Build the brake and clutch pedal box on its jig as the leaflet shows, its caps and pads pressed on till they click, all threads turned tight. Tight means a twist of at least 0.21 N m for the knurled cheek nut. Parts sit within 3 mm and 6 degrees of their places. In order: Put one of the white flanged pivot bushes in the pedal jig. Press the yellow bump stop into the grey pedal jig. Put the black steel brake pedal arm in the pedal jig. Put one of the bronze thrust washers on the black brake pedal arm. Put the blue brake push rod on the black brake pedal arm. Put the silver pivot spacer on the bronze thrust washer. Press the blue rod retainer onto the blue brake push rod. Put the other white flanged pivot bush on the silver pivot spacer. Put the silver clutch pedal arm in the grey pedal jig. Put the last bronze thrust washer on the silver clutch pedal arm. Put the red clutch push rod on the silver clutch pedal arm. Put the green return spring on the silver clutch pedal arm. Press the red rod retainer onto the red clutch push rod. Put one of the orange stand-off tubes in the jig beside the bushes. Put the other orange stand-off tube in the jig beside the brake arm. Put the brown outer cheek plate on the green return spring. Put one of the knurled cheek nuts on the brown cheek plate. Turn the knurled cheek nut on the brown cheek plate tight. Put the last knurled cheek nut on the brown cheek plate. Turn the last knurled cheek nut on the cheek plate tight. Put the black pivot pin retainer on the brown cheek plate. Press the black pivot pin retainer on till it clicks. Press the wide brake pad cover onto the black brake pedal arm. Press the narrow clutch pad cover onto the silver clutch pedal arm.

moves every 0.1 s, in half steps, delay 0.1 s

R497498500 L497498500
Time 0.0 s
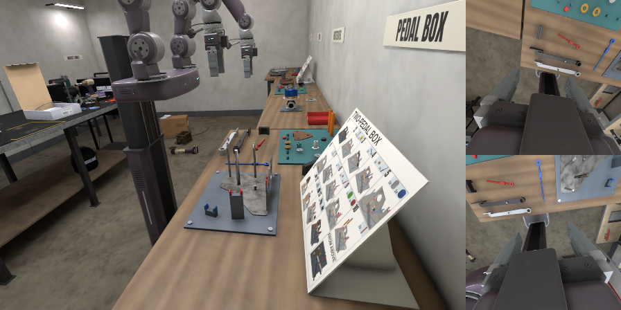C524 R487523485501600500483500401094e436419490 L519536563501600500484500401094e473427575

R499504501 L497504500
R499518501e500518500 L499518501e500518500
R499534501e500536500 L499536501e500536500
R497546500e501546499 L497546500e501546499
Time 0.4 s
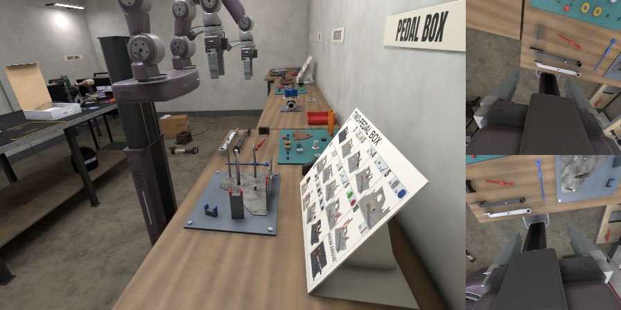C524 R487526485501600500483500401094e436420490 L518539563501600500484500401094e474428575

R499550499e507544499 L499550499e504546499
R497546500e503544500 L500544500e503544500
R499538501e496542501 L499536501e497540500
R499524501e490538501 L496524501e491534503
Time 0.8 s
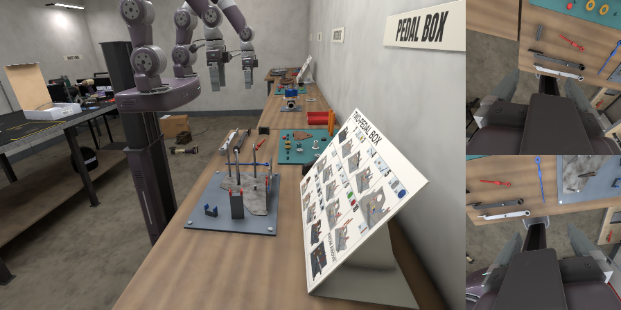C524 R487536485501600500483500401094e437430490 L519549563501600500484500401094e475438575

L497510500
hold
hold
hold
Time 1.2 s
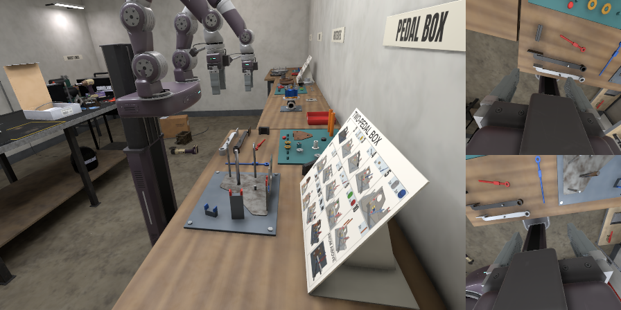C524 R487538485501600500483500401094e435434490 L518551563501600500484500401094e473443575

hold
R495508483
R491516462500500500466
R488524436
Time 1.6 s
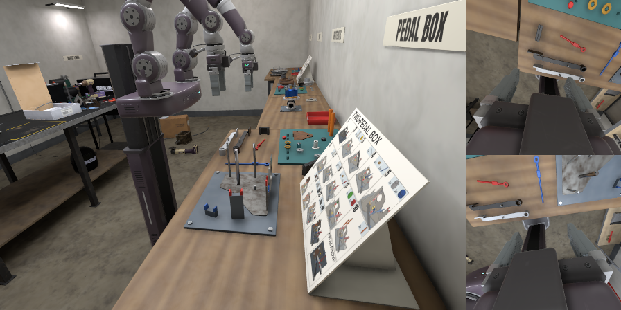C524 R486540483501600500483500401093e436434490 L519552563501600500484500401094e473443575

R486532419
R481536409
R476540409
R464542412
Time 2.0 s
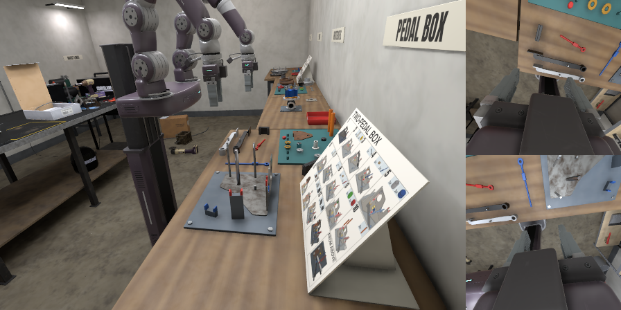C524 R483547465501600501483501401060e441436484 L519552563501600500484500401094e473443575

R453544417
R446544424
R442544431
R446538438
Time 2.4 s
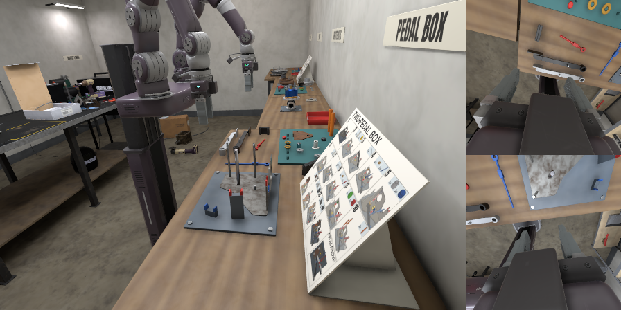C524 R474557448501600501483501401060e446440473 L519552563501600500484500401094e474443575

R454532450499500501500
R465524464
R476516476
hold
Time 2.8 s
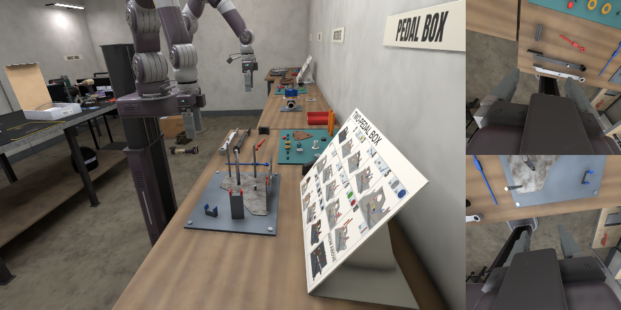C524 R465563438500600501483501401060e446444463 L519551563501600500484500401094e474443575

R494500497
hold
hold
hold
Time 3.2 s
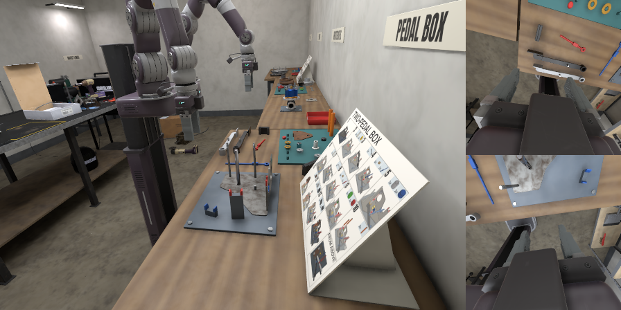C524 R465564437500600500483500401060e446444462 L519552563501600500484500401094e474443575

hold
R497498503
hold
R497498503
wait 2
B500500499
B504496492
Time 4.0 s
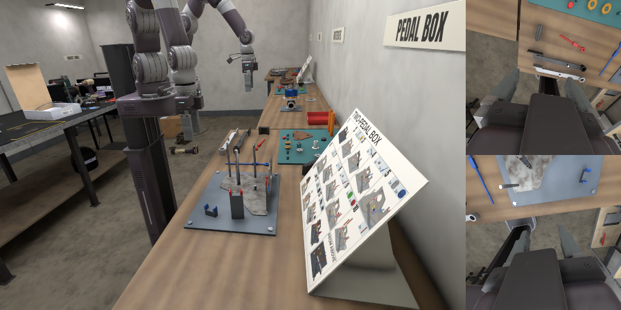C524 R464564437500600500483500401060e446444462 L519552563501600500484500401094e474443575

B510490479
B518482464
B524475450
B529469440
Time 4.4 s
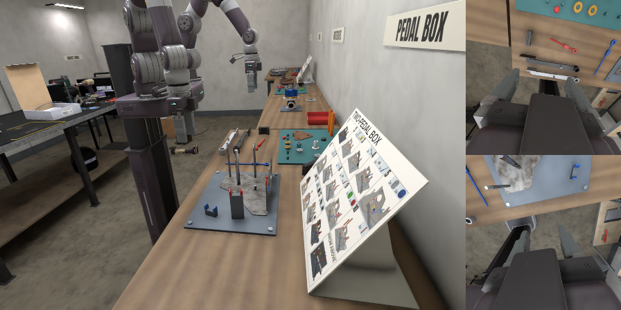C524 R460563429500600499476499403060e444444456 L524551550501600499476500403094e479443567

B531466432
R499500499 B533464428
B533463428
B532465431
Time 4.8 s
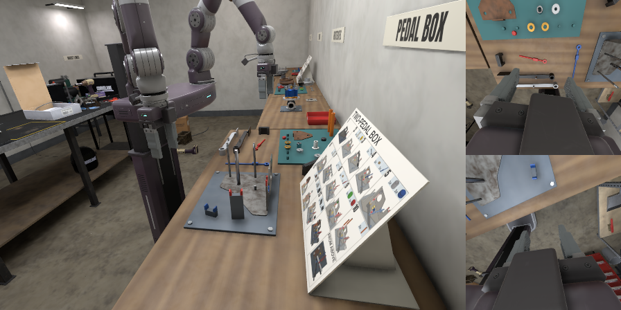C524 R448564404500600500457500410060e438444436 L535552509501600500457500410094e493443538

B529469438
B525474447
B519480460
B512487474
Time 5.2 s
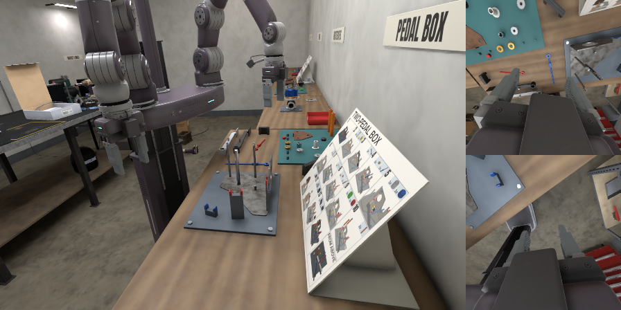C524 R432564385500600500441500419060e427444418 L536552474501600500442500419094e501443508

B505495489
hold
hold
hold
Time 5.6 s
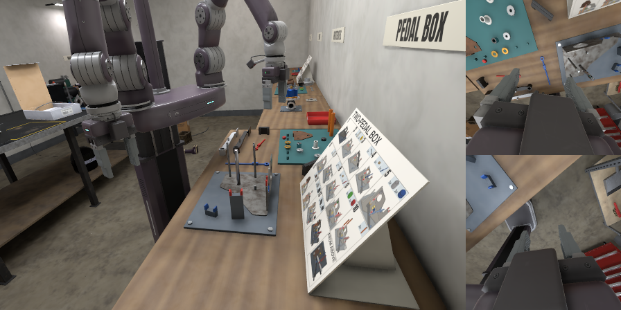C524 R429564383500600500439500421060e424444415 L536551469501600500439500421094e502442501

hold
hold
hold
L499498504
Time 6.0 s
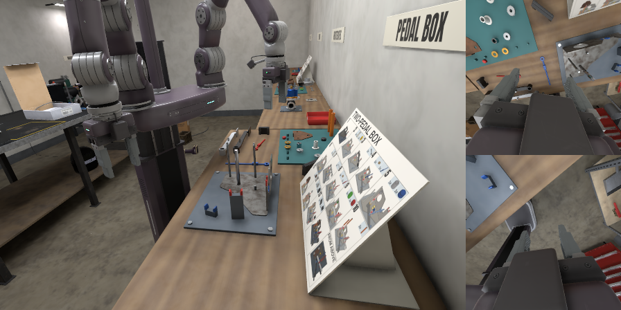C524 R429564383500600500439500421060e424444414 L536552468501600500439500420094e502443501

hold
hold
L513512513503506500500
L529526524506516500460
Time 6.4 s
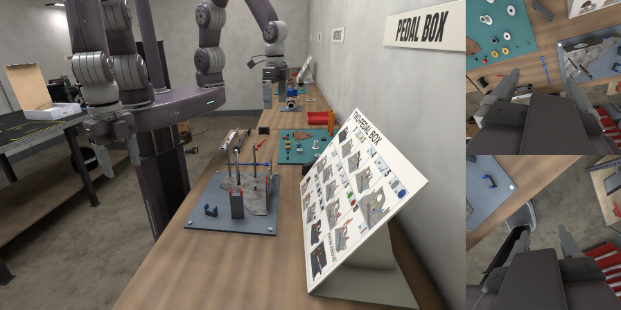C524 R429564383500600500439500421060e424444414 L536552469501600500439500421094e502443501

L549542536510524502460
L562554546513530502461
L571562553514534503500
L573564555515536504500
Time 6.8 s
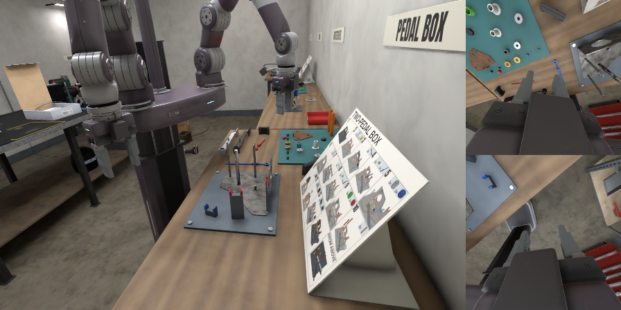C524 R429564383500600500439500421060e424444414 L547562477500600508425505434040e512448498

L571564556515536504500
L571564556515536504500
L571562556515538504500
L573562555515536504500
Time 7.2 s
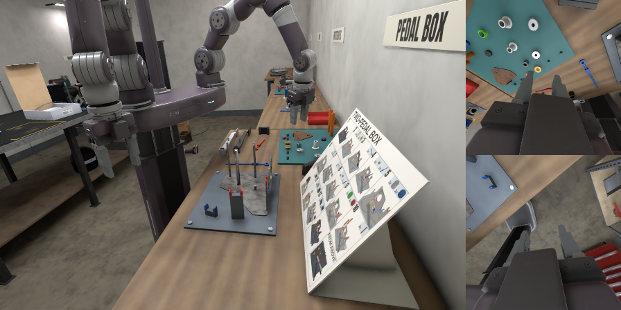C524 R429564383500600500439500421060e424444414 L563576488498598519410507456040e527461497

L573564555515536507500
L571562553514536509500
L563554548513532507500
L553546540511526506500
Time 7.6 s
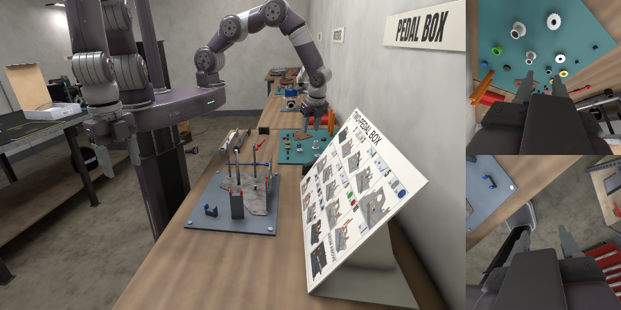C524 R429564383500600500439500421060e424444414 L578589499497595530402503482040e540477498

L541532530508518503500
L525520520507512502500
L513510510503508500500
L504502504
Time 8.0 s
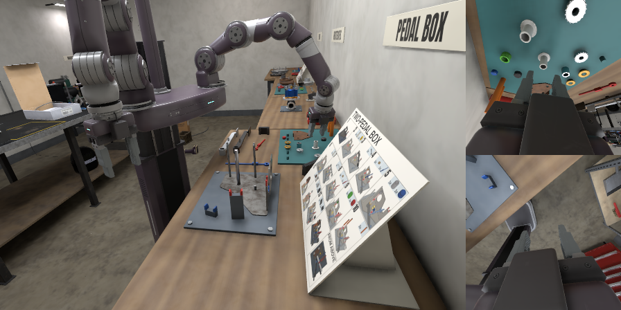C524 R429564383500600500439500421060e424444414 L586596505498593536400500493040e546488499

hold
hold
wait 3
L499496501
hold
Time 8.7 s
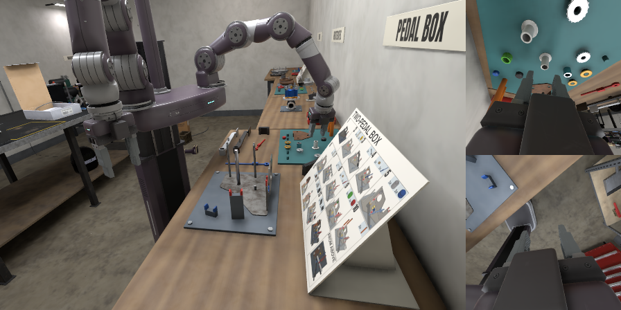C524 R429564383500600500439500421060e424444414 L586596505499593535400501495040e546488500

hold
hold
L499514496
L499530490501500501500
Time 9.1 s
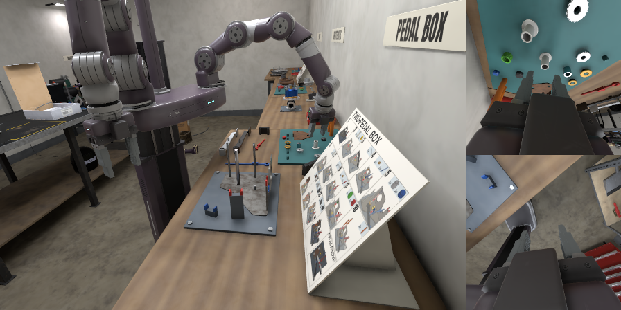C524 R429564383500600500439500421060e424444414 L586596505499593535400501495040e546488500

L499540493
L499542499
L499538501
L499528501
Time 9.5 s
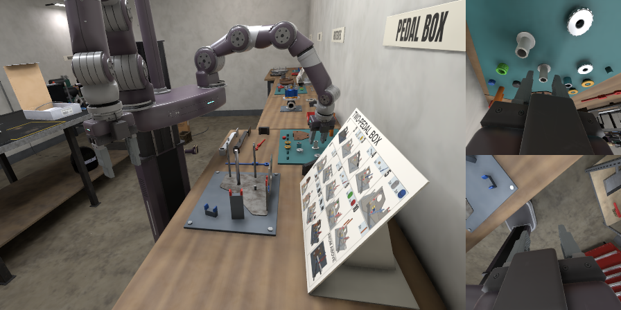C524 R429564383500600500439500421060e424444414 L586605504498593536400500495040e548495498

L499514501
hold
hold
L497498500500500500460
hold
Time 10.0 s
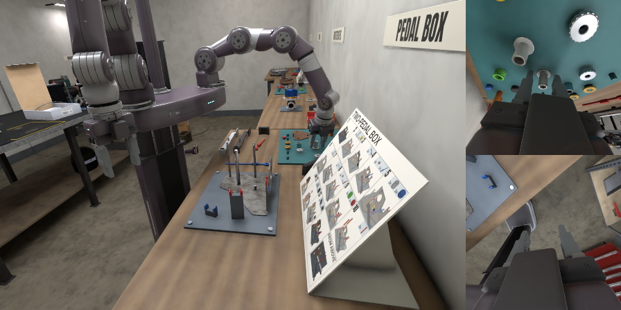C524 R429564383500600500439500421060e424444414 L586608504498593536400500495040e549499498

L499498501
hold
hold
hold
L494478497
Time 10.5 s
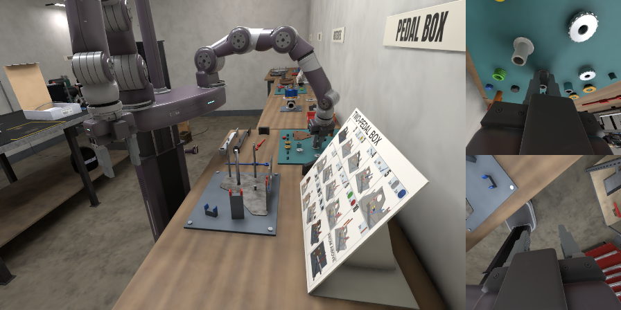C524 R429564383500600500439500421060e424444414 L586608504498593536400500495017e549499498

L486458491500502500500
L461448474499510501500
L436448454499516501500
L423450444499518501500
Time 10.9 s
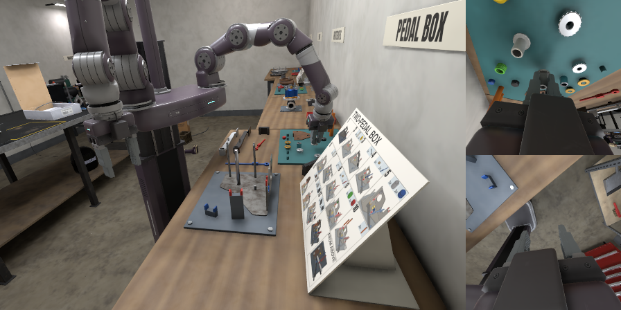C524 R429564383500600500439500421060e424444414 L583601501499593536400500498017e546491496

L417454441499520501500
L416456439499520501500
L416456439499520501500
L417456441497520503500
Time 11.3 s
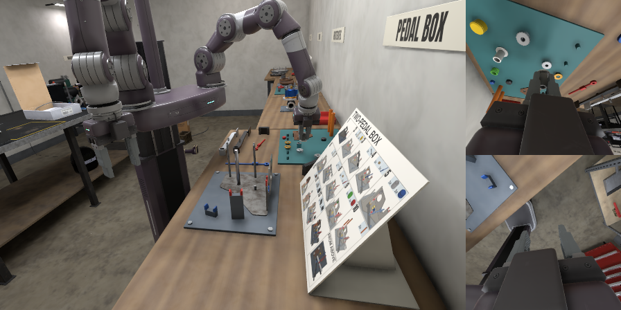C524 R429564383500600500439500421060e424444414 L568592490505594535401501511017e534477487

L417456441497522503500
L417456441500520503500
L419456439501520501500
L419456439500520500500
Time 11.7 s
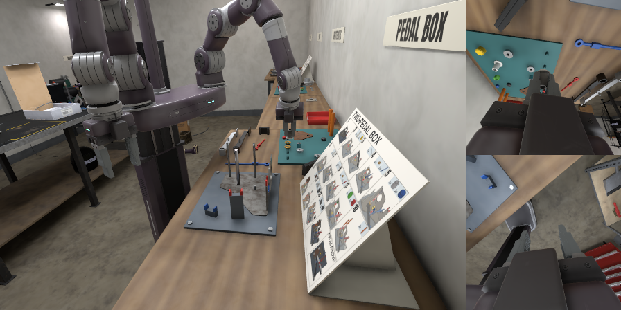C524 R429564383500600500439500421060e424444414 L549582475510594533404501528017e520467480

L419458439499522501500
L419458439500522503500
L419458439501520501500
L416464439501520501500
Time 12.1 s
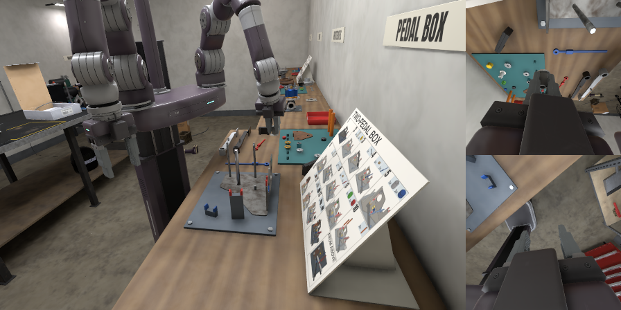C524 R429564383500600500439500421060e424444414 L531573461516594531410501543017e504460476

L416472437500522500500
L415484435500522500500
L415496438501520501500
L423510444501520501500
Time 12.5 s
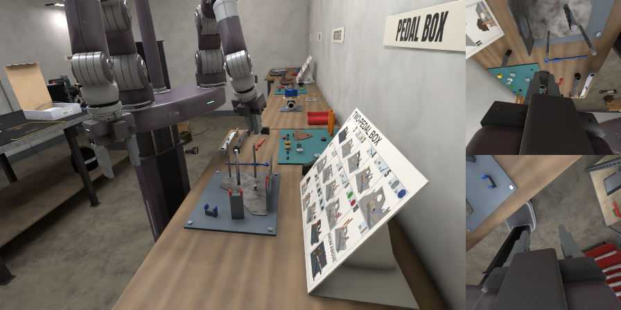C524 R429564383500600500439500421060e424444414 L516567449521594529416502555017e491458471

L436520454501516501500
L457524470500510500500
L478524486500506500500
L492514494
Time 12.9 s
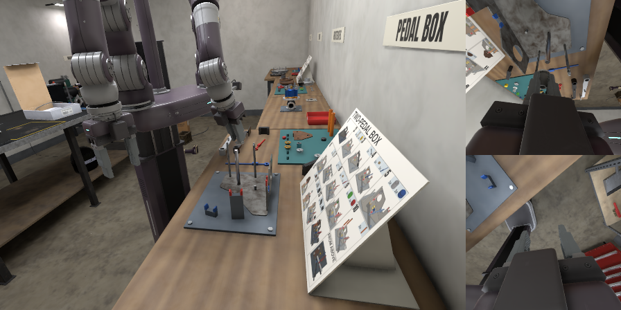C524 R429564383500600500439500421060e425444414 L501569438524593528424500565017e482463465

hold
hold
hold
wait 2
L500500506
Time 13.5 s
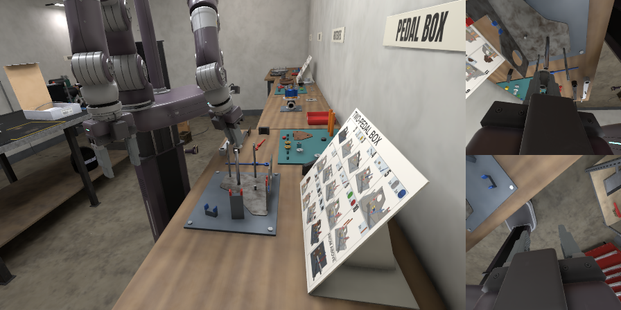C524 R429564383500600500439500421060e424444414 L499572436525593527425500566017e481465463

hold
hold
L500498503
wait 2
L496500501
L492504500497500500500
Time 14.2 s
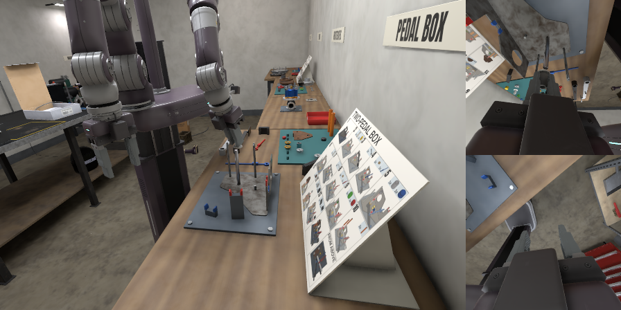C524 R429564383500600500439500421060e424444414 L499572436525593527425500566017e481465463

L492506500
L494506500
L497508500
L499510501
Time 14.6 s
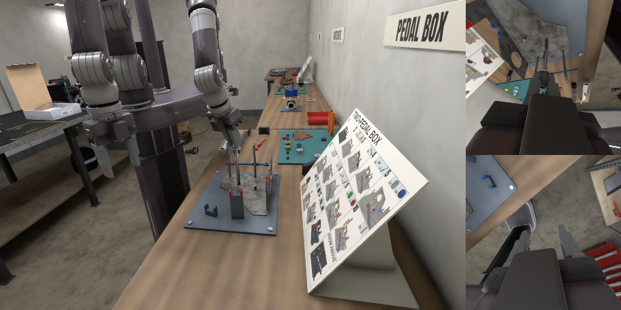C524 R429564383500600500439500421060e424444414 L497573436525593526425501566017e481465463

L500510503
L500508503
hold
hold
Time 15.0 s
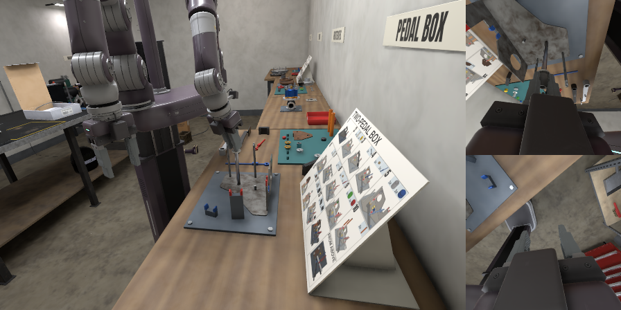C524 R429564383500600500439500421060e424444414 L497576435525593526425501566017e481467462

hold
L500520503
L500544503
L500564503
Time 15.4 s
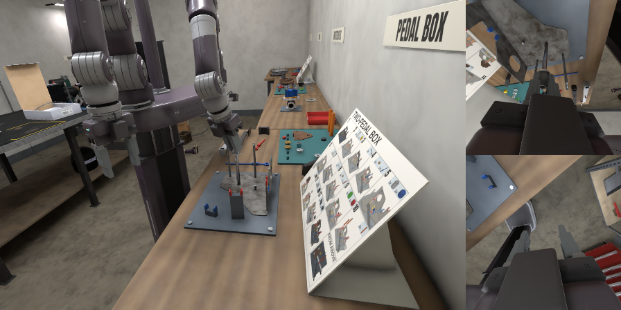C524 R429564383500600500439500421060e425444414 L497579436525593527425501566017e481468461

L501574501
L501578501
L501576501
L501568501
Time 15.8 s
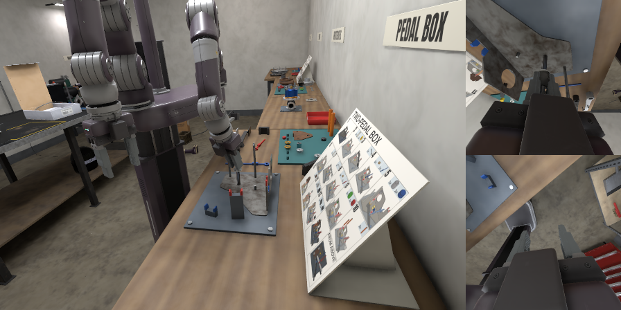C524 R429564383500600500439500421060e424444414 L497595435525593527425501566017e481480455

L501556501
L501540501
L501526501
L501512501
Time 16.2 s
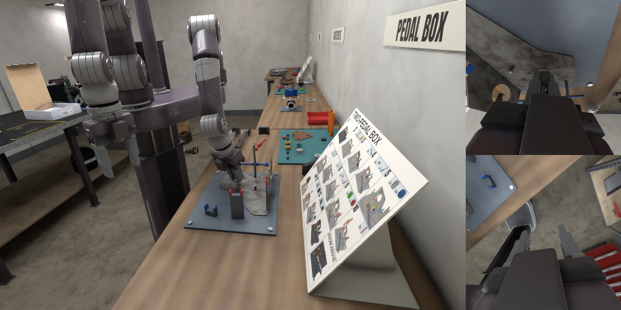C524 R429564383500600500439500421060e424444414 L497606435525593527425501566017e481490451

L501504501
hold
hold
L501498501500500500514
L500498503
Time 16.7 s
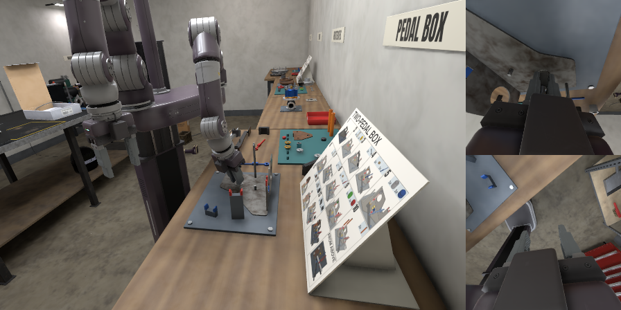C524 R429564383500600500439500421060e425444414 L497607435525593526425501566017e481492451

hold
hold
hold
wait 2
L500476503
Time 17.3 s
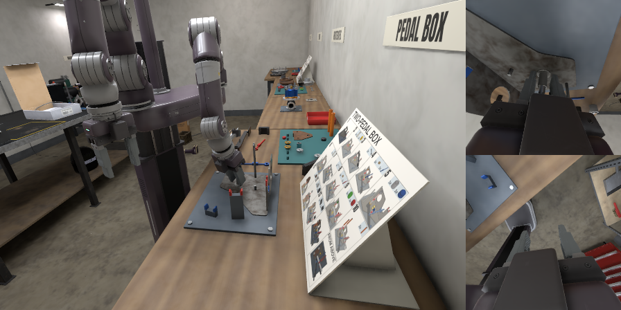C524 R429564383500600500439500421060e425444414 L497607435525593527425501566031e481492451

L501450504
L507424504497498500500
L514404509497496500514
L522394512497494500500
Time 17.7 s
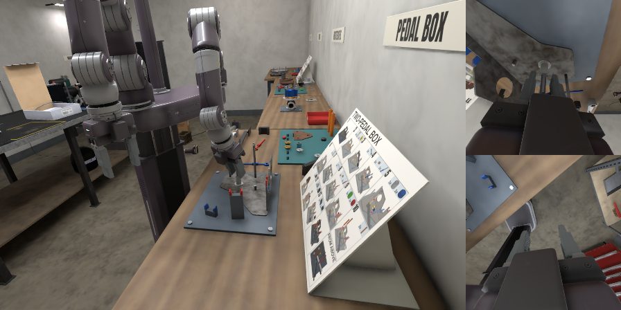C524 R429564383500600500439500421060e425444414 L498598435525594526425502566031e482483454

L530394513497492500500
L544400519497488500500
L558414525494484500500
L577444534492478500500
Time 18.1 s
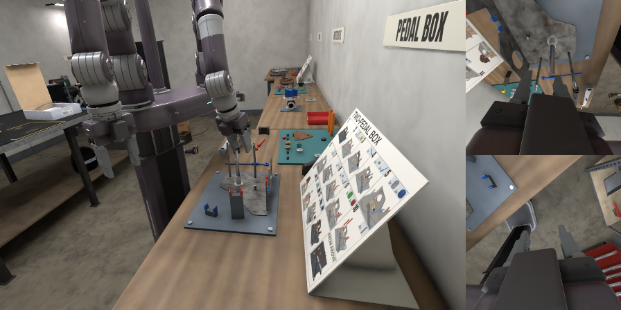C524 R429564383500600500439500421060e424444414 L503578437523594524422503562045e486465464

L593474541489474500500
L601494544489472500500
L603504542489472500500
L601518541489472500500
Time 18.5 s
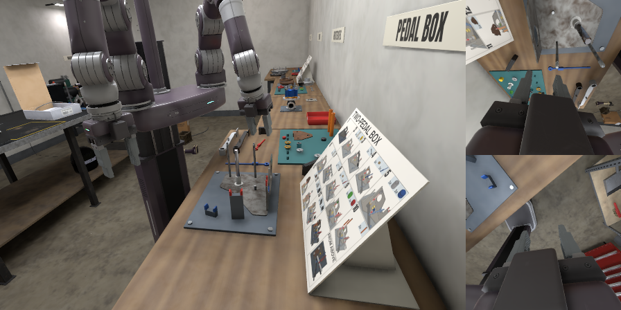C524 R429564383500600500439500421060e424444414 L523568445518596520412507546045e497458474

L598532541489472500500
L596538541489472500500
L596540541489474500500
L597542542490474501500
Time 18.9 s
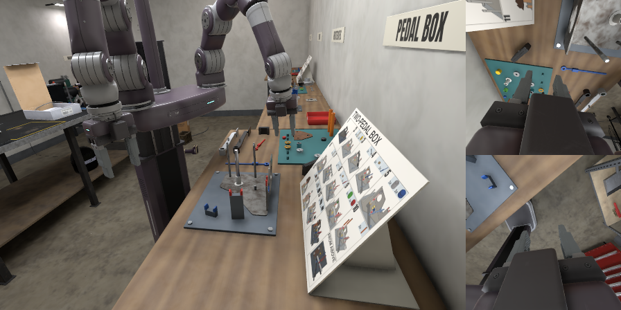C524 R429564383500600500439500421060e424444414 L544574454513598515404509526045e512462478

L597542542490472501500
L597540540490472501500
L597540540490472501500
L596542541490472501500
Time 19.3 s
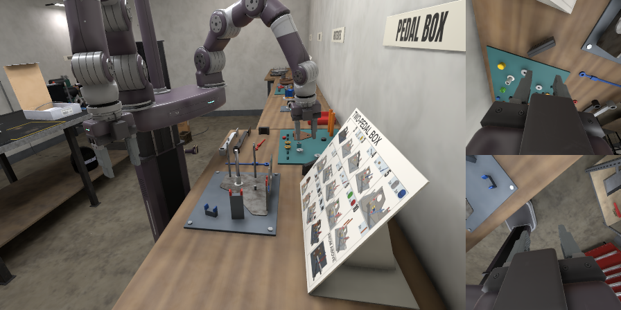C524 R429564383500600500439500421060e424444414 L565583462508599510401508506045e527471483

L597540540491472503500
L597540540491474503500
L594540539491474503500
L586538537491476503500
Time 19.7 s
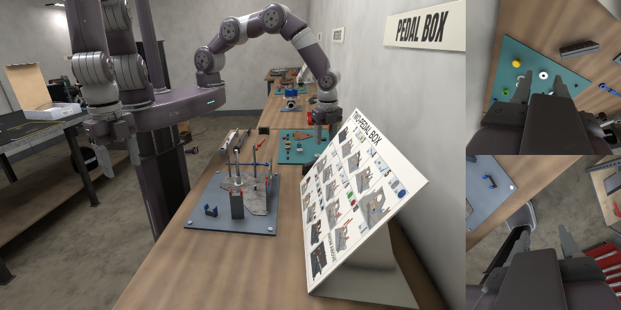C524 R429564383500600500439500421060e424444414 L585591470503600505401504486045e541484490

L573532532493478501500
L553522523496484501500
L534514515497490500500
L517508509
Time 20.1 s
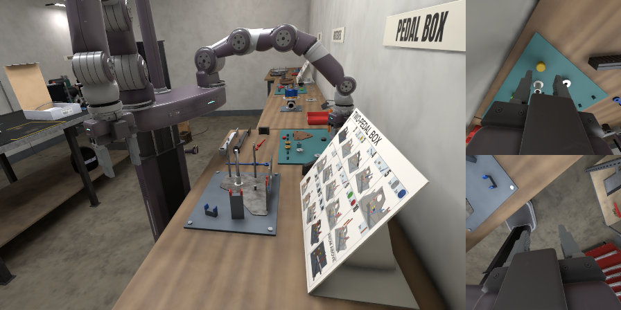C524 R429564383500600500439500421060e424444414 L601598476500600501404500471045e549499497

hold
hold
hold
hold
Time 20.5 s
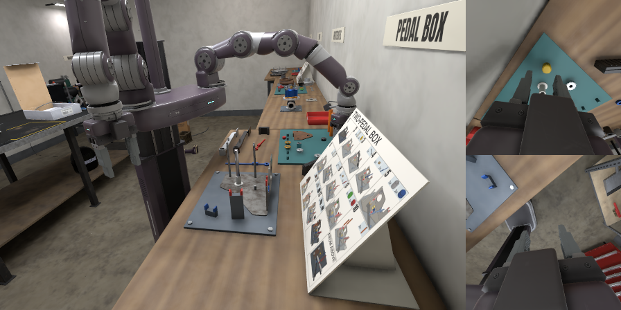C524 R429564383500600500439500421060e424444414 L603599477500600500405500469045e550502498

hold
L499498499
hold
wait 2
L494510497
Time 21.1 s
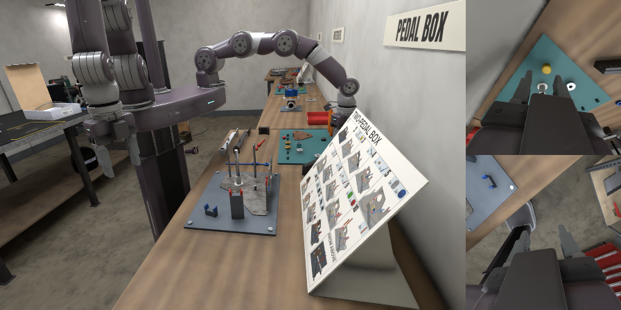C524 R429564383500600500439500421060e424444414 L603599477501600500405501469045e550502497

L492524491
L492536491
L496538496
L497534500
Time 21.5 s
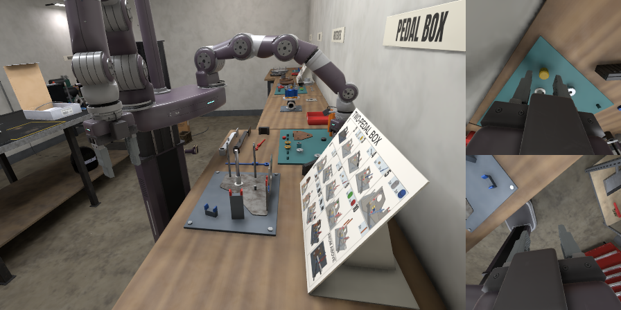C524 R429564383500600500439500421060e424444414 L602605475500600500405500469045e550506496

L499524501
L499512501
hold
hold
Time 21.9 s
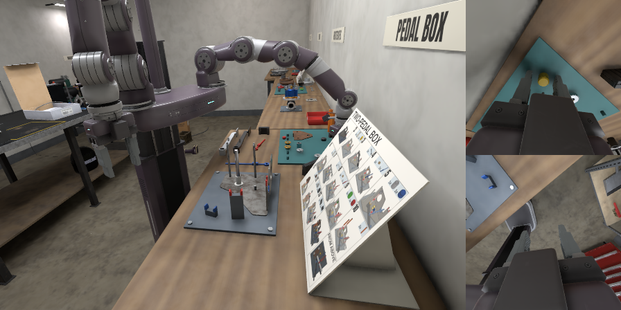C524 R429564383500600500439500421060e424444414 L602610475500600500405500469045e550511496

L497498500497500500460
L499498501497500500460
L499498501500500500460
L499498501500500500490
L499498501500500500490
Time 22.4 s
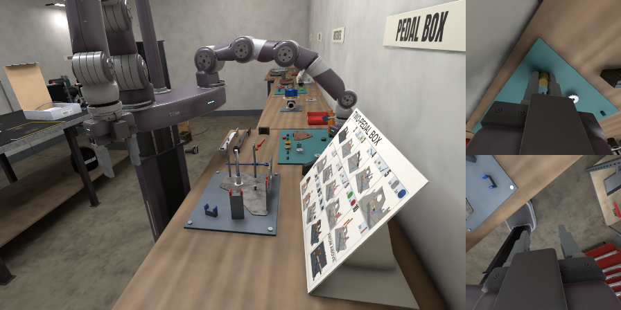C524 R429564383500600500439500421060e424444414 L602610475500600499405500469021e550511496

L499496501500500500490
hold
hold
hold
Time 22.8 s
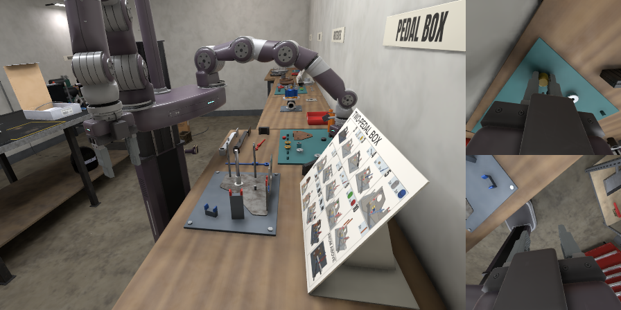C524 R429564383500600500439500421060e424444414 L602610475500600499405500469021e550511496

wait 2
L493480498500498500500
L486460491500494500500
L464450477500484500500
L437452461501474501500
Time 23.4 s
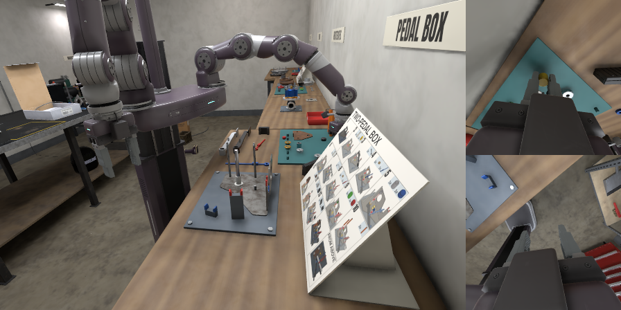C524 R429564383500600500439500421060e424444414 L600605474501600499406500466021e550506496

L423456449501470501500
L420464447501468501500
L426474449500468503500
L436484457499472501500
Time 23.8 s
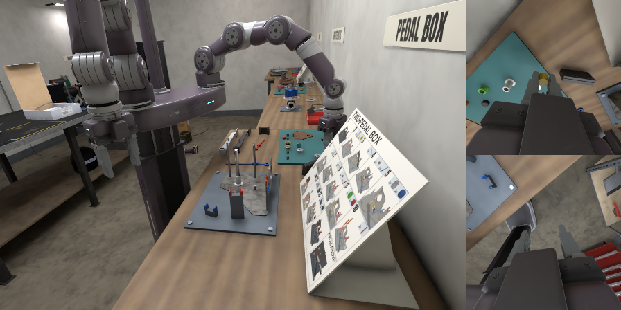C524 R429564383500600500439500421060e424444414 L584596463501600500416501446021e543491489

L454492470499480501500
L469496480499488501500
L483498491499494501500
L493498498500498500500
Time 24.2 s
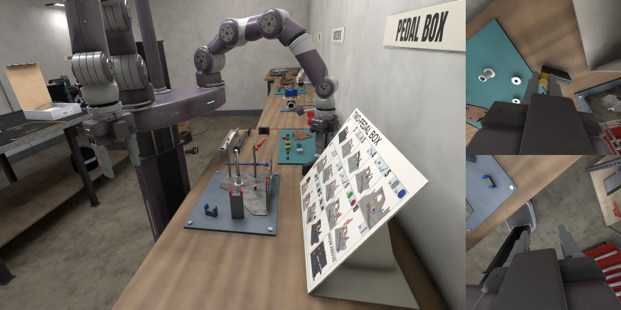C524 R429564383500600500439500421060e424444414 L576595456501600499424500435021e537487484

hold
hold
B500499501
B498493508
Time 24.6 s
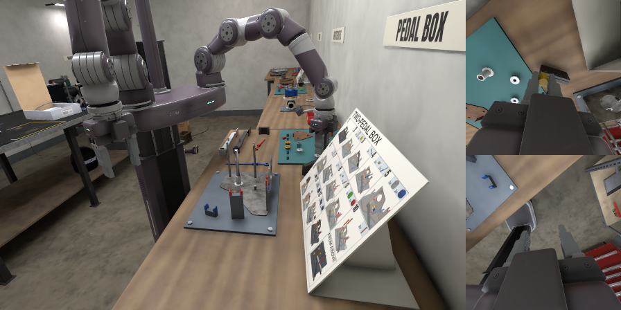C524 R429564383500600500439500421060e424444414 L575595456501600499424500435021e537486483

B495482521
B492468536
B489456549
B487447560
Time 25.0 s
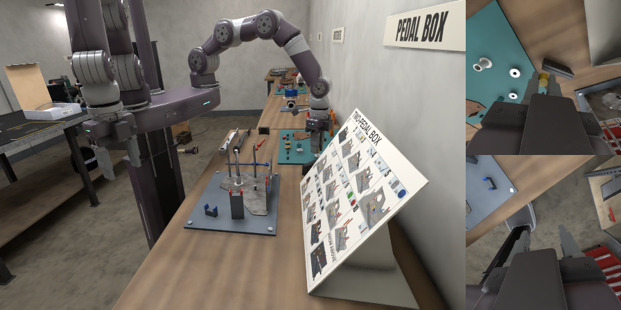C524 R431563378499600499445499416060e423444409 L571595462500600499429499429021e532486485

B486442566
L500500500 B486439569
B487440568
B488445563
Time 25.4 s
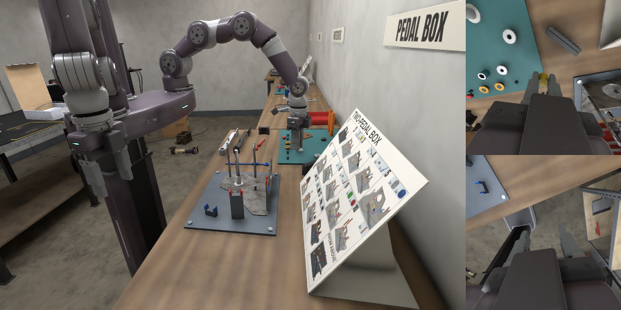C524 R433564363500600500460500408060e421444392 L557595470501600500442500418021e513486487

B489453555
B490463543
B493475529
B497488514
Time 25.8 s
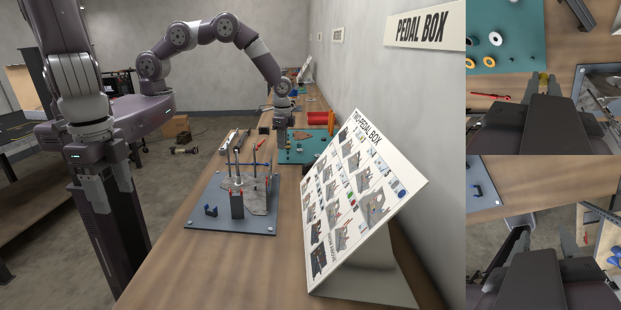C524 R440564349500600500477500403060e423444377 L543595476501600500458500409021e498487486

hold
hold
hold
hold
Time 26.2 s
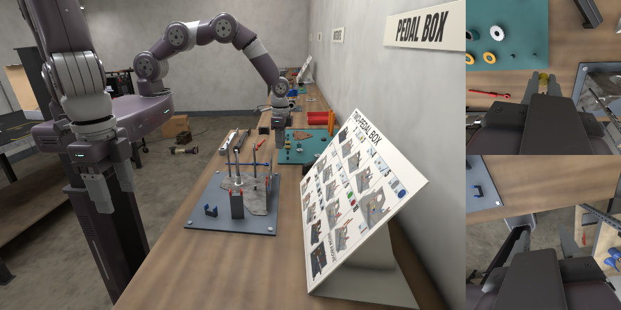C524 R441564349500600500479500402060e423444375 L542596478501600500459500409021e496487486

hold
hold
hold
hold
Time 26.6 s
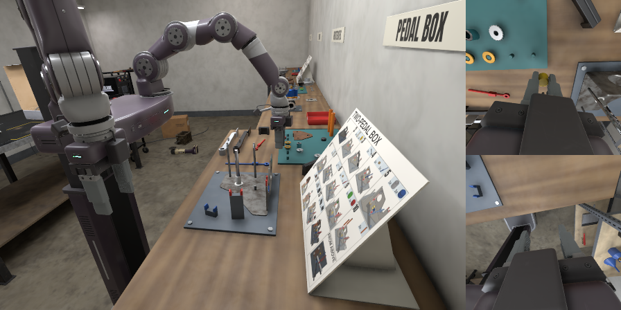C524 R440564348500600500478500402060e423444375 L542595477501600500459500409021e496486485

L489486486500494500500
L478472466500486500500
L465456444500476500500
L456446429499470501500
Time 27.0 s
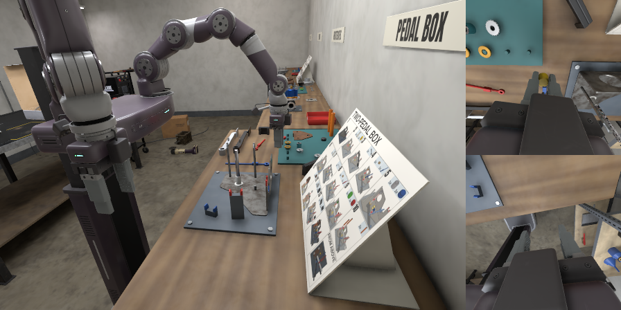C524 R441564349500600500478500402060e423444375 L539592472501600500466500406021e494483483

L452440422499468501500
L450438420499468501500
L449438419499466501500
L450440417499466501500
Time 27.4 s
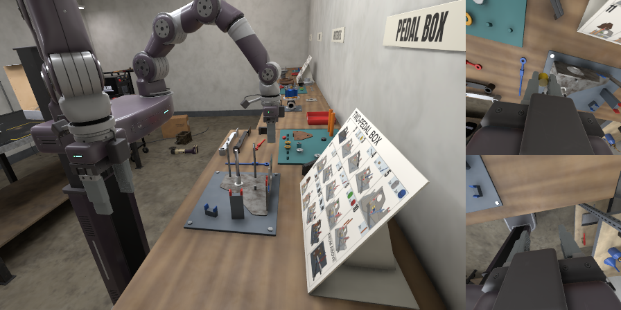C524 R441564349500600500478500402060e423444375 L529579455502600500489500401021e486472474

L449452413499464501500
L447474412497462503500
L452520422497468503500
L460564436499474501500
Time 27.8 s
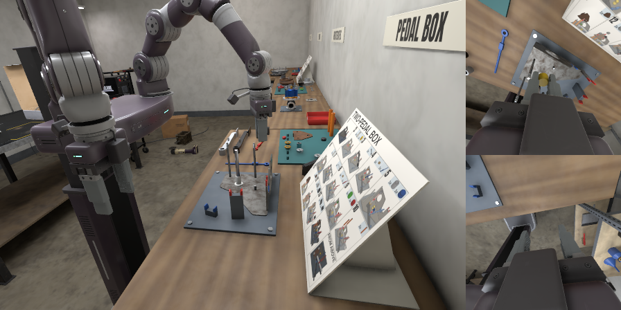C524 R440564349500600500478500402060e423444375 L519571436501600499515499401021e477466465

L467592449497478500500
L474598459497480500500
L482592476499488499500
L492582491499496499500
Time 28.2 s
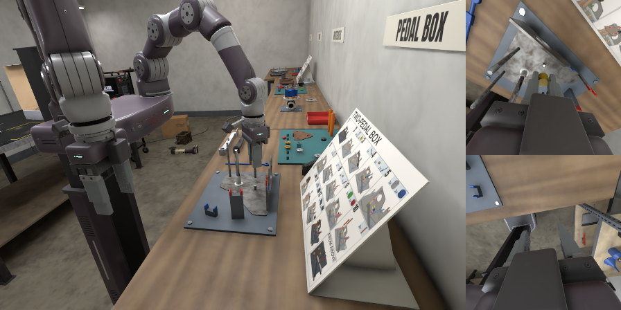C524 R441564348500600500479500402060e423444375 L512591426500600499530499405021e478477455

L497562500
L499542501
L499520504
L499506504
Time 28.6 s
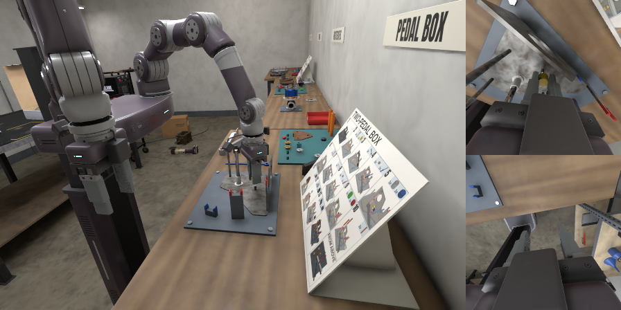C524 R441564349500600500478500402060e423444375 L512603425501600499531498405021e480488451

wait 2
L499498501
hold
L500504503
L499508504503500500500
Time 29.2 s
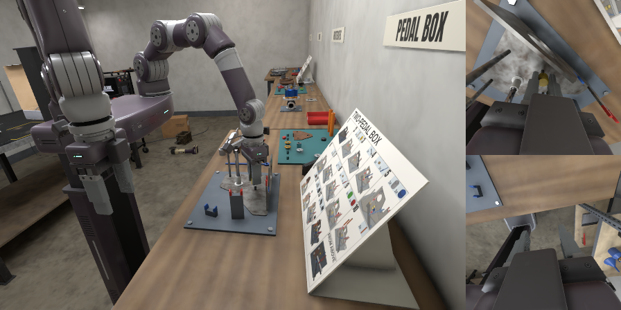C524 R441564349500600500478500402060e423444375 L512603425501600498531498405021e480489451

L499510504
L499508501
L499508501
L499510501
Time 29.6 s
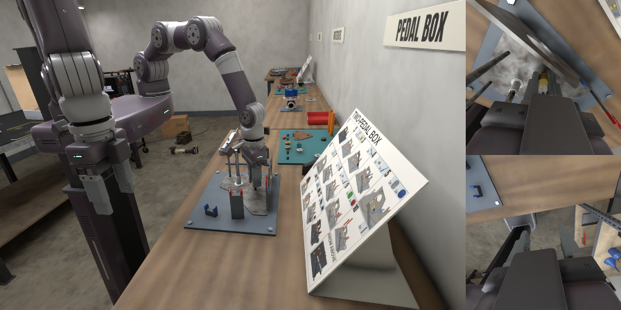C524 R441564349500600500478500402060e423444375 L512605425501600500531500405021e481491451

L497510503
L499510501
L499508501
L500508503
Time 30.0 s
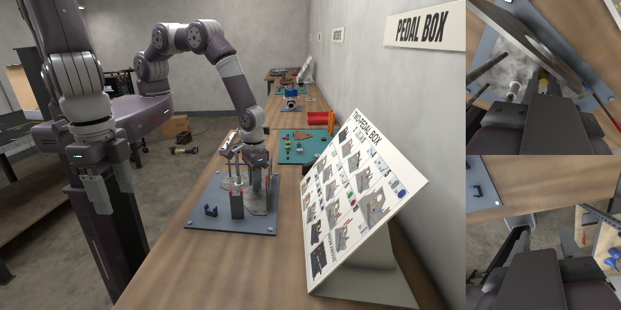C524 R441564349500600500478500402060e423444375 L512608425501600500531500405021e481493450

L499508501
L497506503
L497508503
L497512503
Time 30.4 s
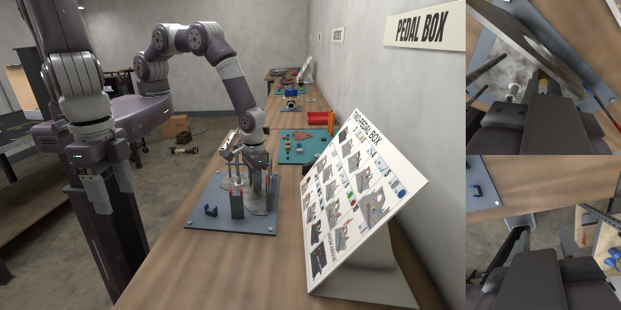C524 R440564349500600500478500402060e423444375 L512609425501600500531499405021e482494450

L497514503
L497518503
L497522503
L497524503
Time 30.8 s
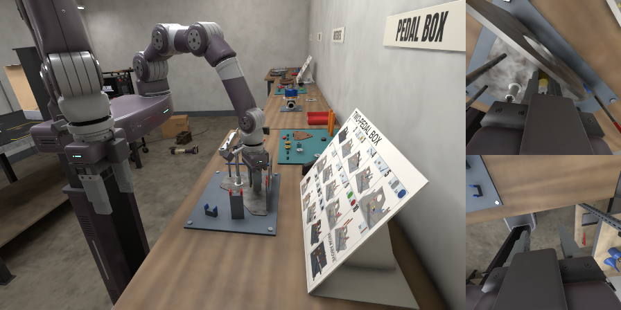C524 R440564349500600500478500402060e423444375 L512609425501600500531499405021e482494450

L499526501
L499526501
hold
hold
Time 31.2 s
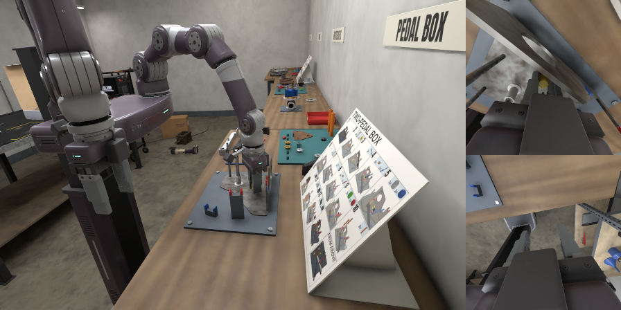C524 R440564349500600500478500402060e423444375 L512611425501600500531499405021e482496450

hold
L499508501500500500513
L500500503
hold
hold
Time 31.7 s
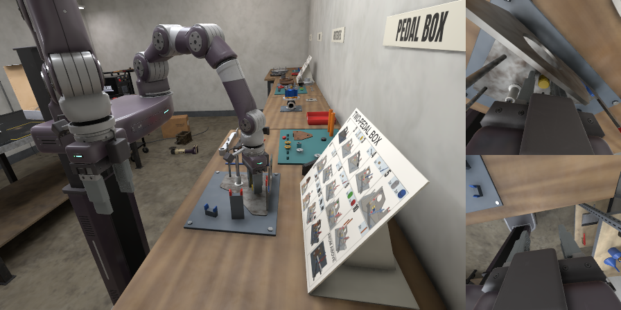C524 R440564349500600500478500402060e423444375 L512611426501600500531500405034e482496450

L499498501
hold
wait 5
L499498504
hold
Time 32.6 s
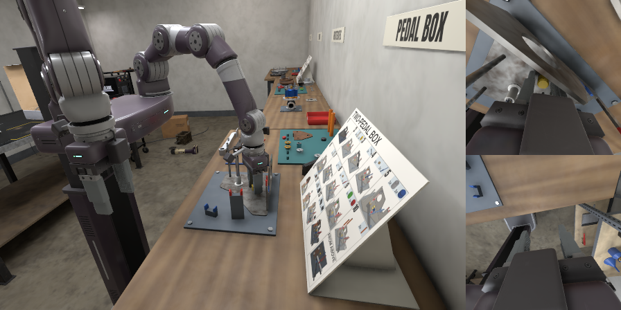C524 R441564349500600500478500402060e423444375 L512611425501600500531500405034e482495450

hold
hold
L499478501
L499452501
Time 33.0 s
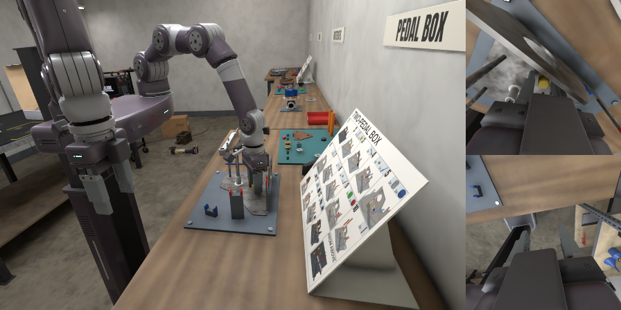C524 R441564349500600500478500402060e423444375 L512610426501600500531500405034e482495450

L499424504
L497406508500498500509
L498396518500496500500
L498394530500494500500
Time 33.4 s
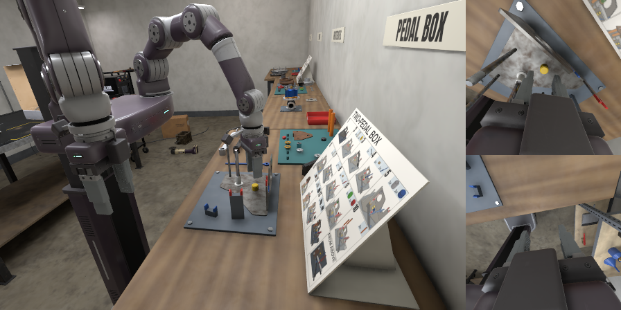C524 R441564349500600500478500402060e423444375 L512593426502600499532499405043e479483453

L498394538501490501500
L495402547501488501500
L495432569501484501500
L493466593500478503500
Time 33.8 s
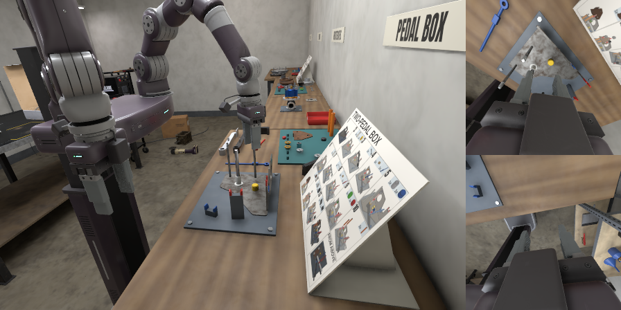C524 R441564349500600500478500402060e423444375 L511572435502600499539498408043e473465461

L493490607500474503500
L493500613501472501500
L491510614503474500500
L490518613503474500500
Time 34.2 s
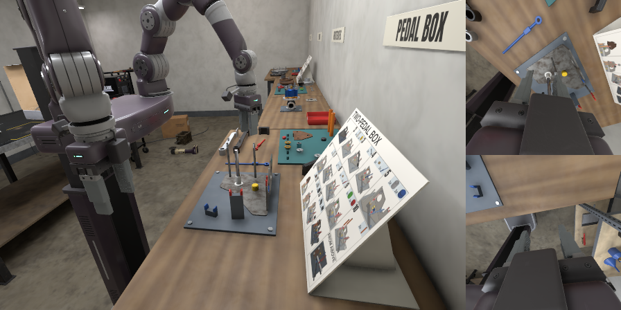C524 R441564349500600500478500402060e423444375 L510570457501600499555499417043e472458474

L490522610501474501500
L491526609500474500500
L491528609501474499500
L491528609503472500500
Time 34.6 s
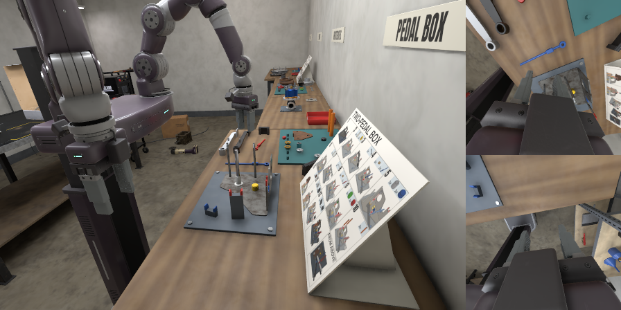C524 R441564349500600500478500402060e423444375 L509576480501600499570498429043e474458486

L491528609501472501500
L491528609500474500500
L491528609501474499500
L491528609503474500500
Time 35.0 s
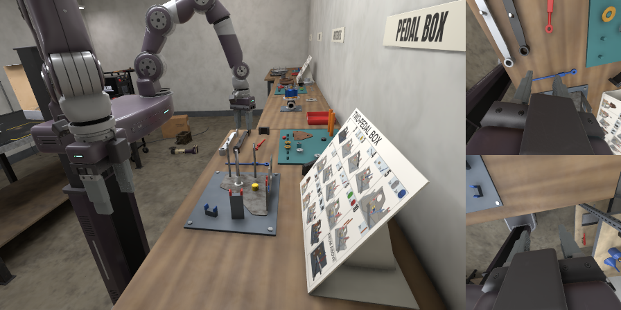C524 R441564349500600500478500402060e423444375 L508582503501600498582498443043e477461500

L491528609503474500500
L491528609503474500500
L491528609503474500500
L493528607503474500500
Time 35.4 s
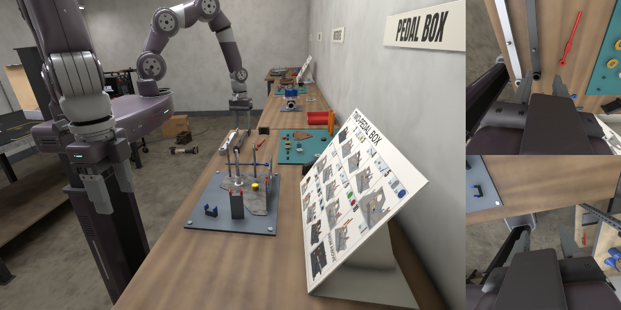C524 R441564349500600500478500402060e423444375 L506588526501600499592499460043e479466515

L493526596501476499500
L493520582501480499500
L495514561503486500500
L497510540503490500500
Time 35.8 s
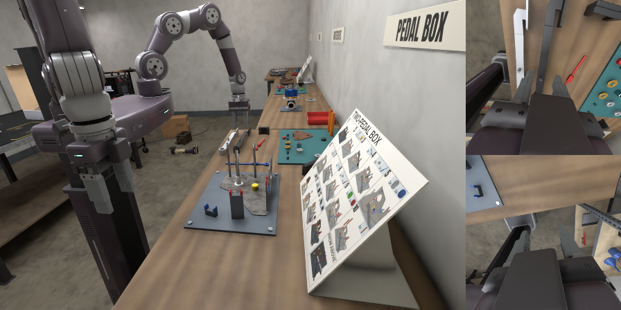C524 R441564349500600500478500402060e423444375 L505593543501600499597499474043e478473529

L497504520
hold
hold
hold
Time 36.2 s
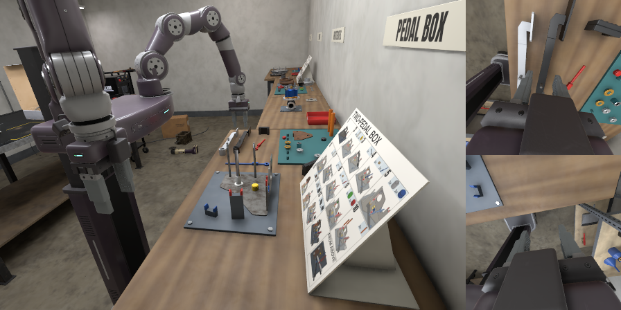C524 R441564349500600500478500402060e423444375 L505594548501600500598499478043e478475532

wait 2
L499500499
hold
L499498499
L499498499
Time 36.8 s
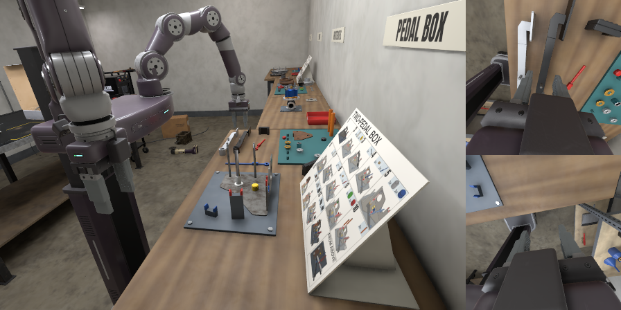C524 R441564349500600500478500402060e423444375 L505594548501600500598499478043e478475532

hold
L499502499
L503516503
L506532506
L504542507
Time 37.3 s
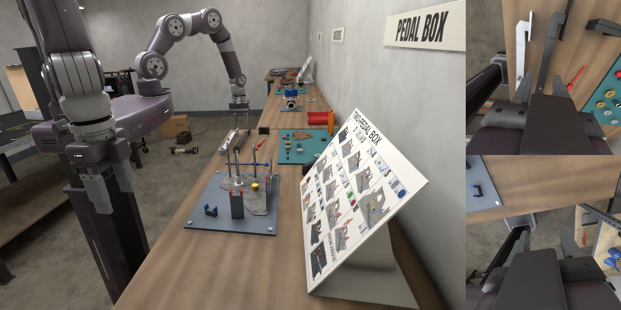C524 R441564349500600500478500402060e423444375 L506597548501600500598499478043e478476532

L503546506
L499548501
L499546499
L499538499
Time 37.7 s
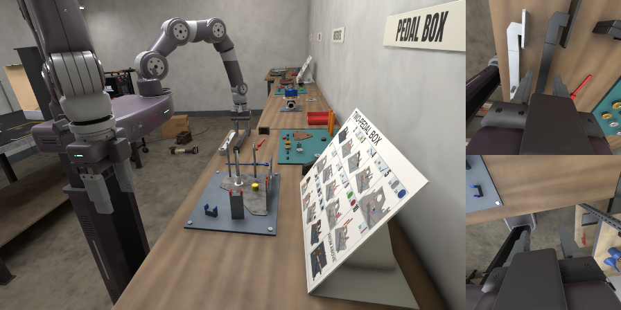C524 R441564349500600500478500402060e423444375 L506606549500600500598500478043e482485534

L496528499
L496514499
hold
hold
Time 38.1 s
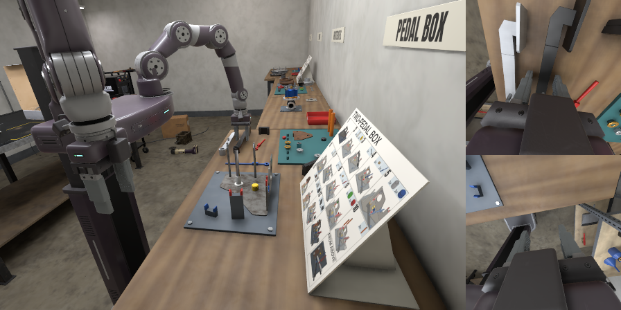C524 R441564349500600500478500402060e423444375 L506612549501600500598499478043e483491535

L497498500500500500460
L499498501500500500460
L500498500500500500466
hold
hold
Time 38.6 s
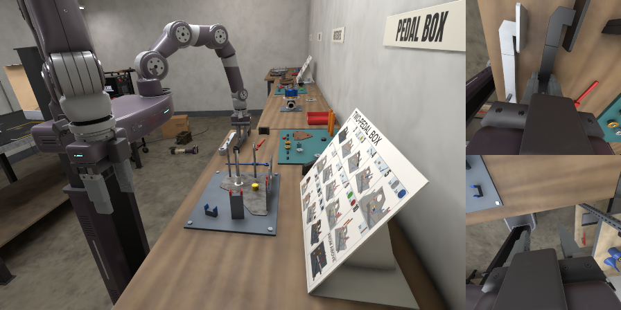C524 R441564349500600500478500402060e423444375 L506612549501600500598500478022e483491535

hold
L499478499500502500500
L500454494500504500500
L505426479500512500500
L508410456500524500500
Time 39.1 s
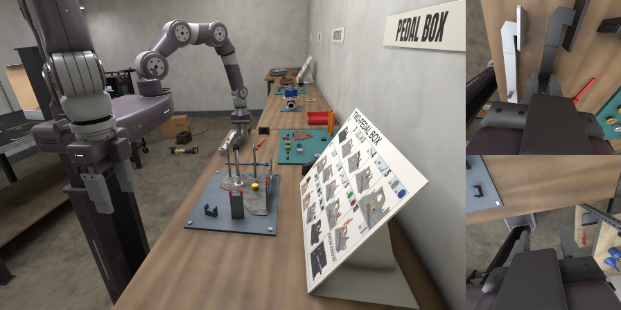C524 R441564349500600500478500402060e423444375 L507608549501600501597500477022e482487534

L514430431499540501500
L520464411499552501500
L524490399497560500500
L526502394497562500500
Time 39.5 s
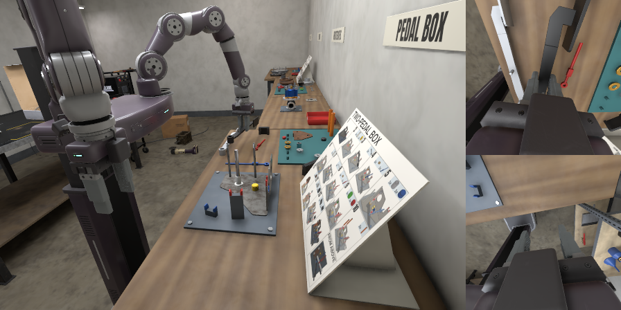C524 R440564349500600500478500402060e423444375 L510595536500600501587500451022e482476523

L526508394497562500500
L524508396499562499500
L520508406499556499500
L515506421499546501500
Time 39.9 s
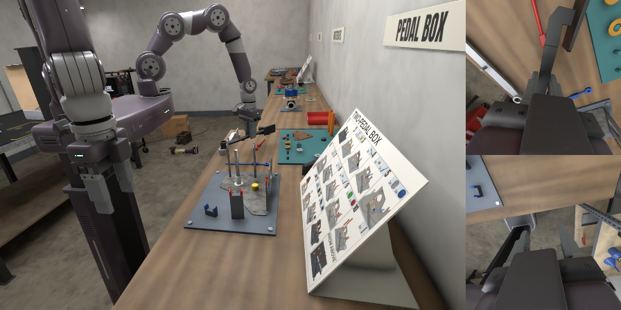C524 R441564349500600500479500402060e423444375 L516598513501600501556500417022e487477508

L512502441499534501500
L510500462499524499500
L504498482
L500496494499504501500
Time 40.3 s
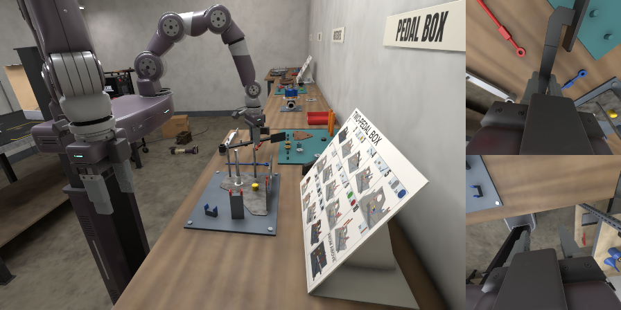C524 R441564349500600500479500402060e423444375 L519599501500600501534500406022e490479499

hold
hold
B500500499
B498504491
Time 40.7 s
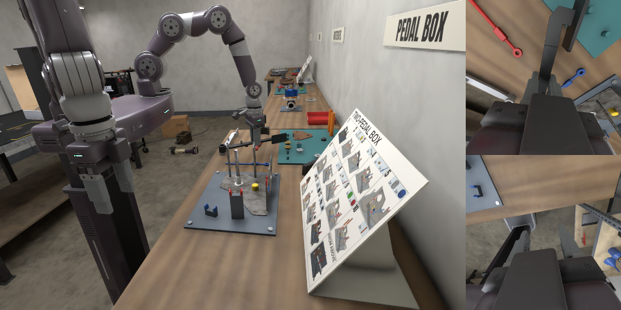C524 R441564349500600500478500402060e423444375 L519599499500600500530500405022e490479499

B495511477
B492518461
B489524448
B487529438
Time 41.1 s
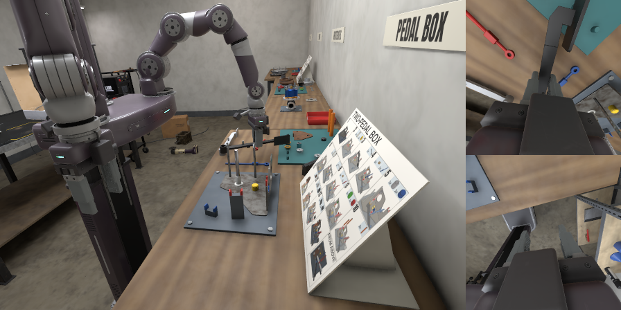C524 R431564351500600500470500404060e417444378 L522599494500600500522500402022e491479497

B486533432
L499496501 B486533430
B486532432
B488528439
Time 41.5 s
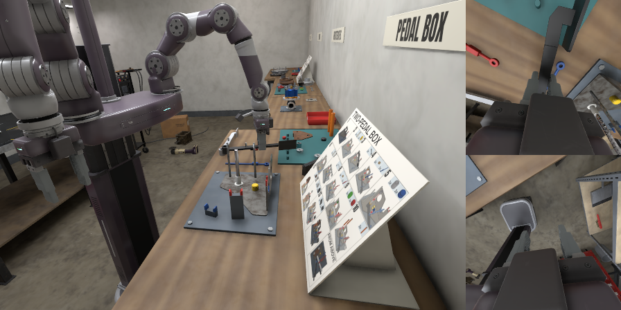C524 R407564362500600500452500412060e400444390 L525599484500600500502500400022e496479493

B490523450
B493516464
B496509480
hold
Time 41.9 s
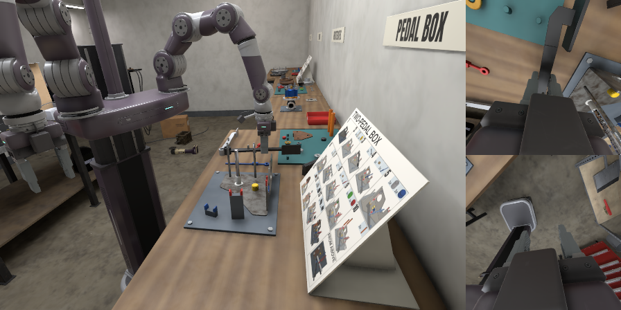C524 R393563372500600500440500420060e388444401 L526599477500600500489500401022e499479488

hold
hold
hold
hold
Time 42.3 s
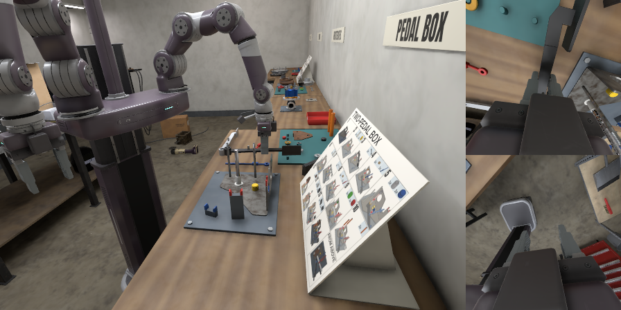C524 R393564371500600500440500420060e387444402 L526599476500600500488500401022e499479488

hold
hold
hold
hold
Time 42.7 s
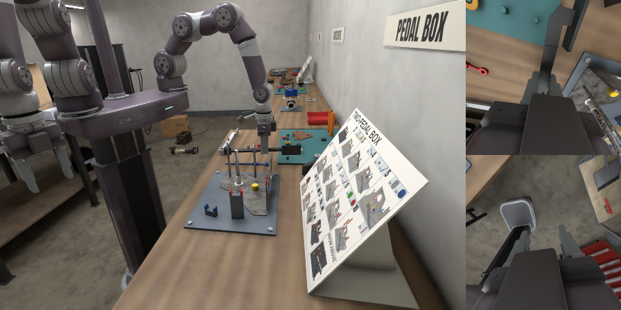C524 R393564372500600500440500420060e387444402 L526599476500600500488500401022e499479488

L490478490500508500500
L483456477500518500500
L474434461499530501500
L465418450499538501500
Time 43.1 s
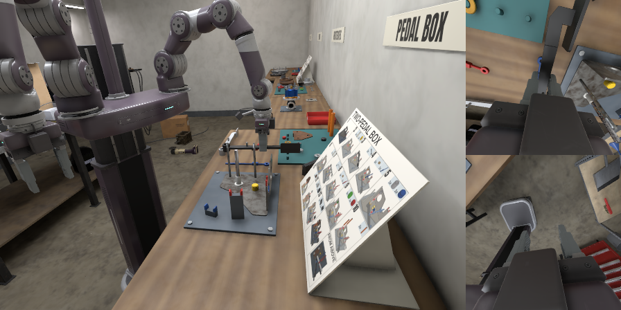C524 R393564371500600500440500420060e387444402 L524594473501600500479500402022e497475487

L461410443499542501500
L461410440499546501500
L457420433500552503500
L452436424500558503500
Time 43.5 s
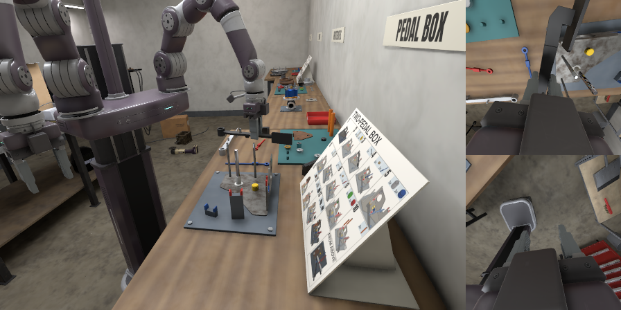C524 R392564371500600500440500420060e387444402 L516576460500600499448500414022e485462483

L445460414499564501500
L440478407497570500500
L439488406497572500500
L439490406499572501500
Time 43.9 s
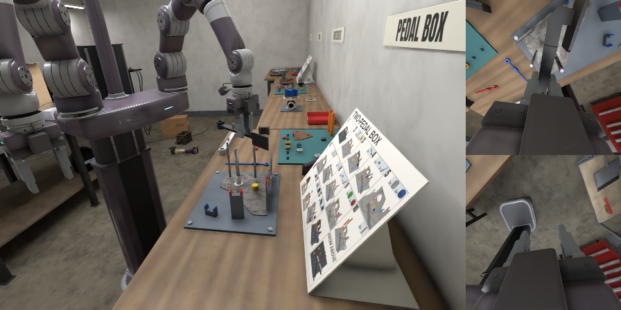C524 R393564371500600500440500420060e387444402 L505569441500600500414500449022e475458476

L439492406499570501500
L439492406499572501500
L440494407499572501500
L442496409497570500500
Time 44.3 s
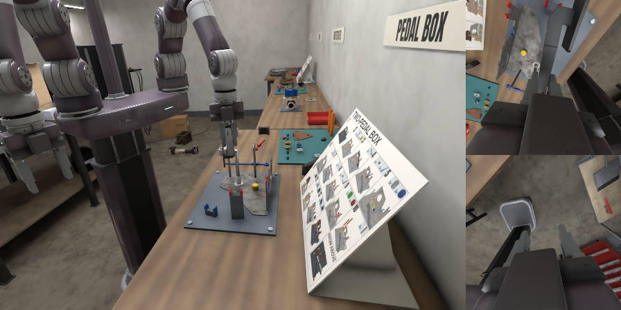C524 R392564371500600500440500420060e387444402 L492568421500600500400500501022e468461465

L447504417497562500500
L456512431497552500500
L469520457499534501500
L485520479499516501500
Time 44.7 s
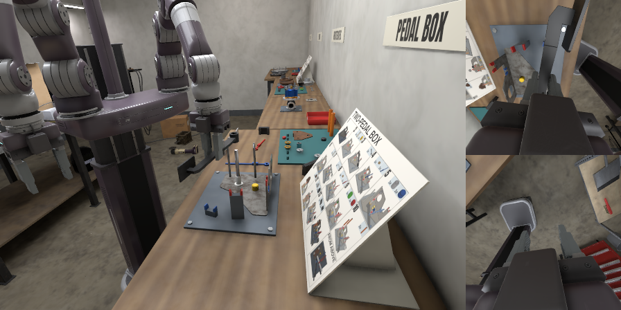C524 R392564371500600500440500420060e387444402 L481570404500600499409500542022e462468455

L496510496499506501500
L499500501
hold
hold
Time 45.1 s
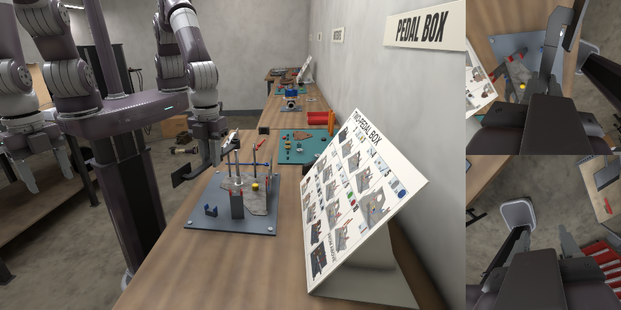C524 R393564371500600500440500420060e387444402 L480573402499600498411500546022e462471453

L500496503501500499500
hold
L499504504
L496518507500504497500
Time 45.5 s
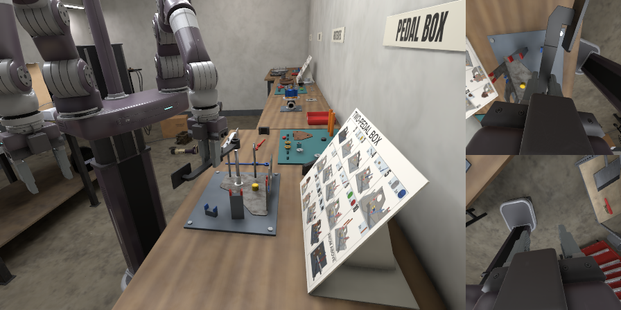C524 R392564371500600500440500420060e387444402 L480573402499600499411500546022e462471452

L496536507
L497550506
L499558504
L500560503
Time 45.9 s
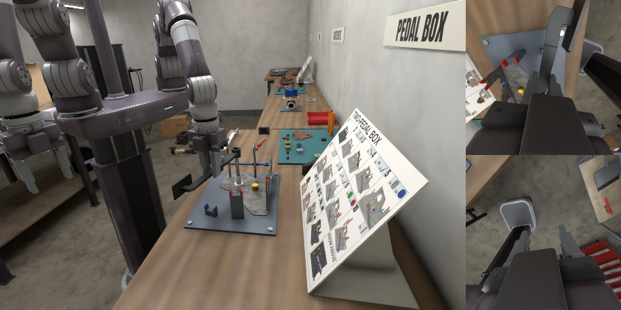C524 R392564371500600500440500420060e387444402 L480583403500600499412501548022e462476450

L501554504
L500544506
L499534504
L499524504
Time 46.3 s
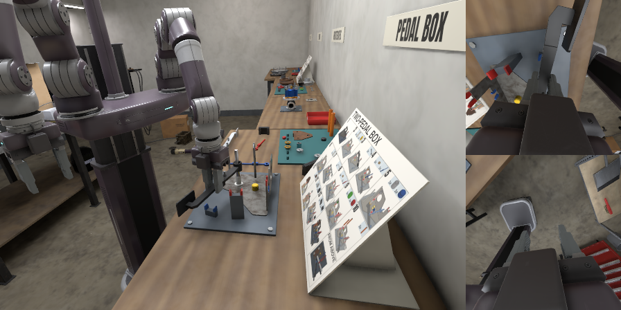C524 R392564371500600500440500420060e387444402 L480594402500600499412501548022e464485447

L500512503
hold
hold
hold
hold
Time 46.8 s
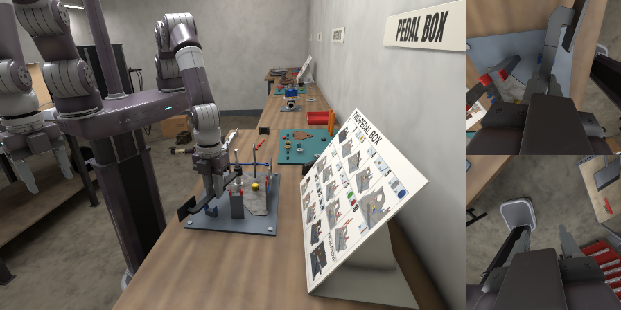C524 R392564371500600500440500420060e387444402 L480598403500600499412501548022e464488446

hold
L500494506
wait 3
L500496503
L499500504
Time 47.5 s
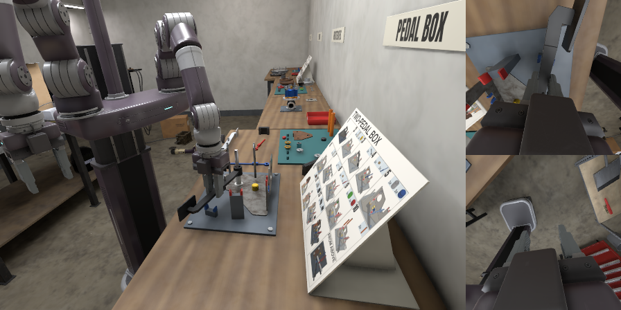C524 R392564371500600500440500420060e387444402 L480598403500600499412501548022e464488446

L499504504
L497506503
L499504501
L500504503
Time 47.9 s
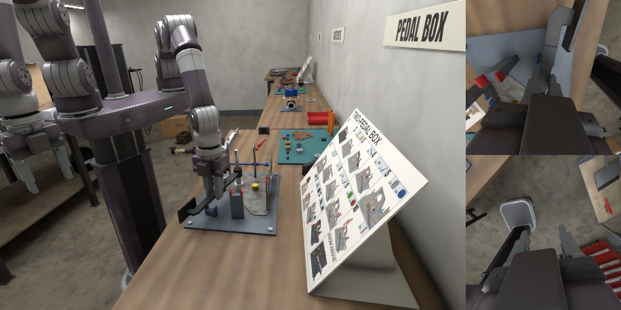C524 R392564371500600500440500420060e387444402 L480600403500600499412501548022e464489445

L500504503
L500506503
L500506503
L500504503
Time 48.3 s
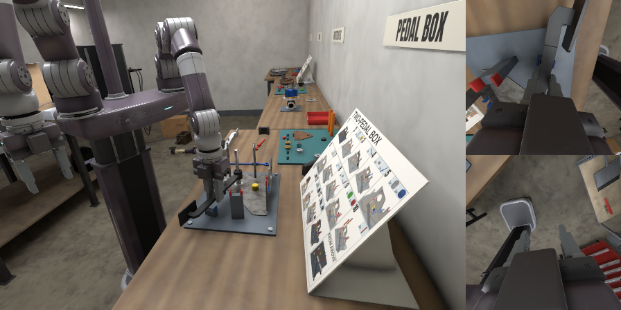C524 R392564371500600500440500420060e387444402 L480602403500600499412501548022e465491445

L499504504
L499504504
L499506504
L500504503
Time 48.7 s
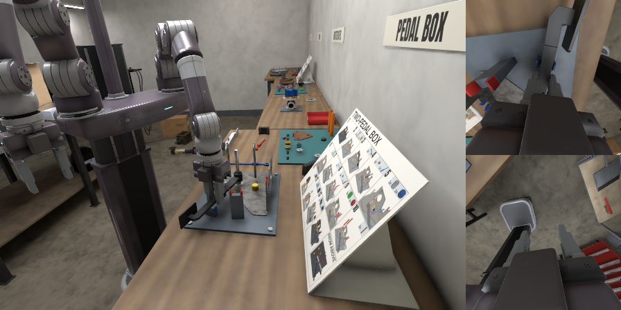C524 R392564371500600500440500420060e387444402 L480605403500600499412501548022e465493445

L500504503
L500504503
L500506503
L500504503
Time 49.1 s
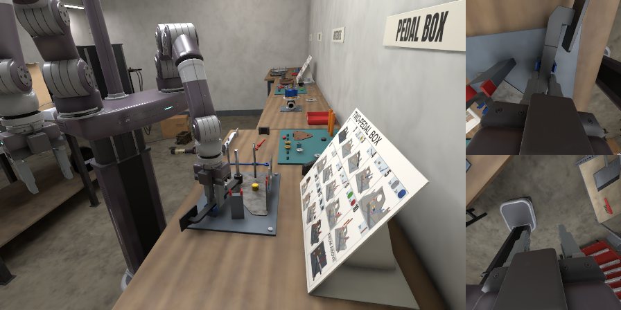C524 R392564371500600500440500420060e387444402 L480607403500600499412501548022e465494444

L500502503
hold
hold
hold
L500498503500500500511
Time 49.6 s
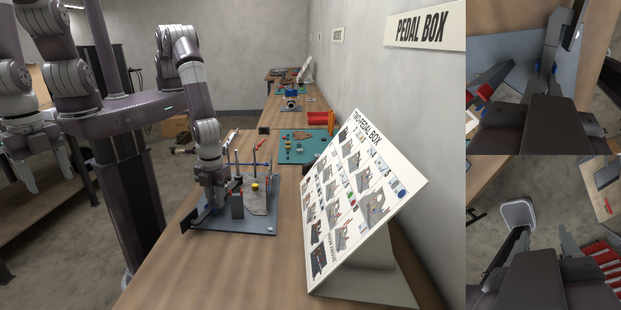C524 R392564371500600500440500420060e387444402 L480608403501600499412501548022e465496444

L499498504
hold
hold
hold
hold
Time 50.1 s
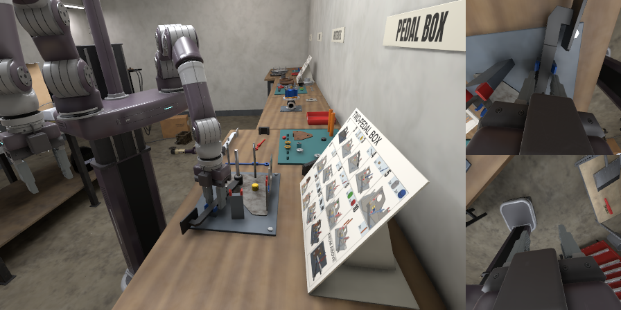C524 R392564371500600500440500420060e387444402 L480608403501600499412501548033e465496444

hold
L500476503
L501450507
L514428523503496500500
L528416543506494500519
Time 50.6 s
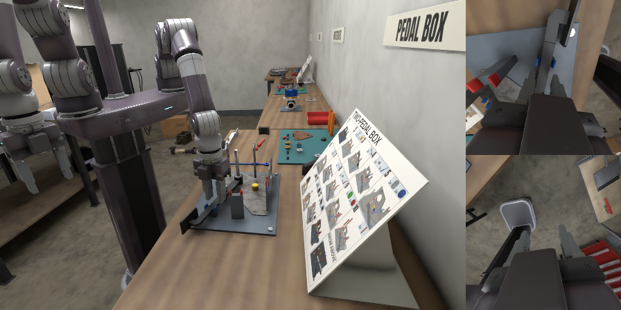C524 R392564371500600500440500420060e387444402 L480603403501600499412501548033e465491445

L542416560506492500500
L549420570507490502500
L553424574508488500500
L553426574508488500500
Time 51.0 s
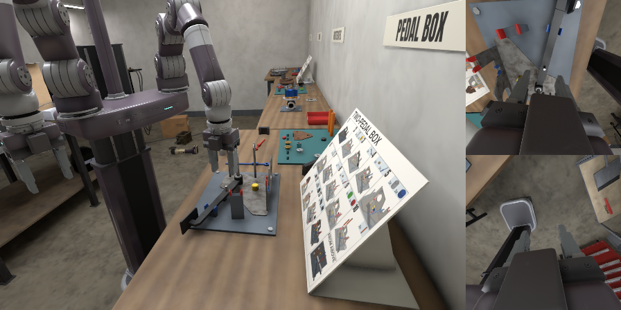C524 R392564371500600500440500420060e387444402 L489584416500600503409499541052e468476454

L554434579510488499500
L558444586510488499500
L564462591511488500500
L567480597511486500500
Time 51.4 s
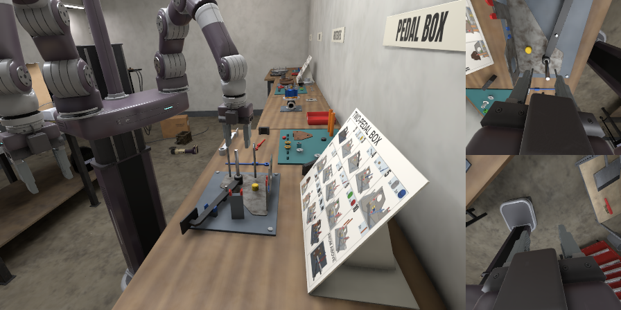C524 R392564371500600500440500420060e387444402 L500572431500600508406498534052e472464465

L569494597513486499500
L568506596511486497500
L565522593511486497500
L561538591511486497500
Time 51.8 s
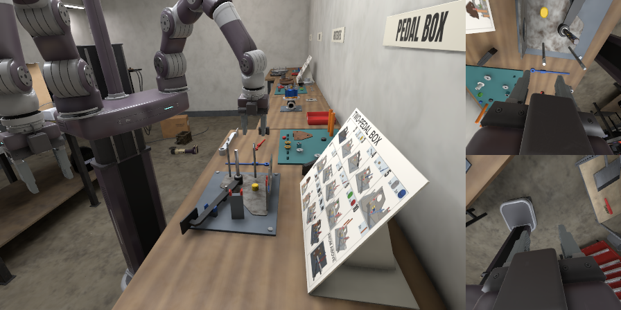C524 R393564371500600500440500420060e387444402 L514570450499599515403496524052e480463474

L561546591510486496500
L562546590510488496500
L562546590510488496500
L562548590510488496500
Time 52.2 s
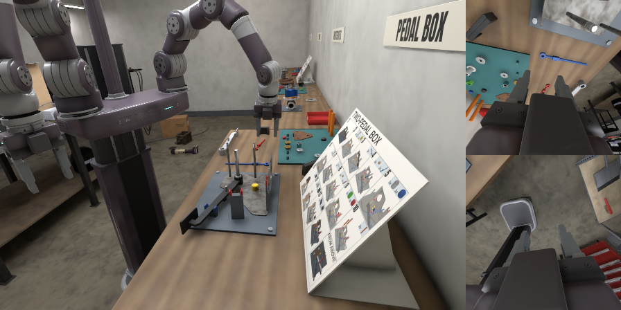C524 R392564371500600500440500420060e387444402 L529580471499597523401496513052e491470480

L562548590510488496500
L562546587510488496500
L562546587510488493500
L560546587510488493500
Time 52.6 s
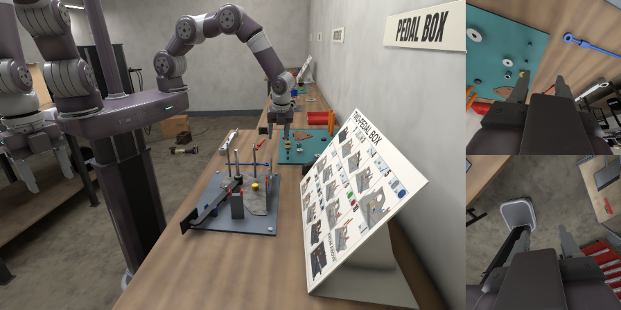C524 R393564371500600500440500420060e387444402 L543590490498596529400497504052e502480488

L554542579509488494500
L546538567507490496500
L532532547506494497500
L518526527504498496500
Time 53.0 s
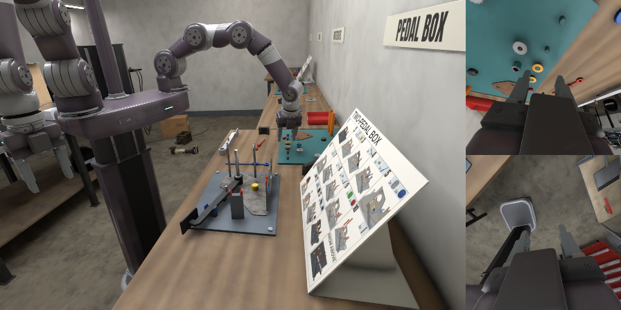C524 R393564372500600500440500420060e387444402 L554599505498594534400499495052e510492496

L507514513
hold
hold
hold
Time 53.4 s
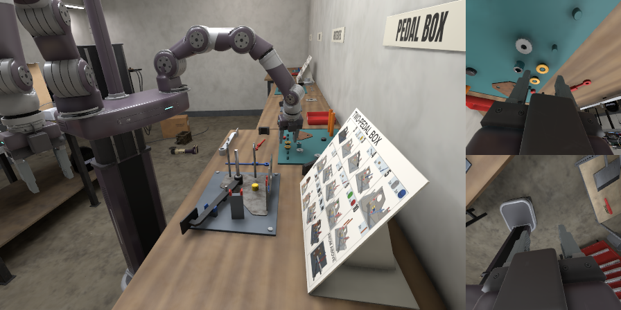C524 R393564371500600500440500420060e387444402 L555602507499594535400501495052e511496497

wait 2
L500500500
L499500499
L499498499
hold
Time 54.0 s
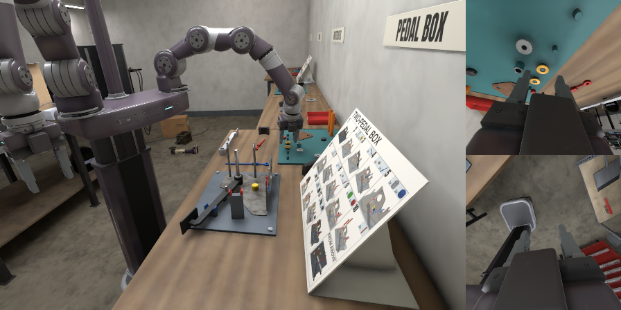C524 R393564371500600500440500420060e387444402 L556602507499594535400501495052e511497497

hold
L503518503
L504536504499498501500
L501540504
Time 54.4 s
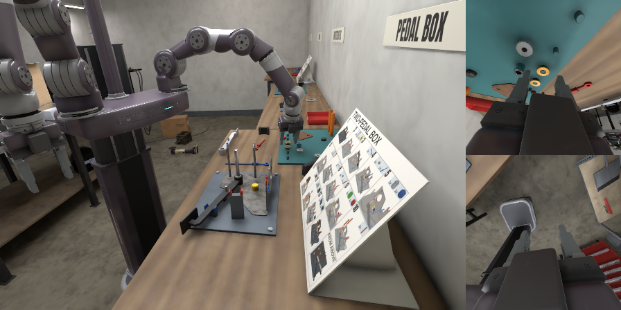C524 R392564371500600500440500420060e387444402 L556603507499594535400501495052e511498497

L500532503
L499516501
hold
L499498501501500499460
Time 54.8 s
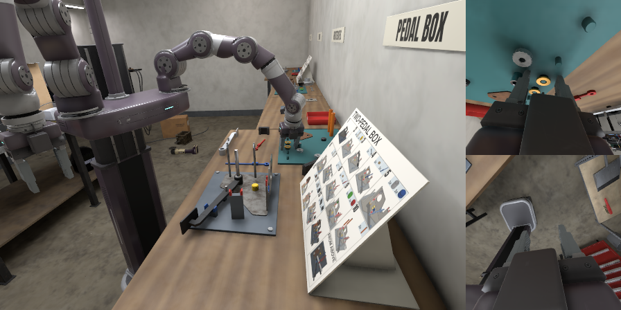C524 R393564371500600500440500420060e387444402 L557610507498594535400500494052e513505497

L499498501500500500460
L499500501500500500462
hold
hold
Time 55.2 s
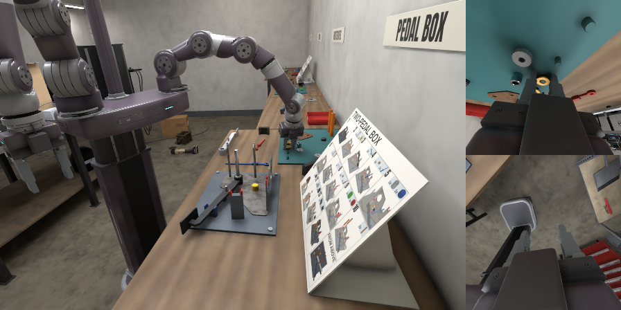C524 R393564371500600500440500420060e387444402 L556610507498594535400500494028e513505497

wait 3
L499478501
L497454497
L480436480499506501500
L461430457499514501500
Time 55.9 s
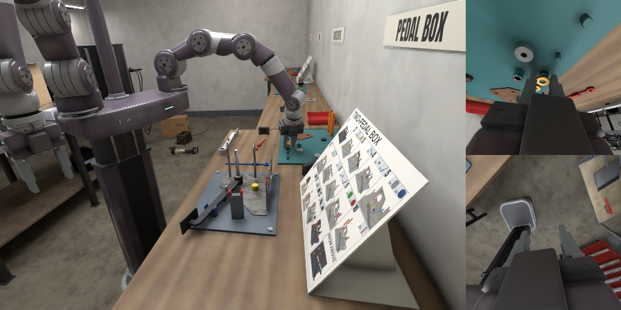C524 R393564371500600500440500420060e387444402 L557606507499594535400501494028e512501497

L446436438499520501500
L436446428499522501500
L435452424499524501500
L433452423497524503500
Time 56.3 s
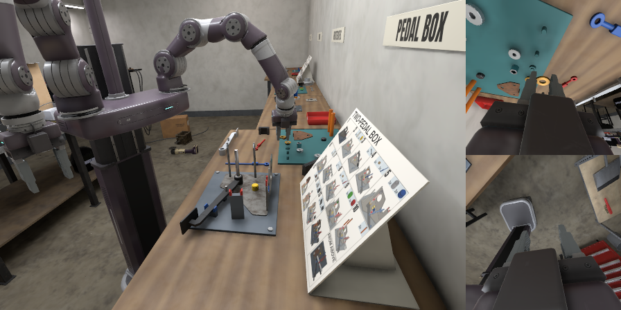C524 R392564371500600500440500420060e387444402 L546593495503594534400501508028e504484490

L433454423497524503500
L432454424499524501500
L435454424500524500500
L435454424499524501500
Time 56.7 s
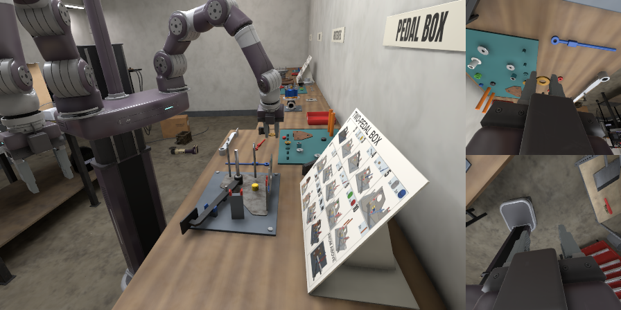C524 R393564371500600500440500420060e387444402 L534584480508594532403501523028e493473481

L435454424499524501500
L433454423500526500500
L433458423501526501500
L432468421501526501500
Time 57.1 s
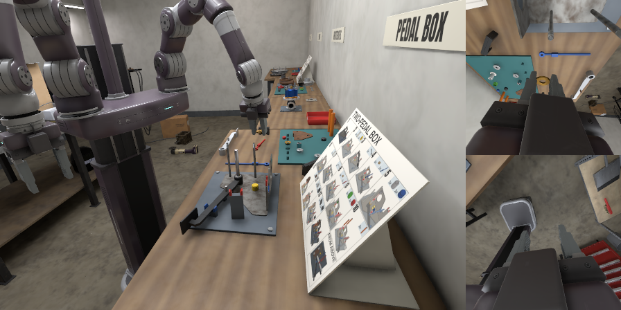C524 R392564371500600500440500420060e387444402 L519573462516594530410502543028e480464474

L430486420501526501500
L430502420501526499500
L439514428501522499500
L450522443500518500500
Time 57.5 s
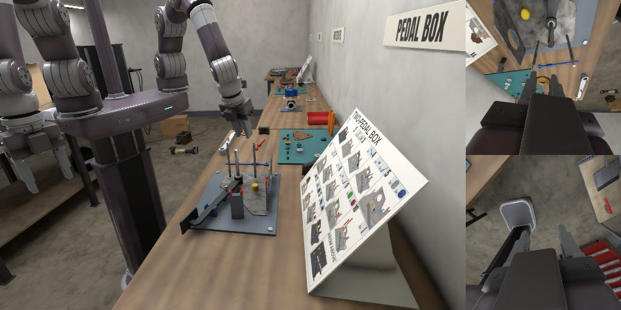C524 R392564371500600500440500420060e387444402 L506569447521594528418501557028e468463465

L468526464500512500500
L485526484
L494518497499502501500
hold
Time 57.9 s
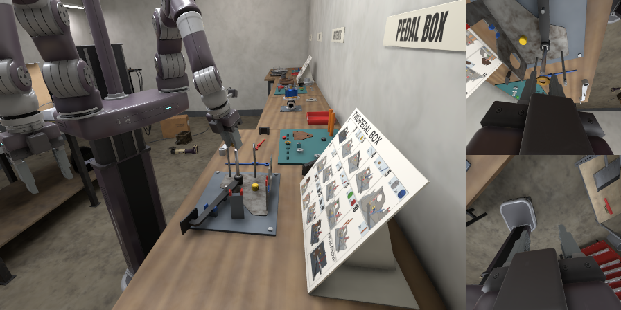C524 R392564371500600500440500420060e387444402 L497575435525593527425501566028e464467459

hold
hold
hold
L501502501
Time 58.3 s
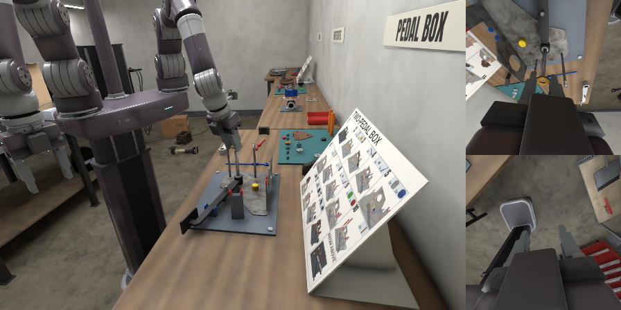C524 R392564371500600500440500420060e387444402 L497576435524593526425501566028e464468459

L501506501
L503508503
L503508503
L500508503
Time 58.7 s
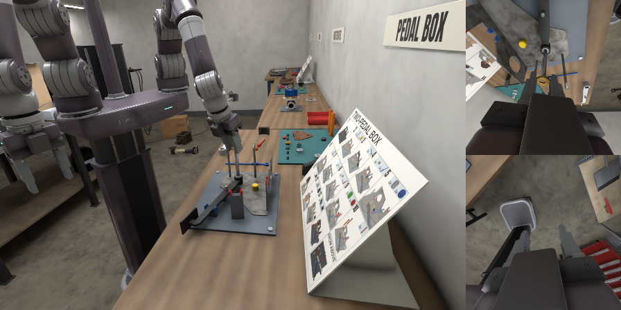C524 R392564371500600500440500420060e387444402 L497578435524593526425501566028e465469458

L499508501
L500508503
L500508503
hold
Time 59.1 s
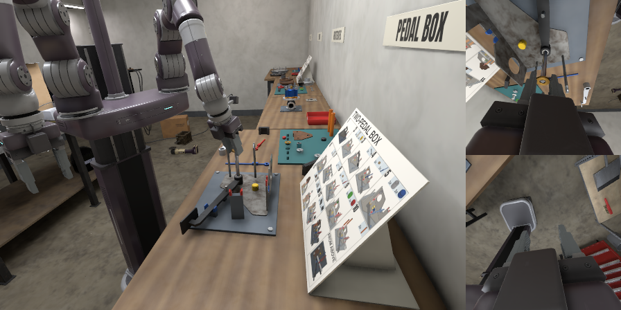C524 R392564371500600500440500420060e387444402 L497580435524593526425501566028e465470457

hold
hold
L499520501
L499544501
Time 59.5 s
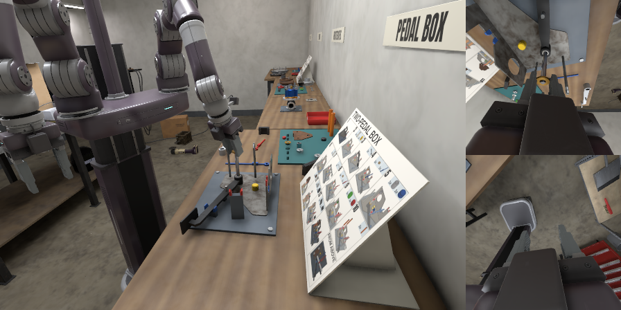C524 R392564371500600500440500420060e387444402 L497580435524593526425501566028e465471457

L501564501
L501572501
L500566503
L500552503
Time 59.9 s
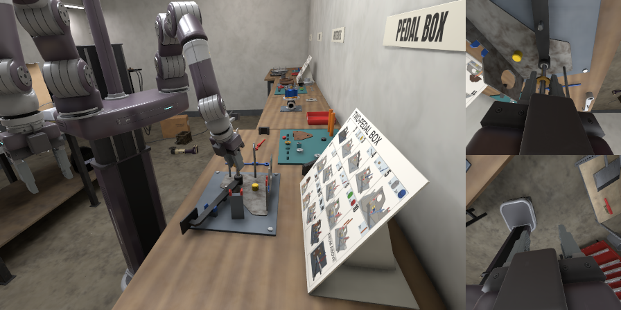C524 R392564371500600500440500420060e387444402 L497595435524593527425500566028e468481453

L500538503
L500526503
L499512501
hold
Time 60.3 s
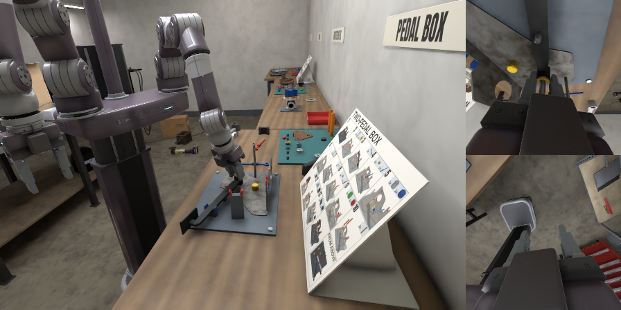C524 R392564371500600500440500420060e387444402 L498602435524593526425501566028e469488450

L501500501
hold
L501500501500500500514
L500500503
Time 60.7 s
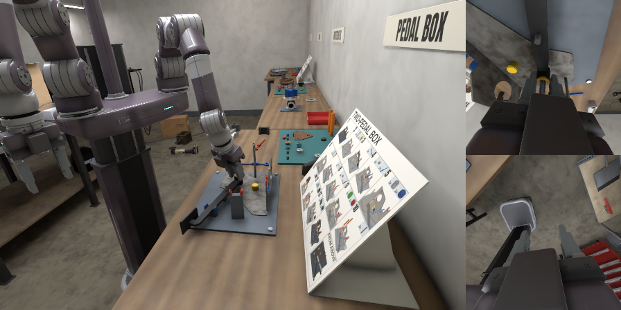C524 R392564371500600500440500420060e387444402 L497602435524593526425501566028e469488450

L500498503
hold
hold
hold
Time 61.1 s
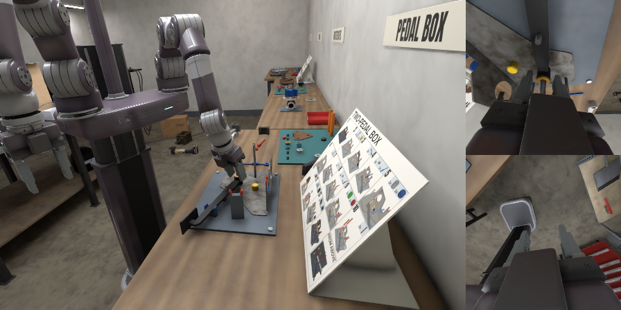C524 R392564371500600500440500420060e387444402 L498602435524593527425501566042e469488450

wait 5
L499498504
hold
hold
hold
L500478503
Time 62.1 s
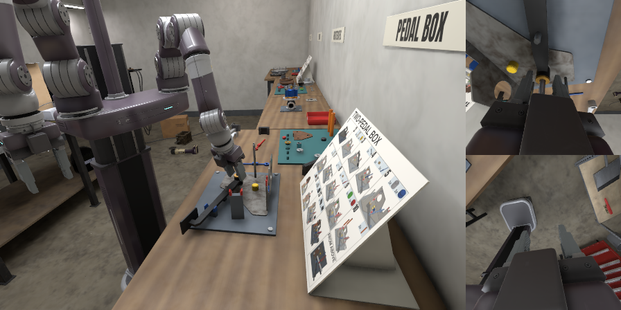C524 R392564371500600500440500420060e387444402 L497602435524593527425501566042e469488450

L500454503
L499426504
L500406506500502500500
L505398514500508506500
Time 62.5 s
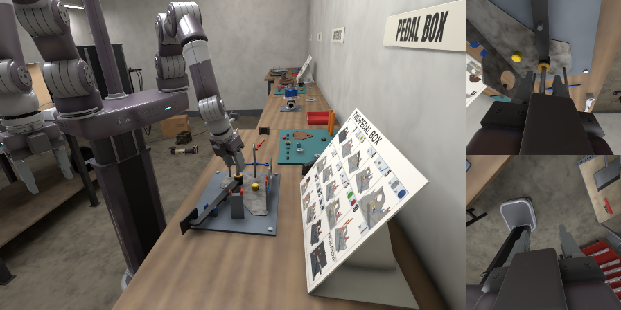C524 R392564371500600500440500420060e387444402 L497591435525593526425501567042e468481453

L512402527500518511524
L522418546500534517500
L529440564497548523500
L533466574494556525500
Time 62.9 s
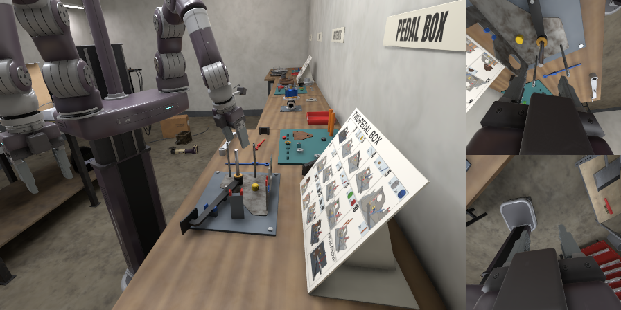C524 R392564371500600500440500420060e387444402 L501572442520596521440496580066e467464464

L536486577493558524500
L536504577493560521500
L533518574491558520500
L526550558491548514500
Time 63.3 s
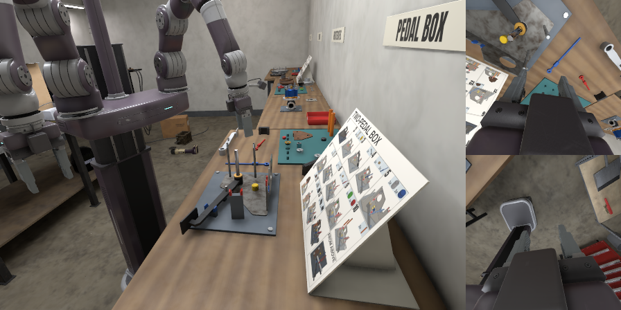C524 R392564371500600500440500420060e387444402 L508570458510599508480494598066e474456478

L519582543494536508500
L514598534496528507500
L512598530494524506500
L510590527494522503500
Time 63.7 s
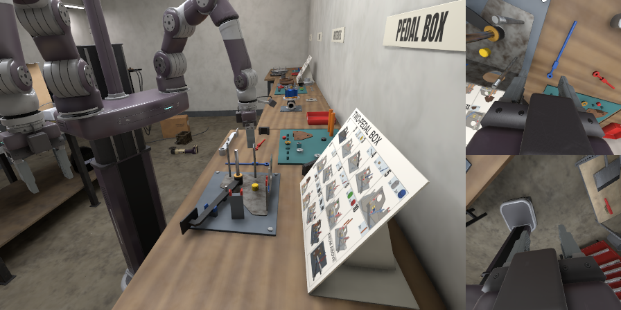C524 R392564371500600500440500420060e387444402 L512585466504600503503497600066e487465481

L507574524496520501500
L505554517496514501500
L503536511497508500500
L500518506500504500500
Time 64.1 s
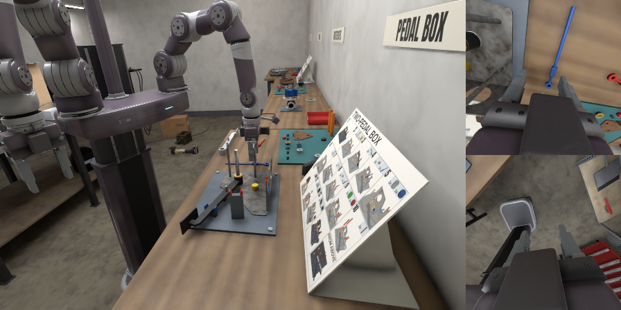C524 R393564371500600500440500420060e387444402 L515603471501600499517501598066e496478482

L500504503500502500500
L499498501
hold
L499502501
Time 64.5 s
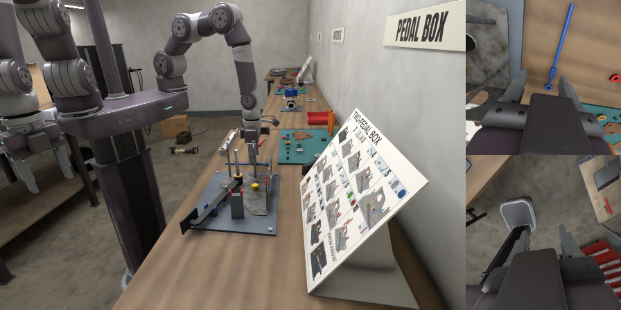C524 R392564371500600500440500420060e387444402 L515604472501600499519501598066e498480482

L500518503
L500536503
L500542503
L501536501
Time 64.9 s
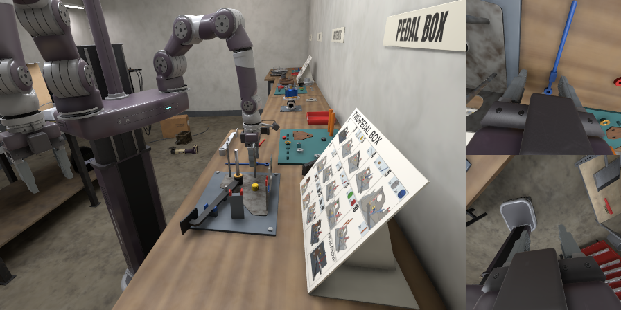C524 R392564371500600500440500420060e387444402 L515609472501600499519501598066e499484482

L499520501
hold
hold
hold
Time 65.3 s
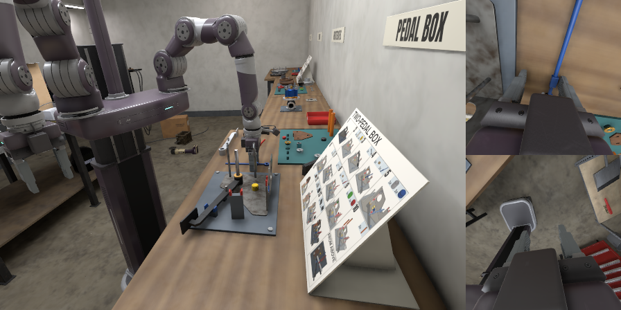C524 R393564371500600500440500420060e387444402 L515613472501600499519501598066e500488481

L499498501500502500460
L499498501500502500460
L499500501500500500460
L499500501500500500473
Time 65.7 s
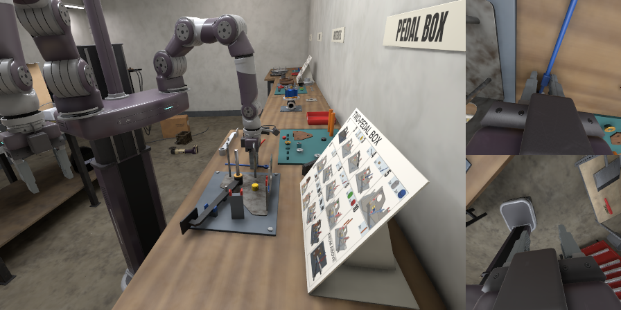C524 R393564371500600500440500420060e387444402 L515613472501600499520501598016e500488481

hold
hold
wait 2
L499476501500498500500
L499450499500494500500
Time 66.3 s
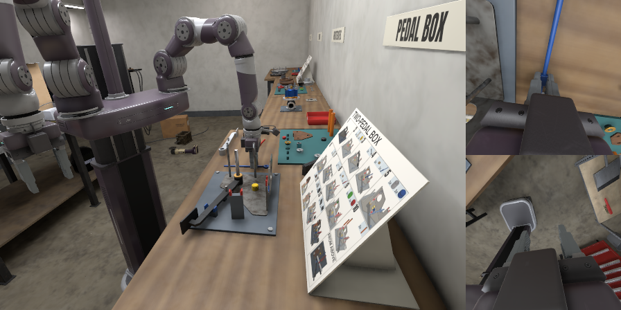C524 R392564371500600500440500420060e387444402 L515613472501600499520501598013e500488481

L496422490500482500500
L495402483500472500500
L493392479500464503500
L492390474500460503500
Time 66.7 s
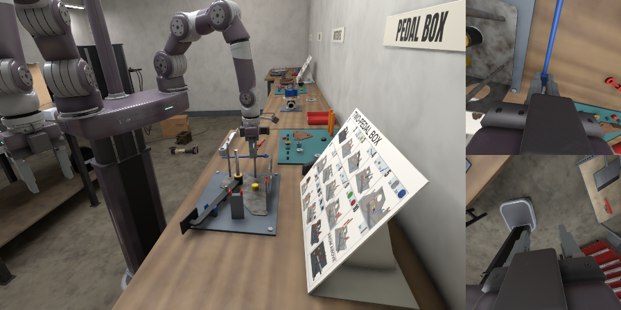C524 R393564371500600500440500420060e387444402 L514598470502600499508501600013e495475482

L493390473499458501500
L495396472500454500500
L492422466501444501500
L489454460500436503500
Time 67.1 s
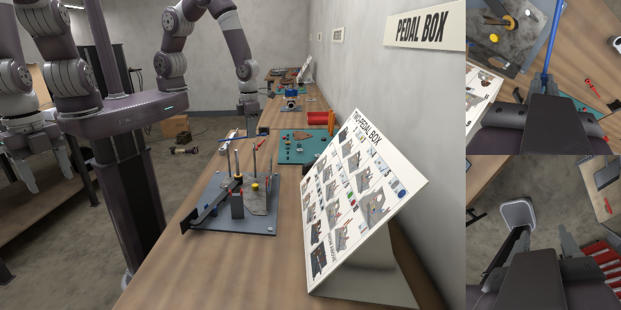C524 R392564371500600500440500420060e387444402 L513575464502600498476502597013e483458484

L489480455499430501500
L489494455499428501500
L488498456499428501500
L488498456499428501500
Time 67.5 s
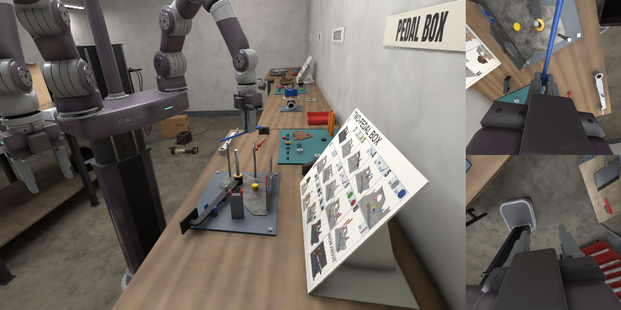C524 R393564371500600500440500420060e387444402 L511570455501600499432501574013e479456481

L486496457500428500500
L486498457500428500500
L488500456499428501500
L488500456499430501500
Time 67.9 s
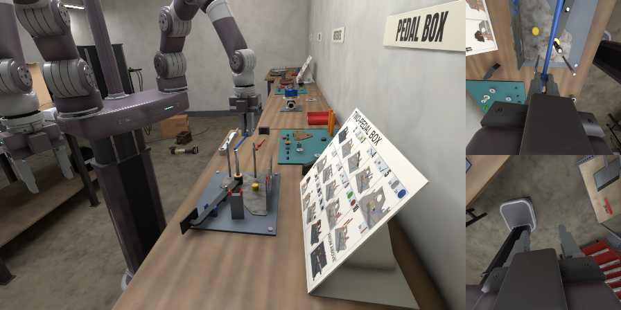C524 R392564371500600500440500420060e387444402 L508570445501600500404501529013e477458475

L488500456499430501500
L488500456500428500500
L488500456499428499500
L488500459497428500500
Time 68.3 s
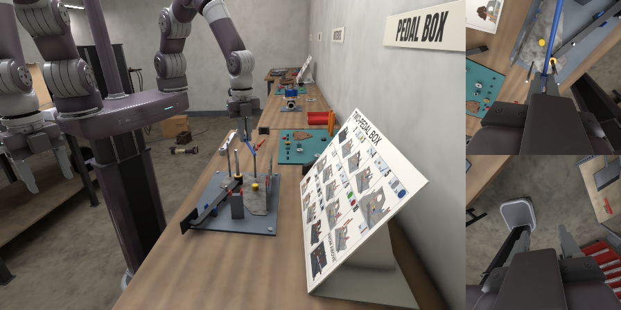C524 R392564371500600500440500420060e387444402 L506570435501600500403501476013e476461470

L488502459499428501500
L488506456499428501500
L488522456499428499500
L489538457499428499500
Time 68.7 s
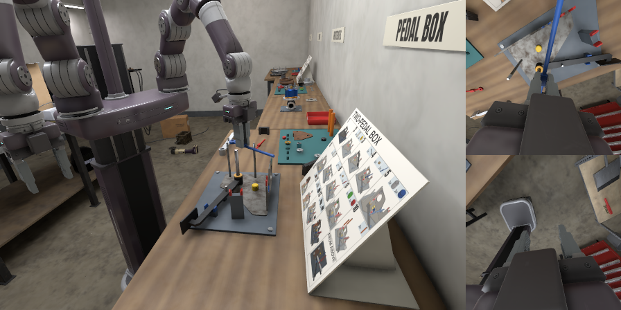C524 R392564371500600500440500420060e387444402 L503571426501600500424500435013e474464464

L489556460497432500500
L491572465497438500500
L493580479497460500500
L496578493499484499500
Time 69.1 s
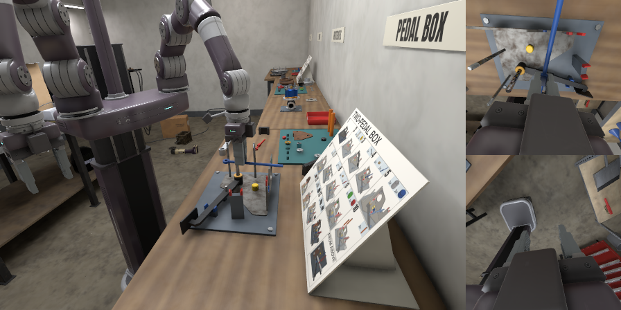C524 R392564371500600500440500420060e387444402 L501583415501600500472500404013e475475456

L499560501499496499500
L499538504
L500518506
hold
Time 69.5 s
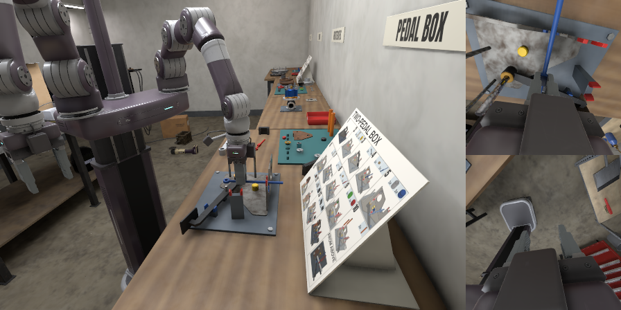C524 R392564371500600500440500420060e387444402 L500596414501600500479500402013e477485452

hold
hold
L499500501
L497504503
L496506504
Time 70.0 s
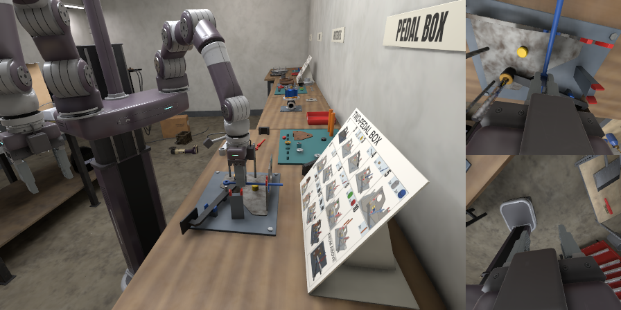C524 R392564371500600500440500420060e387444402 L500597414501600499479500402013e477486452

L496508504
L496508504
L499508504
L500508503
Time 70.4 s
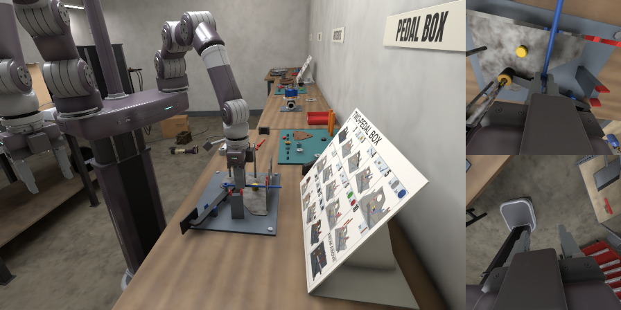C524 R392564371500600500440500420060e387444402 L500600414501600499479500402013e477487451

L500510503
L500510503
L500510503
L500508503
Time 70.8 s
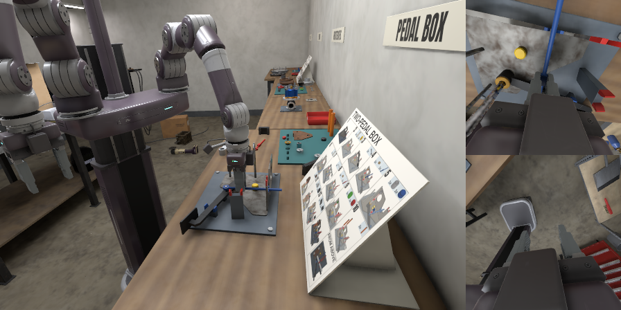C524 R392564371500600500440500420060e387444402 L500602414501600499479500402013e477489451

L499508501
L499506501
hold
L500500503
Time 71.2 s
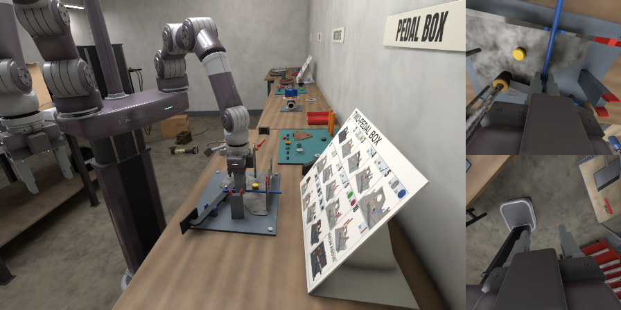C524 R392564371500600500440500420060e387444402 L500604414501600499479500402013e477491450

hold
hold
L500500503500500500512
L500498503
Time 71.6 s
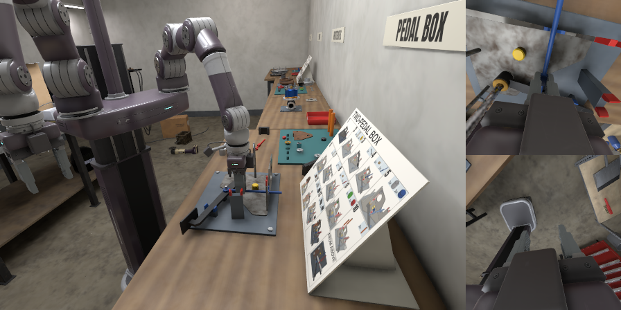C524 R392564371500600500440500420060e387444402 L500604414501600499479500402016e478491450

hold
hold
hold
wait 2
L500478503
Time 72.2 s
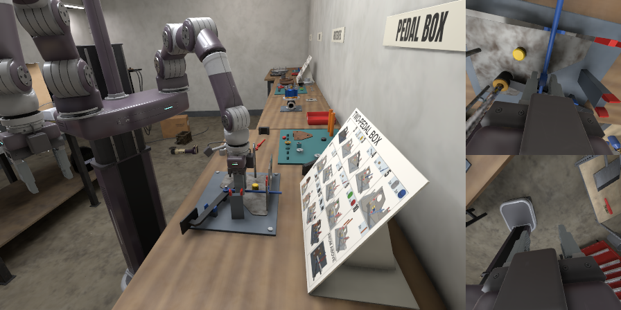C524 R392564371500600500440500420060e387444402 L500604414501600499479500402025e478491450

L503456509500502500518
L512434521500506500500
L524420536500510500500
L533414549500514500500
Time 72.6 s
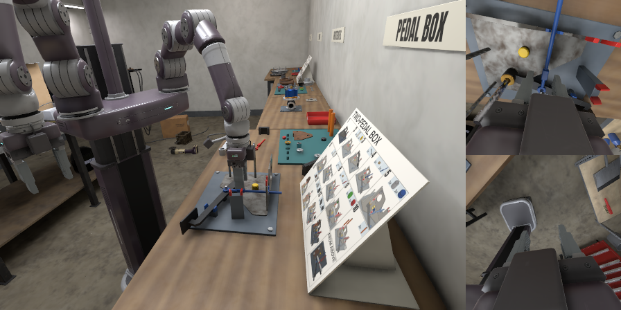C524 R392564371500600500440500420060e387444402 L501596416501600499477500403043e477484453

L539416557501516501500
L542416560501518501500
L543420561501518501500
L547442569501520501500
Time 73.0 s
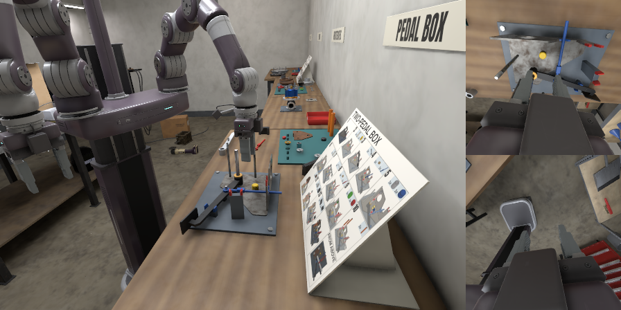C524 R392564371500600500440500420060e387444402 L509578427501600499466499406043e479470464

L554464579500524500500
L560484584501526499500
L562496587501528499500
L562512587501528499500
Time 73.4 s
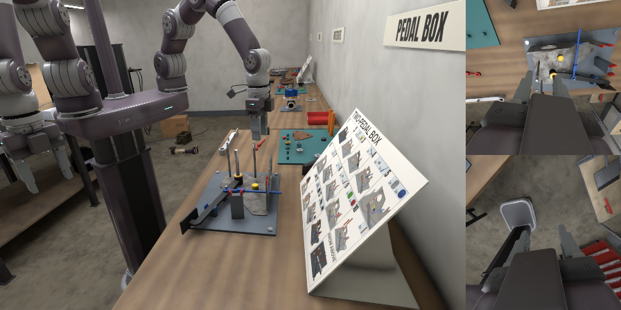C524 R392564371500600500440500420060e387444402 L520570442500600499450499413043e483463475

L561524589501526499500
Re499500501 L560534587501526499500e552522536
L560538584500526500500
L558540583500526500500
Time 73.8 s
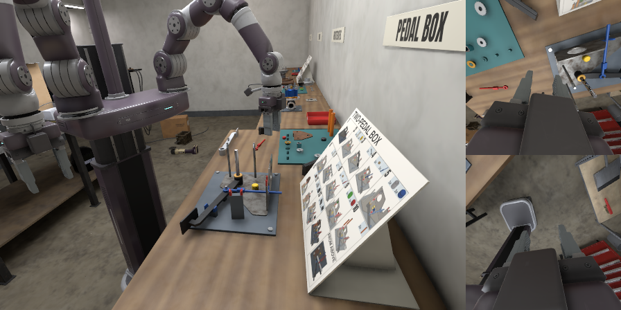C524 R392564371500600500440500420060e387444402 L533574460500600499434499425043e492465484

L558540583501526499500
L558540583501526499500
L558540583501526499500
L558540583500526497500
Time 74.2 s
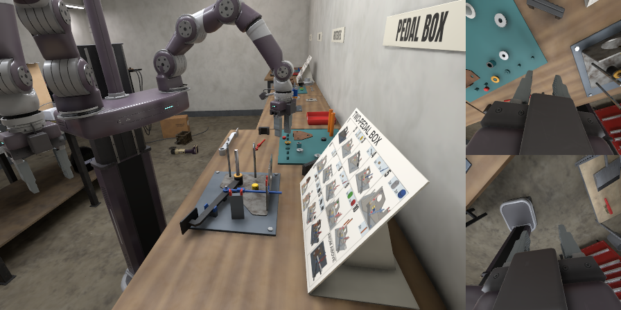C524 R393564371500600500440500420060e387444402 L546583478499600499421499439043e502474493

L558542583500524497500
L558540583500524497500
L557538581500524497500
L550534574501522499500
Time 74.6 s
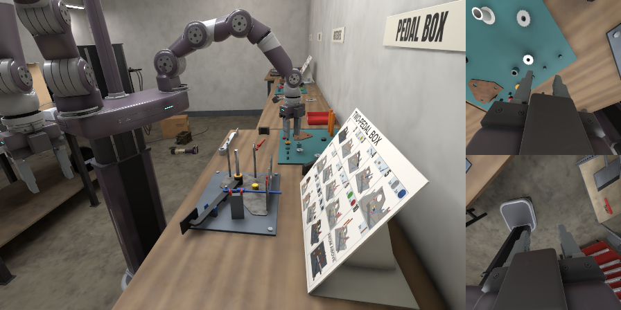C524 R393564371500600500440500420060e387444402 L558592495500600499411499454043e510485503

L543530561501520499500
L529522544500514497500
L519514529500510497500
L510506516
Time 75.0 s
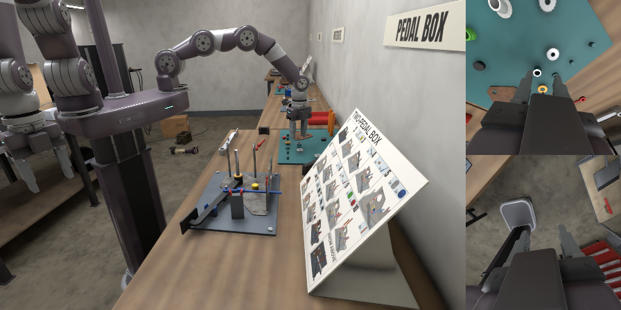C524 R393564372500600500440500420060e387444402 L567598508500600499406499467043e515496511

hold
hold
hold
hold
hold
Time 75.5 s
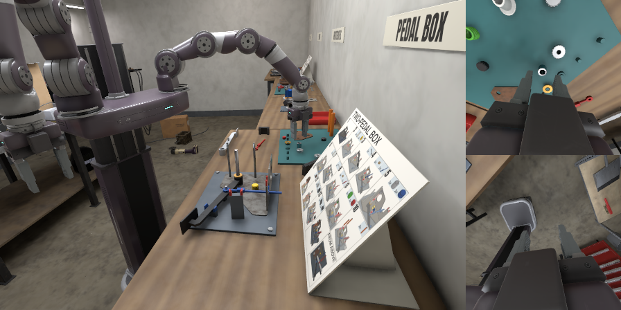C524 R393564372500600500440500420060e387444402 L569599510500600499405500469043e515498512

L497498497
hold
hold
hold
L500518503
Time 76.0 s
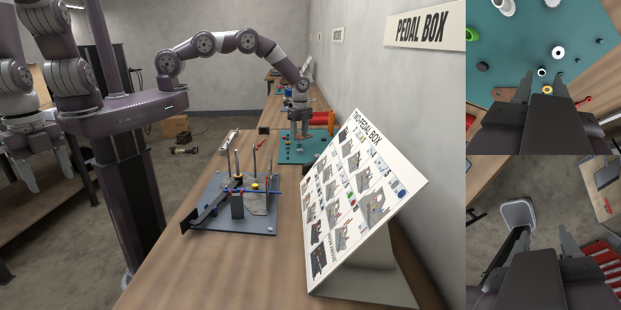C524 R393564372500600500440500420060e387444402 L569599509500600499405500469043e515497512

L501538504501498499500
L500544503
L499534501
L499520501
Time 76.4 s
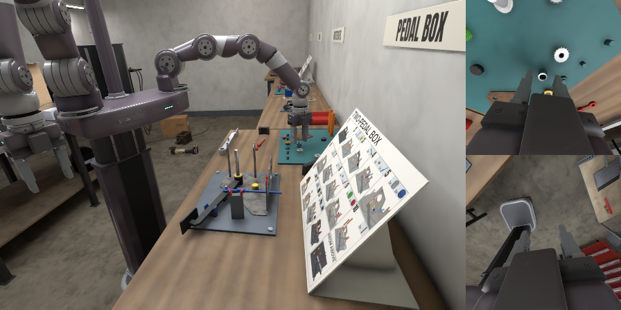C524 R393564372500600500440500420060e387444402 L569606510501600500405500468043e516503512

hold
hold
L497496500500500500460
L497498500500500500460
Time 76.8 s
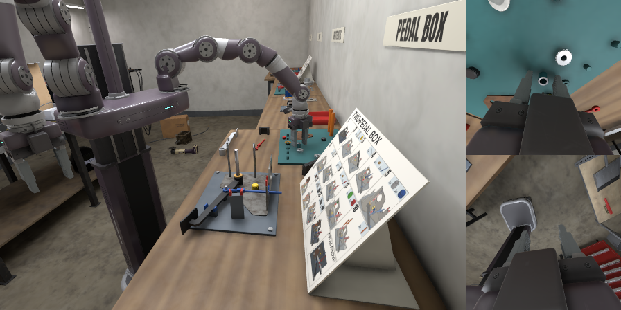C524 R393564372500600500440500420060e387444402 L569608510501600500405501468043e516506512

L497498500500500500472
hold
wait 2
L494480497
L487460490500502500500
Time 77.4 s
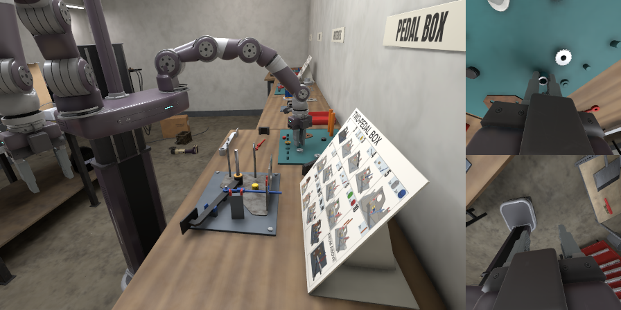C524 R393564372500600500440500420060e387444402 L569608510501600500405501468019e516506512

L471446470500506500500
L450446451500510500500
L437448438500514500500
L432450433500514503500
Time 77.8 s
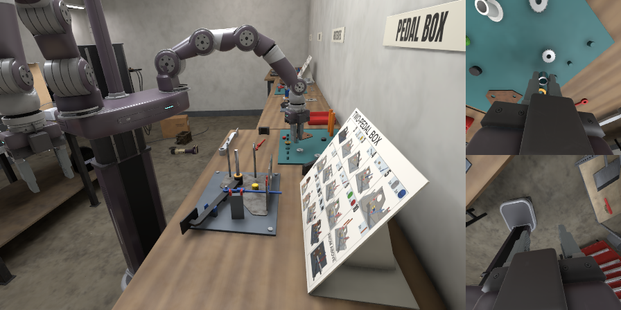C524 R393564372500600500440500420060e387444402 L564599504502600500404501472019e513493508

L430452431500514503500
L430454431500514503500
L430456431499514501500
L432454430499516501500
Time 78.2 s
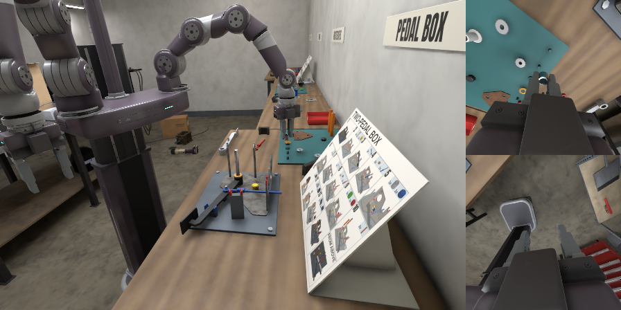C524 R393564371500600500440500420060e387444402 L549589489501600500402501482019e506478499

L430454431500516503500
L433454431501514501500
L433456431499514501500
L432454433499514501500
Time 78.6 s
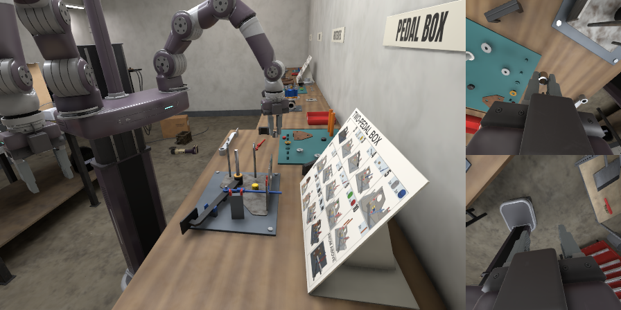C524 R393564371500600500440500420060e387444402 L535580474501600501400501493019e496467490

L432454433499516501500
L433456431499516501500
L432462430499514501500
L430470428501514501500
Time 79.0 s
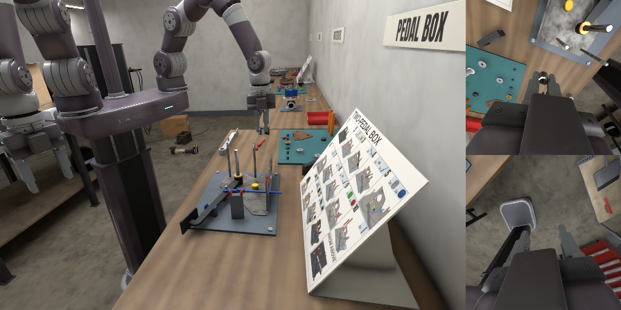C524 R392564371500600500440500420060e387444402 L521571460501600500400501504019e484459483

L427486428501516501500
L429498427499516501500
L437510435499514501500
L450514448499510501500
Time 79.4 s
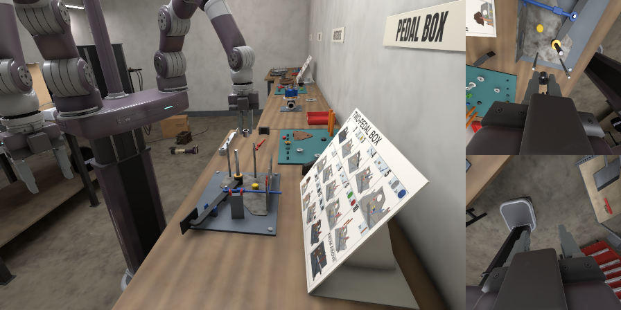C524 R392564371500600500440500420060e387444402 L506567444501600501401501515019e475456475

L465518467499506501500
L480520483499504501500
L492514494
hold
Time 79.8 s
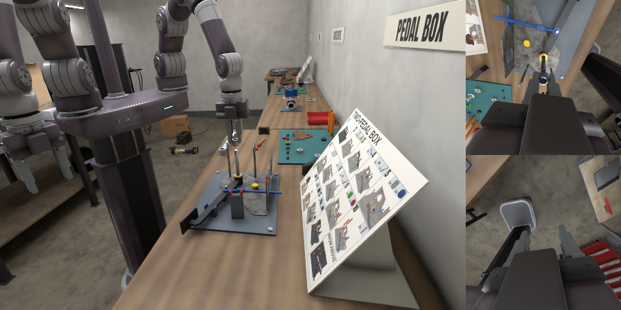C524 R392564371500600500440500420060e387444402 L498571436501600501402500520019e472459469

hold
L500498503
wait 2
L501498504
hold
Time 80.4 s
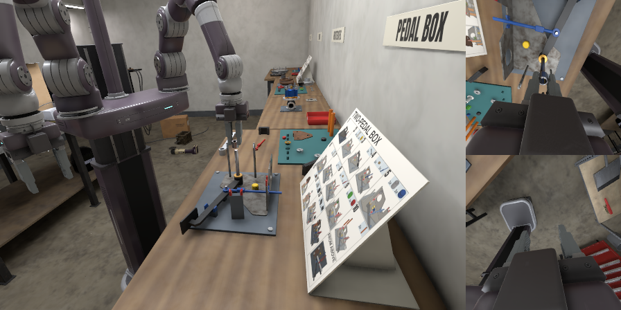C524 R392564371500600500440500420060e387444402 L497572436500600500402500520019e472460469

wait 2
L500500503
L501504504
L501508504
L501508504
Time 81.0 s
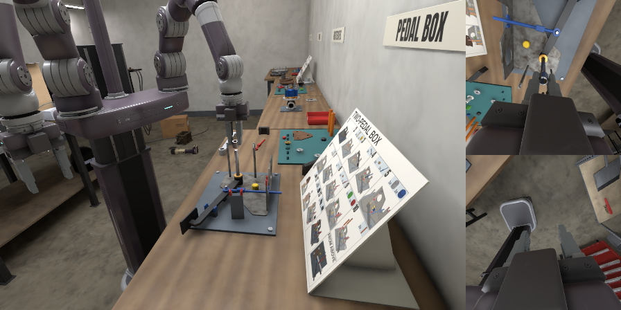C524 R392564371500600500440500420060e387444402 L498573436500600501402500520019e473460469

L500508503
L500508503
L500508503
L500506503
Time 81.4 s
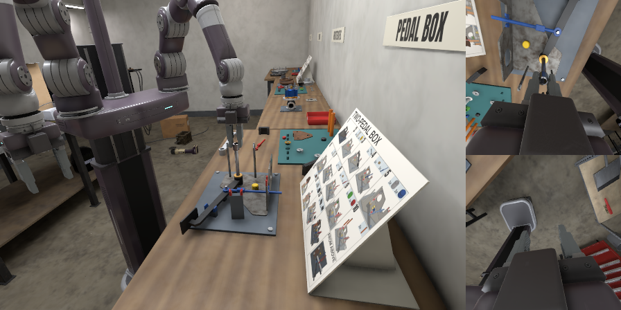C524 R392564371500600500440500420060e387444402 L498575436500600501402500520019e473461468

L500506503
hold
hold
hold
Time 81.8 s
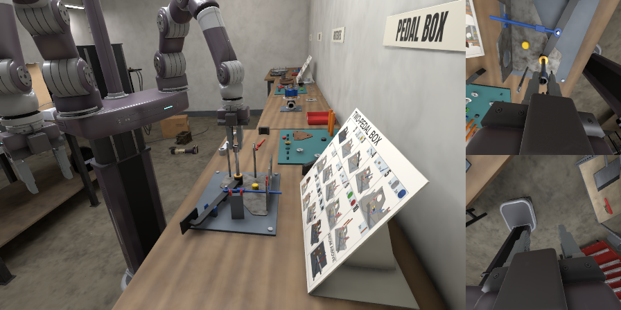C524 R392564371500600500440500420060e387444402 L498576436500600500402500520020e474462468

L500520503
L500542503
L501560504
L501568504
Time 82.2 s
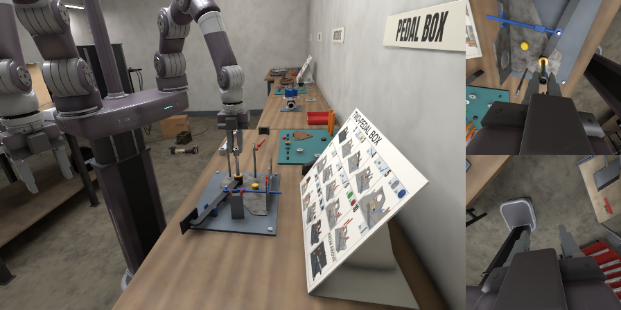C524 R392564371500600500440500420060e387444402 L498581436500600501402500520020e475465466

L501564504
L501552504
L501536504
L501524504
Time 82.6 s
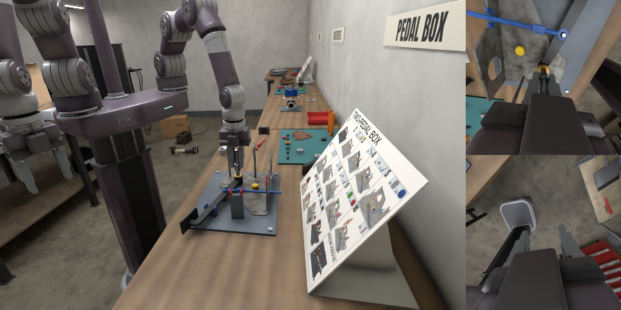C524 R392564371500600500440500420060e387444402 L498594436500600501402500520019e479475461

L501512504
hold
hold
L501498504500500500514
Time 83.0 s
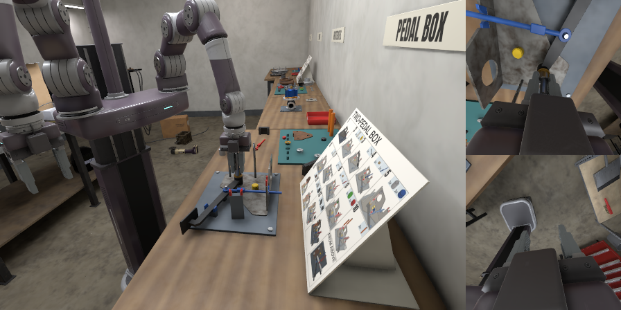C524 R392564371500600500440500420060e387444402 L498598436500600500402500520019e480478460

L500498503
hold
hold
hold
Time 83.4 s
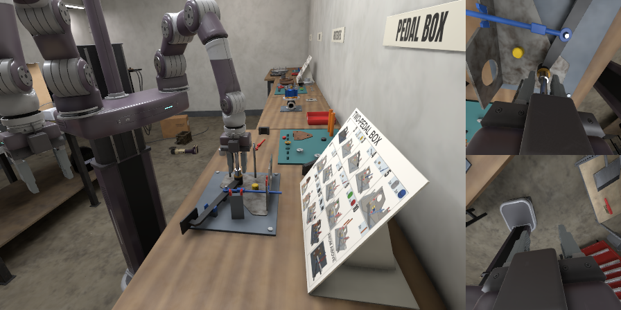C524 R393564371500600500440500420060e387444402 L498598436500600500402500520033e480478460

hold
hold
L500476503
L500450503
L500420503
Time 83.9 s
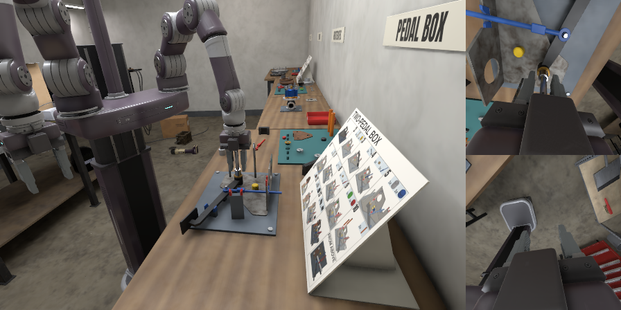C524 R393564371500600500440500420060e387444402 L498594436500600500402500520033e479477461

L503402506
L512398519
L526410536501502499495
L544444563503504500500
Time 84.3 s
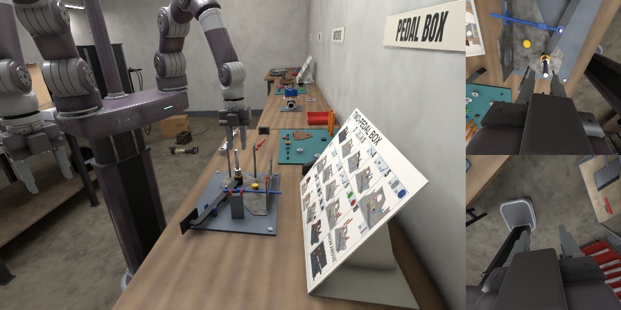C524 R392564371500600500440500420060e387444402 L500575438501600500402501521031e475463468

L561480583503504500500
L565514590503504500500
L564534586504506499500
L557554579
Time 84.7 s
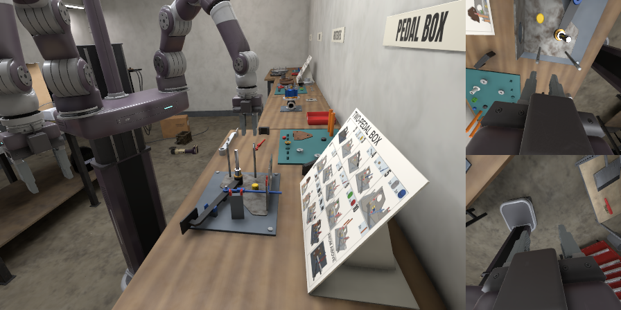C524 R392564371500600500440500420060e387444402 L512572455501600501403501524028e479458478

Re499500501 L551570573503504497500e565546515
L549578570503504497500
L549576570503504497500
L543570564
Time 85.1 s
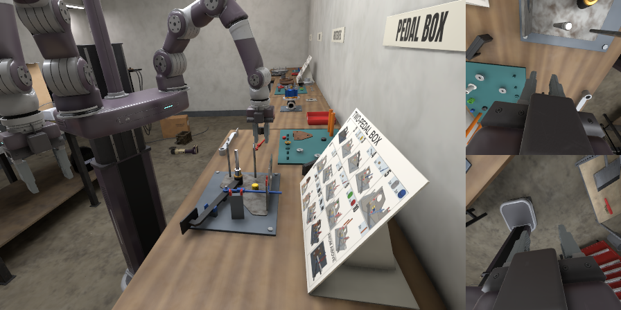C524 R393564371500600500440500420060e387444402 L524587469502600503404501527028e492467483

L537560556503502497500
L526544541
L518528527500502497500
L508514514
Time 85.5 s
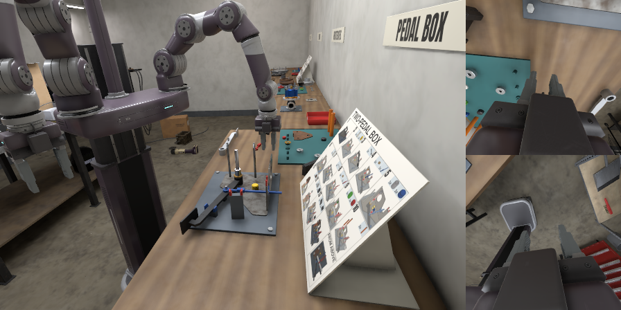C524 R393564371500600500440500420060e387444403 L531598480502600504404501528028e502478488

hold
hold
hold
hold
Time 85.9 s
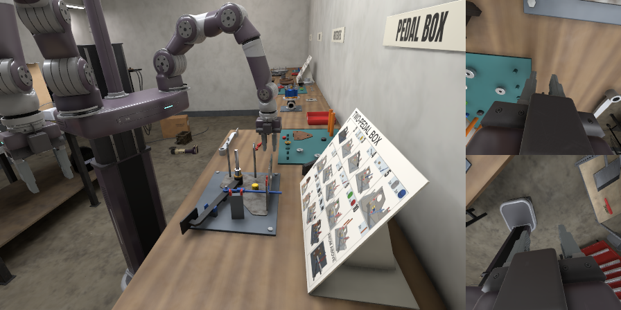C524 R392564371500600500440500420060e387444403 L532600481503600504404502529028e503480489

hold
L499498499
hold
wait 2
B503502500
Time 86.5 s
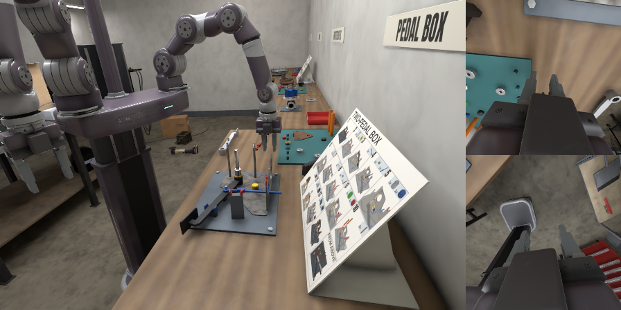C524 R393564371500600500440500420060e387444403 L532600480503600504404502529028e503480489

B510509499
B521518499
B532526498
B540533498
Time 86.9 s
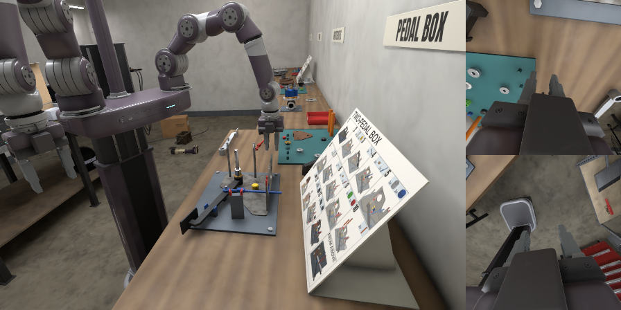C524 R396564372501600500440500420060e393444403 L536599480504600504404503529028e508480489

B545537498
B547539498
B546537498
B541534498
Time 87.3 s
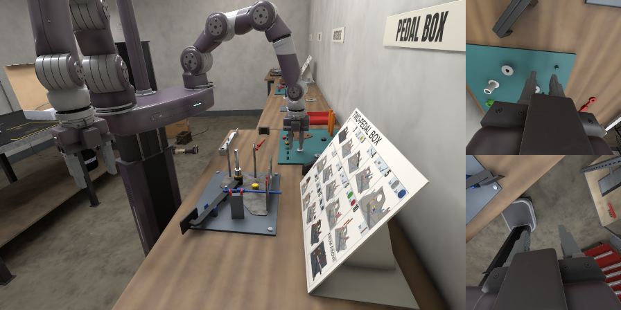C524 R418564373500600500440500420060e416444404 L559600481503600504404502529028e532480490

B534528498
B524520498
B513511499
hold
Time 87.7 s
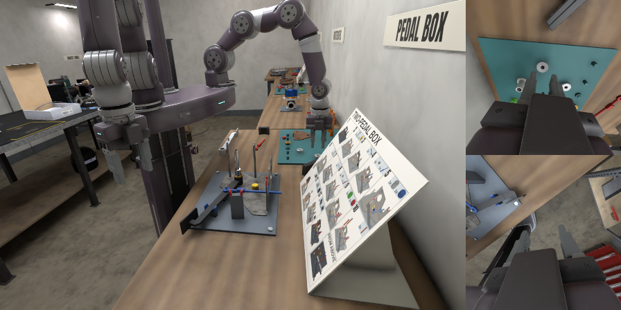C524 R441564374499600500439499421060e435444405 L582600481503600504405501530028e551479490

hold
hold
hold
hold
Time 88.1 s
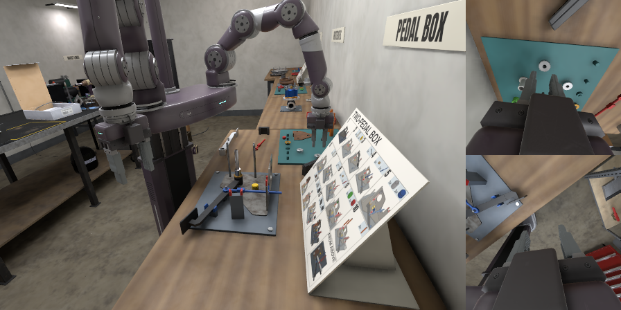C524 R440564374500600500439500421060e436444405 L581599481504600504405502530028e553479490

hold
hold
hold
hold
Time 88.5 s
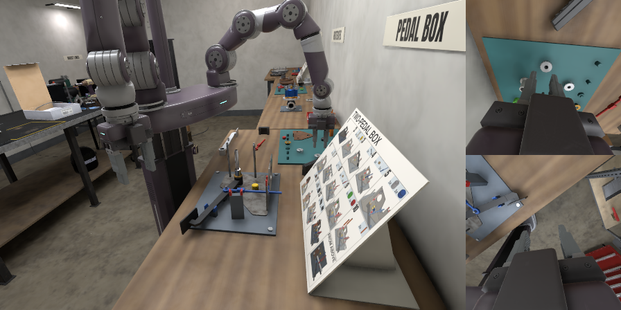C524 R441564374500600500439500421060e436444405 L582600481503600504405502530028e553480490

hold
L513490516500502500500
L526482536501504499500
L543470556504504499500
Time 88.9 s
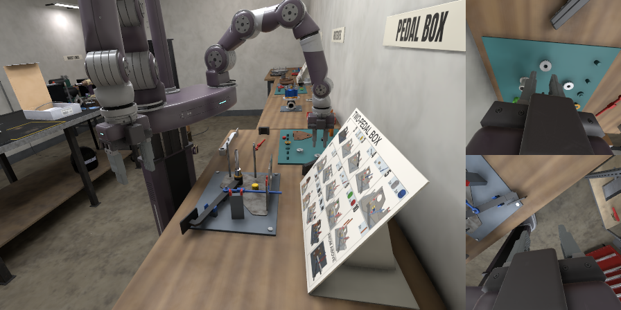C524 R441564374500600500439500421060e436444405 L583599482503600504405502531028e553479491

L556462571504506499500
L561458580504508499500
L564458583506508497500
L562456584506508497500
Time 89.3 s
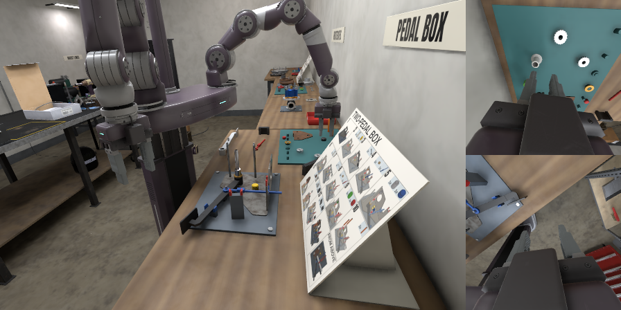C524 R441564374500600500439500421060e436444405 L594592496505600507406502535028e555476501

L564456583506508497500
L565456582506508497500
L564458583506508497500
L564462583507506499500
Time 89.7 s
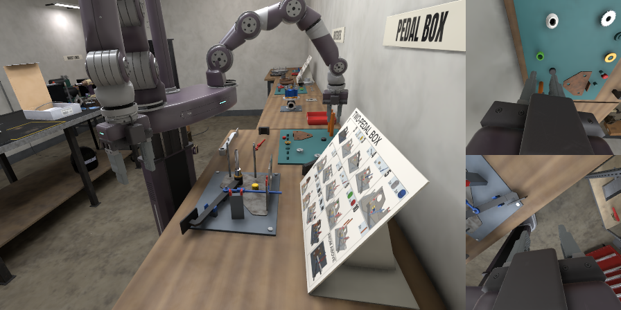C524 R441564374500600500439500421060e436444405 L608583513506599510409502541028e557475511

L560476579507506499500
L540526553
L517576523501502499500
L501594504
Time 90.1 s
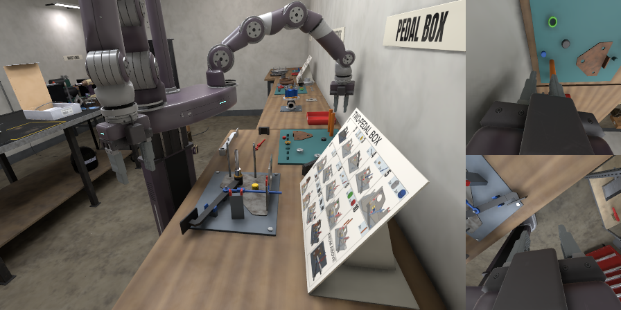C524 R441564374500600500439500421060e436444405 L619578528507599513410501544028e561481519

L497584500
L496562499
L496540499
L496518499
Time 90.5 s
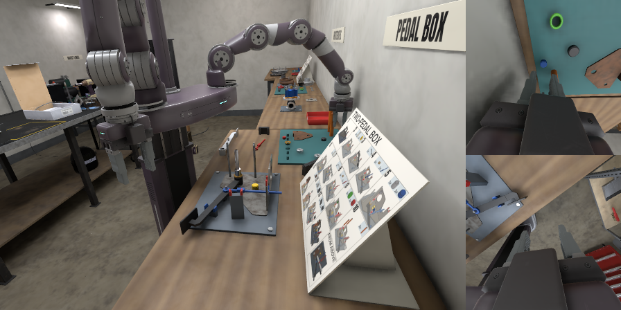C524 R441564374500600500439500421060e436444405 L621597530507599513411500545028e565494520

L499504499
hold
hold
hold
hold
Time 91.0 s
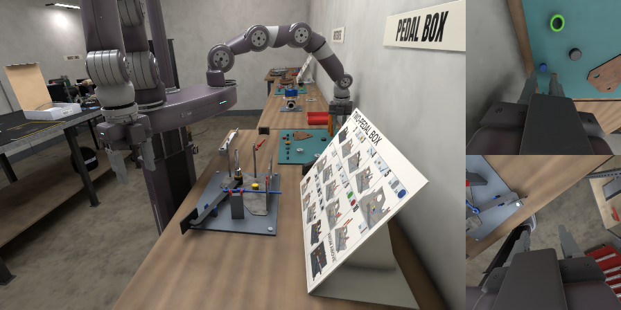C524 R441564374500600500439500421060e436444405 L621600529508599513411501545028e565496520

hold
L497496500
hold
L497498500
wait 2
L500510500
L500524500
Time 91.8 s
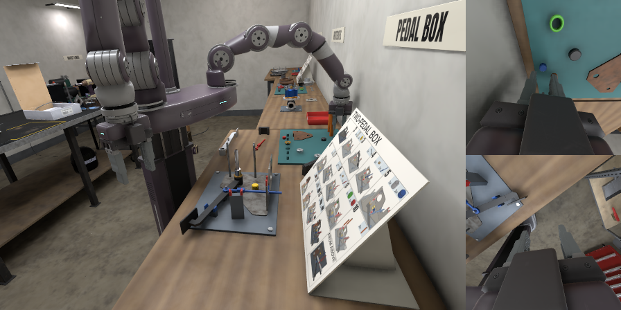C524 R441564374500600500439500421060e436444405 L620600529508599513411501545028e565496520

L500532500
L500534500
L499528499
L497520500
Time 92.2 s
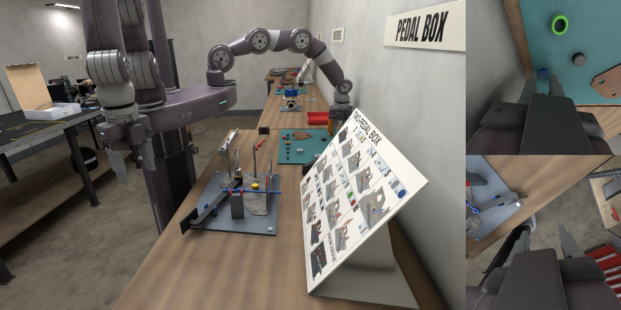C524 R441564374500600500439500421060e436444405 L621607529507599513411501545028e566502520

L497510500
hold
hold
L499496501500500500472
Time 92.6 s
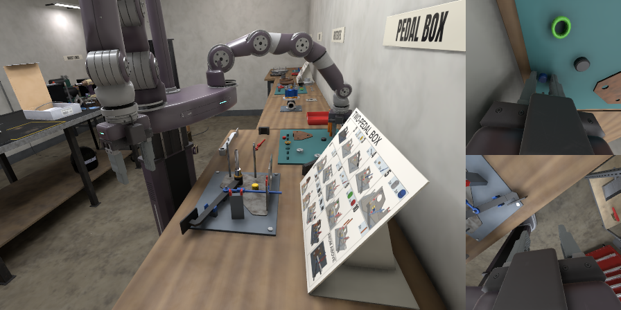C524 R441564374500600500439500421060e436444405 L621610529508599513411501545028e567505520

hold
hold
hold
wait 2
L497476500
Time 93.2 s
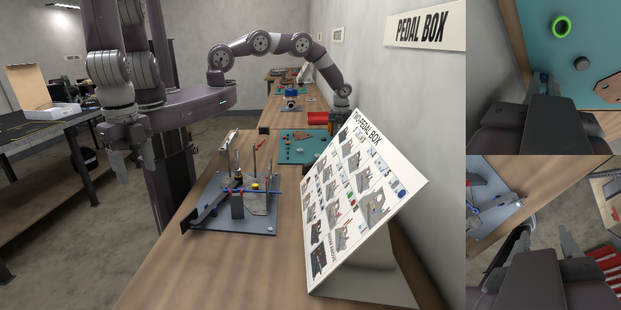C524 R441564374500600500439500421060e436444405 L621610529507599513411501545017e567505520

L493452496
L473438478
L450438460
L427450442
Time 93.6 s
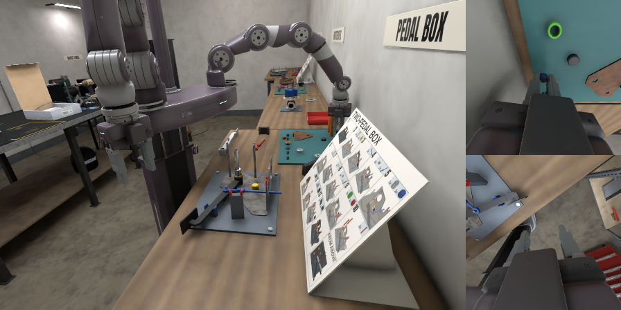C524 R441564374500600500439500421060e436444405 L618600526508599513411501545017e565496519

L415464432
L412472429
L412472429
L410472428
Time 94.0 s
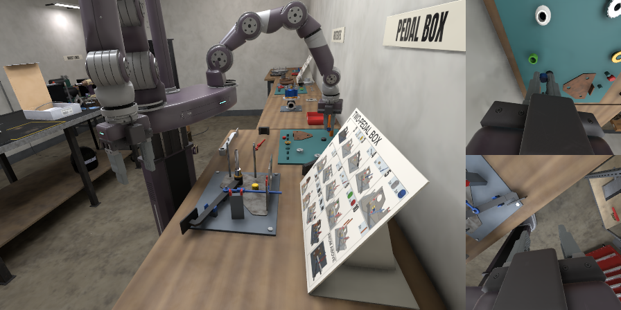C524 R441564374500600500439500421060e436444405 L601593512509599514411502545017e558480510

L410474428
L412474429
L412472429
L412474429
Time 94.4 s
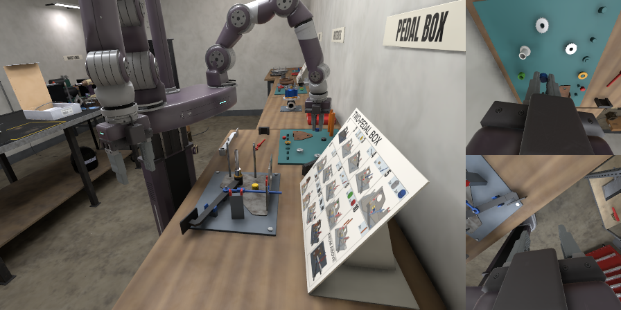C524 R441564374500600500439500421060e436444405 L583587497509599513411502545017e549470499

L412474429
L412474429
L410474431
L412474429
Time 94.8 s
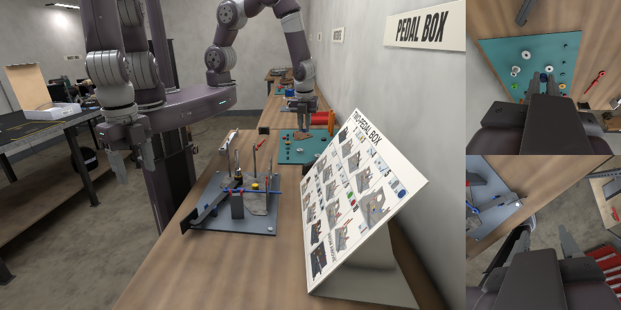C524 R441564374500600500439500421060e436444405 L565581481509599513411502545017e537462489

L413474431
L412474432
L413474431500500503500
L415474430
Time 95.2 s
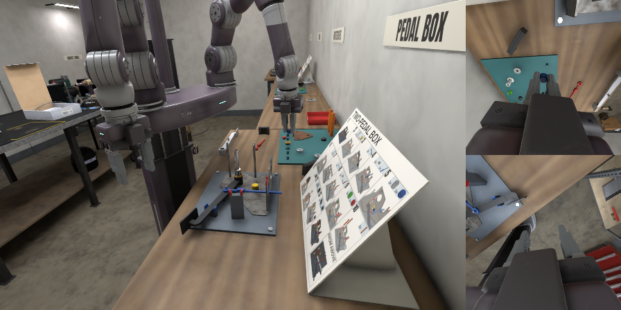C524 R441564374500600500439500421060e436444405 L546576466509599513411502545017e523457481

L415476430499500501500
L413476431
L413476431
L413482428500500503500
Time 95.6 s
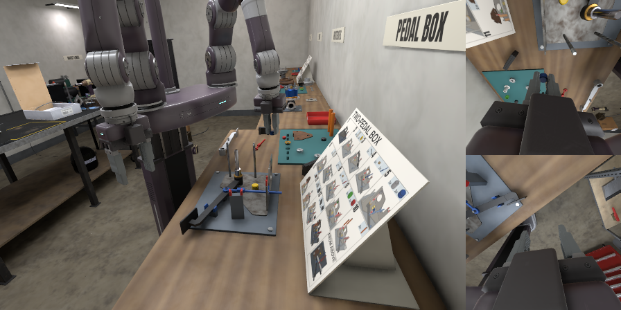C524 R441564374500600500439500421060e436444405 L528570450509599513411502545017e510454474

L413492428
L412500427
L412510429
L419526434
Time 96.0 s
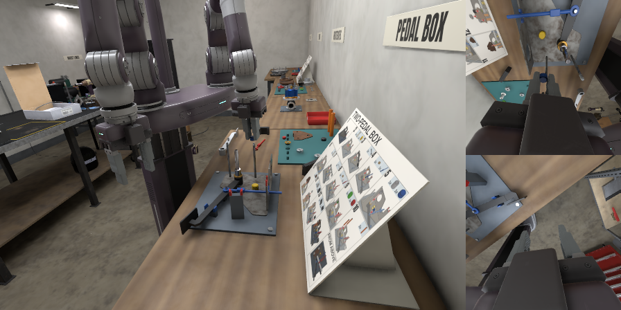C524 R441564374500600500439500421060e436444405 L510569435509599514411502545017e499455467

L426546441499500501500
L437570450
L447586457
L458584465
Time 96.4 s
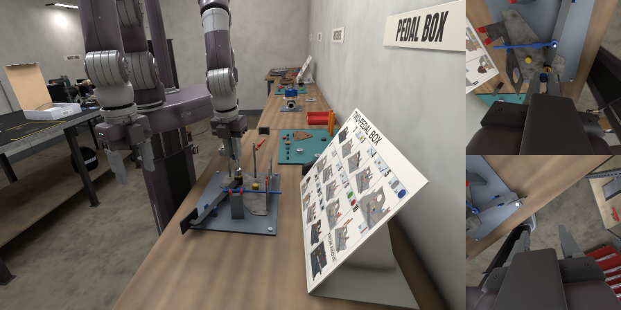C524 R441564374500600500439500421060e436444405 L495581422508599514411501545017e490465456

L466574474
L476556484
L486538491
L494520497
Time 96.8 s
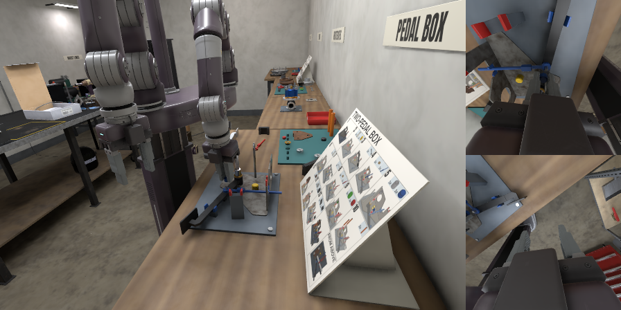C524 R441564374500600500439500421060e436444405 L489594417508599514411501545017e486479447

hold
hold
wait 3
L501500504
hold
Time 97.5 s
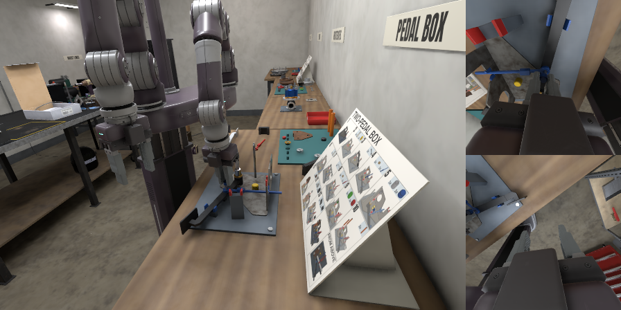C524 R441564374500600500439500421060e436444405 L488597417508599513411501545017e486481446

L501498504
hold
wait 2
L497502503
L496506504
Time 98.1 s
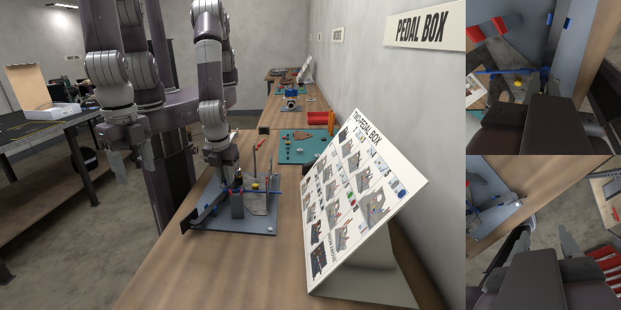C524 R441564374500600500439500421060e436444405 L488597417508599513411501545017e486481446

L496508504
L497510503
L497510503
L500508503
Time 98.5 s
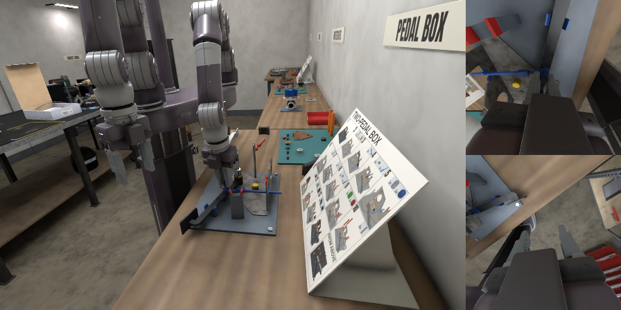C524 R441564374500600500439500421060e436444405 L488599417508599513411501545017e485483446

L500510503
L500514503
L501514501
L501508501
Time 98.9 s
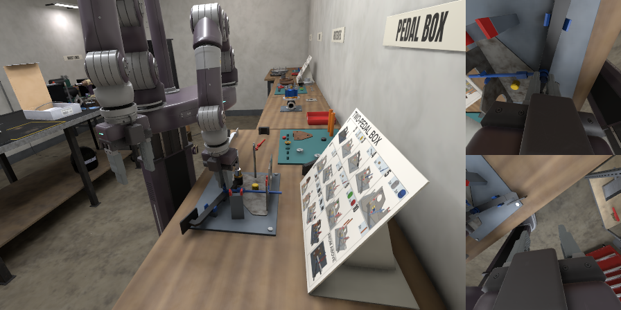C524 R441564374500600500439500421060e436444405 L487601417508599513411501545017e485485445

L501510501
L500514500
L500516500
L501518501
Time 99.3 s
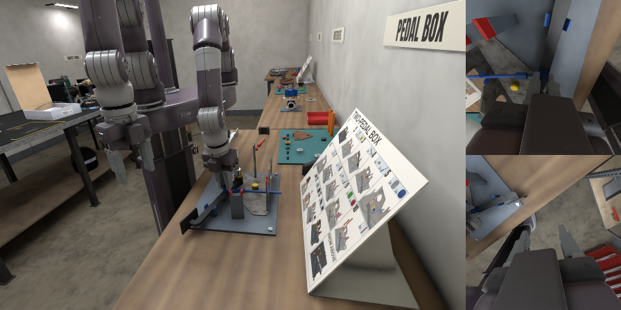C524 R441564374500600500439500421060e436444405 L487601417508599513411501545017e485485445

L501522501
L501524501
L501524501
L501522501
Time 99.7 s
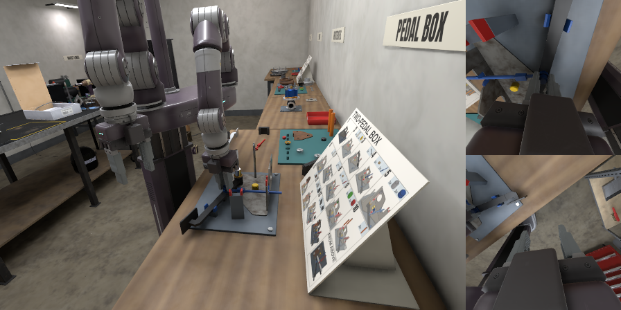C524 R441564374500600500439500421060e436444405 L487602417508599513411501545018e485486444

L501520501
hold
L501500501
hold
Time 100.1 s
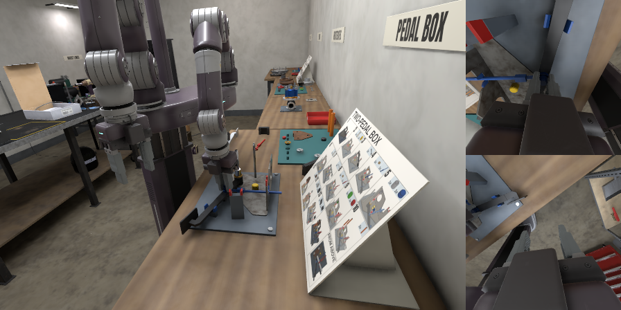C524 R441564374500600500439500421060e436444405 L487603417508599513411501545017e485487444

hold
hold
hold
hold
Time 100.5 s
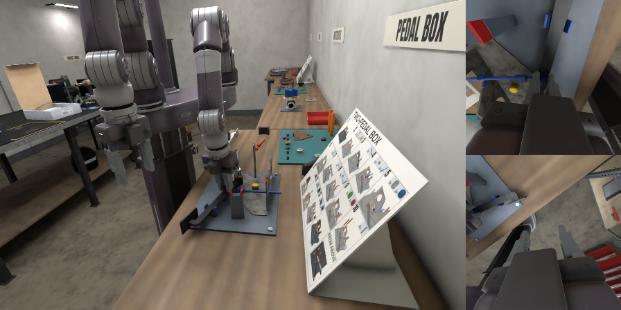C524 R441564374500600500439500421060e436444405 L487603417508599513411501545017e485486444

L500500503500500500513
L500498503
hold
hold
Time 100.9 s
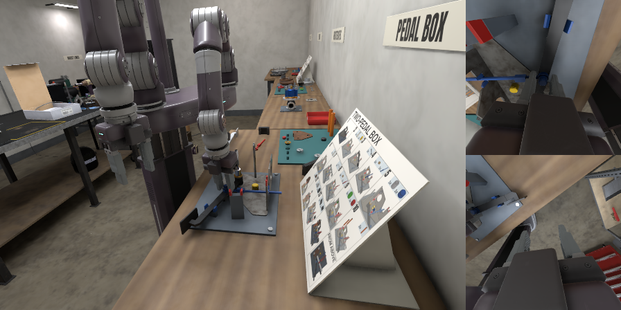C524 R441564374500600500439500421060e436444405 L487603417508599513411501545030e485486444

hold
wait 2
L501478501
L503454503
L514430512
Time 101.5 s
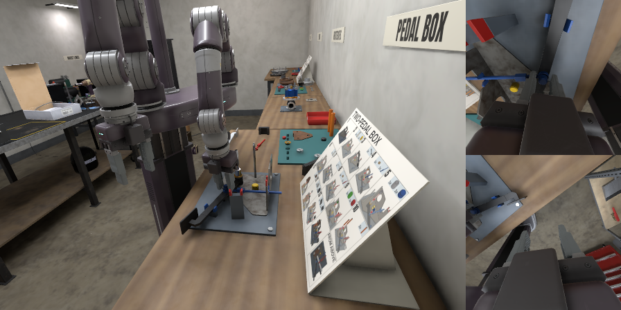C524 R441564374500600500439500421060e436444405 L488601417508599513411501545030e485485445

L528416523500500500510
L542410532499500501500
L550412537
L557420542500500500500
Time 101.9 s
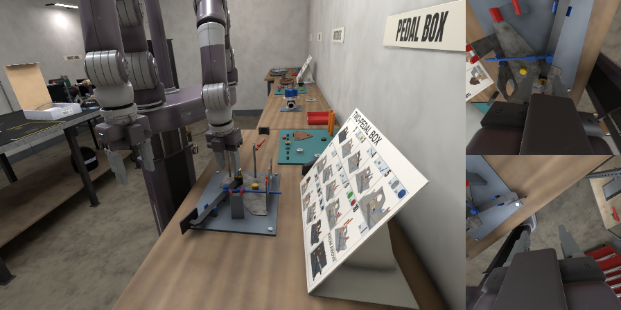C524 R441564374500600500439500421060e436444405 L493585421507599512411501545040e489470452

L564432546500500500500
L576456552499500501500
L585478559497500500500
L590490563497500500500
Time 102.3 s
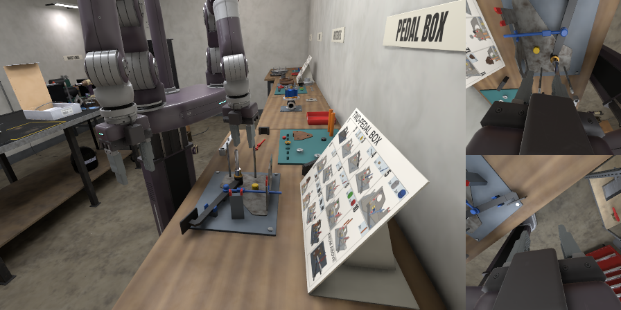C524 R441564374500600500439500421060e436444405 L507571430506599510411501545040e497457464

L590494563499500501500
L590502563499500501500
L588512562497500500500
L587522563
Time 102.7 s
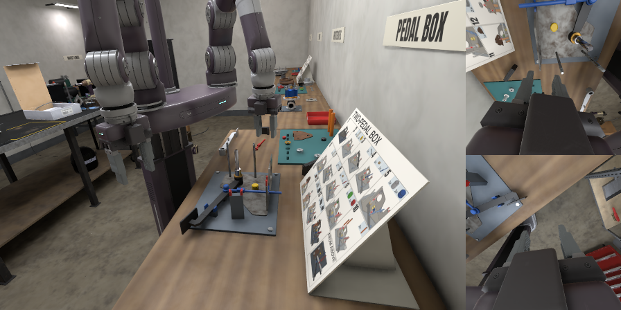C524 R441564374500600500439500421060e436444405 L526570443505600508411501545040e508454472

L587528563497500500500
L587532561
L587532561497500500500
L587532561
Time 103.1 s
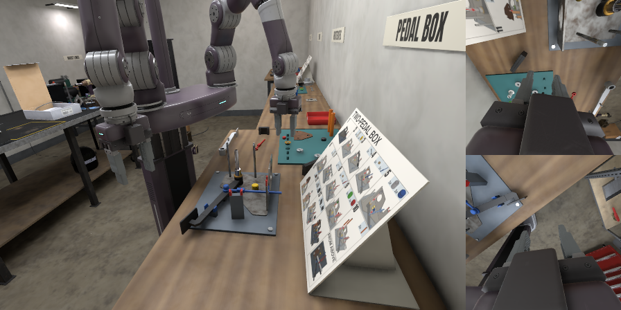C524 R441564374500600500439500421060e436444405 L544576455503600506411501545040e521457477

L585532562497498500500
L585532562
L587532561497500500500
L587530561
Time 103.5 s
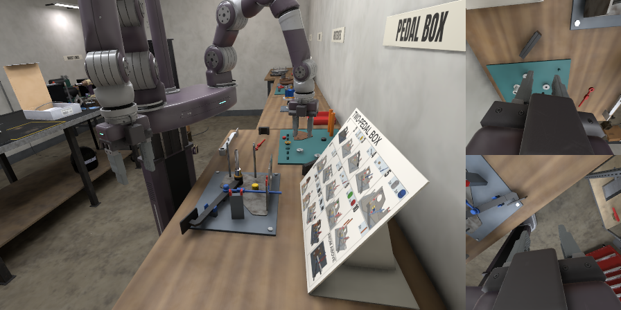C524 R441564374500600500439500421060e436444405 L563583468502600504411500545040e536463484

L587532561496500499500
L585532559
L584530558499500499500
L574528553499500499500
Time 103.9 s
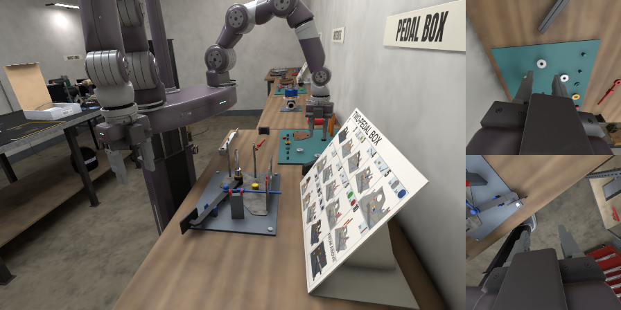C524 R441564374500600500439500421060e436444405 L579589479501600501411501545040e548472493

L564524546497500500500
L548518535
L531510523
L514504512
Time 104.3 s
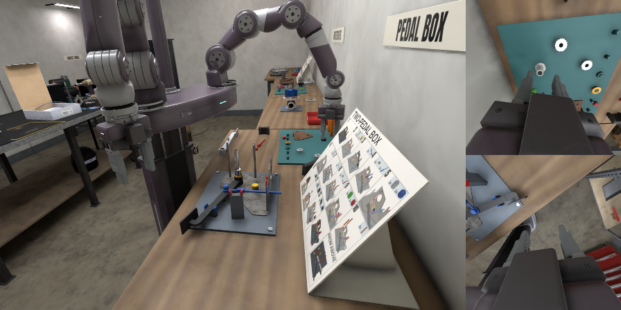C524 R441564374500600500439500421060e436444405 L595595490500600499411500545040e556480500

hold
hold
hold
hold
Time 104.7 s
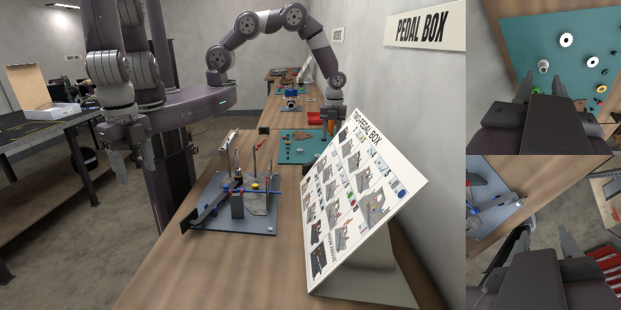C524 R441564374500600500439500421060e436444405 L597595491501600500411501545040e557482501

hold
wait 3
L499516499
L499532496
L497542497
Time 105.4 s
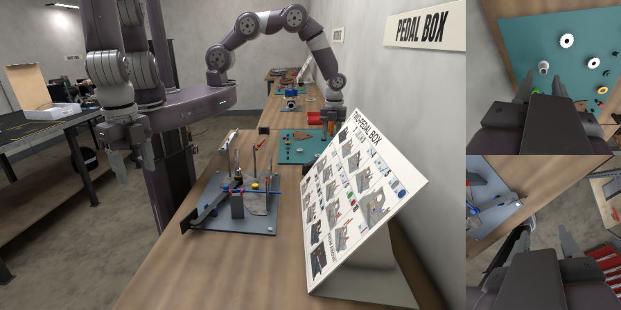C524 R441564374500600500439500421060e436444405 L597598491501600500411501545040e557483500

L500544500499500499500
L499538501
L499526501
L499514501
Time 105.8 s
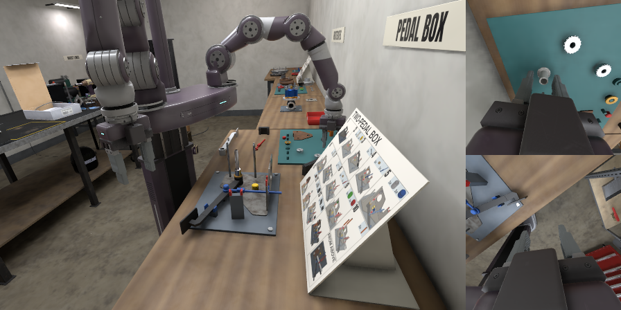C524 R441564374500600500439500421060e436444405 L597606490501600499411501545040e560490500

hold
hold
L497496500500500500460
hold
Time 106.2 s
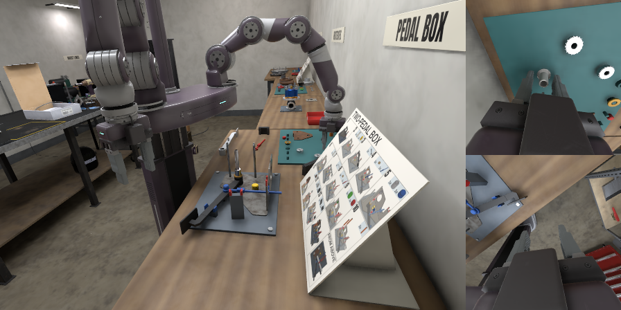C524 R441564374500600500439500421060e436444405 L597608490501600499411501545040e560492500

L499498501
hold
hold
hold
L496482499
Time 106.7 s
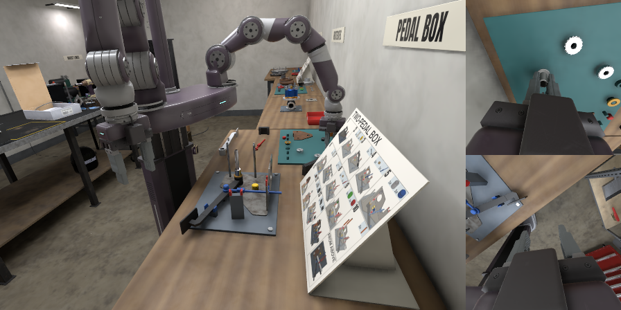C524 R441564374500600500439500421060e436444405 L597608490501600499411501545017e560492500

L492466491
L478458474500502500500
L461458454500504500500
L451462441500506500500
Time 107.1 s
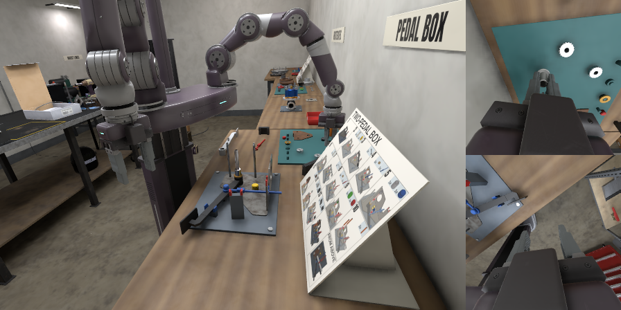C524 R441564374500600500439500421060e436444405 L594601486502600499411502546017e558486498

L449468438499506501500
L454474444499504501500
L461478454499504501500
L471484467
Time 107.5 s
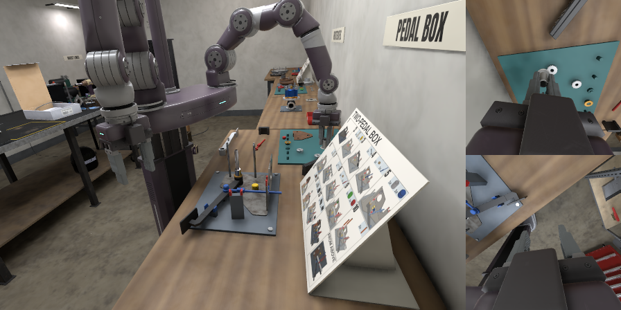C524 R441564374500600500439500421060e436444405 L584595474502600499413502549017e551479490

L480490480
L490494490
hold
hold
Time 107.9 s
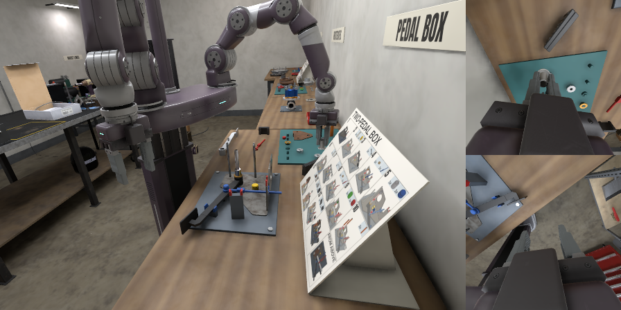C524 R441564374500600500439500421060e436444405 L581593470501600499413502550017e548476487

hold
B499498502
B495491508
B489481517
B483471526
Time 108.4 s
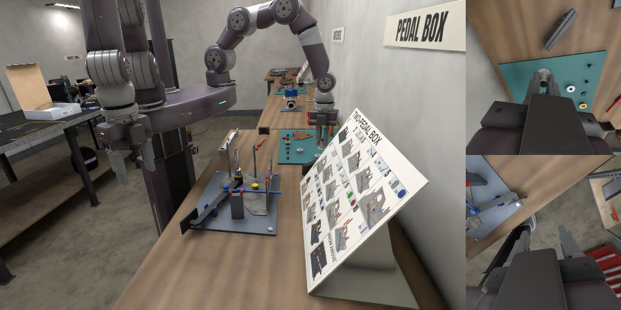C524 R441564373500600500440500420060e436444404 L580593471501600499413501549017e547476487

B478463534
B474455540
B471449545
B469445549
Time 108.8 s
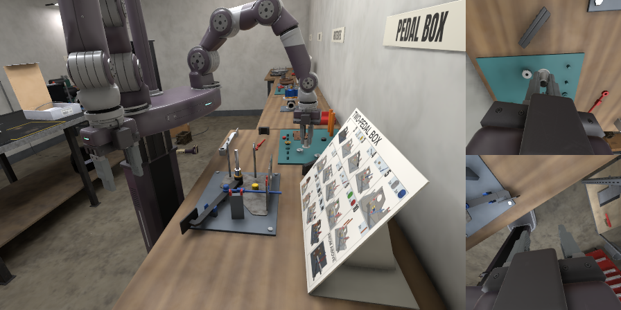C524 R435564366500600500448500415060e427444397 L564593476501600499409502541017e530476489

B468442552
B468441553
B468443551
B470447548
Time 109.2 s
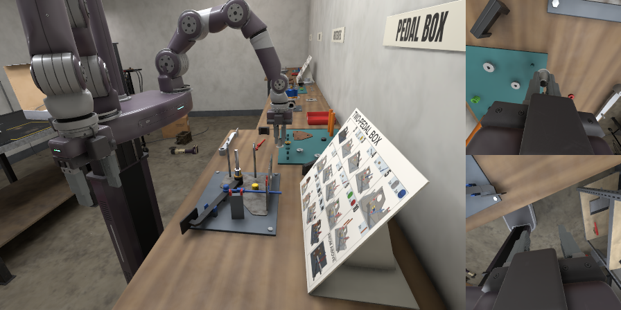C524 R428564354500600500461500408060e416444383 L539593482501600499404502526017e504476490

B473451544
B476457538
B480466531
B485475523
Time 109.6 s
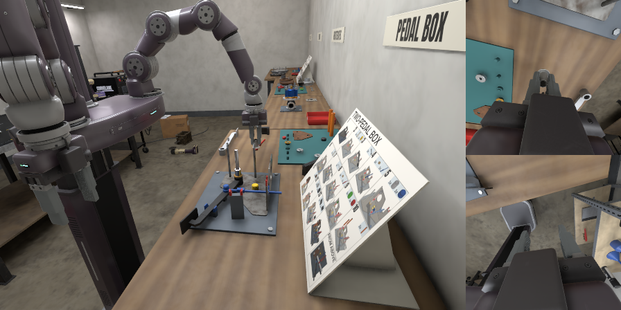C524 R424564342500600500474500404060e408444369 L517593484502600499401502513017e481476487

B491485514
hold
hold
hold
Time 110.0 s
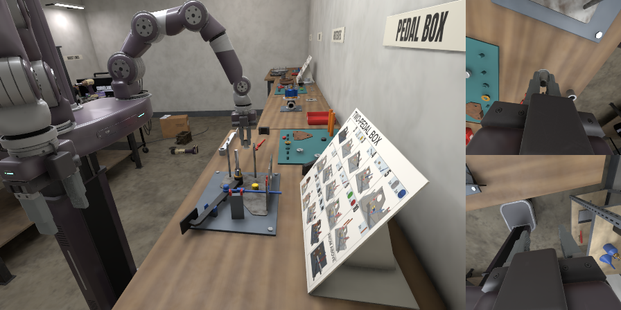C524 R422564337500600500478500402060e406444364 L509593484502600499400502509017e473476486

hold
hold
hold
hold
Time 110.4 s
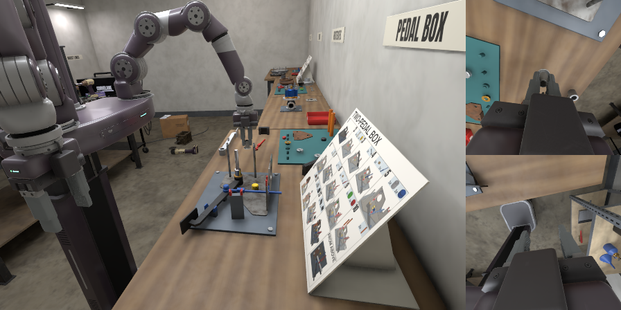C524 R423564338500600500478500402060e406444364 L510593484501600499400502509017e473476486

hold
L499498499
L495488486
L489476469500502500500
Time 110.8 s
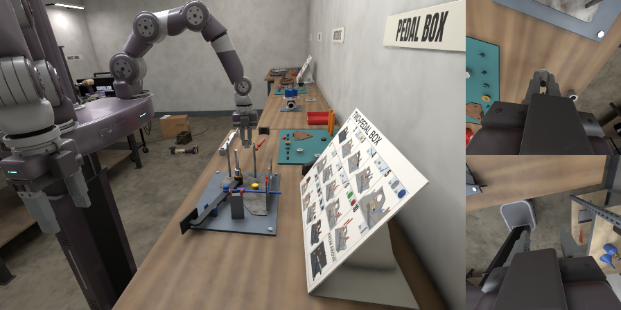C524 R423564338500600500478500402060e406444364 L509593484502600499400502509017e473476485

L484464446500506500500
L481454429500506500500
L478448420499506501500
L479444418499506501500
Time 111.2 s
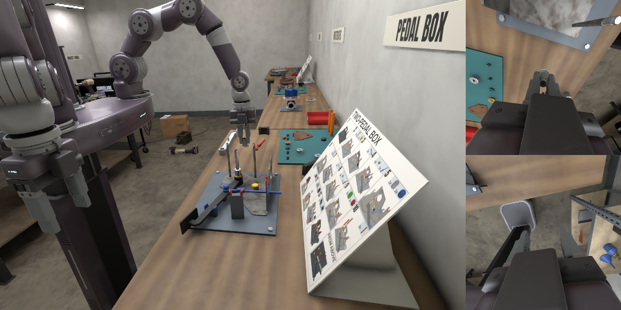C524 R423564338500600500478500402060e406444364 L507586473502600500401502512017e469470479

L477444416499506501500
L477446416499506501500
L477446416499506501500
L477452416499506501500
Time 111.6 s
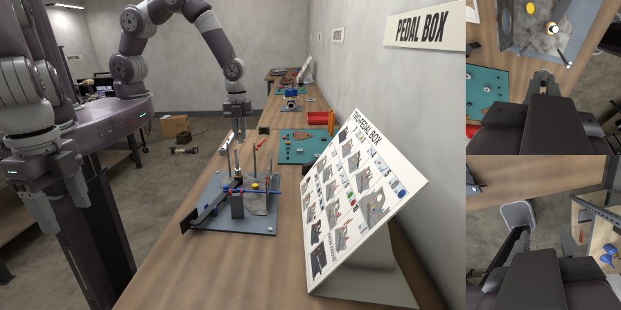C524 R423564338500600500478500402060e406444364 L502574455502600500401502516017e461462469

L478474423499506501500
L483498436
L489514460499502501500
L493520482
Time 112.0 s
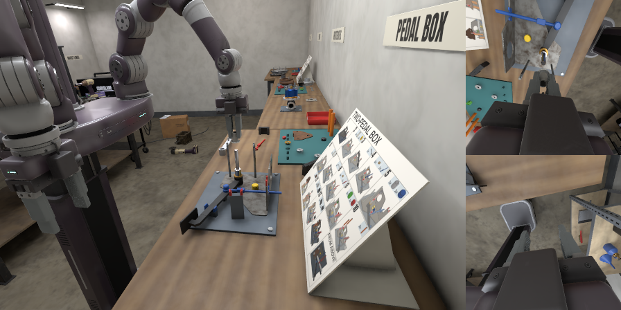C524 R423564338500600500478500402060e406444364 L498569439501600500402501520017e456460461

L496514496
hold
hold
hold
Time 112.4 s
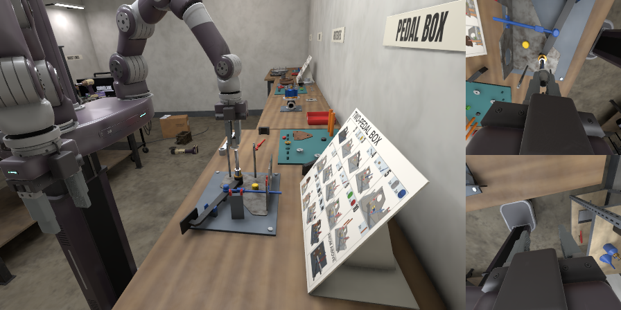C524 R423564338500600500478500402060e406444364 L497572436501600499402501520017e457462459

hold
hold
L500498503
L501498504
hold
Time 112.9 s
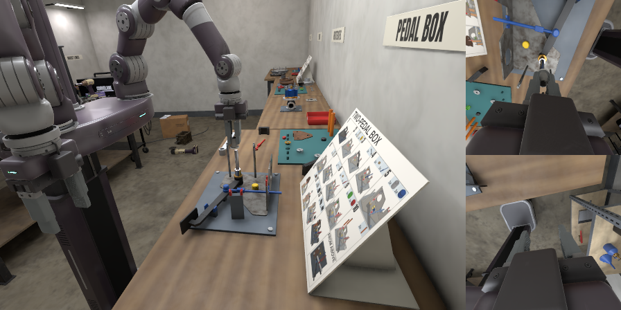C524 R423564338500600500478500402060e406444364 L497572436501600499402501520017e457462459

hold
hold
L499500501
L501504501
L503508503
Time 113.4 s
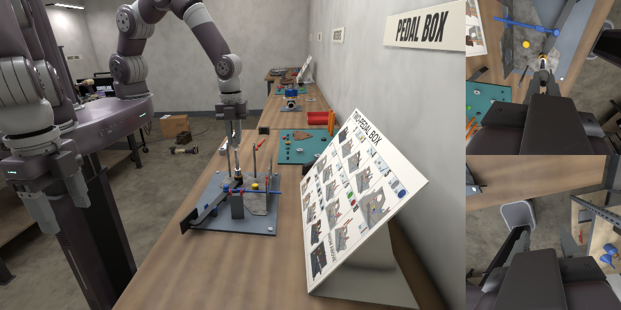C524 R423564338500600500478500402060e406444364 L498572436501600499402501520017e457462459

L503508503
L501508501
L499506501
L497506503
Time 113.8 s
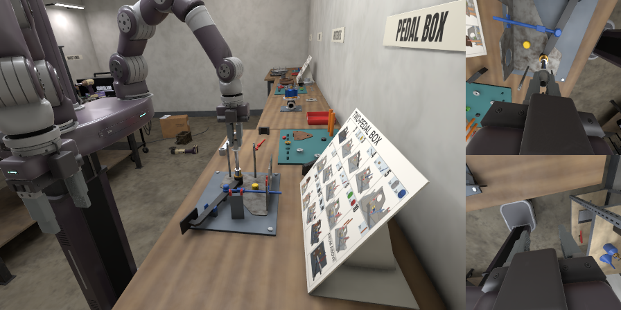C524 R423564338500600500478500402060e406444364 L499574436501600499402501520017e459464458

L497508503
hold
hold
L500500503
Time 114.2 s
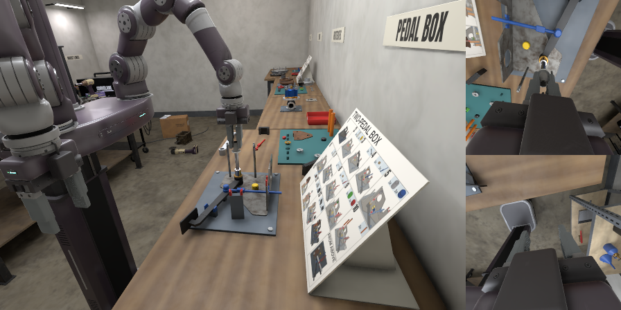C524 R423564338500600500478500402060e406444364 L498575436501600499402501520017e459464458

hold
hold
L499514504
L499532504
L500548503
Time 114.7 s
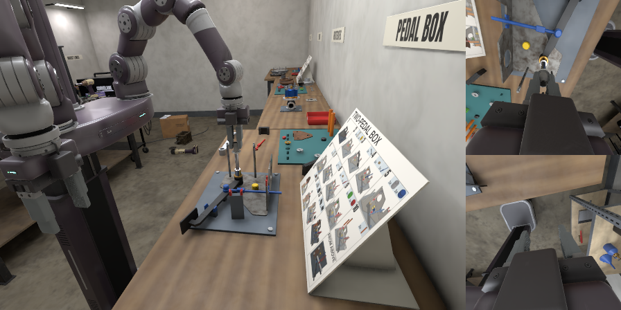C524 R423564338500600500478500402060e406444364 L498577436501600499402501520017e460465458

L500554503
L500546503
L500534503
L500526503
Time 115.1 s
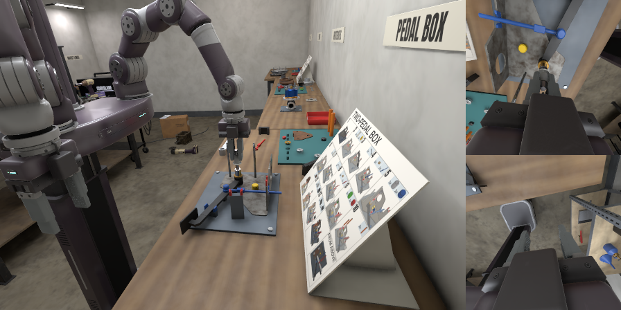C524 R423564338500600500478500402060e406444364 L498587436501600499402501520017e464473456

L500518503
L500510503
hold
hold
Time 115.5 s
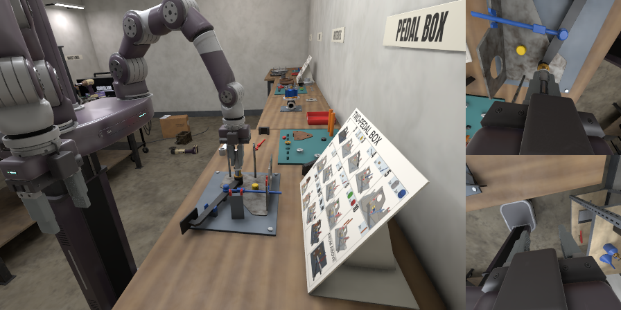C524 R423564338500600500478500402060e406444364 L499592436501600499402501520017e465476455

L499498504500500500513
hold
hold
hold
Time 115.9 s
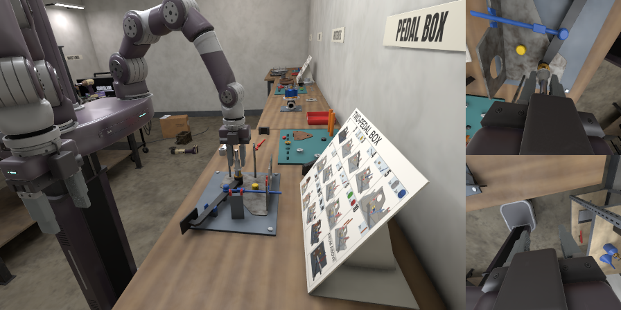C524 R423564338500600500478500402060e406444364 L499592436501600499402501520030e465476455

hold
hold
hold
L499478501
L500454503
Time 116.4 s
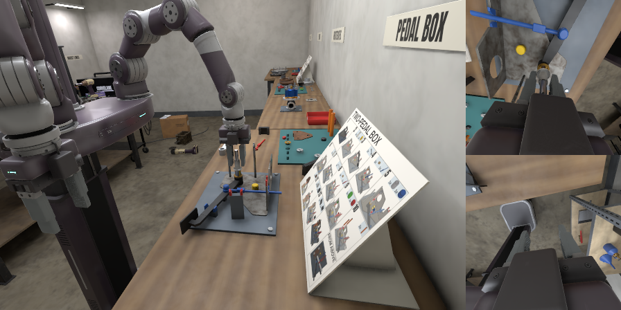C524 R423564338500600500478500402060e406444364 L498591436501600499402501520030e465476455

L499428504
L497412508500500500513
L495420535
L493442565
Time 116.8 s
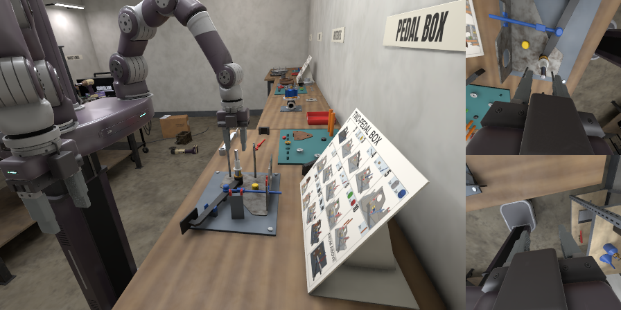C524 R423564338500600500478500402060e406444364 L498576437501600499402502520043e460466458

L490470590
L490492605
L490508607
L487518607
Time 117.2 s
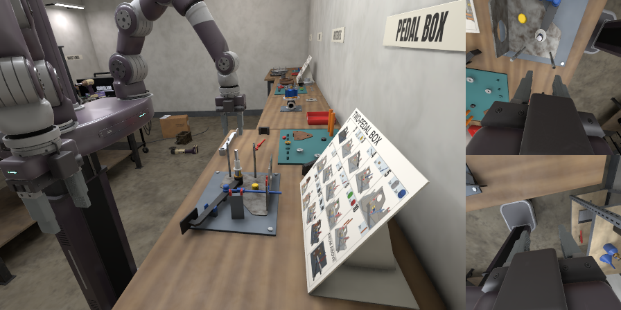C524 R423564338500600500478500402060e406444364 L497570457501600499402501520043e457458469

L487524607
L487528607
L487530604
L487530604
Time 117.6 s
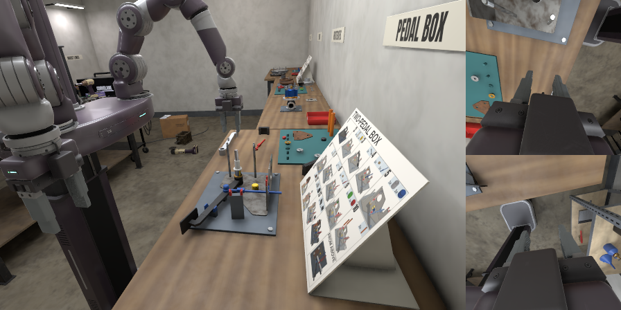C524 R423564338500600500478500402060e406444364 L495576479501600499402501520043e459459481

L489528606
L489528606
L487530604
L487530604
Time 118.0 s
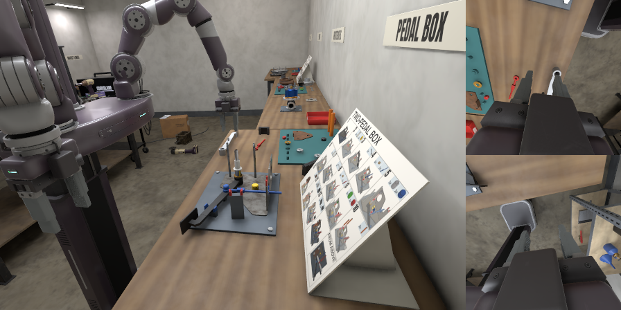C524 R423564338500600500478500402060e406444364 L493582501501600499402501520043e461462495

L487530604
L487530604501500499500
L489530603
L490528602
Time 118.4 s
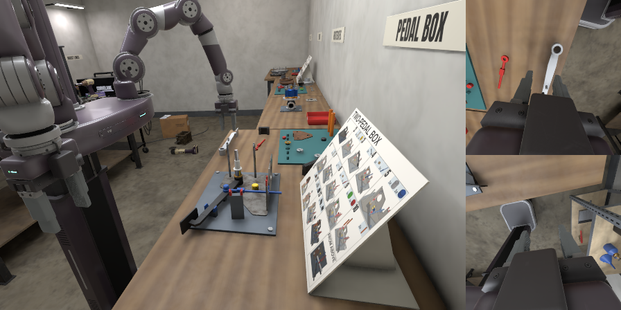C524 R423564338500600500478500402060e406444364 L491589523501600499402501520043e462468510

L489524592
L490522576
L494516556
L494510537
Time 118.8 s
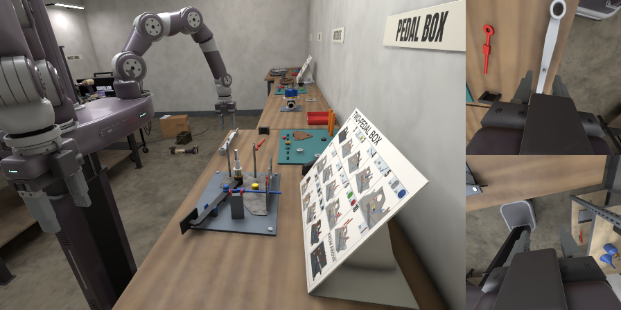C524 R423564338500600500478500402060e406444364 L489594541501600499402501520043e460475522

L496504518
hold
hold
hold
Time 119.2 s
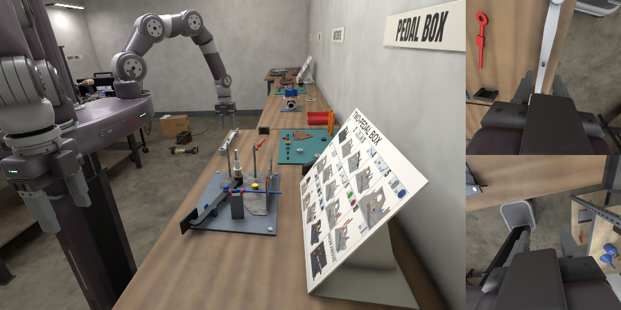C524 R423564338500600500478500402060e406444364 L489595544501600500402501520043e460477525

hold
hold
L496498499
hold
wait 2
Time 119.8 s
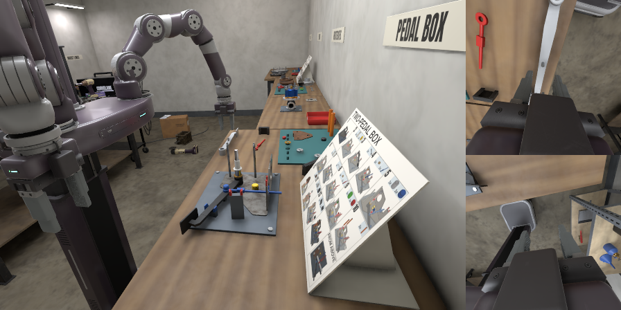C524 R423564338500600500478500402060e406444364 L488595544501600500402501520043e460477525

L501516501
L504532504500502500500
L504542504
L503544503
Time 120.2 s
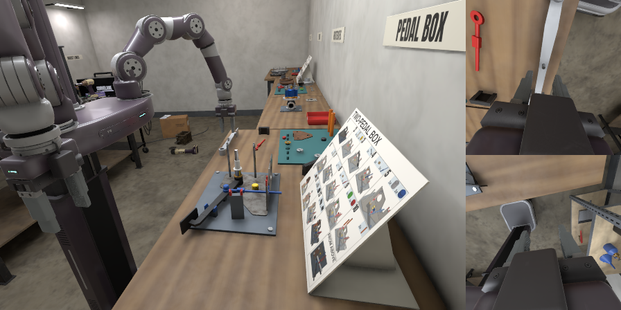C524 R423564338500600500478500402060e406444364 L489600545501600500402501521043e461480526

L500546500
L499544499
L497536500
L497526500
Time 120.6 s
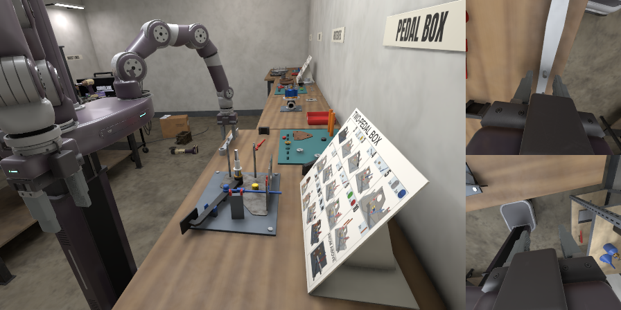C524 R423564338500600500478500402060e406444364 L489610545500600499402501521043e464489528

L497512500
L499502499
hold
L499498499499500499460
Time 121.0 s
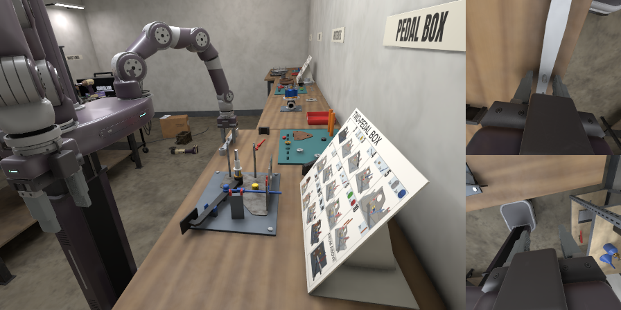C524 R423564338500600500478500402060e406444364 L490612545501600500402501521043e464492528

L497498500499500499460
L499498501500500500463
hold
hold
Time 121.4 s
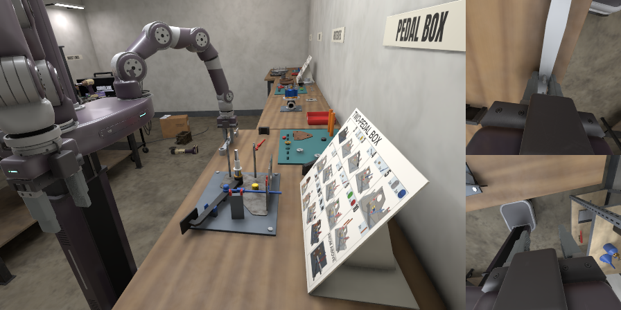C524 R423564338500600500478500402060e406444364 L490612545501600499402501521023e464492528

hold
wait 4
L499476504500494500500
L497456511500484500500
L493454524500462500500
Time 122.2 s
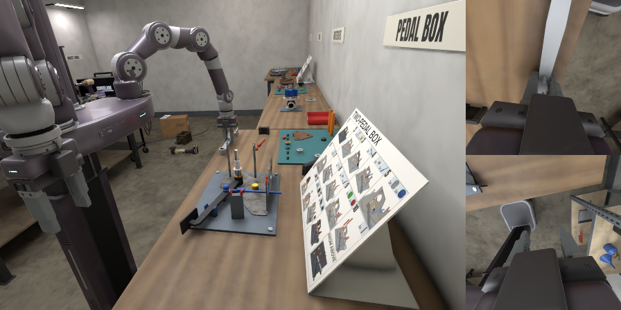C524 R423564338500600500478500402060e406444364 L490611545501600499402501520023e464491528

L488462534499440501500
L487472541499430501500
L489476544500428500500
L489478544500428500500
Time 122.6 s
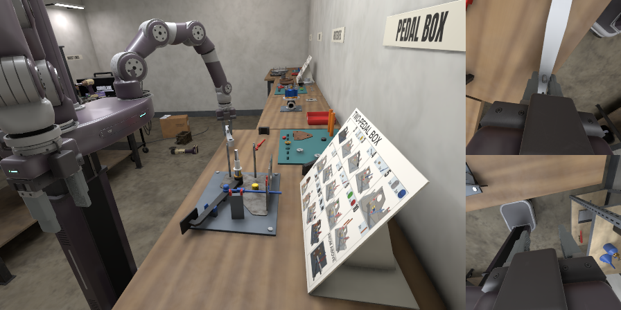C524 R423564338500600500478500402060e406444364 L488604552501600499402501480023e460486531

L488476542499430501500
L488478539499438501500
L491482534500446500500
L491486523500460500500
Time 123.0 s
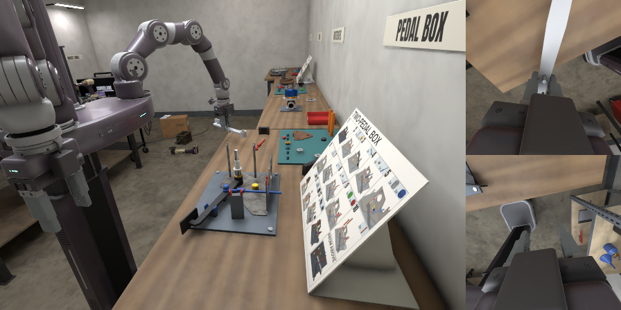C524 R423564338500600500478500402060e406444364 L486600562501600499425500434023e457485536

L494488514500474500500
L497490506500488500500
hold
hold
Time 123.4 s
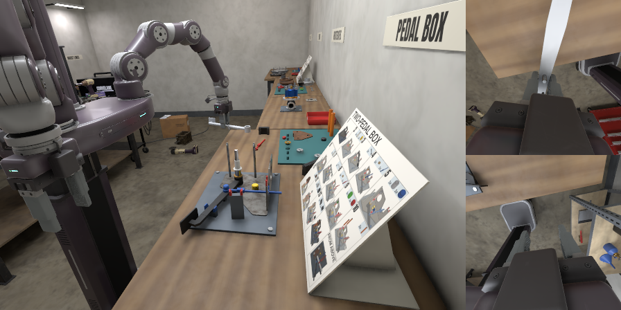C524 R423564338500600500478500402060e406444364 L485598565501600499442500419023e455485537

hold
hold
L497494497
hold
L497494497
L497494497
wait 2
B504501500
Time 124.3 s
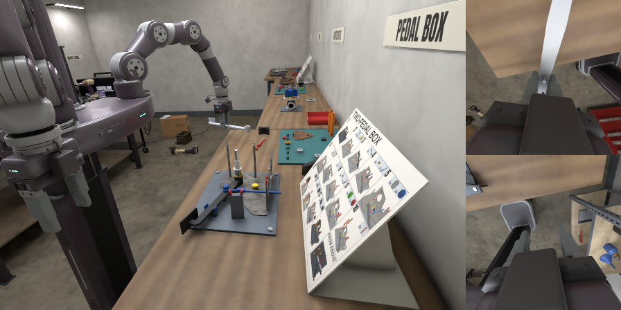C524 R423564338500600500478500402060e406444364 L485598565501600499441500419023e455485537

B516504500
B531508501
B544511501
B550512501
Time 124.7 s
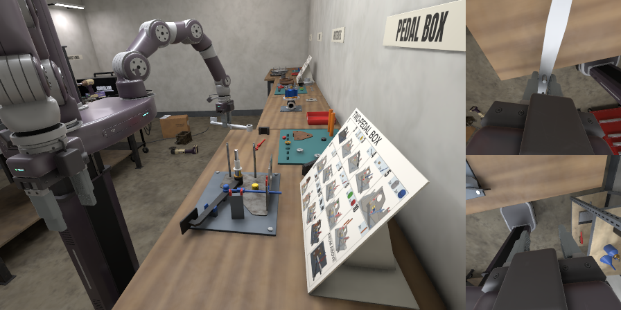C524 R428563339501600500478500402060e412444365 L489597565502600499441500419023e462485537

B549511501
B541510501
B527507500
B511503500
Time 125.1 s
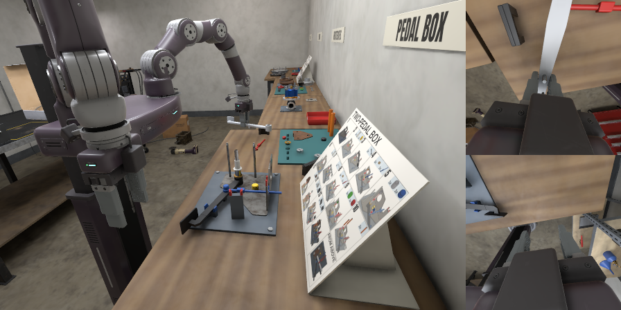C524 R453564339499600500479500402060e433444365 L513599566500600499442499419023e482485538

hold
hold
hold
hold
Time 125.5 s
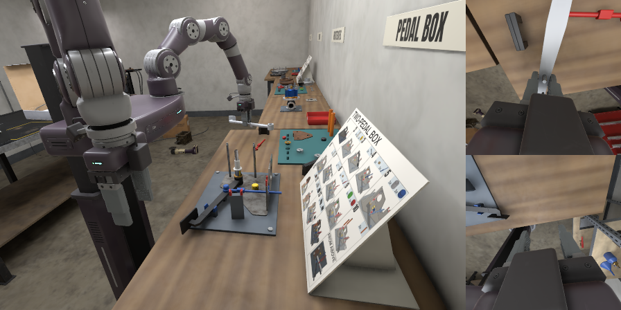C524 R452563339500600500478500402060e436444365 L513598566501600499442500419023e485484538

hold
hold
hold
hold
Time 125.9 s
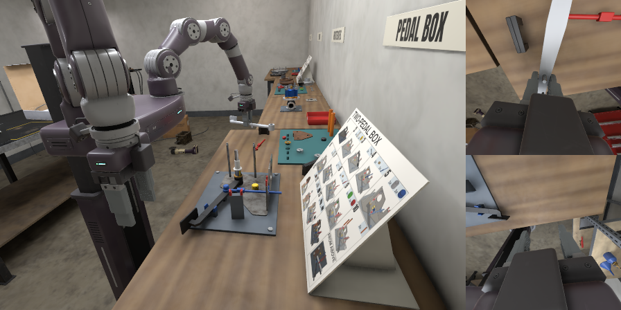C524 R454564339500600500479500402060e436444365 L515599566500600499442500419023e485485538

hold
L497488477500492500500
L494482453500484500500
L491474425500474500500
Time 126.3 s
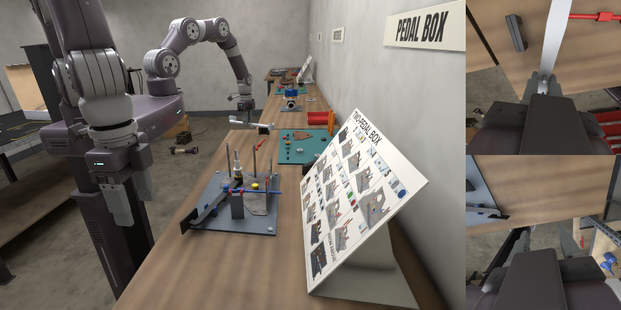C524 R454564339500600500479500402060e436444365 L514598566501600499442500418023e485484537

L487468406499466499500
L486466397499464499500
L485466392499462501500
L486466391499462501500
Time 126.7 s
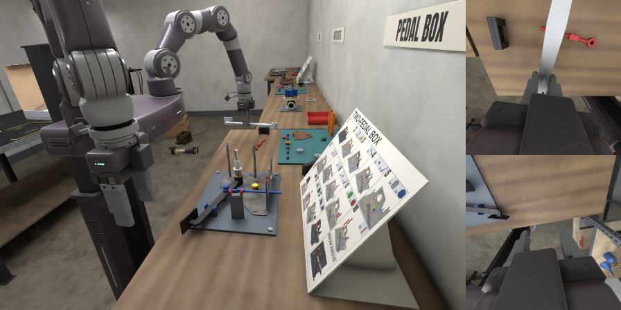C524 R454564339500600500479500402060e436444365 L513593547502600500465501407023e486474527

L487466392497462500500
L487466392497462500500
L487466392497460500500
L485466392499460501500
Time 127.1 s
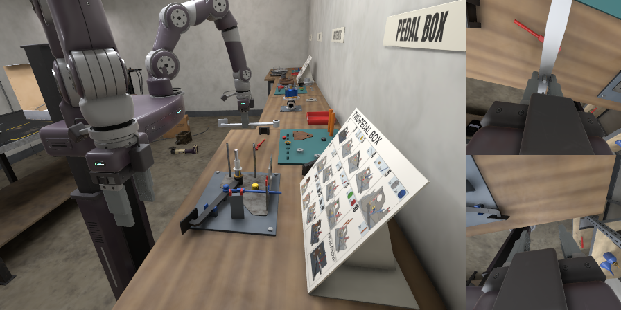C524 R454564339500600500479500402060e436444365 L510587524501600500493500400023e486465513

L486466394499462501500
L487466392497462500500
L487468392497462500500
L487468395497462500500
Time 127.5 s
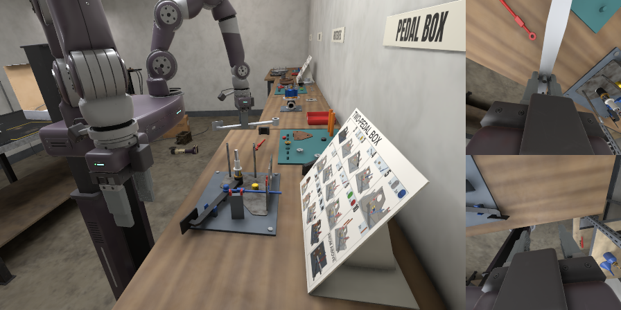C524 R454564339500600500479500402060e436444365 L508580500501600500524500403023e484457497

L489468394497462500500
L489468394497462500500
L487470392497460500500
L487474392499460499500
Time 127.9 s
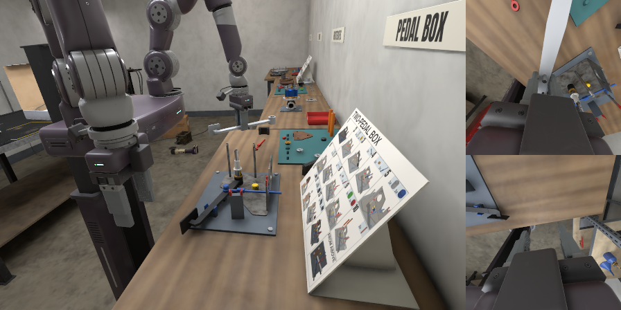C524 R454564339500600500479500402060e436444365 L506575480501600500548499412023e480452482

L489478391500462500500
L489482391499462501500
L489486391497460500500
L487488390497460500500
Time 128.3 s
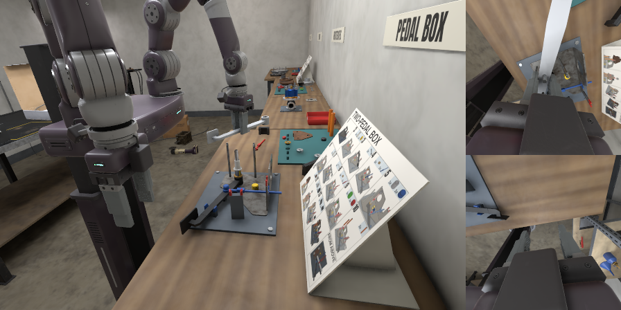C524 R454564339500600500479500402060e436444365 L503570454501600500574499433023e475450468

L489488388497460500500
L489490391497460500500
L489492391499460499500
L487494390499460499500
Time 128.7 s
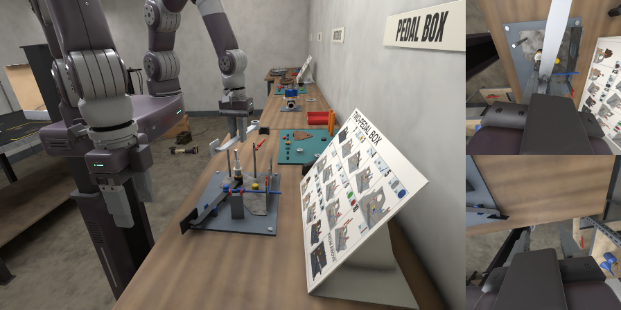C524 R454564339500600500479500402060e436444365 L501569430501600499591499459023e472453456

L489498391497462500500
L490504404497466500500
L493512421497472500500
L494516448497482500500
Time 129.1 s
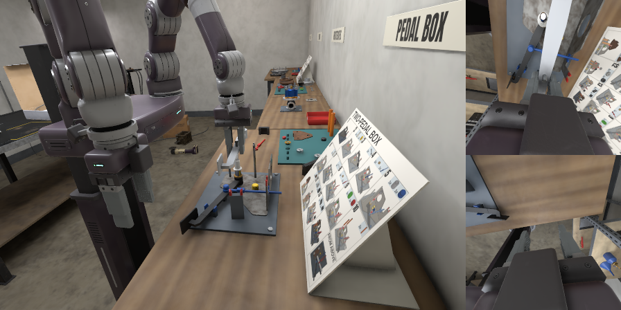C524 R454564339500600500479500402060e436444365 L498569408501600499599499487023e471458443

L496518473500490500500
L499510490
hold
hold
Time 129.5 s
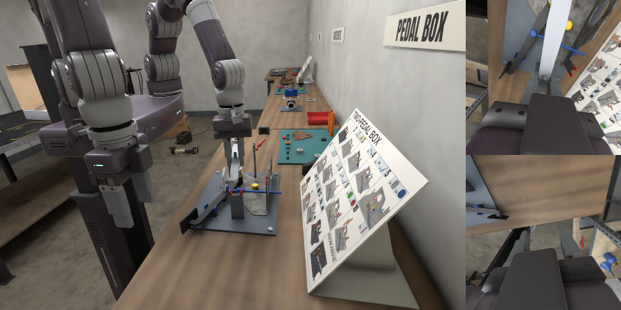C524 R454564339500600500479500402060e436444365 L498573400501600499600499497023e471463438

hold
hold
L499496504
L498496507
hold
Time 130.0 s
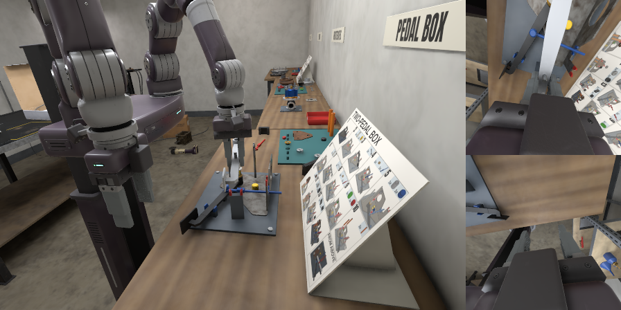C524 R454564339500600500479500402060e436444365 L498574400501600499600499496023e471463438

hold
hold
L496510504501498501500
L491524506501496501500
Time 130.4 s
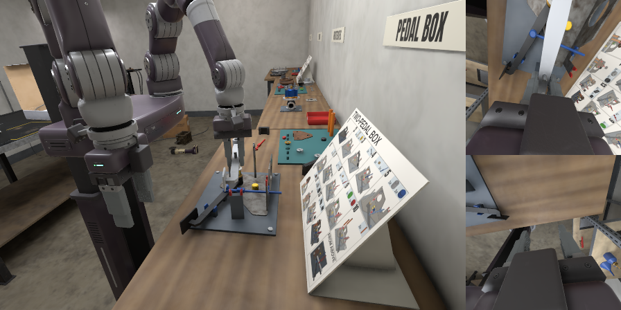C524 R454564339500600500479500402060e436444365 L498574400501600499600499496023e471463438

L491532506
L496532504
L497526503
L499518501
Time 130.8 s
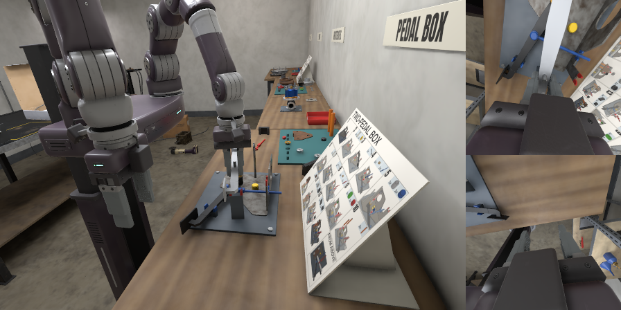C524 R454564339500600500479500402060e436444365 L497582401500600499600500498023e473468436

L497508503
hold
hold
hold
L500496503
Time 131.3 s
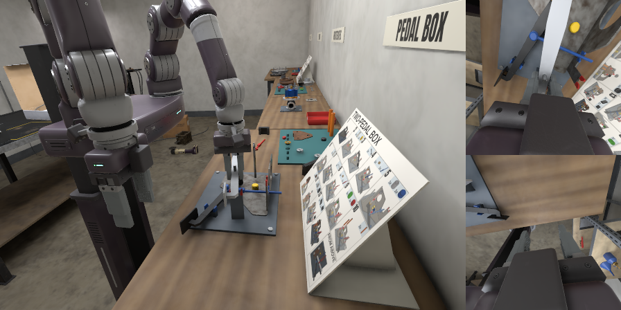C524 R454564339500600500479500402060e436444365 L496584401500600499600500498023e473470435

L499500501
L499504501
L499506501
L500504503
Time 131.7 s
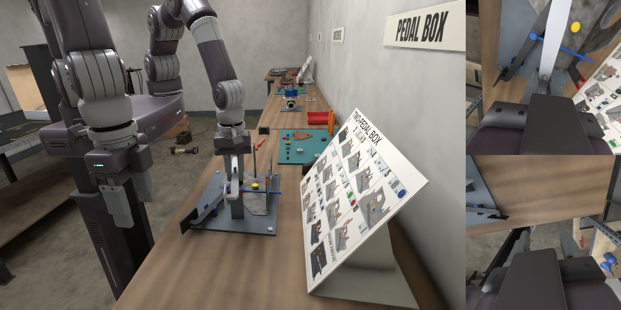C524 R454564339500600500479500402060e436444365 L497585400500600499600500498023e474471434

L499504501
L497504503
L497504503
L499504504
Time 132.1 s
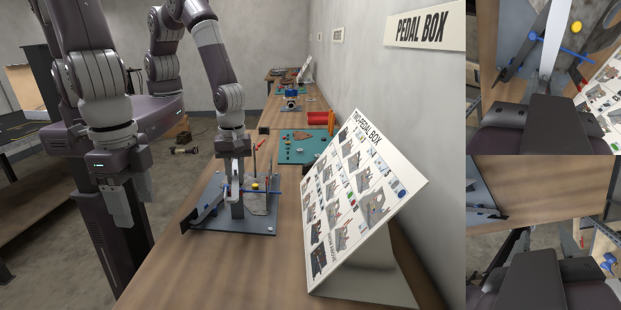C524 R454564339500600500479500402060e436444365 L497587400500600499600500498023e474472433

L500504503
L499504501
L499504501
L497504503
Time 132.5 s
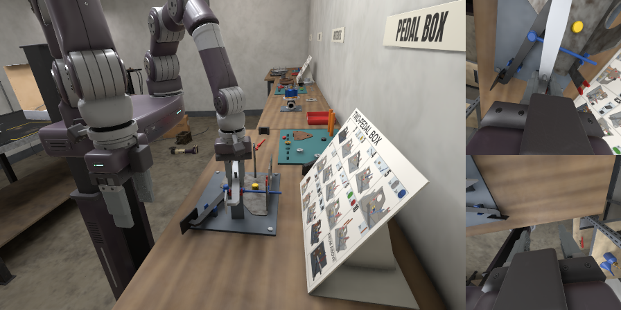C524 R454564339500600500479500402060e436444365 L497589400500600499600500498023e475474433

L499504504
L499506504
L499506501
L499504501
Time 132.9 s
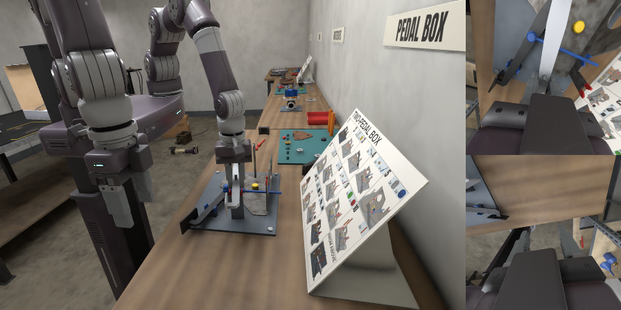C524 R454564339500600500479500402060e436444365 L497591400500600499600500498023e475475432

L499502501
L499502504
hold
hold
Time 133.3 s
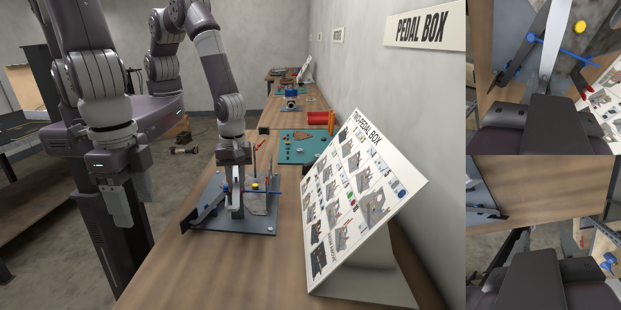C524 R454564339500600500479500402060e436444365 L497593400500600500600500498023e476477432

hold
L499498501500500500510
hold
hold
hold
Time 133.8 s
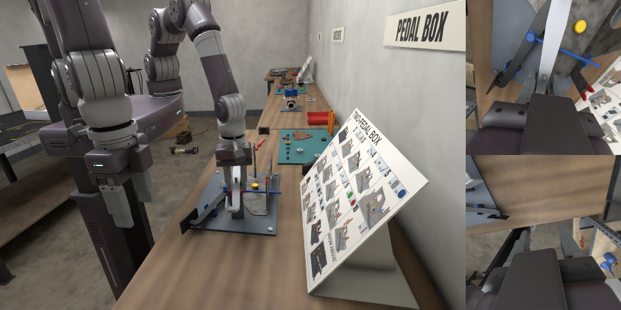C524 R454564339500600500479500402060e436444365 L497593400500600500600500498033e476477431

hold
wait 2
L499476504
L501452507
L512434527
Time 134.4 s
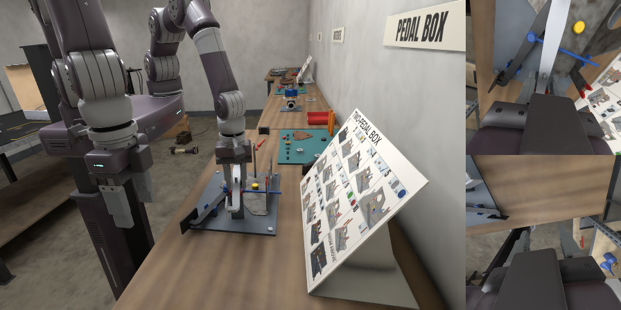C524 R454564339500600500479500402060e436444365 L497590401500600500600500498033e475476432

L523430553500502500519
L536438577501504501500
L545452593501504501500
L548464598500504500500
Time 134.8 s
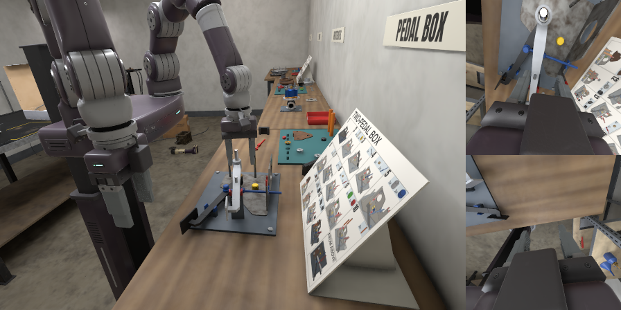C524 R454564339500600500479500402060e436444365 L503577413500600499600500496052e476464442

L550468600500504500500
L549476603501504499500
L551484604501504499500
L549492605503504500500
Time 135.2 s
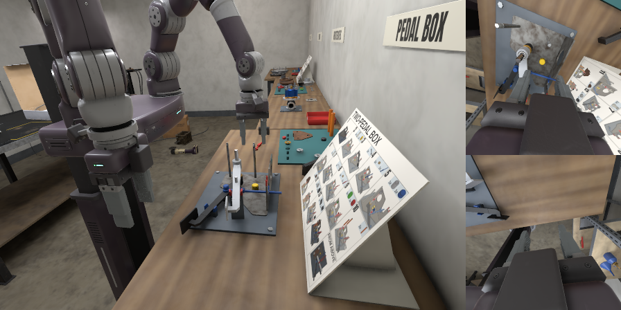C524 R454564339500600500479500402060e436444365 L513571431500600499600500494052e480457456

L551500604503506500500
L551512604
L549524603501504499500
L548534601501504499500
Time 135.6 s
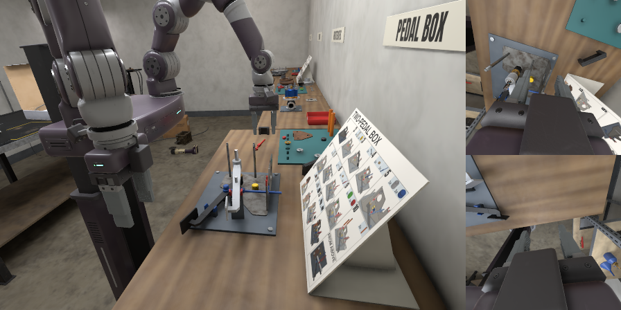C524 R454564339500600500479500402060e436444365 L524571452500600499600500490052e486457468

L545542598501504499500
L547544597501504499500
L547544597501504499500
L547544597501504499500
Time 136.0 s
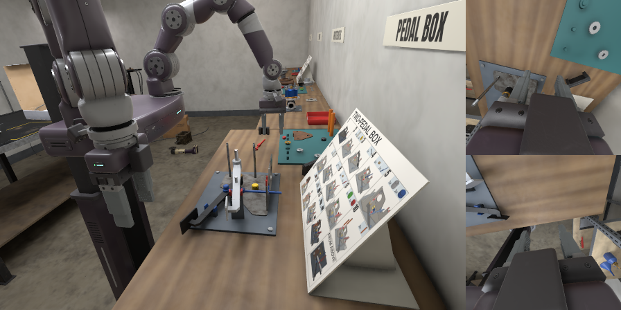C524 R454564339500600500479500402060e436444365 L535581475500600499599500487052e496465479

L547544597501506499500
L547544597
L547544597500504497500
L547546597500504497500
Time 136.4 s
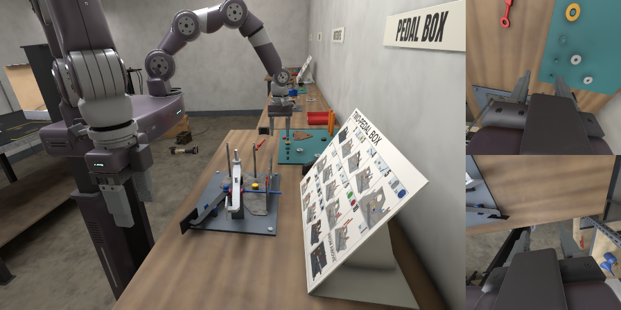C524 R454564339500600500479500402060e436444365 L546590496500600499599500484052e503476492

L547544594501504499500
L543540587501504499500
L536534574
L525526554503502497500
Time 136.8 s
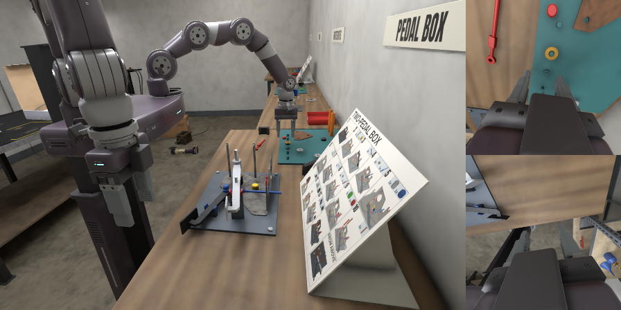C524 R454564339500600500479500402060e436444365 L554598513500600499598500481052e508489504

L516516537503502497500
L508508517
hold
L499498501
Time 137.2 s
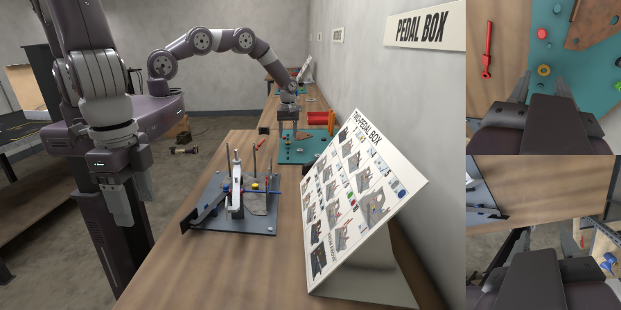C524 R454564339500600500479500402060e436444365 L559602521500600499598499480052e510497508

hold
L499502501
L499516504
L501532507
L500536506
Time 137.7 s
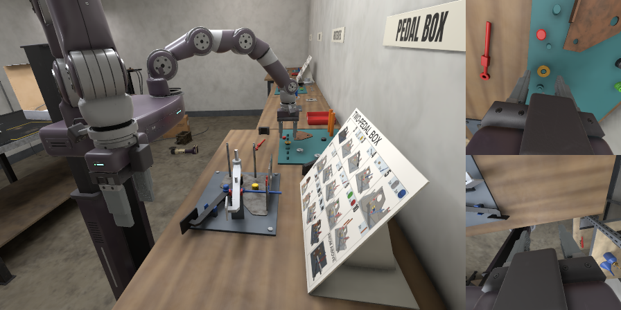C524 R454564339500600500479500402060e436444365 L559603522501600500598499480052e510498509

L499530501
L497516500
hold
hold
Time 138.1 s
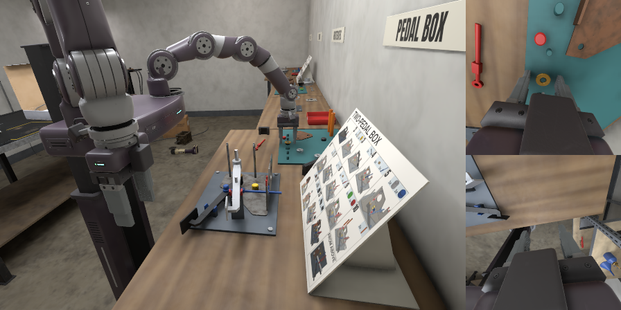C524 R454564339500600500479500402060e436444365 L559610522501600500598499480052e511504509

hold
L499498501500502500460
L499498501500502500460
L499498499500500500460
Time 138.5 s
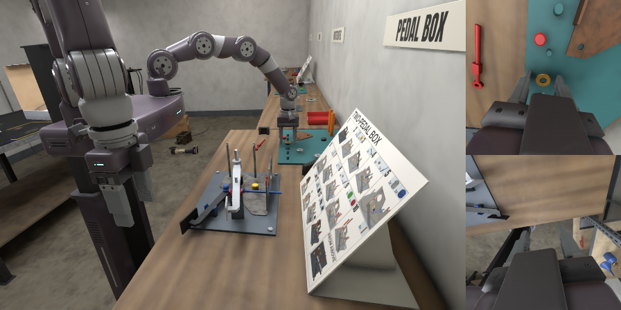C524 R454564339500600500479500402060e436444365 L559610522501600500598499480050e511504509

L499498499499500499490
L497498500499500499490
L497498500500500500490
hold
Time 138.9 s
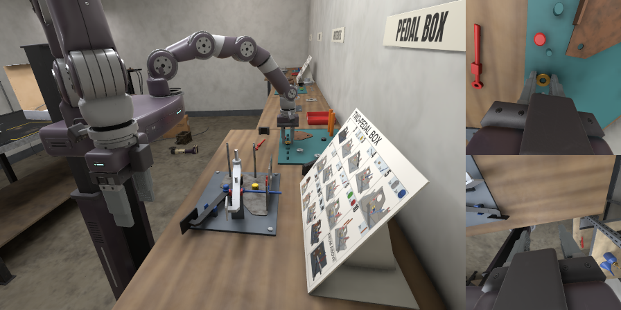C524 R454564339500600500479500402060e436444365 L559610522501600499598499479029e510504509

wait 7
L499498499
hold
hold
L497478497
L492458491
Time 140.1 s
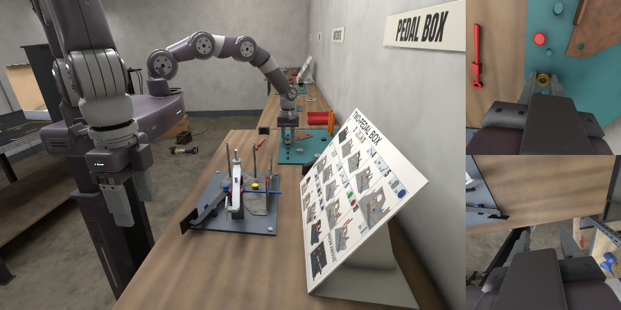C524 R454564339500600500479500402060e436444365 L559610522501600499598499479029e511504509

L475444469
L457442444
L446448427
L442456420
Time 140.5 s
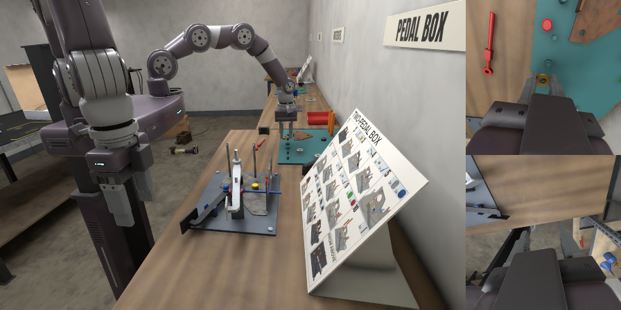C524 R454564339500600500479500402060e436444365 L555600516502600500598498479029e508491505

L439458417
L439458417
L437460419
L437460419
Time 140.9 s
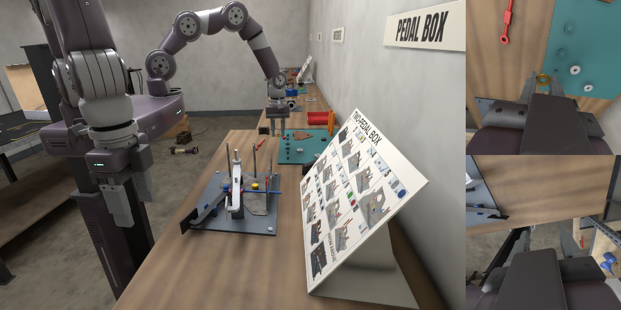C524 R454564339500600500479500402060e436444365 L544592501502600500598498479029e503476495

L437460419500500503500
L439460417
L440460419
L440458419
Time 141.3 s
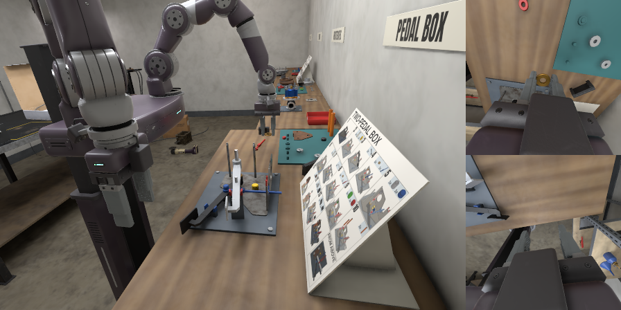C524 R454564339500600500479500402060e436444365 L530583481501600500598499479029e495465484

L439460417
L437460419
L439464417
L439468417
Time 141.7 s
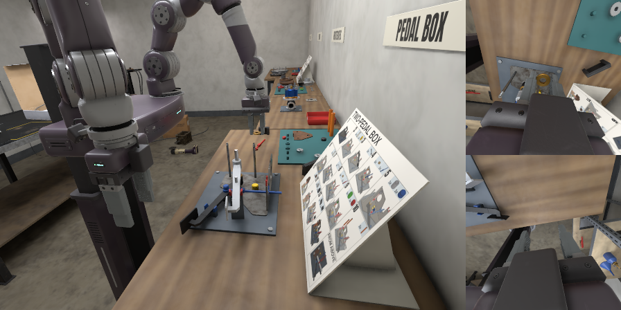C524 R454564339500600500479500402060e436444365 L517575463501600500598499479029e484456473

L438480416
L439494417
L444508426
L454516439
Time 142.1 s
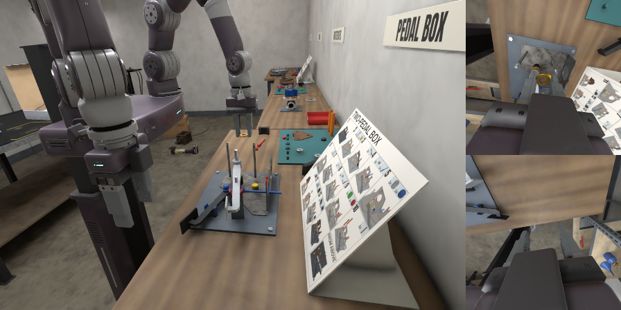C524 R454564339500600500479500402060e436444365 L504571445501600500598499479029e475453463

L471522461
L486522483
L493516496
hold
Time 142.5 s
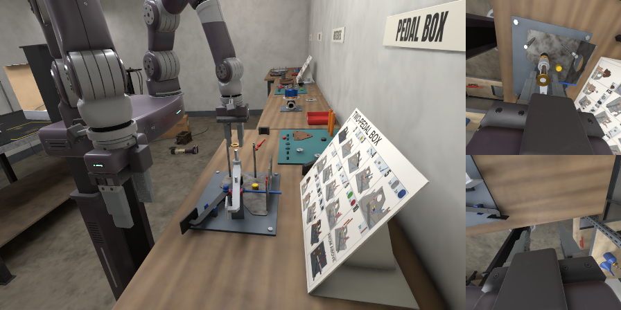C524 R454564339500600500479500402060e436444365 L498575436500600500598500479029e474455456

hold
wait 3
L500498503
hold
hold
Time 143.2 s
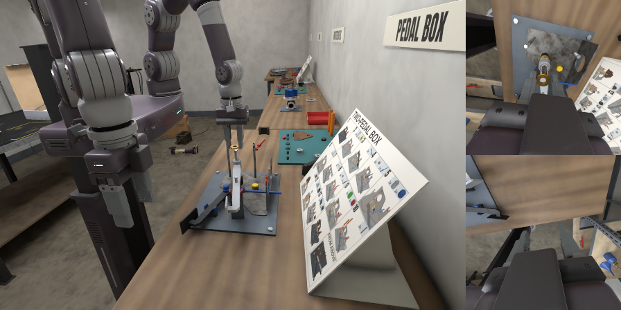C524 R454564339500600500479500402060e436444365 L498576436500600499598500479029e474456456

L499498504
hold
L500500503
L500502503
L501504504
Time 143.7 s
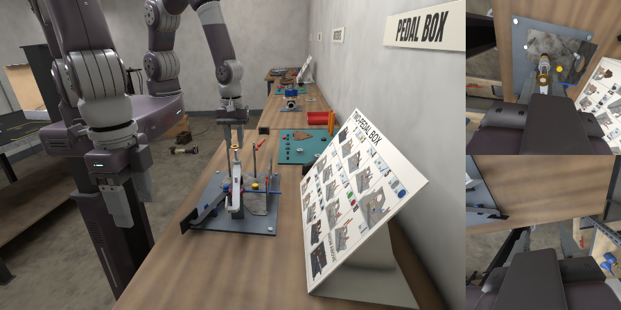C524 R454564339500600500479500402060e436444365 L498576436500600499598499479029e474456456

L501506504
L500508503
L499508501
L499508501
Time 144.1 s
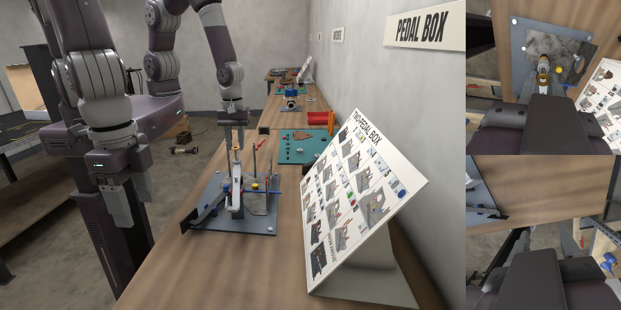C524 R454564339500600500479500402060e436444365 L498577436500600499598500479029e475457456

L500508503
L500508503
hold
hold
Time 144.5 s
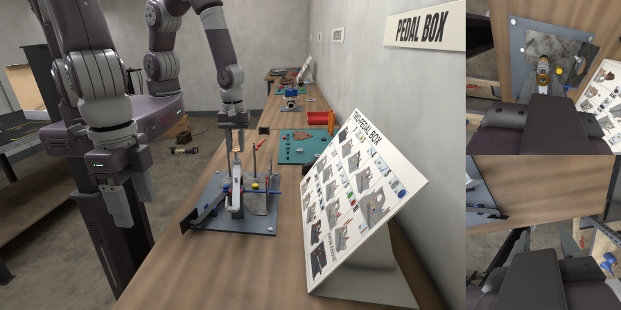C524 R454564339500600500479500402060e436444365 L498579436500600499598500479029e476458455

L497500500
hold
L497500500
L499510501
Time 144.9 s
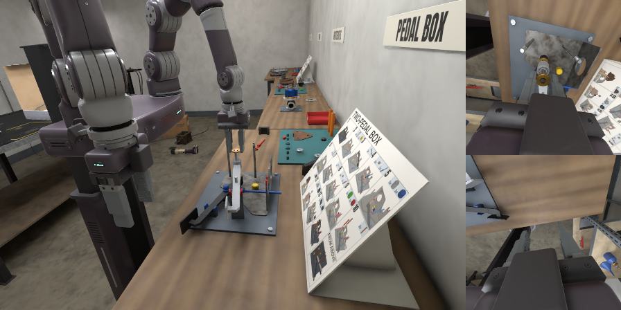C524 R454564339500600500479500402060e436444365 L498579436500600499598499479029e476459455

L499522501
L499526501
L497524500
L497520500
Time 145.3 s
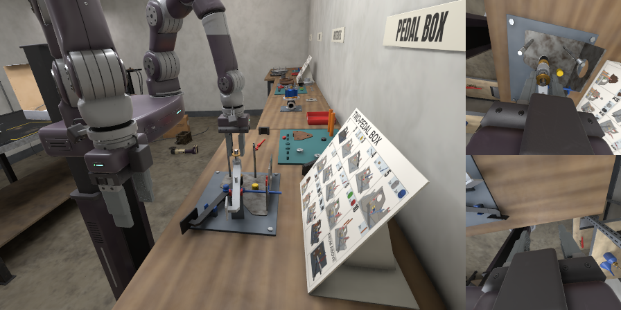C524 R454564339500600500479500402060e436444365 L498583436500600499598500479029e478462453

L499514501
L499508501
hold
hold
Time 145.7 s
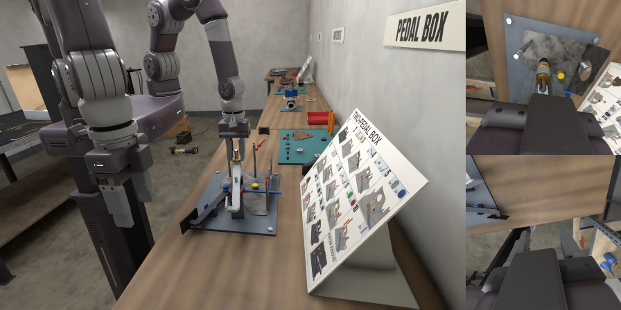C524 R454564339500600500479500402060e436444365 L498587436500600499598500479029e480464452

hold
L499498501500500500513
hold
hold
hold
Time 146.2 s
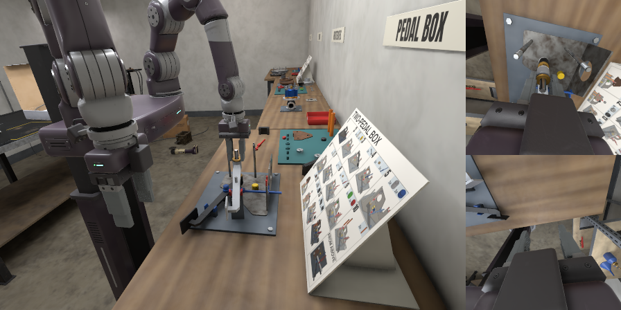C524 R454564339500600500479500402060e436444365 L498587436500600500598500479029e480464452

hold
hold
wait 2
L499476501
L499452504
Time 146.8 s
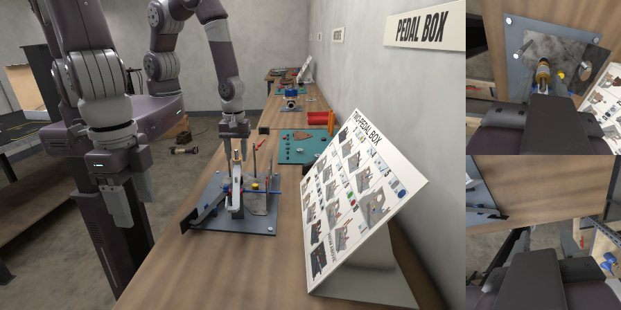C524 R454564339500600500479500402060e436444365 L498587436500600499598500479042e480464452

L503428517
L508420534500502500493
L517442567500506500500
L526476595500508500500
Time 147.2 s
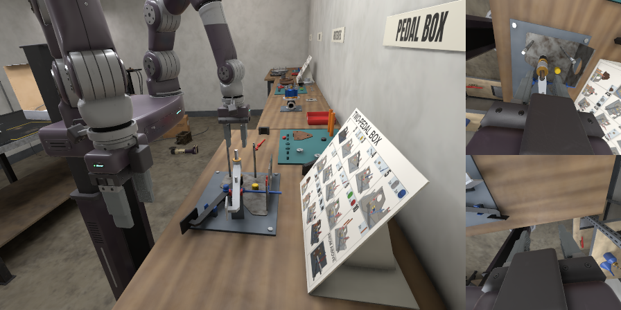C524 R454564339500600500479500402060e436444365 L499573439501600499598499479036e474454459

L528506609501508501500
L528524609501508501500
L530536605500508500500
L528544604501508499500
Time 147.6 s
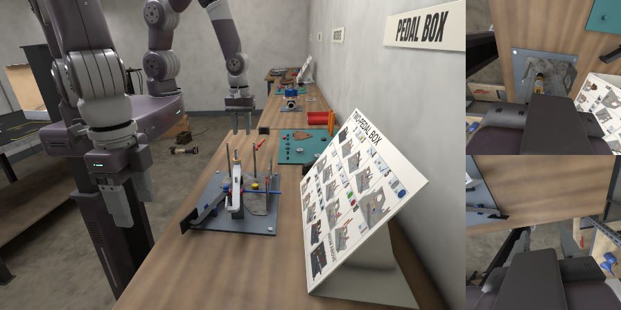C524 R454564339500600500479500402060e436444365 L505573460500600498596500473035e478452472

L527548605503506500500
L528548604501508499500
L527548602501508499500
L527548602503508497500
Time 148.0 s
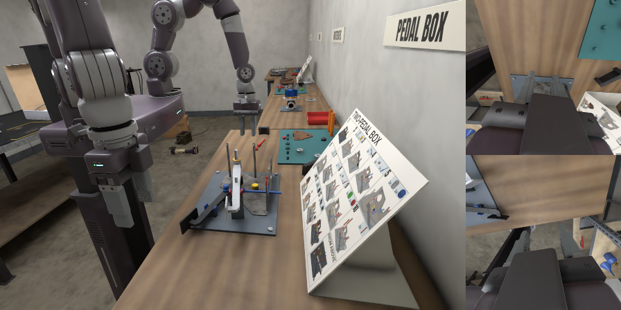C524 R454564339500600500479500402060e436444365 L512582482500600498594500467035e488460485

L525548604503508497500
L525548604501508499500
L527548602501506499500
L527548599503506500500
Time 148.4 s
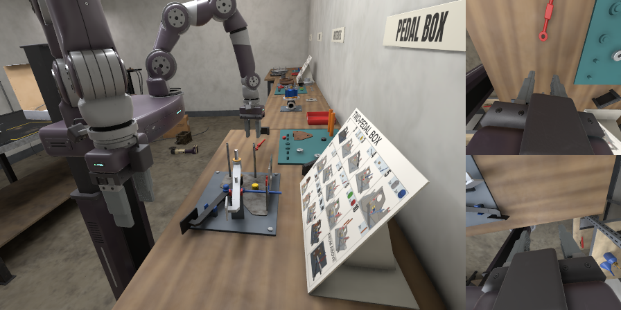C524 R454564339500600500479500402060e436444365 L518593503500600498592499462035e495470500

L524542591503506500500
L519536579501506499500
L513526560
L508518537501504499500
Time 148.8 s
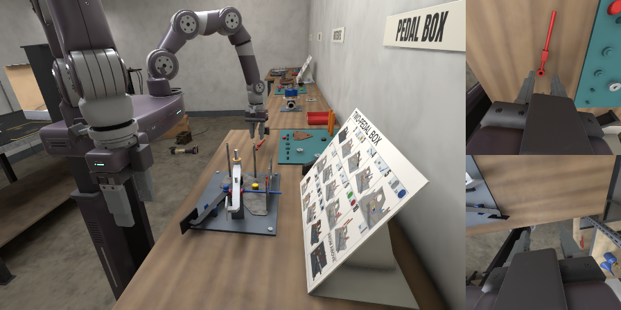C524 R454564339500600500479500402060e436444365 L524602522500600498591499458035e498481513

L504508518
hold
hold
L497500500
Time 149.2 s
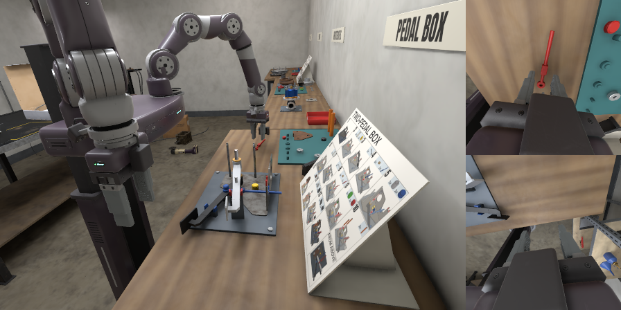C524 R454564339500600500479500402060e436444365 L525604527500600499590499456035e498484516

L497502500
L500518503501498499500
L503536506
L503540506
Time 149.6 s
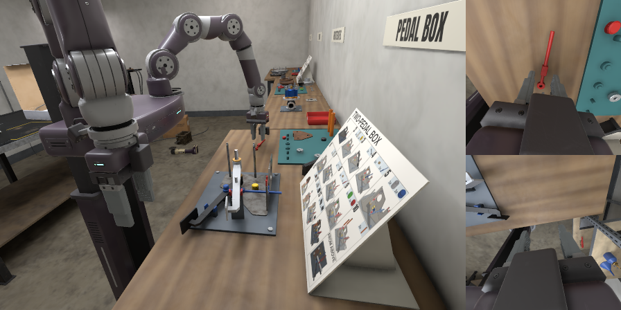C524 R454564339500600500479500402060e436444365 L525606528501600499590499456035e499485516

L500534503
L500520500
hold
hold
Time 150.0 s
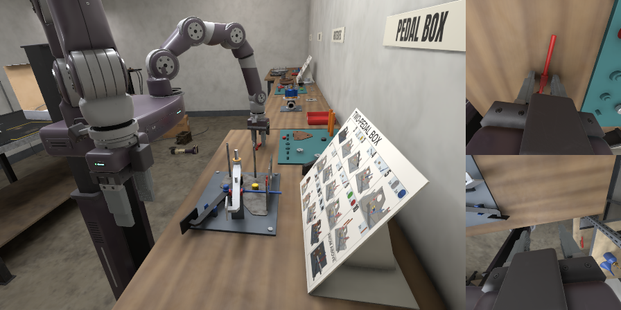C524 R454564339500600500479500402060e436444365 L526613528500600499590499457035e500492518

L497496500500500500465
L497498500
hold
hold
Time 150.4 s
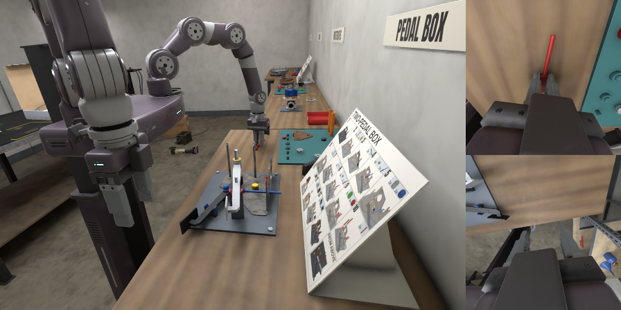C524 R454564339500600500479500402060e436444365 L526613528501600500590499457015e500492518

hold
hold
L497480494500502500500
L496458484500504500500
L494444459500512500500
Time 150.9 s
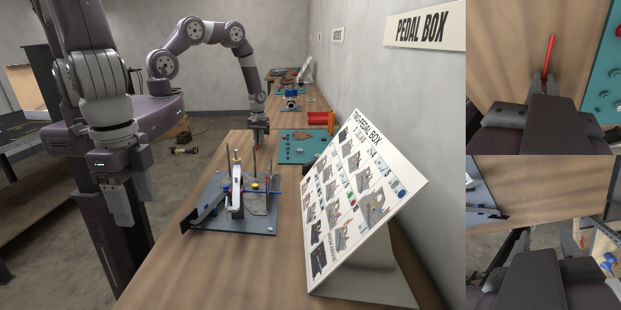C524 R454564339500600500479500402060e436444365 L526611527501600500590499456013e500491517

L488442431500522500500
L484444412500526500500
L486446405500528500500
L484448404499530501500
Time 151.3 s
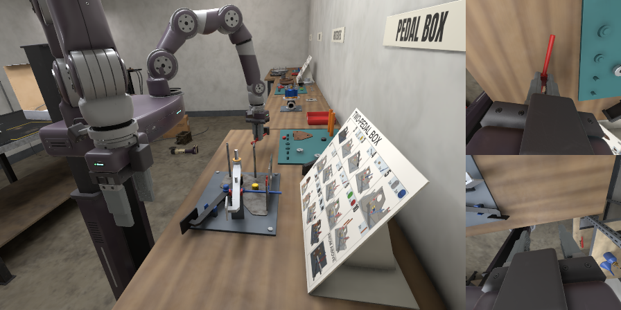C524 R454564339500600500479500402060e436444365 L524599512501600500582499443013e498479507

L486450405499530501500
L486450405499530501500
L486448405497530500500
L486448405497528500500
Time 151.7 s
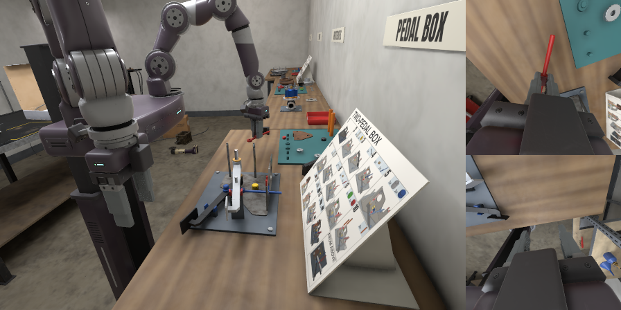C524 R454564339500600500479500402060e436444365 L521588492501600501567500426013e495468492

L487448404499528501500
L487448404499530501500
L486450402499530501500
L486450402497530500500
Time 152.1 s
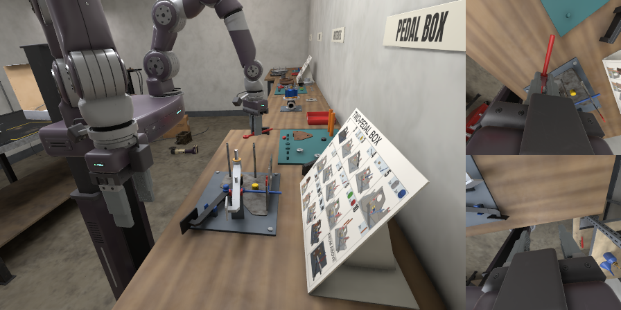C524 R454564339500600500479500402060e436444365 L518578471501600500550500413013e488459479

L486454402497530500500
L486468399499532501500
L484486395499532501500
L486498394499532499500
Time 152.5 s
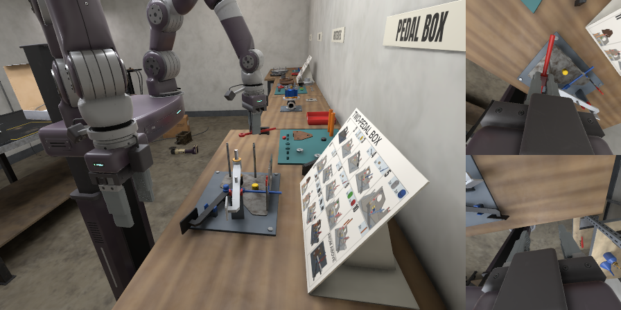C524 R454564339500600500479500402060e436444365 L515570450501600500529500404013e481455468

L486504394497532500500
L485512392497534500500
L484520395497532500500
L486526397497532500500
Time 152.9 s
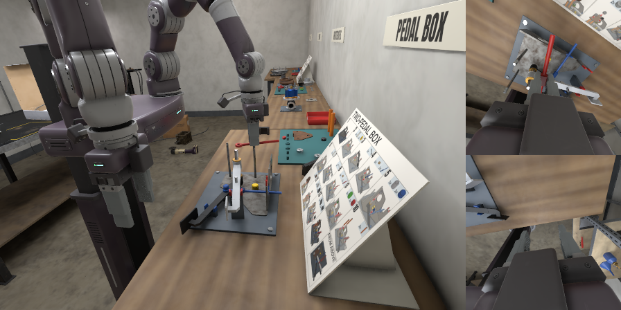C524 R454564339500600500479500402060e436444365 L512572427501600500506500400013e479459455

L486530399499532501500
L487530412499528499500
L488528428499522499500
L492524452497514500500
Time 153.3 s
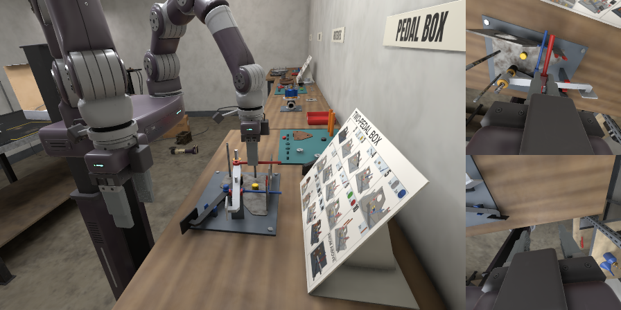C524 R454564339500600500479500402060e436444365 L510578407501600500485501401013e479468442

L495524474497508500500
L497514491
hold
hold
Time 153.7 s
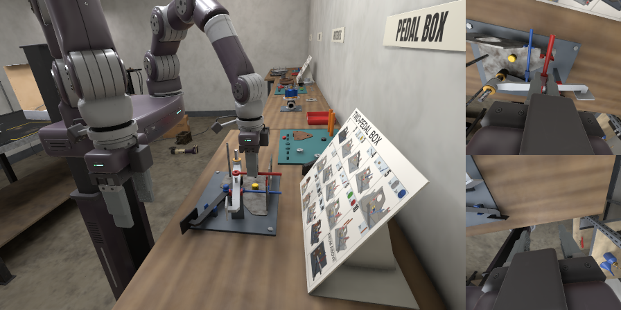C524 R454564339500600500479500402060e436444365 L509582401501600499480500402013e479473437

L499500501
L499504501
L497506503
L497508503
L497508503
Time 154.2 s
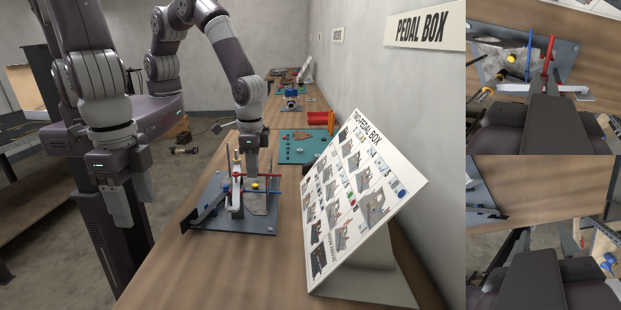C524 R454564339500600500479500402060e436444365 L509583401501600499480500402013e479474437

L499508501
L499508501
L499510501
L499510501
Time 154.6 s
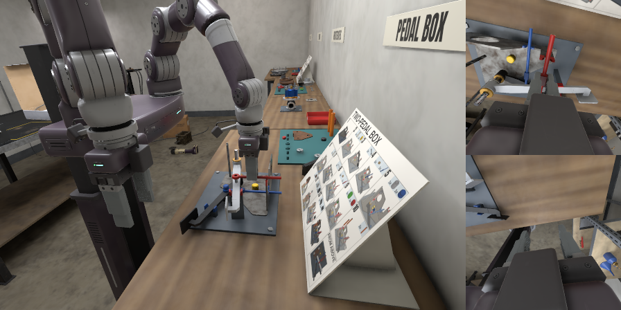C524 R454564339500600500479500402060e436444365 L509585401501600500480500402013e480475436

L499510501
L499508501
L499508501
L499508501
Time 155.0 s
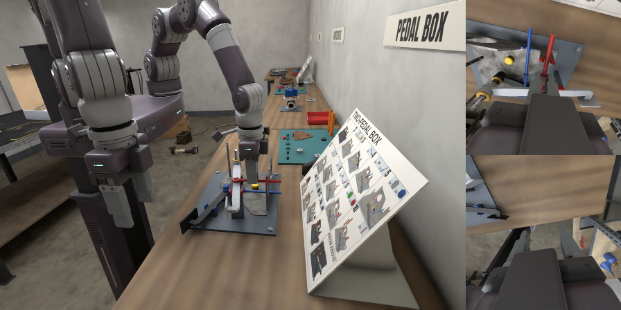C524 R454564339500600500479500402060e436444365 L509588401501600500480500402013e480477435

hold
hold
L499500501500500500512
hold
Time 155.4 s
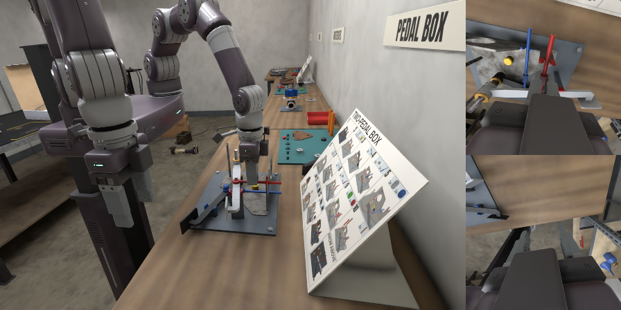C524 R454564339500600500479500402060e436444365 L509589401500600499480500402013e481478435

L499498501
hold
hold
hold
hold
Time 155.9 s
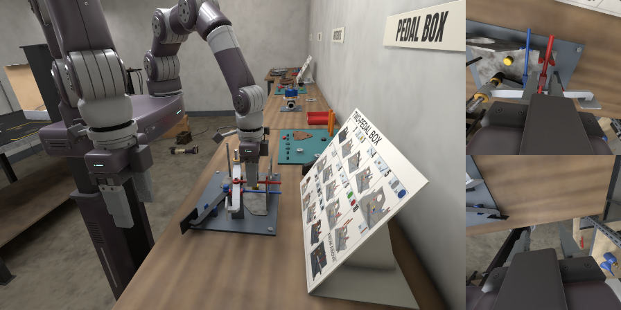C524 R454564339500600500479500402060e436444365 L509589401500600499480500402025e481478435

hold
L499480504
L501460510500500500519
L511452537
L522458568500502500500
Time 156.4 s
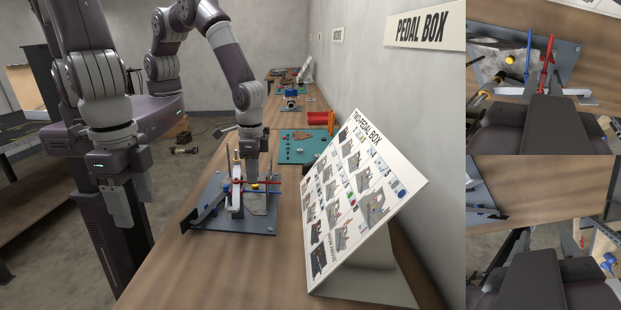C524 R454564339500600500479500402060e436444365 L509586401500600499480500402025e480475437

L528474590
L533488599500502500500
L534500601
L534504601
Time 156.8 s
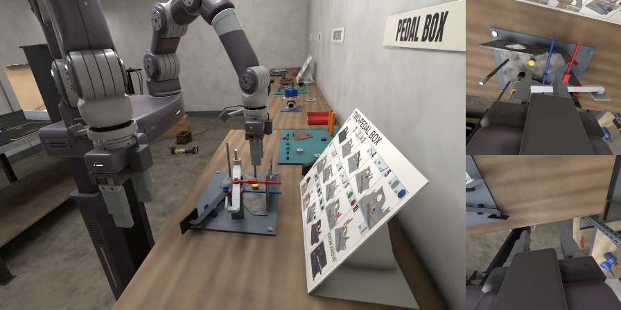C524 R454564339500600500479500402060e436444365 L515579418500600499478499402044e483467447

L533506602501502499500
L533506602
L534506604503502500500
L534508604503502500500
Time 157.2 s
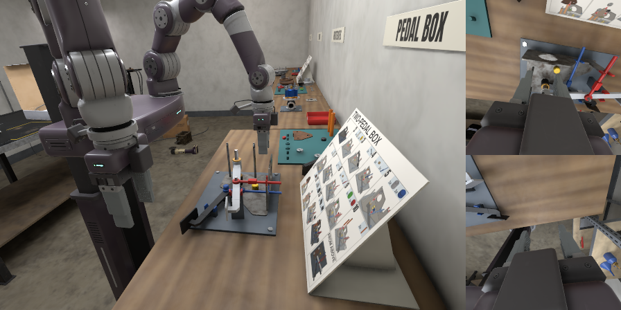C524 R454564339500600500479500402060e436444365 L522581439501600499477499403044e488466459

L533512602
L533518599501502499500
L533528599
L533534597501502499500
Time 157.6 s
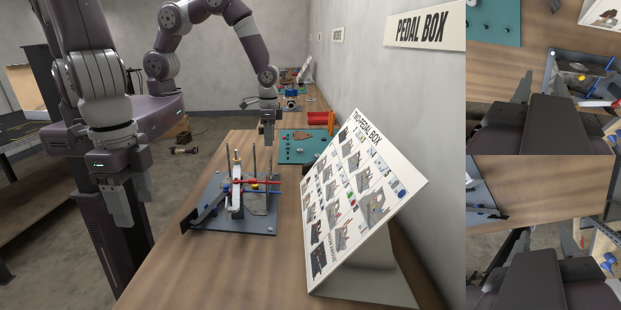C524 R454564339500600500479500402060e436444365 L530583461500600499476499403044e494467471

L531540595
L530540591501502499500
L526536581
L522530568501502499500
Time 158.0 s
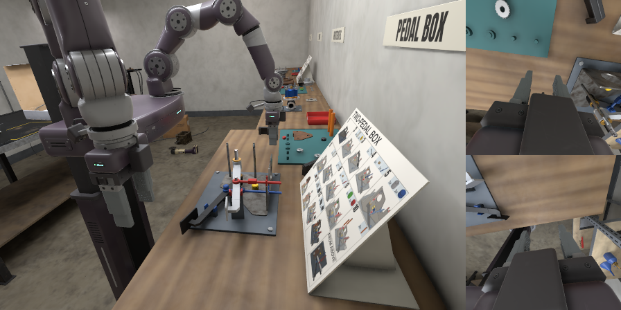C524 R454564339500600500479500402060e436444365 L537591480500600499475499403044e501475484

L515524550
L509516533
L505506517
hold
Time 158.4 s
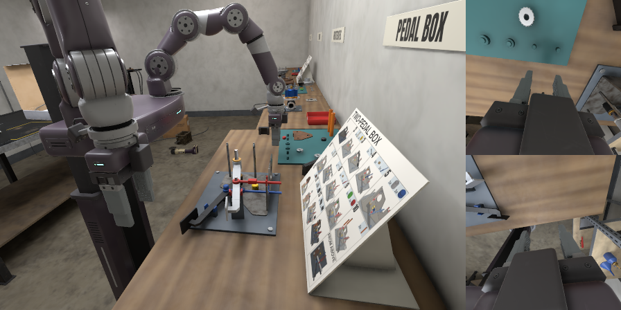C524 R454564339500600500479500402060e436444365 L541597491501600499474500403044e504480491

hold
hold
hold
B500501499
B501506492
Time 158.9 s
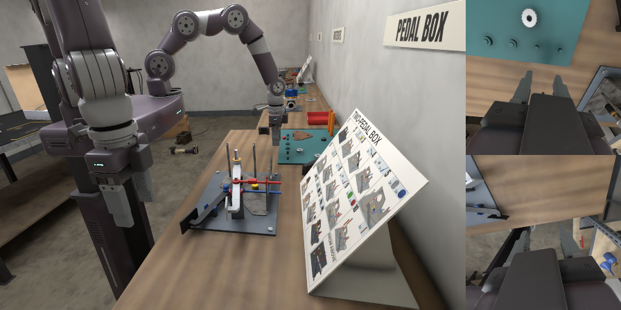C524 R454564339500600500479500402060e436444365 L541597492501600500474500403044e504480491

B502516478
L499500504 B503527462
B505537448
B507545438
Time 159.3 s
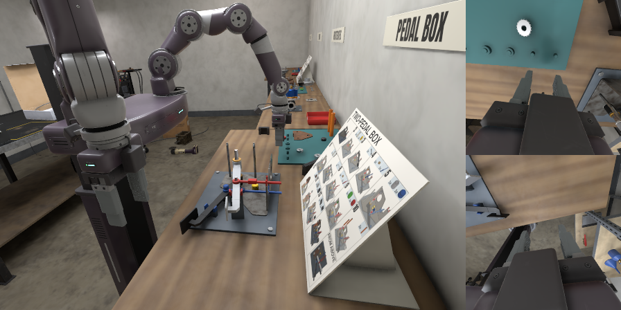C524 R449564341500600500473500404060e433444370 L545597489501600500468501405044e509481491

B508549431
B508551429
B507549431
B507545437
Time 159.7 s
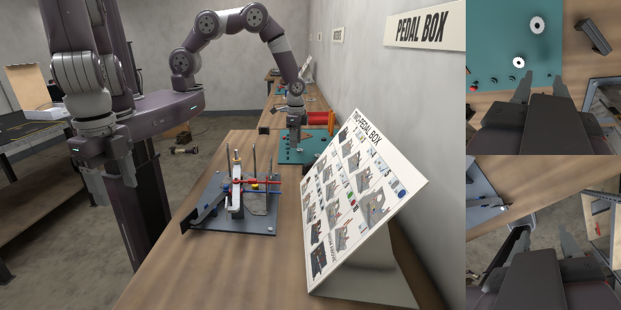C524 R437564356500600500454500411060e427444386 L560597482501600500450500413044e524481490

B506538446
B504529459
B502518474
L494496497500500500500
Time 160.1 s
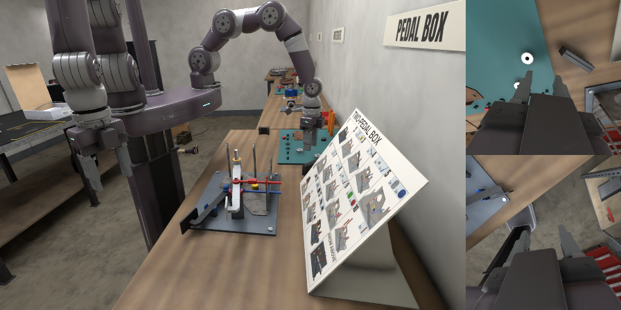C524 R429563369500600500440500420060e423444400 L571597473501600499437500423044e537481487

hold
hold
hold
hold
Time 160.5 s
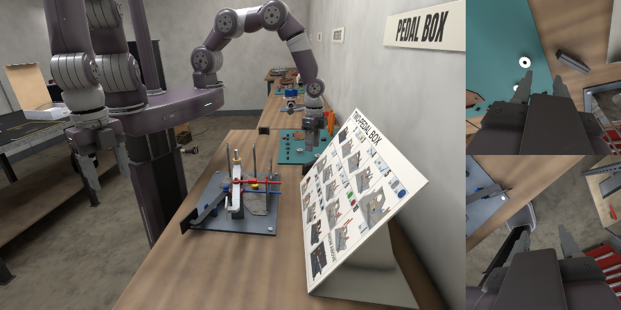C524 R427564370500600500439500421060e423444401 L571597471501600500435500424044e538480486

L504500507
L515500519
L529500533
L550502552
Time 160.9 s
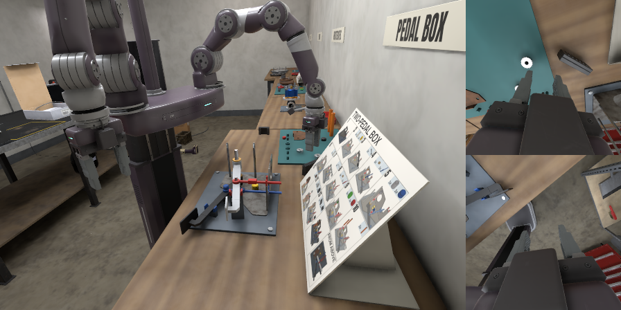C524 R428564370500600500439500421060e423444401 L573597473500600499435500424044e539481487

L567504569500502500500
L575506580
L578506583
L579506582500502497500
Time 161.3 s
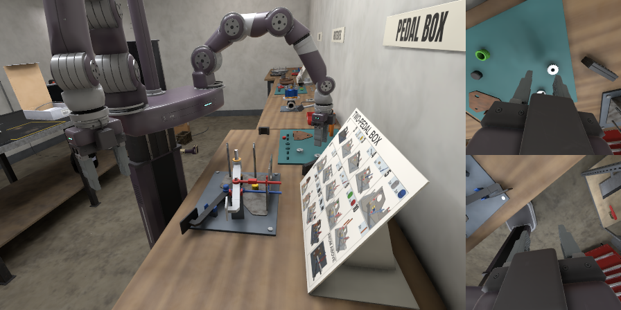C524 R428564370500600500439500421060e423444401 L586598486500600499435499424044e545486497

L577506579
L568504570
L559504560
L543502544501502499500
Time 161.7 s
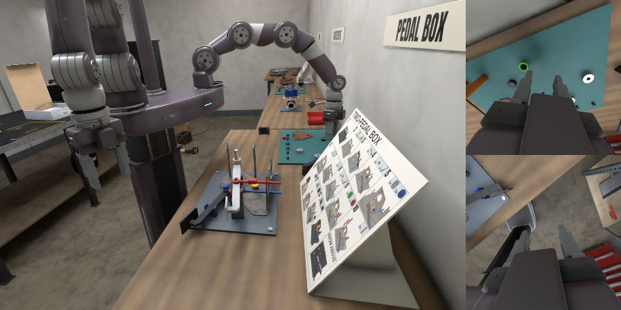C524 R428564370500600500439500421060e423444401 L603600503500600499434499425044e551496507

L528500532
L513498516
hold
hold
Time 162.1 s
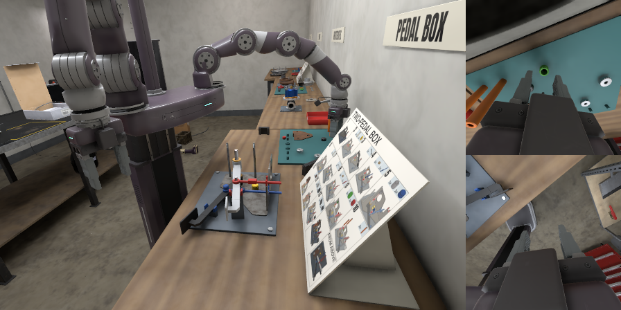C524 R428564370500600500439500421060e423444401 L609600510500600499433500425044e553503511

hold
hold
hold
L497498497
hold
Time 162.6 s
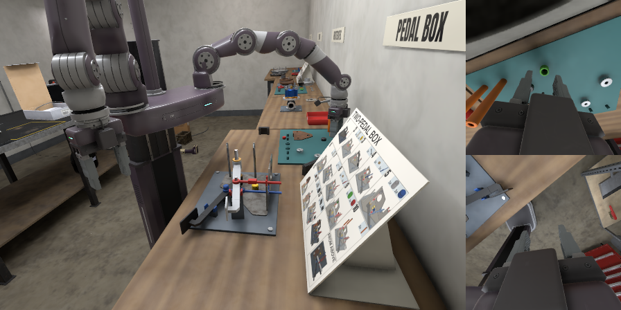C524 R428564370500600500439500421060e423444401 L609600510501600500433500425044e553503511

hold
hold
L497512500
L497528500
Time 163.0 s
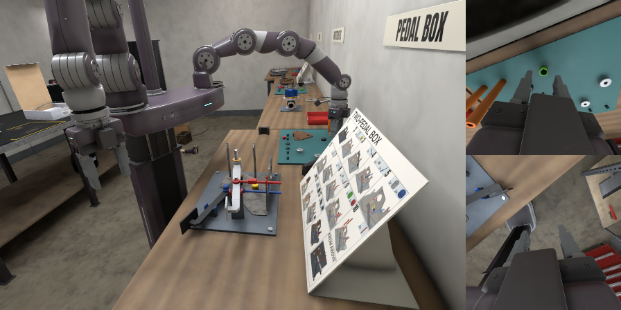C524 R428564370500600500439500421060e423444401 L609600510501600500433500425044e553503511

L496536499
L497536500
L497530500
L497522500
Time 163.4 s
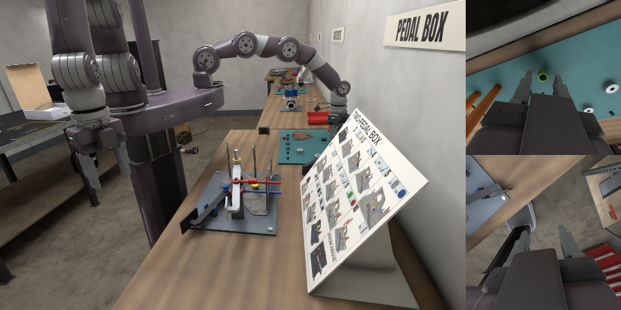C524 R428564370500600500439500421060e423444401 L609606509501600500433500425044e553509511

L499510501
hold
hold
L497498500500500500460
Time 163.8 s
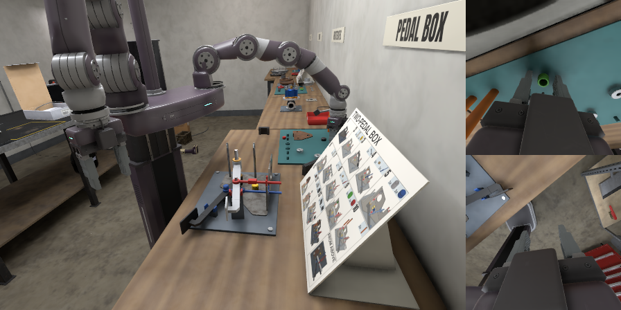C524 R428564370500600500439500421060e423444401 L609611509501600500433500425044e553512511

L497498500500500500460
L497498500500500500468
hold
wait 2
L494478497
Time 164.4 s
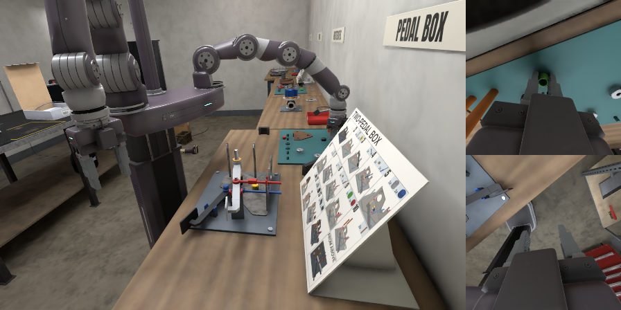C524 R428564370500600500439500421060e423444401 L609611509501600500433500425022e553512511

L483460491
L458450474
L431454458
L417456447
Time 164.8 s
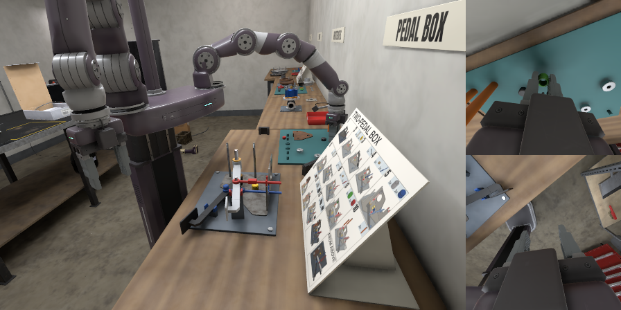C524 R428564370500600500439500421060e423444401 L605605507501600499434500425022e552502509

L412460444
L409462444
L409464444
L410464442
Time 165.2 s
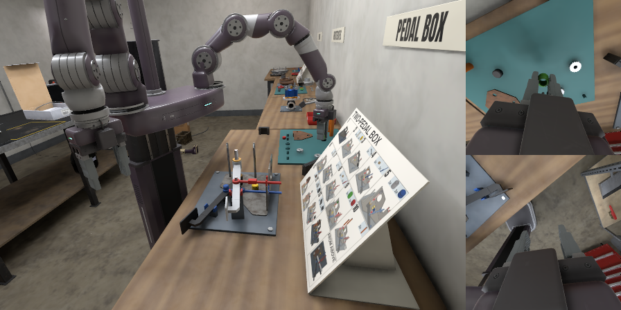C524 R428564370500600500439500421060e423444401 L587596495502600500433501425022e544484502

L410464442
L410464442
L412464444
L412462444
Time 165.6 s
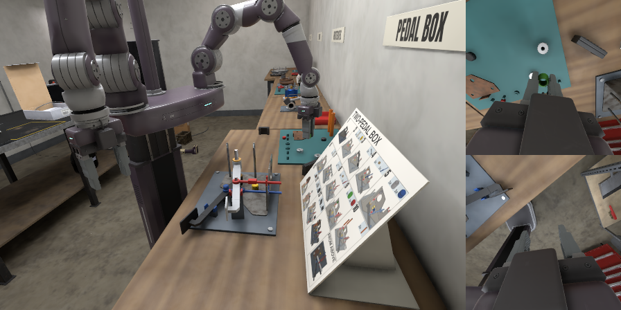C524 R428564370500600500439500421060e423444401 L569589483502600500433501425022e534472494

L410464445
L410464445
L412464444500500503500
L412464444
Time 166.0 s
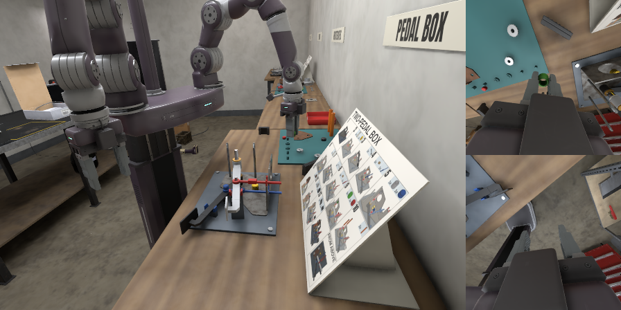C524 R428564370500600500439500421060e423444401 L552582472501600500433501425022e522462486

L412464444
L412464444
L412466444
L410472442
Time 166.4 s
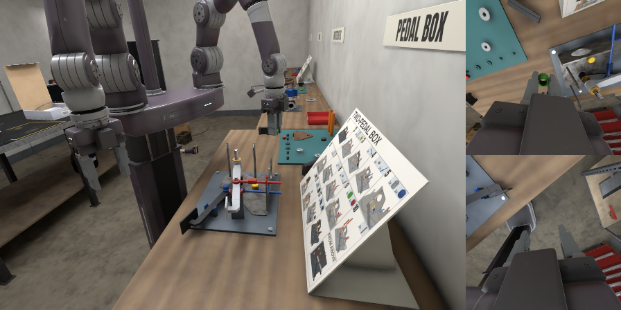C524 R428564370500600500439500421060e423444401 L532574458501600500434501425022e508455480

L410478442
L410490442
L410500442
L419510448
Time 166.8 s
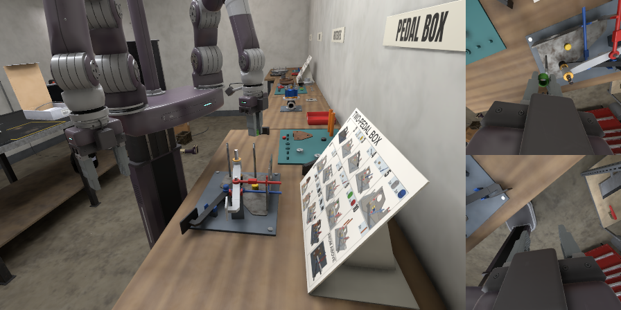C524 R427564370500600500439500421060e423444401 L513570446501600500434501425022e496452475

L434516458499500501500
L455520474
L476520487
L490514496
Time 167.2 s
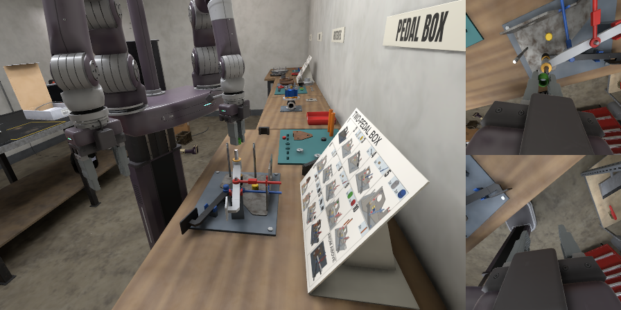C524 R427564370500600500439500421060e423444401 L499573436501600500434500425022e489454468

hold
hold
hold
hold
hold
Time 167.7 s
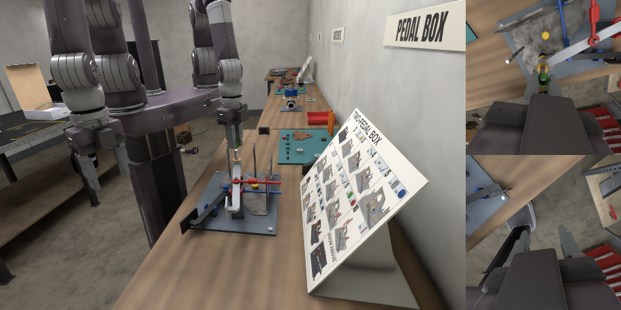C524 R427564370500600500439500421060e423444401 L497575435500600499434500425022e489456466

L501500504
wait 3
L501500504
L501504504
L500506506
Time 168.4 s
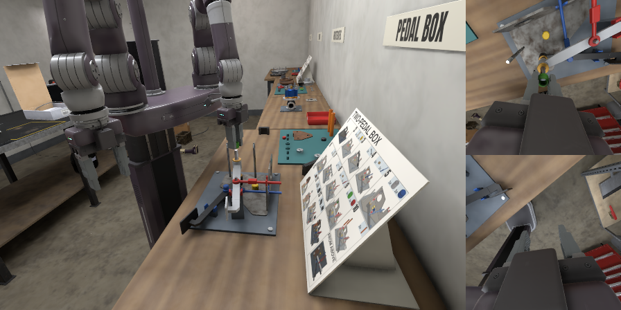C524 R427564370500600500439500421060e423444401 L498575436500600499433500425022e489456466

L500508506
L500508506
L501508504
L500508503
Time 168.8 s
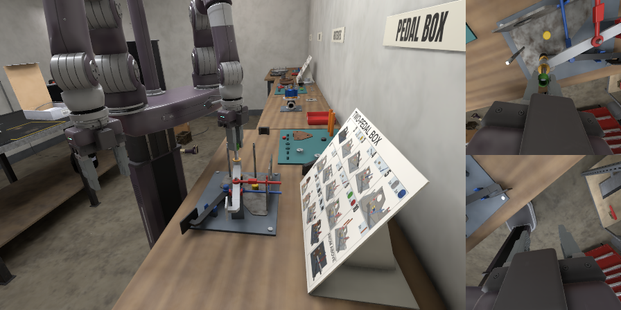C524 R427564370500600500439500421060e423444401 L498577436500600499433500425022e489457465

L500508503
L500506503
hold
hold
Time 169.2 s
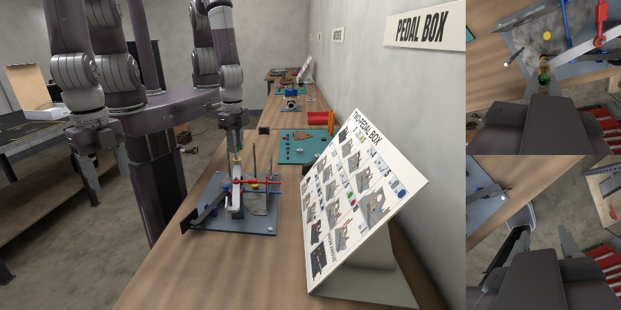C524 R427564370500600500439500421060e423444401 L498579436500600499433500425022e490458464

hold
L500514503
L500528503
L500530503
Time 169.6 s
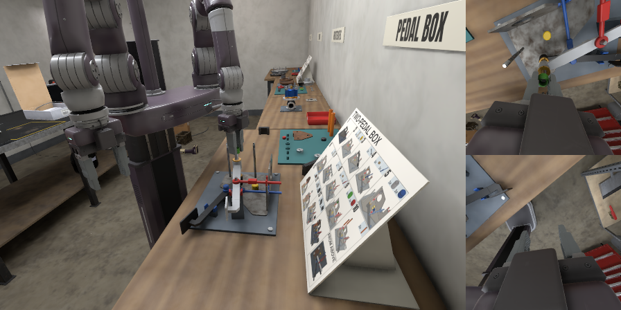C524 R427564370500600500439500421060e423444401 L498580436500600499434500425022e490459463

L500524503
L500512503
hold
hold
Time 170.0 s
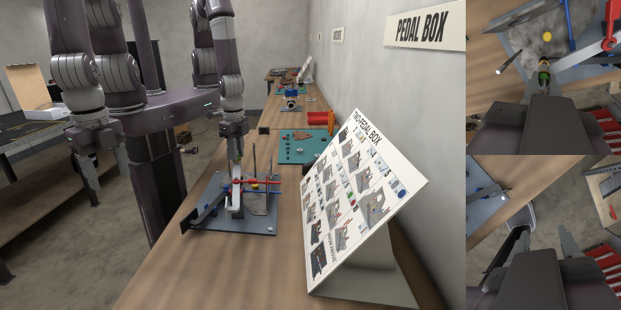C524 R427564370500600500439500421060e423444401 L498585436500600499434500425022e491463460

L500498503500500500512
hold
hold
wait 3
L500478503
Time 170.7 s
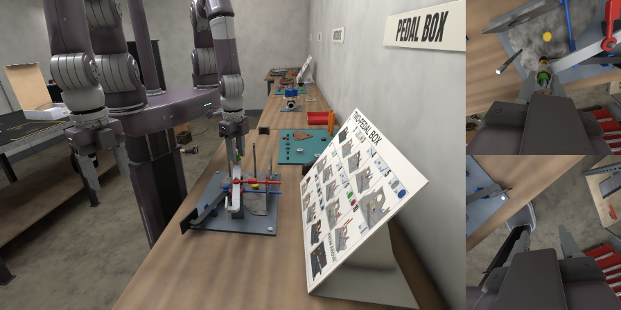C524 R427564370500600500439500421060e423444401 L498585436500600499434500425034e491463460

L503452506
L512432519
L524426536500500500506
L542448563
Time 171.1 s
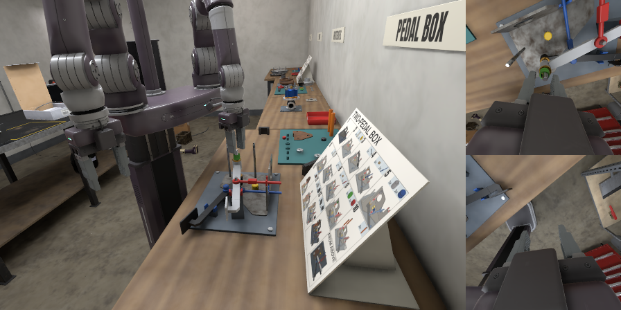C524 R427564370500600500439500421060e423444401 L499577437500600499433500425034e490456466

L557478584
L565498593
L567506594
L564516594
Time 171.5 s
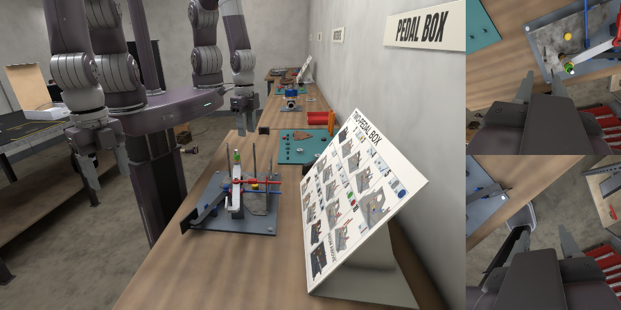C524 R427564370500600500439500421060e423444401 L510570453500600498433499425040e495450479

L562526593
L562532593
L564532591
L564534591
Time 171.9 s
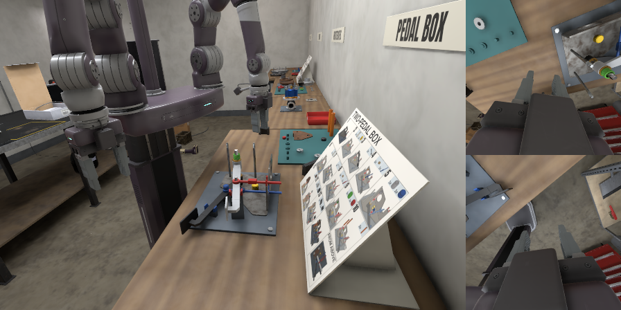C524 R427564370500600500439500421060e423444401 L524575472500600499433499425040e506452487

L562536590501500499500
L561536591
L560536593
L555536597
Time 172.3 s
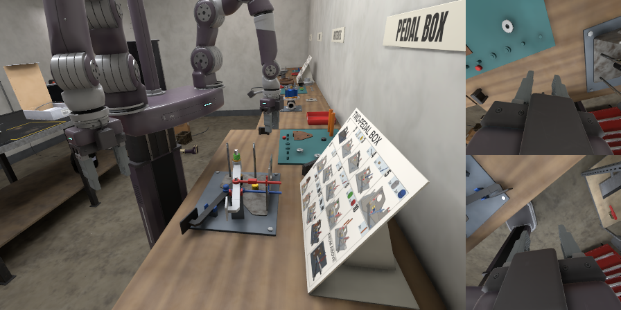C524 R428564370500600500439500421060e423444401 L537582491500600499433499425040e519458498

L548536598
L542536601
L538538602
L534538604
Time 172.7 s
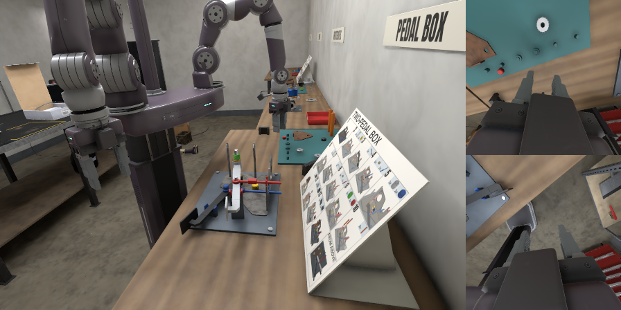C524 R428564370500600500439500421060e423444401 L547589508500600499433499425040e529466512

L533538602
L531534592
L526530578501502499500
L519522560
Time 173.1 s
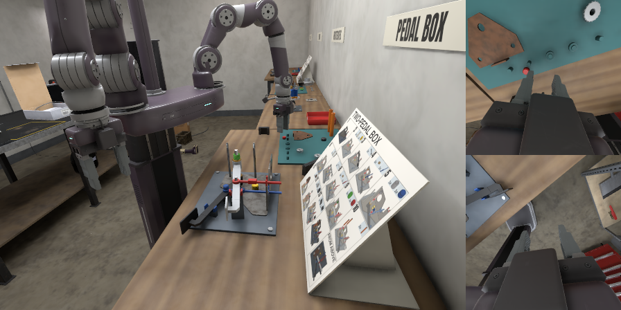C524 R428564370500600500439500421060e423444401 L555598532500600499433499425040e534475527

L512514538
L505506520
hold
hold
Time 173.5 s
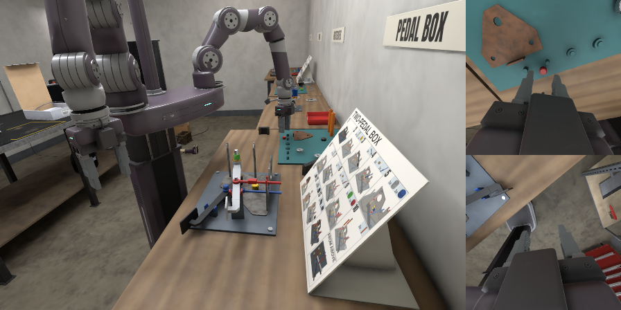C524 R428564370500600500439500421060e423444401 L558602541500600499433500426040e535479534

hold
hold
hold
L499498499
hold
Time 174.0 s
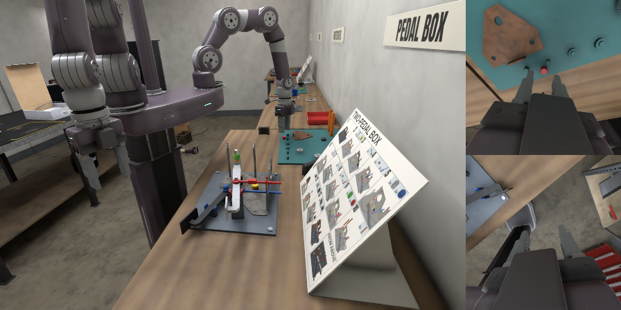C524 R428564370500600500439500421060e423444401 L558602541500600500433500426040e535479534

hold
hold
L499512499
L499526499500498500500
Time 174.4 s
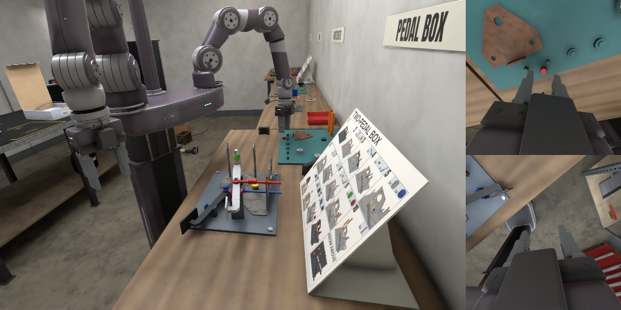C524 R428564370500600500439500421060e423444401 L559602541501600500433500426040e535479533

L497534500
L499536501
L497530500
L499520499
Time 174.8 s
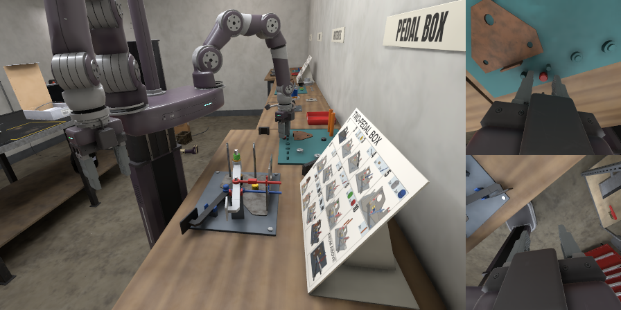C524 R428564370500600500439500421060e423444401 L559608541500600500433500426040e537485534

L497510500
L497502500
hold
L500498500499500499460
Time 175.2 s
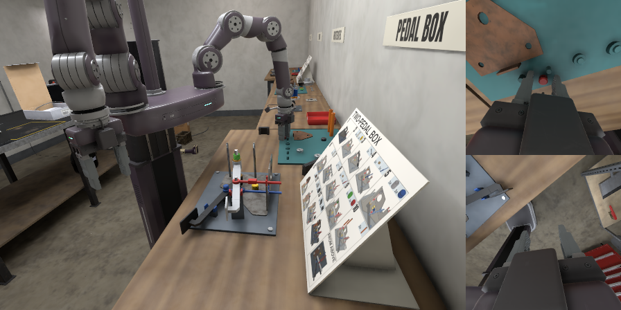C524 R428564370500600500439500421060e423444401 L558612541500600500433500425040e538488534

hold
hold
hold
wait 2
L497478500
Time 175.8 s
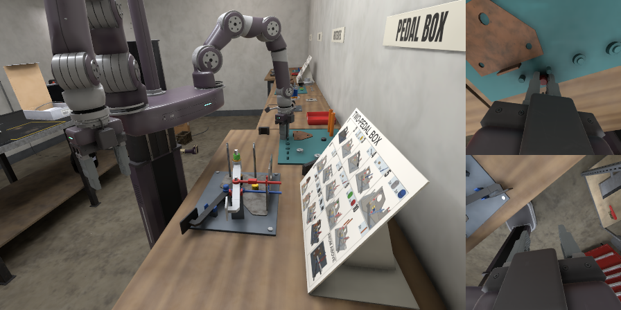C524 R428564370500600500439500421060e423444401 L559612541501600499433500425017e538488535

L496456496
L486444472
L474442444
L463448425
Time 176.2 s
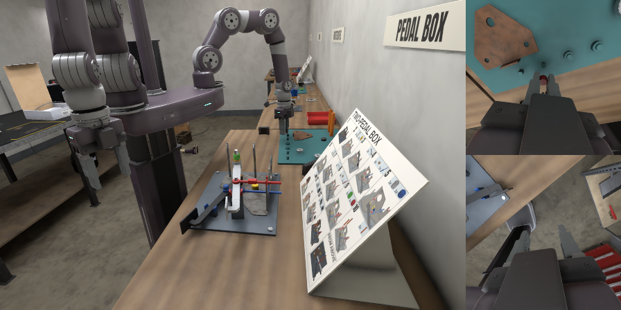C524 R428564370500600500439500421060e423444401 L557603537501600499433500425017e536481532

L459458412
L456464406
L456466406
L456466409
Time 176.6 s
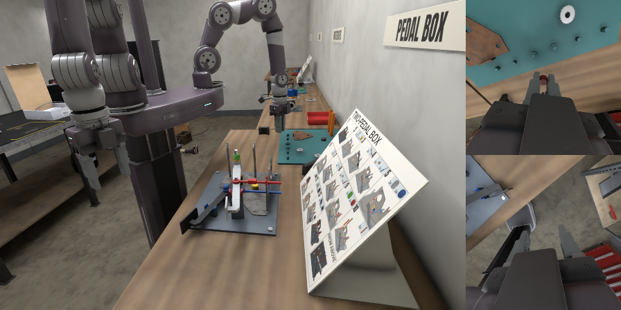C524 R428564370500600500439500421060e423444401 L548594518502600500433501425017e531470519

L456464409
L457464407
L457464407
L460464408500500503500e453468431
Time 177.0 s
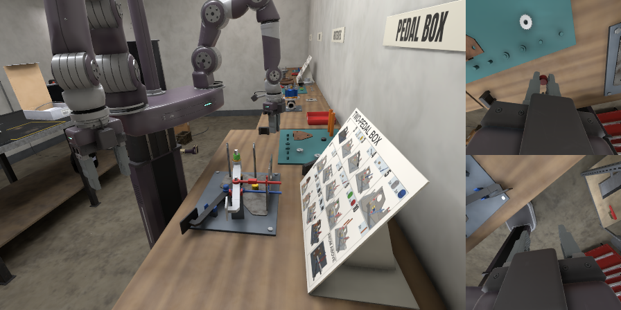C524 R428564370500600500439500421060e423444401 L539587498502600499433500425017e526462504

Re499500501 L460462408e449470436
L457462407
L457464407
L459466406
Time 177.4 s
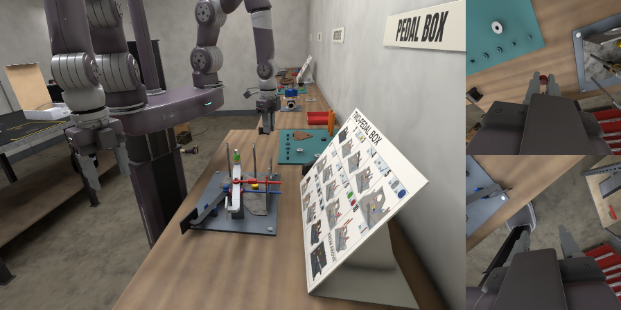C524 R428564370500600500439500421060e423444401 L530579478501600500433501425017e516455489

L457466407
L456466406
L457468405
L456480403
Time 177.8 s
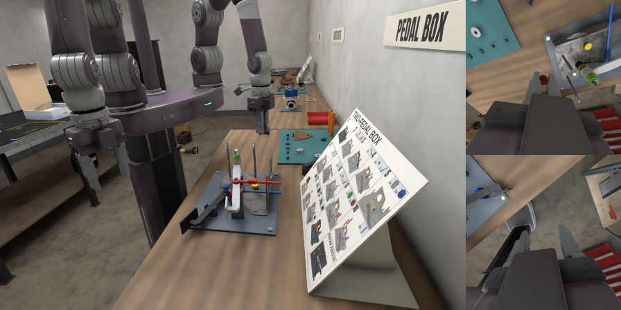C524 R428564370500600500439500421060e423444401 L521572458501600500433500425017e505451480

L456492403499500501500
L456502403
L455508402
L455516405
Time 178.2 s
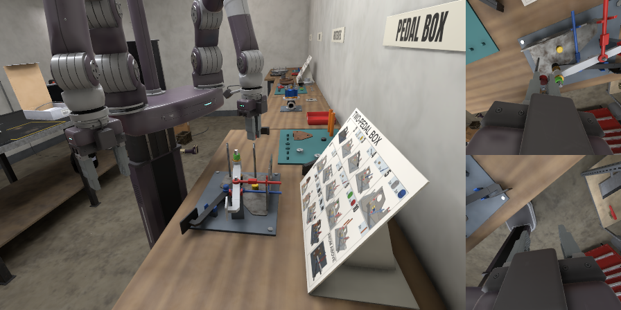C524 R427564370500600500439500421060e423444401 L513570440501600500433501425017e497452470

L457524405
L459530406
L459530409
L462528420
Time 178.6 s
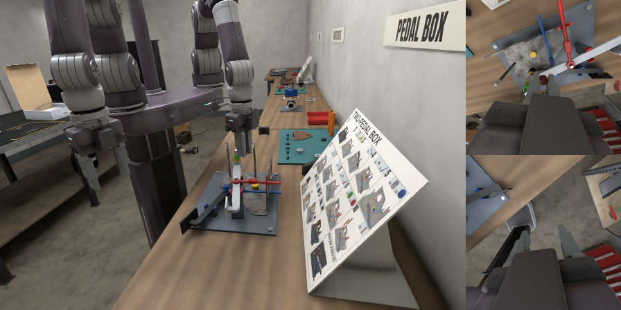C524 R427564370500600500439500421060e423444401 L503576417501600500433500425017e492461457

L468526433
L479524456
L488522476
L494514491
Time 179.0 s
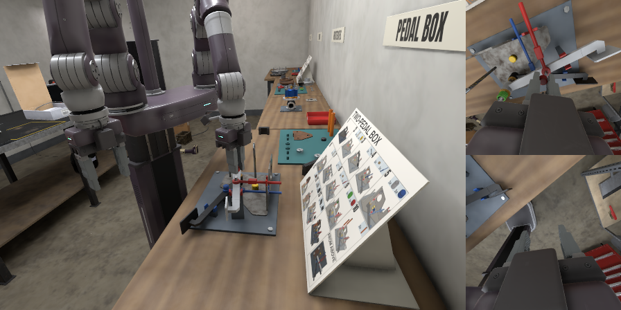C524 R427564370500600500439500421060e423444402 L497581405500600500433500426017e489470448

hold
hold
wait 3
L501498504
hold
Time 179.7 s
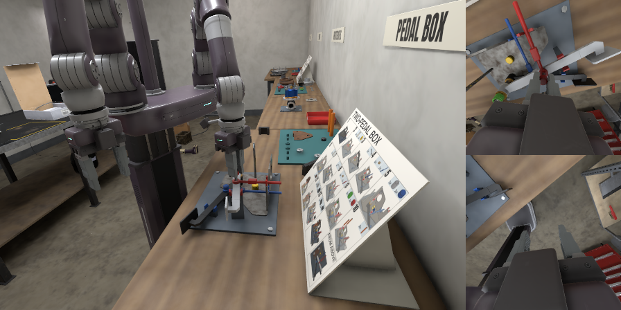C524 R427564370500600500439500421060e423444402 L497583404500600499433499425017e488471447

hold
hold
L499500504
L497504503
L497508503
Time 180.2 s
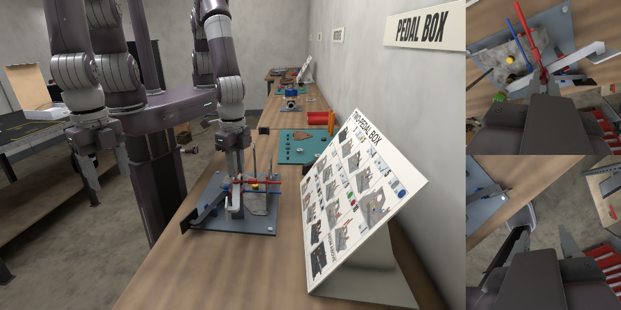C524 R427564370500600500439500421060e423444401 L497583404500600499433499425017e489471447

L497510503
L499508501
L500508503
L500508503
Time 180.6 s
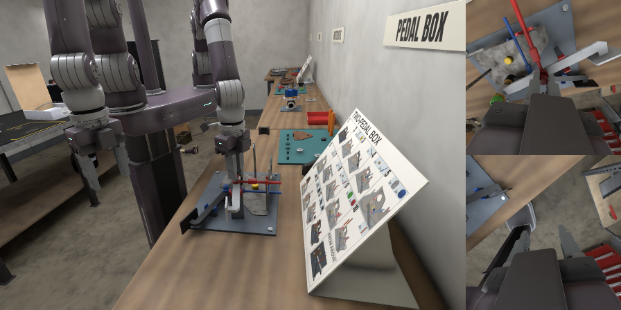C524 R427564370500600500439500421060e423444401 L496585404500600499433499425017e488473446

L500508503
L500508503
L500506503
L500506503
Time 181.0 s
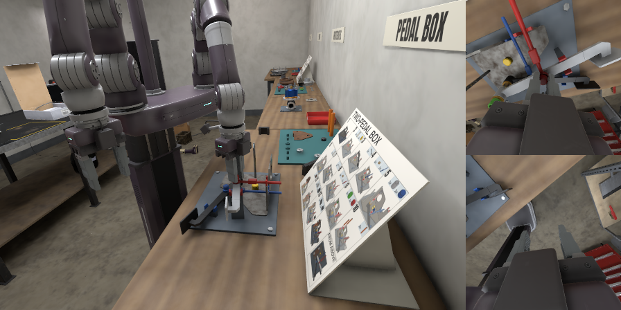C524 R427564370500600500439500421060e423444401 L496587404500600499433499425017e489474446

L500510503
L499512504
L499516504
L499518504
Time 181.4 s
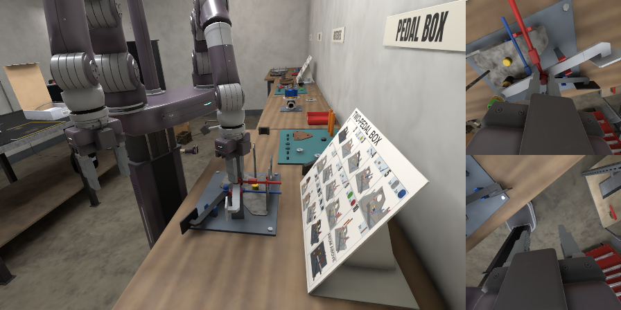C524 R427564370500600500439500421060e423444401 L496587404500600498433499425017e489475445

L500520503
L500524503
L500526503
L501500499500500500500
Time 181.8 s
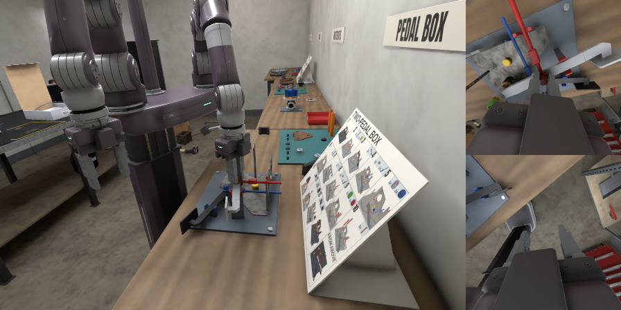C524 R427564370500600500439500421060e423444401 L496588404501600499433499425017e489475445

L501500501
hold
L500500503
hold
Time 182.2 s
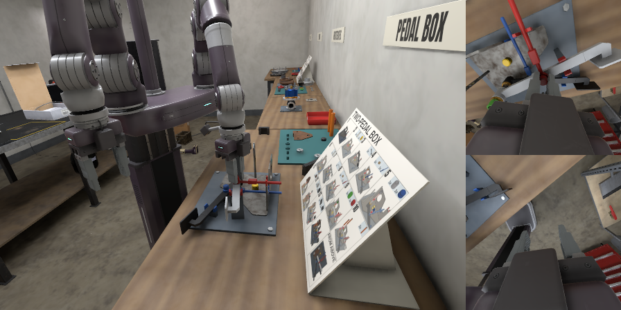C524 R427564370500600500439500421060e423445401 L496588404500600499433499425017e489475445

hold
L499500504500500500513
hold
hold
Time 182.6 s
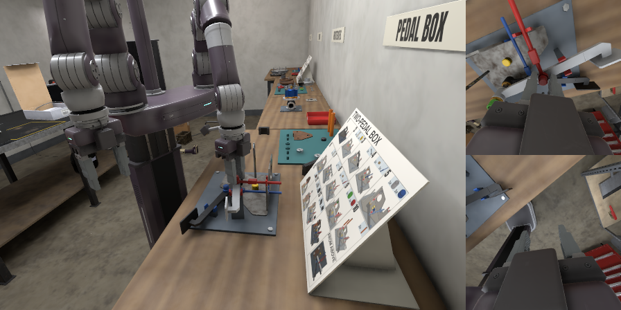C524 R427564370500600500439500421060e423444402 L496588404500600499434499425030e489475445

hold
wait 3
L501476504
L507456510500500500510
L529452533
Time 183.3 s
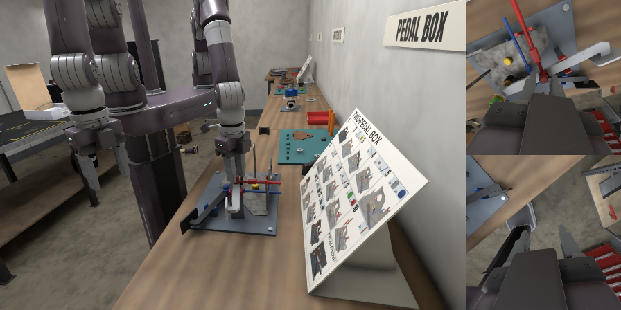C524 R428564370500600500439500421060e423444402 L497585404501600499433499425031e488474446

L556462560
L572480577
L578498583
L581508583
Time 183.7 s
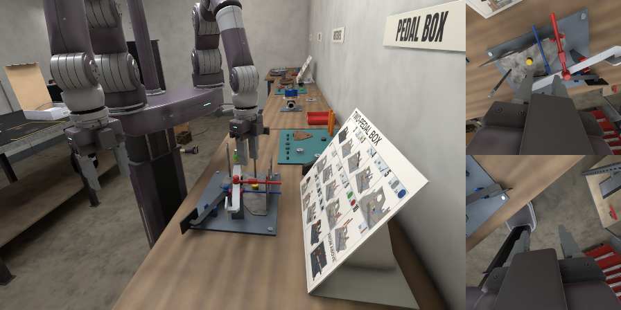C524 R427564370500600500439500421060e423444402 L509579416500600498433499425040e494465454

L579512582
L571512576
L563510567
L546508550
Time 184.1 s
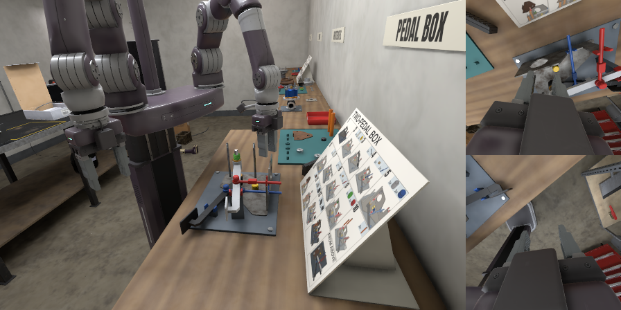C524 R428564370500600500439500421060e423444401 L525581432500600498433499425040e505463462

L531506534
L515502519
hold
hold
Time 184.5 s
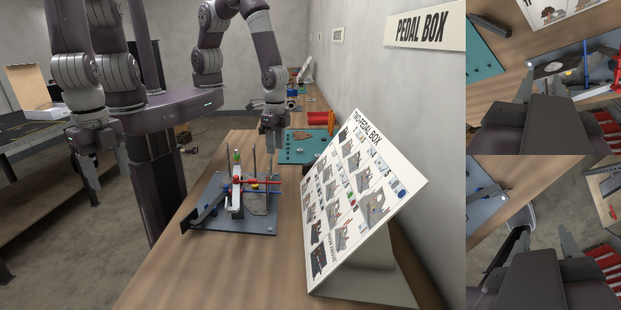C524 R428564370500600500439500421060e423444401 L531582438500600499433499425040e511464465

hold
B499504500
B498515500
B496530501
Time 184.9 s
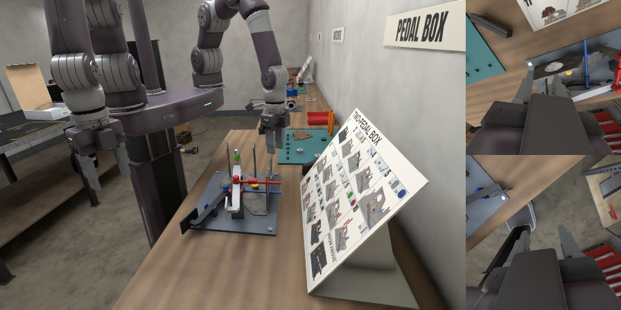C524 R428564370500600500439500421060e423444402 L531582438501600499433500425040e511464466

L505500511 B493543501
B491552501
B491556501
B492554502
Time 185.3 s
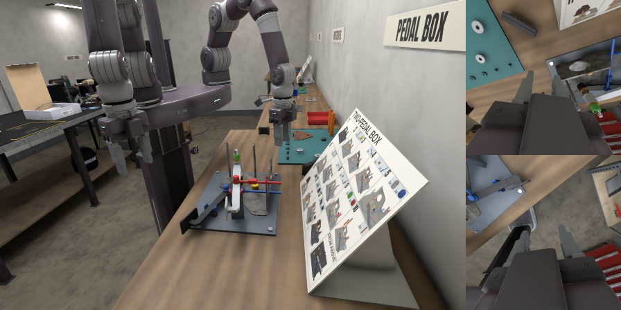C524 R438563389500600500439500421060e431444417 L541582457501600499434500425040e519464481

B493547501
B495535501
B497520500
hold
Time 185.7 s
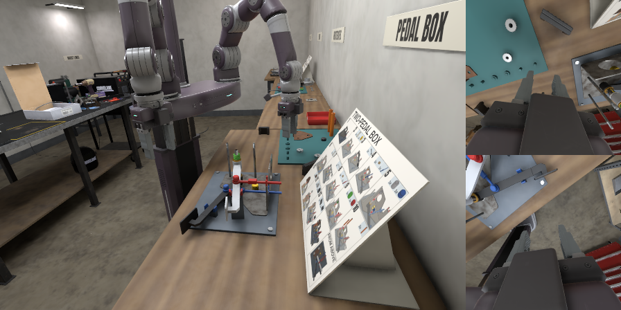C524 R448563405500600500440499420060e441444434 L550582474500600498434499425040e529464499

hold
hold
hold
hold
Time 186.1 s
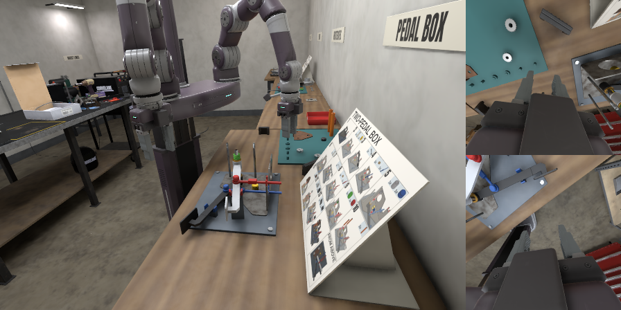C524 R446564404500600500439500420060e442444436 L549582473501600499434500425040e529464500

hold
hold
hold
hold
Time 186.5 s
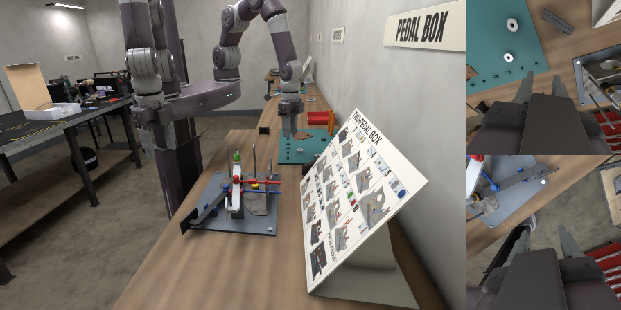C524 R447564405500600500439500420060e442444436 L550582474501600499434500425040e529464501

L514496517
L533494537
L554492559
L571492573
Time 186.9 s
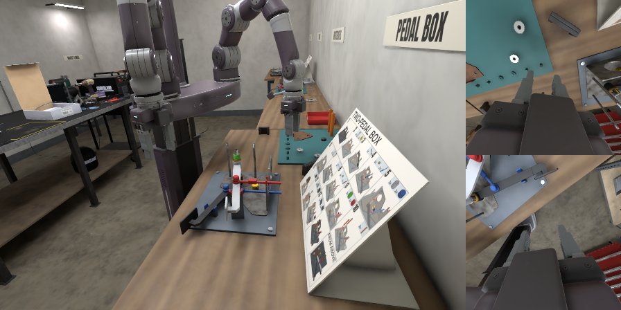C524 R447564404500600500439500420060e442444436 L554582478501600499434500425040e532463503

L578490580
L579490582
L579490585
L579490585
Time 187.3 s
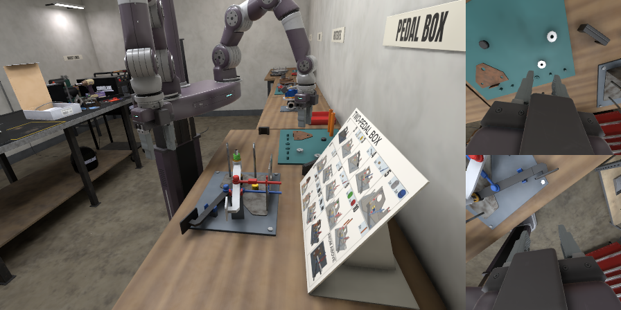C524 R447564405500600500439500420060e442444436 L571580495500600498434499425040e541463514

L581490583
L581490583
L581490583501502499500
L581490583
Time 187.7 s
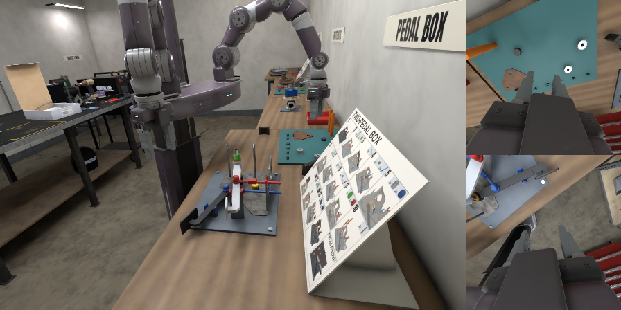C524 R447564405500600500439500420060e442444436 L589578513500600499434499425040e549464526

L582490582
L580490579
L571490573
L561492563
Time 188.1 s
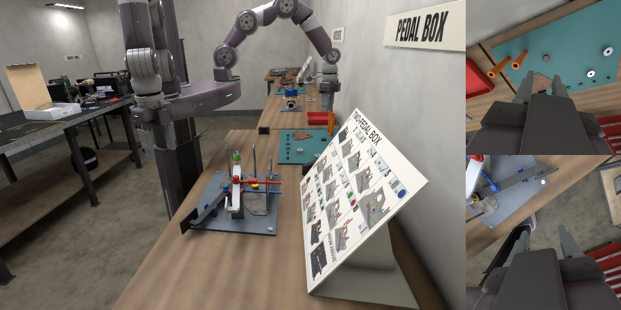C524 R447564405500600500439500420060e442444436 L606576530500600499433499426040e557469537

L546494547
L529496533
L513496516
hold
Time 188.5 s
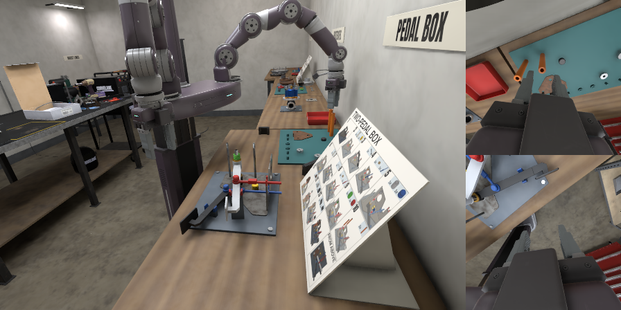C524 R447564405500600500439500420060e442444436 L615575539500600499433500426040e561473543

hold
hold
hold
hold
L501514499
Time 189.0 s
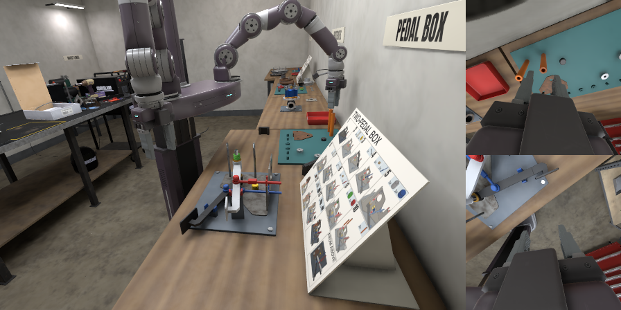C524 R447564405500600500439500420060e442444436 L615575539501600500433500426040e561473543

L504530496
L503540497
L501542499
L499544501
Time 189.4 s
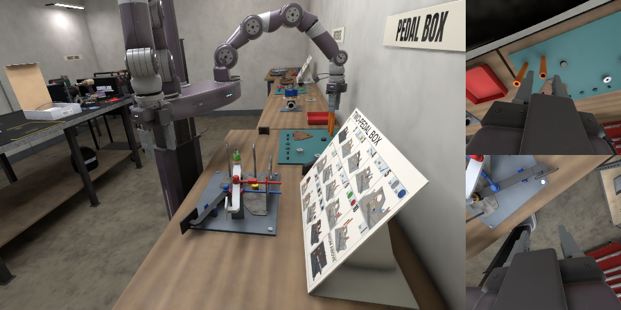C524 R447564405500600500439500420060e442444436 L616581538501600500433500426040e563478542

L497542500
L499536501
L497526500
L496512501
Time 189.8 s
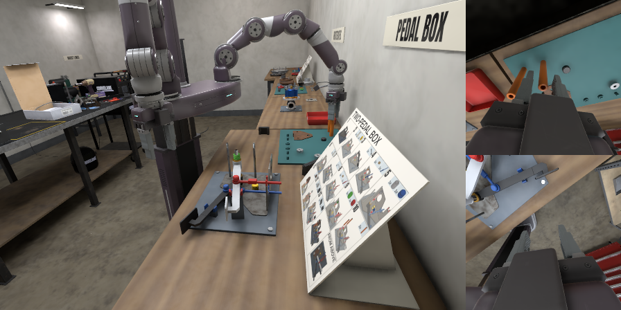C524 R447564405500600500439500420060e442444436 L616590538501600500433500426040e566484542

L497502500
L499498501
L499498501500500500460
hold
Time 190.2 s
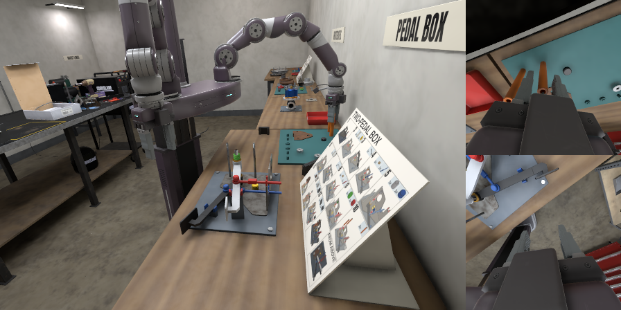C524 R447564405500600500439500420060e442444436 L616592538501600499433500426040e566486542

hold
hold
hold
hold
L497476500
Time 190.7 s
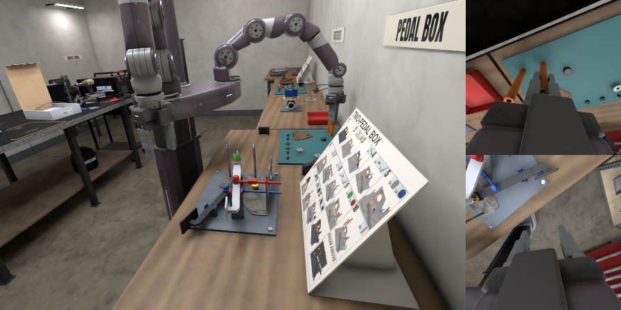C524 R447564405500600500439500420060e442444436 L616592538501600500433500426017e566486542

L499452501
L499422499
L492406494
L466418471500496500500
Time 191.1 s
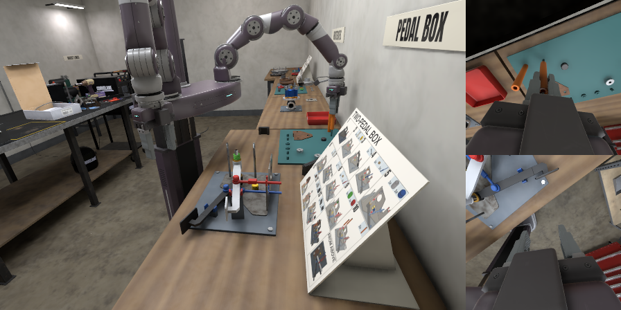C524 R447564405500600500439500420060e442444436 L616580538501600499433500425017e564479542

L438444448500492500500
L423466432500488503500
L418474427500488503500
L415480427499488501500
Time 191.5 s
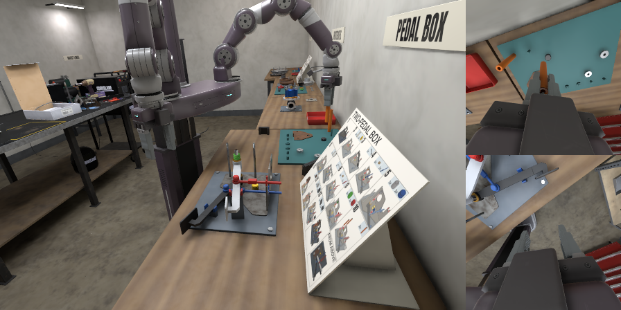C524 R447564405500600500439500420060e442444436 L605570529502600500437501422017e555465537

L416480428499488501500
L416480428499488501500
L416480428499488501500
L415480427499488501500
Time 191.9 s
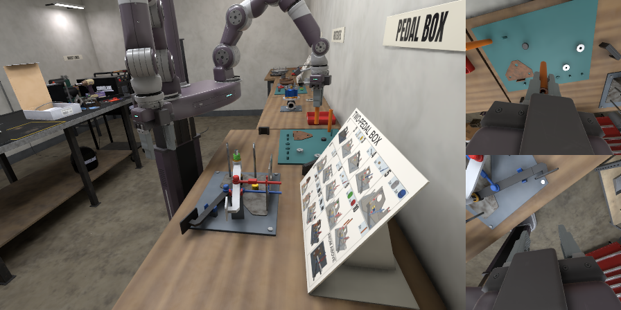C524 R447564405500600500439500420060e442444436 L586566511502600500445501416017e544457529

L415482427499488501500
L416482428499488501500
L416480428499488501500
L416480428499488501500
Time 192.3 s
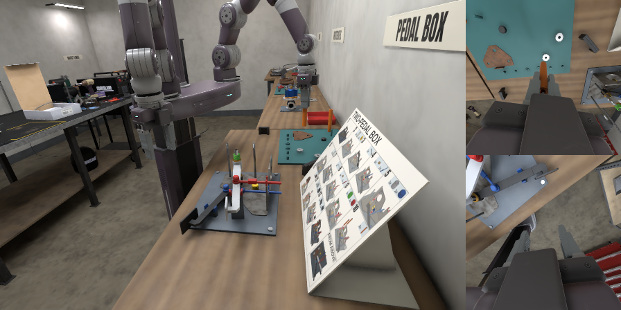C524 R447564405500600500439500420060e442444436 L568562495502600500453501412017e533451521

L416480428499488501500
L416480428499488501500
L419480428499488501500
L418482430499488501500
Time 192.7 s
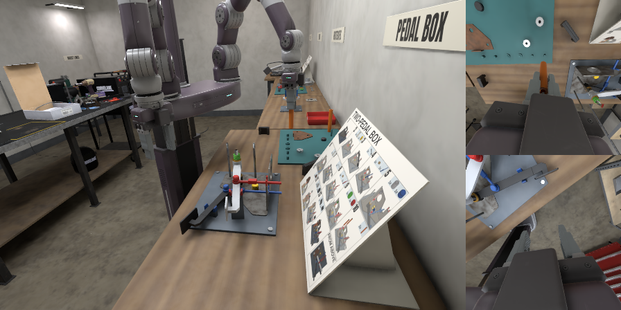C524 R447564405500600500439500420060e442444436 L550558479502600500461501408017e522448515

L418482427499488501500
L418480427497488503500
L416482428497488503500
L416482428499488501500
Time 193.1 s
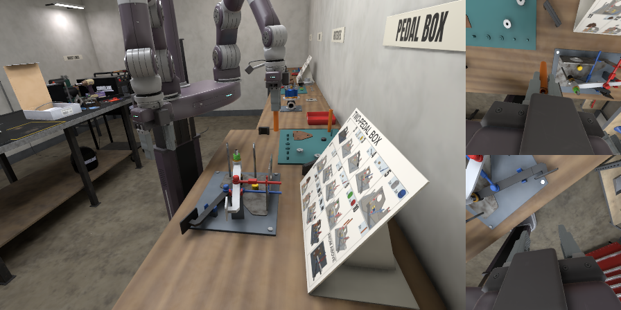C524 R447564404500600500439500420060e442444436 L533554464502600499470500405017e513447509

L419482428499488501500
L427490437499490501500
L438500448499492501500
L459512467499494501500
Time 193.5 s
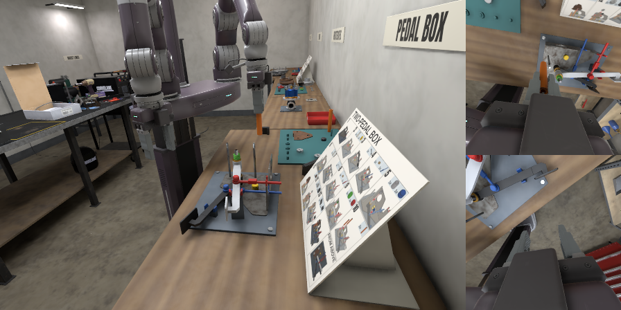C524 R447564404500600500439500420060e442444436 L517552449502600500477500403017e505449502

L480520486
L493516496
hold
hold
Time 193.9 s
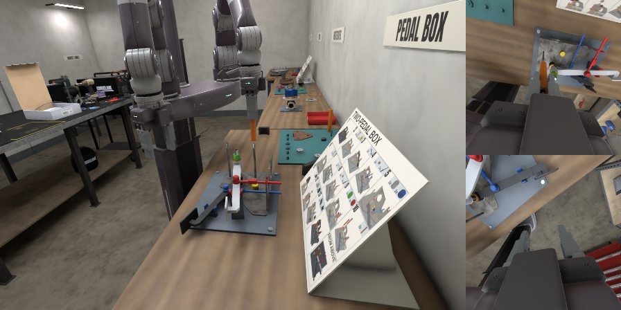C524 R447564404500600500439500420060e442444436 L513555446501600499479500402017e503452498

hold
L500500503
L500504503
L500508503
L501508504
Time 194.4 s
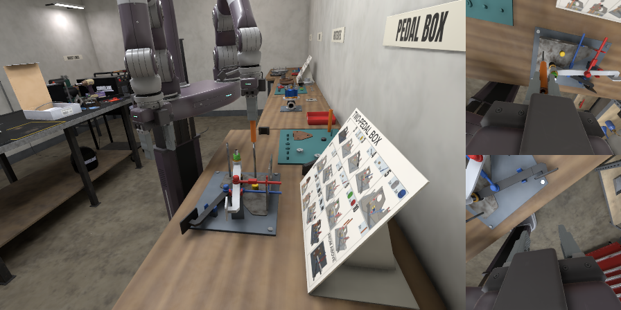C524 R447564404500600500439500420060e442444436 L513555446501600499479499402017e503453497

L501508504
L500508503
L499506501
L500506503
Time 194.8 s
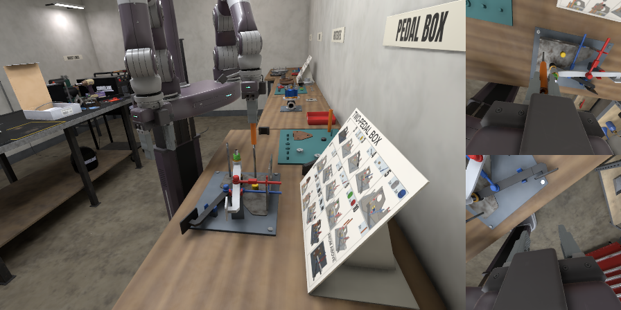C524 R447564405500600500439500420060e442444436 L513558446501600499479500402017e503454496

L500504503
L500502503
hold
hold
L500514503
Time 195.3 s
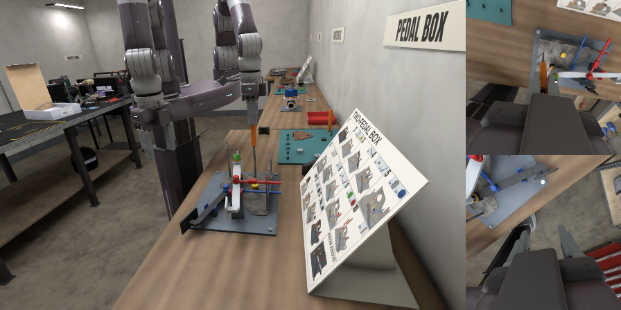C524 R447564404500600500439500420060e442444436 L513559446501600499479500402016e503454496

L500534503
L499552501
L499562501
L500566503
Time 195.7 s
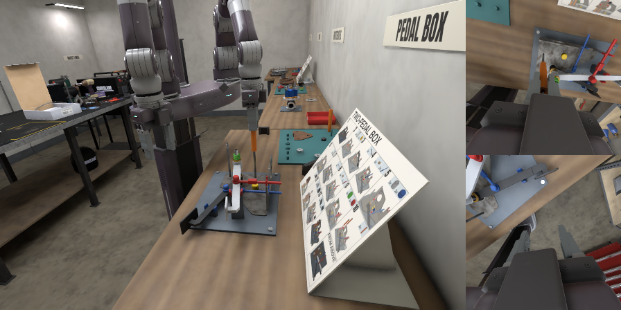C524 R447564405500600500440500420060e442444436 L513566446501600500479500402016e504458493

L501564501
L501564501
L501560501
L501550501
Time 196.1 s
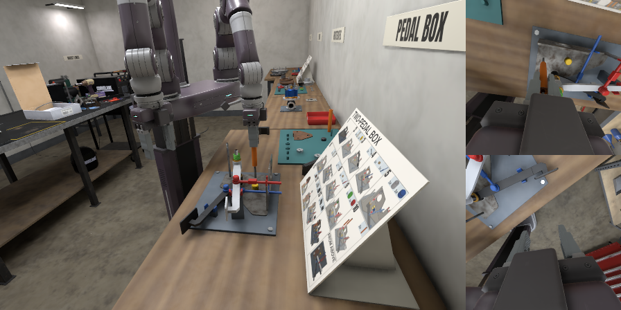C524 R447564405500600500439500420060e442444436 L513581446501600499479500402016e505467486

L500538500
L500528500
L500520500
hold
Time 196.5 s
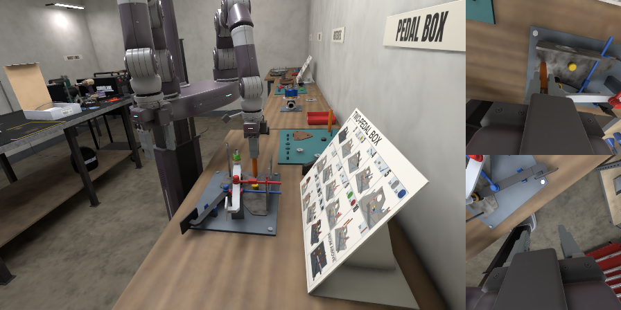C524 R447564405500600500439500420060e442444436 L513590446501600499479499402016e506474482

hold
L501500501500500500514
L500498503
hold
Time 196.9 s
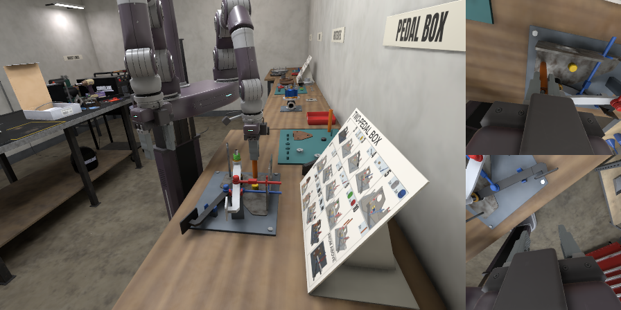C524 R447564405500600500439500420060e442444436 L513591446501600499479499402016e506475482

hold
hold
hold
hold
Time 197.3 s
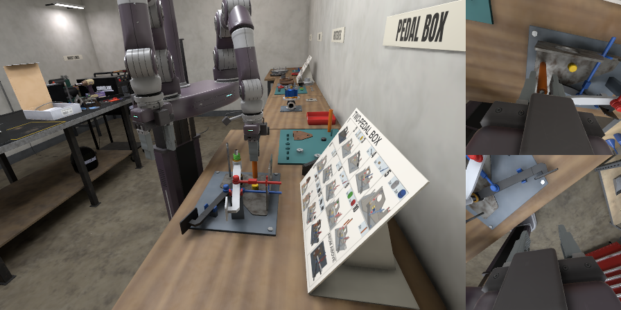C524 R447564404500600500439500420060e442444436 L513591446501600499479500402030e506475482

hold
L499478501
L499452501
L500424503
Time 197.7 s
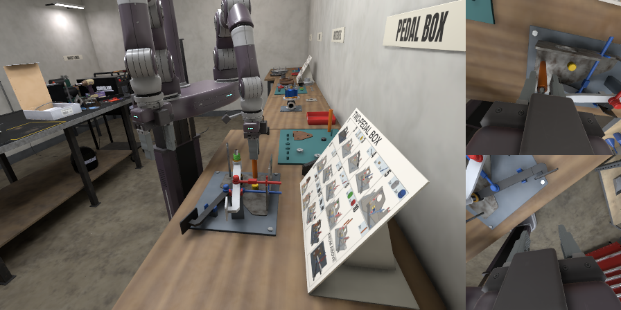C524 R447564404500600500439500420060e442444436 L513588445501600499479499402030e506473483

L507410510500498500510
L529424533500494500500
L554450559500488500500
L570476575501484501500
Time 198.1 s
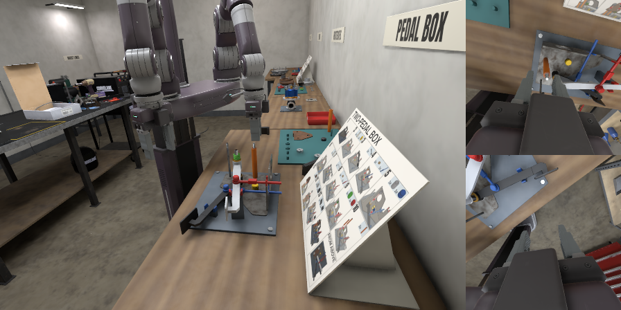C524 R447564405500600500439500420060e442444436 L517572450501600498482499402040e506461491

L575492580501484501500
L577502582501484499500
L575504583501484499500
L575504583501484499500
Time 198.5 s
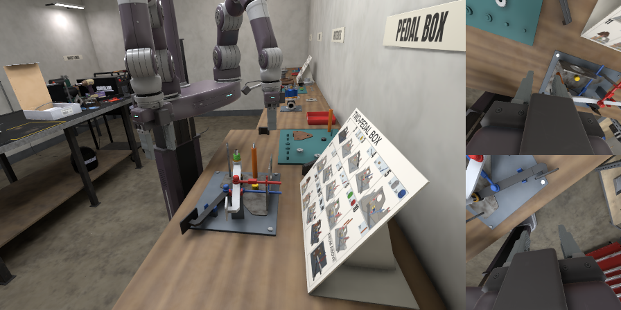C524 R447564405500600500439500420060e442444436 L533571466501600498494499400040e515456501

L575502583501482499500
L577504582500482500500
L577504582500484500500
L578504583501484499500
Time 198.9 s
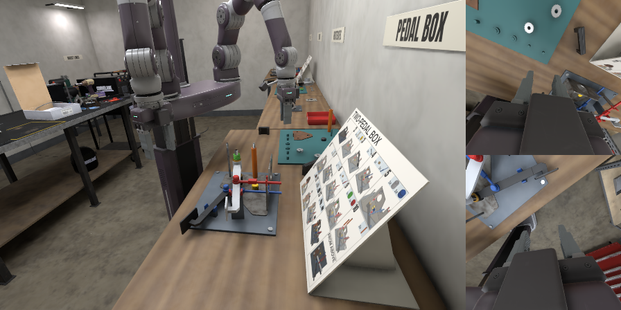C524 R447564405500600500439500420060e442444436 L549572483500600498506498400040e525455509

L577504585501484499500
L575504583501484499500
L577504582501482499500
L577504582501482499500
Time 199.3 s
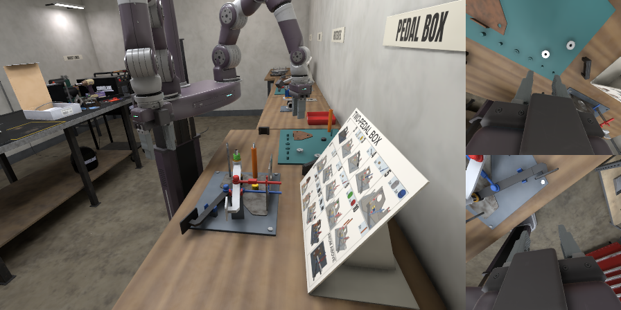C524 R447564405500600500439500420060e442444436 L566572500500600498518498402040e534455519

L577504582501484499500
L577504582501484499500
L577504582503484500500
L577504582503484500500
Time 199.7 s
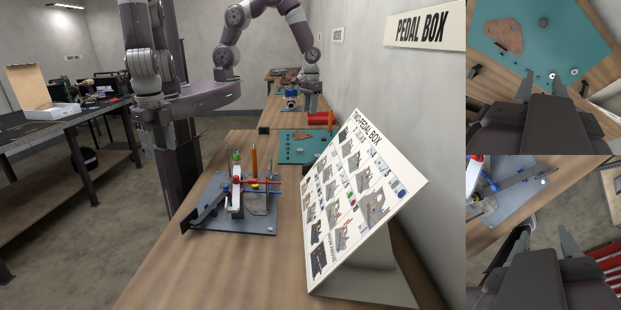C524 R447564405500600500439500420060e442444436 L582573517500600498530498405040e544458529

L577504582501484499500
L577506582501482499500
L577506582501482499500
L577504582501484499500
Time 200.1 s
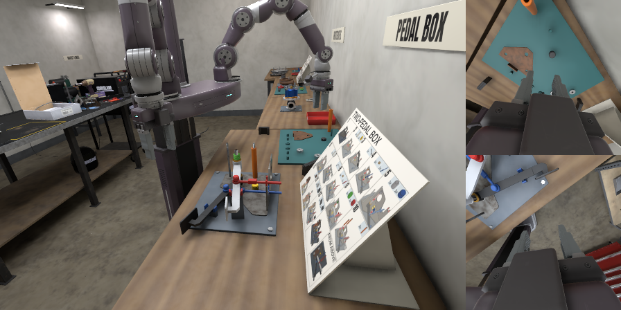C524 R447564405500600500439500420060e442444436 L599574534500600499542499409040e552464539

L574504579501484499500
L567504572501486499500
L556502560500488497500
L540502544500492497500
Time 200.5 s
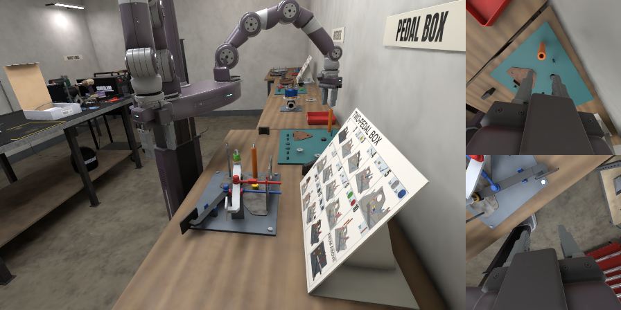C524 R447564405500600500439500420060e442444436 L614575549500600499551499414040e560473548

L526500530501494499500
L513500516
hold
hold
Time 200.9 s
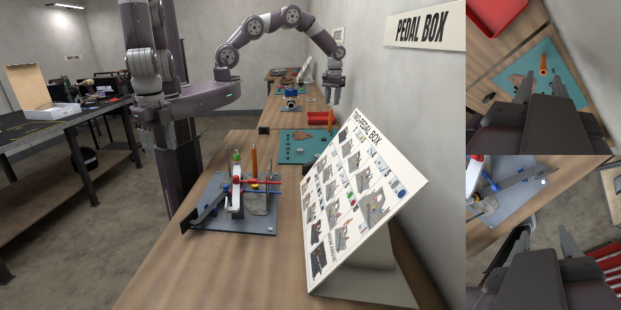C524 R447564405500600500439500420060e442444436 L619576555500600499555499416040e563477552

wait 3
L497498500
hold
hold
L497512500
L497528500
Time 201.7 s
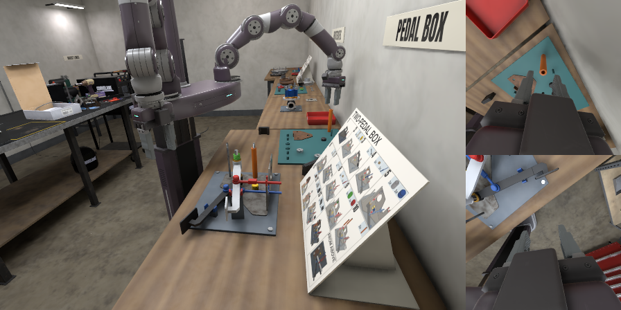C524 R447564405500600500439500420060e442444436 L619576554500600499555499416040e563477552

L497540500
L499542501500498497500
L497544500
L497540500
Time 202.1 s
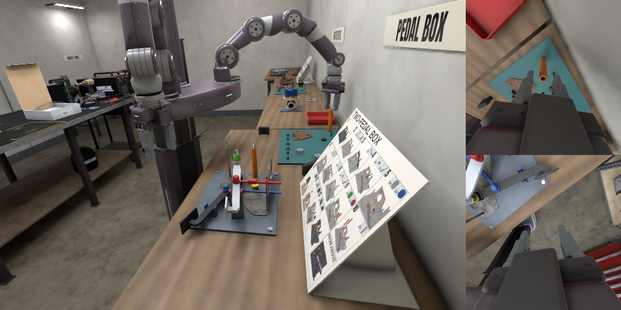C524 R447564405500600500439500420060e442444436 L619584554500600499555499416040e565482552

L496534501
L499524501
L497512500
hold
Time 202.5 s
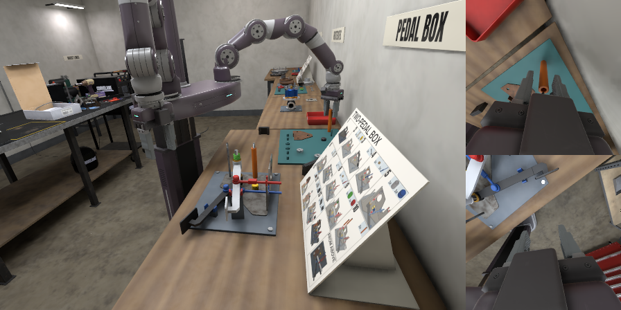C524 R447564405500600500439500420060e442444436 L619591554501600499555499417040e567488552

hold
hold
L499496501500500500460
hold
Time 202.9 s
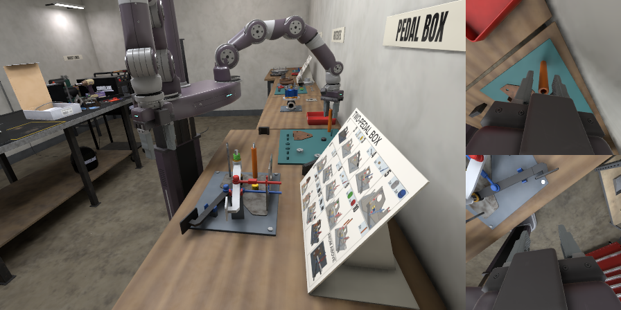C524 R447564405500600500439500420060e442444436 L619592554501600499555499417040e567488552

hold
hold
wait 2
L497476500
L497450500
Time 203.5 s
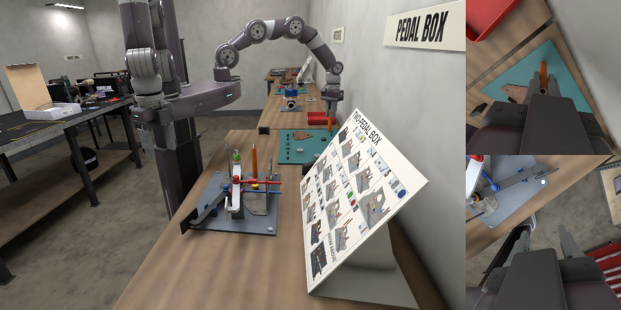C524 R447564405500600500439500420060e442444436 L619592554501600499555499417017e567488552

L496418499
L487406490500498500500
L458436465500492500500
L430478440501486501500
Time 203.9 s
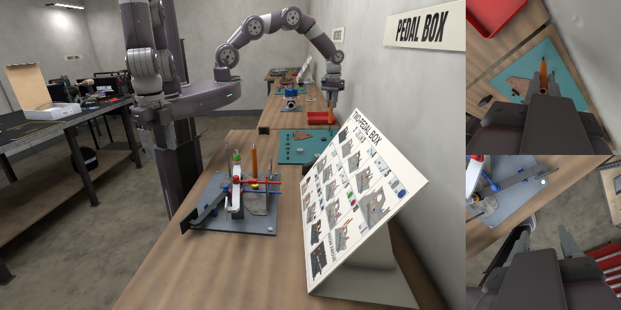C524 R447564405500600500439500420060e442444436 L618577554502600499556498417017e563477551

L418506427500482503500
L415516424499482501500
L413520425499482501500
L413520428499482501500
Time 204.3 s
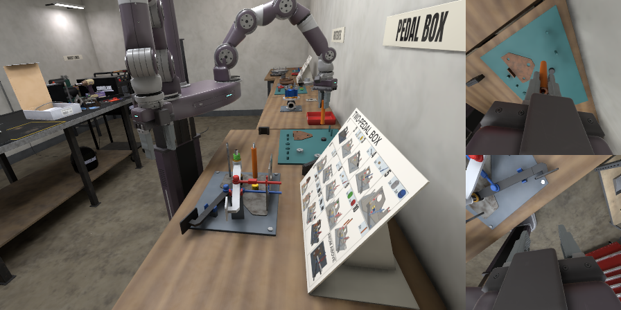C524 R447564405500600500439500420060e442444436 L605576541501600500564499423017e555468543

L422518434499484501500
L433514442499486501500
L451510458499488501500
L468506473
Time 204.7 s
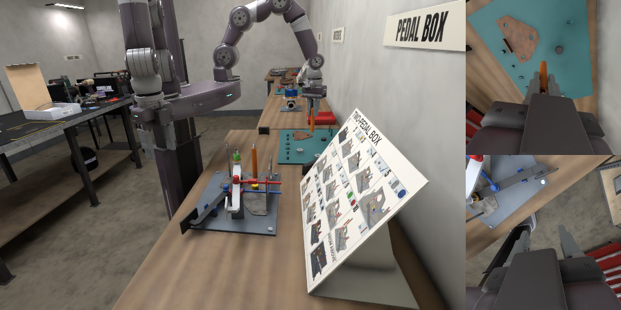C524 R447564405500600500439500420060e442444436 L586581525501600500573499432017e550465534

L482504487500496500500
L493500498500498500500
L499498501
hold
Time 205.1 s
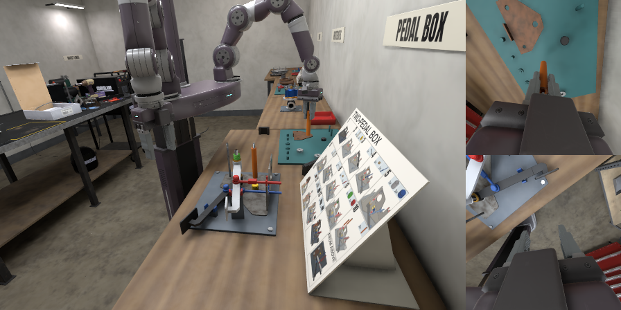C524 R447564405500600500439500420060e442444436 L582582521501600500576499435017e549464531

hold
hold
B498496500
B491486500
B482473499
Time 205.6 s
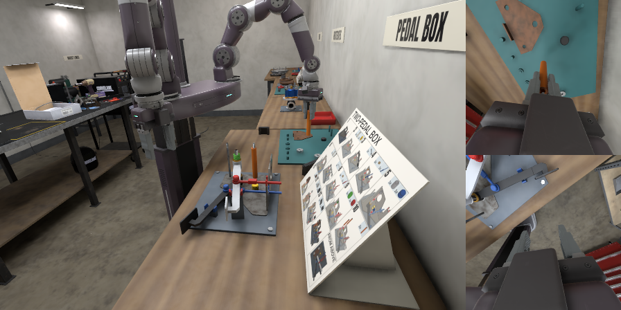C524 R447564405500600500439500420060e442444436 L582582521501600499576499435017e548464531

B475464499
B474461499
B477466499
B485477499
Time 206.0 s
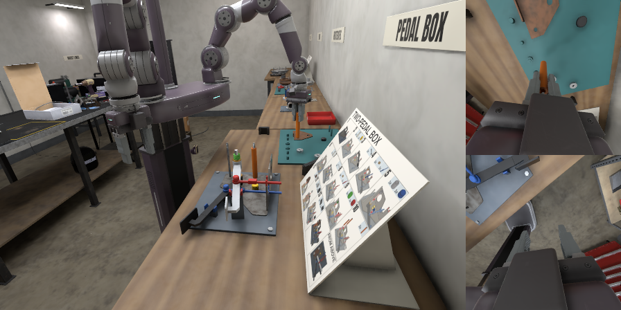C524 R430564399500600500439500421060e425444430 L565581515501600499576499435017e532464525

hold
hold
hold
hold
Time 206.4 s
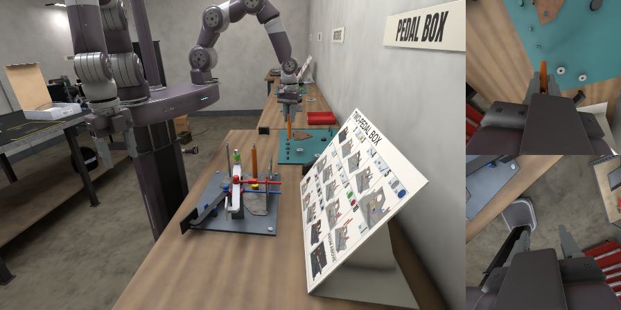C524 R423564397500600500439500421060e419444429 L559582513501600499576499434017e526465523

hold
hold
hold
hold
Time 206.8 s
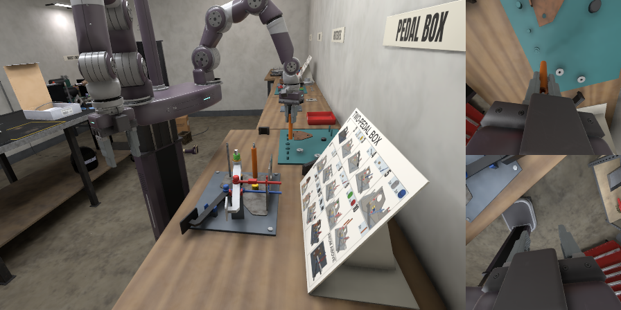C524 R424564397500600500439500421060e419444428 L559582513501600500576499435017e526464523

hold
hold
L483490488500496500500
L464482471500494500500
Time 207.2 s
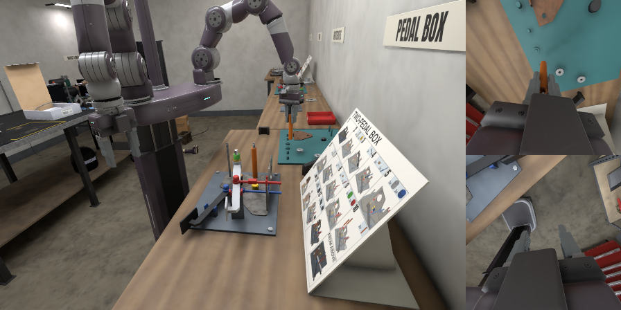C524 R424564397500600500439500421060e419444428 L560582513501600499576499435017e526464523

L444472454500490500500
L432466441500486500500
L423462435499484501500
L420462432499484501500
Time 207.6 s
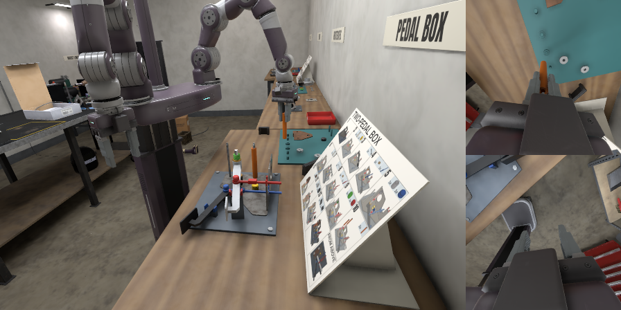C524 R424564397500600500439500421060e419444428 L549577504502600500580499440017e518459517

L420462432499484501500
L420462432499484501500
L419460434499482501500
L420460432497482503500
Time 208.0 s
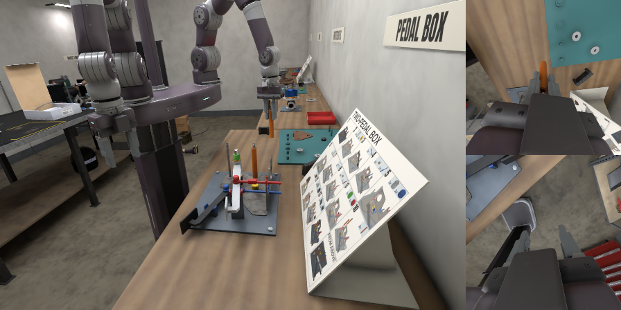C524 R424564397500600500439500421060e419444428 L535570490502600500586498449017e505452511

L422462431499484504500
L420462432500484503500
L422462434499484501500
L422462434499484501500
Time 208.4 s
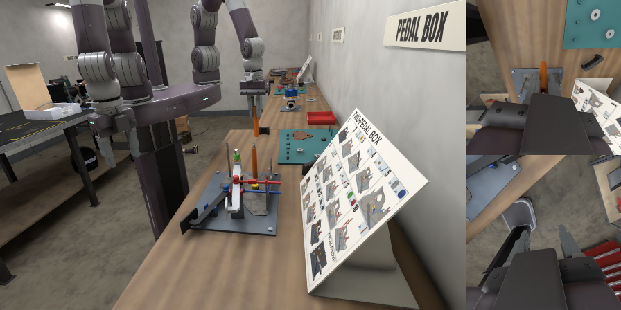C524 R424564397500600500439500421060e419444428 L516561474502600500592499461017e493447507

L422462431499484501500
L423466432497484503500
L429478438499484504500
L438490448500486503500
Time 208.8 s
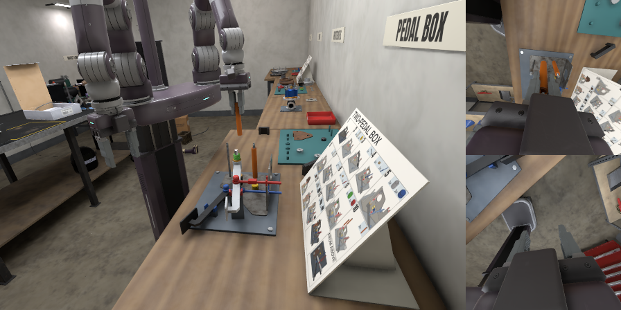C524 R424564397500600500439500421060e419444428 L499553459502600499596498472017e483445504

L461506466499492501500
L480516483499496501500
L493514496
L499504501
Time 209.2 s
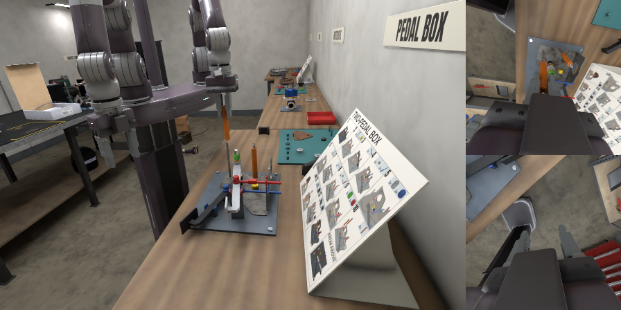C524 R424564397500600500439500421060e419444428 L490554451501600499598499479017e480447498

hold
hold
hold
hold
L501498504
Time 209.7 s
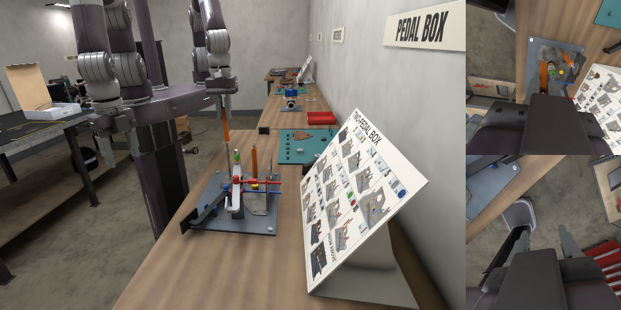C524 R424564397500600500439500421060e419444428 L490555451500600499598499479017e480447498

hold
L501498504
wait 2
L501500504
L500504506
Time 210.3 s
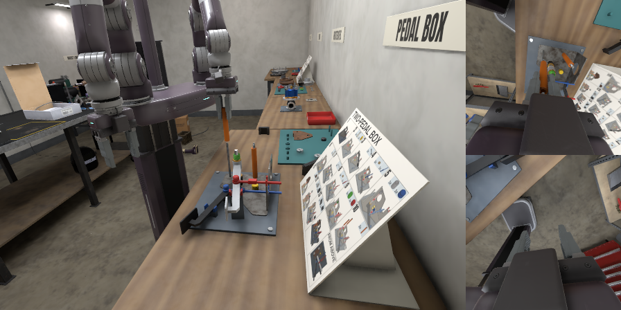C524 R424564397500600500439500421060e419444428 L490555451500600499598499479017e480447498

L500508506
L500508506
L500508503
L500508503
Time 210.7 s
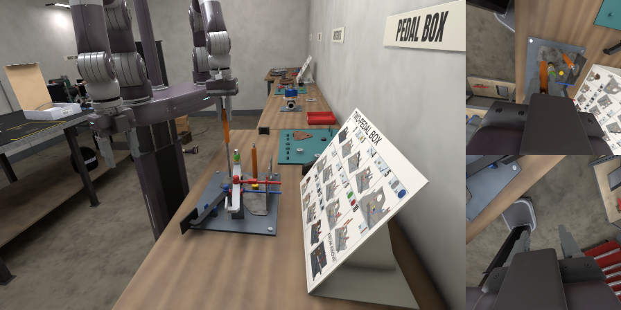C524 R424564397500600500439500421060e419444428 L490556451500600499598499479017e480448497

L500506503
L501508504
hold
L500502503
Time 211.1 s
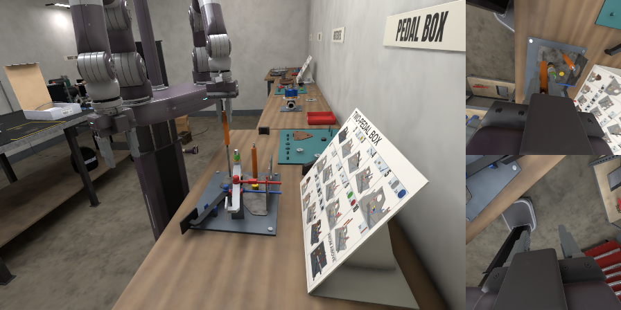C524 R424564397500600500439500421060e419444428 L490558451500600499598500479017e481449496

hold
L500498503
hold
L500508503
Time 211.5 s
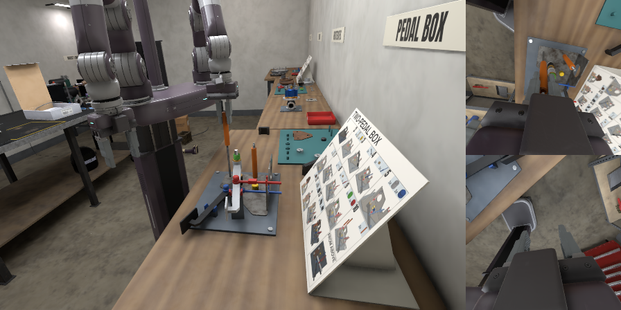C524 R424564397500600500439500421060e419444428 L490559451500600499598500479017e481449496

L500524503
L500542503
L501556504
L501564504
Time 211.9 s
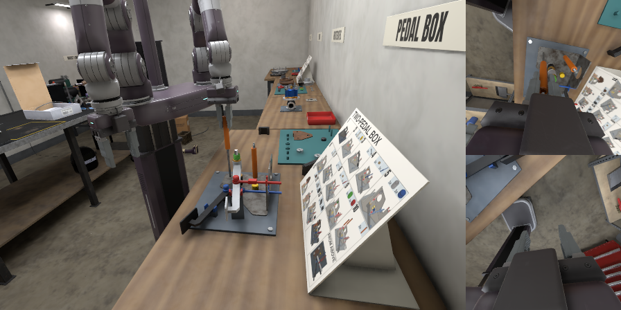C524 R424564397500600500439500421060e419444428 L490564451500600499598500479017e481452493

L500566503
L500566503
L500564503
L501556501
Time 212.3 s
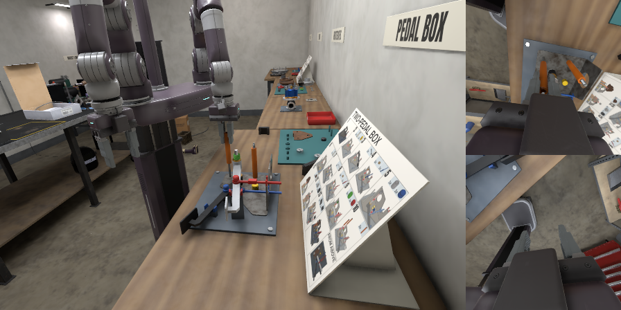C524 R424564397500600500439500421060e419444428 L490579451500600500598500479017e483461485

L501544501
L501532504
L501522504
L503514503
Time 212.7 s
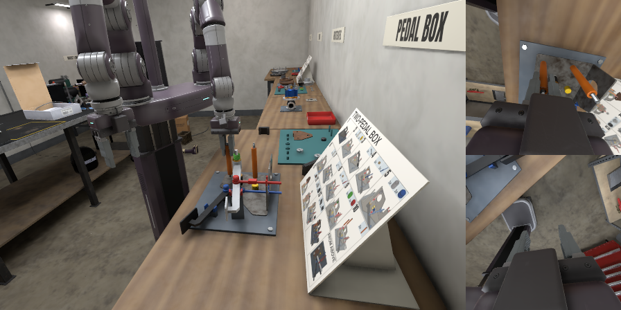C524 R424564397500600500439500421060e419444428 L490589451500600499598500479017e484469480

hold
hold
hold
L501498504500500500513
hold
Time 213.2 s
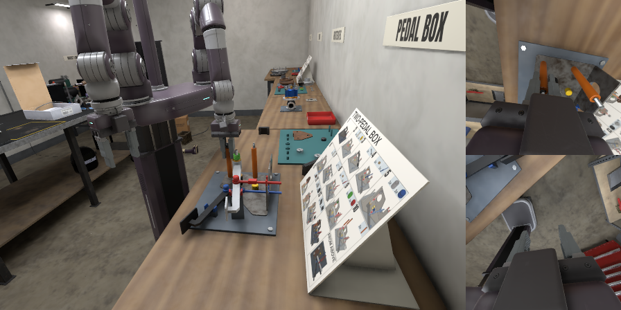C524 R424564397500600500439500421060e419444428 L490591451500600499598499479017e485470479

hold
hold
hold
hold
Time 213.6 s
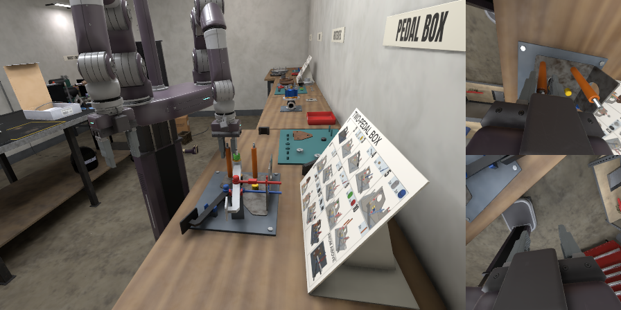C524 R424564397500600500439500421060e419444428 L490591451500600499598500479030e485470479

hold
hold
L500476503
L500450503
L501422504
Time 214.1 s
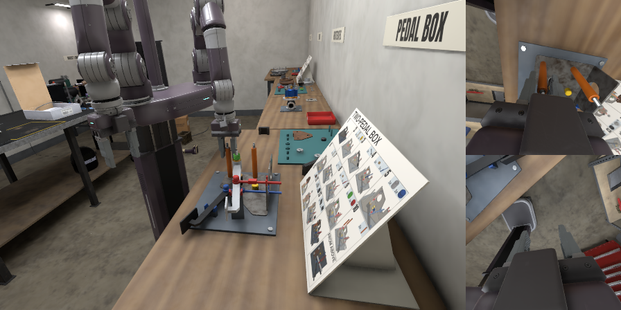C524 R424564397500600500439500421060e419444428 L490589451500600499598500479030e484469480

L507408513500500500485
L529428539
L553462569
L567494586
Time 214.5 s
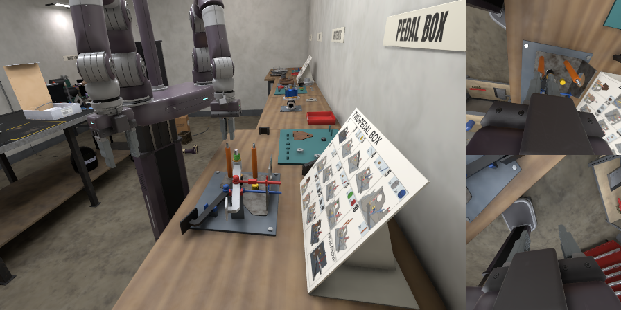C524 R424564397500600500439500421060e419444428 L492574453501600498598499479015e484456490

L569514589
L568524590
L568526590
L568526590
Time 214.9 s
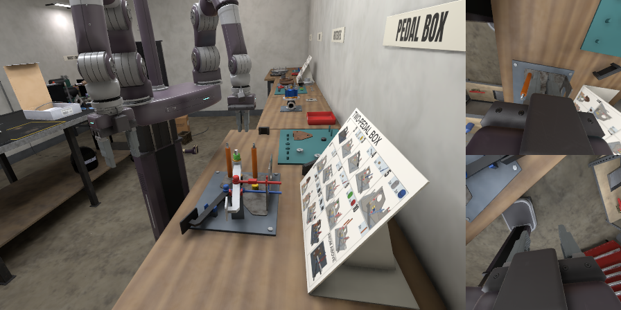C524 R424564397500600500439500421060e419444428 L507574472500600498598500479015e494454499

L568526590
L568528590
L568528590501498499500
L569528589
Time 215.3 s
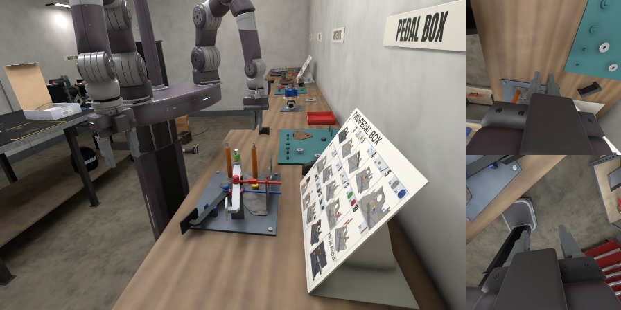C524 R424564397500600500439500421060e419444428 L522580491500600498598500479015e506457507

L569528589
L568528590
L568528590
L568528590
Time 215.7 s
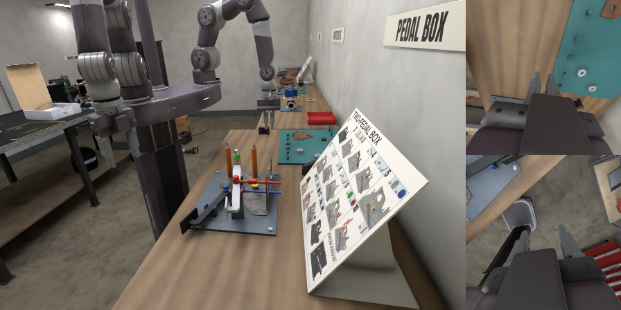C524 R424564397500600500439500421060e419444428 L537586509500600499598500480015e519462518

L569526591
L569526591500500497500
L568528590
L568528587
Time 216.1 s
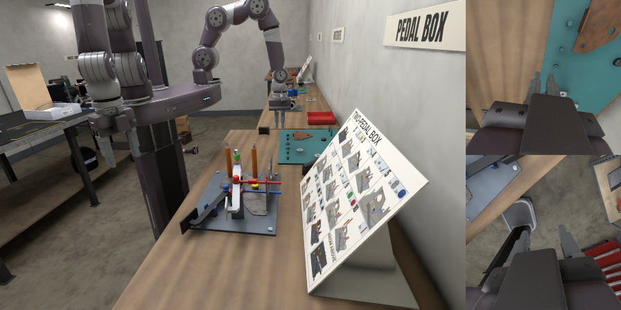C524 R424564397500600500439500421060e419444428 L552592528500600498598500480015e529469532

L567528586
L561524580
L553520569
L537516550
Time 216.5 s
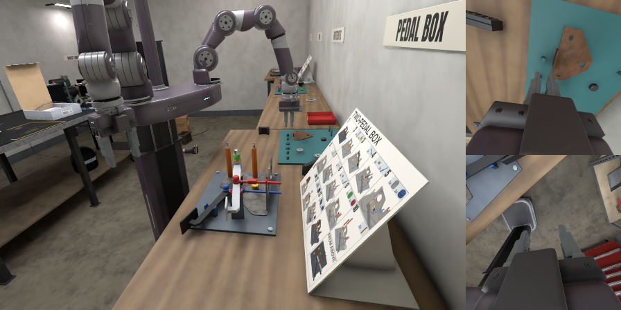C524 R424564397500600500439500421060e419444428 L566598545500600498598499480015e536478544

L524510533
L511504517
hold
hold
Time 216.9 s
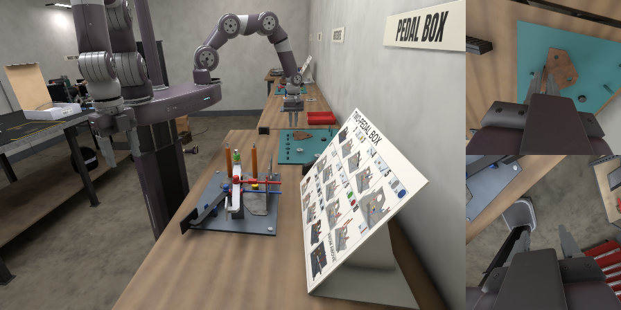C524 R424564397500600500439500421060e419444428 L572600553500600499598499480015e538482549

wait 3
L497498500
hold
hold
L499512499
L500526500
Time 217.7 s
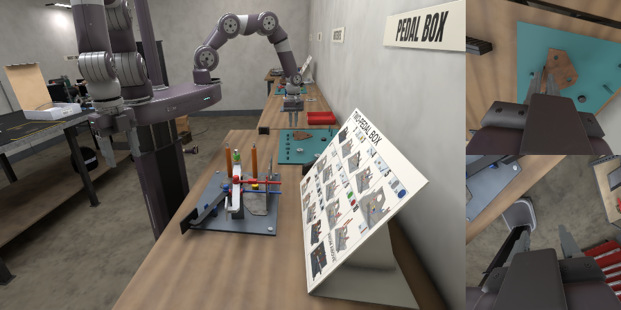C524 R424564397500600500439500421060e419444428 L572600553501600499598499480015e538482549

L500534500
L500536500
L497530500500500500500
L496522501
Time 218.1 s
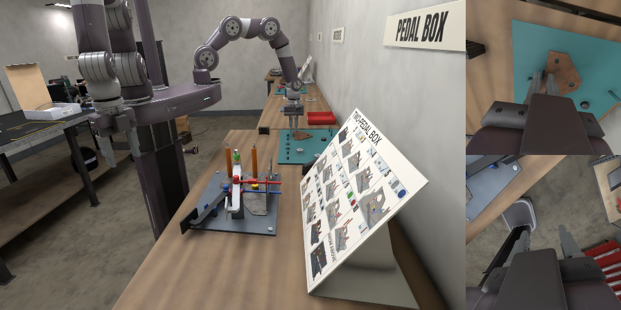C524 R424564397500600500439500421060e419444428 L572607553501600499598499480015e540488549

L499510501
hold
hold
L497498500500500500485
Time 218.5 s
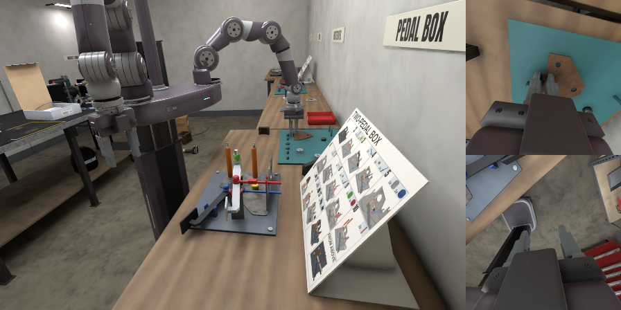C524 R424564397500600500439500421060e419444428 L572610553501600499598499480015e541491549

L497498500
hold
hold
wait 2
L497478497
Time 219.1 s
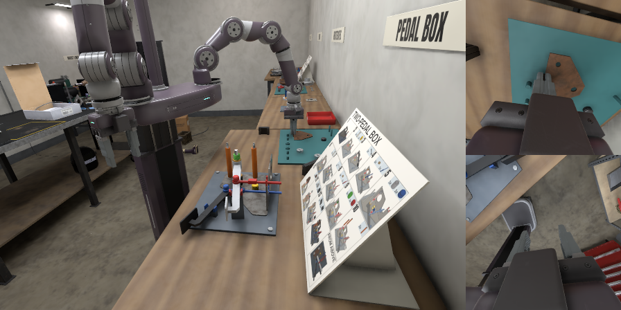C524 R424564397500600500439500421060e419444428 L572610553500600499598499480004e541491549

L493458490500504500500
L476446467500516500500
L457444441500528500500
L446450424499534499500
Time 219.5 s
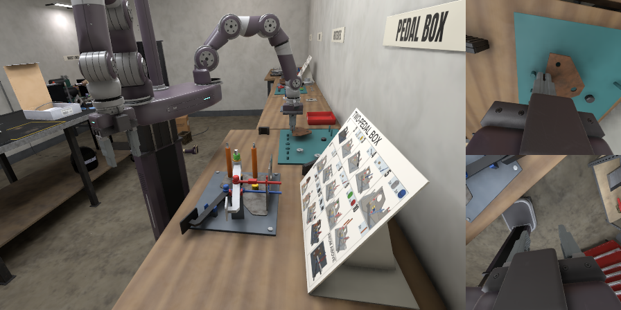C524 R424564397500600500439500421060e419444428 L570604550500600499597500475004e539484547

L443456416499536499500
L440460416499538501500
L440460416499540501500
L443460416499540501500
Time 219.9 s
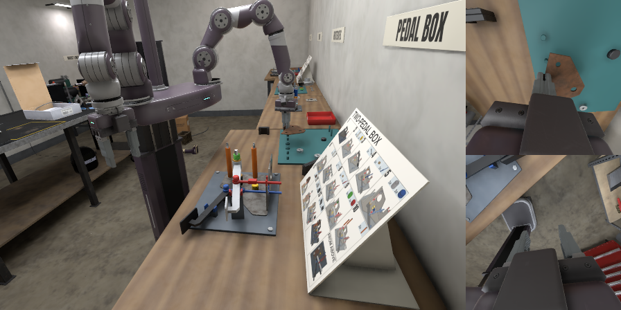C524 R424564397500600500439500421060e419444428 L557594530500600500585499448004e532473535

L440460416499538501500
L440460416497538500500
L440460416497540500500
L443460416499540501500
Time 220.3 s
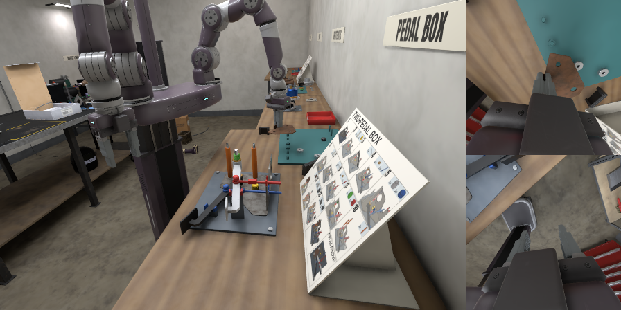C524 R424564397500600500439500421060e419444428 L545586512500600499567499425004e523464522

L443460416499538501500
L443460416497538500500
L443462416497538500500
L442462417499540501500
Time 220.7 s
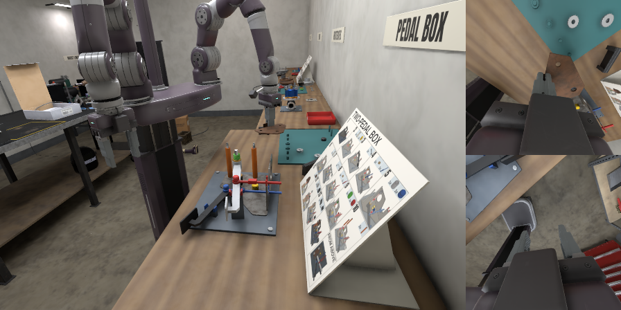C524 R424564397500600500439500421060e419444428 L534579496500600500546500411004e512457512

L442460414499540501500
L442464414499540501500
L443470413496538501500
L440484413496540501500
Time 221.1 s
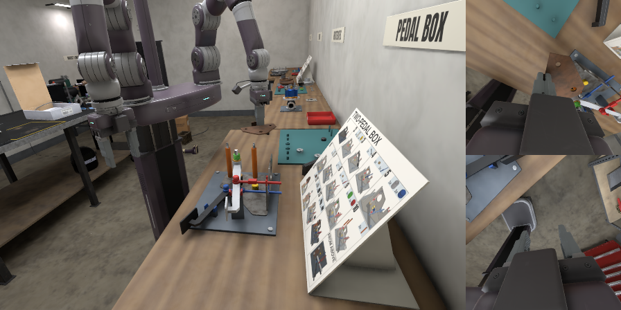C524 R424564397500600500439500421060e419444428 L521570476500600500515500401004e500453504

L442496412499540501500
L447506423499536501500
L456508434496530501500
L469512457496520501500
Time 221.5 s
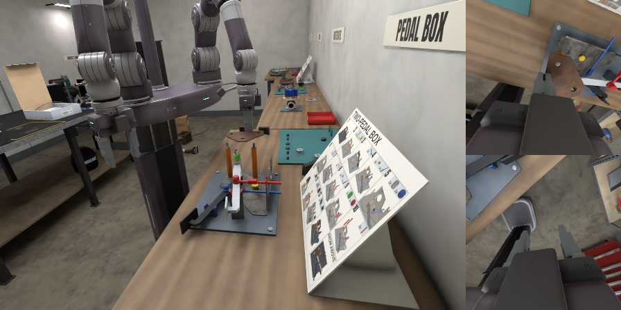C524 R424564397500600500439500421060e419444428 L509570458500600500487500401004e493455495

L483514477499512501500
L493510490
hold
L499496501497500500500
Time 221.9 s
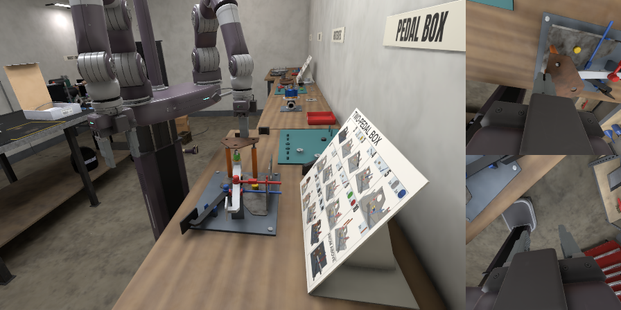C524 R424564397500600500439500421060e419444428 L506573453499600500480500402004e491459490

hold
hold
hold
L500498503
L501498504
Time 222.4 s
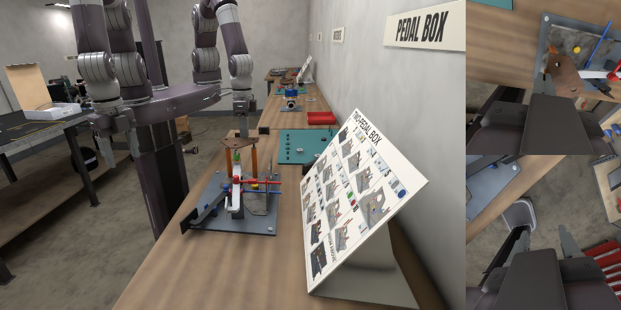C524 R424564397500600500439500421060e419444428 L506573453500600499480499402004e491459490

L501498507
hold
hold
hold
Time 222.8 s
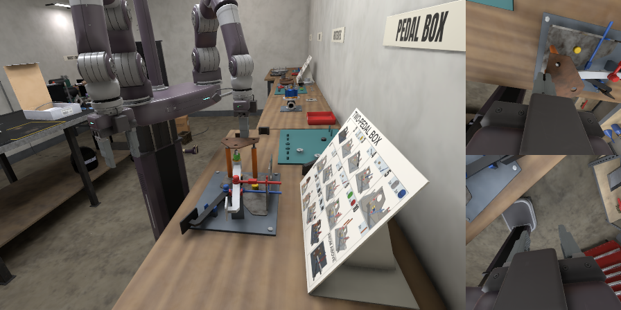C524 R424564397500600500439500421060e419444428 L506573453500600499480499402004e492459490

L499498501
L499504501
L499508501
L500508503
L500508503
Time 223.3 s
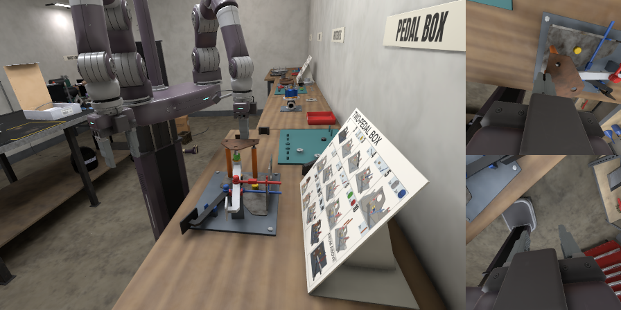C524 R424564397500600500439500421060e419444428 L506575453500600499480499402004e492460489

L500508503
L500508503
L500506503
L500506503
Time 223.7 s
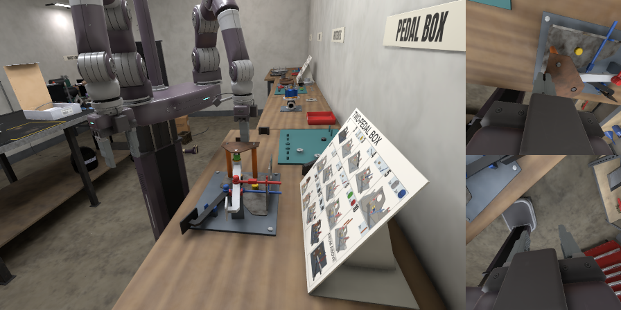C524 R424564397500600500439500421060e419444428 L506578453500600499480499402004e492461488

L500508503
L500508503
L500508503
L500504503
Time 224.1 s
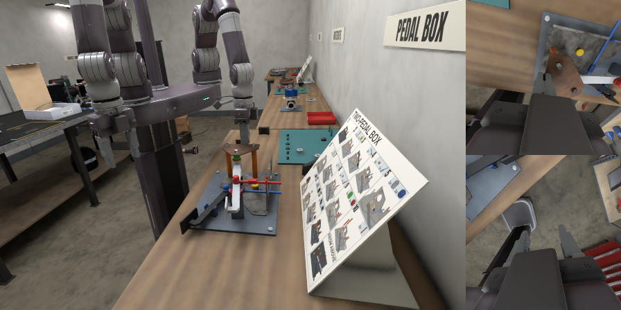C524 R424564397500600500439500421060e419444428 L506580453500600499480499402004e493463487

L500496503
hold
hold
hold
hold
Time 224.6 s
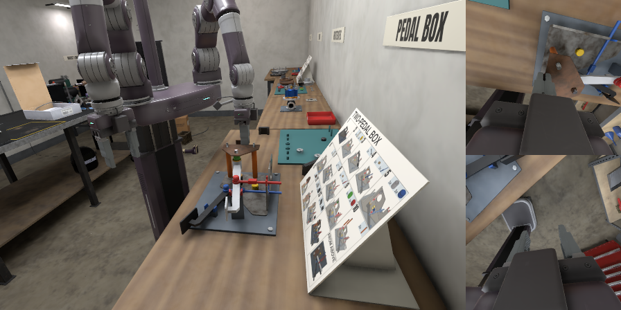C524 R424564397500600500439500421060e419444428 L506580453500600499480499402004e493463487

hold
L500496503499500501512
L500498503
L499500504500500500500
hold
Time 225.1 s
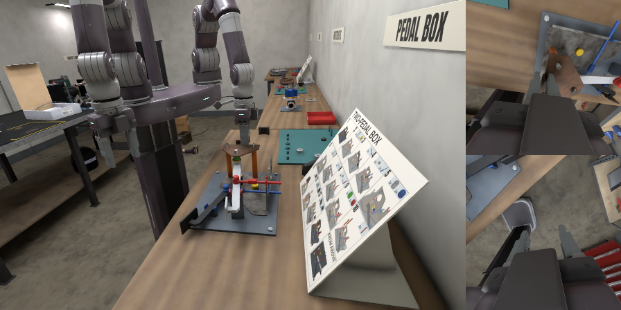C524 R424564397500600500439500421060e419444428 L506580453499600499480499402016e493463487

hold
hold
L500498503
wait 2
L500478503
L504458504500498500534
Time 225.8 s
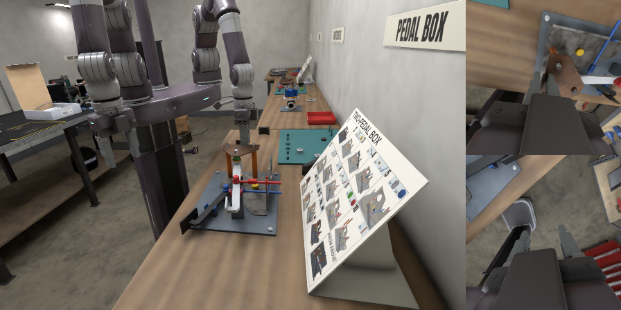C524 R424564397500600500439500421060e419444428 L506580453499600499480499402016e493463487

L527448513500492500500
L555452522500484500500
L577476531500476500500
L591502534500472500500
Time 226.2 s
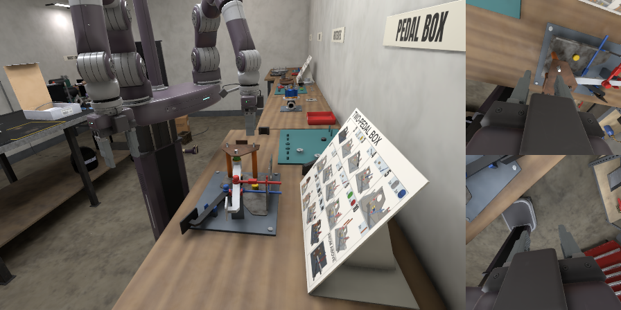C524 R424564397500600500439500421060e419444428 L514570456499600499488499401050e494457492

L594526534501472499500
L591538534501472499500
L590546535501472499500
L590546535500472497500
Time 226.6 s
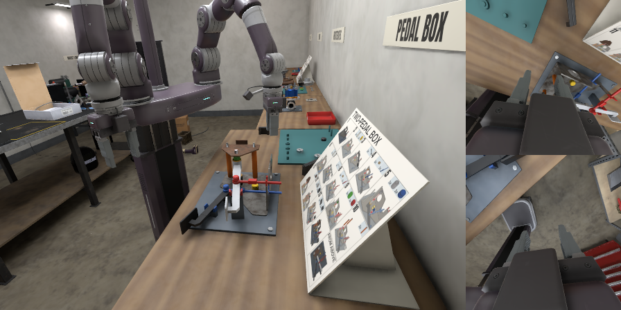C524 R424564397500600500439500421060e419444428 L534576463499600499509500400050e506462495

L590546535500474497500
L590546535499474499500
L591548534499472499500
L590548532500472497500
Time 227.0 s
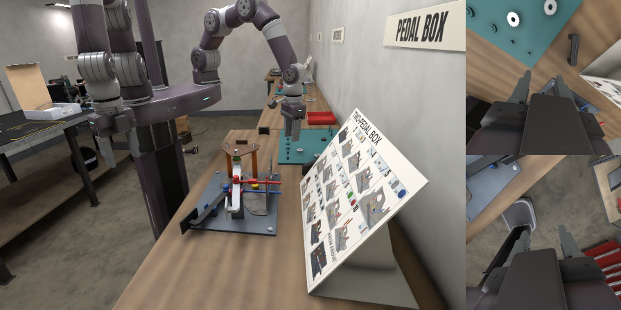C524 R424564397500600500439500421060e419444428 L553586470499600499528499404050e520472497

L589548534500472497500
L586546534500474497500
L576542529500476497500
L565534524500480497500
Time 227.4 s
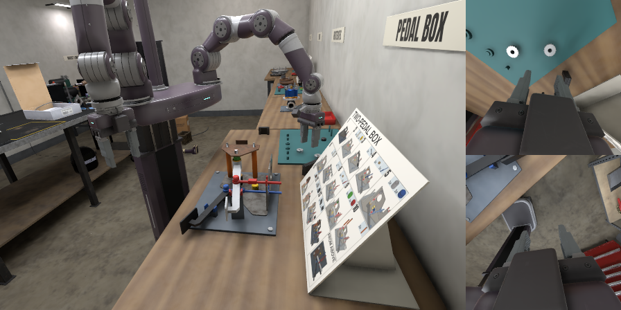C524 R424564397500600500439500421060e419444428 L572595476499600499547500412050e532485501

L548524518500486497500
L531516512500492497500
L515508507500496497500
hold
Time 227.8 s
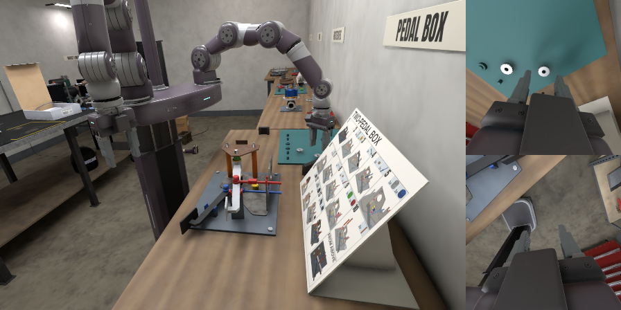C524 R424564397500600500439500421060e419444428 L581600479500600499554500416050e537494504

L499500501
hold
hold
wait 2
L497498500
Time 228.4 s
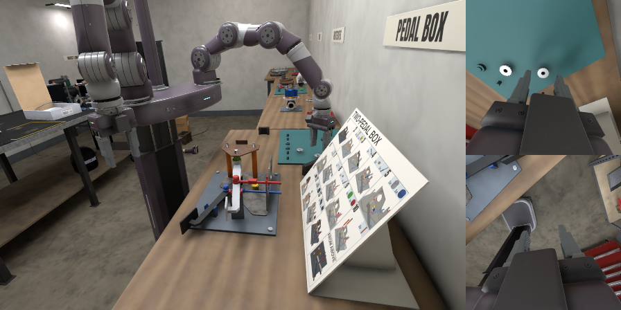C524 R424564397500600500439500421060e419444428 L581601480501600499555499416050e538494504

hold
hold
hold
L496510499
L494524497
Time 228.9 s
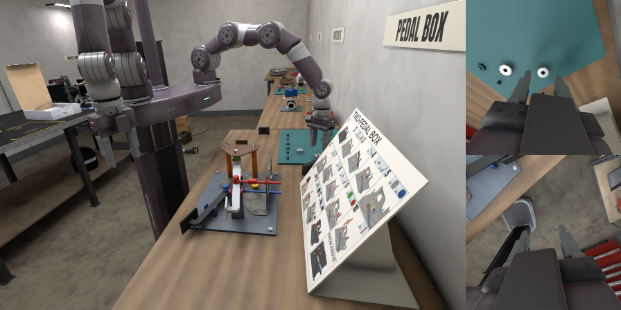C524 R424564397500600500439500421060e419444428 L581601479501600499555499416050e538494504

L494536497501500501500
L496536499
L497530500
L499520501
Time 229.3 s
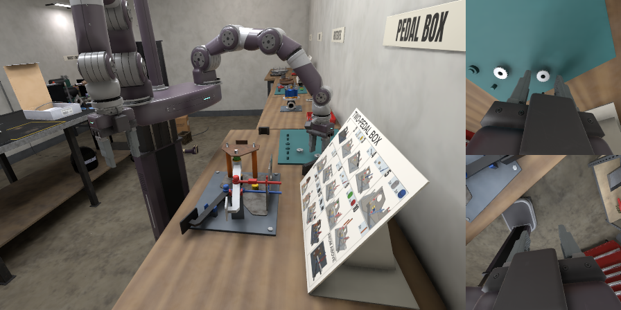C524 R424564397500600500439500421060e419444428 L580607479500600500555500416050e538500502

L499510501
L499502501
hold
L499498501500500500460
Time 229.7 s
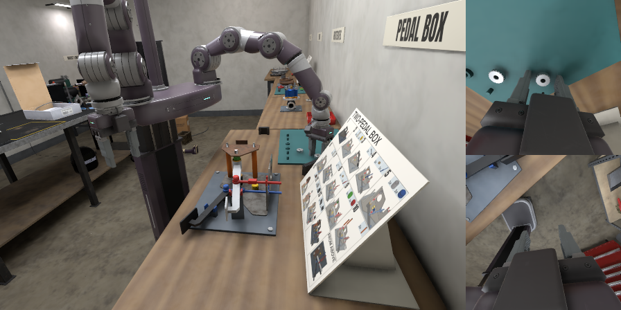C524 R424564397500600500439500421060e419444428 L580611479500600500555500416050e538503502

L499498501500500500460
L500498503500500500460
hold
hold
hold
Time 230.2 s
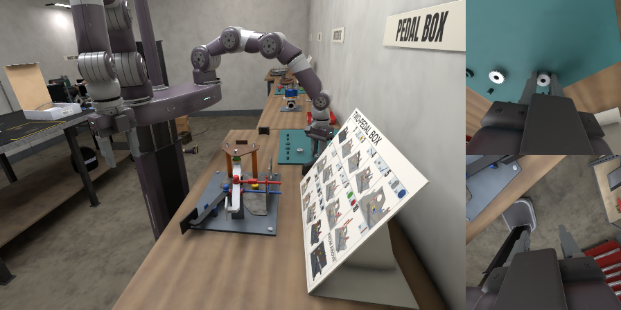C524 R424564397500600500439500421060e419444428 L580611479500600500555500416027e539503502

L493476498500498500500
L483454494500494500500
L456442481500486500500
L430440471500478500500
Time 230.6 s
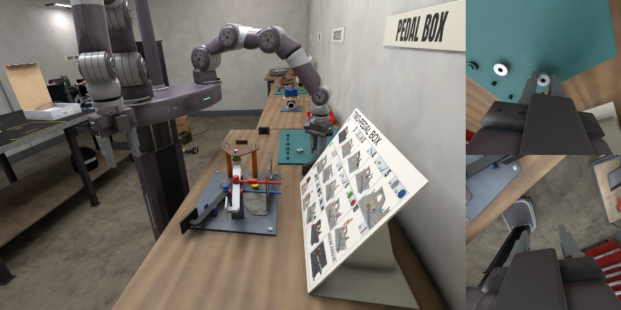C524 R424564397500600500439500421060e419444428 L578605477500600500558500418027e537498502

L414440461500472500500
L409442458500470503500
L409444458500470503500
L407446459500470503500
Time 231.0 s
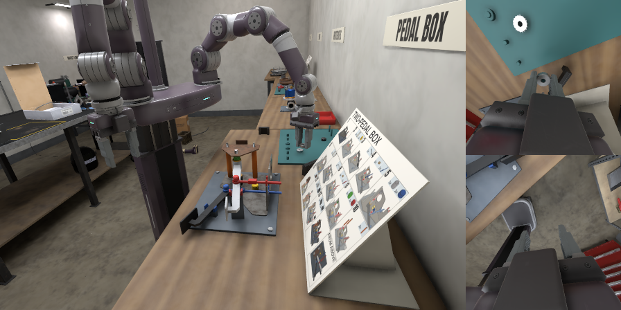C524 R424564397500600500439500421060e419444428 L560592469501600500573499432027e527483497

L407444459499470501500
L407444459500470500500
L409444458501468501500
L409446458500468503500
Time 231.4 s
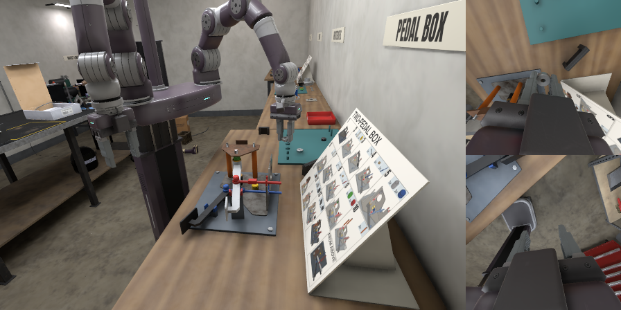C524 R424564397500600500439500421060e419444428 L541581460501600500586499449027e514470493

L407446459499470501500
L410450459499470501500
L416470462500472503500
L427492468500476503500
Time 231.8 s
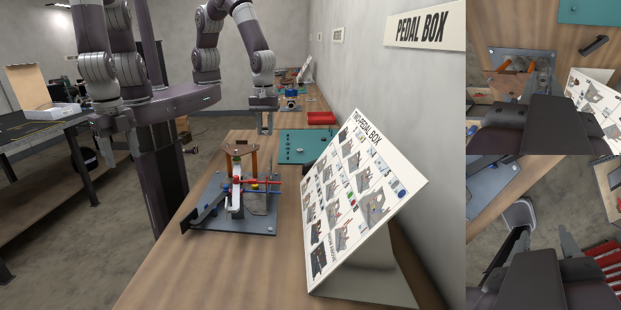C524 R424564397500600500439500421060e419444428 L522571450501600499595498470027e500461491

L452514480499484501500
L477524491
L492516500500498500500
hold
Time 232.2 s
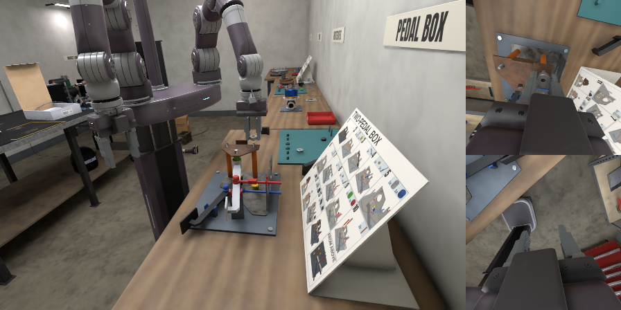C524 R424564397500600500439500421060e419444428 L513574446500600499598499479027e495462487

L500498503
hold
hold
hold
hold
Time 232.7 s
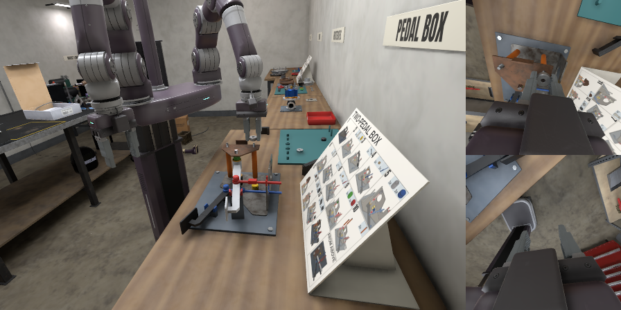C524 R424564397500600500439500421060e419444428 L513574446501600499598499479027e495463486

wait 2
L501500504
L500504503
L500506503500500503500
L500506503
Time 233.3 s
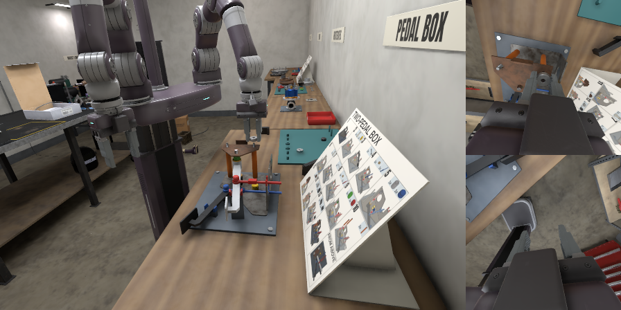C524 R424564397500600500439500421060e419444428 L513575446501600499598499479027e495463486

L500506503
L500506503
L499506504
L499506504
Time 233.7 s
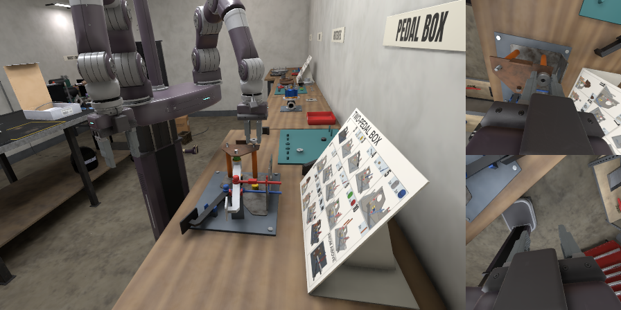C524 R424564397500600500439500421060e419444428 L513576446499600499598500479027e496464485

L499506504
L501506504
L501506504
L499506504
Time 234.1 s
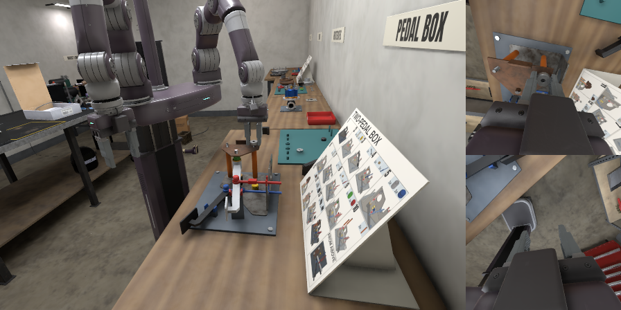C524 R424564397500600500439500421060e419444428 L513578446499600499598500479027e496465485

L499506504
hold
hold
L500508506500546500500
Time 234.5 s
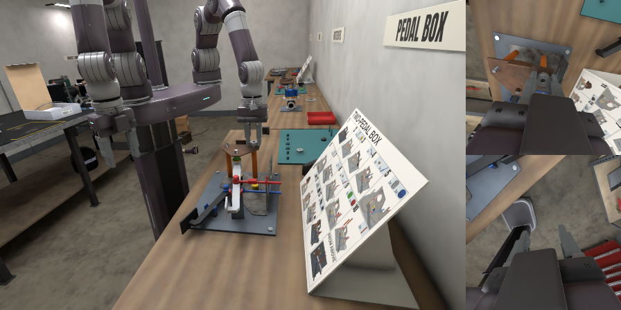C524 R424564397500600500439500421060e419444428 L513578446500600499598500479027e496466485

L500508506500592500500
L500506506500610500500
L500506506499612501500
L501506504499614501500
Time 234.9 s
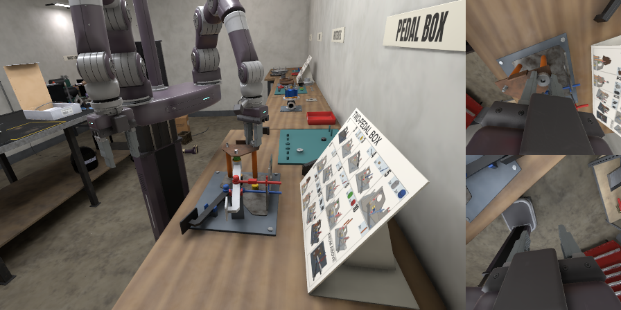C524 R424564397500600500439500421060e419444428 L513578446500600499567500426027e496466485

L501506504500614500500
L501506504499614499500
L500506503497614500500
L500506503499614501500
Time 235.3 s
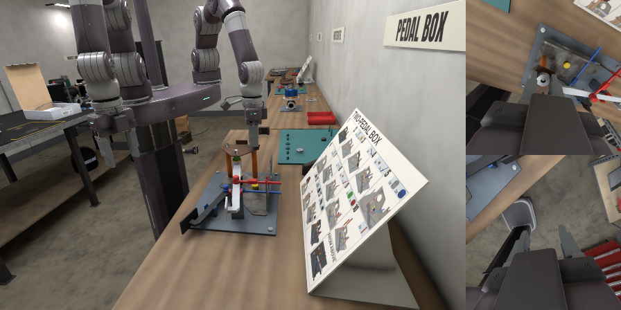C524 R424564397500600500439500421060e419444428 L513578446500600499500499400027e496466485

L500506503500614500500
L500506503500612500500
L500506503499612501500
L500506503499614501500
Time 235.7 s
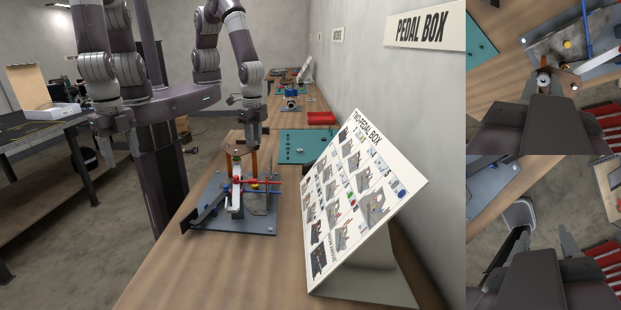C524 R424564397500600500439500421060e419444428 L513578446499600500420499440027e496466485

L500506503497614500500
L500506503497614500500
L500506503500614500500
L500506503500614500500
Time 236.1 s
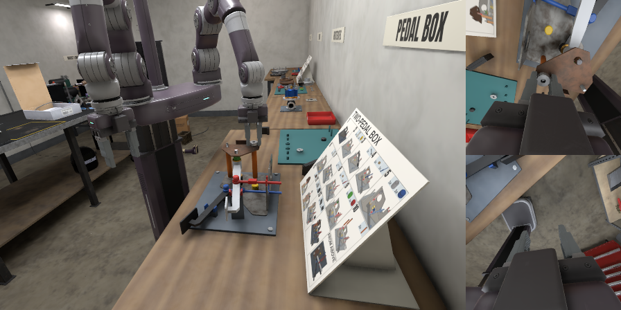C524 R424564397500600500439500421060e419444428 L513578446499600499402499519027e496466485

L499506501500614500500
L499506501499614501500
L499504501499614501500
L499504501497612500500
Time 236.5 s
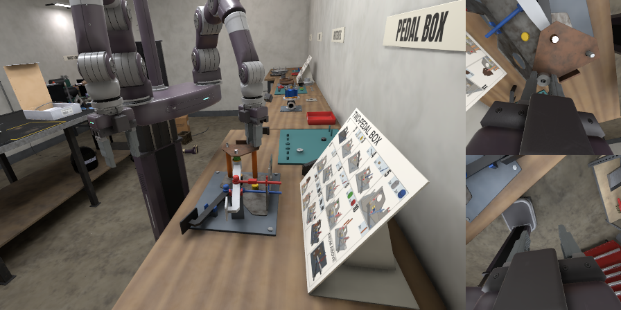C524 R424564397500600500439500421060e419444428 L513578446499600500448500586027e496466485

L497504503497612500500
L497504503497614500500
L499504504499614501500
L499504504499614501500
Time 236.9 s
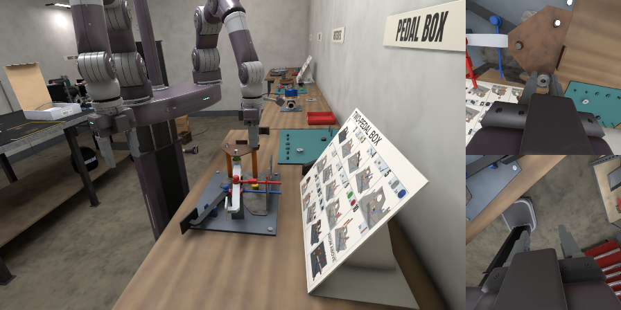C524 R424564397500600500439500421060e419444428 L513578446500600500528500596026e496466485

L499504504499606501510
L499504504499568501509
hold
L500498503499504499500
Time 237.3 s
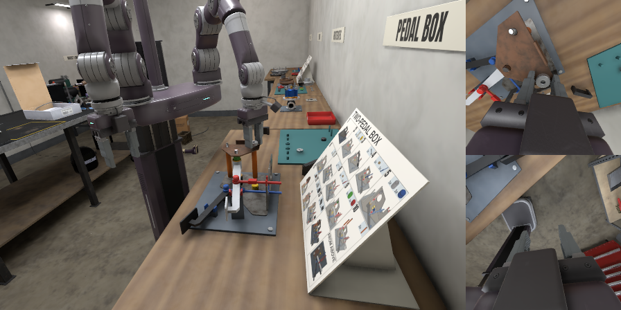C524 R424564397500600500439500421060e419444428 L513579446499600500578501562035e496467484

L500498503499492499500
L500500503500450500500
L500500503500406500500
L500500503500384500500
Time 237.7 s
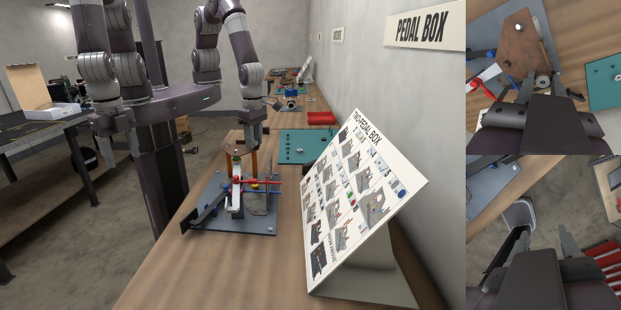C524 R424564397500600500439500421060e419444428 L513579446500600500561501579035e496467485

L500498503500378500500
L500498503503378500500
L497498503503380500500
L497500503500380500500
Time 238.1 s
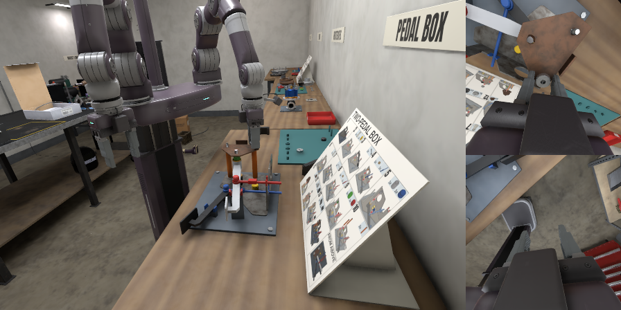C524 R424564397500600500439500421060e419444428 L513579446500600500476500597035e496467484

L500498503500378500500
L501498504501378499500
L500498503503380500500
L499498501500380500500
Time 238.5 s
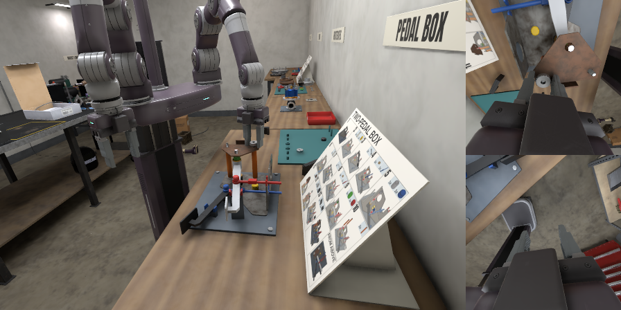C524 R424564397500600500439500421060e419444428 L513579446500600500409500542035e496467484

L500498503500380500500
L499498504500380500500
L499500504501378501500
L500498503501378501500
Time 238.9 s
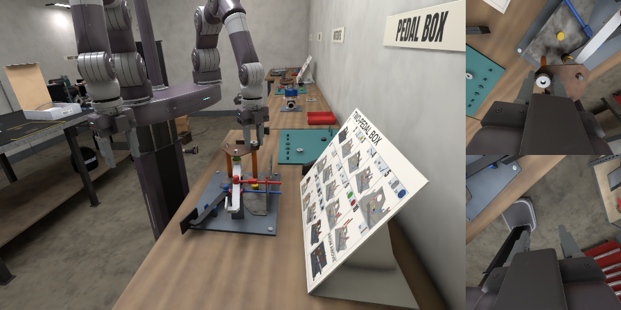C524 R424564397500600500439500421060e419444428 L513579446499600500410499456035e496466484

L500498503501380499500
L500498503501380499500
L500498503500380500500
L500498503500378500500
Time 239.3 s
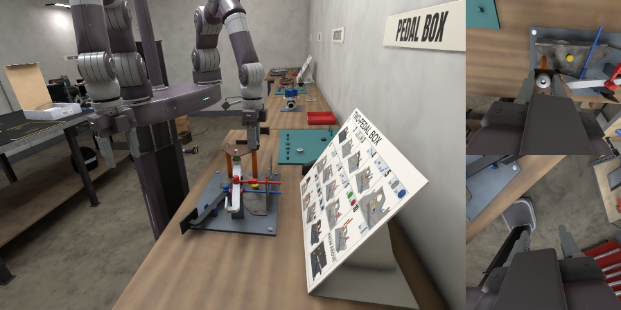C524 R424564397500600500439500421060e419444428 L513579446499600500479500402035e496467484

L500498503500378500500
L499498501500380500500
L500498503501380499500
L500498503501378499500
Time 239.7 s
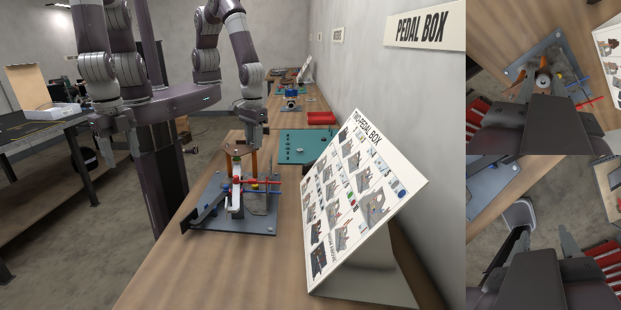C524 R424564397500600500439500421060e419444428 L513579446499600499563500423035e496466484

L500498503500378500500
L500498503500380500500
L500498503500388500500
L500498503500430500500
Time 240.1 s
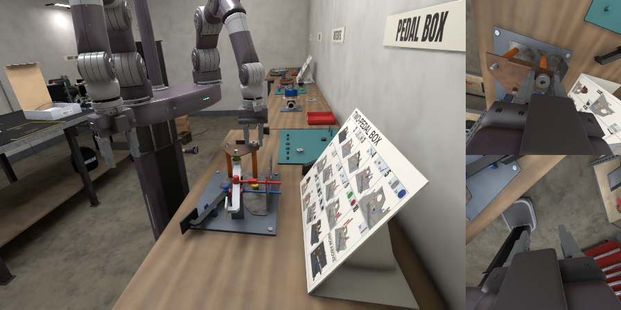C524 R424564397500600500439500421060e419444428 L513579446499600499600501501035e497466484

L499498504500474500500
hold
hold
L500500503500500500465
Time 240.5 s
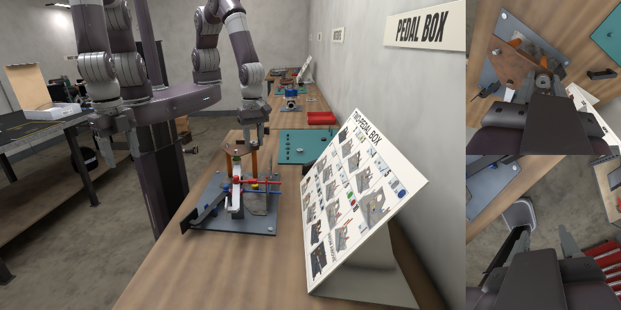C524 R424564397500600500439500421060e419444428 L513579446499600499598501522035e496466484

hold
L500498503
hold
L500498503500510500500
L500498503499550499500
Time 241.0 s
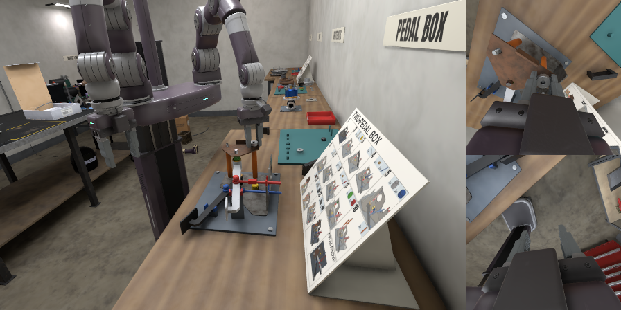C524 R424564397500600500439500421060e419444428 L513579446499600499598501522027e497466484

L500498503499594499500
L500498503497616500500
L500498503497620500500
L500498503499622499500
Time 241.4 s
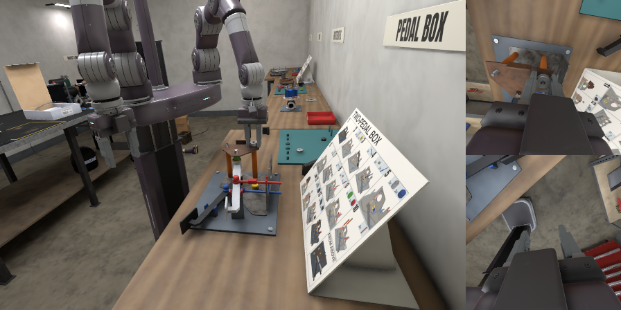C524 R424564397500600500439500421060e419444428 L513579446499600499594500465027e496466484

L500498503499622499500
L499498501497620500500
L499498501497620500500
L500498503497622500500
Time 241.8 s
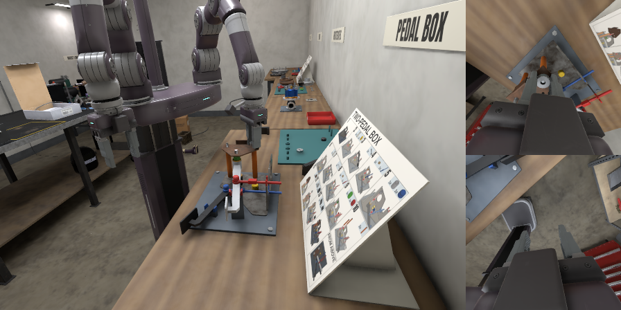C524 R424564397500600500439500421060e419444428 L513579446499600499531500405027e496467484

L499498504497622500500
L499498504497620500500
L499498504499620501500
L499498504499622501500
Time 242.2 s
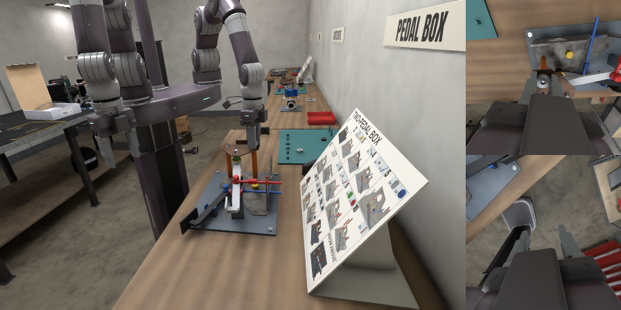C524 R424564397500600500439500421060e419444428 L513579446500600499445499417027e496467484

L499498504499622501500
L499498504499620501500
L499498504499620501500
L499498504499620501500
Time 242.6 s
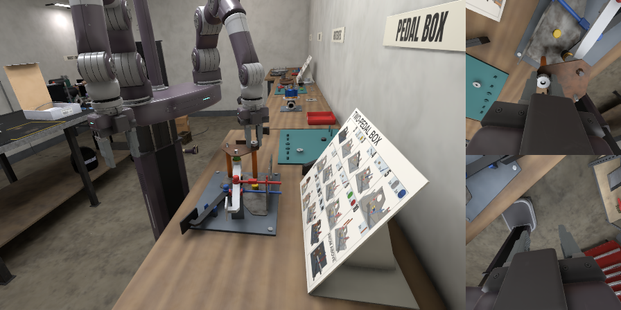C524 R424564397500600500439500421060e419444428 L513580446499600500402499480027e496467484

L499498504499622501500
L499496504499622501500
L500496503499620501500
L500496503497620500500
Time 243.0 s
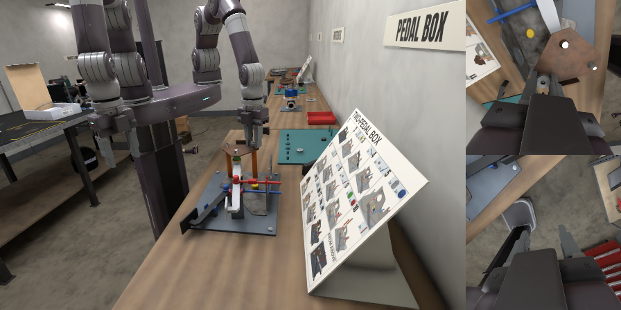C524 R424564397500600500439500421060e419444428 L513580446499600500431500572027e496467484

L500496503497622500500
L500496503497622500500
L500496503497620500500
L500496503497620500500
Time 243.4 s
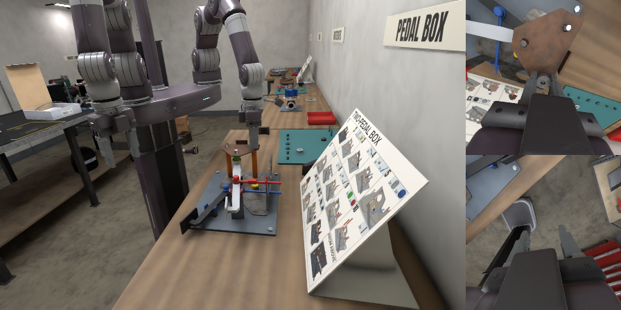C524 R424564397500600500439500421060e419444428 L513580446499600500513500599027e496467484

L500496503497614500510
L500496503497572500508
L500496503497526500500
hold
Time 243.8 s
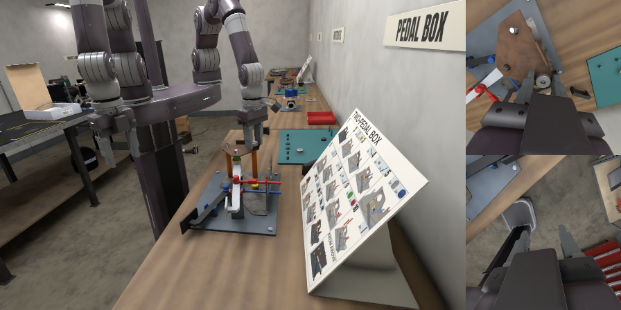C524 R424564397500600500439500421060e419444428 L513579446500600500577500563035e496467485

L500500503500492500500
L500500503500450500500
L500500503500404500500
L500500503501382501500
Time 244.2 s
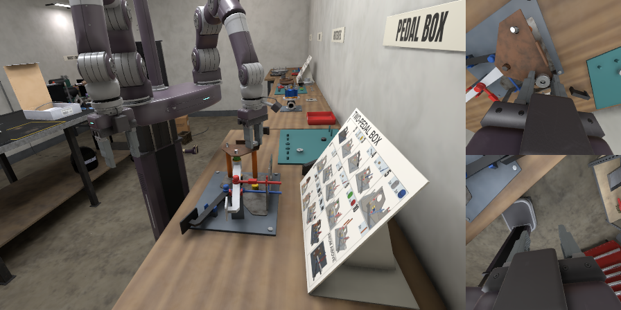C524 R424564397500600500439500421060e419444428 L513579446500600500568500573035e496467485

L500498503501380501500
L500498503501380499500
L499498504501380499500
L497498503501378501500
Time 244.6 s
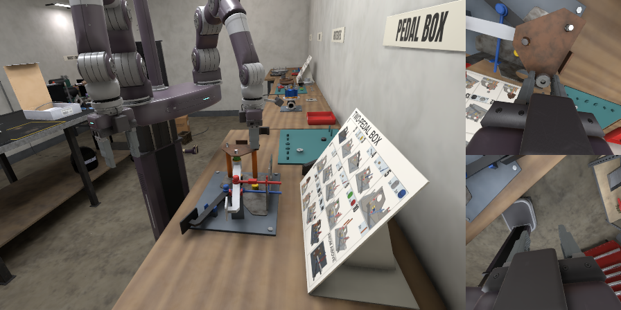C524 R424564397500600500439500421060e419444428 L513580446499600500499500600035e496467484

L500498503501378501500
L500500503501380499500
L500498503501380499500
L499498504501380501500
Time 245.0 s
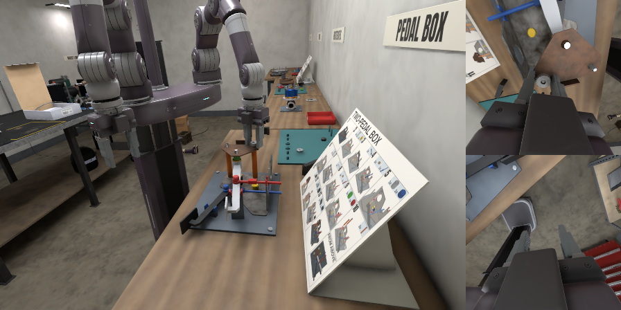C524 R424564397500600500439500421060e419444428 L513580446499600500415500552035e496467484

L499498504501378501500
L500498503500378500500
L500498503500380500500
L500498503501380501500
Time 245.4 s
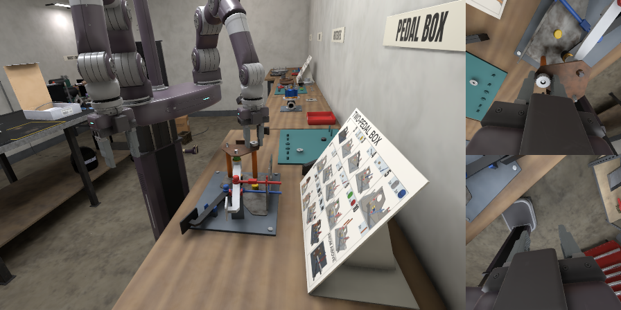C524 R424564397500600500439500421060e419444428 L513580446499600499406499465035e496467484

L500498503503378500500
L500498503501378499500
L497498503500380500500
L499498504500380500500
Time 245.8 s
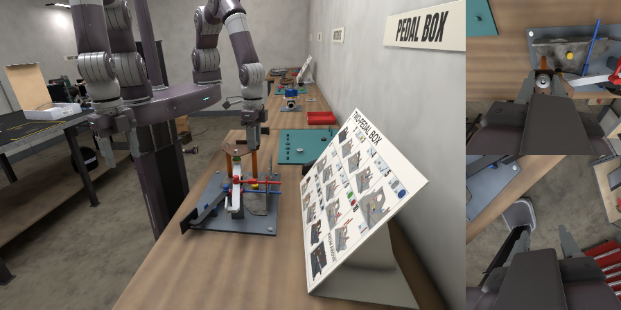C524 R424564397500600500439500421060e419444428 L513580446499600500469499405035e496467484

L500498503500380500500
L501500501500380500500
L500500503501378501500
L500498503501378501500
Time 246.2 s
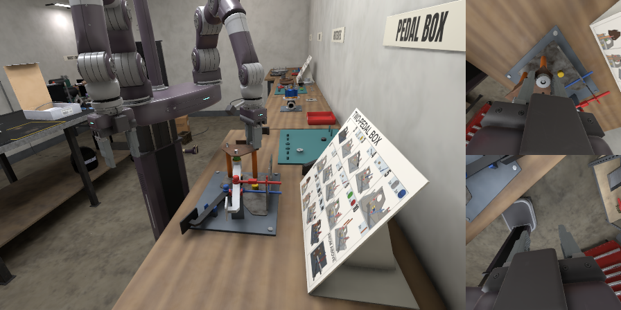C524 R424564397500600500439500421060e419444428 L513580446500600499554499416035e496467484

L500496503501380499500
L500498503501380499500
L500498503500388500500
L500498503500428500500
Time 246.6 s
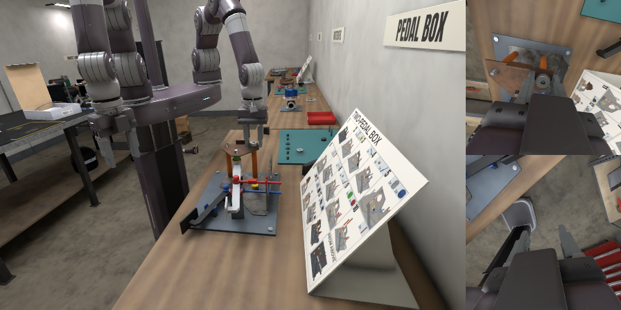C524 R424564397500600500439500421060e419444428 L513580446500600500599500490035e496467484

hold
L499498501500496500500
hold
L499498504500500500465
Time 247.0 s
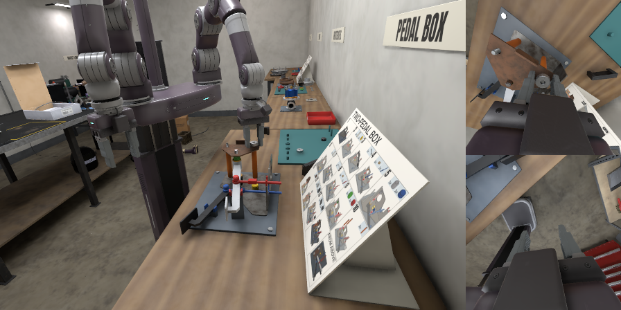C524 R424564397500600500439500421060e419444428 L513580446499600499598501522035e497467484

hold
hold
hold
L500498503500510500500
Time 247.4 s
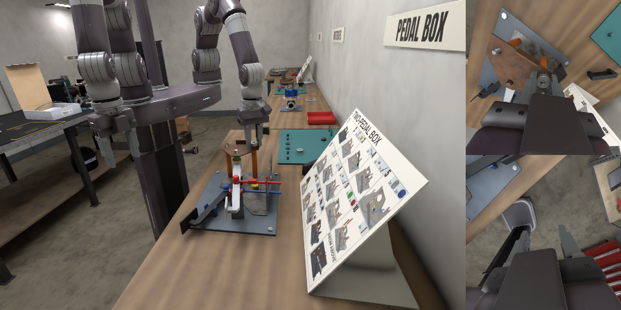C524 R424564397500600500439500421060e419444428 L513580446499600499598501522027e496467484

L500498503499550499500
L500498503499594499500
L500498503499616501500
L500498503499620501500
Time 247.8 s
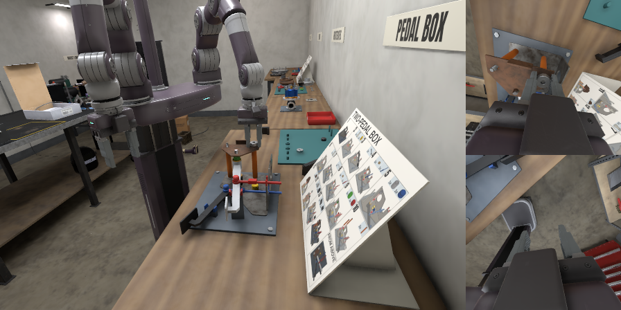C524 R424564397500600500439500421060e419444428 L513580446500600499597500475027e496467484

L500498503497622500500
L500498503497622500500
L500498503497620500500
L500498503497620500500
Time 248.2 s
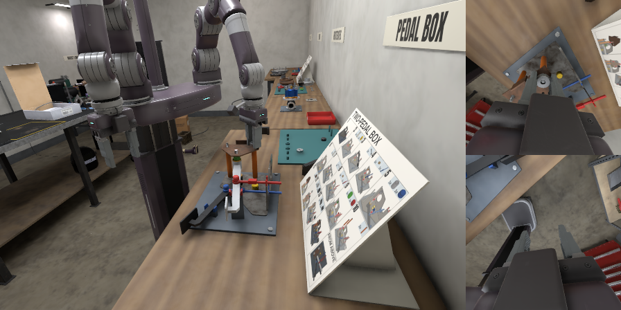C524 R424564397500600500439500421060e419444428 L513580446499600499541500409027e497467484

L500498503497622500500
L500498503497622500500
L500498503497620500500
L500498503497620500500
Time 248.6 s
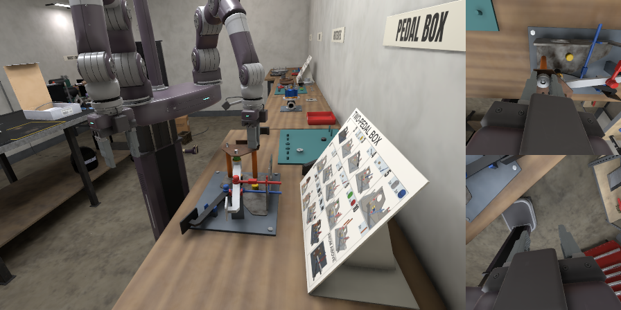C524 R424564397500600500439500421060e419444428 L513580446499600500454499411027e497467484

L499498504497622500500
L499498504499622501500
L499498504500620500500
L499498504499620501500
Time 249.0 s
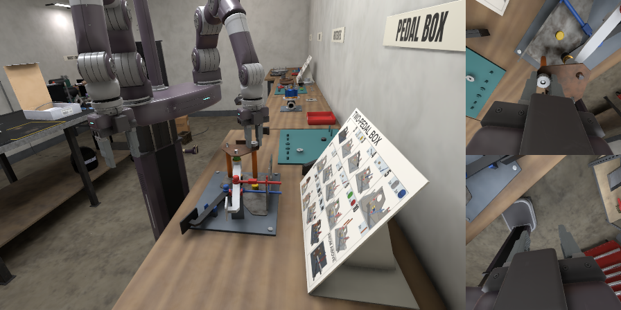C524 R424564397500600500439500421060e419444428 L513580446499600499405499469027e496467484

L500498503499622501500
L500498503499622501500
L500498503500620500500
L500498503497620500500
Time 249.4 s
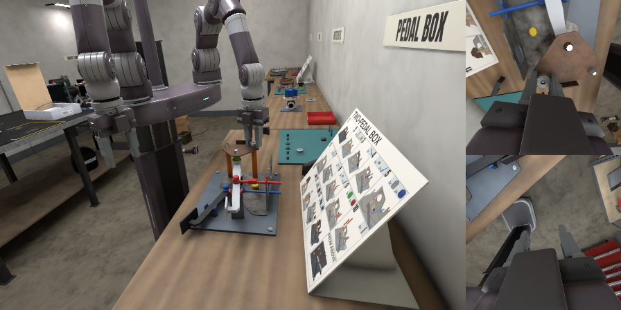C524 R424564397500600500439500421060e419444428 L513580446499600500423500564027e496467484

L500498503497622500500
L500498503497622500500
L500498503499620499500
L500498503497620500500
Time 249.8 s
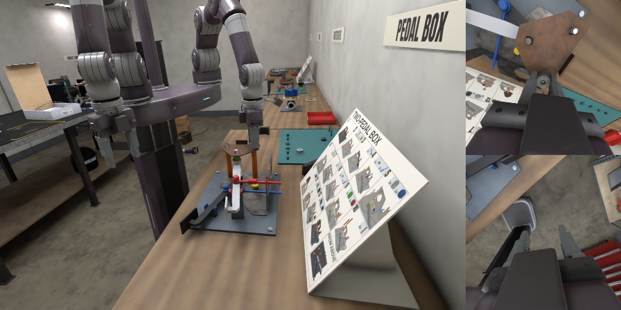C524 R424564397500600500439500421060e419444428 L513580446499600500502500600027e496467484

L500498503497622500500
L500496503497614500510
L500496503497570500508
L500496503499526501500
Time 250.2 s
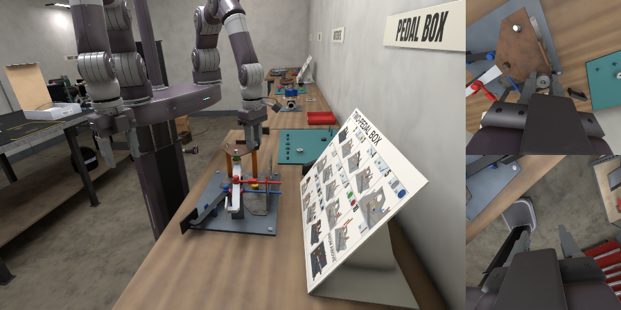C524 R424564397500600500439500421060e419444428 L513580446500600500575500566037e496467484

hold
L500500503500490500500
L500500503500448500500
L500500503500406500500
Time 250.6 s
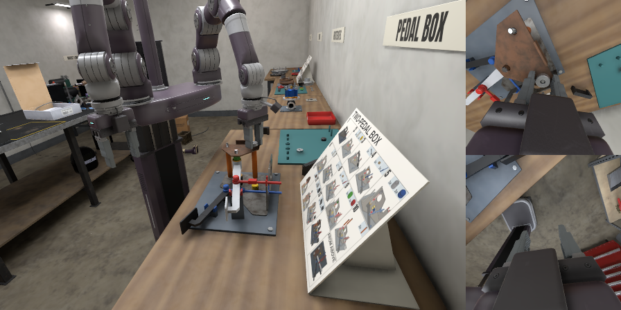C524 R424564397500600500439500421060e419444428 L513580446500600500574500567035e496467484

L500500503500384500500
L499498504501380499500
L499498504501378499500
L499498501500378500500
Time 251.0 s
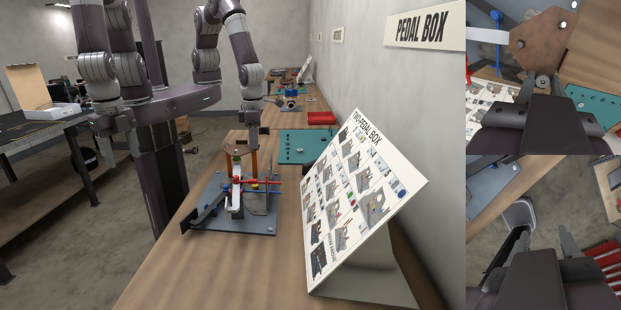C524 R424564397500600500439500421060e419444428 L513580446500600500499500600035e496467484

L499498501501380501500
L500498503501380501500
L500500503501380499500
L500498503501380499500
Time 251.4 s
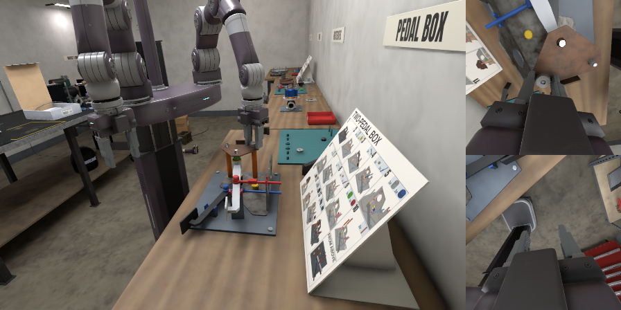C524 R424564397500600500439500421060e419444428 L513580446499600500421500561035e496467484

L499498504500378500500
L499498504500378500500
L500498503501380501500
L500498503501380501500
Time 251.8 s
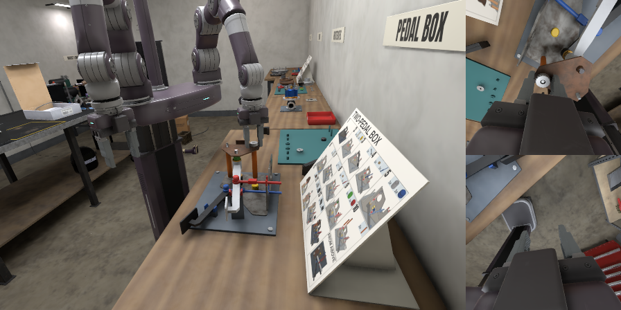C524 R424564397500600500439500421060e419444428 L513580446500600499401500487035e496467484

L500500503500378500500
L500498503501378499500
L500498503501380501500
L499498504500380500500
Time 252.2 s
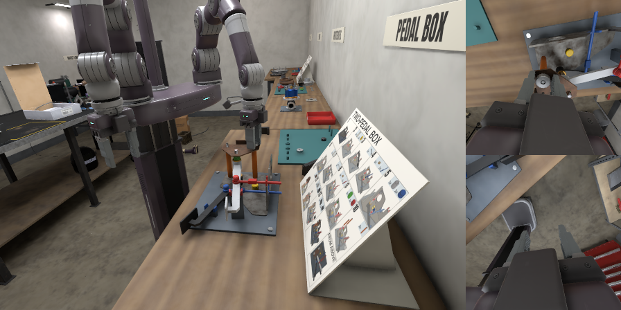C524 R424564397500600500439500421060e419444428 L513580446499600500458500409035e496467484

L500498503501380499500
L500498503500380500500
L500498503500378500500
L500498503500378500500
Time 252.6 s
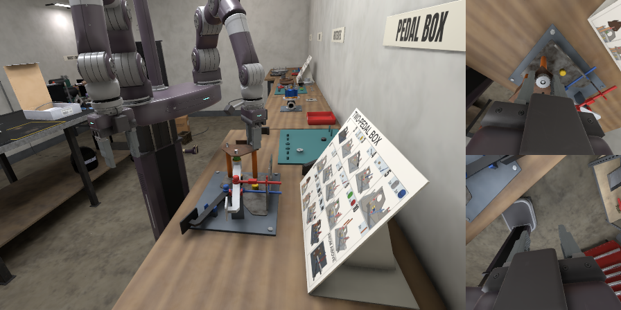C524 R424564397500600500439500421060e419444428 L513580446499600499534500406035e497467484

L500498503500380500500
L499498504500380500500
L500498503503380500500
L500498503503388500500
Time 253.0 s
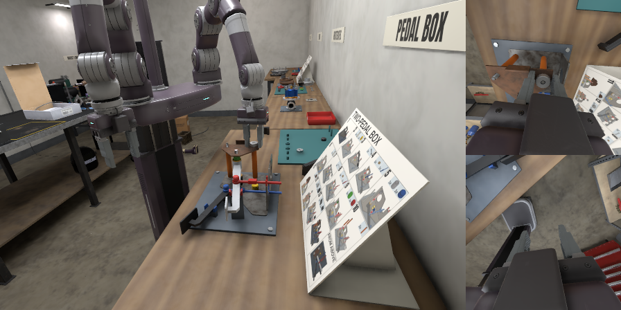C524 R424564397500600500439500421060e419444428 L513580446499600499598500479035e497467484

L499498501500428500500
hold
L500498503499496499500
hold
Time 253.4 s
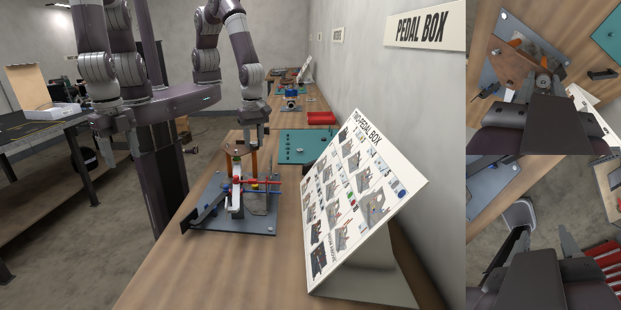C524 R424564397500600500439500421060e419444428 L513580446499600499598501522035e497467484

hold
L500498503500500500465
hold
hold
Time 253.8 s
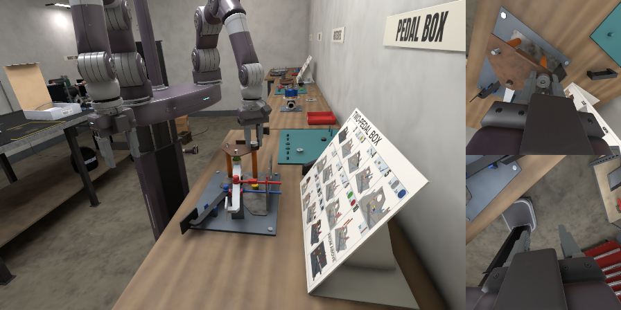C524 R424564397500600500439500421060e419444428 L513580446500600499598500522027e496467484

hold
L500498503500510500500
L500498503500550500500
L500498503500594500500
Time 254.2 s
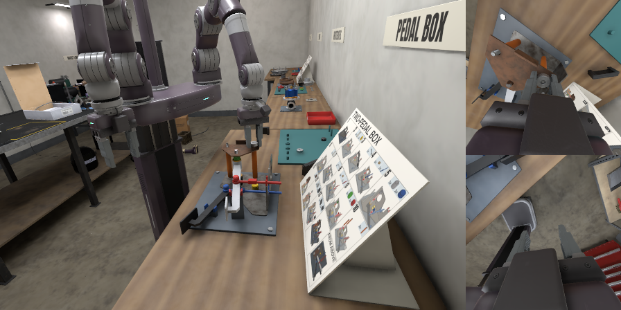C524 R424564397500600500439500421060e419444428 L513580446500600499599500515027e496467484

L500498503499616499500
L500498503497620500500
L500498503497622500500
L500498503499622499500
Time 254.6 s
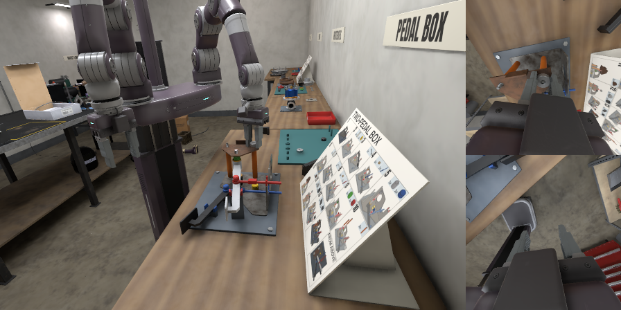C524 R424564397500600500439500421060e419444428 L513580446500600499577500436027e496467484

L500498503499620499500
L500498503499620499500
L500498503497622500500
L500498503497622500500
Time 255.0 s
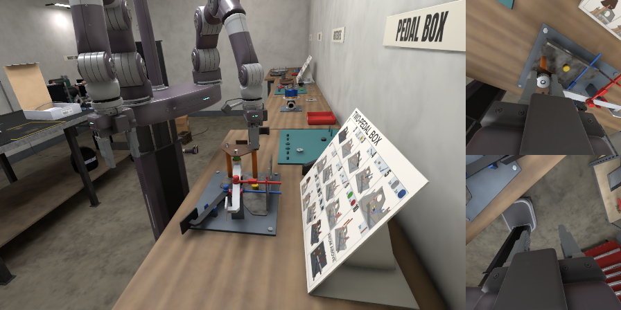C524 R424564397500600500439500421060e419444428 L513580446500600500498500400027e496467484

L500498503497620500500
L500498503497620500500
L500498503497620500500
L500498503497622500500
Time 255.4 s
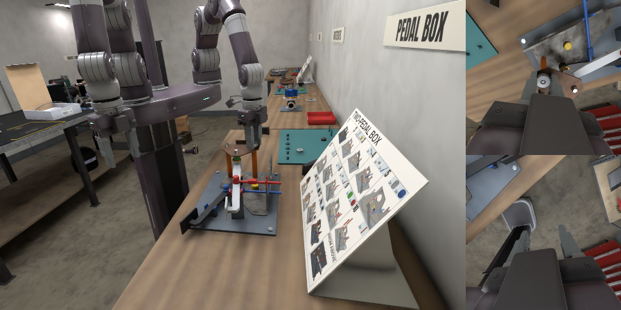C524 R424564397500600500439500421060e419444428 L513580446500600499421499439027e496467484

L500498503500622500500
L500498503500620500500
L500498503497620500500
L500498503497622500500
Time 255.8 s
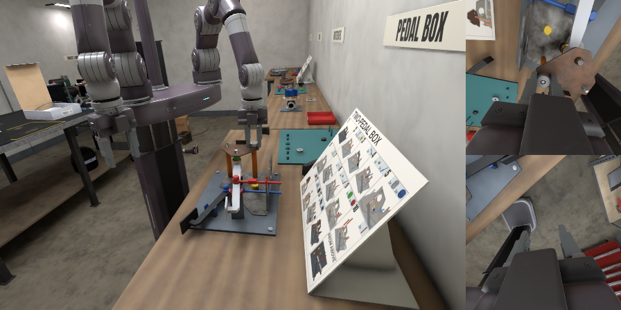C524 R424564397500600500439500421060e419444428 L513580446500600499403500524027e496467484

L500498503499622499500
L500498503499622499500
L500498503499620499500
L500498503499620499500
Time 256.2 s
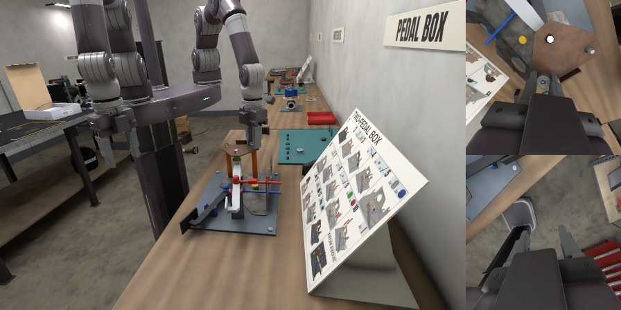C524 R424564397500600500439500421060e419444428 L513580446499600500459500591027e497467484

L500498503497622500500
L500498503497622500500
L500498503497620500500
L500498503497612500510
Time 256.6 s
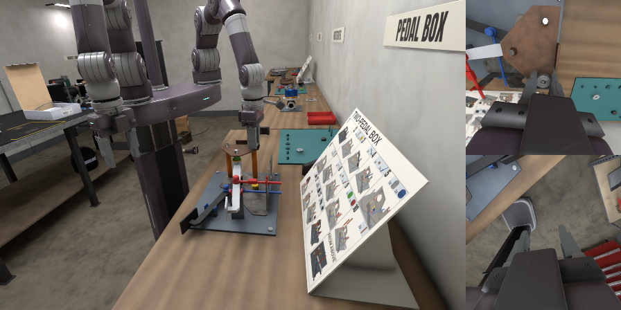C524 R424564397500600500439500421060e419444428 L513580446499600500545500589027e496467484

L500496503497572500508
hold
hold
L500500503499492501500
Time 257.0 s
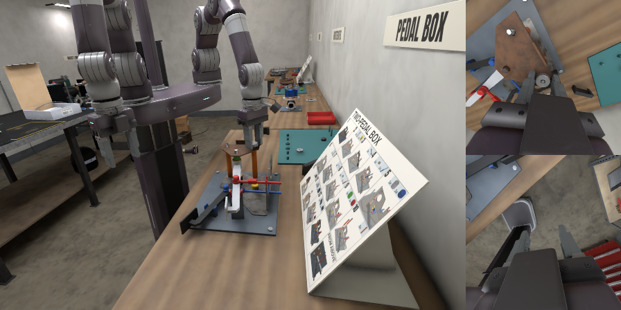C524 R424564397500600500439500421060e419444428 L513580446500600500578500562035e496467484

L500500503500454500500
L499500504500412500500
L497500503500390500500
L500498503501386501500
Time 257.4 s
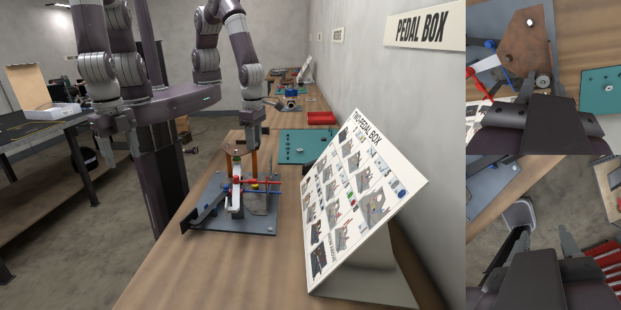C524 R424564397500600500439500421060e419444428 L513580446500600499545501589035e496467484

L500498503501388501500
L500498503500388500500
L500500503500388500500
L500498503501388501500
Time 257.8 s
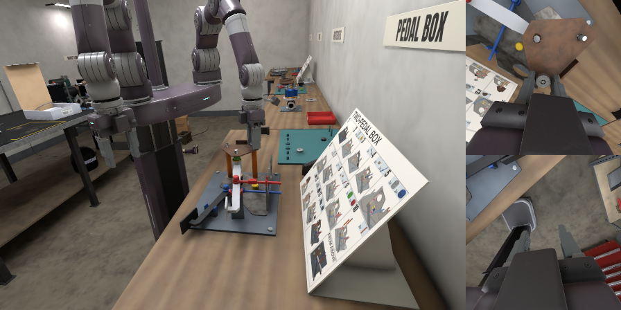C524 R424564397500600500439500421060e419444428 L513580446499600499464501593035e496467484

L499498504501388501500
L499498504501386501500
L499498504501386499500
L500498503501388499500
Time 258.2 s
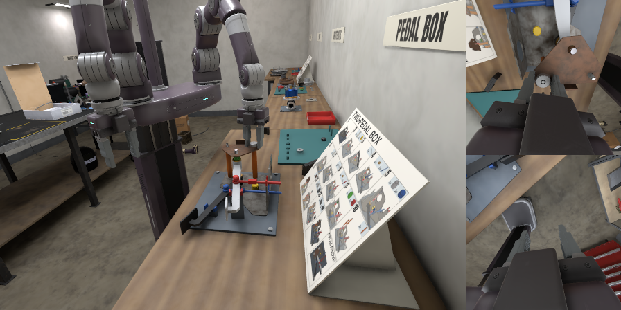C524 R424564397500600500439500421060e419444428 L513580446499600499406500535035e497467484

L499498501500388500500
L500500503500388503500
L500500503501388501500
L500498503501386501500
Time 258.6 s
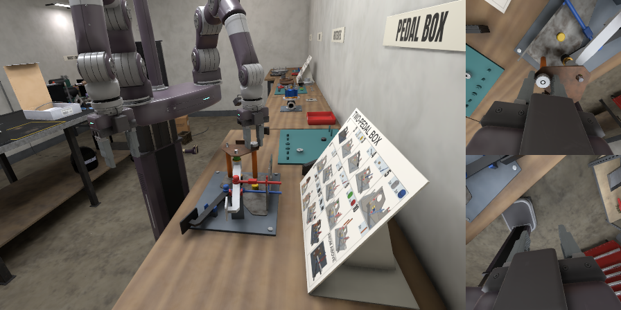C524 R424564397500600500439500421060e419444428 L513580446499600499411499454035e496467484

L499498504500386500500
L499498504500388500500
L499498504500388500500
L500498503500394500500
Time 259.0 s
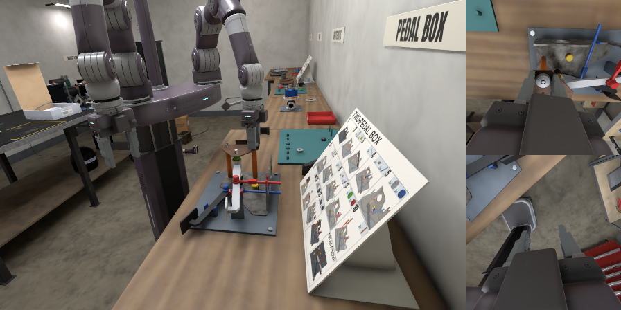C524 R424564397500600500439500421060e419444428 L513580446500600499474499403035e496467484

L500498503500434500500
L500498503500476500500
hold
hold
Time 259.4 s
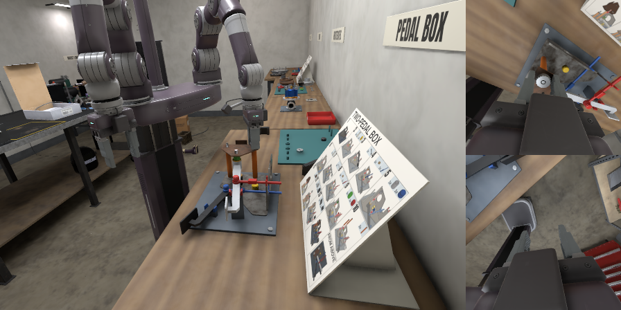C524 R424564397500600500439500421060e419444428 L513580446500600499515499401035e496467484

L500498503500502500465
hold
hold
hold
L500500503500508500500
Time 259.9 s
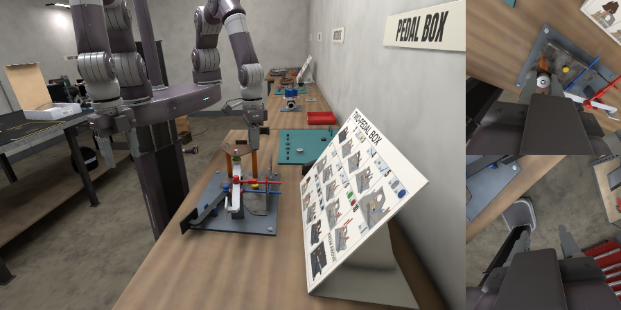C524 R424564397500600500439500421060e419444428 L513580446500600499514499401027e496467484

L500500503500546500500
L500500503500588500500
L500500503500608500500
L499500504500612500500
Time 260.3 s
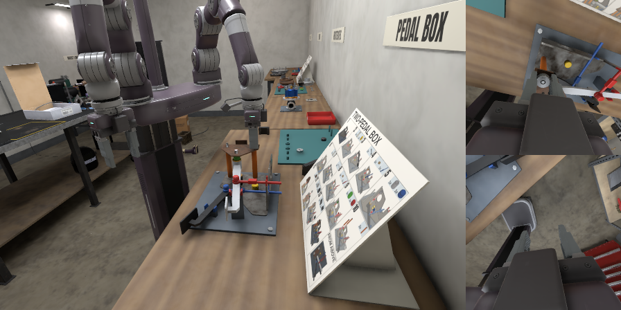C524 R424564397500600500439500421060e419444428 L513580446500600499481499402027e496467484

L499500504500614500500
L499498504500614500500
L499498504500614500500
L499498504500614500500
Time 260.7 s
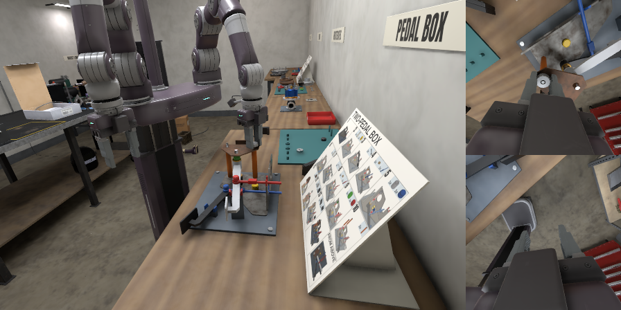C524 R424564397500600500439500421060e419444428 L513580446500600500420500440027e496467484

L500498503500612500500
L500498503500612500500
L500498503500614500500
L500498503500610500500
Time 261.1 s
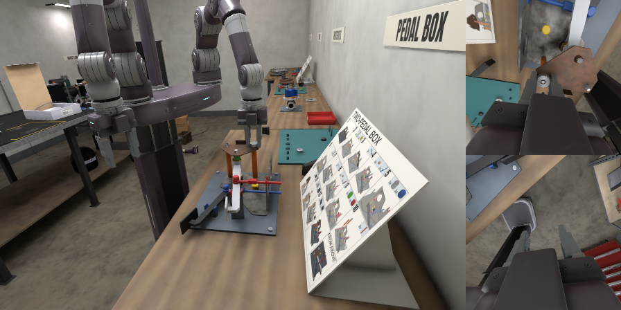C524 R424564397500600500439500421060e419444428 L513580446500600500404500529027e496467484

L500498503500472500500
hold
hold
hold
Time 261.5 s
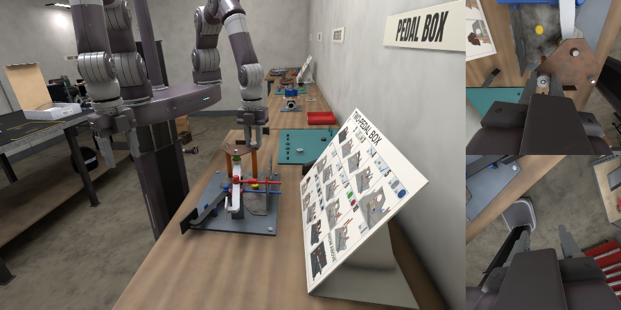C524 R424564397500600500439500421060e419444428 L513580446500600500407500537027e496467484

hold
L500498503500506500500
L500498503500514500500
hold
hold
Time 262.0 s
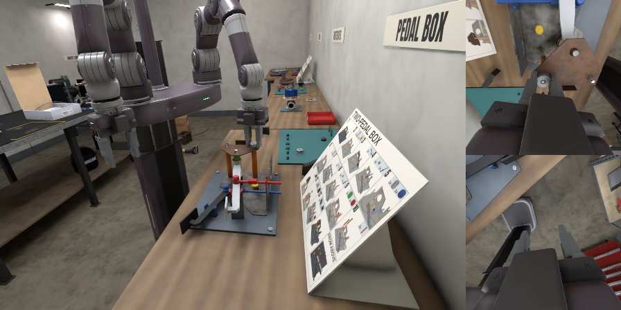C524 R424564397500600500439500421060e419444428 L513580446500600500409500540026e496467484

hold
L500498503500504500514
hold
hold
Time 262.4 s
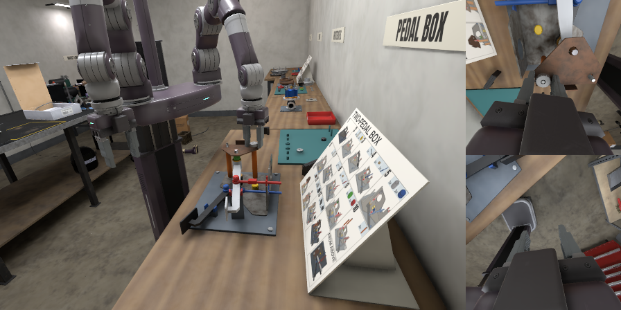C524 R424564397500600500439500421060e419444428 L513580446500600500409500542040e496467484

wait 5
L499498504
hold
hold
hold
L499476504
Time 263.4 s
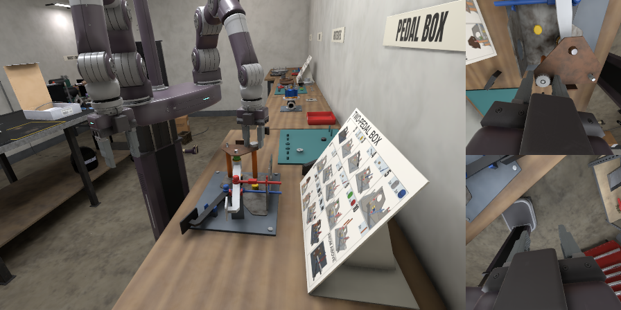C524 R424564397500600500439500421060e419444428 L513580446500600500410500543040e496467484

L504456507499504501500
L521448524499506501500
L543458544500508500510
L561490560500510500500
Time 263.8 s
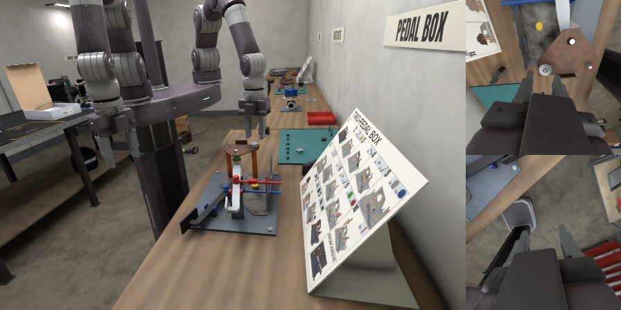C524 R424564397500600500439500421060e419444428 L516572449500600500411500546045e496462488

L570524569500510500500
L574542570500510500500
L573548572501512499500
L573550572501512499500
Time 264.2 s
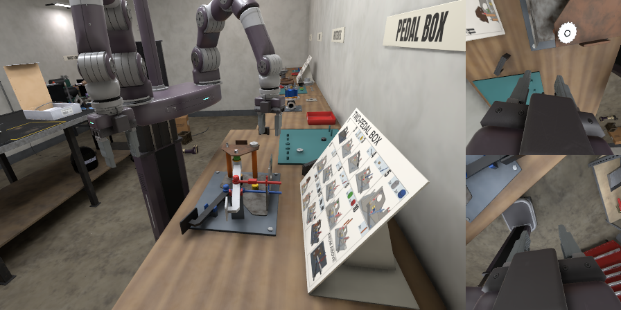C524 R424564397500600500439500421060e419444428 L531577463499600499415500553050e505462494

L571550570499512499500
L570550572499510499500
L571550573500510497500
L574550570500512497500
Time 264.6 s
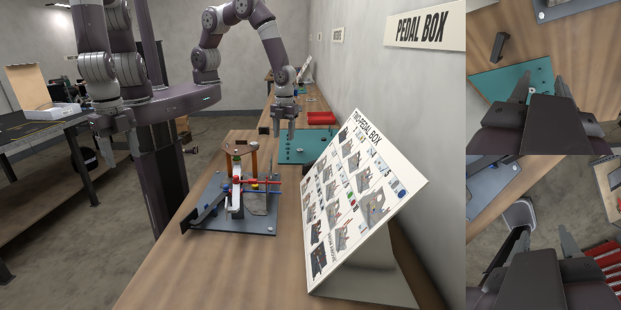C524 R424564397500600500439500421060e419444428 L546587478499600499420500560050e518469500

L571548567501512499500
L563544562501510499500
L553536554500508497500
L539526540500506497500
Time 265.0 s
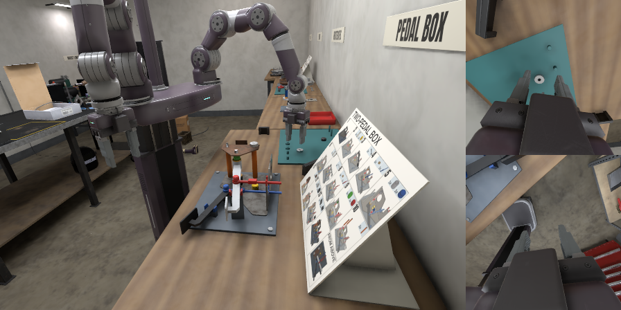C524 R424564397500600500439500421060e419444428 L561597491499600499425500566050e529479507

L525518526
L511510514
hold
hold
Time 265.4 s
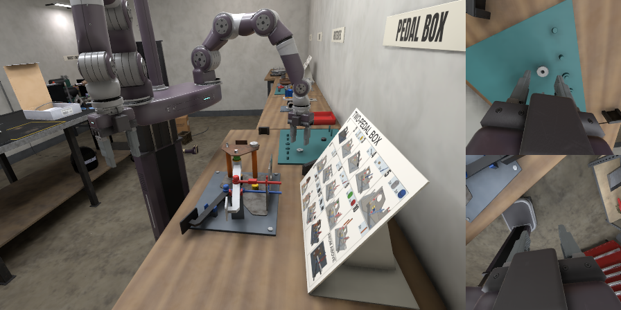C524 R424564397500600500439500421060e419444428 L566601496500600500426500567050e534483511

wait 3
L499498499
hold
hold
L499500501
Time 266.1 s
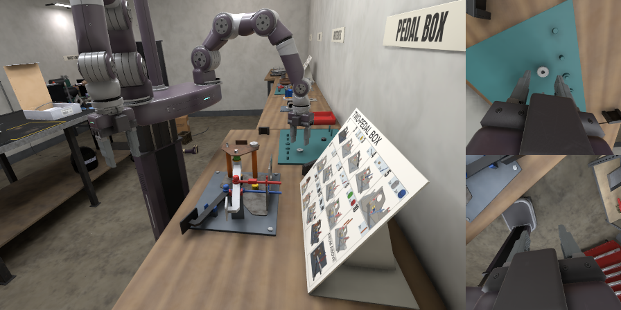C524 R424564397500600500439500421060e419444428 L566601496500600500426500567050e534483511

hold
L499500501
L500512503
L501524504
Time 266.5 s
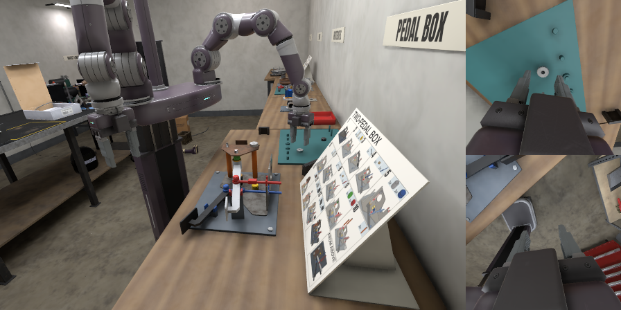C524 R424564397500600500439500421060e419444428 L566601496500600500426500567050e534484511

L503534503
L503536503499500499500
L500530503
L499522501
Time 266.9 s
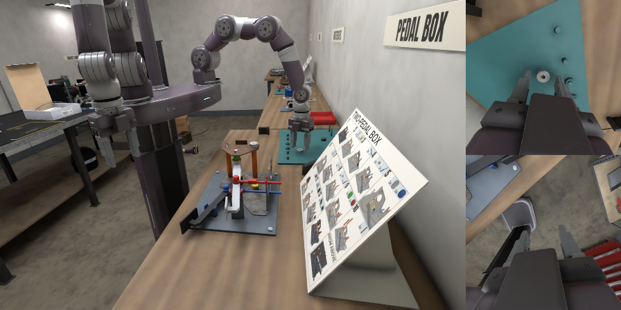C524 R424564397500600500439500421060e419444428 L566608496500600500426500567050e536490510

hold
L499502501
hold
L499498501500500500460
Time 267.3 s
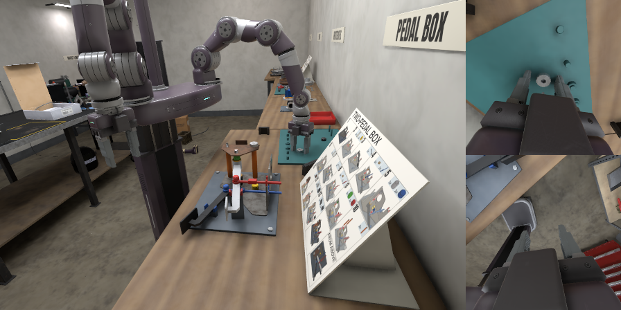C524 R424564397500600500439500421060e419444428 L566611496501600499426501567050e536492510

L499498501500500500460
L499498501500500500460
L499498501500500500490
L499498501500500500490
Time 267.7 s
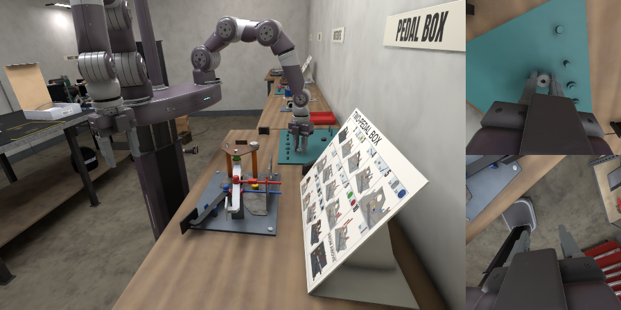C524 R424564397500600500439500421060e419444428 L566611496500600499426501567027e536492510

L499498501500500500490
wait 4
L497478500
L492458497500498500500
L471444484499490501500
L445440470499480501500
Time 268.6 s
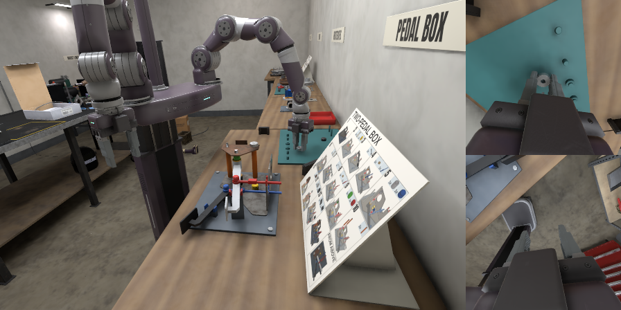C524 R424564397500600500439500421060e419444428 L566607496501600499426501567026e535488510

L430442459500472500500
L420448455501470501500
L417450452500468503500
L417450452500468503500
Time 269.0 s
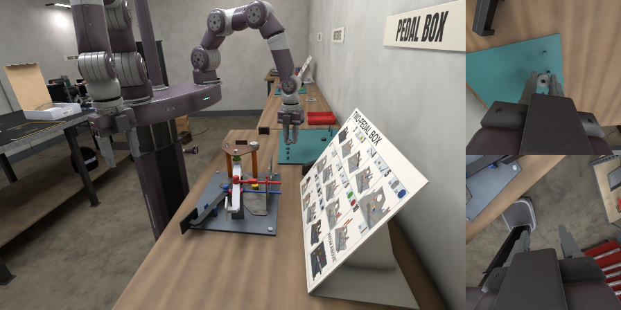C524 R424564397500600500439500421060e419444428 L552595488501600499415501552026e525476505

L419452454500468503500
L419452454499468501500
L416452454499466501500
L416452454500466503500
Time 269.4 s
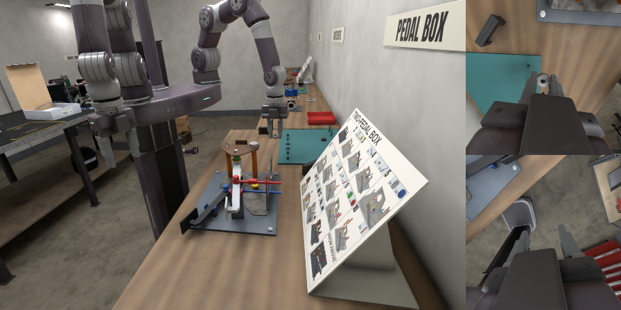C524 R424564397500600500439500421060e419444428 L535585477501600499405501531026e512465500

L419450454500468503500
L419452454500468503500
L417456452499468501500
L414462449499466501500
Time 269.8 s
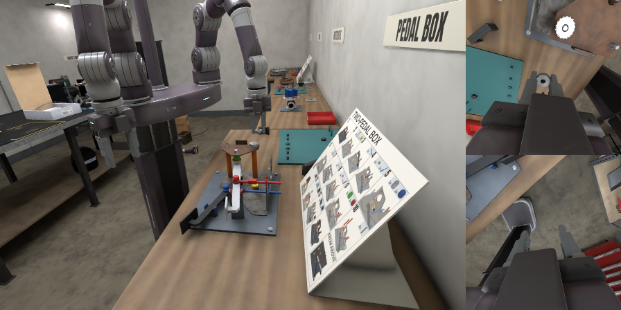C524 R424564397500600500439500421060e419444428 L517575467501600499400501507026e498457497

L412476449500466503500
L413492451500466503500
L423504455499468501500
L437510464499474501500
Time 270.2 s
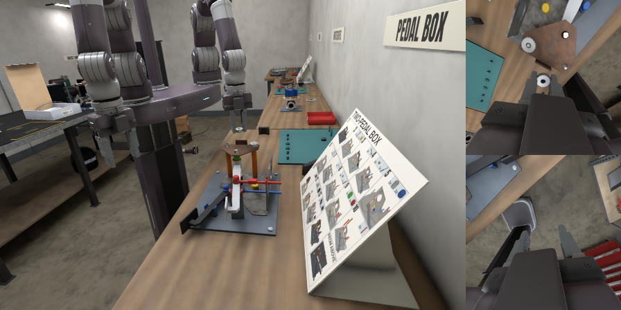C524 R424564397500600500439500421060e419444428 L499570456501600500402501482026e487455493

L461518480499484501500
L483522491
L494514500
L499504501499500501500
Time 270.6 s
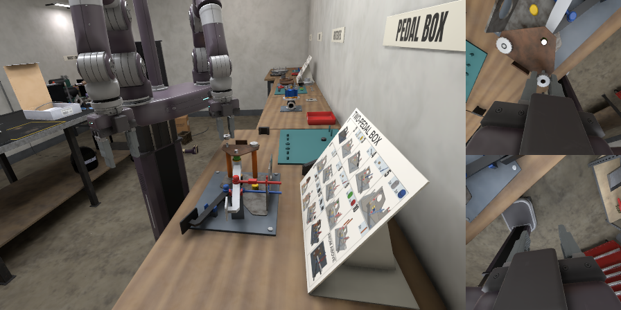C524 R424564397500600500439500421060e419444428 L490573450501600499405501469026e482458488

hold
L500498503
hold
hold
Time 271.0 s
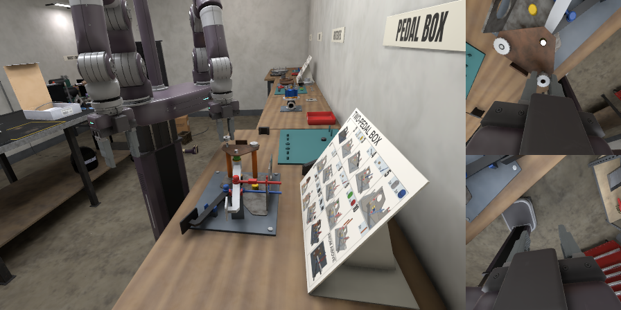C524 R424564397500600500439500421060e419444428 L490574450500600499405500469026e482458488

L501498504
hold
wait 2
L500500503
L500504506
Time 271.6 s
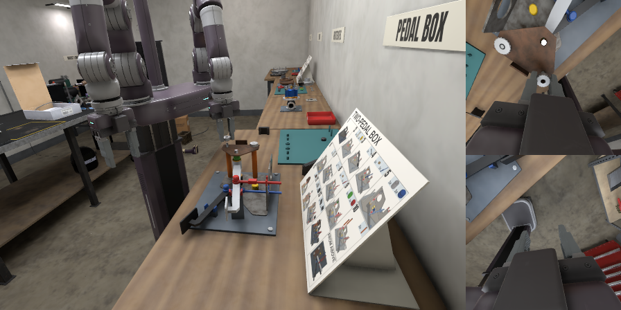C524 R424564397500600500439500421060e419444428 L490574450500600499405500469026e482458488

L500508506
L501508504
L500506503
L500508503
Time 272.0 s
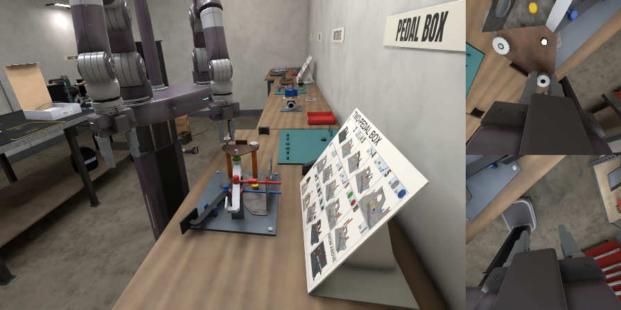C524 R424564397500600500439500421060e419444428 L490576451500600499405500469026e483459487

L500508503
L500508503
L500506503
L500508503
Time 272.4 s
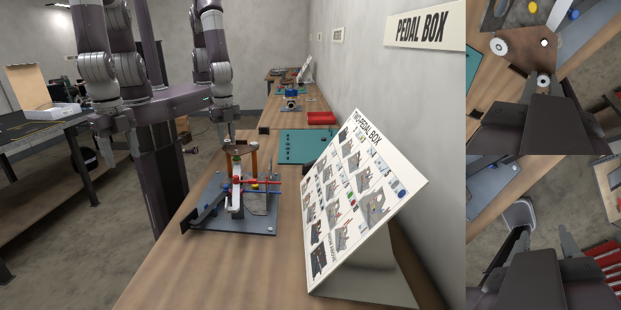C524 R424564397500600500439500421060e419444428 L490577451500600499405500469026e483461486

L500506503
hold
hold
L501504504500548500500
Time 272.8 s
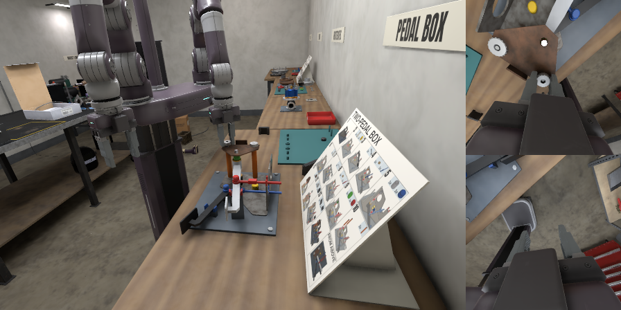C524 R424564397500600500439500421060e419444428 L490578451500600499405500469026e483461486

L501504504499596499500
L501504504499616499500
L501504504501616499500
L501504504501616499500
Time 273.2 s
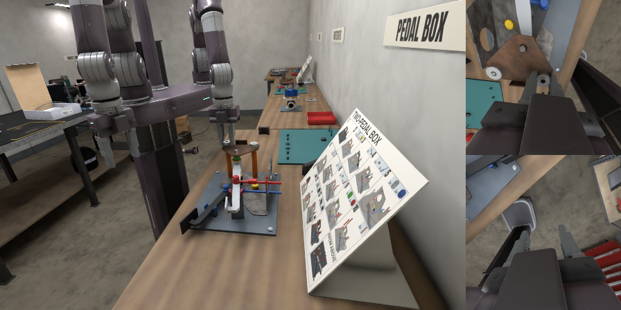C524 R424564397500600500439500421060e419444428 L490578451500600498406500534026e483461486

L501502504500618497500
L501502504499618499500
L501502504499618499500
L501502504499618499500
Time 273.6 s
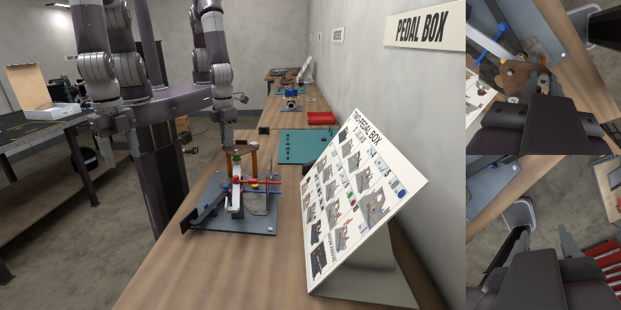C524 R424564397500600500439500421060e419444428 L490578451500600499455501589026e483461486

L501502504499618499500
L501502504499616499500
L501502504499616499500
L501502504499618499500
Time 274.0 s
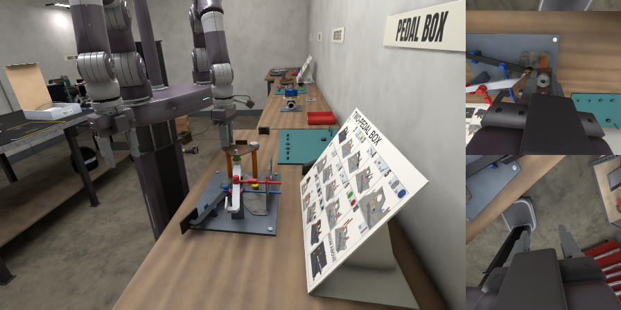C524 R424564397500600500439500421060e419444428 L490579451499600499547501588026e483461486

L501502504499610499510
L501502504499570499509
hold
L501498501500506500500
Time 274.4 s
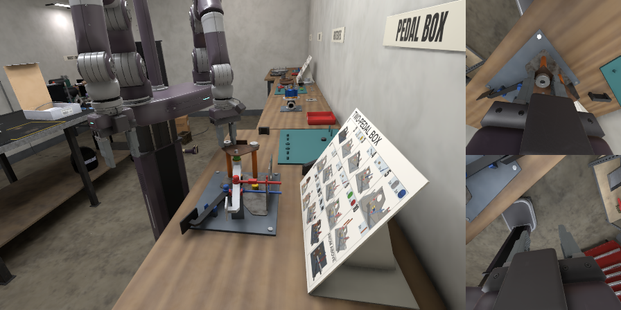C524 R424564397500600500439500421060e419444428 L490579451500600499590501543035e483462486

L499498501500492500500
L499500501500450500500
L500500503500406500500
L500498503500384500500
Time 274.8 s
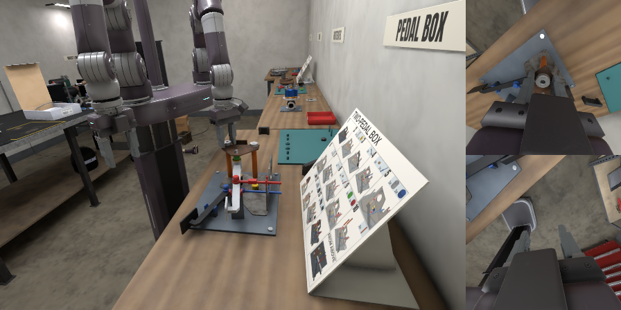C524 R424564397500600500439500421060e419444428 L490579451500600499577501564035e483462486

L500498503500378500500
L500498503500378500500
L500500503499380501500
L500500503499380501500
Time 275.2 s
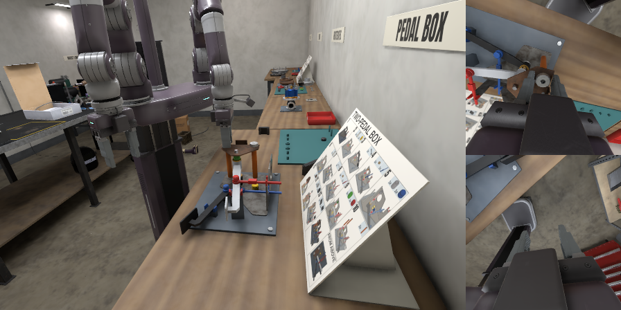C524 R424564397500600500439500421060e419444428 L490579451500600499499501600035e483462486

L500498503501378501500
L500498503501378501500
L500498503500380500500
L500500503500380500500
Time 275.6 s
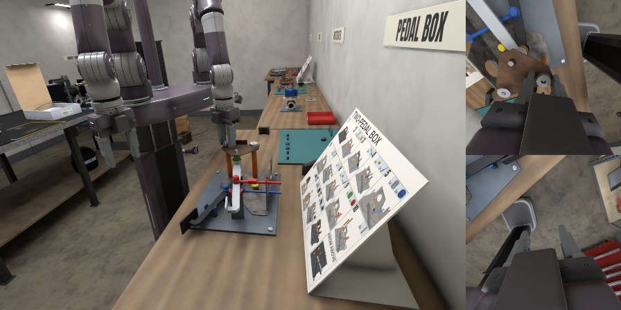C524 R424564397500600500439500421060e419444428 L490579451500600498421501561035e483462486

L500498503500380500500
L500498503500378503500
L500498503499378501500
L500500503500380500500
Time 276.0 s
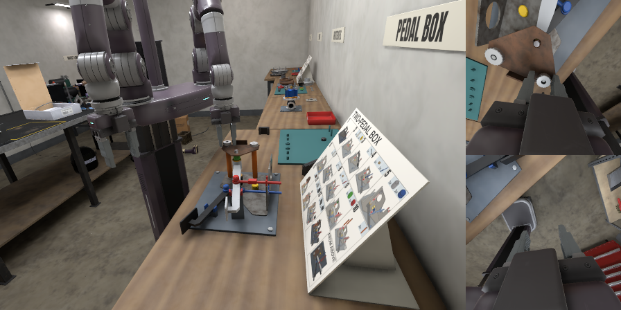C524 R424564397500600500439500421060e419444428 L490579451500600498403500477035e483462486

L499500501501380501500
L499498501500378503500
L500498503499378501500
L500498506500380500500
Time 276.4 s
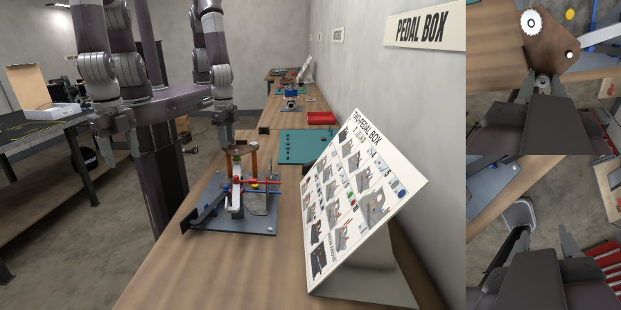C524 R424564397500600500439500421060e419444428 L490579451500600499458499409035e483462486

L499500504500380500500
L500500503500380500500
L500498503500380500500
L500498503499378501500
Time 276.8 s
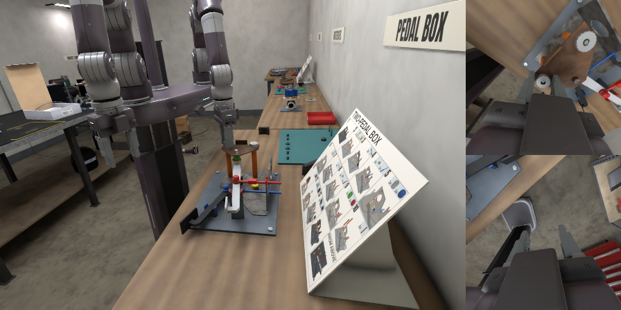C524 R424564397500600500439500421060e419444428 L490579451500600499544499410035e483462485

L500498503499378501500
L500498503500380500500
L500498503500388500500
L499500501500428500500
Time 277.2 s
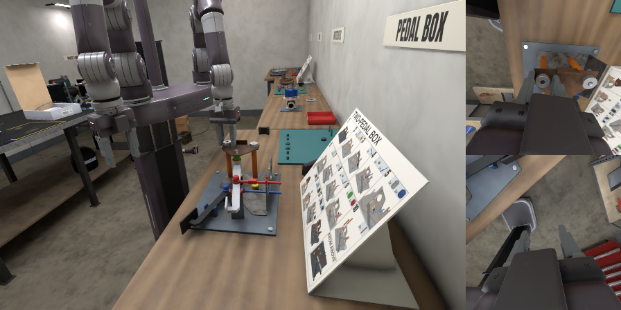C524 R424564397500600500439500421060e419444428 L490579451500600499597500478035e483462486

hold
L500498503
hold
L500498503500500500465
hold
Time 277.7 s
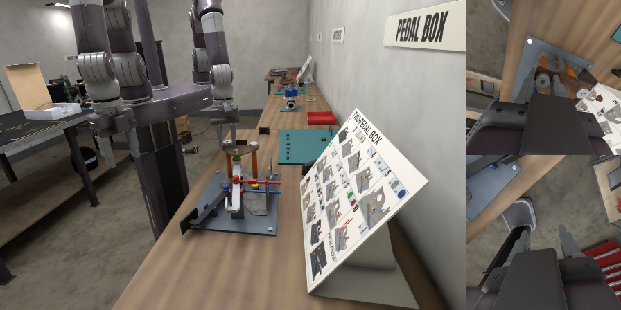C524 R424564397500600500439500421060e419444428 L490579451500600499600500499035e483462486

hold
hold
L500498503499508501500
L500498503499550501500
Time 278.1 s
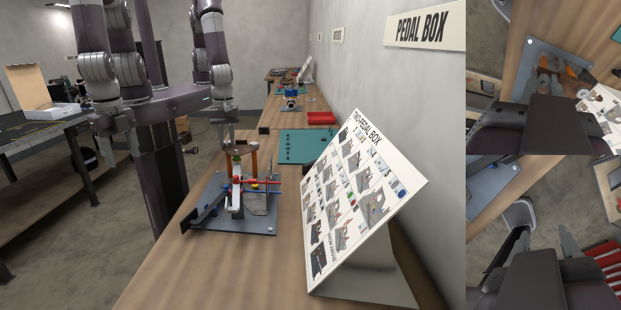C524 R424564397500600500439500421060e419444428 L490579451500600499600500499026e483462485

L500498503500596500500
L500498503500616500500
L500498503500620500500
L500498503500622500500
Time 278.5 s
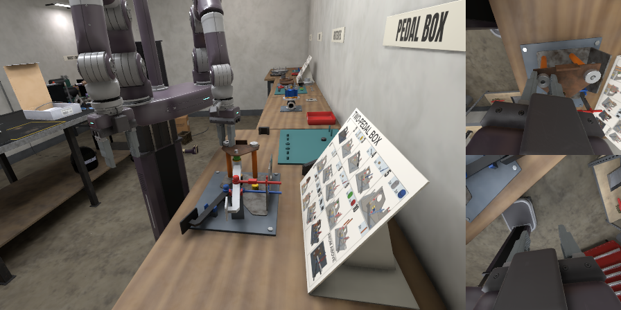C524 R424564397500600500439500421060e419444428 L490579451500600499589500454026e483462486

L500498503500622500500
L500498503500620500500
L501498504500620500500
L501498504500620500500
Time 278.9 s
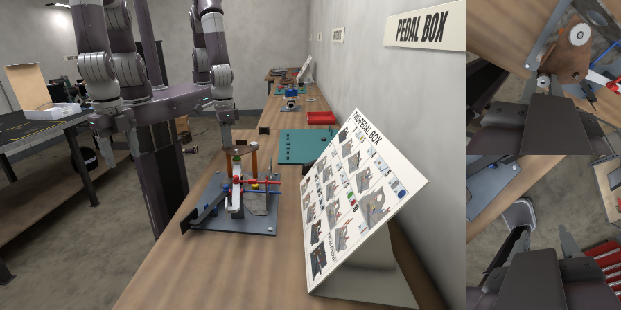C524 R424564397500600500439500421060e419444428 L490579451500600500508500400026e483462485

L501498504500622500500
L501498504500622500500
L501498504500622500500
L501498504500620500500
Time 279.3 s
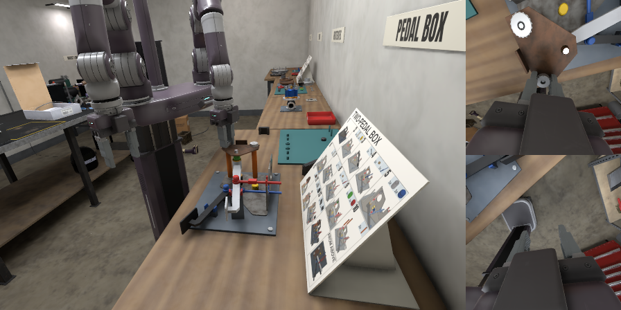C524 R424564397500600500439500421060e419444428 L490579451500600500435500424026e483462485

L501498504500620500500
L501498504500622500500
L501498504500622500500
L501498504500620500500
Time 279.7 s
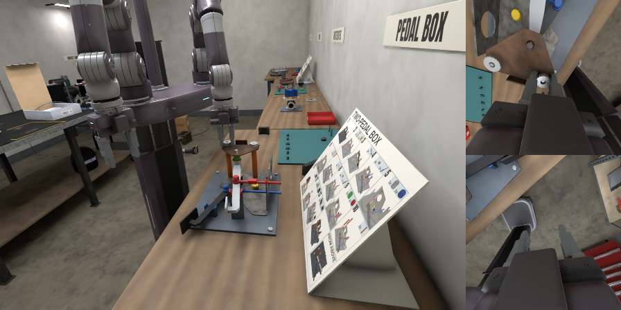C524 R424564397500600500439500421060e419444428 L490579451501600500401501514026e483462485

L501498504500620500500
L501498504500622500500
L501498504500622500500
L501498504500620500500
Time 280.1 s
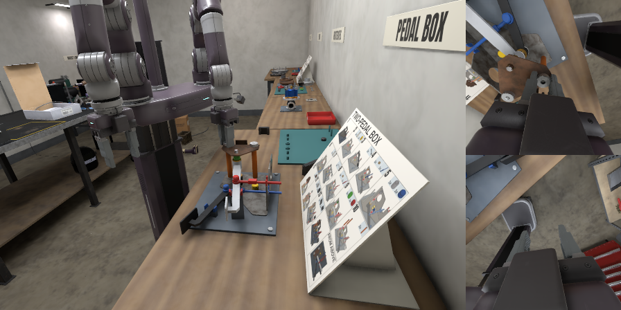C524 R424564397500600500439500421060e419444428 L490579451501600499440501580026e483462485

L503498503500620500500
L503498503500622500500
L503498503500622500500
L503496503500620500500
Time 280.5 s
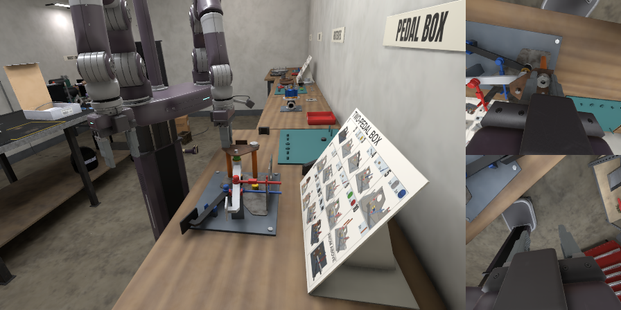C524 R424564397500600500439500421060e419444428 L490579451500600499525501597026e483462485

L503496503500612500510
L503496503500572500509
L500498503500518500500
L497500503500454500500
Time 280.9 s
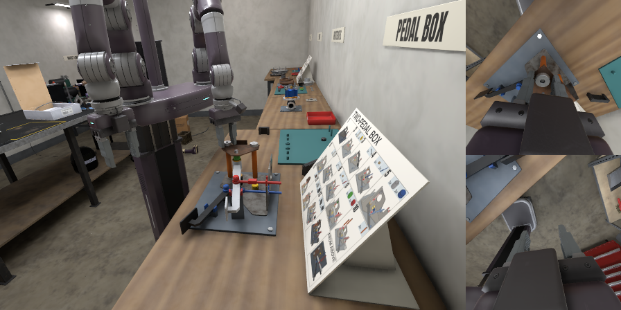C524 R424564397500600500439500421060e419444428 L490579451500600499590500544035e483462486

L499500501500406500500
L500500503500382500500
L501500504500378500500
L501500504500378500500
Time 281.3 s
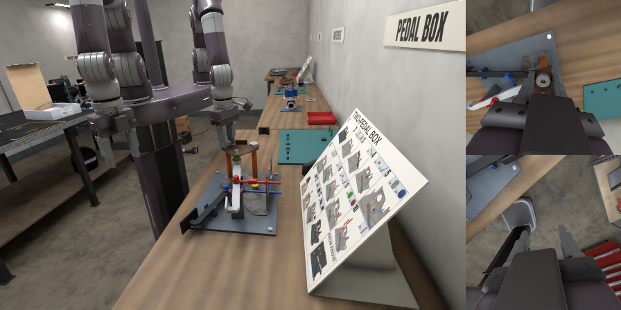C524 R424564397500600500439500421060e419444428 L490579451500600499552501585035e483462485

L500498503500380500500
L499498501500380500500
L499498501500380500500
L500498503500378500500
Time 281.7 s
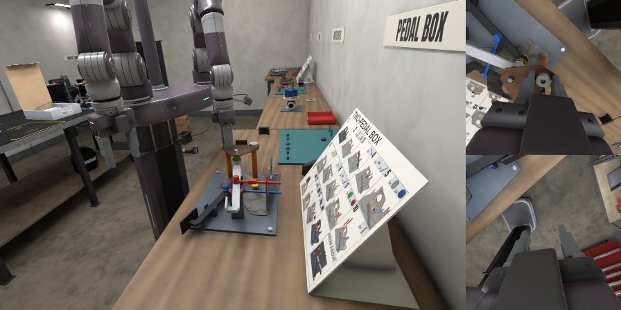C524 R424564397500600500439500421060e419444428 L490579451500600499466501594035e483462485

L500498503500378500500
L500498503500380500500
L500500503500380500500
L500500503500378500500
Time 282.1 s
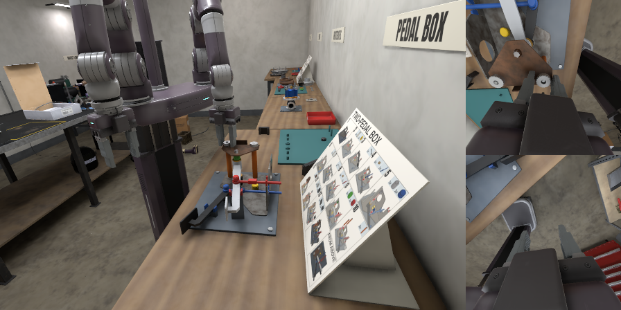C524 R424564397500600500439500421060e419444428 L490579451500600499409501542035e483462485

L500498503500378500500
L500498503500380500500
L500498503500380500500
L499498504500380500500
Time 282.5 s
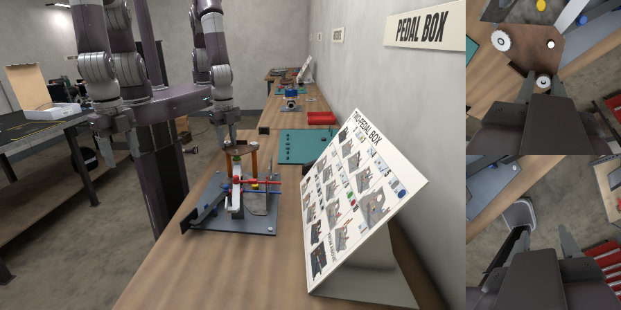C524 R424564397500600500439500421060e419444428 L490579451500600500416500446035e483462485

L500498503500378500500
L500498503499378501500
L500498503499380501500
L500498503500380500500
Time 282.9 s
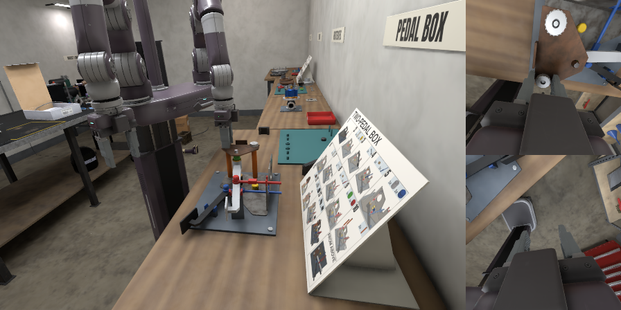C524 R424564397500600500439500421060e419444428 L490579451500600500490500401035e483462485

L500500503500380500500
L499500501500380500500
L500498503500378500500
L500498503500378500500
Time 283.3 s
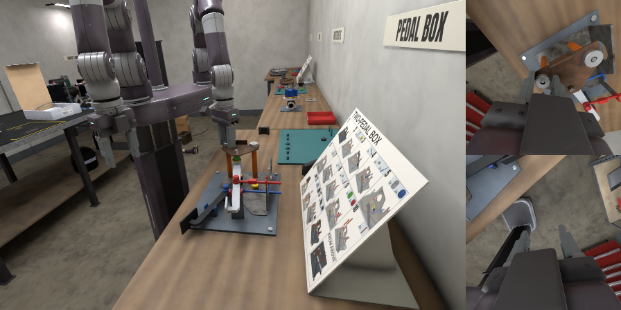C524 R424564397500600500439500421060e419444428 L490579451499600499571500430035e483462485

L500498503500388500500
L499498501499430499500
L499498501499474499500
hold
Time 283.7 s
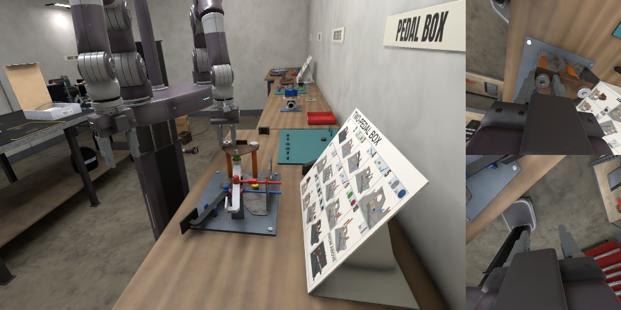C524 R424564397500600500439500421060e419444428 L490579451500600499600500497035e483462485

hold
L500498503500500500465
hold
hold
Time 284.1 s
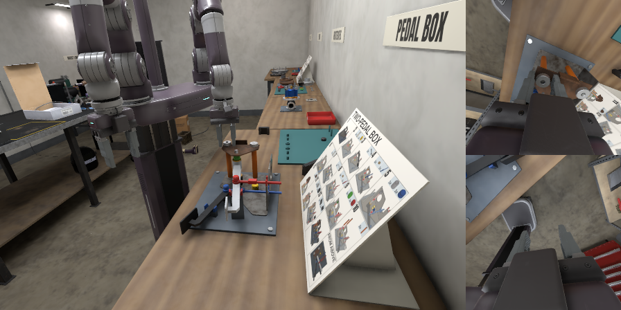C524 R424564397500600500439500421060e419444428 L490579451500600499600500499030e483462485

hold
L501498501500510500500
L501498501500550500500
L501498501500594500500
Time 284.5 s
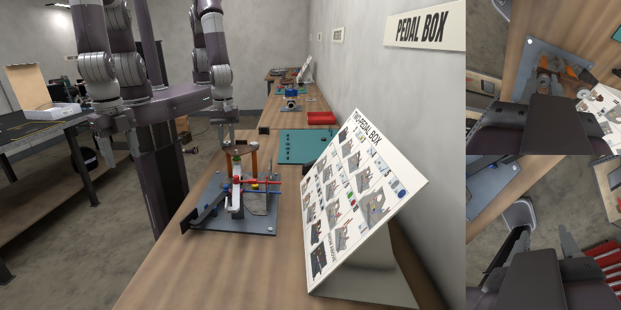C524 R424564397500600500439500421060e419444428 L490579451500600499600500497027e483462485

L500498503500616500500
L500498503499622499500
L500498503499622499500
L500498503499620499500
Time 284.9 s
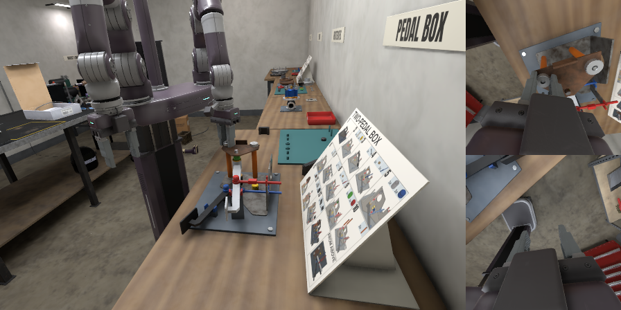C524 R424564397500600500439500421060e419444428 L490579451500600499569499427027e483462485

L500498503499620499500
L500498503499622499500
L500498503499622499500
L500498503499620499500
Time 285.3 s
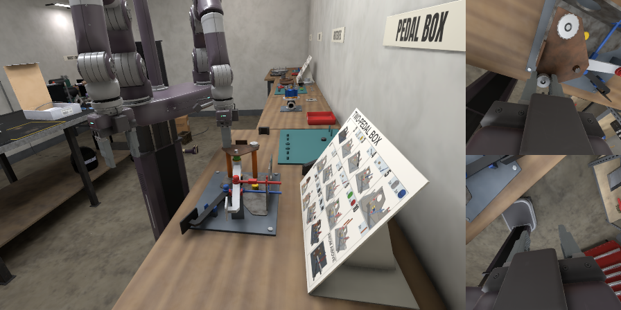C524 R424564397500600500439500421060e419444428 L490579451500600499486499401027e483462485

L500498503499620499500
L501498504500620500500
L501498504500622500500
L501498504500622497500
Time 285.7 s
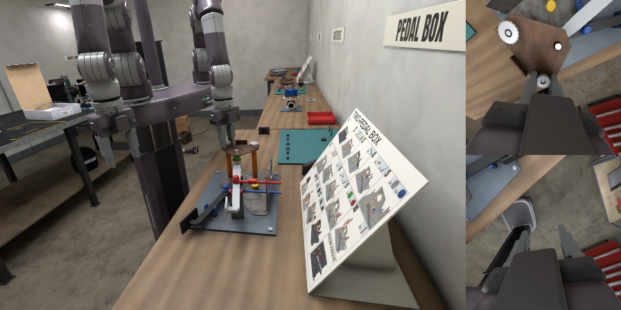C524 R424564397500600500439500421060e419444428 L490579451500600498414499449027e483462485

L501498504500620497500
L501498504499620499500
L501498504499622499500
L501498504500622497500
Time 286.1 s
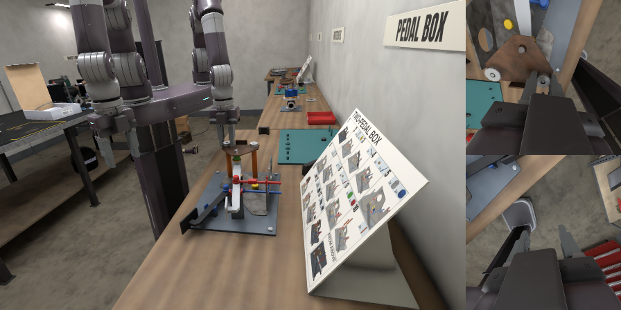C524 R424564397500600500439500421060e419444428 L490579451500600498406500535027e483462486

L501498504500620497500
L501498504499622499500
L503498503499622499500
L503498503499620499500
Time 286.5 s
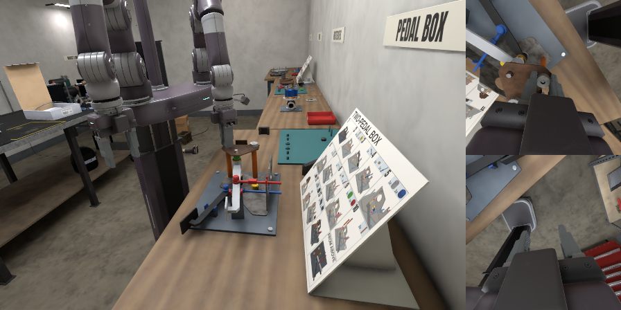C524 R424564397500600500439500421060e419444428 L490579451499600499469501595027e483462485

L503498503499620499500
L503498503499622499500
L503498503499622499500
L503498503499614499510
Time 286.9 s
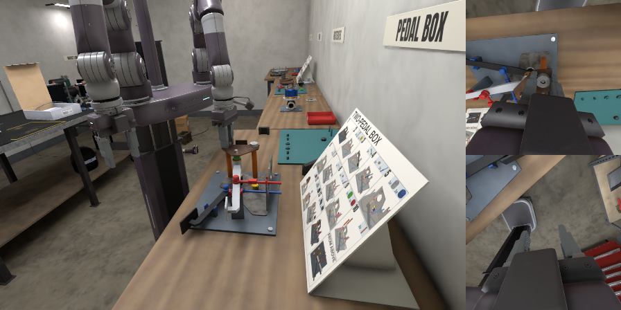C524 R424564397500600500439500421060e419444428 L490580451499600500555501583027e483462485

L501496501497572500508
L501496501497526500500
hold
L499500504500492500500
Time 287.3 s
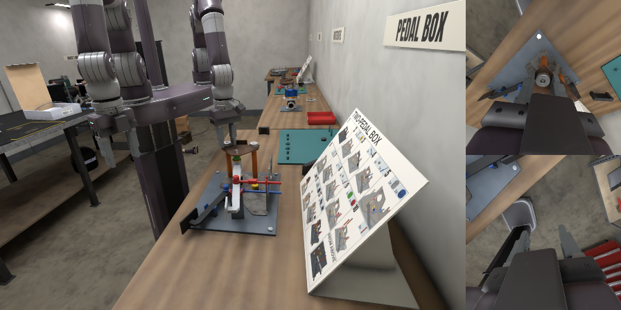C524 R424564397500600500439500421060e419444428 L490579451500600499590501543035e483462486

L499500504500450500500
L500500503500404500500
L500500503500384500500
L500500503500380500500
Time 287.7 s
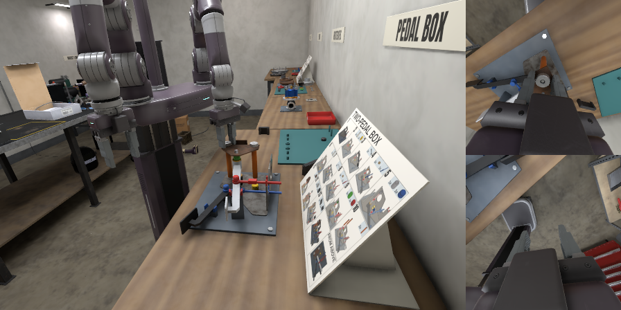C524 R424564397500600500439500421060e419444428 L490579451500600499570501572035e483462486

L500498503500378500500
L500498503500378500500
L500498503500380503500
L500500503500380503500
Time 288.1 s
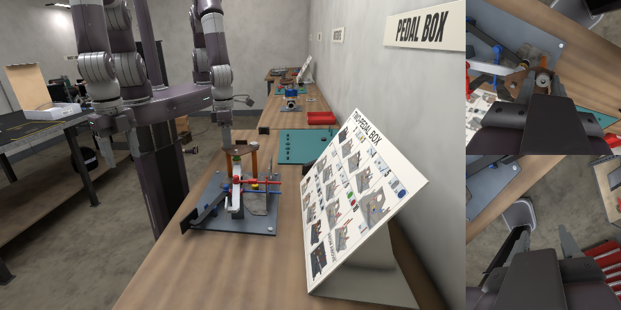C524 R424564397500600500439500421060e419444428 L490579451500600498488502599035e483462485

L500498503500378500500
L500498503500378500500
L500498503500380500500
L500500503501380501500
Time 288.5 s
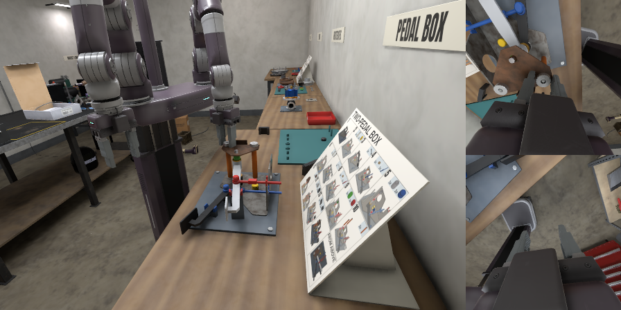C524 R424564397500600500439500421060e419444428 L490579451500600498415501552035e483462485

L499498501500378503500
L500498503499378501500
L500498503500380500500
L500498503500380500500
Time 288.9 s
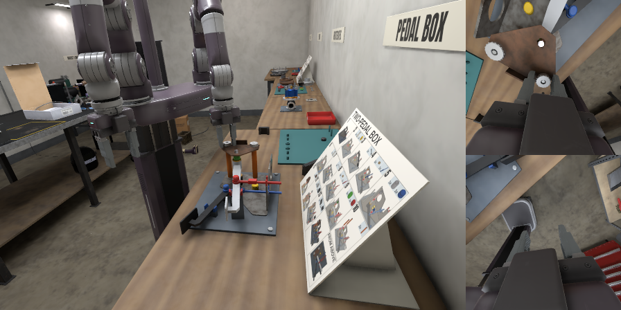C524 R424564397500600500439500421060e419444428 L490579451500600498403500476035e483462485

L500498503500380500500
L500500503499378501500
L500500503499378501500
L500498503500380500500
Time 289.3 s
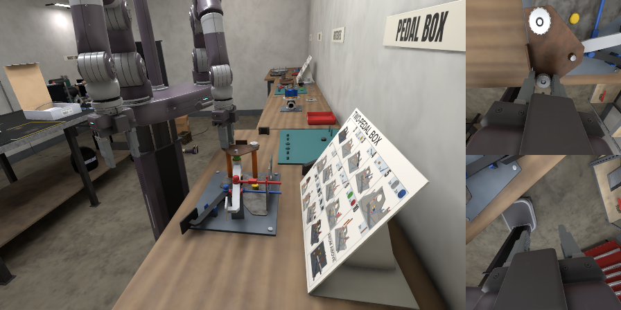C524 R424564397500600500439500421060e419444428 L490580451501600499468499405035e483462485

L500498503501380501500
L500498503499380501500
L500498503499378501500
L500498503500378500500
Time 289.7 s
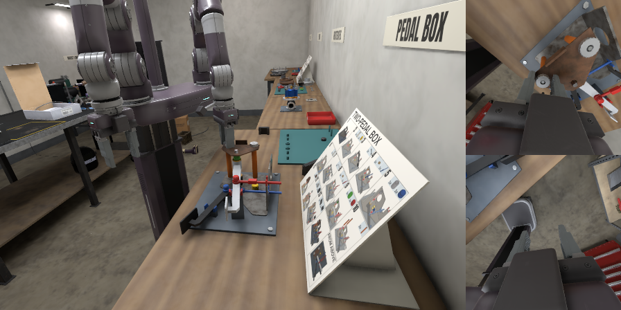C524 R424564397500600500439500421060e419444428 L490580451500600499554499416035e483462485

L499498501500380500500
L499498501500388500500
L500500503500428500500
hold
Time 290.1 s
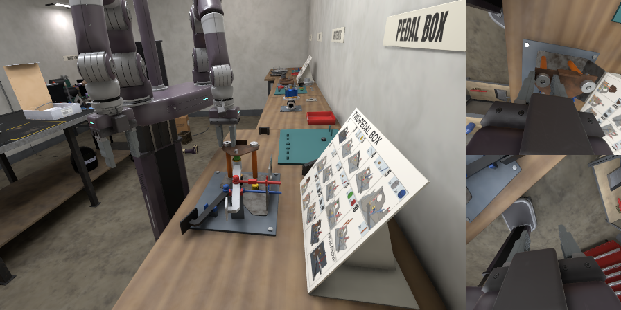C524 R424564397500600500439500421060e419444428 L490579451500600499599500487035e483462485

L500498503
hold
L500498503500500500465
hold
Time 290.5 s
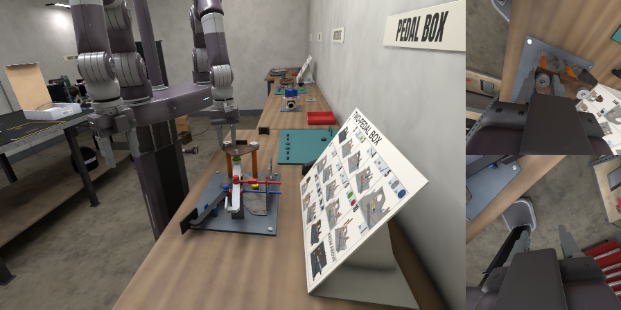C524 R424564397500600500439500421060e419444428 L490580451500600499600500499035e483462485

hold
hold
L501498501497508500500
L501498501497550500500
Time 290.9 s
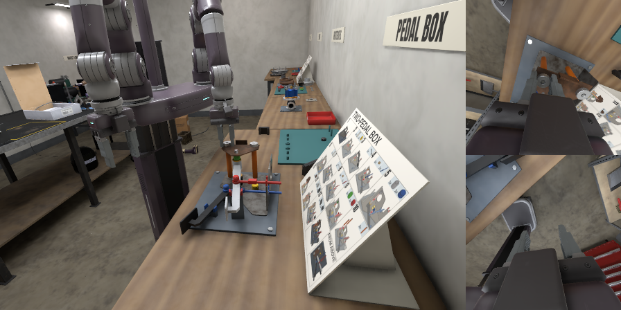C524 R424564397500600500439500421060e419444428 L490580451500600499600500499027e483462485

L501498501500596500500
L501498501500618500500
L501498501500622500500
L500498503500620500500
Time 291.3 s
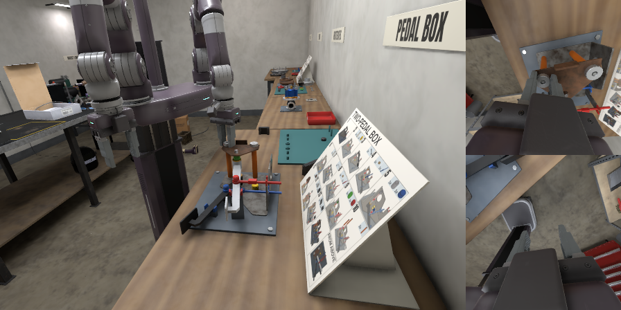C524 R424564397500600500439500421060e419444428 L490580451500600499576500435027e483462485

L500498503500620500500
L500498503500622500500
L500498503500622500500
L500498503500620500500
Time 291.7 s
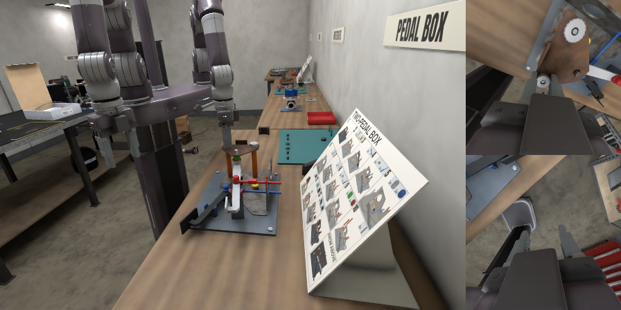C524 R424564397500600500439500421060e419444428 L490580451500600500497500400027e483462485

L500498503500620500500
L500498503500622500500
L501498504500622500500
L501498504500620500500
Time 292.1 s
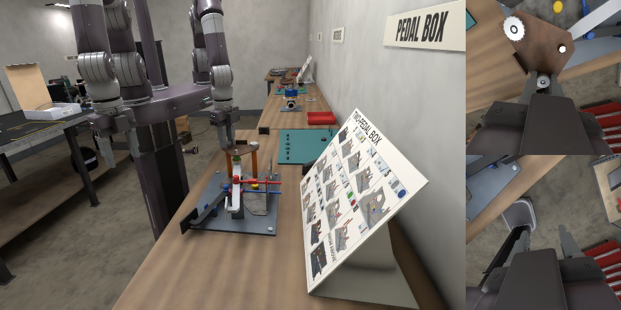C524 R424564397500600500439500421060e419444428 L490580451500600500420500440027e483462485

L501498504500620500500
L501498504500622500500
L501498504500622500500
L501498504500620500500
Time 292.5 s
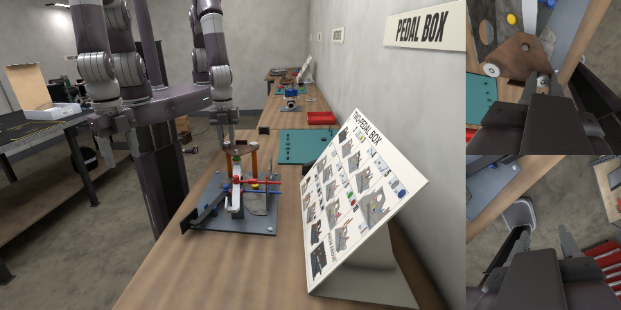C524 R424564397500600500439500421060e419444428 L490580451501600500401501514027e483462485

L501498504500620500500
L501498504500622500500
L501498504500622500500
L503498503500620500500
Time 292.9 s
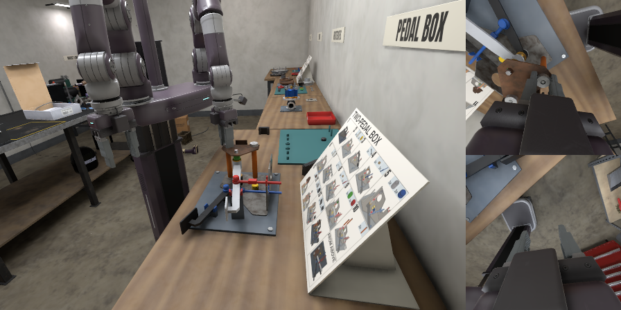C524 R424564397500600500439500421060e419444428 L490580451501600499459501591027e483462485

L503496503500620500500
L503496503500622500500
L503496503500622500500
L503496503500620500500
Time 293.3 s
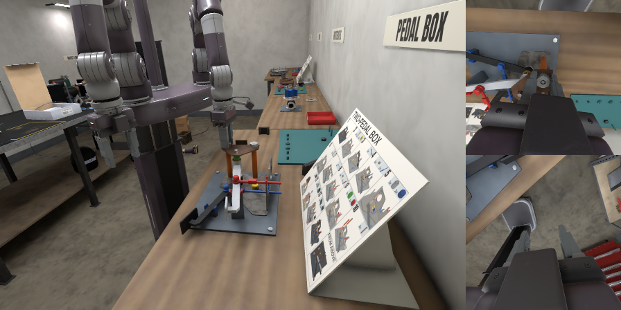C524 R424564397500600500439500421060e419444428 L490580451500600499546501589027e483462485

L503496503499612499510
L503496503499572499508
hold
L501496501500504500500
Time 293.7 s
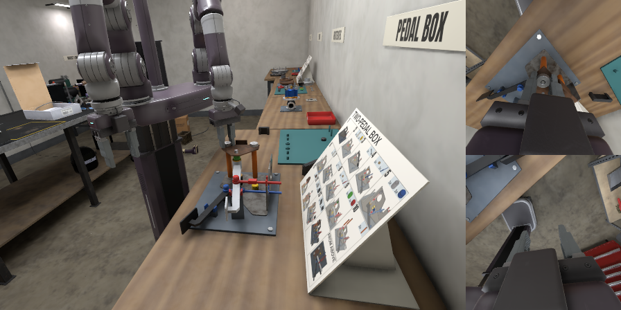C524 R424564397500600500439500421060e419444428 L490580451500600499590500543027e483462485

hold
hold
L500500503500490500500
L500500503500450500500
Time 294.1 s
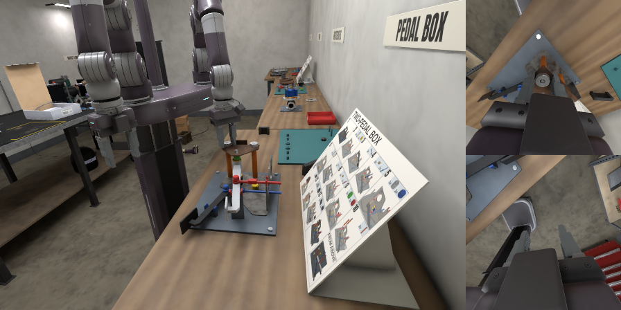C524 R424564397500600500439500421060e419444428 L490580451500600499590500543035e483462485

L500500503500406500500
L500500503500384500500
L500498503500378500500
L500498503500378500500
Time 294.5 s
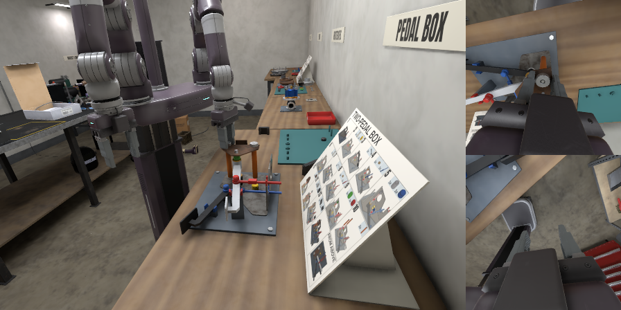C524 R424564397500600500439500421060e419444428 L490580451500600499543501590035e483462485

L500498503500380500500
L500500503500380500500
L500498503500378500500
L500498503500378500500
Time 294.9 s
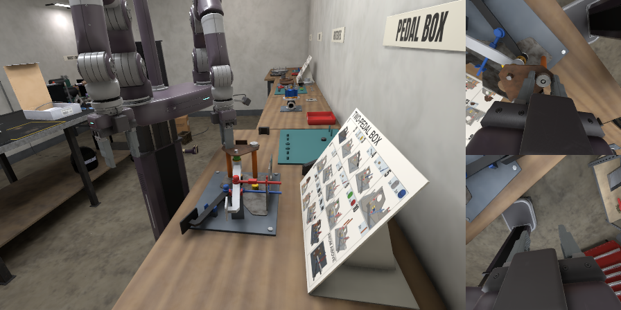C524 R424564397500600500439500421060e419444428 L490580451500600499456501590035e483462485

L500498503500380500500
L500498503500380500500
L500498503500378500500
L500498503500378500500
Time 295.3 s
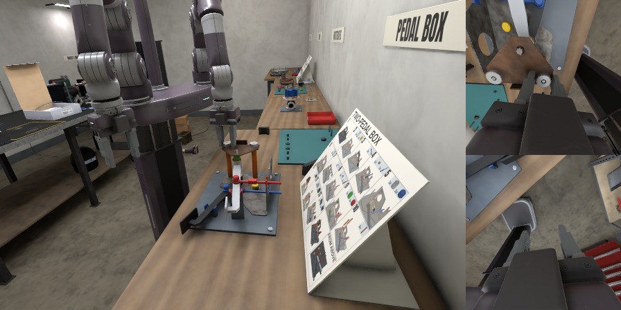C524 R424564397500600500439500421060e419444428 L490580451501600499402501521035e483462485

L500500503500380500500
L500500503500380500500
L500498503500380500500
L500498503499378501500
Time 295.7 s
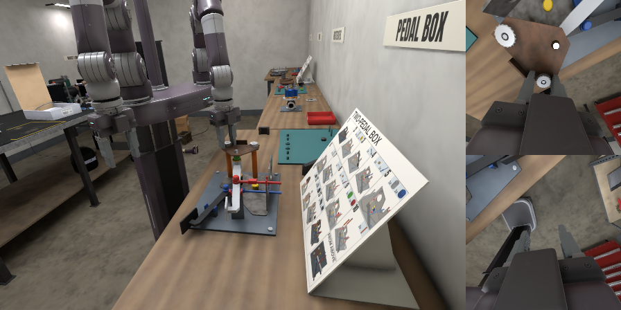C524 R424564397500600500439500421060e419444428 L490580451501600500422500437035e483462485

L499498501499378501500
L497498503500380500500
L500498503500380500500
L500500503500380500500
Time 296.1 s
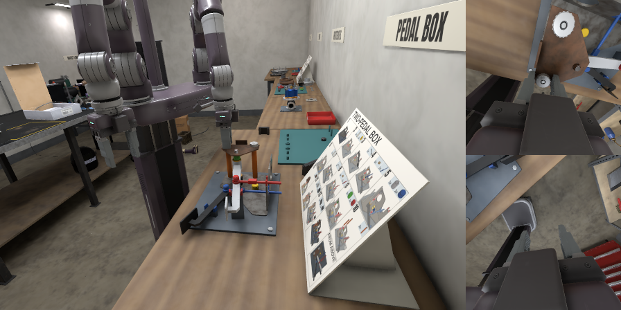C524 R424564397500600500439500421060e419444428 L490580451500600500501500400035e483462485

L500500503500378500500
L500498503500378500500
L500498503500380500500
L500498503499380499500
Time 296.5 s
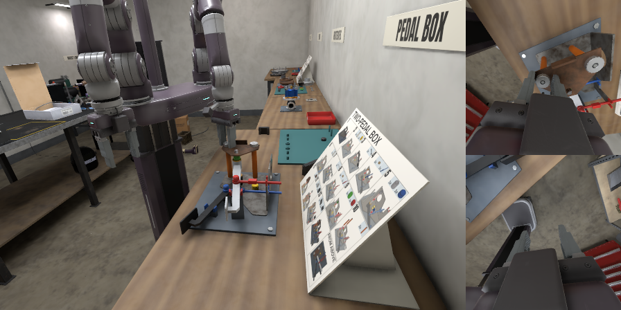C524 R424564397500600500439500421060e419444428 L490580451500600499579500439035e483462485

L500498503499388499500
L499498501500428500500
hold
hold
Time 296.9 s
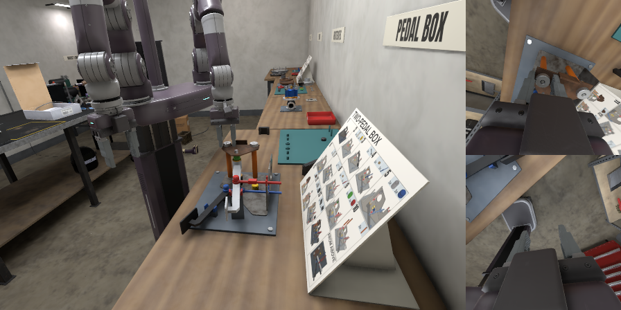C524 R424564397500600500439500421060e419444428 L490580451500600499600500499035e483462485

hold
L500498503500500500465
hold
hold
hold
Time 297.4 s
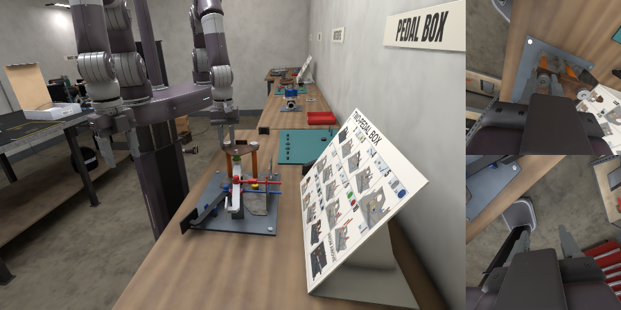C524 R424564397500600500439500421060e419444428 L490580451500600499600500499026e483462485

L500498503499528499500
L500498503497574500500
L500498503499608501500
L500498503500620500500
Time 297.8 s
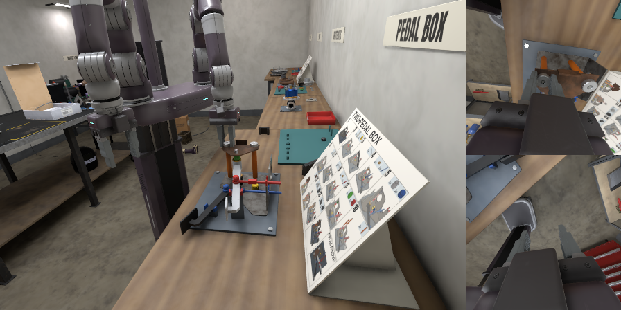C524 R424564397500600500439500421060e419444428 L490580451500600499593500464026e483462485

L500498503500622500500
L500498503500620500500
L500498503500620500500
L500498503499622499500
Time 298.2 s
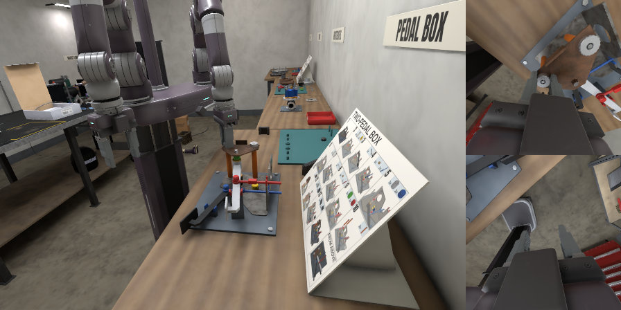C524 R424564397500600500439500421060e419444428 L490580451499600499531500405026e483462485

L500498503497622500500
L500498503499620501500
L501498504500620500500
L501498504500622500500
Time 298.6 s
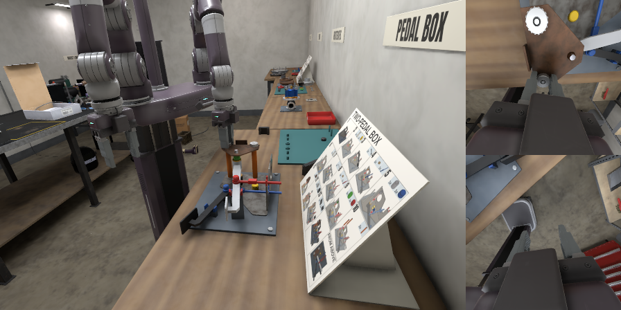C524 R424564397500600500439500421060e419444428 L490580451499600499454499411026e483462485

L501498504500622500500
L501498504500620500500
L501498504499620501500
L501498504499622501500
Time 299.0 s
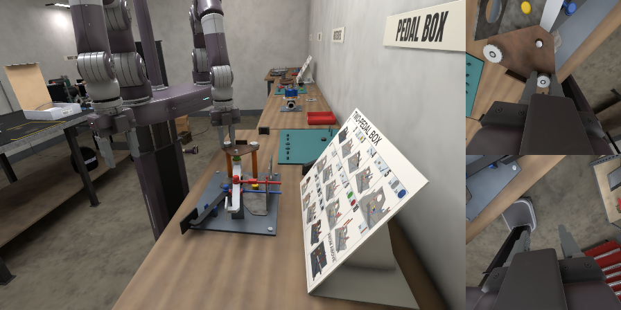C524 R424564397500600500439500421060e419444428 L490580451500600500400500491026e483462485

L501498504500622500500
L501498504499620499500
L501498504499620499500
L501498504499620499500
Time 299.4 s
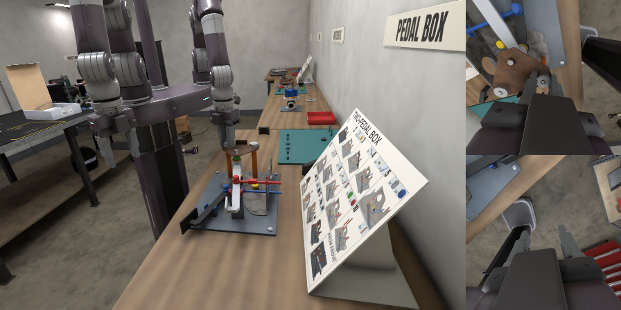C524 R424564397500600500439500421060e419444428 L490580451500600499431500572026e483462485

L501496504499622499500
L501496504500624500500
L499498501500454500500
L497500503
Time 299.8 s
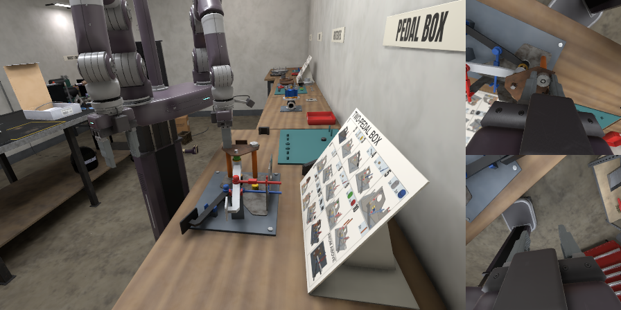C524 R424564397500600500439500421060e419444428 L490580451500600500501500600027e483462485

hold
hold
hold
L497500503500506500500
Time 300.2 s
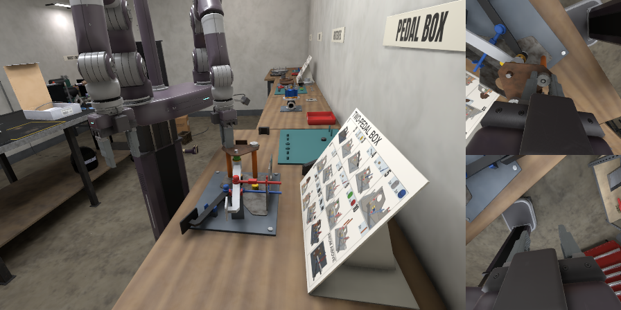C524 R424564397500600500439500421060e419444428 L490580451500600499460501592026e483462485

L497500503500514500500
hold
L497500503499504501500
hold
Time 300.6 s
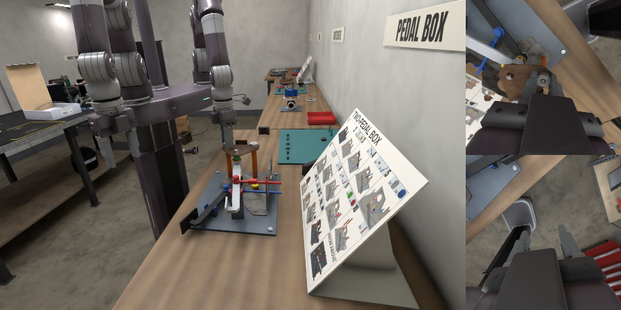C524 R424564397500600500439500421060e419444428 L490580451500600500466501594026e483462485

hold
L497500503500508500500
L497500503500514500500
L497500503500510500500
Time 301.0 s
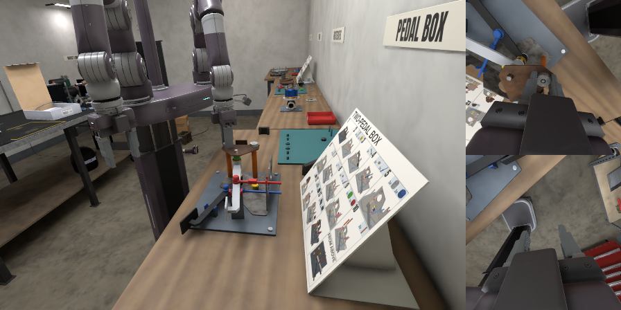C524 R424564397500600500439500421060e419444428 L490580451500600499470501595026e483462485

hold
hold
L497500503500508500500
L497500503500514500500
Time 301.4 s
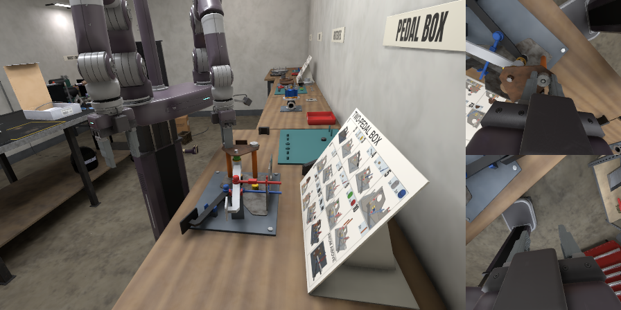C524 R424564397500600500439500421060e419444428 L490580451500600499473501596026e483462485

L497500503500512500500
hold
hold
L497500503499508501500
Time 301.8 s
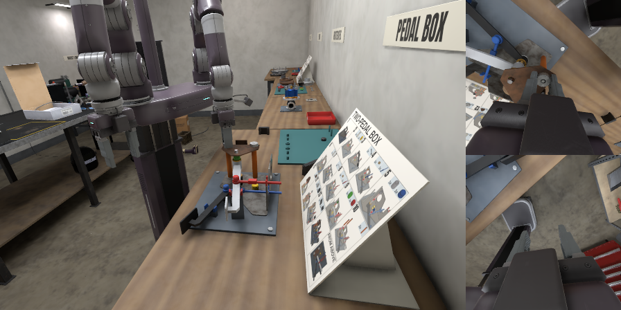C524 R424564397500600500439500421060e419444428 L490580451501600500480501598026e483462485

L497500503499514501500
L497500503500512500500
hold
hold
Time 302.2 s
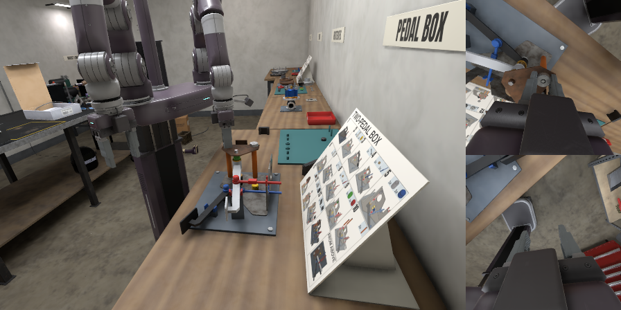C524 R424564397500600500439500421060e419444428 L490580451500600499486501599026e483462485

L497500503499508501500
L497500503499514501500
L497500503500512500500
hold
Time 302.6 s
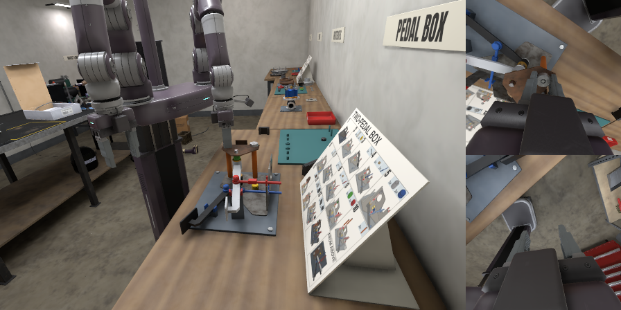C524 R424564397500600500439500421060e419444428 L490580451500600499492501600026e483462485

hold
L499500504500546500500
L499500504500592500500
L499500504500610500500
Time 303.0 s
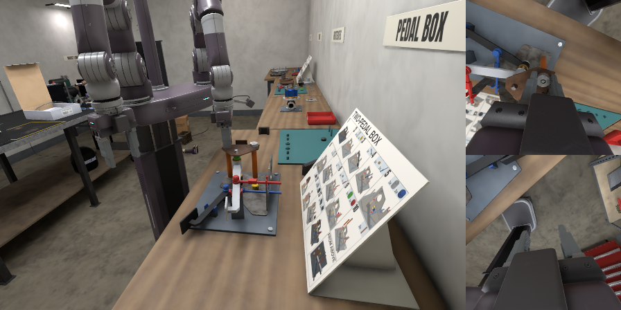C524 R424564397500600500439500421060e419444428 L490580451500600499515501599027e483462485

L499500504501606501500
L500500503500580500500
L501500501499554501500
L500498503499542501500
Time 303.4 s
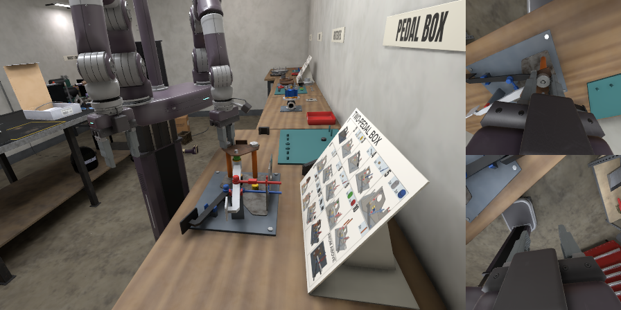C524 R424564397500600500439500421060e419444428 L490580451500600500572500569027e483462485

L500498503500538500500
L500498503500538500500
L500498503500534500510
L500498503500522500508
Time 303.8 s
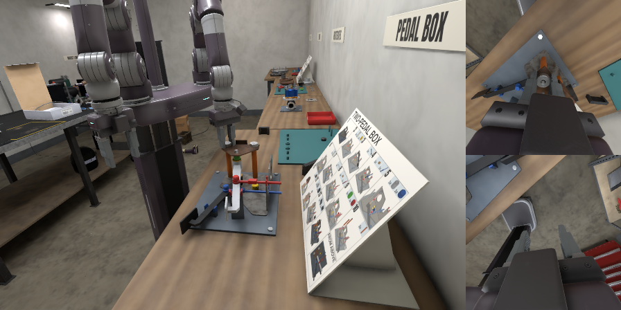C524 R424564397500600500439500421060e419444428 L490580451500600500588500547028e483462485

hold
hold
L500500503500490500500
L500500503500450500500
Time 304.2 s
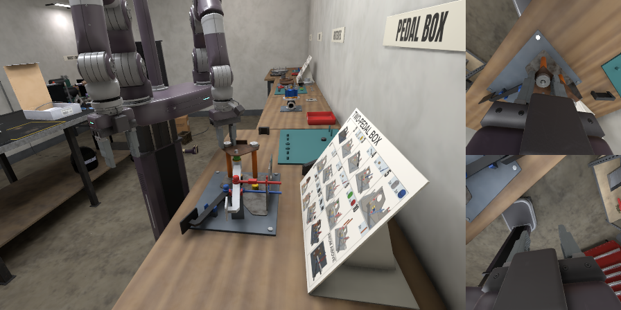C524 R424564397500600500439500421060e419444428 L490580451500600500591500541035e483462485

L500498503499408499500
L500498503499386499500
L500498503500382500500
L500500503500380500500
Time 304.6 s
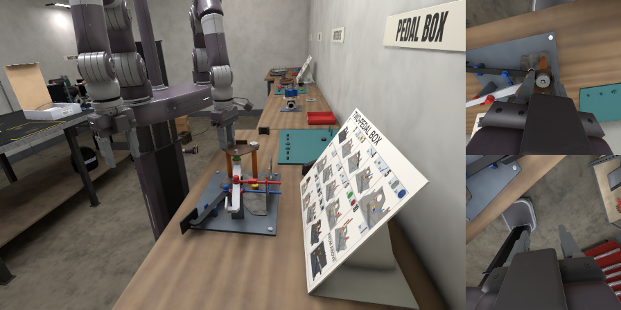C524 R424564397500600500439500421060e419444428 L490580451500600499546500589035e483462485

L500500503500380500500
L500498503500382500500
L500498503500382500500
L500498503500382500500
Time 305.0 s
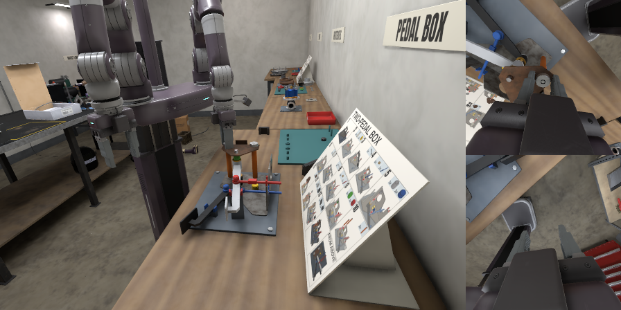C524 R424564397500600500439500421060e419444428 L490580451500600499460501592035e483462485

L500498503500390500500
L499498501500430500500
L499500501500474500500
L500500503
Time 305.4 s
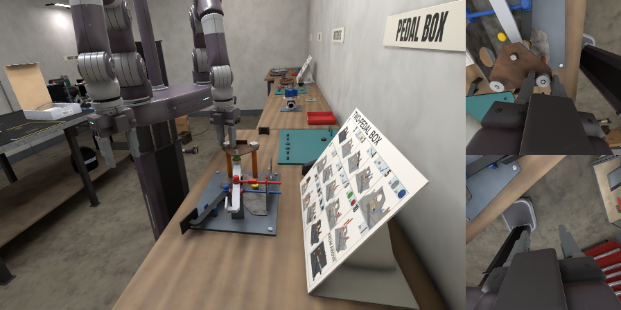C524 R424564397500600500439500421060e419444428 L490580451500600499413500550035e483462485

hold
L500498503500500500465
hold
hold
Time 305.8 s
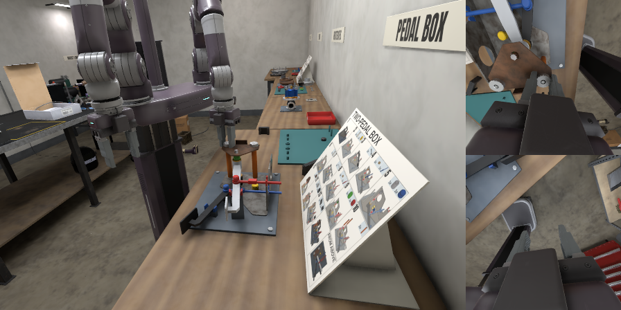C524 R424564397500600500439500421060e419444428 L490580451500600499413500549027e483462485

hold
L500498503500508500500
L500498503500550500500
L500498503500594500500
L500498503500496500500
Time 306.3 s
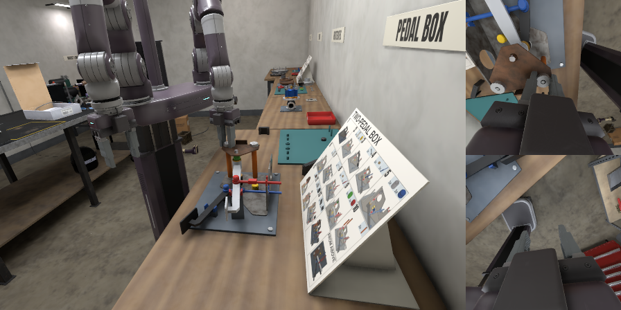C524 R424564397500600500439500421060e419444428 L490580451500600500421500561027e483462485

hold
hold
hold
hold
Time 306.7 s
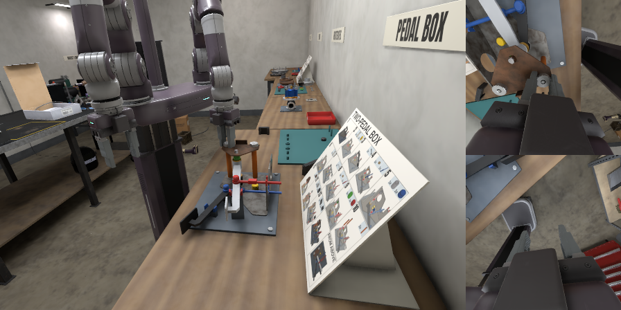C524 R424564397500600500439500421060e419444428 L490580451500600500420500560026e483462485

L500498503500508500500
L500498503500514500500
L500498503500514500500
hold
hold
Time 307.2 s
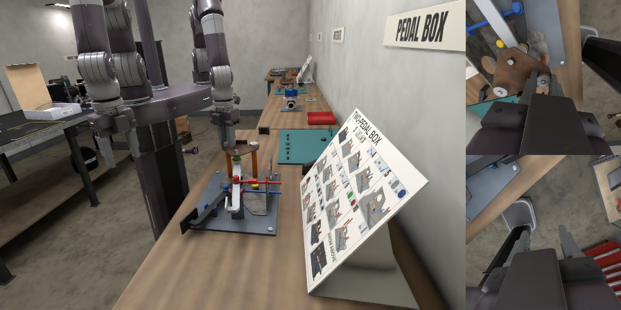C524 R424564397500600500439500421060e419444428 L490580451500600500423500564027e483462485

L500498503500502500514
hold
hold
hold
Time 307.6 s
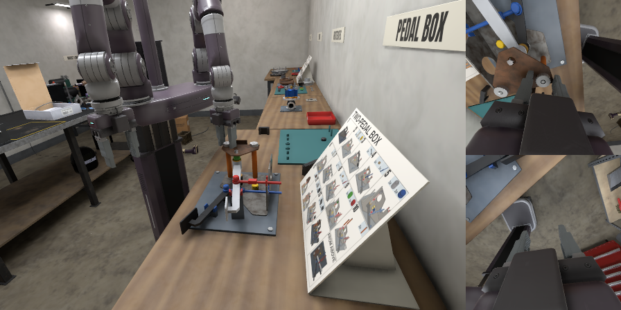C524 R424564397500600500439500421060e419444428 L490580451500600500424500565040e483462485

hold
hold
L500478503500502500500
L504456504500502500505
L525450520
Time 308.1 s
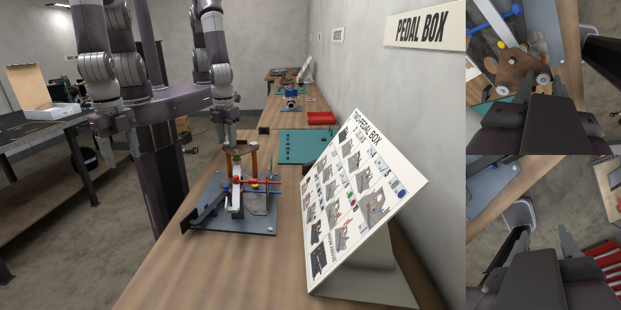C524 R424564397500600500439500421060e419444428 L490577451500600500425500566042e483461486

L549456536
L573474552
L587492561500500500500
L591508562
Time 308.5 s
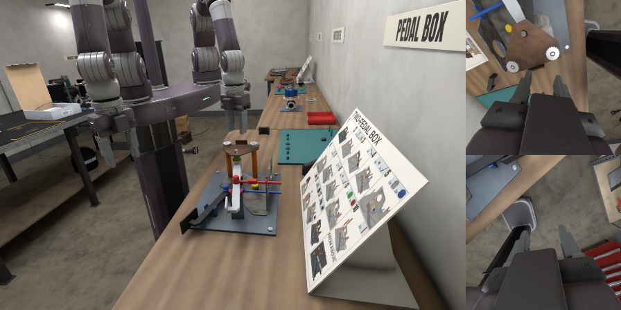C524 R424564397500600500439500421060e419444428 L502570459500600500425500566045e487455494

L591518562
L588524562501502499500
L588528562
L588530562
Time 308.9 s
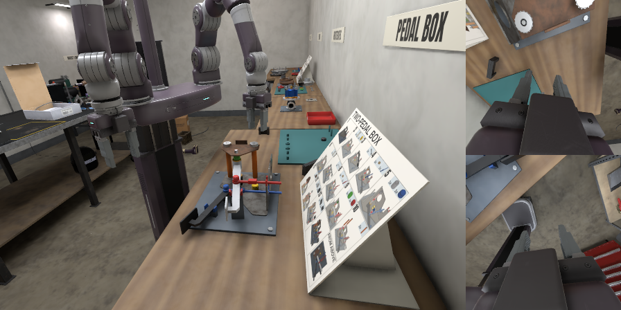C524 R424564397500600500439500421060e419444428 L521574472499600500425500567045e499456499

L588532562500500497500
L588530562
L590530563
L590530563
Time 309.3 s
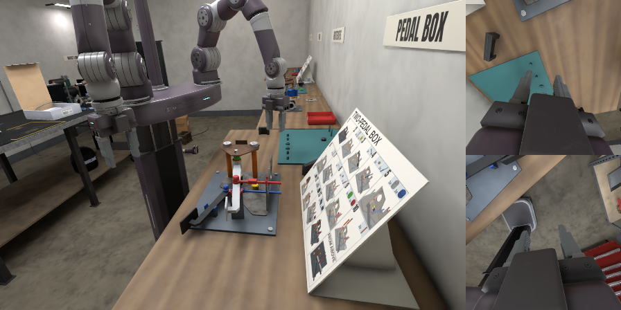C524 R424564397500600500439500421060e419444428 L540580484500600499425500567045e513461505

L588530562
L588530562500502497500
L588530562
L588530562
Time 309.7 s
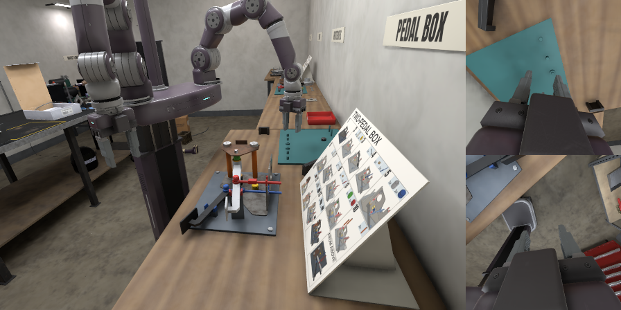C524 R424564397500600500439500421060e419444428 L559587497500600499426500567045e525469512

L590530561
L590530561
L590532561
L587532561499500499500
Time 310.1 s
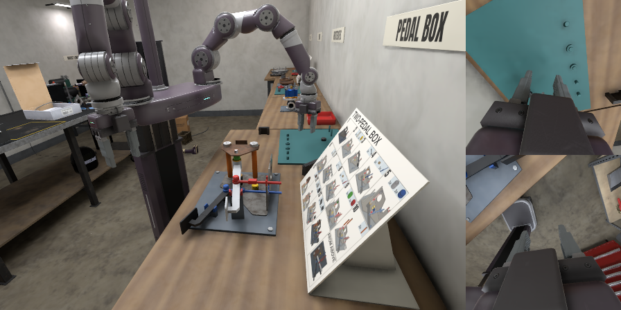C524 R424564397500600500439500421060e419444428 L579593510500600499426500567045e536479520

L585530559
L577526553
L566522545
L549516533
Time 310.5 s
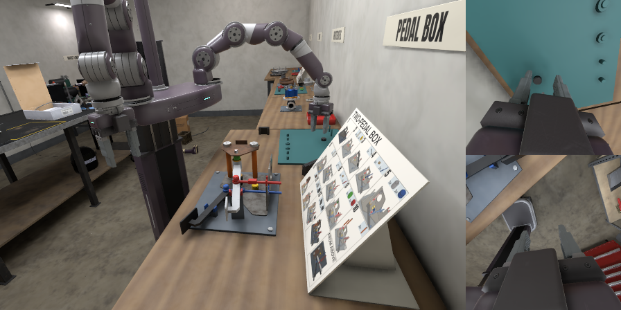C524 R424564397500600500439500421060e419444428 L596599521499600499426501567045e545493529

L532512522
L514506512
L504500504
hold
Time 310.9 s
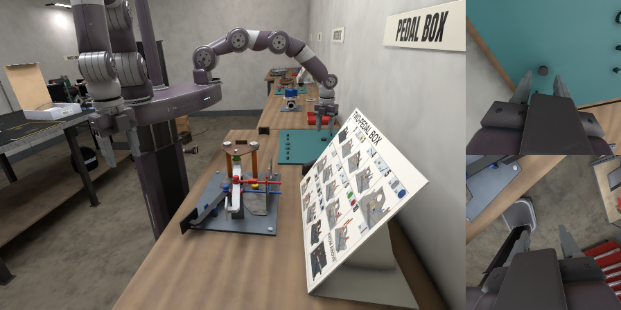C524 R424564397500600500439500421060e419444428 L602601525500600499426501567045e548501532

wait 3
L496498499
hold
L496498499
hold
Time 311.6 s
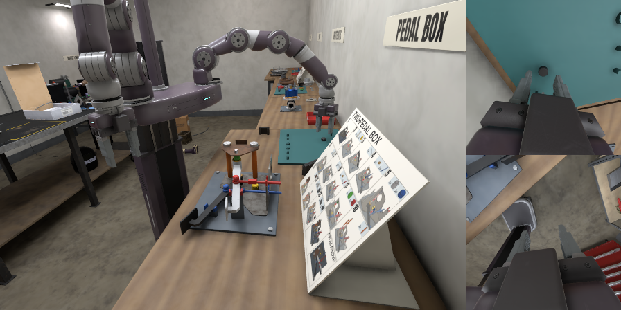C524 R424564397500600500439500421060e419444428 L602601525500600499426501567045e548501532

hold
L501520501
L503540503
L500544503
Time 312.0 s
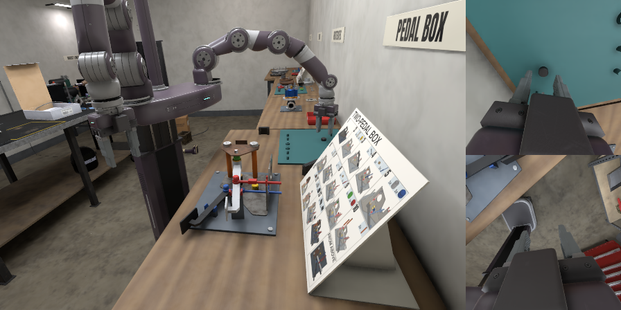C524 R424564397500600500439500421060e419444428 L602603525500600499426501567045e548502532

L499534501
L499520501
hold
hold
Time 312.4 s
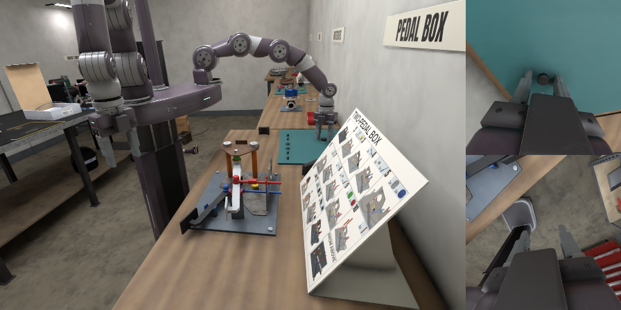C524 R424564397500600500439500421060e419444428 L602611525500600499426501567045e549509532

L497498500501500499460
L497498500501500499460
L497498500500500500469
hold
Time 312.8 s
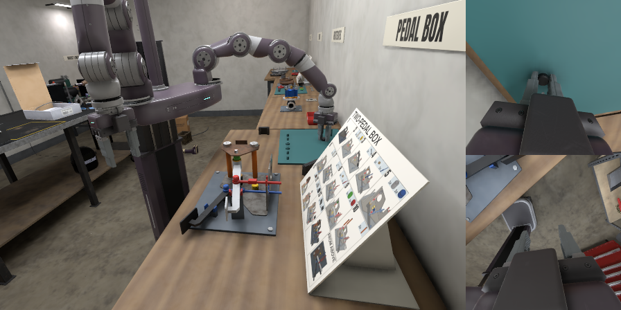C524 R424564397500600500439500421060e419444428 L602611525501600500426501567023e549509531

L499496501
hold
hold
hold
L493478496
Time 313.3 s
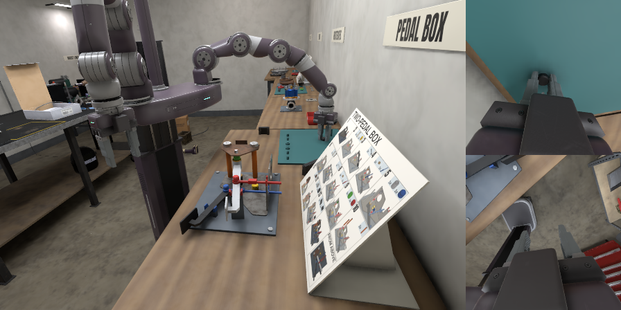C524 R424564397500600500439500421060e419444428 L602611526501600499426501567023e549509532

L485458487500496500500
L461450468500486500500
L436454448500478500500
L420456435501474501500
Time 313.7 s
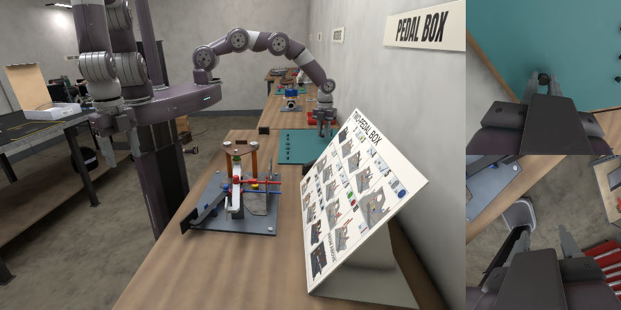C524 R424564397500600500439500421060e419444428 L599604522501600499423501564023e547500529

L416460431500472503500
L416462431499470501500
L416464431499470501500
L416464431500470503500
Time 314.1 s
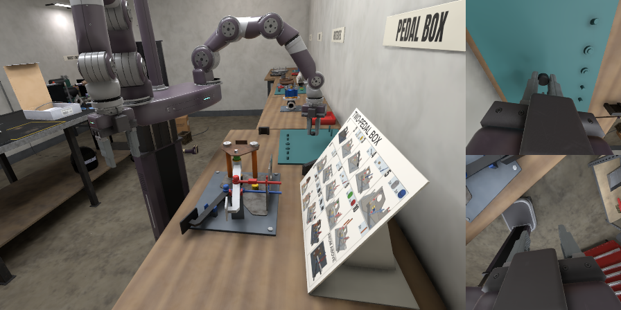C524 R424564397500600500439500421060e419444428 L582596508502600500412502547023e539484520

L417464432500470503500
L417462432500470503500
L416462431499470501500
L416464431499472501500
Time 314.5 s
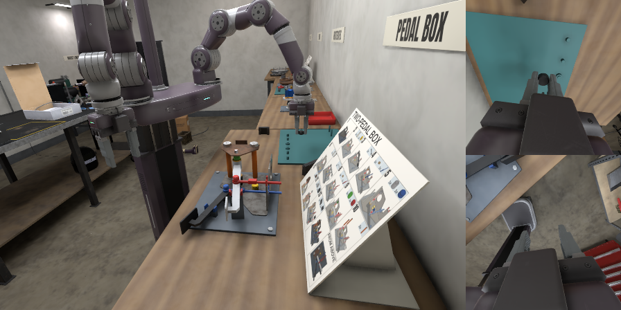C524 R424564397500600500439500421060e419444428 L565588493502600500403502526023e529474511

L417464432499472501500
L417464432500470503500
L417464432500470503500
L417464432499470501500
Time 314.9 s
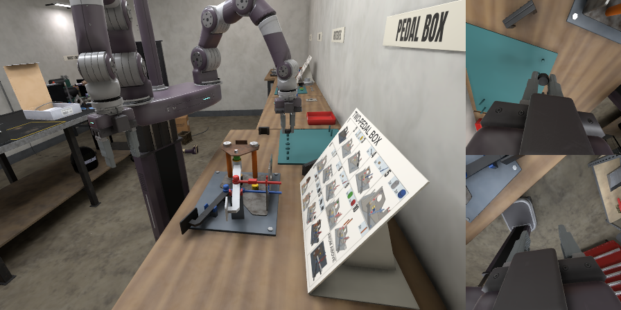C524 R424564397500600500439500421060e419444428 L547581478502600500400502505023e516466502

L416464431499470501500
L416464431497470503500
L416466431499470504500
L416474431500470503500
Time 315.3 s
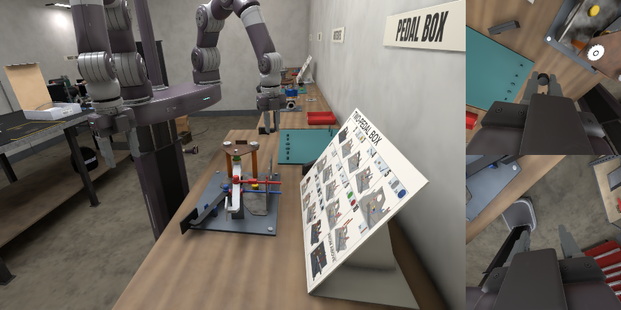C524 R424564397500600500439500421060e419444428 L532574465502600500401502485023e504460496

L416484428499470501500
L416494428499470501500
L416500431499470501500
L425508437499472501500
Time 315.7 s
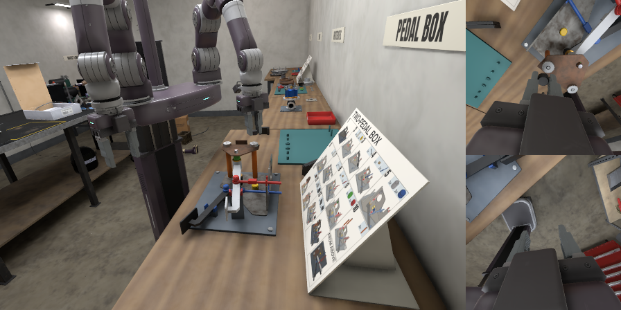C524 R424564397500600500439500421060e419444428 L512570448501600500408501461023e493460489

L436516448499478501500
L459522467499486501500
L479524484499492501500
L490516496
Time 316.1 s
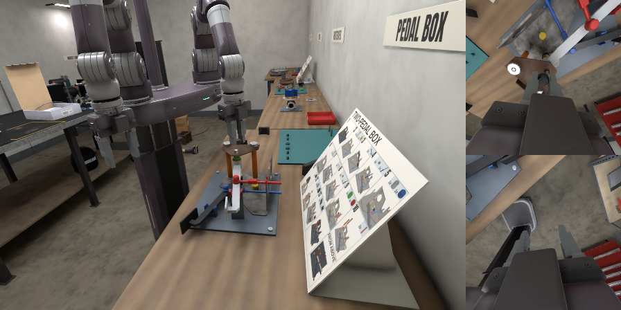C524 R424564397500600500439500421060e419444428 L499573437501600500415501447023e487464482

hold
hold
L500498503
hold
hold
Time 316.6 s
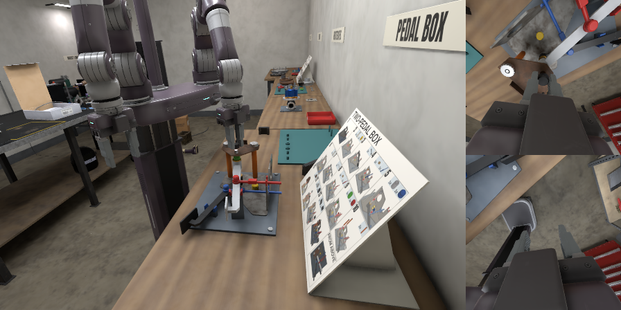C524 R424564397500600500439500421060e419444428 L497575436501600500416500446023e486466480

L501498504
L503498506
hold
hold
hold
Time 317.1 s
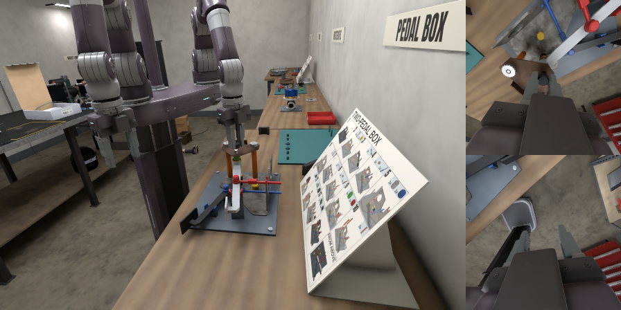C524 R424564397500600500439500421060e419444428 L498575436501600500416500446023e487466481

L499500501
L499504501
L497508503
L499510504
L500510503
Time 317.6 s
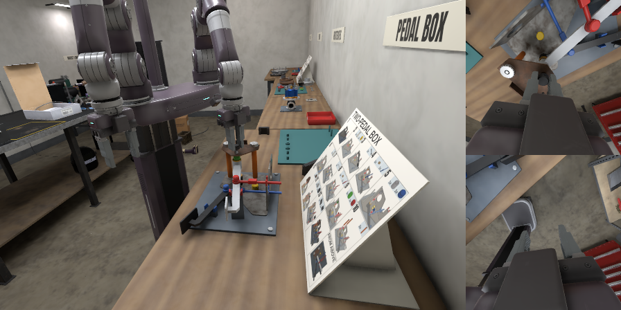C524 R424564397500600500439500421060e419444428 L498576436501600500416500446023e486466480

L500510503
L500508503
L500508503
L500508503
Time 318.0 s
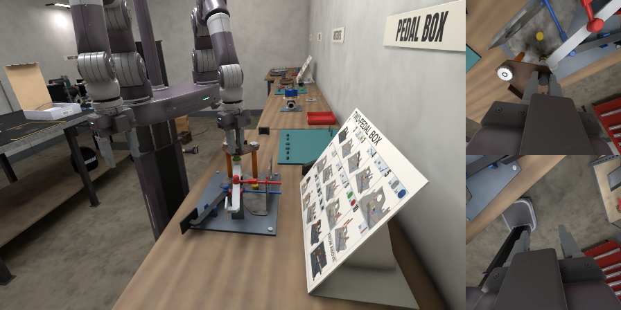C524 R424564397500600500439500421060e419444428 L498579436500600500416500446023e487468479

L500508503
L500508503
L500512503
L500514503
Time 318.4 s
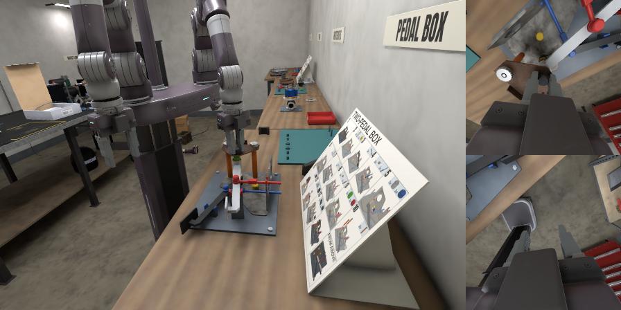C524 R424564397500600500439500421060e419444428 L498579436501600499416500446023e487469479

L500518503
L500522503
L501524504
L501526504
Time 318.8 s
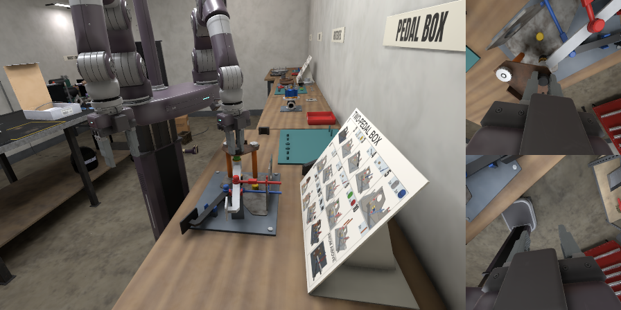C524 R424564397500600500439500421060e419444428 L498580436501600499416500446023e487469478

L501526504
L503500500500500500500
R503500500 L501500501
hold
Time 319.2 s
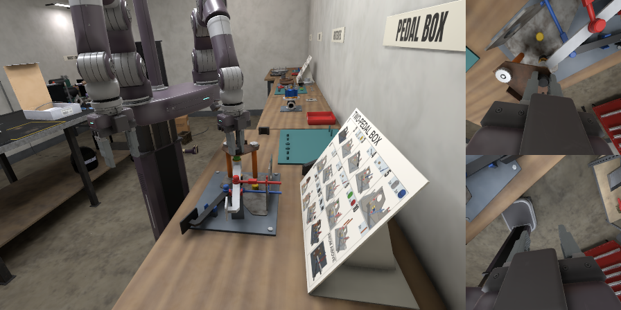C524 R424564397500600500439500421060e419445428 L498580436501600499416500446023e487469478

hold
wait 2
L500500503500500500513
hold
hold
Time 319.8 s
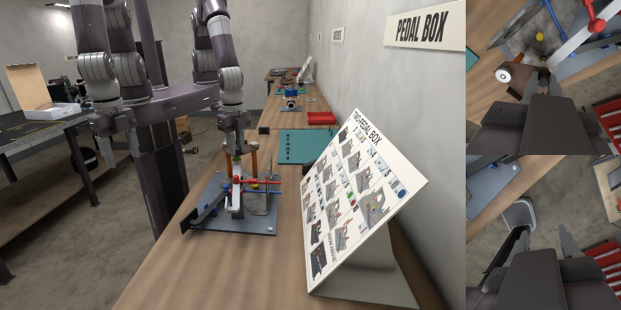C524 R424564397500600500439500421060e419445428 L498580436501600500416500446032e487469478

hold
hold
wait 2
L500484503
L500472503
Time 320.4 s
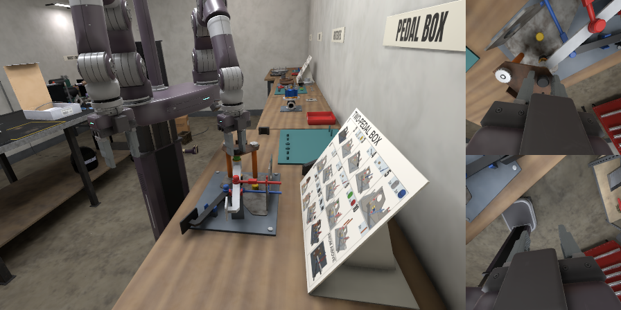C524 R424564397500600500439500421060e419444428 L498580436501600500416500446036e487469478

L499470504
L496476504
hold
L500494503
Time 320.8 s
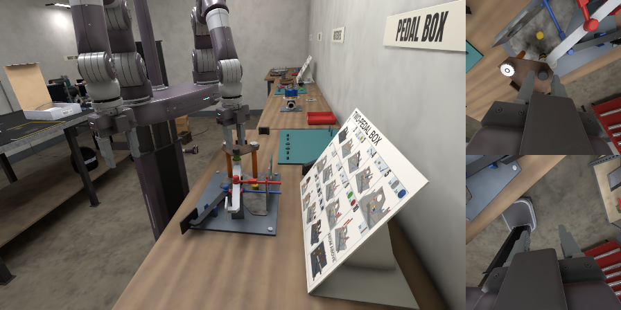C524 R424564397500600500439500421060e419444428 L497575436501600499416500446036e486465481

hold
L500498503500500500464
hold
hold
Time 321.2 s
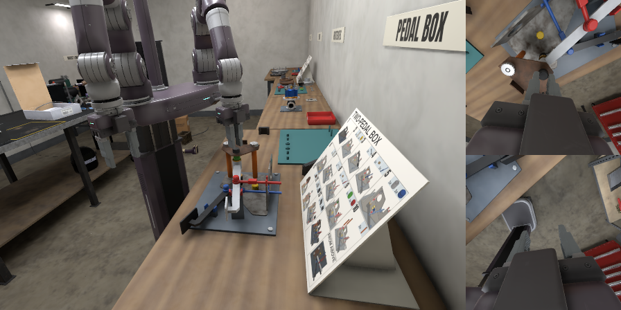C524 R424564397500600500439500421060e419444428 L497574436501600500416500446003e486465481

hold
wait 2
L500502503
L500506503
L500508503
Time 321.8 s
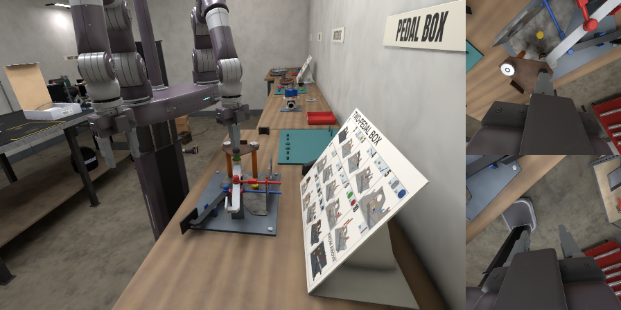C524 R424564397500600500439500421060e419444428 L497575436501600500416500446000e486465481

L500508503
L500506503
L500506503
L500506503
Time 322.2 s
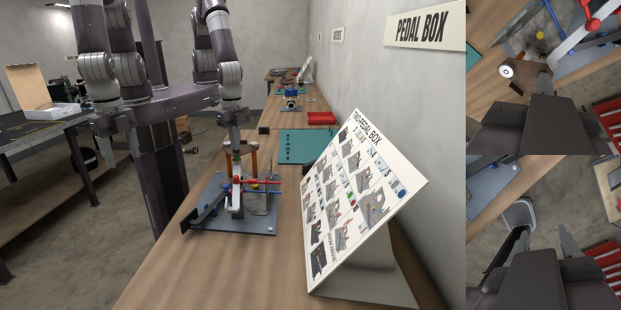C524 R424564397500600500439500421060e419444428 L497577436501600500416500446000e486466480

L500510503
L500512503
L500516503
L500518503
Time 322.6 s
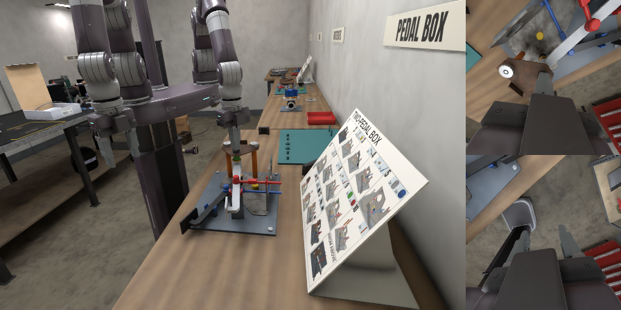C524 R424564397500600500439500421060e419445428 L497577436501600499416500446000e486467480

L500522503
L500524503
L500526503
L500528503
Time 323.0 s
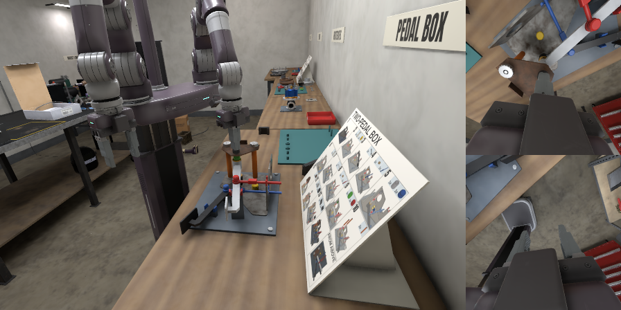C524 R424564397500600500439500421060e419445428 L497577436501600499416501446000e486467480

L500530503
L501500499
L501500501
hold
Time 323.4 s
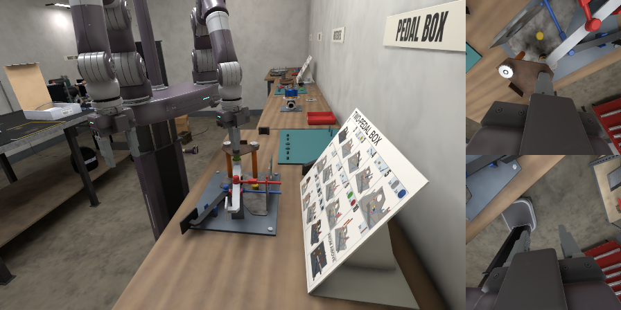C524 R424564397500600500439500421060e419445428 L497577436501600500416501446000e486467480

hold
hold
hold
L504482504500498500500
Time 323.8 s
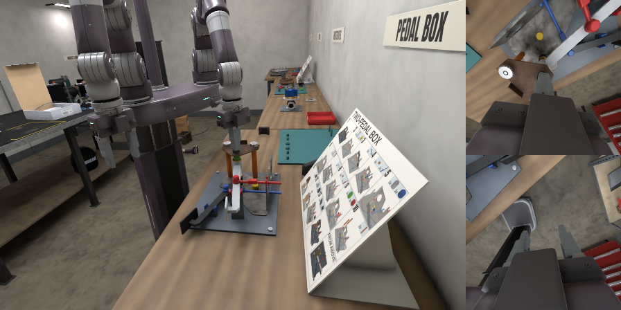C524 R424564397500600500439500421060e419444428 L497577436501600499416500446000e486467480

L513464504500492500539
L542462512499474499500
L572474522500452500500
L592488528500440500500
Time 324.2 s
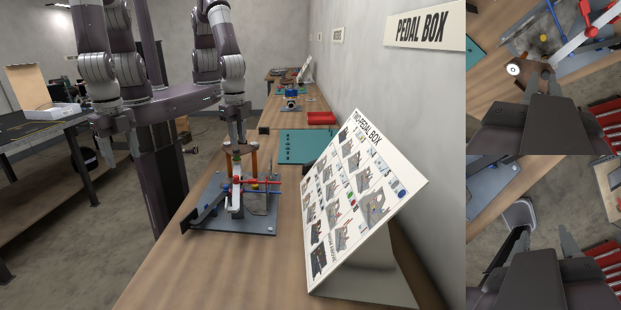C524 R424564397500600500439500421060e419444428 L502571436501600499421500438037e488463483

L597498528500436500500
L597516528500436500500
L593532527499438499500
L590542527500440497500
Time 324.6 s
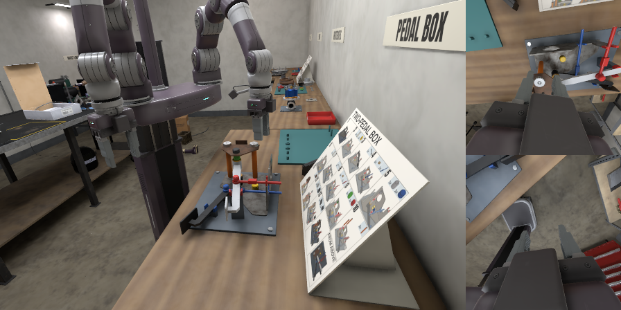C524 R424564397500600500439500421060e419444428 L522571442500600499457500410039e499465486

L587546527500440497500
L587550527499442499500
L587550527499442499500
L587550527499442499500
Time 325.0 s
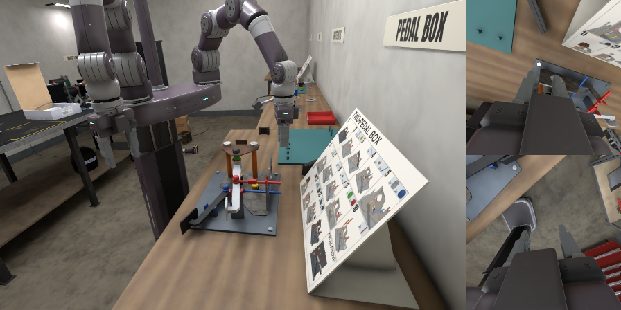C524 R424564397500600500439500421060e419444428 L541581447500600500499500400039e512474486

L583548525499444499500
L575544522500450497500
L562536518500458497500
L544526513499470499500
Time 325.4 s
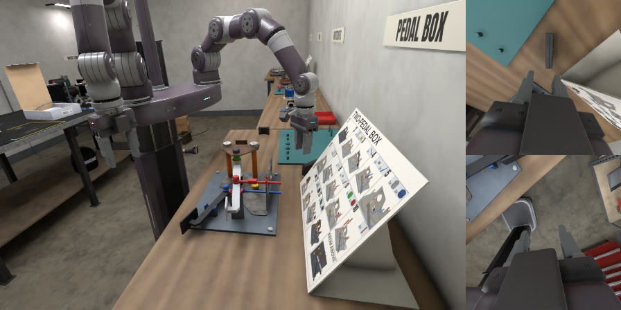C524 R424564397500600500439500421060e419444428 L559591452500600500539500408039e523486488

L530516510499480499500
L515506504
hold
hold
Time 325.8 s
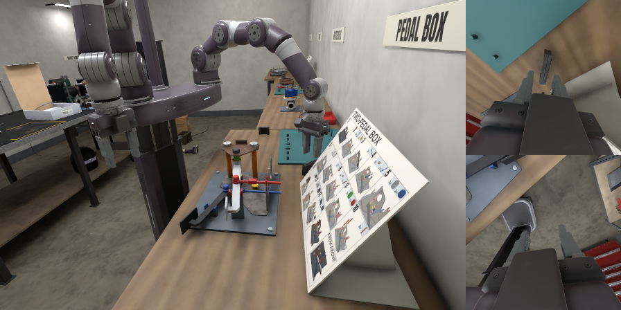C524 R424564397500600500439500421060e419444428 L566596454501600500553499415039e527492489

hold
L499500501
hold
L499500501
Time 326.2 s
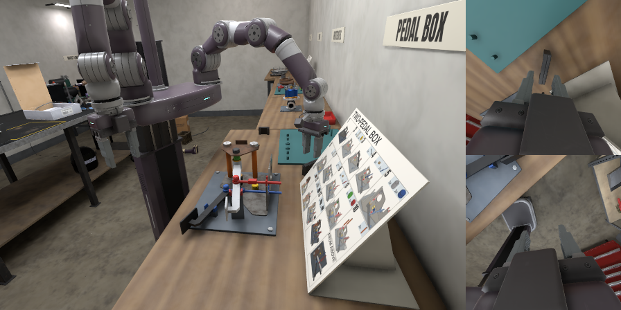C524 R424564397500600500439500421060e419444428 L566596454501600500553499415039e527492489

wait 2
L500516503500498500500
L501532501
L501542501
L503542500
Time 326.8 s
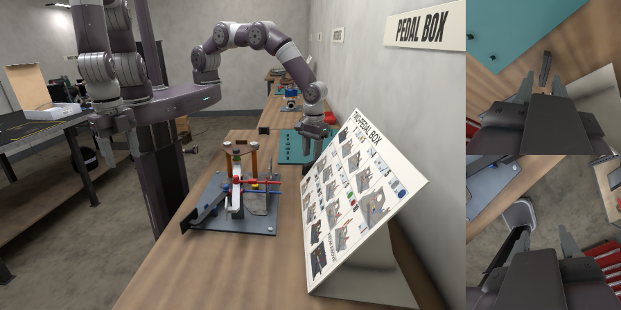C524 R424564397500600500439500421060e419444428 L566599454501600500554499416039e528495489

L500536503
L500526503
L499514501
L499504501
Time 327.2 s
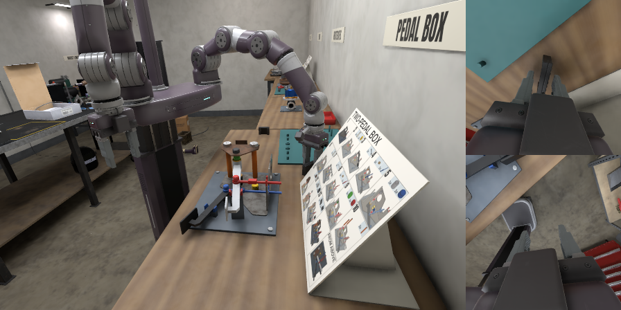C524 R424564397500600500439500421060e419444428 L566607454501600500554499416039e529502488

hold
L500498503500500500461
hold
L499498501
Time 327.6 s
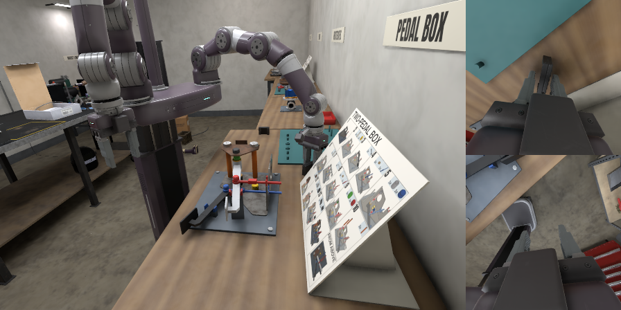C524 R424564397500600500439500421060e419444428 L566608454501600500554499416018e529503488

hold
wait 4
L500496503
hold
hold
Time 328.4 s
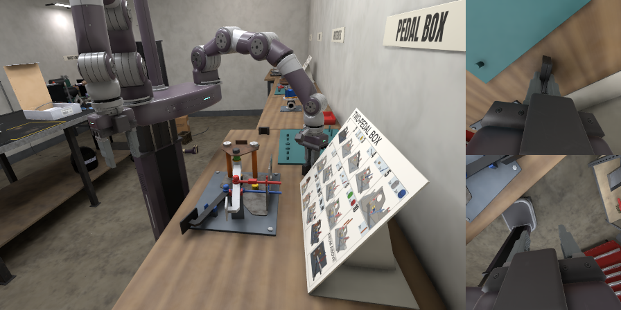C524 R424564397500600500439500421060e419444428 L566608454501600500554499416016e529503488

hold
L496478501500502500500
L489454500500506500500
L468434492500514500500
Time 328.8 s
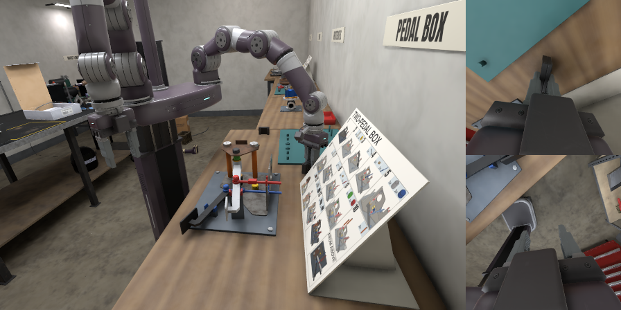C524 R424564397500600500439500421060e419444428 L566605454501600500553499415016e528501488

L445426487499524501500
L431420483499532501500
L427420482499534501500
L425422481499534501500
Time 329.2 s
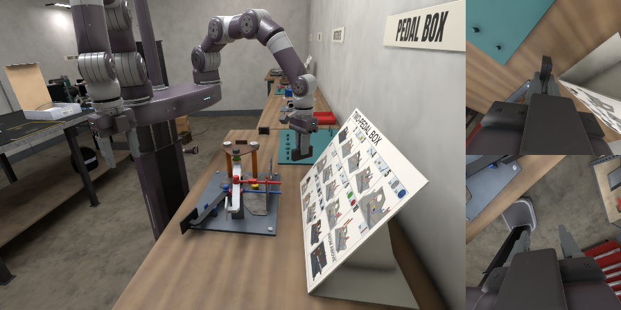C524 R424564397500600500439500421060e419444428 L556592451501600498539498408016e521485487

L424424479499536504500
L424422479499536504500
L421424479499538501500
L415436479499540501500
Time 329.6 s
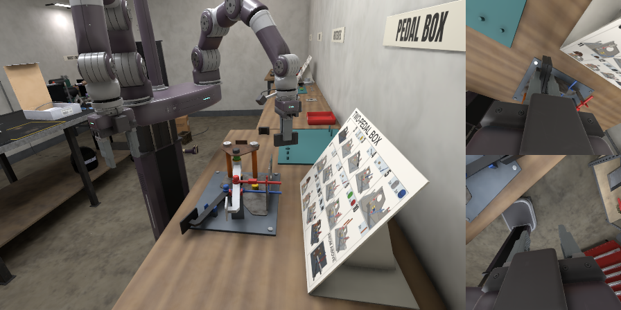C524 R424564397500600500439500421060e419445428 L538573446500600497511497401016e510470488

L410454476499542501500
L403474475497546503500
L396490473496548501500
L394498472496550501500
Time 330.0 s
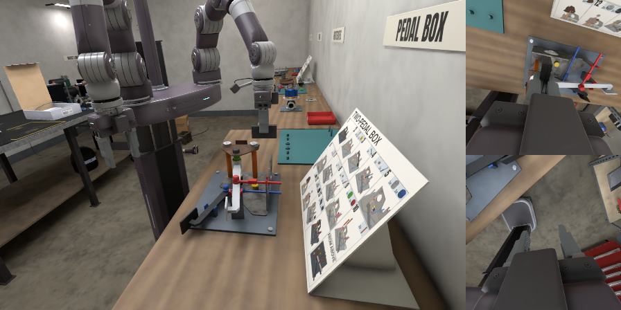C524 R424564397500600500439500421060e419445428 L519565440499600495479495402016e498461489

L394500472496550501500
L394502472494550500500
L394506472496550499500
L404530476496546499500
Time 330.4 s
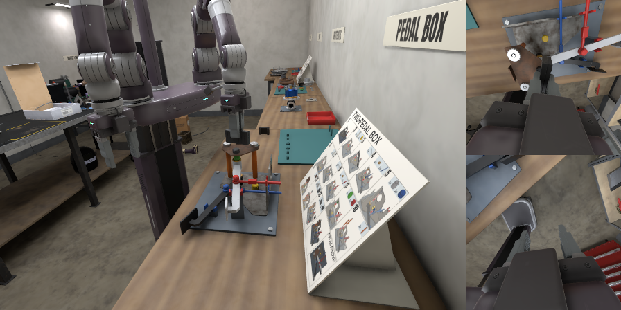C524 R424564397500600500439500421060e419445428 L497566433498600493445493417016e487460486

L415558479496540501500
L427576482496534501500
L434582484496532499500
L434584484496532499500
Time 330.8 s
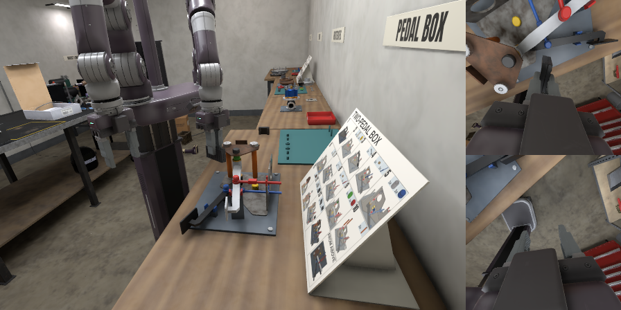C524 R424564397500600500439500421060e419444428 L479578428497600492424492435016e478467479

L435582485494530500500
L442574486494526500500
L452562488497522500500
L465546492497518500500
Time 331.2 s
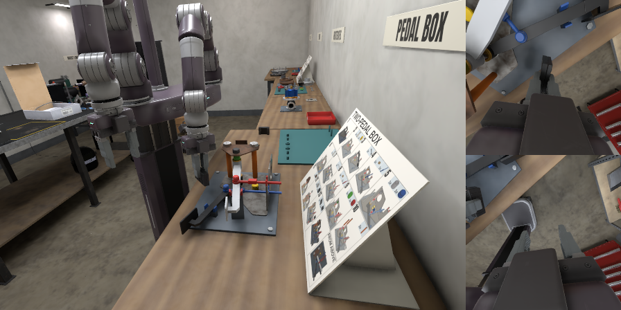C524 R424564397500600500439500421060e419444428 L466595425496599490413492452016e471480471

L476530495497512500500
L487514498
hold
hold
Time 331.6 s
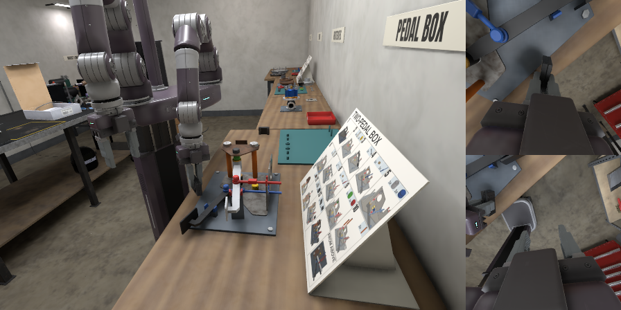C524 R424564397500600500439500421060e419444428 L462601423496599490409492459016e468486469

hold
B499497500
B497489500
B493477501
B489465501
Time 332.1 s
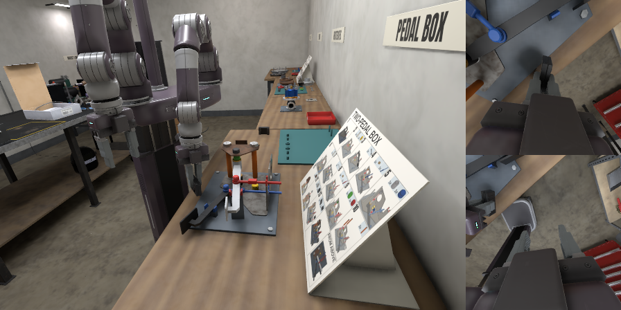C524 R423564396500600500439500421060e418445427 L461601423495599489409491459016e466486467

B486456501
B483448500
B482443500
B482441501
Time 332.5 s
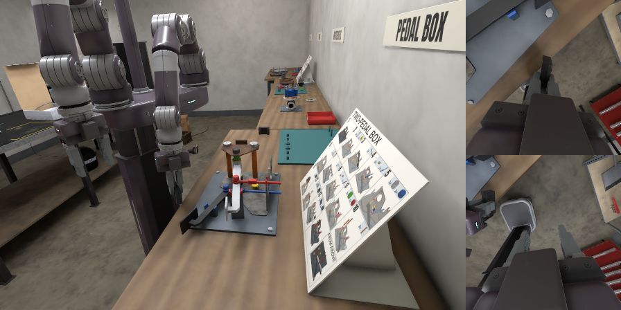C524 R407564385500600500439500421060e403444416 L445601412496599490409492458016e451486457

B482443501
B483447501
B485453501
B488461501
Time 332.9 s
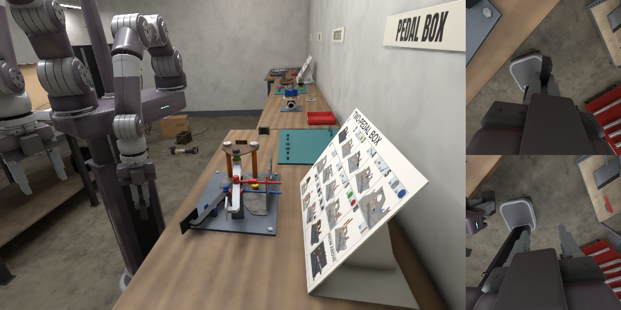C524 R386564369500600500439500420060e382444401 L424601396496599490410492458016e430486442

B491471500
B495483500
hold
hold
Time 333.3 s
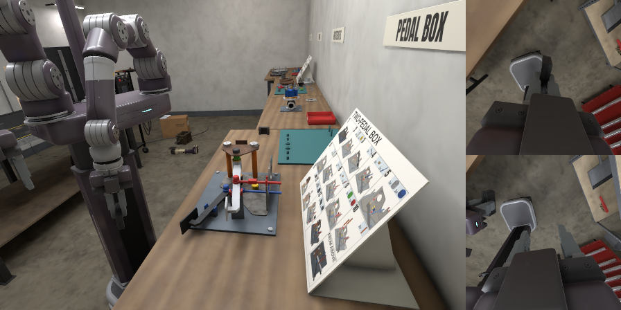C524 R375564362500600500440500420060e371444394 L413601388496599490410492458016e419486434

hold
hold
hold
hold
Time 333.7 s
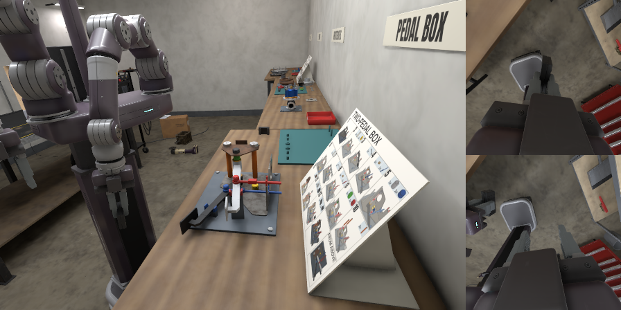C524 R377564362500600500440500420060e371444393 L414601389495599489410491458016e419486434

hold
hold
L518492504499508499500
R500498503 L537486501499520499500
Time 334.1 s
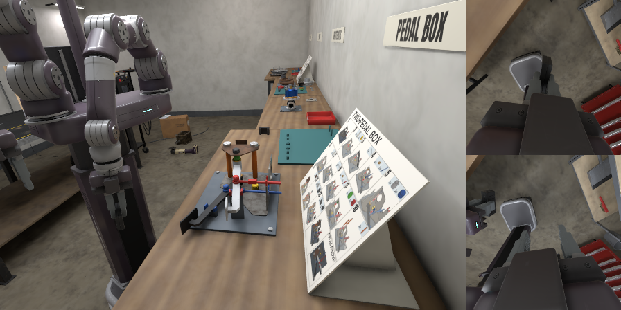C524 R376564362500600500440500420060e371444393 L414601389496599490410492458016e419486434

L559480498496532499500
L578476500494540497500
L589472500496546496500
L593472501496548496500
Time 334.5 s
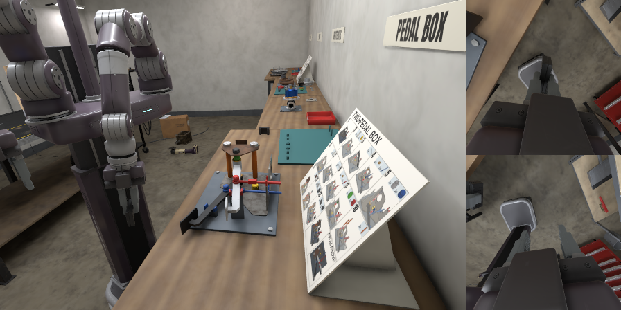C524 R376564362500600500440500420060e371445393 L426597388495599488403492479016e427483436

L595470500494548494500
L595470500493550493500
L592470500493550493500
L588474498494546494500
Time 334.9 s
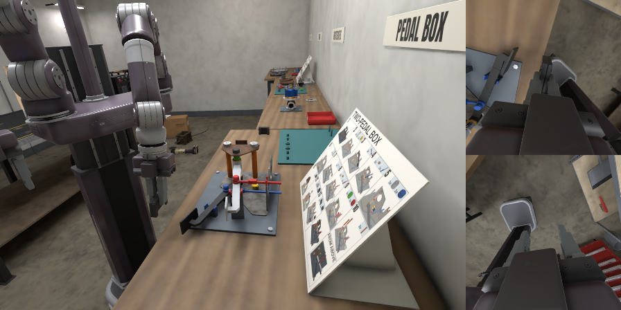C524 R376564362500600500440500420060e371445393 L446591388493599486401495515016e439481439

L578486500494540494500
L562500501496532496500
L535512502497520497500
L513518502
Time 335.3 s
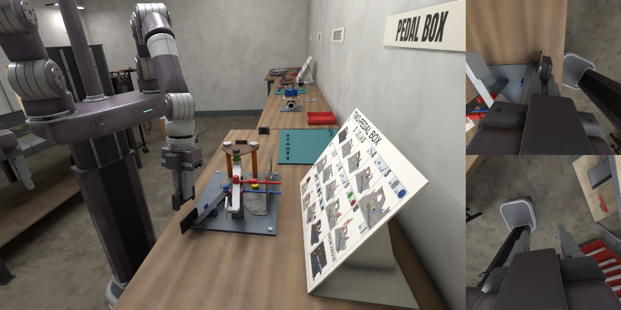C524 R376564362500600500440500420060e371445393 L463588387492599485410500544016e449482441

L501514501
L499502501499500499500
hold
hold
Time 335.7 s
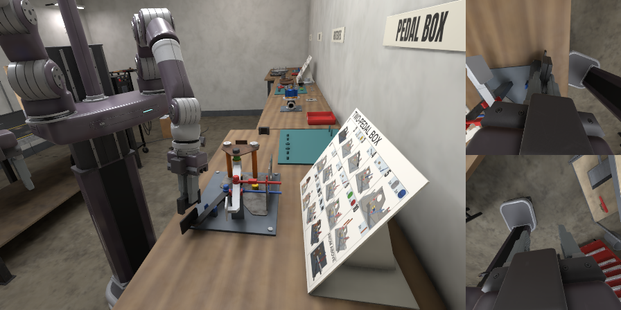C524 R376564362500600500440500420060e371445393 L464591387493598484412501547016e450485441

L500498503
L500502503
L499506504
L496508504
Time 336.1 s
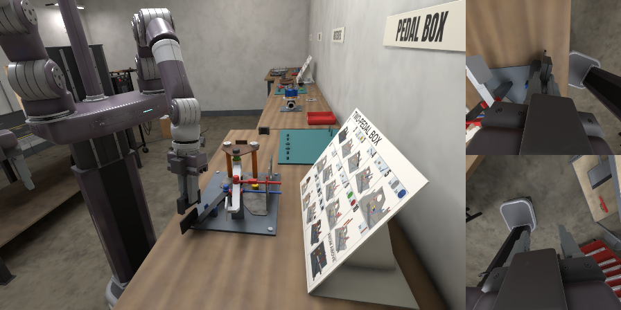C524 R376564362500600500440500420060e371445393 L464592387493598484412501547016e450485440

L497510503
L500508503
L503506503
L506502500500498500500
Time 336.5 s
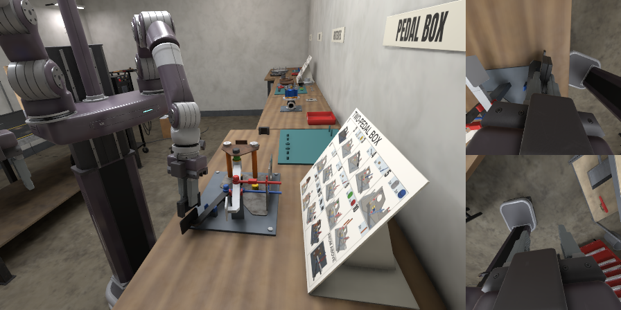C524 R376564362500600500440500420060e371445393 L464594387493598484412501547016e450486440

L504500499
L501498499500498500500
L499498499
L497498494
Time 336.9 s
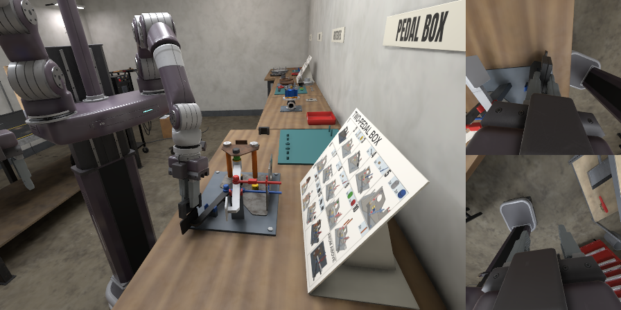C524 R376564362500600500440500420060e371445393 L465594387493599485411501546016e451487440

L496498493
L494498491
L493498493
L496500496504498496500
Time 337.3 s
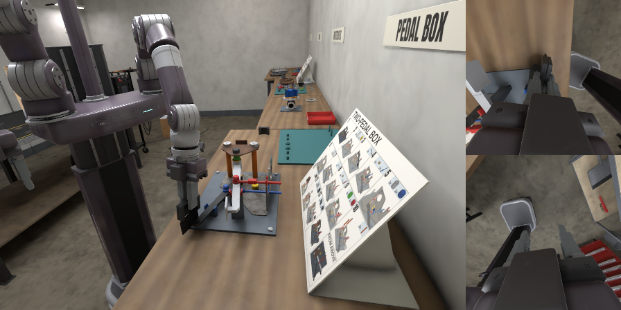C524 R376564362500600500440500420060e371445393 L464594385493599485411501545016e450488439

L496502499510498493500
L497504500513500493500
L497504500513500493500
L497504500513500493500
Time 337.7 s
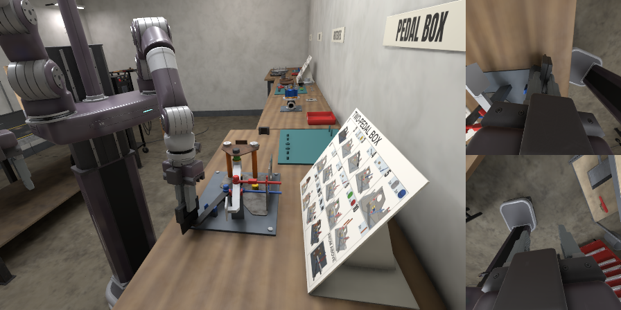C524 R376564362500600500440500420060e371445393 L463595384497600492411501545016e448490436

L499506501513502493500
L499508504
L499506504501504499500
L499506504
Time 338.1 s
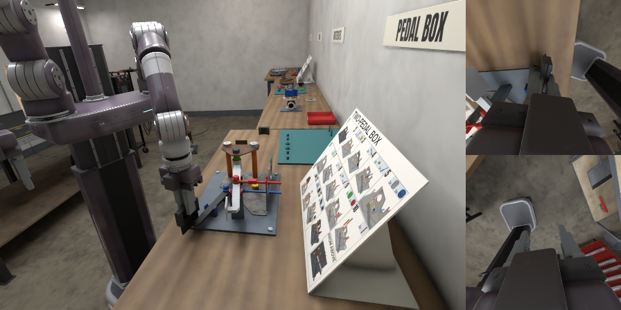C524 R376564362500600500440500420060e371444393 L463597383501600499411501546016e446494434

L499508504
L500510503
L500510503
L500510503
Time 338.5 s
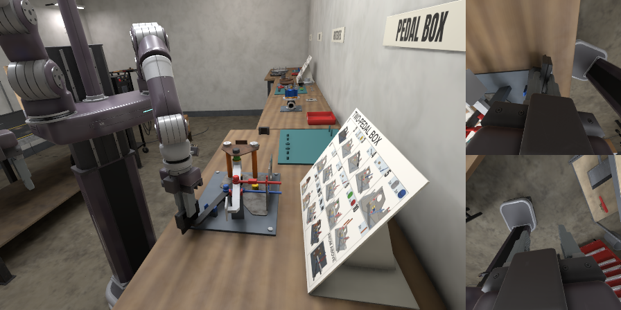C524 R376564362500600500440500420060e371444393 L463599383501600499412501547016e446495433

L500508503
L500508503
L500508503
L500510503
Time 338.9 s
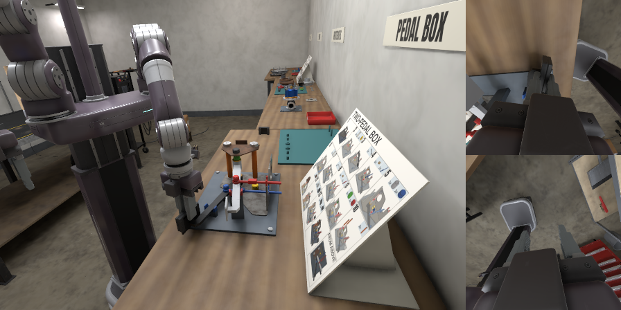C524 R376564362500600500440500420060e371444393 L463602383501600499412501547016e447497433

L500508503
L500506503
L500506503501500499500
L500506503
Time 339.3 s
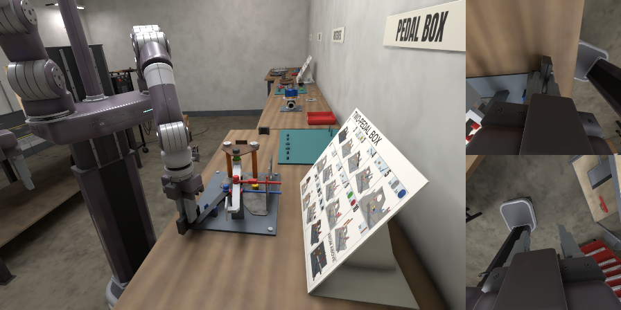C524 R376564362500600500440500420060e371444393 L463603383501600499412501547016e447499433

L500510503500500500500
L501514504
L500516506
L500518506
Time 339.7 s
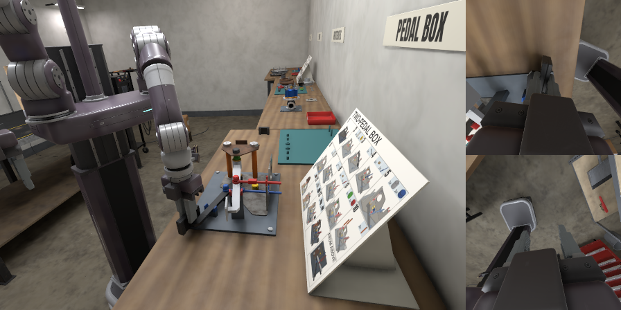C524 R376564362500600500440500420060e371445393 L463604383501600499412502547016e447500432

L501520504
L501524504
L501526504
L501528504
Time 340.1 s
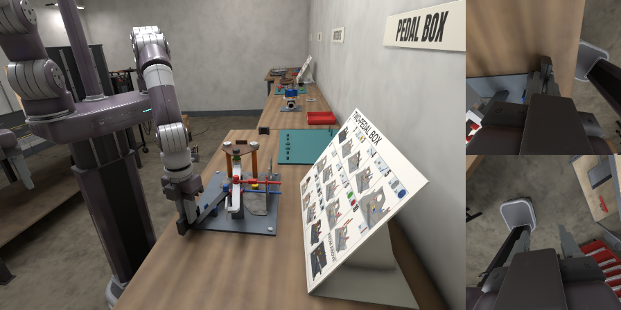C524 R375564362500600500440500420060e371445393 L463604383502600499412502547016e447500432

L501500501
hold
hold
hold
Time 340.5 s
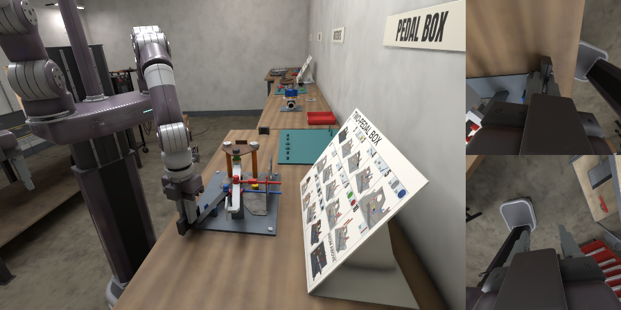C524 R376564362500600500440500420060e371445393 L463604383500600499412501547016e447500433

hold
hold
L501502504500500500513
L501500504
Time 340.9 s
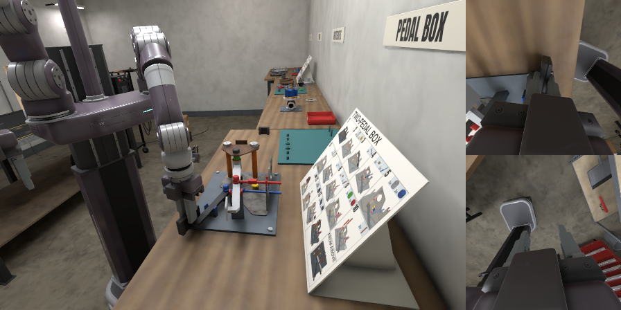C524 R376564362500600500440500420060e371445393 L463604383501600499412501547016e447500433

hold
hold
hold
L499498501
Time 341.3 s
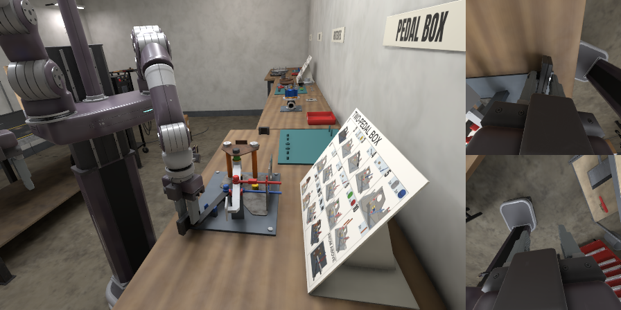C524 R376564362500600500440500420060e371444393 L463604383501600499412501547029e447500433

hold
hold
hold
R490498493 L500478503
R482498481 L501454507
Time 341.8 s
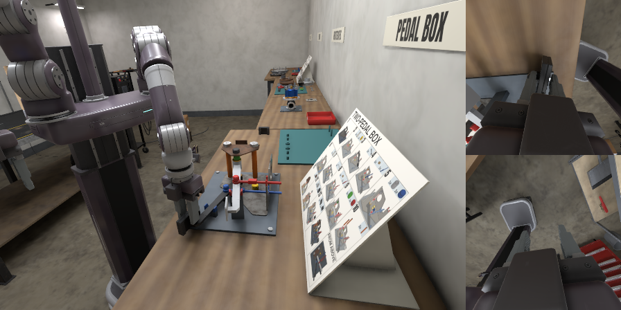C524 R376564362500600500440500420060e371444393 L463604383501600499412501547029e447500433

R472498471 L510436527500498500500
R469498468 L521430550500494500510
R475498474 L532434573501490501500
R483498483 L537446590501490501500
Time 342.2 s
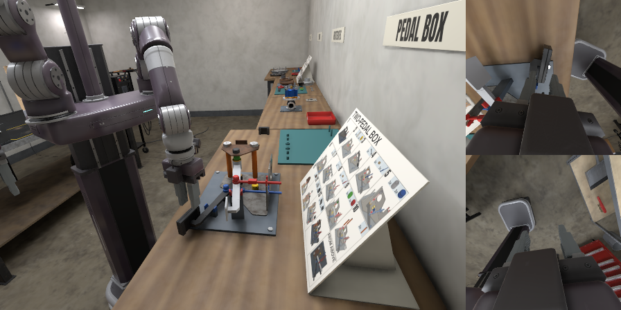C524 R371564357500600500440500420060e368446390 L465594387501600499411501546030e448487437

R493498493 L541452597501488501500
R497498500 L541454597501488501500
L540454598503488500500
L540454598501488499500
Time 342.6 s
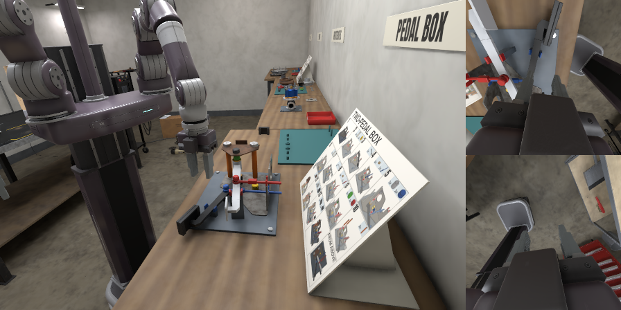C524 R368564353500600500440500420060e367447388 L474581407500600498407501537039e452472449

L541456597501488499500
L540460598503490500500
L541468600501488501500
L544478602501488501500
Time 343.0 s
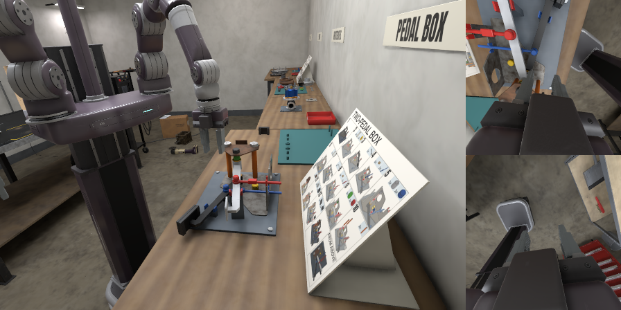C524 R368564353500600500440500420060e367447388 L482572427501600498404501529039e455461463

L544488605503488500500
R500498503 L544496605503488500500
L544502605501486499500
L542508604501486499500
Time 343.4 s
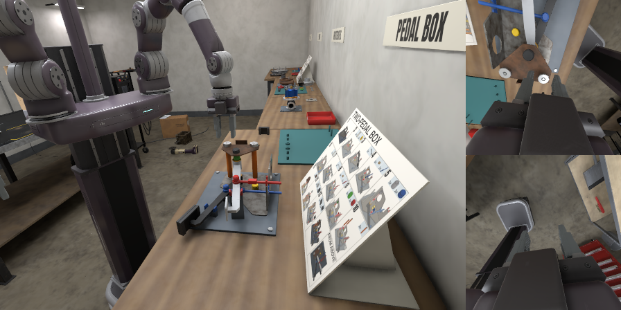C524 R368564353500600500440500420060e367447388 L492570448500600498402500521039e459457475

L538530597503488500500
L536554588503490500500
L533572580501492499500
L531576575501492499500
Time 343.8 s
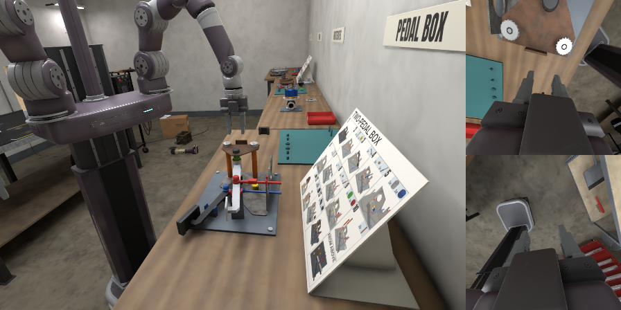C524 R368564353500600500440500420060e367447388 L500576468500600499401500512039e467460484

L529578575501490499500
L530576574501490499500
L526568567501492499500
L522558557501494499500
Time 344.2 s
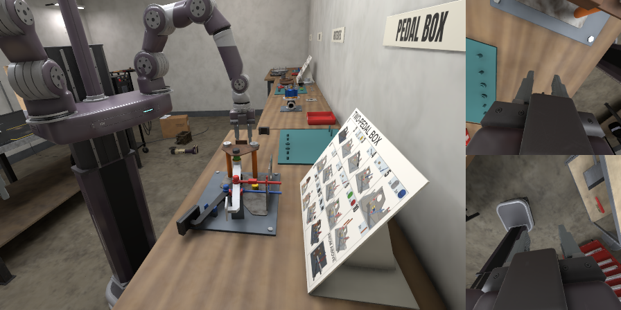C524 R369564353500600500440500420060e367447388 L507592484500600499400500505039e479472491

L516542543500496497500
L511528528500496497500
L504514516
hold
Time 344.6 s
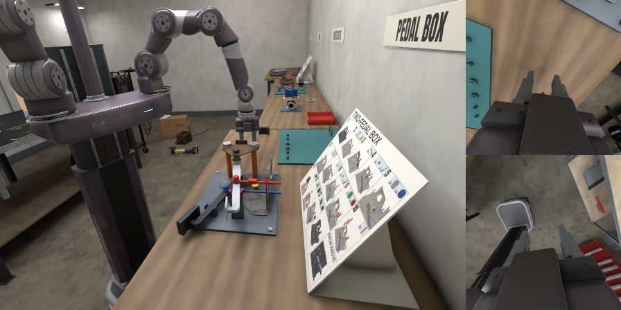C524 R369564353500600500440500420060e367447388 L511601492500600498400500502039e485481497

hold
hold
hold
hold
B506497506
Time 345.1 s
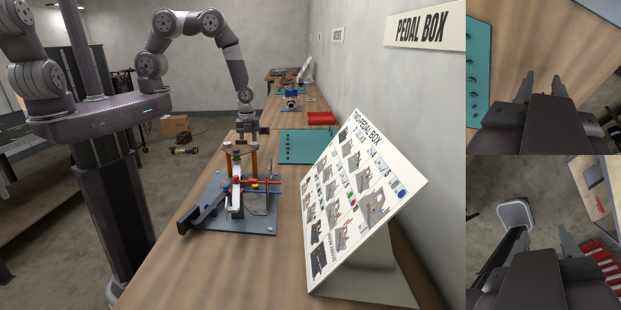C524 R369564353500600500440500420060e367447388 L511603493501600499400501501039e485481497

B516493515
B528488526
L504500493501500501500 B538483536
B547479545
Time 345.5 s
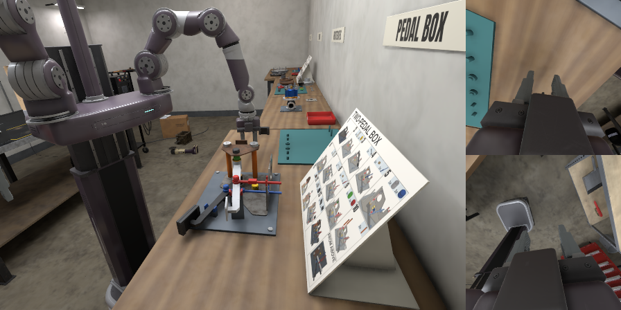C524 R376563348500600499443500418060e374447382 L513602494501600498400501497039e487481496

B553477551
B558476554
B560475556
B559475556
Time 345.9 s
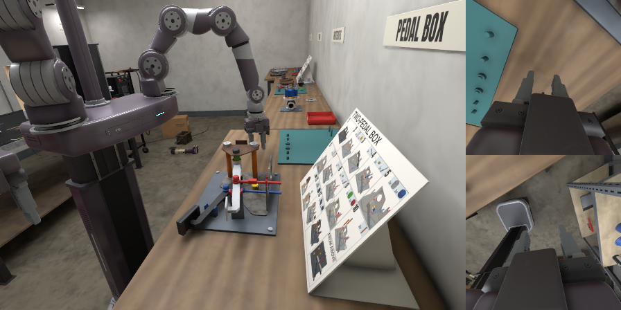C524 R408564327500600500456500410060e400447361 L522602491501600499402501483039e495481490

B556476554
B551478549
B544481542
B534485533
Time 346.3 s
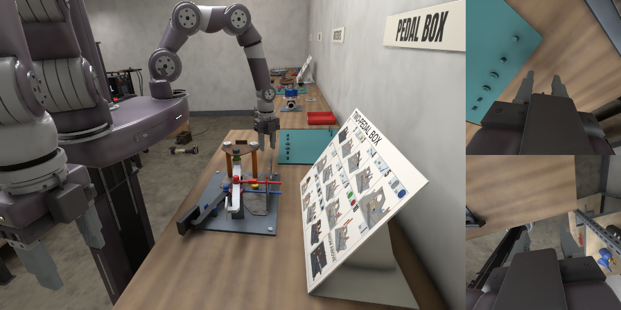C524 R446564310499600500470500404060e432447343 L532603491501600499406500467039e505481486

B524490523
B512495512
hold
hold
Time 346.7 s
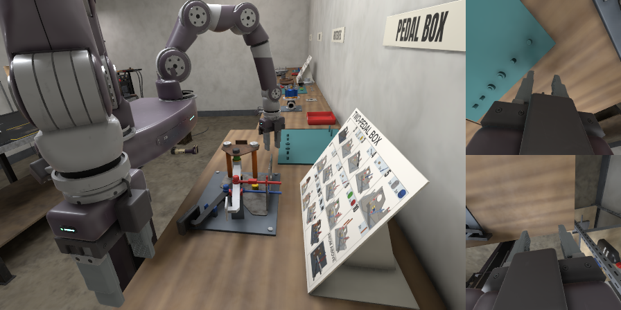C524 R464564305499600500478500403060e447446337 L537603492501600499408500460039e510481485

hold
L501500499
hold
hold
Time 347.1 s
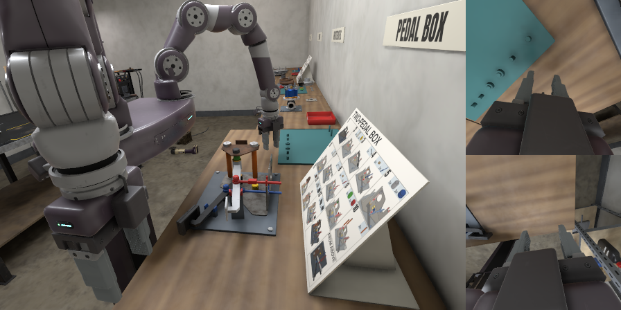C524 R462564306500600500477500403060e447447337 L535602492501600499408501460039e510481485

hold
hold
hold
L499498504
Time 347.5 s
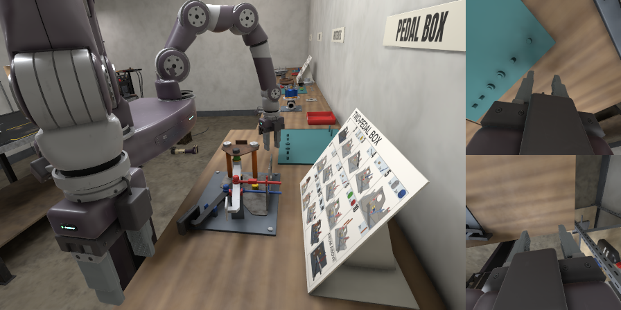C524 R463564306500600500478500403060e447447337 L536603492501600499408500460039e510481485

L498498521500492500500
L498496544500484500500
L499492574500476500500
L497492595500468500500
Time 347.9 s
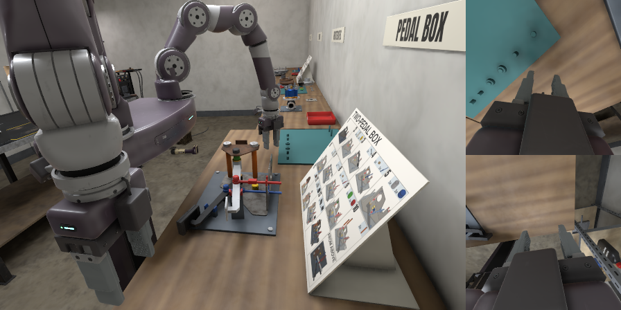C524 R463564305500600500478500403060e447447337 L536602496501600499411500455039e509481488

L496492607500464500500
L497490612500464500500
L500490612500464500500
L498490610501462501500
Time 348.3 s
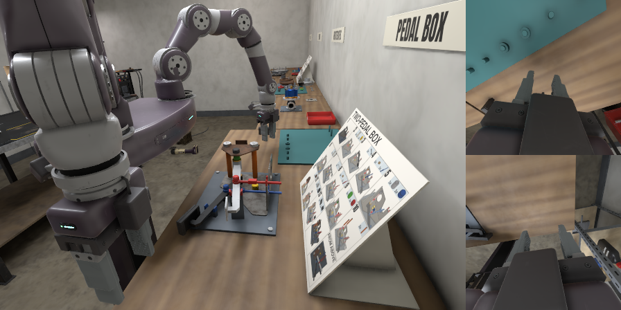C524 R463564306500600500478500403060e447447337 L536601515501600499422500437039e506483501

L496490610501462501500
L497490612503464500500
L498490610503464500500
L499490607501464499500
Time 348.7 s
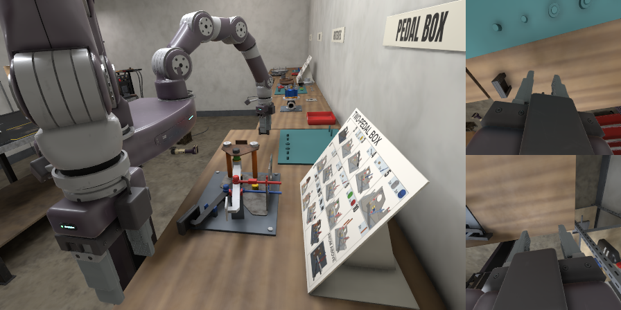C524 R463564306500600500478500403060e447447337 L535599542501600499445499417039e502488513

L497492598500466500500
L497492583501472501500
L501494561503480500500
L499494540501486499500
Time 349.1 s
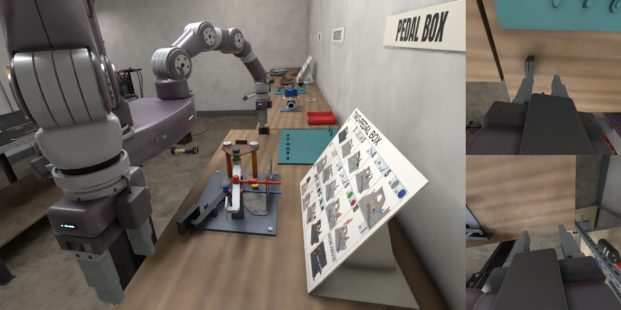C524 R463564306500600500478500403060e447447337 L535597563501600498467499406039e499497522

L498496518
hold
L499498499
hold
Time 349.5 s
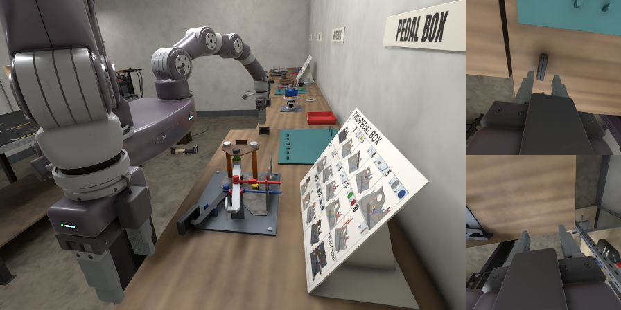C524 R463564306500600500478500403060e447447337 L535597568501600499472499404039e498501525

hold
hold
hold
L499498496
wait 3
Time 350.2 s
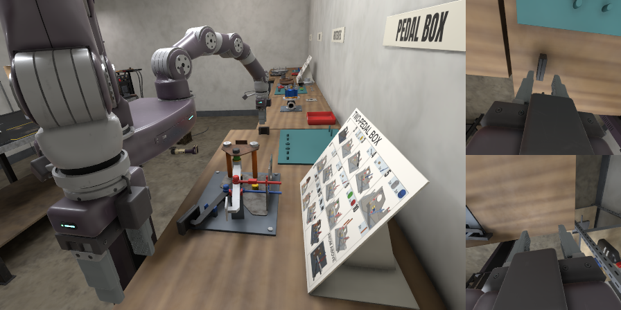C524 R463564306500600500478500403060e447447337 L535597568501600499472499404039e498500524

L504510501
L507526504501500501500
L506538503
L501540501
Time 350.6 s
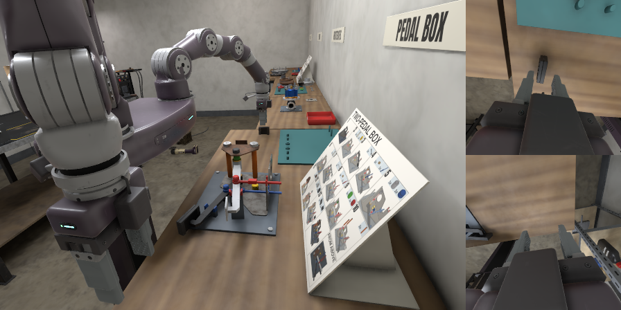C524 R463564306500600500478500403060e447447337 L536599568501600499472499404039e499504525

L500534500
L499524499
L499512499
hold
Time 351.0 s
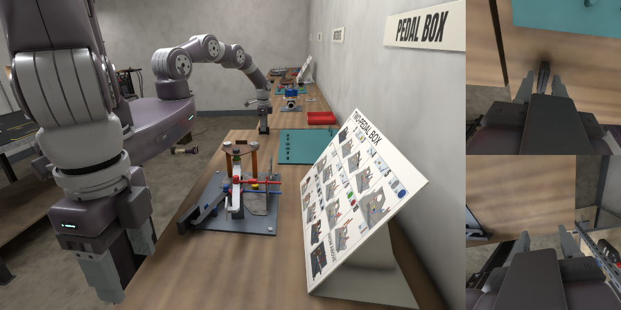C524 R463564306500600500478500403060e447447337 L537607569500600499472499404039e499511525

hold
L499496499500500500461
hold
L499498499
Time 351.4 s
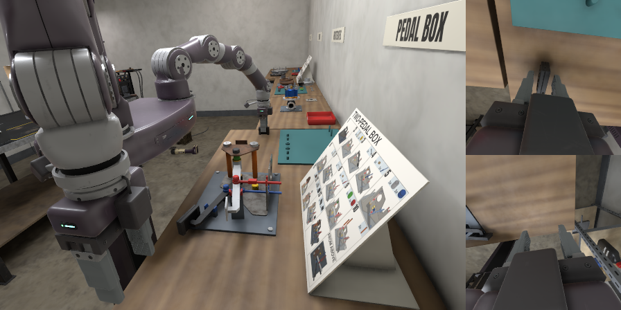C524 R463564306500600500478500403060e447447337 L537608569500600499472500404033e499512525

hold
hold
hold
L496478493500498500500
L493458482500496500500
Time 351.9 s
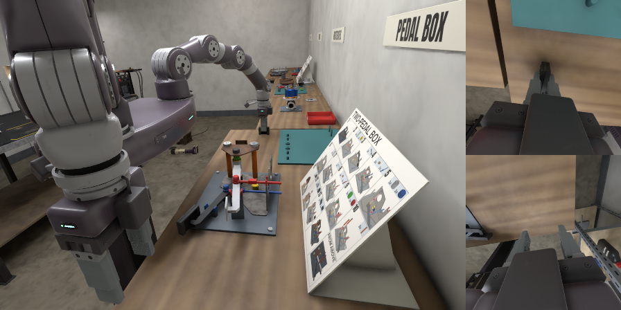C524 R463564306500600500478500403060e447447337 L537607568500600499473499404016e499512525

L488448453503488500500
L480450422503480500500
L474452402503474500500
L472456396501474501500
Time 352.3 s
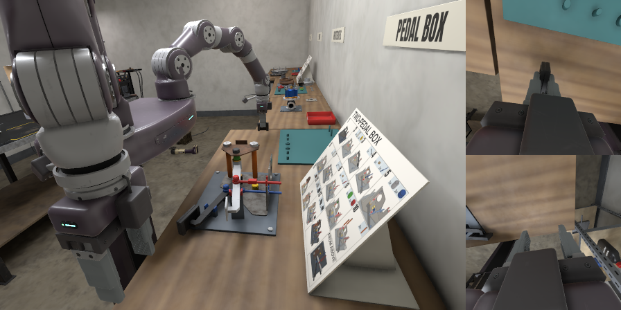C524 R463564306500600500478500403060e447447337 L534598557501600502483502401016e499495520

L472460396501474501500
L473460398503472500500
L473460398503472500500
L473460398500474500500
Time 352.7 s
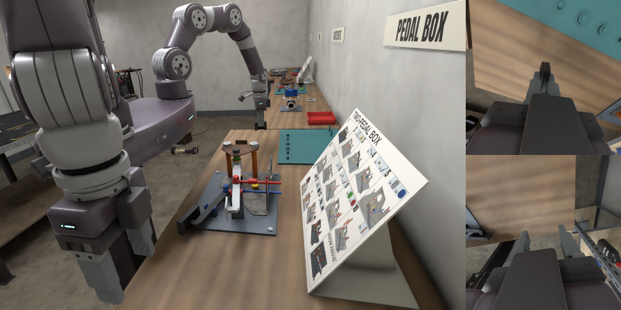C524 R463564306500600500478500403060e447447337 L529589535501600505503505400016e498477508

L473460398500474500500
L473462398501472499500
L473462398501472499500
L473462398501474499500
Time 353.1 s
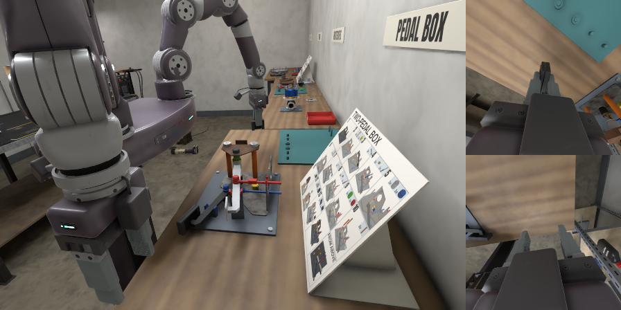C524 R463564306500600500478500403060e447447337 L523581513501600508523507403016e494465494

L473462398501474499500
L473462398501472499500
L473460401501472499500
L473462401501474499500
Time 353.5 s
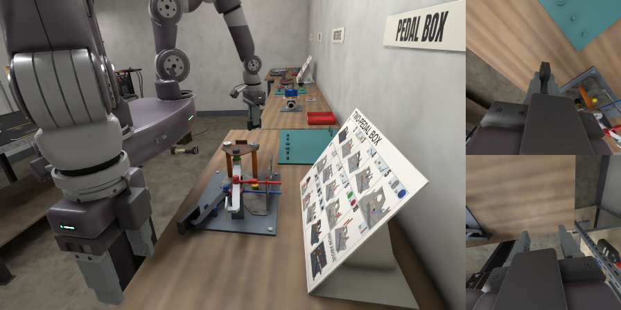C524 R463564306500600500478500403060e447447337 L518573491501599511542509410016e488456478

Re499500501 L475462399501474499500e467466443
Re497500503 L475462399501474499500e480462447
Re497502503 L475468399500472497500e482466450
L473476398500472497500
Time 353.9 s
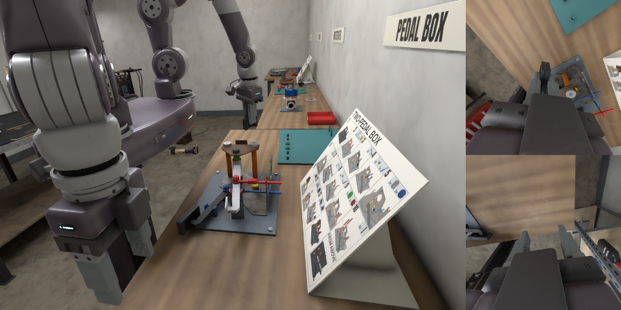C524 R463564305500600500478500403060e447447337 L513565470501599514558510419016e480448465

L475486396501472496500
L473494395501472496500
L475500394500472497500
L475502394500472497500
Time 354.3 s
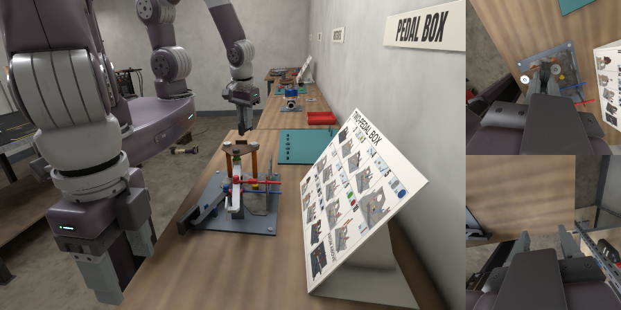C524 R463564305500600500478500403060e447447338 L507563447502599516574510433016e475446455

L475506394501472496500
L475510394501472496500
L473512392501472496500
L473514392501472496500
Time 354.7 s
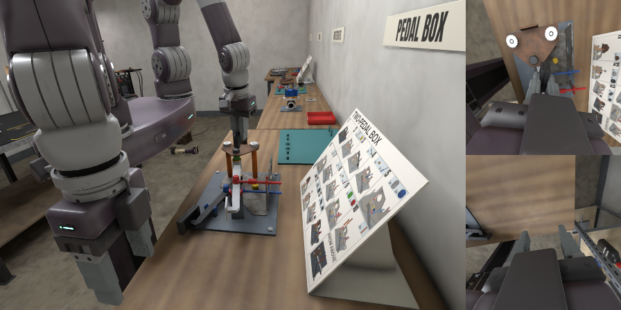C524 R463564305500600500478500403060e447447338 L502564424502598519586508450016e474450442

L475514394501472496500
L475514394500472494500
L475514394500472494500
L475514394502472493500
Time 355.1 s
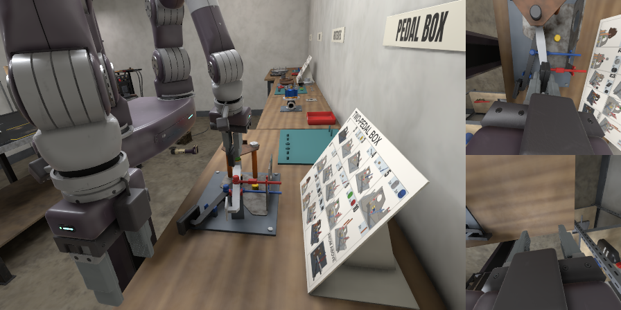C524 R463564305500600500478500403060e447447338 L496568401502598522595505469016e474456428

L475514394502472493500
L473514395502472493500
L476514406500476494500
L480516422500480494500
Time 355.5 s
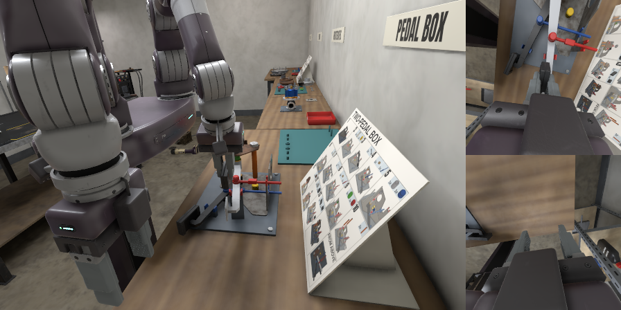C524 R463564305500600500478500403060e447447338 L491570379502597525599501489016e472466413

L487518446499486496500
L492520472499492499500
L496514490
hold
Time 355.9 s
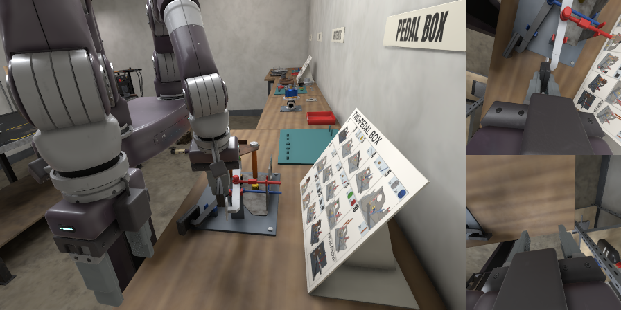C524 R463564305500600500478500403060e447447338 L488575369501597525600499497016e471473405

hold
hold
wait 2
L500498506
hold
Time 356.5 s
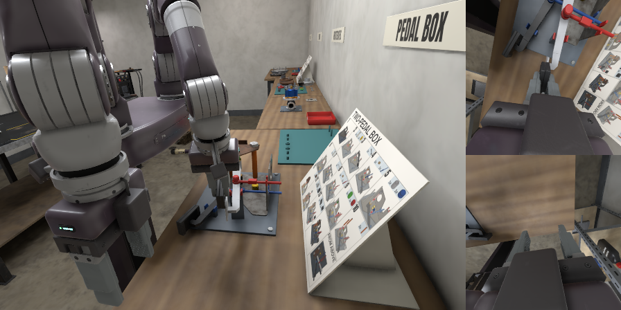C524 R463564305500600500478500403060e447447338 L488575369501597525600499497016e471474404

hold
hold
Re499500499 Le502496493
L500502503
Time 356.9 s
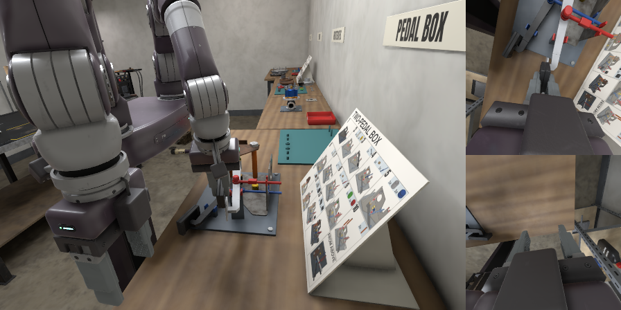C524 R463564305500600500478500403060e447447338 L489575369501597525600499497016e471474404

L500508503
L501512501
L501510501
Re497500500 L500510503e503502492
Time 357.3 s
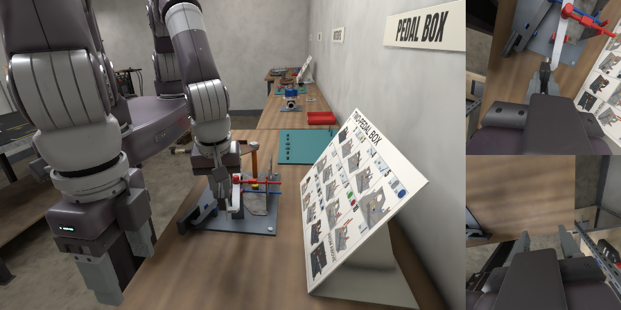C524 R463564305500600500478500403060e447447338 L489577369501597525600499497016e472474403

L500508503
L501508501
L503506503500502500500
L503500503
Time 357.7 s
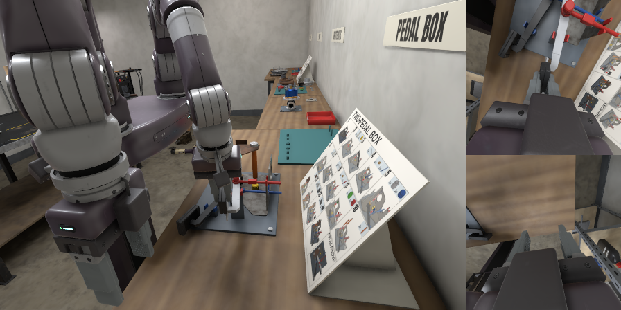C524 R463564305500600500478500403060e447447338 L489579369501597525600499497016e473475402

L503498503
L501498504
L501498510499502499500
L500498514
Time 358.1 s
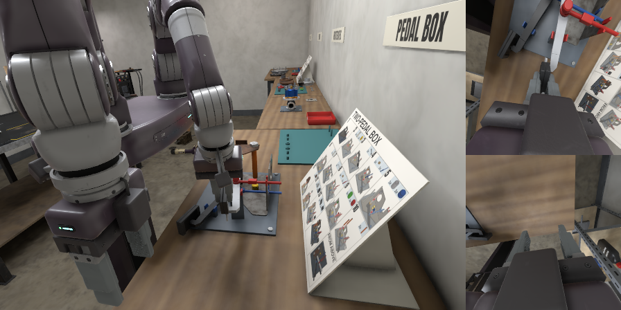C524 R463564305500600500478500403060e447447338 L490579369501597525600500496016e473476402

L501498516
L500498514
L500500511494500500500
L498502510486502500500
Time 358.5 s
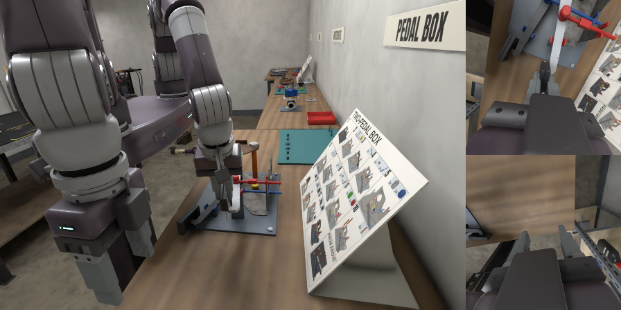C524 R463564305500600500478500403060e447447338 L490579372502597524600499496016e473474403

L500502508479502501500
L500502508479500501500
L500504508479500501500
L500506508479500501500
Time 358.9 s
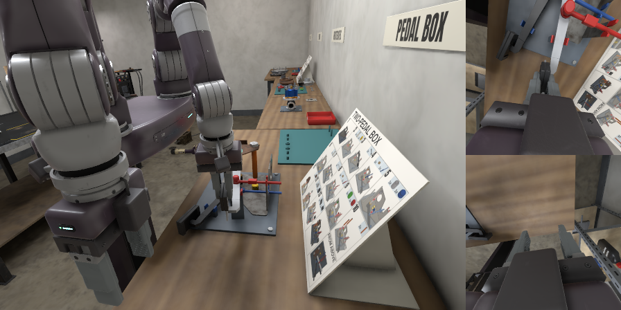C524 R463564305500600500478500403060e447447338 L490580373501600509600499495016e473470408

L498504507482498501500
L499506504492496500500
L499508501497496500500
L497510500
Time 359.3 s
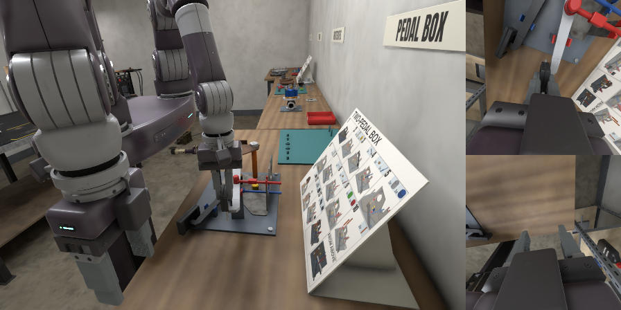C524 R463564305500600500478500403060e447447338 L490582374501600499600499497016e474467411

L499508501
L500508503
L500510503
L499510501
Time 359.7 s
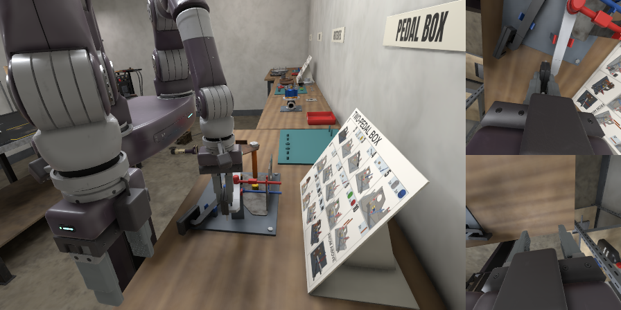C524 R463564305500600500478500403060e447447338 L490584374500600499600499498016e474469411

L499508501
L499508501
L499510501
L500510503
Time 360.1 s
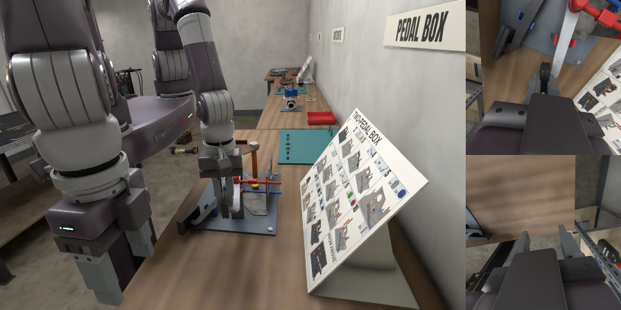C524 R463564305500600500478500403060e447447338 L490586373501600499600499498016e475471410

L500508503
L499506501
L499506501
L497508503
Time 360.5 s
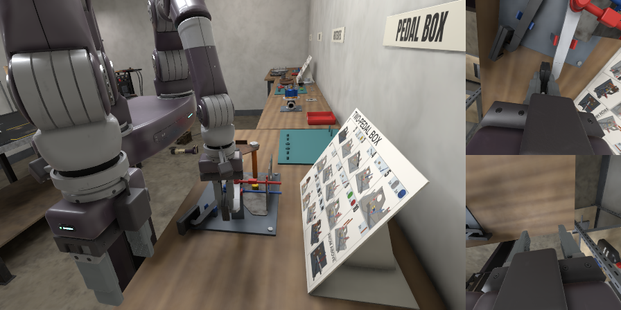C524 R463564305500600500478500403060e447447338 L490588373501600499600499497016e475472409

L499512501
L500514503
L500516503
L500520503
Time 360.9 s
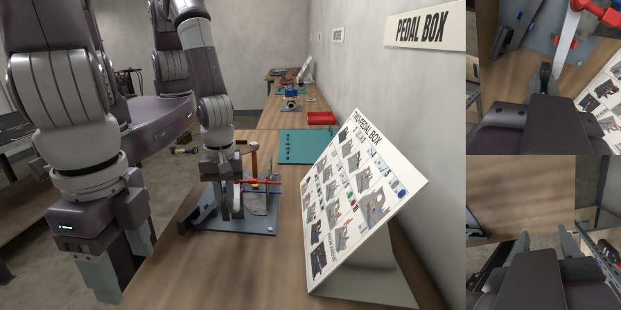C524 R463564306500600500478500403060e447447338 L490588373501600499600499497016e475473409

L500524503
L500524503
L501500501
hold
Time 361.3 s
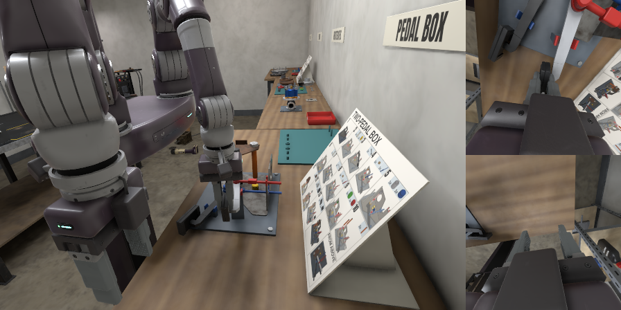C524 R462564306500600500478500403060e447447338 L490589373501600498600499497016e475473408

L501500501
hold
hold
hold
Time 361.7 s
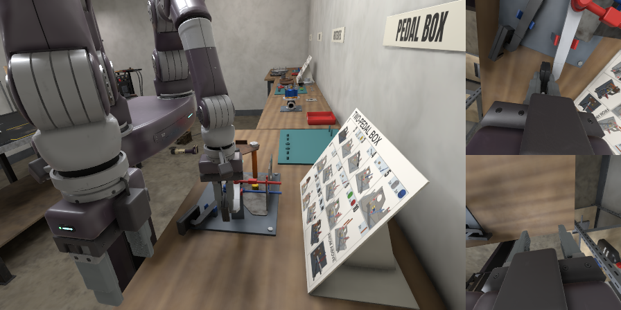C524 R463564305500600500478500403060e447447338 L490588373500600498600500498016e475473409

L500500503501500499513
L499500501500500500500
hold
hold
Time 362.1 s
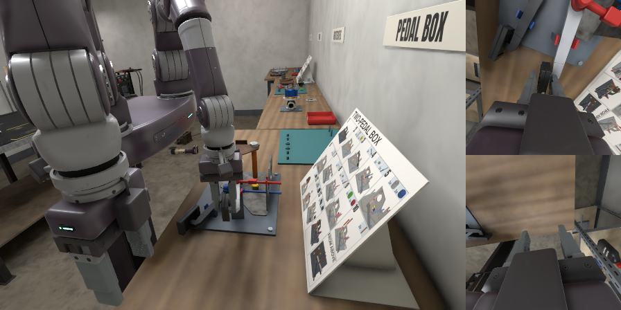C524 R463564305500600500478500403060e447447338 L490589373500600498600500498029e475473409

hold
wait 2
L500480503
L499458501
L499432501
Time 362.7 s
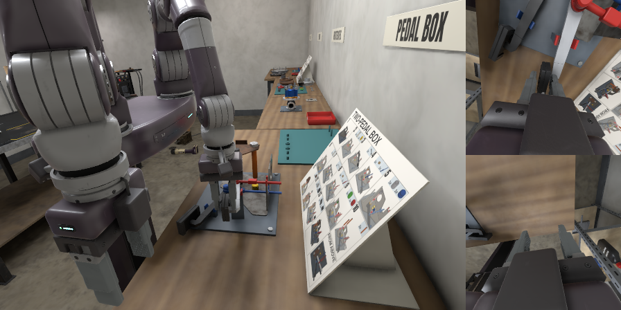C524 R463564305500600500478500403060e447447338 L490587373500600498600500498029e475472409

L499418501500500500531
L499418501
L500428503
L500446503
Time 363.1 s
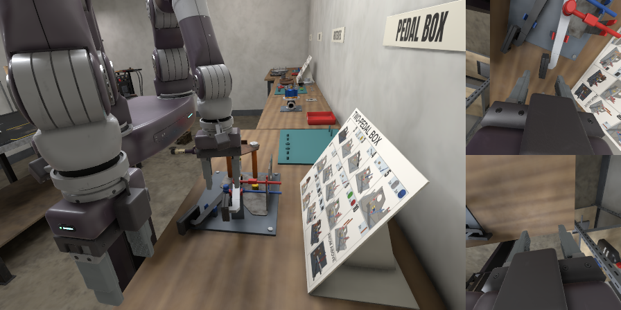C524 R463564305500600500478500403060e447447338 L490572373500600498600500498060e472461415

L499466501
L500482500
hold
hold
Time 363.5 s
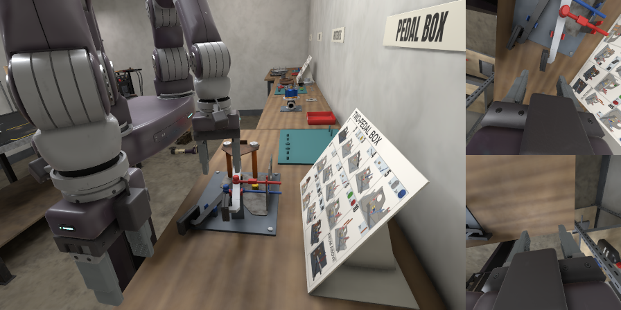C524 R463564305500600500478500403060e447447338 L490564373500600498600500498060e471456419

hold
hold
hold
hold
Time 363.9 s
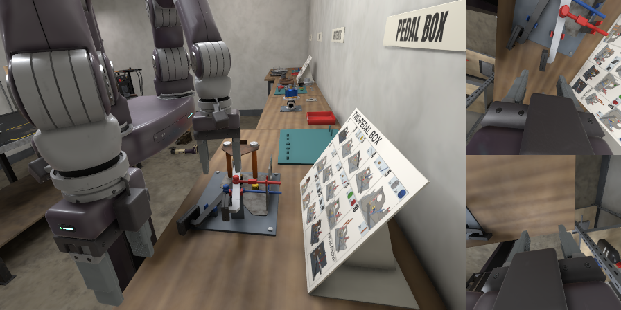C524 R463564305500600500478500403060e447447338 L490563373500600498600500498060e471456419

hold
hold
hold
hold
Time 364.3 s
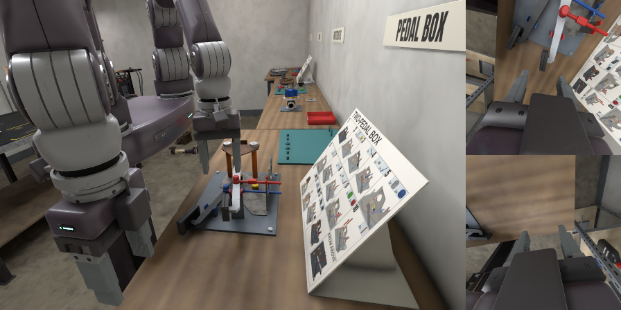C524 R463564305500600500478500403060e447447338 L490564373500600498600500498060e471456419

done
